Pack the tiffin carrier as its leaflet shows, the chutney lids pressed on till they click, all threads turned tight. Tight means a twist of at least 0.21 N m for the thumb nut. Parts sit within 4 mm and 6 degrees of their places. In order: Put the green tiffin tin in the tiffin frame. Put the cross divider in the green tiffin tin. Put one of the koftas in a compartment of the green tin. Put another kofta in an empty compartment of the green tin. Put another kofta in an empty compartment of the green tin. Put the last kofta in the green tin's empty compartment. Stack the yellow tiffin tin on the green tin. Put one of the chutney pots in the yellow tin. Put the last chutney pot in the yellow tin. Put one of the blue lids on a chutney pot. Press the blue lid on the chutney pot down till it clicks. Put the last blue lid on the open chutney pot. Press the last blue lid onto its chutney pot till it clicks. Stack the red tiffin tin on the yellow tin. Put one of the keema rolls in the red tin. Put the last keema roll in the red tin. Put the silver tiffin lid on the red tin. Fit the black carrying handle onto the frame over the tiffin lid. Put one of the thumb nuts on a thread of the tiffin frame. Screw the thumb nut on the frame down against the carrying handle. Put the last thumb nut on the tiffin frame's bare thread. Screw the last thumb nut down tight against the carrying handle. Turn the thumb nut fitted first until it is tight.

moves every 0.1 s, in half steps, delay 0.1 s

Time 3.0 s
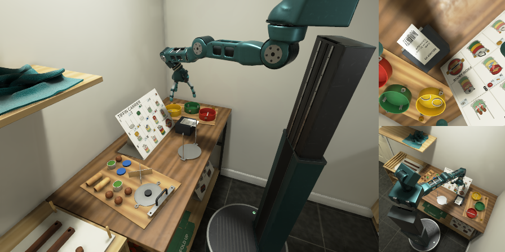C533 R489626533500600500401500512148t500416653i573542653m427542653e518549493

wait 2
R494500499502502501500
R487502499505504503500
R477506498510506502500
R467506496514508504500
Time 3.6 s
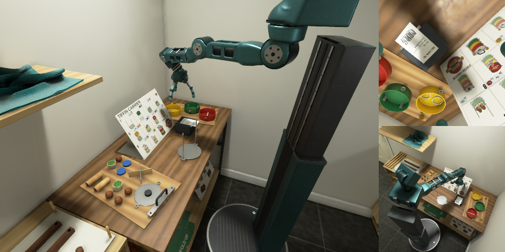C533 R487626533499600504401499514148t500416653i573542653m427542653e518551491

R460510492519510507500
R451508491523514508500
R444508487524516511500e479534468
R440508483525518512500e485548462
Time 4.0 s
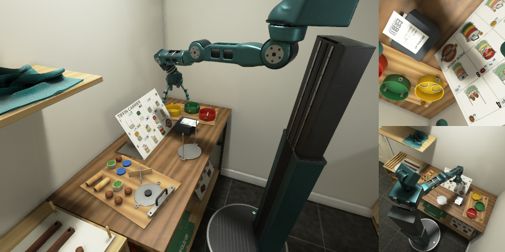C533 R478628532496599517403492522148t500416653i573542653m427542653e515552488

R436506477528522515500e479542459
R432504470529524518500e482540454
R432502462530526521500e482546449
R433500453531530523500e483550446
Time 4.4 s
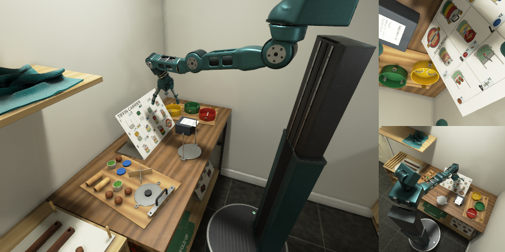C533 R463628526489591541410473535148t500416653i573542653m427542653e510563476

R436498444529532527500
R441496433527534528500
R450492423525536532500
R458492414521538534500
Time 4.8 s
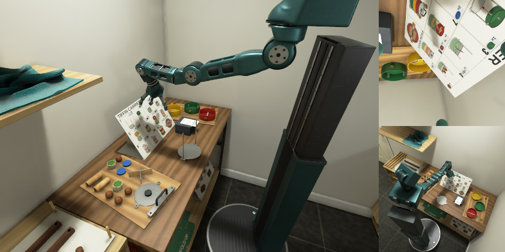C533 R450627513485577561429448548148t500416653i573542653m427542653e508574463

R472494405519540535500
R483494395516542536500
R495496387511544538500
R508498384506546538500
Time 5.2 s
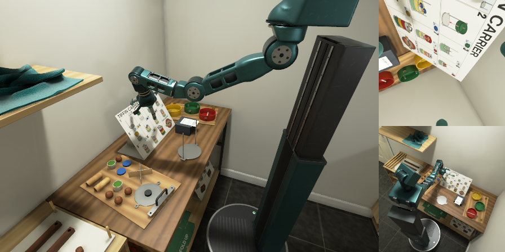C533 R445626492487566574461428557148t500416653i573542653m427542653e510586448

R519500379500546538500
R531504378496544536500
R543508374493544534500
R551510376487544532500
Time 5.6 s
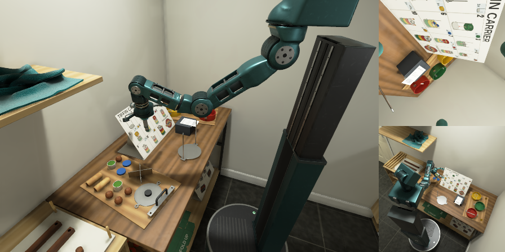C533 R451626466494564577502423564148t500416653i573542653m427542653e517597434

R557512374481542531500
R563514370478538529500
R570514365473534525500
R574512360467528520500
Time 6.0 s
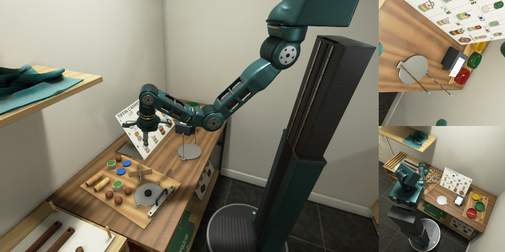C533 R464629438499575566535438570148t500416653i573542653m427542653e528606424

R577510355459520516500
R580506352457512511500
R585500356455502506500
R588494364457494502500
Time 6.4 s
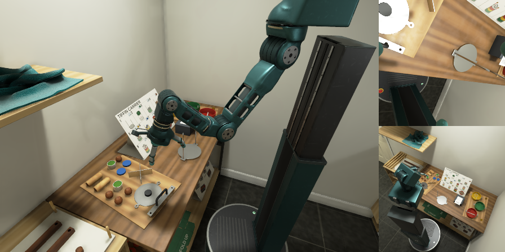C533 R480631406496591542547465581148t500416653i573542653m427542653e539612417

R589488376460490497500
R589484389463486494500
R586482406466482493500
R579482425471482491500
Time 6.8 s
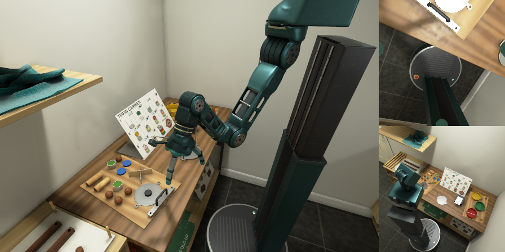C533 R499628382495599516537487592148t500416653i573542653m427542653e548616414

R569482442477484492500
R558484456484488492500
R544488468487490494500
R530492479491492496500
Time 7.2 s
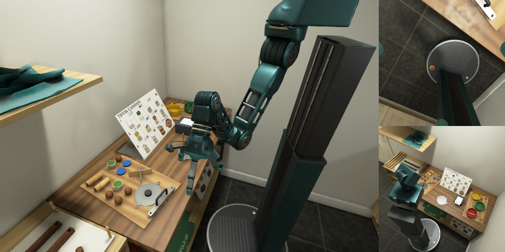C533 R512625371499600502528498596148t500416653i573542653m427542653e551617412

R513496491495496497500
hold
R500500500
hold
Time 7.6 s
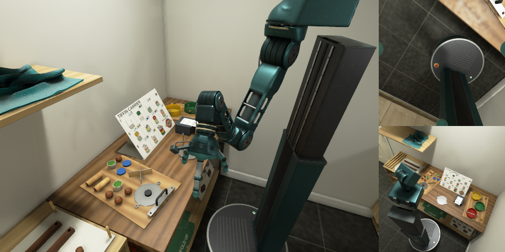C533 R514624370500600500526500597148t500416653i573542653m427542653e552617412

hold
hold
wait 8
R493488488500498500500t500503500i498499500m502499500
R484472473500496500500t500510503i487492504m513492504
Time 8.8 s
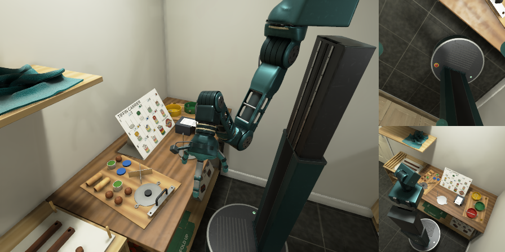C533 R513624369500600500526500597148t500416653i572542653m428542653e551617412

R475456453500494500500t500502500i499499500m501499500
R469446439500492500500t500507502i490494503m510494503
R468436427500492500500t500519503i475485503m525485503
R470432422500492500500t500501500i498499500m502499500
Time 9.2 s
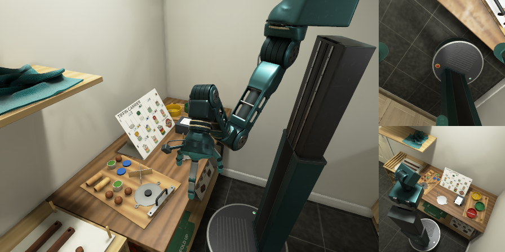C533 R507613357500600500521500598125t500427655i560535656m440535656e541607400

R476430420500490500500t500509501i488493501m512493501
R481430418499490502500t500486496i518510495m482510495
R483430417497490501500
R489432415497490501500
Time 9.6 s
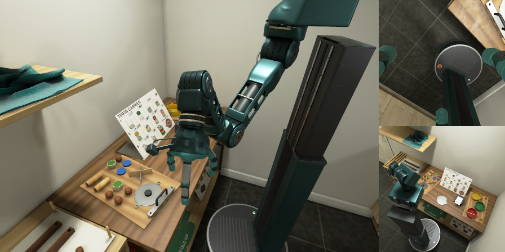C533 R502598340500600501514499599131t500423654i563536655m437536655e534592386

R494432413499490502500
R498436415500492500500
R500438420498492499500
R504446429497492501500
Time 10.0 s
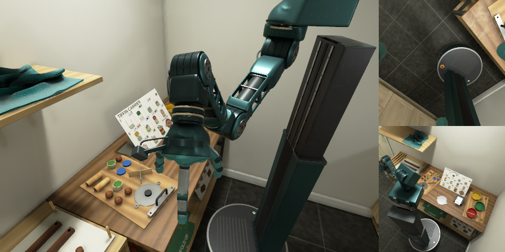C533 R501584322501600501507499600144t500419652i569540652m431540652e531574375

R506458445
R504472462499496502500
R501486483
R500496496
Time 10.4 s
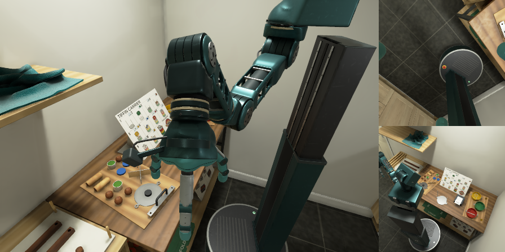C533 R502578313500600501504499600144t500419652i569540652m431540652e532564370

hold
hold
hold
hold
R500504500
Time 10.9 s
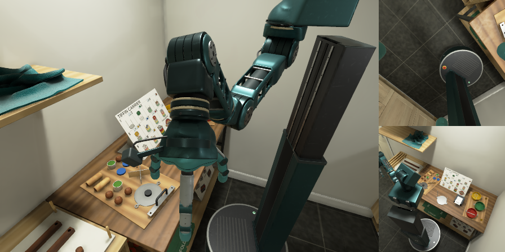C533 R502578313500600500504500600144t500419652i569540652m431540652e532565370

R500510500e500512500
R500520500e500520500
R500526500e500528500
R500532500e500534500
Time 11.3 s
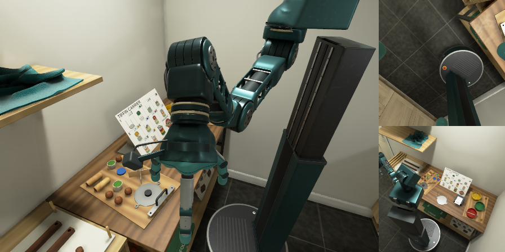C533 R502580313500600500504500600144t500419652i569540652m431540652e532567370

R502542501e500542500
R500546500e501546503
R500552500e501550503
R499552502e501550503
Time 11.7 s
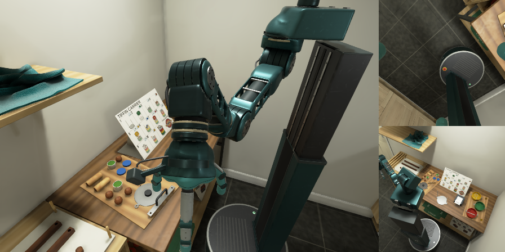C533 R502590313500600500504500600144t500419652i569540652m431540652e532578370

R499544502e499544502
R500538500e500540500
R500542500e500544500
R502546501e500546500
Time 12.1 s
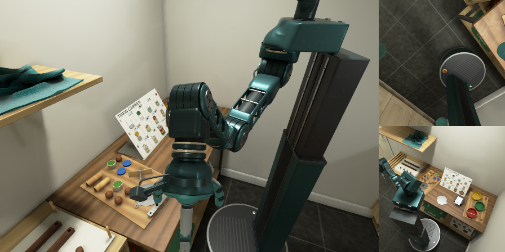C533 R502600313500600500504500600144t500419652i569540652m431540652e532587370

R500546500e499546502
R500542500e500542500
R500542500e500544500
R502544501e500546500
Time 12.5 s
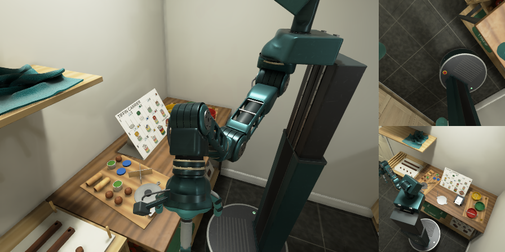C533 R502609313500600500504500600144t500419652i569540652m431540652e532597370

R500544500e500546500
R500544500e500546500
R499546502e499546502
R499544502e499544502
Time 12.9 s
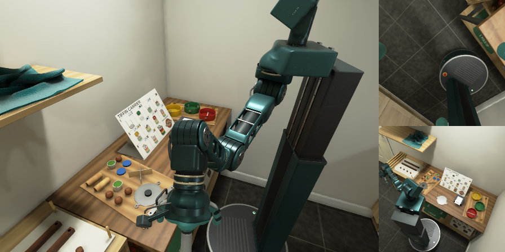C533 R502619313500600500504500600144t500419652i569540652m431540652e532606370

R500540500e500542500
R500542500e500542500
R500542500e500542500
R500544500e500544500
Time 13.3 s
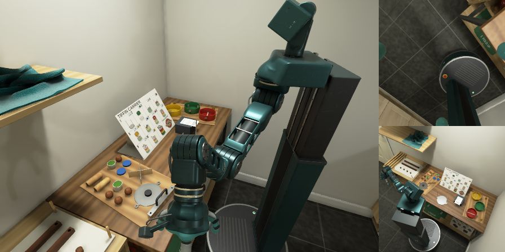C533 R502627313500600500504500600144t500419652i569540652m431540652e532613370

R500544500e500546500
R502546501e500548500
R500544500e500546500
R500546500e500546500
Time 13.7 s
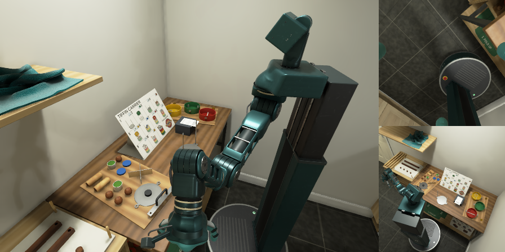C533 R502637313500600500504500600144t500419652i569540652m431540652e532625370

R500544500e499546502
R500546500e499548502
R500548500e499548502
R500548500e499548502
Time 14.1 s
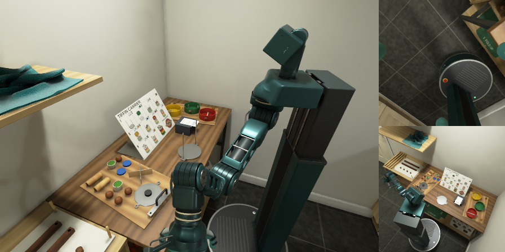C533 R502647313500600500504500600144t500419652i569540652m431540652e532635370

R499544502e500546500
R499538502e498542499
R500532500e498536499
R500526500e498528499
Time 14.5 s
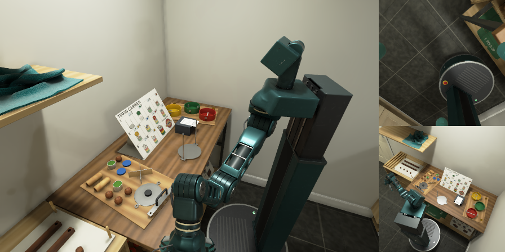C533 R502656313500600500504500600144t500419652i569540652m431540652e532644370

R500516500
R502508501
hold
hold
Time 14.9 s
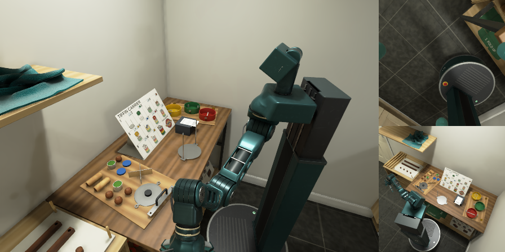C533 R502659313500600500504500600144t500419652i569540652m431540652e532646370

hold
hold
B500500496
B500500491
B500500483
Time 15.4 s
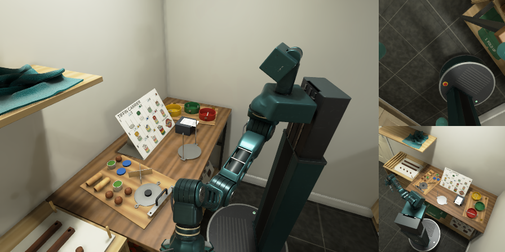C533 R501659314500600500505500600144t500419652i569540652m431540652e532646370

B500500477
R497500501 B500500470
B500500465
B500500459
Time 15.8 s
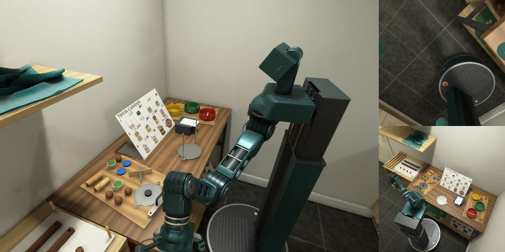C533 R491659323500600500513500599144t500419652i569540652m431540652e527646376

R499500502 B500500453
B500500448
B500500442
R499500502 B500500438
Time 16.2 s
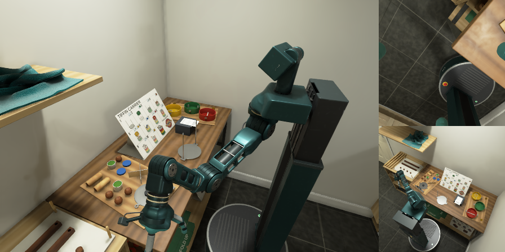C533 R476659341500600500528500596144t500419652i569540652m431540652e519646388

B500500433
B500500430
R500500500500502500500 B500500426
B500500422
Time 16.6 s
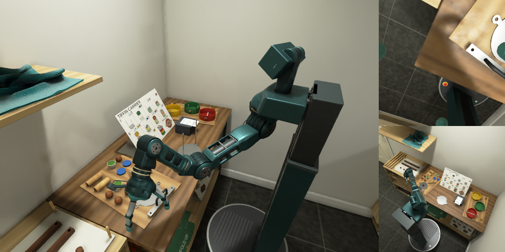C533 R460659368500600500547500588144t500419652i569540652m431540652e512646406

R502500501 B500500419
B500500417
B500500415
B500500413
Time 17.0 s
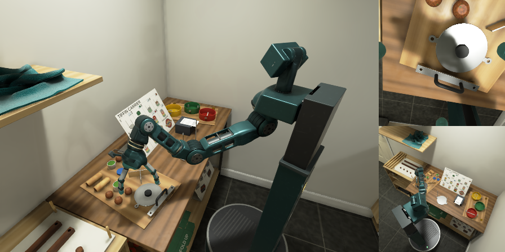C533 R448659404500600500567500574144t500419652i569540652m431540652e508646428

R499500502 B500500412
B500500412
B500500411
B500500411
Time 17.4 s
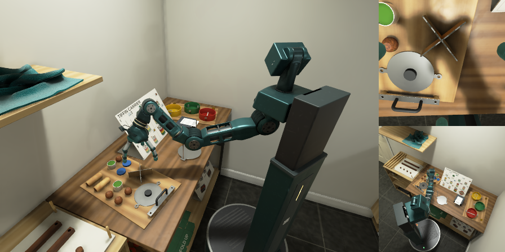C533 R446659445500600500584500554144t500419652i569540652m431540652e510646453

B500500412
B500500414
B500500416
B500500419
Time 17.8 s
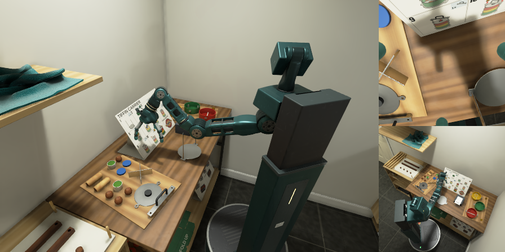C533 R454659483500600500595500531144t500419652i569540652m431540652e518646475

R501500498 B500500421
B500500425
B500500428
B500500433
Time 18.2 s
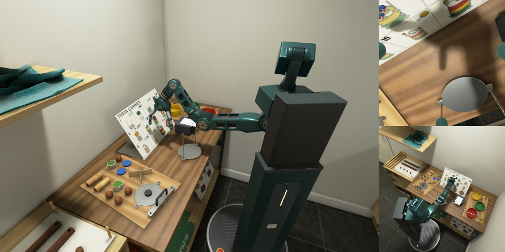C533 R469659515500600500600500510144t500419652i569540652m431540652e529646492

B500500437
B500500442
B500500446
B500500451
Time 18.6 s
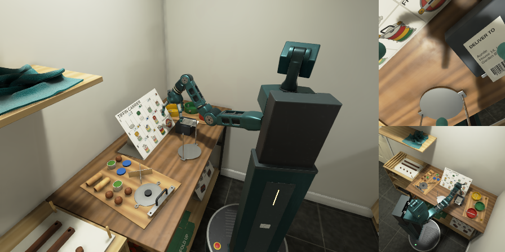C533 R485659536500600500600500492144t500419652i569540652m431540652e541646504

R499500497 B500500457
B500500464
B500500470
B500500476
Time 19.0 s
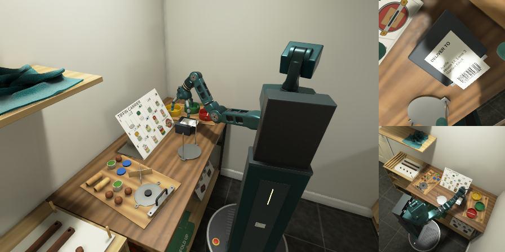C533 R497659548500600500598500481144t500419652i569540652m431540652e549646510

B500500482
R498500499500498500500 B500500489
hold
R498498499 B506500499
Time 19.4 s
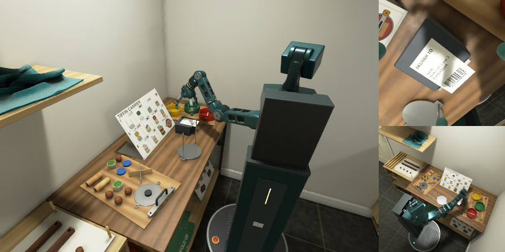C533 R501659552500600500598500478144t500419652i569540652m431540652e552646512

B518500500
B532500500
B544500500
B554500500
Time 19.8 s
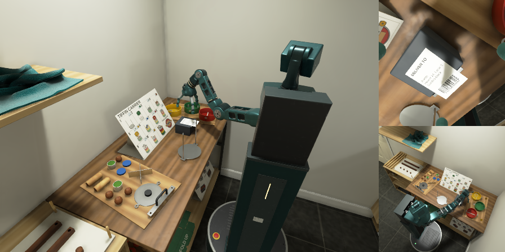C533 R504659560500600501598500478144t500419652i569540652m431540652e554646519

B561500500
B563500500
B563500500
B560500500
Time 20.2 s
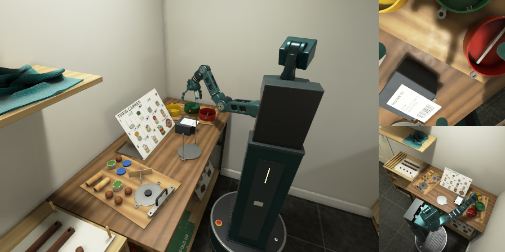C533 R513659588500600500598500478144t500419652i569540652m431540652e563646548

B554500500
B543500500
B531500500
B518500500
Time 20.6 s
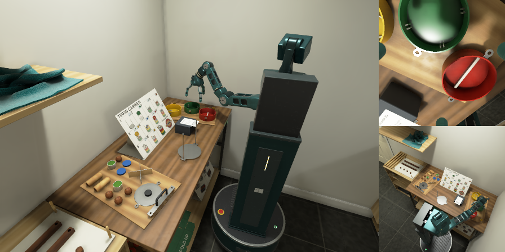C533 R518660607500600500598500478144t500419652i569540652m431540652e568646567

B506500497
B500500487
B499500476
R502500501 B500500475
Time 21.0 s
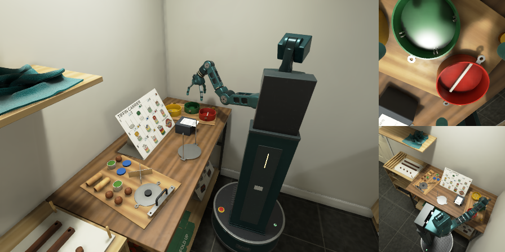C533 R522659611500600500597500475144t500419652i569540652m431540652e571646570

R503502504
hold
hold
hold
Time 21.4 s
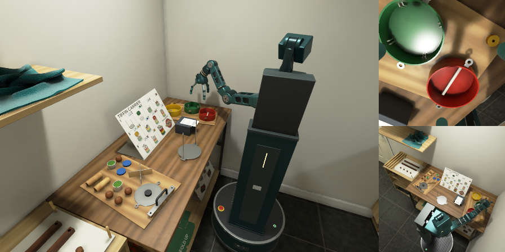C533 R526659614500600500596500473144t500419652i569540652m431540652e574646571

hold
hold
R489510504
R476522509500498500500
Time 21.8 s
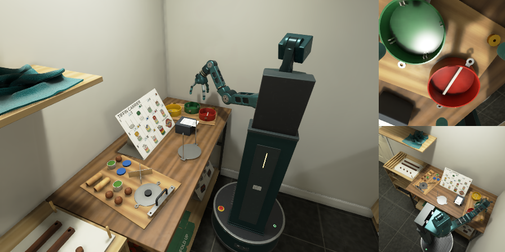C533 R525660614500600500596500473144t500419652i569540652m431540652e573646571

R461536513500496500500
R453546516500494500500
R449548516
R451544515501496503500
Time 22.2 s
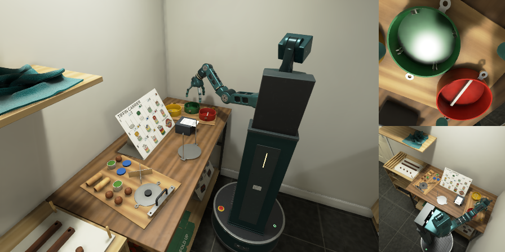C533 R516669617501600499597499476144t500419652i569540652m431540652e571643570

R462534511501496503500
R474524508
R487512505502498501500
R495504502
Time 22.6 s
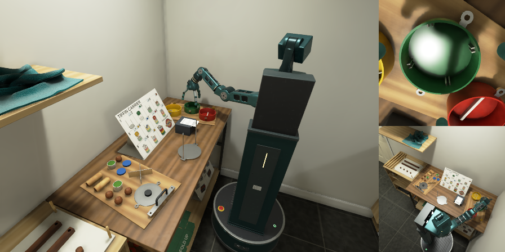C533 R510674619500600500597500478144t500419652i569540652m431540652e569639569

hold
hold
R500518500
R500536500
R500554500
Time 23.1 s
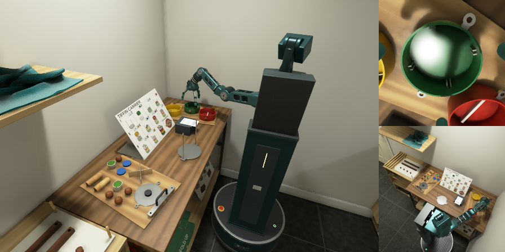C533 R509677619500600500598500478144t500419652i569540652m431540652e569641569

R500558500
R500552500
R500536500
R500518500
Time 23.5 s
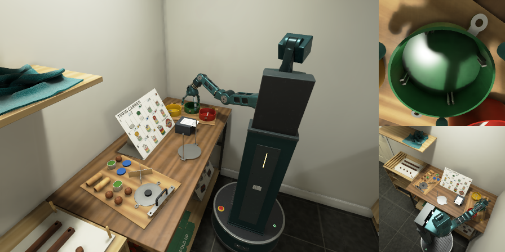C533 R509688619500600500598500478144t500419652i569540652m431540652e570646568

hold
hold
Rt500505500i497499500m503498500
Rt500507500i496497500m505497500
hold
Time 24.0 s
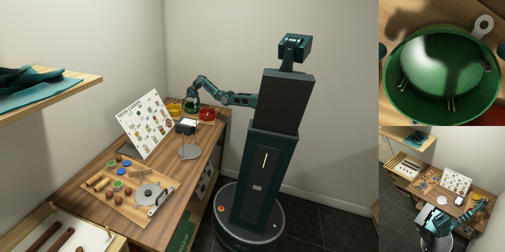C533 R509689619500600500598500478137t500423652i567539653m433538653e570647568

Rt500503500i496498500m504498500
Ri496498500m504498500
Rt500501500i496498500m504498500
Rt500502500i496498500m499500500
R500500500t500504500i499500500m499500500
Rt500508502i489494502m512493502
Rt500517502i477487501m525486501
Rt500525501i466480499m535480499
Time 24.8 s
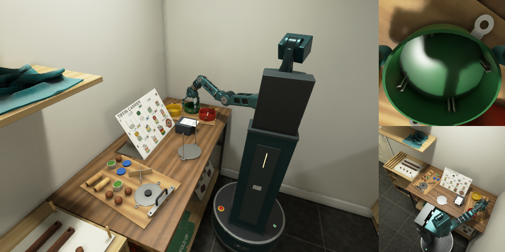C533 R509689619500600500598500478126t500428653i561535653m438536653e570647568

Rm533481499
Rt500524501
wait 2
R500482500
R500460500
R500432500500502500500
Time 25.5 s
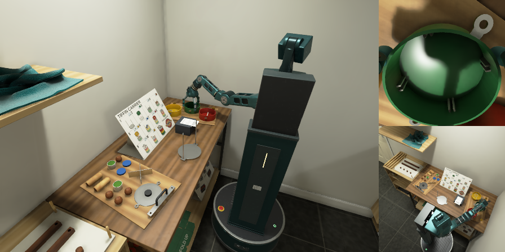C533 R509687619500600500598500478124t500429653i560535653m439535653e570647568

R503414499500504500500
R504400500500508500500
R506394501500514500500
R506392501500520500500
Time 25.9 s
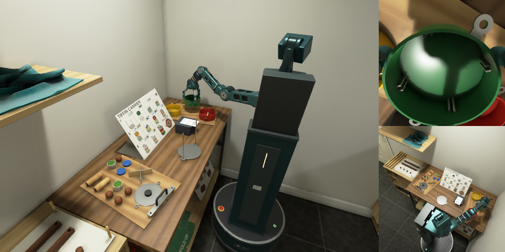C533 R510667619500600500596500472124t500429653i560535653m439535653e568635570

R506392501500520500500
R508398502500520500500
R508410502500518500500
R506432501500514500500
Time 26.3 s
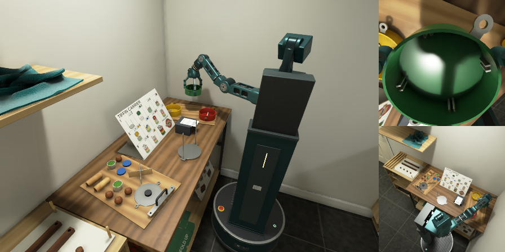C533 R511646619500600500591500458124t500429653i560535653m439535653e567621570

R504454500500508500500
R503476499
hold
hold
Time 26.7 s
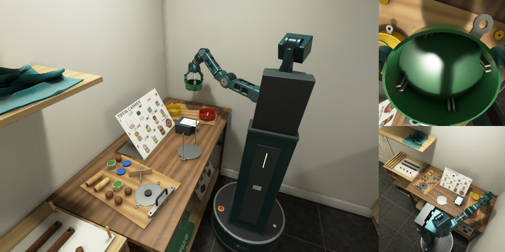C533 R512640619500600500589500455124t500429653i560535653m439535653e567615570

hold
Ri468480499 B498500500
Ri468480499 B494500500
Ri468480499 B487500500
Ri468480499 B480500500
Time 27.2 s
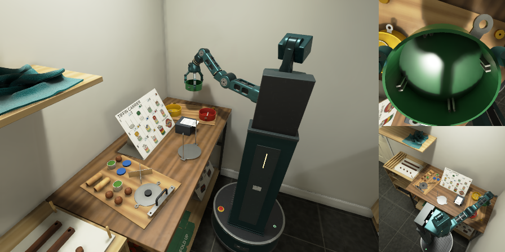C533 R511640618500600500589500455124t500429653i560535653m439535653e566615568

Ri468480499 B473500500
Ri468480499 B467500500
Ri468480499 B461500500
Ri468480499 B455500500
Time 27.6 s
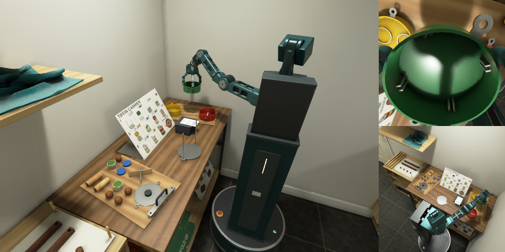C533 R506640605500600500589500455124t500429653i560535653m439535653e561615555

Ri469480499 B449500501
Ri469480499 B444500501
Ri469480499 B439500501
Ri469480499 B436500500
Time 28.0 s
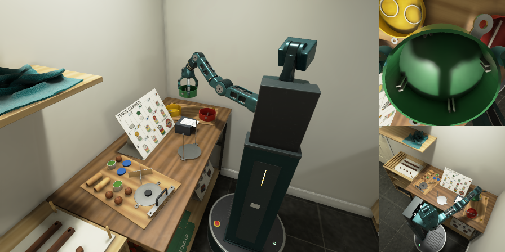C533 R499640586500600500589500455124t500429653i560535653m439535653e556615540

Ri469479499 B432500500
Ri469479499 B430500500
Ri469479499 B428500500
Ri469479499 B426500500
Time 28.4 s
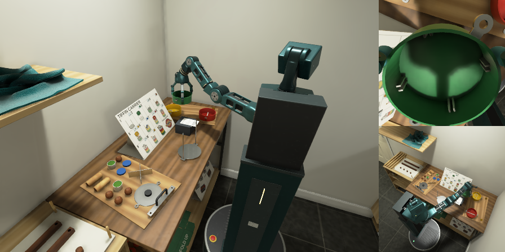C533 R488640555500600500589500455124t500429653i560535653m439535653e543615506

Ri469479499 B425500501
Ri469479499 B425500501
Ri469479499 B425500501
Ri469479499 B426500500
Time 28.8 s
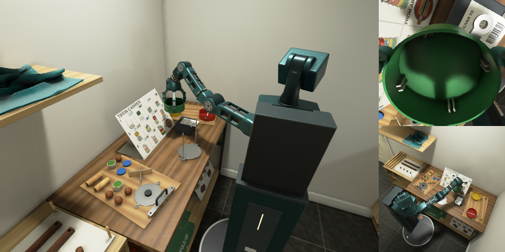C533 R477640525500600500590500455124t500429653i560535653m439535653e532615476

Ri469479499 B428500500
Ri469479499 B430500500
Ri469479499 B433500501
Ri469479499 B437500501
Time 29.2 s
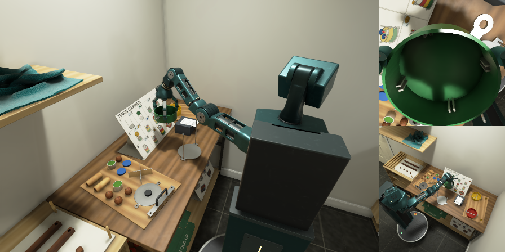C533 R467640497500600500590500455124t500429653i560535653m439535653e522615448

Ri469479499 B442500500
Ri469479499 B446500500
Ri469479499 B450500500
Ri469479499 B456500500
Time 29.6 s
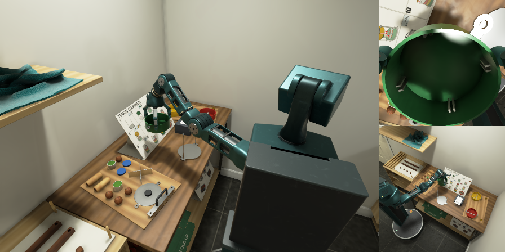C533 R458640475500600500590500456124t500429653i560535653m439535653e514615426

Ri469479499 B462500500
Ri469478499m533481499 B468500500
Ri469478499 B475500500
Ri469478499 B482500500
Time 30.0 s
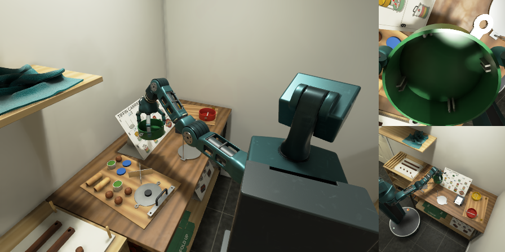C533 R454640462500600500590500456124t500429653i560535653m439535653e509615413

Ri469478499 B489500500
Ri469478499
Ri469478499
Ri469478499
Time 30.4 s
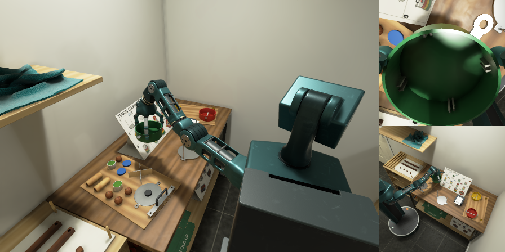C533 R453640459500600500590500456124t500429653i560535653m439535653e508615410

Ri469478499
Rt501523501i469478499
Rt501523501i469478499
Rt501523501i469478499
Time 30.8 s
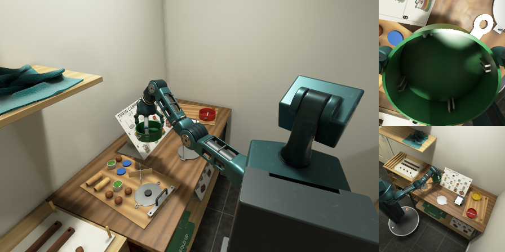C533 R453640459500600500590500456124t500429653i560535653m439535653e508615410

Rt501523501i469478499
Rt501523501i469478499
Rt501523501i470478499
Rt501523501i470478499
R512498503t501523501i470478499
R528498511500502500500t501523501i470478499
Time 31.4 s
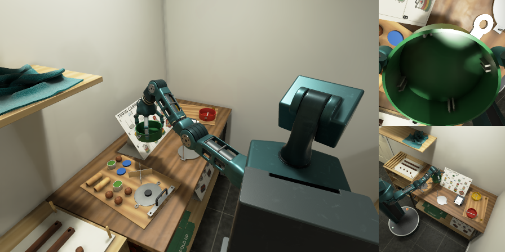C533 R453640460500600500590500456124t500429653i560535653m439535653e508616411

R541498517500504500500t501523501i470477499
R541498517500504500500t501523501i470477499
R530498512500504500500t501523501i470477499
R514498504t501523501i470477499
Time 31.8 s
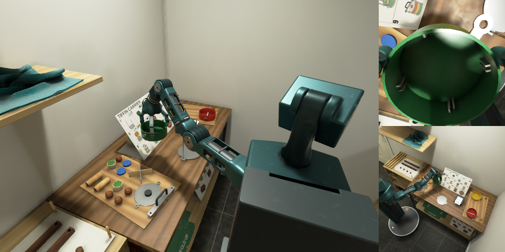C533 R460640463500600500588501453124t500429653i560535653m439535653e511621414

Rt501523501i470477499
Rt501523501i470477499
Rt501523501i470477499
R511498505t501523501i470477499
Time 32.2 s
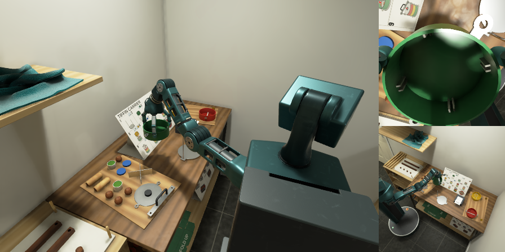C533 R461640463500600500588500453124t500429653i560535653m439535653e512621414

R525498516t501523501i470477499
R546500530t501523501i470477499
R566498544t501523501i470477499
R582498552t501523501i470477499
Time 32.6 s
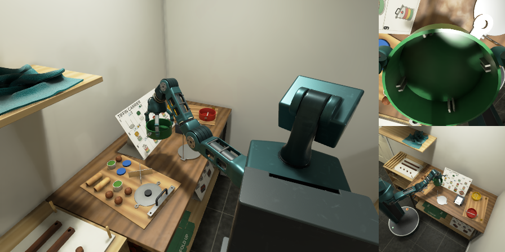C533 R468640467500600500588500453124t500429653i560535653m439535653e517622418

R590498553t501524501i470477499
R594498553t501524501i470477499
R597498552t501524501i470477499
R596498549t501523501i470477499
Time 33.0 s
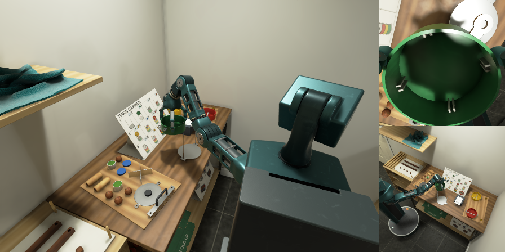C533 R487640478499600500588501453124t500429653i560535653m439535653e529623425

R590500544t501523501i470477499
R569510532t501524501i470477499
R538530518t501524501i470476499
R514542507501500498500t501524501i470476499
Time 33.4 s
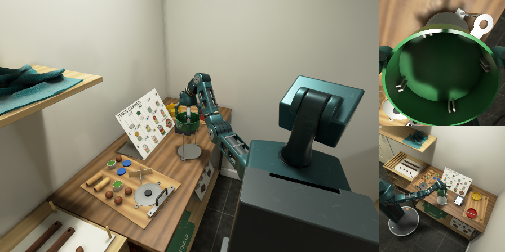C533 R504641486499600500588501453124t500429653i560535653m439535653e538625429

R504542502t501524501i470476499
R500530500t501524501i470476499
Rt501524501i470476499
Rt501524501i470476499m532482500
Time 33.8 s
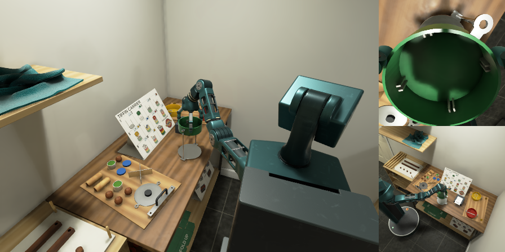C533 R505649487500600500588500453124t500429653i560535653m439535653e538631429

Rt501524501i470476499
Rt501524501i470476499
R501500498t501524501i470476499
R501502498t501524501i470476499
R501506498t501524501i470476499
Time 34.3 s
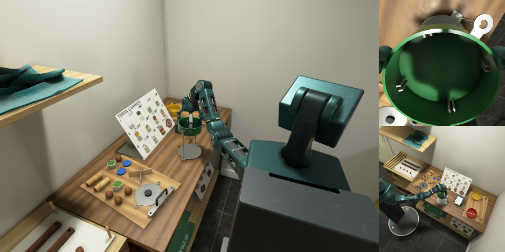C533 R505650487500600500588500453124t500429653i560535653m439535653e538631428

R499508497t501524501i470476499
R498510499t501524501i470476499
R500510500t501524501i470476499
R502510501t501524501i470476499
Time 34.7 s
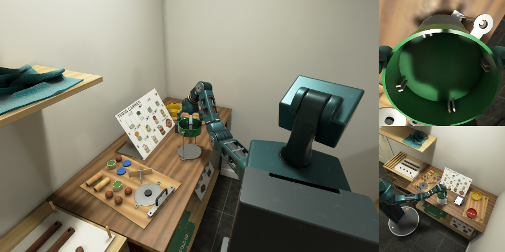C533 R504652487500600500588500453124t500429653i560535653m439535653e538633428

R503510499t501524501i470476499
R501510498t501524501i469476499
R501510498t501524501i469476499
R500510500t501524501i470476499
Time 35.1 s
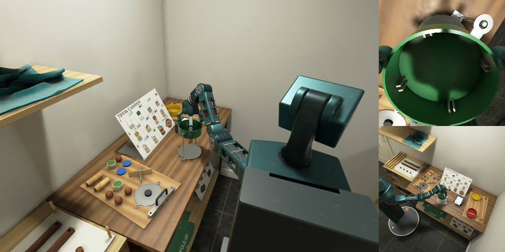C533 R505654487500600500588500453124t500429653i560535653m439535653e538635428

R500510500t501524501i470476499
R500512500t501524501i470476499
R500510500t501524501i470476499
Rt501524501i470476499
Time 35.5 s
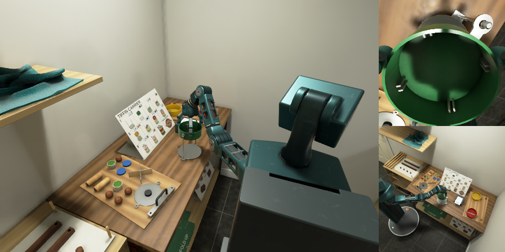C533 R504657487500600500588500453124t500429653i560535653m439535653e538637428

Rt501524501i470476499
Rt501524501i470476499
Rt501524501i470476499
R501500498t501524501i470476499
R501514498t501524501i470475499
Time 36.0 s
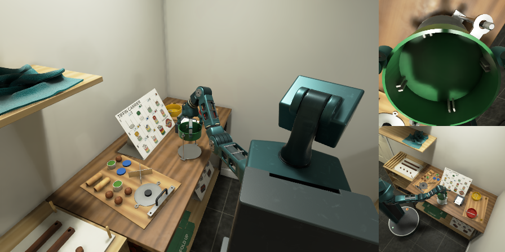C533 R504657487500600500588500453124t500429653i560535653m439535653e538638427

R500532500t501524501i470475499
R500554500t501524501i470475499
R500570500t501524501i470475499
R501580498t501524501i470475499
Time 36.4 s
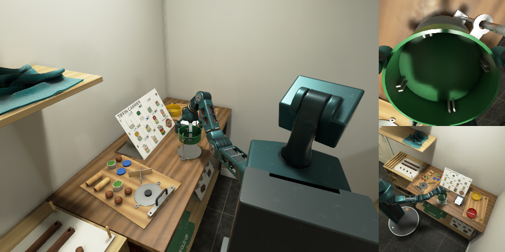C533 R504668487500600500588500453124t500429653i560535653m439535653e539645426

R500580500501500503500t501524501i470475499
R500574500t501524501i470475499
R501566498t501524501i470475499
R501548498t501524501i470475499
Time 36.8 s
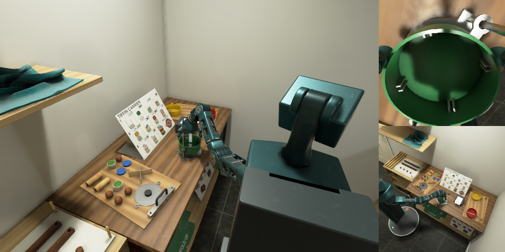C533 R504682487499600501588501453124t500429653i560535653m439535653e540653423

R500532500t501524501i470475499
R500516500t501524501i470475499
R501506498t501519501i475481500m525485501
Rt500507501i491492502m510494502
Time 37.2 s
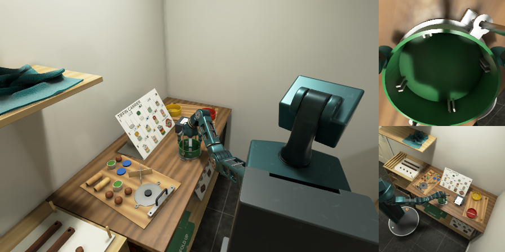C533 R504688487499600501588501453124t500429653i560535653m438536653e541658421

Rt500499500i501500500m499500500
R500502500500500500500t500499500
Rt500498500i501501500m499501500
R500500500t500498500i501501500m498501500
Rt500496500i503502500m497502500
Rt500497500
Rm499501500
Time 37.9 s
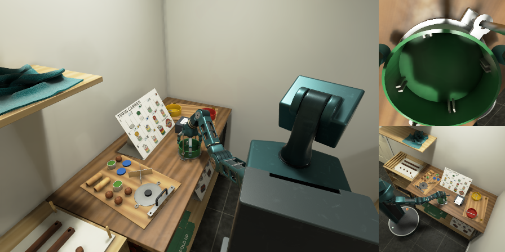C533 R504689487499600501588501453134t500424653i564537653m434538652e541658421

Ri502501500
hold
Rt500501500
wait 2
R500484500t500498500i502501500m498501500
R500464500
R500440500i502501500
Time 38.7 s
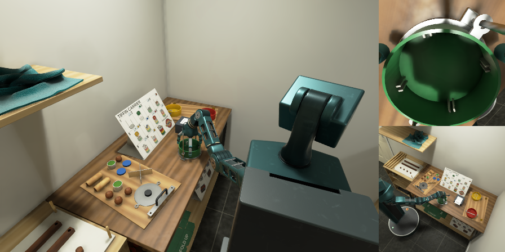C533 R504686487499600501588501453138t500422653i567539653m433539652e540656422

R500422500t500499500
R500406500
R501396498
R501390498
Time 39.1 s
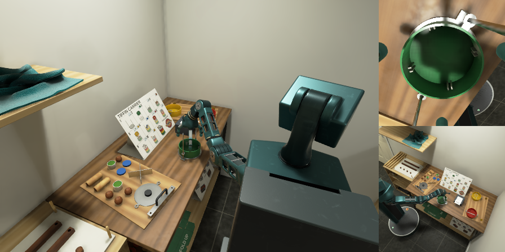C533 R504672487499600501588501453141t500421653i569540652m432539652e540649425

R498392499t500503500i498499500m503498500
R486404493t500509500i493496500m508495500
R468426483500498500500t500512500i490494500m511494500
R443470467500494500500t500510500i490494500m511494500
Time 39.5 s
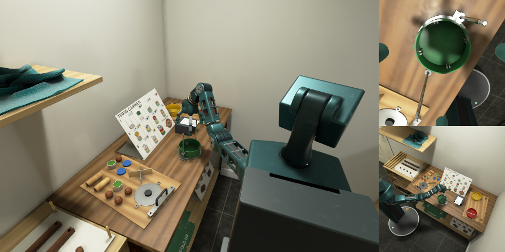C533 R502648486499600501588501453131t500426653i564537653m437537652e536630428

R422512455500492500500t500506500i490494500m511494500
R410536447498494499500t500504500i490494500m511494500
R410538447498494499500t500504500i490494500m511494500
R412534443500492500500t500506500i490494500m511494500
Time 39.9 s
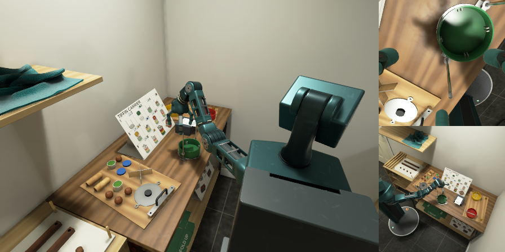C533 R486650477500600500590500457105t500435653i552530653m450529652e525634422

R414534442500492500500t500508500i490494500m511494500
R416534439500494500500t500509500i490494500m511494500
R418536440500494500500t500509500i490494500m510494500
R419534438500492500500t500509500i490494500m510494500
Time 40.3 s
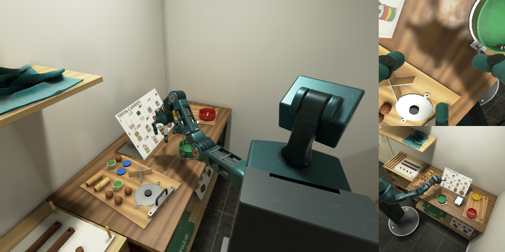C533 R468657464500600500592500462081t500444653i541524653m462522652e515639414

R420534436500492500500t500509500i490494500m510494500
R421532432499494502500t500512500i489494500m510494500
R424534431499494502500t500512500i489494500m510494500
R425536430500492500500t500512500i489494500m510494500
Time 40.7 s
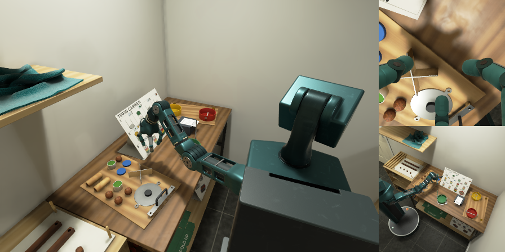C533 R451665451500600500594500467055t500457653i529517653m473515652e506643405

R428536431500492500500t500513500i489494500m509495500
R441544442t500513500i495497500m504497500
R457554456500496500500t500513500i495497500m504498500
R477554474t500504499i498499499m502499499
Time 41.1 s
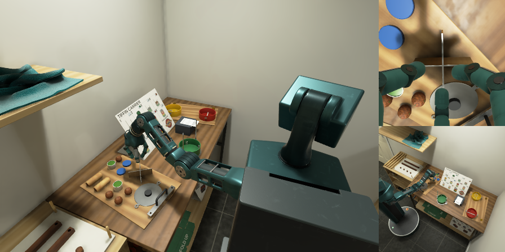C533 R437673438500600500596500471030t500472653i519511653m482510653e501646397

R492540489t500505497i489494496m510494496
R500522500t500503500i499499500m501500500
R501506503t500505499i495497498m504498498
Rt500511496i489494493m511494494
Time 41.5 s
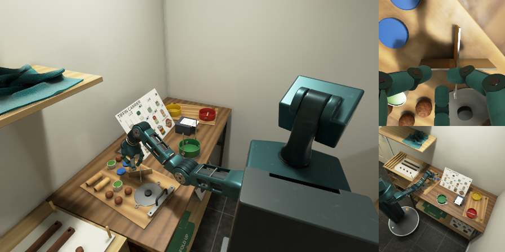C533 R435681436500600500596500472018t500479652i513508651m487507651e501649395

Rt500500501i503502501m497502501
R500502500t500501500i499500500m500500501
R500520500t500495503i509505504m491505504
R499536502500498500500t500499501i505503502
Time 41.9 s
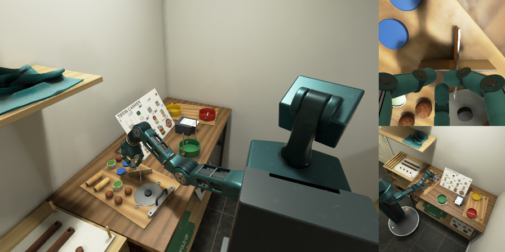C533 R435681436500600500596500472013t500482651i512507650m488507651e501650395

R502542501
R501536503m498501501
R500522500
R500510500
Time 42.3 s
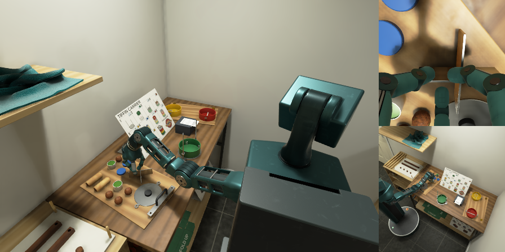C533 R435688436500600500596500473020t500481652i515509651m484509652e502652395

R500500500
Rt500502500i499500501m502499500
Rt500504500i497498501m504498500
Rt500504500m504498500
Rt500504500i496497500m504497500
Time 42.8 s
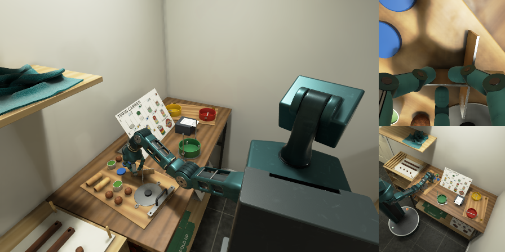C533 R435690436500600500596500473017t500484652i515508653m485508653e502653395

Rt500505500i495497500m504497500
Ri495497500m505497500
Rt500505500i495497500m505497500
Rt500505500i495497499m501500499
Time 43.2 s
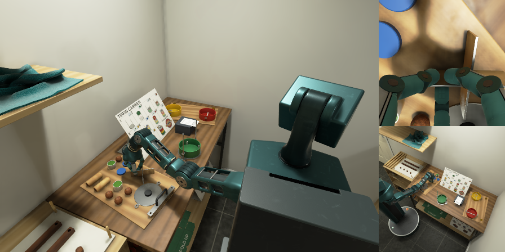C533 R435690436500600500596500473007t500488652i510506653m490506653e502653395

Rt500505500i499500499m500500499
Rt500506500
Rt500505497i491495495m511494495
Rt500510493i483490490m519489489
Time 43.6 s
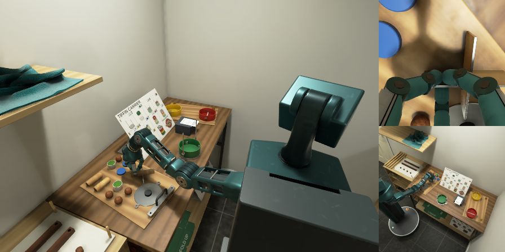C533 R435690436500600500596500473004t500492653i508505653m488507653e502653395

Rt500515489i477487484m525486483
Rm523487484
Rm523487484
hold
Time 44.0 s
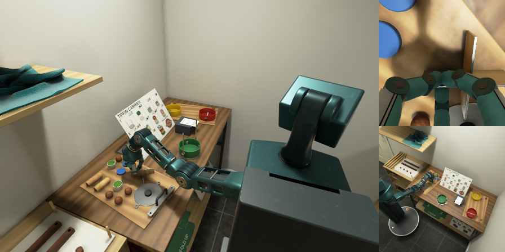C533 R435690436500600500596500473000t500493651i506503652m491505652e502653395

Rm523487485
R500496500
R500478500
R503456504
R515434516
R530422530
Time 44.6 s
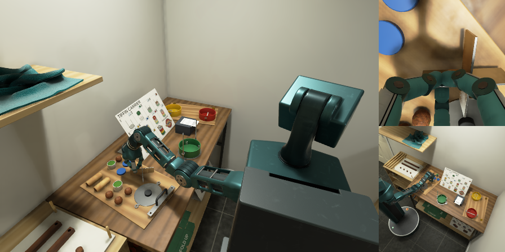C533 R435685436500600500596500473000t500493651i506503652m491505653e502651395

R546418548
R558422560500498500500
R563426563
R564426561501498498500
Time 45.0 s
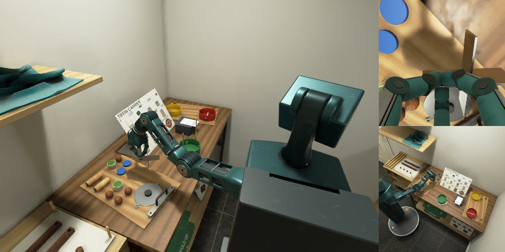C533 R445667447500600500596500473000t500493651i506503652m491505653e506641405

R565426559
R565424559501498498500
R568426558
R569428556
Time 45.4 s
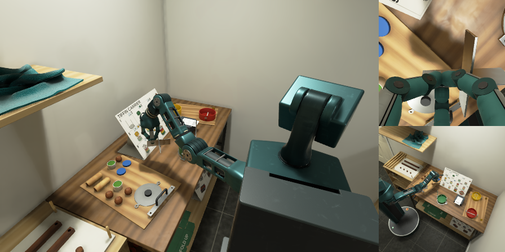C533 R457653458501600501597500474000t500493651i506503652m491505653e511632412

R572432558503498499500
R579440559
R584458561
R589478564500498500500
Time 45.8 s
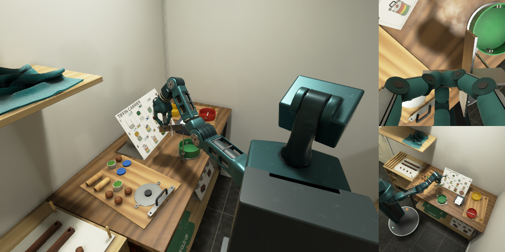C533 R475638472501600502597500476000t500493651i506503652m491505653e522617421

R592504563
R588528557501498498500
R561562540
R530586521
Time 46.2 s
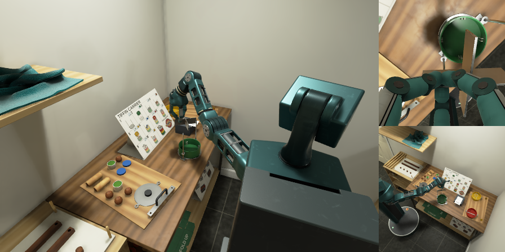C533 R494641484501600502597499477000t500493651i506503652m491505653e533619427

R508602506
R500602500
R500600500
R500590500
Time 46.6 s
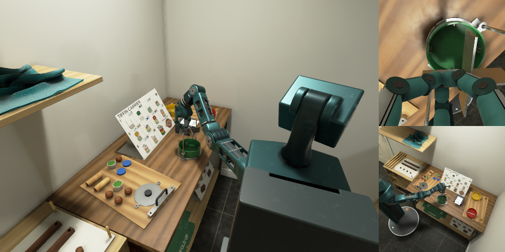C533 R496662485502600502597499477000t500493651i506503652m491505653e535637426

R501570498
R499550497
R498526499
R500508500
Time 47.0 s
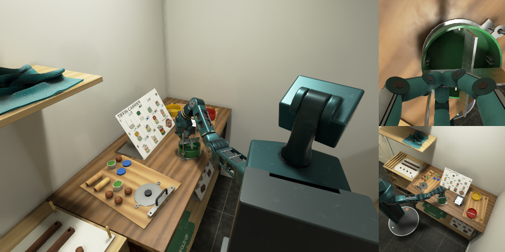C533 R496675485502600502597499477000t500493651i506503652m491505653e535645424

hold
hold
hold
hold
R500500500495500496500
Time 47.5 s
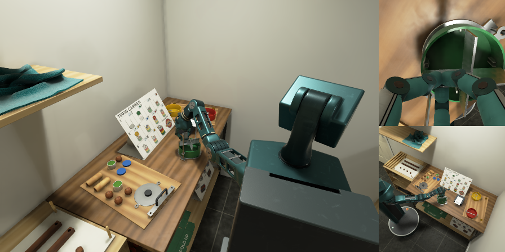C533 R496676485502600502597499477000t500493651i506503652m491505653e535645424

R499502502490500489500
R497506501
R498510499
R501512498
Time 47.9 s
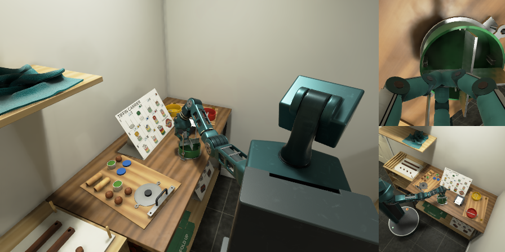C533 R496677485507600498597493477000t500493651i506503652m491505653e534639425

R503510499
R502510501
R500512500
R500512500
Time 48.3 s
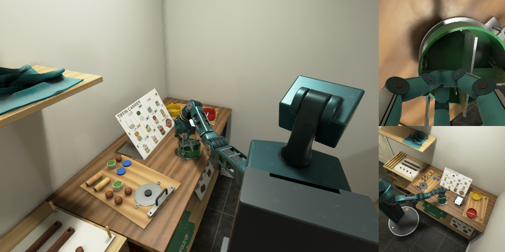C533 R496679485507600498597493477000t500493651i506503652m491505653e534641425

R500512500
R500510500
R500510500
R500510500
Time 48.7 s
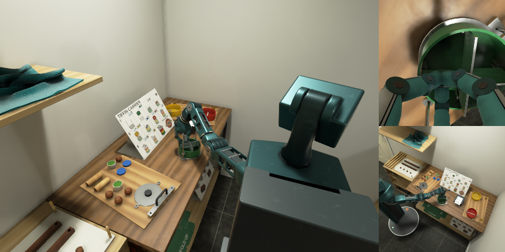C533 R496682485507600498597493477000t500493651i506503652m491505653e534642425

R500512500
R500512500
R500510500
R500510500
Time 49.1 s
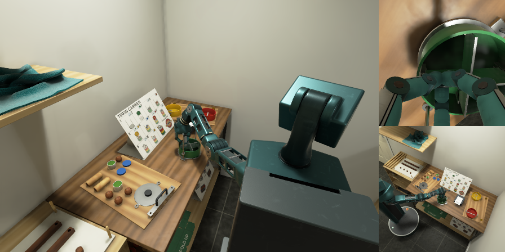C533 R496684485507600498597493477000t500493651i506503652m491505653e534644424

R501512498
R501512498
R500510500
R500508500
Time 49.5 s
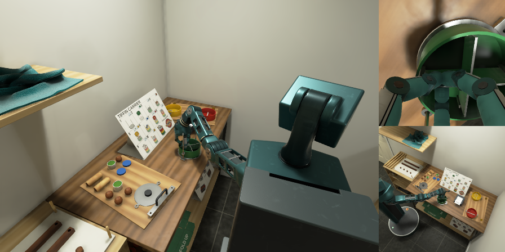C533 R496687485507600498597493477000t500493651i506503652m491505653e534645424

R500506500
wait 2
Rt500510494i485491490m516491490
Rt500503499i495497498m505497498
Rt500499500i501500500m499500500
Rt500499500i501501500
Rt500498499i502501499m499501499
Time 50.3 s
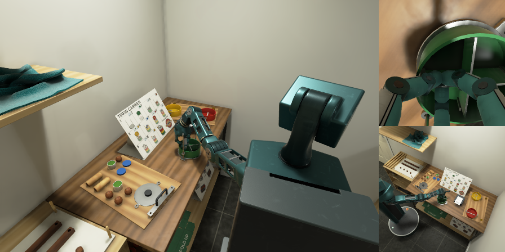C533 R496688485507600498597493477004t500491652i507504652m489507653e534645424

hold
hold
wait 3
R500482500t500499501
R500462500
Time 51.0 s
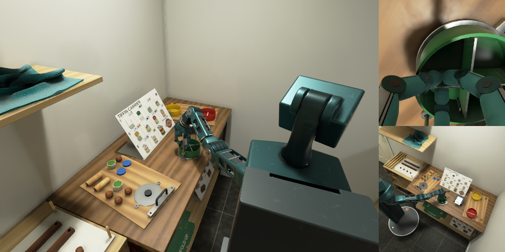C533 R496688485507600498597493477005t500491651i508505651m488507653e535646424

R500436500
R500418500i501500500m501499500
R500398500t500499500i501501501
R501390498
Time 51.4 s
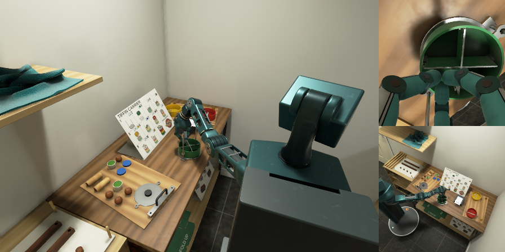C533 R496670485506600498597493477006t500490652i509505652m489507653e534636426

R501386498i501501501
R504390500t500496501i503502501m498501500
R528412506500506500500t500491501i508505500m493504500
R556440513502514501500t500486500i512507500m489507500
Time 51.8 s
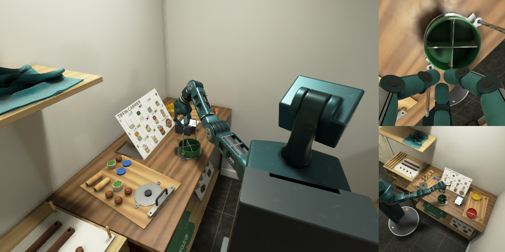C533 R498648486507600498597493476012t500486653i512507653m487507653e534618428

R586480518504522502500t500487500i512507500m488507500
R605508520504528500500t500491500m492505500
R612524519504530500500
R611522517504530500500
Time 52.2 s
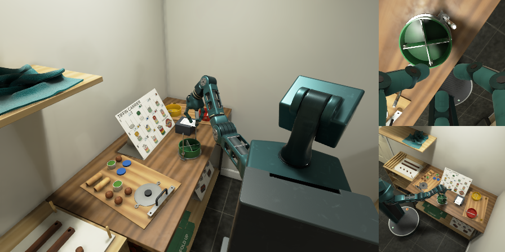C533 R518647489505600500591495458038t500473653i523513653m476514652e545628431

R611522512504528500500
R610522510504528500500
R612524506504530500500
R613522504505530498500
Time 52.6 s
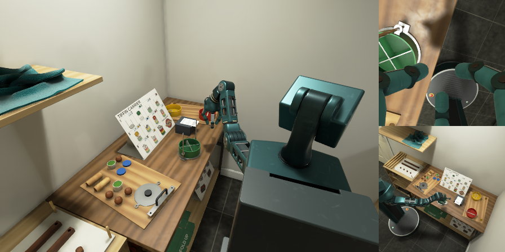C533 R541652491505600503580498440039t500472653i524514653m476514653e558639432

R612522502505530498500
R608520500504528497500
R603520497504526497500
R593518495504524497500
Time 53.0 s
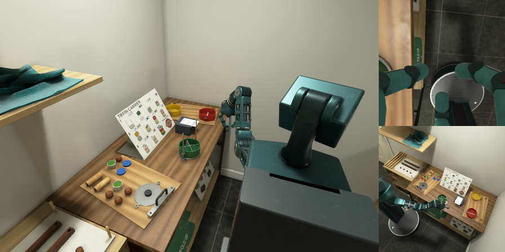C533 R562656491507600505567499426039t500472653i524514653m476514653e567645431

R572514496503520499500
R548508496503514499500
R523506498
R507502499501502498500
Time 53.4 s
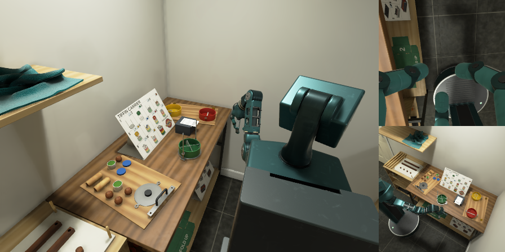C533 R576659490508599506557500418039t500472653i524514653m476514653e576650428

hold
hold
B501500500
B507500500
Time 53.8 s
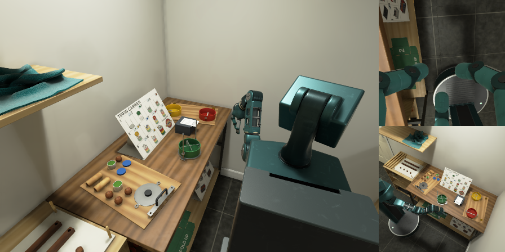C533 R576659490509599506557500418039t500472653i524514653m476514653e576650428

B519500500
B534500500
B547500500
B556500500
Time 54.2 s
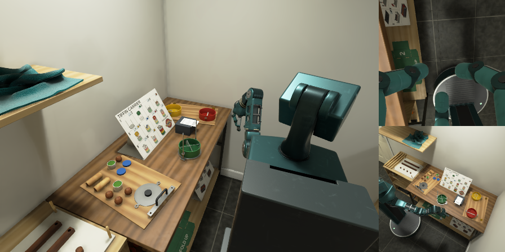C533 R580658501509599507557500418039t500472653i524514653m476514653e580650440

B561500500
R500500500 B563500500
B562500500
B557500500
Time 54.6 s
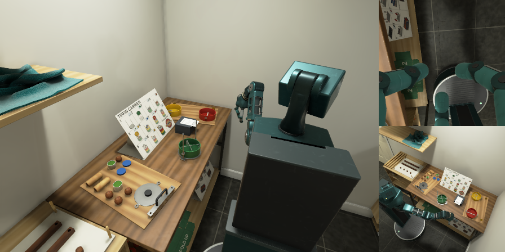C533 R588659523509599506557500418039t500472653i524514653m476514653e587650459

B549500500
B537500500
B524500500
hold
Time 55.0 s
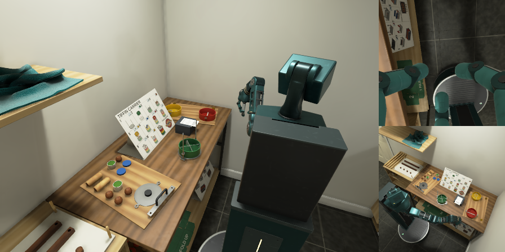C533 R595659542509599506557500418039t500472653i524514653m476514653e594650478

B501500504
B499500510
B500500518
B500500525
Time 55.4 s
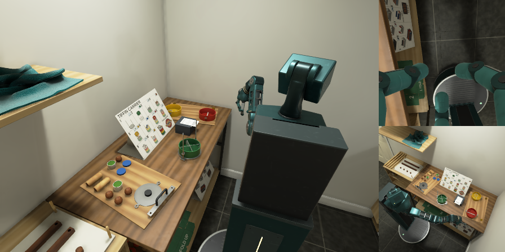C533 R592658542509599506558500419039t500472653i524514653m476514653e594650481

R498502504 B500500532
B500500539
B500500545
R498500499 B500500551
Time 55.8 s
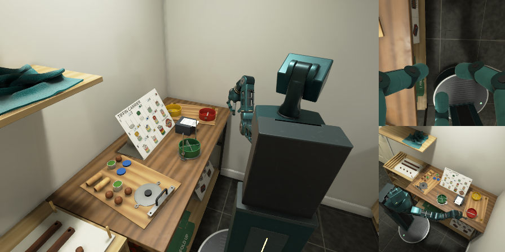C533 R576659543508599507566500425039t500472653i524514653m476514653e585650482

B500500557
B500500563
R498500499 B500500567
B500500572
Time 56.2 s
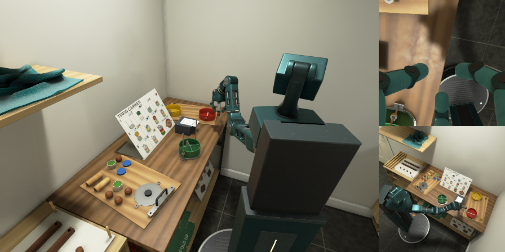C533 R544659539506599508580500440039t500472653i524514653m476514653e563650481

B500500575
B500500579
B500500582
B500500585
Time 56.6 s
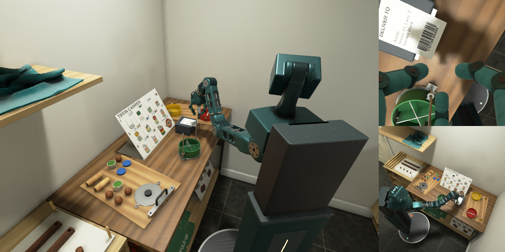C533 R509659527504599510591500459039t500472653i524514653m476514653e541650474

B500500586
B500500587
B500500588
B500500588
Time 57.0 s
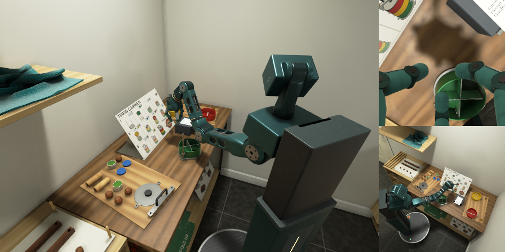C533 R475659505502599510599500483039t500472653i524514653m476514653e519650462

R499500497 B500500587
B500500586
B500500584
B500500581
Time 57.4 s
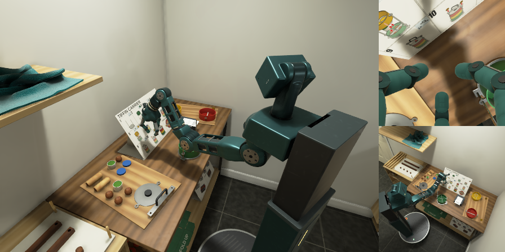C533 R447659475499599511600500509039t500472653i524514653m476514653e501650444

B500500577
R501498503 B500500573
B500500569
B500500565
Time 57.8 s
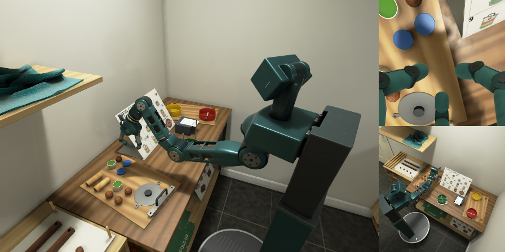C533 R432659448497599510596500527039t500472653i524514653m476514653e492650430

B500500560
B500500553
R502500501 B500500547
B500500540
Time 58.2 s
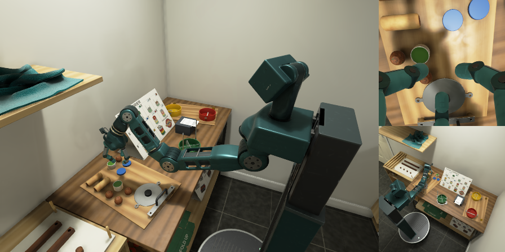C533 R422659419495599510589500545039t500472653i524514653m476514653e483650411

B500500534
R499500502 B500500527
B500500520
R501500503 B500500513
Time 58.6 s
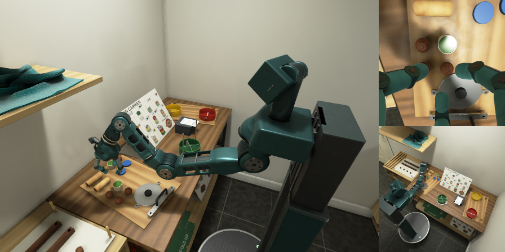C533 R420659407495599509586500552039t500472653i524514653m476514653e482650404

hold
R501500503 B506500501
B514500500
B517500500
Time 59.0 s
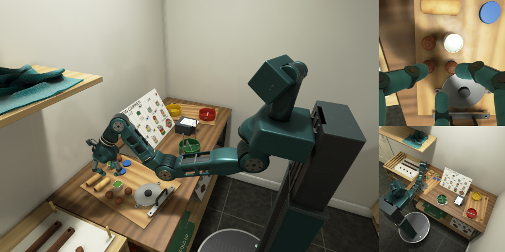C533 R418658406494599509585500553039t500472653i524514653m476514653e479650403

hold
hold
hold
hold
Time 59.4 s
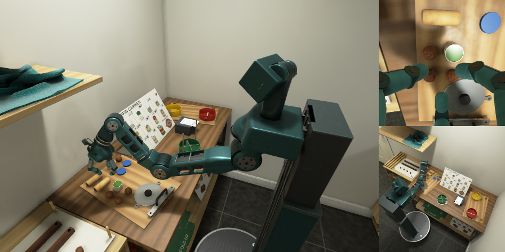C533 R415659407494599509585500553039t500472653i524514653m476514653e477650404

hold
hold
hold
hold
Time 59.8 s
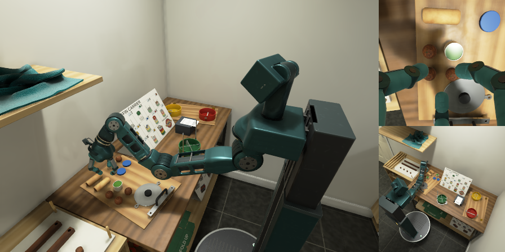C533 R415659407495599509585500553039t500472653i524514653m476514653e477650404

hold
hold
hold
R495506520500504500500
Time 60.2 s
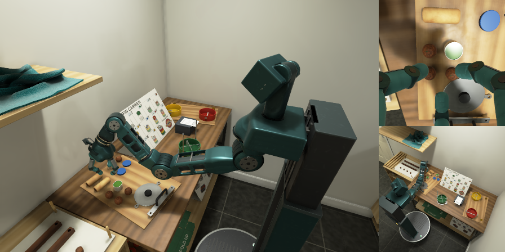C533 R415659407494599509585500553039t500472653i524514653m476514653e477650404

R492512540500506500500
R487522567500510500500
R483528585500514500500
R480532599500518500500
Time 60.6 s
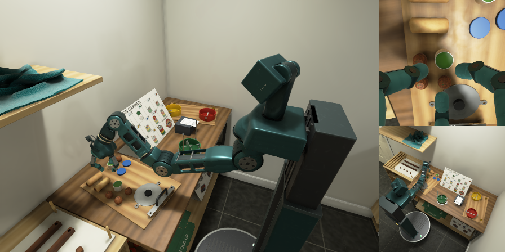C533 R413662417495599509588500548039t500472653i524514653m476514653e477650408

R479534603500518500500
R478536604500518500500
R478534604501518503500
R478534604501516503500
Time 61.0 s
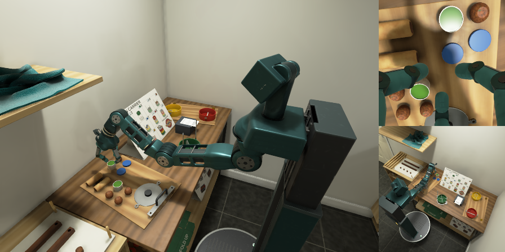C533 R408670441497600509594499535039t500472653i524514653m476514653e480646421

R479534603501516503500
R481538588502514501500
R483542574502512501500
R489542548501508503500
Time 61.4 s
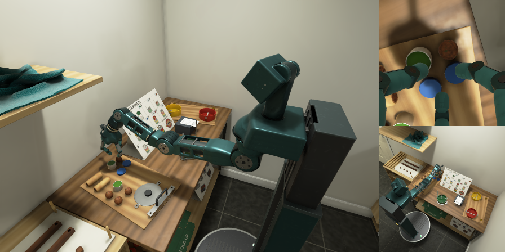C533 R405679460498599510597499525039t500472653i524514653m476514653e481634430

R494538522501504503500
R495526506
R497510501
hold
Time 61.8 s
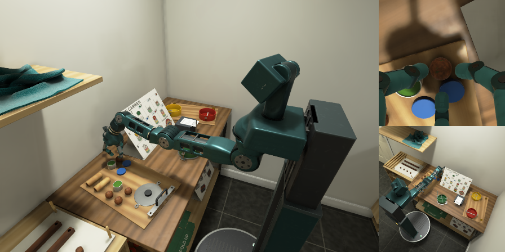C533 R404684463498599510597500523039t500472653i524514653m476514653e481632431

hold
R498516499
R500532500
R500536500
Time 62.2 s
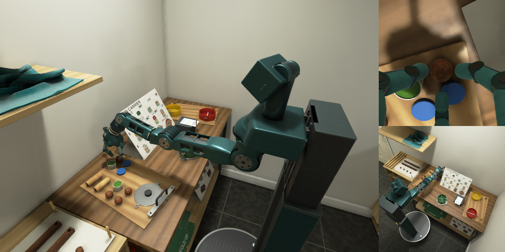C533 R404687463498599511597500523039t500472653i524514653m476514653e481634431

R500530500
R500518500
hold
hold
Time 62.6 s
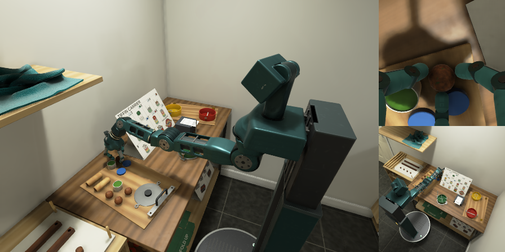C533 R404691463498599510597500523039t500472653i524514653m476514653e481635431

Rt500503500i497498500m503499500
Rt500506500i495497500m504497500
hold
Rt500506500i495497500m504497500
Rt500506500i495497500m505497500
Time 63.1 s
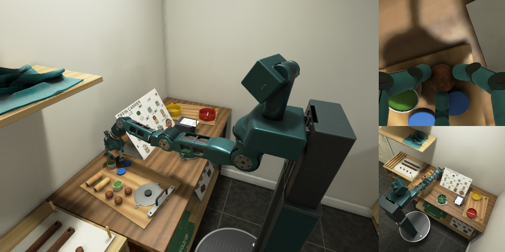C533 R404691463497599511597500523030t500477653i520512653m479512653e481635431

Rt500502499i497498499m503498499
Ri497498498
R500502500
hold
hold
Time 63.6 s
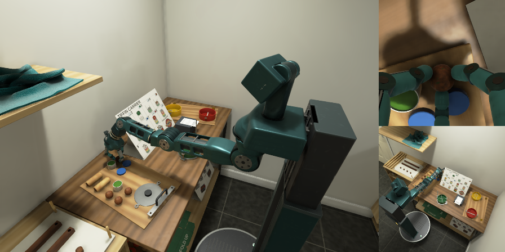C533 R404691463497599511597500523028t500478653i519511653m480512653e481634431

R499480497
R499460493
R505452480
R517458468
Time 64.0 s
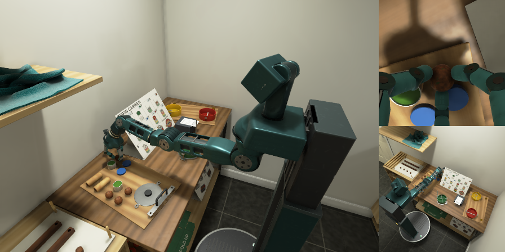C533 R404686462497599510597500523028t500478653i519511653m480512653e481637430

R523460460
R534460450
R549462441498502499500
R574470451
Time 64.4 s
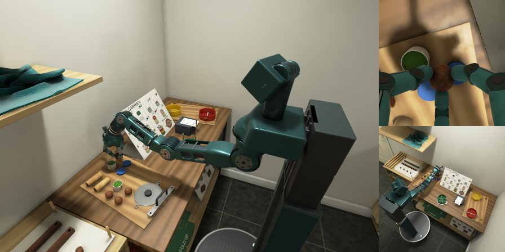C533 R410678453497599511597501523028t500478653i519511653m480512653e483651425

R593478471499504497500
R600490494499504497500
R597498505499504497500
R578500508499504497500
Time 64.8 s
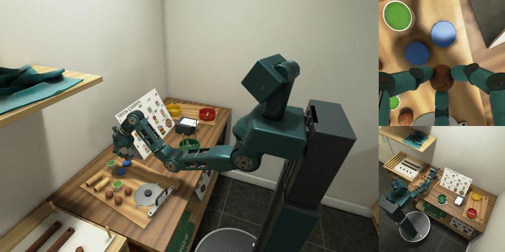C533 R426674447497599510598501521028t500478653i519511653m480512653e488662424

R555500506
R530500503
hold
R501500503
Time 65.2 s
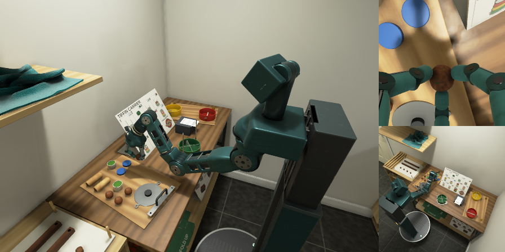C533 R439674448498599510598500519028t500478653i519511653m480512653e493668426

R499500502
hold
R500496500
R500490500e500490500
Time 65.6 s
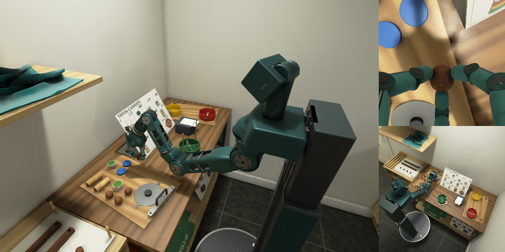C533 R439674448498599510598500519028t500478653i519511653m480512653e493668426

R500480500e500482500
R500472500e501472498
R500464500e501464498
R500456500e500458500
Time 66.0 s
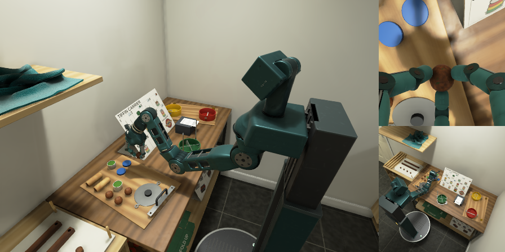C533 R439669448498599510598500519028t500478653i519511653m480512653e493662426

R500452500e497454501
R500448500e496452503
R500452500e497454501
R500458500i499499499m502498498e500460500
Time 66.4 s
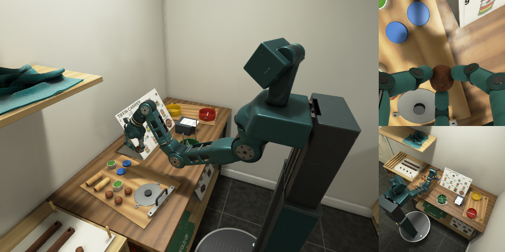C533 R439659449498599510598500519028t500478653i519511653m480512653e493652426

R500460500e500460500
R500462500e501462498
R500460500e501460498
R500460500e503460499
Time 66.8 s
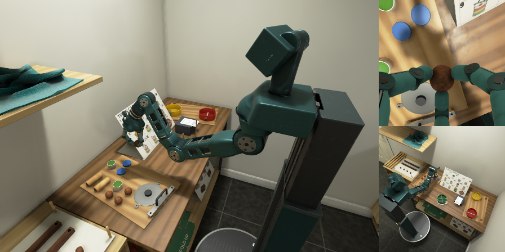C533 R439650449498599510598500519028t500478653i519511652m480512652e493643426

R500456500e500458500
R500458500e500460500
R500460500e500460500
R500460500e503460499
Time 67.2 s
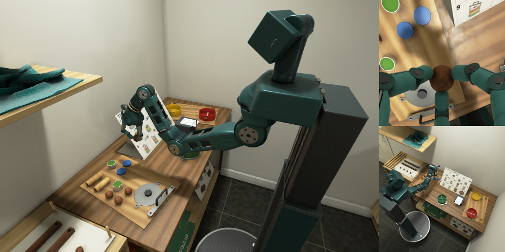C533 R439641449498599510598500519028t500478653i519511652m480511652e493635426

R500458500e501458498
R500454500e500456500
R501456498e500458500
R501458498e500460500
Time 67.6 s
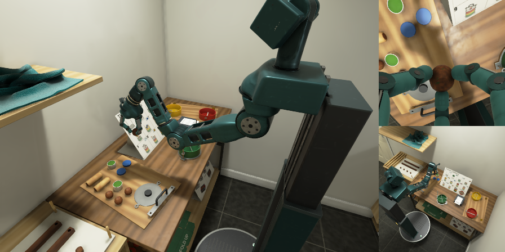C533 R439632449498599510598500519028t500478653i519511652m480511652e493625426

R500462500e500462500
R500462500e500462500
R500462500e502462501
R500460500e500460500
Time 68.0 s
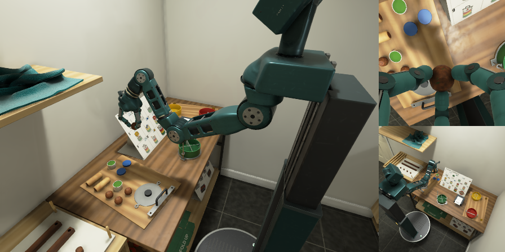C533 R439624448498599510598500519028t500478653i519511652m480511652e493617426

R500458500e500460500
R500458500e500460500
R500460500e500460500
R500462500e503462499
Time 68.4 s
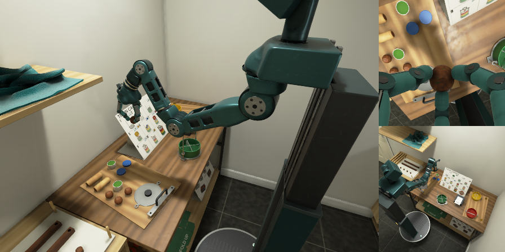C533 R439616448498599510598500519028t500478653i519511652m480511652e492611426

R502460501e503460499
R502456501e500456500
R500456500e500458500
R500458500e500460500
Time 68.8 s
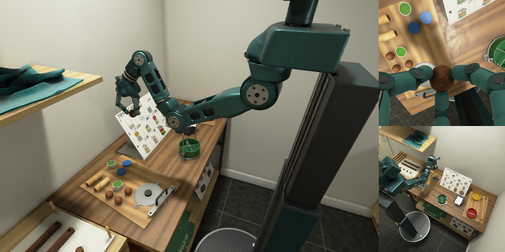C533 R439607449498599510598500519028t500478653i519511652m480511652e493600426

R500464500e503464499
R500472500e505470498
R500484500e504480497
R500492500
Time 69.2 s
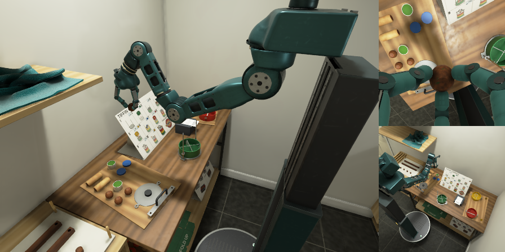C533 R439600448498599510598500519028t500478653i519511652m480511652e493594426

hold
hold
Rt500503499i498498500m501499500
hold
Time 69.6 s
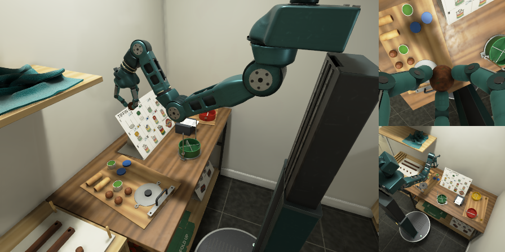C533 R439600449498599510598500519028t500478653i519511652m480511652e493593426

hold
R509504509500504500500
R521512521500508500500
R539526538500512500500
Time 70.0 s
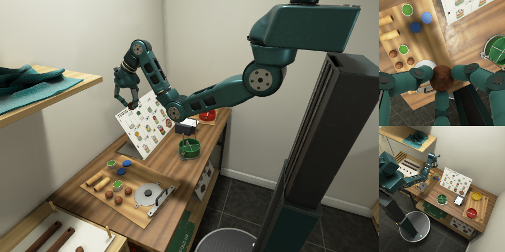C533 R439600449498599510598500518028t500479652i519511653m480512652e494594426

R554536554500516500500
R568542563500520500500
R573544565500522500500
R579546563500524500500
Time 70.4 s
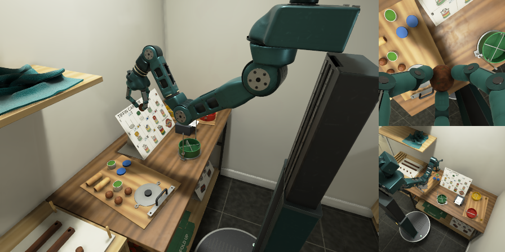C533 R450607459499599510600500507028t500479652i519511653m480512652e502600430

R579546561500524500500
R579548559500524500500
R581548558501524498500
R583548554501524498500
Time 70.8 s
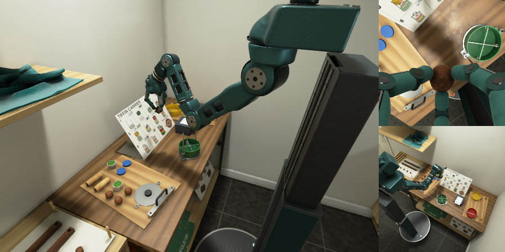C533 R467617472501600510599500490028t500479652i519511653m480512652e515609433

R584548552500522500500
R586548551500522500500
R587548550503524499500
R587548545503524499500
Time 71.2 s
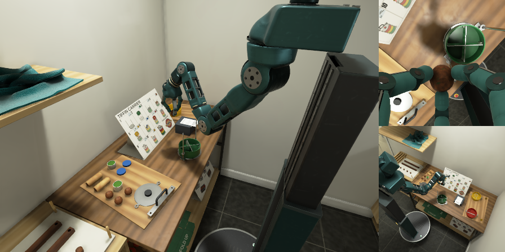C533 R485627483502600509596500473028t500479652i519511653m479512652e527615434

R589548541501524498500
R579558535500522500500
R562570527500518500500
R537584515
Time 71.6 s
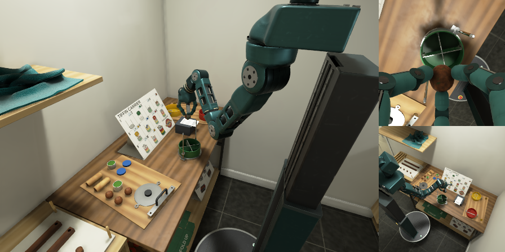C533 R504640492504600509589500455028t500479652i519511653m479512652e540622429

R514594507501504498500
R502598501
R498598499
R498596499
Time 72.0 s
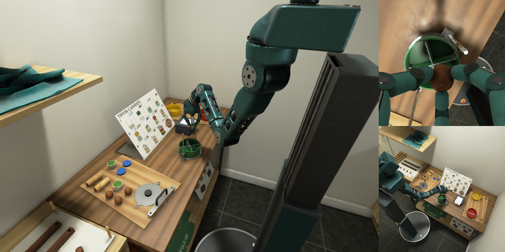C533 R508657494505599509588499453028t500479652i519511653m479512652e543625424

R499592497t500501499i497499498m503499499
R501574498
R500552500
R500528500
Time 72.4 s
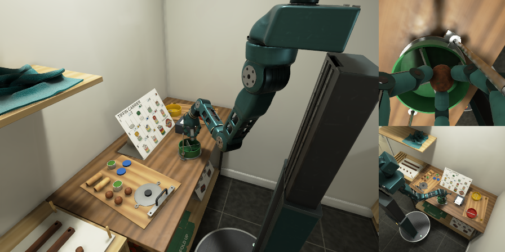C533 R508677494505599509588499453028t500478652i519511652m480512652e545627419

hold
R500502500
hold
hold
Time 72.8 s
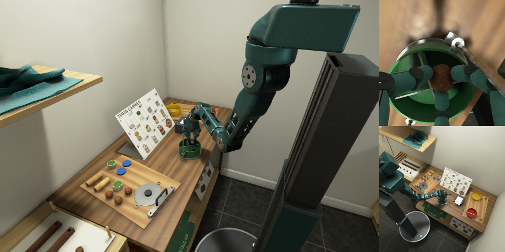C533 R508680494505599509588500453028t500478652i519511652m480512652e545627419

R500504500i498500500
R500512500
R500518500
R499516502
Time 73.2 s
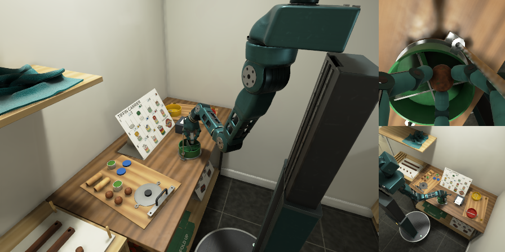C533 R508682494505599509588500453028t500478652i519511653m480512652e545627419

hold
R500502500t500501500i498500499
Ri499500500m501499500
Rt500499500i501500500m499500500
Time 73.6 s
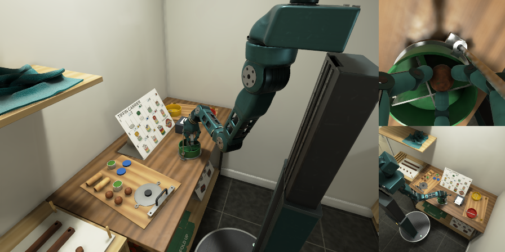C533 R508683494505599509588500453028t500478652i519511653m480512652e545627419

hold
Rt500498500i502501500m498501500
Ri502501500m499501500
hold
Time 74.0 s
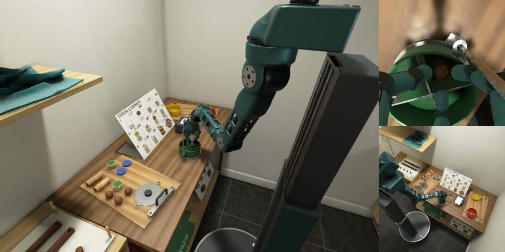C533 R508683494505599509588500453031t500477652i520512653m479512652e545627419

R500494500t500499500
R500484500
R500484500
hold
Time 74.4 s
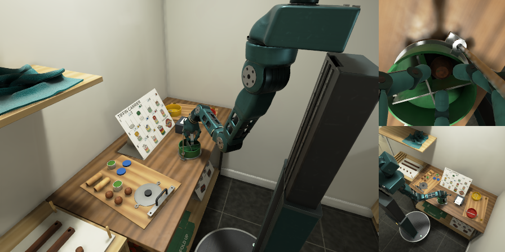C533 R508682494505599509588500453033t500476652i522512653m478513652e545627419

R500498500
hold
Rt500499500i501501500m499500500
R500488500t500497500i502501500m498501500
R500470500
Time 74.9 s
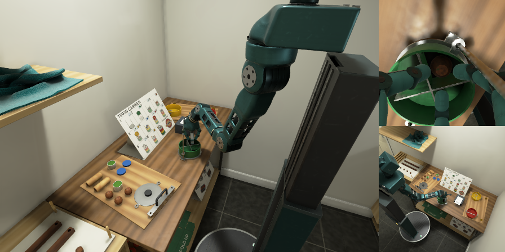C533 R508680494505599509588500453035t500474652i522513653m478513652e545627419

R500442500
R500420500
R500400500
R500390500
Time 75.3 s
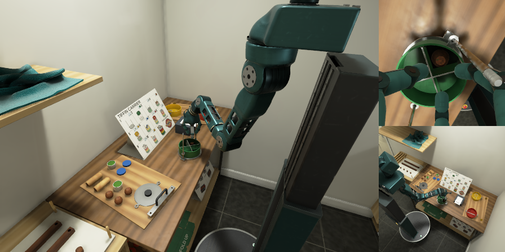C533 R508667494505599509588500453038t500472652i523513653m477514652e545626420

R491392496500496500500
R481402489498494499500
R454442470497486501500
R428490451497478501500
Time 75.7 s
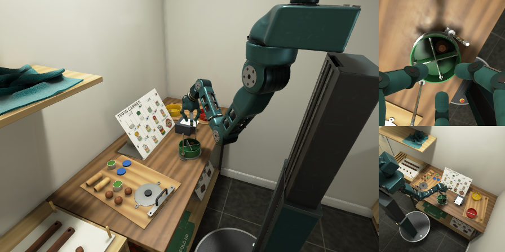C533 R505646492504599510590500456038t500472652i523514653m476514652e541623426

R413524435496474500500
R409532431496472500500
R412530428497472501500
R415530427496474503500
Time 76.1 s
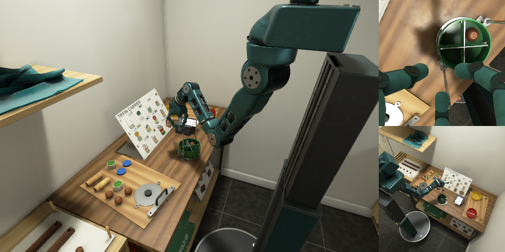C533 R487650479503600508596499474038t500472652i523514653m476514652e536624423

R418530424496474503500
R420530421497472501500
R423528420497472501500
R426528417496474500500
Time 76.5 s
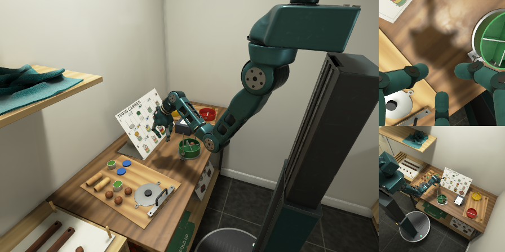C533 R469656463501600507600499493038t500472652i523514653m476514652e531624417

R427528415495474502500
R431528412496474503500
R434528410497474501500
R437528409497474501500
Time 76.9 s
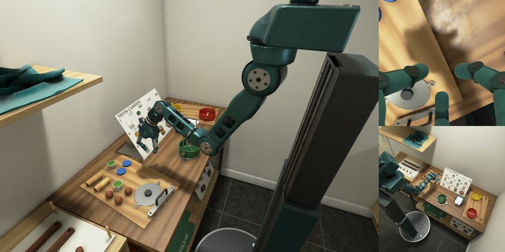C533 R452663443500600504599500515038t500472652i523514653m476514652e524624410

R439528408497474501500
R443530405496474500500
R446528404496474500500
R448528403496474500500
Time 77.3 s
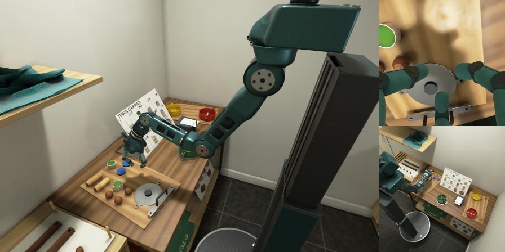C533 R440669423500600501594500533038t500472652i523514653m476514652e518622405

R457540413497476501500
R469556430497482501500
R481558456497488501500
R492550483
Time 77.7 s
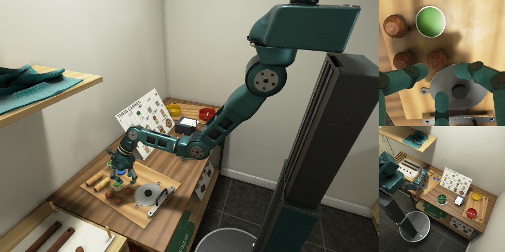C533 R432680408500600500589500546038t500472652i523514653m476514652e512619401

R498530499
R501512503
hold
hold
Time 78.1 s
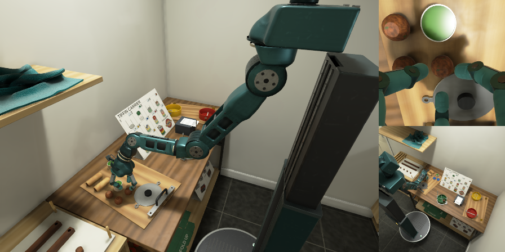C533 R432684408500600500589500546038t500472652i523514653m476514652e512619401

R500516500
R500532500
R500538500
R499530502502500501500
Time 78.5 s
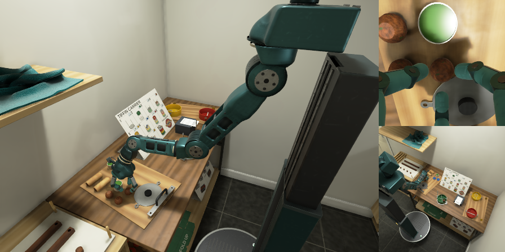C533 R432689408500600499589500546038t500472652i523514653m476514652e511619402

R500518500
hold
R500500500500500500500
Rt500503500i497498500m502499500
Rt500505500i495497500m504498500
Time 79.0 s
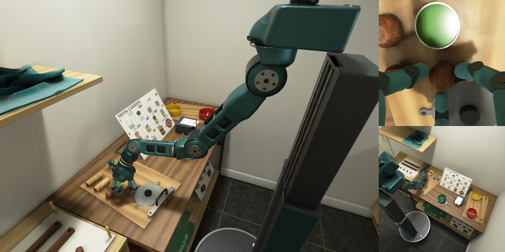C533 R432691408500600500589500546038t500472652i523514653m476514652e511618402

hold
Rt500505500i495497500m504498500
Rt500505500i495497500m504497500
Rt500499500i499499499m502499500
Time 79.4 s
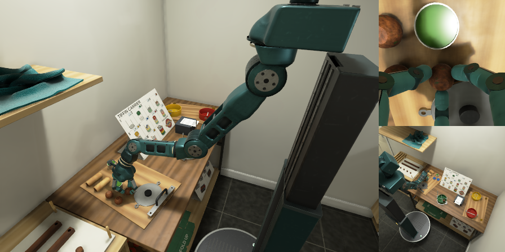C533 R432691408500600500589500546028t500478653i519511654m480511653e511618402

Rt500502499i496498498m503498499
hold
Rm502499499
hold
Rm502499499
Ri497498499
hold
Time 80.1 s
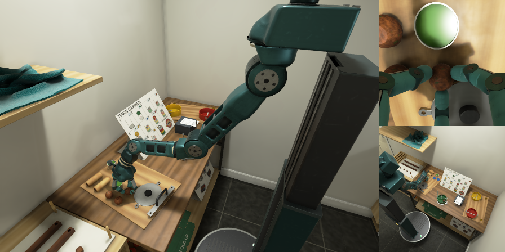C533 R432691408500600500589500546028t500477653i518511653m480511653e511618402

R500498500
R500480500
R503458504
R511436518500504500500
R522426539500508500500
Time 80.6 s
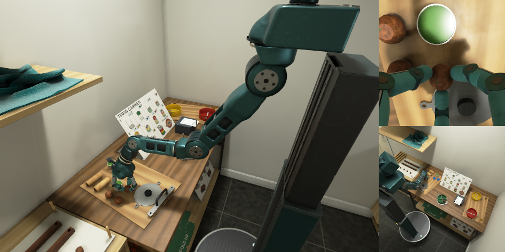C533 R433683409499600500589500546027t500478653i518511653m480511653e513620402

R536426561500510500500
R546430572499512497500
R550434577499514497500
R552434577501514498500
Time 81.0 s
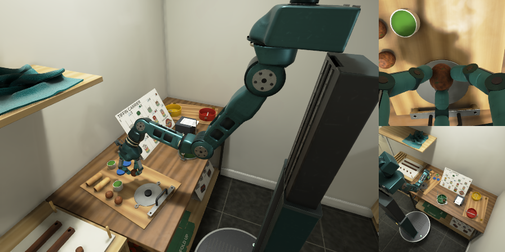C533 R442668423500600500593500538027t500478653i518511653m480511653e519622406

R555436576501514498500
R557434573501514498500
R559434572500514500500
R559434572500516500500
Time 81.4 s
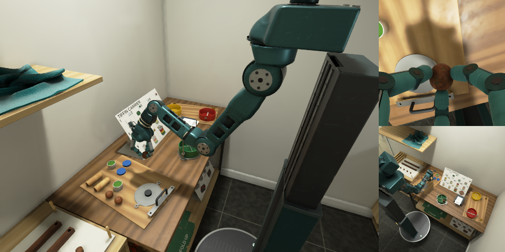C533 R454654438499600500596501528027t500478653i518511653m480511653e523623412

R564440572499516497500
R566444571499516497500
R573456571501516498500
R578466574501516498500
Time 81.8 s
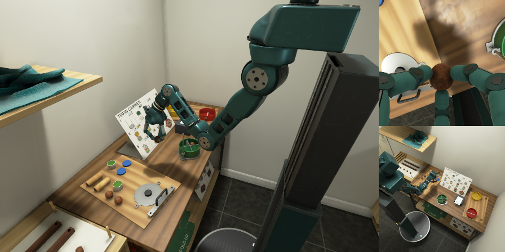C533 R466644451499600500598501518027t500478653i518511653m480511653e525622417

R582480574501518498500
R586488571500518500500
R591496569500518500500
R593500566501518498500
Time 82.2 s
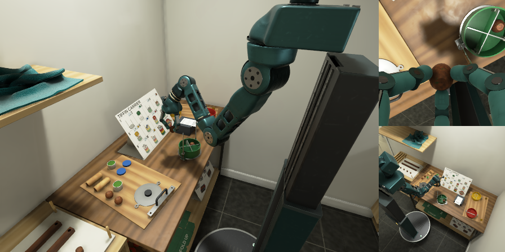C533 R487640468499600500600501503027t500478653i518511653m480511653e534622425

R595502562501520498500
R593502557501520498500
R587518550501516498500
R574538539500514500500
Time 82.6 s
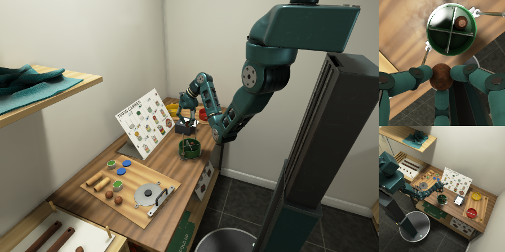C533 R504640479500600500600500491027t500478653i518511653m480511653e540622428

R545568521
R514590507
R498602499501500498500
R496602498
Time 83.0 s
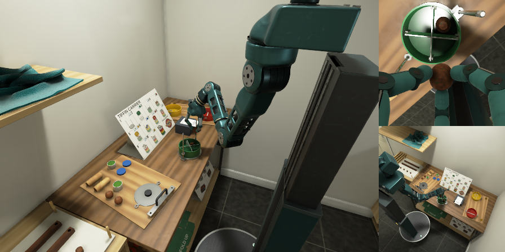C533 R512656483499600500599501486027t500478653i518511653m480511653e547625424

R498596499
R500590500
R500570500i498499499m502498498
R500548500
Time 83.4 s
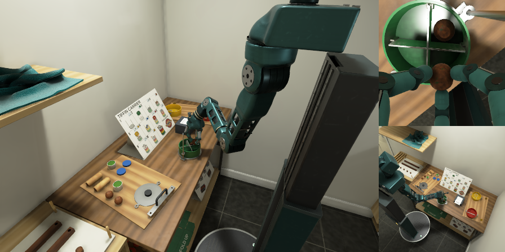C533 R512677483500600500599500486027t500478653i518511653m480511653e548628418

R500524500
R501508498
hold
hold
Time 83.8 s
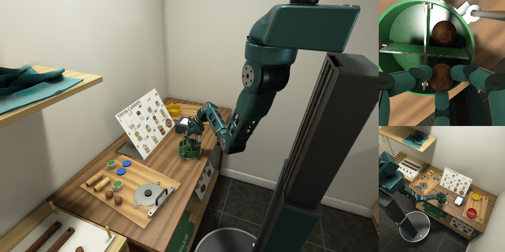C533 R512680483500600500599500486027t500478653i518511653m481511652e548628417

R500508500
R500516500
R500516500
R500512500
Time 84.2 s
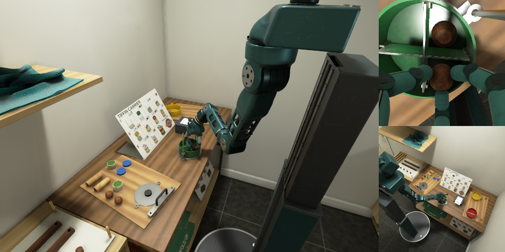C533 R512683483500600500599500486027t500478653i518511653m481511652e549628417

hold
R500504500i499499499m501499500
Rt500501500i499500500m500499500
R500498500t500499500i501500500m499500500
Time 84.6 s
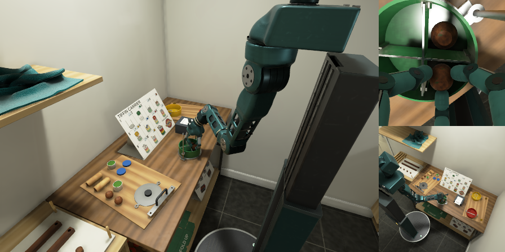C533 R512684483500600500599500486028t500478653i519511653m480511652e549628417

R500488500t500498500i501501500m499501500
R500482500
R500486500i502501500
Rm501500500
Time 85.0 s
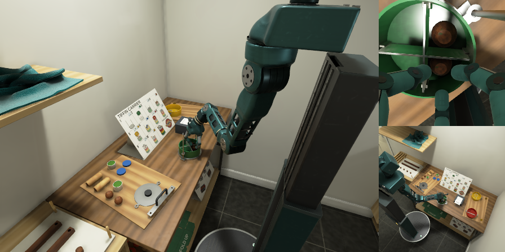C533 R512681483500600500599500486031t500476653i520511653m479512652e549628417

hold
Rm500500501
Rt500498500i502501500m497501501
R501494498502502496500t500492500i507504499m492504500
R504488497504504491500t500490500i509505500m491505500
R508490497509508486500i507504500
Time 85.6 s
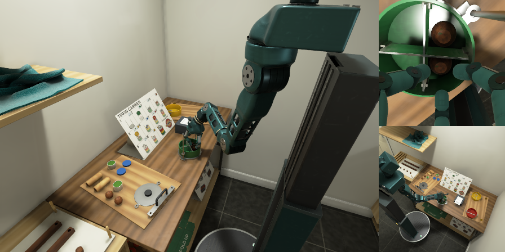C533 R512680483501600501599499485039t500471653i524514652m476514653e548628416

R511496496511512481500
R513500495513512477500
R513500495514514475500
R513500495513514477500
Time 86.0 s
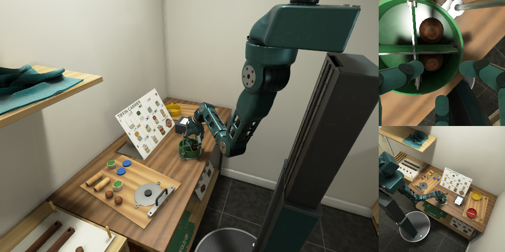C533 R515679482514599507597488478051t500466653i529517653m471517653e548629413

R510500498511512481500
R508500497508508484500
R505500498505506489500
R504500500503502495500
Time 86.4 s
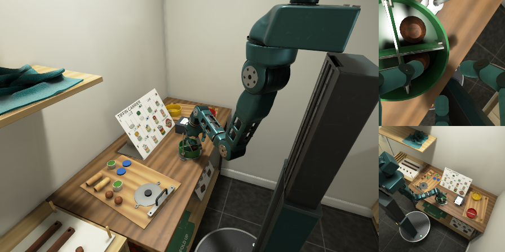C533 R518679482530594513591475468052t500466653i529517653m470517653e546630410

R502502501
R500510500
R500520500
R501522498
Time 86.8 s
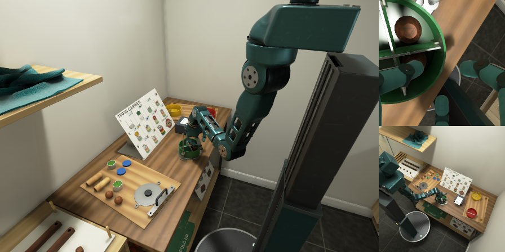C533 R518681482531594514591474467052t500466653i529517653m470517653e546630410

R500516500
R501508498
R503504495
R505502494
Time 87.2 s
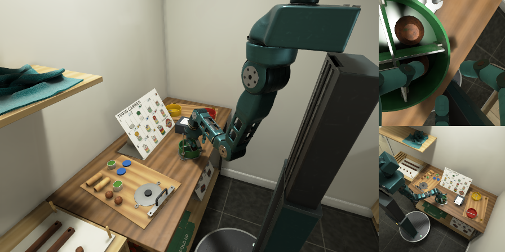C533 R518683481531594514591475468051t500467652i529517653m470517653e547630409

R505502494
hold
hold
R500496500
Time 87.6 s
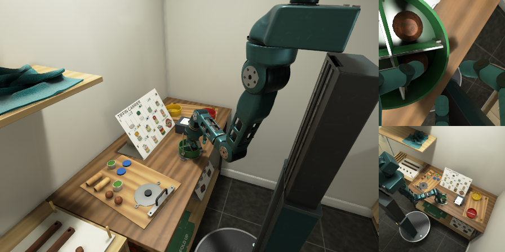C533 R519683480531594514591475467051t500466652i529517653m470517653e547630409

R498490504
R498482504
R499480502
R498486499
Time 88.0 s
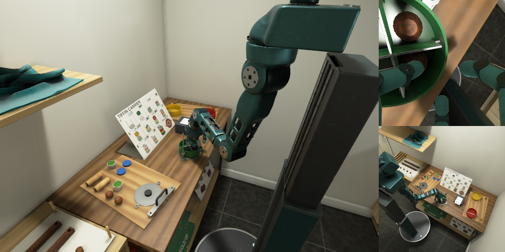C533 R519681481531594513591474468051t500466653i529517653m470517653e547630409

hold
hold
hold
R499484502t500497500i503502500m498501500
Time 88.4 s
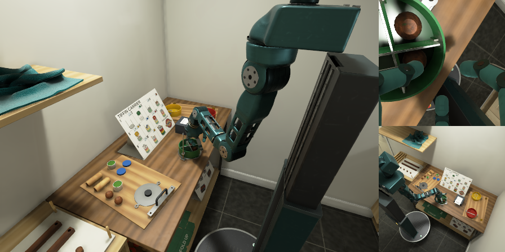C533 R519680481531594513591474468051t500466653i529517653m470517653e547630409

R500464500
R500438500t500498500
R500418500
R500402500
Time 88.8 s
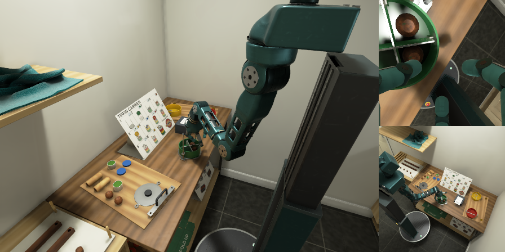C533 R518668481531594514591475468057t500463653i532519653m469518653e546629411

R500396500t500503500i497498500m503498500
R492394498t500505500i495497500m505497500
R477402492497498501500t500505500
R445434476496492503500t500505500i495497500m505497500
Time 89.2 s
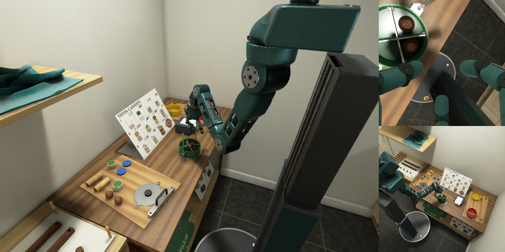C533 R516646480530594514592475468048t500467653i528516653m472516653e541626420

R416470463496486505500t500501500i498499500m502499500
R401490452493484506500t500502499i497498499m503498499
R401496447492484507500t500502500i498499500m502499500
R402494445494484508500i497498499m503498499
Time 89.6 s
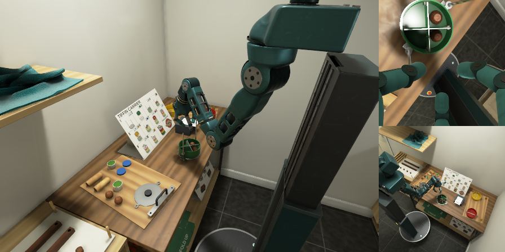C533 R497642471525596513595478479042t500470652i525515652m476514652e532624420

R405494443494484508500t500502500
R409494440494484508500i499500500m499500500
R411498436492484507500t500501500m499501500
R413504431492484507500
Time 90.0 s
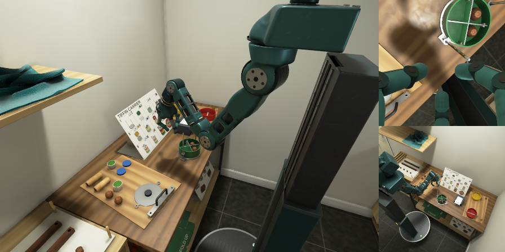C533 R477641459519598511598482492038t500472652i524514652m476514652e524622417

R416510430492484507500
R419520427492484507500
R424530427492484507500
R428538427492484507500
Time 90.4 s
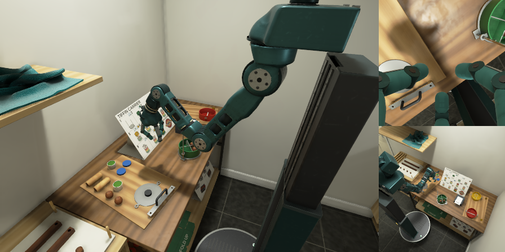C533 R460645443514599508599486504039t500472652i524514652m476514652e518621412

R430544428493486506500
R433548427495486506500
R436550424495486506500
R442550422493488506500
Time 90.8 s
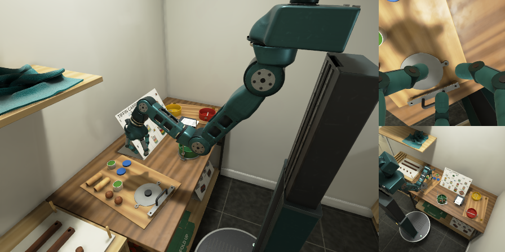C533 R447653430510599505598490514039t500472652i524514652m476514652e515620408

R442550420493488506500
R443550418493486506500
R446548417493486506500
R449548416491488505500
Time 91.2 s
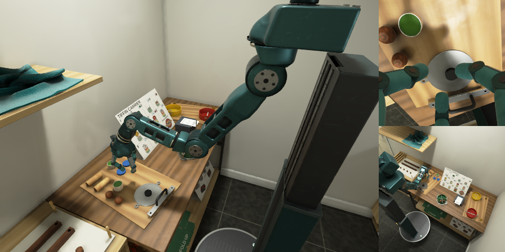C533 R433665411506600501597493525039t500472652i524514652m476514652e510618401

R452552418491488505500
R461560431494490504500
R475566451496492503500
R487560476
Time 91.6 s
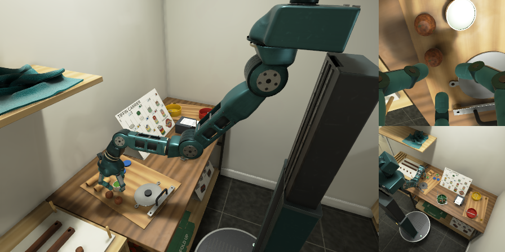C533 R425678396505600497595496532039t500472652i524514652m476514652e504614397

R496544494
R500524500
hold
hold
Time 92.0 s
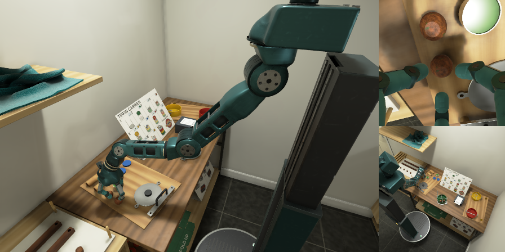C533 R424684395505600497595497532039t500472652i524514652m476514652e503613396

hold
R502516501
R501532503
R499536502
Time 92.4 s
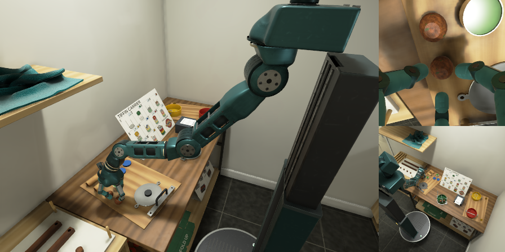C533 R424687395505600497595497532039t500472652i524514652m476514652e502613397

R498528499
R500518500
hold
R500500500
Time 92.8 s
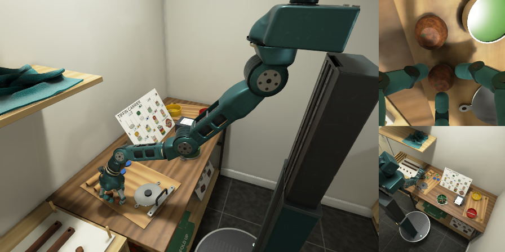C533 R424691395504600497595497532039t500472652i524514652m476514652e500611397

Rt500503500i498499500m502499500
Rt500505500i496498500m504498500
hold
Rt500505500i496498500m504498500
Rt500505500i496498500m504498500
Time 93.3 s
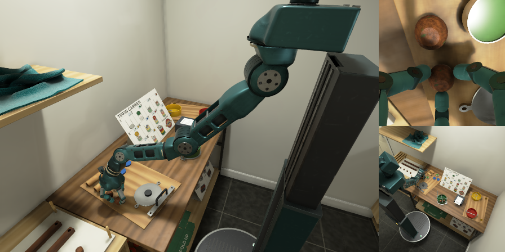C533 R424691395504600497595497532031t500477652i521512652m479512652e500611397

Rt500499500i496498500m499500500
Rt500499500i498499500
Rt500503499i498499499m503498499
hold
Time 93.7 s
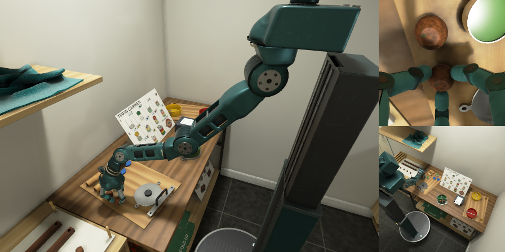C533 R424691395504600497595497532028t500478653i519511652m479512653e500611397

hold
Ri498499499
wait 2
R500480500
R502458505
R510442525499506502500
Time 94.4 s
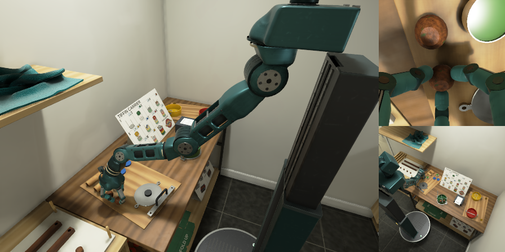C533 R424689395504600497595497532028t500479653i518511652m480512653e502613397

R524438549500510500500
R537446572500516500500
R544456589500520500500
R551464594499520497500
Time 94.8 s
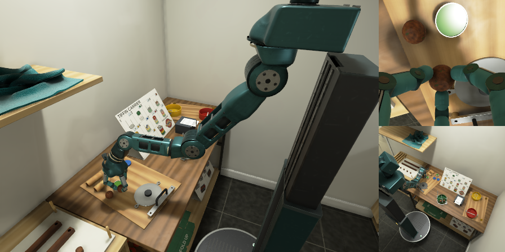C533 R430677406503600496597498524027t500479653i518511652m480512653e511619401

R553464593501520498500
R557464591501520498500
R560464590501522498500
R561464586500522500500
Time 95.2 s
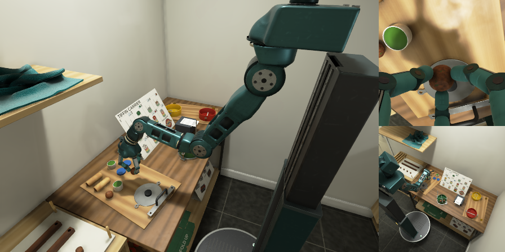C533 R440670424503600496599498511027t500479653i518511652m480512653e517622406

R562464584500520500500
R566464581501520498500
R567462582501522498500
R571464580501522498500
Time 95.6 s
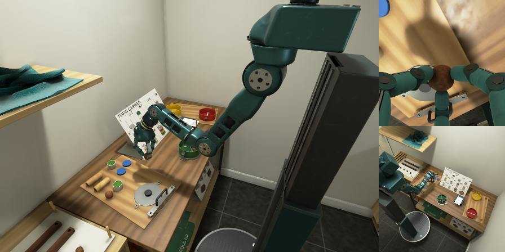C533 R455661443502600495600498494027t500479653i518511652m480512653e526624412

R575464577501522498500
R576462573501520498500
R577460571500522500500
R578460570500522500500
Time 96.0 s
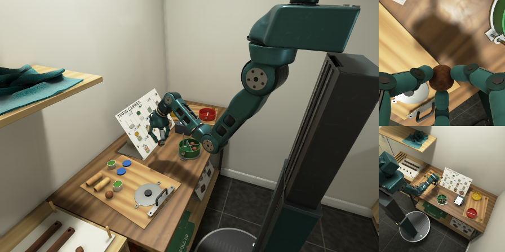C533 R469655457501600495598498480027t500479653i518511652m480512653e530624416

R581462567501522498500
R583462563501522498500
R582466560499522497500
R577484553499520497500
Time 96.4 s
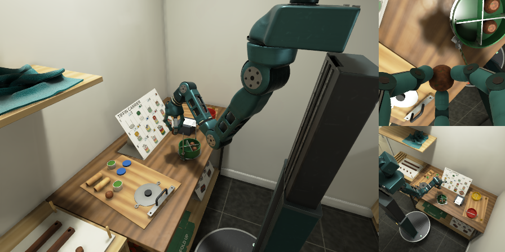C533 R486646471500600495593498464027t500479653i518511652m480512653e535624422

R565512541501516498500
R540552523500510500500
R514584509
R500600500
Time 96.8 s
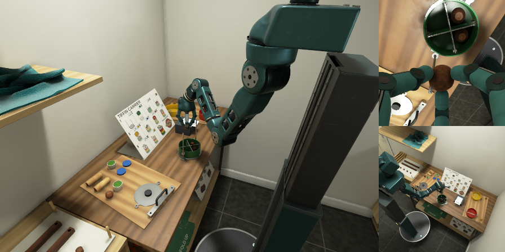C533 R500651480500600494588497453027t500479653i519511652m480512653e541625422

R498602499503500499500
R498598499
R498588499
R501568498
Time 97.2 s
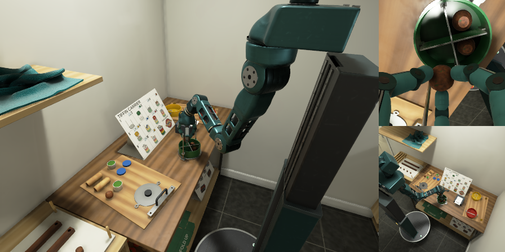C533 R500672480500600494588497453027t500479653i518511652m480512653e544628417

R500548500
R500524500
hold
R500500500
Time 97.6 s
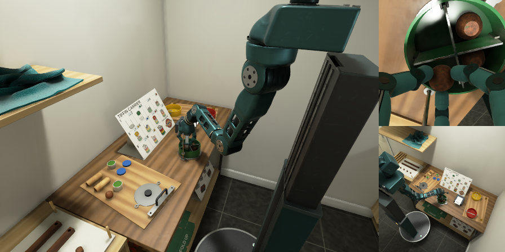C533 R500680480500600495588497453027t500479653i518511652m480512653e544628416

hold
hold
R501508498
R501514498
R500516500
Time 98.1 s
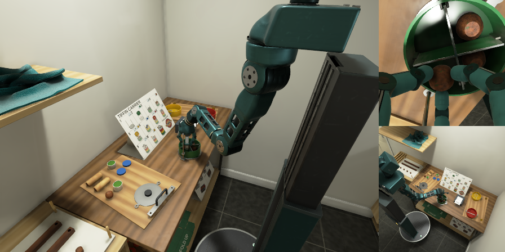C533 R500682480500600495588498453027t500479653i518511652m480512653e544628416

R500512500
R500508500
Rt500501499m502500499
Rt500501500i499500500m501500500
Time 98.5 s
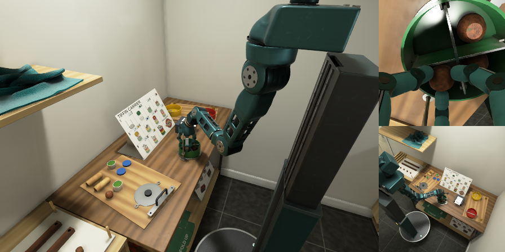C533 R500684480500600495588498453027t500479653i519511652m480512653e544628415

R500500500t500499500i501500500m499500500
R500492500t500498500i501501500m499501500
R500484500t500498500
R500486500t500498500
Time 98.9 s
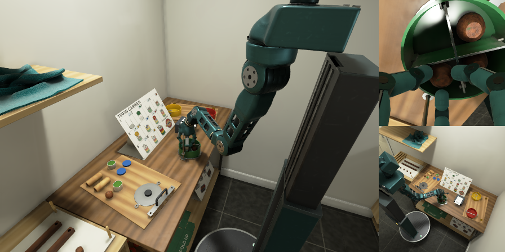C533 R500682480500600495588498453030t500477652i519511652m479512653e544628415

Rt500499500m501500500
hold
hold
hold
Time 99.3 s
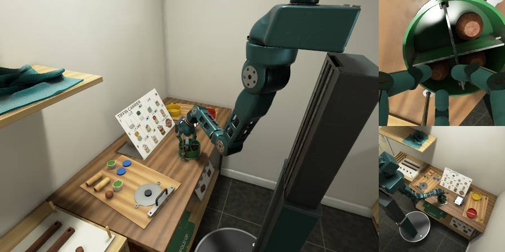C533 R500681480500600495588498453030t500476653i520511652m479512653e544628415

Ri501500500
hold
hold
hold
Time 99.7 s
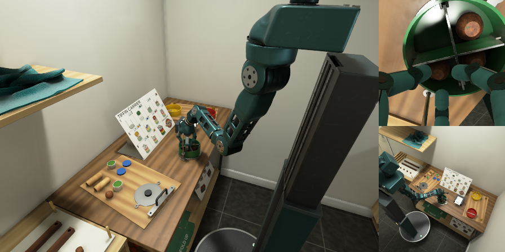C533 R500681480500600495588498453030t500476653i520512652m479512653e544628416

hold
hold
hold
hold
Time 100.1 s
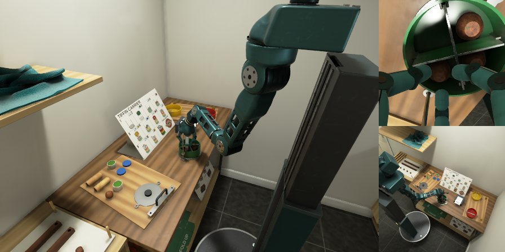C533 R500681480500600495588498453030t500476653i520512652m479512653e544628416

hold
hold
hold
hold
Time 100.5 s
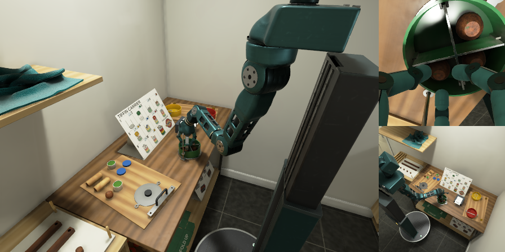C533 R500681480500600495588498453030t500476653i520512652m479512653e544628416

R504492497495500497500t500495500i505503500m495503500
R507484494491500496500t500489500i509505500m491505500
R511486492485500491500t500490500i509505500
R516494485477500487500
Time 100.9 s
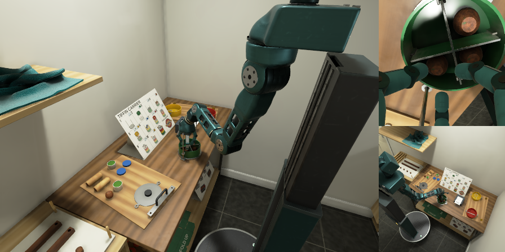C533 R501679479503599488588492453046t500468653i527516652m473516653e543627418

R517500483474500485500
R516500485475500488500
R512500488480500491500
R511500492486500493500
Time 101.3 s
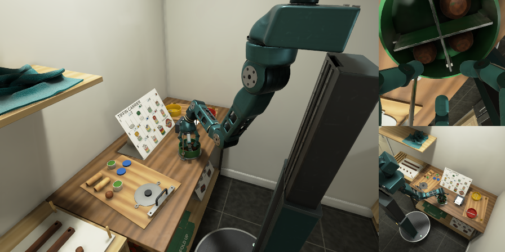C533 R505679475512595471587476456052t500466653i530517653m471517653e541624424

R507500494
hold
hold
R498502499
R500512500
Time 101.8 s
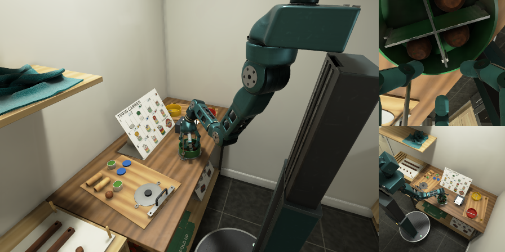C533 R506679474513594468586474457052t500466653i530517653m471517653e541624425

R500522500
R500522500
R500514500
R501506503
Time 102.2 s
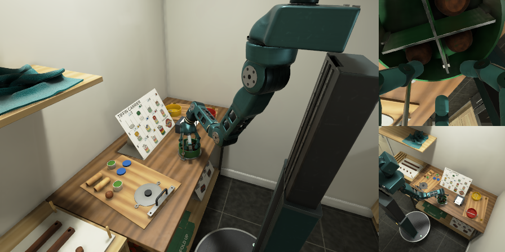C533 R506683474513594468586474457051t500466652i530517653m471517653e541624425

R505504504
R506504505
R506502505
hold
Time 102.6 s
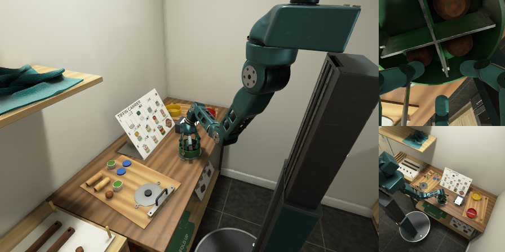C533 R506683475513594469586474457051t500467652i530517653m471517653e541624425

Rt500498501
R498496499
R497488496
R497482496t500499500
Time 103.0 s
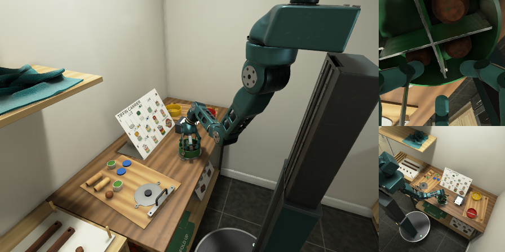C533 R507683475513594469586474457052t500465653i530517653m471517653e541624425

R498482499t500500499
R500488500
Rt500501500
hold
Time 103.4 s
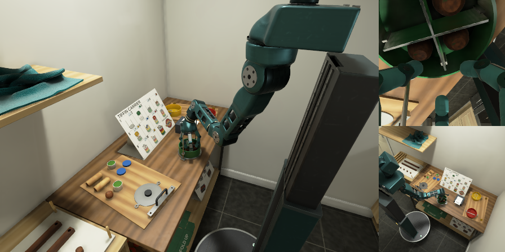C533 R506680475513594469586474457052t500465652i530517653m471517653e541624425

hold
R500484500t500498500i502501500m497501500
R500466500
R500444500i502501500
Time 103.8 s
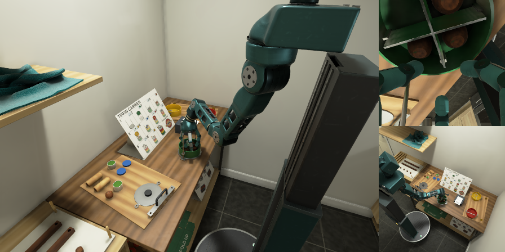C533 R506676475513594469586474457055t500464653i531518653m469518653e541624425

R500428500
R499412502
R499402502498498499500
R498396499
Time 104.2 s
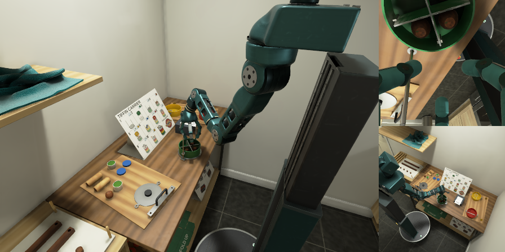C533 R506659475513594469587474457057t500463653i532518653m468518653e540622429

R492402494498498499500t500503500i497498500m503498500
R467438471498488499500t500505500i495497500m505497500
R440476448498476499500t500505500
R426502432498470499500t500505500i495497500m505497500
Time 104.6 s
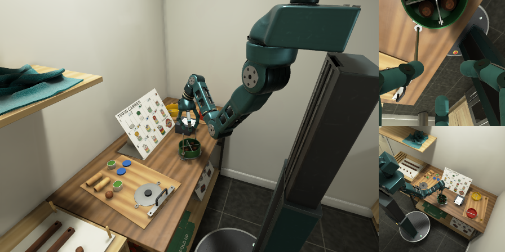C533 R500645470516594470590474465048t500468653i528516653m472516653e534619431

R422514430500470500500t500502499i498499499m502499499
R429518436500472500500t500502499i497498499m503498499
R438516444500476500500t500501500i499499500
R453510458500482500500t500502500i498499500m502499500
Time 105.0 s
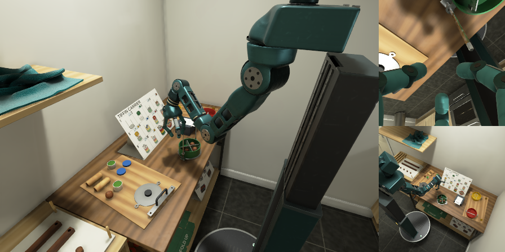C533 R485648457523594474595473484041t500470652i525514652m475514652e527620425

R469506472499488502500m502499500
R484504486t500501500i499500500m500500501
Rt500501500i498499500m501499500
Rt500501500
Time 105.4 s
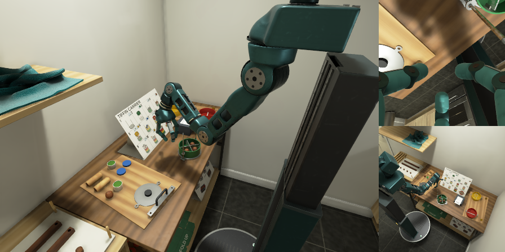C533 R481649453523594475596473489039t500472652i524514652m476514652e525620423

R502500501500500500500m502499499
Ri501501500m499500500
R500508500e500506500
R500522500e500520500
R500538500e500536500
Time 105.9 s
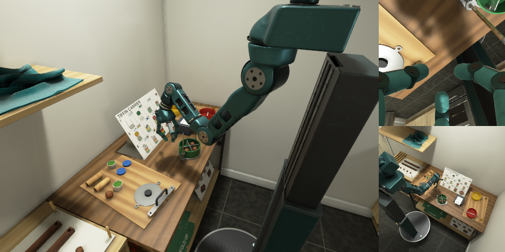C533 R481650453523594475596473490038t500473652i524514652m476514652e525622423

R500550500e501544498
R500552500e503546499
R500550500e501544498
R500542500e500542500
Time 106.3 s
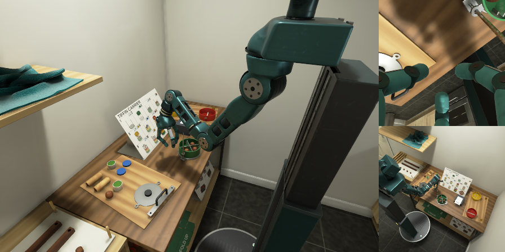C533 R481661453523594475596473490038t500473652i524514652m476514652e526631423

R500540500e499540502
R500538500e499540502
R500540500e499540502
R500536500e499540502
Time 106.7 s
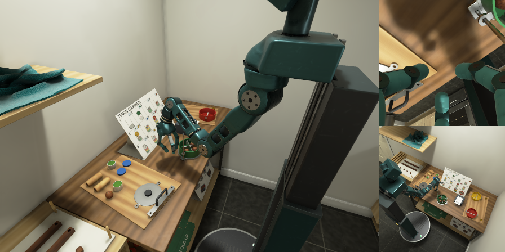C533 R481669453523594475596473490038t500473652i524514652m476514652e526640423

R500526500e496536505
Re496520505
hold
hold
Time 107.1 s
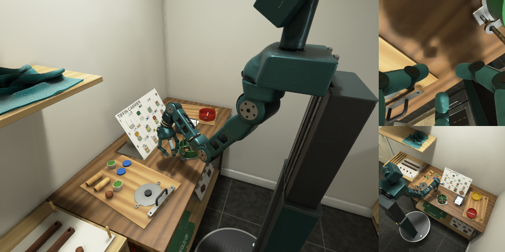C533 R481674453523594475596473489038t500473652i524514652m476514652e525645423

hold
R500502500
R496502498500498500500
R482502492501494503500
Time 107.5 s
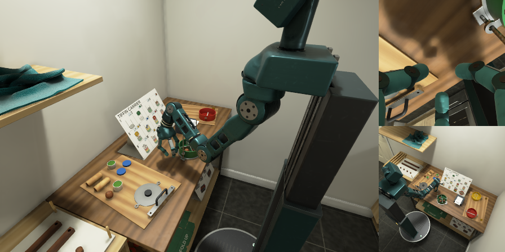C533 R481674453524594475596473490038t500473652i524514652m476514652e525644423

R466500484503486504500
R445500472506478507500
R428500464507472510500
R419500456506470511500
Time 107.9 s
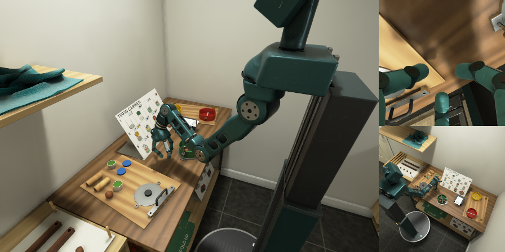C533 R470674448522596482597478503038t500473652i524514652m476514652e520643421

R415500451507468512500
R414500449507466514500
R415500445505466513500
R415500441504466515500
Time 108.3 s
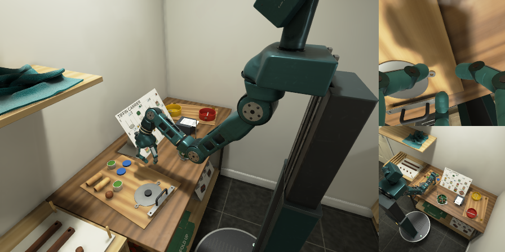C533 R454674439518598490596484523038t500473652i524514652m476514652e514641418

R417500437502466514500
R418500435502466514500
R419498433502466514500
R420500430500466515500
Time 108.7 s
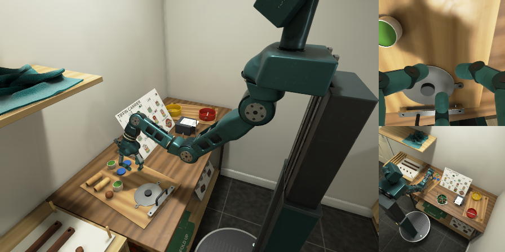C533 R434674424510599496587493549038t500473652i524514652m476514652e502635412

R422500426500468515500
R425500423498468514500
R429506425498468514500
R443526438499474513500
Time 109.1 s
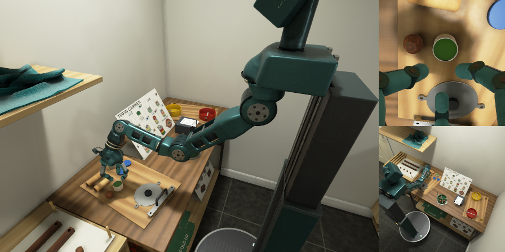C533 R417674409501600497573502568038t500473652i524514652m476514652e493627407

R459544455498482510500
R480546477497490505500
R494538493
R500520500
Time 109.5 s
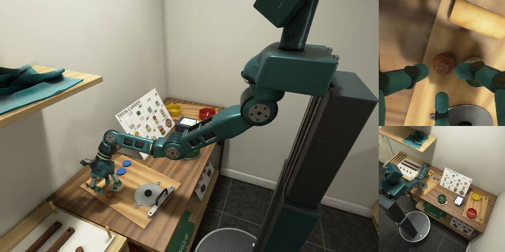C533 R412683403497600496566505575038t500473652i524514652m476514652e490623405

hold
R500500500
hold
hold
R502484505
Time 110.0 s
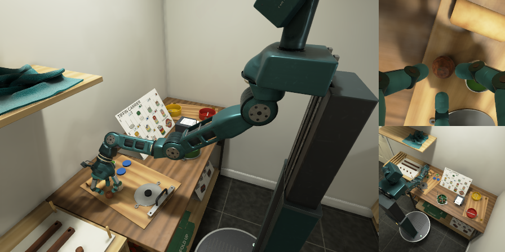C533 R411684402497600496567505574038t500473652i524514652m476514652e490624405

R508466511500502500500
R521460532500506500500
R535468552500508500500
R538496555500508500500
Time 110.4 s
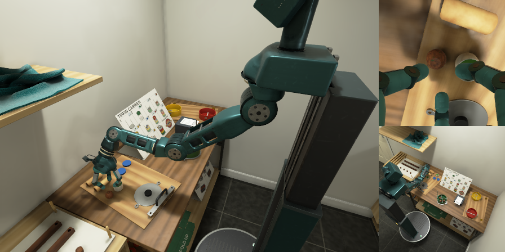C533 R416677409496600496569506572038t500473652i524514652m476514652e494627407

R532524546500508500500
R519538526
R507536510
R500522500
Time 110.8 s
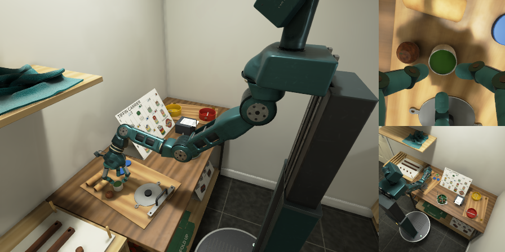C533 R420683415496600496572506570038t500473652i524514652m476514652e498631410

hold
hold
hold
R497482496
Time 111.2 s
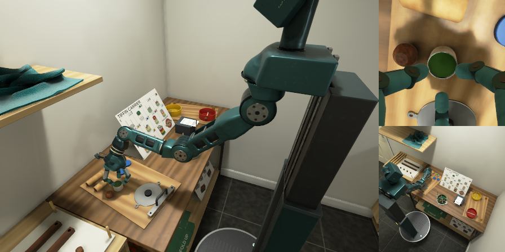C533 R420684415496600496572506570038t500473652i524514652m476514652e498631410

R493466490
R479460468
R465468448
R460494444
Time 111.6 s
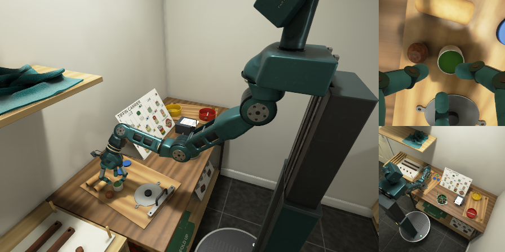C533 R416677409496600496572506570038t500473652i524514652m476514652e494628407

R468524454
R482538472
R493532490
R500520500
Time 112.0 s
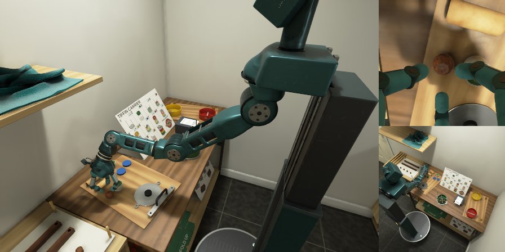C533 R411683402497600496572505570038t500473652i524514652m476514652e491625404

hold
hold
hold
R500516500
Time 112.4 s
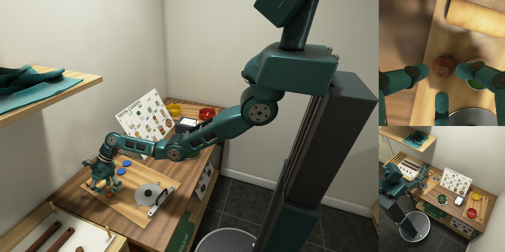C533 R411684402496600496572505570038t500473652i524514652m476514652e491625404

R501532503
R501538503
R499532502
R500518500
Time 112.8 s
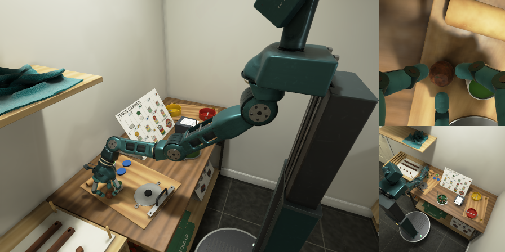C533 R412691403496600496572505570038t500473652i524514652m476514652e490625405

hold
hold
Rt500502500i498499500m502499500
Rt500504500i496498500m504498500
hold
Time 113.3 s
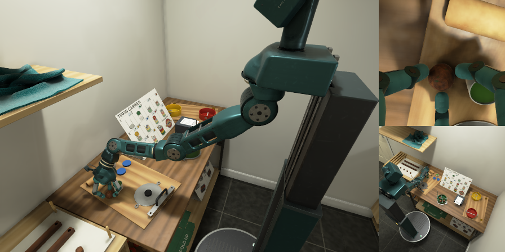C533 R412691403496600496572506570035t500474652i523513652m477513652e490625405

Rt500504500i496498500m504498500
Rt500504500i496498500m504498500
Ri496498500m504498500
Rt500499500i499500500m501500500
Rt500501499i498499499m502499499
hold
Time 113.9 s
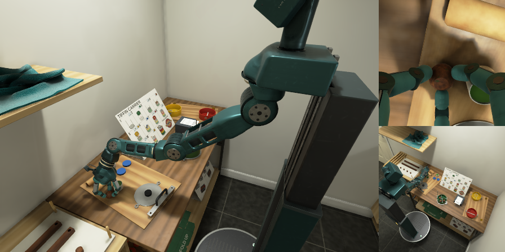C533 R412691403496600496572505570028t500477652i519511652m480511653e490625405

hold
Ri499499499
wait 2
R500480500
R503460504500502500500
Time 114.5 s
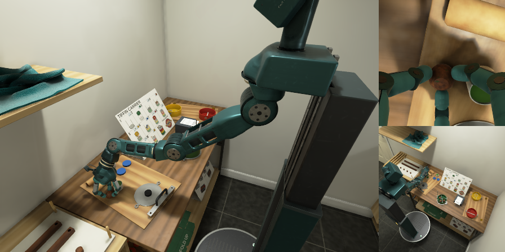C533 R412691403496600496572505570028t500477652i519511652m480511652e491625404

R511444523500508500500
R525440547501516498500
R536446570500524500500
R547460584500530500500
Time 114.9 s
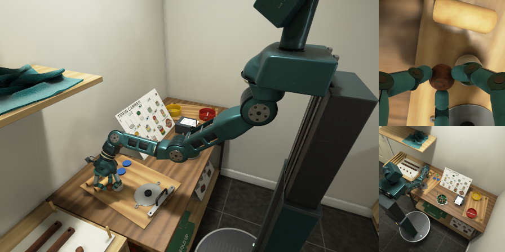C533 R415679409496600497577505564028t500477652i519511652m480511652e496630407

R553466589500534500500
R555466590501534498500
R559468587501534498500
R560468585501534498500m502498499
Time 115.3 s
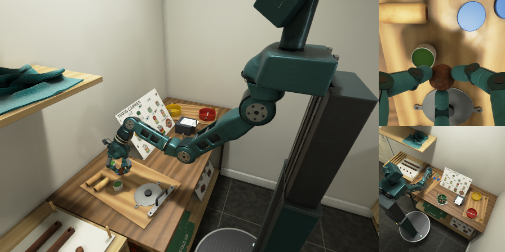C533 R426672428495600498590506543028t500477652i519511652m480511652e504636414

R562468584501534498500m502498499
R565466583501532498500m502498499
R567466580500532500500m501498499
R569466579500534500500m501498499
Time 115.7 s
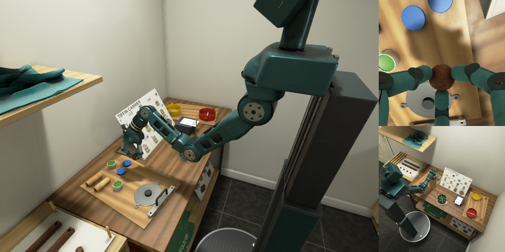C533 R438666443495600499597505523028t500477652i519511652m481511652e510638418

R571466575501534498500i499499500m501498499
R574464574501534498500i499499500m501498499
R574466572501534498500i499499500
R575466570500534500500
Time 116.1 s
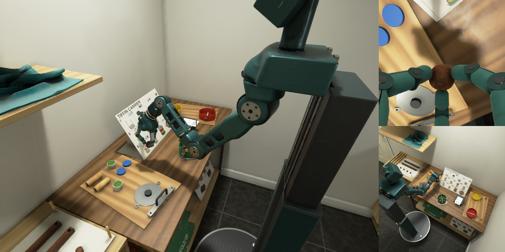C533 R455657461494600500600506495028t500477652i519511652m481511652e518639426

R578464570500536500500i499498499
R579464568501536498500
R580464564501536498500
R584464561501536498500
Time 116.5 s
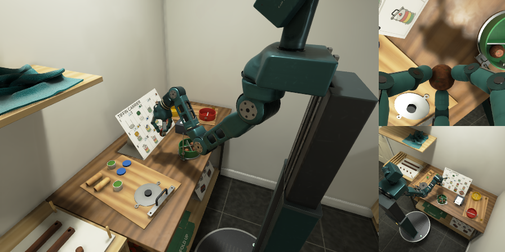C533 R472650475495600502595506470028t500477652i519511652m481511652e523639433

R586464558498536499500i499499500m501498500
R585468555498534499500i499499500m501498500
R576488549501532498500i499499500m501498500
R564516539501526498500i499498499m501498499
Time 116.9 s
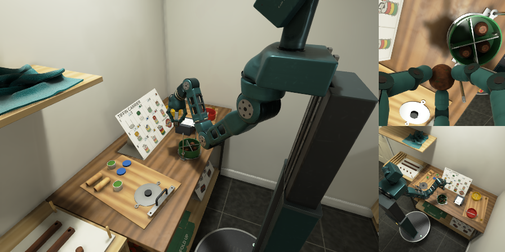C533 R490643487495600502584506447028t500477652i519511652m480511652e530637439

R536554521501516498500i499498499m501498499
R512584508i499498499m501498499
R500600500i499499500
R498598499i499499500
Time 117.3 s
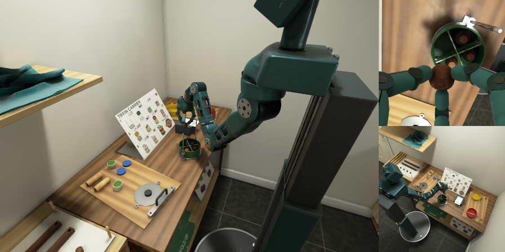C533 R497653491496600503579505438028t500477652i519511652m480511652e534641435

R501594498i499499500m501498500
R501586498i499498499m501498499
R500568500i499498499m501498499
R500546500i499498499m501498499
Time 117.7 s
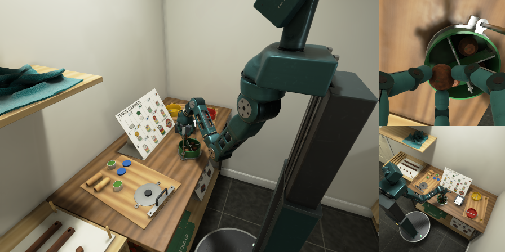C533 R497675491496600503579505438028t500477652i519511652m480511652e539648425

R500522500i500499500m501498500
Ri500499500m501498500
R500500500i500498500m501498500
Ri499498499m501498499
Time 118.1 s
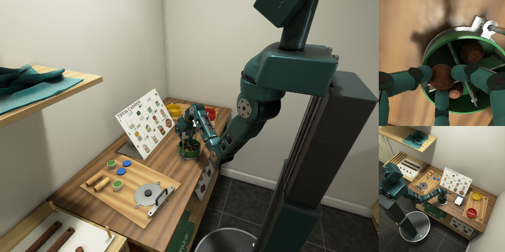C533 R497680491496600503579505439028t500477652i519511652m480511652e540649424

Ri499498499m501498499
R498508499i499498499m501498499
R498516499i499498500m501498500
R500518500i500498500m501498500
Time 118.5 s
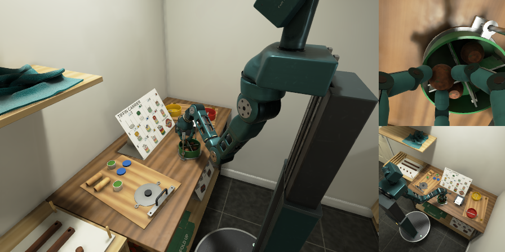C533 R497681491496600503579505439028t500477652i519511652m480511652e540649423

R500512500i499498500
R500506500i499498499m501498499
Rt500501500i499499499m501499499
Ri500499500m500499500
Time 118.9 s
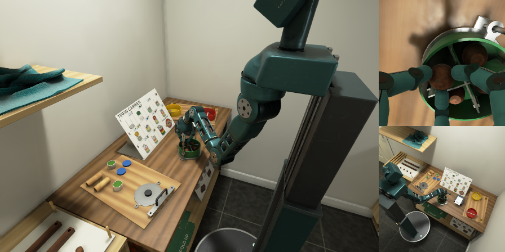C533 R497683491496600503579505439028t500477652i519511652m480511653e540649423

Rt500499500i501500500m499500500
Rt500498500i502501500m499501500
Rm498501500
Ri502501500
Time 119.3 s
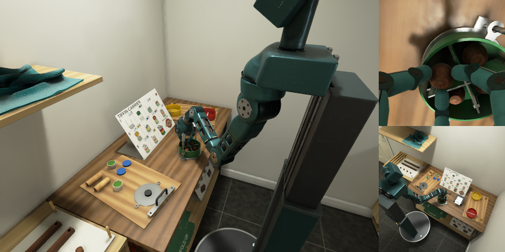C533 R497683491496600503579505439030t500477652i520511652m480512653e540649423

hold
R500490500
R501482498t500499500
R500486500
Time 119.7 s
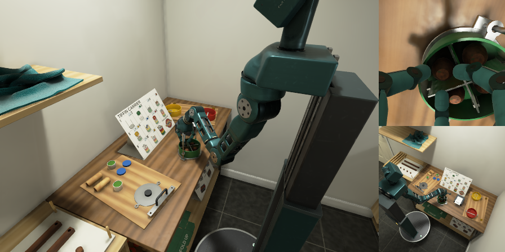C533 R497682491496600503579505439033t500475652i522512652m478513653e540649423

hold
hold
hold
R500482500t500498500i502501500m498501500
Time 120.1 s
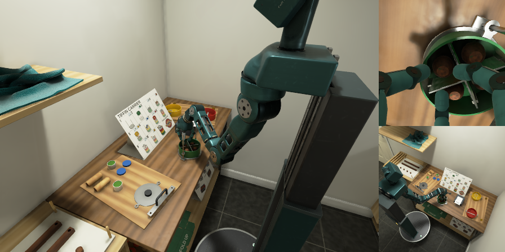C533 R497681491496600503579505439034t500475652i522512652m478513653e540649424

R500462500
R500438500i502501500
R502420501
R500402500
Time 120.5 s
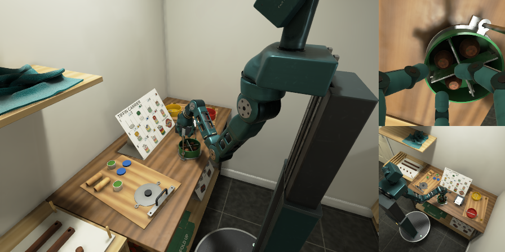C533 R497669491496600504579505439038t500473652i523514652m476514653e538647428

R498392499t500497500i503502500m497501500
R494392495500498500500t500492500i507504500m493504500
R485402484500494500500t500487500i512507500m488507500
R460440459498486499500t500483500i515509500m485509500
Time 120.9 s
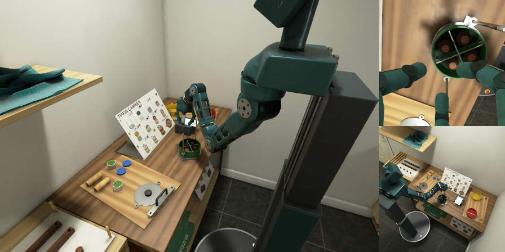C533 R495647490496600504580506440051t500466652i529517652m471517653e532639437

R434478434498478499500t500482500i516509500m484509500
R424502418498472499500t500482500i517510500m483510499
R426508412500472500500t500482500i517510500m483510499
R434510410499472502500t500482500i517510500m483510500
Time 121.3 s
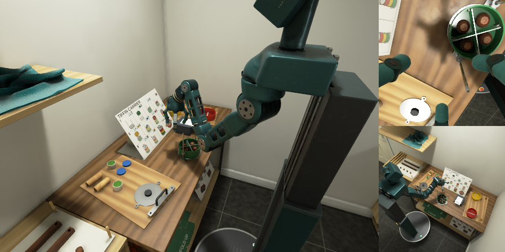C533 R481645474496600503589505455095t500444653i548528653m452528653e524640432

R439508408499472502500t500482500i516509500m483510500
R445508406498470499500t500482500i516509500m484509500
R449508401500470500500
R455510397499470502500
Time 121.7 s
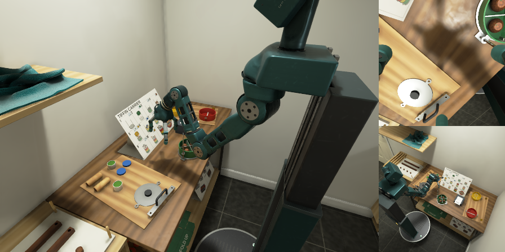C533 R469646454495600502597505475140t500422653i568539653m432539653e519642423

R461510395497470501500t500498500
R467508396498470499500
R472508394500470500500
R478510391500470500500
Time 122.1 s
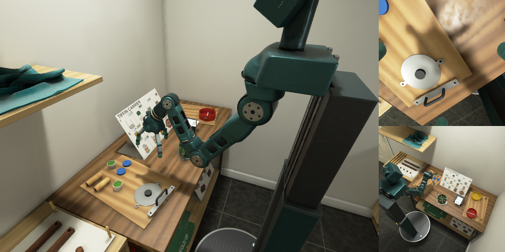C533 R461648432495600501600505497144t500419653i570540653m431540653e517644412

R485510389497470501500
R492510390497470501500
R498508391499470502500
R505508390500468500500
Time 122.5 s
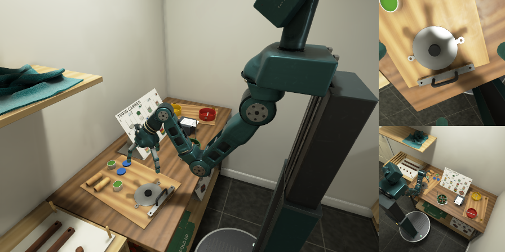C533 R458650412495600500598505516144t500419653i570540653m431540653e517646405

R511508391498468499500
R519510389498468499500
R524510392498468499500
R531510395498466499500
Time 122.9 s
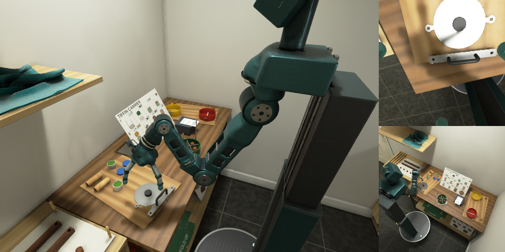C533 R462652385495600499591505542144t500419653i570540653m431540653e520649392

R539510397498466499500
R545510399500466500500
R552510403500466500500
R557510405497466501500
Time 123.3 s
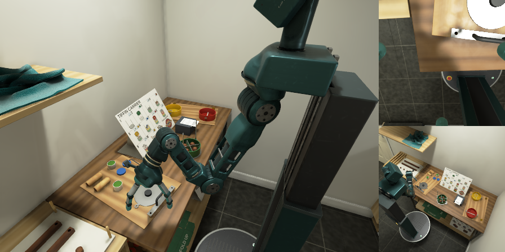C533 R471655364496600498578505563144t500419653i570540653m431540653e525651385

R564512411498464499500
R570512416498464499500
R575510420498464499500
R574510431498466499500
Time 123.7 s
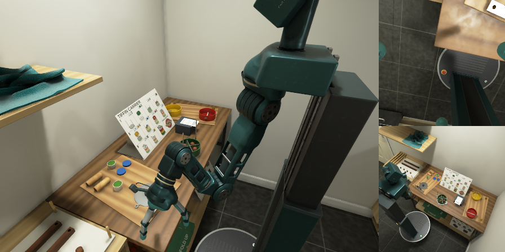C533 R483657347496600497561505579144t500419653i570540653m431540653e531652381

R569508442498470499500
R555508457498476499500
R540504472498484499500
R521502488499492497500
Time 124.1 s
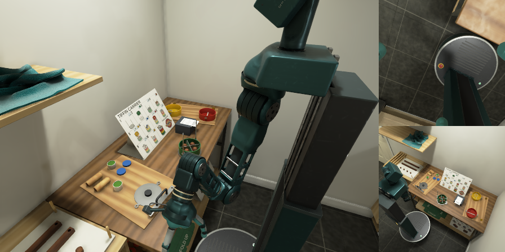C533 R497658335497600495543505590144t500419653i570540653m431540653e539654378

hold
R500500500500500500500
R497500501
hold
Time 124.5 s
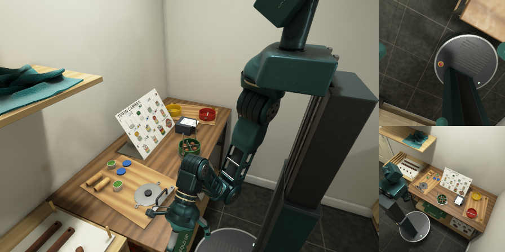C533 R498659335497600495542505591144t500419653i570540653m431540653e539654378

hold
B494500500
B488500500
B487500500
B493500499
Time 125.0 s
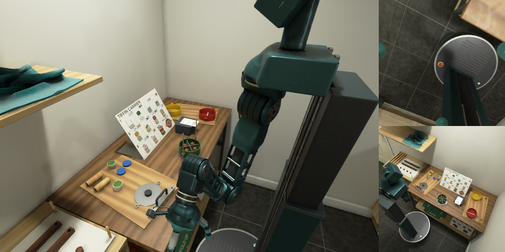C533 R500659334498600495542505590144t500419653i570540653m431540653e542654377

B499500495
B501500488
B501500480
B500500473
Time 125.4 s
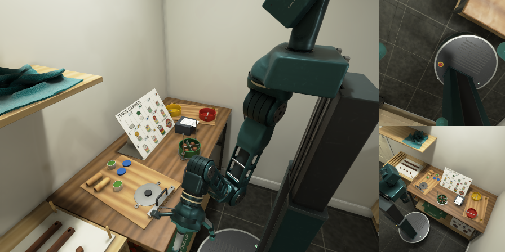C533 R501659335497600495543505590144t500419653i570540653m431540653e543654377

B500500466
B500500460
B500500454
B500500448
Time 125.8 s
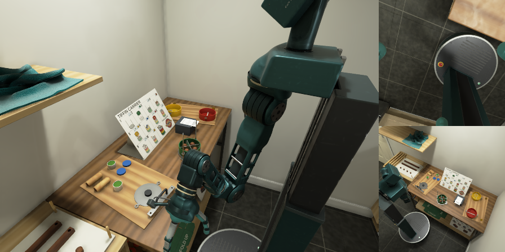C533 R496658343497600496553505585144t500419653i570540653m431540653e542654382

B500500441
B500500436
R502500501 B500500432
B500500428
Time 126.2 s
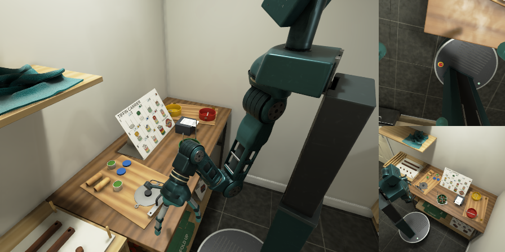C533 R490659359496600496567505574144t500419653i570540653m431540653e543654389

B500500424
R499500502 B500500420
B500500417
B500500416
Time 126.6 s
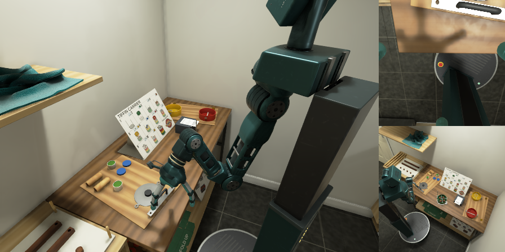C533 R487659379495600497582505557144t500419653i570540653m431540653e545654397

B500500414
B500500413
B500500412
B500500412
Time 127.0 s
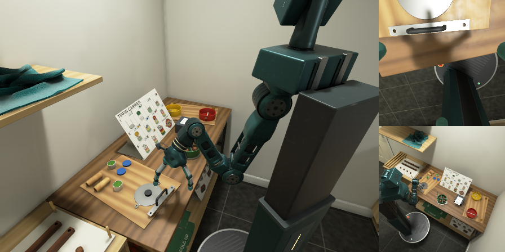C533 R489659402495600499594505535144t500419653i570540653m431540653e550654404

B500500413
B500500415
B500500417
B500500419
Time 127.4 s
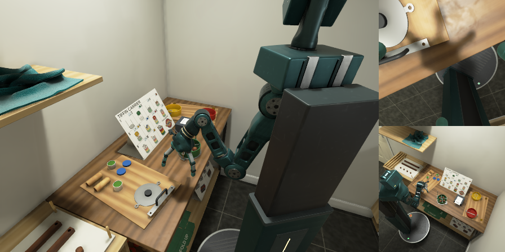C533 R496659421495600500599505513144t500419653i570540653m431540653e555654409

B500500422
B500500426
B500500430
B500500436
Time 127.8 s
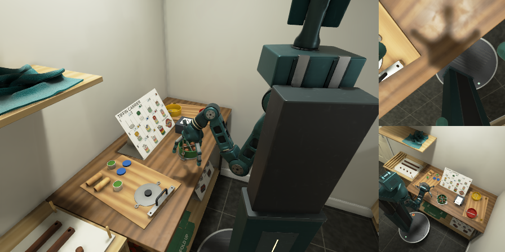C533 R509659441495600501599505488144t500419653i570540653m431540653e563654415

B500500441
B500500446
B500500452
B500500459
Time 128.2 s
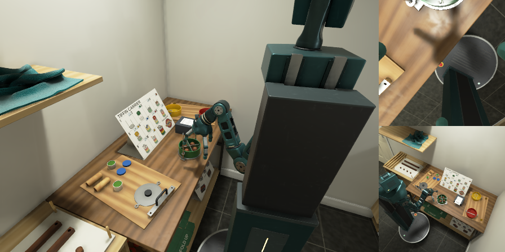C533 R518659451495600502596505473144t500419653i570540653m431540653e567654417

R498500499 B500500465
B500500472
B500500479
B500500486
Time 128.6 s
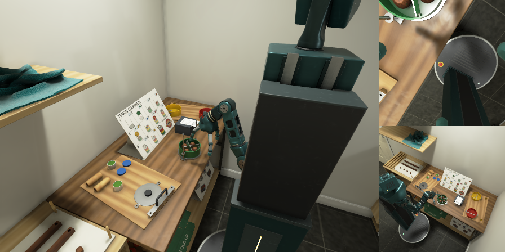C533 R526659457495600502592505462144t500419653i570540653m431540653e572654418

B500500493
R499500497 B502500498
B508500501
R500500500 B516500501
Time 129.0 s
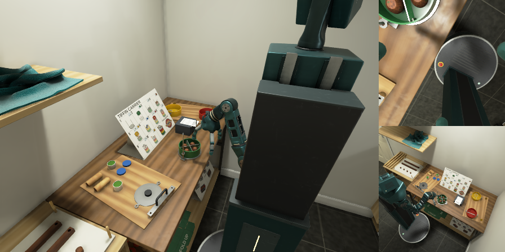C533 R528659458495600503592505460144t500419653i570540653m431540653e572654418

B525500500
B532500500
B539500500
B545500500
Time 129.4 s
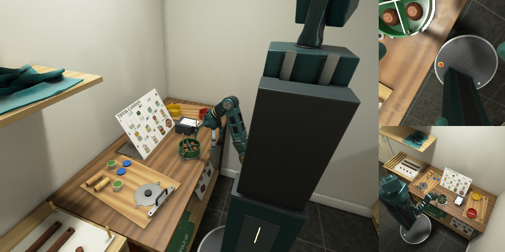C533 R532659468495600503592505460144t500419653i570540653m431540653e577654430

B552500500
B557500500
B562500500
B566500500
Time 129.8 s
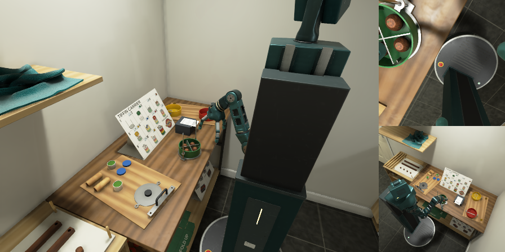C533 R540659489495600503592505460144t500419653i570540653m431540653e585654452

B570500500
B572500499
B573500499
B574500499
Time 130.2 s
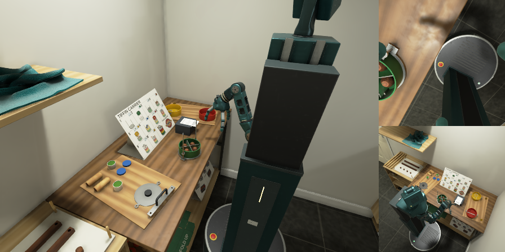C533 R551659517495600503592505460144t500419653i570540653m431540653e596654480

B574500500
B573500500
B572500500
B569500500
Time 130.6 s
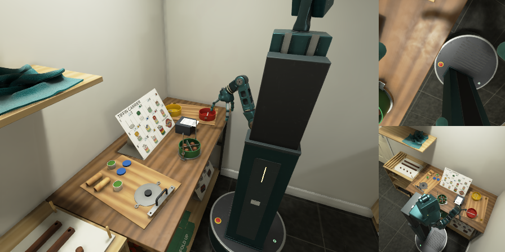C533 R561659542495600503591505460144t500419653i570540653m431540653e605654502

B565500500
B560500500
B555500499
B550500499
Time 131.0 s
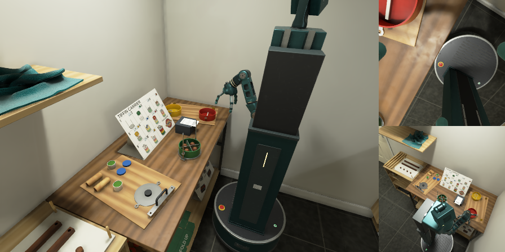C533 R572659571495600502591505460144t500419653i570540653m431540653e617654533

B545500500
B538500500
B530500500
B522500500
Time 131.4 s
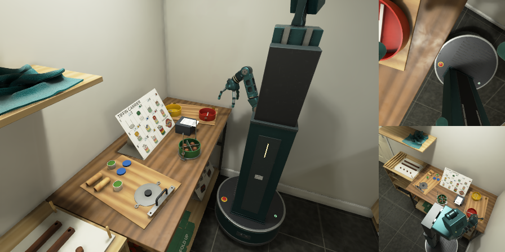C533 R579659588495600502591505460144t500419653i570540653m431540653e623654549

B515500500
hold
B501500503
B499500511
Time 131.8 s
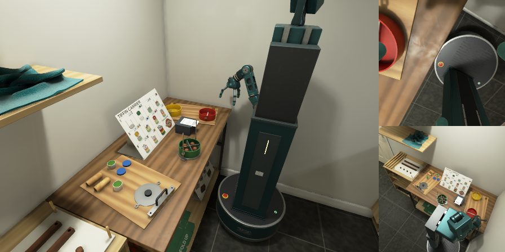C533 R581659593495600502591505460144t500419653i570540653m431540653e625654552

B500500522
B500500532
B500500541
B500500549
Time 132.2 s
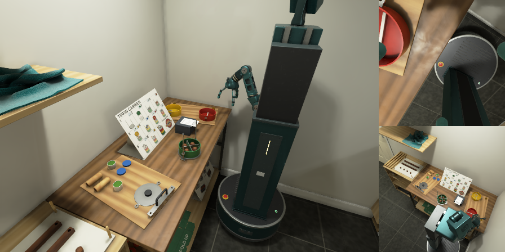C533 R575659589495600502594505466144t500419653i570540653m431540653e622654551

B500500556
R499500497 B500500563
R498500499500498500500 B500500569
B500500574
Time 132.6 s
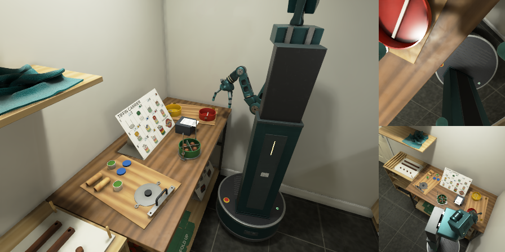C533 R565659580495600502598505480144t500419653i570540653m431540653e617654550

B500500579
B500500582
B500500584
B500499584
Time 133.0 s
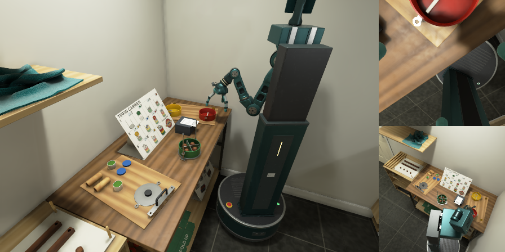C533 R551659561495600500600505507144t500419653i570540653m431540653e608654545

R501500498 B500499584
B500499582
B500499579
B500499576
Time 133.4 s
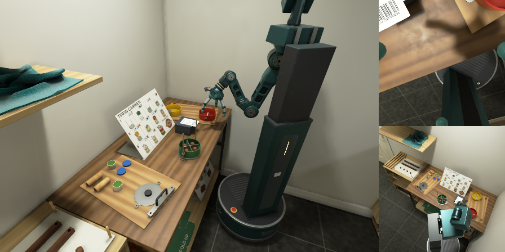C533 R543659540495600499595505530144t500419653i570540653m431540653e602654538

B500499570
B500499564
B500499557
B500499550
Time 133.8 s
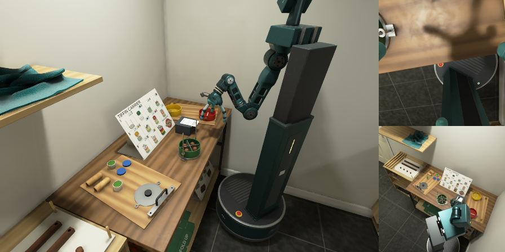C533 R540659522495600498587505549144t500419653i570540653m431540653e599654532

R499498502 B500499541
B501499532
B501499523
R501500503 B500499514
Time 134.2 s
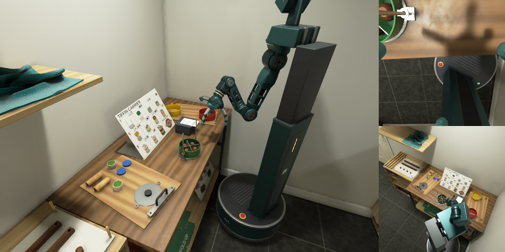C533 R540658512495600497581505558144t500419653i570540653m431540653e597654529

R501500503500502500500
hold
hold
hold
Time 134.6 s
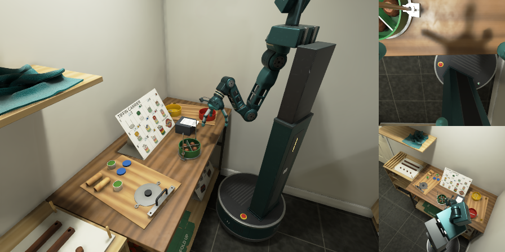C533 R540658511495600497580505559144t500419653i570540653m431540653e597654529

hold
hold
hold
R489494515500504500500 B500500500
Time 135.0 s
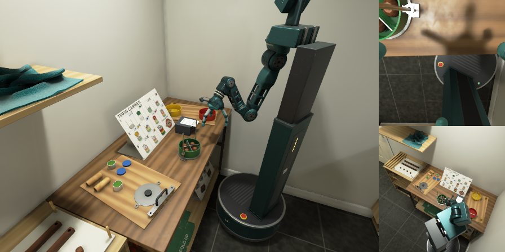C533 R540659511495600497581505559144t500419653i570540653m431540653e597654529

R476488533500508500500
R459480554500514500500
R446476568501518498500
R439472578501520498500
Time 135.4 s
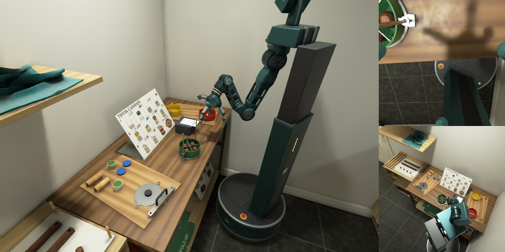C533 R534656519495600498585505553144t500419653i570540653m431540653e589652532

R436470580501522498500
R435468582502522501500
R436468585502522501500
R437468583503522499500
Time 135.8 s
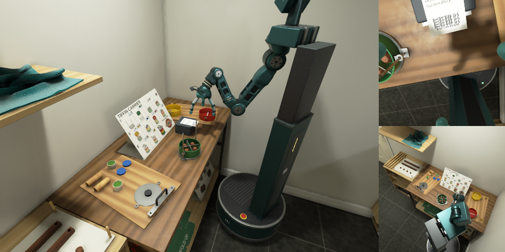C533 R521649536496600498592504539144t500419653i570540653m431540653e576645540

R437468583501524498500
R434468584500522500500
R434470584502522501500
R437468583502522501500
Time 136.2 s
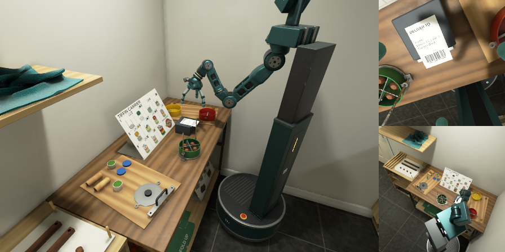C533 R508643554497600499597503523144t500419653i570540653m431540653e564636549

R437468583502522501500
R435468582502522501500
R435470582501522498500
R435470582500522500500
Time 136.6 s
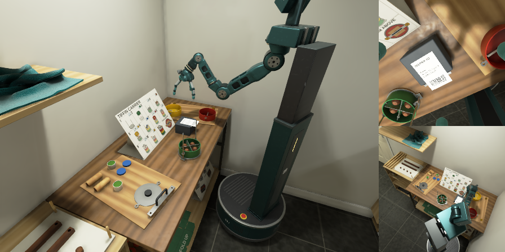C533 R494636572498600500600502507144t500419653i570540653m431540653e555623558

R434468584502522501500
R434468584502522501500
R437468583502522501500
R440472576502522501500
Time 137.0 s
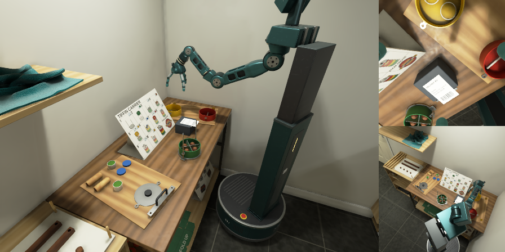C533 R481630590500600500600500491144t500419653i570540653m431540653e548606566

R445474567502520501500
R458480551502514501500
R471486535501508503500
R485494517501504503500
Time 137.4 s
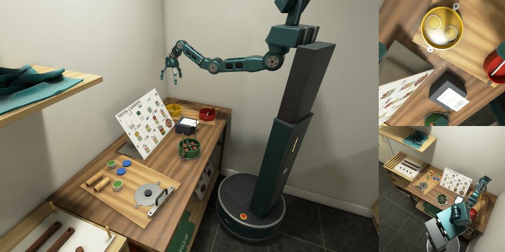C533 R471625603501600500598499479144t500419653i570540653m431540653e544587571

hold
R498500499
hold
hold
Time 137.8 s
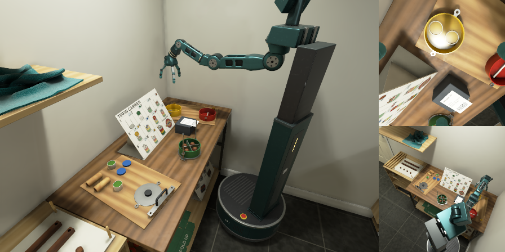C533 R470624605500600500597500478144t500419653i570540653m431540653e543585571

R500506500
R500516500e500514500
R500528500e500526500
R500538500e500536500
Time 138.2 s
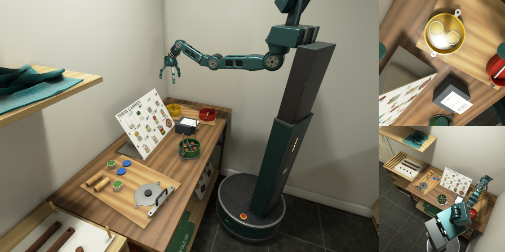C533 R470627605500600500598500478144t500419653i570540653m431540653e543588571

R500546500e500542500
R500542500e500540500
R500536500e500538500
R500534500e500538500
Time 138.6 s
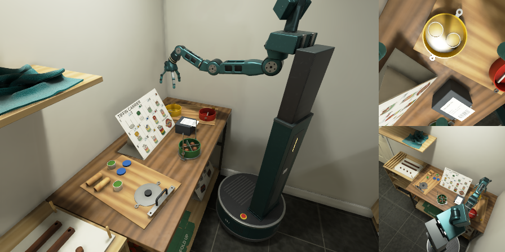C533 R470635605500600500598500478144t500419653i570540653m431540653e544597571

R500542500e500542500
R500544500e500542500
R500540500e500538500
R500536500e500536500
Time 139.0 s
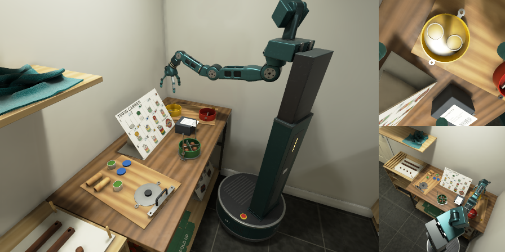C533 R470644604500600500598500478144t500419653i570540653m431540653e544605571

R502534501e500536500
R502532501e500534500
R500530500e500532500
R500532500e498534499
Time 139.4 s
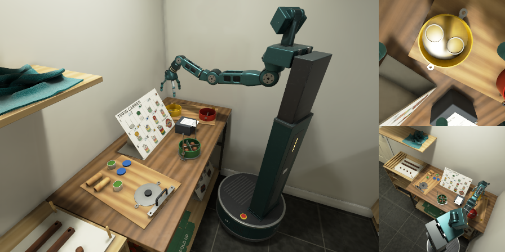C533 R470651605500600500598500478144t500419653i570540653m431540653e544613571

R500538500e498538499
R500542500e500540500
R500540500e500538500
R500534500e500536500
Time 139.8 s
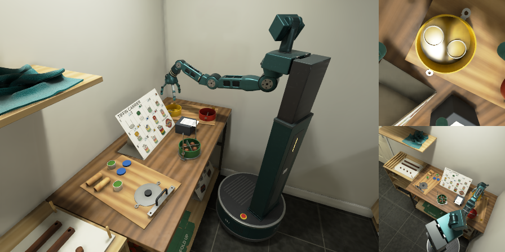C533 R470658605500600500598500478144t500419653i570540653m431540653e544619571

R500536500e500538500
R500538500e500538500
R500538500e500538500
R500538500e500538500
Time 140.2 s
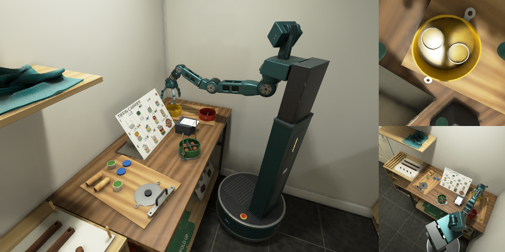C533 R470667605500600500598500478144t500419653i570540653m431540653e544629571

R500534500e500536500
R500526500e498532499
R500516500
hold
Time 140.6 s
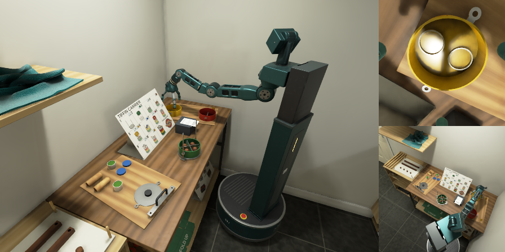C533 R470674605500600500598500478144t500419653i570540653m431540653e543635571

hold
hold
hold
hold
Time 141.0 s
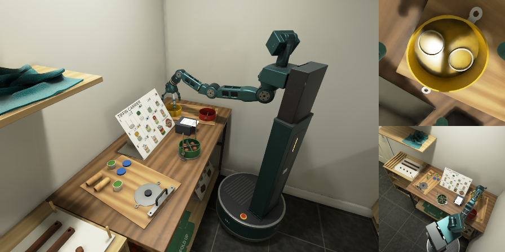C533 R470674605500600500598500478144t500419653i570540653m431540653e543635571

R504518506
R508536511
R509556513
R506562511
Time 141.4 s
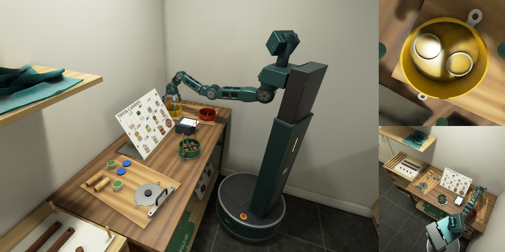C533 R471680606499600500598501478144t500419653i570540653m431540653e545639572

R502556505
R500540500
R501522498
hold
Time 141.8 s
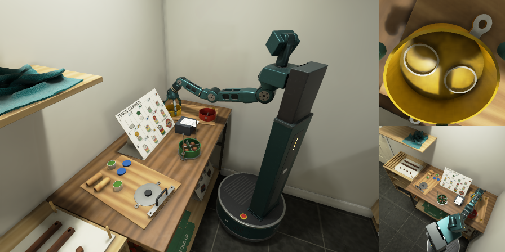C533 R471689607500600500598500478144t500419653i570540653m431540653e546643572

hold
Rt500504500i498499500m502499500
Rt500506500i497498500m504498500
hold
Rt500503500i497498500m504498500
Rt500502500i497498500m504498500
Rm504498500
Rt500502500i497498500m504498500
Rt500503500m499500500
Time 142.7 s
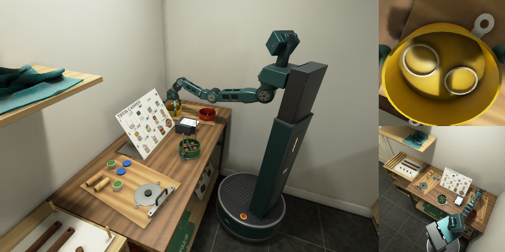C533 R471690607500600500598500478128t500427653i563536653m438536653e546644572

Rt500498500i497498499
Rt500503501i496497501m506496501
Rt500513502i483490502m519489502
Rt500524501i472484501m531482500
Rt500526501i469482500m533481499
Rm533481499
hold
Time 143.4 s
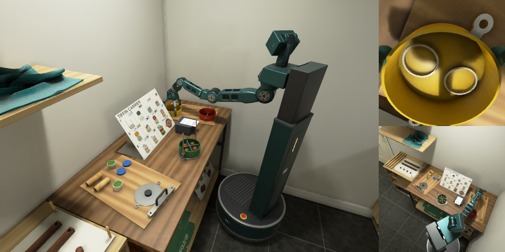C533 R471689607500600500598500478124t500428653i560535653m439535653e546644572

hold
R500480500
R500456500
R498426499500500500500
R498406495
R497394483500496500500
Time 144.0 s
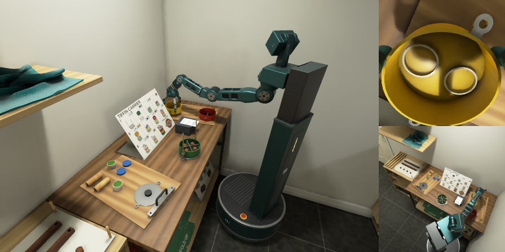C533 R471682607500600500598500478124t500428653i560535653m439535653e545640572

R497392474500492500500
R496390467500492500500
R496390465500492500500
R496390465500492500500
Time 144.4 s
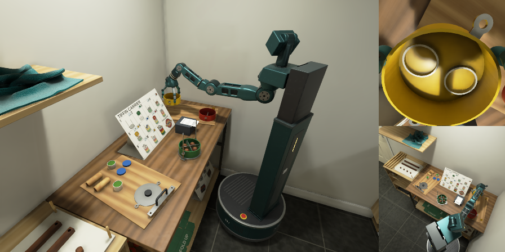C533 R470657601500600500598500482124t500428653i560535653m439535653e542623570

R496392465500490500500
R496410467500490500500
R496432467500492500500
R496444467500492500500
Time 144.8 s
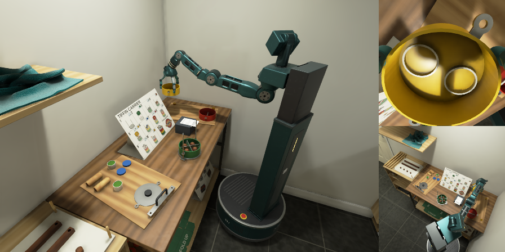C533 R469637594500600500599500489124t500428653i560535653m439535653e541604567

R493446453500488500500e511424472
R493446426500482500500
R494456404500476500500
R494476400500474500500
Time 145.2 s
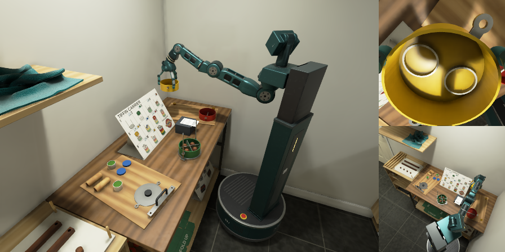C533 R468625582500600500600500500124t500428653i560535653m439535653e541595559

R495494398500474500500
R496498395498474499500
R502498388498472499500
R507498386500470500500
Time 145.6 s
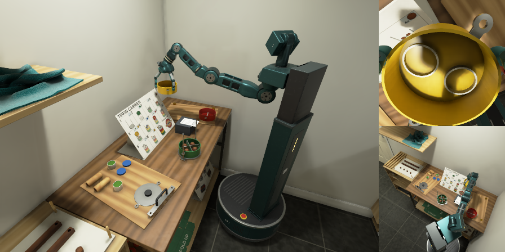C533 R466624560500600500598500519124t500428653i560535653m439535653e536604550

R508500384500470500500
R507498386498472499500
R510498388498472499500
R515500388500470500500
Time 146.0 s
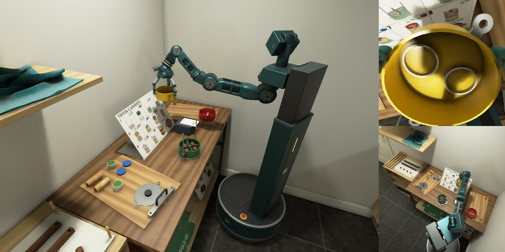C533 R467624536500600500592500540124t500428653i560535653m439535653e534609537

R518502387500470500500m534482499
R519504388500470500500
R522508391498472499500
R525514390498470499500m534482499
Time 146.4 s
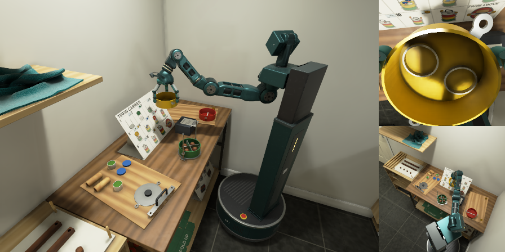C533 R470625512499600501581500559124t500428653i560535653m439535653e533612524

R527518391500470500500m534482499
R528520392500470500500m534482499
R532522394498472499500m534482499
R534524394498472499500m534482499
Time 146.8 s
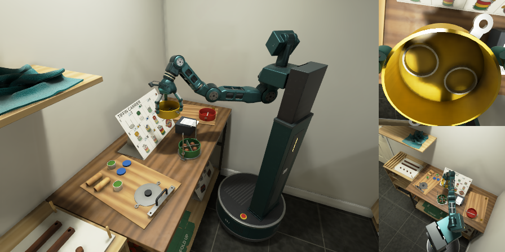C533 R475628492500600501568500573124t500428653i560535653m439535653e535615514

R535524397499472502500m534482499
R539526397500470500500m534482499
R540524400500470500500m534482499
R540522406500474500500m534482499
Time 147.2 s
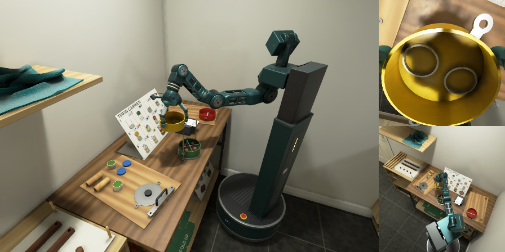C533 R483634467500600500549500587124t500428653i560535653m439535653e539620499

R537520420498478499500m534482499
R530514441498482499500m534482499
R520508463498488499500m534482499
R508502482m534482499
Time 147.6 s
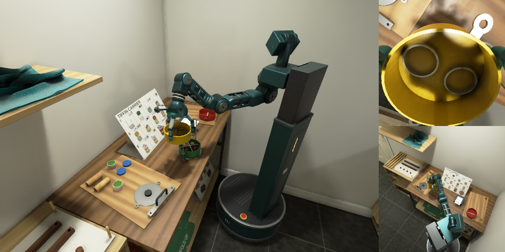C533 R490638451500600500535500594124t500428653i560535653m439535653e543621492

Rm534482499
Rm534482499
Rm534482499
Rm534482499
Rm534482499
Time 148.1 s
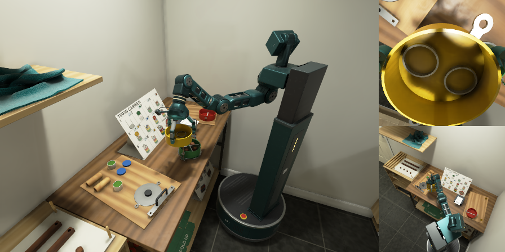C533 R490639450500600500534500594124t500428653i560535653m439535653e543621492

Rm534482499 B500500497
Rm535482499 B500500490
Rm535483499 B500500479
R500498504m535483499 B500500469
Rm535483499 B500500459
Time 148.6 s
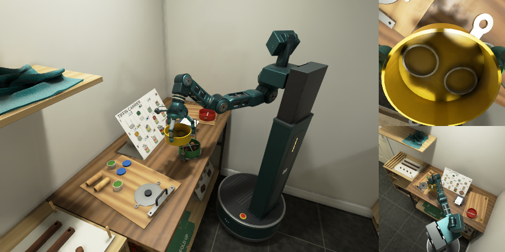C533 R488639453500600500537500593124t500428653i560535653m439535653e542621494

Rm535483499 B500500451
Ri470483500m535483499 B500500443
Rm535483499 B500500437
R501498503m535483499 B500500430
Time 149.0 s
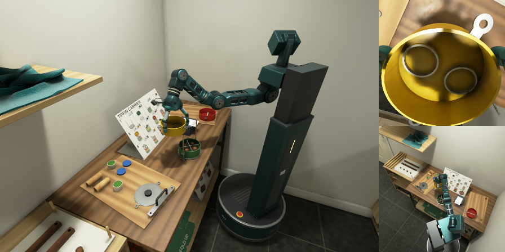C533 R480639478500600500551500586124t500428653i560535653m439535653e539621511

Rm535483499 B500500426
Rm535483499 B500500421
Rm535483499 B500500419
Rm535483499 B500500417
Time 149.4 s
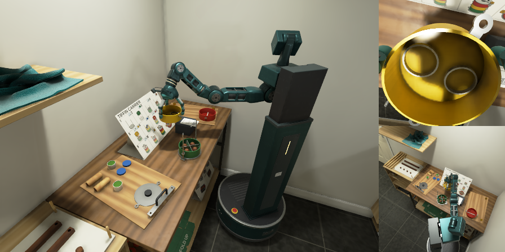C533 R475639512500600500569500573124t500428653i560535653m439535653e541621532

Rm535483499 B500500416
Rm535483499 B500500416
Rm535483499 B500500419
Rm535483499 B500500422
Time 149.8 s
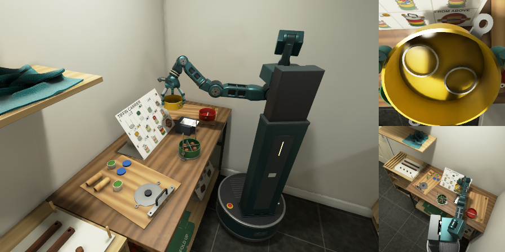C533 R479639550500600500584500554124t500428653i560535653m439535653e547621553

R500498500502500501500m535483499 B500500427
Rm535483499 B500500431
R501498498m535483499 B500500438
Rm535483499 B500500446
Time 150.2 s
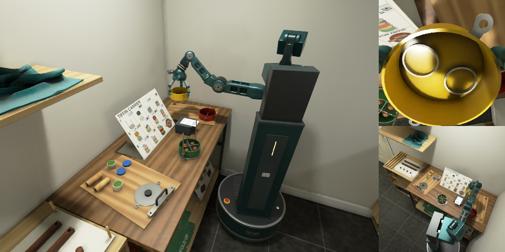C533 R489639581500600500594500535124t500428653i560535653m439535653e556621569

Rm535483499 B500500454
Rm535483499 B500500462
R499498497m535483499 B500500471
Rm535483499 B500500481
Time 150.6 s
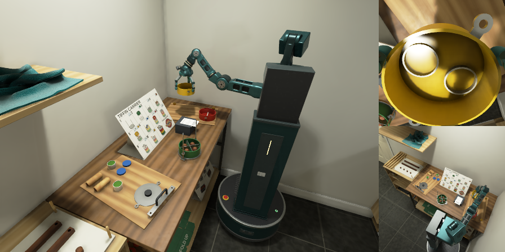C533 R499639599500600500597500522124t500428653i560535653m439535653e563621578

Rm535483499
R499498497m535483499 B498500499
Ri471483500m535483499 B493500501
Rm535483499 B486500500
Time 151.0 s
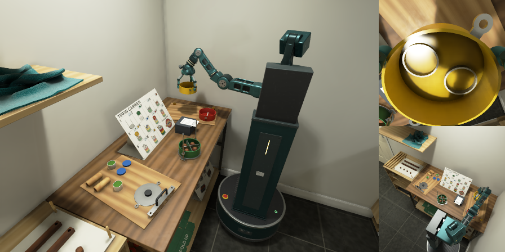C533 R500639601500600500598500520124t500428653i560535653m439535653e563621577

Rm535483499 B480500500
Rm535483499 B475500500
Rm535483499 B469500500
R501498498m535483499 B463500499
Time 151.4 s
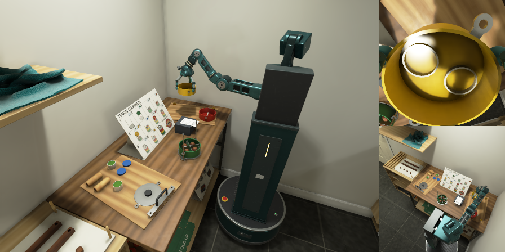C533 R497639593500600500598500520124t500428653i560535653m439535653e560621568

Rm535483499 B458500499
Rm536483499 B453500499
Rm536483499 B448500500
Rm536484499 B444500500
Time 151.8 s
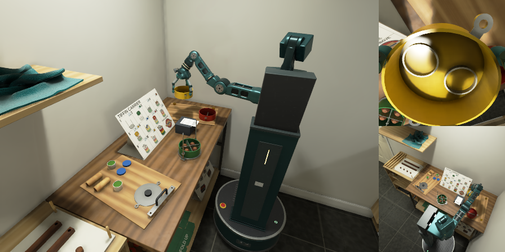C533 R491639576500600500598500520124t500428653i560535653m439535653e553621550

Rm536484499 B440500500
Rm536484499 B436500499
Rm536484499 B433500499
Rm536484499 B431500499
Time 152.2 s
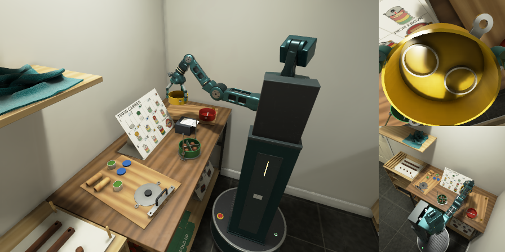C533 R482639552500600500598500520124t500428653i560535653m439535653e544621525

Rm536484499 B428500500
Rm536484499 B426500500
Rm536484499 B425500500
Rm536484499 B424500499
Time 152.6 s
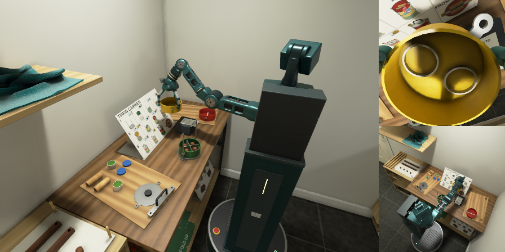C533 R473639527500600500598500520124t500428653i560535653m439535653e536621504

Rt501525501m536484499 B423500499
Rt501525501m536484499 B423500499
Rt501525501m536484499 B424500500
Rt501525501m536484499 B425500500
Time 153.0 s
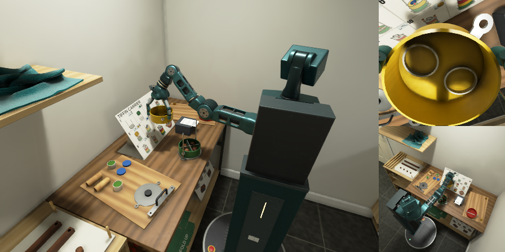C533 R461639493500600500598500520124t500428653i560535653m439535653e522621466

Rt501525501m536484499 B427500499
Rt501525501m536484499 B430500499
Rt501525501m536484499 B432500499
Rt501525501m536484499 B434500500
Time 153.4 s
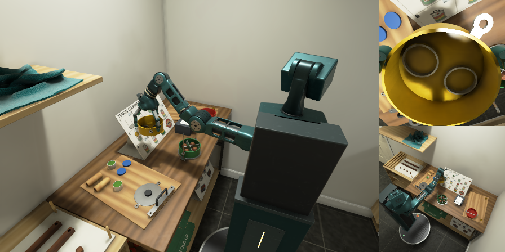C533 R450639464500600501598500519124t500428653i560535653m439535653e512621438

Rt501525501m536484499 B437500500
Rt501525501m536484499 B441500500
Rt501525501m536484499 B446500500
Rt501525501m536484499 B451500499
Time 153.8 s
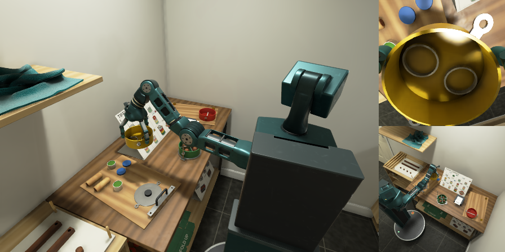C533 R441639440500600501598500519124t500428653i560535653m439535653e503621414

Rt501525501m536484499 B456500499
Rt501525501m536484499 B460500500
Rt501525501m536484499 B466500500
Rt501525501m536484499 B472500500
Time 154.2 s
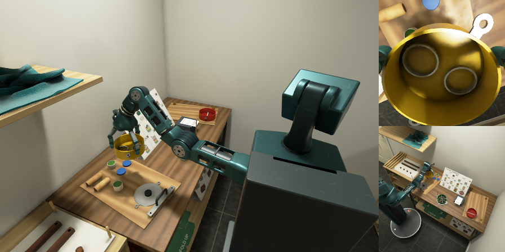C533 R435639423500600501598500519124t500428653i560535653m439535653e497621398

Rt501525501m536484499 B477500500
Rt501525501m536484499 B483500500
Rt501525501m536484499 B489500500
Rt501525501m536484499
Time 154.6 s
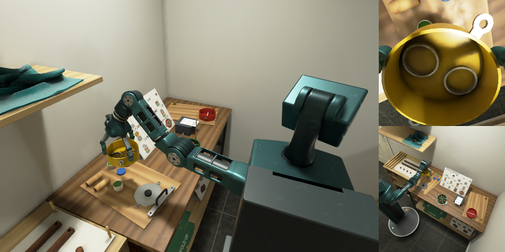C533 R432639415500600501598500519124t500428653i560535653m439535653e495621391

Rt501525501m536484499
Rt501525501m536484499
Rt501525501m537484499
Rt501525501m537484499
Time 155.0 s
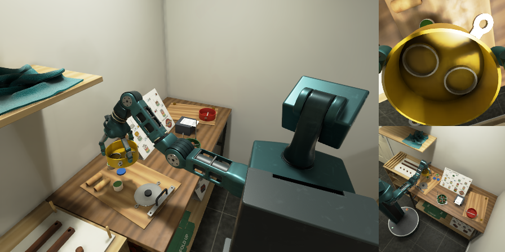C533 R432639415500600500598500519124t500428653i560535653m439535653e495621391

Rt501525501m537484499
Rt501525501m536485499
Rt501525501m536485499
Rt501525501m537485499
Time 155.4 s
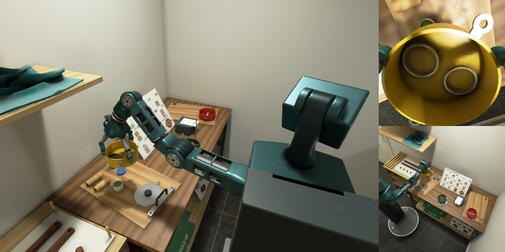C533 R432639415500600500598500519124t500428653i560535653m439535653e495621391

Rt501525501m537485499
Rt501525501m537485499
R506498507500502500500t501525501m537485499
R516498523500506500500t501525501m537485499
R529498542500510500500t501525501m537485499
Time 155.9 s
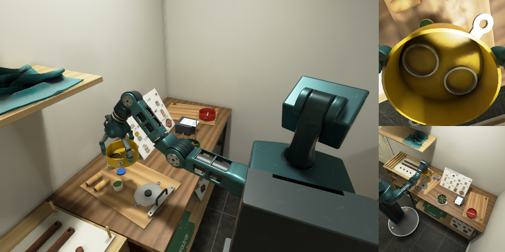C533 R433639417500600501598500517124t500428653i560535653m439535653e495621392

R543500560500514500500t501525501m537485499
R554500574500516500500t501525501m537485499
R562500580500518500500t501525501m537485499
R566498581500520500500t501525501m537485499
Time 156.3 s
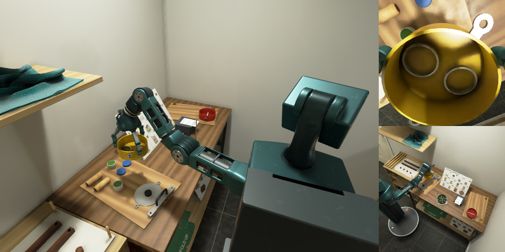C533 R444639431499600501600500506124t500428653i560535653m439535653e501624400

R567498582500522500500t501525501m537485499
R568498581500520500500t501525501m537485499
R571500580500520500500t501525501m537485499
R574500579501520498500t501525501m537485499
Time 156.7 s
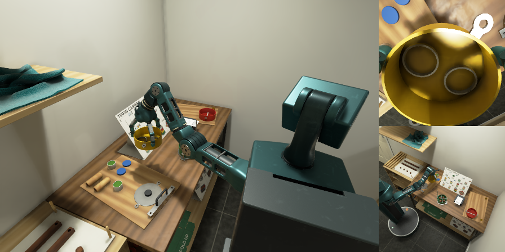C533 R456639446499600500600501493124t500428653i560535653m439535653e508625408

R575500575501520498500t501525501m537485499
R576498573500520500500t501525501m537485499
R579498572502520501500t501525501m537485499
R580498570502520501500t501525501m537485499
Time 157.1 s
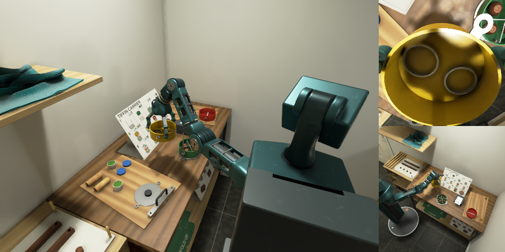C533 R472639462500600500598500478124t500428653i560535653m439535653e517625416

R581500569500520500500t501525501m537485499
R583500568500522500500t501525501m537485499
R584498566501522498500t501525501m537485499
R582498560501520498500t501525501m537485499
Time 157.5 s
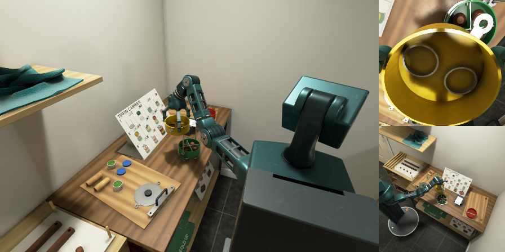C533 R492640478500600500592500462124t500428653i560535653m439535653e531623425

R578500554500518500500t501525501m537485499
R562512542500514500500t501525501m537485499
R534530522t501525501m537485499
R510542507t501525501m537485499
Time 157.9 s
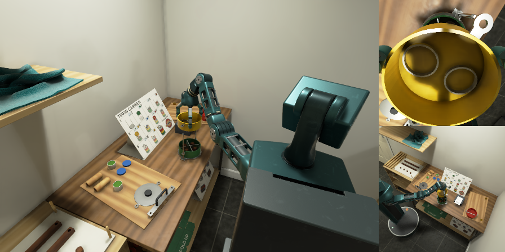C533 R505642487500600500588500453124t500428653i560535653m439535653e539624428

R500542500t501525501m537485499
R498530499t501524501m537485499
R501514498t501524501m537485499
Rt501525501m537485499
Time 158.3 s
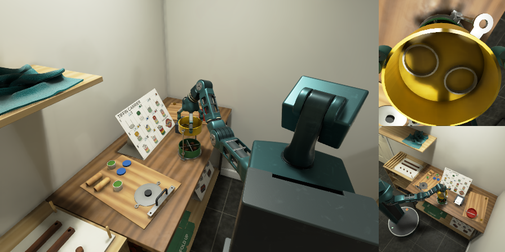C533 R505649487500600500588500453124t500428653i560535653m439535653e539630427

Rt501525501i471483499m537485499
R500498500t501525501m537485499
Rt501524501m537485499
R500498500t501524501m537485499
R500500500t501524501m537485499
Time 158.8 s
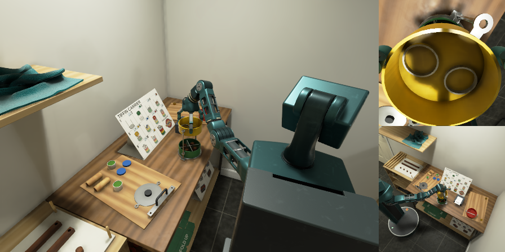C533 R505649487500600500588500453124t500428653i560535653m439535653e539630428

R498502499t501525501m537485499
R498506499t501525501m537485499
R497508501t501524501m537485499
R500510500t501524501m537485499
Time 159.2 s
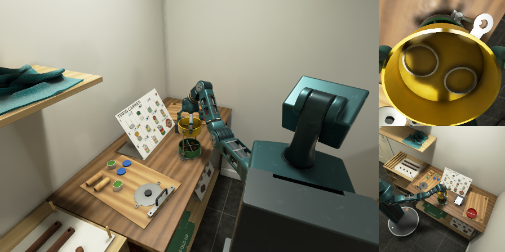C533 R504651487500600500588500453124t500428653i560535653m439535653e539630427

R501510498t501524501m537485499
R501510498t501524501m537485499
R500510500t501524501m537485499
R500510500t501524501m537485499
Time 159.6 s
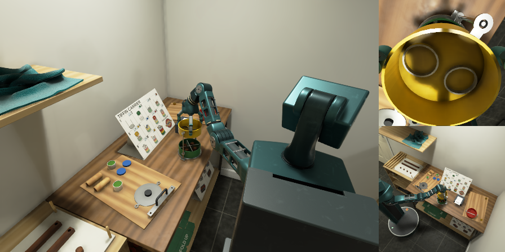C533 R505653487500600500588500453124t500428653i560535653m439535653e539632427

R500510500t501524501m537485499
R500510500t501524501m537485499
R501510498t501524501m537485499
R501512498499502502500t501524501m537485499
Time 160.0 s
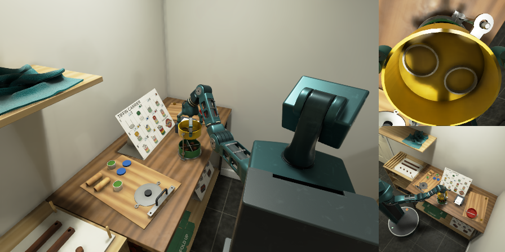C533 R504655487500600501588500453124t500428653i560535653m439535653e539635427

R501514498t501525501m537486499
R502506501t501524501m537485499
R502500501t501524501m537485499
Rt501524501m537486499
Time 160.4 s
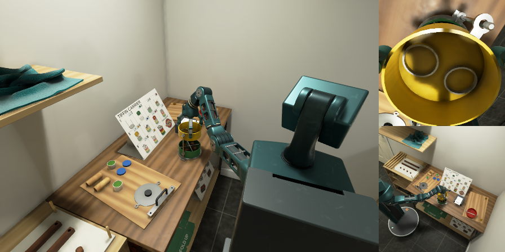C533 R505658487499600500588501452124t500428653i560535653m439535653e539636427

Rt501524501m537486499
R500500500t501524501m537486499
R500512500t501524501m537486499
R500526500t501524501m537486499
R500544500t501524501m537486499
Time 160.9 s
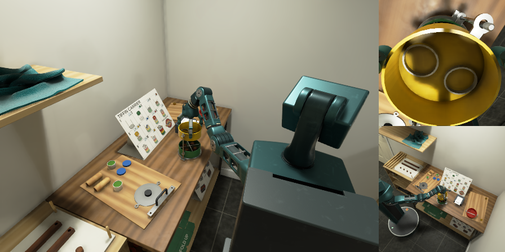C533 R505659487499600500588501452124t500428653i560535653m439535653e540638426

R500558500t501524501m537486499
R501562498t501524501m537486499
R500556500t501524501m537486499
R500540500503498499500t501524501m537486499
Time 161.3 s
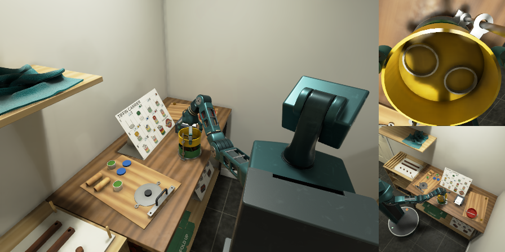C533 R505671487499600500588501452124t500428653i560535653m439535653e540647424

R501528498t501524501m537486499
R501514498500500500500t501524501m537486499
Rt501521501i475485500m531486500
R500502500t500509501i489494501m513495501
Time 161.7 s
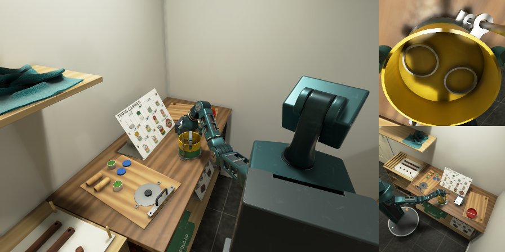C533 R505676487500600501588501453124t500428653i560535653m439535653e541649423

Rt500499500i501500500m499500500
Rt500499500
Rt500498500i501501500m499501500
Rt500498500i501501500m499501500
Rt500496500i503502500m497502500
hold
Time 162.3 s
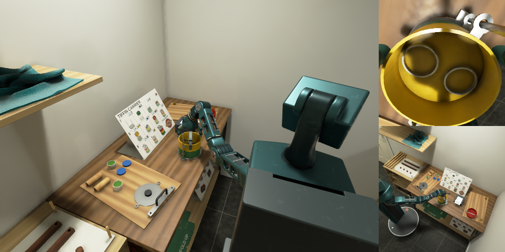C533 R505677487500600501588501453132t500424653i563536653m436537653e541649423

hold
Ri502501500
Rt500501500
Rm499500500
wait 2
R500482500t500498500i503501500m497501500
R500462500
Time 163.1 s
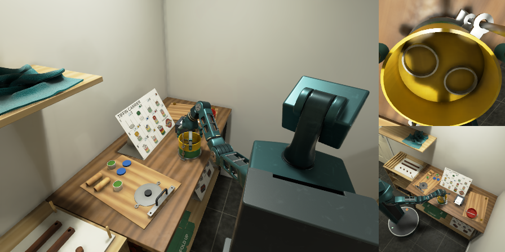C533 R505677487500600501588500453137t500423653i566538653m433538652e540649423

R500440500t500498500
R501422498
R501404498
R503396499t500504500i498499500m503498500
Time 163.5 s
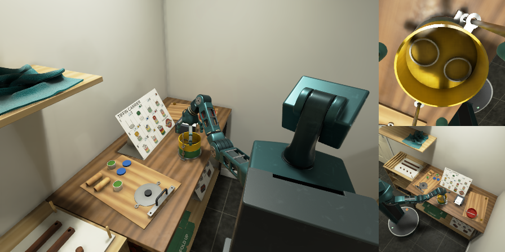C533 R505663487500600501588501453143t500420653i569540653m431540652e540639426

R515398500502506501500t500510500i493496500m508496500
R536412504504512502500t500513500i490494500m510494500
R565442506507522503500i490494500m510494500
R590472507509530504500t500506500i491495500m510494500
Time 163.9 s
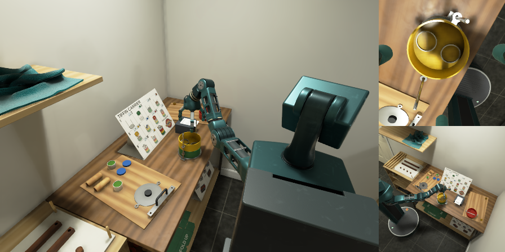C533 R508645487499600502586502449127t500429653i563536653m438536653e541629428

R601490505509534504500t500503500i490494500m510494500
R602490504509536504500t500504500i490494500m510494500
R593490499510532502500t500506500i490494500m510494500
R582490499510528502500t500508500i490494500m510494500
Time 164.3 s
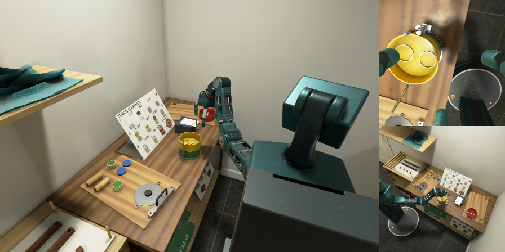C533 R530640488497599511569510429102t500437653i550529653m451528652e553638430

R563492498506522501500t500508500i490494500m510494500
R542496500504516500500t500508500i490494500m510494500
R521498499t500508500i491495500m505497500
Rt500508500i495497500m504497500
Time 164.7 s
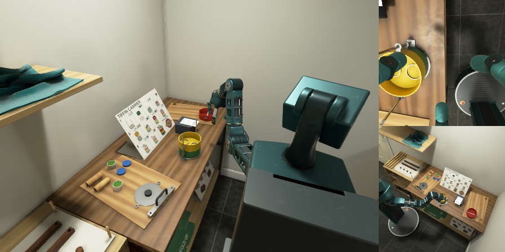C533 R542639488498599516558515420078t500446653i539522653m462522653e558641430

Rt500511500i496498500m504498500
Rt500508500i499499500m501500500
Rt500506499i490494498m509495498
Rt500502500i499499500m501499500
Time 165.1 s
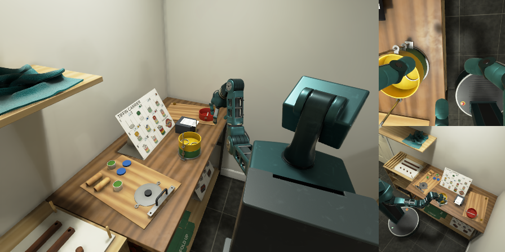C533 R542639488498599516558514420065t500457653i534520653m465520653e558640430

Rt500504499i496498499m504498499
Rt500503501i504502501m498501501 B500500505
Rt500502500 B500500513
B500500524
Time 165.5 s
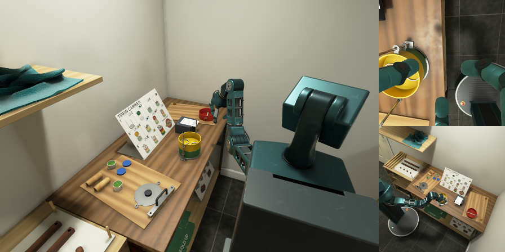C533 R542639488498599516559514420057t500461652i531518652m469518652e558640430

R497500501i501501500m499501500 B500500534
R496500500 B500500543
B500500551
B500500558
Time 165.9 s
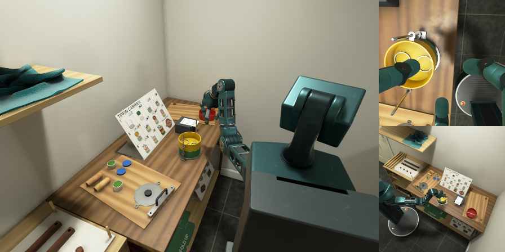C533 R524639485496599516567514427060t500461652i533519653m467519652e544640429

B500500565
R498500499 B500500570
B500500576
B500500580
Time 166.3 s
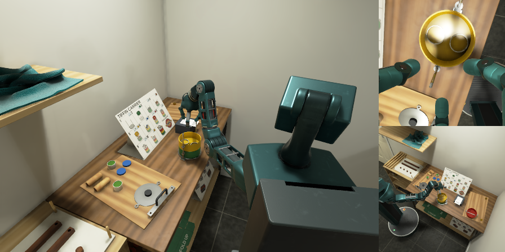C533 R495639475493599515580514441060t500461652i533519653m467519652e524640423

B500500582
B500500583
R501498498 B500500584
B500500584
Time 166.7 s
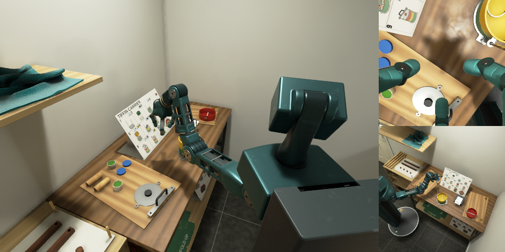C533 R462639454490599513591514462060t500461652i533519653m467519652e503640412

B500500582
R500500500 B500500578
B500500573
B500500568
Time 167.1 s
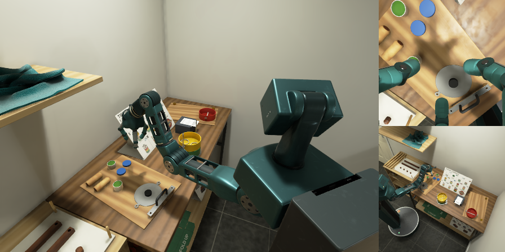C533 R435638427487599510598514485060t500461652i533519653m467519652e485640396

R502500501 B500500563
B500500555
B500500546
R501500503 B500500538
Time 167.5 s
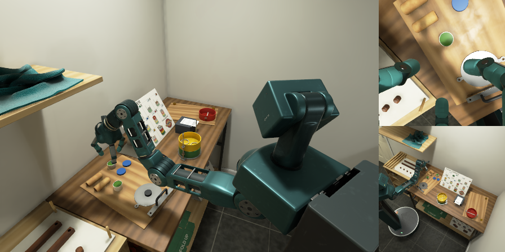C533 R420639404486599508599514502060t500461652i533519653m467519652e475640382

B500500529
B500500519
R501500503 B500500509
R503500504
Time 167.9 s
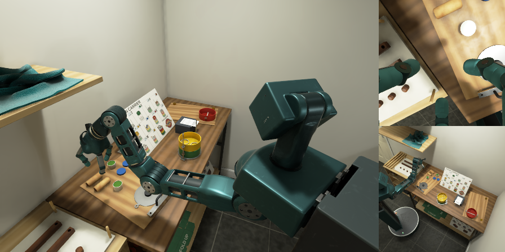C533 R415639393485599507599514510060t500461652i533519653m467519652e472640377

hold
hold
hold
hold
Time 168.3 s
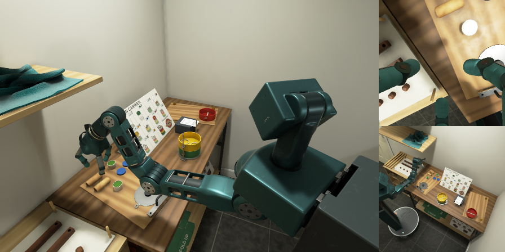C533 R415639393485599507599514510060t500461652i533519653m467519652e472640377

R493510514502504501500
R487524533501508503500
R478540556500512504500
R473550571502514505500
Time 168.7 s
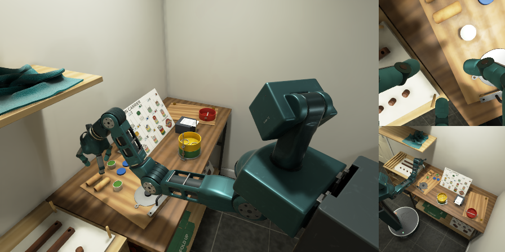C533 R412643399484598508599516505060t500461652i533519653m467519652e474643379

R471556581504518506500
R469558585506520507500
R470560588506518507500
R471560590506518507500
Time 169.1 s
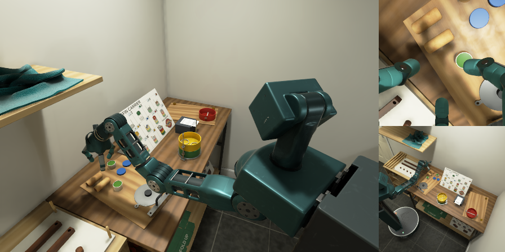C533 R406655417482597513598519492061t500461652i533519653m467519652e477646384

R475560592506520507500
R475558592506520507500
R477558593506518507500
R478558589506518507500
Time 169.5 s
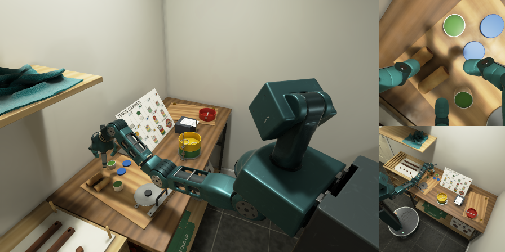C533 R401668437480596518595523480061t500461652i533519653m467519652e480643390

R485566570506514505500
R489570548505510504500
R493562525
R496544509
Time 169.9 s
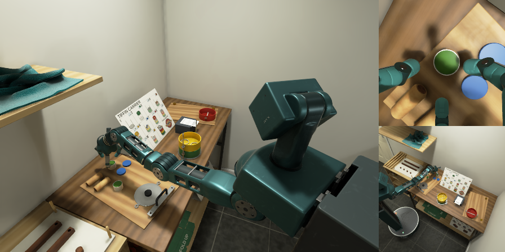C533 R399682448480595522593526473061t500461652i533519653m467519652e480639393

R497524501
R500508500502500501500
hold
hold
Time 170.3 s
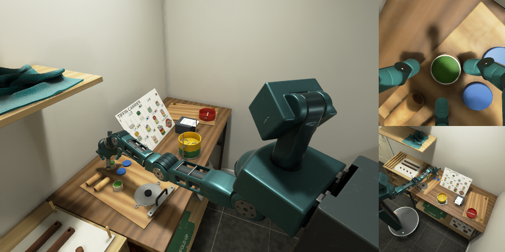C533 R399685448479595523593527473061t500461652i533519653m467519652e481640392

hold
hold
R501516498
R502532496
R502540496
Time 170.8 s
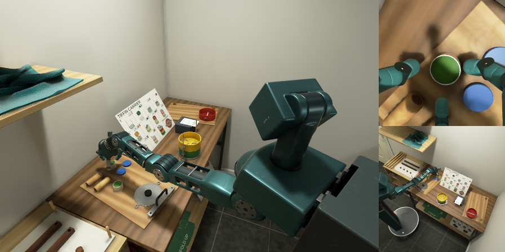C533 R399688448479595523593527473061t500461652i533519653m467519652e481642392

R501532498
R500518500
hold
hold
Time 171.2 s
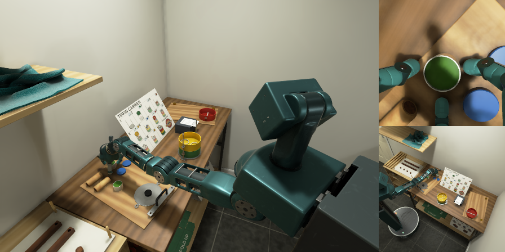C533 R399692448479595523593527473061t500461652i533519653m467519652e481643392

Rt500503500i497498500m502499500
R500500500t500505500i495497500m504498500
hold
Rt500505500i495497500m504498500
Rt500505500i495497500m504498500
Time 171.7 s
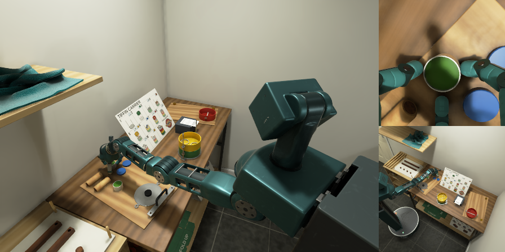C533 R399692448479595523593527473051t500466652i529517653m470517652e481643392

Rt500505500i495497500m504498500
Rt500499500i500500499m504498500
Ri500500499m504498500
Rm504498500
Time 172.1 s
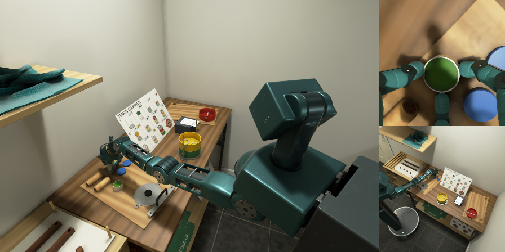C533 R399692448479595523593527473047t500466653i528516653m475515652e481643392

Rm504498500
Rm504498500
Rm504498500
Rm504498500
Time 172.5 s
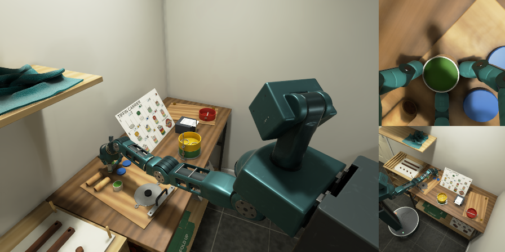C533 R399692448479595523593527473044t500466653i528516652m479512652e481643392

Rm504498500
Rm504498500
Rm504498500
Rm504498500
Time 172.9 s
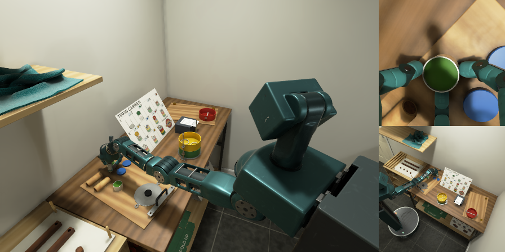C533 R399692448479595523593527473041t500466653i528516652m483510652e481643392

Rm504498500
Rt500501500m501499500
Rt500505499i495497499m505497498
Rt500507498i492496498m506496496
hold
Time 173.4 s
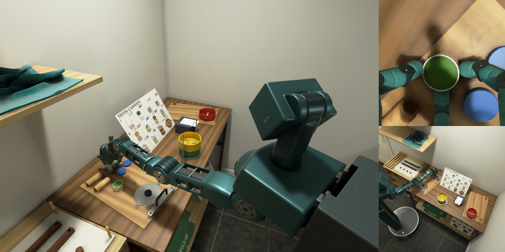C533 R399692448479595523593527473039t500466653i528516652m485509653e481643392

Ri492496498m507496497
hold
Rt500506499
R500496500
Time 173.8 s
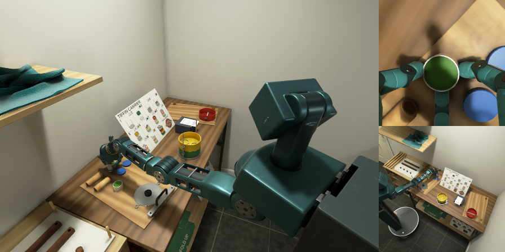C533 R399692448479595523593527473036t500468652i527515652m486508652e481643392

R500480500
R504458502
R514434509
R527418517500498500500
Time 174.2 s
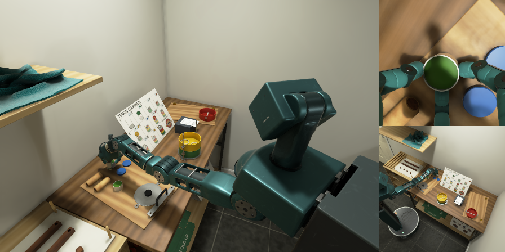C533 R399687448479595523593527473036t500468653i527515652m486508652e482643392

R543410527499494502500
R555410534499492502500
R559412539498492499500
R560412537498492499500
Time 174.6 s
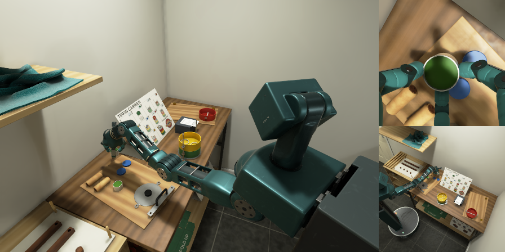C533 R409668454477595522593528477036t500468653i527515652m486508652e486642399

R561414535500492500500
R563416536500492500500
R570422539500490500500
R578432541498490499500
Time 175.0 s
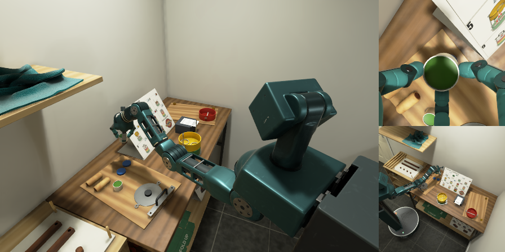C533 R422650461476595520594528483036t500468653i527515652m486508652e492635407

R587448545498490499500
R592464545497488501500
R598480546499488502500
R601492545499488502500
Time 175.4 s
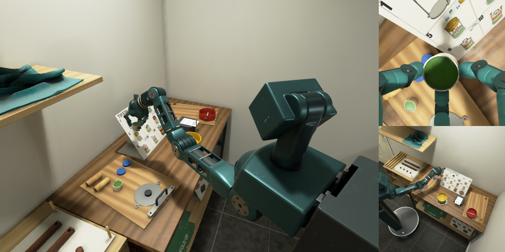C533 R440640470474595517595528490036t500468653i527515652m486508652e503631416

R603500544498486499500
R605500540498486499500
R604498538500486500500
R605500536499488502500i492496497m506497497
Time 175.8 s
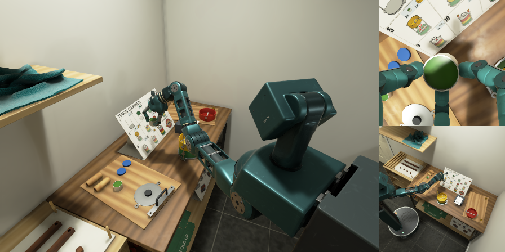C533 R462640479472595515596529500036t500468653i527515652m486508652e517631423

R606500532497488501500
R607500530498486499500
R608500528498486499500
R604506524498488499500
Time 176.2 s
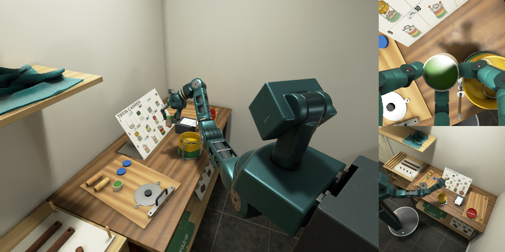C533 R482640484470595511595529508036t500468653i526515652m486508652e529629427

R578534517498490499500
R548566511500494500500
R520592505
R504598502
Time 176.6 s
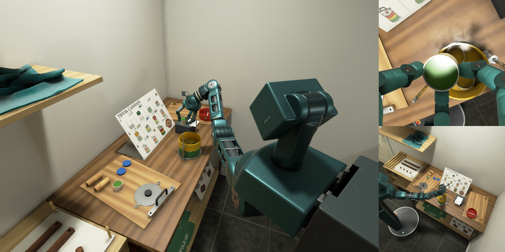C533 R500649488469595509594530514036t500468653i526515652m486508652e540635428

R498594499
R499586497
R501568498
R500548500
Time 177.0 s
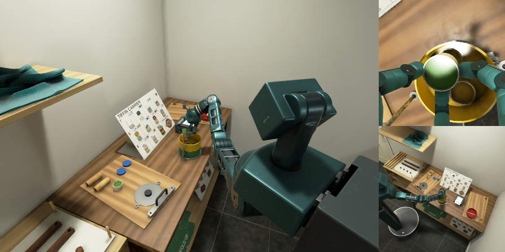C533 R500669488469595509595529514036t500468653i526515652m486508652e540647425

R500524500
hold
hold
hold
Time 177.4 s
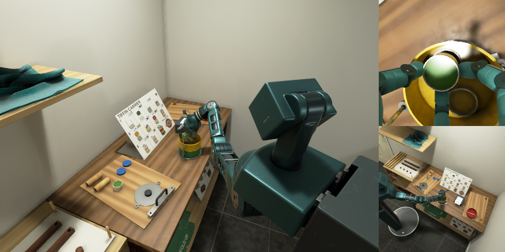C533 R500673488469595509595529514036t500468653i526515652m486508652e540649425

hold
R499512502501498498500
R497524501504498497500
R498526499504500497500
R500520500
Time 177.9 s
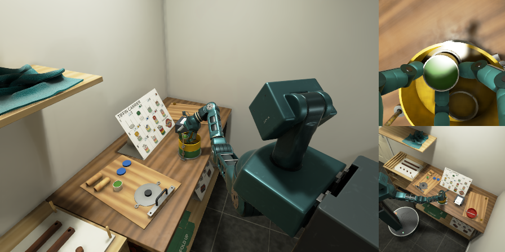C533 R499677488471595510595528515036t500468653i526515652m486508652e540651424

R500510500
R500504500t500505498i494498498m504498498
Rt500502499i498499499m501499499
Rt500499500i501500500m499500500
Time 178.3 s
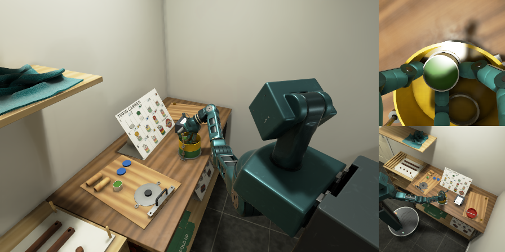C533 R499678488471595510595527515037t500468652i527515652m486508653e540652424

Rt500498500i501501500m499501500
Rt500498500i502501500m498501500
Rt500498500i502501500m498501500
Rt500495500i504502500m494503500
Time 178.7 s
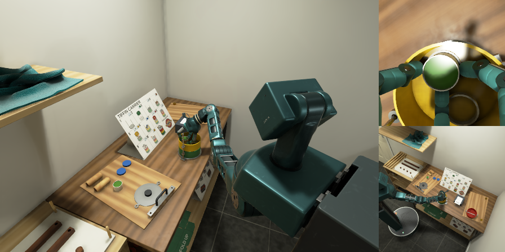C533 R500678488471595510595527515041t500466652i529517652m484509653e540652424

Rt500494500m490506500
Ri501501500m487507500
R498500499t500495500i499500500
hold
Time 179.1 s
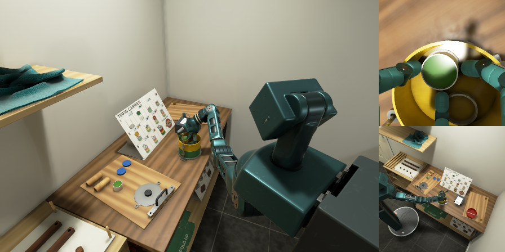C533 R500678488471595510595527515052t500463652i531518652m473515652e540652424

R498496499t500499501i499499500
R498488499t500500501i498499500m500500499
R498470499t500504499i494496498m505497498
R498460499t500505499i493496498
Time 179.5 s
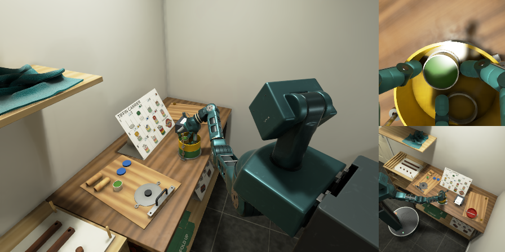C533 R500677488471595510595528515052t500464652i529517652m472516652e540651424

R500470500t500502500i501501500m497501501
hold
Rt500498501
hold
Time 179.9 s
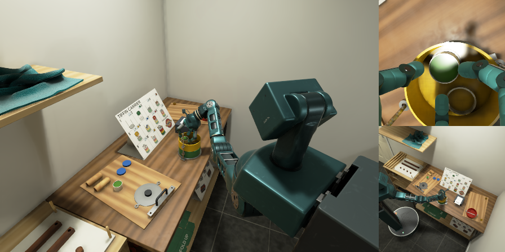C533 R499672488471595510595527515050t500466652i529517652m471517652e540648425

R500496500t500497500i503502500m497502500
R500482500
R500464500
R500440500
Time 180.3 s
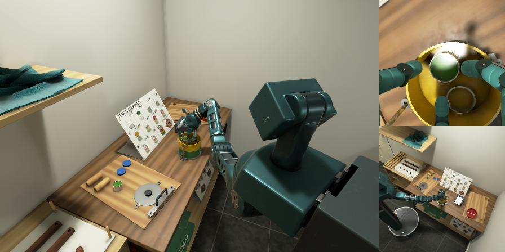C533 R499669488471595510595527515056t500464652i531518652m469518652e540647425

R501420498
R500400500
R493398497498500499500t500499500i501501500m499501500
R465418479498500495500
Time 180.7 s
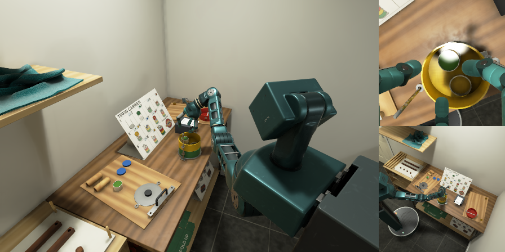C533 R499652488471595510595527515057t500463652i532518652m468518652e539637428

R432450462498500490500
R409476449500500487500
R404488442498500486500
R403492437498500486500
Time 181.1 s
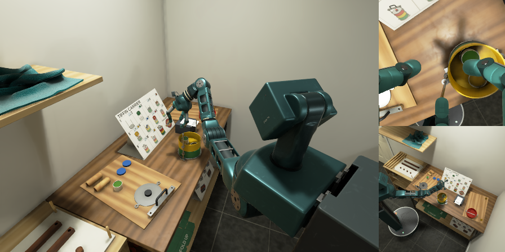C533 R482642479479597509597519515059t500462652i533519652m467519652e526630426

R408492437498500486500
R409494435498498486500
R410498433498498486500
R411504430500500487500
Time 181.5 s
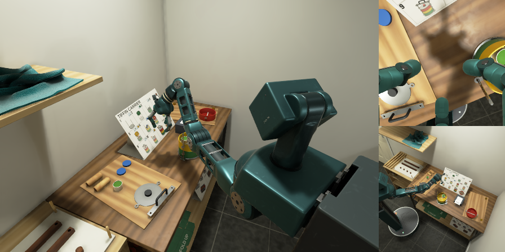C533 R466641467488599507598510515059t500462652i533519652m467519652e513629422

R412514428500500487500
R417526428498500486500
R420536430497500488500
R427546430499500488500
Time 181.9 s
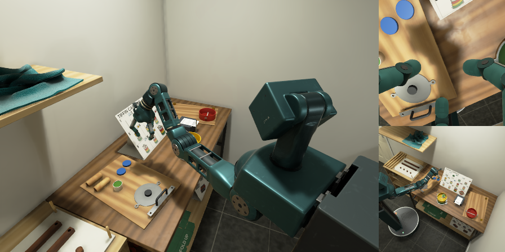C533 R446646450500600505599499515059t500462652i533519652m467519652e495630410

R431554430499498488500
R431556430499500488500
R434558429499500488500
R435558427499500488500
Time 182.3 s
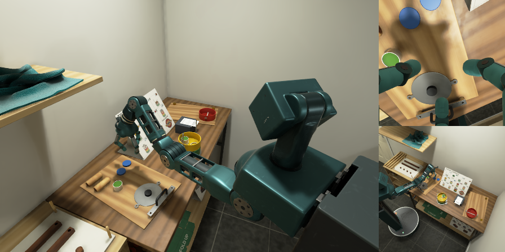C533 R433656438508600505599492515059t500462652i533519652m467519652e487634403

R437556427499500488500
R437556427499500488500
R443560429499498488500
R455566441500498491500
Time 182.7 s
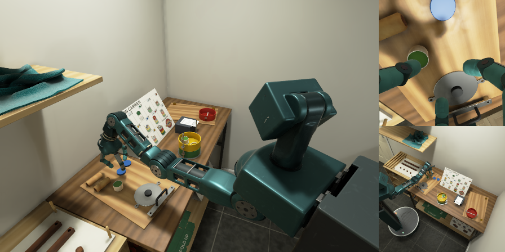C533 R420668422517598503597483515059t500462652i533519652m467519652e479635392

R468570459500500496500
R483562479
R494546493
R500524500
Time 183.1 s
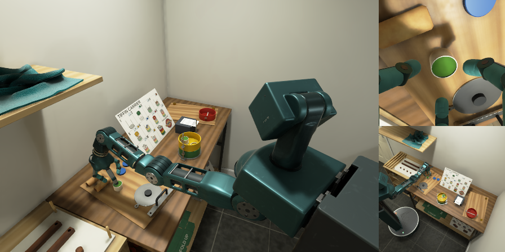C533 R414682415521598503596479516059t500462652i533519652m467519652e475637385

hold
hold
R501516503
R501532503
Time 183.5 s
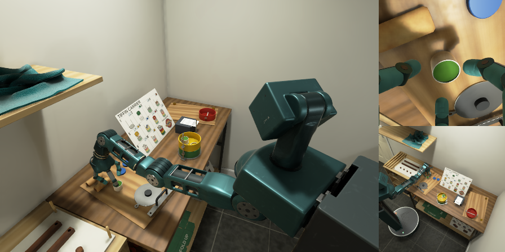C533 R414685415520598503597480516059t500462652i533519652m467519652e476640385

R501538503
R500530500
R500518500
hold
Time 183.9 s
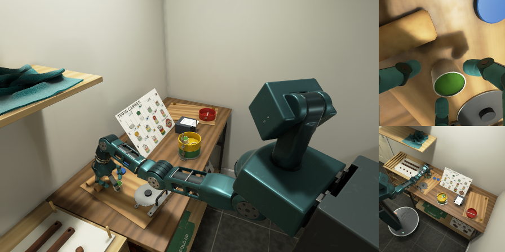C533 R414691415520598503597479516059t500462652i533519652m467519652e476642385

R500500500
Rt500502500i498499500m502499500
Rt500504500i496498500m504498500
Rt500504500
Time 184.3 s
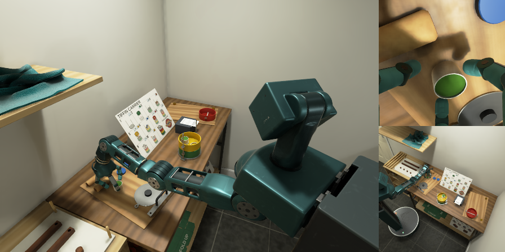C533 R414691415520598503597480516056t500464652i531518652m469518652e476643384

Rt500504500i497498500m504498500
Rt500504500i497498500m504498500
Rt500504500i497498500m504498500
Rt500504500i500500501m500500501
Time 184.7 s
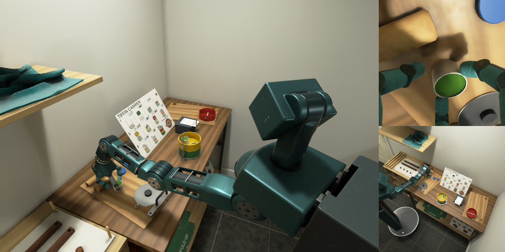C533 R414691415520598503597480516047t500469652i529516652m472516653e476643384

Rt500504500m499500500
Rt500504500
Rt500504500
Rt500504500
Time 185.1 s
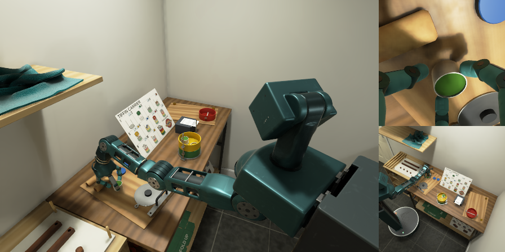C533 R414691415520598503597480516045t500474652i529517653m471517653e476643384

Rt500504501
Rt500504501
Rt500505500
Rt500506500
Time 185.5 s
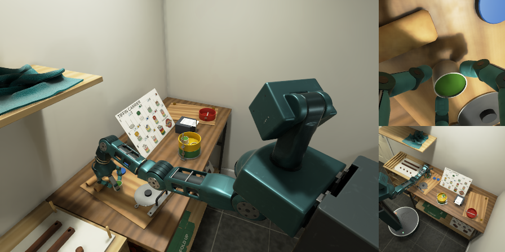C533 R414691415520598503597480516043t500478653i529517653m471517653e476643384

Rt500506500
Rt500505500
Rt500506500
Rt500506500
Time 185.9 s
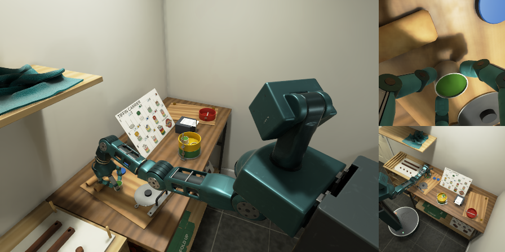C533 R414691415520598503597480516038t500485653i529517653m471517653e476643384

Rt500506500
Rt500506499
Rt500507499
Rt500503498i495497498m504497499
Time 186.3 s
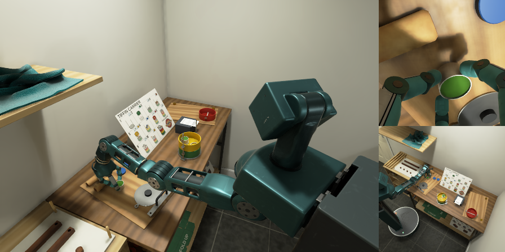C533 R414691415520598503597480516033t500492653i529517653m471517653e476643384

Rt500505497i490494497m509495497
Rt500504497
hold
Rt500502499
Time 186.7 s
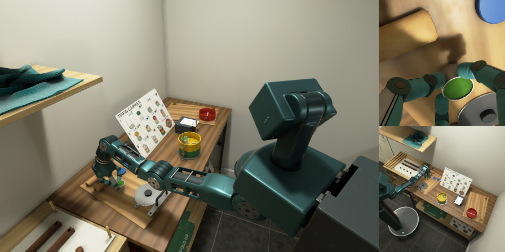C533 R414691415520598503597480516025t500496650i525515652m474515652e476643384

hold
Rm506496498
R500496500
R500478500
R503456504
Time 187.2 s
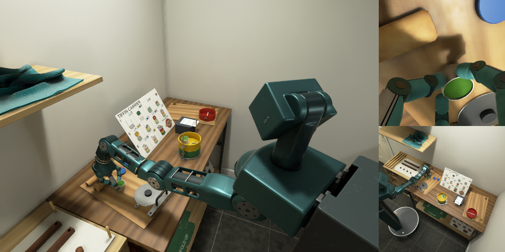C533 R414690415520598503597480516024t500496650i525514652m475515652e476642384

R517438521500502500500t500501500
R534430540500504500500
R551434561500506500500
R564442572501508498500
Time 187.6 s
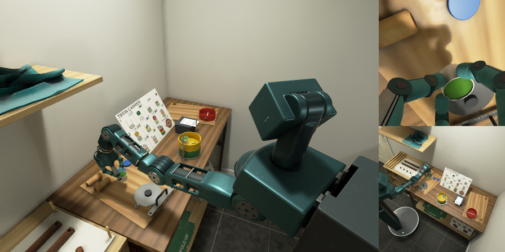C533 R420676422520598503597480513024t500497651i525514652m475515652e478639390

R570448577499508497500i494497498
R571448575498508499500
R572448573500508500500i494497498
R574448572500508500500i494497498
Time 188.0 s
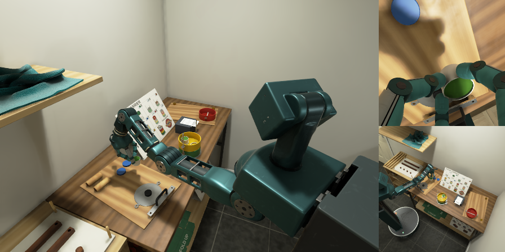C533 R436665438520598501598480508024t500497651i525514652m475515652e485635400

R576448569500506500500i494497498
R576446569501506498500i494497498
R578446565501508498500i494497498
R580446564500508500500i494497498
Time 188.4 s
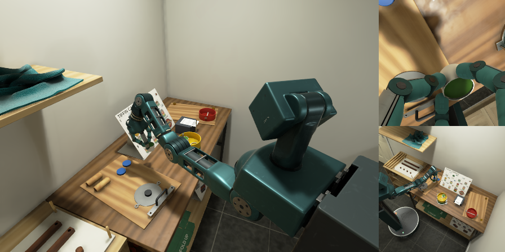C533 R452654452521598501598479502024t500497651i525514652m475515652e494628409

R581450562500508500500i494497498
R584450561501508498500i494497498
R587456560501508498500i494497498
R591464560500508500500i494497498
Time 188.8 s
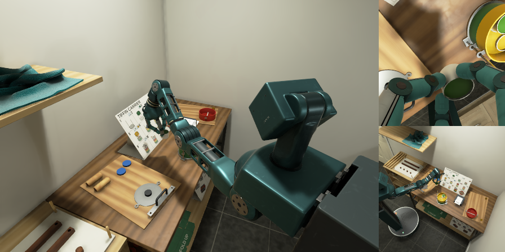C533 R470644465521598500598479497024t500497651i525514652m475515652e504619417

R594474559500508500500i494497498
R596482560500508500500i494497498
R599490557500510500500
R599500553500510500500i493497498
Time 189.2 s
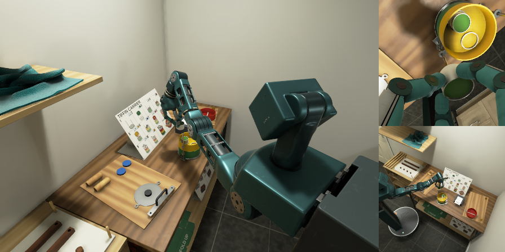C533 R490640477520598498597480490024t500497651i525514652m475515652e517612423

R585522544501508498500i493497498
R566548533i494497498
R537576520500502500500i494497498
R512594508500502500500i494497498
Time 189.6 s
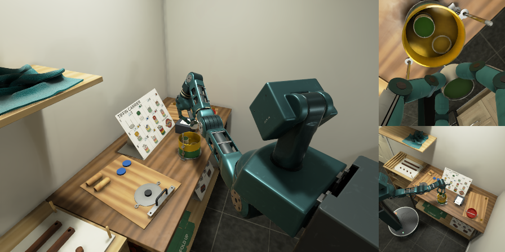C533 R504646484520598497597479487024t500497651i525514652m475515652e525614426

R500598500
R497592496
R499572497
R500550500
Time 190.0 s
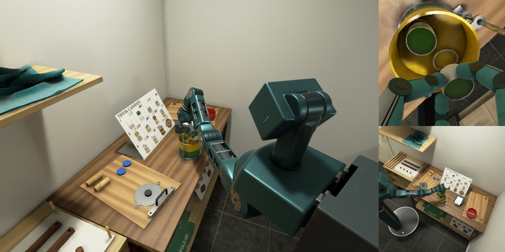C533 R505666484521598497597479486024t500497651i525514652m475515652e526632426

R500524500
hold
hold
Ri493497498
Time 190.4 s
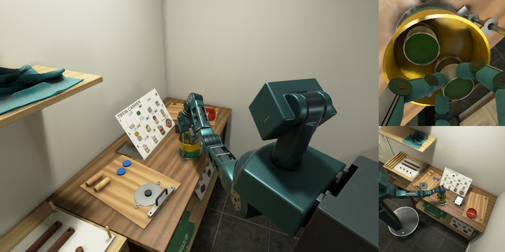C533 R505671484520598497597479486024t500497651i525514652m475515652e526637425

Ri493497498
Ri493497498
R500508500i494497498
R497520501499500497500i494497498
R497528501500500496500i493497498
R498524499i493497498
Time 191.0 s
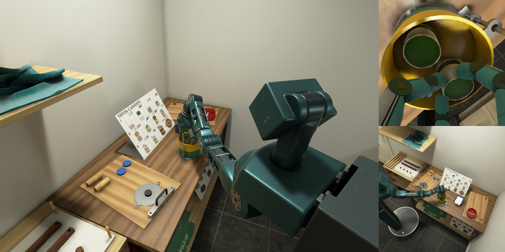C533 R505674484522597497597478486024t500497651i525514652m475515652e526638425

R501516498i493497498
Ri493497498
R500502500i498499499m503498499
Ri501501500m499500500
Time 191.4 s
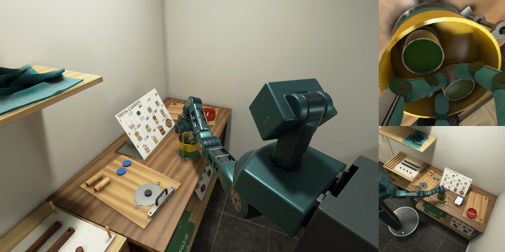C533 R505676484522597497596477486022t500497650i523513652m475515651e526640424

Rt500498500i502501500
R500502500t500497500i503502500m498501500
Rt500495500i504502500m497502500
Rt500495500i504502500m496502500
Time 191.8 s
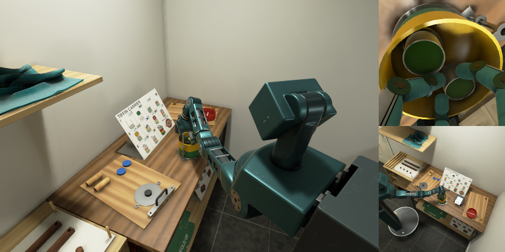C533 R504677484522597497596477486026t500495650i525515652m474515651e526640424

Rt500484502i508505501m491505501
Rt500477502i509505501m489506501
Rt500478502i506504501m488507501
Rt500478502i502501500m488507501
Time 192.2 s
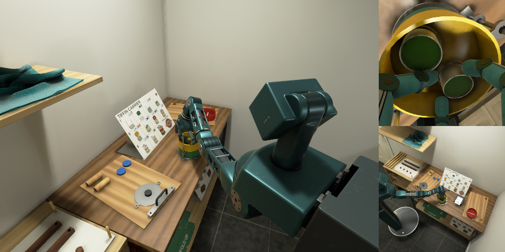C533 R505676484522597497596478486046t500480650i534520653m469518652e526640425

Rt500480503i498499500m487507501
R497508501498500499500i497498500m488507501
Rt500490502i496498500m487507501
Ri496498500m486508501
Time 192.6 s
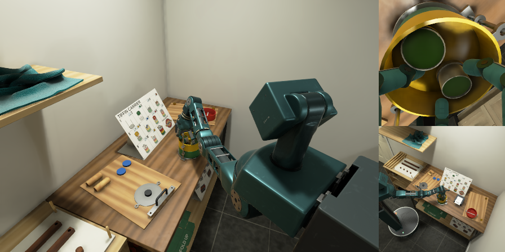C533 R505676484522597496597477487055t500467651i532518653m466519652e526639425

Ri496498500m485508501
Rm485509501
Rt500494502m484509501
Rm483510501
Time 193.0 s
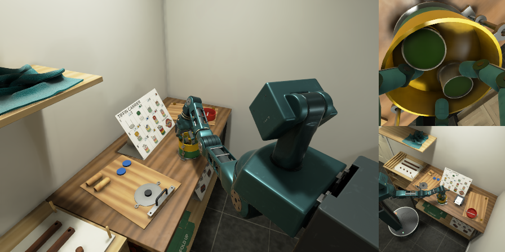C533 R504676484522597496597477488053t500467652i528516652m466520652e526639425

Rt500494503m482510501
Rt500495503m482511501
Rm481511500
Rm480511500
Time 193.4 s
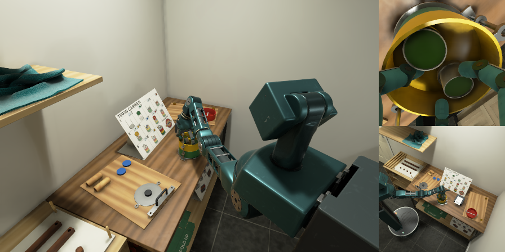C533 R504676484522597496597477488053t500467653i528516652m465520652e526639425

R502508501
Rt500494501m480512500
R502504501m479512500
R502500501
R502488501t500494501m479512500
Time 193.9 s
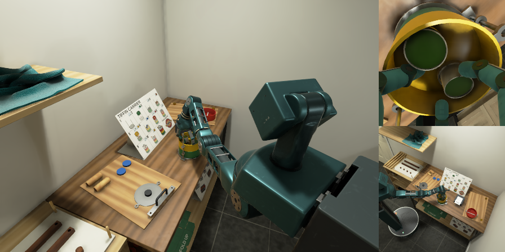C533 R504675484522597496597477488055t500468653i528516652m463521652e526638425

R503470499m480512500
R503468499t500495500
R503482499t500500499
R500494500t500504499m509495501
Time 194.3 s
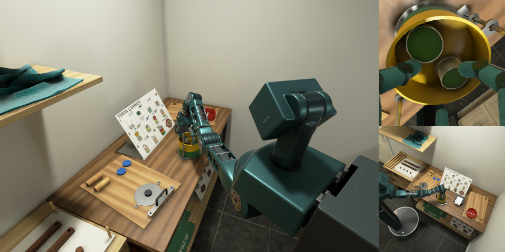C533 R505670484522597496596477487072t500462654i528516652m445532652e526636425

Rt500505499m518490500
Rm520489500
Rm514492499
Rt500502500m509495500
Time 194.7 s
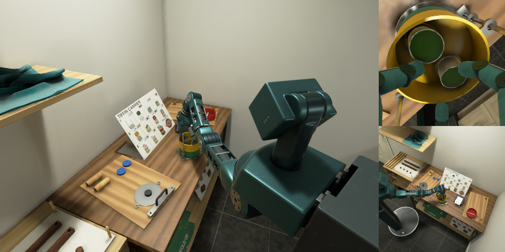C533 R504670484522597497596477486057t500467652i528516652m461523653e526635425

Rm506496500
Rt500501500m505497500
R500498500m505497500
R500490500m504497500
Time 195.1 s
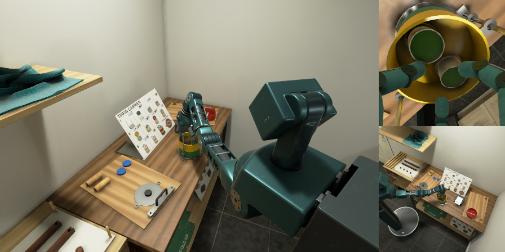C533 R504670484522597497596477486049t500468653i528516652m469518652e525635425

R500480500
R500476500
R500478500
R500488500
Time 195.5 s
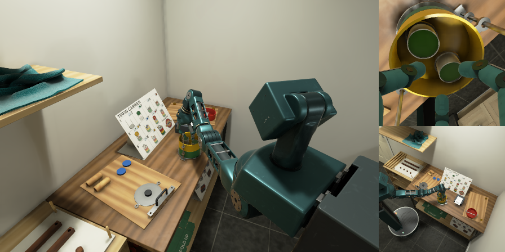C533 R504666484522597497596477486047t500469652i528516652m472516652e525633426

hold
R500500500
hold
R500496500t500497500i502501500m498501500
R500486500t500492500i507504500m493504500
R500470500t500492500
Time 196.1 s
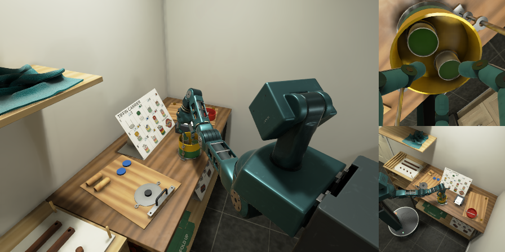C533 R504665484522597497596477486048t500468653i528516652m472516652e525632426

R500452500i505503500m495503500
R501438498
R501430498
R500430500
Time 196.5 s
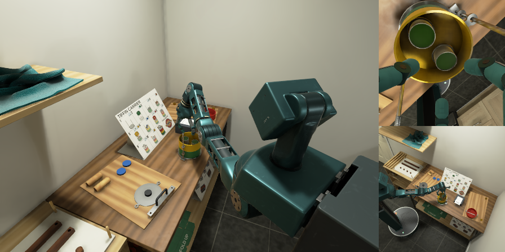C533 R505654484522597497596477486063t500460653i534520653m466520653e525621427

R500442500
R500460500
R500482500
R500494500
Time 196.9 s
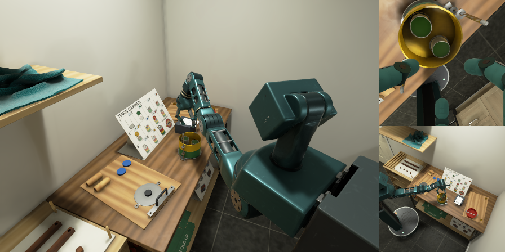C533 R505644484522597497596477486063t500460653i534520653m466520653e525611426

hold
hold
B500500504
B501500514
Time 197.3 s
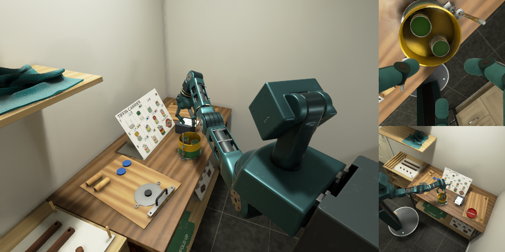C533 R504643484522597497596477487063t500460653i534520653m466520653e525610426

B503500529
R496500500 B504500543
B505500556
R495500497 B505500565
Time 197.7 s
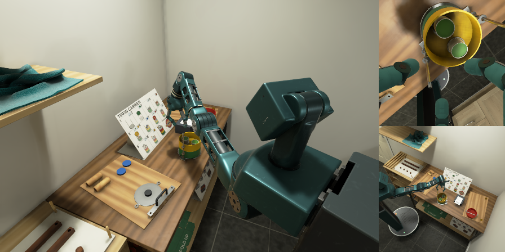C533 R490643479522597499597478495063t500460653i535520653m466520653e518610424

B506500572
B506500575
B507500575
B506500571
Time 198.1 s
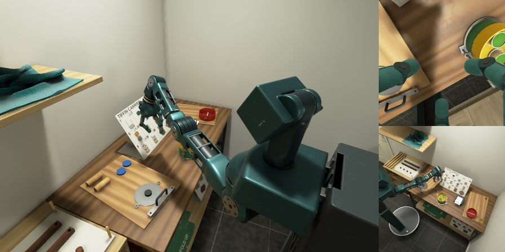C533 R457643462522597503596477516063t500460653i535520653m466520653e497610415

B506500565
B505500555
B504500543
B502500529
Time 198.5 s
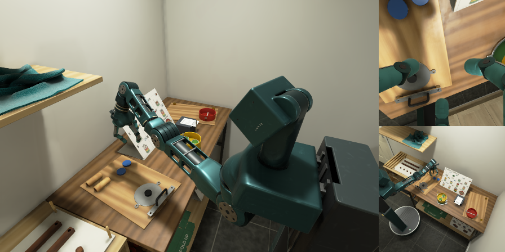C533 R432643441521597508591477534063t500460653i534520653m466520653e478610400

R503500504 B501500513
R505500504
hold
hold
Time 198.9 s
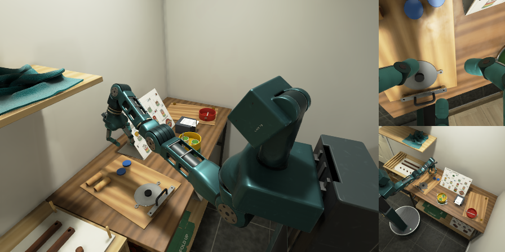C533 R430643439521597508590477536063t500460653i535520653m466520653e477610399

hold
hold
R496508500499506502500
R492518503498514504500
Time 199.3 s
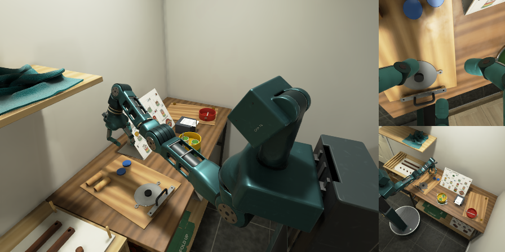C533 R429644439521598508591478535063t500460653i535520653m466520653e477611399

R484530506497520505500
R480538506499526506500
R478544505498532508500
R475546506498534508500
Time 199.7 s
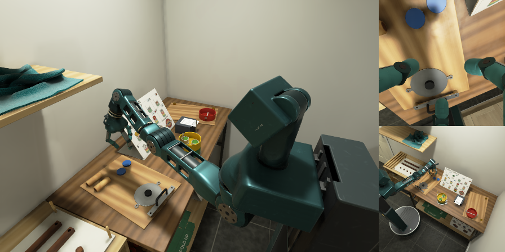C533 R426650440518598504596482521063t500460653i535520653m466520653e476614399

R475548506500534509500
R475548506500534509500
R475548506500534509500
R473548505502534510500
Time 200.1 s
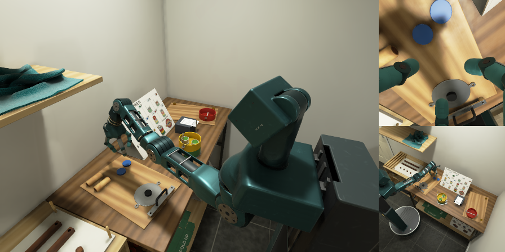C533 R420661442511599499599488493063t500460653i535520653m466520653e476626399

R473548505502534510500
R473548505502534510500
R476550504502534510500
R476556504505534509500
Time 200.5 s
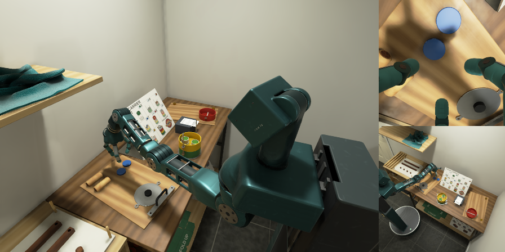C533 R414672443504600498595495468063t500460653i535520653m466520653e475635396

R479564503504528506500
R484570501502520505500
R491562500503512504500
R497544501
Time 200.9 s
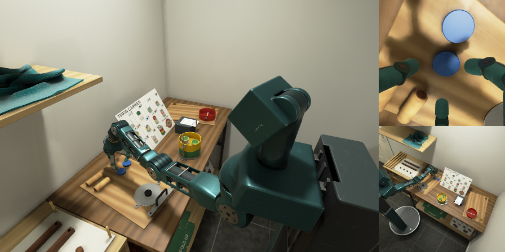C533 R411685443500600500588500453063t500460653i535520653m466520653e475644394

R499520502
hold
R500500500
hold
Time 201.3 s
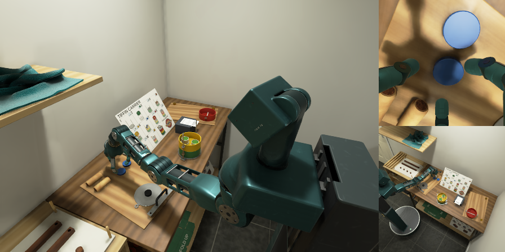C533 R411688443500600500588500453063t500460653i535520653m466520653e475645393

hold
hold
R500514500
R502530501
R502538501
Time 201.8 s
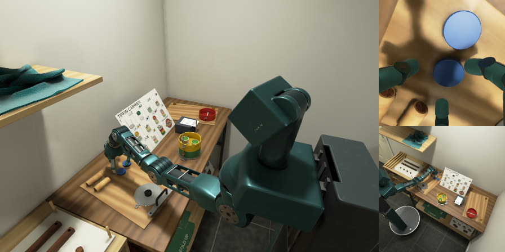C533 R411690443500600500588500453063t500460653i534520653m466520653e475646393

R500532500
R500518500
R500506500
hold
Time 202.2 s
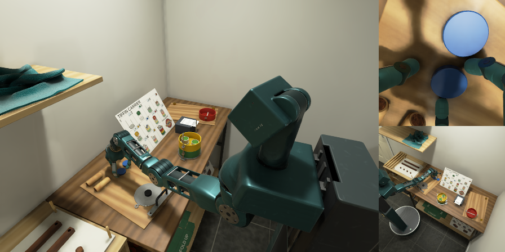C533 R411695443500600500588500453063t500460653i535520653m466520652e476648393

Rt500503500i497499500m502499500
Rt500505500i496497500m504498500
Rt500505500
Rt500505500i496497500m504498500
Rt500505500i496497500m504498500
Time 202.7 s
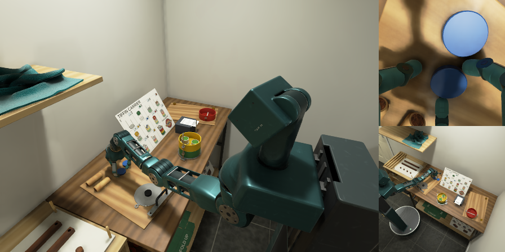C533 R411695443500600500588500453055t500465653i531518652m468518652e476648393

Rt500505500i496497500m504498500
Rt500505500i496497500m504498500
Rt500505500i500500499m499500500
Rt500505500i500500499
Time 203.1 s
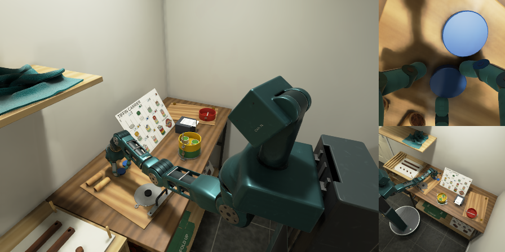C533 R411695443500600500588500453049t500470652i529517653m470517653e476648393

Rt500505500
Rt500505500
Rt500505500i501500500
Rt500505500
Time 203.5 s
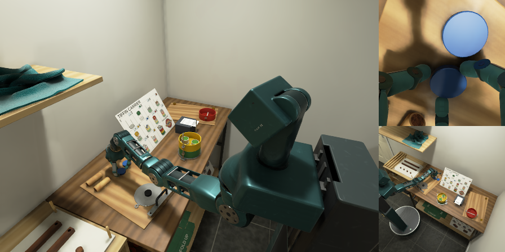C533 R411695444500600500588500453045t500477652i529517652m469518652e476648393

Rt500505500
Rt500505500
Rt500502499i497498499m504498499
Ri496498499m505497499
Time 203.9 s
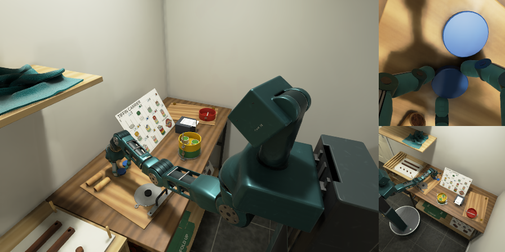C533 R411695444500600500588500453043t500481653i530518652m469518652e476648393

Rt500501499i494497499m506497499
Ri495498499m504498499
hold
Ri496498499
R500498500i496499499m504498499
R500480500
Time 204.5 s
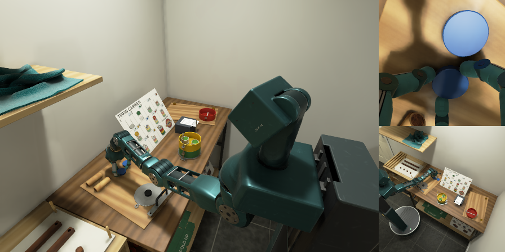C533 R411695443500600500588500453041t500482652i529517652m470517652e476648393

R499456502
R503426504i496499499
R510408507i496499499
R516394512i496499499m505498499
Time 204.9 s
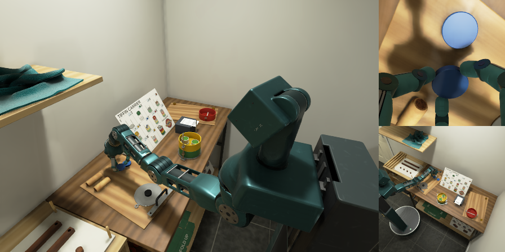C533 R412682444500600501588500453041t500482652i529517652m470517652e475643394

R520390514i496499499m505498499
R522388515i496499499m504499499
R524390515i496499499m504499499
R533394520i495499499m504499499
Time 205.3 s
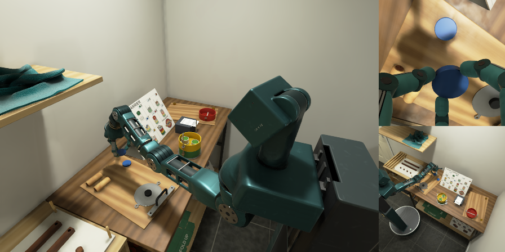C533 R416659447500600501588500453041t500482652i529517652m470517652e475629398

R545402527i495499499m504499499
R564422539i495499499m504499499
R579444548i495499499m504499499
R592470554i495499499m504499499
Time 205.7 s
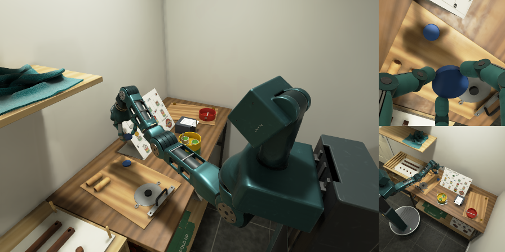C533 R429642455500600501588500453041t500482652i529517652m470517652e481619404

R598486555i495499499m504499499
R602498552i495499499m504499499
R602500550i495499499m504499499
R604500546i495499499m504499499
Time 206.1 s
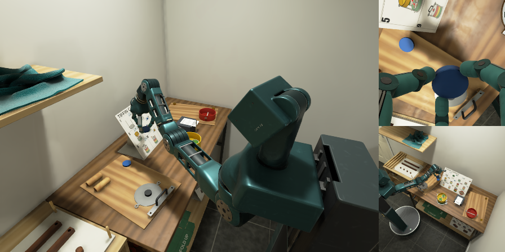C533 R450640466500600501588500453041t500482652i529517652m470517652e493623413

R605502545i495499499m504499499
R606502543i495499499m504499499
R607500541i495499499m504499499
R608500537i495499499m505499499
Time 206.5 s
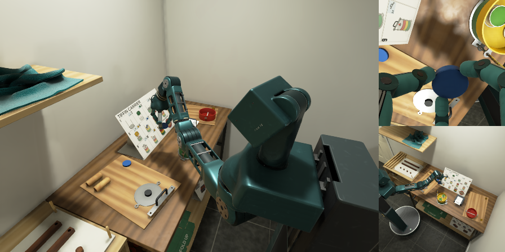C533 R470640473500600501588500453041t500482652i529517652m470517652e503625418

R609500536i495499499m505499499
R609500531i495499499m505499499
R610500529i495499499m505499499
R607510526i495499499m505499499
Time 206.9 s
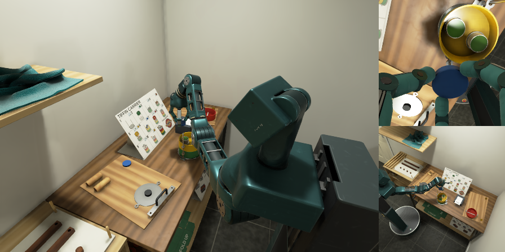C533 R496640481500600500588500453041t500482652i529517652m470517652e521626424

R596526521501500498500i495499499m505499499
R558558512i495499499m505499499
R522584506i495499499m505499499
R500598500i495499499m505499499
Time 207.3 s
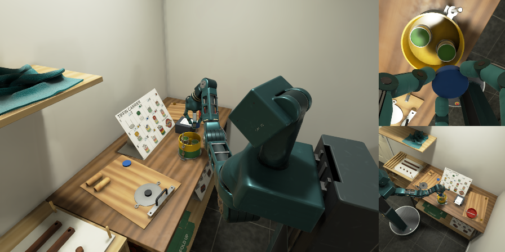C533 R510651484500600501588500453041t500482652i529517652m470517652e530635424

R498592499500500500500i495499499m505499499
R498572499i495499499m505499499
R500548500i495499499m505499499
R500526500i495499499m505499499
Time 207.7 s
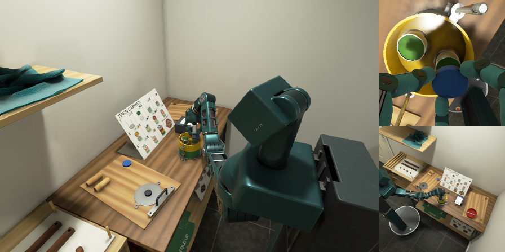C533 R509667484500600501588500453041t500482652i529517652m470517652e530646421

Ri495499499m505499499
Ri495499499m505499499
Ri495499499m505499499
Ri495499499m505499499
Ri495499499m505499499
R498504499499500497500i495499499m505499499
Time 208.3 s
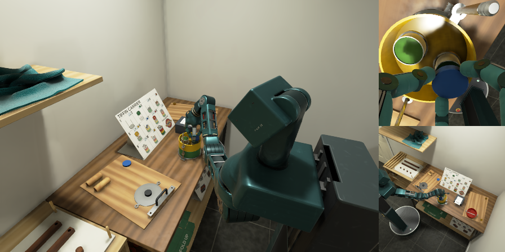C533 R509668484500600501588500453041t500482652i529517652m470517652e530647421

R497510501495500491500i495499499m505499499
R495516502491500487500i495499499m505499499
R495520502490500484500i495499499m505499499
R495520502493500488500i495499499m505499499
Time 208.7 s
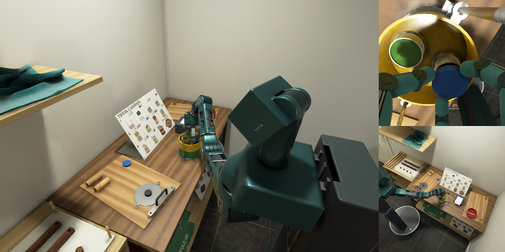C533 R509670484507600496588492453041t500482652i529517652m470517652e528645421

R496516500i495499499m505499499
R500510500501500498500i495499499m505499499
Ri495499499m505499499
R503502499i495499499m505499499
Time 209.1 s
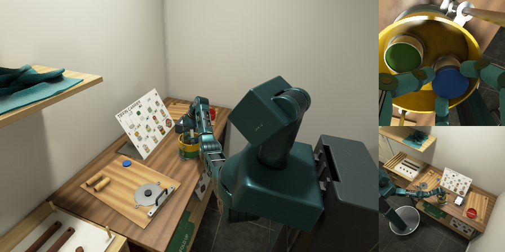C533 R509673484511599494588487453041t500482652i529517652m470517652e526644421

R504502497i495499499m505499499
R506500496i495499499m505499499
Rt500501500i495499500m505499500
R503498499502500505500i495499499m505499499
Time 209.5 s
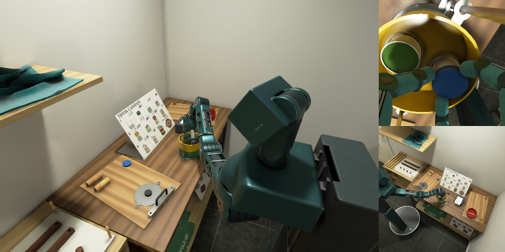C533 R509674484511599494588487453041t500481652i529517652m470517652e526645421

R501500498506500511500i495499499m505499499
R504500497507500514500i495499499m505499499
Ri495499499m504499499
Rt500501500i498499500m502500500
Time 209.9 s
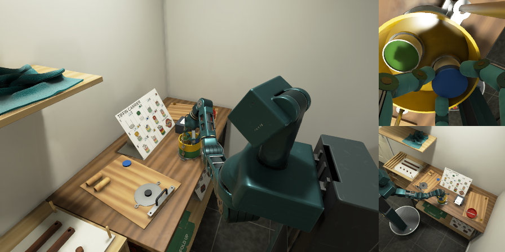C533 R510673484504600498588496453041t500481653i529517652m471517652e529649420

Rt500500499i499500500m500500501
Rt500499500i501500500m499501500
R500500500t500498500i501501500m498501500
Rt500497500i502501499m498501499
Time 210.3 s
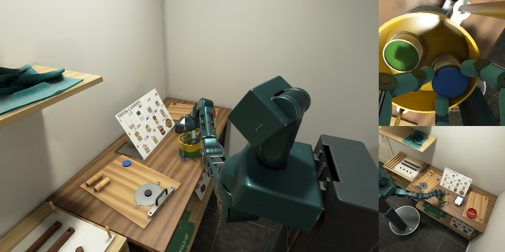C533 R510673484504600498588496453043t500480653i530518653m470517653e529649420

Rt500496500i503502500m497502500
Rt500487500i509505500m491505500
Rt500484500i511506500m488507500
Rt500487500i512507500m487507500
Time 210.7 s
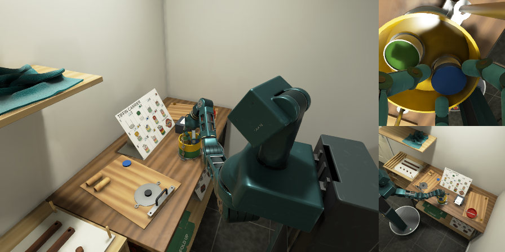C533 R509673484504600498588496453055t500469653i534519652m467519652e529649420

Ri511506500m488507500
Rt500494500i511506500m488507500
Rt500493501m488507501
Ri511506501m487507501
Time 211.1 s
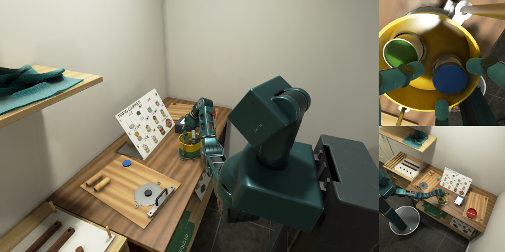C533 R509673484504600498588496453061t500466651i537521651m464521651e529648420

R504502497t500492502m487508501
R504494497i511507501m486508501
R505482498t500491502
R505478498t500490502i512507501m485509501
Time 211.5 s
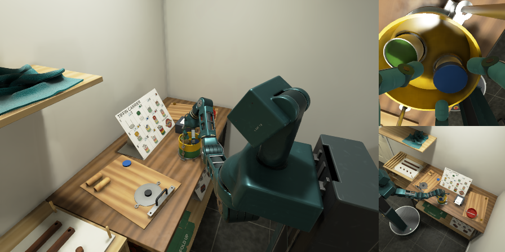C533 R509672484503600498588496453063t500466651i538522652m464521651e529648421

R505486498i509505501m488507501
Rt500502500i496498501m504498501
Rt500505499i490494500m511493500
Ri488493500m514492500
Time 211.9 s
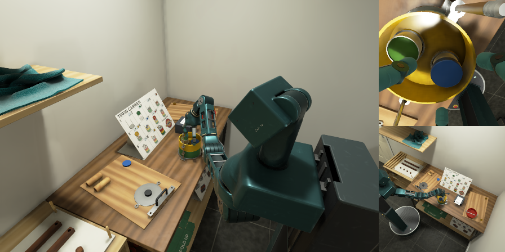C533 R510670484504600498588496453079t500459653i544525653m455526653e529646421

Ri491495499m511494499
Ri493496500m507496500
R498498499t500501500i495497500m505497500
hold
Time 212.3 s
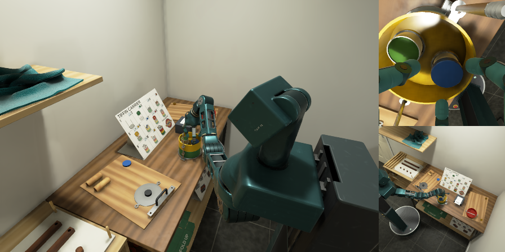C533 R510669484504600498588496453061t500462652i534520653m466520653e529646421

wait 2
R501500498
Rt500502500i497498500m503499500
R504500497501500503500t500508500i492496500m507496500
R509500495503500504500t500511500i489494500m511494500
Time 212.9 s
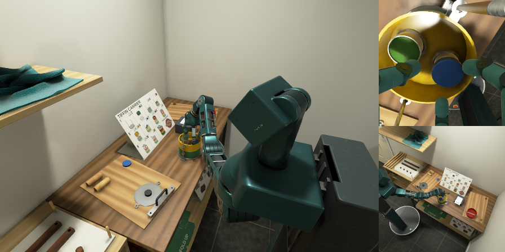C533 R509669484504600498588496453056t500463652i531518653m468518653e529647421

R511500494503500504500t500511500i489494500m511494500
R511500494502500505500t500512500i489493500m511494500
R509500495t500509500i496497499
Rt500511496i485491493m515491493
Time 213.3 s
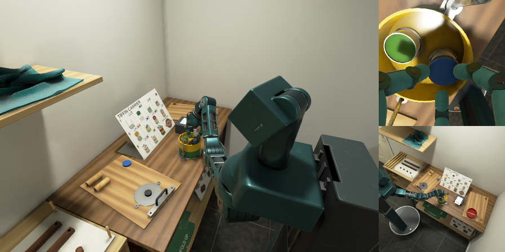C533 R512669483500600500588500453028t500478652i519511653m480511653e531649420

R501500498500500500500t500501500i497498500m502499500
Rt500503499i496497498m505497498
Rt500511495i488493493m513493493
Rt500500501i501500501m499500501
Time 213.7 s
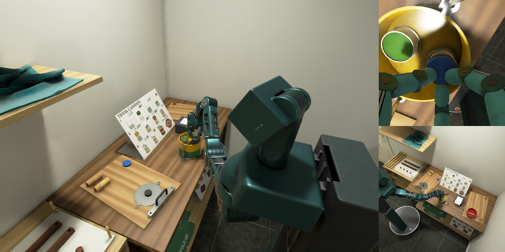C533 R512669482500600500588500453014t500483651i512507651m487507651e532650420

Rt500500502i502501503m498501503
Rt500507497i490494494m510494494
Rt500499501i502501502m498501502
Rt500506498i492495496m508495496
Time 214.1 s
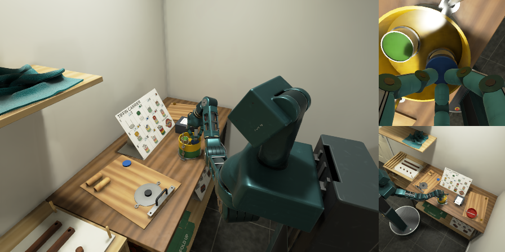C533 R512669482500600500588500453007t500487651i510506650m490505651e532650420

R500502500t500505498i492496496m508496496
R500508500t500500501i499499500m501499500
R498512499t500495503i506503503m494503503
R498512499
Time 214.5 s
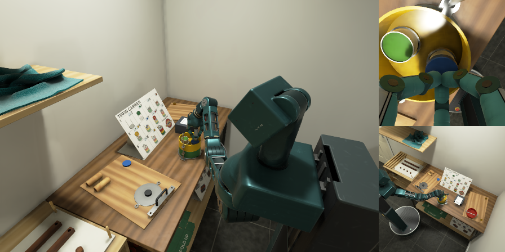C533 R512670482500600500588500453000t500491650i507504649m494504649e532650420

R500510500
R500510500
R500510500
R500512500
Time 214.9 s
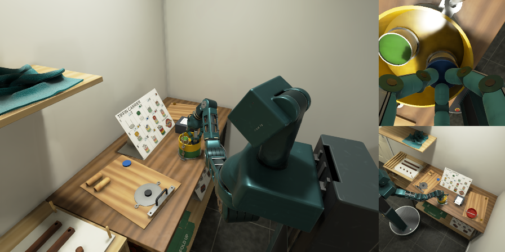C533 R512672482500600500588500453010t500486652i512507652m488507652e532652419

R500516500
R500520500
R500522500m499501501
R500526500
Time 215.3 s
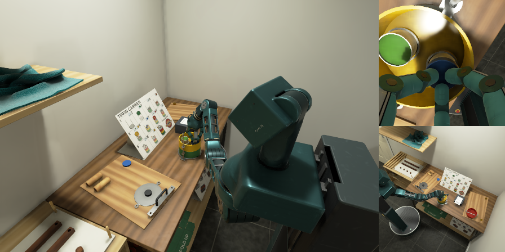C533 R512673482500600501588501453010t500486652i512507652m488507652e532652419

R500528500t500498501i501501501
R499532502
R499536502m498501501
R499540502
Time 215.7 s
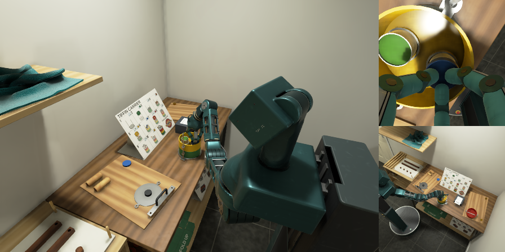C533 R512673482500600502588501453011t500486652i512507652m488507652e532652419

R499544502m498501502
R497506507498500499500i502501502
hold
Rt500498501
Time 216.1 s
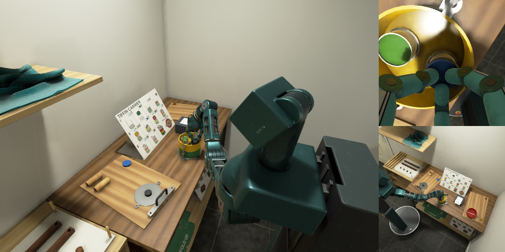C533 R512672483500600502588501453013t500485653i513507653m487507653e531652419

R501508498t500499500i500500501
Rt500499500
Rt500501500
R500504500t500499500i502501500m497502501
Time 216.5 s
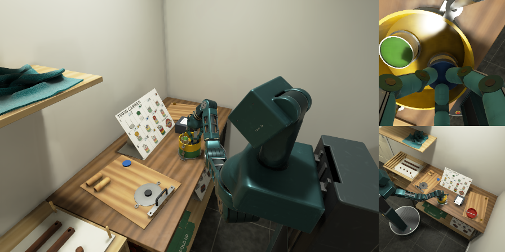C533 R511672483500600502588501453013t500484653i513507653m488507653e531652419

R500488500
R500472500i503502500m496502501
R500464500i501501500m499501500
R501470498m500500499
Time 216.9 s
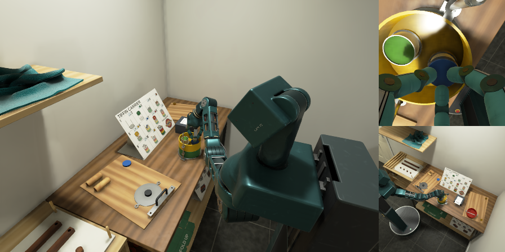C533 R511668483500600501588501453018t500483653i515509653m485509654e531649421

R501484498m501499499
hold
hold
hold
hold
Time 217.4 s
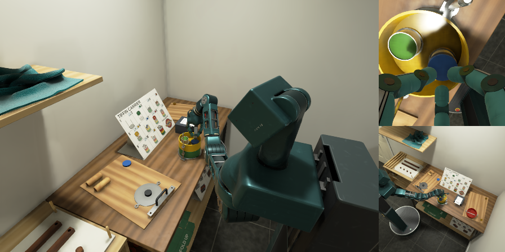C533 R512666483500600501588501453017t500484653i515509653m485508653e531647421

hold
R500502500
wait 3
R500482500
R500462500
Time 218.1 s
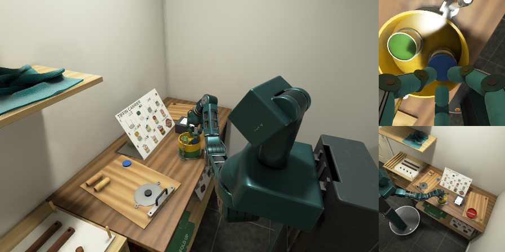C533 R512666483500600501588501453017t500484653i515509653m485508653e531648421

R501434498
R499418497t500502500i498499500m502499500
R486408498503494499500t500505498i494496497m505497497
R467416496504484495500t500502500i498499500m502499500
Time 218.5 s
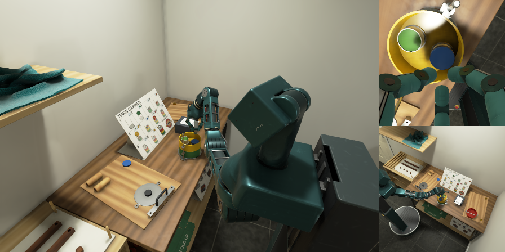C533 R511652483500600501588501453015t500484653i514508653m486508653e531635424

R443442493506474492500
R425472491507468490500i501501501
R419488489507464490500
R417490488509464491500
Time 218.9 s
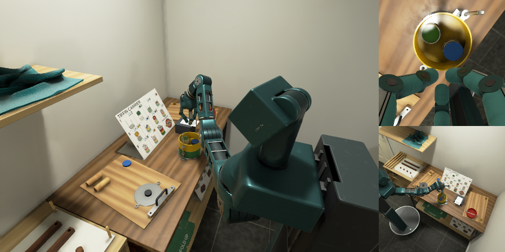C533 R499641482505600506596497471012t500486653i512507653m488507653e521625424

R418488486511464492500
R419488484511464494500
R420488482511464494500
R418490482511464494500
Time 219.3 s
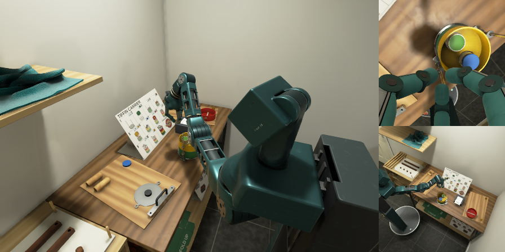C533 R482639479508599515600493497012t500486653i512507653m488507653e510622421

R416488481511464494500
R419488480513464495500
R421490476512462497500
R421492476512464497500
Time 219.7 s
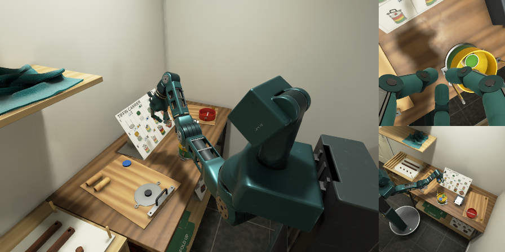C533 R465636476507596526597487523012t500486653i512507653m488507653e500618416

R421500474512464497500
R421512472512464499500
R421530472513464501500
R421546472513464501500
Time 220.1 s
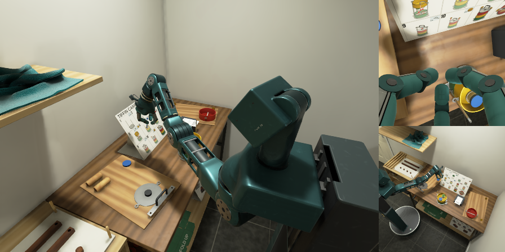C533 R450637471501594534589483543012t500486653i512507653m488507653e493617413

R427566472513466501500
R430580474511468501500
R435592474510468502500
R438592473510470502500
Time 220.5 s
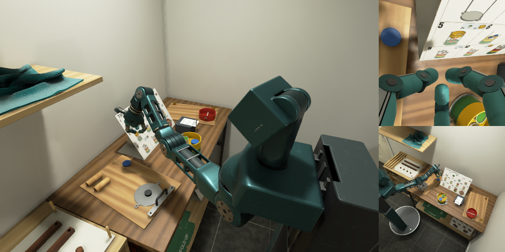C533 R432652465490590542574478564012t500486653i512507653m488507653e485631407

R440592472509472504500
R444592474509472504500
R455592479507478503500
R469588486505486503500
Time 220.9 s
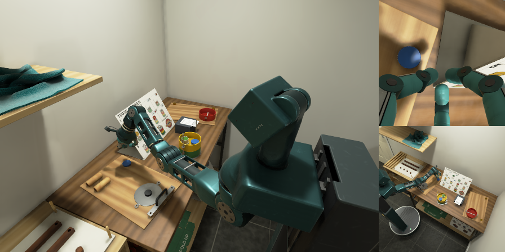C533 R419671460479587545559475576012t500486653i512507653m488507653e482643401

R485568495502492501500
R496548498
R500524500
hold
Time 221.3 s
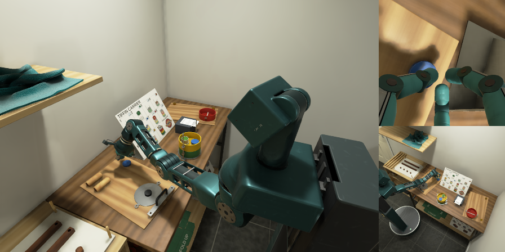C533 R416685459476586545556474579012t500486653i512507653m488507653e483648400

hold
hold
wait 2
R500516500
R501532498497500501500
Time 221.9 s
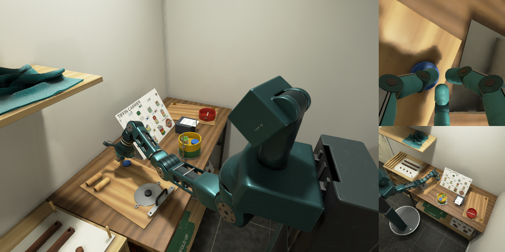C533 R416685459476586545556474579012t500486653i512507653m488507653e483648400

R501538498
R500532500
R500522500
R501512498
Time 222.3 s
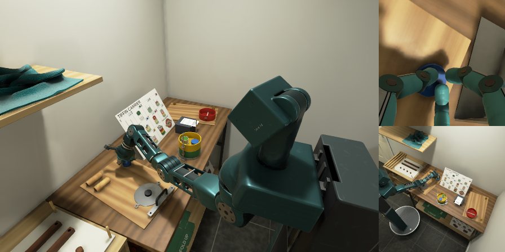C533 R416692459476586544556475579011t500487652i512507653m488507653e483650399

R511510492
R519508482
R524508478t500497501
R526508477
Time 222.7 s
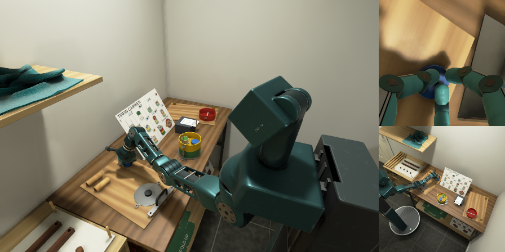C533 R418692457475586545556475579010t500488652i512507653m488507652e485657397

R526508477m499501500
R526508477
R524508476t500496502
R526508477m498501501
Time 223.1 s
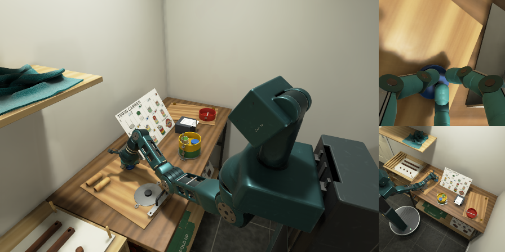C533 R423692452475586545556475579010t500487652i512507653m488507652e488664395

R526508477t500495502
R526508477
R524508478t500495502
R521506479t500495502
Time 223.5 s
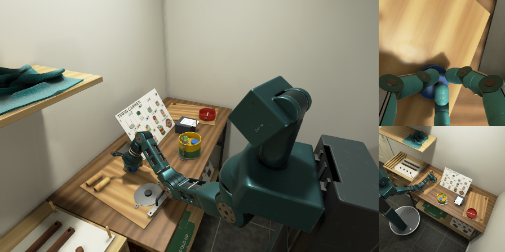C533 R428692447475586545556475579011t500487652i512507653m488507652e491670392

R513494486
R507478494t500495502
R500466500
R500466500t500502499m501500500
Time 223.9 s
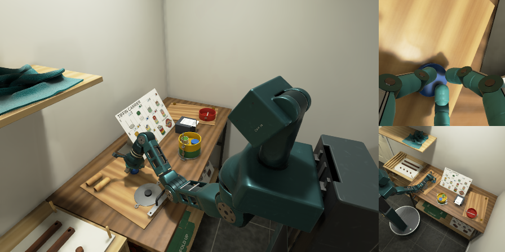C533 R430690445476586544556475579014t500483654i512507653m487508653e491671392

R501480498t500503499
R500492500t500503499
hold
hold
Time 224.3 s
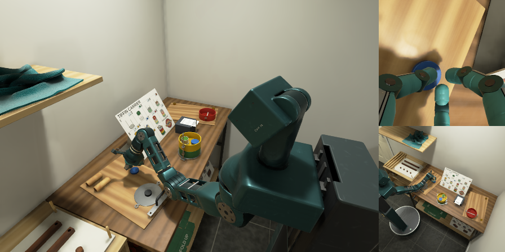C533 R430686445476586544556475579012t500485653i512507653m487507653e490668393

hold
R501494498e501494498
R501484498e501484498
R500470500e500472500
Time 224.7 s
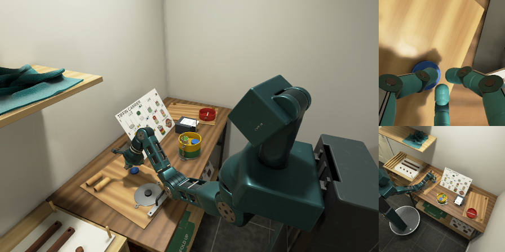C533 R430684445476586544556475579012t500485653i512507653m487507653e490667393

R500460500e499462502
R500450500e497454501
R500448500e497452501
R500454500e500456500
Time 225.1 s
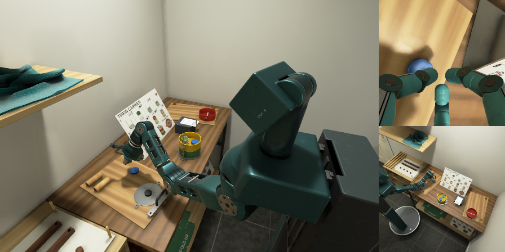C533 R430674445476586544556475579012t500485653i512507653m487507653e490658393

R500456500e500456500
R500456500e500456500
R500454500e500456500
R500460500e501458498
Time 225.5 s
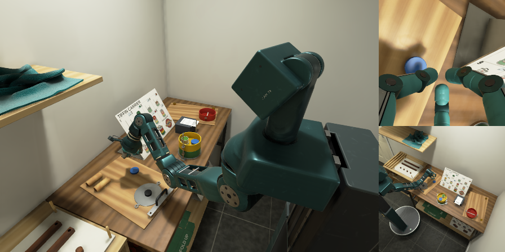C533 R430665445476586544556475579012t500485653i512507653m487507653e490648393

R500456500e500456500
R500458500e501458498
R500454500e500456500
R500458500e500458500
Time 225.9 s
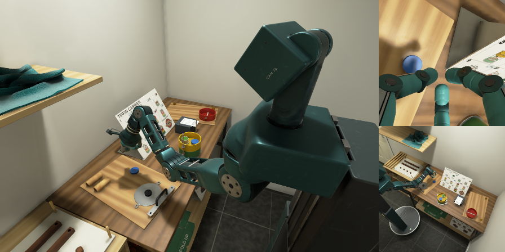C533 R430657445476586544556475579012t500485653i512507653m487507653e490642393

R500460500e500460500
R500460500e501460498
R500458500e500458500
R500458500e500458500
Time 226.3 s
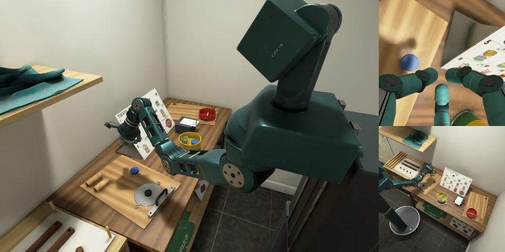C533 R430647445476586544556475579012t500485653i512507653m487507653e490630393

R500462500e501462498
R500472500e502466496
R501484498e503478495
hold
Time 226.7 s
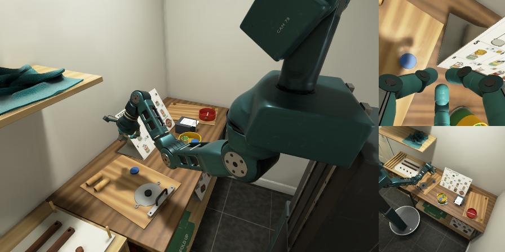C533 R430641445476586544556475579012t500485653i512507653m487507653e490623393

R498500499
hold
hold
hold
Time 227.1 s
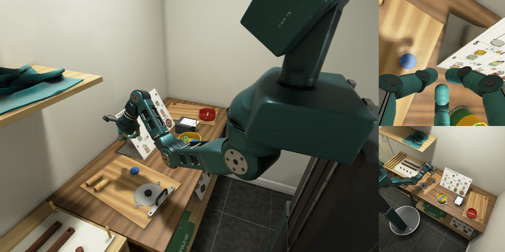C533 R430641445476586544556475579012t500485653i512507653m487507653e490623393

hold
R501500503502500501500
R502502505504498502500
R500506509506494501500
R500508515508492502500
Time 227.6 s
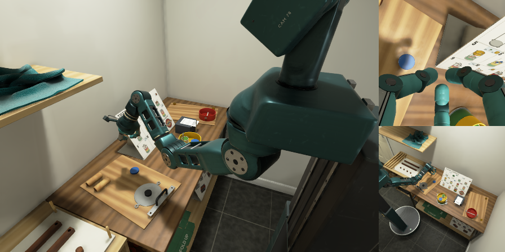C533 R430641446474585546555474579012t500485653i512507653m487507653e491624393

R500510520510490502500
R501512522514488504500
R502516525516486503500
R503518528519482502500
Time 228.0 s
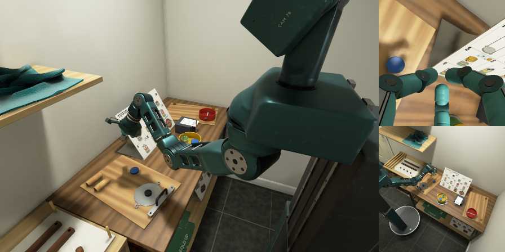C533 R430644451469580551548467581012t500485653i512507653m487507653e493626393

R503520532522480504500
R504520533525478503500
R504524533526476501500
R507524532528474502500
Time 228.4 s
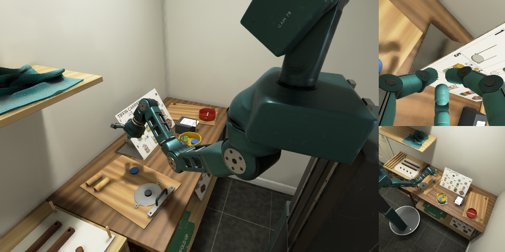C533 R430648458459570558536454581012t500485653i512507653m487507653e497629392

R509526533530472501500
R511528529533470500500
R511530527535468496500
R513530524537464495500
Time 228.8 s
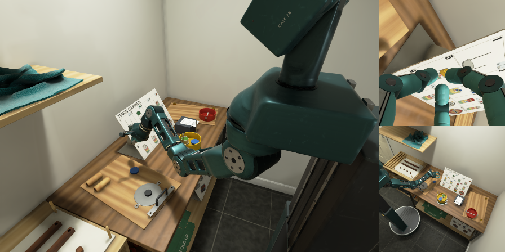C533 R432654465446556563518435574012t500485653i512507653m487507653e502634391

R513526519538462494500
R508520515542458491500
R506514511544456485500
R500510504546452482500
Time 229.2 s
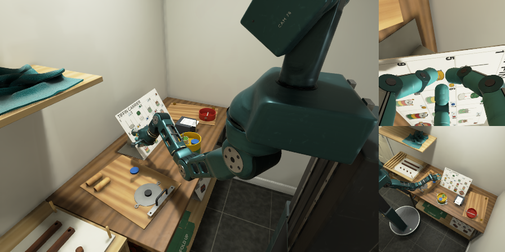C533 R434658468433544560497418557012t500485653i512507653m487507653e506637390

R493508497547448480500
R488510488546446477500
R485512480547444475500
R480514471546440473500
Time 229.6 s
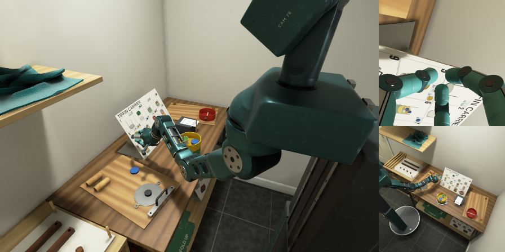C533 R431660466417538542465407515012t500485653i512507653m487507653e507638390

R475516464545436470500
R470516455543432469500
R469518448541432468500
R474520448541432468500
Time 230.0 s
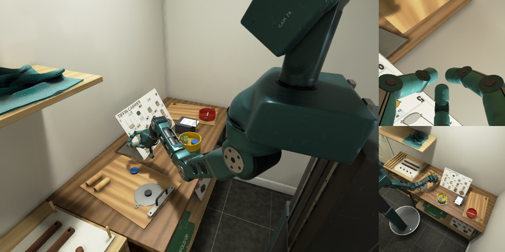C533 R426664458413546517451418472012t500485653i512507653m487507653e505637389

R479524450539432469500
R488526455537434469500
R496526461535436468500
R503526466536438466500
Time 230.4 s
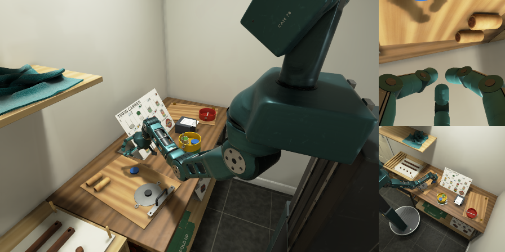C533 R423669447424564492459442429012t500485653i512507653m487507653e500635388

R506524474535440468500
R509524480532442469500
R513522486530446468500
R516516490530448470500
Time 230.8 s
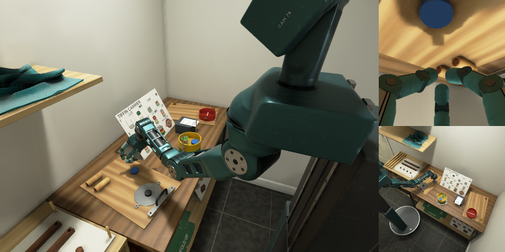C533 R426675441451585481489472405012t500485653i512507653m487507653e495633387

R515512496527452471500
R515510500526456472500
R513508501523460473500
R514506504521464474500
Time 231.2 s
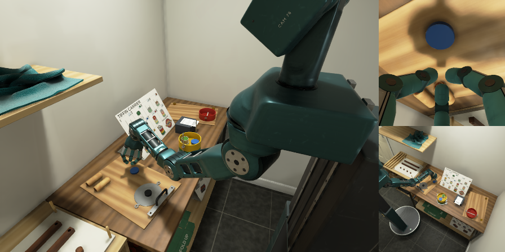C533 R429678441473595485514489402012t500485653i512507653m487507653e493632386

R510502507519468478500
R510500507517470482500
R507498508514474484500
R506498507511480485500
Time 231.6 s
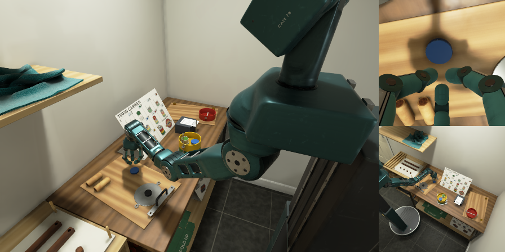C533 R432678443493600495537498407012t500485653i512507653m487507653e490631385

R504498506510484489500
R503498504506488492500
R503500504505494494500
hold
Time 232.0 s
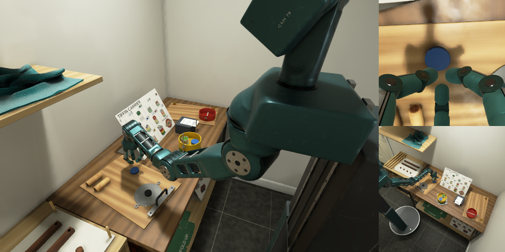C533 R433678444500600500545500411012t500485653i512507653m487507653e489630384

hold
hold
Rt500495500i505503500m496503500
R500498500500498500500t500490500i510506500m491505500
Rt500485500i514508500m486508500
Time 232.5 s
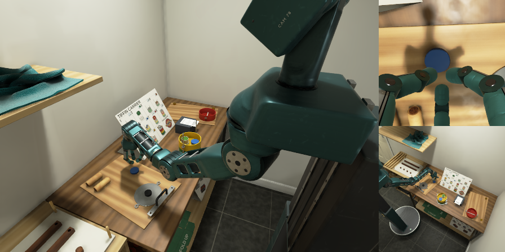C533 R433678444500600500546500411020t500481653i516509653m485509653e489630384

Rt500482500i516509500m484509500
Rt500484500i515508500m485509500
hold
hold
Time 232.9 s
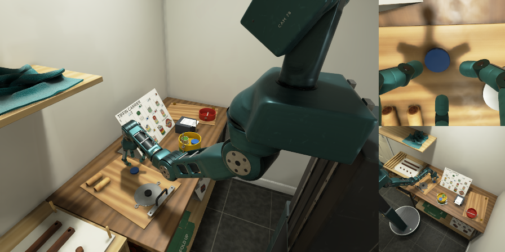C533 R433678444500600500546500411058t500462653i532519653m468519653e489630384

hold
hold
R500504500
R501520498
R503542499
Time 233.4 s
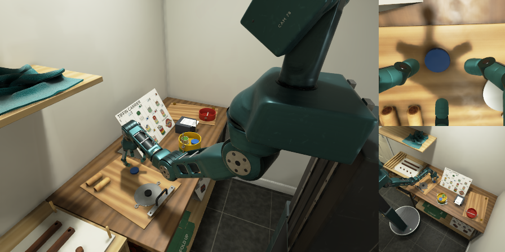C533 R433679444500600500546500411063t500460653i534520653m466520653e489630384

R502562501
R500570500
R500562500
R500544500
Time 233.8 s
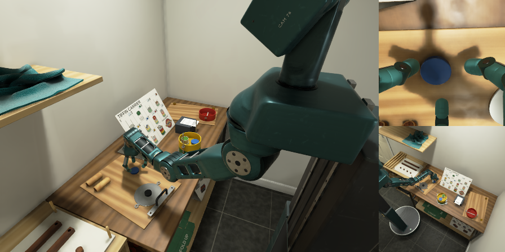C533 R433691444501600500546500411063t500460653i534520653m466520653e490631384

R500522500
hold
hold
Rt500503500i498499500m502499500
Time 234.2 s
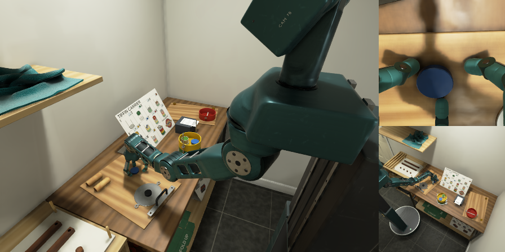C533 R433695444500600500546500411063t500460653i534520652m466520652e489631384

Rt500506500i496497500m504498500
hold
Rt500506500i496497500m504498500
Rt500506500i496497500m504498500
Rt500506500i496498500m504498500
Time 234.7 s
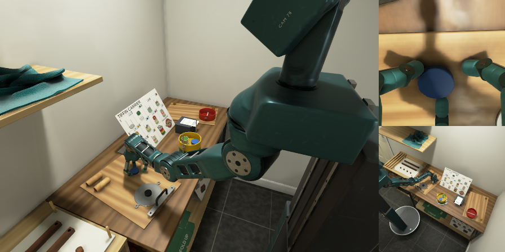C533 R433695444500600500546500411053t500467653i531518652m468518652e489631384

Rt500500499i496498500m501500500
Rt500499499i496498500
Ri496498500
Ri496498500
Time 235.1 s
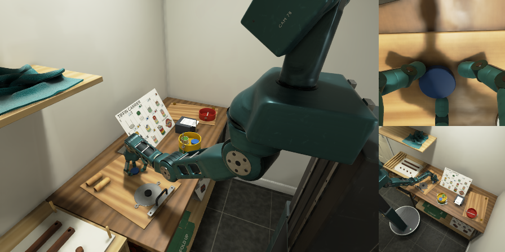C533 R433695444500600500546500411049t500468653i527515652m469518653e490631384

Ri496498500
R502502501500500500500i496498500
Ri496498500
Ri496498500
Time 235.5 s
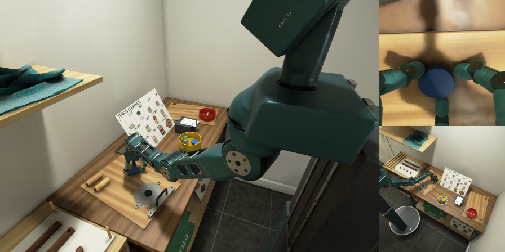C533 R433695444500600500546500411047t500467652i522513652m469518652e490631384

Ri496498500
Ri496498500
Ri496498500
Ri499499500
Rt500503499i497498498m504498499
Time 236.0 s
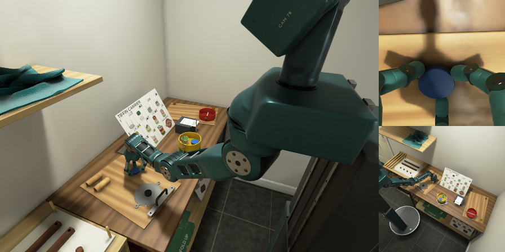C533 R433695444500600500546500411044t500467652i518511653m468518653e490631384

hold
R498502499
Ri498499499
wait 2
R500480500
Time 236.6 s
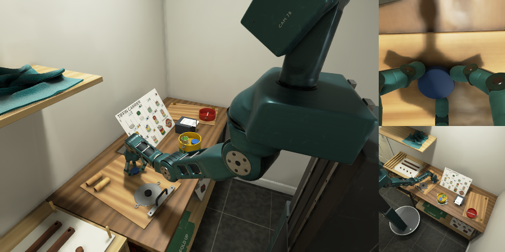C533 R433695444500600500546500411042t500468652i518510652m469518652e490631384

R503458504500502500500
R518436519500506500500
R537428535500510500500
R556430550500514500500
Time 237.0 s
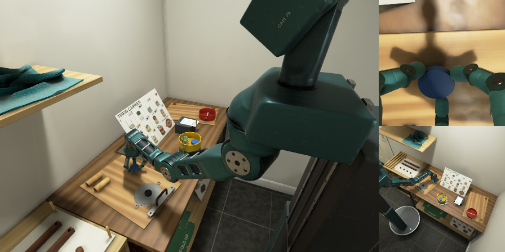C533 R436686446500600500544500410042t500468652i518510652m469518652e492631385

R569438561500516500500
R575442566500518500500
R575444566498518499500
R577444562498518499500
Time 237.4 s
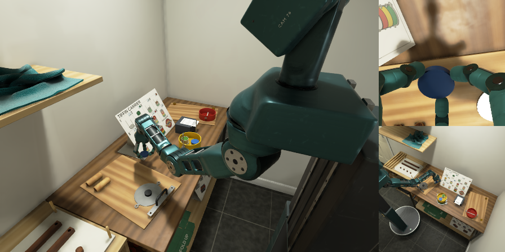C533 R450673459499600500532500405042t500468652i518510652m469518652e497629393

R579444561500518500500
R580444560501518498500
R581444558501518498500
R585442555500520500500
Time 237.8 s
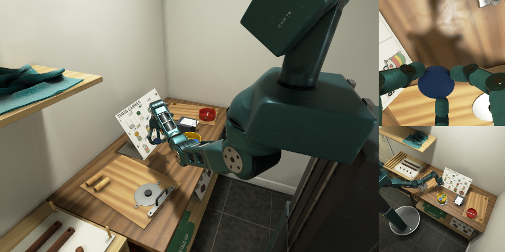C533 R467661471500600500520500402042t500468652i518510652m469518652e503624401

R586444553500520500500
R586444551501518498500i498499500m504497499
R586446551501518498500
R588452548500518500500
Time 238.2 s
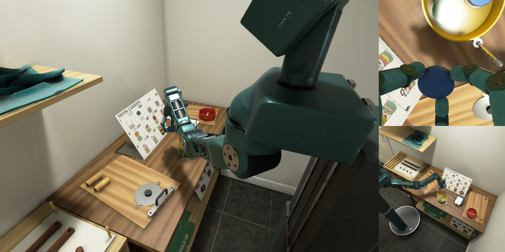C533 R485649482500600500506500400042t500468652i518510652m469518652e510617410

R583468543500516500500
R554520527501510498500
R521572512
R502598501500502500500
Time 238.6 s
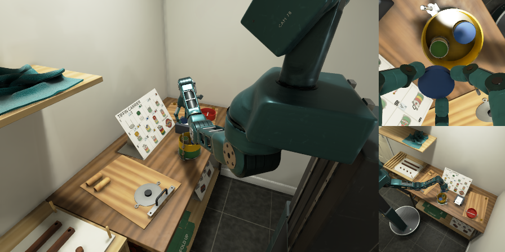C533 R499648490500600500496500400042t500468652i518510653m469518652e516615413

R498592499
R498574499500500500500
R500550500
R500524500
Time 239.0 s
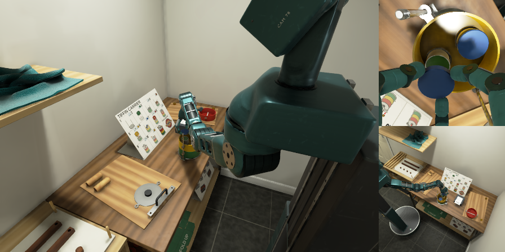C533 R499666490500600499496499400042t500468652i518510653m469518652e517620410

hold
R498500499
hold
Rm503497499
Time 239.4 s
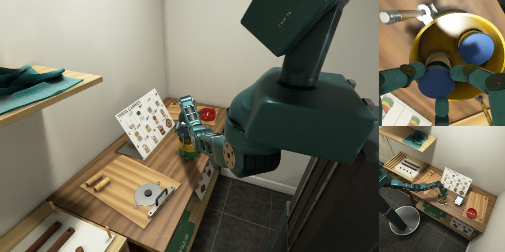C533 R499668490500600500496500400042t500468652i518510653m469518652e517620410

R501508498504500506500
R504516497506500511500m503497499
R506522496507500514500m503497499
R506520496508500515500m503497499
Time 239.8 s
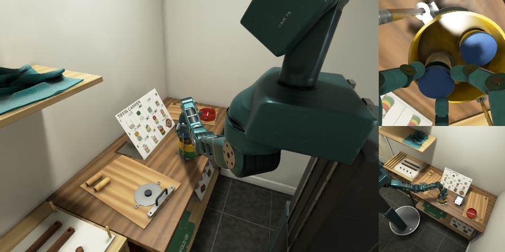C533 R500670490495600503496502400042t500468652i518510653m469518652e520625407

R504518497m503497499
R501514498503500504500m503497500
R498508499m503497500
Rm503497499
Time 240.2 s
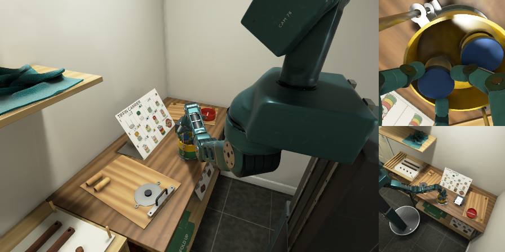C533 R500673489489599506496506400042t500468652i518510653m469518652e521629405

R497500501m503496499
R494500504m503496499
Rm503497499
Rm503497499
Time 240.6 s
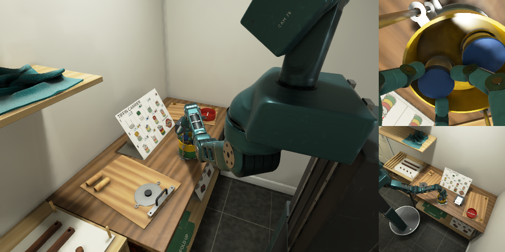C533 R499674490489599506496506400042t500468652i518510653m469518653e521628405

Rm503497499
R501502498m503497499
Rm503497499
Rt500502500i498499499m502498499
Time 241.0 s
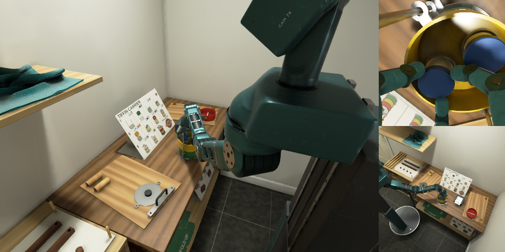C533 R499674490489599506496506400042t500468652i518510653m469518652e521628405

Rt500501500i499500500m501499500
Rt500499500i501500500m499500500
Rt500499500i501501500m499501500
Rt500498500i502501500m498501500
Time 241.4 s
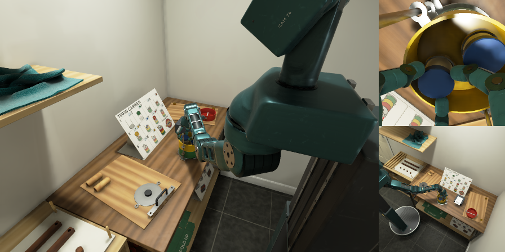C533 R499674490489599506496506400044t500467652i519511653m469518653e521628405

Rt500497500i503501500m497502500
Rt500494500i507504500m494504500
Ri511506500m492504500
Rt500498500i514508500m492505500
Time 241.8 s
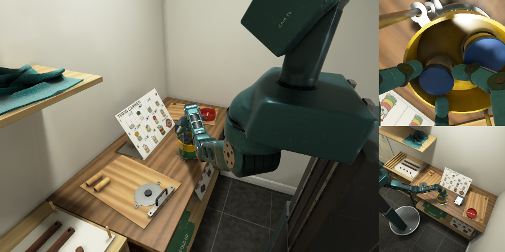C533 R499674490489599506496506400049t500462652i521512652m468518652e521628405

Ri515509500m491505500
Ri516509501m491505501
R500502500i517510502
R501496498i518510503m490506502
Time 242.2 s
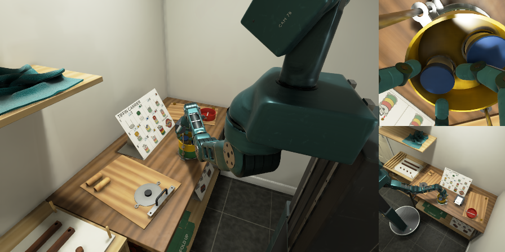C533 R499673490489599506496506400053t500463652i525514649m466519651e521628406

R499488497i519511503
R502484496i517510503m491505502
R502488496i515508502m493504501
Rm503498500
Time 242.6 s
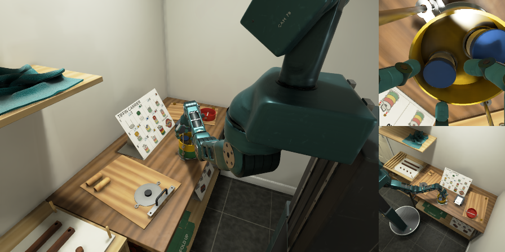C533 R499670490489599506496506400068t500462652i535520652m458524653e521627406

Rm508495499
Ri509505502m510494499
hold
Ri508505502
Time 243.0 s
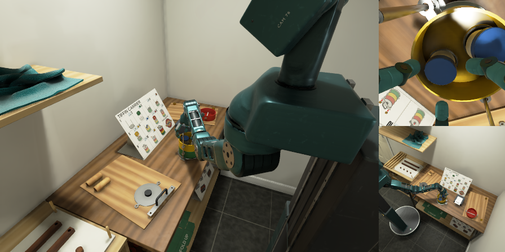C533 R498669490489599506496506400064t500462652i536521652m464521653e521627406

Ri508504502
Rt500502500i502501501m502499500
R504502500497502496500t500508500i494497500m507496500
R502502501495502491500t500512500i489493499m510494500
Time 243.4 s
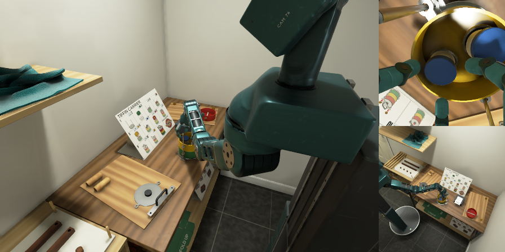C533 R499670490489599506496506400060t500463652i535520653m467519653e520627406

R496500503494500489500t500512500i488493499m510494500
R493498506493500488500t500512500i488493499m511494500
R493500506494500489500t500511500i489494500m511494500
R495498502495500491500t500505500i491495500m506496500
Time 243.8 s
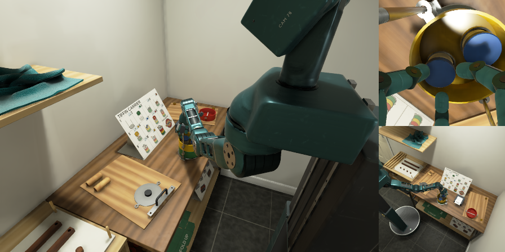C533 R499670490496600502496502400035t500476652i524514653m477513653e518622409

R498500499t500504500i496497500m505497500
R500498500t500501500i498499499m502499499
Rt500507497i492496496m509495496
Rt500502500i498499500m502499500
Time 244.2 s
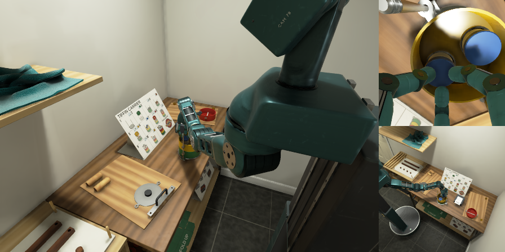C533 R498670490500600500496500400019t500483652i516509652m485509652e516619410

Rt500505498i494497497m506497497
Rt500513493i483490489m517490489
Rt500499501i501500501m499500501
Rt500506497i492495496m509495495
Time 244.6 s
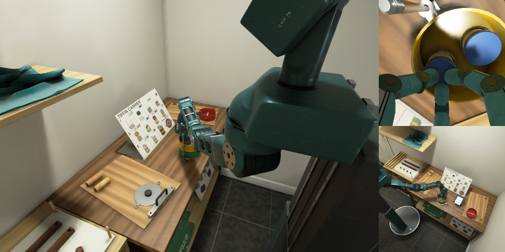C533 R498670490500600500496500400000t500491648i507504647m494503648e516619410

Rt500495504i506504505m494504505
Rt500500501i499500500m501500500
R500506500t500495503i505503504m494503504
R500510500i503502502m496502502
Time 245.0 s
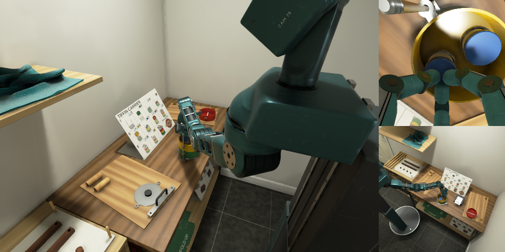C533 R498670491500600500496500400005t500488652i509505651m491505651e516619410

R500512500
R500512500
R500512500
R500512500
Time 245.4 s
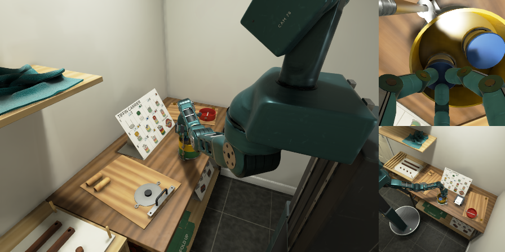C533 R498672491500600500496500400011t500486652i512507652m488507652e516620410

R501512498
R500516500
R500520500
R501524498
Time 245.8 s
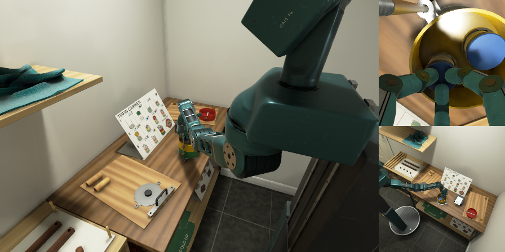C533 R498672491499600501496501400011t500486652i512507652m488507652e516619410

R501528498
R501532498
R501534498
R501538498496500498500
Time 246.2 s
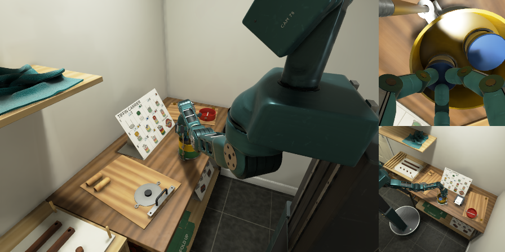C533 R498673491499600502496502400011t500486652i512507652m488507652e516619410

R500542496
R499544497i501501501
R499548497
R498506508498500499500t500499501i501501502m499501502
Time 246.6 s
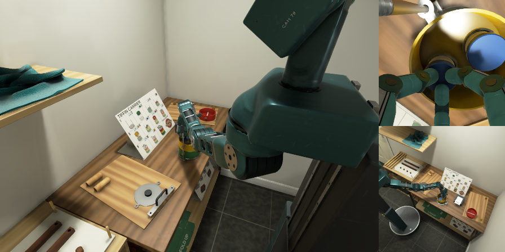C533 R498673491499600502496502400011t500486652i512507651m488507652e516619410

hold
hold
hold
R500510496
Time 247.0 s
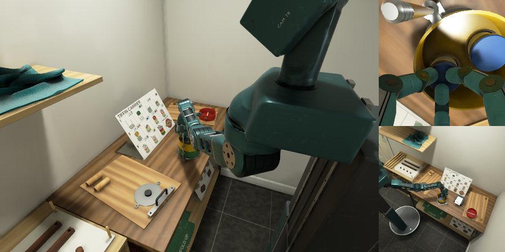C533 R498672492500600502496502400012t500485653i512507653m488507653e516619411

Rt500501500
R498502499t500499500i503502501m497502501
R499486497
R499470497m496502500
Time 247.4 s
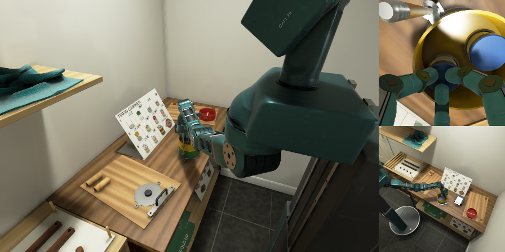C533 R498672492500600501496501400015t500485653i514508653m486508653e516619411

R500464500i501501499m499501499
R500472500i500500499m500500499
hold
R500498500
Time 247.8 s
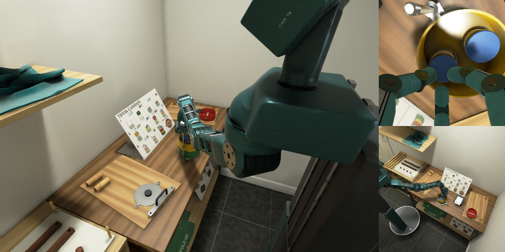C533 R498666492500600501496501400017t500484653i515508653m485509653e516618411

Rm501500500
hold
R501492498
R501478498
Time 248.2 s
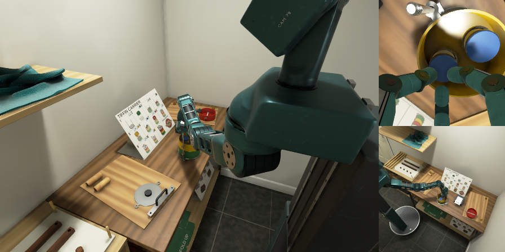C533 R498666492500600501496501400016t500484653i515508653m486508653e516618411

R500458500
R500438500
R499420497t500495500i503502500m496502500
R499406493500498500500t500490500i508505500m492505500
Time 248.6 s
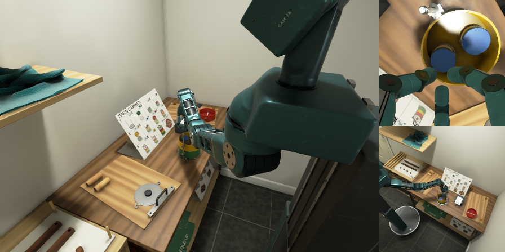C533 R498654492500600502496502400017t500483653i515509652m485508652e516615412

R497410479500494500500t500485500i513507500m487507500
R493434453500488500500t500483499i516509500m484509500
R492462441498486499500t500482499i517510500m483510500
R493486448498486499500t500481500i517510500m483510500
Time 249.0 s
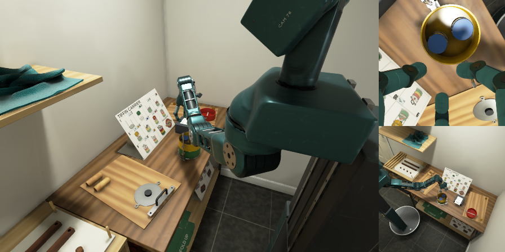C533 R497639484499600502503502400054t500464652i530518653m470517653e515616411

R494498466498490499500t500481500i517510500m483510500
R499502484t500481500i517510500m483510500
Rt500482500i517510500m483510500
Rt500482500i516509500m484510500
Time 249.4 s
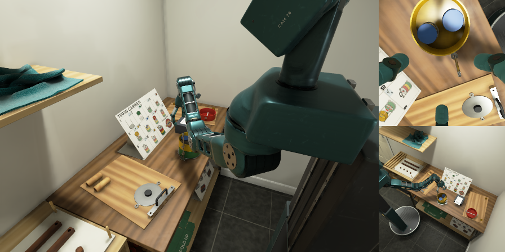C533 R496639479500600502507502400100t500441653i550529653m450529653e514619410

Rt500482500i516509500m484509500
Rt500484500i514508500m486508500
R498500499i510506499
Rm495503499
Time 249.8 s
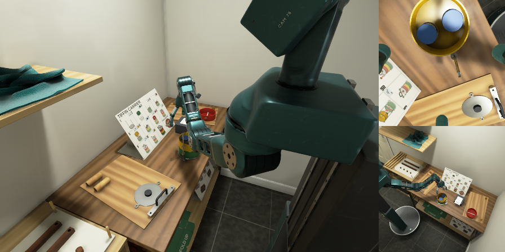C533 R496639479500600501507501400141t500421653i568539653m432539653e514619410

hold
hold
B500500499
B500500495
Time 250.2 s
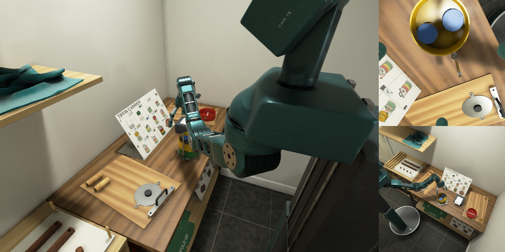C533 R496639479500600501507501400144t500420653i570540652m431540652e514619410

B500500488
B500500481
B499500474
R504500502 B499500467
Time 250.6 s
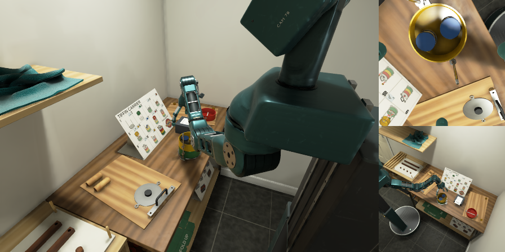C533 R503639482500600501502501400144t500420653i570540652m430540652e518619412

B499500460
B500500454
B499500448
R500500500 B499500443
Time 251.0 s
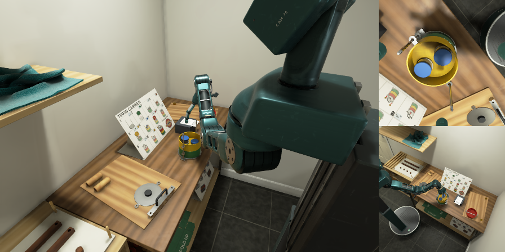C533 R521639487500600501491501400144t500420653i570540652m430540652e526619415

B499500438
B499500433
B499500428
B499500424
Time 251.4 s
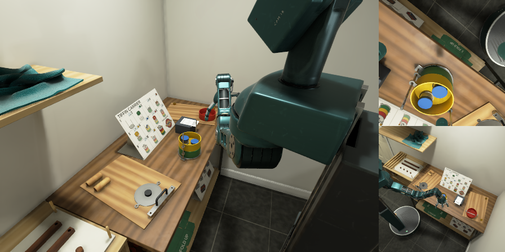C533 R555639491500600501470501405144t500420653i570540652m430540652e546619419

R503500499 B499500421
B498500418
B498500416
B498500414
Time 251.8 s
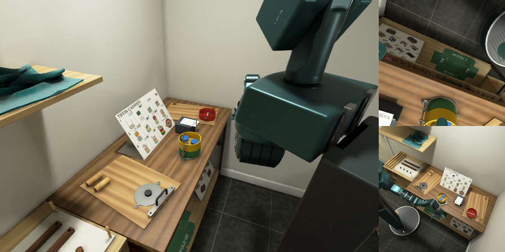C533 R593639486501600501448501414144t500420653i570540652m430540652e568619419

B499500413
B499500413
B499500413
B498500413
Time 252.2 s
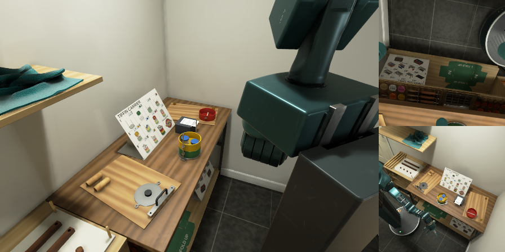C533 R631639472501600501428501430144t500420653i570540652m430540652e590619413

B498500414
B498500416
B499500418
B499500421
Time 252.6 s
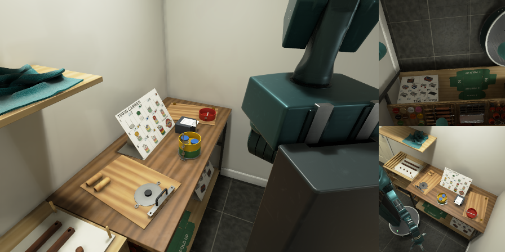C533 R664639449501600501414501450144t500420653i570540652m430540652e609619402

B499500424
R499500502 B499500429
B499500433
B498500437
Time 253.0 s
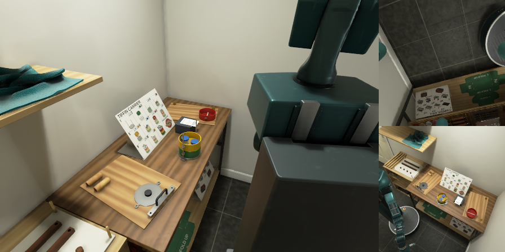C533 R684639427501600501406501467144t500420653i570540652m430540652e620619392

B498500443
R497498501 B499500449
B500500455
B500500461
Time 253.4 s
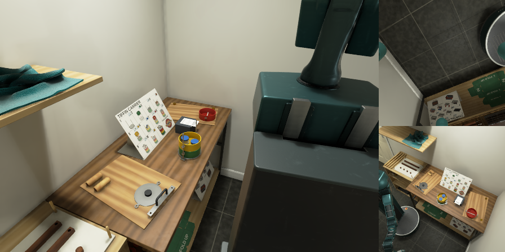C533 R699639402501600501401501484144t500420653i570540652m430540652e631619378

B499500468
R499500502 B499500474
B499500481
B500500488
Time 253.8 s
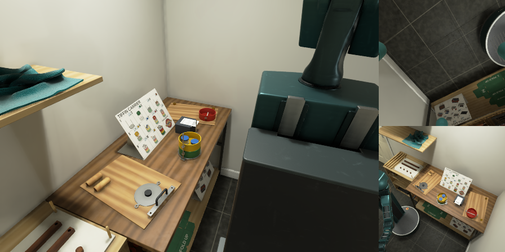C533 R704639391501600500400501492144t500420653i570540652m430540652e635619372

R498500504
B505500499
B512500501
B522500501
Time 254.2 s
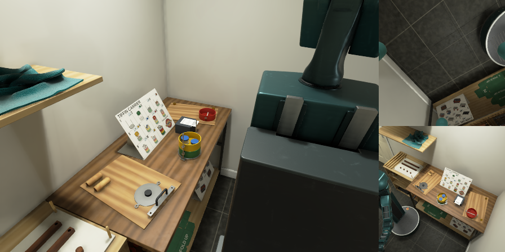C533 R705639390501600501400501493144t500420653i570540652m430540652e635619372

B530500501
B539500501
B546500501
B553500501
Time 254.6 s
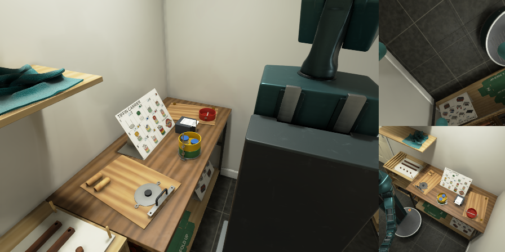C533 R710639403501600500400501493144t500420653i570540652m430540652e639619383

B559500501
B564500501
B567500500
B571500500
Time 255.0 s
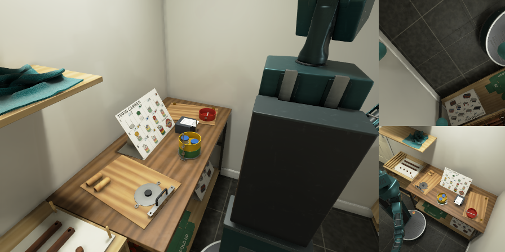C533 R719639427501600500400501493144t500420653i570540652m430540652e648619405

R500500500 B573500500
B573500500
B572500500
B570500501
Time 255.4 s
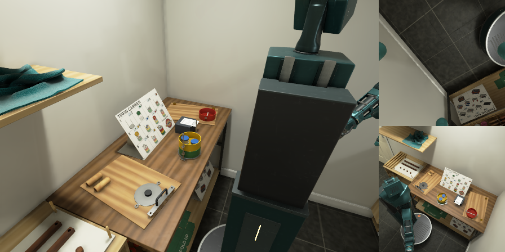C533 R730639456501600500400501493144t500420653i570540652m430540652e659619434

B567500501
B563500500
B558500500
B552500500
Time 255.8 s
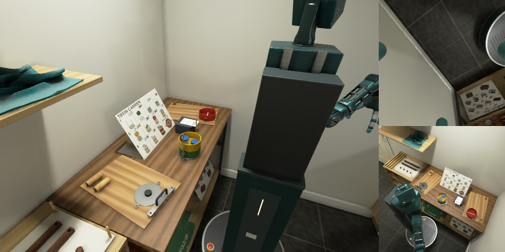C533 R741639485501600500400501493144t500420653i570540652m430540652e672619466

B545500500
B537500500
B529500500
B520500500
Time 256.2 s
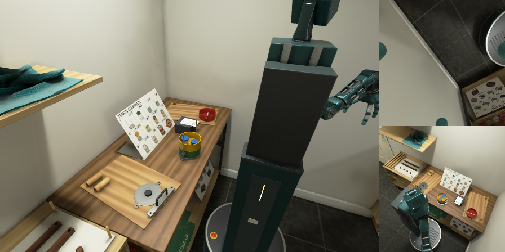C533 R747639500501600500400501493144t500420653i570540652m430540652e678619481

B511500500
hold
hold
hold
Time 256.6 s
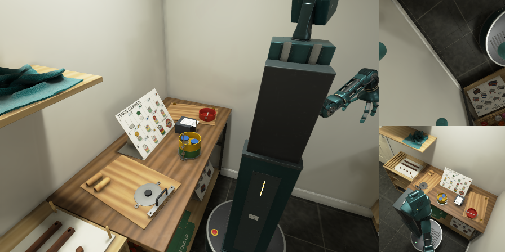C533 R748639503501600500400501493144t500420653i570540652m430540652e679619484

hold
hold
hold
hold
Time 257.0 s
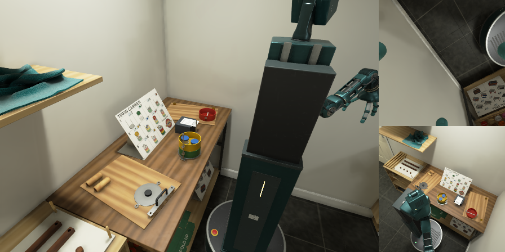C533 R748639503501600500400501493144t500420653i570540652m430540652e678619484

hold
R486500516500496500500
R471500537500490500500
R454500560500484500500
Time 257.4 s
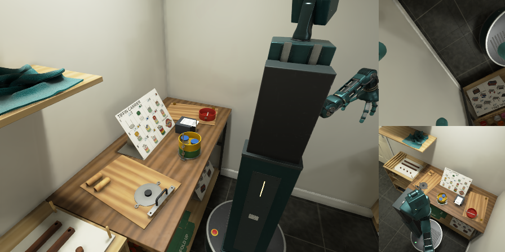C533 R745639506501600500401501490144t500420653i570540652m430540652e677620486

R442500577500480500500
R430500584500478500500
R424498586500476500500
R421500584499474502500
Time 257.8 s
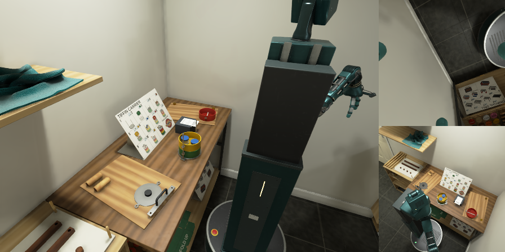C533 R732639523502600500403502474144t500420653i570540652m430540652e670625494

R419500584499476502500
R416502580499476502500
R413500578502476501500
R412500576502476501500
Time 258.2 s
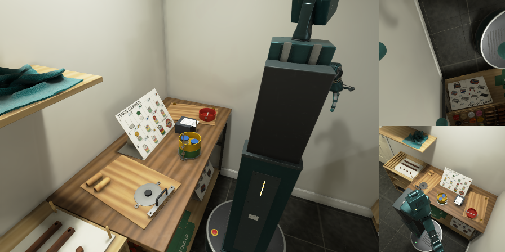C533 R717639538501600500409501459144t500420653i570540652m430540652e664627501

R409500572499476502500
R408500570499476502500
R407500567500476500500
R406500564502476501500
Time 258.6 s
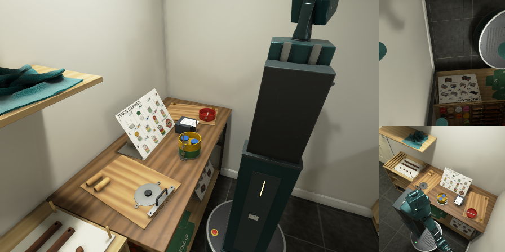C533 R695639555501600500419501442144t500420653i570540652m430540652e651630511

R402500563501476503500
R400500559499476502500
R399500556500476500500
R398500552500474500500
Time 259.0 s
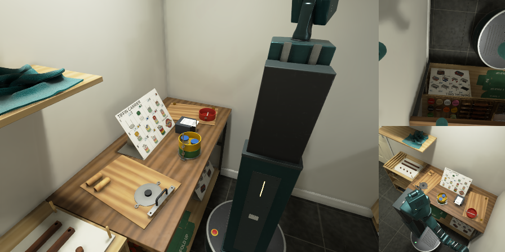C533 R674639568501600500430501428144t500420653i570540652m430540652e640631517

R398500549500474500500
R396500548501476503500
R393500545501476503500
R392498542500474500500
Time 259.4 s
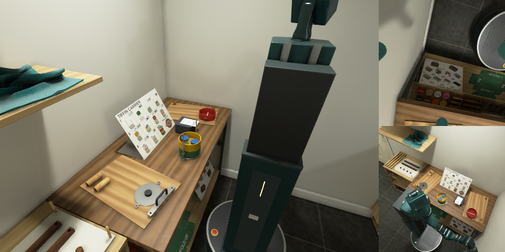C533 R652639579500600500444501417144t500420653i570540652m430540652e629631522

R392498538500474500500
R388500536500474500500
R390500532501476503500
R390504528501474503500
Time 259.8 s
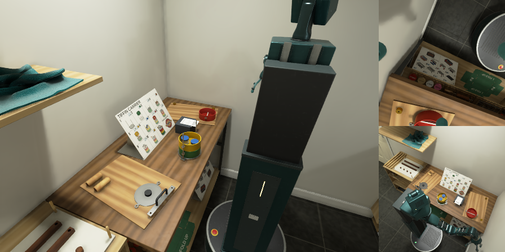C533 R629639587501600500461501408144t500420653i570540652m430540652e617630526

R389508525500474500500
R386518522500474500500
R388526518500476500500
R392536514499476502500
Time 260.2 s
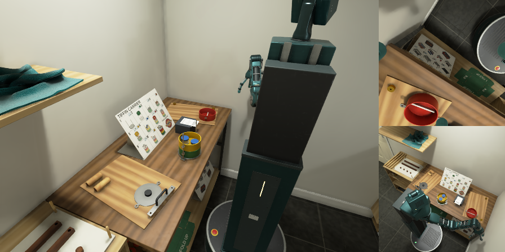C533 R606642592501600500479500402144t500420653i570540652m430540652e604630526

R395544513499476502500
R396550509502476501500
R398552505502476501500
R397552503502478501500
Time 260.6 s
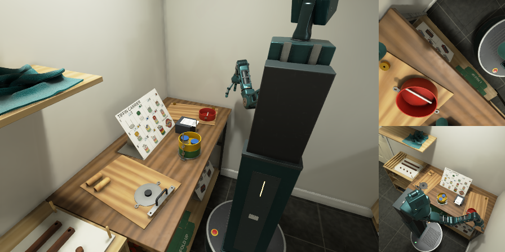C533 R584652594501600500496500400144t500420653i570540652m430540652e595632523

R397550503499478502500
R396550500499478502500
R397550498502478501500
R398552492502478501500
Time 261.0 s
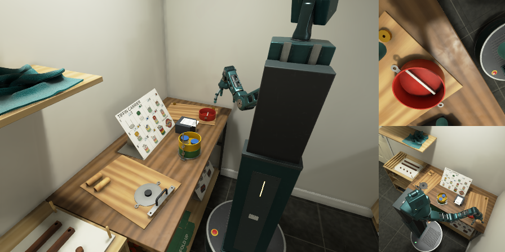C533 R564662595500600499510499401144t500420653i570540652m430540652e588632521

R399550490502478501500
R406550489501480503500
R418550491499482502500
R448546493500488500500
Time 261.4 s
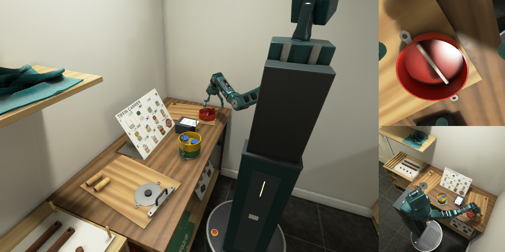C533 R544673593500600500526500403144t500420653i570540652m430540652e579630519

R478538496
R496524500
R500508500
hold
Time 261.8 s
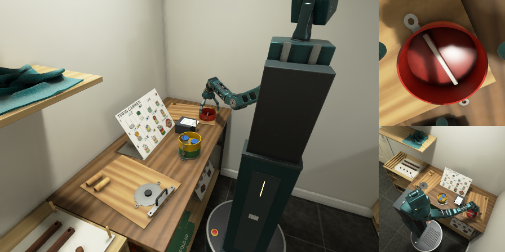C533 R539680592501600500529500404144t500420653i570540652m430540652e576629518

hold
R500512500
R500524500
R501536498
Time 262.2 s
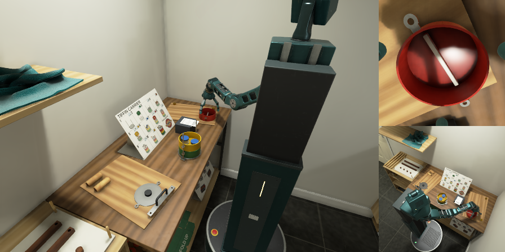C533 R539682592501600500529500404144t500420653i570540652m430540652e576630518

R501538498
R501534498
R500524500
R500512500
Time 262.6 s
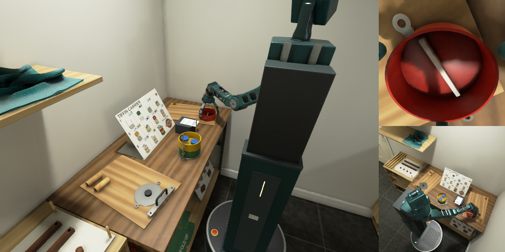C533 R539689592501600500529499404144t500420653i570540652m430540652e576630518

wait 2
Rt500504500i497498500m503498500
Rt500506500i495497500m505497500
hold
Ri495497500m505497500
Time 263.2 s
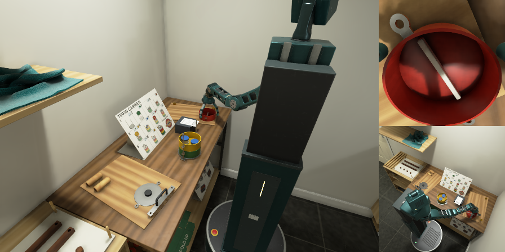C533 R539689592500600500529500404135t500424653i566538652m434538652e576630518

Rt500501500i495497500m505497500
Rt500501500
Rt500502499i500500501m501500500
Rt500503499i501500500
Rt500500501i497498501m502499501
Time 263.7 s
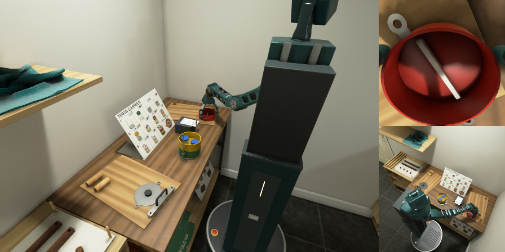C533 R539689592500600500529500404129t500427652i563537652m438536652e576630518

Rt500508502i485491502m515492502
Rt500518502i473484501m527484501
Rt500526501i466480499m534480499
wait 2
R500482500
R500458500
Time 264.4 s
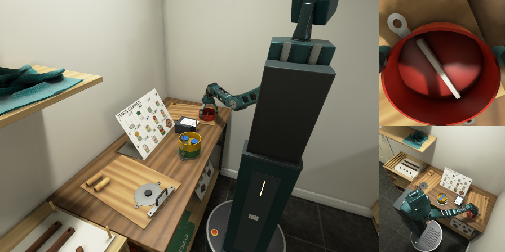C533 R539688592501600500529499404124t500429653i561535653m440535653e576630518

R500430500
R504412497500504500500
R506400492500510500500
R509394486500516500500
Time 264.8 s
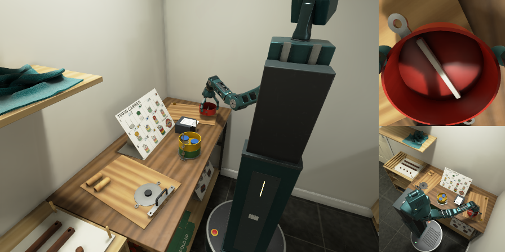C533 R539671591500600500526500403124t500429653i561535653m440535653e576629518

R510392483500522500500
R512390484500524500500
R512398484498524499500
R509408485498520499500
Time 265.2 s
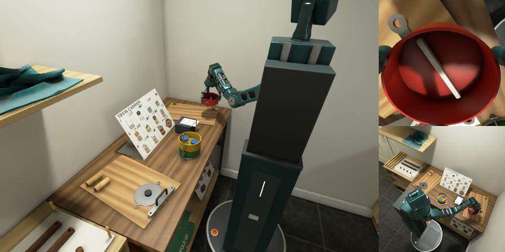C533 R542649588500600500510500401124t500429653i561535653m440535653e573625521

R508430488498516499500
R505452494498510499500
R502476496
R501490498500502500500
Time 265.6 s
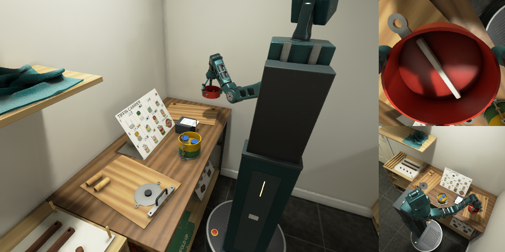C533 R543639586500600499502499400124t500429653i561535653m440535653e571620523

hold
hold
hold
B495500500
B487500500
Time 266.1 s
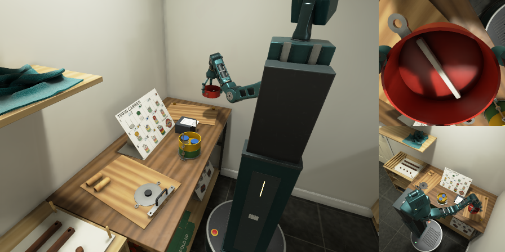C533 R543639586500600500502500400124t500429653i561535653m440535653e571620523

B477500500
B468500500
B459500500
B451500500
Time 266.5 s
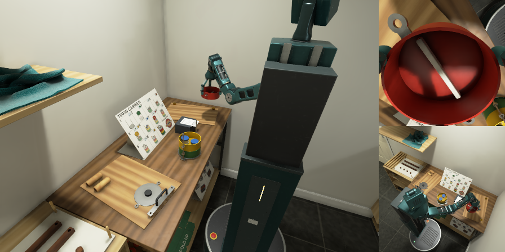C533 R540639579500600499502499400124t500429653i561535653m440535653e568620515

Rm532480498 B444500500
Rm532480498 B438500499
Rm532480499 B434500499
Rm532480499 B431500499
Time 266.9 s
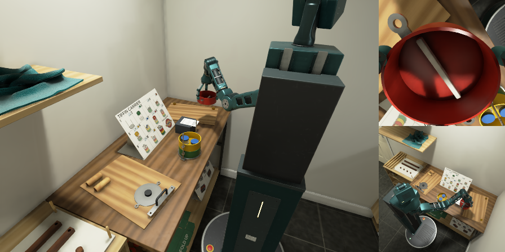C533 R530639554500600499502499400124t500429653i561535653m440535653e557620487

Rm532480499 B430500500
Rm532480499 B429500500
Rm531480499 B429500500
Rm531480499 B431500500
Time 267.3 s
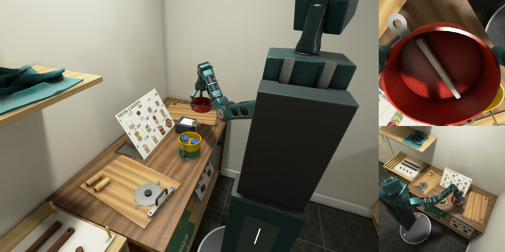C533 R520639526500600500502500400124t500429653i561535653m440535653e546620459

Rm531480499 B435500500
Rm531480499 B440500500
Rm531480499 B446500499
Rm531480499 B452500499
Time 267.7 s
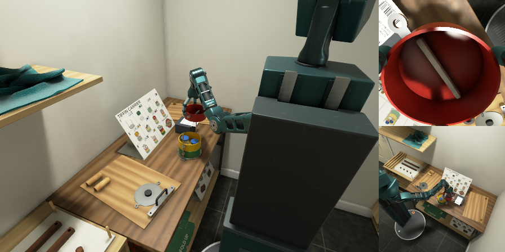C533 R510638500500600500502500400124t500429653i561535653m440535653e537620435

Rm531480499 B460500500
Rm531480499 B469500500
Rm531480499 B478500500
Rm531480499 B488500500
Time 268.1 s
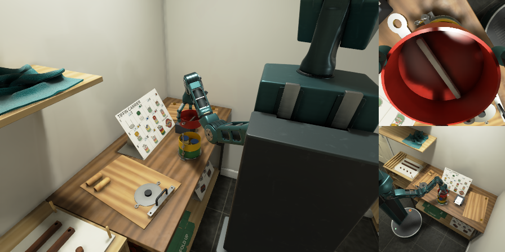C533 R504638486500600500501500400124t500429653i561535653m440535653e532620422

Rm531480499
Rm531480499
Rm531480499
Rm531480499
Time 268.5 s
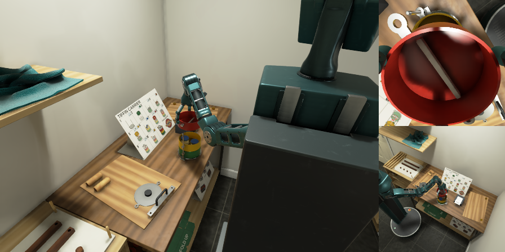C533 R504639485500600500501500400124t500429653i561535653m440535653e531620421

Rm531480499
Rm531480499
Rm531480499
Rm531480499
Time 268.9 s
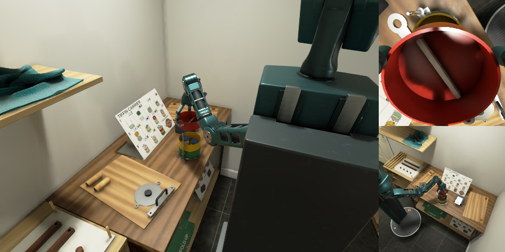C533 R503639484500600500501500400124t500429653i561535653m440535653e531620421

R502500501m531480499
Rm531480499
Rm531479499
R502506505i466480499m531479499
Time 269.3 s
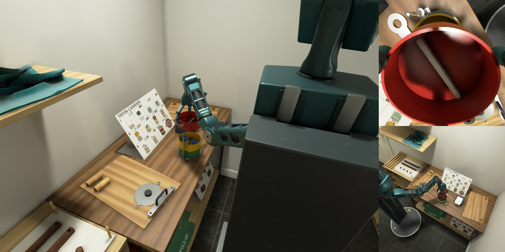C533 R504639485500600500501500400124t500429653i561535653m440535653e531620421

R506516511m531479498
R505530509m531479498
R503540504m531479499
R500540500m531479499
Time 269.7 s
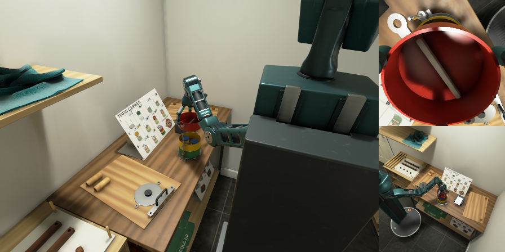C533 R504643486500600500501500400124t500428653i561535653m440535653e533622421

R501532498m531479499
R501518498m530479499
Rm530479499
Rm530479499
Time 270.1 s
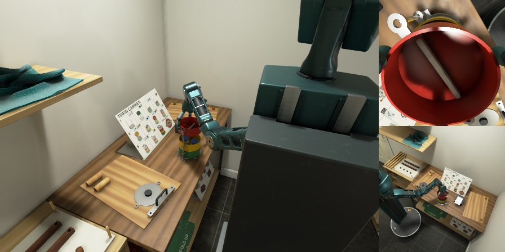C533 R504649486500600500501500400124t500428653i561535653m440535653e534624419

Rm530479499
Rm530479499
Rm530479499
Rm530479499
R501496498m530479499
Rm530479499
Rm530479499
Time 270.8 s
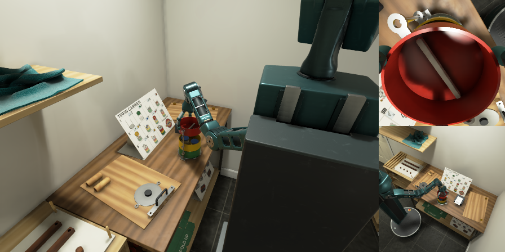C533 R504649486500600500501500400124t500428653i561535653m440535653e534624419

Rm530479499
Rm530479498
R500500500m530479498
R499504502m530479499
R499508502m530479499
R500510500m530479499
R500510500m530479499
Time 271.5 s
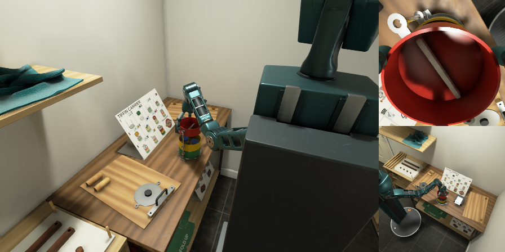C533 R504650486500600500501500400124t500428653i561535653m440535653e534625419

R500510500m530479499
R500510500m530479499
R501510498m530479499
R501510498m530479499
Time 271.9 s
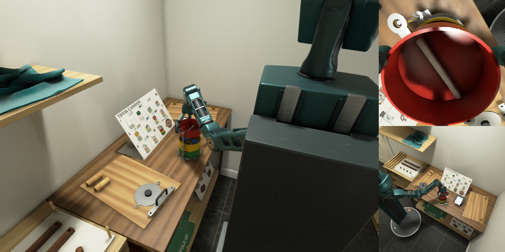C533 R504653487500600500501500400124t500428653i561535653m440535653e534626419

R501510498m530478498
R500510500m530478498
R500510500m530478499
R500510500t499525501m530478499
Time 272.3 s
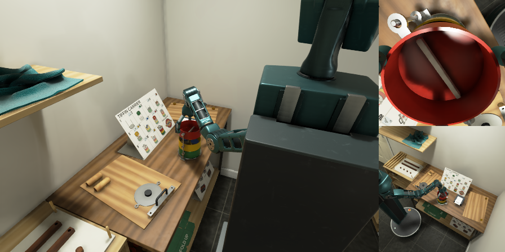C533 R504655486500600500501500400124t500428653i561535653m440535653e534627418

R501508498t499525501m529478499
R501506498t499525501m529478498
Rt499525501m529478498
Rt499525501m529478499
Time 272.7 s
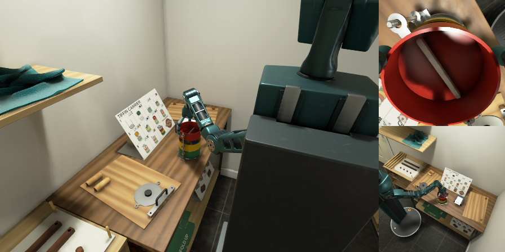C533 R504657486500600500501500400124t500428653i561535653m440535653e535628417

Rt499525501m529478499
Rt499525501m529478499
R500510500t499525501m529478499
R502528501t499525501m529478498
R502534501t499525501m529478498
R500528500t499525501m529478499
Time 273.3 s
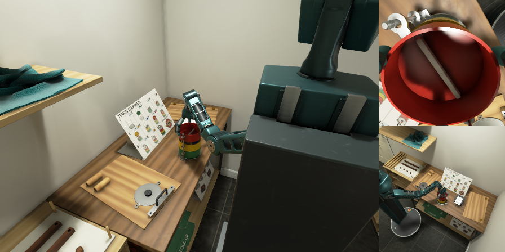C533 R504660486500600500501500400124t500428653i561535653m440535653e535629417

R500516500t499525501m529478499
R501508498t499521501i471483500m525482499
Rt500509501i488493501m510492501
Rt500499500i501500500m499500500
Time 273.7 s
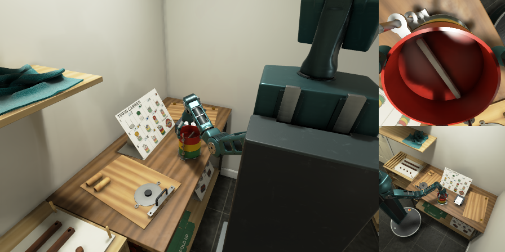C533 R504664486500600500501500400124t500428653i561535653m440535653e536630416

Rt500499500
Rt500498500i501501500m499501500
Rt500498500i501501500m499501500
R500500500t500496500i503502500m496502500
Rt500497500i504502500m496503500
Rt500499500i502501500
hold
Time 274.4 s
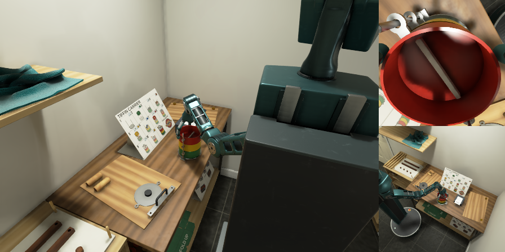C533 R504664486500600500501500400137t500423653i566538652m434538652e536630416

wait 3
R500486500t500498500i503501500m498501500
R500468500
R500448500m498501500
R502434501t500504500i497498500m503498500
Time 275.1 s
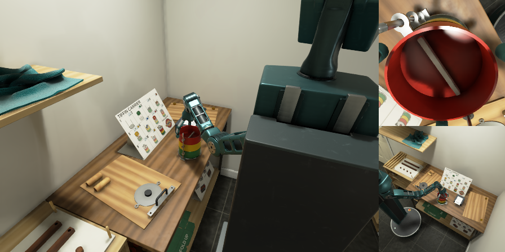C533 R504660486500600500501500400141t500421653i569540652m432539652e535628417

R506420507t500510500i491495500m508495500
R514418513503502499500t500512500i489494500m511494500
R528444531507502499500t500509500i490494500m510494500
R541476544509500500500t500506500i490494500m510494500
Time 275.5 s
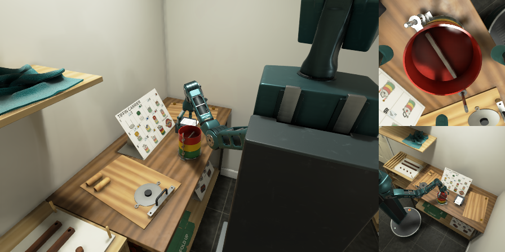C533 R506644488500600502501502400121t500431653i560534652m440535652e534622422

R540496541506500501500t500504500i489494500m511494500
R528500529504500500500t500504500i490494500m510494500
R513502515t500506500i489494500m510494500
R505500504t500508500i489494500m510494500
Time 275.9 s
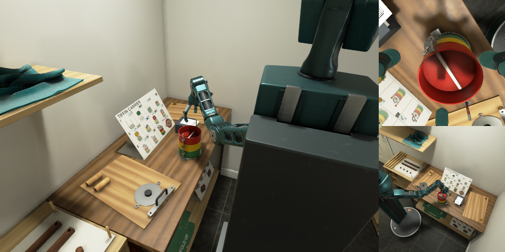C533 R513643496500600506501506400099t500437653i548528652m452528652e538621424

Rt500509500i490494500m510494500
Rt500509500i490494500m510494500
Rt500509500i490494500m510494500
Rt500510500i496498500m504497500
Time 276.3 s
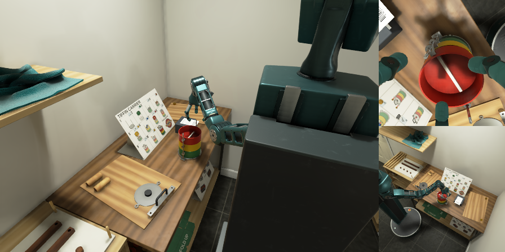C533 R514643496500600506501506400077t500446653i538522652m462522652e538621424

Rt500512500i496497500m504497500
Rt500512500i497498500m503498500
Rt500503499i495497499m505497499
Rt500502500i499499500m501499500 B500500502
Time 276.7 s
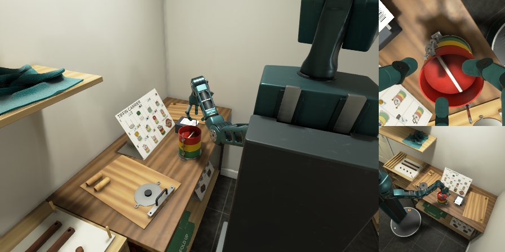C533 R514643496501600506501506400057t500461653i531518652m469518653e538621424

Rt500503499i498499499m502499499 B500500508
Rt500512497i489494496m511494496 B500500517
Rt500501500i501500500m500500501 B500500528
R496500498t500502500i498499500m502499500 B500500537
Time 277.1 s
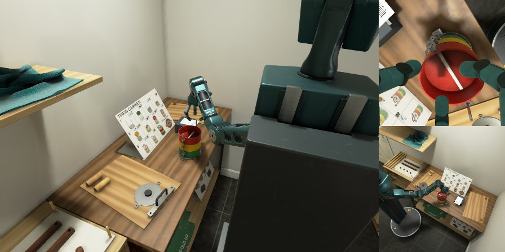C533 R509643495500600506504506400043t500468651i525514650m475514650e534621423

Rt500497501i506504502m494503502 B500500546
Rt500500501 B500500553
R498500499 B500500561
B500500568
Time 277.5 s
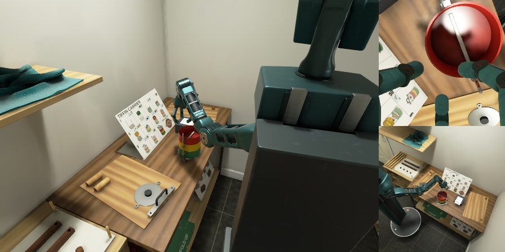C533 R491643487500600506516506401050t500466652i528516652m472516652e525621420

B500500573
B500500577
B500500581
B500500583
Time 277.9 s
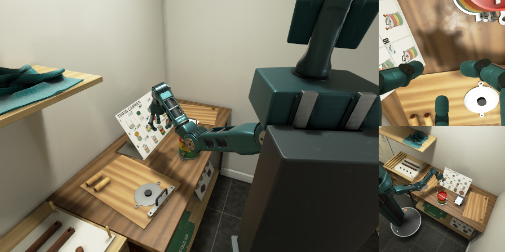C533 R461643469498600506536506407052t500466653i530517652m471517652e509621410

B500500584
B500500584
B500500583
B500500580
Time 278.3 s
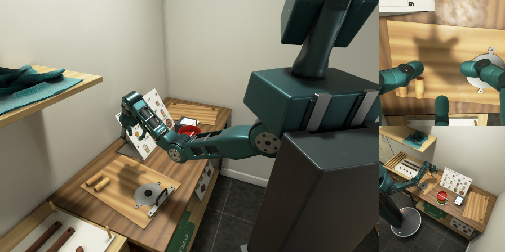C533 R430643437497600505560506420052t500466653i530517652m471517652e491621391

B500500577
B500500572
B500500567
B500500560
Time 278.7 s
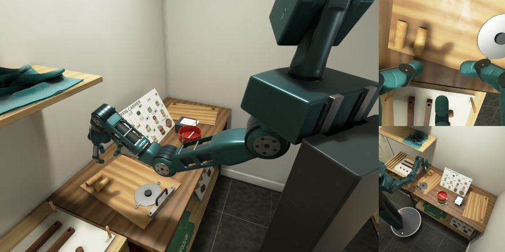C533 R413643409496600505574506433052t500466653i530517652m471517652e483621378

B500500553
B500500544
B500500535
R501500503 B500500525
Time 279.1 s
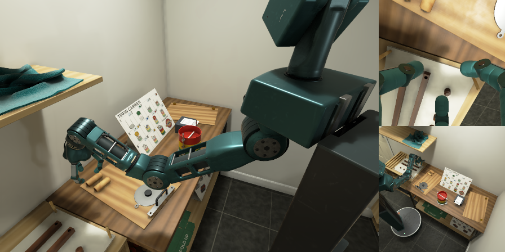C533 R404643382495600504585506447052t500466653i530517652m471517652e477621363

B500500516
R502500505 B500500507
hold
hold
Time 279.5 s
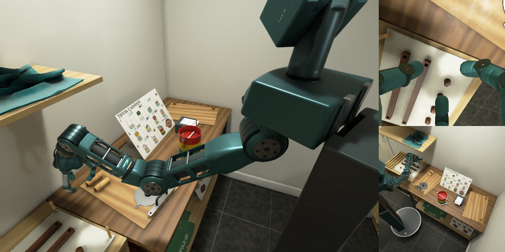C533 R402643376495600504587506451052t500466653i530517652m471517652e477621361

hold
hold
hold
R498512514501500503500
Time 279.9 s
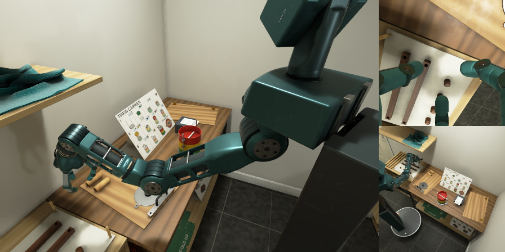C533 R403643377495600503587506451052t500466653i530517652m471517652e477621361

R496526533503500504500
R493542552504500506500
R488552567505500509500
R490562577505502509500
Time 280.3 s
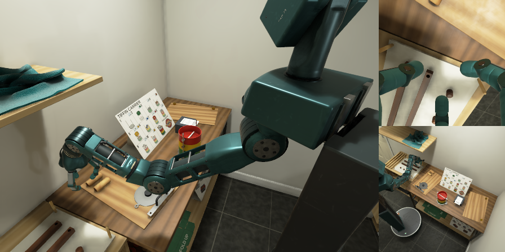C533 R401651386491599506586511451052t500466653i530517652m471517652e480625366

R491564582504502511500
R491566584506500511500
R493566585506500511500
R495566586506502511500
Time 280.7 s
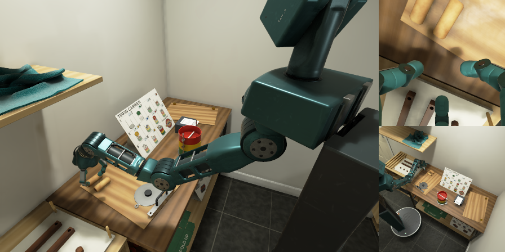C533 R399665404484598510585518451052t500466653i530517652m471517652e485629373

R497566582506502511500
R498570565505500509500
R499572546504500506500
R499560522
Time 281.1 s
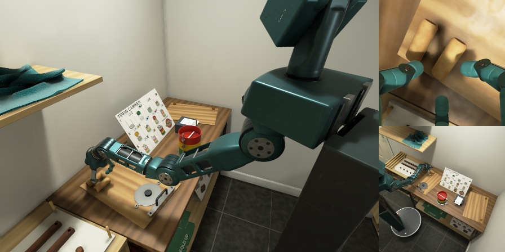C533 R398679418479597512583525451052t500466653i530517652m471517652e487630379

R500542509
R500522500
hold
hold
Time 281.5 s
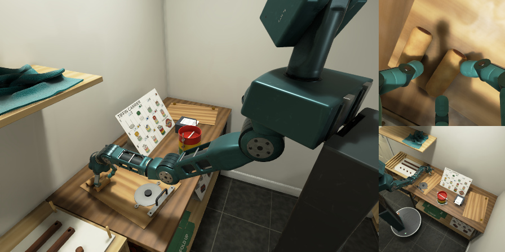C533 R399685419478597513583526451052t500466653i530517652m471517652e487630379

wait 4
R500500500
hold
hold
R502508492
R505516485500502500500
R506528487
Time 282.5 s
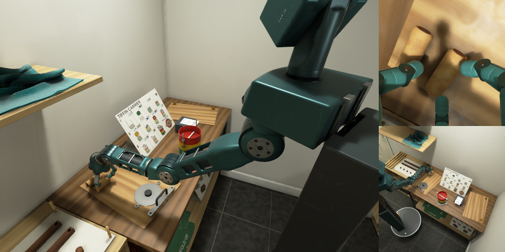C533 R399686419478597513583526451052t500466653i530517652m471517652e488630379

R503532495
R501532498
R500524500
R499512502
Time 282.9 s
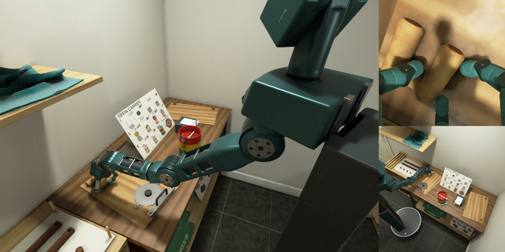C533 R399692417478597513583525450052t500466653i530517652m471517652e488631378

R500504500
hold
Rt500503499i498499500m502499500
Rt500506499i494496500m507496500
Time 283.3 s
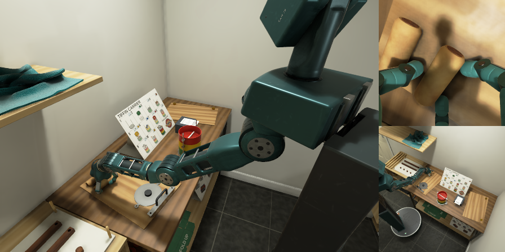C533 R399694417478597513583526450052t500466653i530517652m471517652e487630378

Rt500505500i491495500m509495500
Rt500504500i496498500m504498500
Rt500499500i496498500m504497500
Rt500502499i498499499m502499499
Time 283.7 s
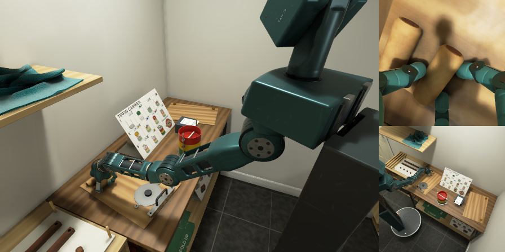C533 R399694417478597513583526450039t500469652i523513652m477513652e487630378

Rt500504499i496498499m504497499
Rm504498498
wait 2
R500480500
R504458497
R522448482
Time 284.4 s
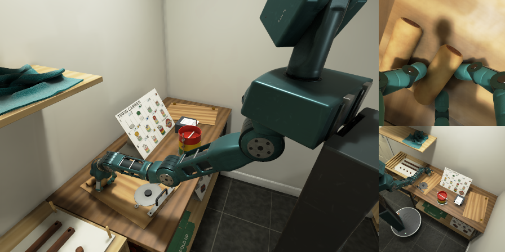C533 R399690417478597513583526450037t500470652i522513652m479512651e488631378

R548454458
R571470438499498502500
R582486428
R589498427497500501500
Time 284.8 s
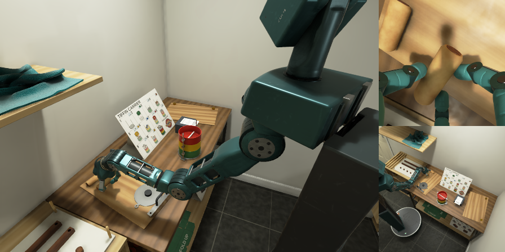C533 R412683405477596513583527451036t500470652i522513652m479512651e502645370

R582506433496500500500
R560528453
R532550475
R511554492
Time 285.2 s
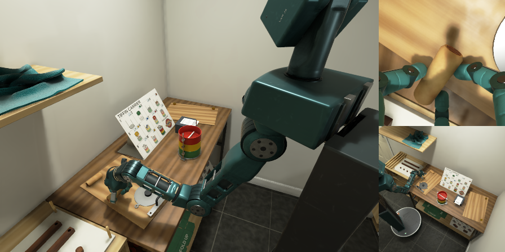C533 R425688395476596511583526450036t500470652i522513652m479512651e515653364

R502544496
R501524498
Rt500503499i498499499
Rt500501499i500500499m499500500
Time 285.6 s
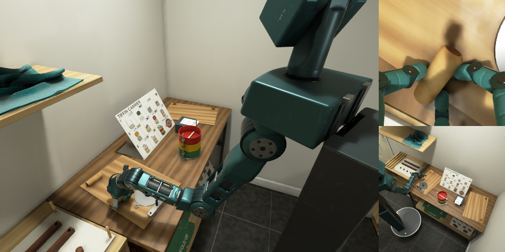C533 R425694395477597511583526450036t500470652i522513652m479512651e516654364

Rt500498500i505503500m494503501
Rt500495500i508505501m491505501
Ri508505501
Ri505503501
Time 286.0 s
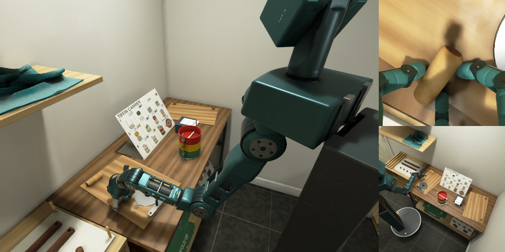C533 R425694395477597511583526450048t500466652i528516652m472516652e516654364

hold
hold
Ri502501500
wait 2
R500482500
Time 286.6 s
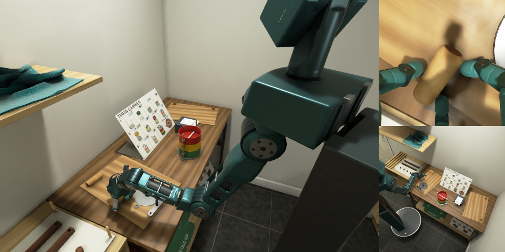C533 R425694395477597511583526450052t500466652i530517652m470517652e516654364

R499462502
R497448501499506497500
R497448501498514495500i499500500
R496458500497522492500
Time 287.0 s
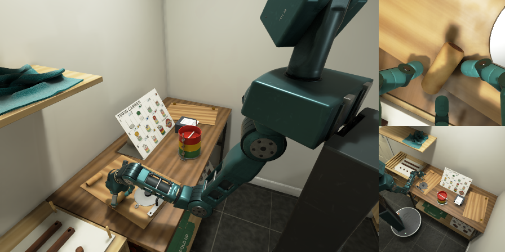C533 R425685395479597512581524446053t500465652i531518652m470517652e513652364

R495476502494530489500
R494486504493534488500
R494490504493534488500
R494492504493534488500
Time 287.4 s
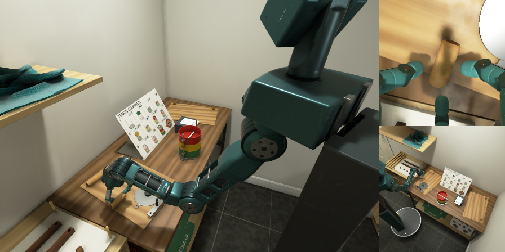C533 R424681395489599510568515428052t500465652i530517652m470517652e504647365

R494492504492534489500
R494492504489534490500
R496494505489534490500
R496496505489534490500
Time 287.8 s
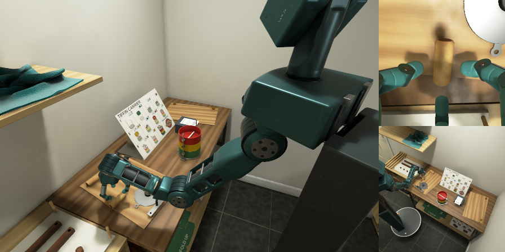C533 R423679396497600505551506414052t500465652i530517652m470517652e497643365

R496496505489534490500
R496496505488534492500
R496498505487534494500
R496502505487534494500
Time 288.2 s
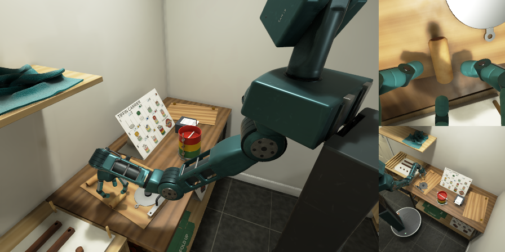C533 R423679397504600495525494403052t500465652i530517652m470517652e488634369

R496504505487532494500
R496510505488530497500
R496518503490526498500
R497526501492518498500
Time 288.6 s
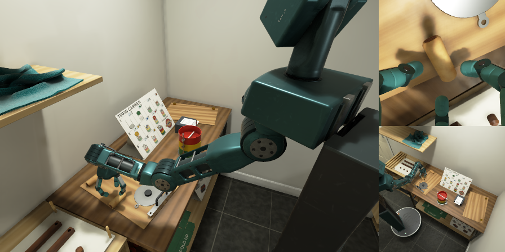C533 R422681397505599486503486401052t500465652i530517652m470517652e483627372

R497528501496510500500
R499520502
hold
hold
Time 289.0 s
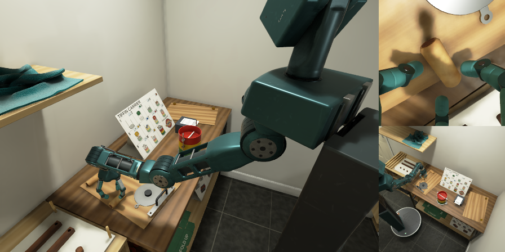C533 R421685397504599483499483401052t500465652i530517652m470517652e483626373

hold
R502518501500502500500
R502536501
R502540501
R500532500
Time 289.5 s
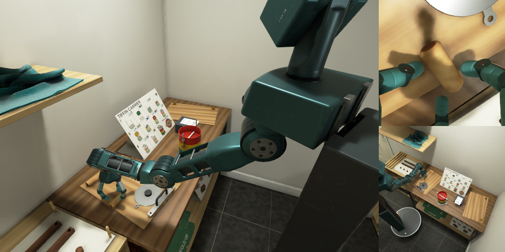C533 R422690397504599483498483401052t500465652i530517652m470517652e483626373

R500520500
hold
hold
Rt500503500i498499500m502499500
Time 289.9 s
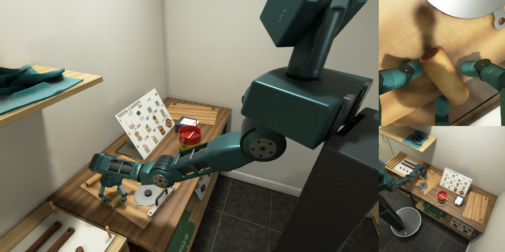C533 R422693397504599483498483401052t500465652i530517652m470517652e482626373

Rt500508500i493496500m507496500
Rt500501500i499499500m502499500
Rt500503499i496498499m504497499
Rt500503500i501500500m503499500
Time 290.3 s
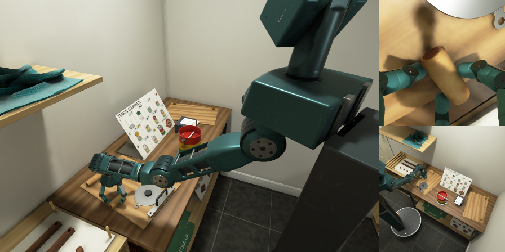C533 R422693397504599483498483401045t500469652i527515652m474515652e483626373

Rm504498500
Rt500504501
Rt500501500i499500500m501500500
Rt500502499i496497499m503498499
hold
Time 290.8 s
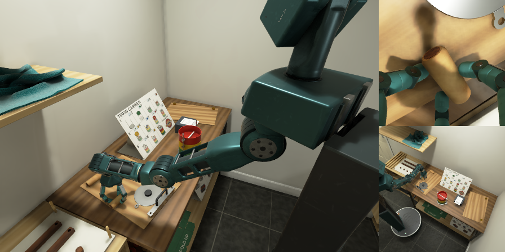C533 R422693397504599483498483401038t500474652i526515652m478513652e483626373

Rt500503499i494497499m504498499
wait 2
R500478500
R503456504
R510434520
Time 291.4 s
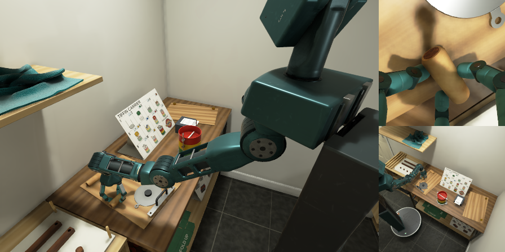C533 R422689398504599484498484401036t500475652i525515653m479512652e483627373

R523424541
R535424563
R546430577
R550434583
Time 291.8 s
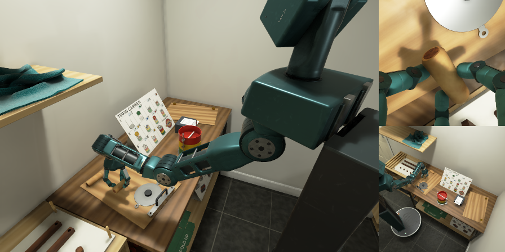C533 R429674409504599483498484401036t500475652i525515652m479512652e486629379

R550434581
R552434577500498500500
R553434576
R555434576
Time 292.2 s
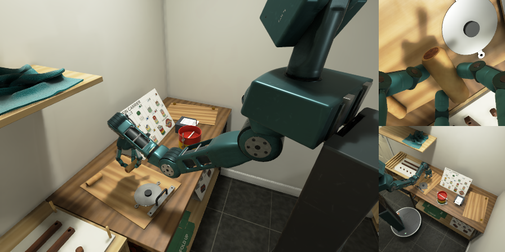C533 R440660426503599483499483401036t500475652i525514652m479512652e490628389

R557434575499498497500
R562436575
R565440574
R568448576
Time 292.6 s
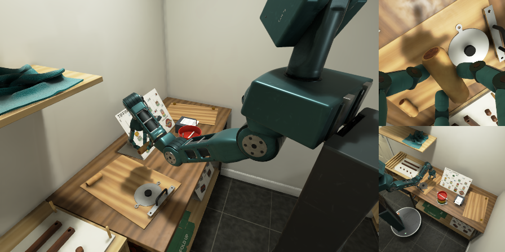C533 R453646441504598483500483401036t500475652i525514652m479512652e493623400

R572460578500498500500
R578472578
R583484578
R585492577
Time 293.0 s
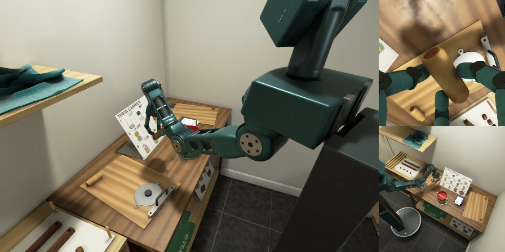C533 R467640456504598483500483401035t500475652i525514652m479512652e499620408

R586498576500498500500
R590500573
R591500569
R594498568
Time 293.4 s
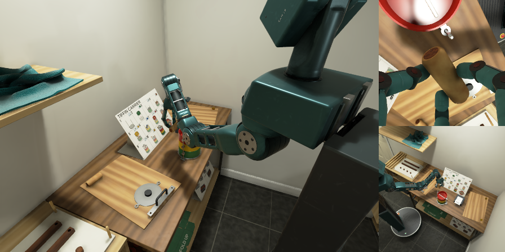C533 R488640473504598483501483402035t500475652i525514652m479512652e512619420

R594502564501498498500
R585518555
R570540544
R542566524
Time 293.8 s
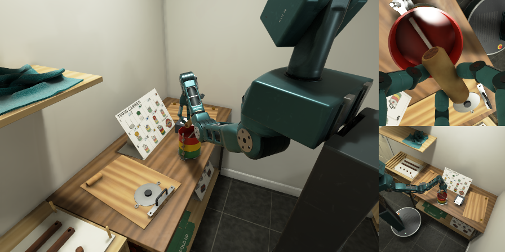C533 R504642484505598483502483402035t500475652i525514652m479512652e521618424

R514582507
R498572499
R498550499502500501500
R498524499
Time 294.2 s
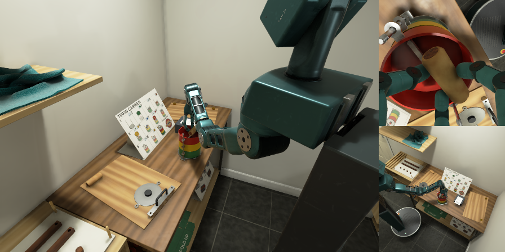C533 R508658486505598483502483402035t500475652i525514652m479512652e526625421

R500508500
hold
hold
R500512500
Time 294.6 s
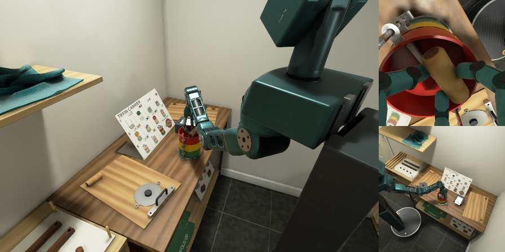C533 R508659486505598483502483401035t500475652i525514652m479512652e526626421

R500526500
R501528498
R500520500
R500510500
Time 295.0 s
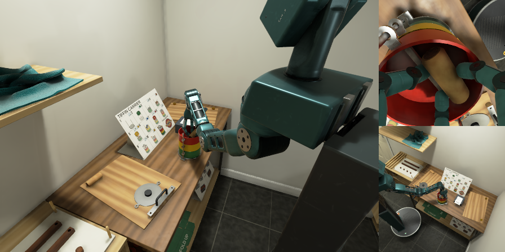C533 R508664486505598483502483401035t500475652i525514652m479512652e526627420

hold
Rt500499500i498499499m500500499
Rt500495500i501501499m496502500
Rt500493501i503502500m493504501
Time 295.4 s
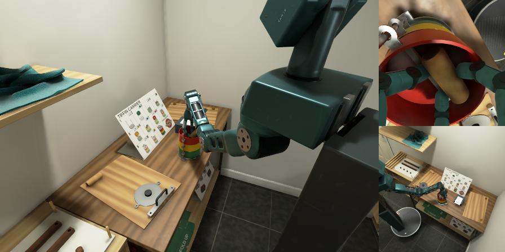C533 R508664486505598483502483401037t500474652i525514652m478513652e526628420

Rt500493501m493504501
Ri504502501
Ri504503501m498501500
hold
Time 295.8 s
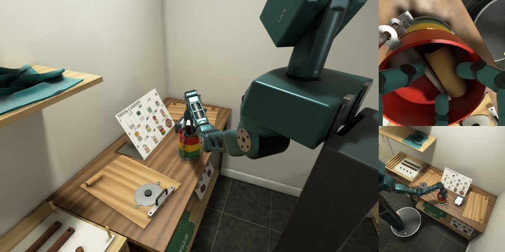C533 R508664486505598483502483401047t500467653i526515652m472516653e526627420

Rt500500499i505503501
R502494501
R503488499
R500488500
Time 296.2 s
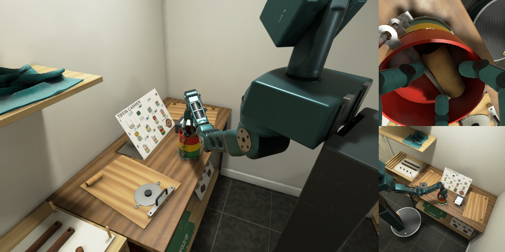C533 R508664486505598483502483401049t500467652i529517653m472516653e526627420

Ri499500500
hold
Ri498499500
R500500500
hold
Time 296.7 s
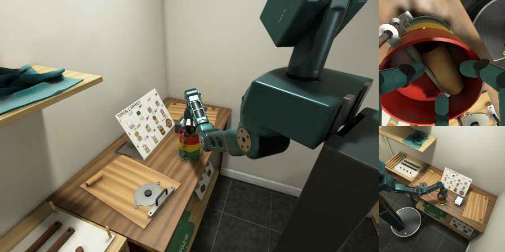C533 R508663486505598483502483401049t500467652i529517653m472516653e526627420

R500490500t500498501i501501500m498501500
R500474500
R500448500
R500424500t500499500
R484420492500496500500
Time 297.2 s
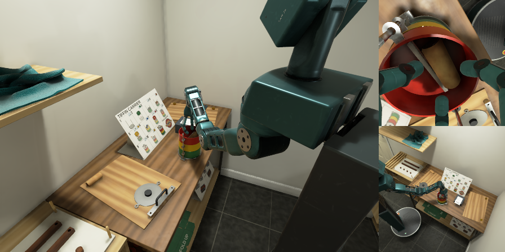C533 R508655486505599483502483401053t500465653i530517653m470517653e525623423

R454434481500488500500
R424458464500482500500
R405482453498478499500t500501500
R398496448498476499500
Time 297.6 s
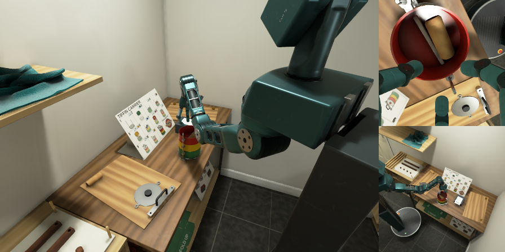C533 R497643481506599484511484402053t500465653i530517653m470517653e517619422

R397500445500476500500
R404500446500478500500
R410500447500478500500
R426500455500482500500
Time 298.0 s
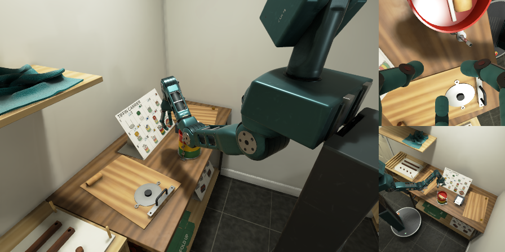C533 R476643470510598485528483405052t500466653i530517653m470517653e506619415

R448500465500486500500
R470500479
R488500492499498502500
R498500499
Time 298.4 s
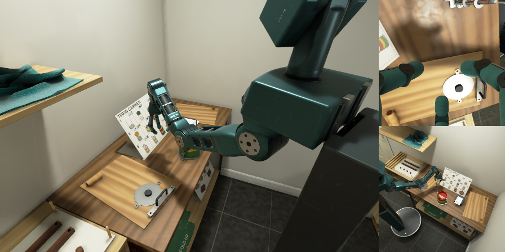C533 R466643463511598486536483408052t500466653i530517653m470517653e502618412

hold
hold
R500504500
R500514500e500514500
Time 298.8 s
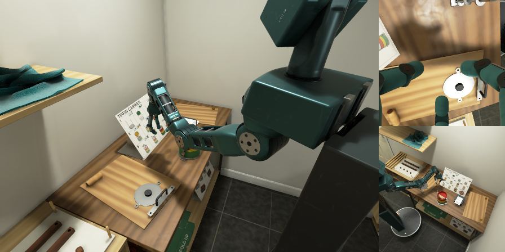C533 R466643463510598486536483408052t500466653i530517653m470517653e502619412

R500528500e500528500
R500540500e500540500
R500550500e501548498
R500556500e504552497
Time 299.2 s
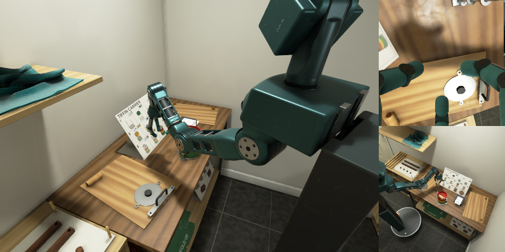C533 R466648463510598486536483408052t500466653i530517653m470517653e502624412

R500550500e501548498
R500542500e500544500
R500542500e500544500
R500542500e500544500
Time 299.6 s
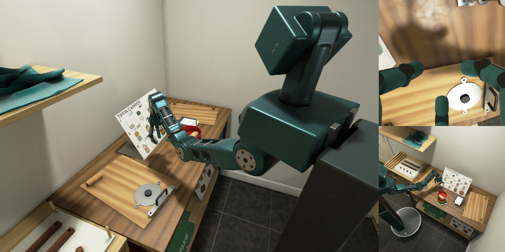C533 R466660463510598486536483408052t500466653i530517653m470517653e502636412

R500544500e500544500
R500542500e500544500
R500544500e500544500
R500542500e500544500
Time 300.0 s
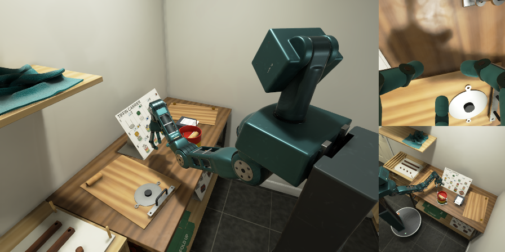C533 R466670463510598486536483408052t500466653i530517653m470517653e502646412

R500536500e499540502
R500524500e498530504
hold
hold
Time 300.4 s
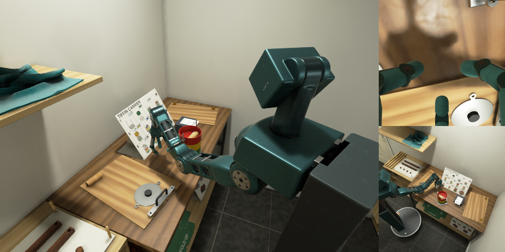C533 R466676463510598486536483408052t500466653i530517653m470517653e502651412

hold
hold
hold
R483502494504494502500
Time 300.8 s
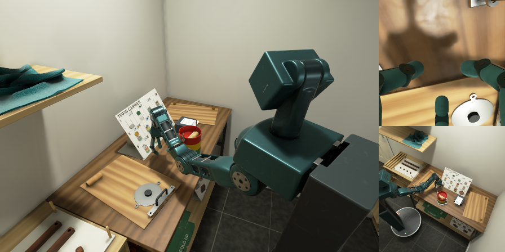C533 R466676463510598486536483408052t500466653i530517653m470517653e502652412

R462500487505490503500
R438500477509486504500
R421500472510482507500
R408502466511478510500
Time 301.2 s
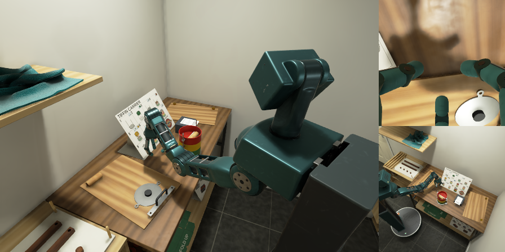C533 R454676460508599493545490411052t500466653i530517653m470517653e497651408

R403500461511476510500
R402500459513476510500
R403500457513478510500
R405500453510478511500
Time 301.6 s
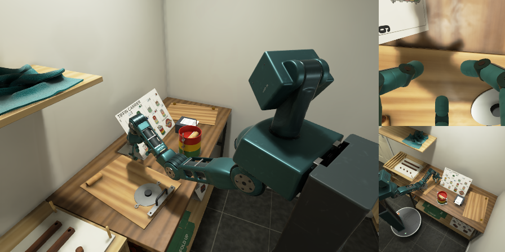C533 R436676453503600501559499419052t500466653i530517653m470517653e491650403

R406500451510478511500
R407500450509478513500
R409500449509478513500
R411500445509478513500
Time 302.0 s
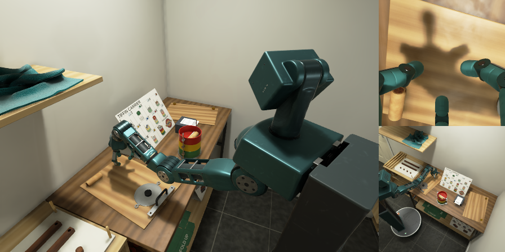C533 R415676443495600508570509430052t500466653i530517653m470517653e484647396

R412500443509478513500
R413500441507478514500
R417506441507478514500
R431520450506482511500
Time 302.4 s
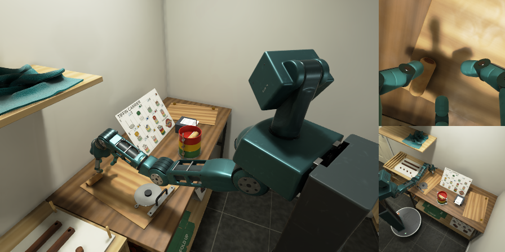C533 R394677430483598513580521444052t500466653i530517653m470517653e477641387

R446538459505486509500
R470542479
R490538493
R498522499
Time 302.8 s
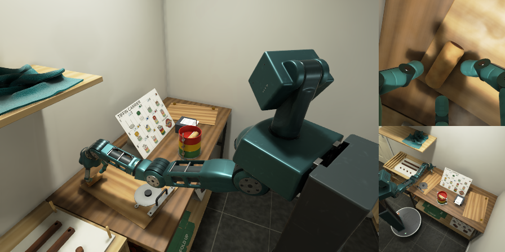C533 R386684425479597514583525450052t500466653i530517653m470517653e475640384

R500508500499498502500
R500500500
hold
R502502501
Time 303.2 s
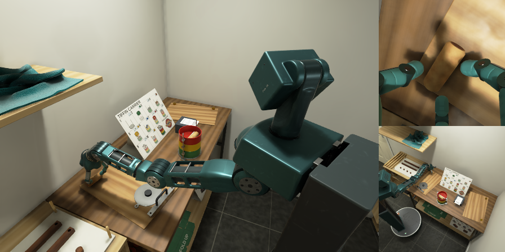C533 R386686424478597513583526451052t500466653i530517653m470517653e475641384

R501518503
R499534502
R500540500
R500534500
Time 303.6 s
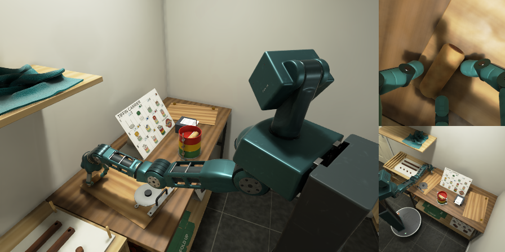C533 R386691425478597513583526450052t500466653i530517653m470517653e475641384

R500522500
hold
hold
Rt500503500i497498500m503498500
Rt500505500i492495500m507496500
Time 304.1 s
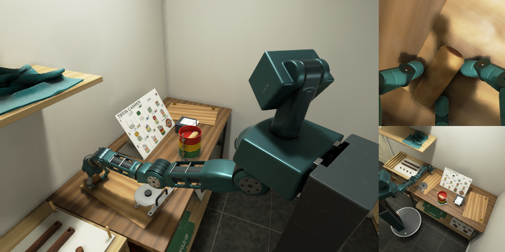C533 R386694425478597513583526450052t500466653i530517653m470517653e475641384

Rt500505500i495497500m509495500
Rt500505500i495497500m505497500
Rt500501500i495497500m505497500
Rt500504498i495497498m504498498
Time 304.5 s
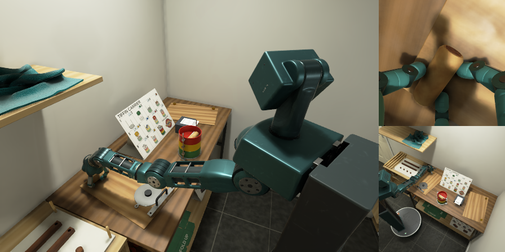C533 R386694425478597513583526451041t500470653i525514653m476514653e475641384

hold
Rt500506498i495497498m505497498
Rm504498499
hold
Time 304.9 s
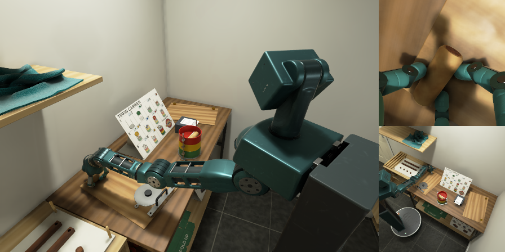C533 R386694425478597513583526450037t500470652i522513652m478513652e475641384

hold
R500480500
R500460496500498500500
R497448472500496500500
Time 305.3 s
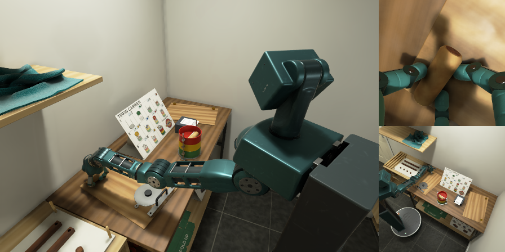C533 R386691425478597513583526451035t500471652i521512652m479512652e476641384

R496450443500492500500
R493462415500490500500
R495478398501488498500
R499488394501486498500
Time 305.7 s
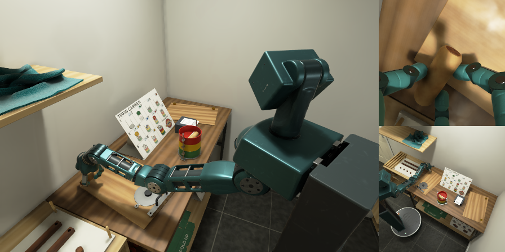C533 R385682411477596512586526456035t500471652i521512652m479512652e475646377

R502490393500484500500
R506490392500486500500
R509488392498486499500
R513486391498486499500
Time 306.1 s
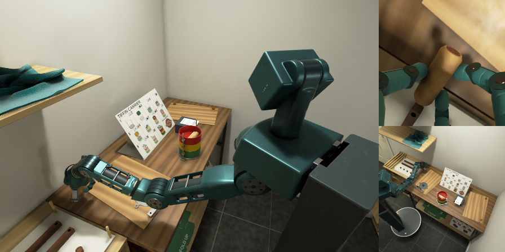C533 R385680389476596510590526465034t500471652i521512652m479512652e477653366

R517488393498484499500
R520488395500484500500
R524488396500484500500
R529488396500486500500
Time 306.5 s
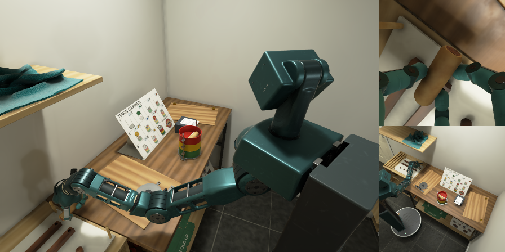C533 R389677366475596507593526475034t500471652i521512652m479512652e479657355

R533488396498486499500
R537488398498484499500
R540486400498484499500
R544486401500484500500
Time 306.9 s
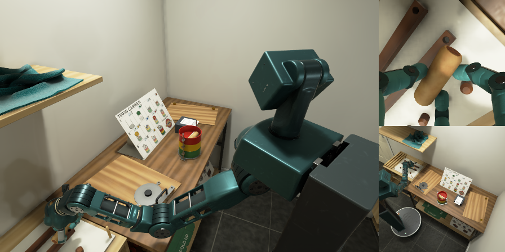C533 R395675347474596504595526484034t500471652i521512652m479512652e481660348

R547486405501484498500
R545488413501484498500
R543490423498486499500
R535492444498490499500
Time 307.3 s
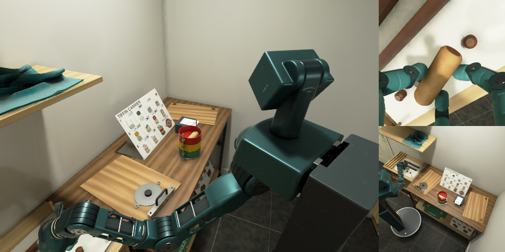C533 R405672324474597501596526497034t500471652i521512652m479512652e486664337

R526492464498494499500
R513496482
hold
hold
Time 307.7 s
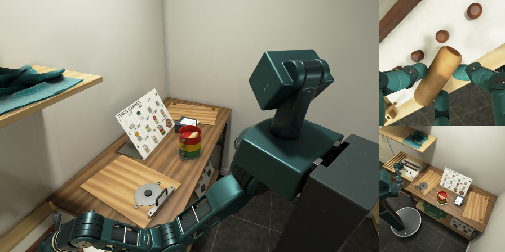C533 R409671317474597499597526500034t500471652i521512652m479512652e488664334

hold
hold
hold
R500496500
R500488500e500490500
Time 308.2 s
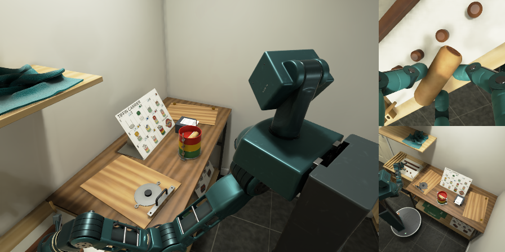C533 R409671317474597499597526500034t500471652i521512652m479512652e488664334

R500478500e500478500
R500466500e500466500
R500458500e500458500
R500448500e498452499
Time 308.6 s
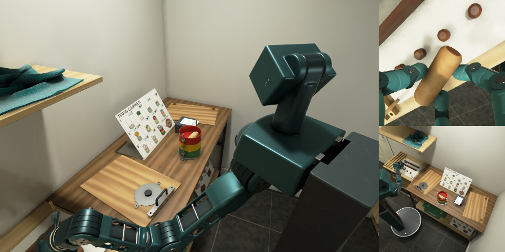C533 R409666317474597499597526500034t500471652i521512652m479512652e488657334

R502444501e495450497
R502452501e498456499
R500458500e500458500
R500458500e500458500
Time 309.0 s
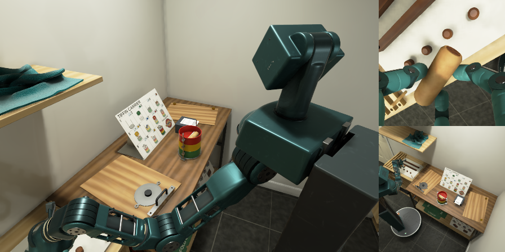C533 R409655317474597499597526500034t500471652i521512652m479512652e487648334

R500460500e500460500
R500458500e500458500
R500456500e500456500
R500454500e500456500
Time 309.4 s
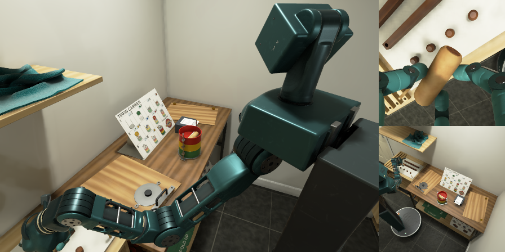C533 R409648317474597499597526500034t500471652i521512652m479512652e487641334

R502460501e502458501
R502456501e500456500
R500456500e500456500
R500454500e498456499
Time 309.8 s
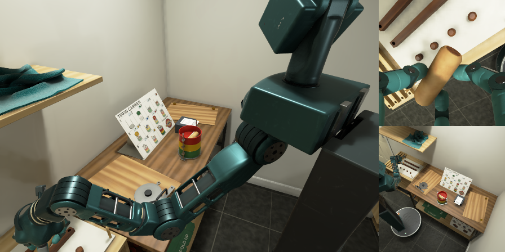C533 R409637317474597499597526500034t500471652i521512652m479512652e487629334

R500458500e500458500
R500458500e500458500
R500460500e502458501
R502460501e502458501
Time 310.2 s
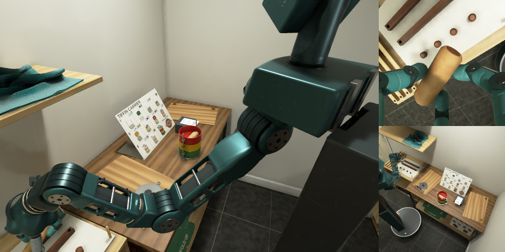C533 R409628317474597499597526500034t500471652i521512652m479512652e487621334

R502464501e504460502
R500472500e504468502
R500484500
hold
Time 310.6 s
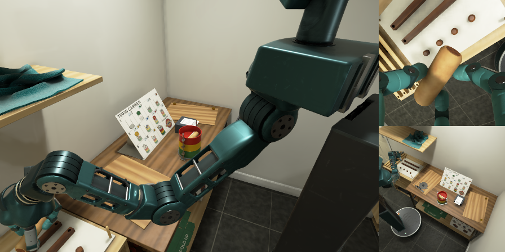C533 R409622317474597499597526500034t500471652i521512652m479512652e488615334

hold
hold
hold
hold
B500500496
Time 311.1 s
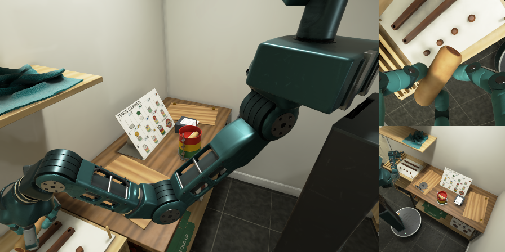C533 R409621317474597499597526500034t500471652i521512652m479512652e488614334

B500500487
B500500477
R498500504 B500500467
R500500504 B500500458
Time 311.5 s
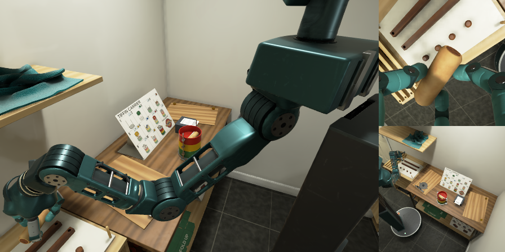C533 R408621326474597501596526495034t500471652i521512652m479512652e487614338

B500500450
R501498503 B500500443
B500500436
B500500430
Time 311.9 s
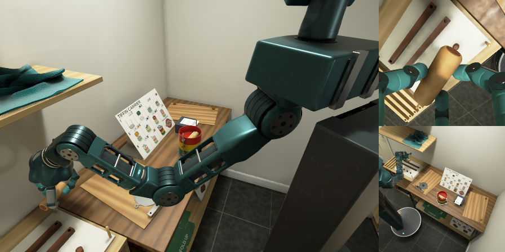C533 R408621352475597505594526479034t500471652i521512652m479512652e488614351

B500500425
B500500422
R502498501 B500500418
B500500416
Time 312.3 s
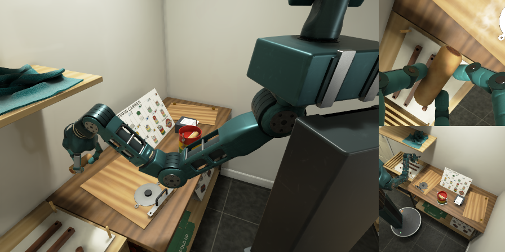C533 R413621382476597510588526461034t500471652i521512652m479512652e491614363

B500500415
B500500416
B500500417
B500500420
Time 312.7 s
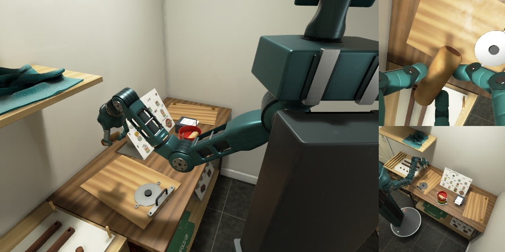C533 R431621421480597516574526438034t500471652i521512652m479512652e501614383

B500500424
B500500429
B500500435
B500500441
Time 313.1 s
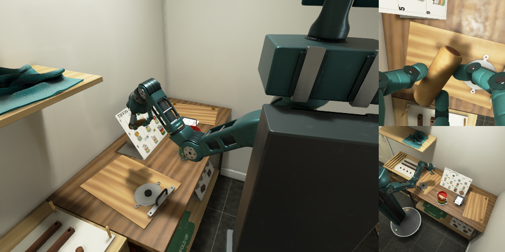C533 R451621447483597520560526424034t500471652i521512652m479512652e512614395

B500500449
R499500497 B500500457
B500500466
B500500474
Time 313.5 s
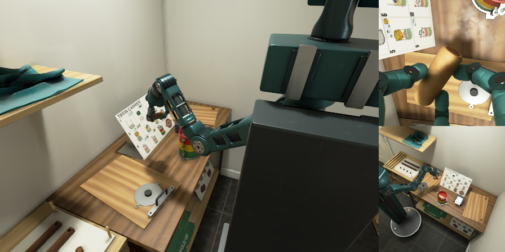C533 R466621460486597522549526417034t500471652i521512652m479512652e520614401

R498498499 B500500484
hold
R498500499 B504500499
B512500501
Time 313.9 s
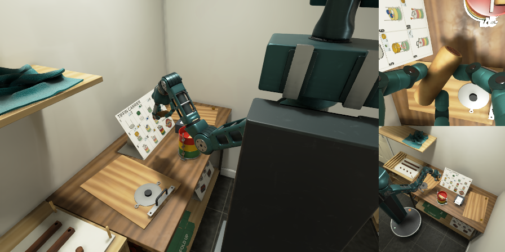C533 R469621463487597522546526415034t500471652i521512652m479512652e521614403

B521500501
R504500506 B530500501
B538500500
B546500500
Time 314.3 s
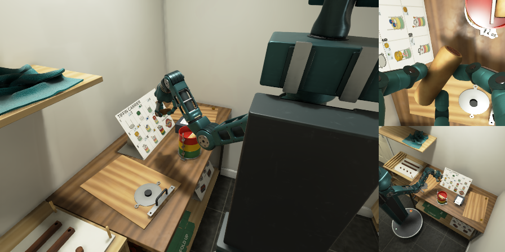C533 R472621471487597522547526415034t500471652i521512652m479512652e524614409

B552500500
B557500500
B563500500
B567500500
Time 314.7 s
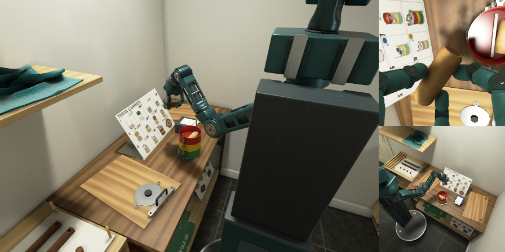C533 R482621495487597522547526415034t500471652i521512652m479512652e535614435

B570500500
B572500500
B573500500
B572500500
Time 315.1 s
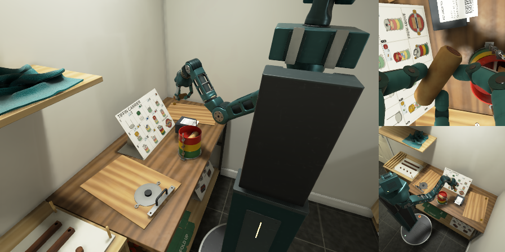C533 R493621520487597522547526415034t500471652i521512652m479512652e543614456

B571500500
B569500501
B566500501
B561500500
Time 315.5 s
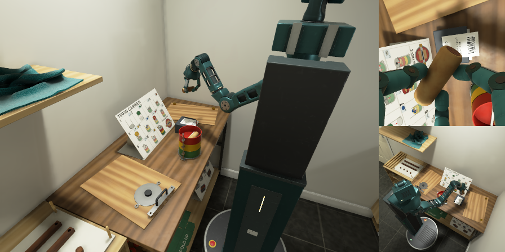C533 R505621551487597522547526415034t500471652i521512652m479512652e558614490

B556500500
B550500500
B542500500
B535500500
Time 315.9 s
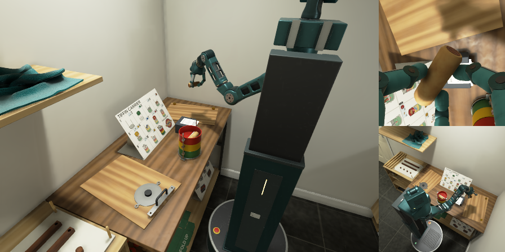C533 R514622571487597522547526415034t500471652i521512652m479512652e566614510

B526500500
B518500500
B509500500
hold
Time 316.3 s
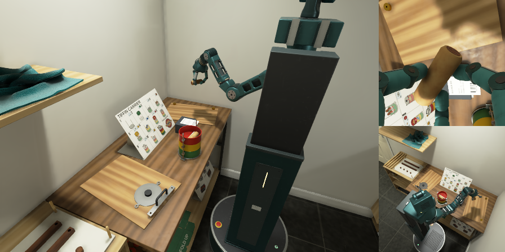C533 R517622579487597522547526415034t500471652i521512652m479512652e569614518

hold
hold
hold
hold
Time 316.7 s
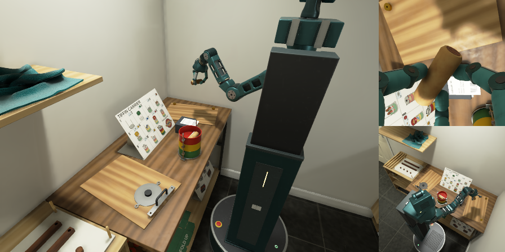C533 R517621578487597522547526415034t500471652i521512652m479512652e569614517

hold
hold
hold
R494502480500496500500
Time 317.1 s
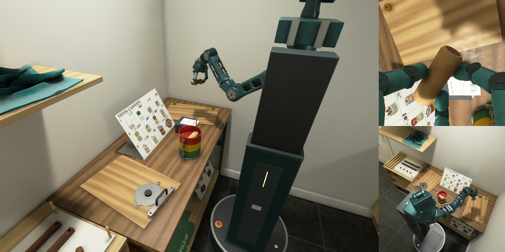C533 R517621578487597522547526415034t500471652i521512652m479512652e569614518

R486508460500492500500
R477514436500488500500
R473516417500486500500
R471518402500484500500
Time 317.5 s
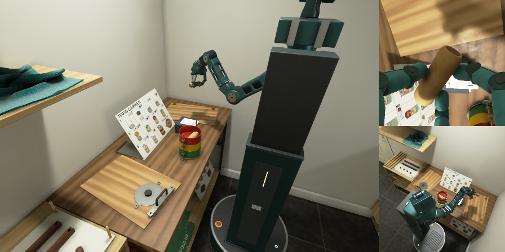C533 R512624566485597521553526419034t500471652i521512652m479512652e568618511

R471520396500482500500
R474520395500482500500
R477522394498482499500
R479522393498480499500
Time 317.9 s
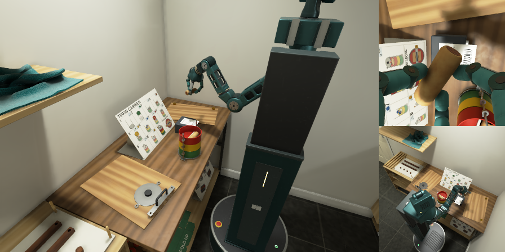C533 R506628544482597519563526427034t500471652i521512652m479512652e568624499

R482520392498480499500
R486520392499480502500
R489522391499480502500
R493522393498480499500
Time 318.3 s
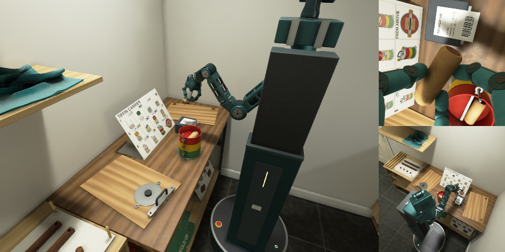C533 R503633521479596516573526437034t500471652i521512652m479512652e571630487

R494522394498480499500
R497522393500480500500
R501526394500482500500
R502538406498484499500
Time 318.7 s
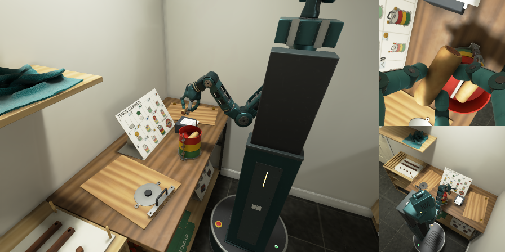C533 R502637501478596514580526447034t500471652i521512652m479512652e574632480

R503554427498486499500
R504572458
R502580486499496502500
R500568500
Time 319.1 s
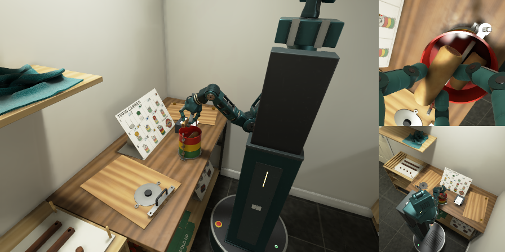C533 R502652488477597512585526453034t500471652i521512652m479512652e585638473

R499548502
R500524500
hold
R500500500
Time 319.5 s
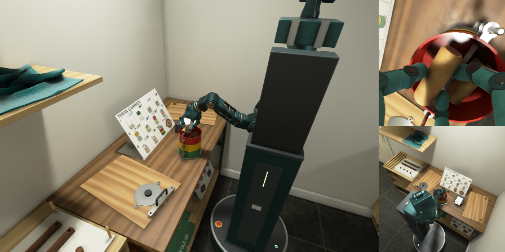C533 R502658488476597511585526453034t500471652i521512652m479512652e588639474

hold
R500502500
R500512500503500499500
R500524500504500497500
R500526500504500497500
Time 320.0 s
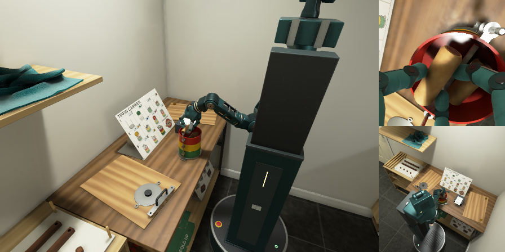C533 R502660488477597512585526454034t500471652i521512652m479512652e589640473

R500522500
hold
Rt500504499
R500500500t500502499i500500499m500500499
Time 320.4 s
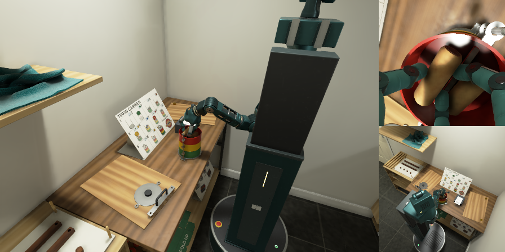C533 R502664488478597513585526454034t500471652i521512652m479512652e590640473

Rt500498500i505503500m496503500
Rt500496500i507504500m493504500
Rt500496500i508504501m493504501
hold
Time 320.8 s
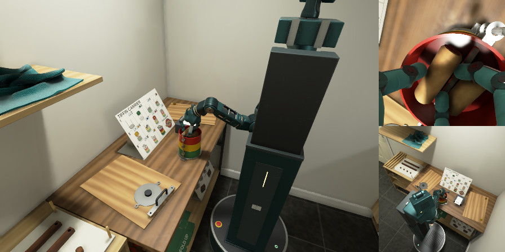C533 R502664488478597513585526454043t500469652i525515652m475515652e590640473

R502498501i502501500
R500492500
R500486500
R500488500
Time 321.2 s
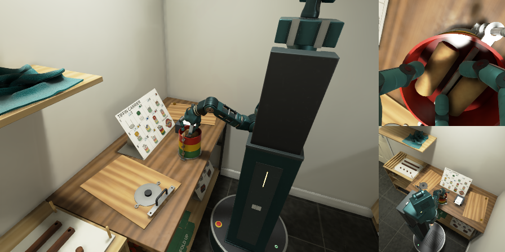C533 R502663488478597513585526454049t500467652i528516652m472516653e589640473

hold
hold
hold
R500482500
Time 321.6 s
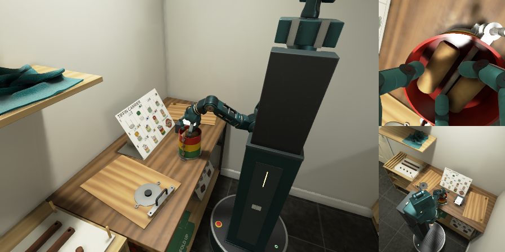C533 R502662488478597513585526454049t500467652i528516652m472516653e589640473

R498466499t500499500i502501500m499501500
R491466500499502493500
R484476501498504486500
R474486503495508478500
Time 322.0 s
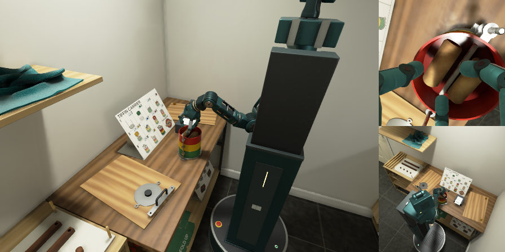C533 R500656488482598513585522453051t500466652i530517652m471517653e582637473

R467494504492512470500
R463498505492512465500
R461500504492512465500
R463500503491512467500
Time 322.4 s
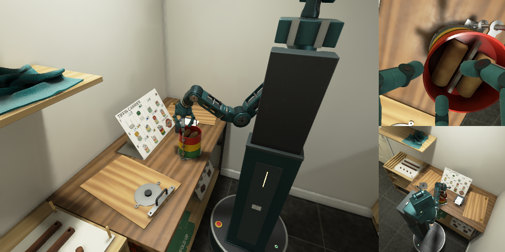C533 R494655489504600508584501446052t500466652i530517652m471517653e569629474

R463498503490512469500
R465500504489510471500
R470500503492510474500
R479502503493508481500
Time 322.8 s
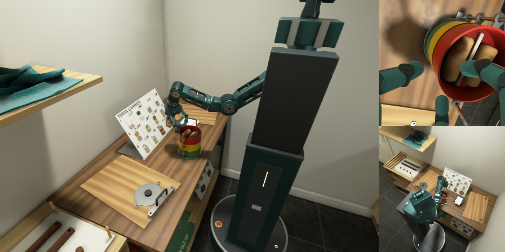C533 R487655490529596499576477439052t500466652i530517652m471517653e548609477

R487502500495504487500
R496514500
R500526500
R502536501
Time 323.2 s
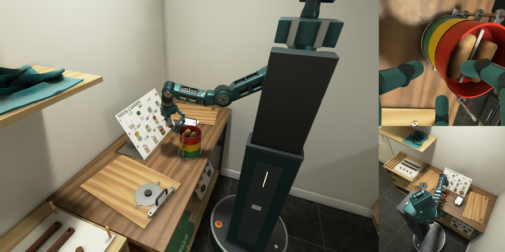C533 R485658490534594496573471439052t500466652i530517652m471517653e544603478

R500538500
R500538500
R500536500
R500528500
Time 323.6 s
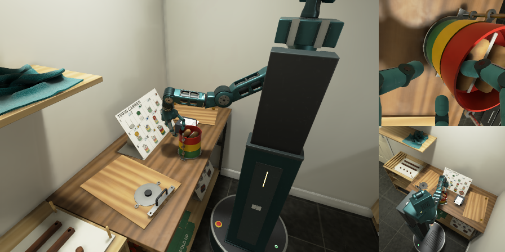C533 R485666490534594496573471439052t500466652i530517652m471517653e544603478

R500518500
R503510499
R504504497
R506500496
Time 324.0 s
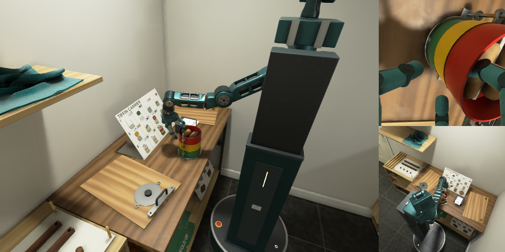C533 R486668490534594496573471438052t500466652i530517652m471517653e545604478

R506498496
R506500496
R503498499
R499488502
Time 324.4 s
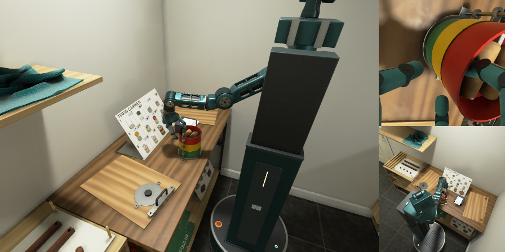C533 R487668489534594496573471439052t500466652i530517652m471517653e546605477

R496476503
R497462501
R500452500
R500452500
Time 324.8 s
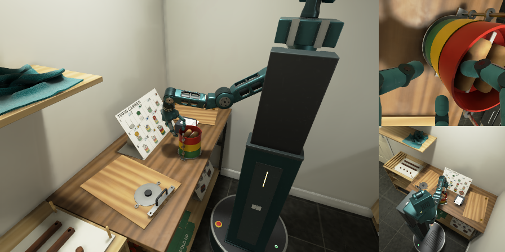C533 R486662489534594496573471438052t500466652i530517652m471517653e546605477

R500460500
R500476500
hold
hold
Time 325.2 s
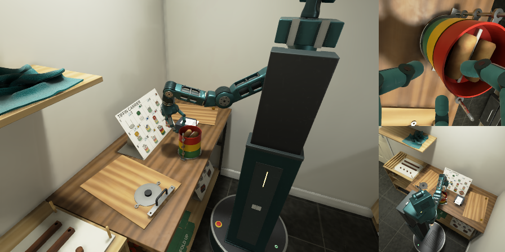C533 R486655489534594496573471439052t500466652i530517652m471517653e545604477

hold
R500488500t500497500i502501500m498501500
R500472500
R500458500m498501500
R502450501t500503500i498499500m503498500
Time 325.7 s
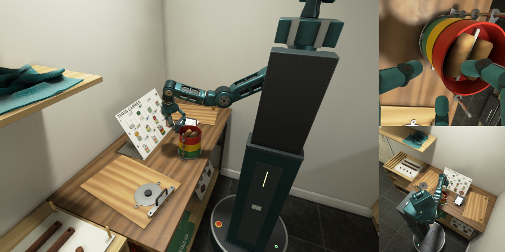C533 R486652489534594496573471439055t500463652i531518652m469518653e544603477

R500454500t500505500i496498500m505497500
R500466500
R501482498t500501500i499500500m501499499
Rt500503499i496498499m505497498
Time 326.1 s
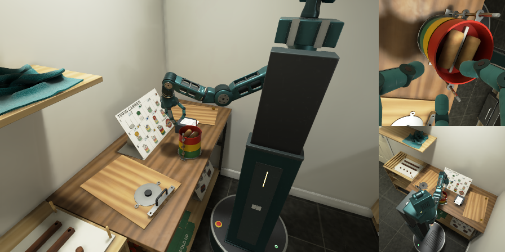C533 R486643489534594496573471438047t500468652i528516652m473515653e543601477

Rt500502500i498499500m500500499
Ri497498499m503498499
Rt500502500i497499500m502499500
Rt500500501i500500501m499501501 B495500500
B487500500
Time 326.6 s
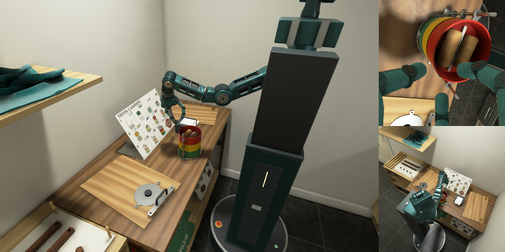C533 R486643489534594496573471439041t500470652i525515652m476514651e543601477

Rt500499500 B477500500
B469500501
B460500501
B452500501
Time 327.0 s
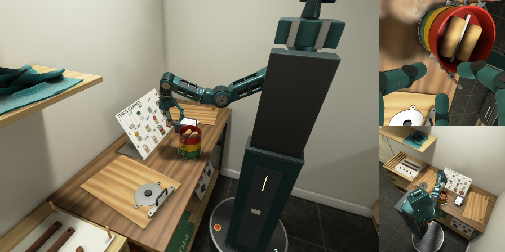C533 R482643480534594496573471439044t500470652i526515653m474515652e538601465

B445500501
B440500501
B435500501
B432500501
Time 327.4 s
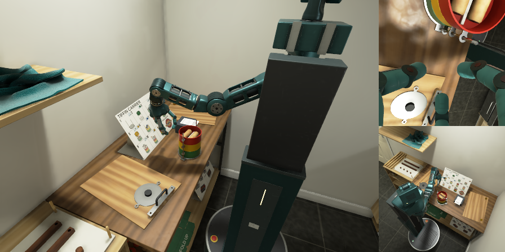C533 R474643461534594496574471439044t500469652i526515653m474515652e531601449

B429500501
R500500500 B428500501
B428500501
B430500502
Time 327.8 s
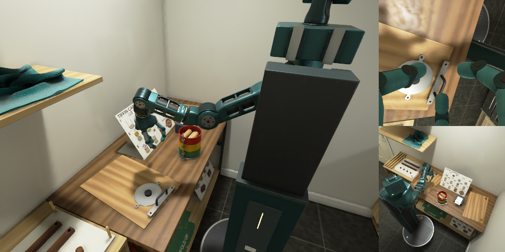C533 R461643429534594497574471439044t500469652i526515653m474515652e517601414

B433500502
B437500501
B442500501
B448500501
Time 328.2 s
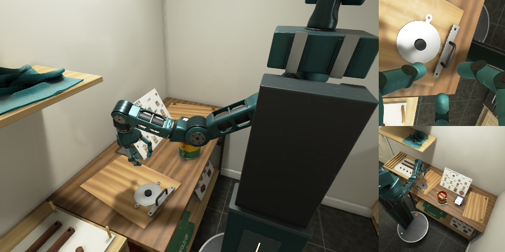C533 R451643403534594497574471439044t500469652i526515653m474515652e507601389

B455500501
B464500500
B473500500
B482500500
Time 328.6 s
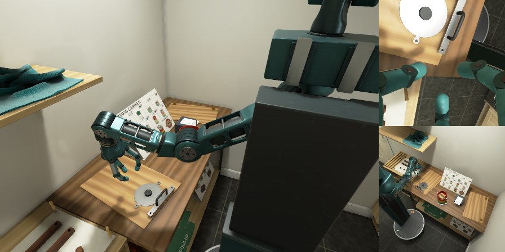C533 R444643386534594497574471439044t500469652i526515653m474515652e501601374

B491500500
B497500504
B500500510
B501500512
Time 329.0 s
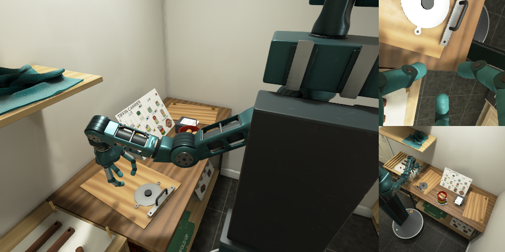C533 R442643382534594497574471440044t500469652i526515653m474515652e500601371

B501500508
hold
hold
hold
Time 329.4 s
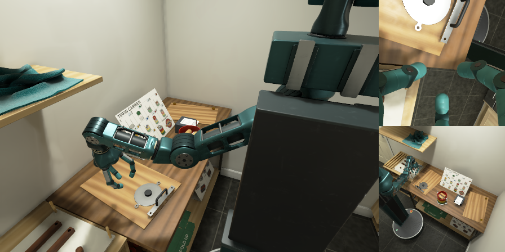C533 R442643380534594498576471441044t500469652i526515653m474515652e499601370

hold
R502506505499506502500
R506512511500514504500
R509520519501524507500
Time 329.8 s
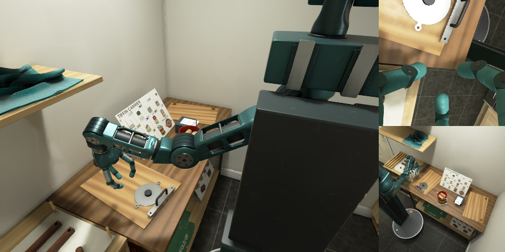C533 R442644380534594497575471440044t500469652i526515653m474515652e500601371

R511526523501530507500
R513528528503534508500
R515530529503536508500
R513530528505538509500
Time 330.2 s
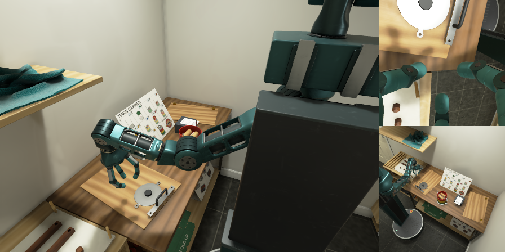C533 R444649386526596491560477424044t500469652i526515653m474515652e504608374

R514532526505538509500
R514532526505538509500
R514530526505536509500
R514530526507536508500
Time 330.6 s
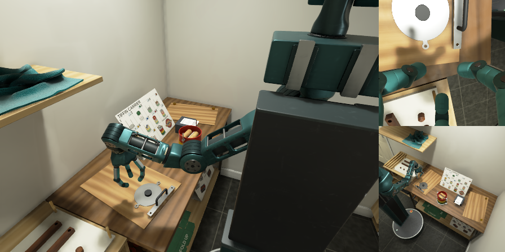C533 R447656391517598488538482409044t500469652i526515653m474515652e508613376

R514532526507538508500
R514532526507538508500
R514532526508536506500
R514530526508536506500
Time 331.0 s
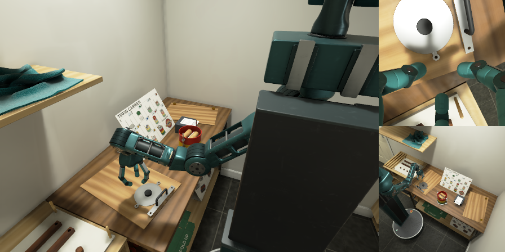C533 R449662396509599489516488402044t500469652i526515653m474515652e511616377

R517530526508538506500
R517530526509538504500
R515530525509536504500
R514530522507534503500
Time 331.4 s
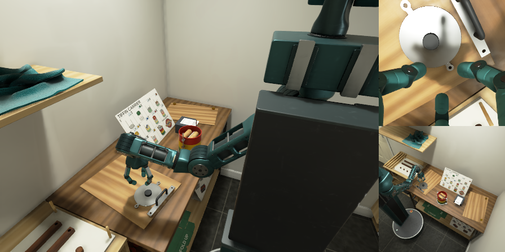C533 R453669403502600495486495401044t500469652i526515653m474515652e514619379

R512528521508530502500
R510520516506524501500
R507512510504516500500
R504506506502508501500
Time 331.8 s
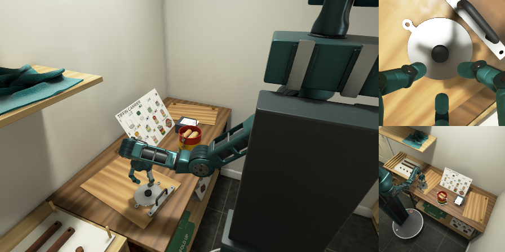C533 R455674407500600499467499406044t500469652i526515653m474515652e514619379

hold
R500500500500500500500
hold
hold
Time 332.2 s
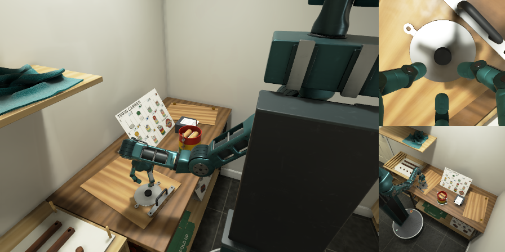C533 R455675407500600500465500407044t500469652i526515653m474515652e514619380

R500500500500494500500
R500500500500486500500
R501500498500478500500
R501498498500470500500
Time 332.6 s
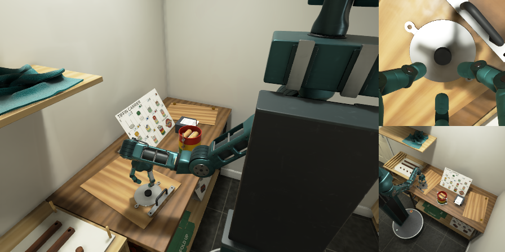C533 R455675407500600500471500404044t500469652i526515653m474515652e515620379

R501500498500466500500
R500500500500464500500
R500500500500464500500
R502500501500464500500
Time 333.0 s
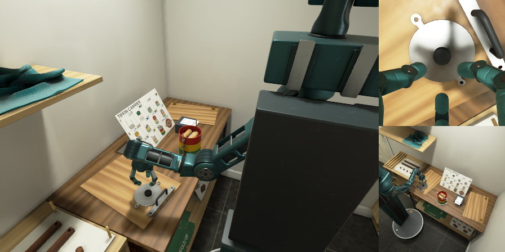C533 R455675407500600500495500400044t500469652i526515653m474515652e518623379

R500500500500464500500
R500500500500462500500
R500500500499462502500
R501500498499464502500
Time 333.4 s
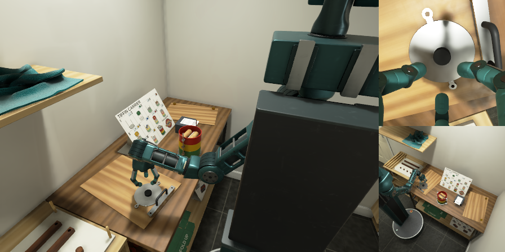C533 R455675407501600500526500403044t500469652i526515653m474515652e524628378

R501500498500468500500
R500500500500470500500
R500500500500476500500
R500500500500484500500
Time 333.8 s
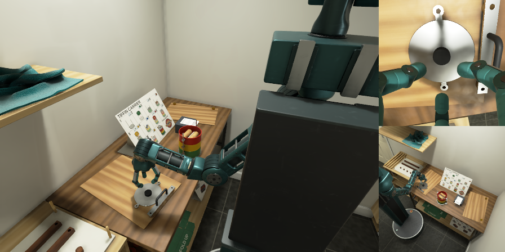C533 R455675407500600500544500410044t500469652i526515653m474515652e526629379

hold
hold
hold
R500500500499506502500
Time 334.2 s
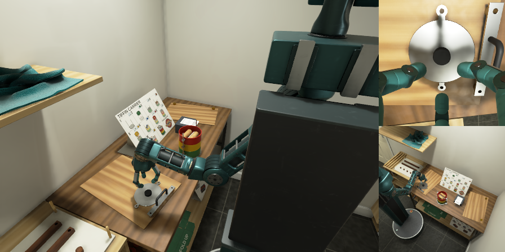C533 R455675407501600500549500413044t500469652i526515653m474515652e527630379

R502500501499514502500
R502500501500522500500
R500498500500528500500
R500500500500534500500
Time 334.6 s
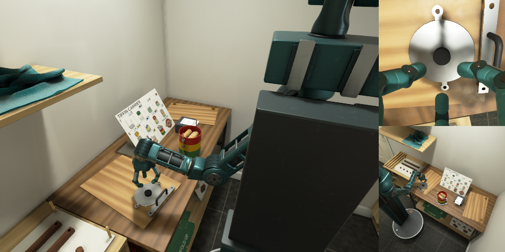C533 R455675407500600500536500407044t500469652i526515653m474515652e526629379

R500500500500536500500
R498500499500536500500
R500500500501536498500
R500498500501538498500
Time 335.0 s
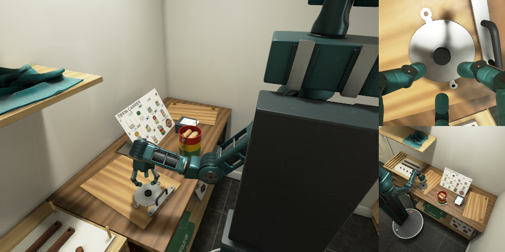C533 R455675407500600500513500401044t500469652i526515653m474515652e523627378

R500500500500536500500
R500500500500536500500
R500500500500536500500
R500498500500534500500
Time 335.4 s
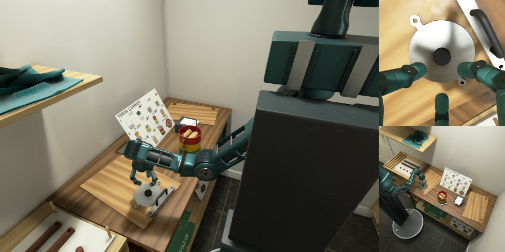C533 R455675407500600500486500401044t500469652i526515653m474515652e519623379

R500500500500530500500
R500500500500522500500
R500500500500516500500
hold
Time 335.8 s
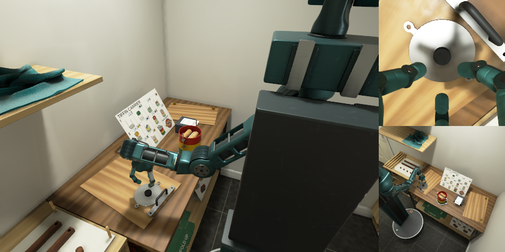C533 R455675407500600500466500406044t500469652i526515653m474515652e515620379

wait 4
R502500501
hold
hold
hold
R501514498
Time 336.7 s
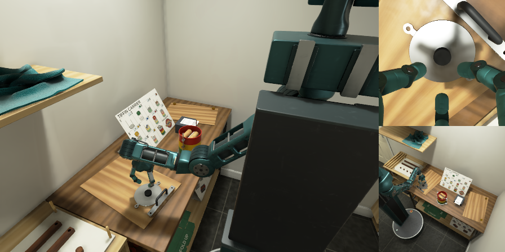C533 R455675407500600500465500406044t500469652i526515653m474515652e515620379

R501532498
R501552498
R500560500500502500500
R500562500
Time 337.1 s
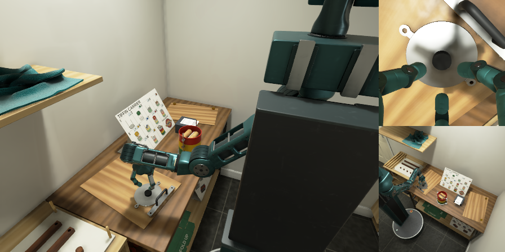C533 R456683407500600500465500406044t500469652i526515653m474515652e514619379

R500556500
R500544500
R500530500
R500516500
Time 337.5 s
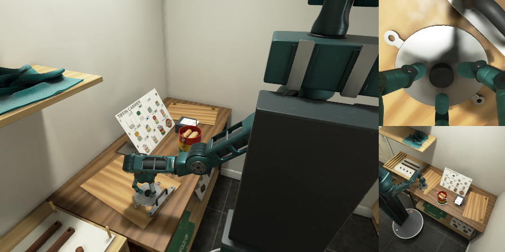C533 R456693407500600500464500407044t500469652i526515653m474515652e511616380

hold
R500504500t500504500i495497500m504498500
hold
Rt500504500
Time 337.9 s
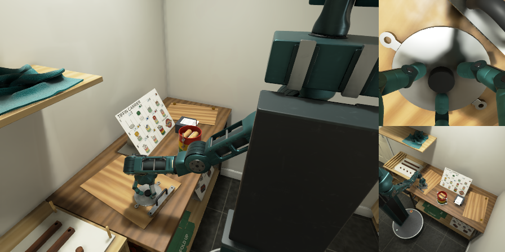C533 R456694407500600500464500407041t500471652i525514652m475514652e511616380

Rt500504500i496498500m504498500
Rt500504500i496498500m504498500
Rt500504500i496498500m504498500
Rt500499500i496498500m499500500
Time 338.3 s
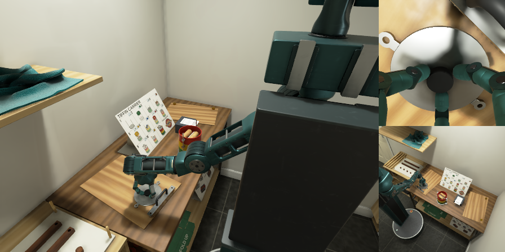C533 R455694407500600500464500407032t500475652i520512652m479512652e511616380

Ri496498500
Rt500501500i499499500m502499500
Rt500506498i496498498m507496498
Rt500510497i493496497m511493496
Rt500510497i491495496m512493495
Rt500509497i491495496m511493495
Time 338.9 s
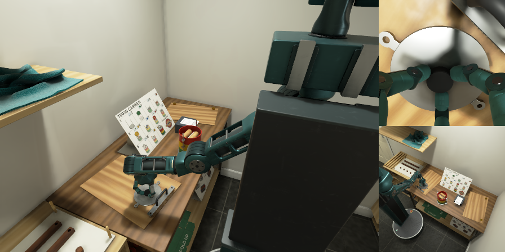C533 R455694407500600500464500407028t500476652i518510652m480512652e511616380

hold
Rm510493496
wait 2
R502482501
R503458504
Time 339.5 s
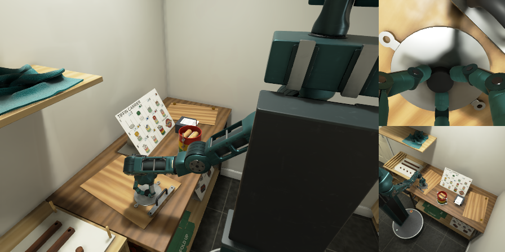C533 R456693407500600500464500407028t500476652i517510652m480512652e512617380

R507432519
R514418535m510493495
R522412557
R528416573500498500500m510493495
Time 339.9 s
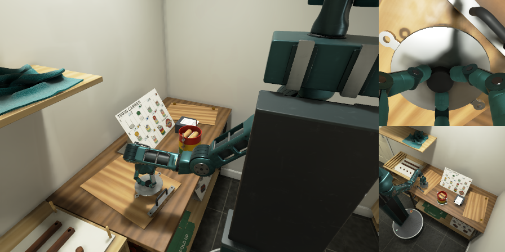C533 R457680412500600500464500407028t500476652i517510652m480512653e515620381

R532420579m510493495
R532422577m510493495
R533420575500498500500m510493495
R535420576m510492495
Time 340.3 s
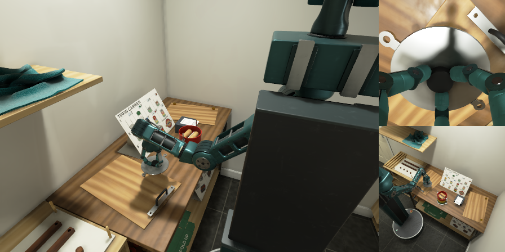C533 R465661430499600500466500406028t500476652i517510652m480512652e519621391

R540422576i492495496m510492495
R543426578m510492495
R547436584501498498500m510492495
R552448588m510492495
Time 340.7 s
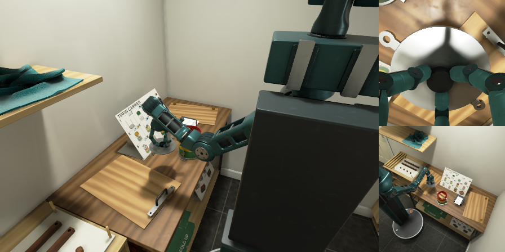C533 R474646446500600500466500406028t500476652i517510652m480512652e520617400

R556462592500498500500m510492495
R561478592m510492495
R565488592502498501500m509492495
R570496590m509492495
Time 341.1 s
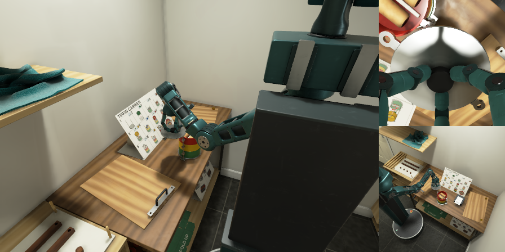C533 R487640466500600500468499405028t500476652i517510652m480512652e525615412

R571500588502498501500m509492495
R572502587m509492495
R562508571500498500500i492495496m509492495
R549516551i492495496m509492495
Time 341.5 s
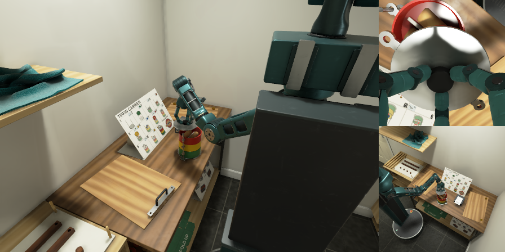C533 R502641483499600499469499405028t500476652i517510652m480512652e533614421

R525528527i492495496m509492495
R507534508i492495496m509492495
R499522497m509491495
Rm509491495
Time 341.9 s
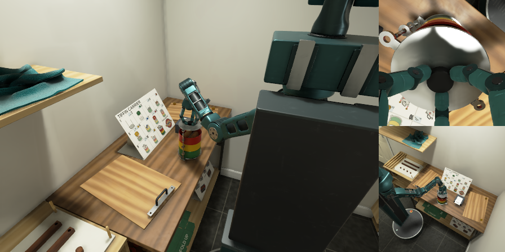C533 R505647486499600500469499405028t500476652i517510652m480512652e536615421

R500500500m509491495
Rm509491495
Rm509491495
R500500500502500501500m509491495
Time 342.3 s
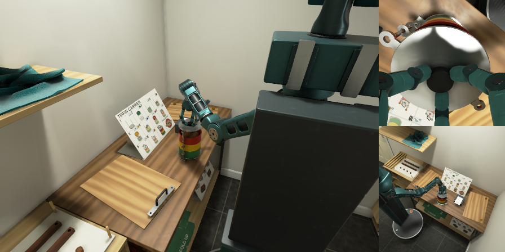C533 R505647487499600500469500405028t500476652i517510652m480512652e536616421

R500502500i493495496m509491495
R501506498i493495496m509491495
R500508500i493495496m509491495
R500510500m509491495
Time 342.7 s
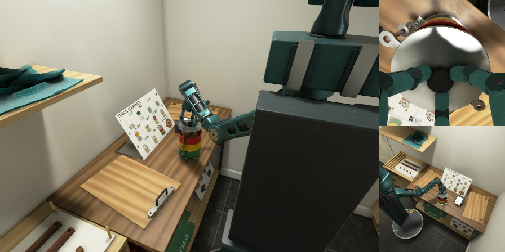C533 R505648486499600501469500405028t500476652i517510652m480512652e536616421

R500510500i493495497m509491496
R501512498i493495497m509491496
R501510498i493495497m509491496
R500510500i493495497m509491495
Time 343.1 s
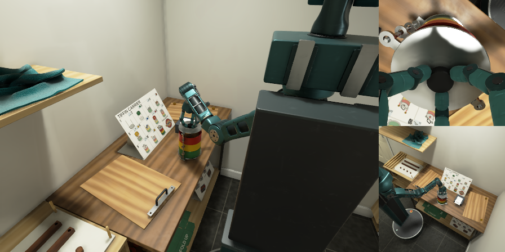C533 R505651486499600500469500405028t500476652i518510652m480512653e537617420

R500510500i493495497m509491495
R500512500i493495497m509491495
R500512500m509491495
R500510500m509491495
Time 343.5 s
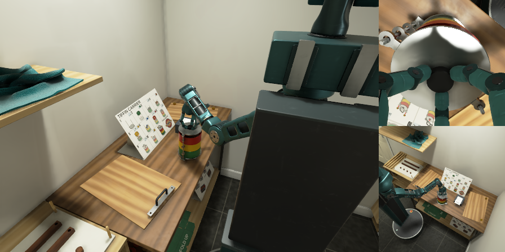C533 R505653487499600500469500405028t500476652i518510652m480512652e537618419

R501510498m509491495
R501510498m509491495
R500510500m509491495
R500510500m509491495
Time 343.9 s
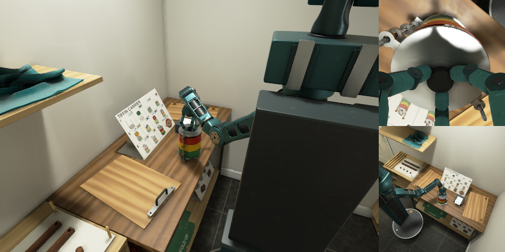C533 R505656486499600500469500405028t500476652i518510652m480512652e537618419

R500510500t500509497i493495497m509491495
R500508500i493495497m509491495
Ri493495497m509491495
Ri493495497m509491495
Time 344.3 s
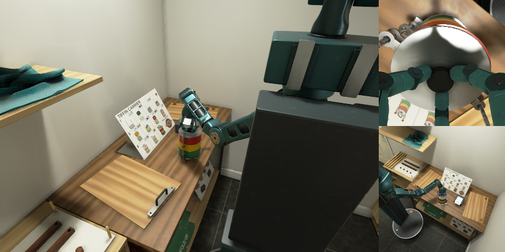C533 R505657487499600501469500405028t500476652i518510652m480512652e538619419

Ri493495497m509491495
Ri493495497m509491495
Rt500504499i497498499m504495498
Rt500499500i499500500m501500500
Ri501500500m499500500
Rt500498500i502501500m499501500
R500504500t500498500i502501500m498501500
Rt500497500i503502500m498501500
Rt500495500i507504500m496503500
Rt500495500i508505500m495503500
Rt500495500i508504500
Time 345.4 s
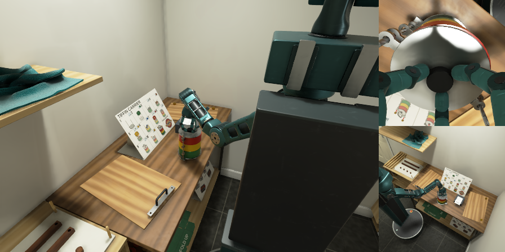C533 R505657486499600501469500405037t500472652i522513652m477513652e538619419

Ri506503501m496502500
Rt500498500m498501500
Rt500504499i496498499m504497499
Rt500508498i491495498m510494497
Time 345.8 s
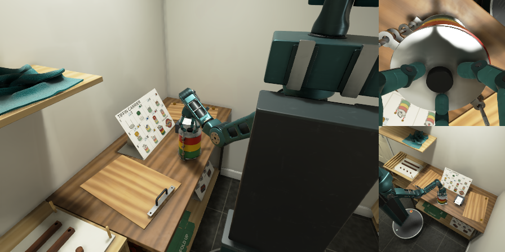C533 R505657486499600501469500405045t500468652i526515652m473515652e538619419

Rt500510497i489494496m512493496
Ri492495497
Rt500504499i496498499m505497498
R502496501t500502500i499499500m503498499
R502482501t500501500i499500500m501499500
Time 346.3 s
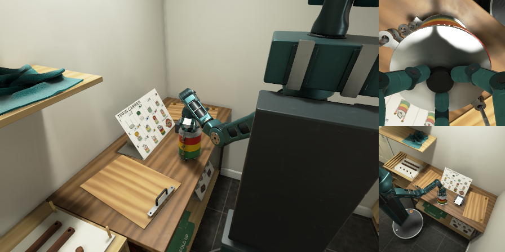C533 R505658486499600501469500405030t500475651i519511650m480511650e538619419

R500464500t500499500i501500500m499500500
R499440497500498500500i501501500m499501500
R494428489501494498500t500499502i502501503m499501502
R476442462500484500500t500501502i501500503m500500502
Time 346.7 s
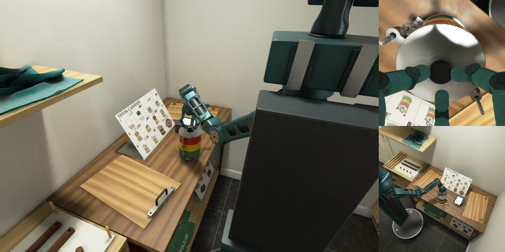C533 R505649486499600501470500405031t500474651i519511650m479512651e536616420

R459466432500472500500t500502501i500500502
R453484416498464499500t500501500i499499500m502499500
R455492413498462499500t500505498i493496497m507496497
R457494412498462499500t500502499i498499499m502499499
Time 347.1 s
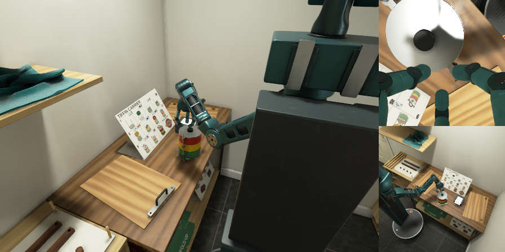C533 R496642472499600501490501400030t500475652i520511652m480512652e533620412

R459496413500462500500t500505499i495497498m505497498
R464498412500464500500t500499501i503502502m497502502
R465500413498464499500
R466506411498464499500
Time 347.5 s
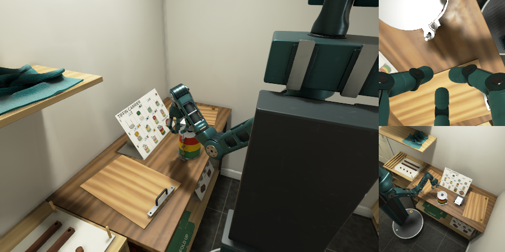C533 R488641454499600501518501402024t500479652i517510651m483510651e531625403

R469514410498462499500
R473524412498462499500
R474532413500464500500
R477542412499464502500
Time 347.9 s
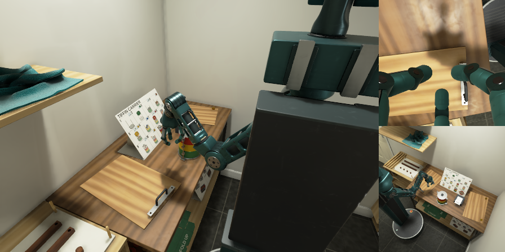C533 R481645435500600501544500410028t500477652i519511653m480511653e533630392

R480550411497462501500
R483554413498462499500
R486554412500464500500
R488554413500464500500
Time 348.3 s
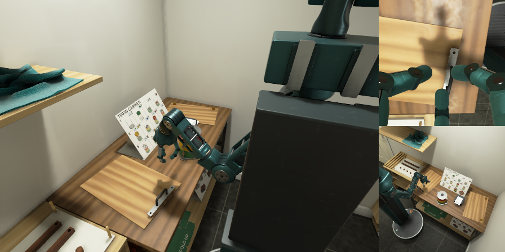C533 R477654419500600500564500423028t500477652i519511653m480511653e538635385

R490554413500464500500
R493556421497466501500
R495554436497472501500
R499548460499484502500
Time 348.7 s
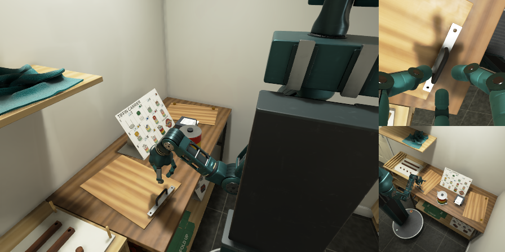C533 R475667399500600500583500444028t500477652i519511653m480511653e547640376

R500538482500492500500
R500522496
R498508499
hold
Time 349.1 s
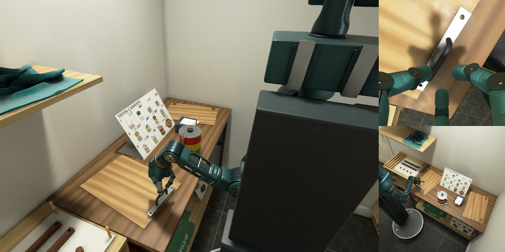C533 R475673396501600500586500449028t500477652i519511653m480511653e549641374

hold
R500510500
R499524502
R499534502
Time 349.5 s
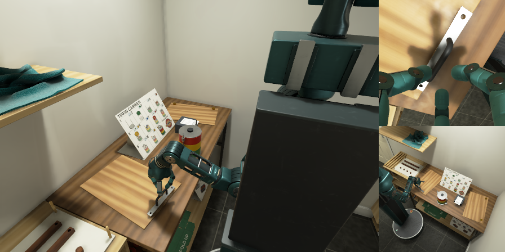C533 R474674395501600500586500449028t500477652i519511653m480511653e549641374

R497538501
R498534499
R500524500
R500512500
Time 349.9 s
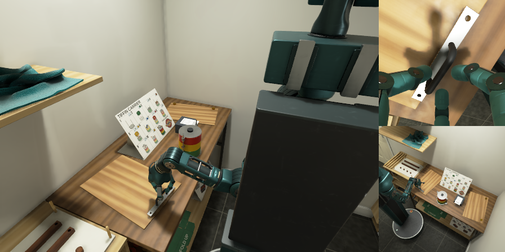C533 R474682396501600500586499449028t500477652i519511653m480511653e551641374

hold
R500500500
Rt500502500i497498500m503498500
Rt500505500i495497500m505497500
hold
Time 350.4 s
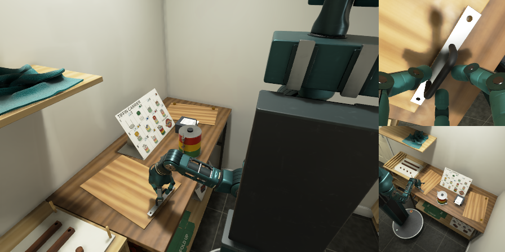C533 R474683396501600500586500449026t500478652i518511653m481511653e552642374

Rt500505500i495497499m505497499
Rt500504500
Rt500502499i496498498m504498498
Rt500507497i489494495m510494495
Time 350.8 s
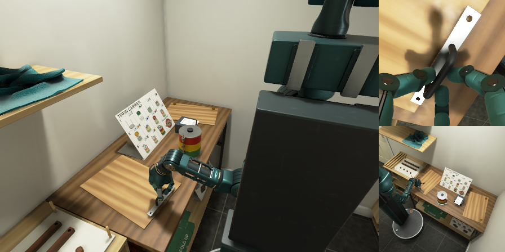C533 R474683396501600500586500449016t500483653i514508652m486508652e552642374

Rt500512493i483490490m516490490
Rt500514492i483490489m517490489
Rt500515492m514492491
Rt500515493i488493492
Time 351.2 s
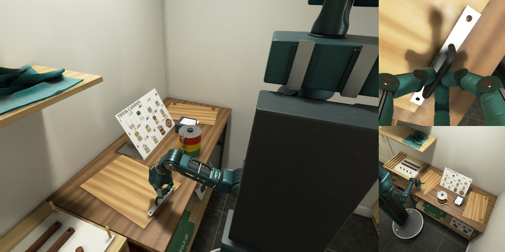C533 R474683396500600500586500449004t500483652i506504649m494504648e552642374

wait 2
R500482500
R498462499
R489440495
R480428486499498502500
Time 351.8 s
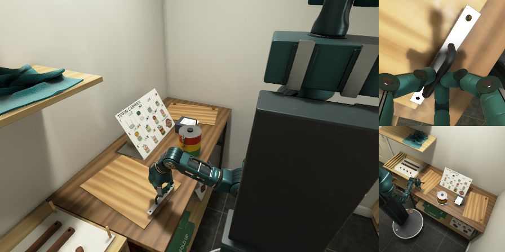C533 R474678396500600500586500449004t500483652i506504649m494503648e549641374

R464422477
R452422466502498501500
R443424460502498501500
R443426458502496501500
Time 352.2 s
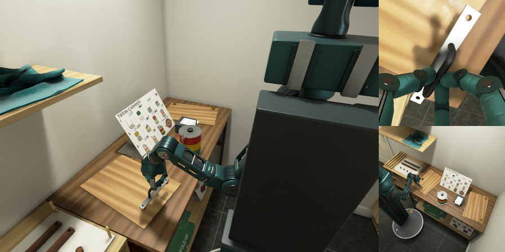C533 R465662390499600501587501450004t500483652i506504649m494503648e537636374

R443426456
R445426457501498503500
R452432460501498503500
R460442463m511494494
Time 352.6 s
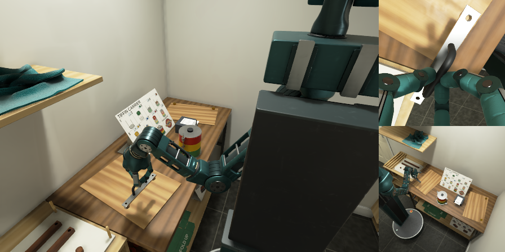C533 R453647381498600502588503452004t500483652i506504649m494503648e522627370

R469456472499498502500
R480470482
R491484491m511494493
R497494496
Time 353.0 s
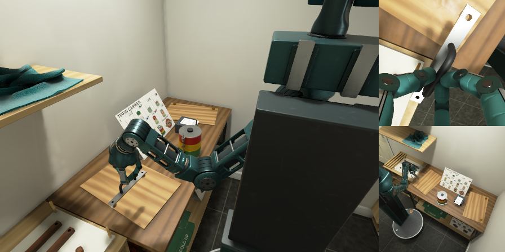C533 R447639376497600502588503453004t500483652i506504649m494503649e516622368

hold
hold
R501500503
B504500501
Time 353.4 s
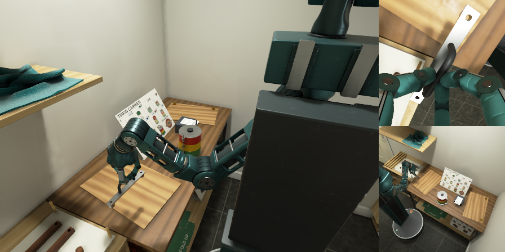C533 R447638376497600502588503453004t500483652i506504649m494503649e516622368

B512500501
B521500500
R502498505500500500500 B530500500
B537500500
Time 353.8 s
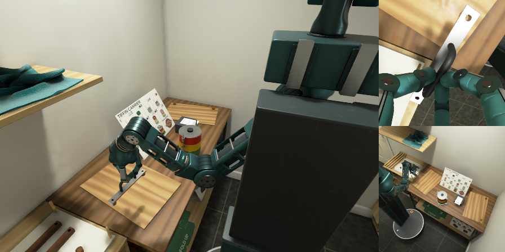C533 R449639381497600502588503453004t500483652i506504649m494503649e519622375

B545500500
B551500499
B558500499
B562500500
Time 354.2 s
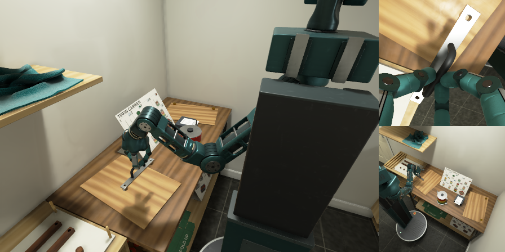C533 R456639400497600502588503453004t500483652i506504649m494503649e526622395

B567500500
B570500500
B572500499
B573500499
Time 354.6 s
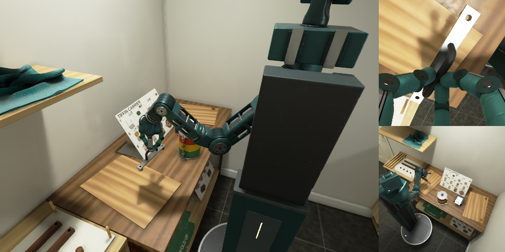C533 R466639427497600502588503453004t500483652i506504649m494503649e537622422

B572500500
B571500500
B570500500
B566500499
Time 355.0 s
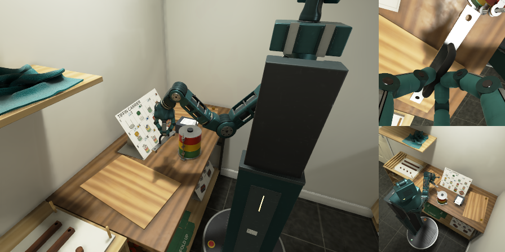C533 R477639455497600502588503453004t500483652i506504649m494503649e547622451

B562500499
B557500500
B552500500
B544500500
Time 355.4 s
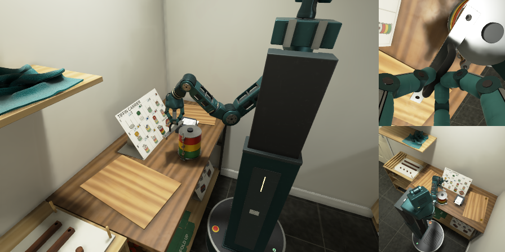C533 R486638480497600502588503452004t500483652i506504649m494503649e556622474

B536500500
B529500500
B521500500
B512500500
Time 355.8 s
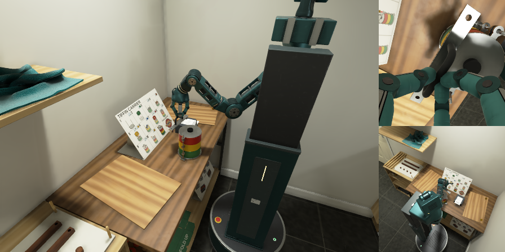C533 R491638494497600502588503452004t500483652i506504649m494503649e560622486

hold
hold
hold
hold
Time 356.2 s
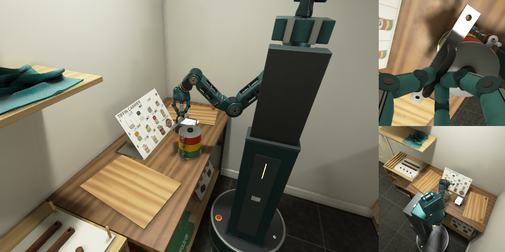C533 R492639495497600502588503452004t500483652i506504649m494503649e561622487

hold
hold
hold
hold
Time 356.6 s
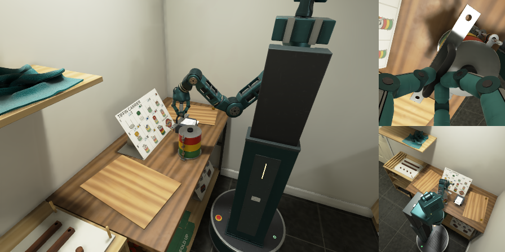C533 R492639495497600502588503452004t500483652i506504649m494503649e561622487

R511492492
R522484486
R537476478
R548474472502500501500
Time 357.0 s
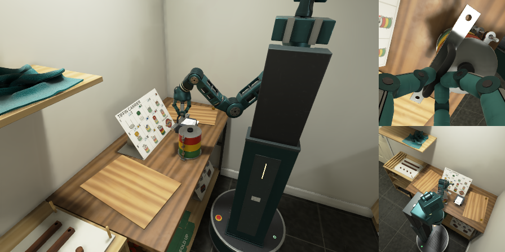C533 R494636493497600502588504452004t500483652i506504649m494503649e562623485

R553482467
R550492468
R536506479
R518514491500500500500
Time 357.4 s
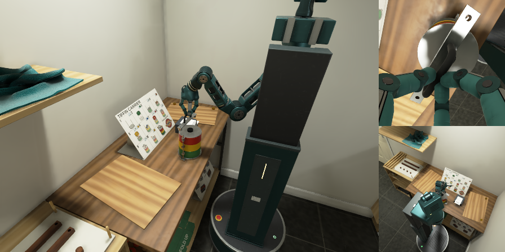C533 R504633487496600503588505452004t500483652i506504649m494503649e565626482

R505512498
hold
hold
hold
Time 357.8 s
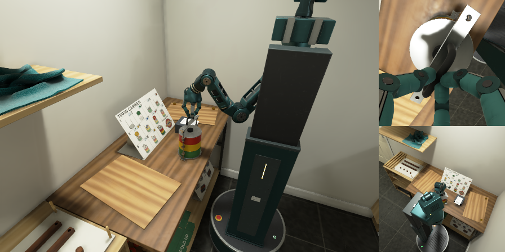C533 R506635486496600503588505452004t500483652i506504649m494503649e568628481

hold
R502502501497500496500
R501504503494498495500
R499508502
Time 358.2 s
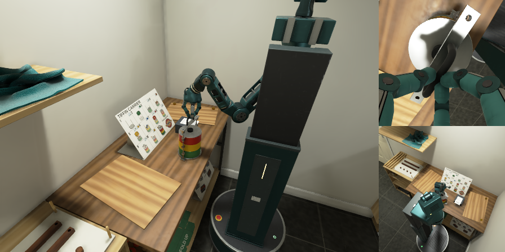C533 R506636486498600501588502453004t500483652i506504649m494503649e567627482

R500510500498500499500
R501512498
R501510498
R500510500
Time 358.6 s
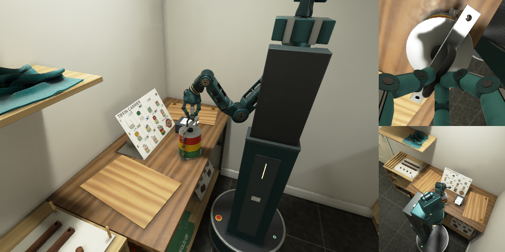C533 R506638486499600500588501453004t500483652i506504649m494503649e568628483

R500512500
R500512500
R500510500
R502510501
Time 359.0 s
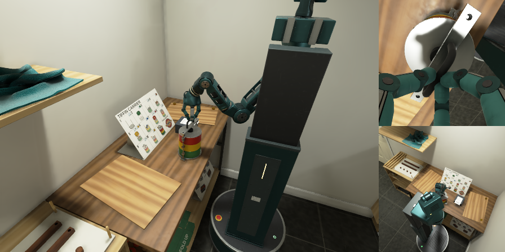C533 R506641486499600500588501453004t500483652i506504649m494503649e570629483

R502512501
R500512500
R500510500
R500510500
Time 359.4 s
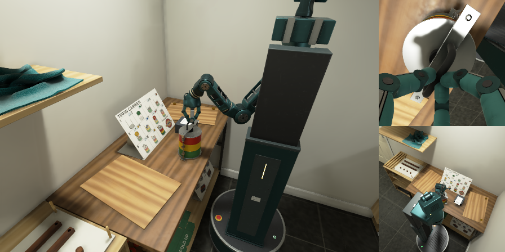C533 R506643486499600500588501453004t500483652i506504649m494503649e571630483

R500512500
R500508500
hold
hold
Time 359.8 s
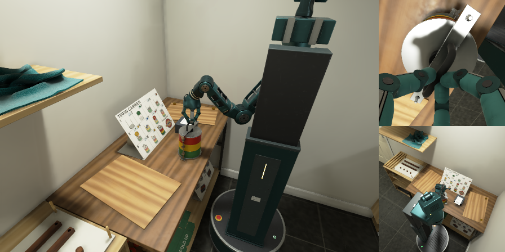C533 R506645486498600500588501453004t500483652i506504649m494503648e572631483

Ri489494493m510494493
Rt500509495i495497497m504498497
Rt500501499i506503502m494504502
Rt500495500i512507504m488507504
Rt500495500i514508504m487508504
Rt500495500i513507503m488507503
Rt500498500i505503501m495503501
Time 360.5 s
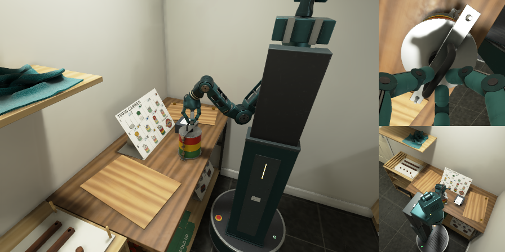C533 R506645486499600500588501453023t500479652i517510652m483510652e572631483

Ri501500500
Rm501499500
hold
hold
R500482500
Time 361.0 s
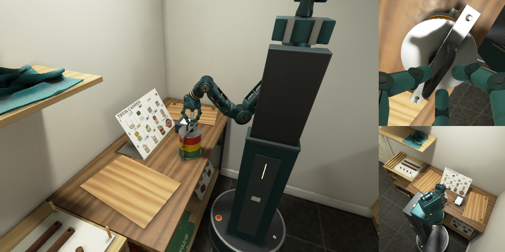C533 R506645486499600500588501453028t500477652i520511652m481511652e572631483

R501464503t500497500i503502500m497502500
R500458518500504500500t500495500i505503500m495503500
R502466538500510500500
R505480569498518499500
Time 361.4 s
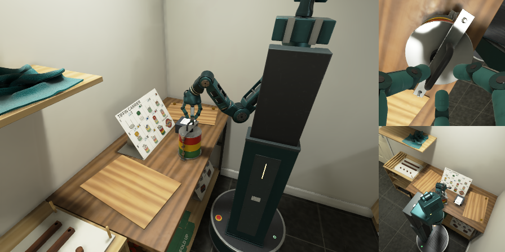C533 R506639488499600500587501451035t500474652i523513652m478513652e569629483

R510496593500524500500
R513506603500526500500
R515508604500526500500
R518506594501524498500
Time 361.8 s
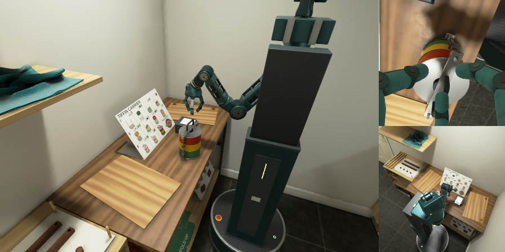C533 R509638510498600499576501435039t500472652i525514652m476514652e568628494

R517504583501522498500
R513502561502516501500
R509502542502512501500
R506502520
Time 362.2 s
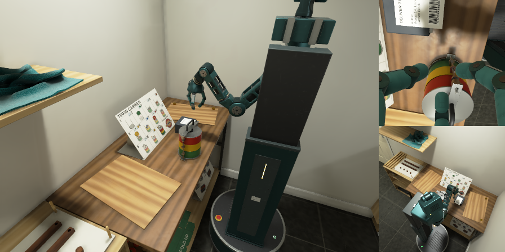C533 R512639524499600500567501426039t500472652i525514652m476514652e570628500

hold
hold
hold
hold
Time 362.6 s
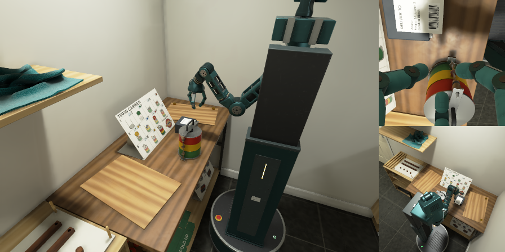C533 R512639525499600500567501426039t500472652i525514652m476514652e570628500

B500500499
B500500494
B500500487
B500500486
B502500493
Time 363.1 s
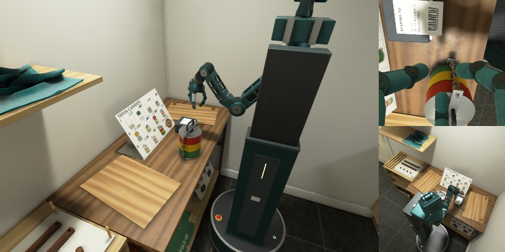C533 R514639527499600500565501424039t500472652i525514652m476514652e571628501

B510500499
B523500501
B536500500
B547500500
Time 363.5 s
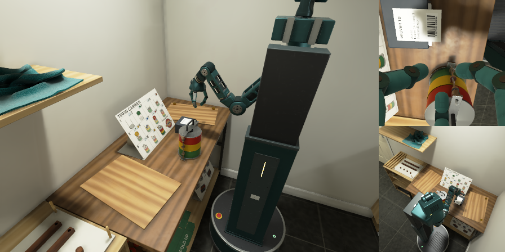C533 R516639532499600501565501424039t500472652i525514652m476514652e574628509

B556500500
B562500500
B565500500
B566500500
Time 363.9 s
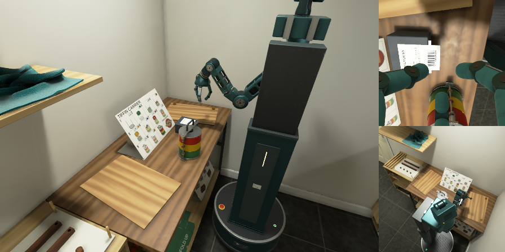C533 R526639556499600500565501424039t500472652i525514652m476514652e583628533

B564500500
B560500500
B552500500
B543500500
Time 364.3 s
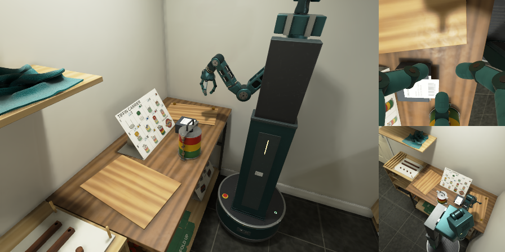C533 R536639580499600500565501424039t500472652i525514652m476514652e593628556

B532500500
B520500500
hold
B500500504
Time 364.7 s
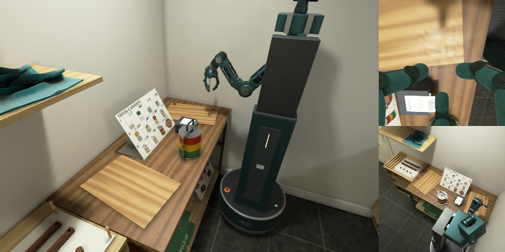C533 R540639592499600500565501424039t500472652i525514652m476514652e597628565

B498500511
B500500519
B500500526
B500500532
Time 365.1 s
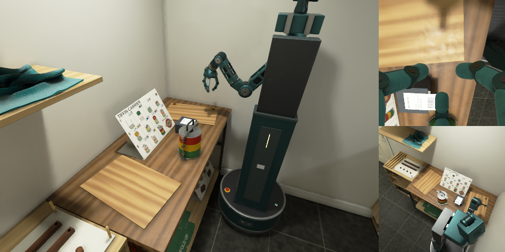C533 R538639586499600500567501426039t500472652i525514652m476514652e595628562

B500500538
R499500497 B501500545
B500500551
R499500497 B500500556
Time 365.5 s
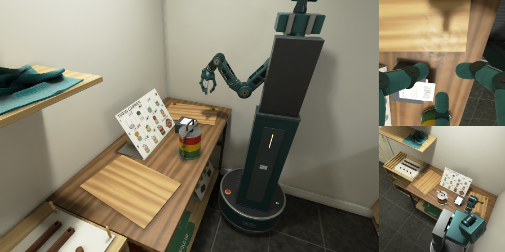C533 R532639575499600500576501435039t500472652i525514652m476514652e592628557

B500500561
B500500567
B500500571
B500500574
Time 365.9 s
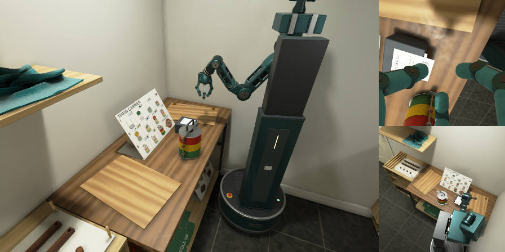C533 R527639558499600500585501447039t500472652i525514652m476514652e589628550

B500500578
R501500498 B500500581
B500500584
B500500586
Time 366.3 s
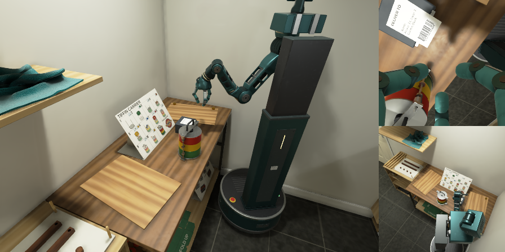C533 R524639528499600500596501471039t500472652i525514652m476514652e585628535

B500500587
B500500588
B500500588
B500500587
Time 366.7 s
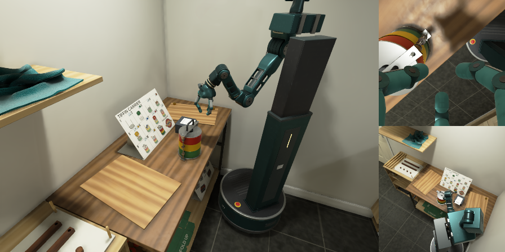C533 R529639500499600499600501496039t500472652i525514652m476514652e586628522

B500500587
B500500585
B500500583
B500500580
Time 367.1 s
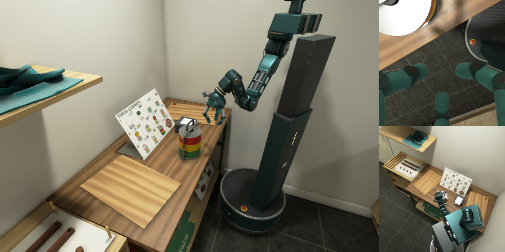C533 R540639473499600499598501521039t500472652i525514652m476514652e591628510

B500500577
B500500573
B500500569
B500500564
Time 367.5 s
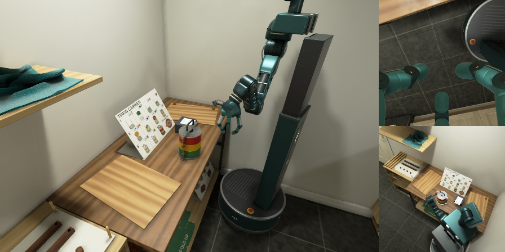C533 R556639453500600499591501542039t500472652i525514652m476514652e596628500

B500500559
B500500554
B500500548
R499500502 B500500542
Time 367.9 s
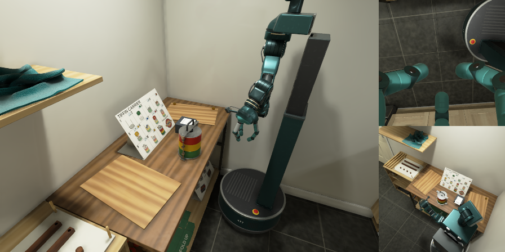C533 R570639441500600499582501557039t500472652i525514652m476514652e602628494

B500500536
R497498501 B500500529
B500500522
B500500515
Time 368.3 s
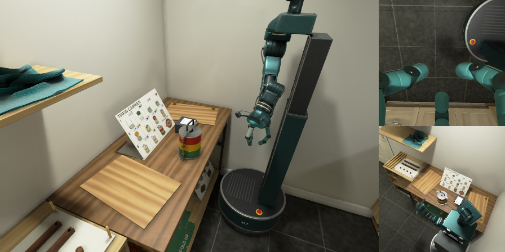C533 R579639434500600499576501565039t500472652i525514652m476514652e606628491

R499500502 B500500508
hold
hold
hold
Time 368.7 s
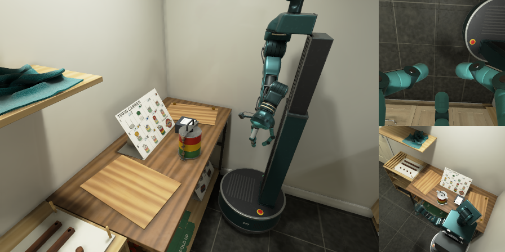C533 R581639433500600499575501566039t500472652i525514652m476514652e606628490

R482498511500504500500
R459494521499510502500
R435490536499516502500
R419488546499520502500
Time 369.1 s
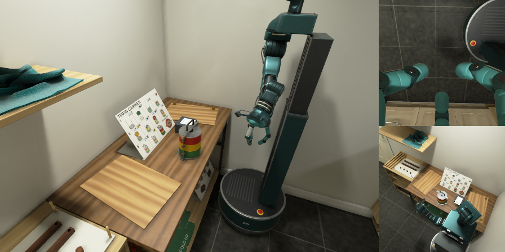C533 R574638437499600498579502561039t500472652i525514652m476514652e603628492

R409488557499524502500
R407488562498524504500
R407488567498524504500
R408488570498524504500
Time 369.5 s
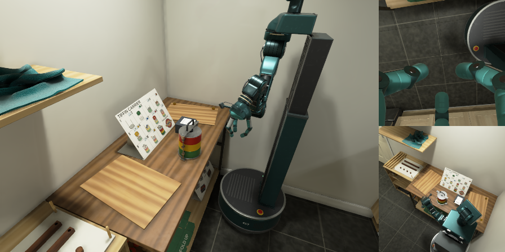C533 R554635451497600497588504547039t500472652i525514652m476514652e593629497

R412486571498522504500
R412486574500522504500
R415488577500522504500
R419490579501522503500
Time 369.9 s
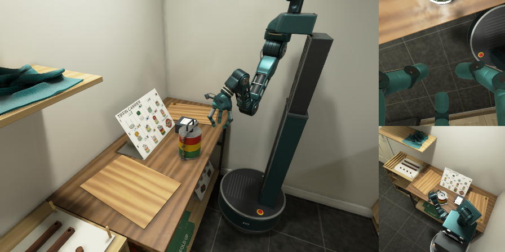C533 R536632466495600497595506531039t500472652i525514652m476514652e584628503

R420488582501522503500
R421488584500522504500
R424488586500522504500
R428490588500520504500
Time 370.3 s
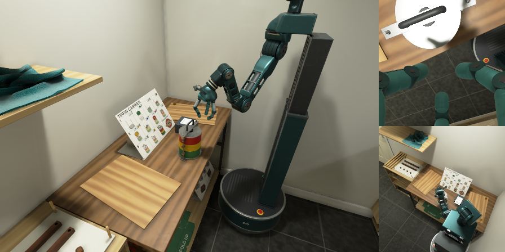C533 R521630482492600498598508518039t500472652i525514652m476514652e577627508

R431490591501520503500
R434490593501520503500
R435488596500520504500
R439488597500520504500
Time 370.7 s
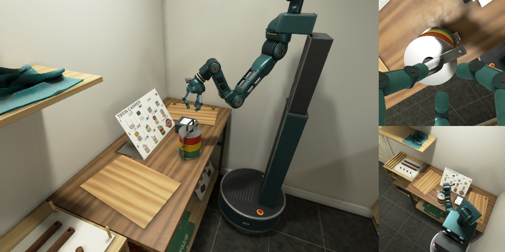C533 R507628501491600499599509503039t500472652i525514652m476514652e569625517

R444488597501520503500
R444488600501520503500
R448490602501520503500
R450490602500520504500
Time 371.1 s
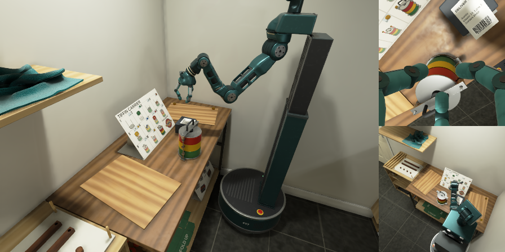C533 R494626525489599501598511487039t500472652i525514652m476514652e560620529

R454490604501520503500
R455490605503520504500
R459490607503520504500
R463490608501520503500
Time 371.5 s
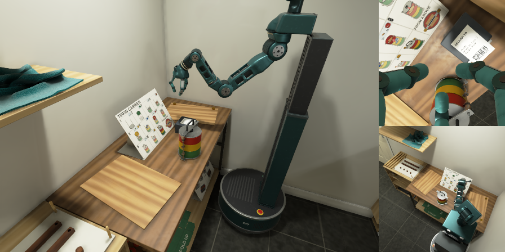C533 R485624548487599504595513473039t500472652i525514652m476514652e555616540

R466488610500518504500
R470488612502518505500
R473490611503520504500
R476490612503520504500
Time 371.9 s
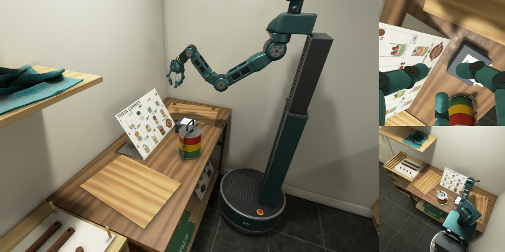C533 R479622568486599505591515462039t500472652i525514652m476514652e552612549

R479490612501520503500
R483490611501518503500
R487488613503518504500
R491488615503518504500
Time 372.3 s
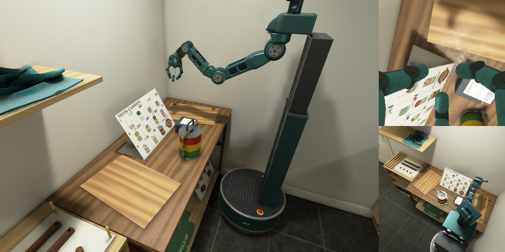C533 R475619595485599508584517448039t500472652i525514652m476514652e549603563

R493490614503520504500
R496490613504520502500
R499490615504520502500
R502488614503518504500
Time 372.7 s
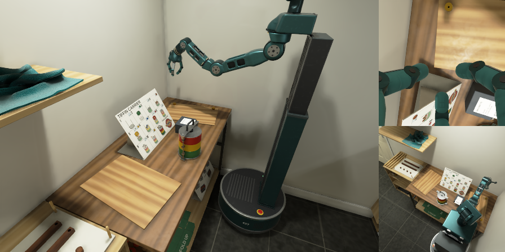C533 R474617620486598512575519437039t500472652i525514652m476514652e548593575

R506490606503518504500
R508490596503516504500
R508494572502512501500
R506494549502508501500
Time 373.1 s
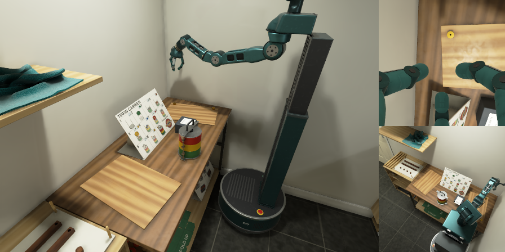C533 R476616638486598514568520430039t500472652i525514652m476514652e549584583

R502496523
R501500507502502501500
hold
hold
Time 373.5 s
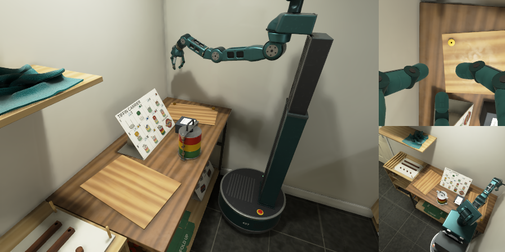C533 R476615643486598516566521428039t500472652i525514652m476514652e549579586

hold
hold
R502498501 B503500501
B510500501
B516500500
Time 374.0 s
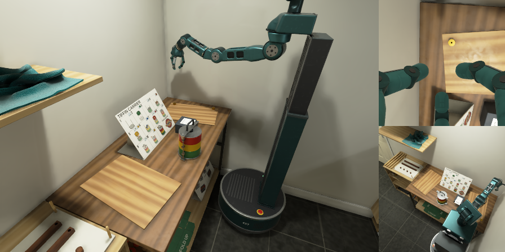C533 R476615643486598516566521428039t500472652i525514652m476514652e548579586

B514500500
hold
hold
hold
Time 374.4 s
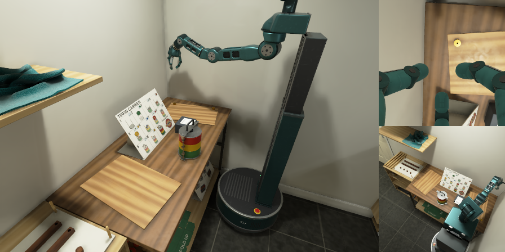C533 R470616645487598515566520428039t500472652i525514652m476514652e544579587

hold
hold
hold
hold
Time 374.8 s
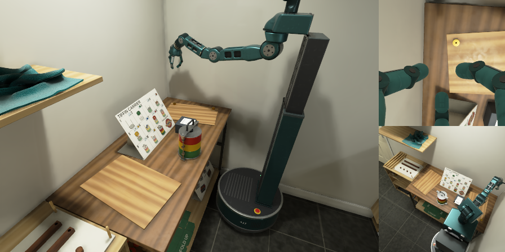C533 R472614644486598516566521428039t500472652i525514652m476514652e545579587

hold
hold
hold
hold
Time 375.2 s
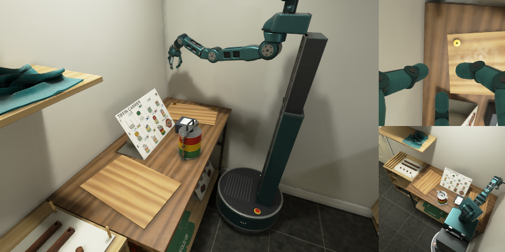C533 R471615644486598516566521428039t500472652i525514652m476514652e544579587

R497508501
R497518501e500514500
R500526500e500526500
R503532499e500536500
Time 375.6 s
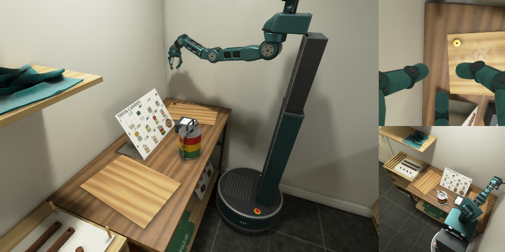C533 R471617644486598516566521428039t500472652i525514652m476514652e545582587

R501538498e500540500
R500550500e500546500
R500554500e500548500
R500544500e500542500
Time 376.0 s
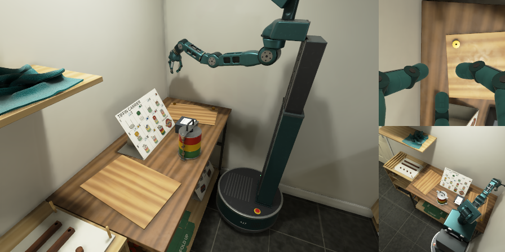C533 R471626644486598516566521428039t500472652i525514652m476514652e545591587

R500538500e500538500
R500534500e500536500
R500540500e500540500
R500542500e500542500
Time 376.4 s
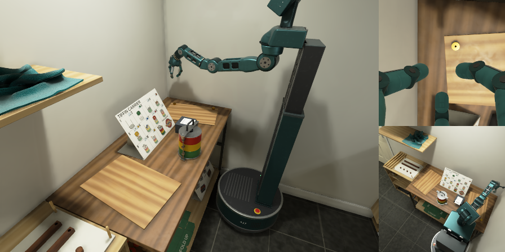C533 R471635644486598516566521428039t500472652i525514652m476514652e545599587

R500542500e500542500
R500540500e500540500
R500538500e500540500
R501542498e500542500
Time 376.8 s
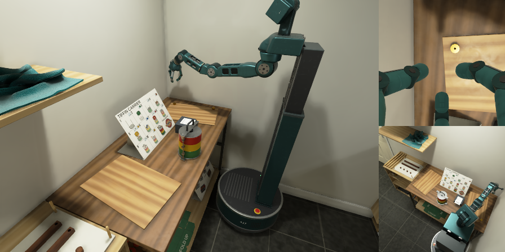C533 R471644644486598516566521428039t500472652i525514652m476514652e545608587

R500538500e500540500
R500540500e500540500
R500538500e500540500
R500542500e500542500
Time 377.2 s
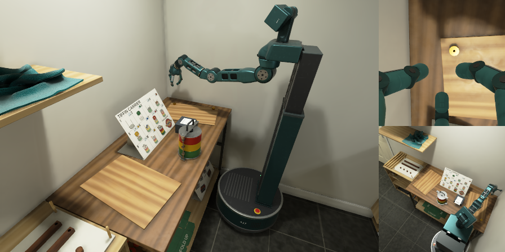C533 R471652644486598516566521428039t500472652i525514652m476514652e545616587

R500542500e500544500
R500546500e500546500
R500546500e500546500
R500546500e500544500
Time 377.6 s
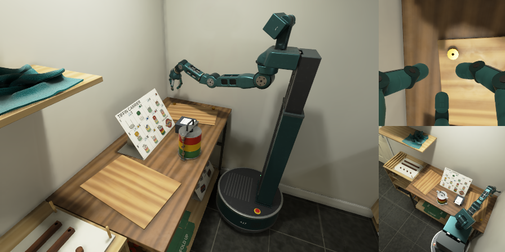C533 R471662644486598516566521428039t500472652i525514652m476514652e545626587

R500542500e500542500
R500540500e500542500
R500542500e500544500
R500540500e500542500
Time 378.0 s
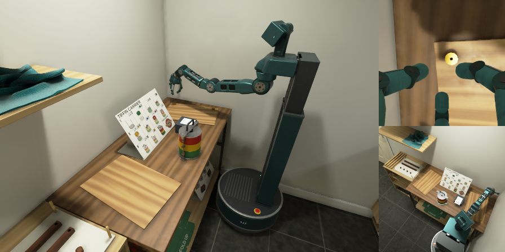C533 R471671644486598516566521428039t500472652i525514652m476514652e545635587

R500532500e500538500
R500522500e500528500
R500512500e500516500
hold
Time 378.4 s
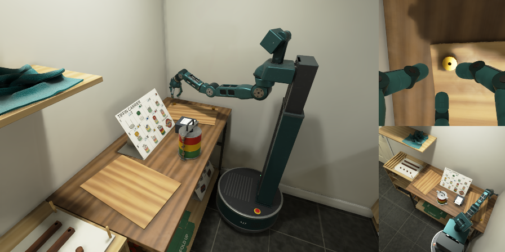C533 R471677644486598516566521428039t500472652i525514652m476514652e544641587

hold
hold
R501522498
R502544496
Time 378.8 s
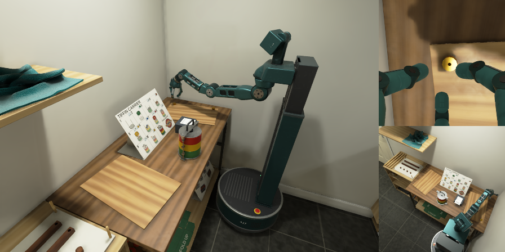C533 R471677644486598516566521428039t500472652i525514652m476514652e545642587

R502566496500502500500
R501572498
R501564498
R501546498
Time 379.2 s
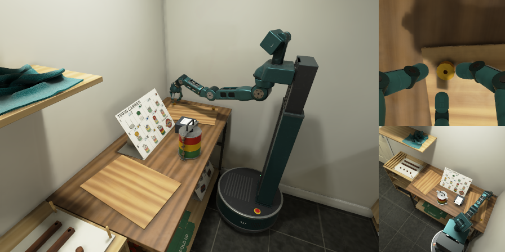C533 R472691644486598516566521427039t500472652i525514652m476514652e546648586

R501524498
hold
hold
Rt500502500i498499500m502499500
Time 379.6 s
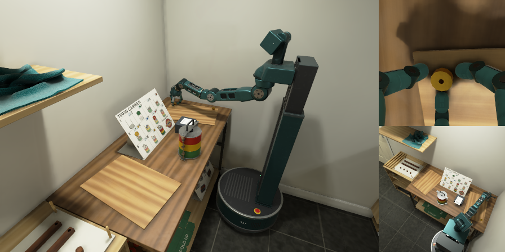C533 R472694644486598516565521427039t500472652i524514652m476514652e546649586

Rt500504500i496498500m504498500
Rt500504500
Rt500504500i496498500m504498500
Rt500504500i496498500m504498500
Rt500504500i496498500m504498500
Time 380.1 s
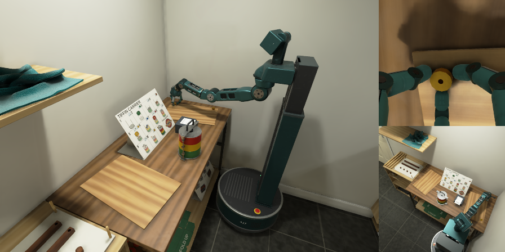C533 R472695644486598516565521427028t500478652i520511652m481511652e546649586

Rt500504500i496498500m504498500
Rt500499500i496498500m499500500
Rt500501500i499500500m501499500
Rt500505498i495497497m506497497
Rt500509496i491495495m510494495
Rt500508497i492495496
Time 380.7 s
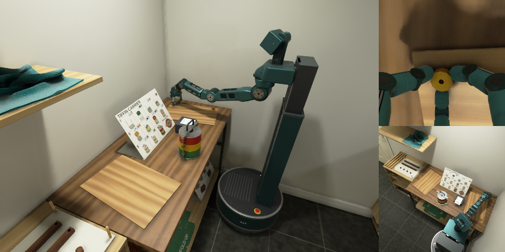C533 R472695644486598516565521427023t500480652i517510652m483510652e546649586

hold
hold
R499480502t500507497i492495496
R503462499i491495496
R518450484500504500500m509494496
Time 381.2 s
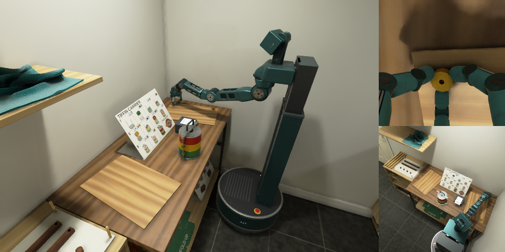C533 R472693644486598516566521427022t500480652i517510652m483510652e546649586

R538454465500506500500t500508496i490494495m510494495
R552470449500508500500t500509496i489494495m511493495
R560488442500508500500
R552500449498508499500
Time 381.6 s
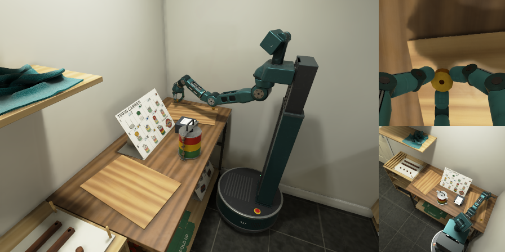C533 R480685636486598517562522425022t500481652i517510652m483510652e550663581

R538502467
R521500483499502497500
hold
hold
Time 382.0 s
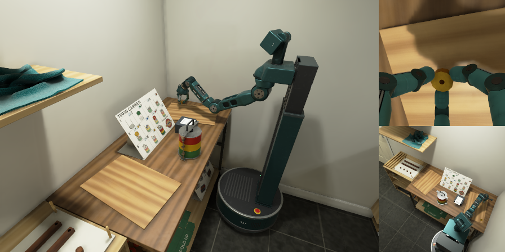C533 R487685630487598517560521423022t500481652i517510652m483510652e552668578

hold
hold
R500494500e501494498
R500486500e501486498
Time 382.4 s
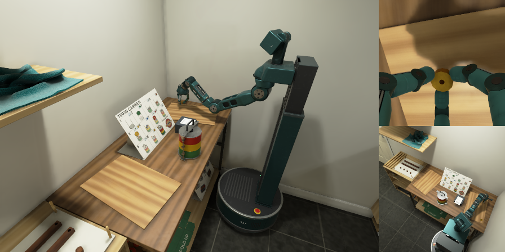C533 R487684630488598516560521423022t500481652i517510652m483510652e552667578

R500478500e501478498
R500472500e501472498
R500464500e501466498
R500458500e500460500
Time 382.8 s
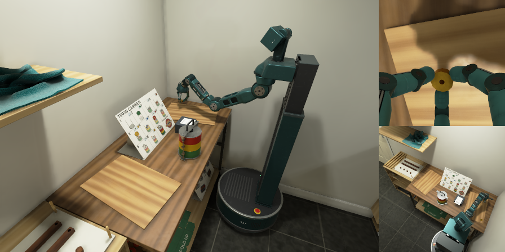C533 R487679630488598516560521423022t500481652i517510652m483510652e552662578

R500452500e498456499
R500448500e497454501
R500452500e498458499
R500460500e500462500
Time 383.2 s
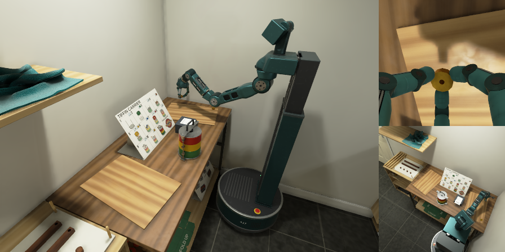C533 R487669630487598517560521423022t500481652i517510652m483510652e552654578

R500462500e501462498
R500460500e501460498
R501460498e501460498
R501460498e501460498
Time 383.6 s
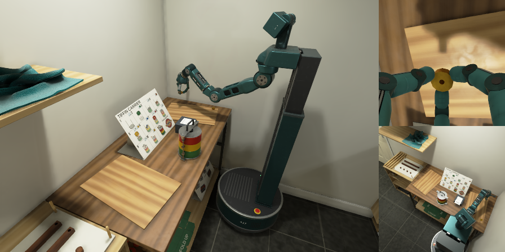C533 R487660630488598517560521423022t500481652i517510652m483510652e552644578

R500458500e500458500
R500458500e500458500
R500456500i488493494e500458500
R500456500e500458500
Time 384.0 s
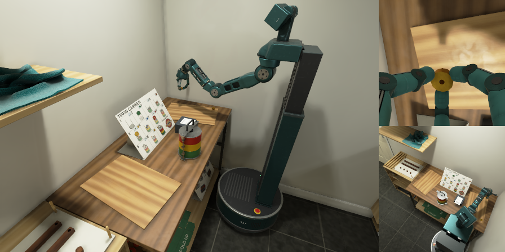C533 R487652630488598516560521423022t500481652i517510652m483510652e552637578

R500458500e500460500
R500464500e501464498
R500464500e501464498
R500462500e501462498
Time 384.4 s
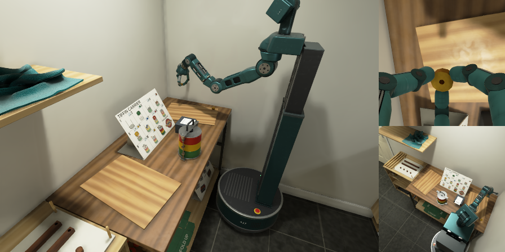C533 R487643630488598516560521423022t500481652i517510652m483510652e552627578

R500460500e501460498
R500458500e501460498
R500460500e501460498
R500456500e500458500
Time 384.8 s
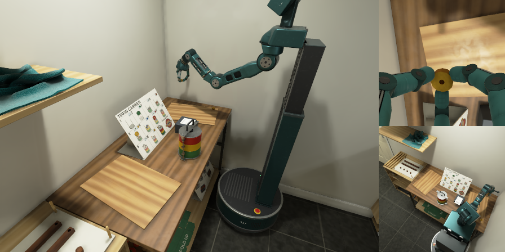C533 R487635630488598516560521423022t500481652i517510652m483510652e552620578

R500458500e500460500
R500462500e501464498
R501464498e501464498
R501460498e501462498
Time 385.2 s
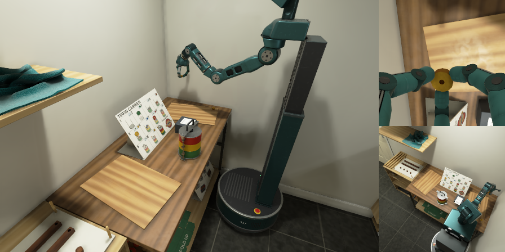C533 R487627630488598516560521423022t500481652i517510652m483510652e552612578

R500458500e500460500
R500460500e500462500
R500462500e500462500
R500460500e500462500
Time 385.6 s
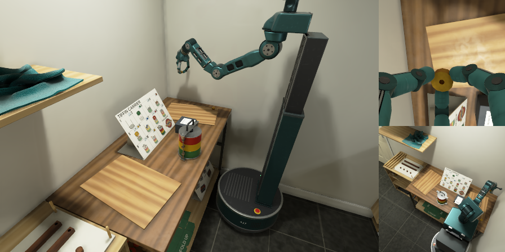C533 R487618630488598516560521423022t500481652i517510652m483510652e552602578

R500462500e501464498
R502464501e503464499
R500460500e503460499
R500458500e500458500
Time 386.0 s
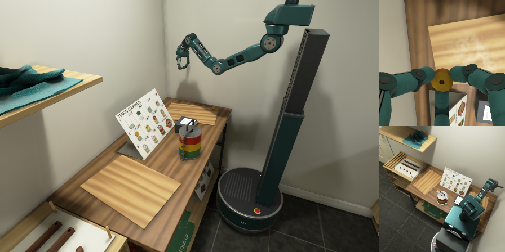C533 R487610630488598516560521423022t500481652i517510652m483510652e552594578

R500458500e500460500
R500460500e500462500
R500462500e501462498
R500466500e504464497
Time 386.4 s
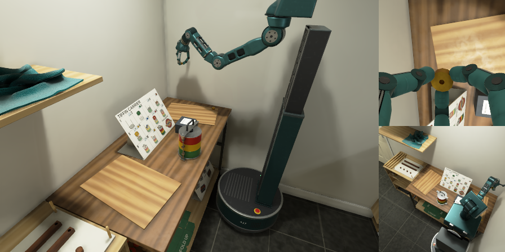C533 R487601630488598517560521423022t500481652i517510652m483510652e552585578

R500474500e504468497
R500482500e504478497
R500490500e503490499
hold
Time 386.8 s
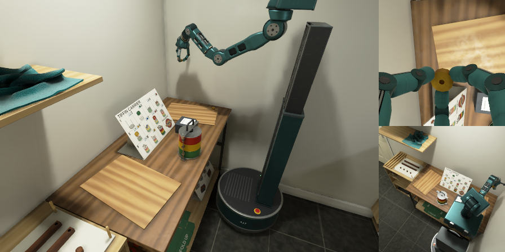C533 R487597630487598516560521423022t500481652i517510652m483510652e552580578

R500496500
R500496500
hold
hold
R510514493500502500500
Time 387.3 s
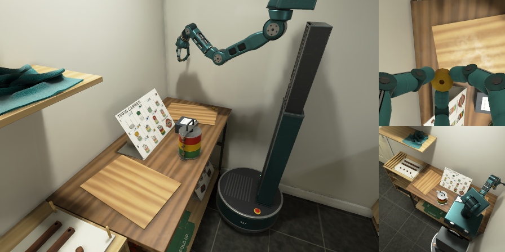C533 R487597630488598516560521423022t500481652i517510652m483510652e552580578

R518532484500504500500
R530556474500504500500
R538570467502506501500
R546582462500506500500
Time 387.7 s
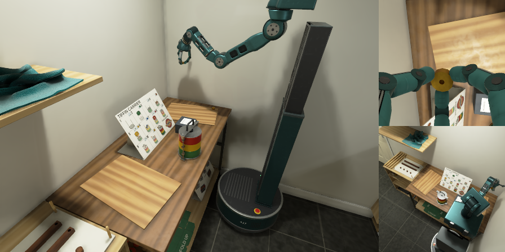C533 R491606626488598517558521421022t500481652i517510652m483510652e558590573

R549584461500506500500
R549588461500508500500
R549588461500508500500
R550588459498506499500
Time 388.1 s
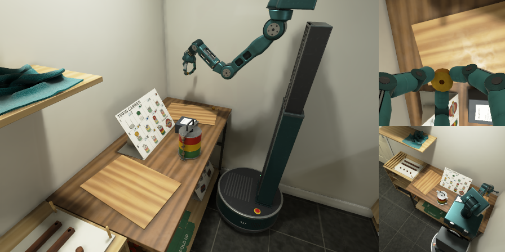C533 R501624618488598518553521418022t500481652i517510652m483510652e571604564

R549588461500506500500
R549588461501508498500
R552590460501508498500
R551588462500506500500
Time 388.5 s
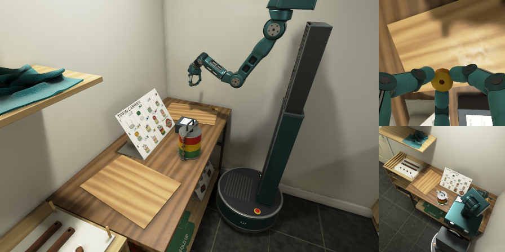C533 R512643609490598519549521416022t500481652i517510652m483510652e584613555

R551588462500506500500
R549588461500508500500
R549590461500508500500
R550588464500506500500
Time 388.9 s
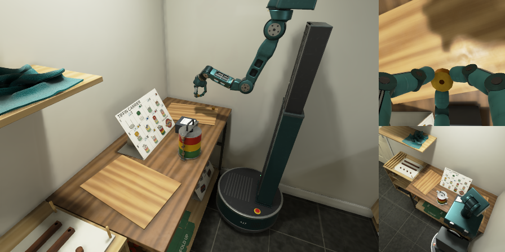C533 R521659602490598519546522414022t500481652i517510652m483510652e594617550

R550588464500506500500
R547588465500508500500
R539586468500506500500
R525578479
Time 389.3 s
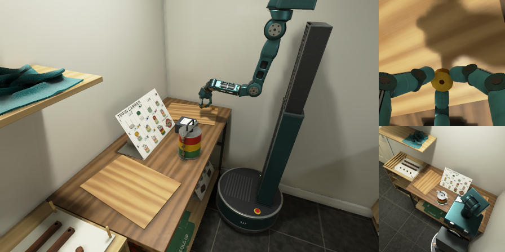C533 R532680593491598520540522411022t500481652i517510652m483510652e607619544

R511568492
R503552499
R500536500
R500520500
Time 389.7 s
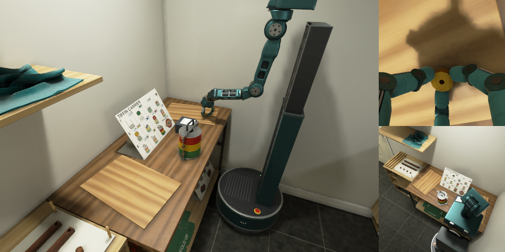C533 R535692591492598520540522411022t500481652i517510652m483510652e606619544

Rt500506498i491495495m509496496
Rt500502499i497498499m503499499
Rt500499500i501500500m499500500
Ri501501500m499501500
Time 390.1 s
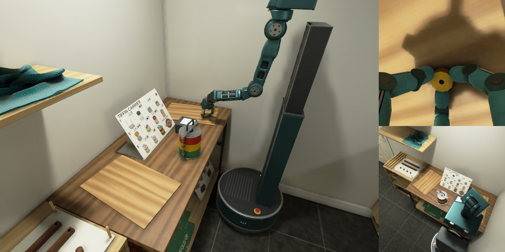C533 R535695591491598520540522411022t500480652i517510652m483510652e605619544

Rt500499500i502501500m498501500
Rt500498499i503501500m498501500
Rt500494500i506503501m494503501
Rt500494500i507504501m493504501
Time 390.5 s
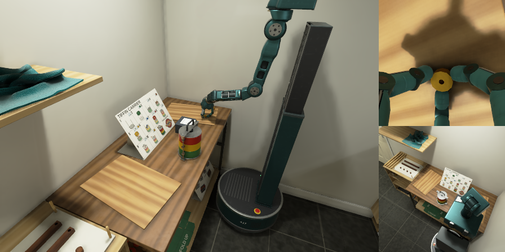C533 R535695591491598520540522411026t500478652i519511651m482510651e605619544

Ri508504501m492505501
Ri507504501m492505501
Ri506504501
Ri505503502m494503502
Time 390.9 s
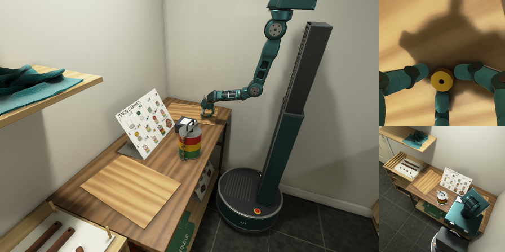C533 R535695591491598520540522411038t500472652i524514651m476514651e605619544

Ri505503502
hold
Ri504502502
R502504501498502499500
R502502501495502497500i503502502m497502502
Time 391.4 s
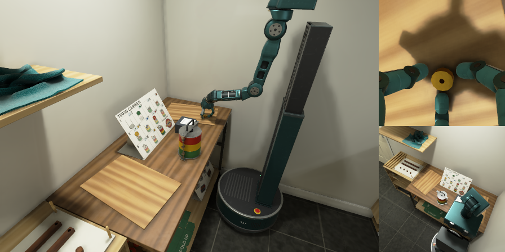C533 R535694592491598520540521411041t500472652i525514652m475515652e605619544

R501498503491500496500
R501494503484500492500
R498490504480500491500m499501501
R496490503480500491500i498499499m502499499
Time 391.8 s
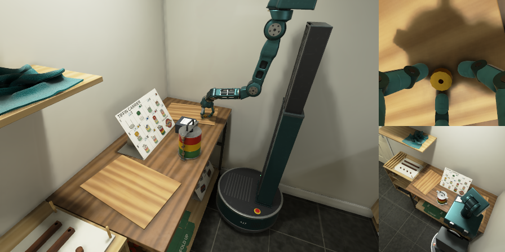C533 R535694592496600509540510409045t500472652i528516654m472516654e602618546

R498494504482500492500i497498499m503498499
R499508502487500494500
R500518500m502499499
hold
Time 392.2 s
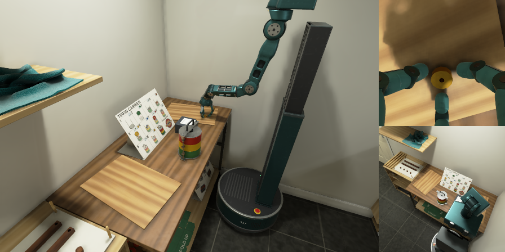C533 R535695592500600500540500409041t500472652i525515653m475515653e599618549

R502504501
hold
Rt500504500i495497499m504498500
hold
Rt500504500i495497500
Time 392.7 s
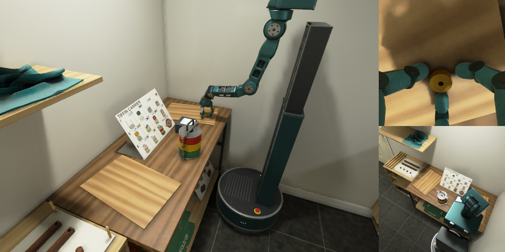C533 R535695592500600500540500408036t500474652i523513652m477513652e599618549

Rt500504500i496498500m504498500
Rt500504500i496498500m504498500
Rt500504500i496498500m504498500
Rt500504500i496498500m504498500
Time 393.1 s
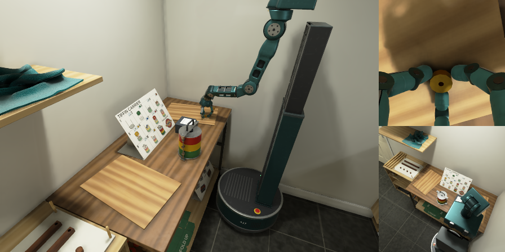C533 R535695592500600500540500408026t500479652i518510652m481511652e599618549

Rt500499500i496498500m499500500
Rt500503499i496498498m504498498
R500502500t500507497i492495495m509495495
Rt500509496i491495494m511493494
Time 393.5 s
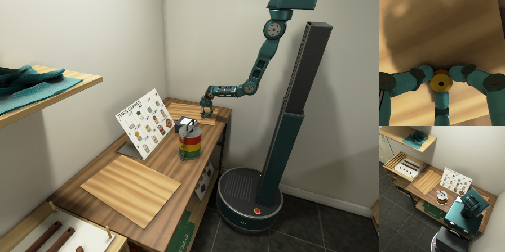C533 R535695592500600500540500408024t500479652i516509653m481511652e599618549

Rt500506497i493496496m509495496
Rm508495497
hold
Rt500506498
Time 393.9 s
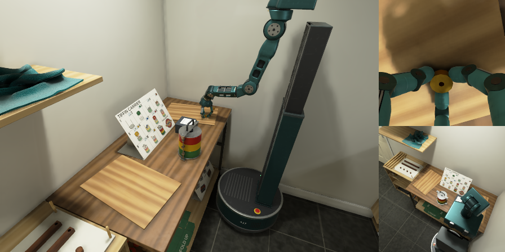C533 R535695592500600500540500408022t500480652i516509652m482510652e599618549

hold
hold
R500482500t500507497i492495496m509495496
R499460502m509494496
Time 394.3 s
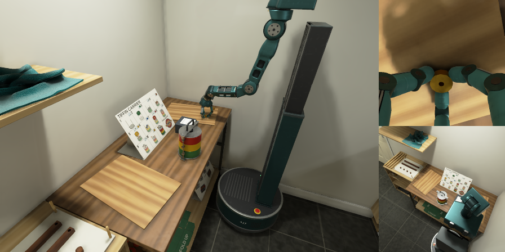C533 R535695592500600500540500408022t500480652i516509652m482510652e599618548

R501436507500502500500i491495496
R503418517500504500500m510494495
R506406529500508500500t500508496i490494495m511493494
R508404539500510500500t500509496m511493494
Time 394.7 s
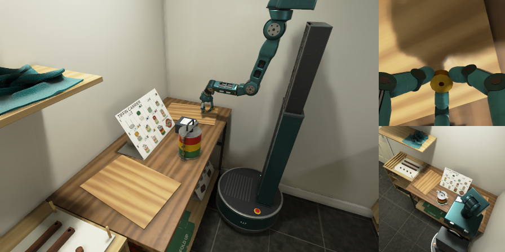C533 R535681594500600500538500408022t500480652i516509652m483510652e601618548

R510404544500512500500
R510404544498512499500i489493495m511493495
R513404544499512497500
R513404544501512498500
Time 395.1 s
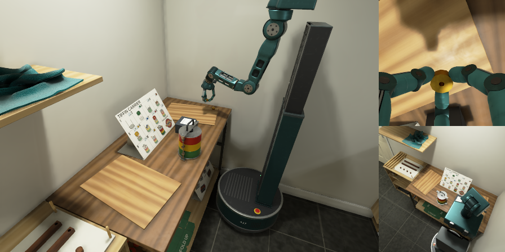C533 R538660603499600500530500405022t500481652i516509652m483510652e597617553

R512412541501510498500
R512422536500510500500
R510440527500508500500
R507458519
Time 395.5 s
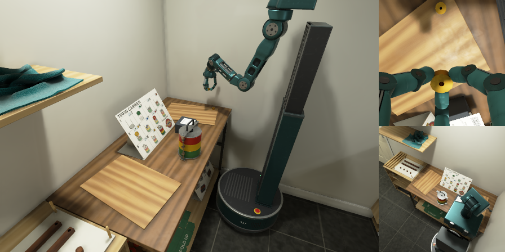C533 R540642611499600500523500403022t500481652i516509652m483510652e591614559

R503480508
R501494503
R498500499500502500500
hold
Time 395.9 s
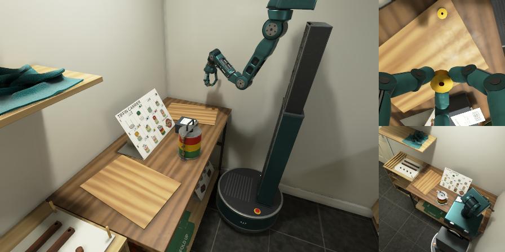C533 R541639613500600500522500402022t500481652i516509652m483510652e590614560

R500500500
hold
B494500500
B486500500
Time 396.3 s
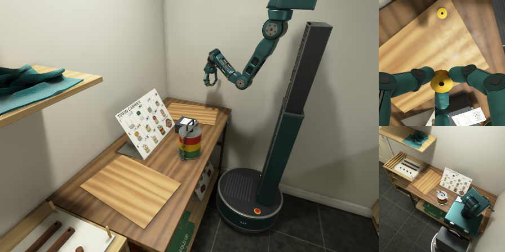C533 R541639613500600500521500402022t500481652i516509652m483510652e590614560

B483500500
B491500501
B498500504
B501500510
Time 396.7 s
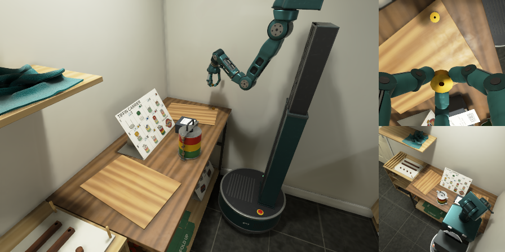C533 R547638610499600500522501402022t500481652i516509652m483510652e595614558

B500500518
B500500526
R502498496 B500500533
B500500539
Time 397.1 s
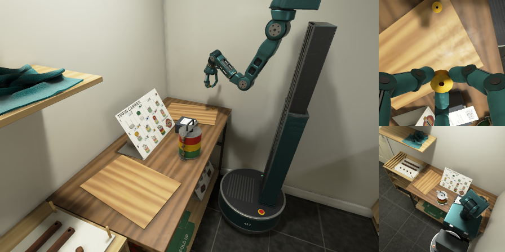C533 R539639605500600500528500404022t500481652i516509652m483510652e593614555

B500500544
R498500499 B500500550
B500500557
B500500562
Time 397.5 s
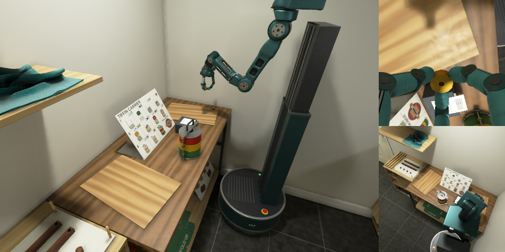C533 R530639589500600500542500409022t500481652i516509652m483510652e590614548

B500500566
R504498497500498500500 B500500571
B500500575
B500500579
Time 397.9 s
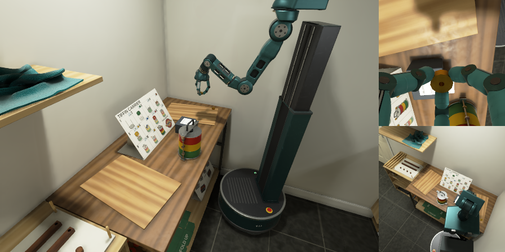C533 R521639566500600500560500420022t500481652i516509652m483510652e588614538

B500500582
R498500499 B500500584
B500500586
B500500587
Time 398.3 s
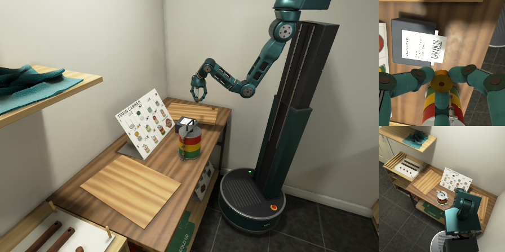C533 R516639537500600500578500437022t500481652i516509652m483510652e588614526

B500500588
B500500587
B500500587
B500500586
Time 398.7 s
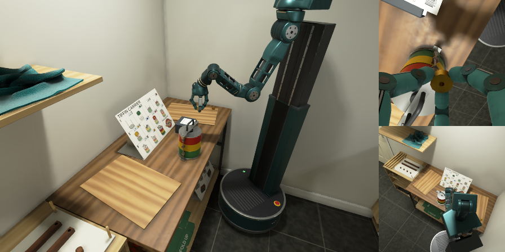C533 R519639506500600500591500459022t500481652i516509652m483510652e591614514

B500500585
B500500582
B500500579
B500500576
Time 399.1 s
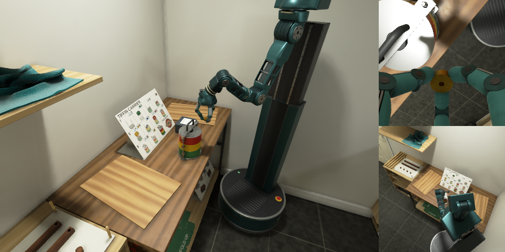C533 R527639482500600500598500479022t500481652i516509652m483510652e595614506

Rt500508497i489493494m511492494 B500500572
Ri489493494m511492494 B500500566
Ri489493494m511492494 B500500562
R499500502i489493494m511492494 B500500557
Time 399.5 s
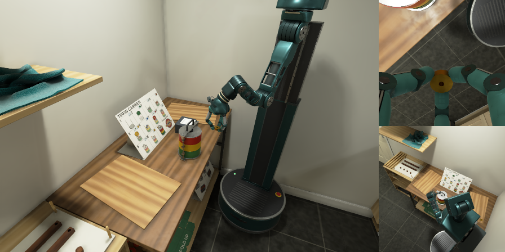C533 R542639458500600500600500502022t500480652i516509652m483510652e603614496

Ri490493494m511492494 B500500551
Ri490493494m511492494 B500500545
Ri490493494m511492494 B500500539
Ri490493495m510492495 B500500532
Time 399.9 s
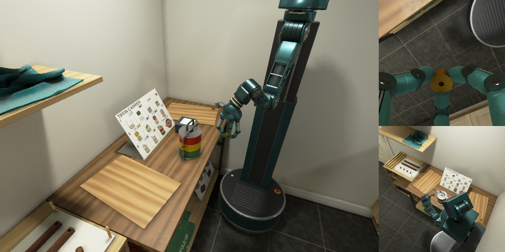C533 R551639447500600500599500514022t500480652i516509651m483510652e607614492

R499498502i490493495m510492495 B500500525
Ri490493495m510492495 B500500518
R497500501500502500500i490493494m510492494 B500500511
Ri490493494m510492494 B502500504
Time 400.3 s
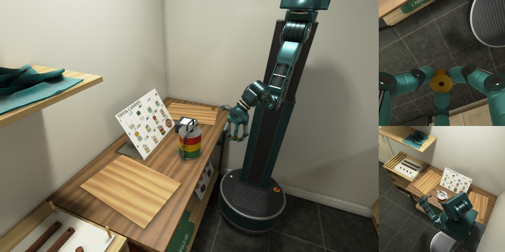C533 R558639441500600500598500521022t500480652i516509652m483510652e611614490

Ri490493494m510492494 B511500500
Ri490493495m510492495 B526500499
Ri490493495m510492495 B541500499
Ri490493495m510492495 B549500499
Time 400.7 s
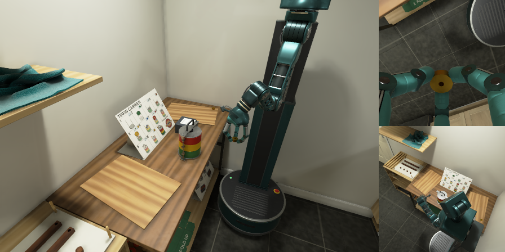C533 R554638434500600499598501520022t500480652i516509651m483510652e607614481

Ri490493495m510492495 B547500499
Ri490493495m510492495 B536500499
Ri490493495m510492495 B520500499
Ri490493495m510492495
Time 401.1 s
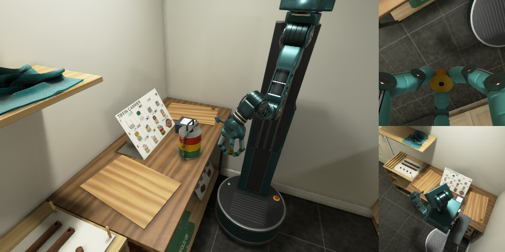C533 R547640416500600501598499520022t500480652i516509651m483510652e601614466

R507490519i490493495m510492495
Ri490493495m510492495
Ri490493495m510492495
Ri490493495m510492495
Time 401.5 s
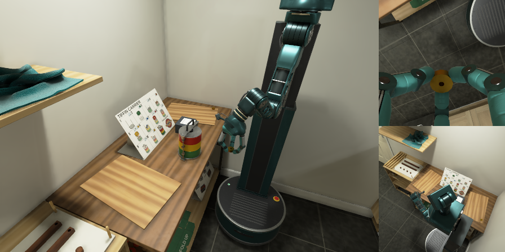C533 R548638420500600500598500520022t500480652i516509652m483510652e601614467

Ri490493495m510492494
Ri490493495m510492494
Ri490493495m510492494
Rt500509496i490492495m510492495
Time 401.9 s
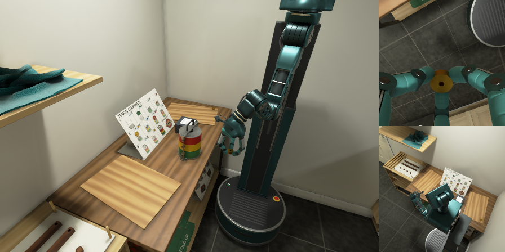C533 R548639418500600500598500520022t500480652i516509652m483510652e601614467

Ri490492495m510492495
R494502499500502500500i490492495m510492495
R478502510500506500500i490492495m510492495
R460500525500512500500i490492495m510492495
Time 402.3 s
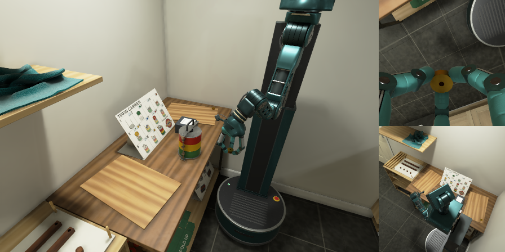C533 R546639419500600500598500518022t500481652i516509652m483510652e601613467

R440500543500518500500i490492495m510492495
R425500556500522500500i490492494m510492494
R418502563500524500500i490492494m510492494
R416502567500526500500i490492494m510492494
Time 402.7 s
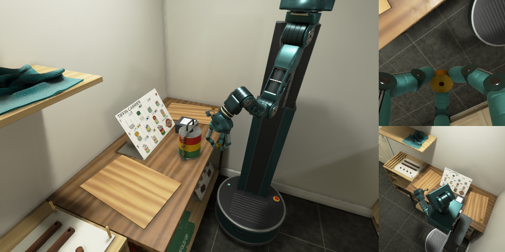C533 R532639430500600500600500503022t500481652i516509652m483510652e594612468

R416502571502526501500i490492495m510492495
R417500574502526501500i490492495m510492495
R420500577501524503500i490492495m510492495
R423500579501524503500i490492494m510492495
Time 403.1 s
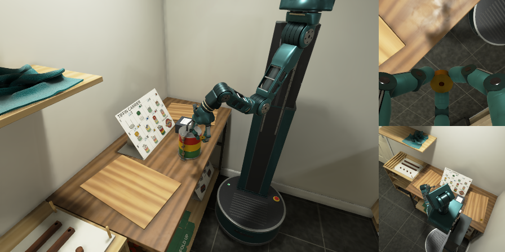C533 R514639446500600500599500485022t500481652i516509652m483510652e585609471

R426500582502526501500i490492494m510492495
R431500582500526500500i490492494m510492495
R437500579499522502500i490492495m510492495
R449504567501518503500i490492495m510492495
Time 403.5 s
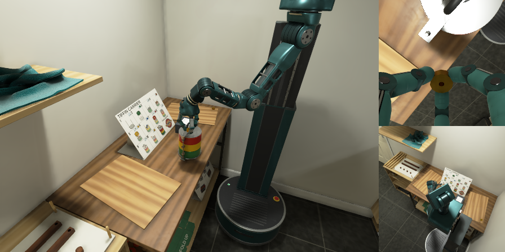C533 R500640463501600500595499467022t500481652i516509652m483510652e575605476

R468514545502512501500i490492495m510491495
R485518524502506501500i490492494m510492494
R495512506i490492494m510492494
R500504500i490492494m510492494
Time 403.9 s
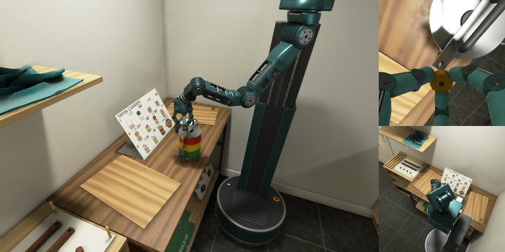C533 R495643470500600500592500462022t500481652i516509652m483510652e573604478

Ri490492494m510492495
Ri490492494m510492495
R500500500i490492494m510492495
R500504500i490492494m510491495
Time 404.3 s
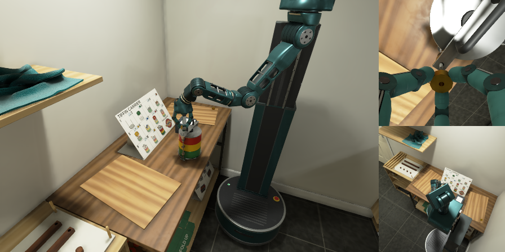C533 R495643470500600501593500462022t500481652i516509652m483510652e573604478

R500510500i490492495m510491495
R500512500i490492495m510491495
R502512501i490492494m510491494
R502512501i490492494m510491494
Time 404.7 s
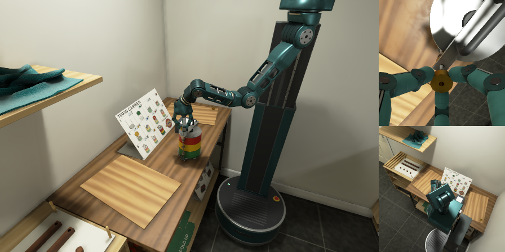C533 R495645470500600501593500462022t500481652i516509652m483510652e574604478

R500512500i490492494m510491494
R500510500i490492495m510491495
R501510498i490492494m509491495
R501512498i490492494m509491495
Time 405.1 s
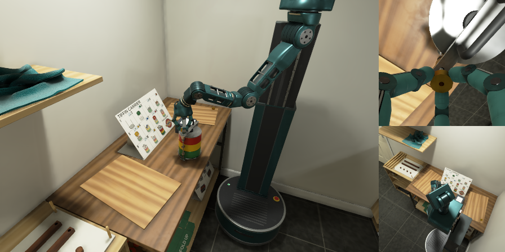C533 R495647470500600501593500462022t500481652i516509652m483510652e574604479

R500512500i490492494m510491494
R500512500i490492494m510491494
R500510500i490492494m510491494
R500510500i490492495m509491495
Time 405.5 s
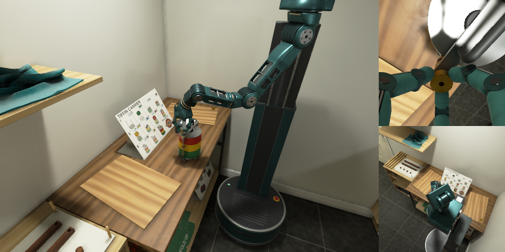C533 R495650469500600501593500462022t500481652i516509652m483510652e574605479

R500510500i490492495m509491495
R500508500i490492495m509491495
Ri490492494m509491495
Ri490492494m509491495
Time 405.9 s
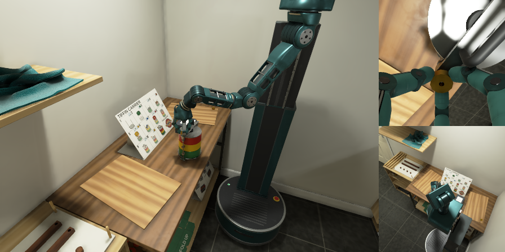C533 R495651470500600501593500462022t500481652i516509652m483510652e575605479

Ri490492494m509491495
Ri490492495m509491495
Ri490492495m509491495
Ri490492495m509491495
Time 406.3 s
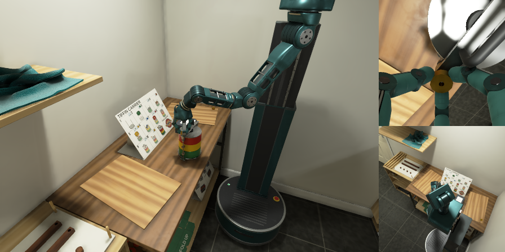C533 R495652470500600501593500462022t500481652i516509652m483510652e575605479

Ri490492494m509491495
Ri490492494m509491495
Rt500510496i489491494m510490494
R500500500t500515493i483487489m517487490
R500498500500504500500t500516492i482487488m518486489
R500498500500538500500i482487488m518486489
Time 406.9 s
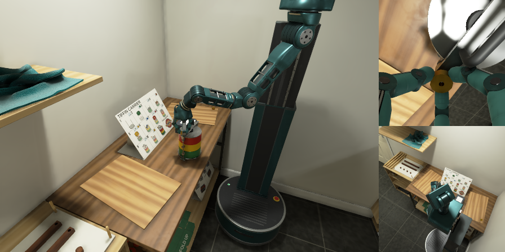C533 R495651470500600501592500461021t500481652i516509652m483510652e575605479

R501498498500582500500i482487488m518486489
R501498498500608500500i482487488m518486488
R501498498502614501500t500514494i484488491m515488491
R501498498502614501500t500506498i493495497m507495497
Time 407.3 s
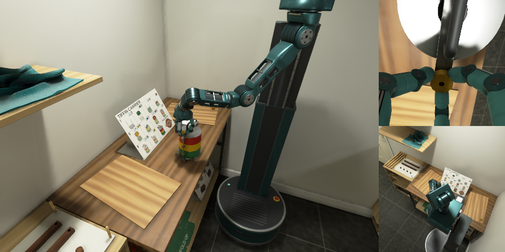C533 R495652469500600500556500417021t500481652i516509651m483510652e569600475

R500498500502608501500t500499500i501500500m499500500
R500498500500540500500
R500498500500452500500t500499500i501501500m499501500
R503500499500398500500i500500499
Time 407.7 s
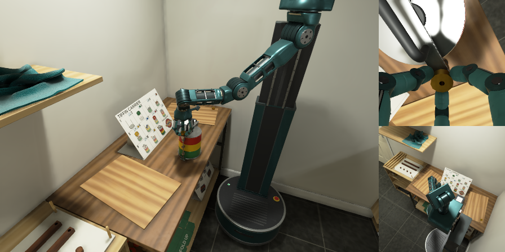C533 R495651469500600501512501401025t500479652i518510652m482510652e559590471

R504498502500386500500t500499500i501500500m500500501
R501498503500386500500m503498500
R497500501500392500500m504498500
R499502502500460500500t500502500i499499500m503498499
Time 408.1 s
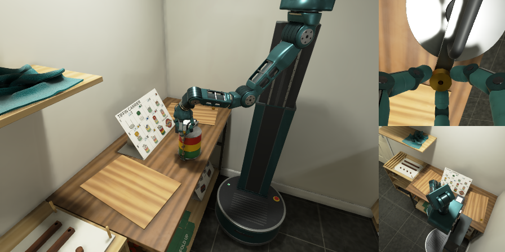C533 R495651469500600501580500441026t500478652i518511652m482510653e571602476

R500502500500548500500t500508497i490494496m510494495
R500502500500600500500t500514493i482490490m518490489
R500500500502614501500t500512494i486492492m515491491
R499500502502614501500t500504499i495497498m506497498
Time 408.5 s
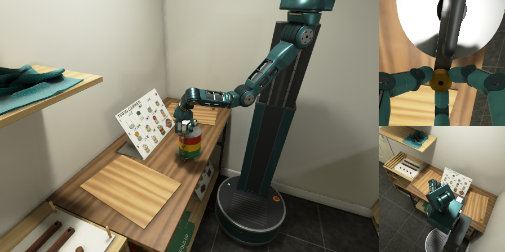C533 R495651469500600500547500412021t500480651i515509651m484509652e566598473

R499498502502608501500t500499501i502501501m498501501
R501498503500540500500t500498501i503502501m497501501
R501500503500452500500t500498500i503502500
R502500501500400500500i502501500m499501500
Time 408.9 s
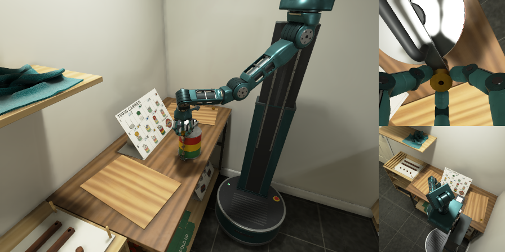C533 R495651469500600501513501401026t500478652i518510652m482511653e559590471

R502498501500388500500t500502500m502499500
R502498501500386500500t500505500i501501501m504497500
R500500500500392500500
R499500502500460500500t500502499i498499499m504498498
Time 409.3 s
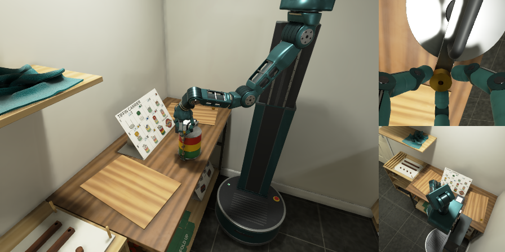C533 R495651469500600501580500440026t500479653i520511652m482510653e571602476

R500502500500548500500t500508496i489494495m511494494
R501502498500600500500t500513493i482489490m519489488
R500500500502614501500t500509496i489493495m513492493
R500500500502616501500t500503499i497498499m505497498
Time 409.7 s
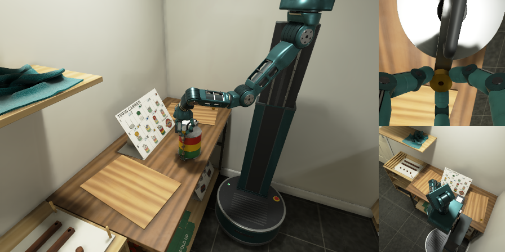C533 R495651469500600501547500412021t500480652i516509651m484509652e566598473

R499498502502608501500t500499501i502501501m499501501
R499498502500540500500t500498501i503502501m498501501
R499500502500452500500t500498500i504502500m497501500
R502500501500400500500i502501500m498501500
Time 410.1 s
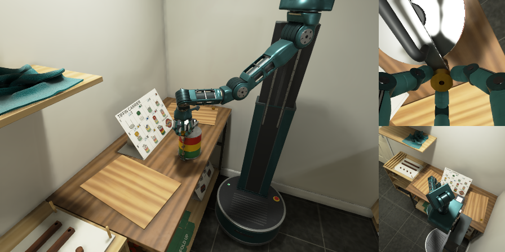C533 R495652469500600501521501402027t500478653i519511652m482510653e562593472

R504498500500386500500t500503500m503498500
R502498501500386500500t500505500i502501501m505497500
R499500502500392500500t500503500
R499502502500460500500t500506497i494497498m507496496
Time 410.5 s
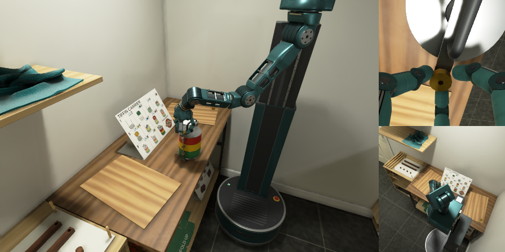C533 R495651469500600501580501440026t500479653i521512652m483510654e571602476

R500502500500546500500t500511494i485491493m515491491
R503502499500600500500t500516491i479488488m522487485
R500500500500614500500t500511495i487493494m516491491
R500498500502614501500t500505498i496497498m506496497
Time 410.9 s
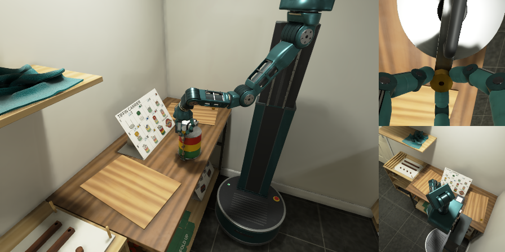C533 R495652469500600500547500412021t500481652i517510650m484509652e566597473

R500498500502608501500t500499501i501501501m499501501
R502498501502540501500t500499501i502501501m498501501
R502498501500452500500t500498500i503502500m498501500
R502500501498400499500
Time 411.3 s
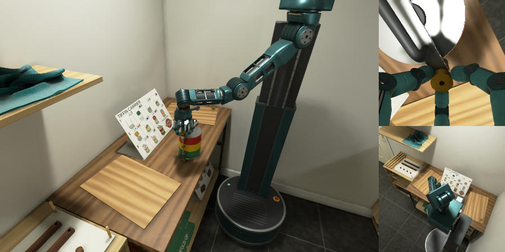C533 R495652469500600501521501402026t500479653i519511652m482510653e562593472

R502498501500386500500t500501499i500500501m503498499
R502498501500386500500t500501500i498499502m501499500
R500500500500388500500i498499501
R497500501500424500500i496498500
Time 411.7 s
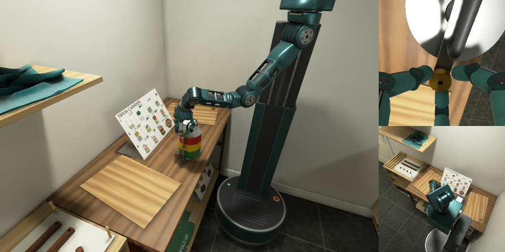C533 R495651469501600501586500448026t500478653i519511653m482510653e573603477

R497500501499466502500t500503499m503498499
Rt500509496i490494495m512493494
R502500501500500500500t500511495i487493493m515492492
Rt500508496i489494494m512493493
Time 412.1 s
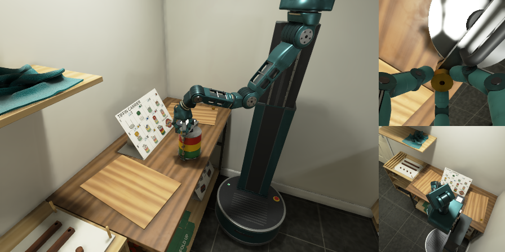C533 R495651469500600501593500462022t500480652i517510652m483510653e575605479

Rt500510496i487492493m514492493
R500500500500504500500t500511495i486492492m515491492
R500500500500538500500
R502500501500582500500
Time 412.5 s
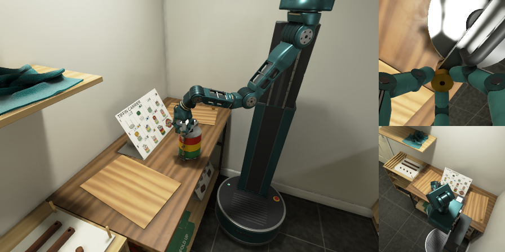C533 R495651469500600501588500453021t500481652i516510652m484509652e573604478

R500500500500608500500
R500500500502612501500t500510496i487493494m514492493
R500498500502614501500t500504499i494497498m506497498
R500498500502608501500t500499500i499500500m499500500
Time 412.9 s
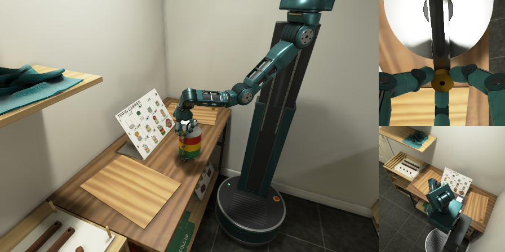C533 R495651469500600501528501404022t500480652i517510652m484509652e563594472

R500498500500540500500t500499500i501500500m499501500
R500500500500452500500t500498500i501501500m498501500
R503500499500400500500
R504500502500386500500t500501500m502499500
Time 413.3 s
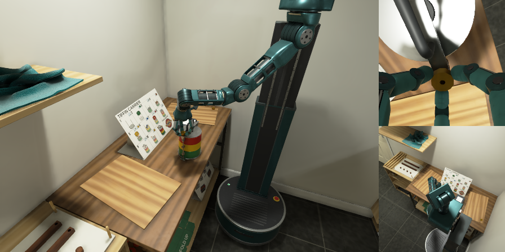C533 R495651469500600501540501408026t500478652i519511653m482511653e565596473

R502500501500386500500t500504500m504498500
R499500502500392500500t500501500i498499499m502499499
R499500502500460500500t500508496i490494495m510494494
R502502501500548500500t500513493i482490490m518489489
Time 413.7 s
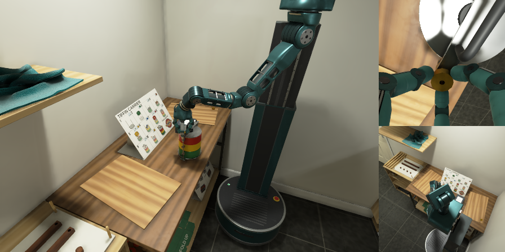C533 R495651469500600501587500450024t500480652i518510652m482510653e573604477

R500500500500600500500t500514493i481489489m521488488
R500500500500614500500t500508497i489493495m513493494
R500498500501614503500t500503499i495497498m505497498
R500498500502610501500t500499500i501500500m499501500
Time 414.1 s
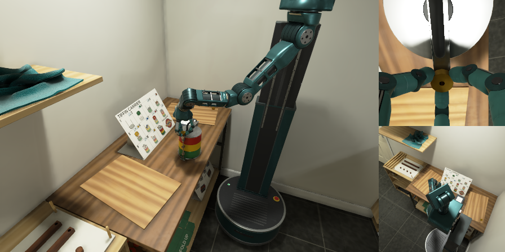C533 R495652469500600500528500404022t500481651i517510651m483510652e563594472

R500498500502540501500t500499500i501501500m498501500
R500500500500452500500t500499500
R503500499498400499500
R502498501500386500500t500498501i501501501m501499500
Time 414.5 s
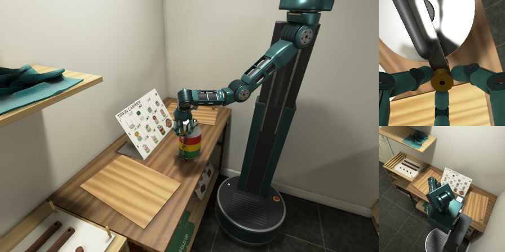C533 R495652469501600500540500408026t500479652i519511652m481511652e565596473

R501498503500386500500m504498501
R499500502500392500500m504498500
R499502502502460501500t500502499i498499499m502499499
R500502500502548501500t500509497i489494495m510494494
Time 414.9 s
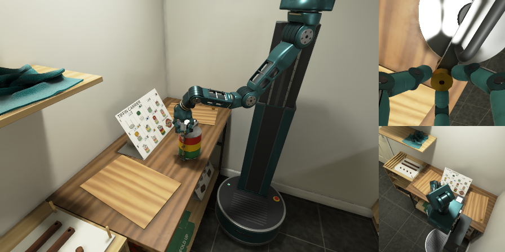C533 R495651469500600501587501450027t500478652i520511653m483510653e573604477

R500502500500600500500t500515493i481489490m518490489
R497500501499614502500t500514494
R499498502499614502500t500505498i494497497m507496497
R499498502502610501500t500498500i503501501m498501501
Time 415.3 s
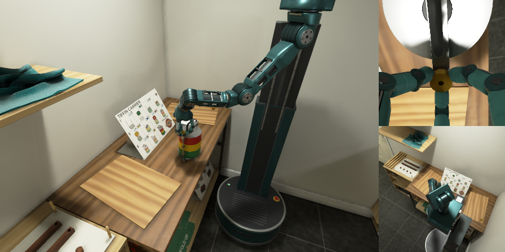C533 R495652469499600500528500404021t500480652i516509651m484509652e563594472

R499498502503542499500t500497500i503502501m498501501
R499498502501452498500t500498500
R502500501499400497500m499501500
R504498502500386500500t500500501i501500500m501499500
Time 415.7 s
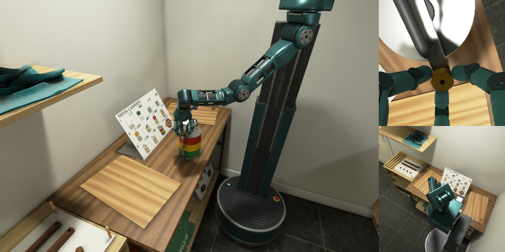C533 R495652469501600501540500408027t500478652i520511652m482510653e565596473

R502500501500386500500t500503501m504498500
R502500501500392500500
R499500502500460500500t500505500m500500499
R499502502500546500500t500502499i497498499m504498498
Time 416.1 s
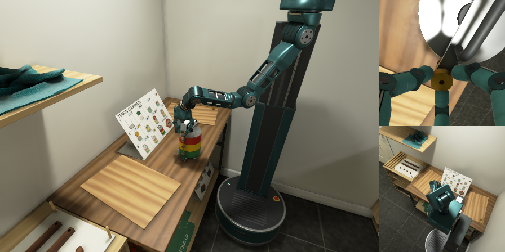C533 R495651470500600501586500450026t500480653i520512652m483510653e573604477

R500502500500600500500t500508496i489494495m513492493
R501500498499614502500t500510495i486492494m517490492
R500500500501616503500t500504498i496498498m506497497
R499498502502608501500t500500501i503502501m498501501
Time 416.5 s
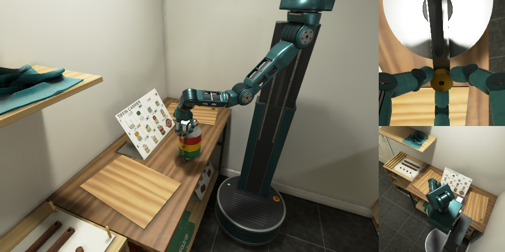C533 R495652469500600500537500407021t500481652i517510651m484509652e566597473

R499498502500540500500t500499501i504502501m497502501
R500500500501452498500t500498501i504503501m497502501
R503500499501400498500t500498500i503502500m497502500
R503498499500386500500t500503499i499500500m503498499
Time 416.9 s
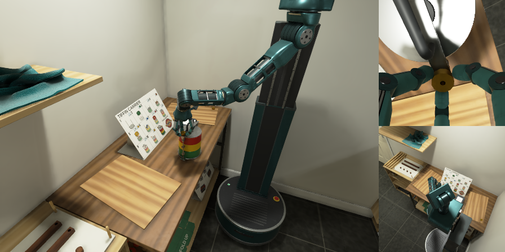C533 R495652469501600501540501408029t500478653i521512652m481511653e565596473

R502498501500386500500t500502499i496498500m505497499
R501500503500388500500i496498500
R499500502500422500500i496498500m501500499
Ri496498500
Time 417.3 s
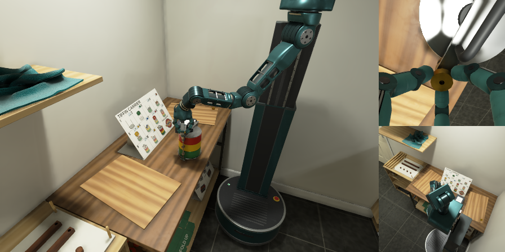C533 R495651469500600501591500459025t500479653i519511652m483510653e574604478

R500502500500494500500i499500500m502499499
R502500501t500507498i493496497m510494496
Rt500512495i486492493m517490492
Rt500513494i485491492m517490491
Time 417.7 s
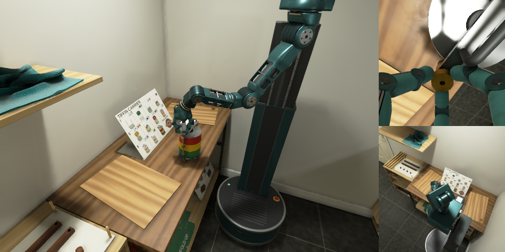C533 R495651469500600501592501461022t500481653i517510652m484509652e574605478

Rt500514493i484491490m519489489
R502500501500504500500m518489490
R504500502500538500500t500511495i486492493m516490492
R503500499500580500500m516490491
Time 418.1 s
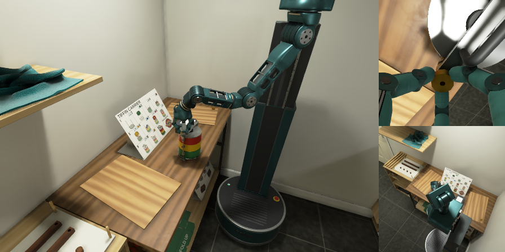C533 R495651470500600501588500452021t500481652i516510651m484509652e573604478

R503500499500606500500t500513494i485492492m519489490
R503500499500616500500t500512495i486492493m517490491
R503500499502616501500t500505498i494497497m507496497
R503500499502608501500t500499500i500500499m499500500
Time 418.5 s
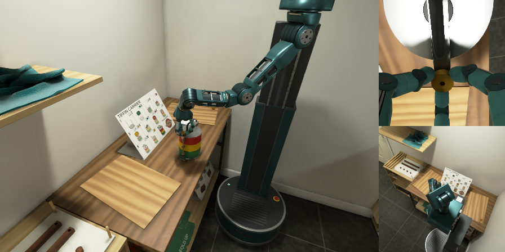C533 R495652470500600500527500404021t500481652i517510652m484509653e563594472

R501500498502540501500t500499500i501501500m499501500
R500500500501452498500t500498500i502501500m499501500
R501500498499400497500t500498500m498501500
R502498501500388500500t500501499i499500500m502499499
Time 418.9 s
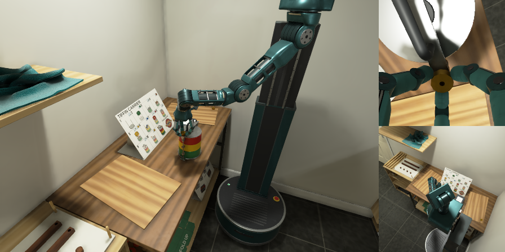C533 R495652469501600501540500408026t500478652i519511652m481511653e565596473

R502498501500386500500t500508497i492495497m511494495
R501498503500392500500t500515494i484491492m519489490
R499500502500458500500t500519492i480489489m522487487
R500500500499546502500
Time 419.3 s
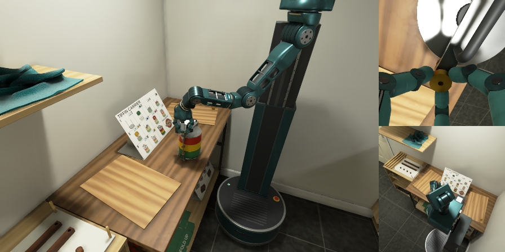C533 R495652470501600501586500450021t500481652i516509651m483510652e573604477

R498500499499600502500t500513494i487493493m517490491
R499500497502614501500t500509496i491495495m513492493
R498498499502616501500t500504498i496498498m506497497
R498498499502610501500t500500499i499500500m499500500
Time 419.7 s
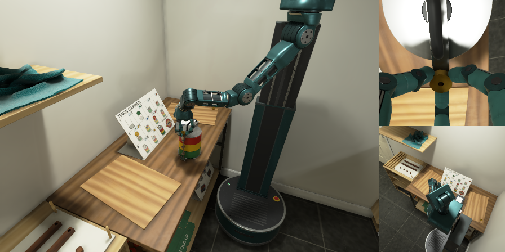C533 R495652469500600500528500404022t500480652i516509651m483510652e563594472

R499498502502542501500t500499500i501500500
R499500502501454498500t500499500m498501500
R502500501499400497500t500499500i500500499
R502498501501386498500t500499500i501501500m501499500
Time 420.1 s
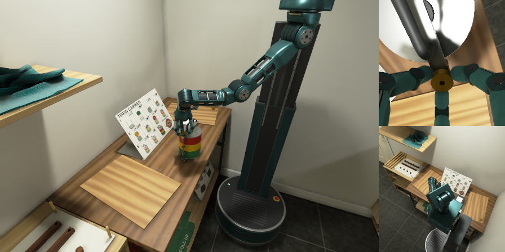C533 R495652469500600501530501405025t500478652i518510652m482510652e562593472

R502500501500386500500i502501501m504498500
R502500501500392500500
R501500503500460500500t500501500i499500500m502499499
R501502503500548500500t500509497i490494496m509495495
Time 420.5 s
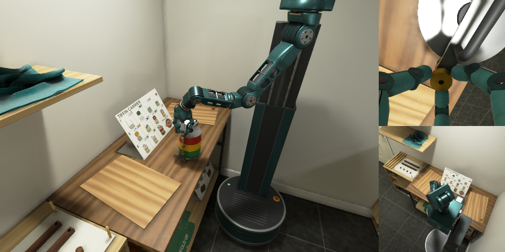C533 R495651469500600501586500450027t500477652i520511652m483510653e573604477

R500502500500600500500t500515494i483490491m517490490
R500500500502614501500t500513494m516491491
R500500500502616501500t500504498i496497498m506496497
R500498500502608501500t500498501i503502501m499501501
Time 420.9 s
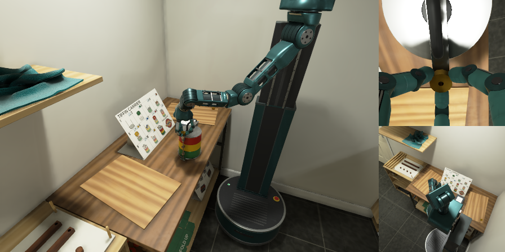C533 R495652469500600501527500404022t500480652i516509651m484509652e563594472

R499498502502540501500t500497501i504502501m498501501
R499500502500452500500
R502500501498400499500
R504498500500386500500t500502500i500500501m502499500
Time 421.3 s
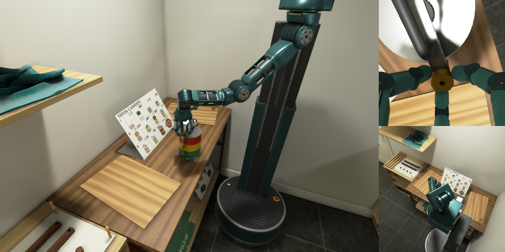C533 R495652469500600500540500408028t500477653i520511652m482511653e565596473

R502498501500386500500t500505500i497498501m501499500
R499500502500392500500t500505500
R497500501500460500500t500500499i495497500
R500502500500546500500t500503498i497498498m505497497
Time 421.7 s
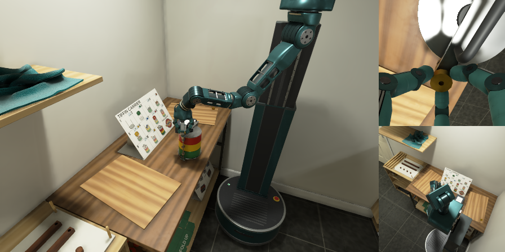C533 R495651470500600501586500450024t500480653i517510653m481511653e573604478

R501502498500600500500t500510496i489494494m515492493
R499500497501614503500t500515494i484491491m519489490
R498498499502616501500t500511495i488493493m515492492
R498498499502610501500t500503498i496498497m506497497
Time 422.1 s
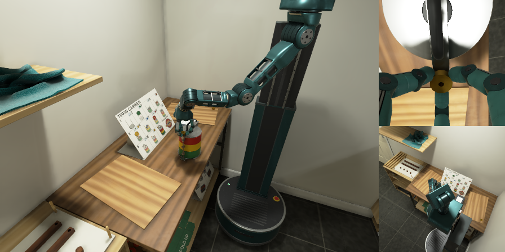C533 R495652469500600500527500404021t500481652i516509652m483510652e563594472

R498498499502540501500t500497500i503502500m498501500
R498498499501452498500t500496501i504502501m497502500
R500498500499400497500t500496501i504502501m496502500
R504498502501386498500t500499500i502501500m501500500
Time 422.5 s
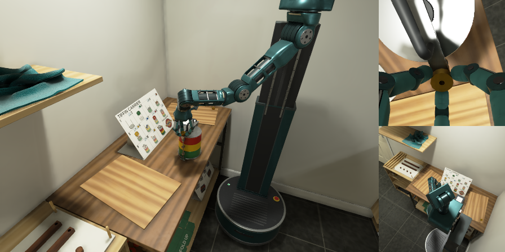C533 R495652469501600500540500408028t500477653i519511652m481511652e565596473

R504500502500386500500i501500500m504498500
R501500503500390500500t500501500m504498500
R498500504500424500500m504498500
R499500502502468501500t500505498i494496498m505497497
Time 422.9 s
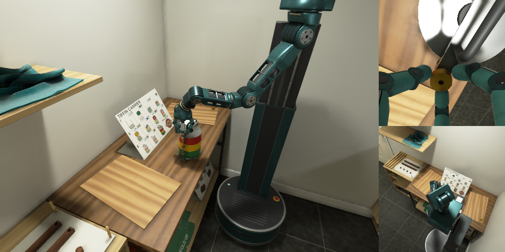C533 R495651469500600501591500458028t500477653i520512652m482510653e574604478

R502502501500494500500t500511495i486492493m514492492
Rt500517492i479488488m521488487
Rt500513494i483490490m519489489
R501498503500504500500t500513493i482490489m520489488
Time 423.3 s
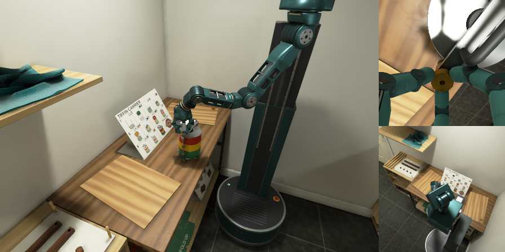C533 R495652469500600501592500461021t500481651i517510651m484509651e574605478

R504500502500536500500t500513494i482490490
R504500502500580500500
R504500502500608500500
R502500501502616501500t500511495i485491492m517490491
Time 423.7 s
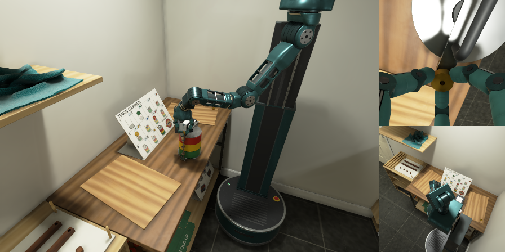C533 R495652469500600500572500431021t500481651i517510651m484509651e572603476

R502500501502616501500t500505498i493496497m507496497
R504498502502608501500t500499500i500500501m499500500
R504498502501540498500t500499500i501500500
R503500499501452498500
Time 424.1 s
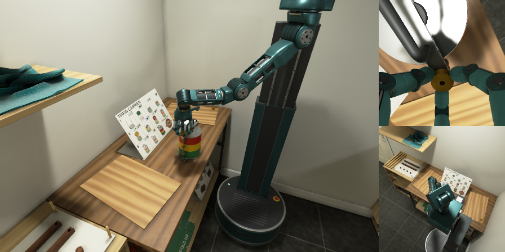C533 R495652470500600501506501400024t500480651i518510652m482510652e559590471

R503500499500400500500
R504498502500386500500t500498501i500500501
R502498501500384500500t500506498i492496497m509495496
R498498499500390500500t500513495i484491492m517490491
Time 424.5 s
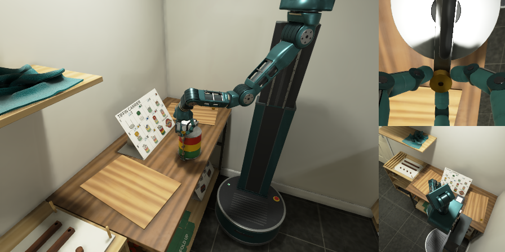C533 R496652469501600501574500432025t500478652i517510651m482510652e571602476

R497500501500460500500t500517492i481489489m521488488
R498500499499548502500i484490490
R498500499499600502500t500511495i489493494m515491492
R498500499501612503500t500508496i492495496m512493494
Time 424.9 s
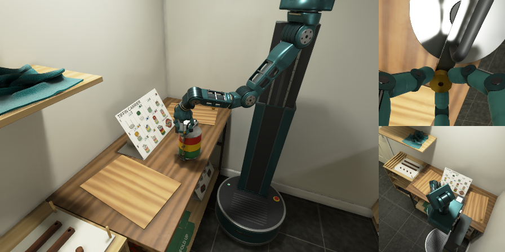C533 R495652470500600500564500423021t500480651i515509650m483510652e569600475

R498500499502616501500t500503499i496498499m505497498
R498498499502610501500t500499500i499500500m499500500
R497498501500540500500i501500500
R499500502500454500500
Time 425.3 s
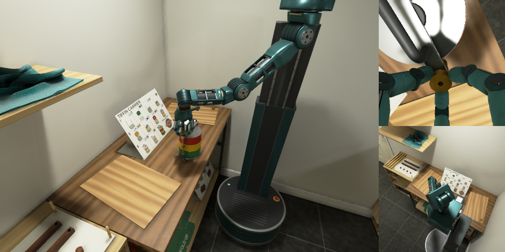C533 R495652469500600501504501400024t500479652i516509651m482510652e560591471

R500500500501400498500
R502500501501386498500t500498501i502501501m500500501
R502500501500386500500t500503499i495497499m506497498
R501500503500392500500t500510496i487493494m514492493
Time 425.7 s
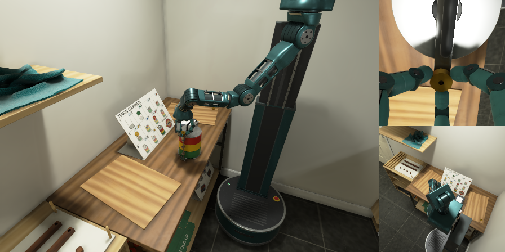C533 R495652469500600501574500433026t500478652i518510652m483510652e571602476

R499500502500460500500t500517492i479488488m521488487
R499500502500548500500i482489489
R500500500500602500500
R500500500501614503500t500512495i485491492m517490491
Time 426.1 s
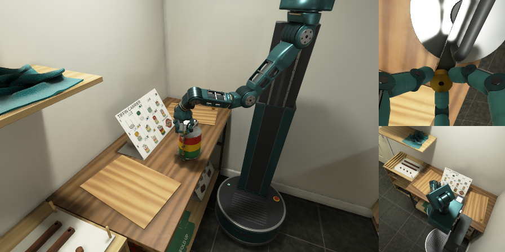C533 R495652469501600500564500423021t500480651i516509651m484509651e569600475

R500498500502614501500t500505498i493496497m507496497
R500498500502608501500t500499500i500500501m499500500
R499498502500542500500i501500500
R499500502500454500500
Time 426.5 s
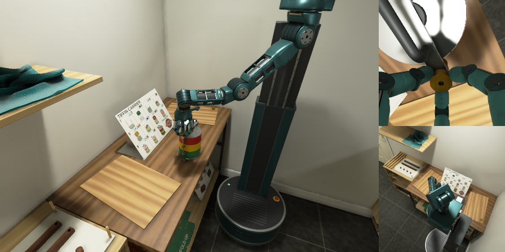C533 R495652469500600501506501400024t500478652i517510652m483510652e559590471

R502500501500400500500
R504498500501386498500t500499501i501500500m498501501
R502500501500384500500t500502501
R499500502500390500500t500501500i498499500m502499500
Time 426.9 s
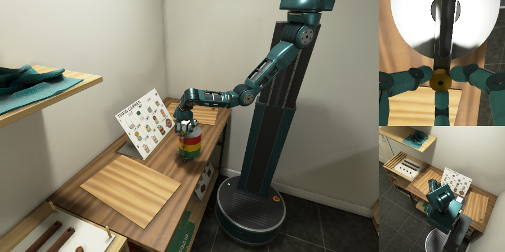C533 R495651469501600501566500425026t500478652i518510652m482511652e568599474

R499500502500460500500t500508497i490494496m511494495
R500500500500548500500t500514493i482490490m519489489
R500502500500600500500t500511495i486492492m517490491
R500500500501614503500t500508497i490494495m512493494
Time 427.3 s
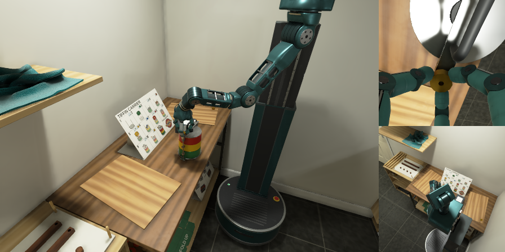C533 R495652469501600500564500423021t500480651i515509651m483510652e569600475

R500498500501616503500t500503499i496498498m505497498
R500498500502608501500t500499500i500500501m499500500
R499498502501540498500t500499500i501501500m499501500
R499500502501452498500t500499500
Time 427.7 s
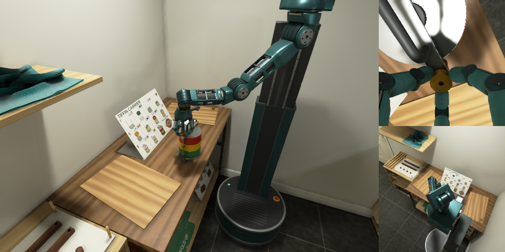C533 R495652469500600501506501400025t500479652i517510652m481511652e559590471

R502502501500400500500
R502498501500386500500t500500501i501501501m500500501
R502498501500386500500t500503501m503498501
R499500502500390500500t500499500
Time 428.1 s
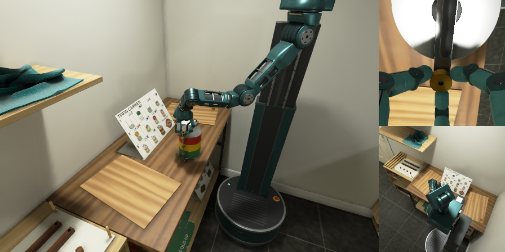C533 R495651469501600501574500433027t500478653i519511652m481511653e571601476

R499502502500424500500t500501500m502499500
R499500502499466502500t500506497i492495496m508496495
Rt500513495i484491492m516491491
Rt500515493i480489489m519489488
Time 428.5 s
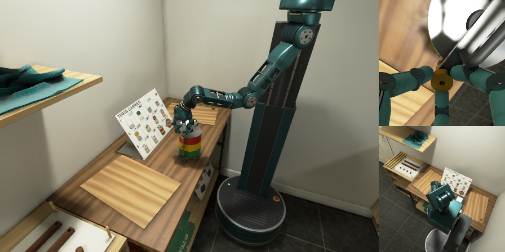C533 R495652469500600501592501462023t500480652i518510652m483510652e575605479

Rt500511495i486492493m515492492
R500498500
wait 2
R502496501500518500500
R502498501500560500500
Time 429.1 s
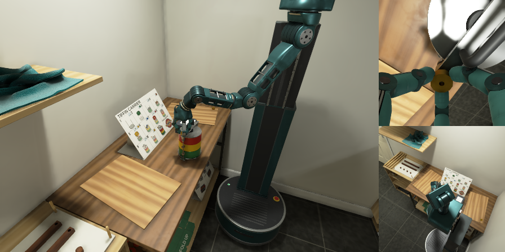C533 R495652470500600501592501461021t500481652i517510652m484510652e574605478

R502498501500596500500
R502498501500610500500t500512495i484491492m516490491
R500498500500614500500t500507497i490495496m510494495
R500498500500614500500t500501499i498499499m502499499
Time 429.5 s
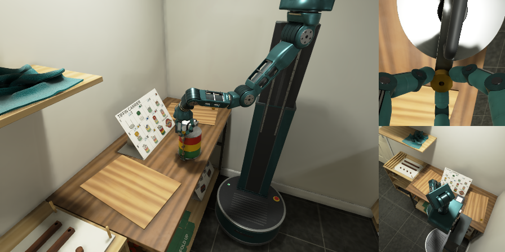C533 R495652470500600500556500417021t500481652i517510652m483510652e568599474

R502496501502580501500t500499500i501500500m499500500
R502498501502496501500t500499500i501501500m499501500
R500498500500422500500t500498500i501501500m499500500
R502498501499390497500t500499500
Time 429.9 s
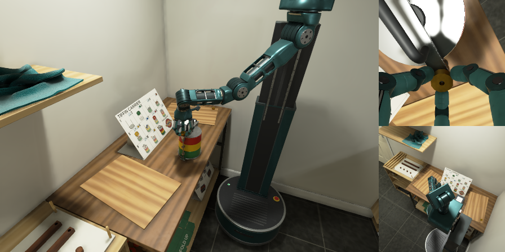C533 R495652470500600501521501402025t500480652i519511652m482510652e564595472

R502498501501386498500t500503499i495497498m505497498
R502502501500384500500t500510496i487493494m513492493
R499502502499418502500t500516493i480489489m521488488
R499500502499504502500t500516492i481489489m521488488
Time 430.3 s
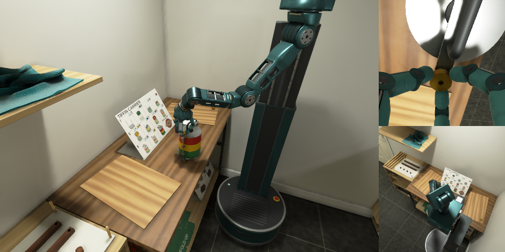C533 R495651470500600501585500447022t500480651i516509651m483510652e573604478

R500500500500578500500
R498500499500610500500
R497500501501616503500t500510496i489494495m512493494
R499500502501616503500t500502499i498499499m502499499
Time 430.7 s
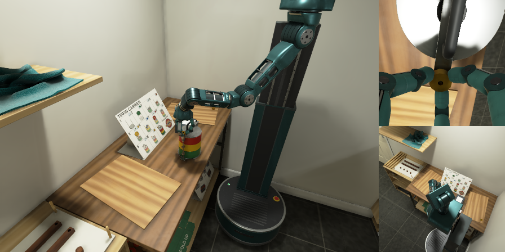C533 R495652469500600500547500412020t500481651i515509651m484509651e565596473

R499500502500580500500t500499500i501500500m499501500
R499500502501496498500t500499500m499501500
R499500502501422498500
R502500501501390498500
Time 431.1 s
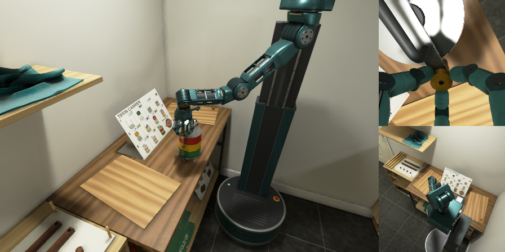C533 R495652469500600501520501402025t500479652i518510652m482510652e563595472

R502500501500384500500t500498501i501501501m503498501
R502500501500384500500t500503499i496498498m505497498
R501500503500420500500t500510496i488493494m513492493
R499500502500504500500t500516492i480489488m520489487
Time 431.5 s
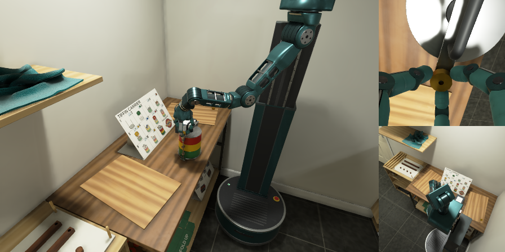C533 R495651470500600501585501447024t500479652i517510651m483510653e573604478

R500502500498578499500t500515493m521488487
R500500500499610502500t500510495i487493493m516491491
R500498500501616503500t500505498i493496497m509495496
R498498499502616501500t500501500i499499500m502499500
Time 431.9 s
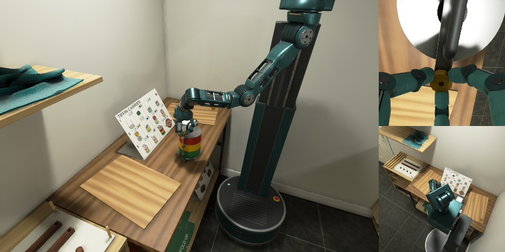C533 R495652470500600500547500412021t500481651i516509650m483510652e565596473

R497498501500580500500t500499500i501500500m499500500
R499500502500494500500
R500500500498422499500
R503500499501390498500
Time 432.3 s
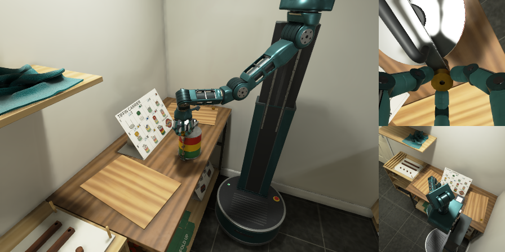C533 R495652470500600501521501402025t500480651i518510651m482510652e563595472

R502500501500384500500m504498499
R502500501500386500500t500506498i491495496m511494495
R499500502500420500500t500512495i484491492m518490491
R499500502500504500500t500515493i482489490m520489489
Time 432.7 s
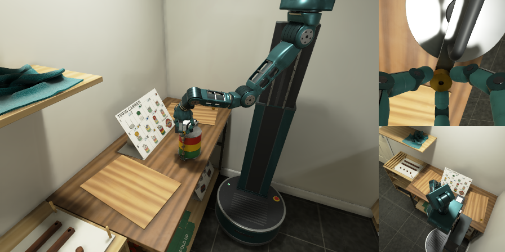C533 R495652470500600501585500447023t500480651i516509651m483510652e573604478

R500500500499578502500t500511496i488493494m515491492
R498500499501610503500t500509496i490494495m513492493
R498500499502614501500t500505498i494496497m508495496
R498500499500614500500t500501499i498499499m501499499
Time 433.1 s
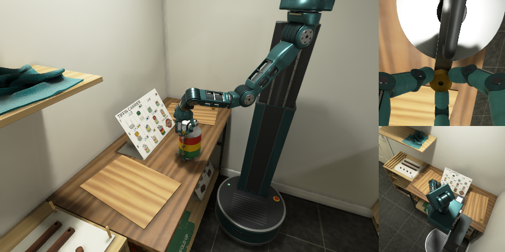C533 R495652469500600501548501412021t500481651i516509651m483510652e565596473

R499500502500582500500t500499500i500500499m499500500
R499500502500498500500i500500499
R500500500501422498500i499499500
R502500501501390498500
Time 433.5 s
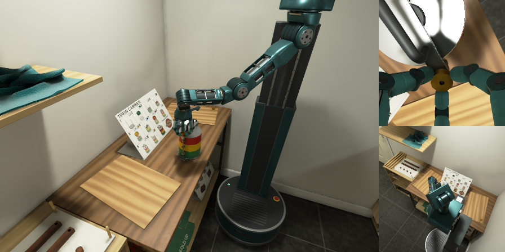C533 R495652470500600500512500401025t500479651i518511651m482510652e560591472

R502498501500386500500t500497501i503502502m503499501
R502500501500386500500t500503500i497498499m506497498
R501500503500402500500t500509496i489493494m514492493
R499500502500444500500t500516492i480489488m520488487
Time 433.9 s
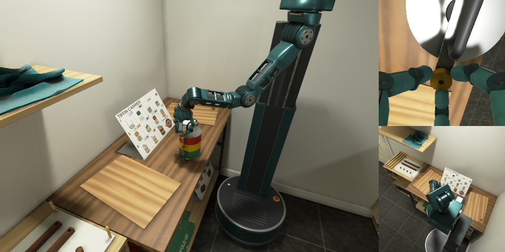C533 R495651469500600501585500448024t500479652i518510652m483510652e574604478

Rt500515493i482490490
Rt500513494
Ri484491491
hold
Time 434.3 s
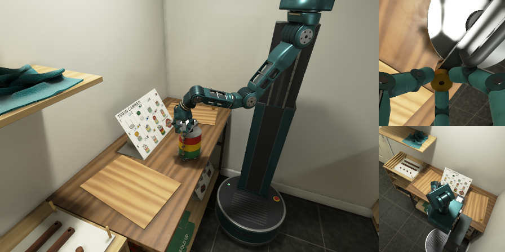C533 R495652470500600501592500462021t500481651i516509650m484509651e574605479

hold
R502498501
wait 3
R501498503500508500500
R502498501500544500500
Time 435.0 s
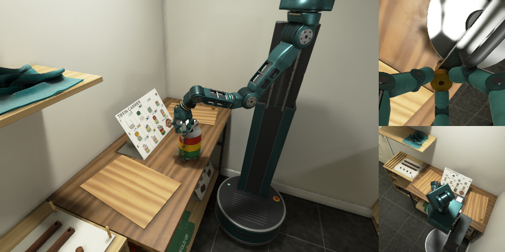C533 R495652470500600501592500461021t500481651i516509650m484509651e574605479

R502500501500584500500
R500500500502606501500
R500498500502612501500t500510496i487494494m515491492
R500498500501612503500t500503499i496498498m505497498
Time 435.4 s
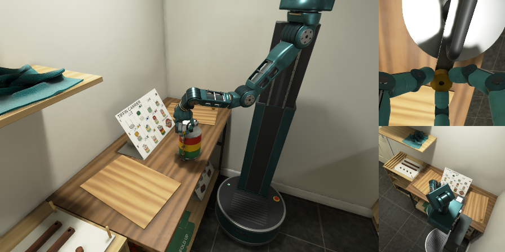C533 R495652470500600501554501416021t500481651i516509650m484509651e566597473

R499498502501598503500t500499500i501500500m499500500
R499498502500522500500
R499500502499440497500
R502500501499398497500
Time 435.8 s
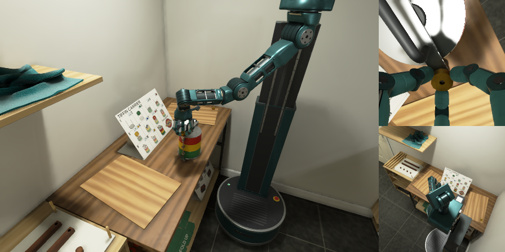C533 R495652470500600501518501402025t500479651i518510651m482510652e563594472

R504500502500390500500t500500501i499500500m502499499
R502500501500388500500t500506498i491495496m511493495
R500500500499402502500t500512495i484491492m519489490
R499500502499478502500t500515493i482490490m521488488
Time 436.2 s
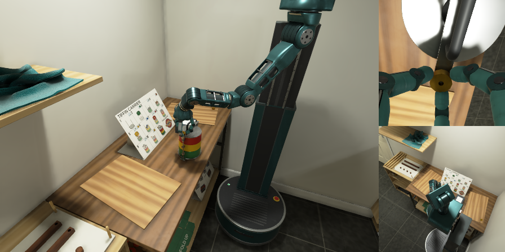C533 R495652470501600501582500443022t500480651i516509650m483510652e573604477

R500500500499558502500
R498500499499602502500i485491491
R498498499501610503500t500510496i488493494m516491492
R498498499502610501500t500503499i496498498m505497498
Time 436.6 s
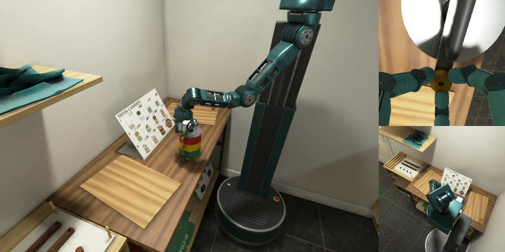C533 R495652470500600500554500416021t500481651i515509650m483510652e566598473

R497498501500598500500t500499500i501500500m499500500
R497498501500524500500
R499500502500442500500
R502500501501398498500
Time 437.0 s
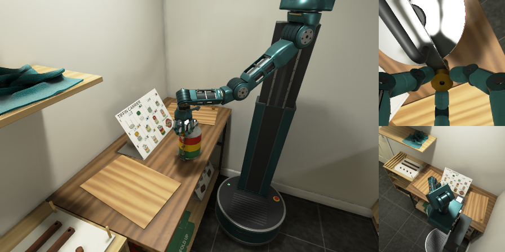C533 R495652470500600501518501402025t500480651i518510651m482511652e563594472

R503500499501388498500t500497501i503502501m499501500
R502500501500388500500t500503499i495497498m507496497
R499500502500404500500t500510496i487493494m516491492
R499500502500478500500t500516492i480489489m521488488
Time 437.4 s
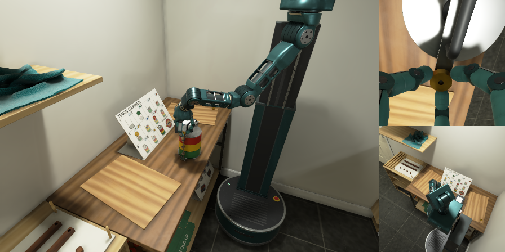C533 R495651470500600501582501443024t500479651i517510651m482510651e573604477

R500500500500558500500t500515493i483490490
R500500500499602502500t500511495i487493493m517490491
R500500500499612502500t500506498i493496497m511494495
R498500499500612500500t500502499i497499499m504498499
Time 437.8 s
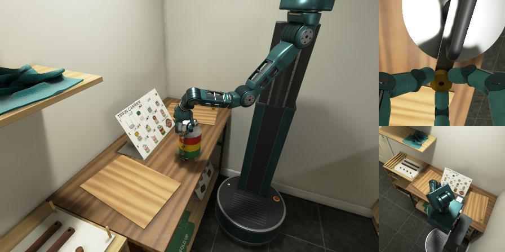C533 R495652470500600501562500422021t500481651i515509650m483510651e569600475

R500498500502598501500t500499500i500500499m499500500
R499500502502524501500i499500500
R497500501501442498500
R500500500499398497500
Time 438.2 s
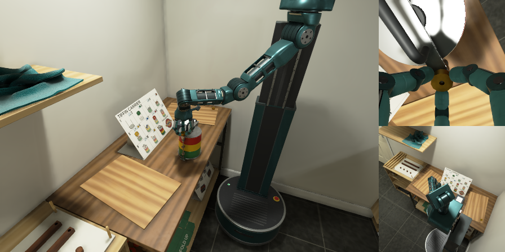C533 R495652470500600501518501402025t500480651i518510651m482511652e563594472

R503500499501388498500t500497501i503502501m501500501
R504500502500388500500i501501501m499501501
R501500503500404500500t500504498i494496497m507496497
R499500502500480500500t500512495i484491492m515491492
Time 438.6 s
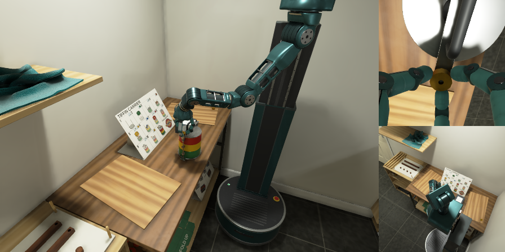C533 R495651470500600501582500443028t500477652i519511652m481511652e573604478

R500502500500560500500t500517493i480488489m521488488
R500500500500602500500t500512495i486492492m517490490
R500500500502610501500t500506498i492496497m510494495
R500500500502612501500t500502499i497498499m503498499
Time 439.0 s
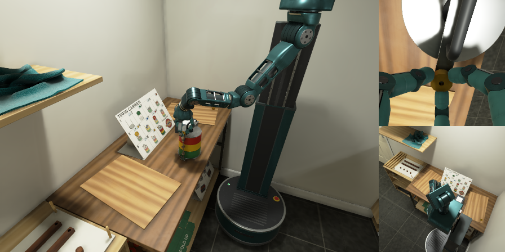C533 R495652470500600500554500416021t500481651i515509650m483510651e566597473

R500500500502596501500t500499500i501500500m499500500
R499500502500522500500
R499500502500440500500i499500500
R502500501500398500500
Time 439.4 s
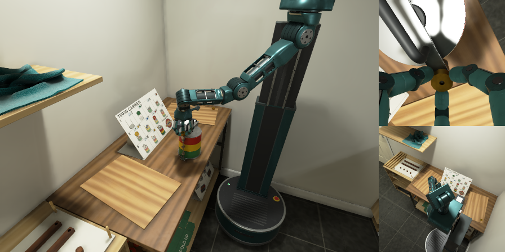C533 R495652470500600501518501402025t500479651i518510651m481511652e563594472

R502498501500390500500t500499502i503501502m499501501
R502498501500388500500t500501502i503502501
R499500502500396500500t500501500i498499499m503498499
R497502501500434500500t500508496i488493494m512493494
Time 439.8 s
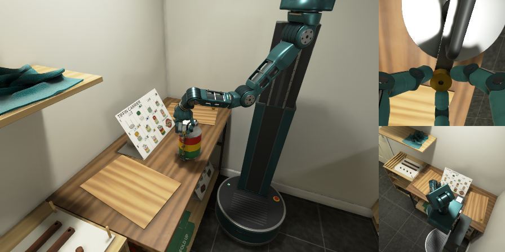C533 R495651470500600501577500436028t500478653i519511652m480511652e571602476

R498500499500474500500t500514492i480488489m520489489
Rt500511494i484491491m518490490
Rt500507496i488493494m513492493
hold
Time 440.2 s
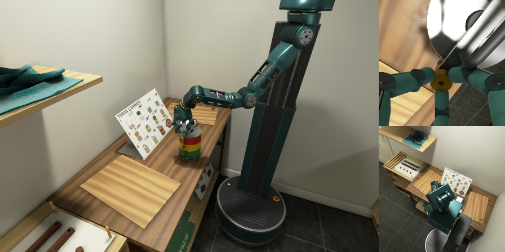C533 R495652470500600501592500462021t500481651i516509651m483510651e574605479

hold
R500500500500508500500t500508497
R500500500500546500500
R500500500500586500500
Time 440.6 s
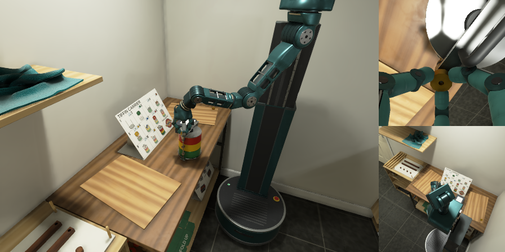C533 R495652470500600501587500450022t500480651i516509651m483510651e573604478

R500500500502606501500
R500500500502610501500t500507497i491494495m510494495
R500500500501612503500t500502499i497498499m504498499
R500498500501596503500t500499500i501500500m499500500
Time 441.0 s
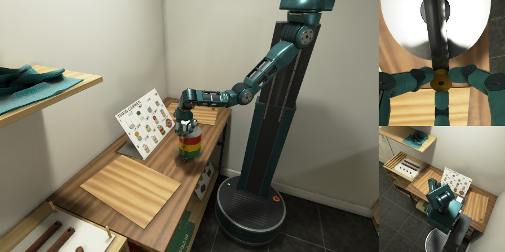C533 R495652469500600501526501403022t500480651i516509651m482510651e563594472

R500498500500520500500
R499500502499440497500
R502500501501398498500
R502500501500388500500t500497501i502501501m501500501
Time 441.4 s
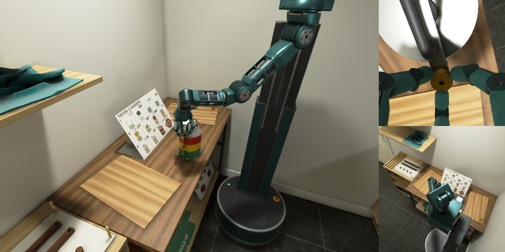C533 R495652470501600501536500407025t500479651i518510651m482511652e563594472

R500500500500388500500m499501501
R500500500500404500500t500505499i494497498m507496497
R499500502499480502500t500512495i485491492m515491492
R500500500499560502500t500517492i479488488m521488488
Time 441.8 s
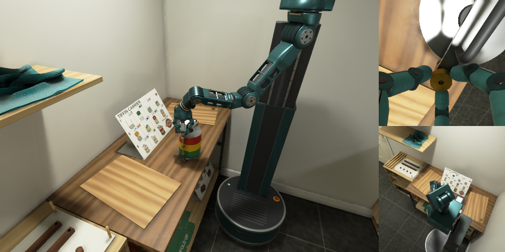C533 R495652470500600501586500448022t500480651i516509651m483510651e573604477

R500500500500602500500t500512495i485491492m516491491
R498500499500610500500t500506497i491495496m510494495
R499500502502612501500t500502499i497498499m503498499
R499498502502598501500t500499500i501500500m499501500
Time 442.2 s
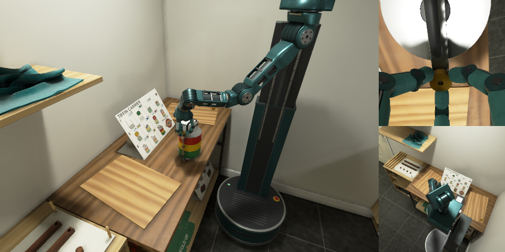C533 R495652469500600500526500403022t500480651i516509651m483510651e563594472

R499498502502522501500
R499500502500440500500
R502502501499398497500
R502498501501390498500t500497501i502501501m500500501
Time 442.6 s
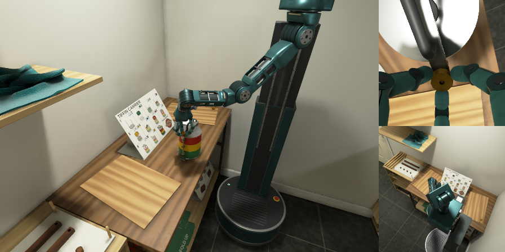C533 R495652470500600501545500411025t500479651i518510651m482510651e566597473

R502500501500388500500t500501500i498499499m503498499
R502500501500404500500t500508497i489494495m511493495
R499500502500478500500t500515494i481489490m519489490
R500500500499560502500t500515493i481489489m519489488
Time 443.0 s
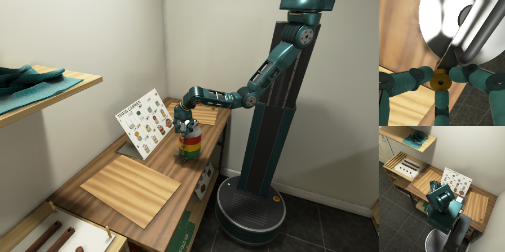C533 R495652470500600501588500452022t500480651i516509651m483510651e573604477

R500500500499602502500t500508496i489494494m513492493
R498500499499610502500t500506497i492495496m510494495
R498500499500612500500t500502499i497498499m503498499
R500498500502596501500t500499500i499500500m499500500
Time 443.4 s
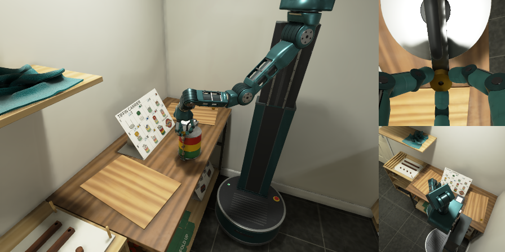C533 R495652469500600500536500407022t500480651i516509651m483510651e566597473

R499498502502522501500i501500500
R499500502501442498500
R500502500499398497500i499499499
R503500499501388498500t500498501i501500501m499500501
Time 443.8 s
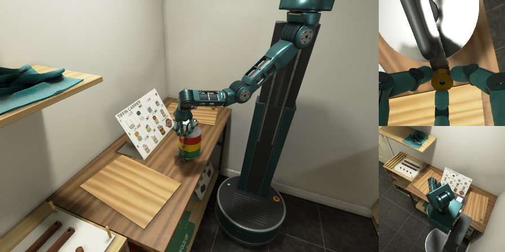C533 R495652470500600501536501407025t500479651i518510651m482510651e563594472

R502500501500388500500t500504499i493496497m507496497
R501500503500404500500t500511495i485491492m515491492
R499500502500480500500t500516493i480489489m520489489
R500500500500560500500m519489489
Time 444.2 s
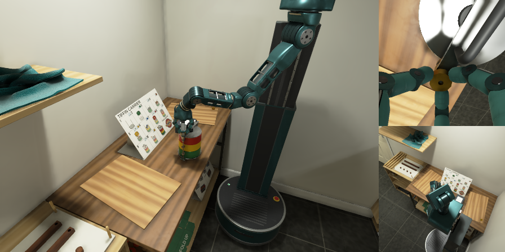C533 R495652470500600501586500448021t500480651i515509650m483510651e573604477

R500500500499602502500t500513494i483490490
R498500499501610503500t500510495i487493493m515492492
R498498499502610501500t500503499i495497498m505497498
R500498500502604501500t500499500i501500500m499500500
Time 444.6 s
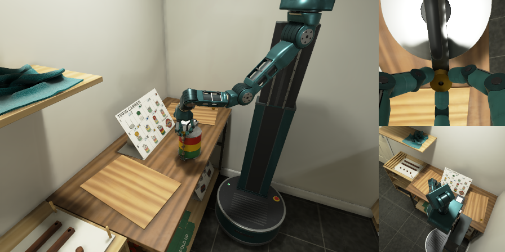C533 R495652469500600501527501404021t500480651i516509651m483510651e563594472

R499498502500568500500
R499500502501528498500
hold
Ri497498499
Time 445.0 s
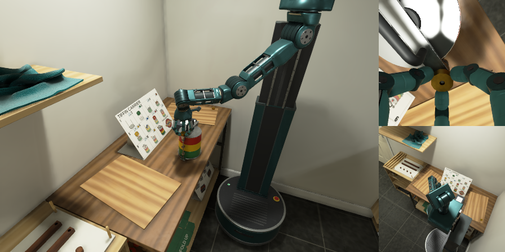C533 R495652470500600501496501400025t500479651i518510651m482511651e557588471

Rm502499500
hold
Ri497498499
Ri496498499m503499499
Rt500501500
R500502500
Ri496497498m503498498
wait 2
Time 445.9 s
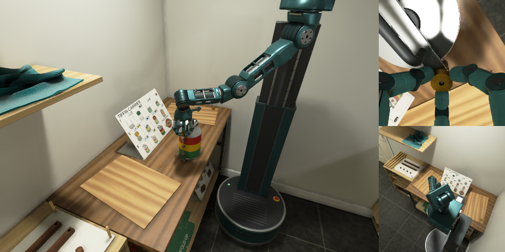C533 R495652470500600501497501400024t500480651i517510651m482510651e557588471

R500480500i495497498
R499458502t500498500i497498498m501499499
R496438514499502502500t500495500i500500498m499501499
R496434531500506500500i507504501m495503501
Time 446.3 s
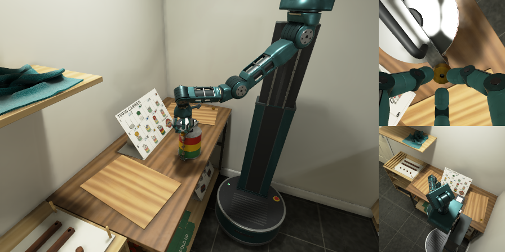C533 R495644470500600501496501400021t500478651i514508649m483510650e558588471

R494456565500514500500t500495501i509505503m494504502
R490482597500522500500t500497501i508504503m495503502
R492500616501526498500
R496500617500528500500t500498501m498501501
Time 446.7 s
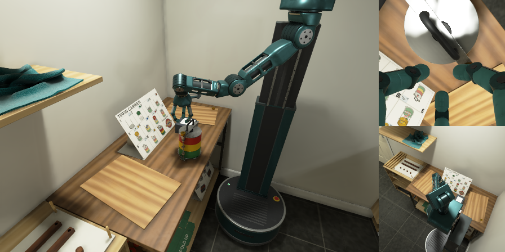C533 R494639488500600501482501402036t500473652i523513652m477513652e555588480

R503500616500526500500i502501500
R510500615500526500500
R516500613500526500500
R520500613500526500500
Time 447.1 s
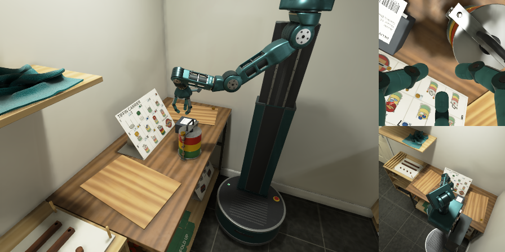C533 R495639510500600500466500406039t500472653i524514652m476514653e554588490

R527500612502526501500
R532500612503526499500
R537500610501526498500
R540498609500526500500
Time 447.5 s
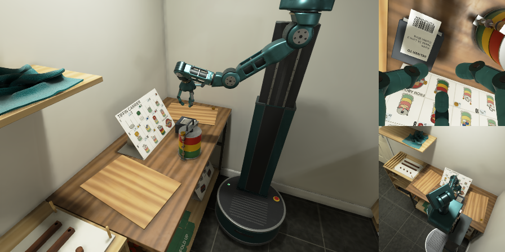C533 R502639536501600501447501415039t500472653i524514652m476514653e556588506

R546500605500526500500
R551500603502526501500
R557500600502526501500
R561500597500526500500
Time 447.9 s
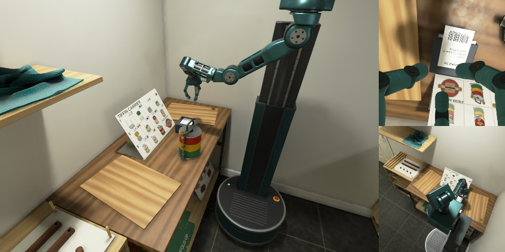C533 R513639558500600500431500427039t500472653i524514652m476514653e561588518

R566500595501526498500
R570500592501526498500
R574500588500526500500
R578500583500526500500
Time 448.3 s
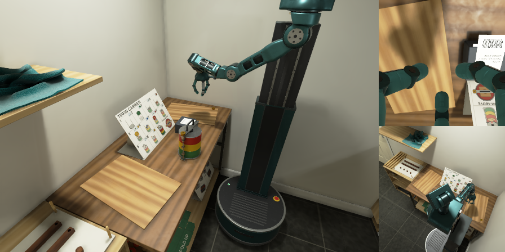C533 R528639577501600500419500442039t500472653i524514652m476514653e567588529

R578500574501524498500
R571500564503522499500
R557498549502518501500
R540500532500512500500
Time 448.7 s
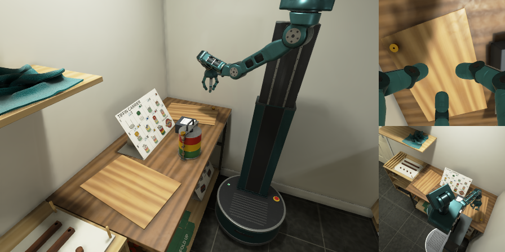C533 R543639591500600500410500455039t500472653i524514652m476514653e573588537

R519500516
hold
hold
hold
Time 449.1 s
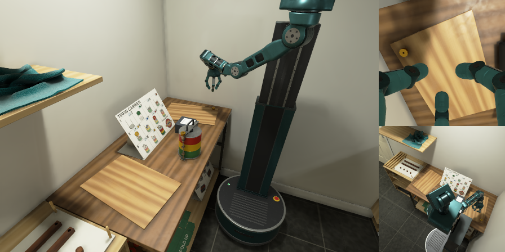C533 R545639593501600500410501457039t500472653i524514652m476514653e575588538

hold
hold
R500506500
R500516500e500516500
R501526498e500532500
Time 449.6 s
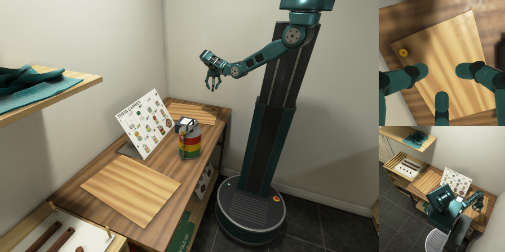C533 R545639593501600500410501457039t500472653i524514652m476514653e574588538

R501536498e500542500
R500546500e500542500
R500556500e500544500
R500550500e500544500
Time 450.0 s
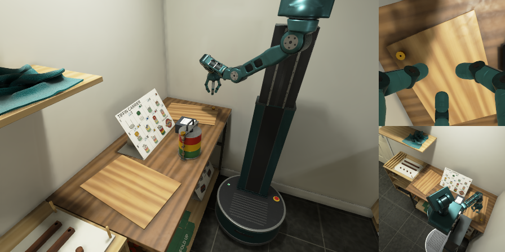C533 R545648593501600500410501457039t500472653i524514652m476514653e575598538

R500546500e500544500
R500542500e500542500
R500540500e500542500
R500540500e500542500
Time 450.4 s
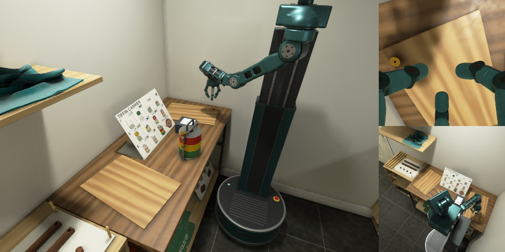C533 R545657593501600500410501457039t500472653i524514652m476514653e575605538

R500542500e500542500
R500540500e500542500
R500540500e500544500
R500542500e500544500
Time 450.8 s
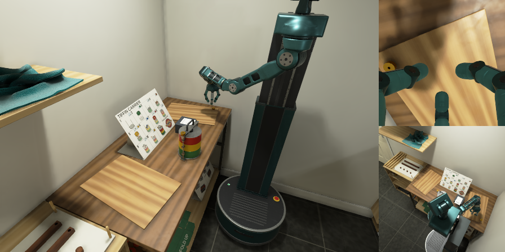C533 R545667593501600500410501457039t500472653i524514652m476514653e575616538

R500544500e500544500
R500544500e500544500
R500544500e500544500
R500542500e500544500
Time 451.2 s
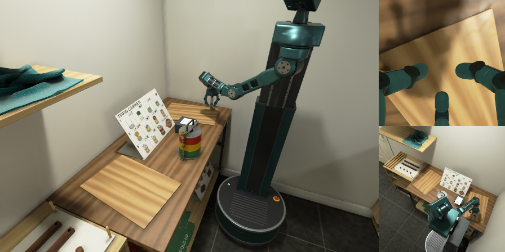C533 R545675593501600500410501457039t500472653i524514652m476514653e575623538

R500544500e500544500
R502544501e500544500
R502540501e500544500
R501530498e500544500
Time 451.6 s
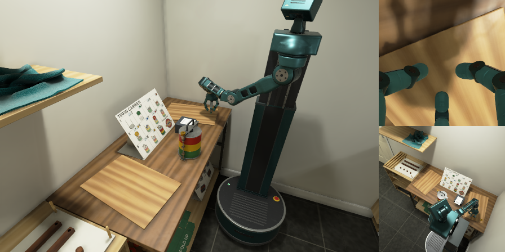C533 R545686593501600500410501457039t500472653i524514652m476514653e575634538

R501518498e500530500
hold
R500502500
hold
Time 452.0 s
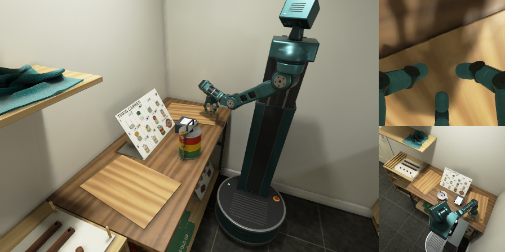C533 R545689593501600500410501457039t500472653i524514652m476514653e575638538

hold
hold
B495500500
B482500500
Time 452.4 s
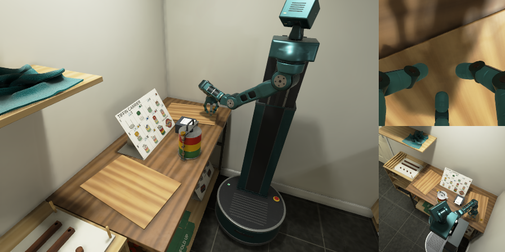C533 R545689593501600500410501457039t500472653i524514652m476514653e575638539

B466500500
B455500500
B454500500
B462500500
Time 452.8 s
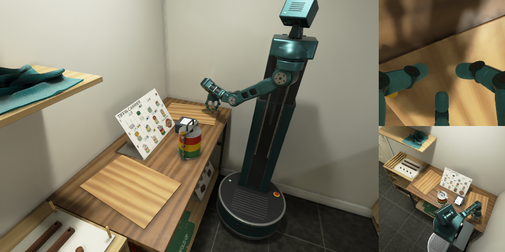C533 R552689609501600500410501457039t500472653i524514652m476514653e581638554

B479500500
hold
hold
hold
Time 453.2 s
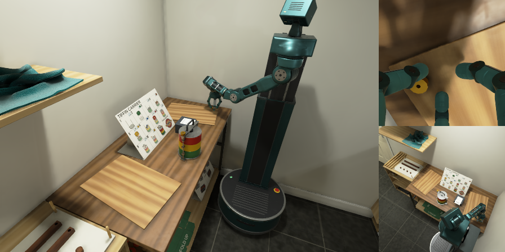C533 R554689614501600500410501457039t500472653i524514652m476514653e583638559

hold
hold
hold
hold
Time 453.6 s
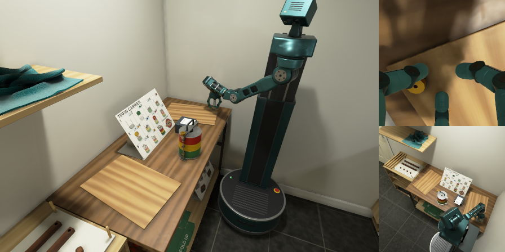C533 R554689614501600500410501457039t500472653i524514652m476514653e583638559

hold
hold
hold
R501490512500496500500
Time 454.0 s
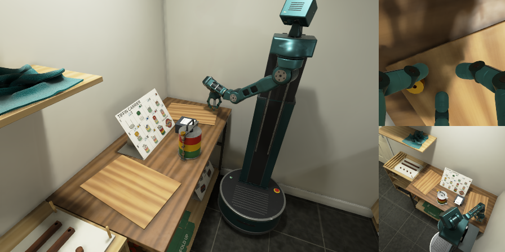C533 R553689613501600500410501457039t500472653i524514652m476514653e583638559

R502478523500492500500
R502464538500486500500
R502460547499482502500
R503484546499482502500
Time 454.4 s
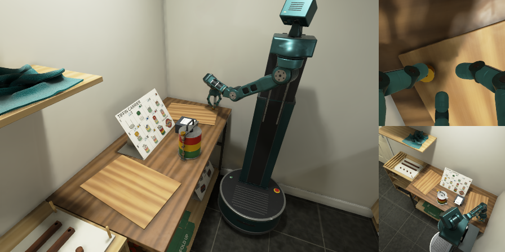C533 R554683621500600500414500449039t500472653i524514652m476514653e582633563

R505514537500486500500
R503528521
R499526506502498501500
R500518500
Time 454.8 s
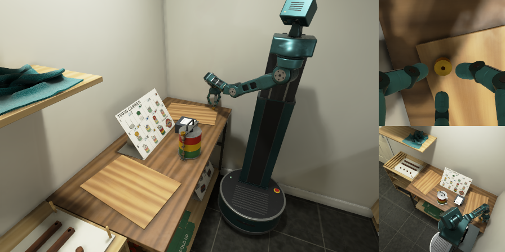C533 R554687626500600500417500444039t500472653i524514652m476514653e582631566

hold
hold
hold
R499516497
R500530496
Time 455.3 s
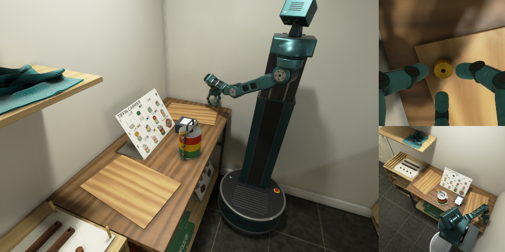C533 R554688626500600500417500444039t500472653i524514652m476514653e583631565

R500536496
R500530500
R500518500
hold
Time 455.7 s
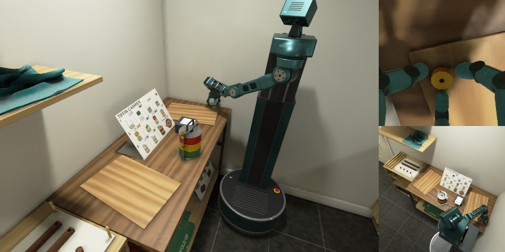C533 R554695625500600500417500444039t500472653i524514652m476514653e583631565

hold
Rt500503500i498499500m503498500
Rt500505500i496498500m505497500
Rt500505500
Rt500505500i496498500m505497500
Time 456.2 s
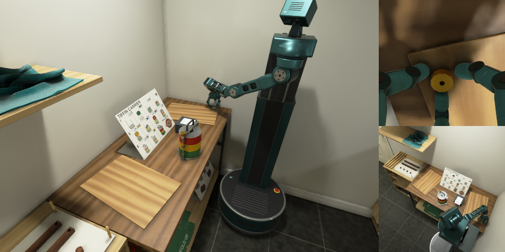C533 R554695625500600500417500444035t500474653i523513652m478513653e583632565

Rt500505500i496498500m505497500
Rt500505500i496498500m505497500
Ri496498500m501499499
Rt500502499i499500500m502499499
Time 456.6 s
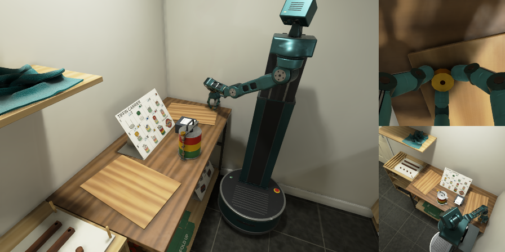C533 R554695625500600500417500444025t500480653i519511652m483510653e583632565

Rt500505497i495497497m507496496
Rt500508496i491495495m512493494
Rm511494495
hold
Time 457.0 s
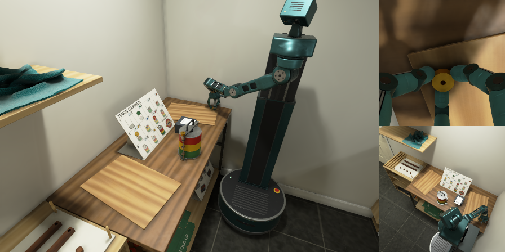C533 R554695625500600500417500444022t500481652i518510652m484509652e583632565

Rm509495496
hold
hold
R500480500
R500462500500498500500
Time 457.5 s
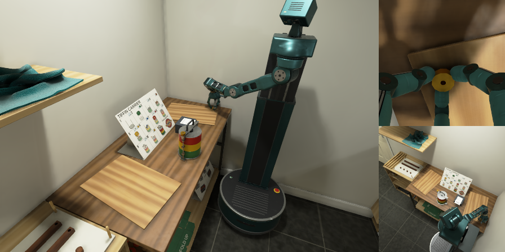C533 R554695625500600500417500444022t500481652i518510652m484509652e583632565

R501454498500486500500
R504458495500476500500
R507472494500470500500t500508497i490494496m511494495
R507486494500470500500t500509496i489494495m513493494
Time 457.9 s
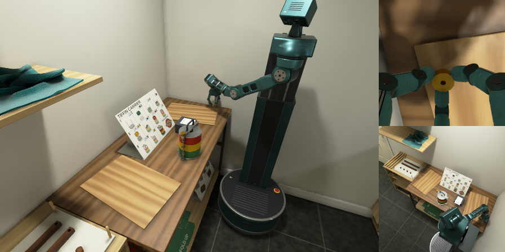C533 R555686625500600500424500435022t500481652i518510652m484509652e585636563

R504496495500476500500i488493494
R501498498500484500500t500509496
R501500498
hold
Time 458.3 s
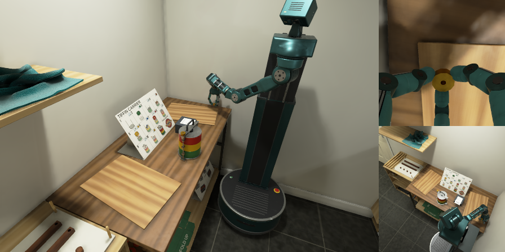C533 R556685624500600500435500424021t500482652i518510652m485509652e586639561

hold
R500496500
R500490500e500490500
R500478500e500478500
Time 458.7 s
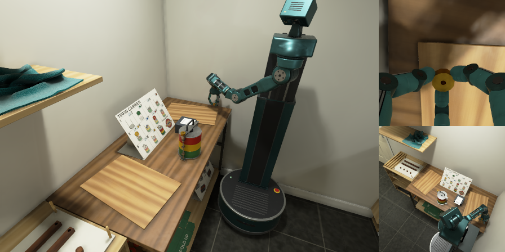C533 R556684624500600500435500424021t500482652i518510652m485509652e586639561

R500468500e500466500
R500458500e500460500
R500448500e499456502
R500448500t500506498i491495496m509495496e499458502
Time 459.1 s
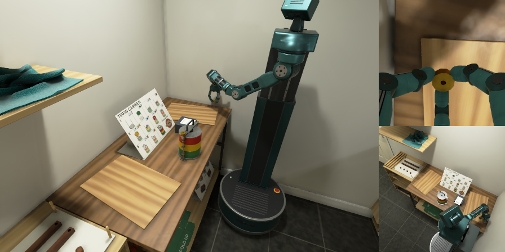C533 R556675624500600500435500424021t500482652i518510652m485509652e586631561

R500458500m509496496e500460500
R500462500m509495496e500460500
R501460498e500460500
R501460498e502460501
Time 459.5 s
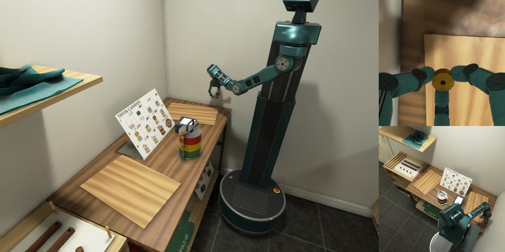C533 R556666624500600500435500424022t500481652i518510652m484509653e586622561

R502458501e500458500
R502456501e500458500
R500456500e500458500
R500458500e500458500
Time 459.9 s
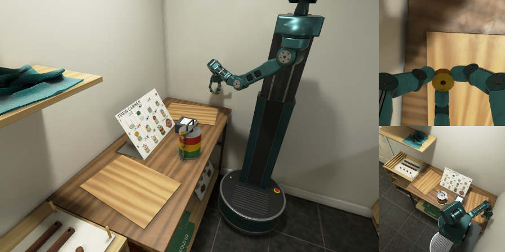C533 R556658624500600500435500424022t500481652i518510652m484509653e586615561

R500460500e500458500
R500460500e500458500
R500460500e500458500
R500456500e500458500
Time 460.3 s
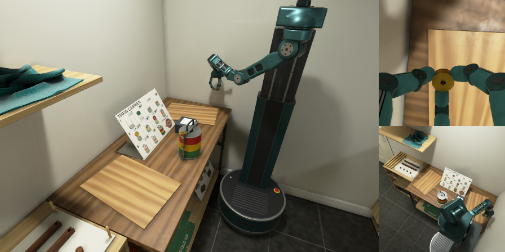C533 R556649624500600500435500424022t500481652i518510652m484509653e586604561

R500458500e500460500
R500460500e500460500
R501460498e500460500
R501460498e501460498
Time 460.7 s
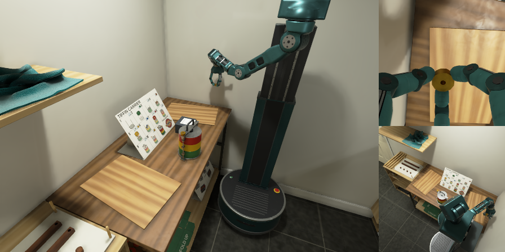C533 R556641624500600500435500424022t500481652i518510652m484509653e586598561

R500464500e501460498
R500474500e503464499
R500486500e503480499
hold
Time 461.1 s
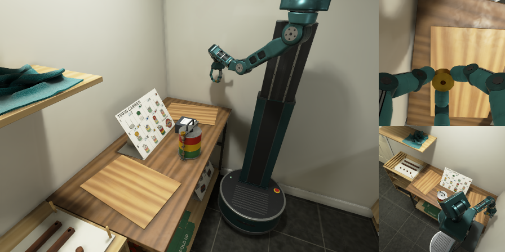C533 R556635624500600500435500424022t500481652i518510652m484509653e586589561

hold
hold
hold
hold
B505500500
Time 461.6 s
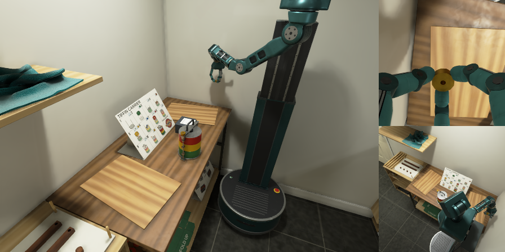C533 R556635624500600500435500424022t500481652i518510652m484509653e586589561

B513500500
B523500500
B531500500
B539500500
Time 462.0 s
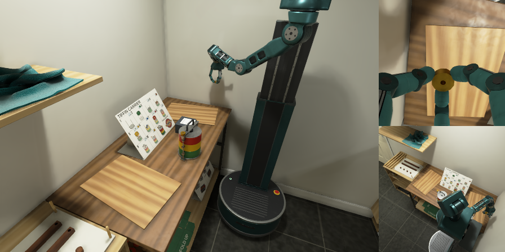C533 R553635617500600500435500424022t500481652i518510652m484509653e583589553

B546500500
B553500500
B559500500
B563500500
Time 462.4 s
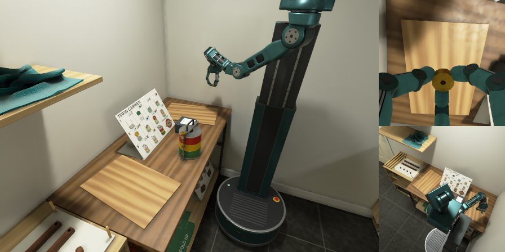C533 R545635596500600500435500424022t500481652i518510652m484509653e575589533

B567500500
B570500500
Rm510496496 B572500500
Rm510496496 B573500500
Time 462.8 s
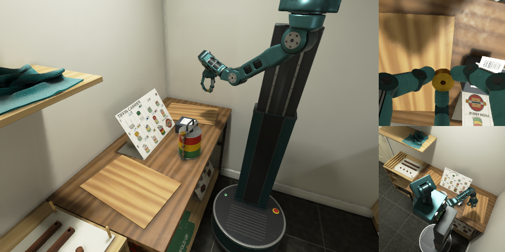C533 R534635569500600500435500424022t500481652i518510652m484509653e564589506

Rm510496496 B572500500
Rm510496495 B571500500
Rm510496495 B568500500
Rm510496495 B563500500
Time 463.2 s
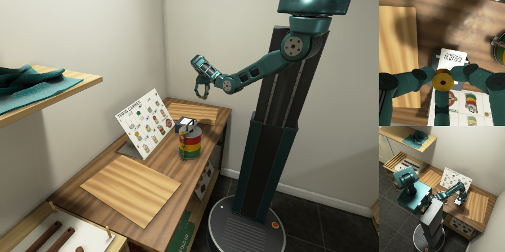C533 R524635544500600500435500424022t500481652i518510652m484509653e556589485

Rm509496496 B559500500
Rm509496496 B553500500
Rm509496496 B547500500
Rm510496496 B539500501
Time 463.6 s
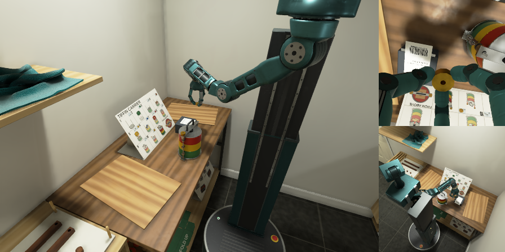C533 R514635520500600500435500424022t500481652i518510652m484509653e545589457

Rm510496496 B531500501
Rm510496496 B522500500
Rm510496496 B514500500
Rm510496495
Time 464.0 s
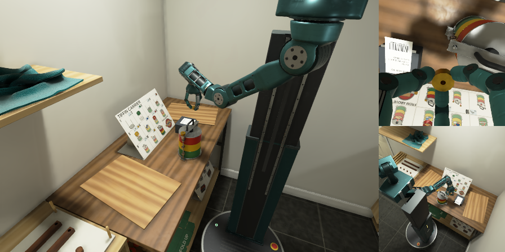C533 R510635510500600500435500424022t500481652i518510652m484509653e541589447

Rm510496495
Rm510496495
Rm510496496
Rm509496496
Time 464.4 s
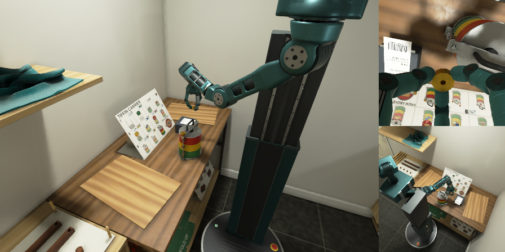C533 R510635511500600500435500424022t500481652i518510652m484509653e541589447

Rm509496496
Rm510496496
Rm510496496
Rm510496496
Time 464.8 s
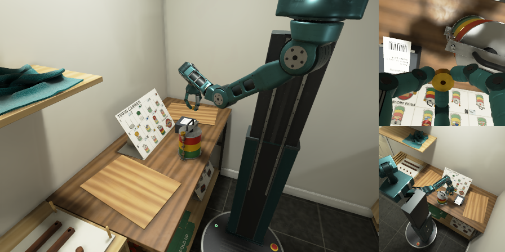C533 R510635510500600500436500424022t500481652i518510652m484509653e541589447

Rm510496495
Rm510496495
R501500498500496500500m510496495
R502502496500490500500m510496496
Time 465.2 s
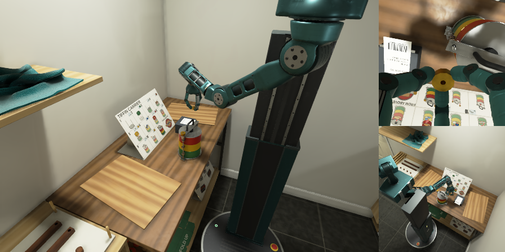C533 R510635510500600500436500423022t500481652i518510652m484509653e541589447

R504504495500482500500m510496496
R505504494500474500500m510496496
R506506492500470500500m510496496
R506506492500466500500m510496496
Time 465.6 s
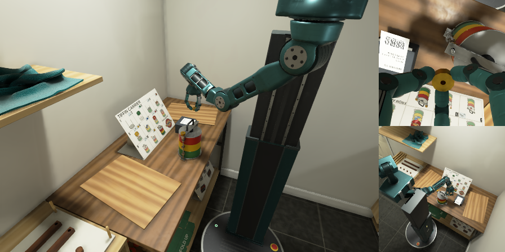C533 R511636509500600500450500413022t500481652i518510652m484509653e544593445

R506506492500466500500m510496496
R506508492500464500500m510496495
R506508492500464500500m510496495
R506506492500464500500m510496495
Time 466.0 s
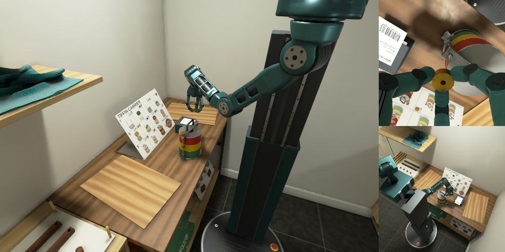C533 R512637507500600500474500403022t500481652i518510652m484509653e548598441

R506506492499466502500m510497496
R504508491499466502500m510497496
R506510492500466500500m510497496
R506510492500470500500m510497496
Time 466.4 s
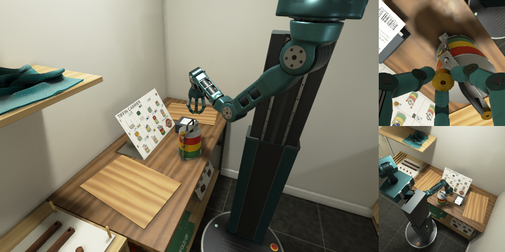C533 R513639506500600500496500400022t500481652i518510652m484509653e551601439

R505512494500476500500m510497496
R503516495500484500500m510497496
R501514498500492500500m510497496
Rm510497496
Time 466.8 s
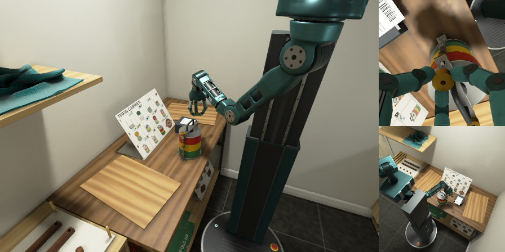C533 R514642504500600500512500401022t500481652i518510652m484509653e554604437

R500500500m510497496
Rm510497496
Rm510497496
R501502498m510497496
R500508500m510497496
R500512500m510497496
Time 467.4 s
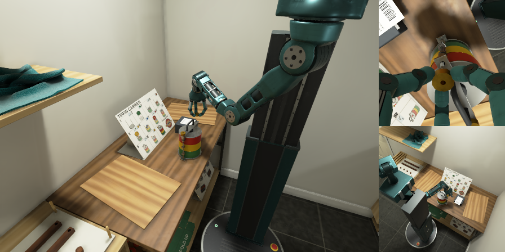C533 R514642504500600500512500401022t500481652i518510652m484509653e554604437

R500512500m510497496
R500510500499498502500m510497496
R500510500m510497496
R500512500m510497496
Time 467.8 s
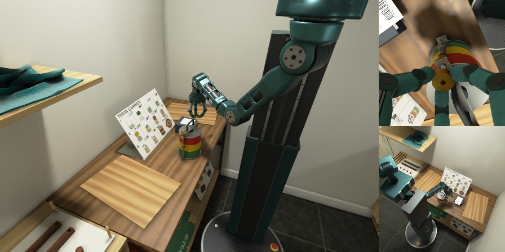C533 R514645504499600499513499401022t500481652i518510652m484509653e554604436

R500512500m510497496
R499512497m510497496
R498512499m510497496
R500512500m510497496
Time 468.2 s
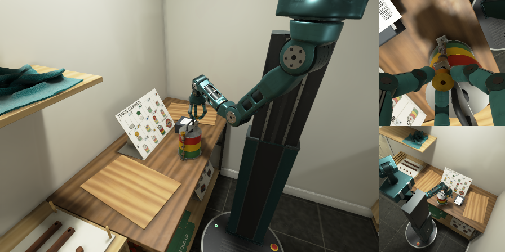C533 R513648504499600499513499401022t500481652i518510652m484509653e555605436

R500510500m510497496
R502510501m510497496
R500510500m510497496
R500510500m510497496
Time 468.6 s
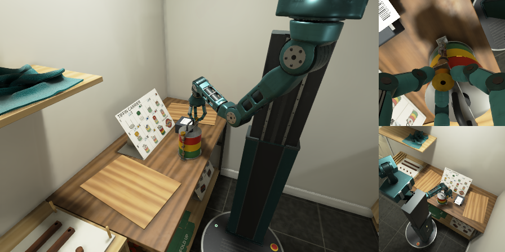C533 R513650504499600499513499401022t500481652i518510652m484509653e555605436

Rm510497496
R500502500m510497496
Rm510497496
Rm510497496
Rt500508496i490494495m512496494
R501500498t500511495i485492493m516493492
R503500499500508500500t500512494i485491492m517493491
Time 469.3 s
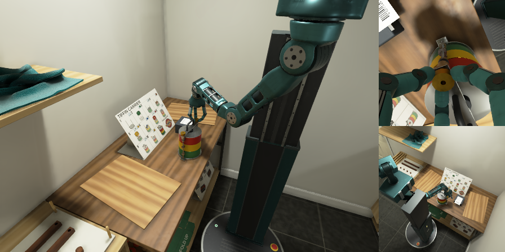C533 R513651504499600499513499401021t500482652i518510652m484509653e555605435

R504500497500544500500m516493492
R504500497498584499500m516493492
R502500496498606499500t500513494i483490491m519492490
R502500496498610499500t500511495i486492493m515493492
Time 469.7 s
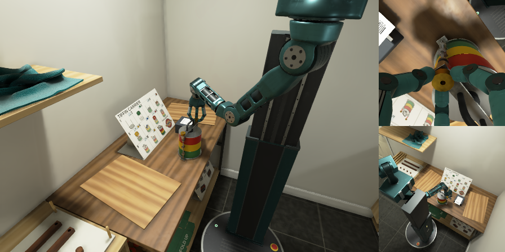C533 R514651504499600499483499401021t500482652i517510652m485509653e552603437

R502500496499612497500t500504499i495497498m505498498
R502500496499596497500t500499500i501500500m499500500
R499500497499520497500t500498500i501501500m499501500
R499500497500438500500t500498500i502501500m499501500
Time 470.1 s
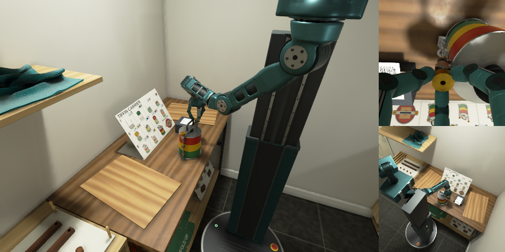C533 R514651505499600500418499442024t500480653i519511652m483510653e543594444

R500500496500396500500t500498500i502501500m498501500
R504498497502388501500t500501500i501500501m503498500
R502498501502386501500t500507497i492496497m509495496
R501500503502402501500t500514494i484491492m517490491
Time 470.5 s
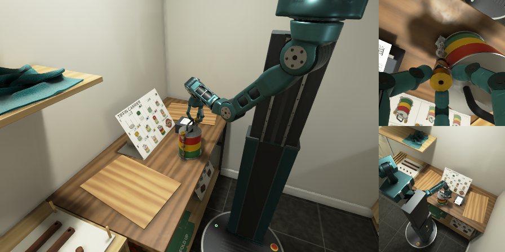C533 R514651504499600499477499403027t500478653i520512652m483510653e552604436

R502500501502478501500t500519491i479488488m522487486
R503500499500560500500t500516492
R503500499498604499500
R503500499498616499500t500510496i488493494m514492492
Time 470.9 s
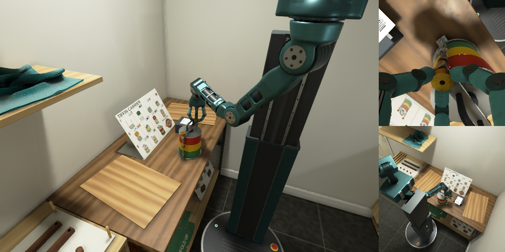C533 R513651504499600499477499403020t500481651i517510651m485509652e550602438

R501498498498616499500t500503499i496498498m505497498
R501498498499600497500t500499500i501500500m499500500
R501500498501522498500t500499500m499501500
R501500498500440500500t500498500i501501500m499501500
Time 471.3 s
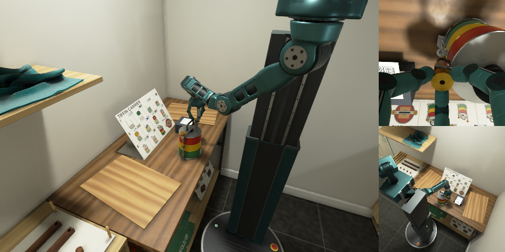C533 R514651504499600499418499443024t500480652i518511651m484509653e543594444

R502498496500394500500
R503498499502386501500t500502500i499499500m503498499
R502498501501386503500t500509496i491495496m512493494
R501500503502402501500t500516493i483490491m519489489
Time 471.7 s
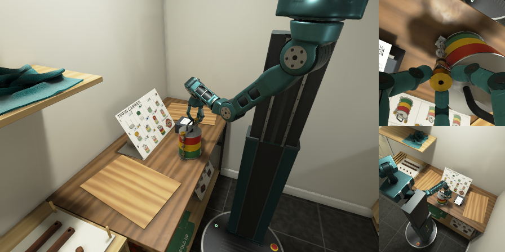C533 R514651504499600499477499403025t500478652i518511651m483510653e552603437

R502500501502478501500t500517492i481489490m522487487
R503500499500560500500i482489490m521488487
R501500498498606499500
R500500500498616499500t500509496i489494494m513492493
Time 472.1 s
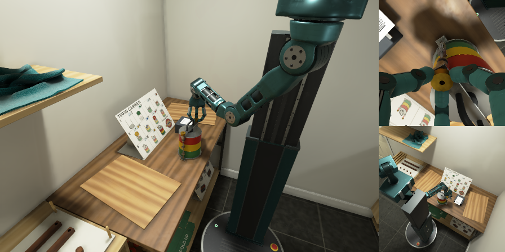C533 R514651504499600499487499401021t500481651i517510651m485509652e553604436

R501500498499616497500t500503499i496498498m505497498
R503498499499600497500t500499500i501500500m499500500
R501498498501522498500t500499500m499501500
R501500498500438500500
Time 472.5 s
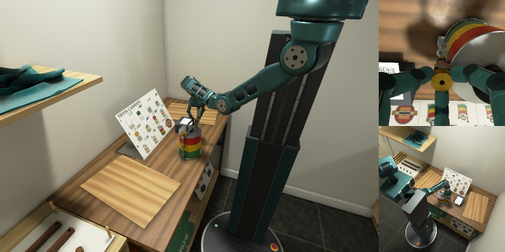C533 R514651504499600499418499443024t500479652i518510651m483510652e543594444

R501500498502394501500
R503498499502386501500t500501500m503498499
R503498499502386501500t500508497i492495497m511494495
R501500503502402501500t500515494i484491492m518490490
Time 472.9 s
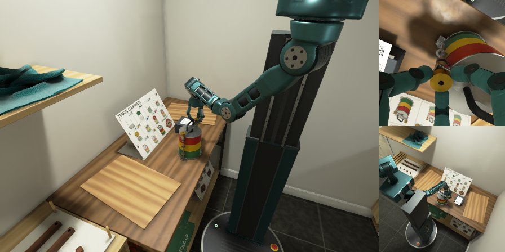C533 R514651504499600499477499403025t500478652i518510651m483510652e552604436

R502502501502478501500t500517492i482490490m521488487
R500500500500560500500
R500500500498604499500
R500500500498616499500t500509496i489494495m513493494
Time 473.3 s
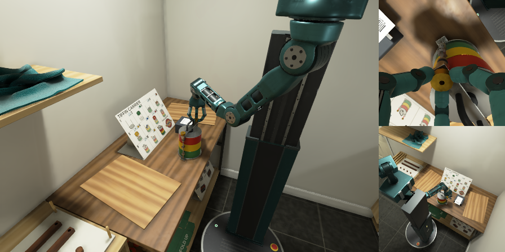C533 R514651504499600499477499403021t500481651i517510650m485509651e550602438

R501500498498616499500t500503499i496498498m504497498
R501500498501600498500t500499500i501500500m499500500
R501500498501522498500t500499500
R500500500500438500500
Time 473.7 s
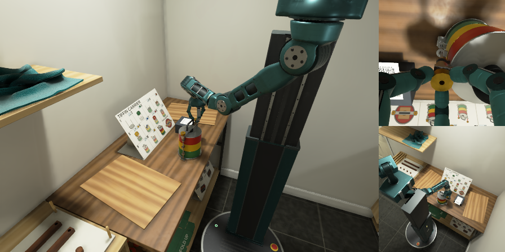C533 R514651504499600500418499443024t500479652i518510651m483510652e543594444

R501500498499394502500
R503498499502386501500t500501500i500500501m502499500
R502498501504386502500t500508497i492495497m510494495
R501498503502394501500t500515493i484491492m517490490
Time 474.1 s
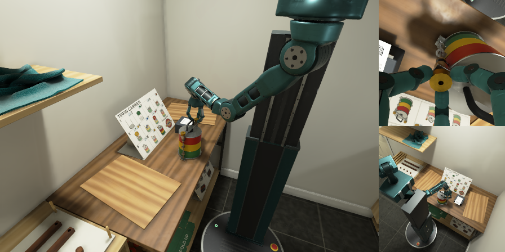C533 R514651504499600499478499403025t500478652i518511651m483510652e552604436

R502500501502432501500t500517492i482489489m521488487
Rt500515493
R502498501
Rt500509496i489494494m513493493
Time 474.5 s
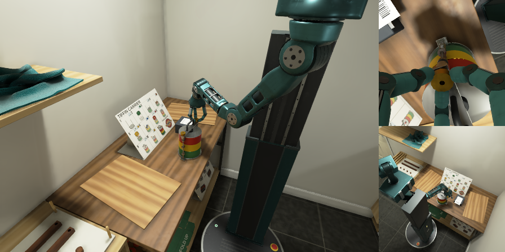C533 R514651504499600500518500402021t500481651i517510651m485509651e556606435

hold
hold
Rt500511495i486492493m515491491
R504498500500506500500t500512494i484491491m518490490
R504498500498544499500t500514493i482490490m520489488
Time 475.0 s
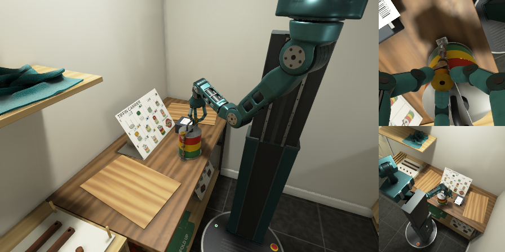C533 R514651504499600500516500401021t500481651i517510651m484509651e556606435

R503498499498588499500m520489488
R503498499498612499500m520489488
R503498499498614499500t500511495i487493493m515492492
R503498499499614497500t500504499i495497498m505497498
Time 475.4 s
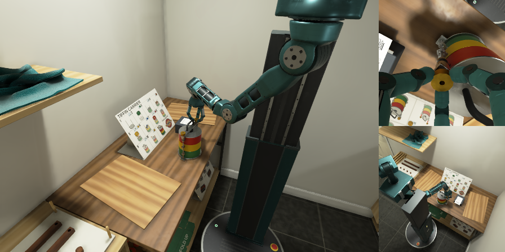C533 R514651504498600499448498415021t500481651i517510650m485509651e548600440

R503498499499600497500t500499500i501500500m499500500
R503498499501522498500
R501500498500438500500
R502500496500394500500
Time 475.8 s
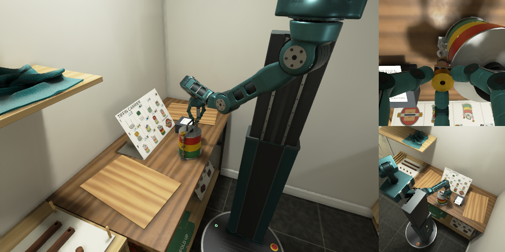C533 R514651504499600499432499427025t500479651i518511651m482510652e545597442

R504498497502386501500t500498501i502501501m500500501
R502498501501386503500t500505498i494497498m508496496
R499500502501402503500t500512495i486492494m516491492
R499500502502476501500t500517492i481489489m522487487
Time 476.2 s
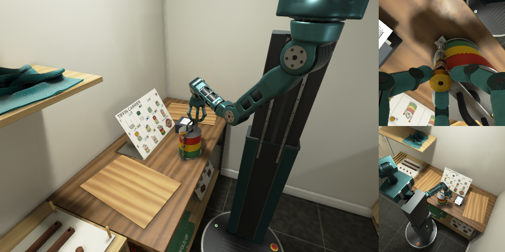C533 R514651504500600499496498400024t500479652i517510651m482510652e553604436

R501500498500560500500i483490491
R501500498500604500500i484491491
R500500500500614500500t500511495i488493493m515491491
R500500500498614499500t500504499i496497498m505497498
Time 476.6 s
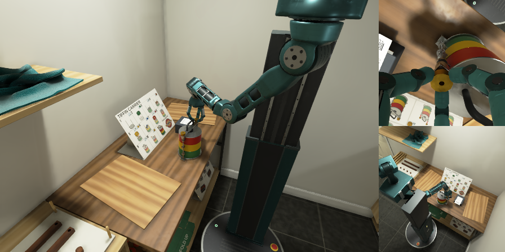C533 R514651504499600499448499415021t500481651i516509650m484510652e548600439

R500498500498600499500t500499500i501500500m499500500
R500498500501522498500
R500500500500438500500
R501500498502394501500
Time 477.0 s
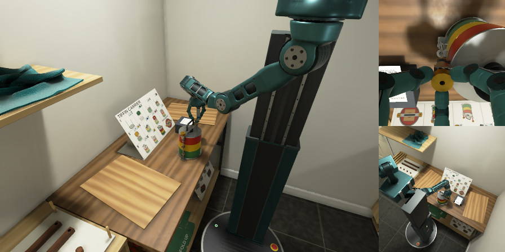C533 R514651504499600498432498426025t500479651i518510651m482510652e545597442

R504498497502388501500i500500501m502499499
R503498499502386501500t500507498i492495497m511494495
R501500503501400503500t500514494i484491492m518490490
R499500502502478501500t500516493i482490490m520488488
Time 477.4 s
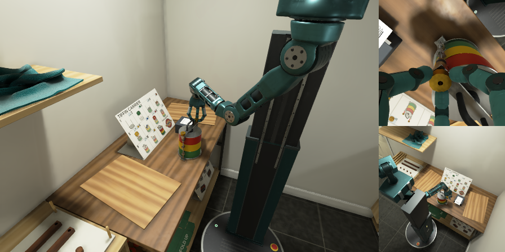C533 R514651504500600499497499400023t500479651i516509651m483510652e553604436

R500500500500562500500
R498500499500606500500t500511495i488493493m517490491
R499500502500614500500t500507497i493496497m510494495
R499500502499614497500t500502499i498499499m504498499
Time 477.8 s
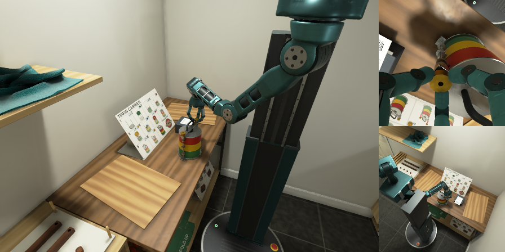C533 R514651504498600499448499415021t500480651i515509650m483510651e548600439

R499498502499600497500t500499500i500500499m499500500
R501500503499522497500i500500499
R500500500500440500500i499500500
R501500498499396502500
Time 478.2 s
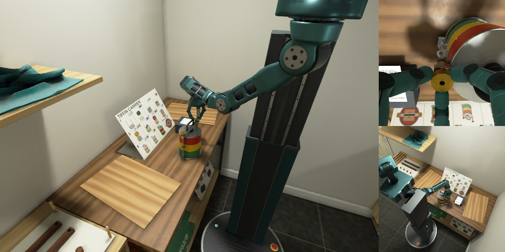C533 R514651504499600499432499427025t500479651i518510651m482510652e545597442

R504498497502386501500t500498501i503502502m501500501
R503500499502386501500t500502500i499499500m504498499
R502500501502402501500t500509497i490494495m512493494
R501502503500478500500t500516493i481489490m519489489
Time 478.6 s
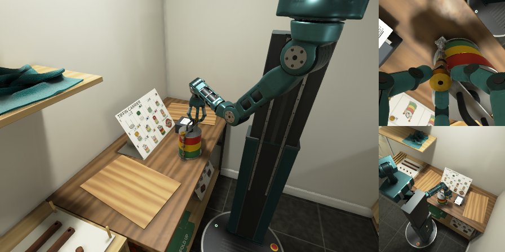C533 R514651504499600499504499400024t500479652i517510651m483510652e554605435

R502502501498560499500i482490490m520489488
R501500498498604499500t500511495i487492493m517490491
R500500500500614500500t500506497i492496496m510494495
R500500500499616497500t500502499i497498499m503498499
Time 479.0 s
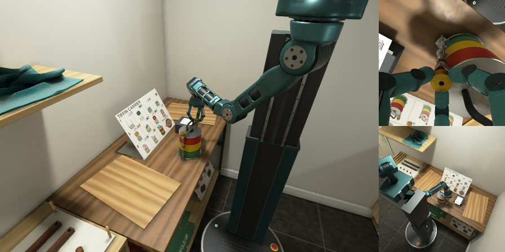C533 R514651504499600499448498415021t500480651i516509651m484509651e548600439

R502500501499600497500t500499500i501500500m499500500
R502500501501522498500
R500500500500438500500
R501500498499394502500
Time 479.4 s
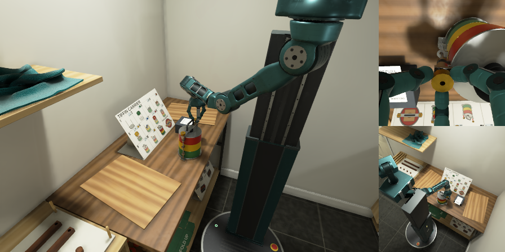C533 R514652504499600499432499426025t500479651i518510651m482510652e545597442

R503498499501386503500t500500501i502501501m499501501
R503498499504386502500t500501500i498499500m503498499
R502500501504394502500t500508497i490494496m511494495
R499500502502432501500t500515493i482490490m519489489
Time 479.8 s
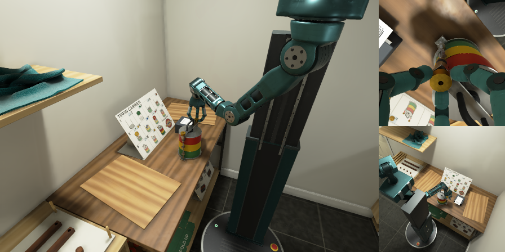C533 R514651504499600499506499400024t500479652i517510651m482510652e555605435

Rt500516492i482489489m520488488
R502500501500496500500t500514493
R502498501t500508496i489493494m513492493
hold
hold
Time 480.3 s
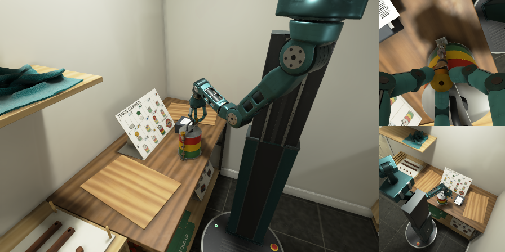C533 R514651504499600499518499402022t500480651i516509651m483510651e556606435

hold
R500498500500508500500t500510496i487493494m514492493
R500500500500546500500t500511495i485492492m516491491
R500500500498586499500t500510496i487493493m514492493
R500500500498608499500t500509496i488493494m513493493
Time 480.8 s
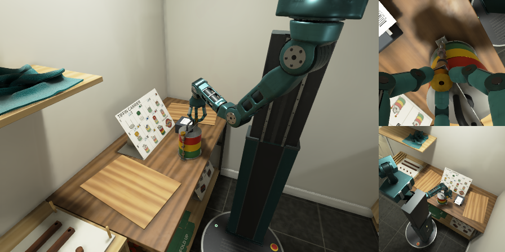C533 R514651504499600499496499400021t500480651i516509651m483510651e555605435

R500500500498614499500t500507497i490495495m511494495
R500498500499614497500t500502499i497498498m504498498
R500498500501598498500t500499500i501500500m499500500
R500498500501522498500
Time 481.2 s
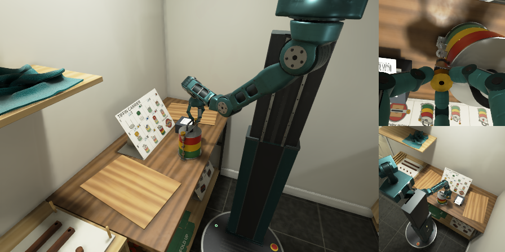C533 R514651504499600499420499440024t500480651i517510651m482510652e543594444

R501500498500438500500
R501500498499394502500
R503500499501386503500t500498501i502501501m501499501
R502498501503386504500t500498501m503498501
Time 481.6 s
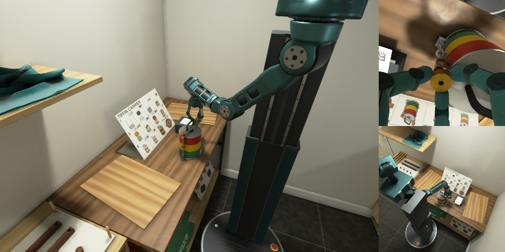C533 R514651504499600498458498409025t500478651i518510651m482510652e548599440

R500500500502402501500i501501501m499500501
R500500500503478499500t500506498i492496497m508496496
R500502500500560500500t500513495i484491492m515491491
R500500500498604499500t500517492i480488488m521488487
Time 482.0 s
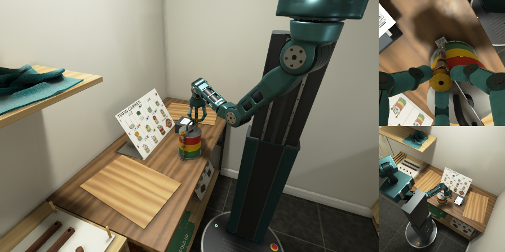C533 R514651504499600499496499400023t500479652i517510651m483510652e554605435

R499500502498614499500t500509496i489494494m513493493
R499498502501616498500t500503499i497498499m504498499
R502498501501600498500t500499501i502501501m499501501
R502498501500524500500t500498500m498501500
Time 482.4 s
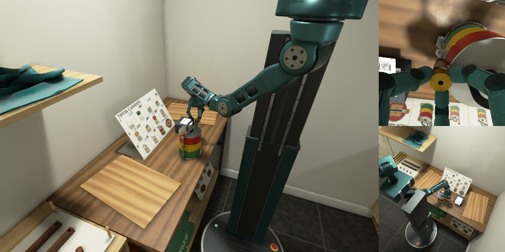C533 R514651504499600500420499439023t500479652i516509651m483510652e544594444

R502500501500440500500
R503500499500394500500
R503498499502384501500t500502501i501501501m502499501
R502498501501386503500t500503501m503498501
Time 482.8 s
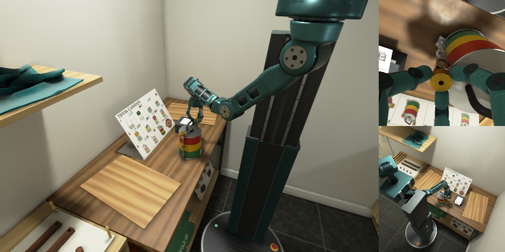C533 R514651504499600499468499405026t500477652i518510652m482510652e550602438

R502500501502402501500m499500501
R500502500500478500500t500502499i497498499m504498498
R501502498500560500500t500508496i488493494m512493493
R498500499498604499500t500514493i481489489m520488488
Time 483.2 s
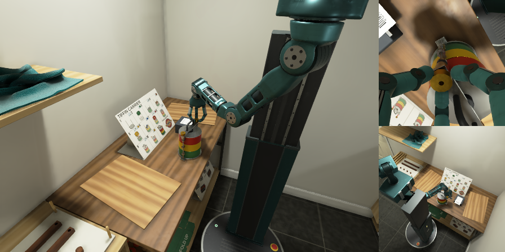C533 R514651504499600499487499401023t500479652i517510652m483510652e553604436

R499500502498614499500t500508496i489494495m512493494
R499498502501616498500t500502499i498499499m503498499
R502498501501600498500t500499501i502501501m498501501
R502498501500522500500t500498501i503502501m497502501
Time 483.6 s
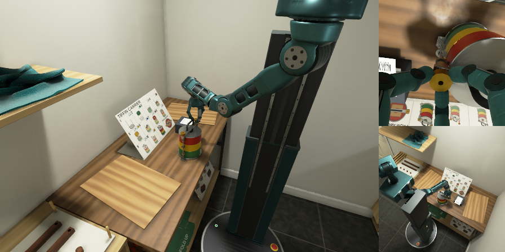C533 R514651504499600500421499439023t500479652i517510652m483510652e544594444

R502500501500440500500t500497500i503502500m497502500
R501500498500396500500t500498500i502501500
R501498498502386501500t500504500i499500500m504498500
R503498499502386501500i501500500
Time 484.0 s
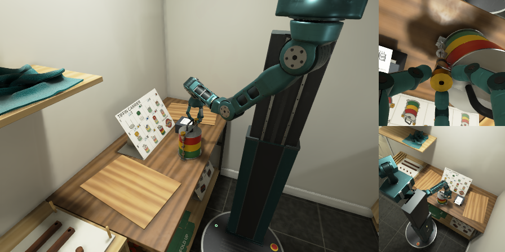C533 R514651504499600499467499405028t500477653i520511652m481511653e550602438

R502500501502400501500t500505500
R499502502500478500500t500504498i496498499m504498498
R500502500500560500500t500510495i488493495m512493493
R501502498498604499500t500515492i480489490m520488487
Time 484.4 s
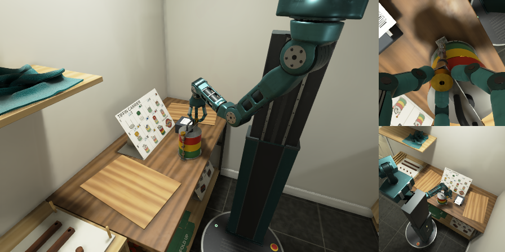C533 R514651504499600499487499401023t500480652i518510652m483510653e553604436

R501500498498614499500t500513494i485491492m517490490
R500500500499616497500t500504499i496498498m505497498
R500498500501600498500t500499501i502501501m499501501
R500498500501522498500t500498501i503502501m498501501
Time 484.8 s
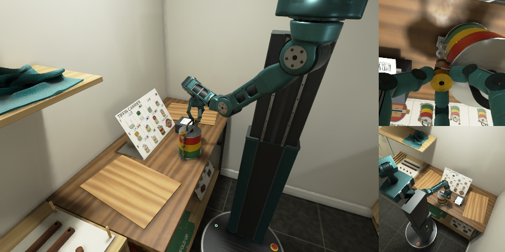C533 R514651504499600499420499440023t500480653i518510652m483510653e543594444

R500500500500438500500t500497500i503502500m498501500
R501500498499396502500m498501500
R501498498501386503500t500502499i498499500m504498499
R503498499504386502500t500502500i497498501
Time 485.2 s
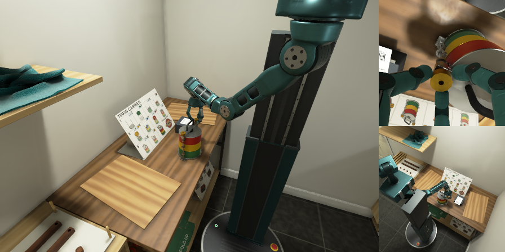C533 R514651504499600498468498405028t500477653i520512652m482511653e550602438

R502500501504394502500t500501500
R501500503502432501500i496498500m501500500
Rt500505498i496498498m505497498
R502500501500496500500t500512495i487493493m513492493
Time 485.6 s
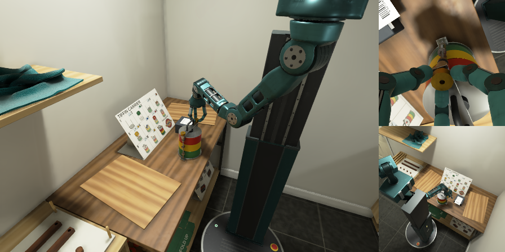C533 R514651504499600499518500402024t500479653i518510653m483510653e556606435

Rt500517492i480489488m521488487
Rt500512495i485491492m517490491
R503500499i485491492m516491491
R504500500500508500500
R504500500498546499500t500513494i483490490m518490490
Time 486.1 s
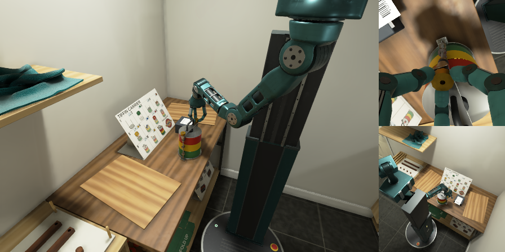C533 R514651504499600500518500402021t500481652i517510652m485509652e556606435

R503500499498588499500t500515493i481489489m520489488
R503500499499610497500t500516492i479488487m522488486
R503500499499614497500t500512494i484491491m517491490
R503500499499614497500t500504498i494497497m506497497
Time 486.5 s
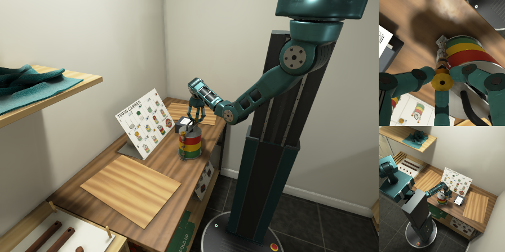C533 R514652504499600499458499409021t500481652i517510652m485509652e548600439

R503500499499600497500t500499500i501500500m499500500
R503500499500522500500t500498500m499501500
R501500498500438500500t500498500i501501500m499501500
R502500496500394500500t500498500i501501500m499501500
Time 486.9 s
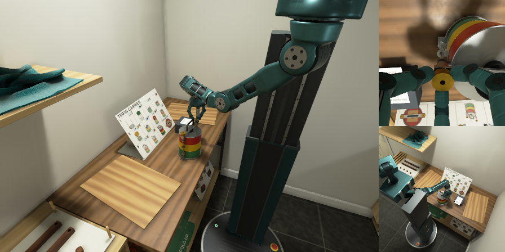C533 R514652504499600499426499433025t500479652i519511652m483510653e546597442

R501498498502386501500t500502501i500500501m501500500
R502498501501384503500t500504501i500500501
R501498503503400504500t500502499i497498498m504498498
R499500502502476501500t500508496i488493494m513493494
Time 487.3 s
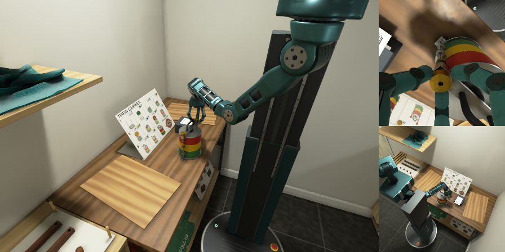C533 R514651504500600498497498400027t500479653i519511653m481511653e555605436

R498500499500560500500t500513492i481489489m521488488
R498500499500606500500t500515492i481489489m523487486
R500498500500614500500t500509495i489494494m515492492
R500498500499614497500t500503499i496498498m504497498
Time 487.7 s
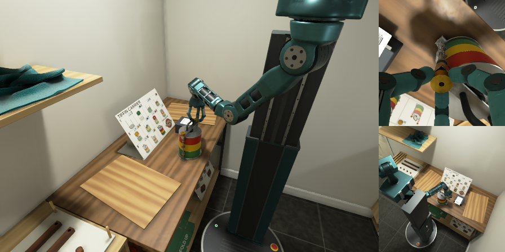C533 R514652504499600499458499409021t500481651i515509651m483510652e548600439

R500498500499600497500t500499500i501500500m499501500
R500498500501522498500t500498500i501501500m498501500
R499498502502438501500t500498500i501501500
R501498498501394503500
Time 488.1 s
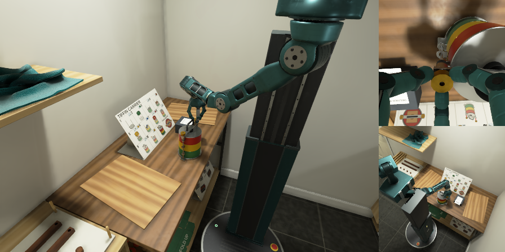C533 R514652504499600499426499433026t500479651i518510652m481511652e546597442

R503498499502386501500t500501501i502501501m502499500
R502500501502386501500t500503501m504498500
R501500503502402501500t500499501
R502502501500478500500t500502499i497498499m503498499
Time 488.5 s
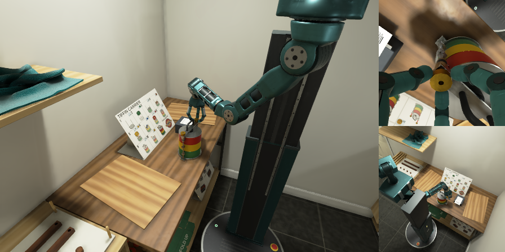C533 R514651504499600499489499401026t500478653i519511652m482510652e553604436

R503502499500562500500t500508496i489493495m511494494
R501500498498606499500t500515493i481489490m519489489
R500500500498614499500t500512494i485491492m516491491
R500500500499614497500t500503499i496498498m505497498
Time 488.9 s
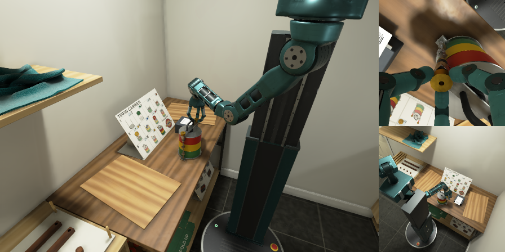C533 R514652504499600499457498410021t500480652i516509651m484509652e548600440

R502498501501598498500t500498501i502501501m498501501
R502498501501522498500t500497501i503502501m497502501
R500498500500440500500
R501500498499394502500
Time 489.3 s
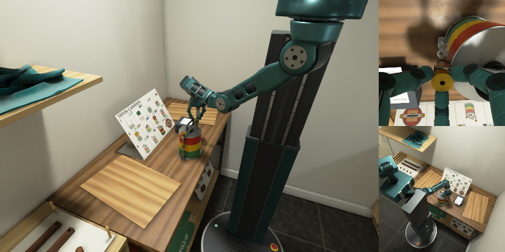C533 R514652504499600499421499438026t500479652i518511652m482510653e544594444

R503500499501386503500t500503500i498499500m503498500
R503500499504386502500t500505500i496498500m505497500
R502498501504400502500
R502500501500476500500t500500499i496498500m501500499
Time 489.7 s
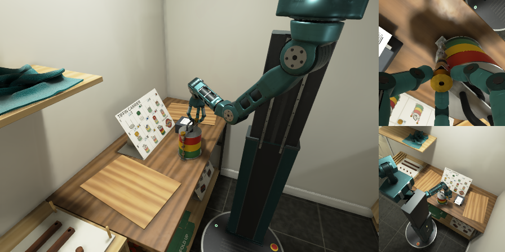C533 R514652504499600499488499401025t500479653i518510652m482510653e553604436

R500502500498562499500t500506497i493496496m510494495
R500502500498606499500t500512494i486492492m518489489
R500500500501614498500t500510496i489494494m514492493
R500498500499614497500t500502499i497498499m504498499
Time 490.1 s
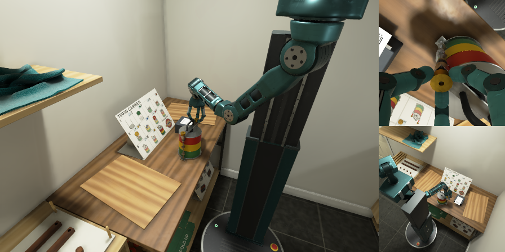C533 R514652504498600499458498409022t500481652i516509652m483510653e548600439

R502498501499600497500t500498501i501501501m498501501
R502498501500522500500t500497501i502501501m497502501
R500500500502438501500t500497500i502501500m497502500
R501500498502394501500t500497500i502501500m497502500
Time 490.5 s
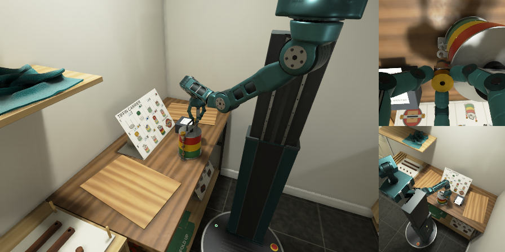C533 R514652504499600499426498432027t500478653i518511653m481511654e546597442

R501498498502388501500t500504500i498499500m505497499
R502498501502386501500t500505500i499499500
R502500501502392501500t500506500
R502500501502432501500t500504498i494497497m505497497
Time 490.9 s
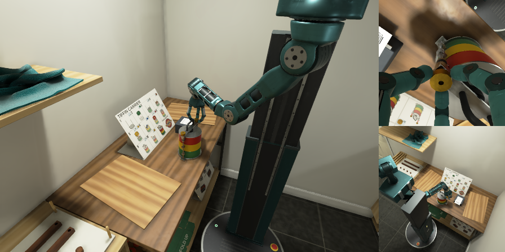C533 R514651504499600499498499400025t500480653i518510653m482510653e555605435

R502500501502474501500t500509495i486492492m514492492
Rt500513492i480488488m520489487
Rt500510495i484491492m516491491
hold
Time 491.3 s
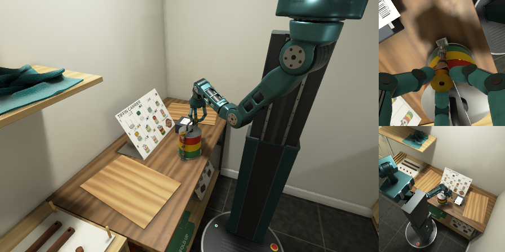C533 R514652504499600500519500402021t500481652i516509652m483510652e556606435

Ri486492493
hold
R500498500t500512495i483491491m517490491
R500498500498524499500t500513494i481490490m519489489
R500498500498568499500t500512494i483491491m517490490
R500498500498600499500t500510496i486493493m515492492
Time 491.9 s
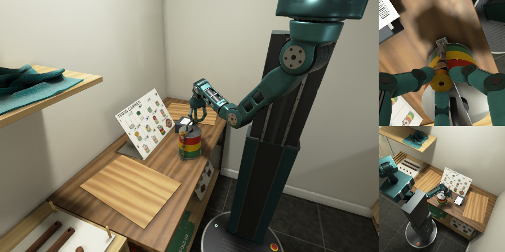C533 R514652504499600499506499400021t500481652i516509652m483510652e554605436

R498498499500612500500t500511495i485492492m516491491
R497498501500614500500t500506497i492496496m509495496
R499498502498614499500t500501500i499500500m501500500
R500498500498564499500t500499500i501500500m499500500
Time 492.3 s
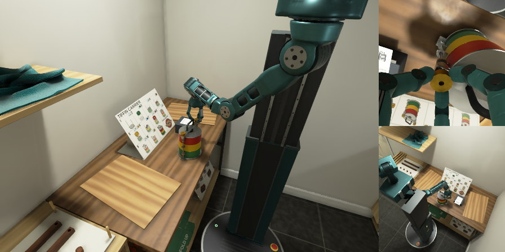C533 R514652504499600499432499426022t500481652i517510652m483510652e544595443

R500498500500478500500t500498500i501500500m499501500
R500500500500412500500i500500499m499501499
R501500498502388501500t500499500i500500499
R501500498502386501500i499499499m502499500
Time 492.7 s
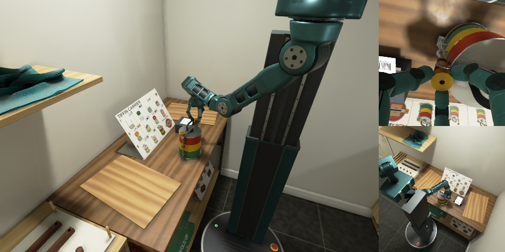C533 R514652504499600499441498419026t500478652i519511653m482510652e547598441

R503500499502386501500t500506498i491495497m509495497
R501500503502434501500t500513495i484491492m517490492
R501502503500522500500t500517492i479488488m521488488
R499500502498588499500
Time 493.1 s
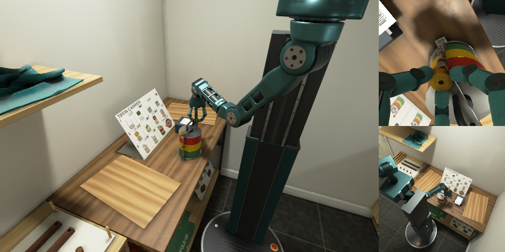C533 R514652504499600499505499400021t500480652i516509652m484509652e554605436

R499500502498614499500
R499500502501618498500t500508497i490494495m510494495
R501500503501616498500t500500501i500500501m499500500
R502500501501566498500t500499500i501501500m499501500
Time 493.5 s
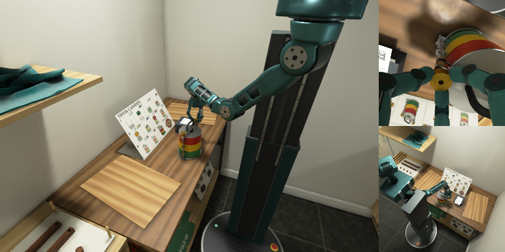C533 R514652504498600499433498426021t500480652i516509651m485509652e545595443

R502500501499480497500t500498500i501501500m498501500
R500502500498414499500
R503500499500390500500
R503498499502386501500i500500501m503498501
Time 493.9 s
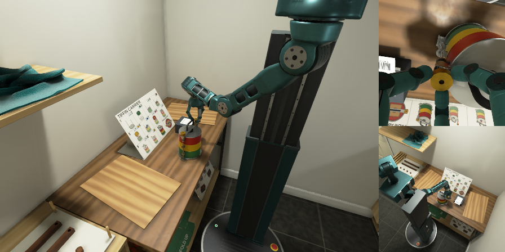C533 R513652504499600498441498419026t500477652i519511652m483510652e547598441

R503498499502386501500t500506498i493496497m507496497
R502500501502436501500t500512495i485491492m515491492
R503502504502522501500t500517492i479488487m520489487
R501500503500588500500
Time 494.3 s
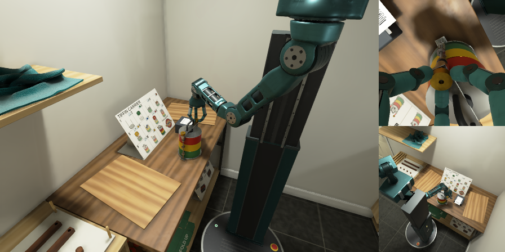C533 R514652504499600499505499400022t500480652i517510651m485509652e554605436

R501500503498614499500i481489489
R501498503499618497500t500508497i490494495m509495495
R501498503499616497500t500500501i500500501m500500501
R502498501499566497500t500499500i501501500m499501500
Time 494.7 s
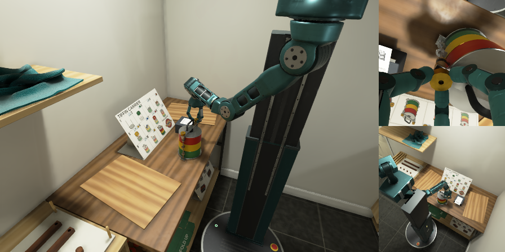C533 R513652504498600499441498420021t500480651i517510651m485509651e547598440

R502498501501478498500
R503500499500412500500
R504500497500388500500
R503500499502386501500t500505499i493496498m506497498
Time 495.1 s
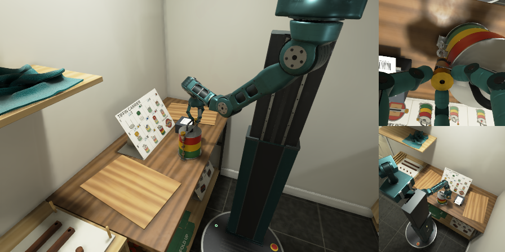C533 R514652504499600499450498413025t500478652i519511652m483510652e549601439

R503500499502386501500t500511496i486492493m514492493
R502500501502436501500t500516493i480488489m521488488
R501500503500524500500
R499500502500588500500i482490490
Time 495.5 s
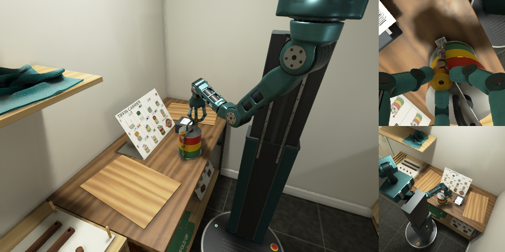C533 R514652504500600499505499400021t500480651i516509651m484509651e554604436

R499500502500612500500
R501500503498616499500t500507497i491495496m510494495
R501500503498616499500t500501500i499500500m500500501
R502500501499566497500t500499500i501500500m499501500
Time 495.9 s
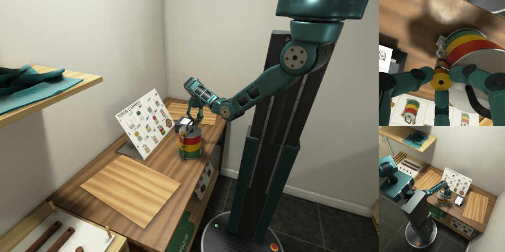C533 R514652504499600499441498420021t500480651i516509651m485509651e547598440

R502500501501478498500t500499500
R501500498500412500500
R504500497500388500500
R503500499502386501500t500499501i501501501m502499501
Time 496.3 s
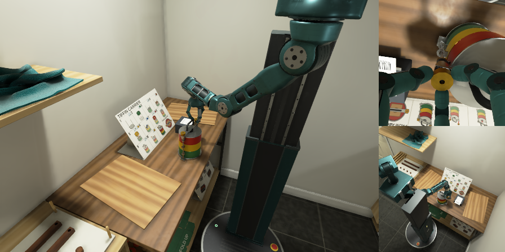C533 R514652504499600499441499419025t500478652i519511652m483510651e547598440

R502500501502386501500t500503499i497498499m503498499
R502500501502410501500t500509496i489493495m512493494
R501500503501454503500t500516492i481489489m519489488
Rt500515493i480489489m520488488
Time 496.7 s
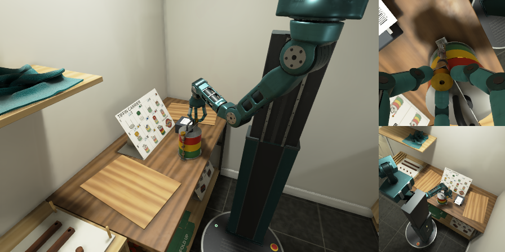C533 R514652504500600500517500402022t500480651i517510651m484509652e556606435

Rt500508497i487493494m513492493
hold
hold
R502500501
R502500501498524499500i487493493
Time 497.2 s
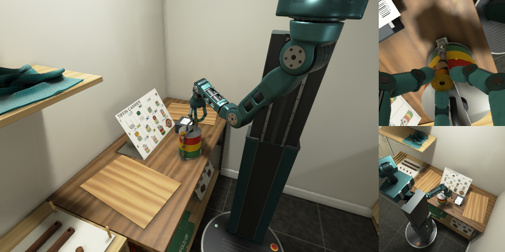C533 R514652504499600499519500402022t500481651i517510651m484509652e556606435

R503500499498568499500
R502500501499602497500
R500500500499614497500t500509496i487493493m515491492
R500500500499616497500t500505498i493496497m508496496
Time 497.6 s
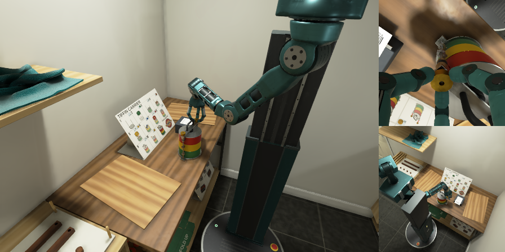C533 R514652504499600499458499409021t500481651i517510651m484510652e549601438

R500500500500616500500t500499500i499500500m500500501
R502500501500564500500i501500500m499500500
R502500501500476500500t500499500
R500500500500412500500m500500499
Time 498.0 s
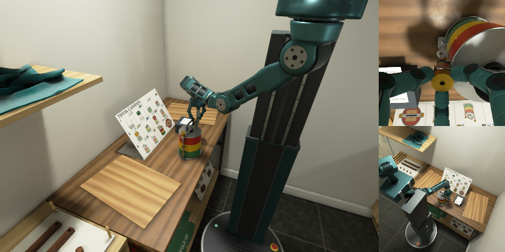C533 R514652504499600499421499439025t500480651i518511652m482510652e544594444

R501500498502388501500
R503498499502386501500t500503499i495497498m506497497
R502500501502386501500t500509497i488493495m514492494
Rt500515494i481489490m521488489
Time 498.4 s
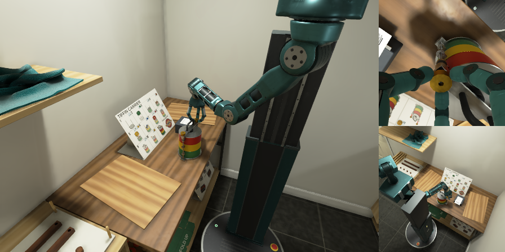C533 R514652504500600499498499400022t500480651i516509651m482510652e554604436

R499500502501522503500t500515493m521488488
R500500500499588502500i483490490
R497500501500612500500t500508496i490494494m515491492
R497500501499616497500t500504498i495497497m508495496
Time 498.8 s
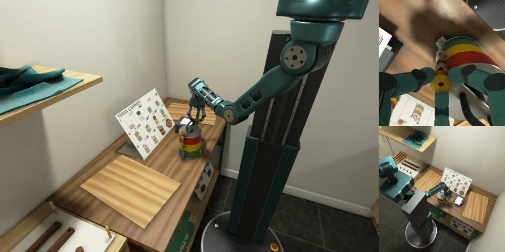C533 R514652504499600499458498409021t500482651i515509651m483510652e550601438

R499500502499614497500t500500501i499500500m501500500
Rt500499500i501500500m499501500
R499500502500478500500
R500500500500412500500
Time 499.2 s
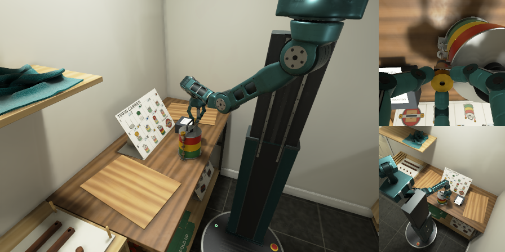C533 R514652504499600499426499433025t500480652i518511652m482511652e545595443

R501500498502386501500
R503498499502384501500t500498501i502501501m503498501
R503500499502386501500t500501500i497498499m504498499
R501500503502436501500t500508497i489494495m512493494
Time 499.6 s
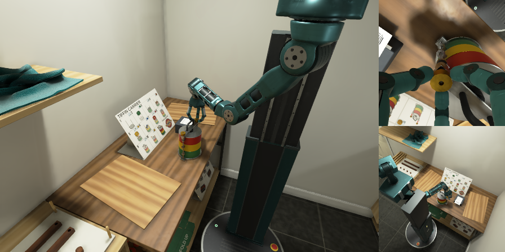C533 R514651504500600499498499400026t500478652i518511652m482510653e554605436

R501502503500524500500t500516493i481489490m519489489
R500502500497588501500t500515493i482490490m520488488
R500500500498612499500t500511495i486492493m517490490
R498500499498616499500t500505498i493496497m509495496
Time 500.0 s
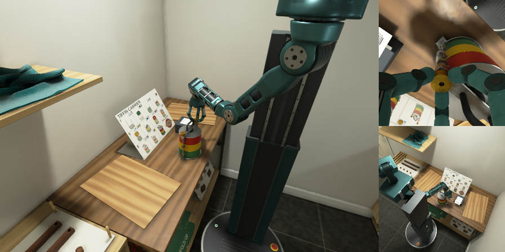C533 R514652504499600499458498409021t500482651i515509650m483510652e549601439

R497500501499616497500t500499500i501500500m500500501
R499500502501566498500t500499500m499501500
R499500502501478498500t500499500
R500500500500412500500i499499499
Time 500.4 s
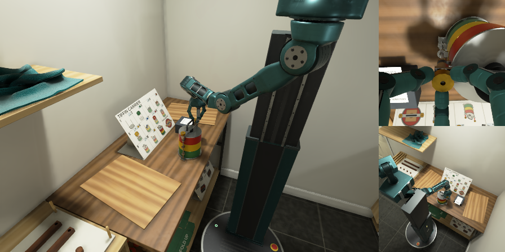C533 R514652505499600499426499432025t500480651i518511651m482511652e545595443

R501500498500390500500
R503500499502386501500t500498501i502501501m503498500
R503500499502386501500t500502500i497498500m504498499
R502500501502434501500t500509496i489494495m512493494
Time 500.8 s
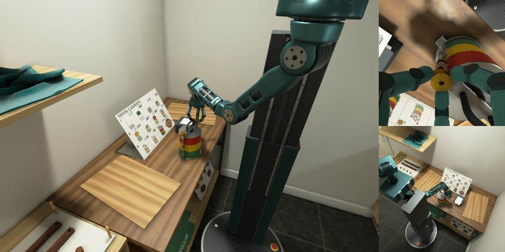C533 R514652504499600499498499400026t500478652i519511652m482510652e554605436

R502500501500522500500t500516493i481489490m519489489
R503502499498588499500t500515493i482490489m521488487
R500500500498612499500t500511495i486492492m517490490
R500500500498616499500t500505498i493496497m509495496
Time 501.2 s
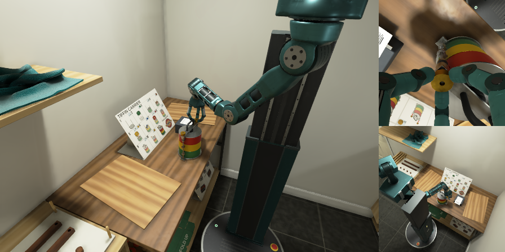C533 R514652504499600499458498409021t500481651i516509651m483510651e549601439

R500500500499616497500t500499500i500500501m499500500
R502498501501566498500t500499500i501500500m499501500
R500500500500478500500t500499500
R501500498500410500500
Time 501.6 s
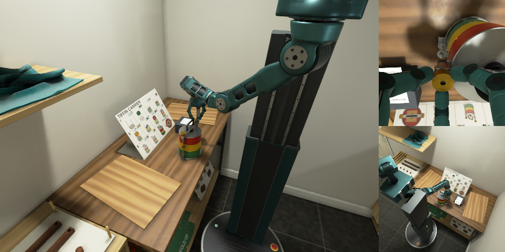C533 R514652504499600499421499439025t500480651i518510652m482510652e543593444

R503500499502388501500
R503498499502386501500m502499499
R502500501501386503500t500507498i491495496m510494496
R501500503502410501500t500514494i483490491m518490490
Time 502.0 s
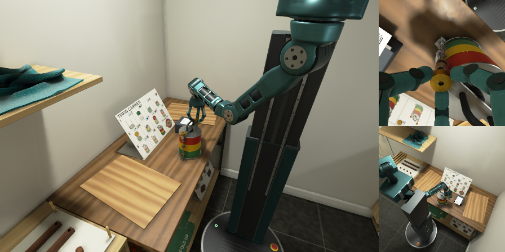C533 R514652504499600499498499400024t500479651i517510651m482510651e554604436

R501500503502454501500t500516493i482489490m520488489
R502500501t500514493
hold
hold
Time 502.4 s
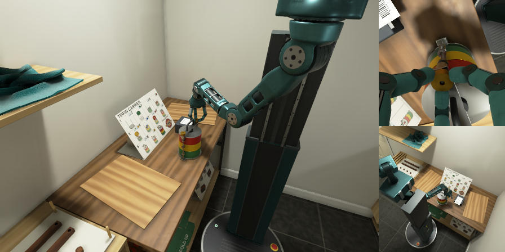C533 R514652504499600499519500402021t500481651i516509650m483510651e556606435

Rt500508496i488493494m513493493
R500500500500508500500t500509495i486492493m515492492
R501500498500546500500t500511495i484491492m517491491
R500500500498586499500t500510496i486492493m515492493
R500500500498608499500t500509496i488494494m513493493
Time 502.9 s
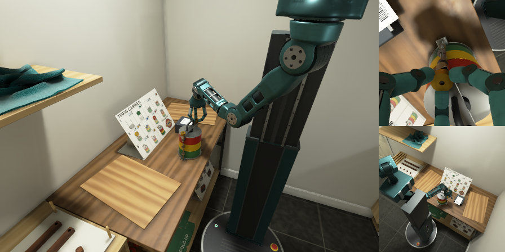C533 R514652504499600499497499400021t500481651i516509650m483510651e553604436

R500500500499614497500t500507497i490495495m511494495
R500500500499614497500t500502499i496498499m504498499
R500500500501598498500t500499500i500500499m499500500
R500500500500522500500i500500499
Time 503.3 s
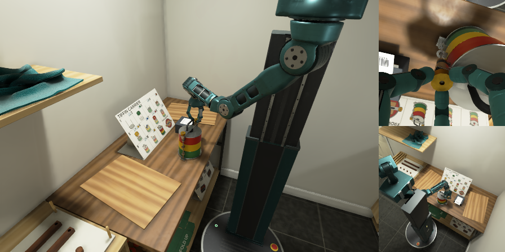C533 R514652504499600499426499433023t500480651i517510651m483510652e544594444

R500502500499438502500i499500500
R500500500499394502500i499499500
R503498499502386501500t500500501i501500501
R502498501504386502500t500505498i493496497m508495497
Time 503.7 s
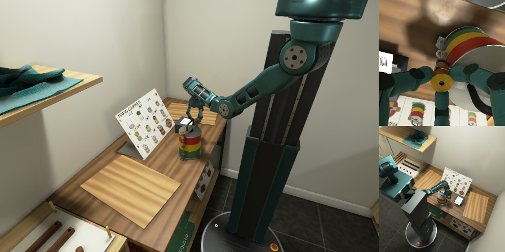C533 R514652504499600498459498409025t500479651i518510651m482510651e550602438

R499500502504400502500t500512495i486492493m516491492
R500502500502478501500t500516492i482489489m520488488
R502500501500562500500m519489489
R500500500498606499500t500511495i486492492m516491491
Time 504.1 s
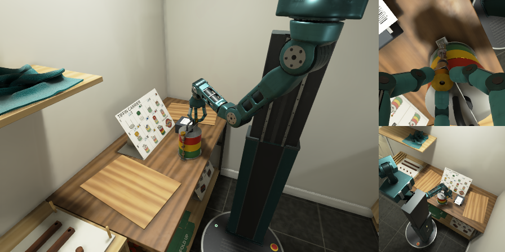C533 R514652504499600499498499400021t500481651i516509650m484509651e553604436

R500500500498614499500t500506498i492495496m509495496
R500500500498614499500t500502499i497498499m503498499
R500500500499600497500t500499500i500500499m499500500
R500500500501524498500i500500499
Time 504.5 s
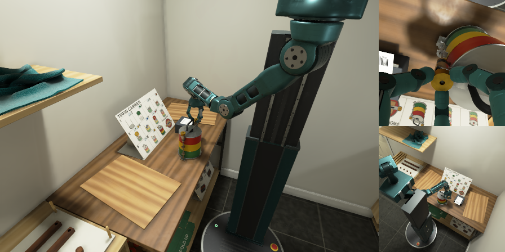C533 R514652504499600499426498433023t500480651i517510651m483510651e543594444

R500500500502438501500i499500500
R501500498501394503500
R503498499502384501500t500499501i501501501
R502498501502384501500t500505498i494497497m507496497
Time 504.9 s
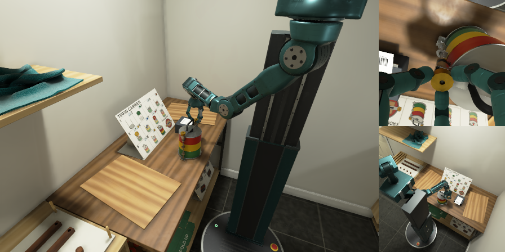C533 R514652504499600499450498414025t500479651i519511651m483510651e548600439

R502500501502400501500t500512495i487493493m514492493
R502502501502478501500t500516492i482490489m519489489
R502500501500562500500t500514494i483490491
R502500501498606499500t500513494m519489489
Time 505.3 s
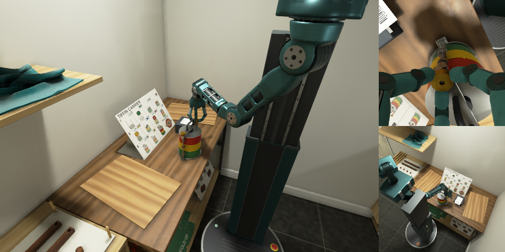C533 R514652504499600499498499400021t500481651i517510650m484509651e553604436

R502500501498616499500t500508496i490494495m512493494
R501500498499614497500t500502499i496498499m504498499
R501500498499598497500t500499500i499500500m500500501
R500500500501522498500t500501500m501500500
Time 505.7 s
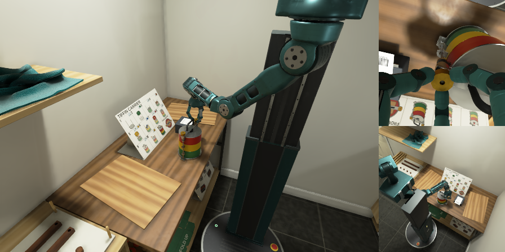C533 R514652504499600499426499433022t500481651i517510651m483510651e544594444

R500500500500440500500
R501500498501394503500m501499499
R503500499501384503500t500499500i499500500
R502500501502384501500t500506498i492495497m509495496
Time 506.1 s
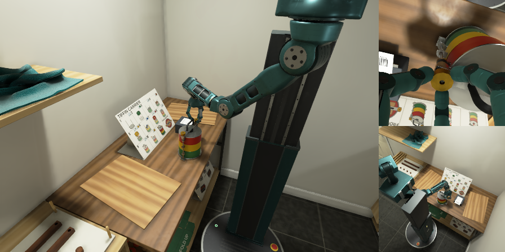C533 R514652504499600499459498409024t500480651i518510651m482510651e550602438

R499500502502402501500t500513494i485491492m517490491
R499500502502478501500t500516493i482490490m520488489
R500500500500560500500t500512494i486492492m516490491
R498498499500604500500t500509496i490494495m513492493
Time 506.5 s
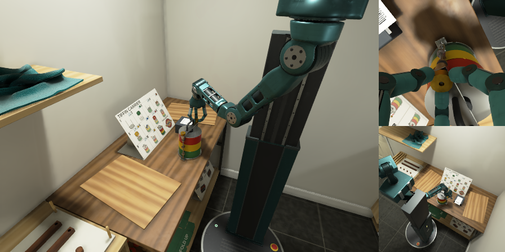C533 R514652504499600499497499400021t500481651i516509650m483510651e553604436

R498498499500614500500t500507497i493496496m510494495
R499498502499616497500t500503499i497498499m504498499
R499498502499602497500t500500499i500500499m499500500
R499498502501524498500t500499500i500500499
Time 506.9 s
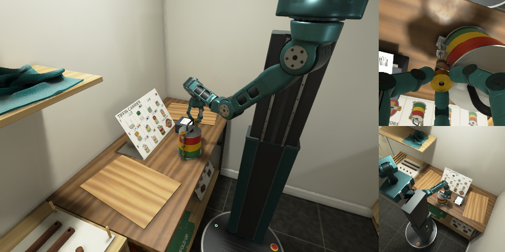C533 R514652504498600499433498426022t500481651i517510651m483510651e546597442

R499500502500440500500i499500500
R501500498500394500500t500501500
R504498497502386501500t500497501i503502502m500500501
R503500499502386501500t500498501i501501501m499501501
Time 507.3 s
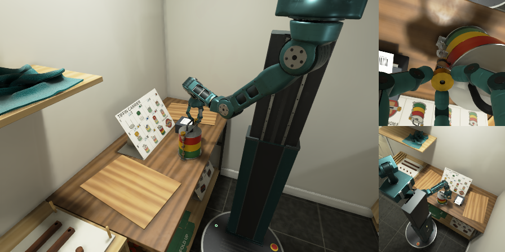C533 R514652504499600499459498409025t500479651i518511651m482510651e550602438

R502500501502394501500t500505498i493496497m507496497
R501500503502432501500t500513495i484491492m515491492
Rt500517492i480488488m520488488
R502500501500496500500
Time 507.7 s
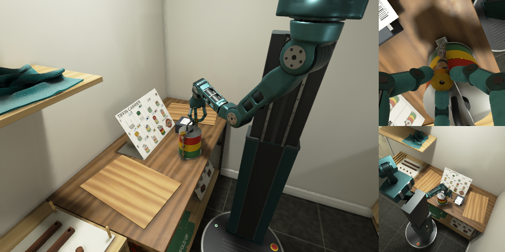C533 R514652504499600499519499402022t500481651i517510651m484509651e556606435

Rt500513494
R502498501500508500500t500508497i488493494m513493494
R503500499500546500500
R503500499498586499500
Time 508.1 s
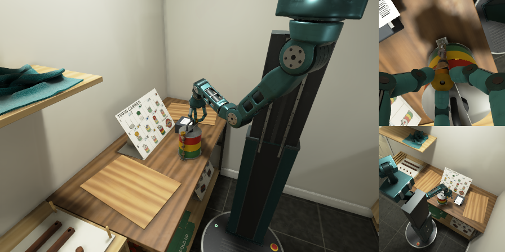C533 R514652504499600499517499402021t500481651i517510651m484509651e556606435

R502500501498608499500m513493493
R500500500499614497500t500507497i491495496m510495495
R501500498499614497500t500502499i497498498m504498498
R503500499498598499500t500499500i501500500m499500500
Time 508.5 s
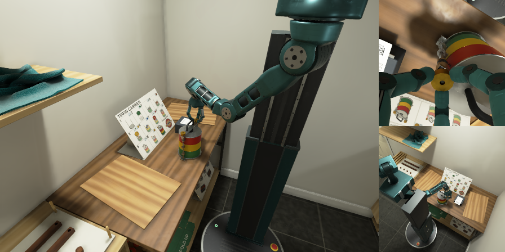C533 R514652504499600499441499419022t500481651i517510651m484509651e546597442

R500500500500522500500t500499500
R500500500500440500500
R501500498502394501500
R503498499502386501500
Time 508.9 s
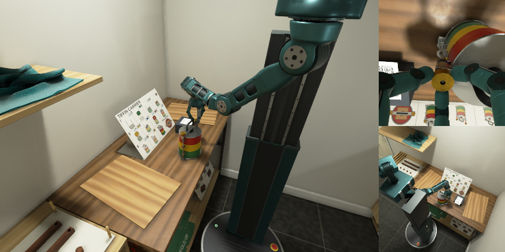C533 R514652504499600498441498419025t500479651i519511651m482510652e548600439

R502498501502386501500t500505498i493496497m508496497
R499500502502400501500t500512495i486492493m515491492
R502500501502478501500t500516493i482489490m520488489
R503500499500560500500m519489489
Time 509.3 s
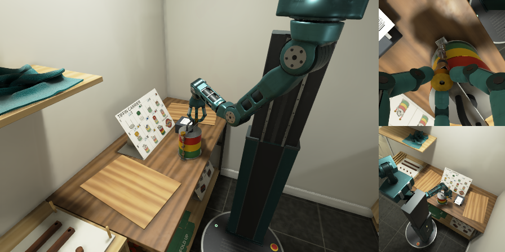C533 R514652504500600499506499400022t500481651i517510651m483510651e554605435

R500500500498604499500m519489489
R500500500498616499500t500510495i487492493m515492492
R501500498500616500500t500503499i495497498m505497498
R501500498501600498500t500499500i501500500m499500500
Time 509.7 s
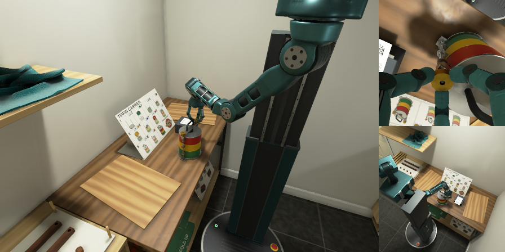C533 R514652504499600499441498419021t500481651i517510650m484509651e546597442

R500500500501522498500
R500500500500438500500
R501500498499394502500
R503498499502386501500i499500500
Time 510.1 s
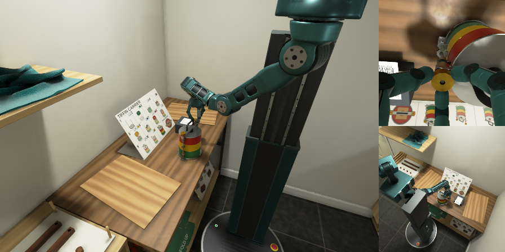C533 R514652504499600499442498419025t500479651i518511651m482510651e548600439

R502498501502386501500t500507498i491495497m510494496
R500500500502400501500t500514494i484491492m517490491
R500500500502478501500t500516493i482490490m520488488
R500500500500562500500t500514493
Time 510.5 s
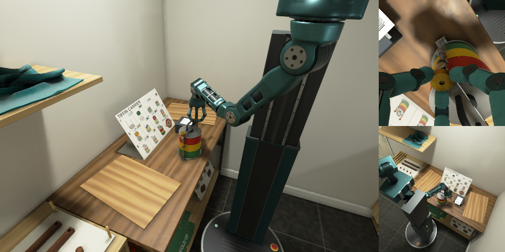C533 R514652504500600499510499400021t500481651i516509651m483510651e555605435

R500500500498604499500t500511494i486492492m516491491
R500500500498614499500t500506497i492495496m509495495
R500500500500614500500t500502499i497498499m503498499
R500500500501600498500t500500501i501500500m499500500
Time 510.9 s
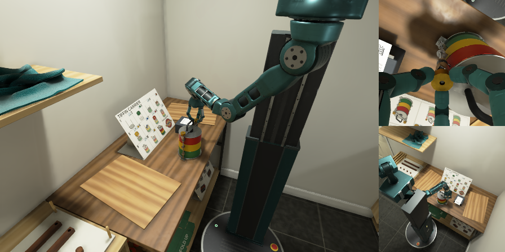C533 R514652504499600499441498419022t500481651i517510651m484509651e546597442

R500500500501522498500t500499500
R500500500500438500500
R501500498499394502500
R503498499502386501500i500500501
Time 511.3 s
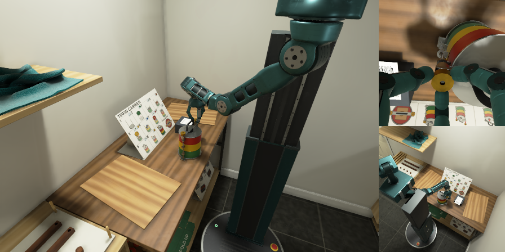C533 R514652504499600499442498419025t500479651i518511651m482510651e548600439

R502498501504386502500t500506498i494496497m507496497
R501500503502402501500t500512496i486492494m514492493
R502500501500478500500t500516493i481489489m520489489
R501500498500562500500
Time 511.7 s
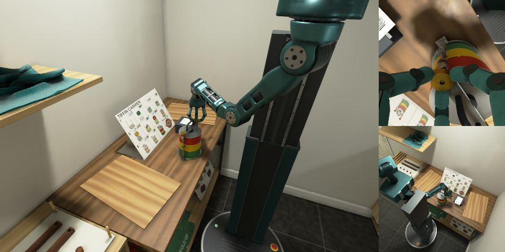C533 R514652504500600499510499400022t500481651i517510651m483510651e555605435

R501500498498606499500i483490490
R501500498498614499500t500510495i487492493m514492492
R501500498498616499500t500503499i495497498m505497498
R501500498501600498500t500499500i501500500m499500500
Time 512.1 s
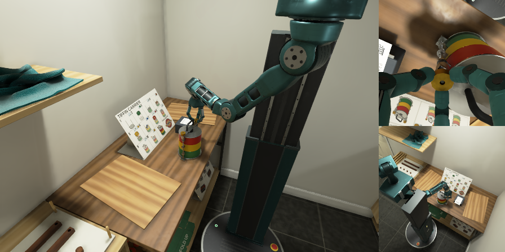C533 R514652504499600499441498419021t500481651i517510651m484509651e546597442

R500500500501522498500
R500500500500440500500
R500500500499396502500
R503498499502386501500
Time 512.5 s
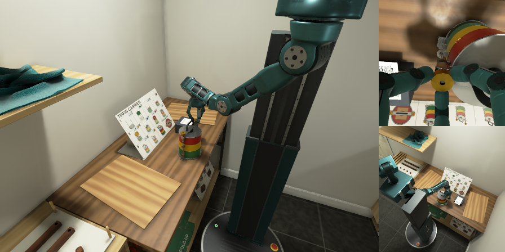C533 R514652504499600499441498419025t500479651i518511651m482510651e548600440

R503498499504384502500t500507498i491495497m510494496
R502500501504392502500t500513494i483490491m517490491
R499500502502432501500t500516493i482490490m519489489
hold
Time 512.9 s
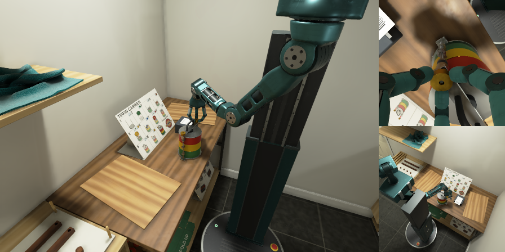C533 R514652504499600499509499400022t500480651i516509651m483510651e555605435

hold
hold
R500500500498546499500
R500500500498590499500
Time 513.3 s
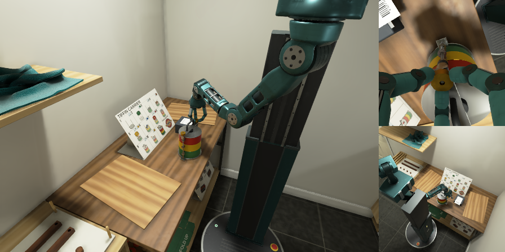C533 R514652504499600500520500402021t500481651i516509651m484509651e556606435

R500500500498612499500
R500500500500614500500t500510495i487493493m514492492
R498500499501614498500t500503499i496497498m505497498
R500500500499598497500t500499500i501500500m499500500
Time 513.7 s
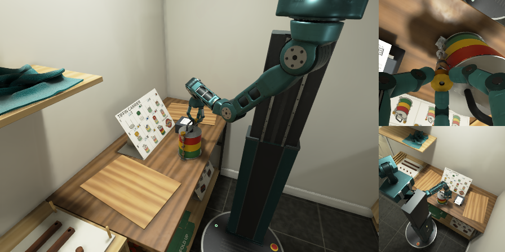C533 R514652504499600499441499419021t500481651i516509650m483510651e546597441

R499500502500522500500
R499500502500440500500
R500500500500396500500
R501498498502386501500t500498501i503501501m500500501
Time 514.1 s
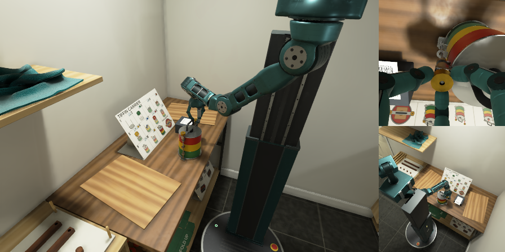C533 R514652504499600499442499418025t500479651i518511651m482510651e548600439

R503500499501386503500t500501500i498499500m502499500
R502500501501402503500t500508497i490494496m511494495
R501500503502476501500t500515493i481489490m518489489
R500500500500560500500t500516492i481489489m519489488
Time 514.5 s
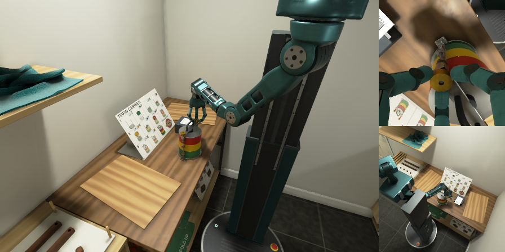C533 R514652504499600499510499401022t500480651i517510651m483510651e555605435

R498500499498604499500t500512494i485491491m517490490
R497500501500614500500t500509496i489494494m513492493
R497498501501616498500t500503499i496498498m504497498
R501498503499602497500t500501500i501500500m499501501
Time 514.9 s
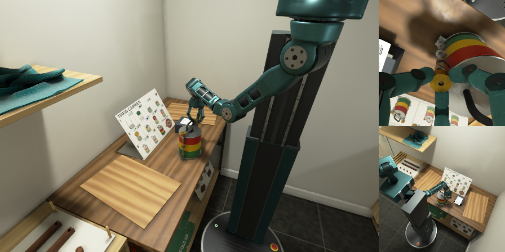C533 R514652504498600499452498413021t500480651i516509651m484509651e549600439

R504500502499526497500t500501500
R503500499500440500500m499501500
R502500496500396500500
R502498496502386501500i499499500m502499500
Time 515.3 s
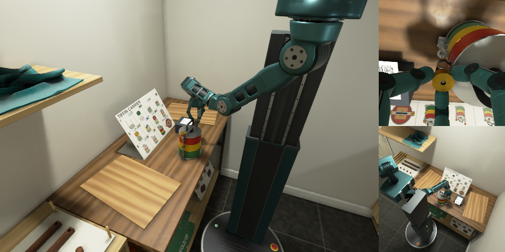C533 R514652504499600499443498418025t500480651i519511651m482510652e548600439

R500500500502386501500t500507497i492495496m511494495
R501500503502394501500t500514494i484491492m518489491
R501500503502432501500t500517492i482489490m520488489
R502500501502474501500t500514493i481489489m519489489
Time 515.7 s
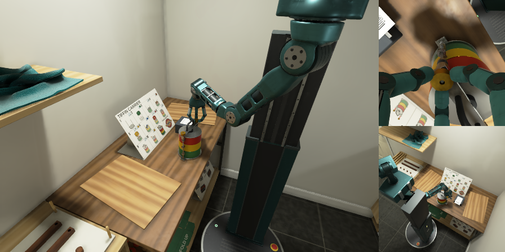C533 R514652504500600499516499401021t500482651i517510651m484509651e556606435

hold
hold
hold
Rm518490489
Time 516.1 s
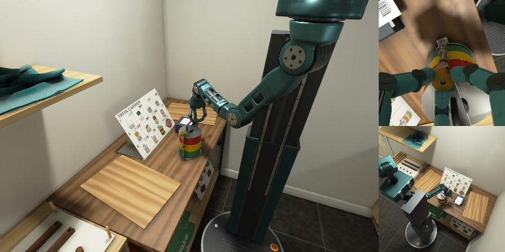C533 R513652504499600500520500402020t500482651i517510651m485509651e556606435

Rt500506497i490494495m510495495
Rt500499500i499500500m501500500
R504498500i501500500m499500500
Rt500499500i501501500m499501500
R505500498t500508497i488493495m513493494
Rt500520490i475485484m527484482
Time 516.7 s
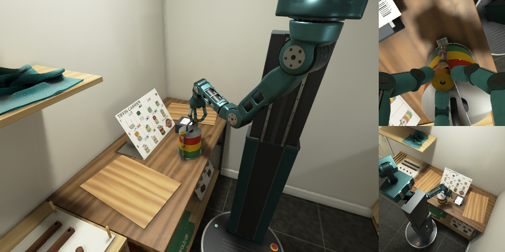C533 R514652504499600500520500402025t500480651i519511651m482510652e556606435

Rt500525485i469482477m534480474
Rt500527483i467481474m536479471
Rt500526484i467481475m535480472
hold
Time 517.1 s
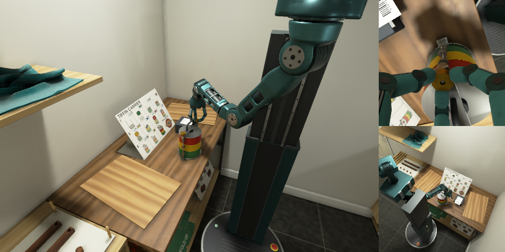C533 R514652504499600500520500402019t500483650i517510650m484509651e556606435

hold
R505498498498524499500
R505498498498548499500
R504498497500560500500
R504498497500562500500
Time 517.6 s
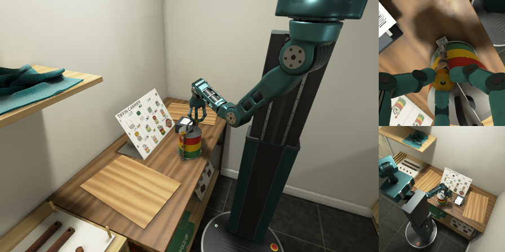C533 R514652504499600499494499400019t500483650i517510650m485509651e554605436

R502498496498562499500
R502498496499560497500
R501498498501548498500
R499498497500534500500
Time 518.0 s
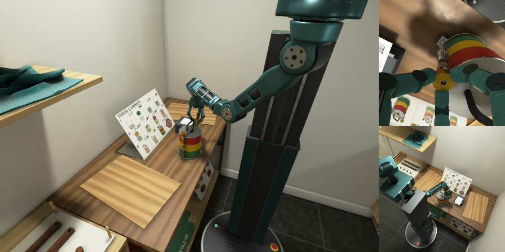C533 R514652505499600499456499410019t500483650i517510651m485509651e549601438

R500498496500526500500
R500498496500522500500
R500498496500522500500
R501500498500494500500
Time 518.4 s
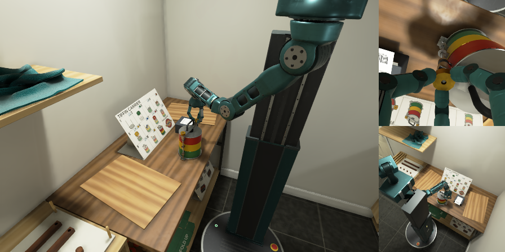C533 R514652505499600499443499418019t500483650i517510651m485508651e548599440

hold
hold
Rt500524485i465481473m534482473
hold
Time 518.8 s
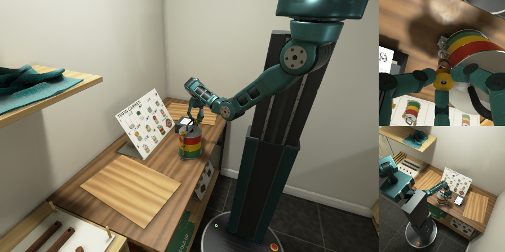C533 R514652505499600499449499414019t500484650i517510651m485508651e548600439

Rt500515492i477487486m522488486
Rt500503499i496498498m504498498
Rt500499500i501500500m499500500
Rt500499500
R499500497
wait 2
R501500498t500501499
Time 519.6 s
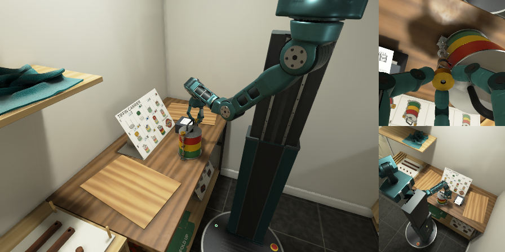C533 R514652504499600499448499414024t500481651i519511651m483510651e548600439

R502498496t500501500i496498499m503498499
Rt500509496i486492493m514492493
Rt500518492i476486486m524486485
R501500498t500525485i470482478m531482476
Rt500527484i467481475m533481473
hold
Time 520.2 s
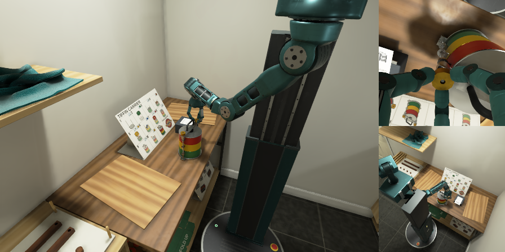C533 R514652504499600499449499414019t500482650i517510651m486508650e548600439

R502498496m532481474
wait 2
R502498496500520500500
R502498496500540500500
R502498496500548500500
R500498496500548500500
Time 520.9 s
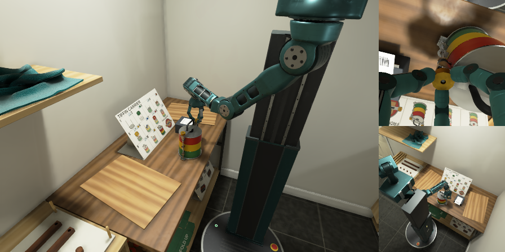C533 R514652504499600500438499422019t500482650i517510651m486508650e547598440

R500498496498550499500
R498498495498548499500
R497498496500532500500
hold
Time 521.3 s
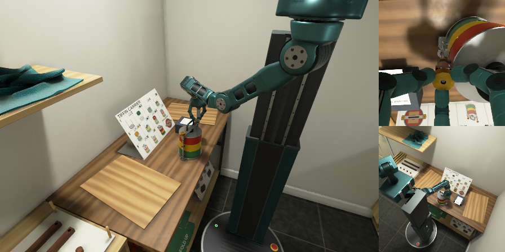C533 R515652504499600499414499448020t500482650i518510651m486508651e543592445

hold
hold
R499500497500500500500
hold
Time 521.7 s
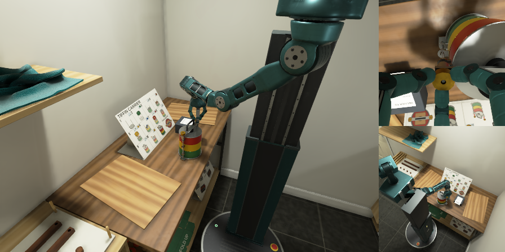C533 R515652504499600500414499450020t500482650i518510651m486508650e543592445

hold
hold
Rt500522487i471482479m528484479
Rt500510495i487492493m513492493
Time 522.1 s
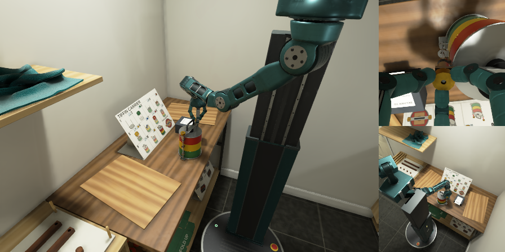C533 R515652505499600500414499449020t500483650i518510651m486508650e543592445

Rt500499500i500500501m500500501
R499500497t500499500i501500500m499500500
Rt500499500
hold
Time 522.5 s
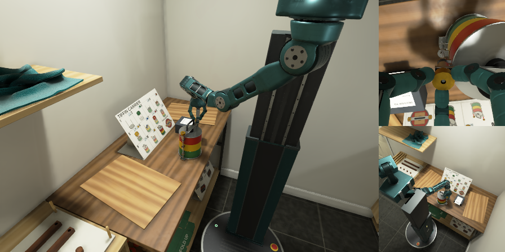C533 R515652504499600500414499449024t500480651i519511652m484509652e543592445

hold
R499480497500504500500t500502499
R497458496t500500499i500500499m500500499
R494438493500498500500i501500500
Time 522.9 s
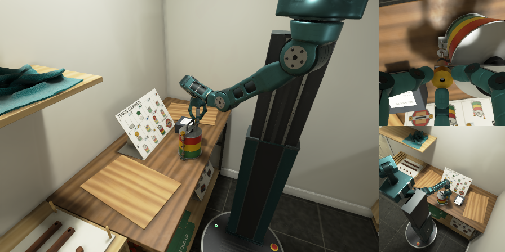C533 R514648504499600500413499451023t500481650i519511651m484509651e542592445

R490432489500490500500t500497501m496502501
R482450476500480500500t500496502i502501502m495503502
R473474463500468500500t500496502i502501501
R470488455498464499500m497502501
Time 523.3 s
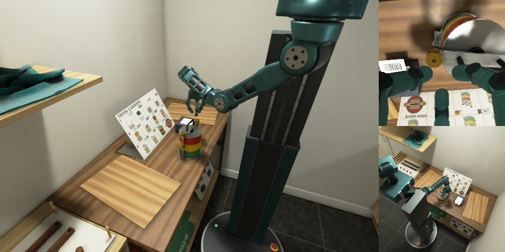C533 R511638499499600500421499439030t500477652i521512652m480511652e542594442

R468490454500462500500
R468492456500462500500t500499500
R470494455500462500500
R472492456500464500500
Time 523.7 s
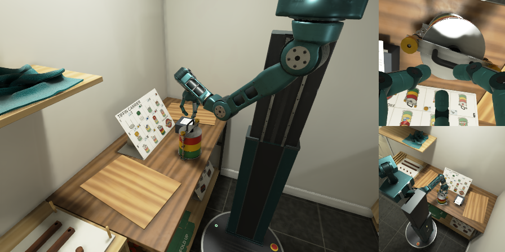C533 R504636490500600500440500420033t500475652i521512652m479512652e541598435

R473492454500464500500
R473492454500464500500
R473494454500462500500
R475494455500462500500
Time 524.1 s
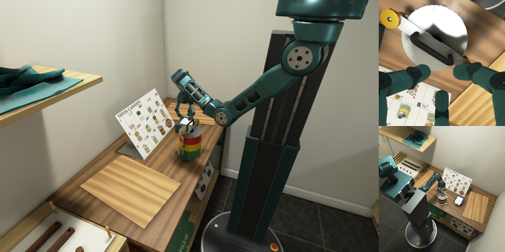C533 R498634480500600500464500407033t500475652i521512652m479512652e541602428

R475496453499464502500
R475496453499464502500
R477498454500462500500
R478498452500462500500
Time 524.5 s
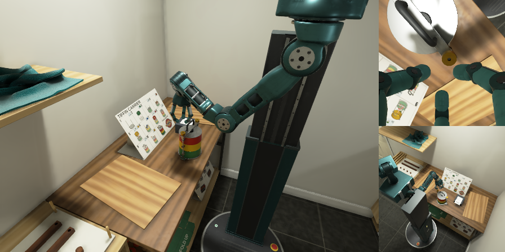C533 R493633472500600500487500401033t500475652i521512652m479512652e542604424

R478500452500464500500
R478500452500464500500
R478502452500462500500
R480504453500462500500
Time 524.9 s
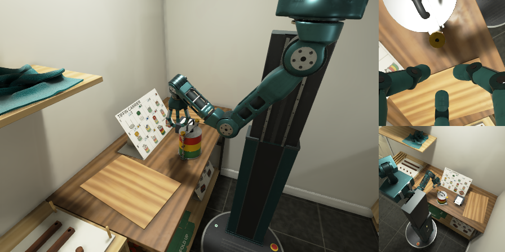C533 R488634461500600500518500402033t500475652i521512652m479512652e543607417

R482504454498464499500
R483506452497464501500
R483506452499464502500
R483508452500462500500
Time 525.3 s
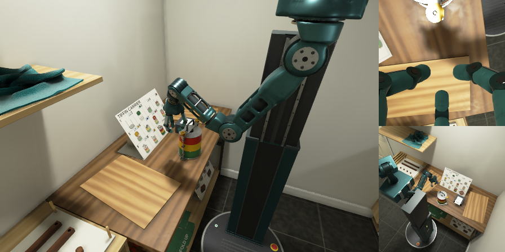C533 R484635451500600500543500410033t500475652i521512652m479512652e545609413

R483508450500462500500
R485508451499464502500
R485508451499464502500
R487508452500464500500
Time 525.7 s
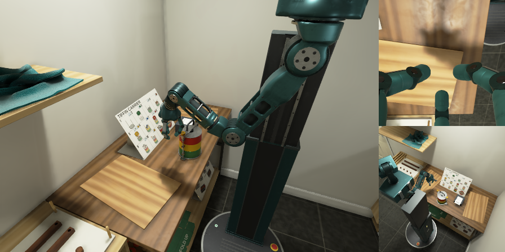C533 R481636441500600500566500425033t500475652i521512652m479512652e547611409

R487506452500462500500
R488506455500466500500
R491506458500470500500
R493506468499476502500
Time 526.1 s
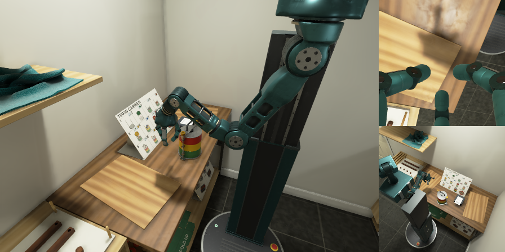C533 R478638432500600501581500441033t500475652i521512652m479512652e548611407

R494504480499484502500
R498502490498492499500
hold
hold
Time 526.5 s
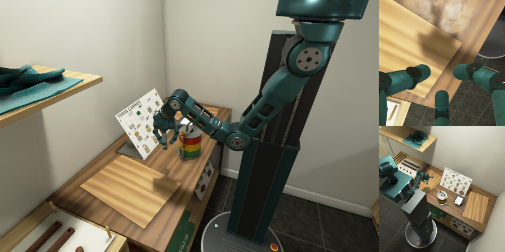C533 R477638428500600500587500450033t500475652i521512652m479512652e549612406

hold
hold
B499500500
B492500500
B479500500
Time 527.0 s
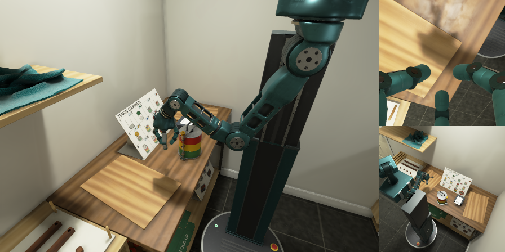C533 R477638428500600500587500450033t500475652i521512652m479512652e549612406

B463500500
R504498511 B451500500
B443500500
B439500500
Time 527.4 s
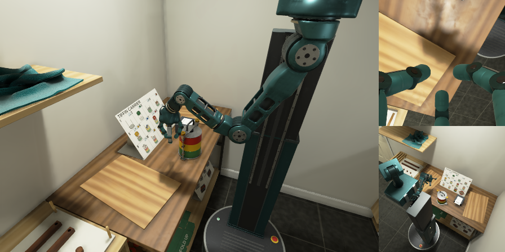C533 R484638446500600500587500450033t500475652i521512652m479512652e556612424

B441500500
B448500500
B459500500
B472500500
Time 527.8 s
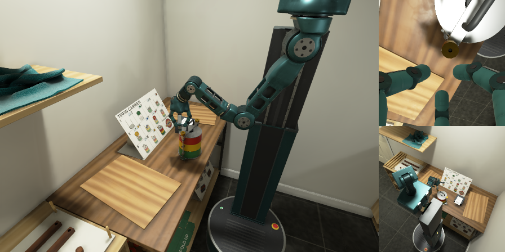C533 R493638468500600499587500450033t500475652i521512652m479512652e565612445

B487500500
hold
hold
hold
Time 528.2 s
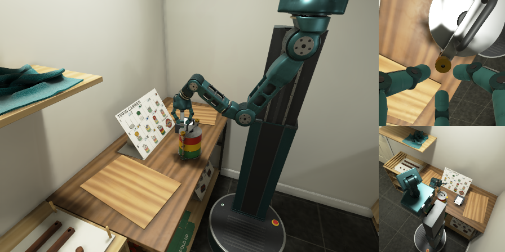C533 R494638470500600500587500450033t500475652i521512652m479512652e566612448

hold
hold
R505516504t500499500
R505536503t500503499i496498498m505497498
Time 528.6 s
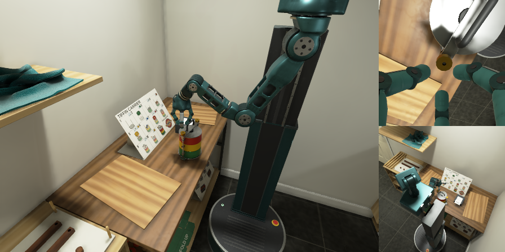C533 R494639471500600500587500450033t500475652i521512652m479512652e566612448

R505550498500498500500t500501500i499500500m501500500
R505552498t500505498i493496497m507496497
R504544500t500512495i485491493m515491492
R504532502t500499501i501501501m498501501
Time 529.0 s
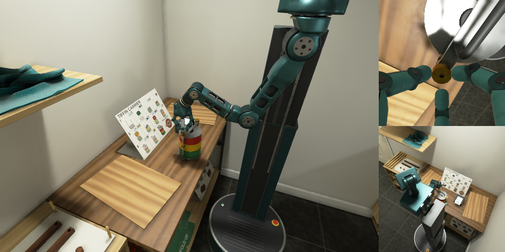C533 R495650470500600500587499451020t500480650i515509649m485509650e571614447

R501516503t500501500i498499500m502499500
Rt500492504i509505504m493504504
Rt500494503m492505505
Rt500493503i505503502m491505505
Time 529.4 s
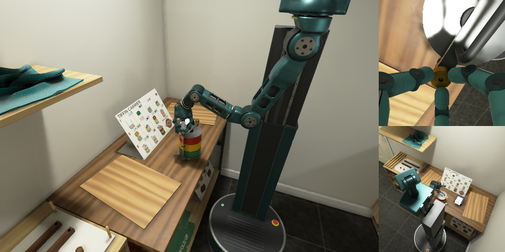C533 R495650470499600499587500451025t500477652i519511651m485509649e571614447

Rt500498501m490506506
Rt500504499i498499500m491505505
R500520500t500508499i496498500m494504504
R499526497501508498500
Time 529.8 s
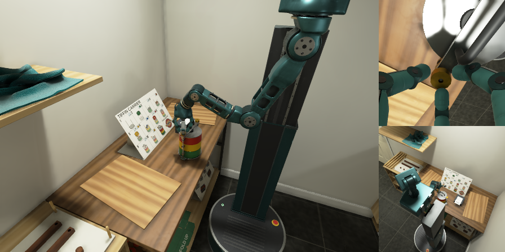C533 R495650471499600499587500451027t500476653i520511652m483510649e571614447

R499526497502544496500t500505500i496498501m494503504
R498524499502584496500t500500499i496498500
R498524499502606496500t500507497i494496497m500500502
R496508498501612498500t500507497i495497497m506497498
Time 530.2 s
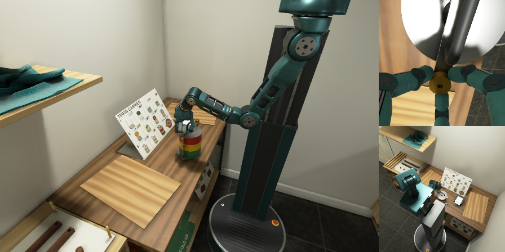C533 R495653471500600499553499415024t500481652i515509651m478512652e567613445

R498506495500612500500t500503499i498499499m505497498
R497502496502598501500t500497500i502501500m502499499
R501504498501524498500t500496500i503501501m500500501
R505504498502444496500t500497500m498501501
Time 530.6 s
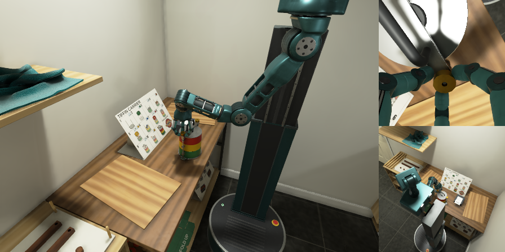C533 R494653470499600500497500400027t500479652i520512653m482511651e559609445

R507500499500400500500t500497501
R506498501500390500500t500501501m501499501
R502498501500390500500t500505500m504498500
R497500501499404502500t500506500
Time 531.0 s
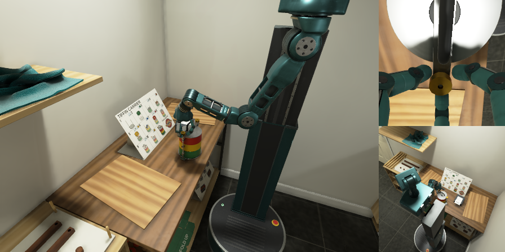C533 R495653470501600500569499428028t500478653i520512653m481511653e569613445

R497502501499478502500t500504498i495497498m504498498
R499502502502560501500t500509495i486492494m511494494
R499502502500602500500t500516492i479488489m518489489
R499500502500610500500t500511495i488493494m513492493
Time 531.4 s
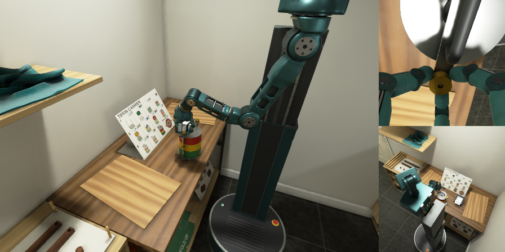C533 R495654470500600499553499415021t500480652i515509651m483510651e567613445

R499498502501612498500t500503499i499499499m504498498
R500498504503598499500t500498501i504502501m498501501
R503500504501524498500t500498501i504502501m497502501
R507502499499442497500t500497500i502501500m496502501
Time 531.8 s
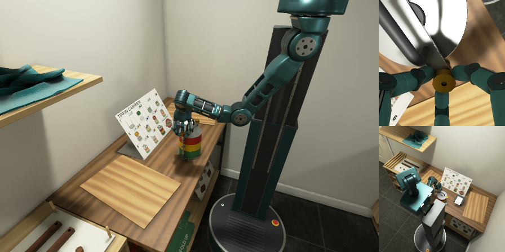C533 R494653470499600500500500400026t500480652i521512652m483510652e559609445

R507502499501398498500
R505500498500390500500t500504500i498499500m502499500
R502500501500388500500i496498500m504498500
R499500502499404502500
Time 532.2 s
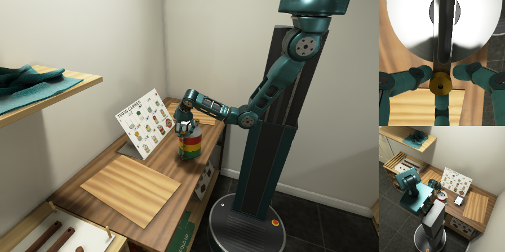C533 R495653470501600500569499428027t500479653i520511652m481511653e569613446

R499502502499478502500t500500499i496498500m500500499
R498502504502558501500t500507497i494497497m505497497
R497502501500602500500t500514494i486492493m513492493
R497500501500612500500t500513495i489494494
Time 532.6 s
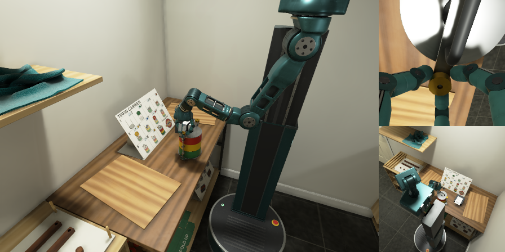C533 R495653470500600500561499421025t500479653i517510652m481511652e569614446

R500500500500612500500t500502499i499499500m504498499
R500500500503596499500t500496501i503502502m498501501
R503500499501522498500t500495501i503502501m497502501
R506502496499442497500t500495501i501501500m496502501
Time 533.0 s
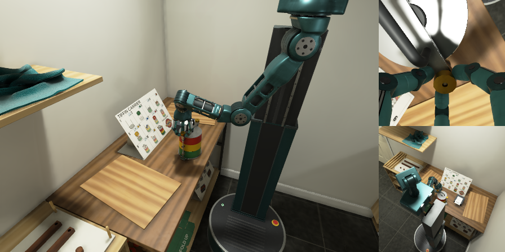C533 R494653471499600500496500400027t500479653i521512653m482510652e559609445

R505502498498398499500
R503502499500388500500t500505500i497498500m503498500
R500500500501388503500t500503499i495497500m505497500
R499500502501404503500t500502499
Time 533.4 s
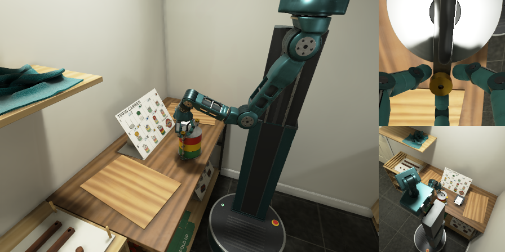C533 R495654470501600500562499422028t500478653i520512653m481511653e567613445

R499500502499478502500t500503499i498499499m502499499
R496500503500558500500t500511496i490494495m507496496
R496502503500602500500t500512496m510494495
R496502503500612500500t500508497i494496497m508496496
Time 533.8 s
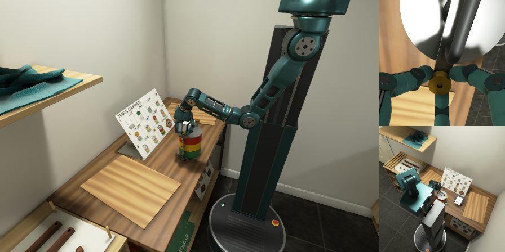C533 R495654470500600499553499415022t500480653i516509652m483510652e567613445

R499500502502612501500t500500499i499500500m502499499
R501500503503598499500t500497501i502501501m499501501
R504502502501524498500t500496501i502501501m498501501
R506504501499442497500t500496501i502501500m497502501
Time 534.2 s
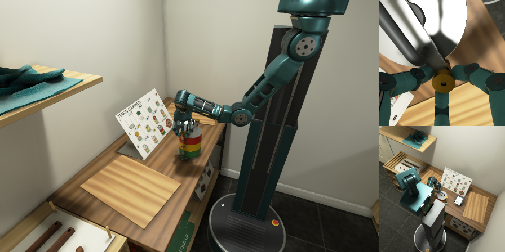C533 R494653470499600500500500400027t500478653i520512653m483510653e559609445

R507502499499398497500m497502500
R505500498500388500500t500502499i498499499m502499499
R502498501499388502500t500510496i489494495m511494495
R499500502501396503500t500516493i481489490m519489490
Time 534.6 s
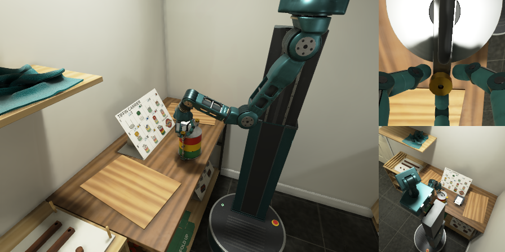C533 R495653470501600499569499428026t500478653i518511652m482511653e569614446

R496500503501434503500t500519491i478487487m524486486
R495500506501474503500m520488488
hold
hold
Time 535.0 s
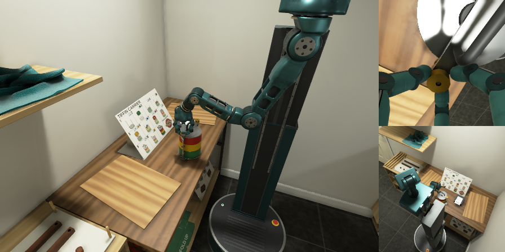C533 R496653469501600499587499450023t500477653i518510652m487508650e572614446

R496502503500500500500
hold
hold
hold
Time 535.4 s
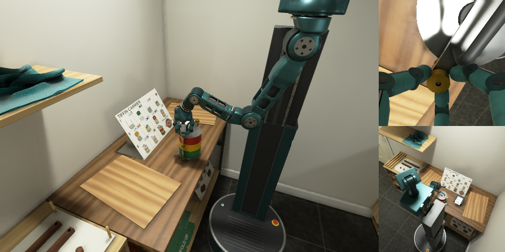C533 R496653469501600499587499450022t500477653i518510652m487508650e572614446

R500500500500500500500
hold
hold
Ri481489489
R500500500500500500500
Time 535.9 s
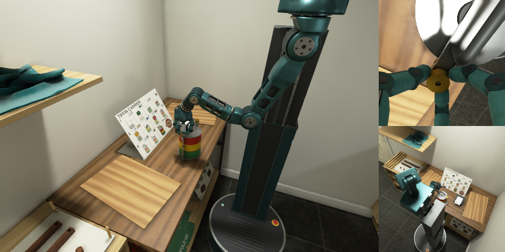C533 R496653469501600499586498449022t500476653i517510652m487508650e572614446

hold
hold
hold
Rm517489489
Rt500512496i490494495m510494495
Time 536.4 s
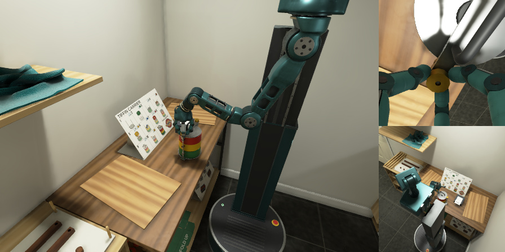C533 R496653469501600499586498449022t500476653i516509652m487508651e572614446

Rt500501500i499499500m501499500
Rt500499500i501501500m499500500
Rt500499500i502501500m499501500
hold
Rt500500499
R498498504
R496494509501496503500m500500499
R492490512
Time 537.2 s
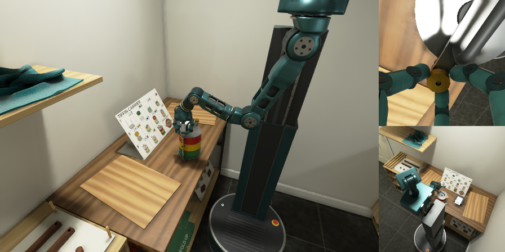C533 R496653469501600499586498449026t500474653i518510652m485509651e572614446

R493492510504496502500t500501500
Ri498499499m502499499
hold
Rt500501500m504498498
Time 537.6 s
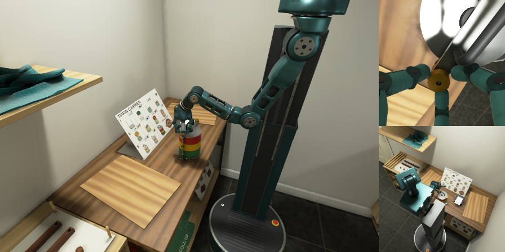C533 R495652471500600500588500452027t500475653i518511652m483510651e571614447

R499500502499500502500t500505500i497498501m498501501
Rt500506500
hold
Rt500503498i497498498m504498498
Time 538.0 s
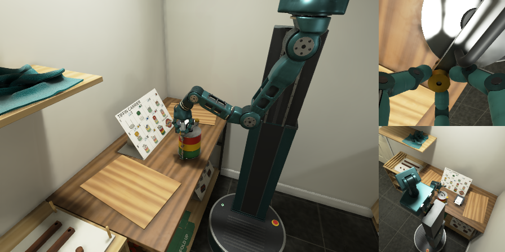C533 R495652471500600500588500452025t500478653i516509652m481511652e571614447

Rt500509495i490494493m514492493
Rt500511494i486492491m517490491
R500498500500520500500i487493493
R502498501501562498500i488494494m514492493
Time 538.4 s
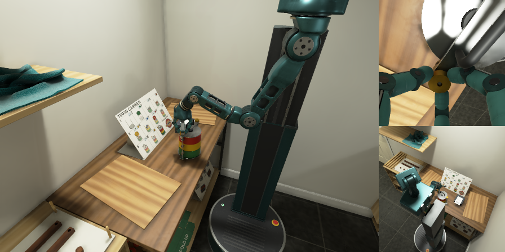C533 R495652471500600500587500451021t500479652i514508651m483510651e571614447

R500498500501596498500t500512495i488494493m515492492
R500498500500610500500t500514494i486493493m517491491
R501498503500612500500t500508497i492496496m510495496
R501498503500612500500t500501500i499500500m501500500
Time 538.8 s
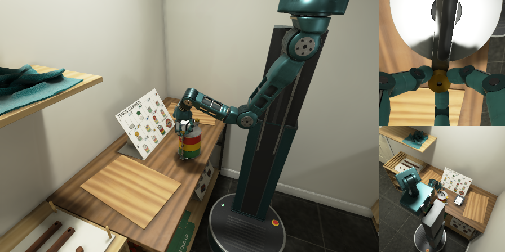C533 R495652471500600499538499407021t500479652i514508651m483510651e563611445

R501498503501572498500t500499500i501500500m499500500
R501498503501488498500t500499500i501501500
R501500503500420500500m501499499
R504500502499392502500
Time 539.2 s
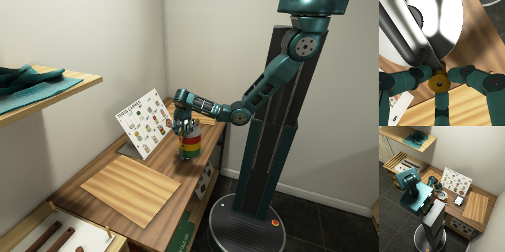C533 R494652471501600500515499401025t500477652i515509651m481511652e562610445

R503500499499388502500t500505500i502501501m499501501
R500500500499388502500
R498500499501408503500t500503499i498499500m503498499
R497500496501452503500t500510495i489494495m512493494
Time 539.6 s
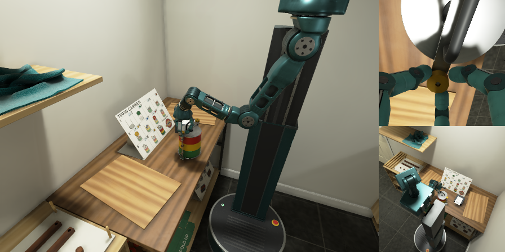C533 R495652472501600500581499441027t500478654i517510652m480512653e571614447

R500500496t500515492i481489489m519489489
Rt500517491i481489488m520489488
Rt500516492m518490490
Rt500509496i490494495m510494495
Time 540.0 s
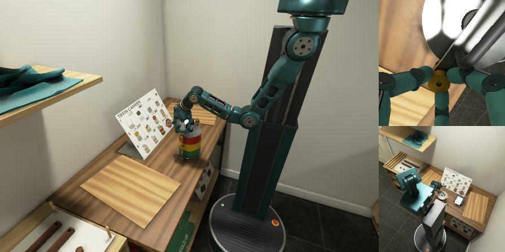C533 R495652471500600501587500452020t500479652i513508651m483510651e571614447

Rt500501500i499500500m501500500
Rt500499500i501501500m499501500
R499498497500498500500t500499500i502501500m498501500
Rt500499500
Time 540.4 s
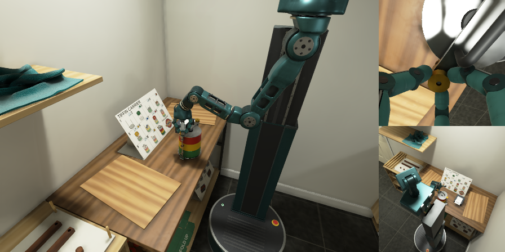C533 R495652471500600500588500452024t500477653i515509651m482510651e571614447

hold
Rm501500500
R498498499t500500499
Rt500506500i498499501m502499501
R498498499t500505500i502501501
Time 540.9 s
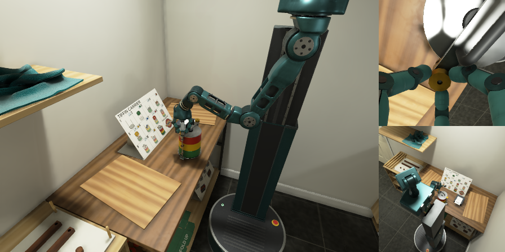C533 R494652471500600500588500452025t500477652i517510652m482510651e571614447

Rt500502500m502499501
R500500500498500499500t500498500m503498501
Rt500506498i494496498m505497498
Rt500519492i479488489m518490489
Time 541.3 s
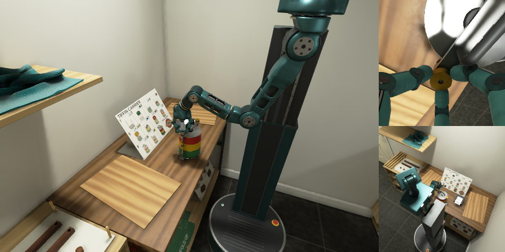C533 R494652471500600499588500452024t500478653i518510652m483510653e571614447

Rt500522490i475486485m523487485
Rt500523488i475486483m524486483
Rt500524487i474485482m525485482
Ri474485482
Rt500525486i473485481m526485481
Rt500526486i472484480m527484481
Rt500526485m527484480
Rt500527485i471483479
R500498500t500527484i470483478m529483479
R500496500t500528484i470483477m529483478
Rt500528483i469483476m530483477
Rt500529483i469482476m530482477
Rt500530481i467481473m532481474
Rt500532480i465481471m533480472
R500496500500504500500
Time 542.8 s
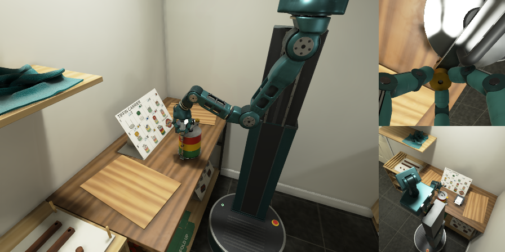C533 R494652471500600500588500452019t500481652i515509651m485509651e571614447

R500496500500526500500m533480473
R500496500500550500500
R502496501500566500500
R501496503500568500500
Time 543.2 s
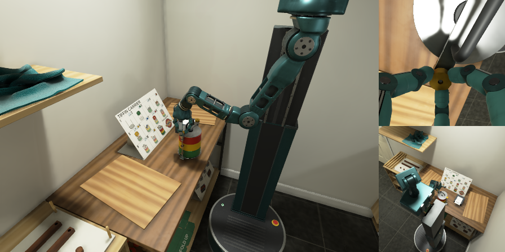C533 R494652471500600499570500429019t500480652i515508651m485508651e569613446

R501496503500554500500
R502500501500482500500i466481473m532481474
R504500500
Rm530481475
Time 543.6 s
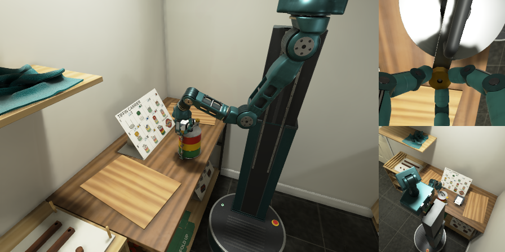C533 R494652471499600500568500426019t500479653i514508651m487508651e568613446

hold
Rt500534479i467481473m530481475
Rm530481475
Rt500522489i478488486m519488487
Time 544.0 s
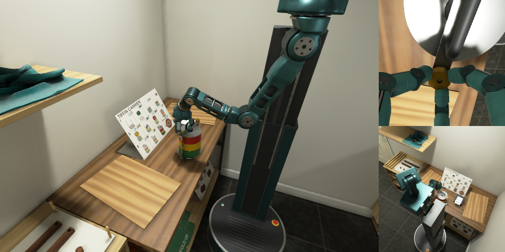C533 R494652471499600500567500426019t500479653i514508651m487508651e568613446

Rt500504498i496498498m504498498
Rt500499500i501500500m499500500
Rt500499500i501501500m499501500
Rt500499500i501501500m499501500
Rt500499500i502501500m498501500
hold
Rt500500499
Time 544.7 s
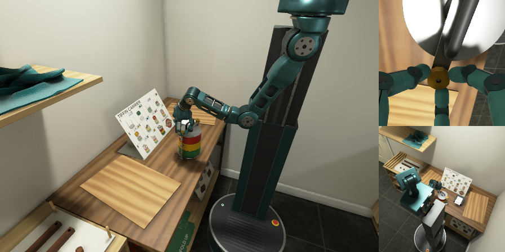C533 R494652471500600499567500426026t500474653i517510652m483510652e568613446

Rt500500499
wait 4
R497498501
R496498505t500503500i499500501m501500501
Rt500505500i497499501m503498501
Rt500505500
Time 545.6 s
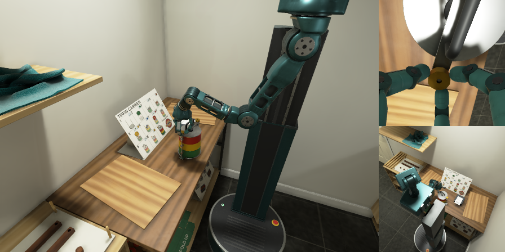C533 R494652471500600499567500426026t500476653i517510652m483510652e568613446

Rt500505500i497498500m499500500
Rt500506497i492496496m508495496
Rt500518491i478487486m523487485
Rt500526485i468482476m533481475
Rt500521489i474485482m528484481
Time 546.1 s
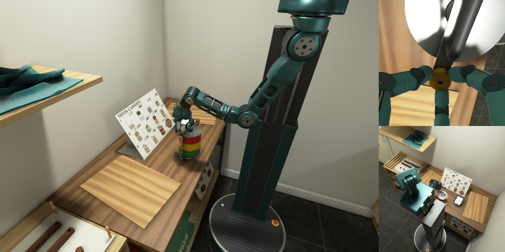C533 R494652471500600499567500426021t500479652i515509652m484509652e568613446

Rt500521489
Rt500524486i471484478m529483478
Rt500527484i468482475m532481475
Rt500530482i466480471m535480471
hold
R499498502500504500500
R499498502500522500500
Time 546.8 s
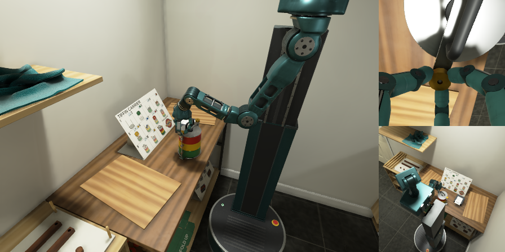C533 R494652471500600499567500425019t500480652i514508651m485508652e568613446

R499498502500542500500
R499498502500554500500
R499498502500556500500
R501498503500544500500
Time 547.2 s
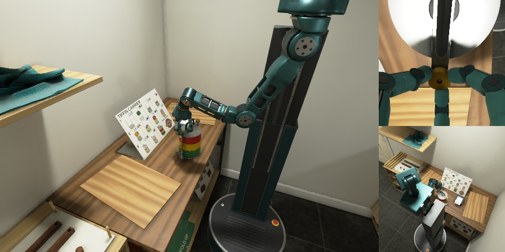C533 R493652471499600499539500408019t500479652i514508651m486508651e564611445

R501498503500530500500
R503498504500522500500
R503498504501522498500
R503498504499522497500
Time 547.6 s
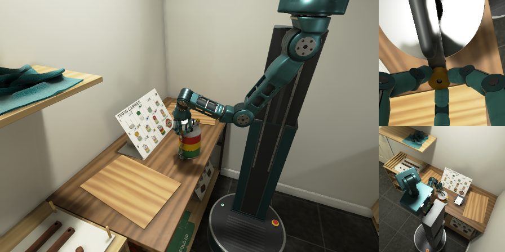C533 R493652471499600500523500403019t500478652i514508651m486508651e561610445

R503498504498520499500
R503498504500514500500
hold
Rt500531481i467480472m533480472
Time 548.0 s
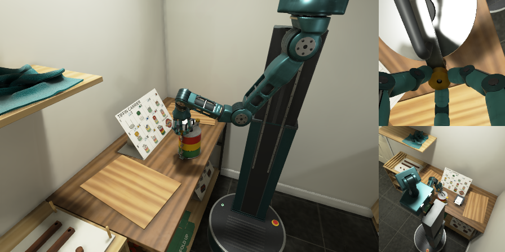C533 R493652471499600500516500401019t500478652i514508651m486508651e560609445

hold
R502500501500500500500
hold
Ri467480472m533480472
Ri467480472m533480472
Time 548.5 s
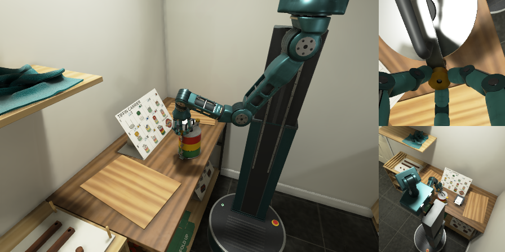C533 R493652471499600500517500401019t500478652i514508651m486508651e560609445

Rt500527485i471482478m529482478
Rt500512495i487492493m513492493
Rt500499500i500500501m500500501
Rt500499500i501500500m499500500
R501500503t500499500i501501500m499501500
Rt500499499i501501499m499501499
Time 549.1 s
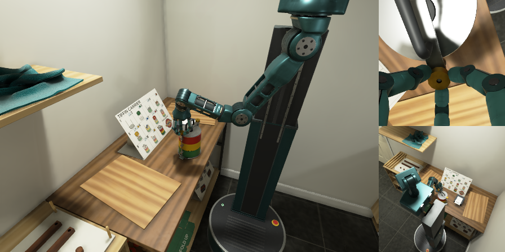C533 R493652471499600500516500401024t500476653i515509652m484509653e560609445

hold
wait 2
Rt500502500m501499499
hold
hold
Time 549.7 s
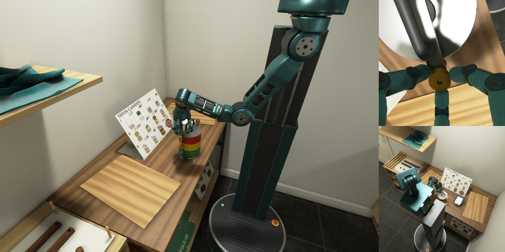C533 R493652471499600500515500401025t500476652i517510652m483510652e560609445

Rm502499499
Rt500501500
hold
R501500498500502500500t500502500
R501500498498504499500m502499499
hold
Rm502499499
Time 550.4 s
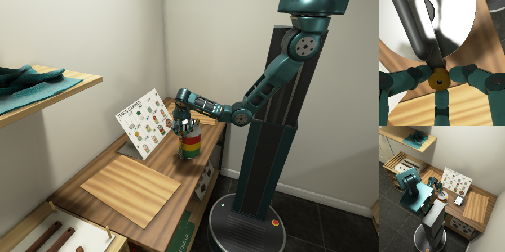C533 R493652471500600499514500401025t500476652i517510652m483510652e559609445

Rm502499499
Rt500502500m503499499
R501494498
R503476499t500503499
R504452500500498500500t500500499i503502500m499501499
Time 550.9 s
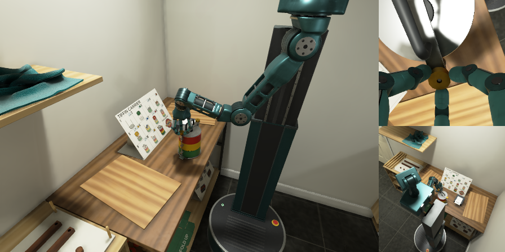C533 R493651471500600499514499401025t500476653i517510651m483510651e559609445

R509434500500496500500t500493499i510506501m490506501
R517432497500488500500t500484500i516509501m483510501
R530448492500476500500m485509502
R543466489500466500500
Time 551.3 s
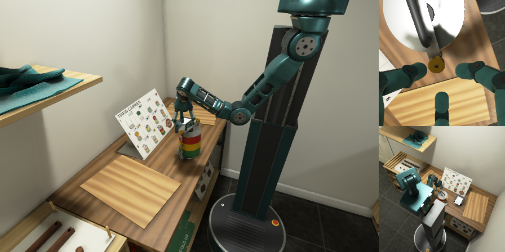C533 R497637470499600499523500403051t500465652i529517652m471517652e560609445

R548476487500464500500
R548478487500464500500m498501500
R548480487501462498500
R546480486501464498500
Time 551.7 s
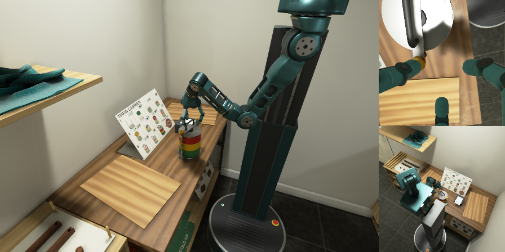C533 R505633468499600500545500411059t500462652i533519653m467519653e566612444

R541482488500468500500
R534484489498472499500
R526488492498478499500
R517492497500486500500
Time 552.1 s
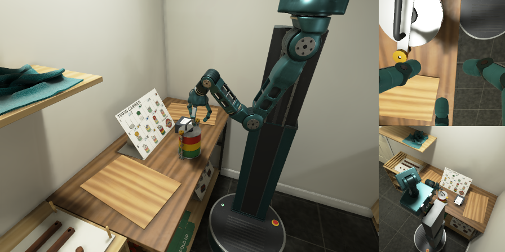C533 R514629465500600499565500424059t500462652i533519653m467519652e574615444

hold
hold
R498500499
hold
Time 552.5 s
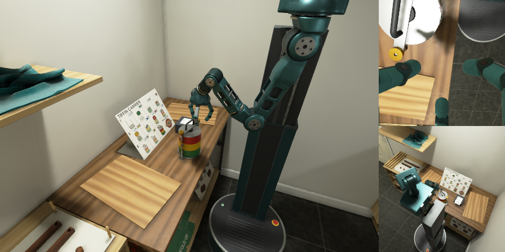C533 R515628465500600500567500426059t500462652i533519653m467519652e575616444

hold
hold
hold
hold
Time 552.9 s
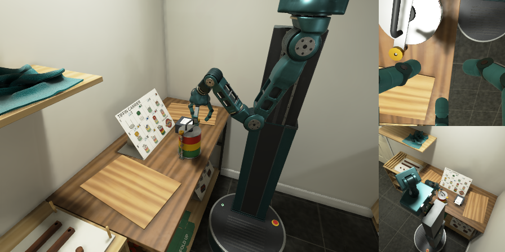C533 R515628465500600500567500426059t500462652i533519653m467519652e575616444

hold
hold
hold
hold
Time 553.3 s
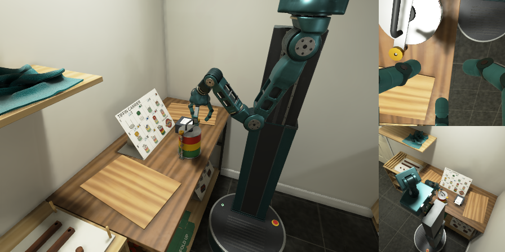C533 R515628465500600500567500426059t500462652i533519653m467519652e575616444

done
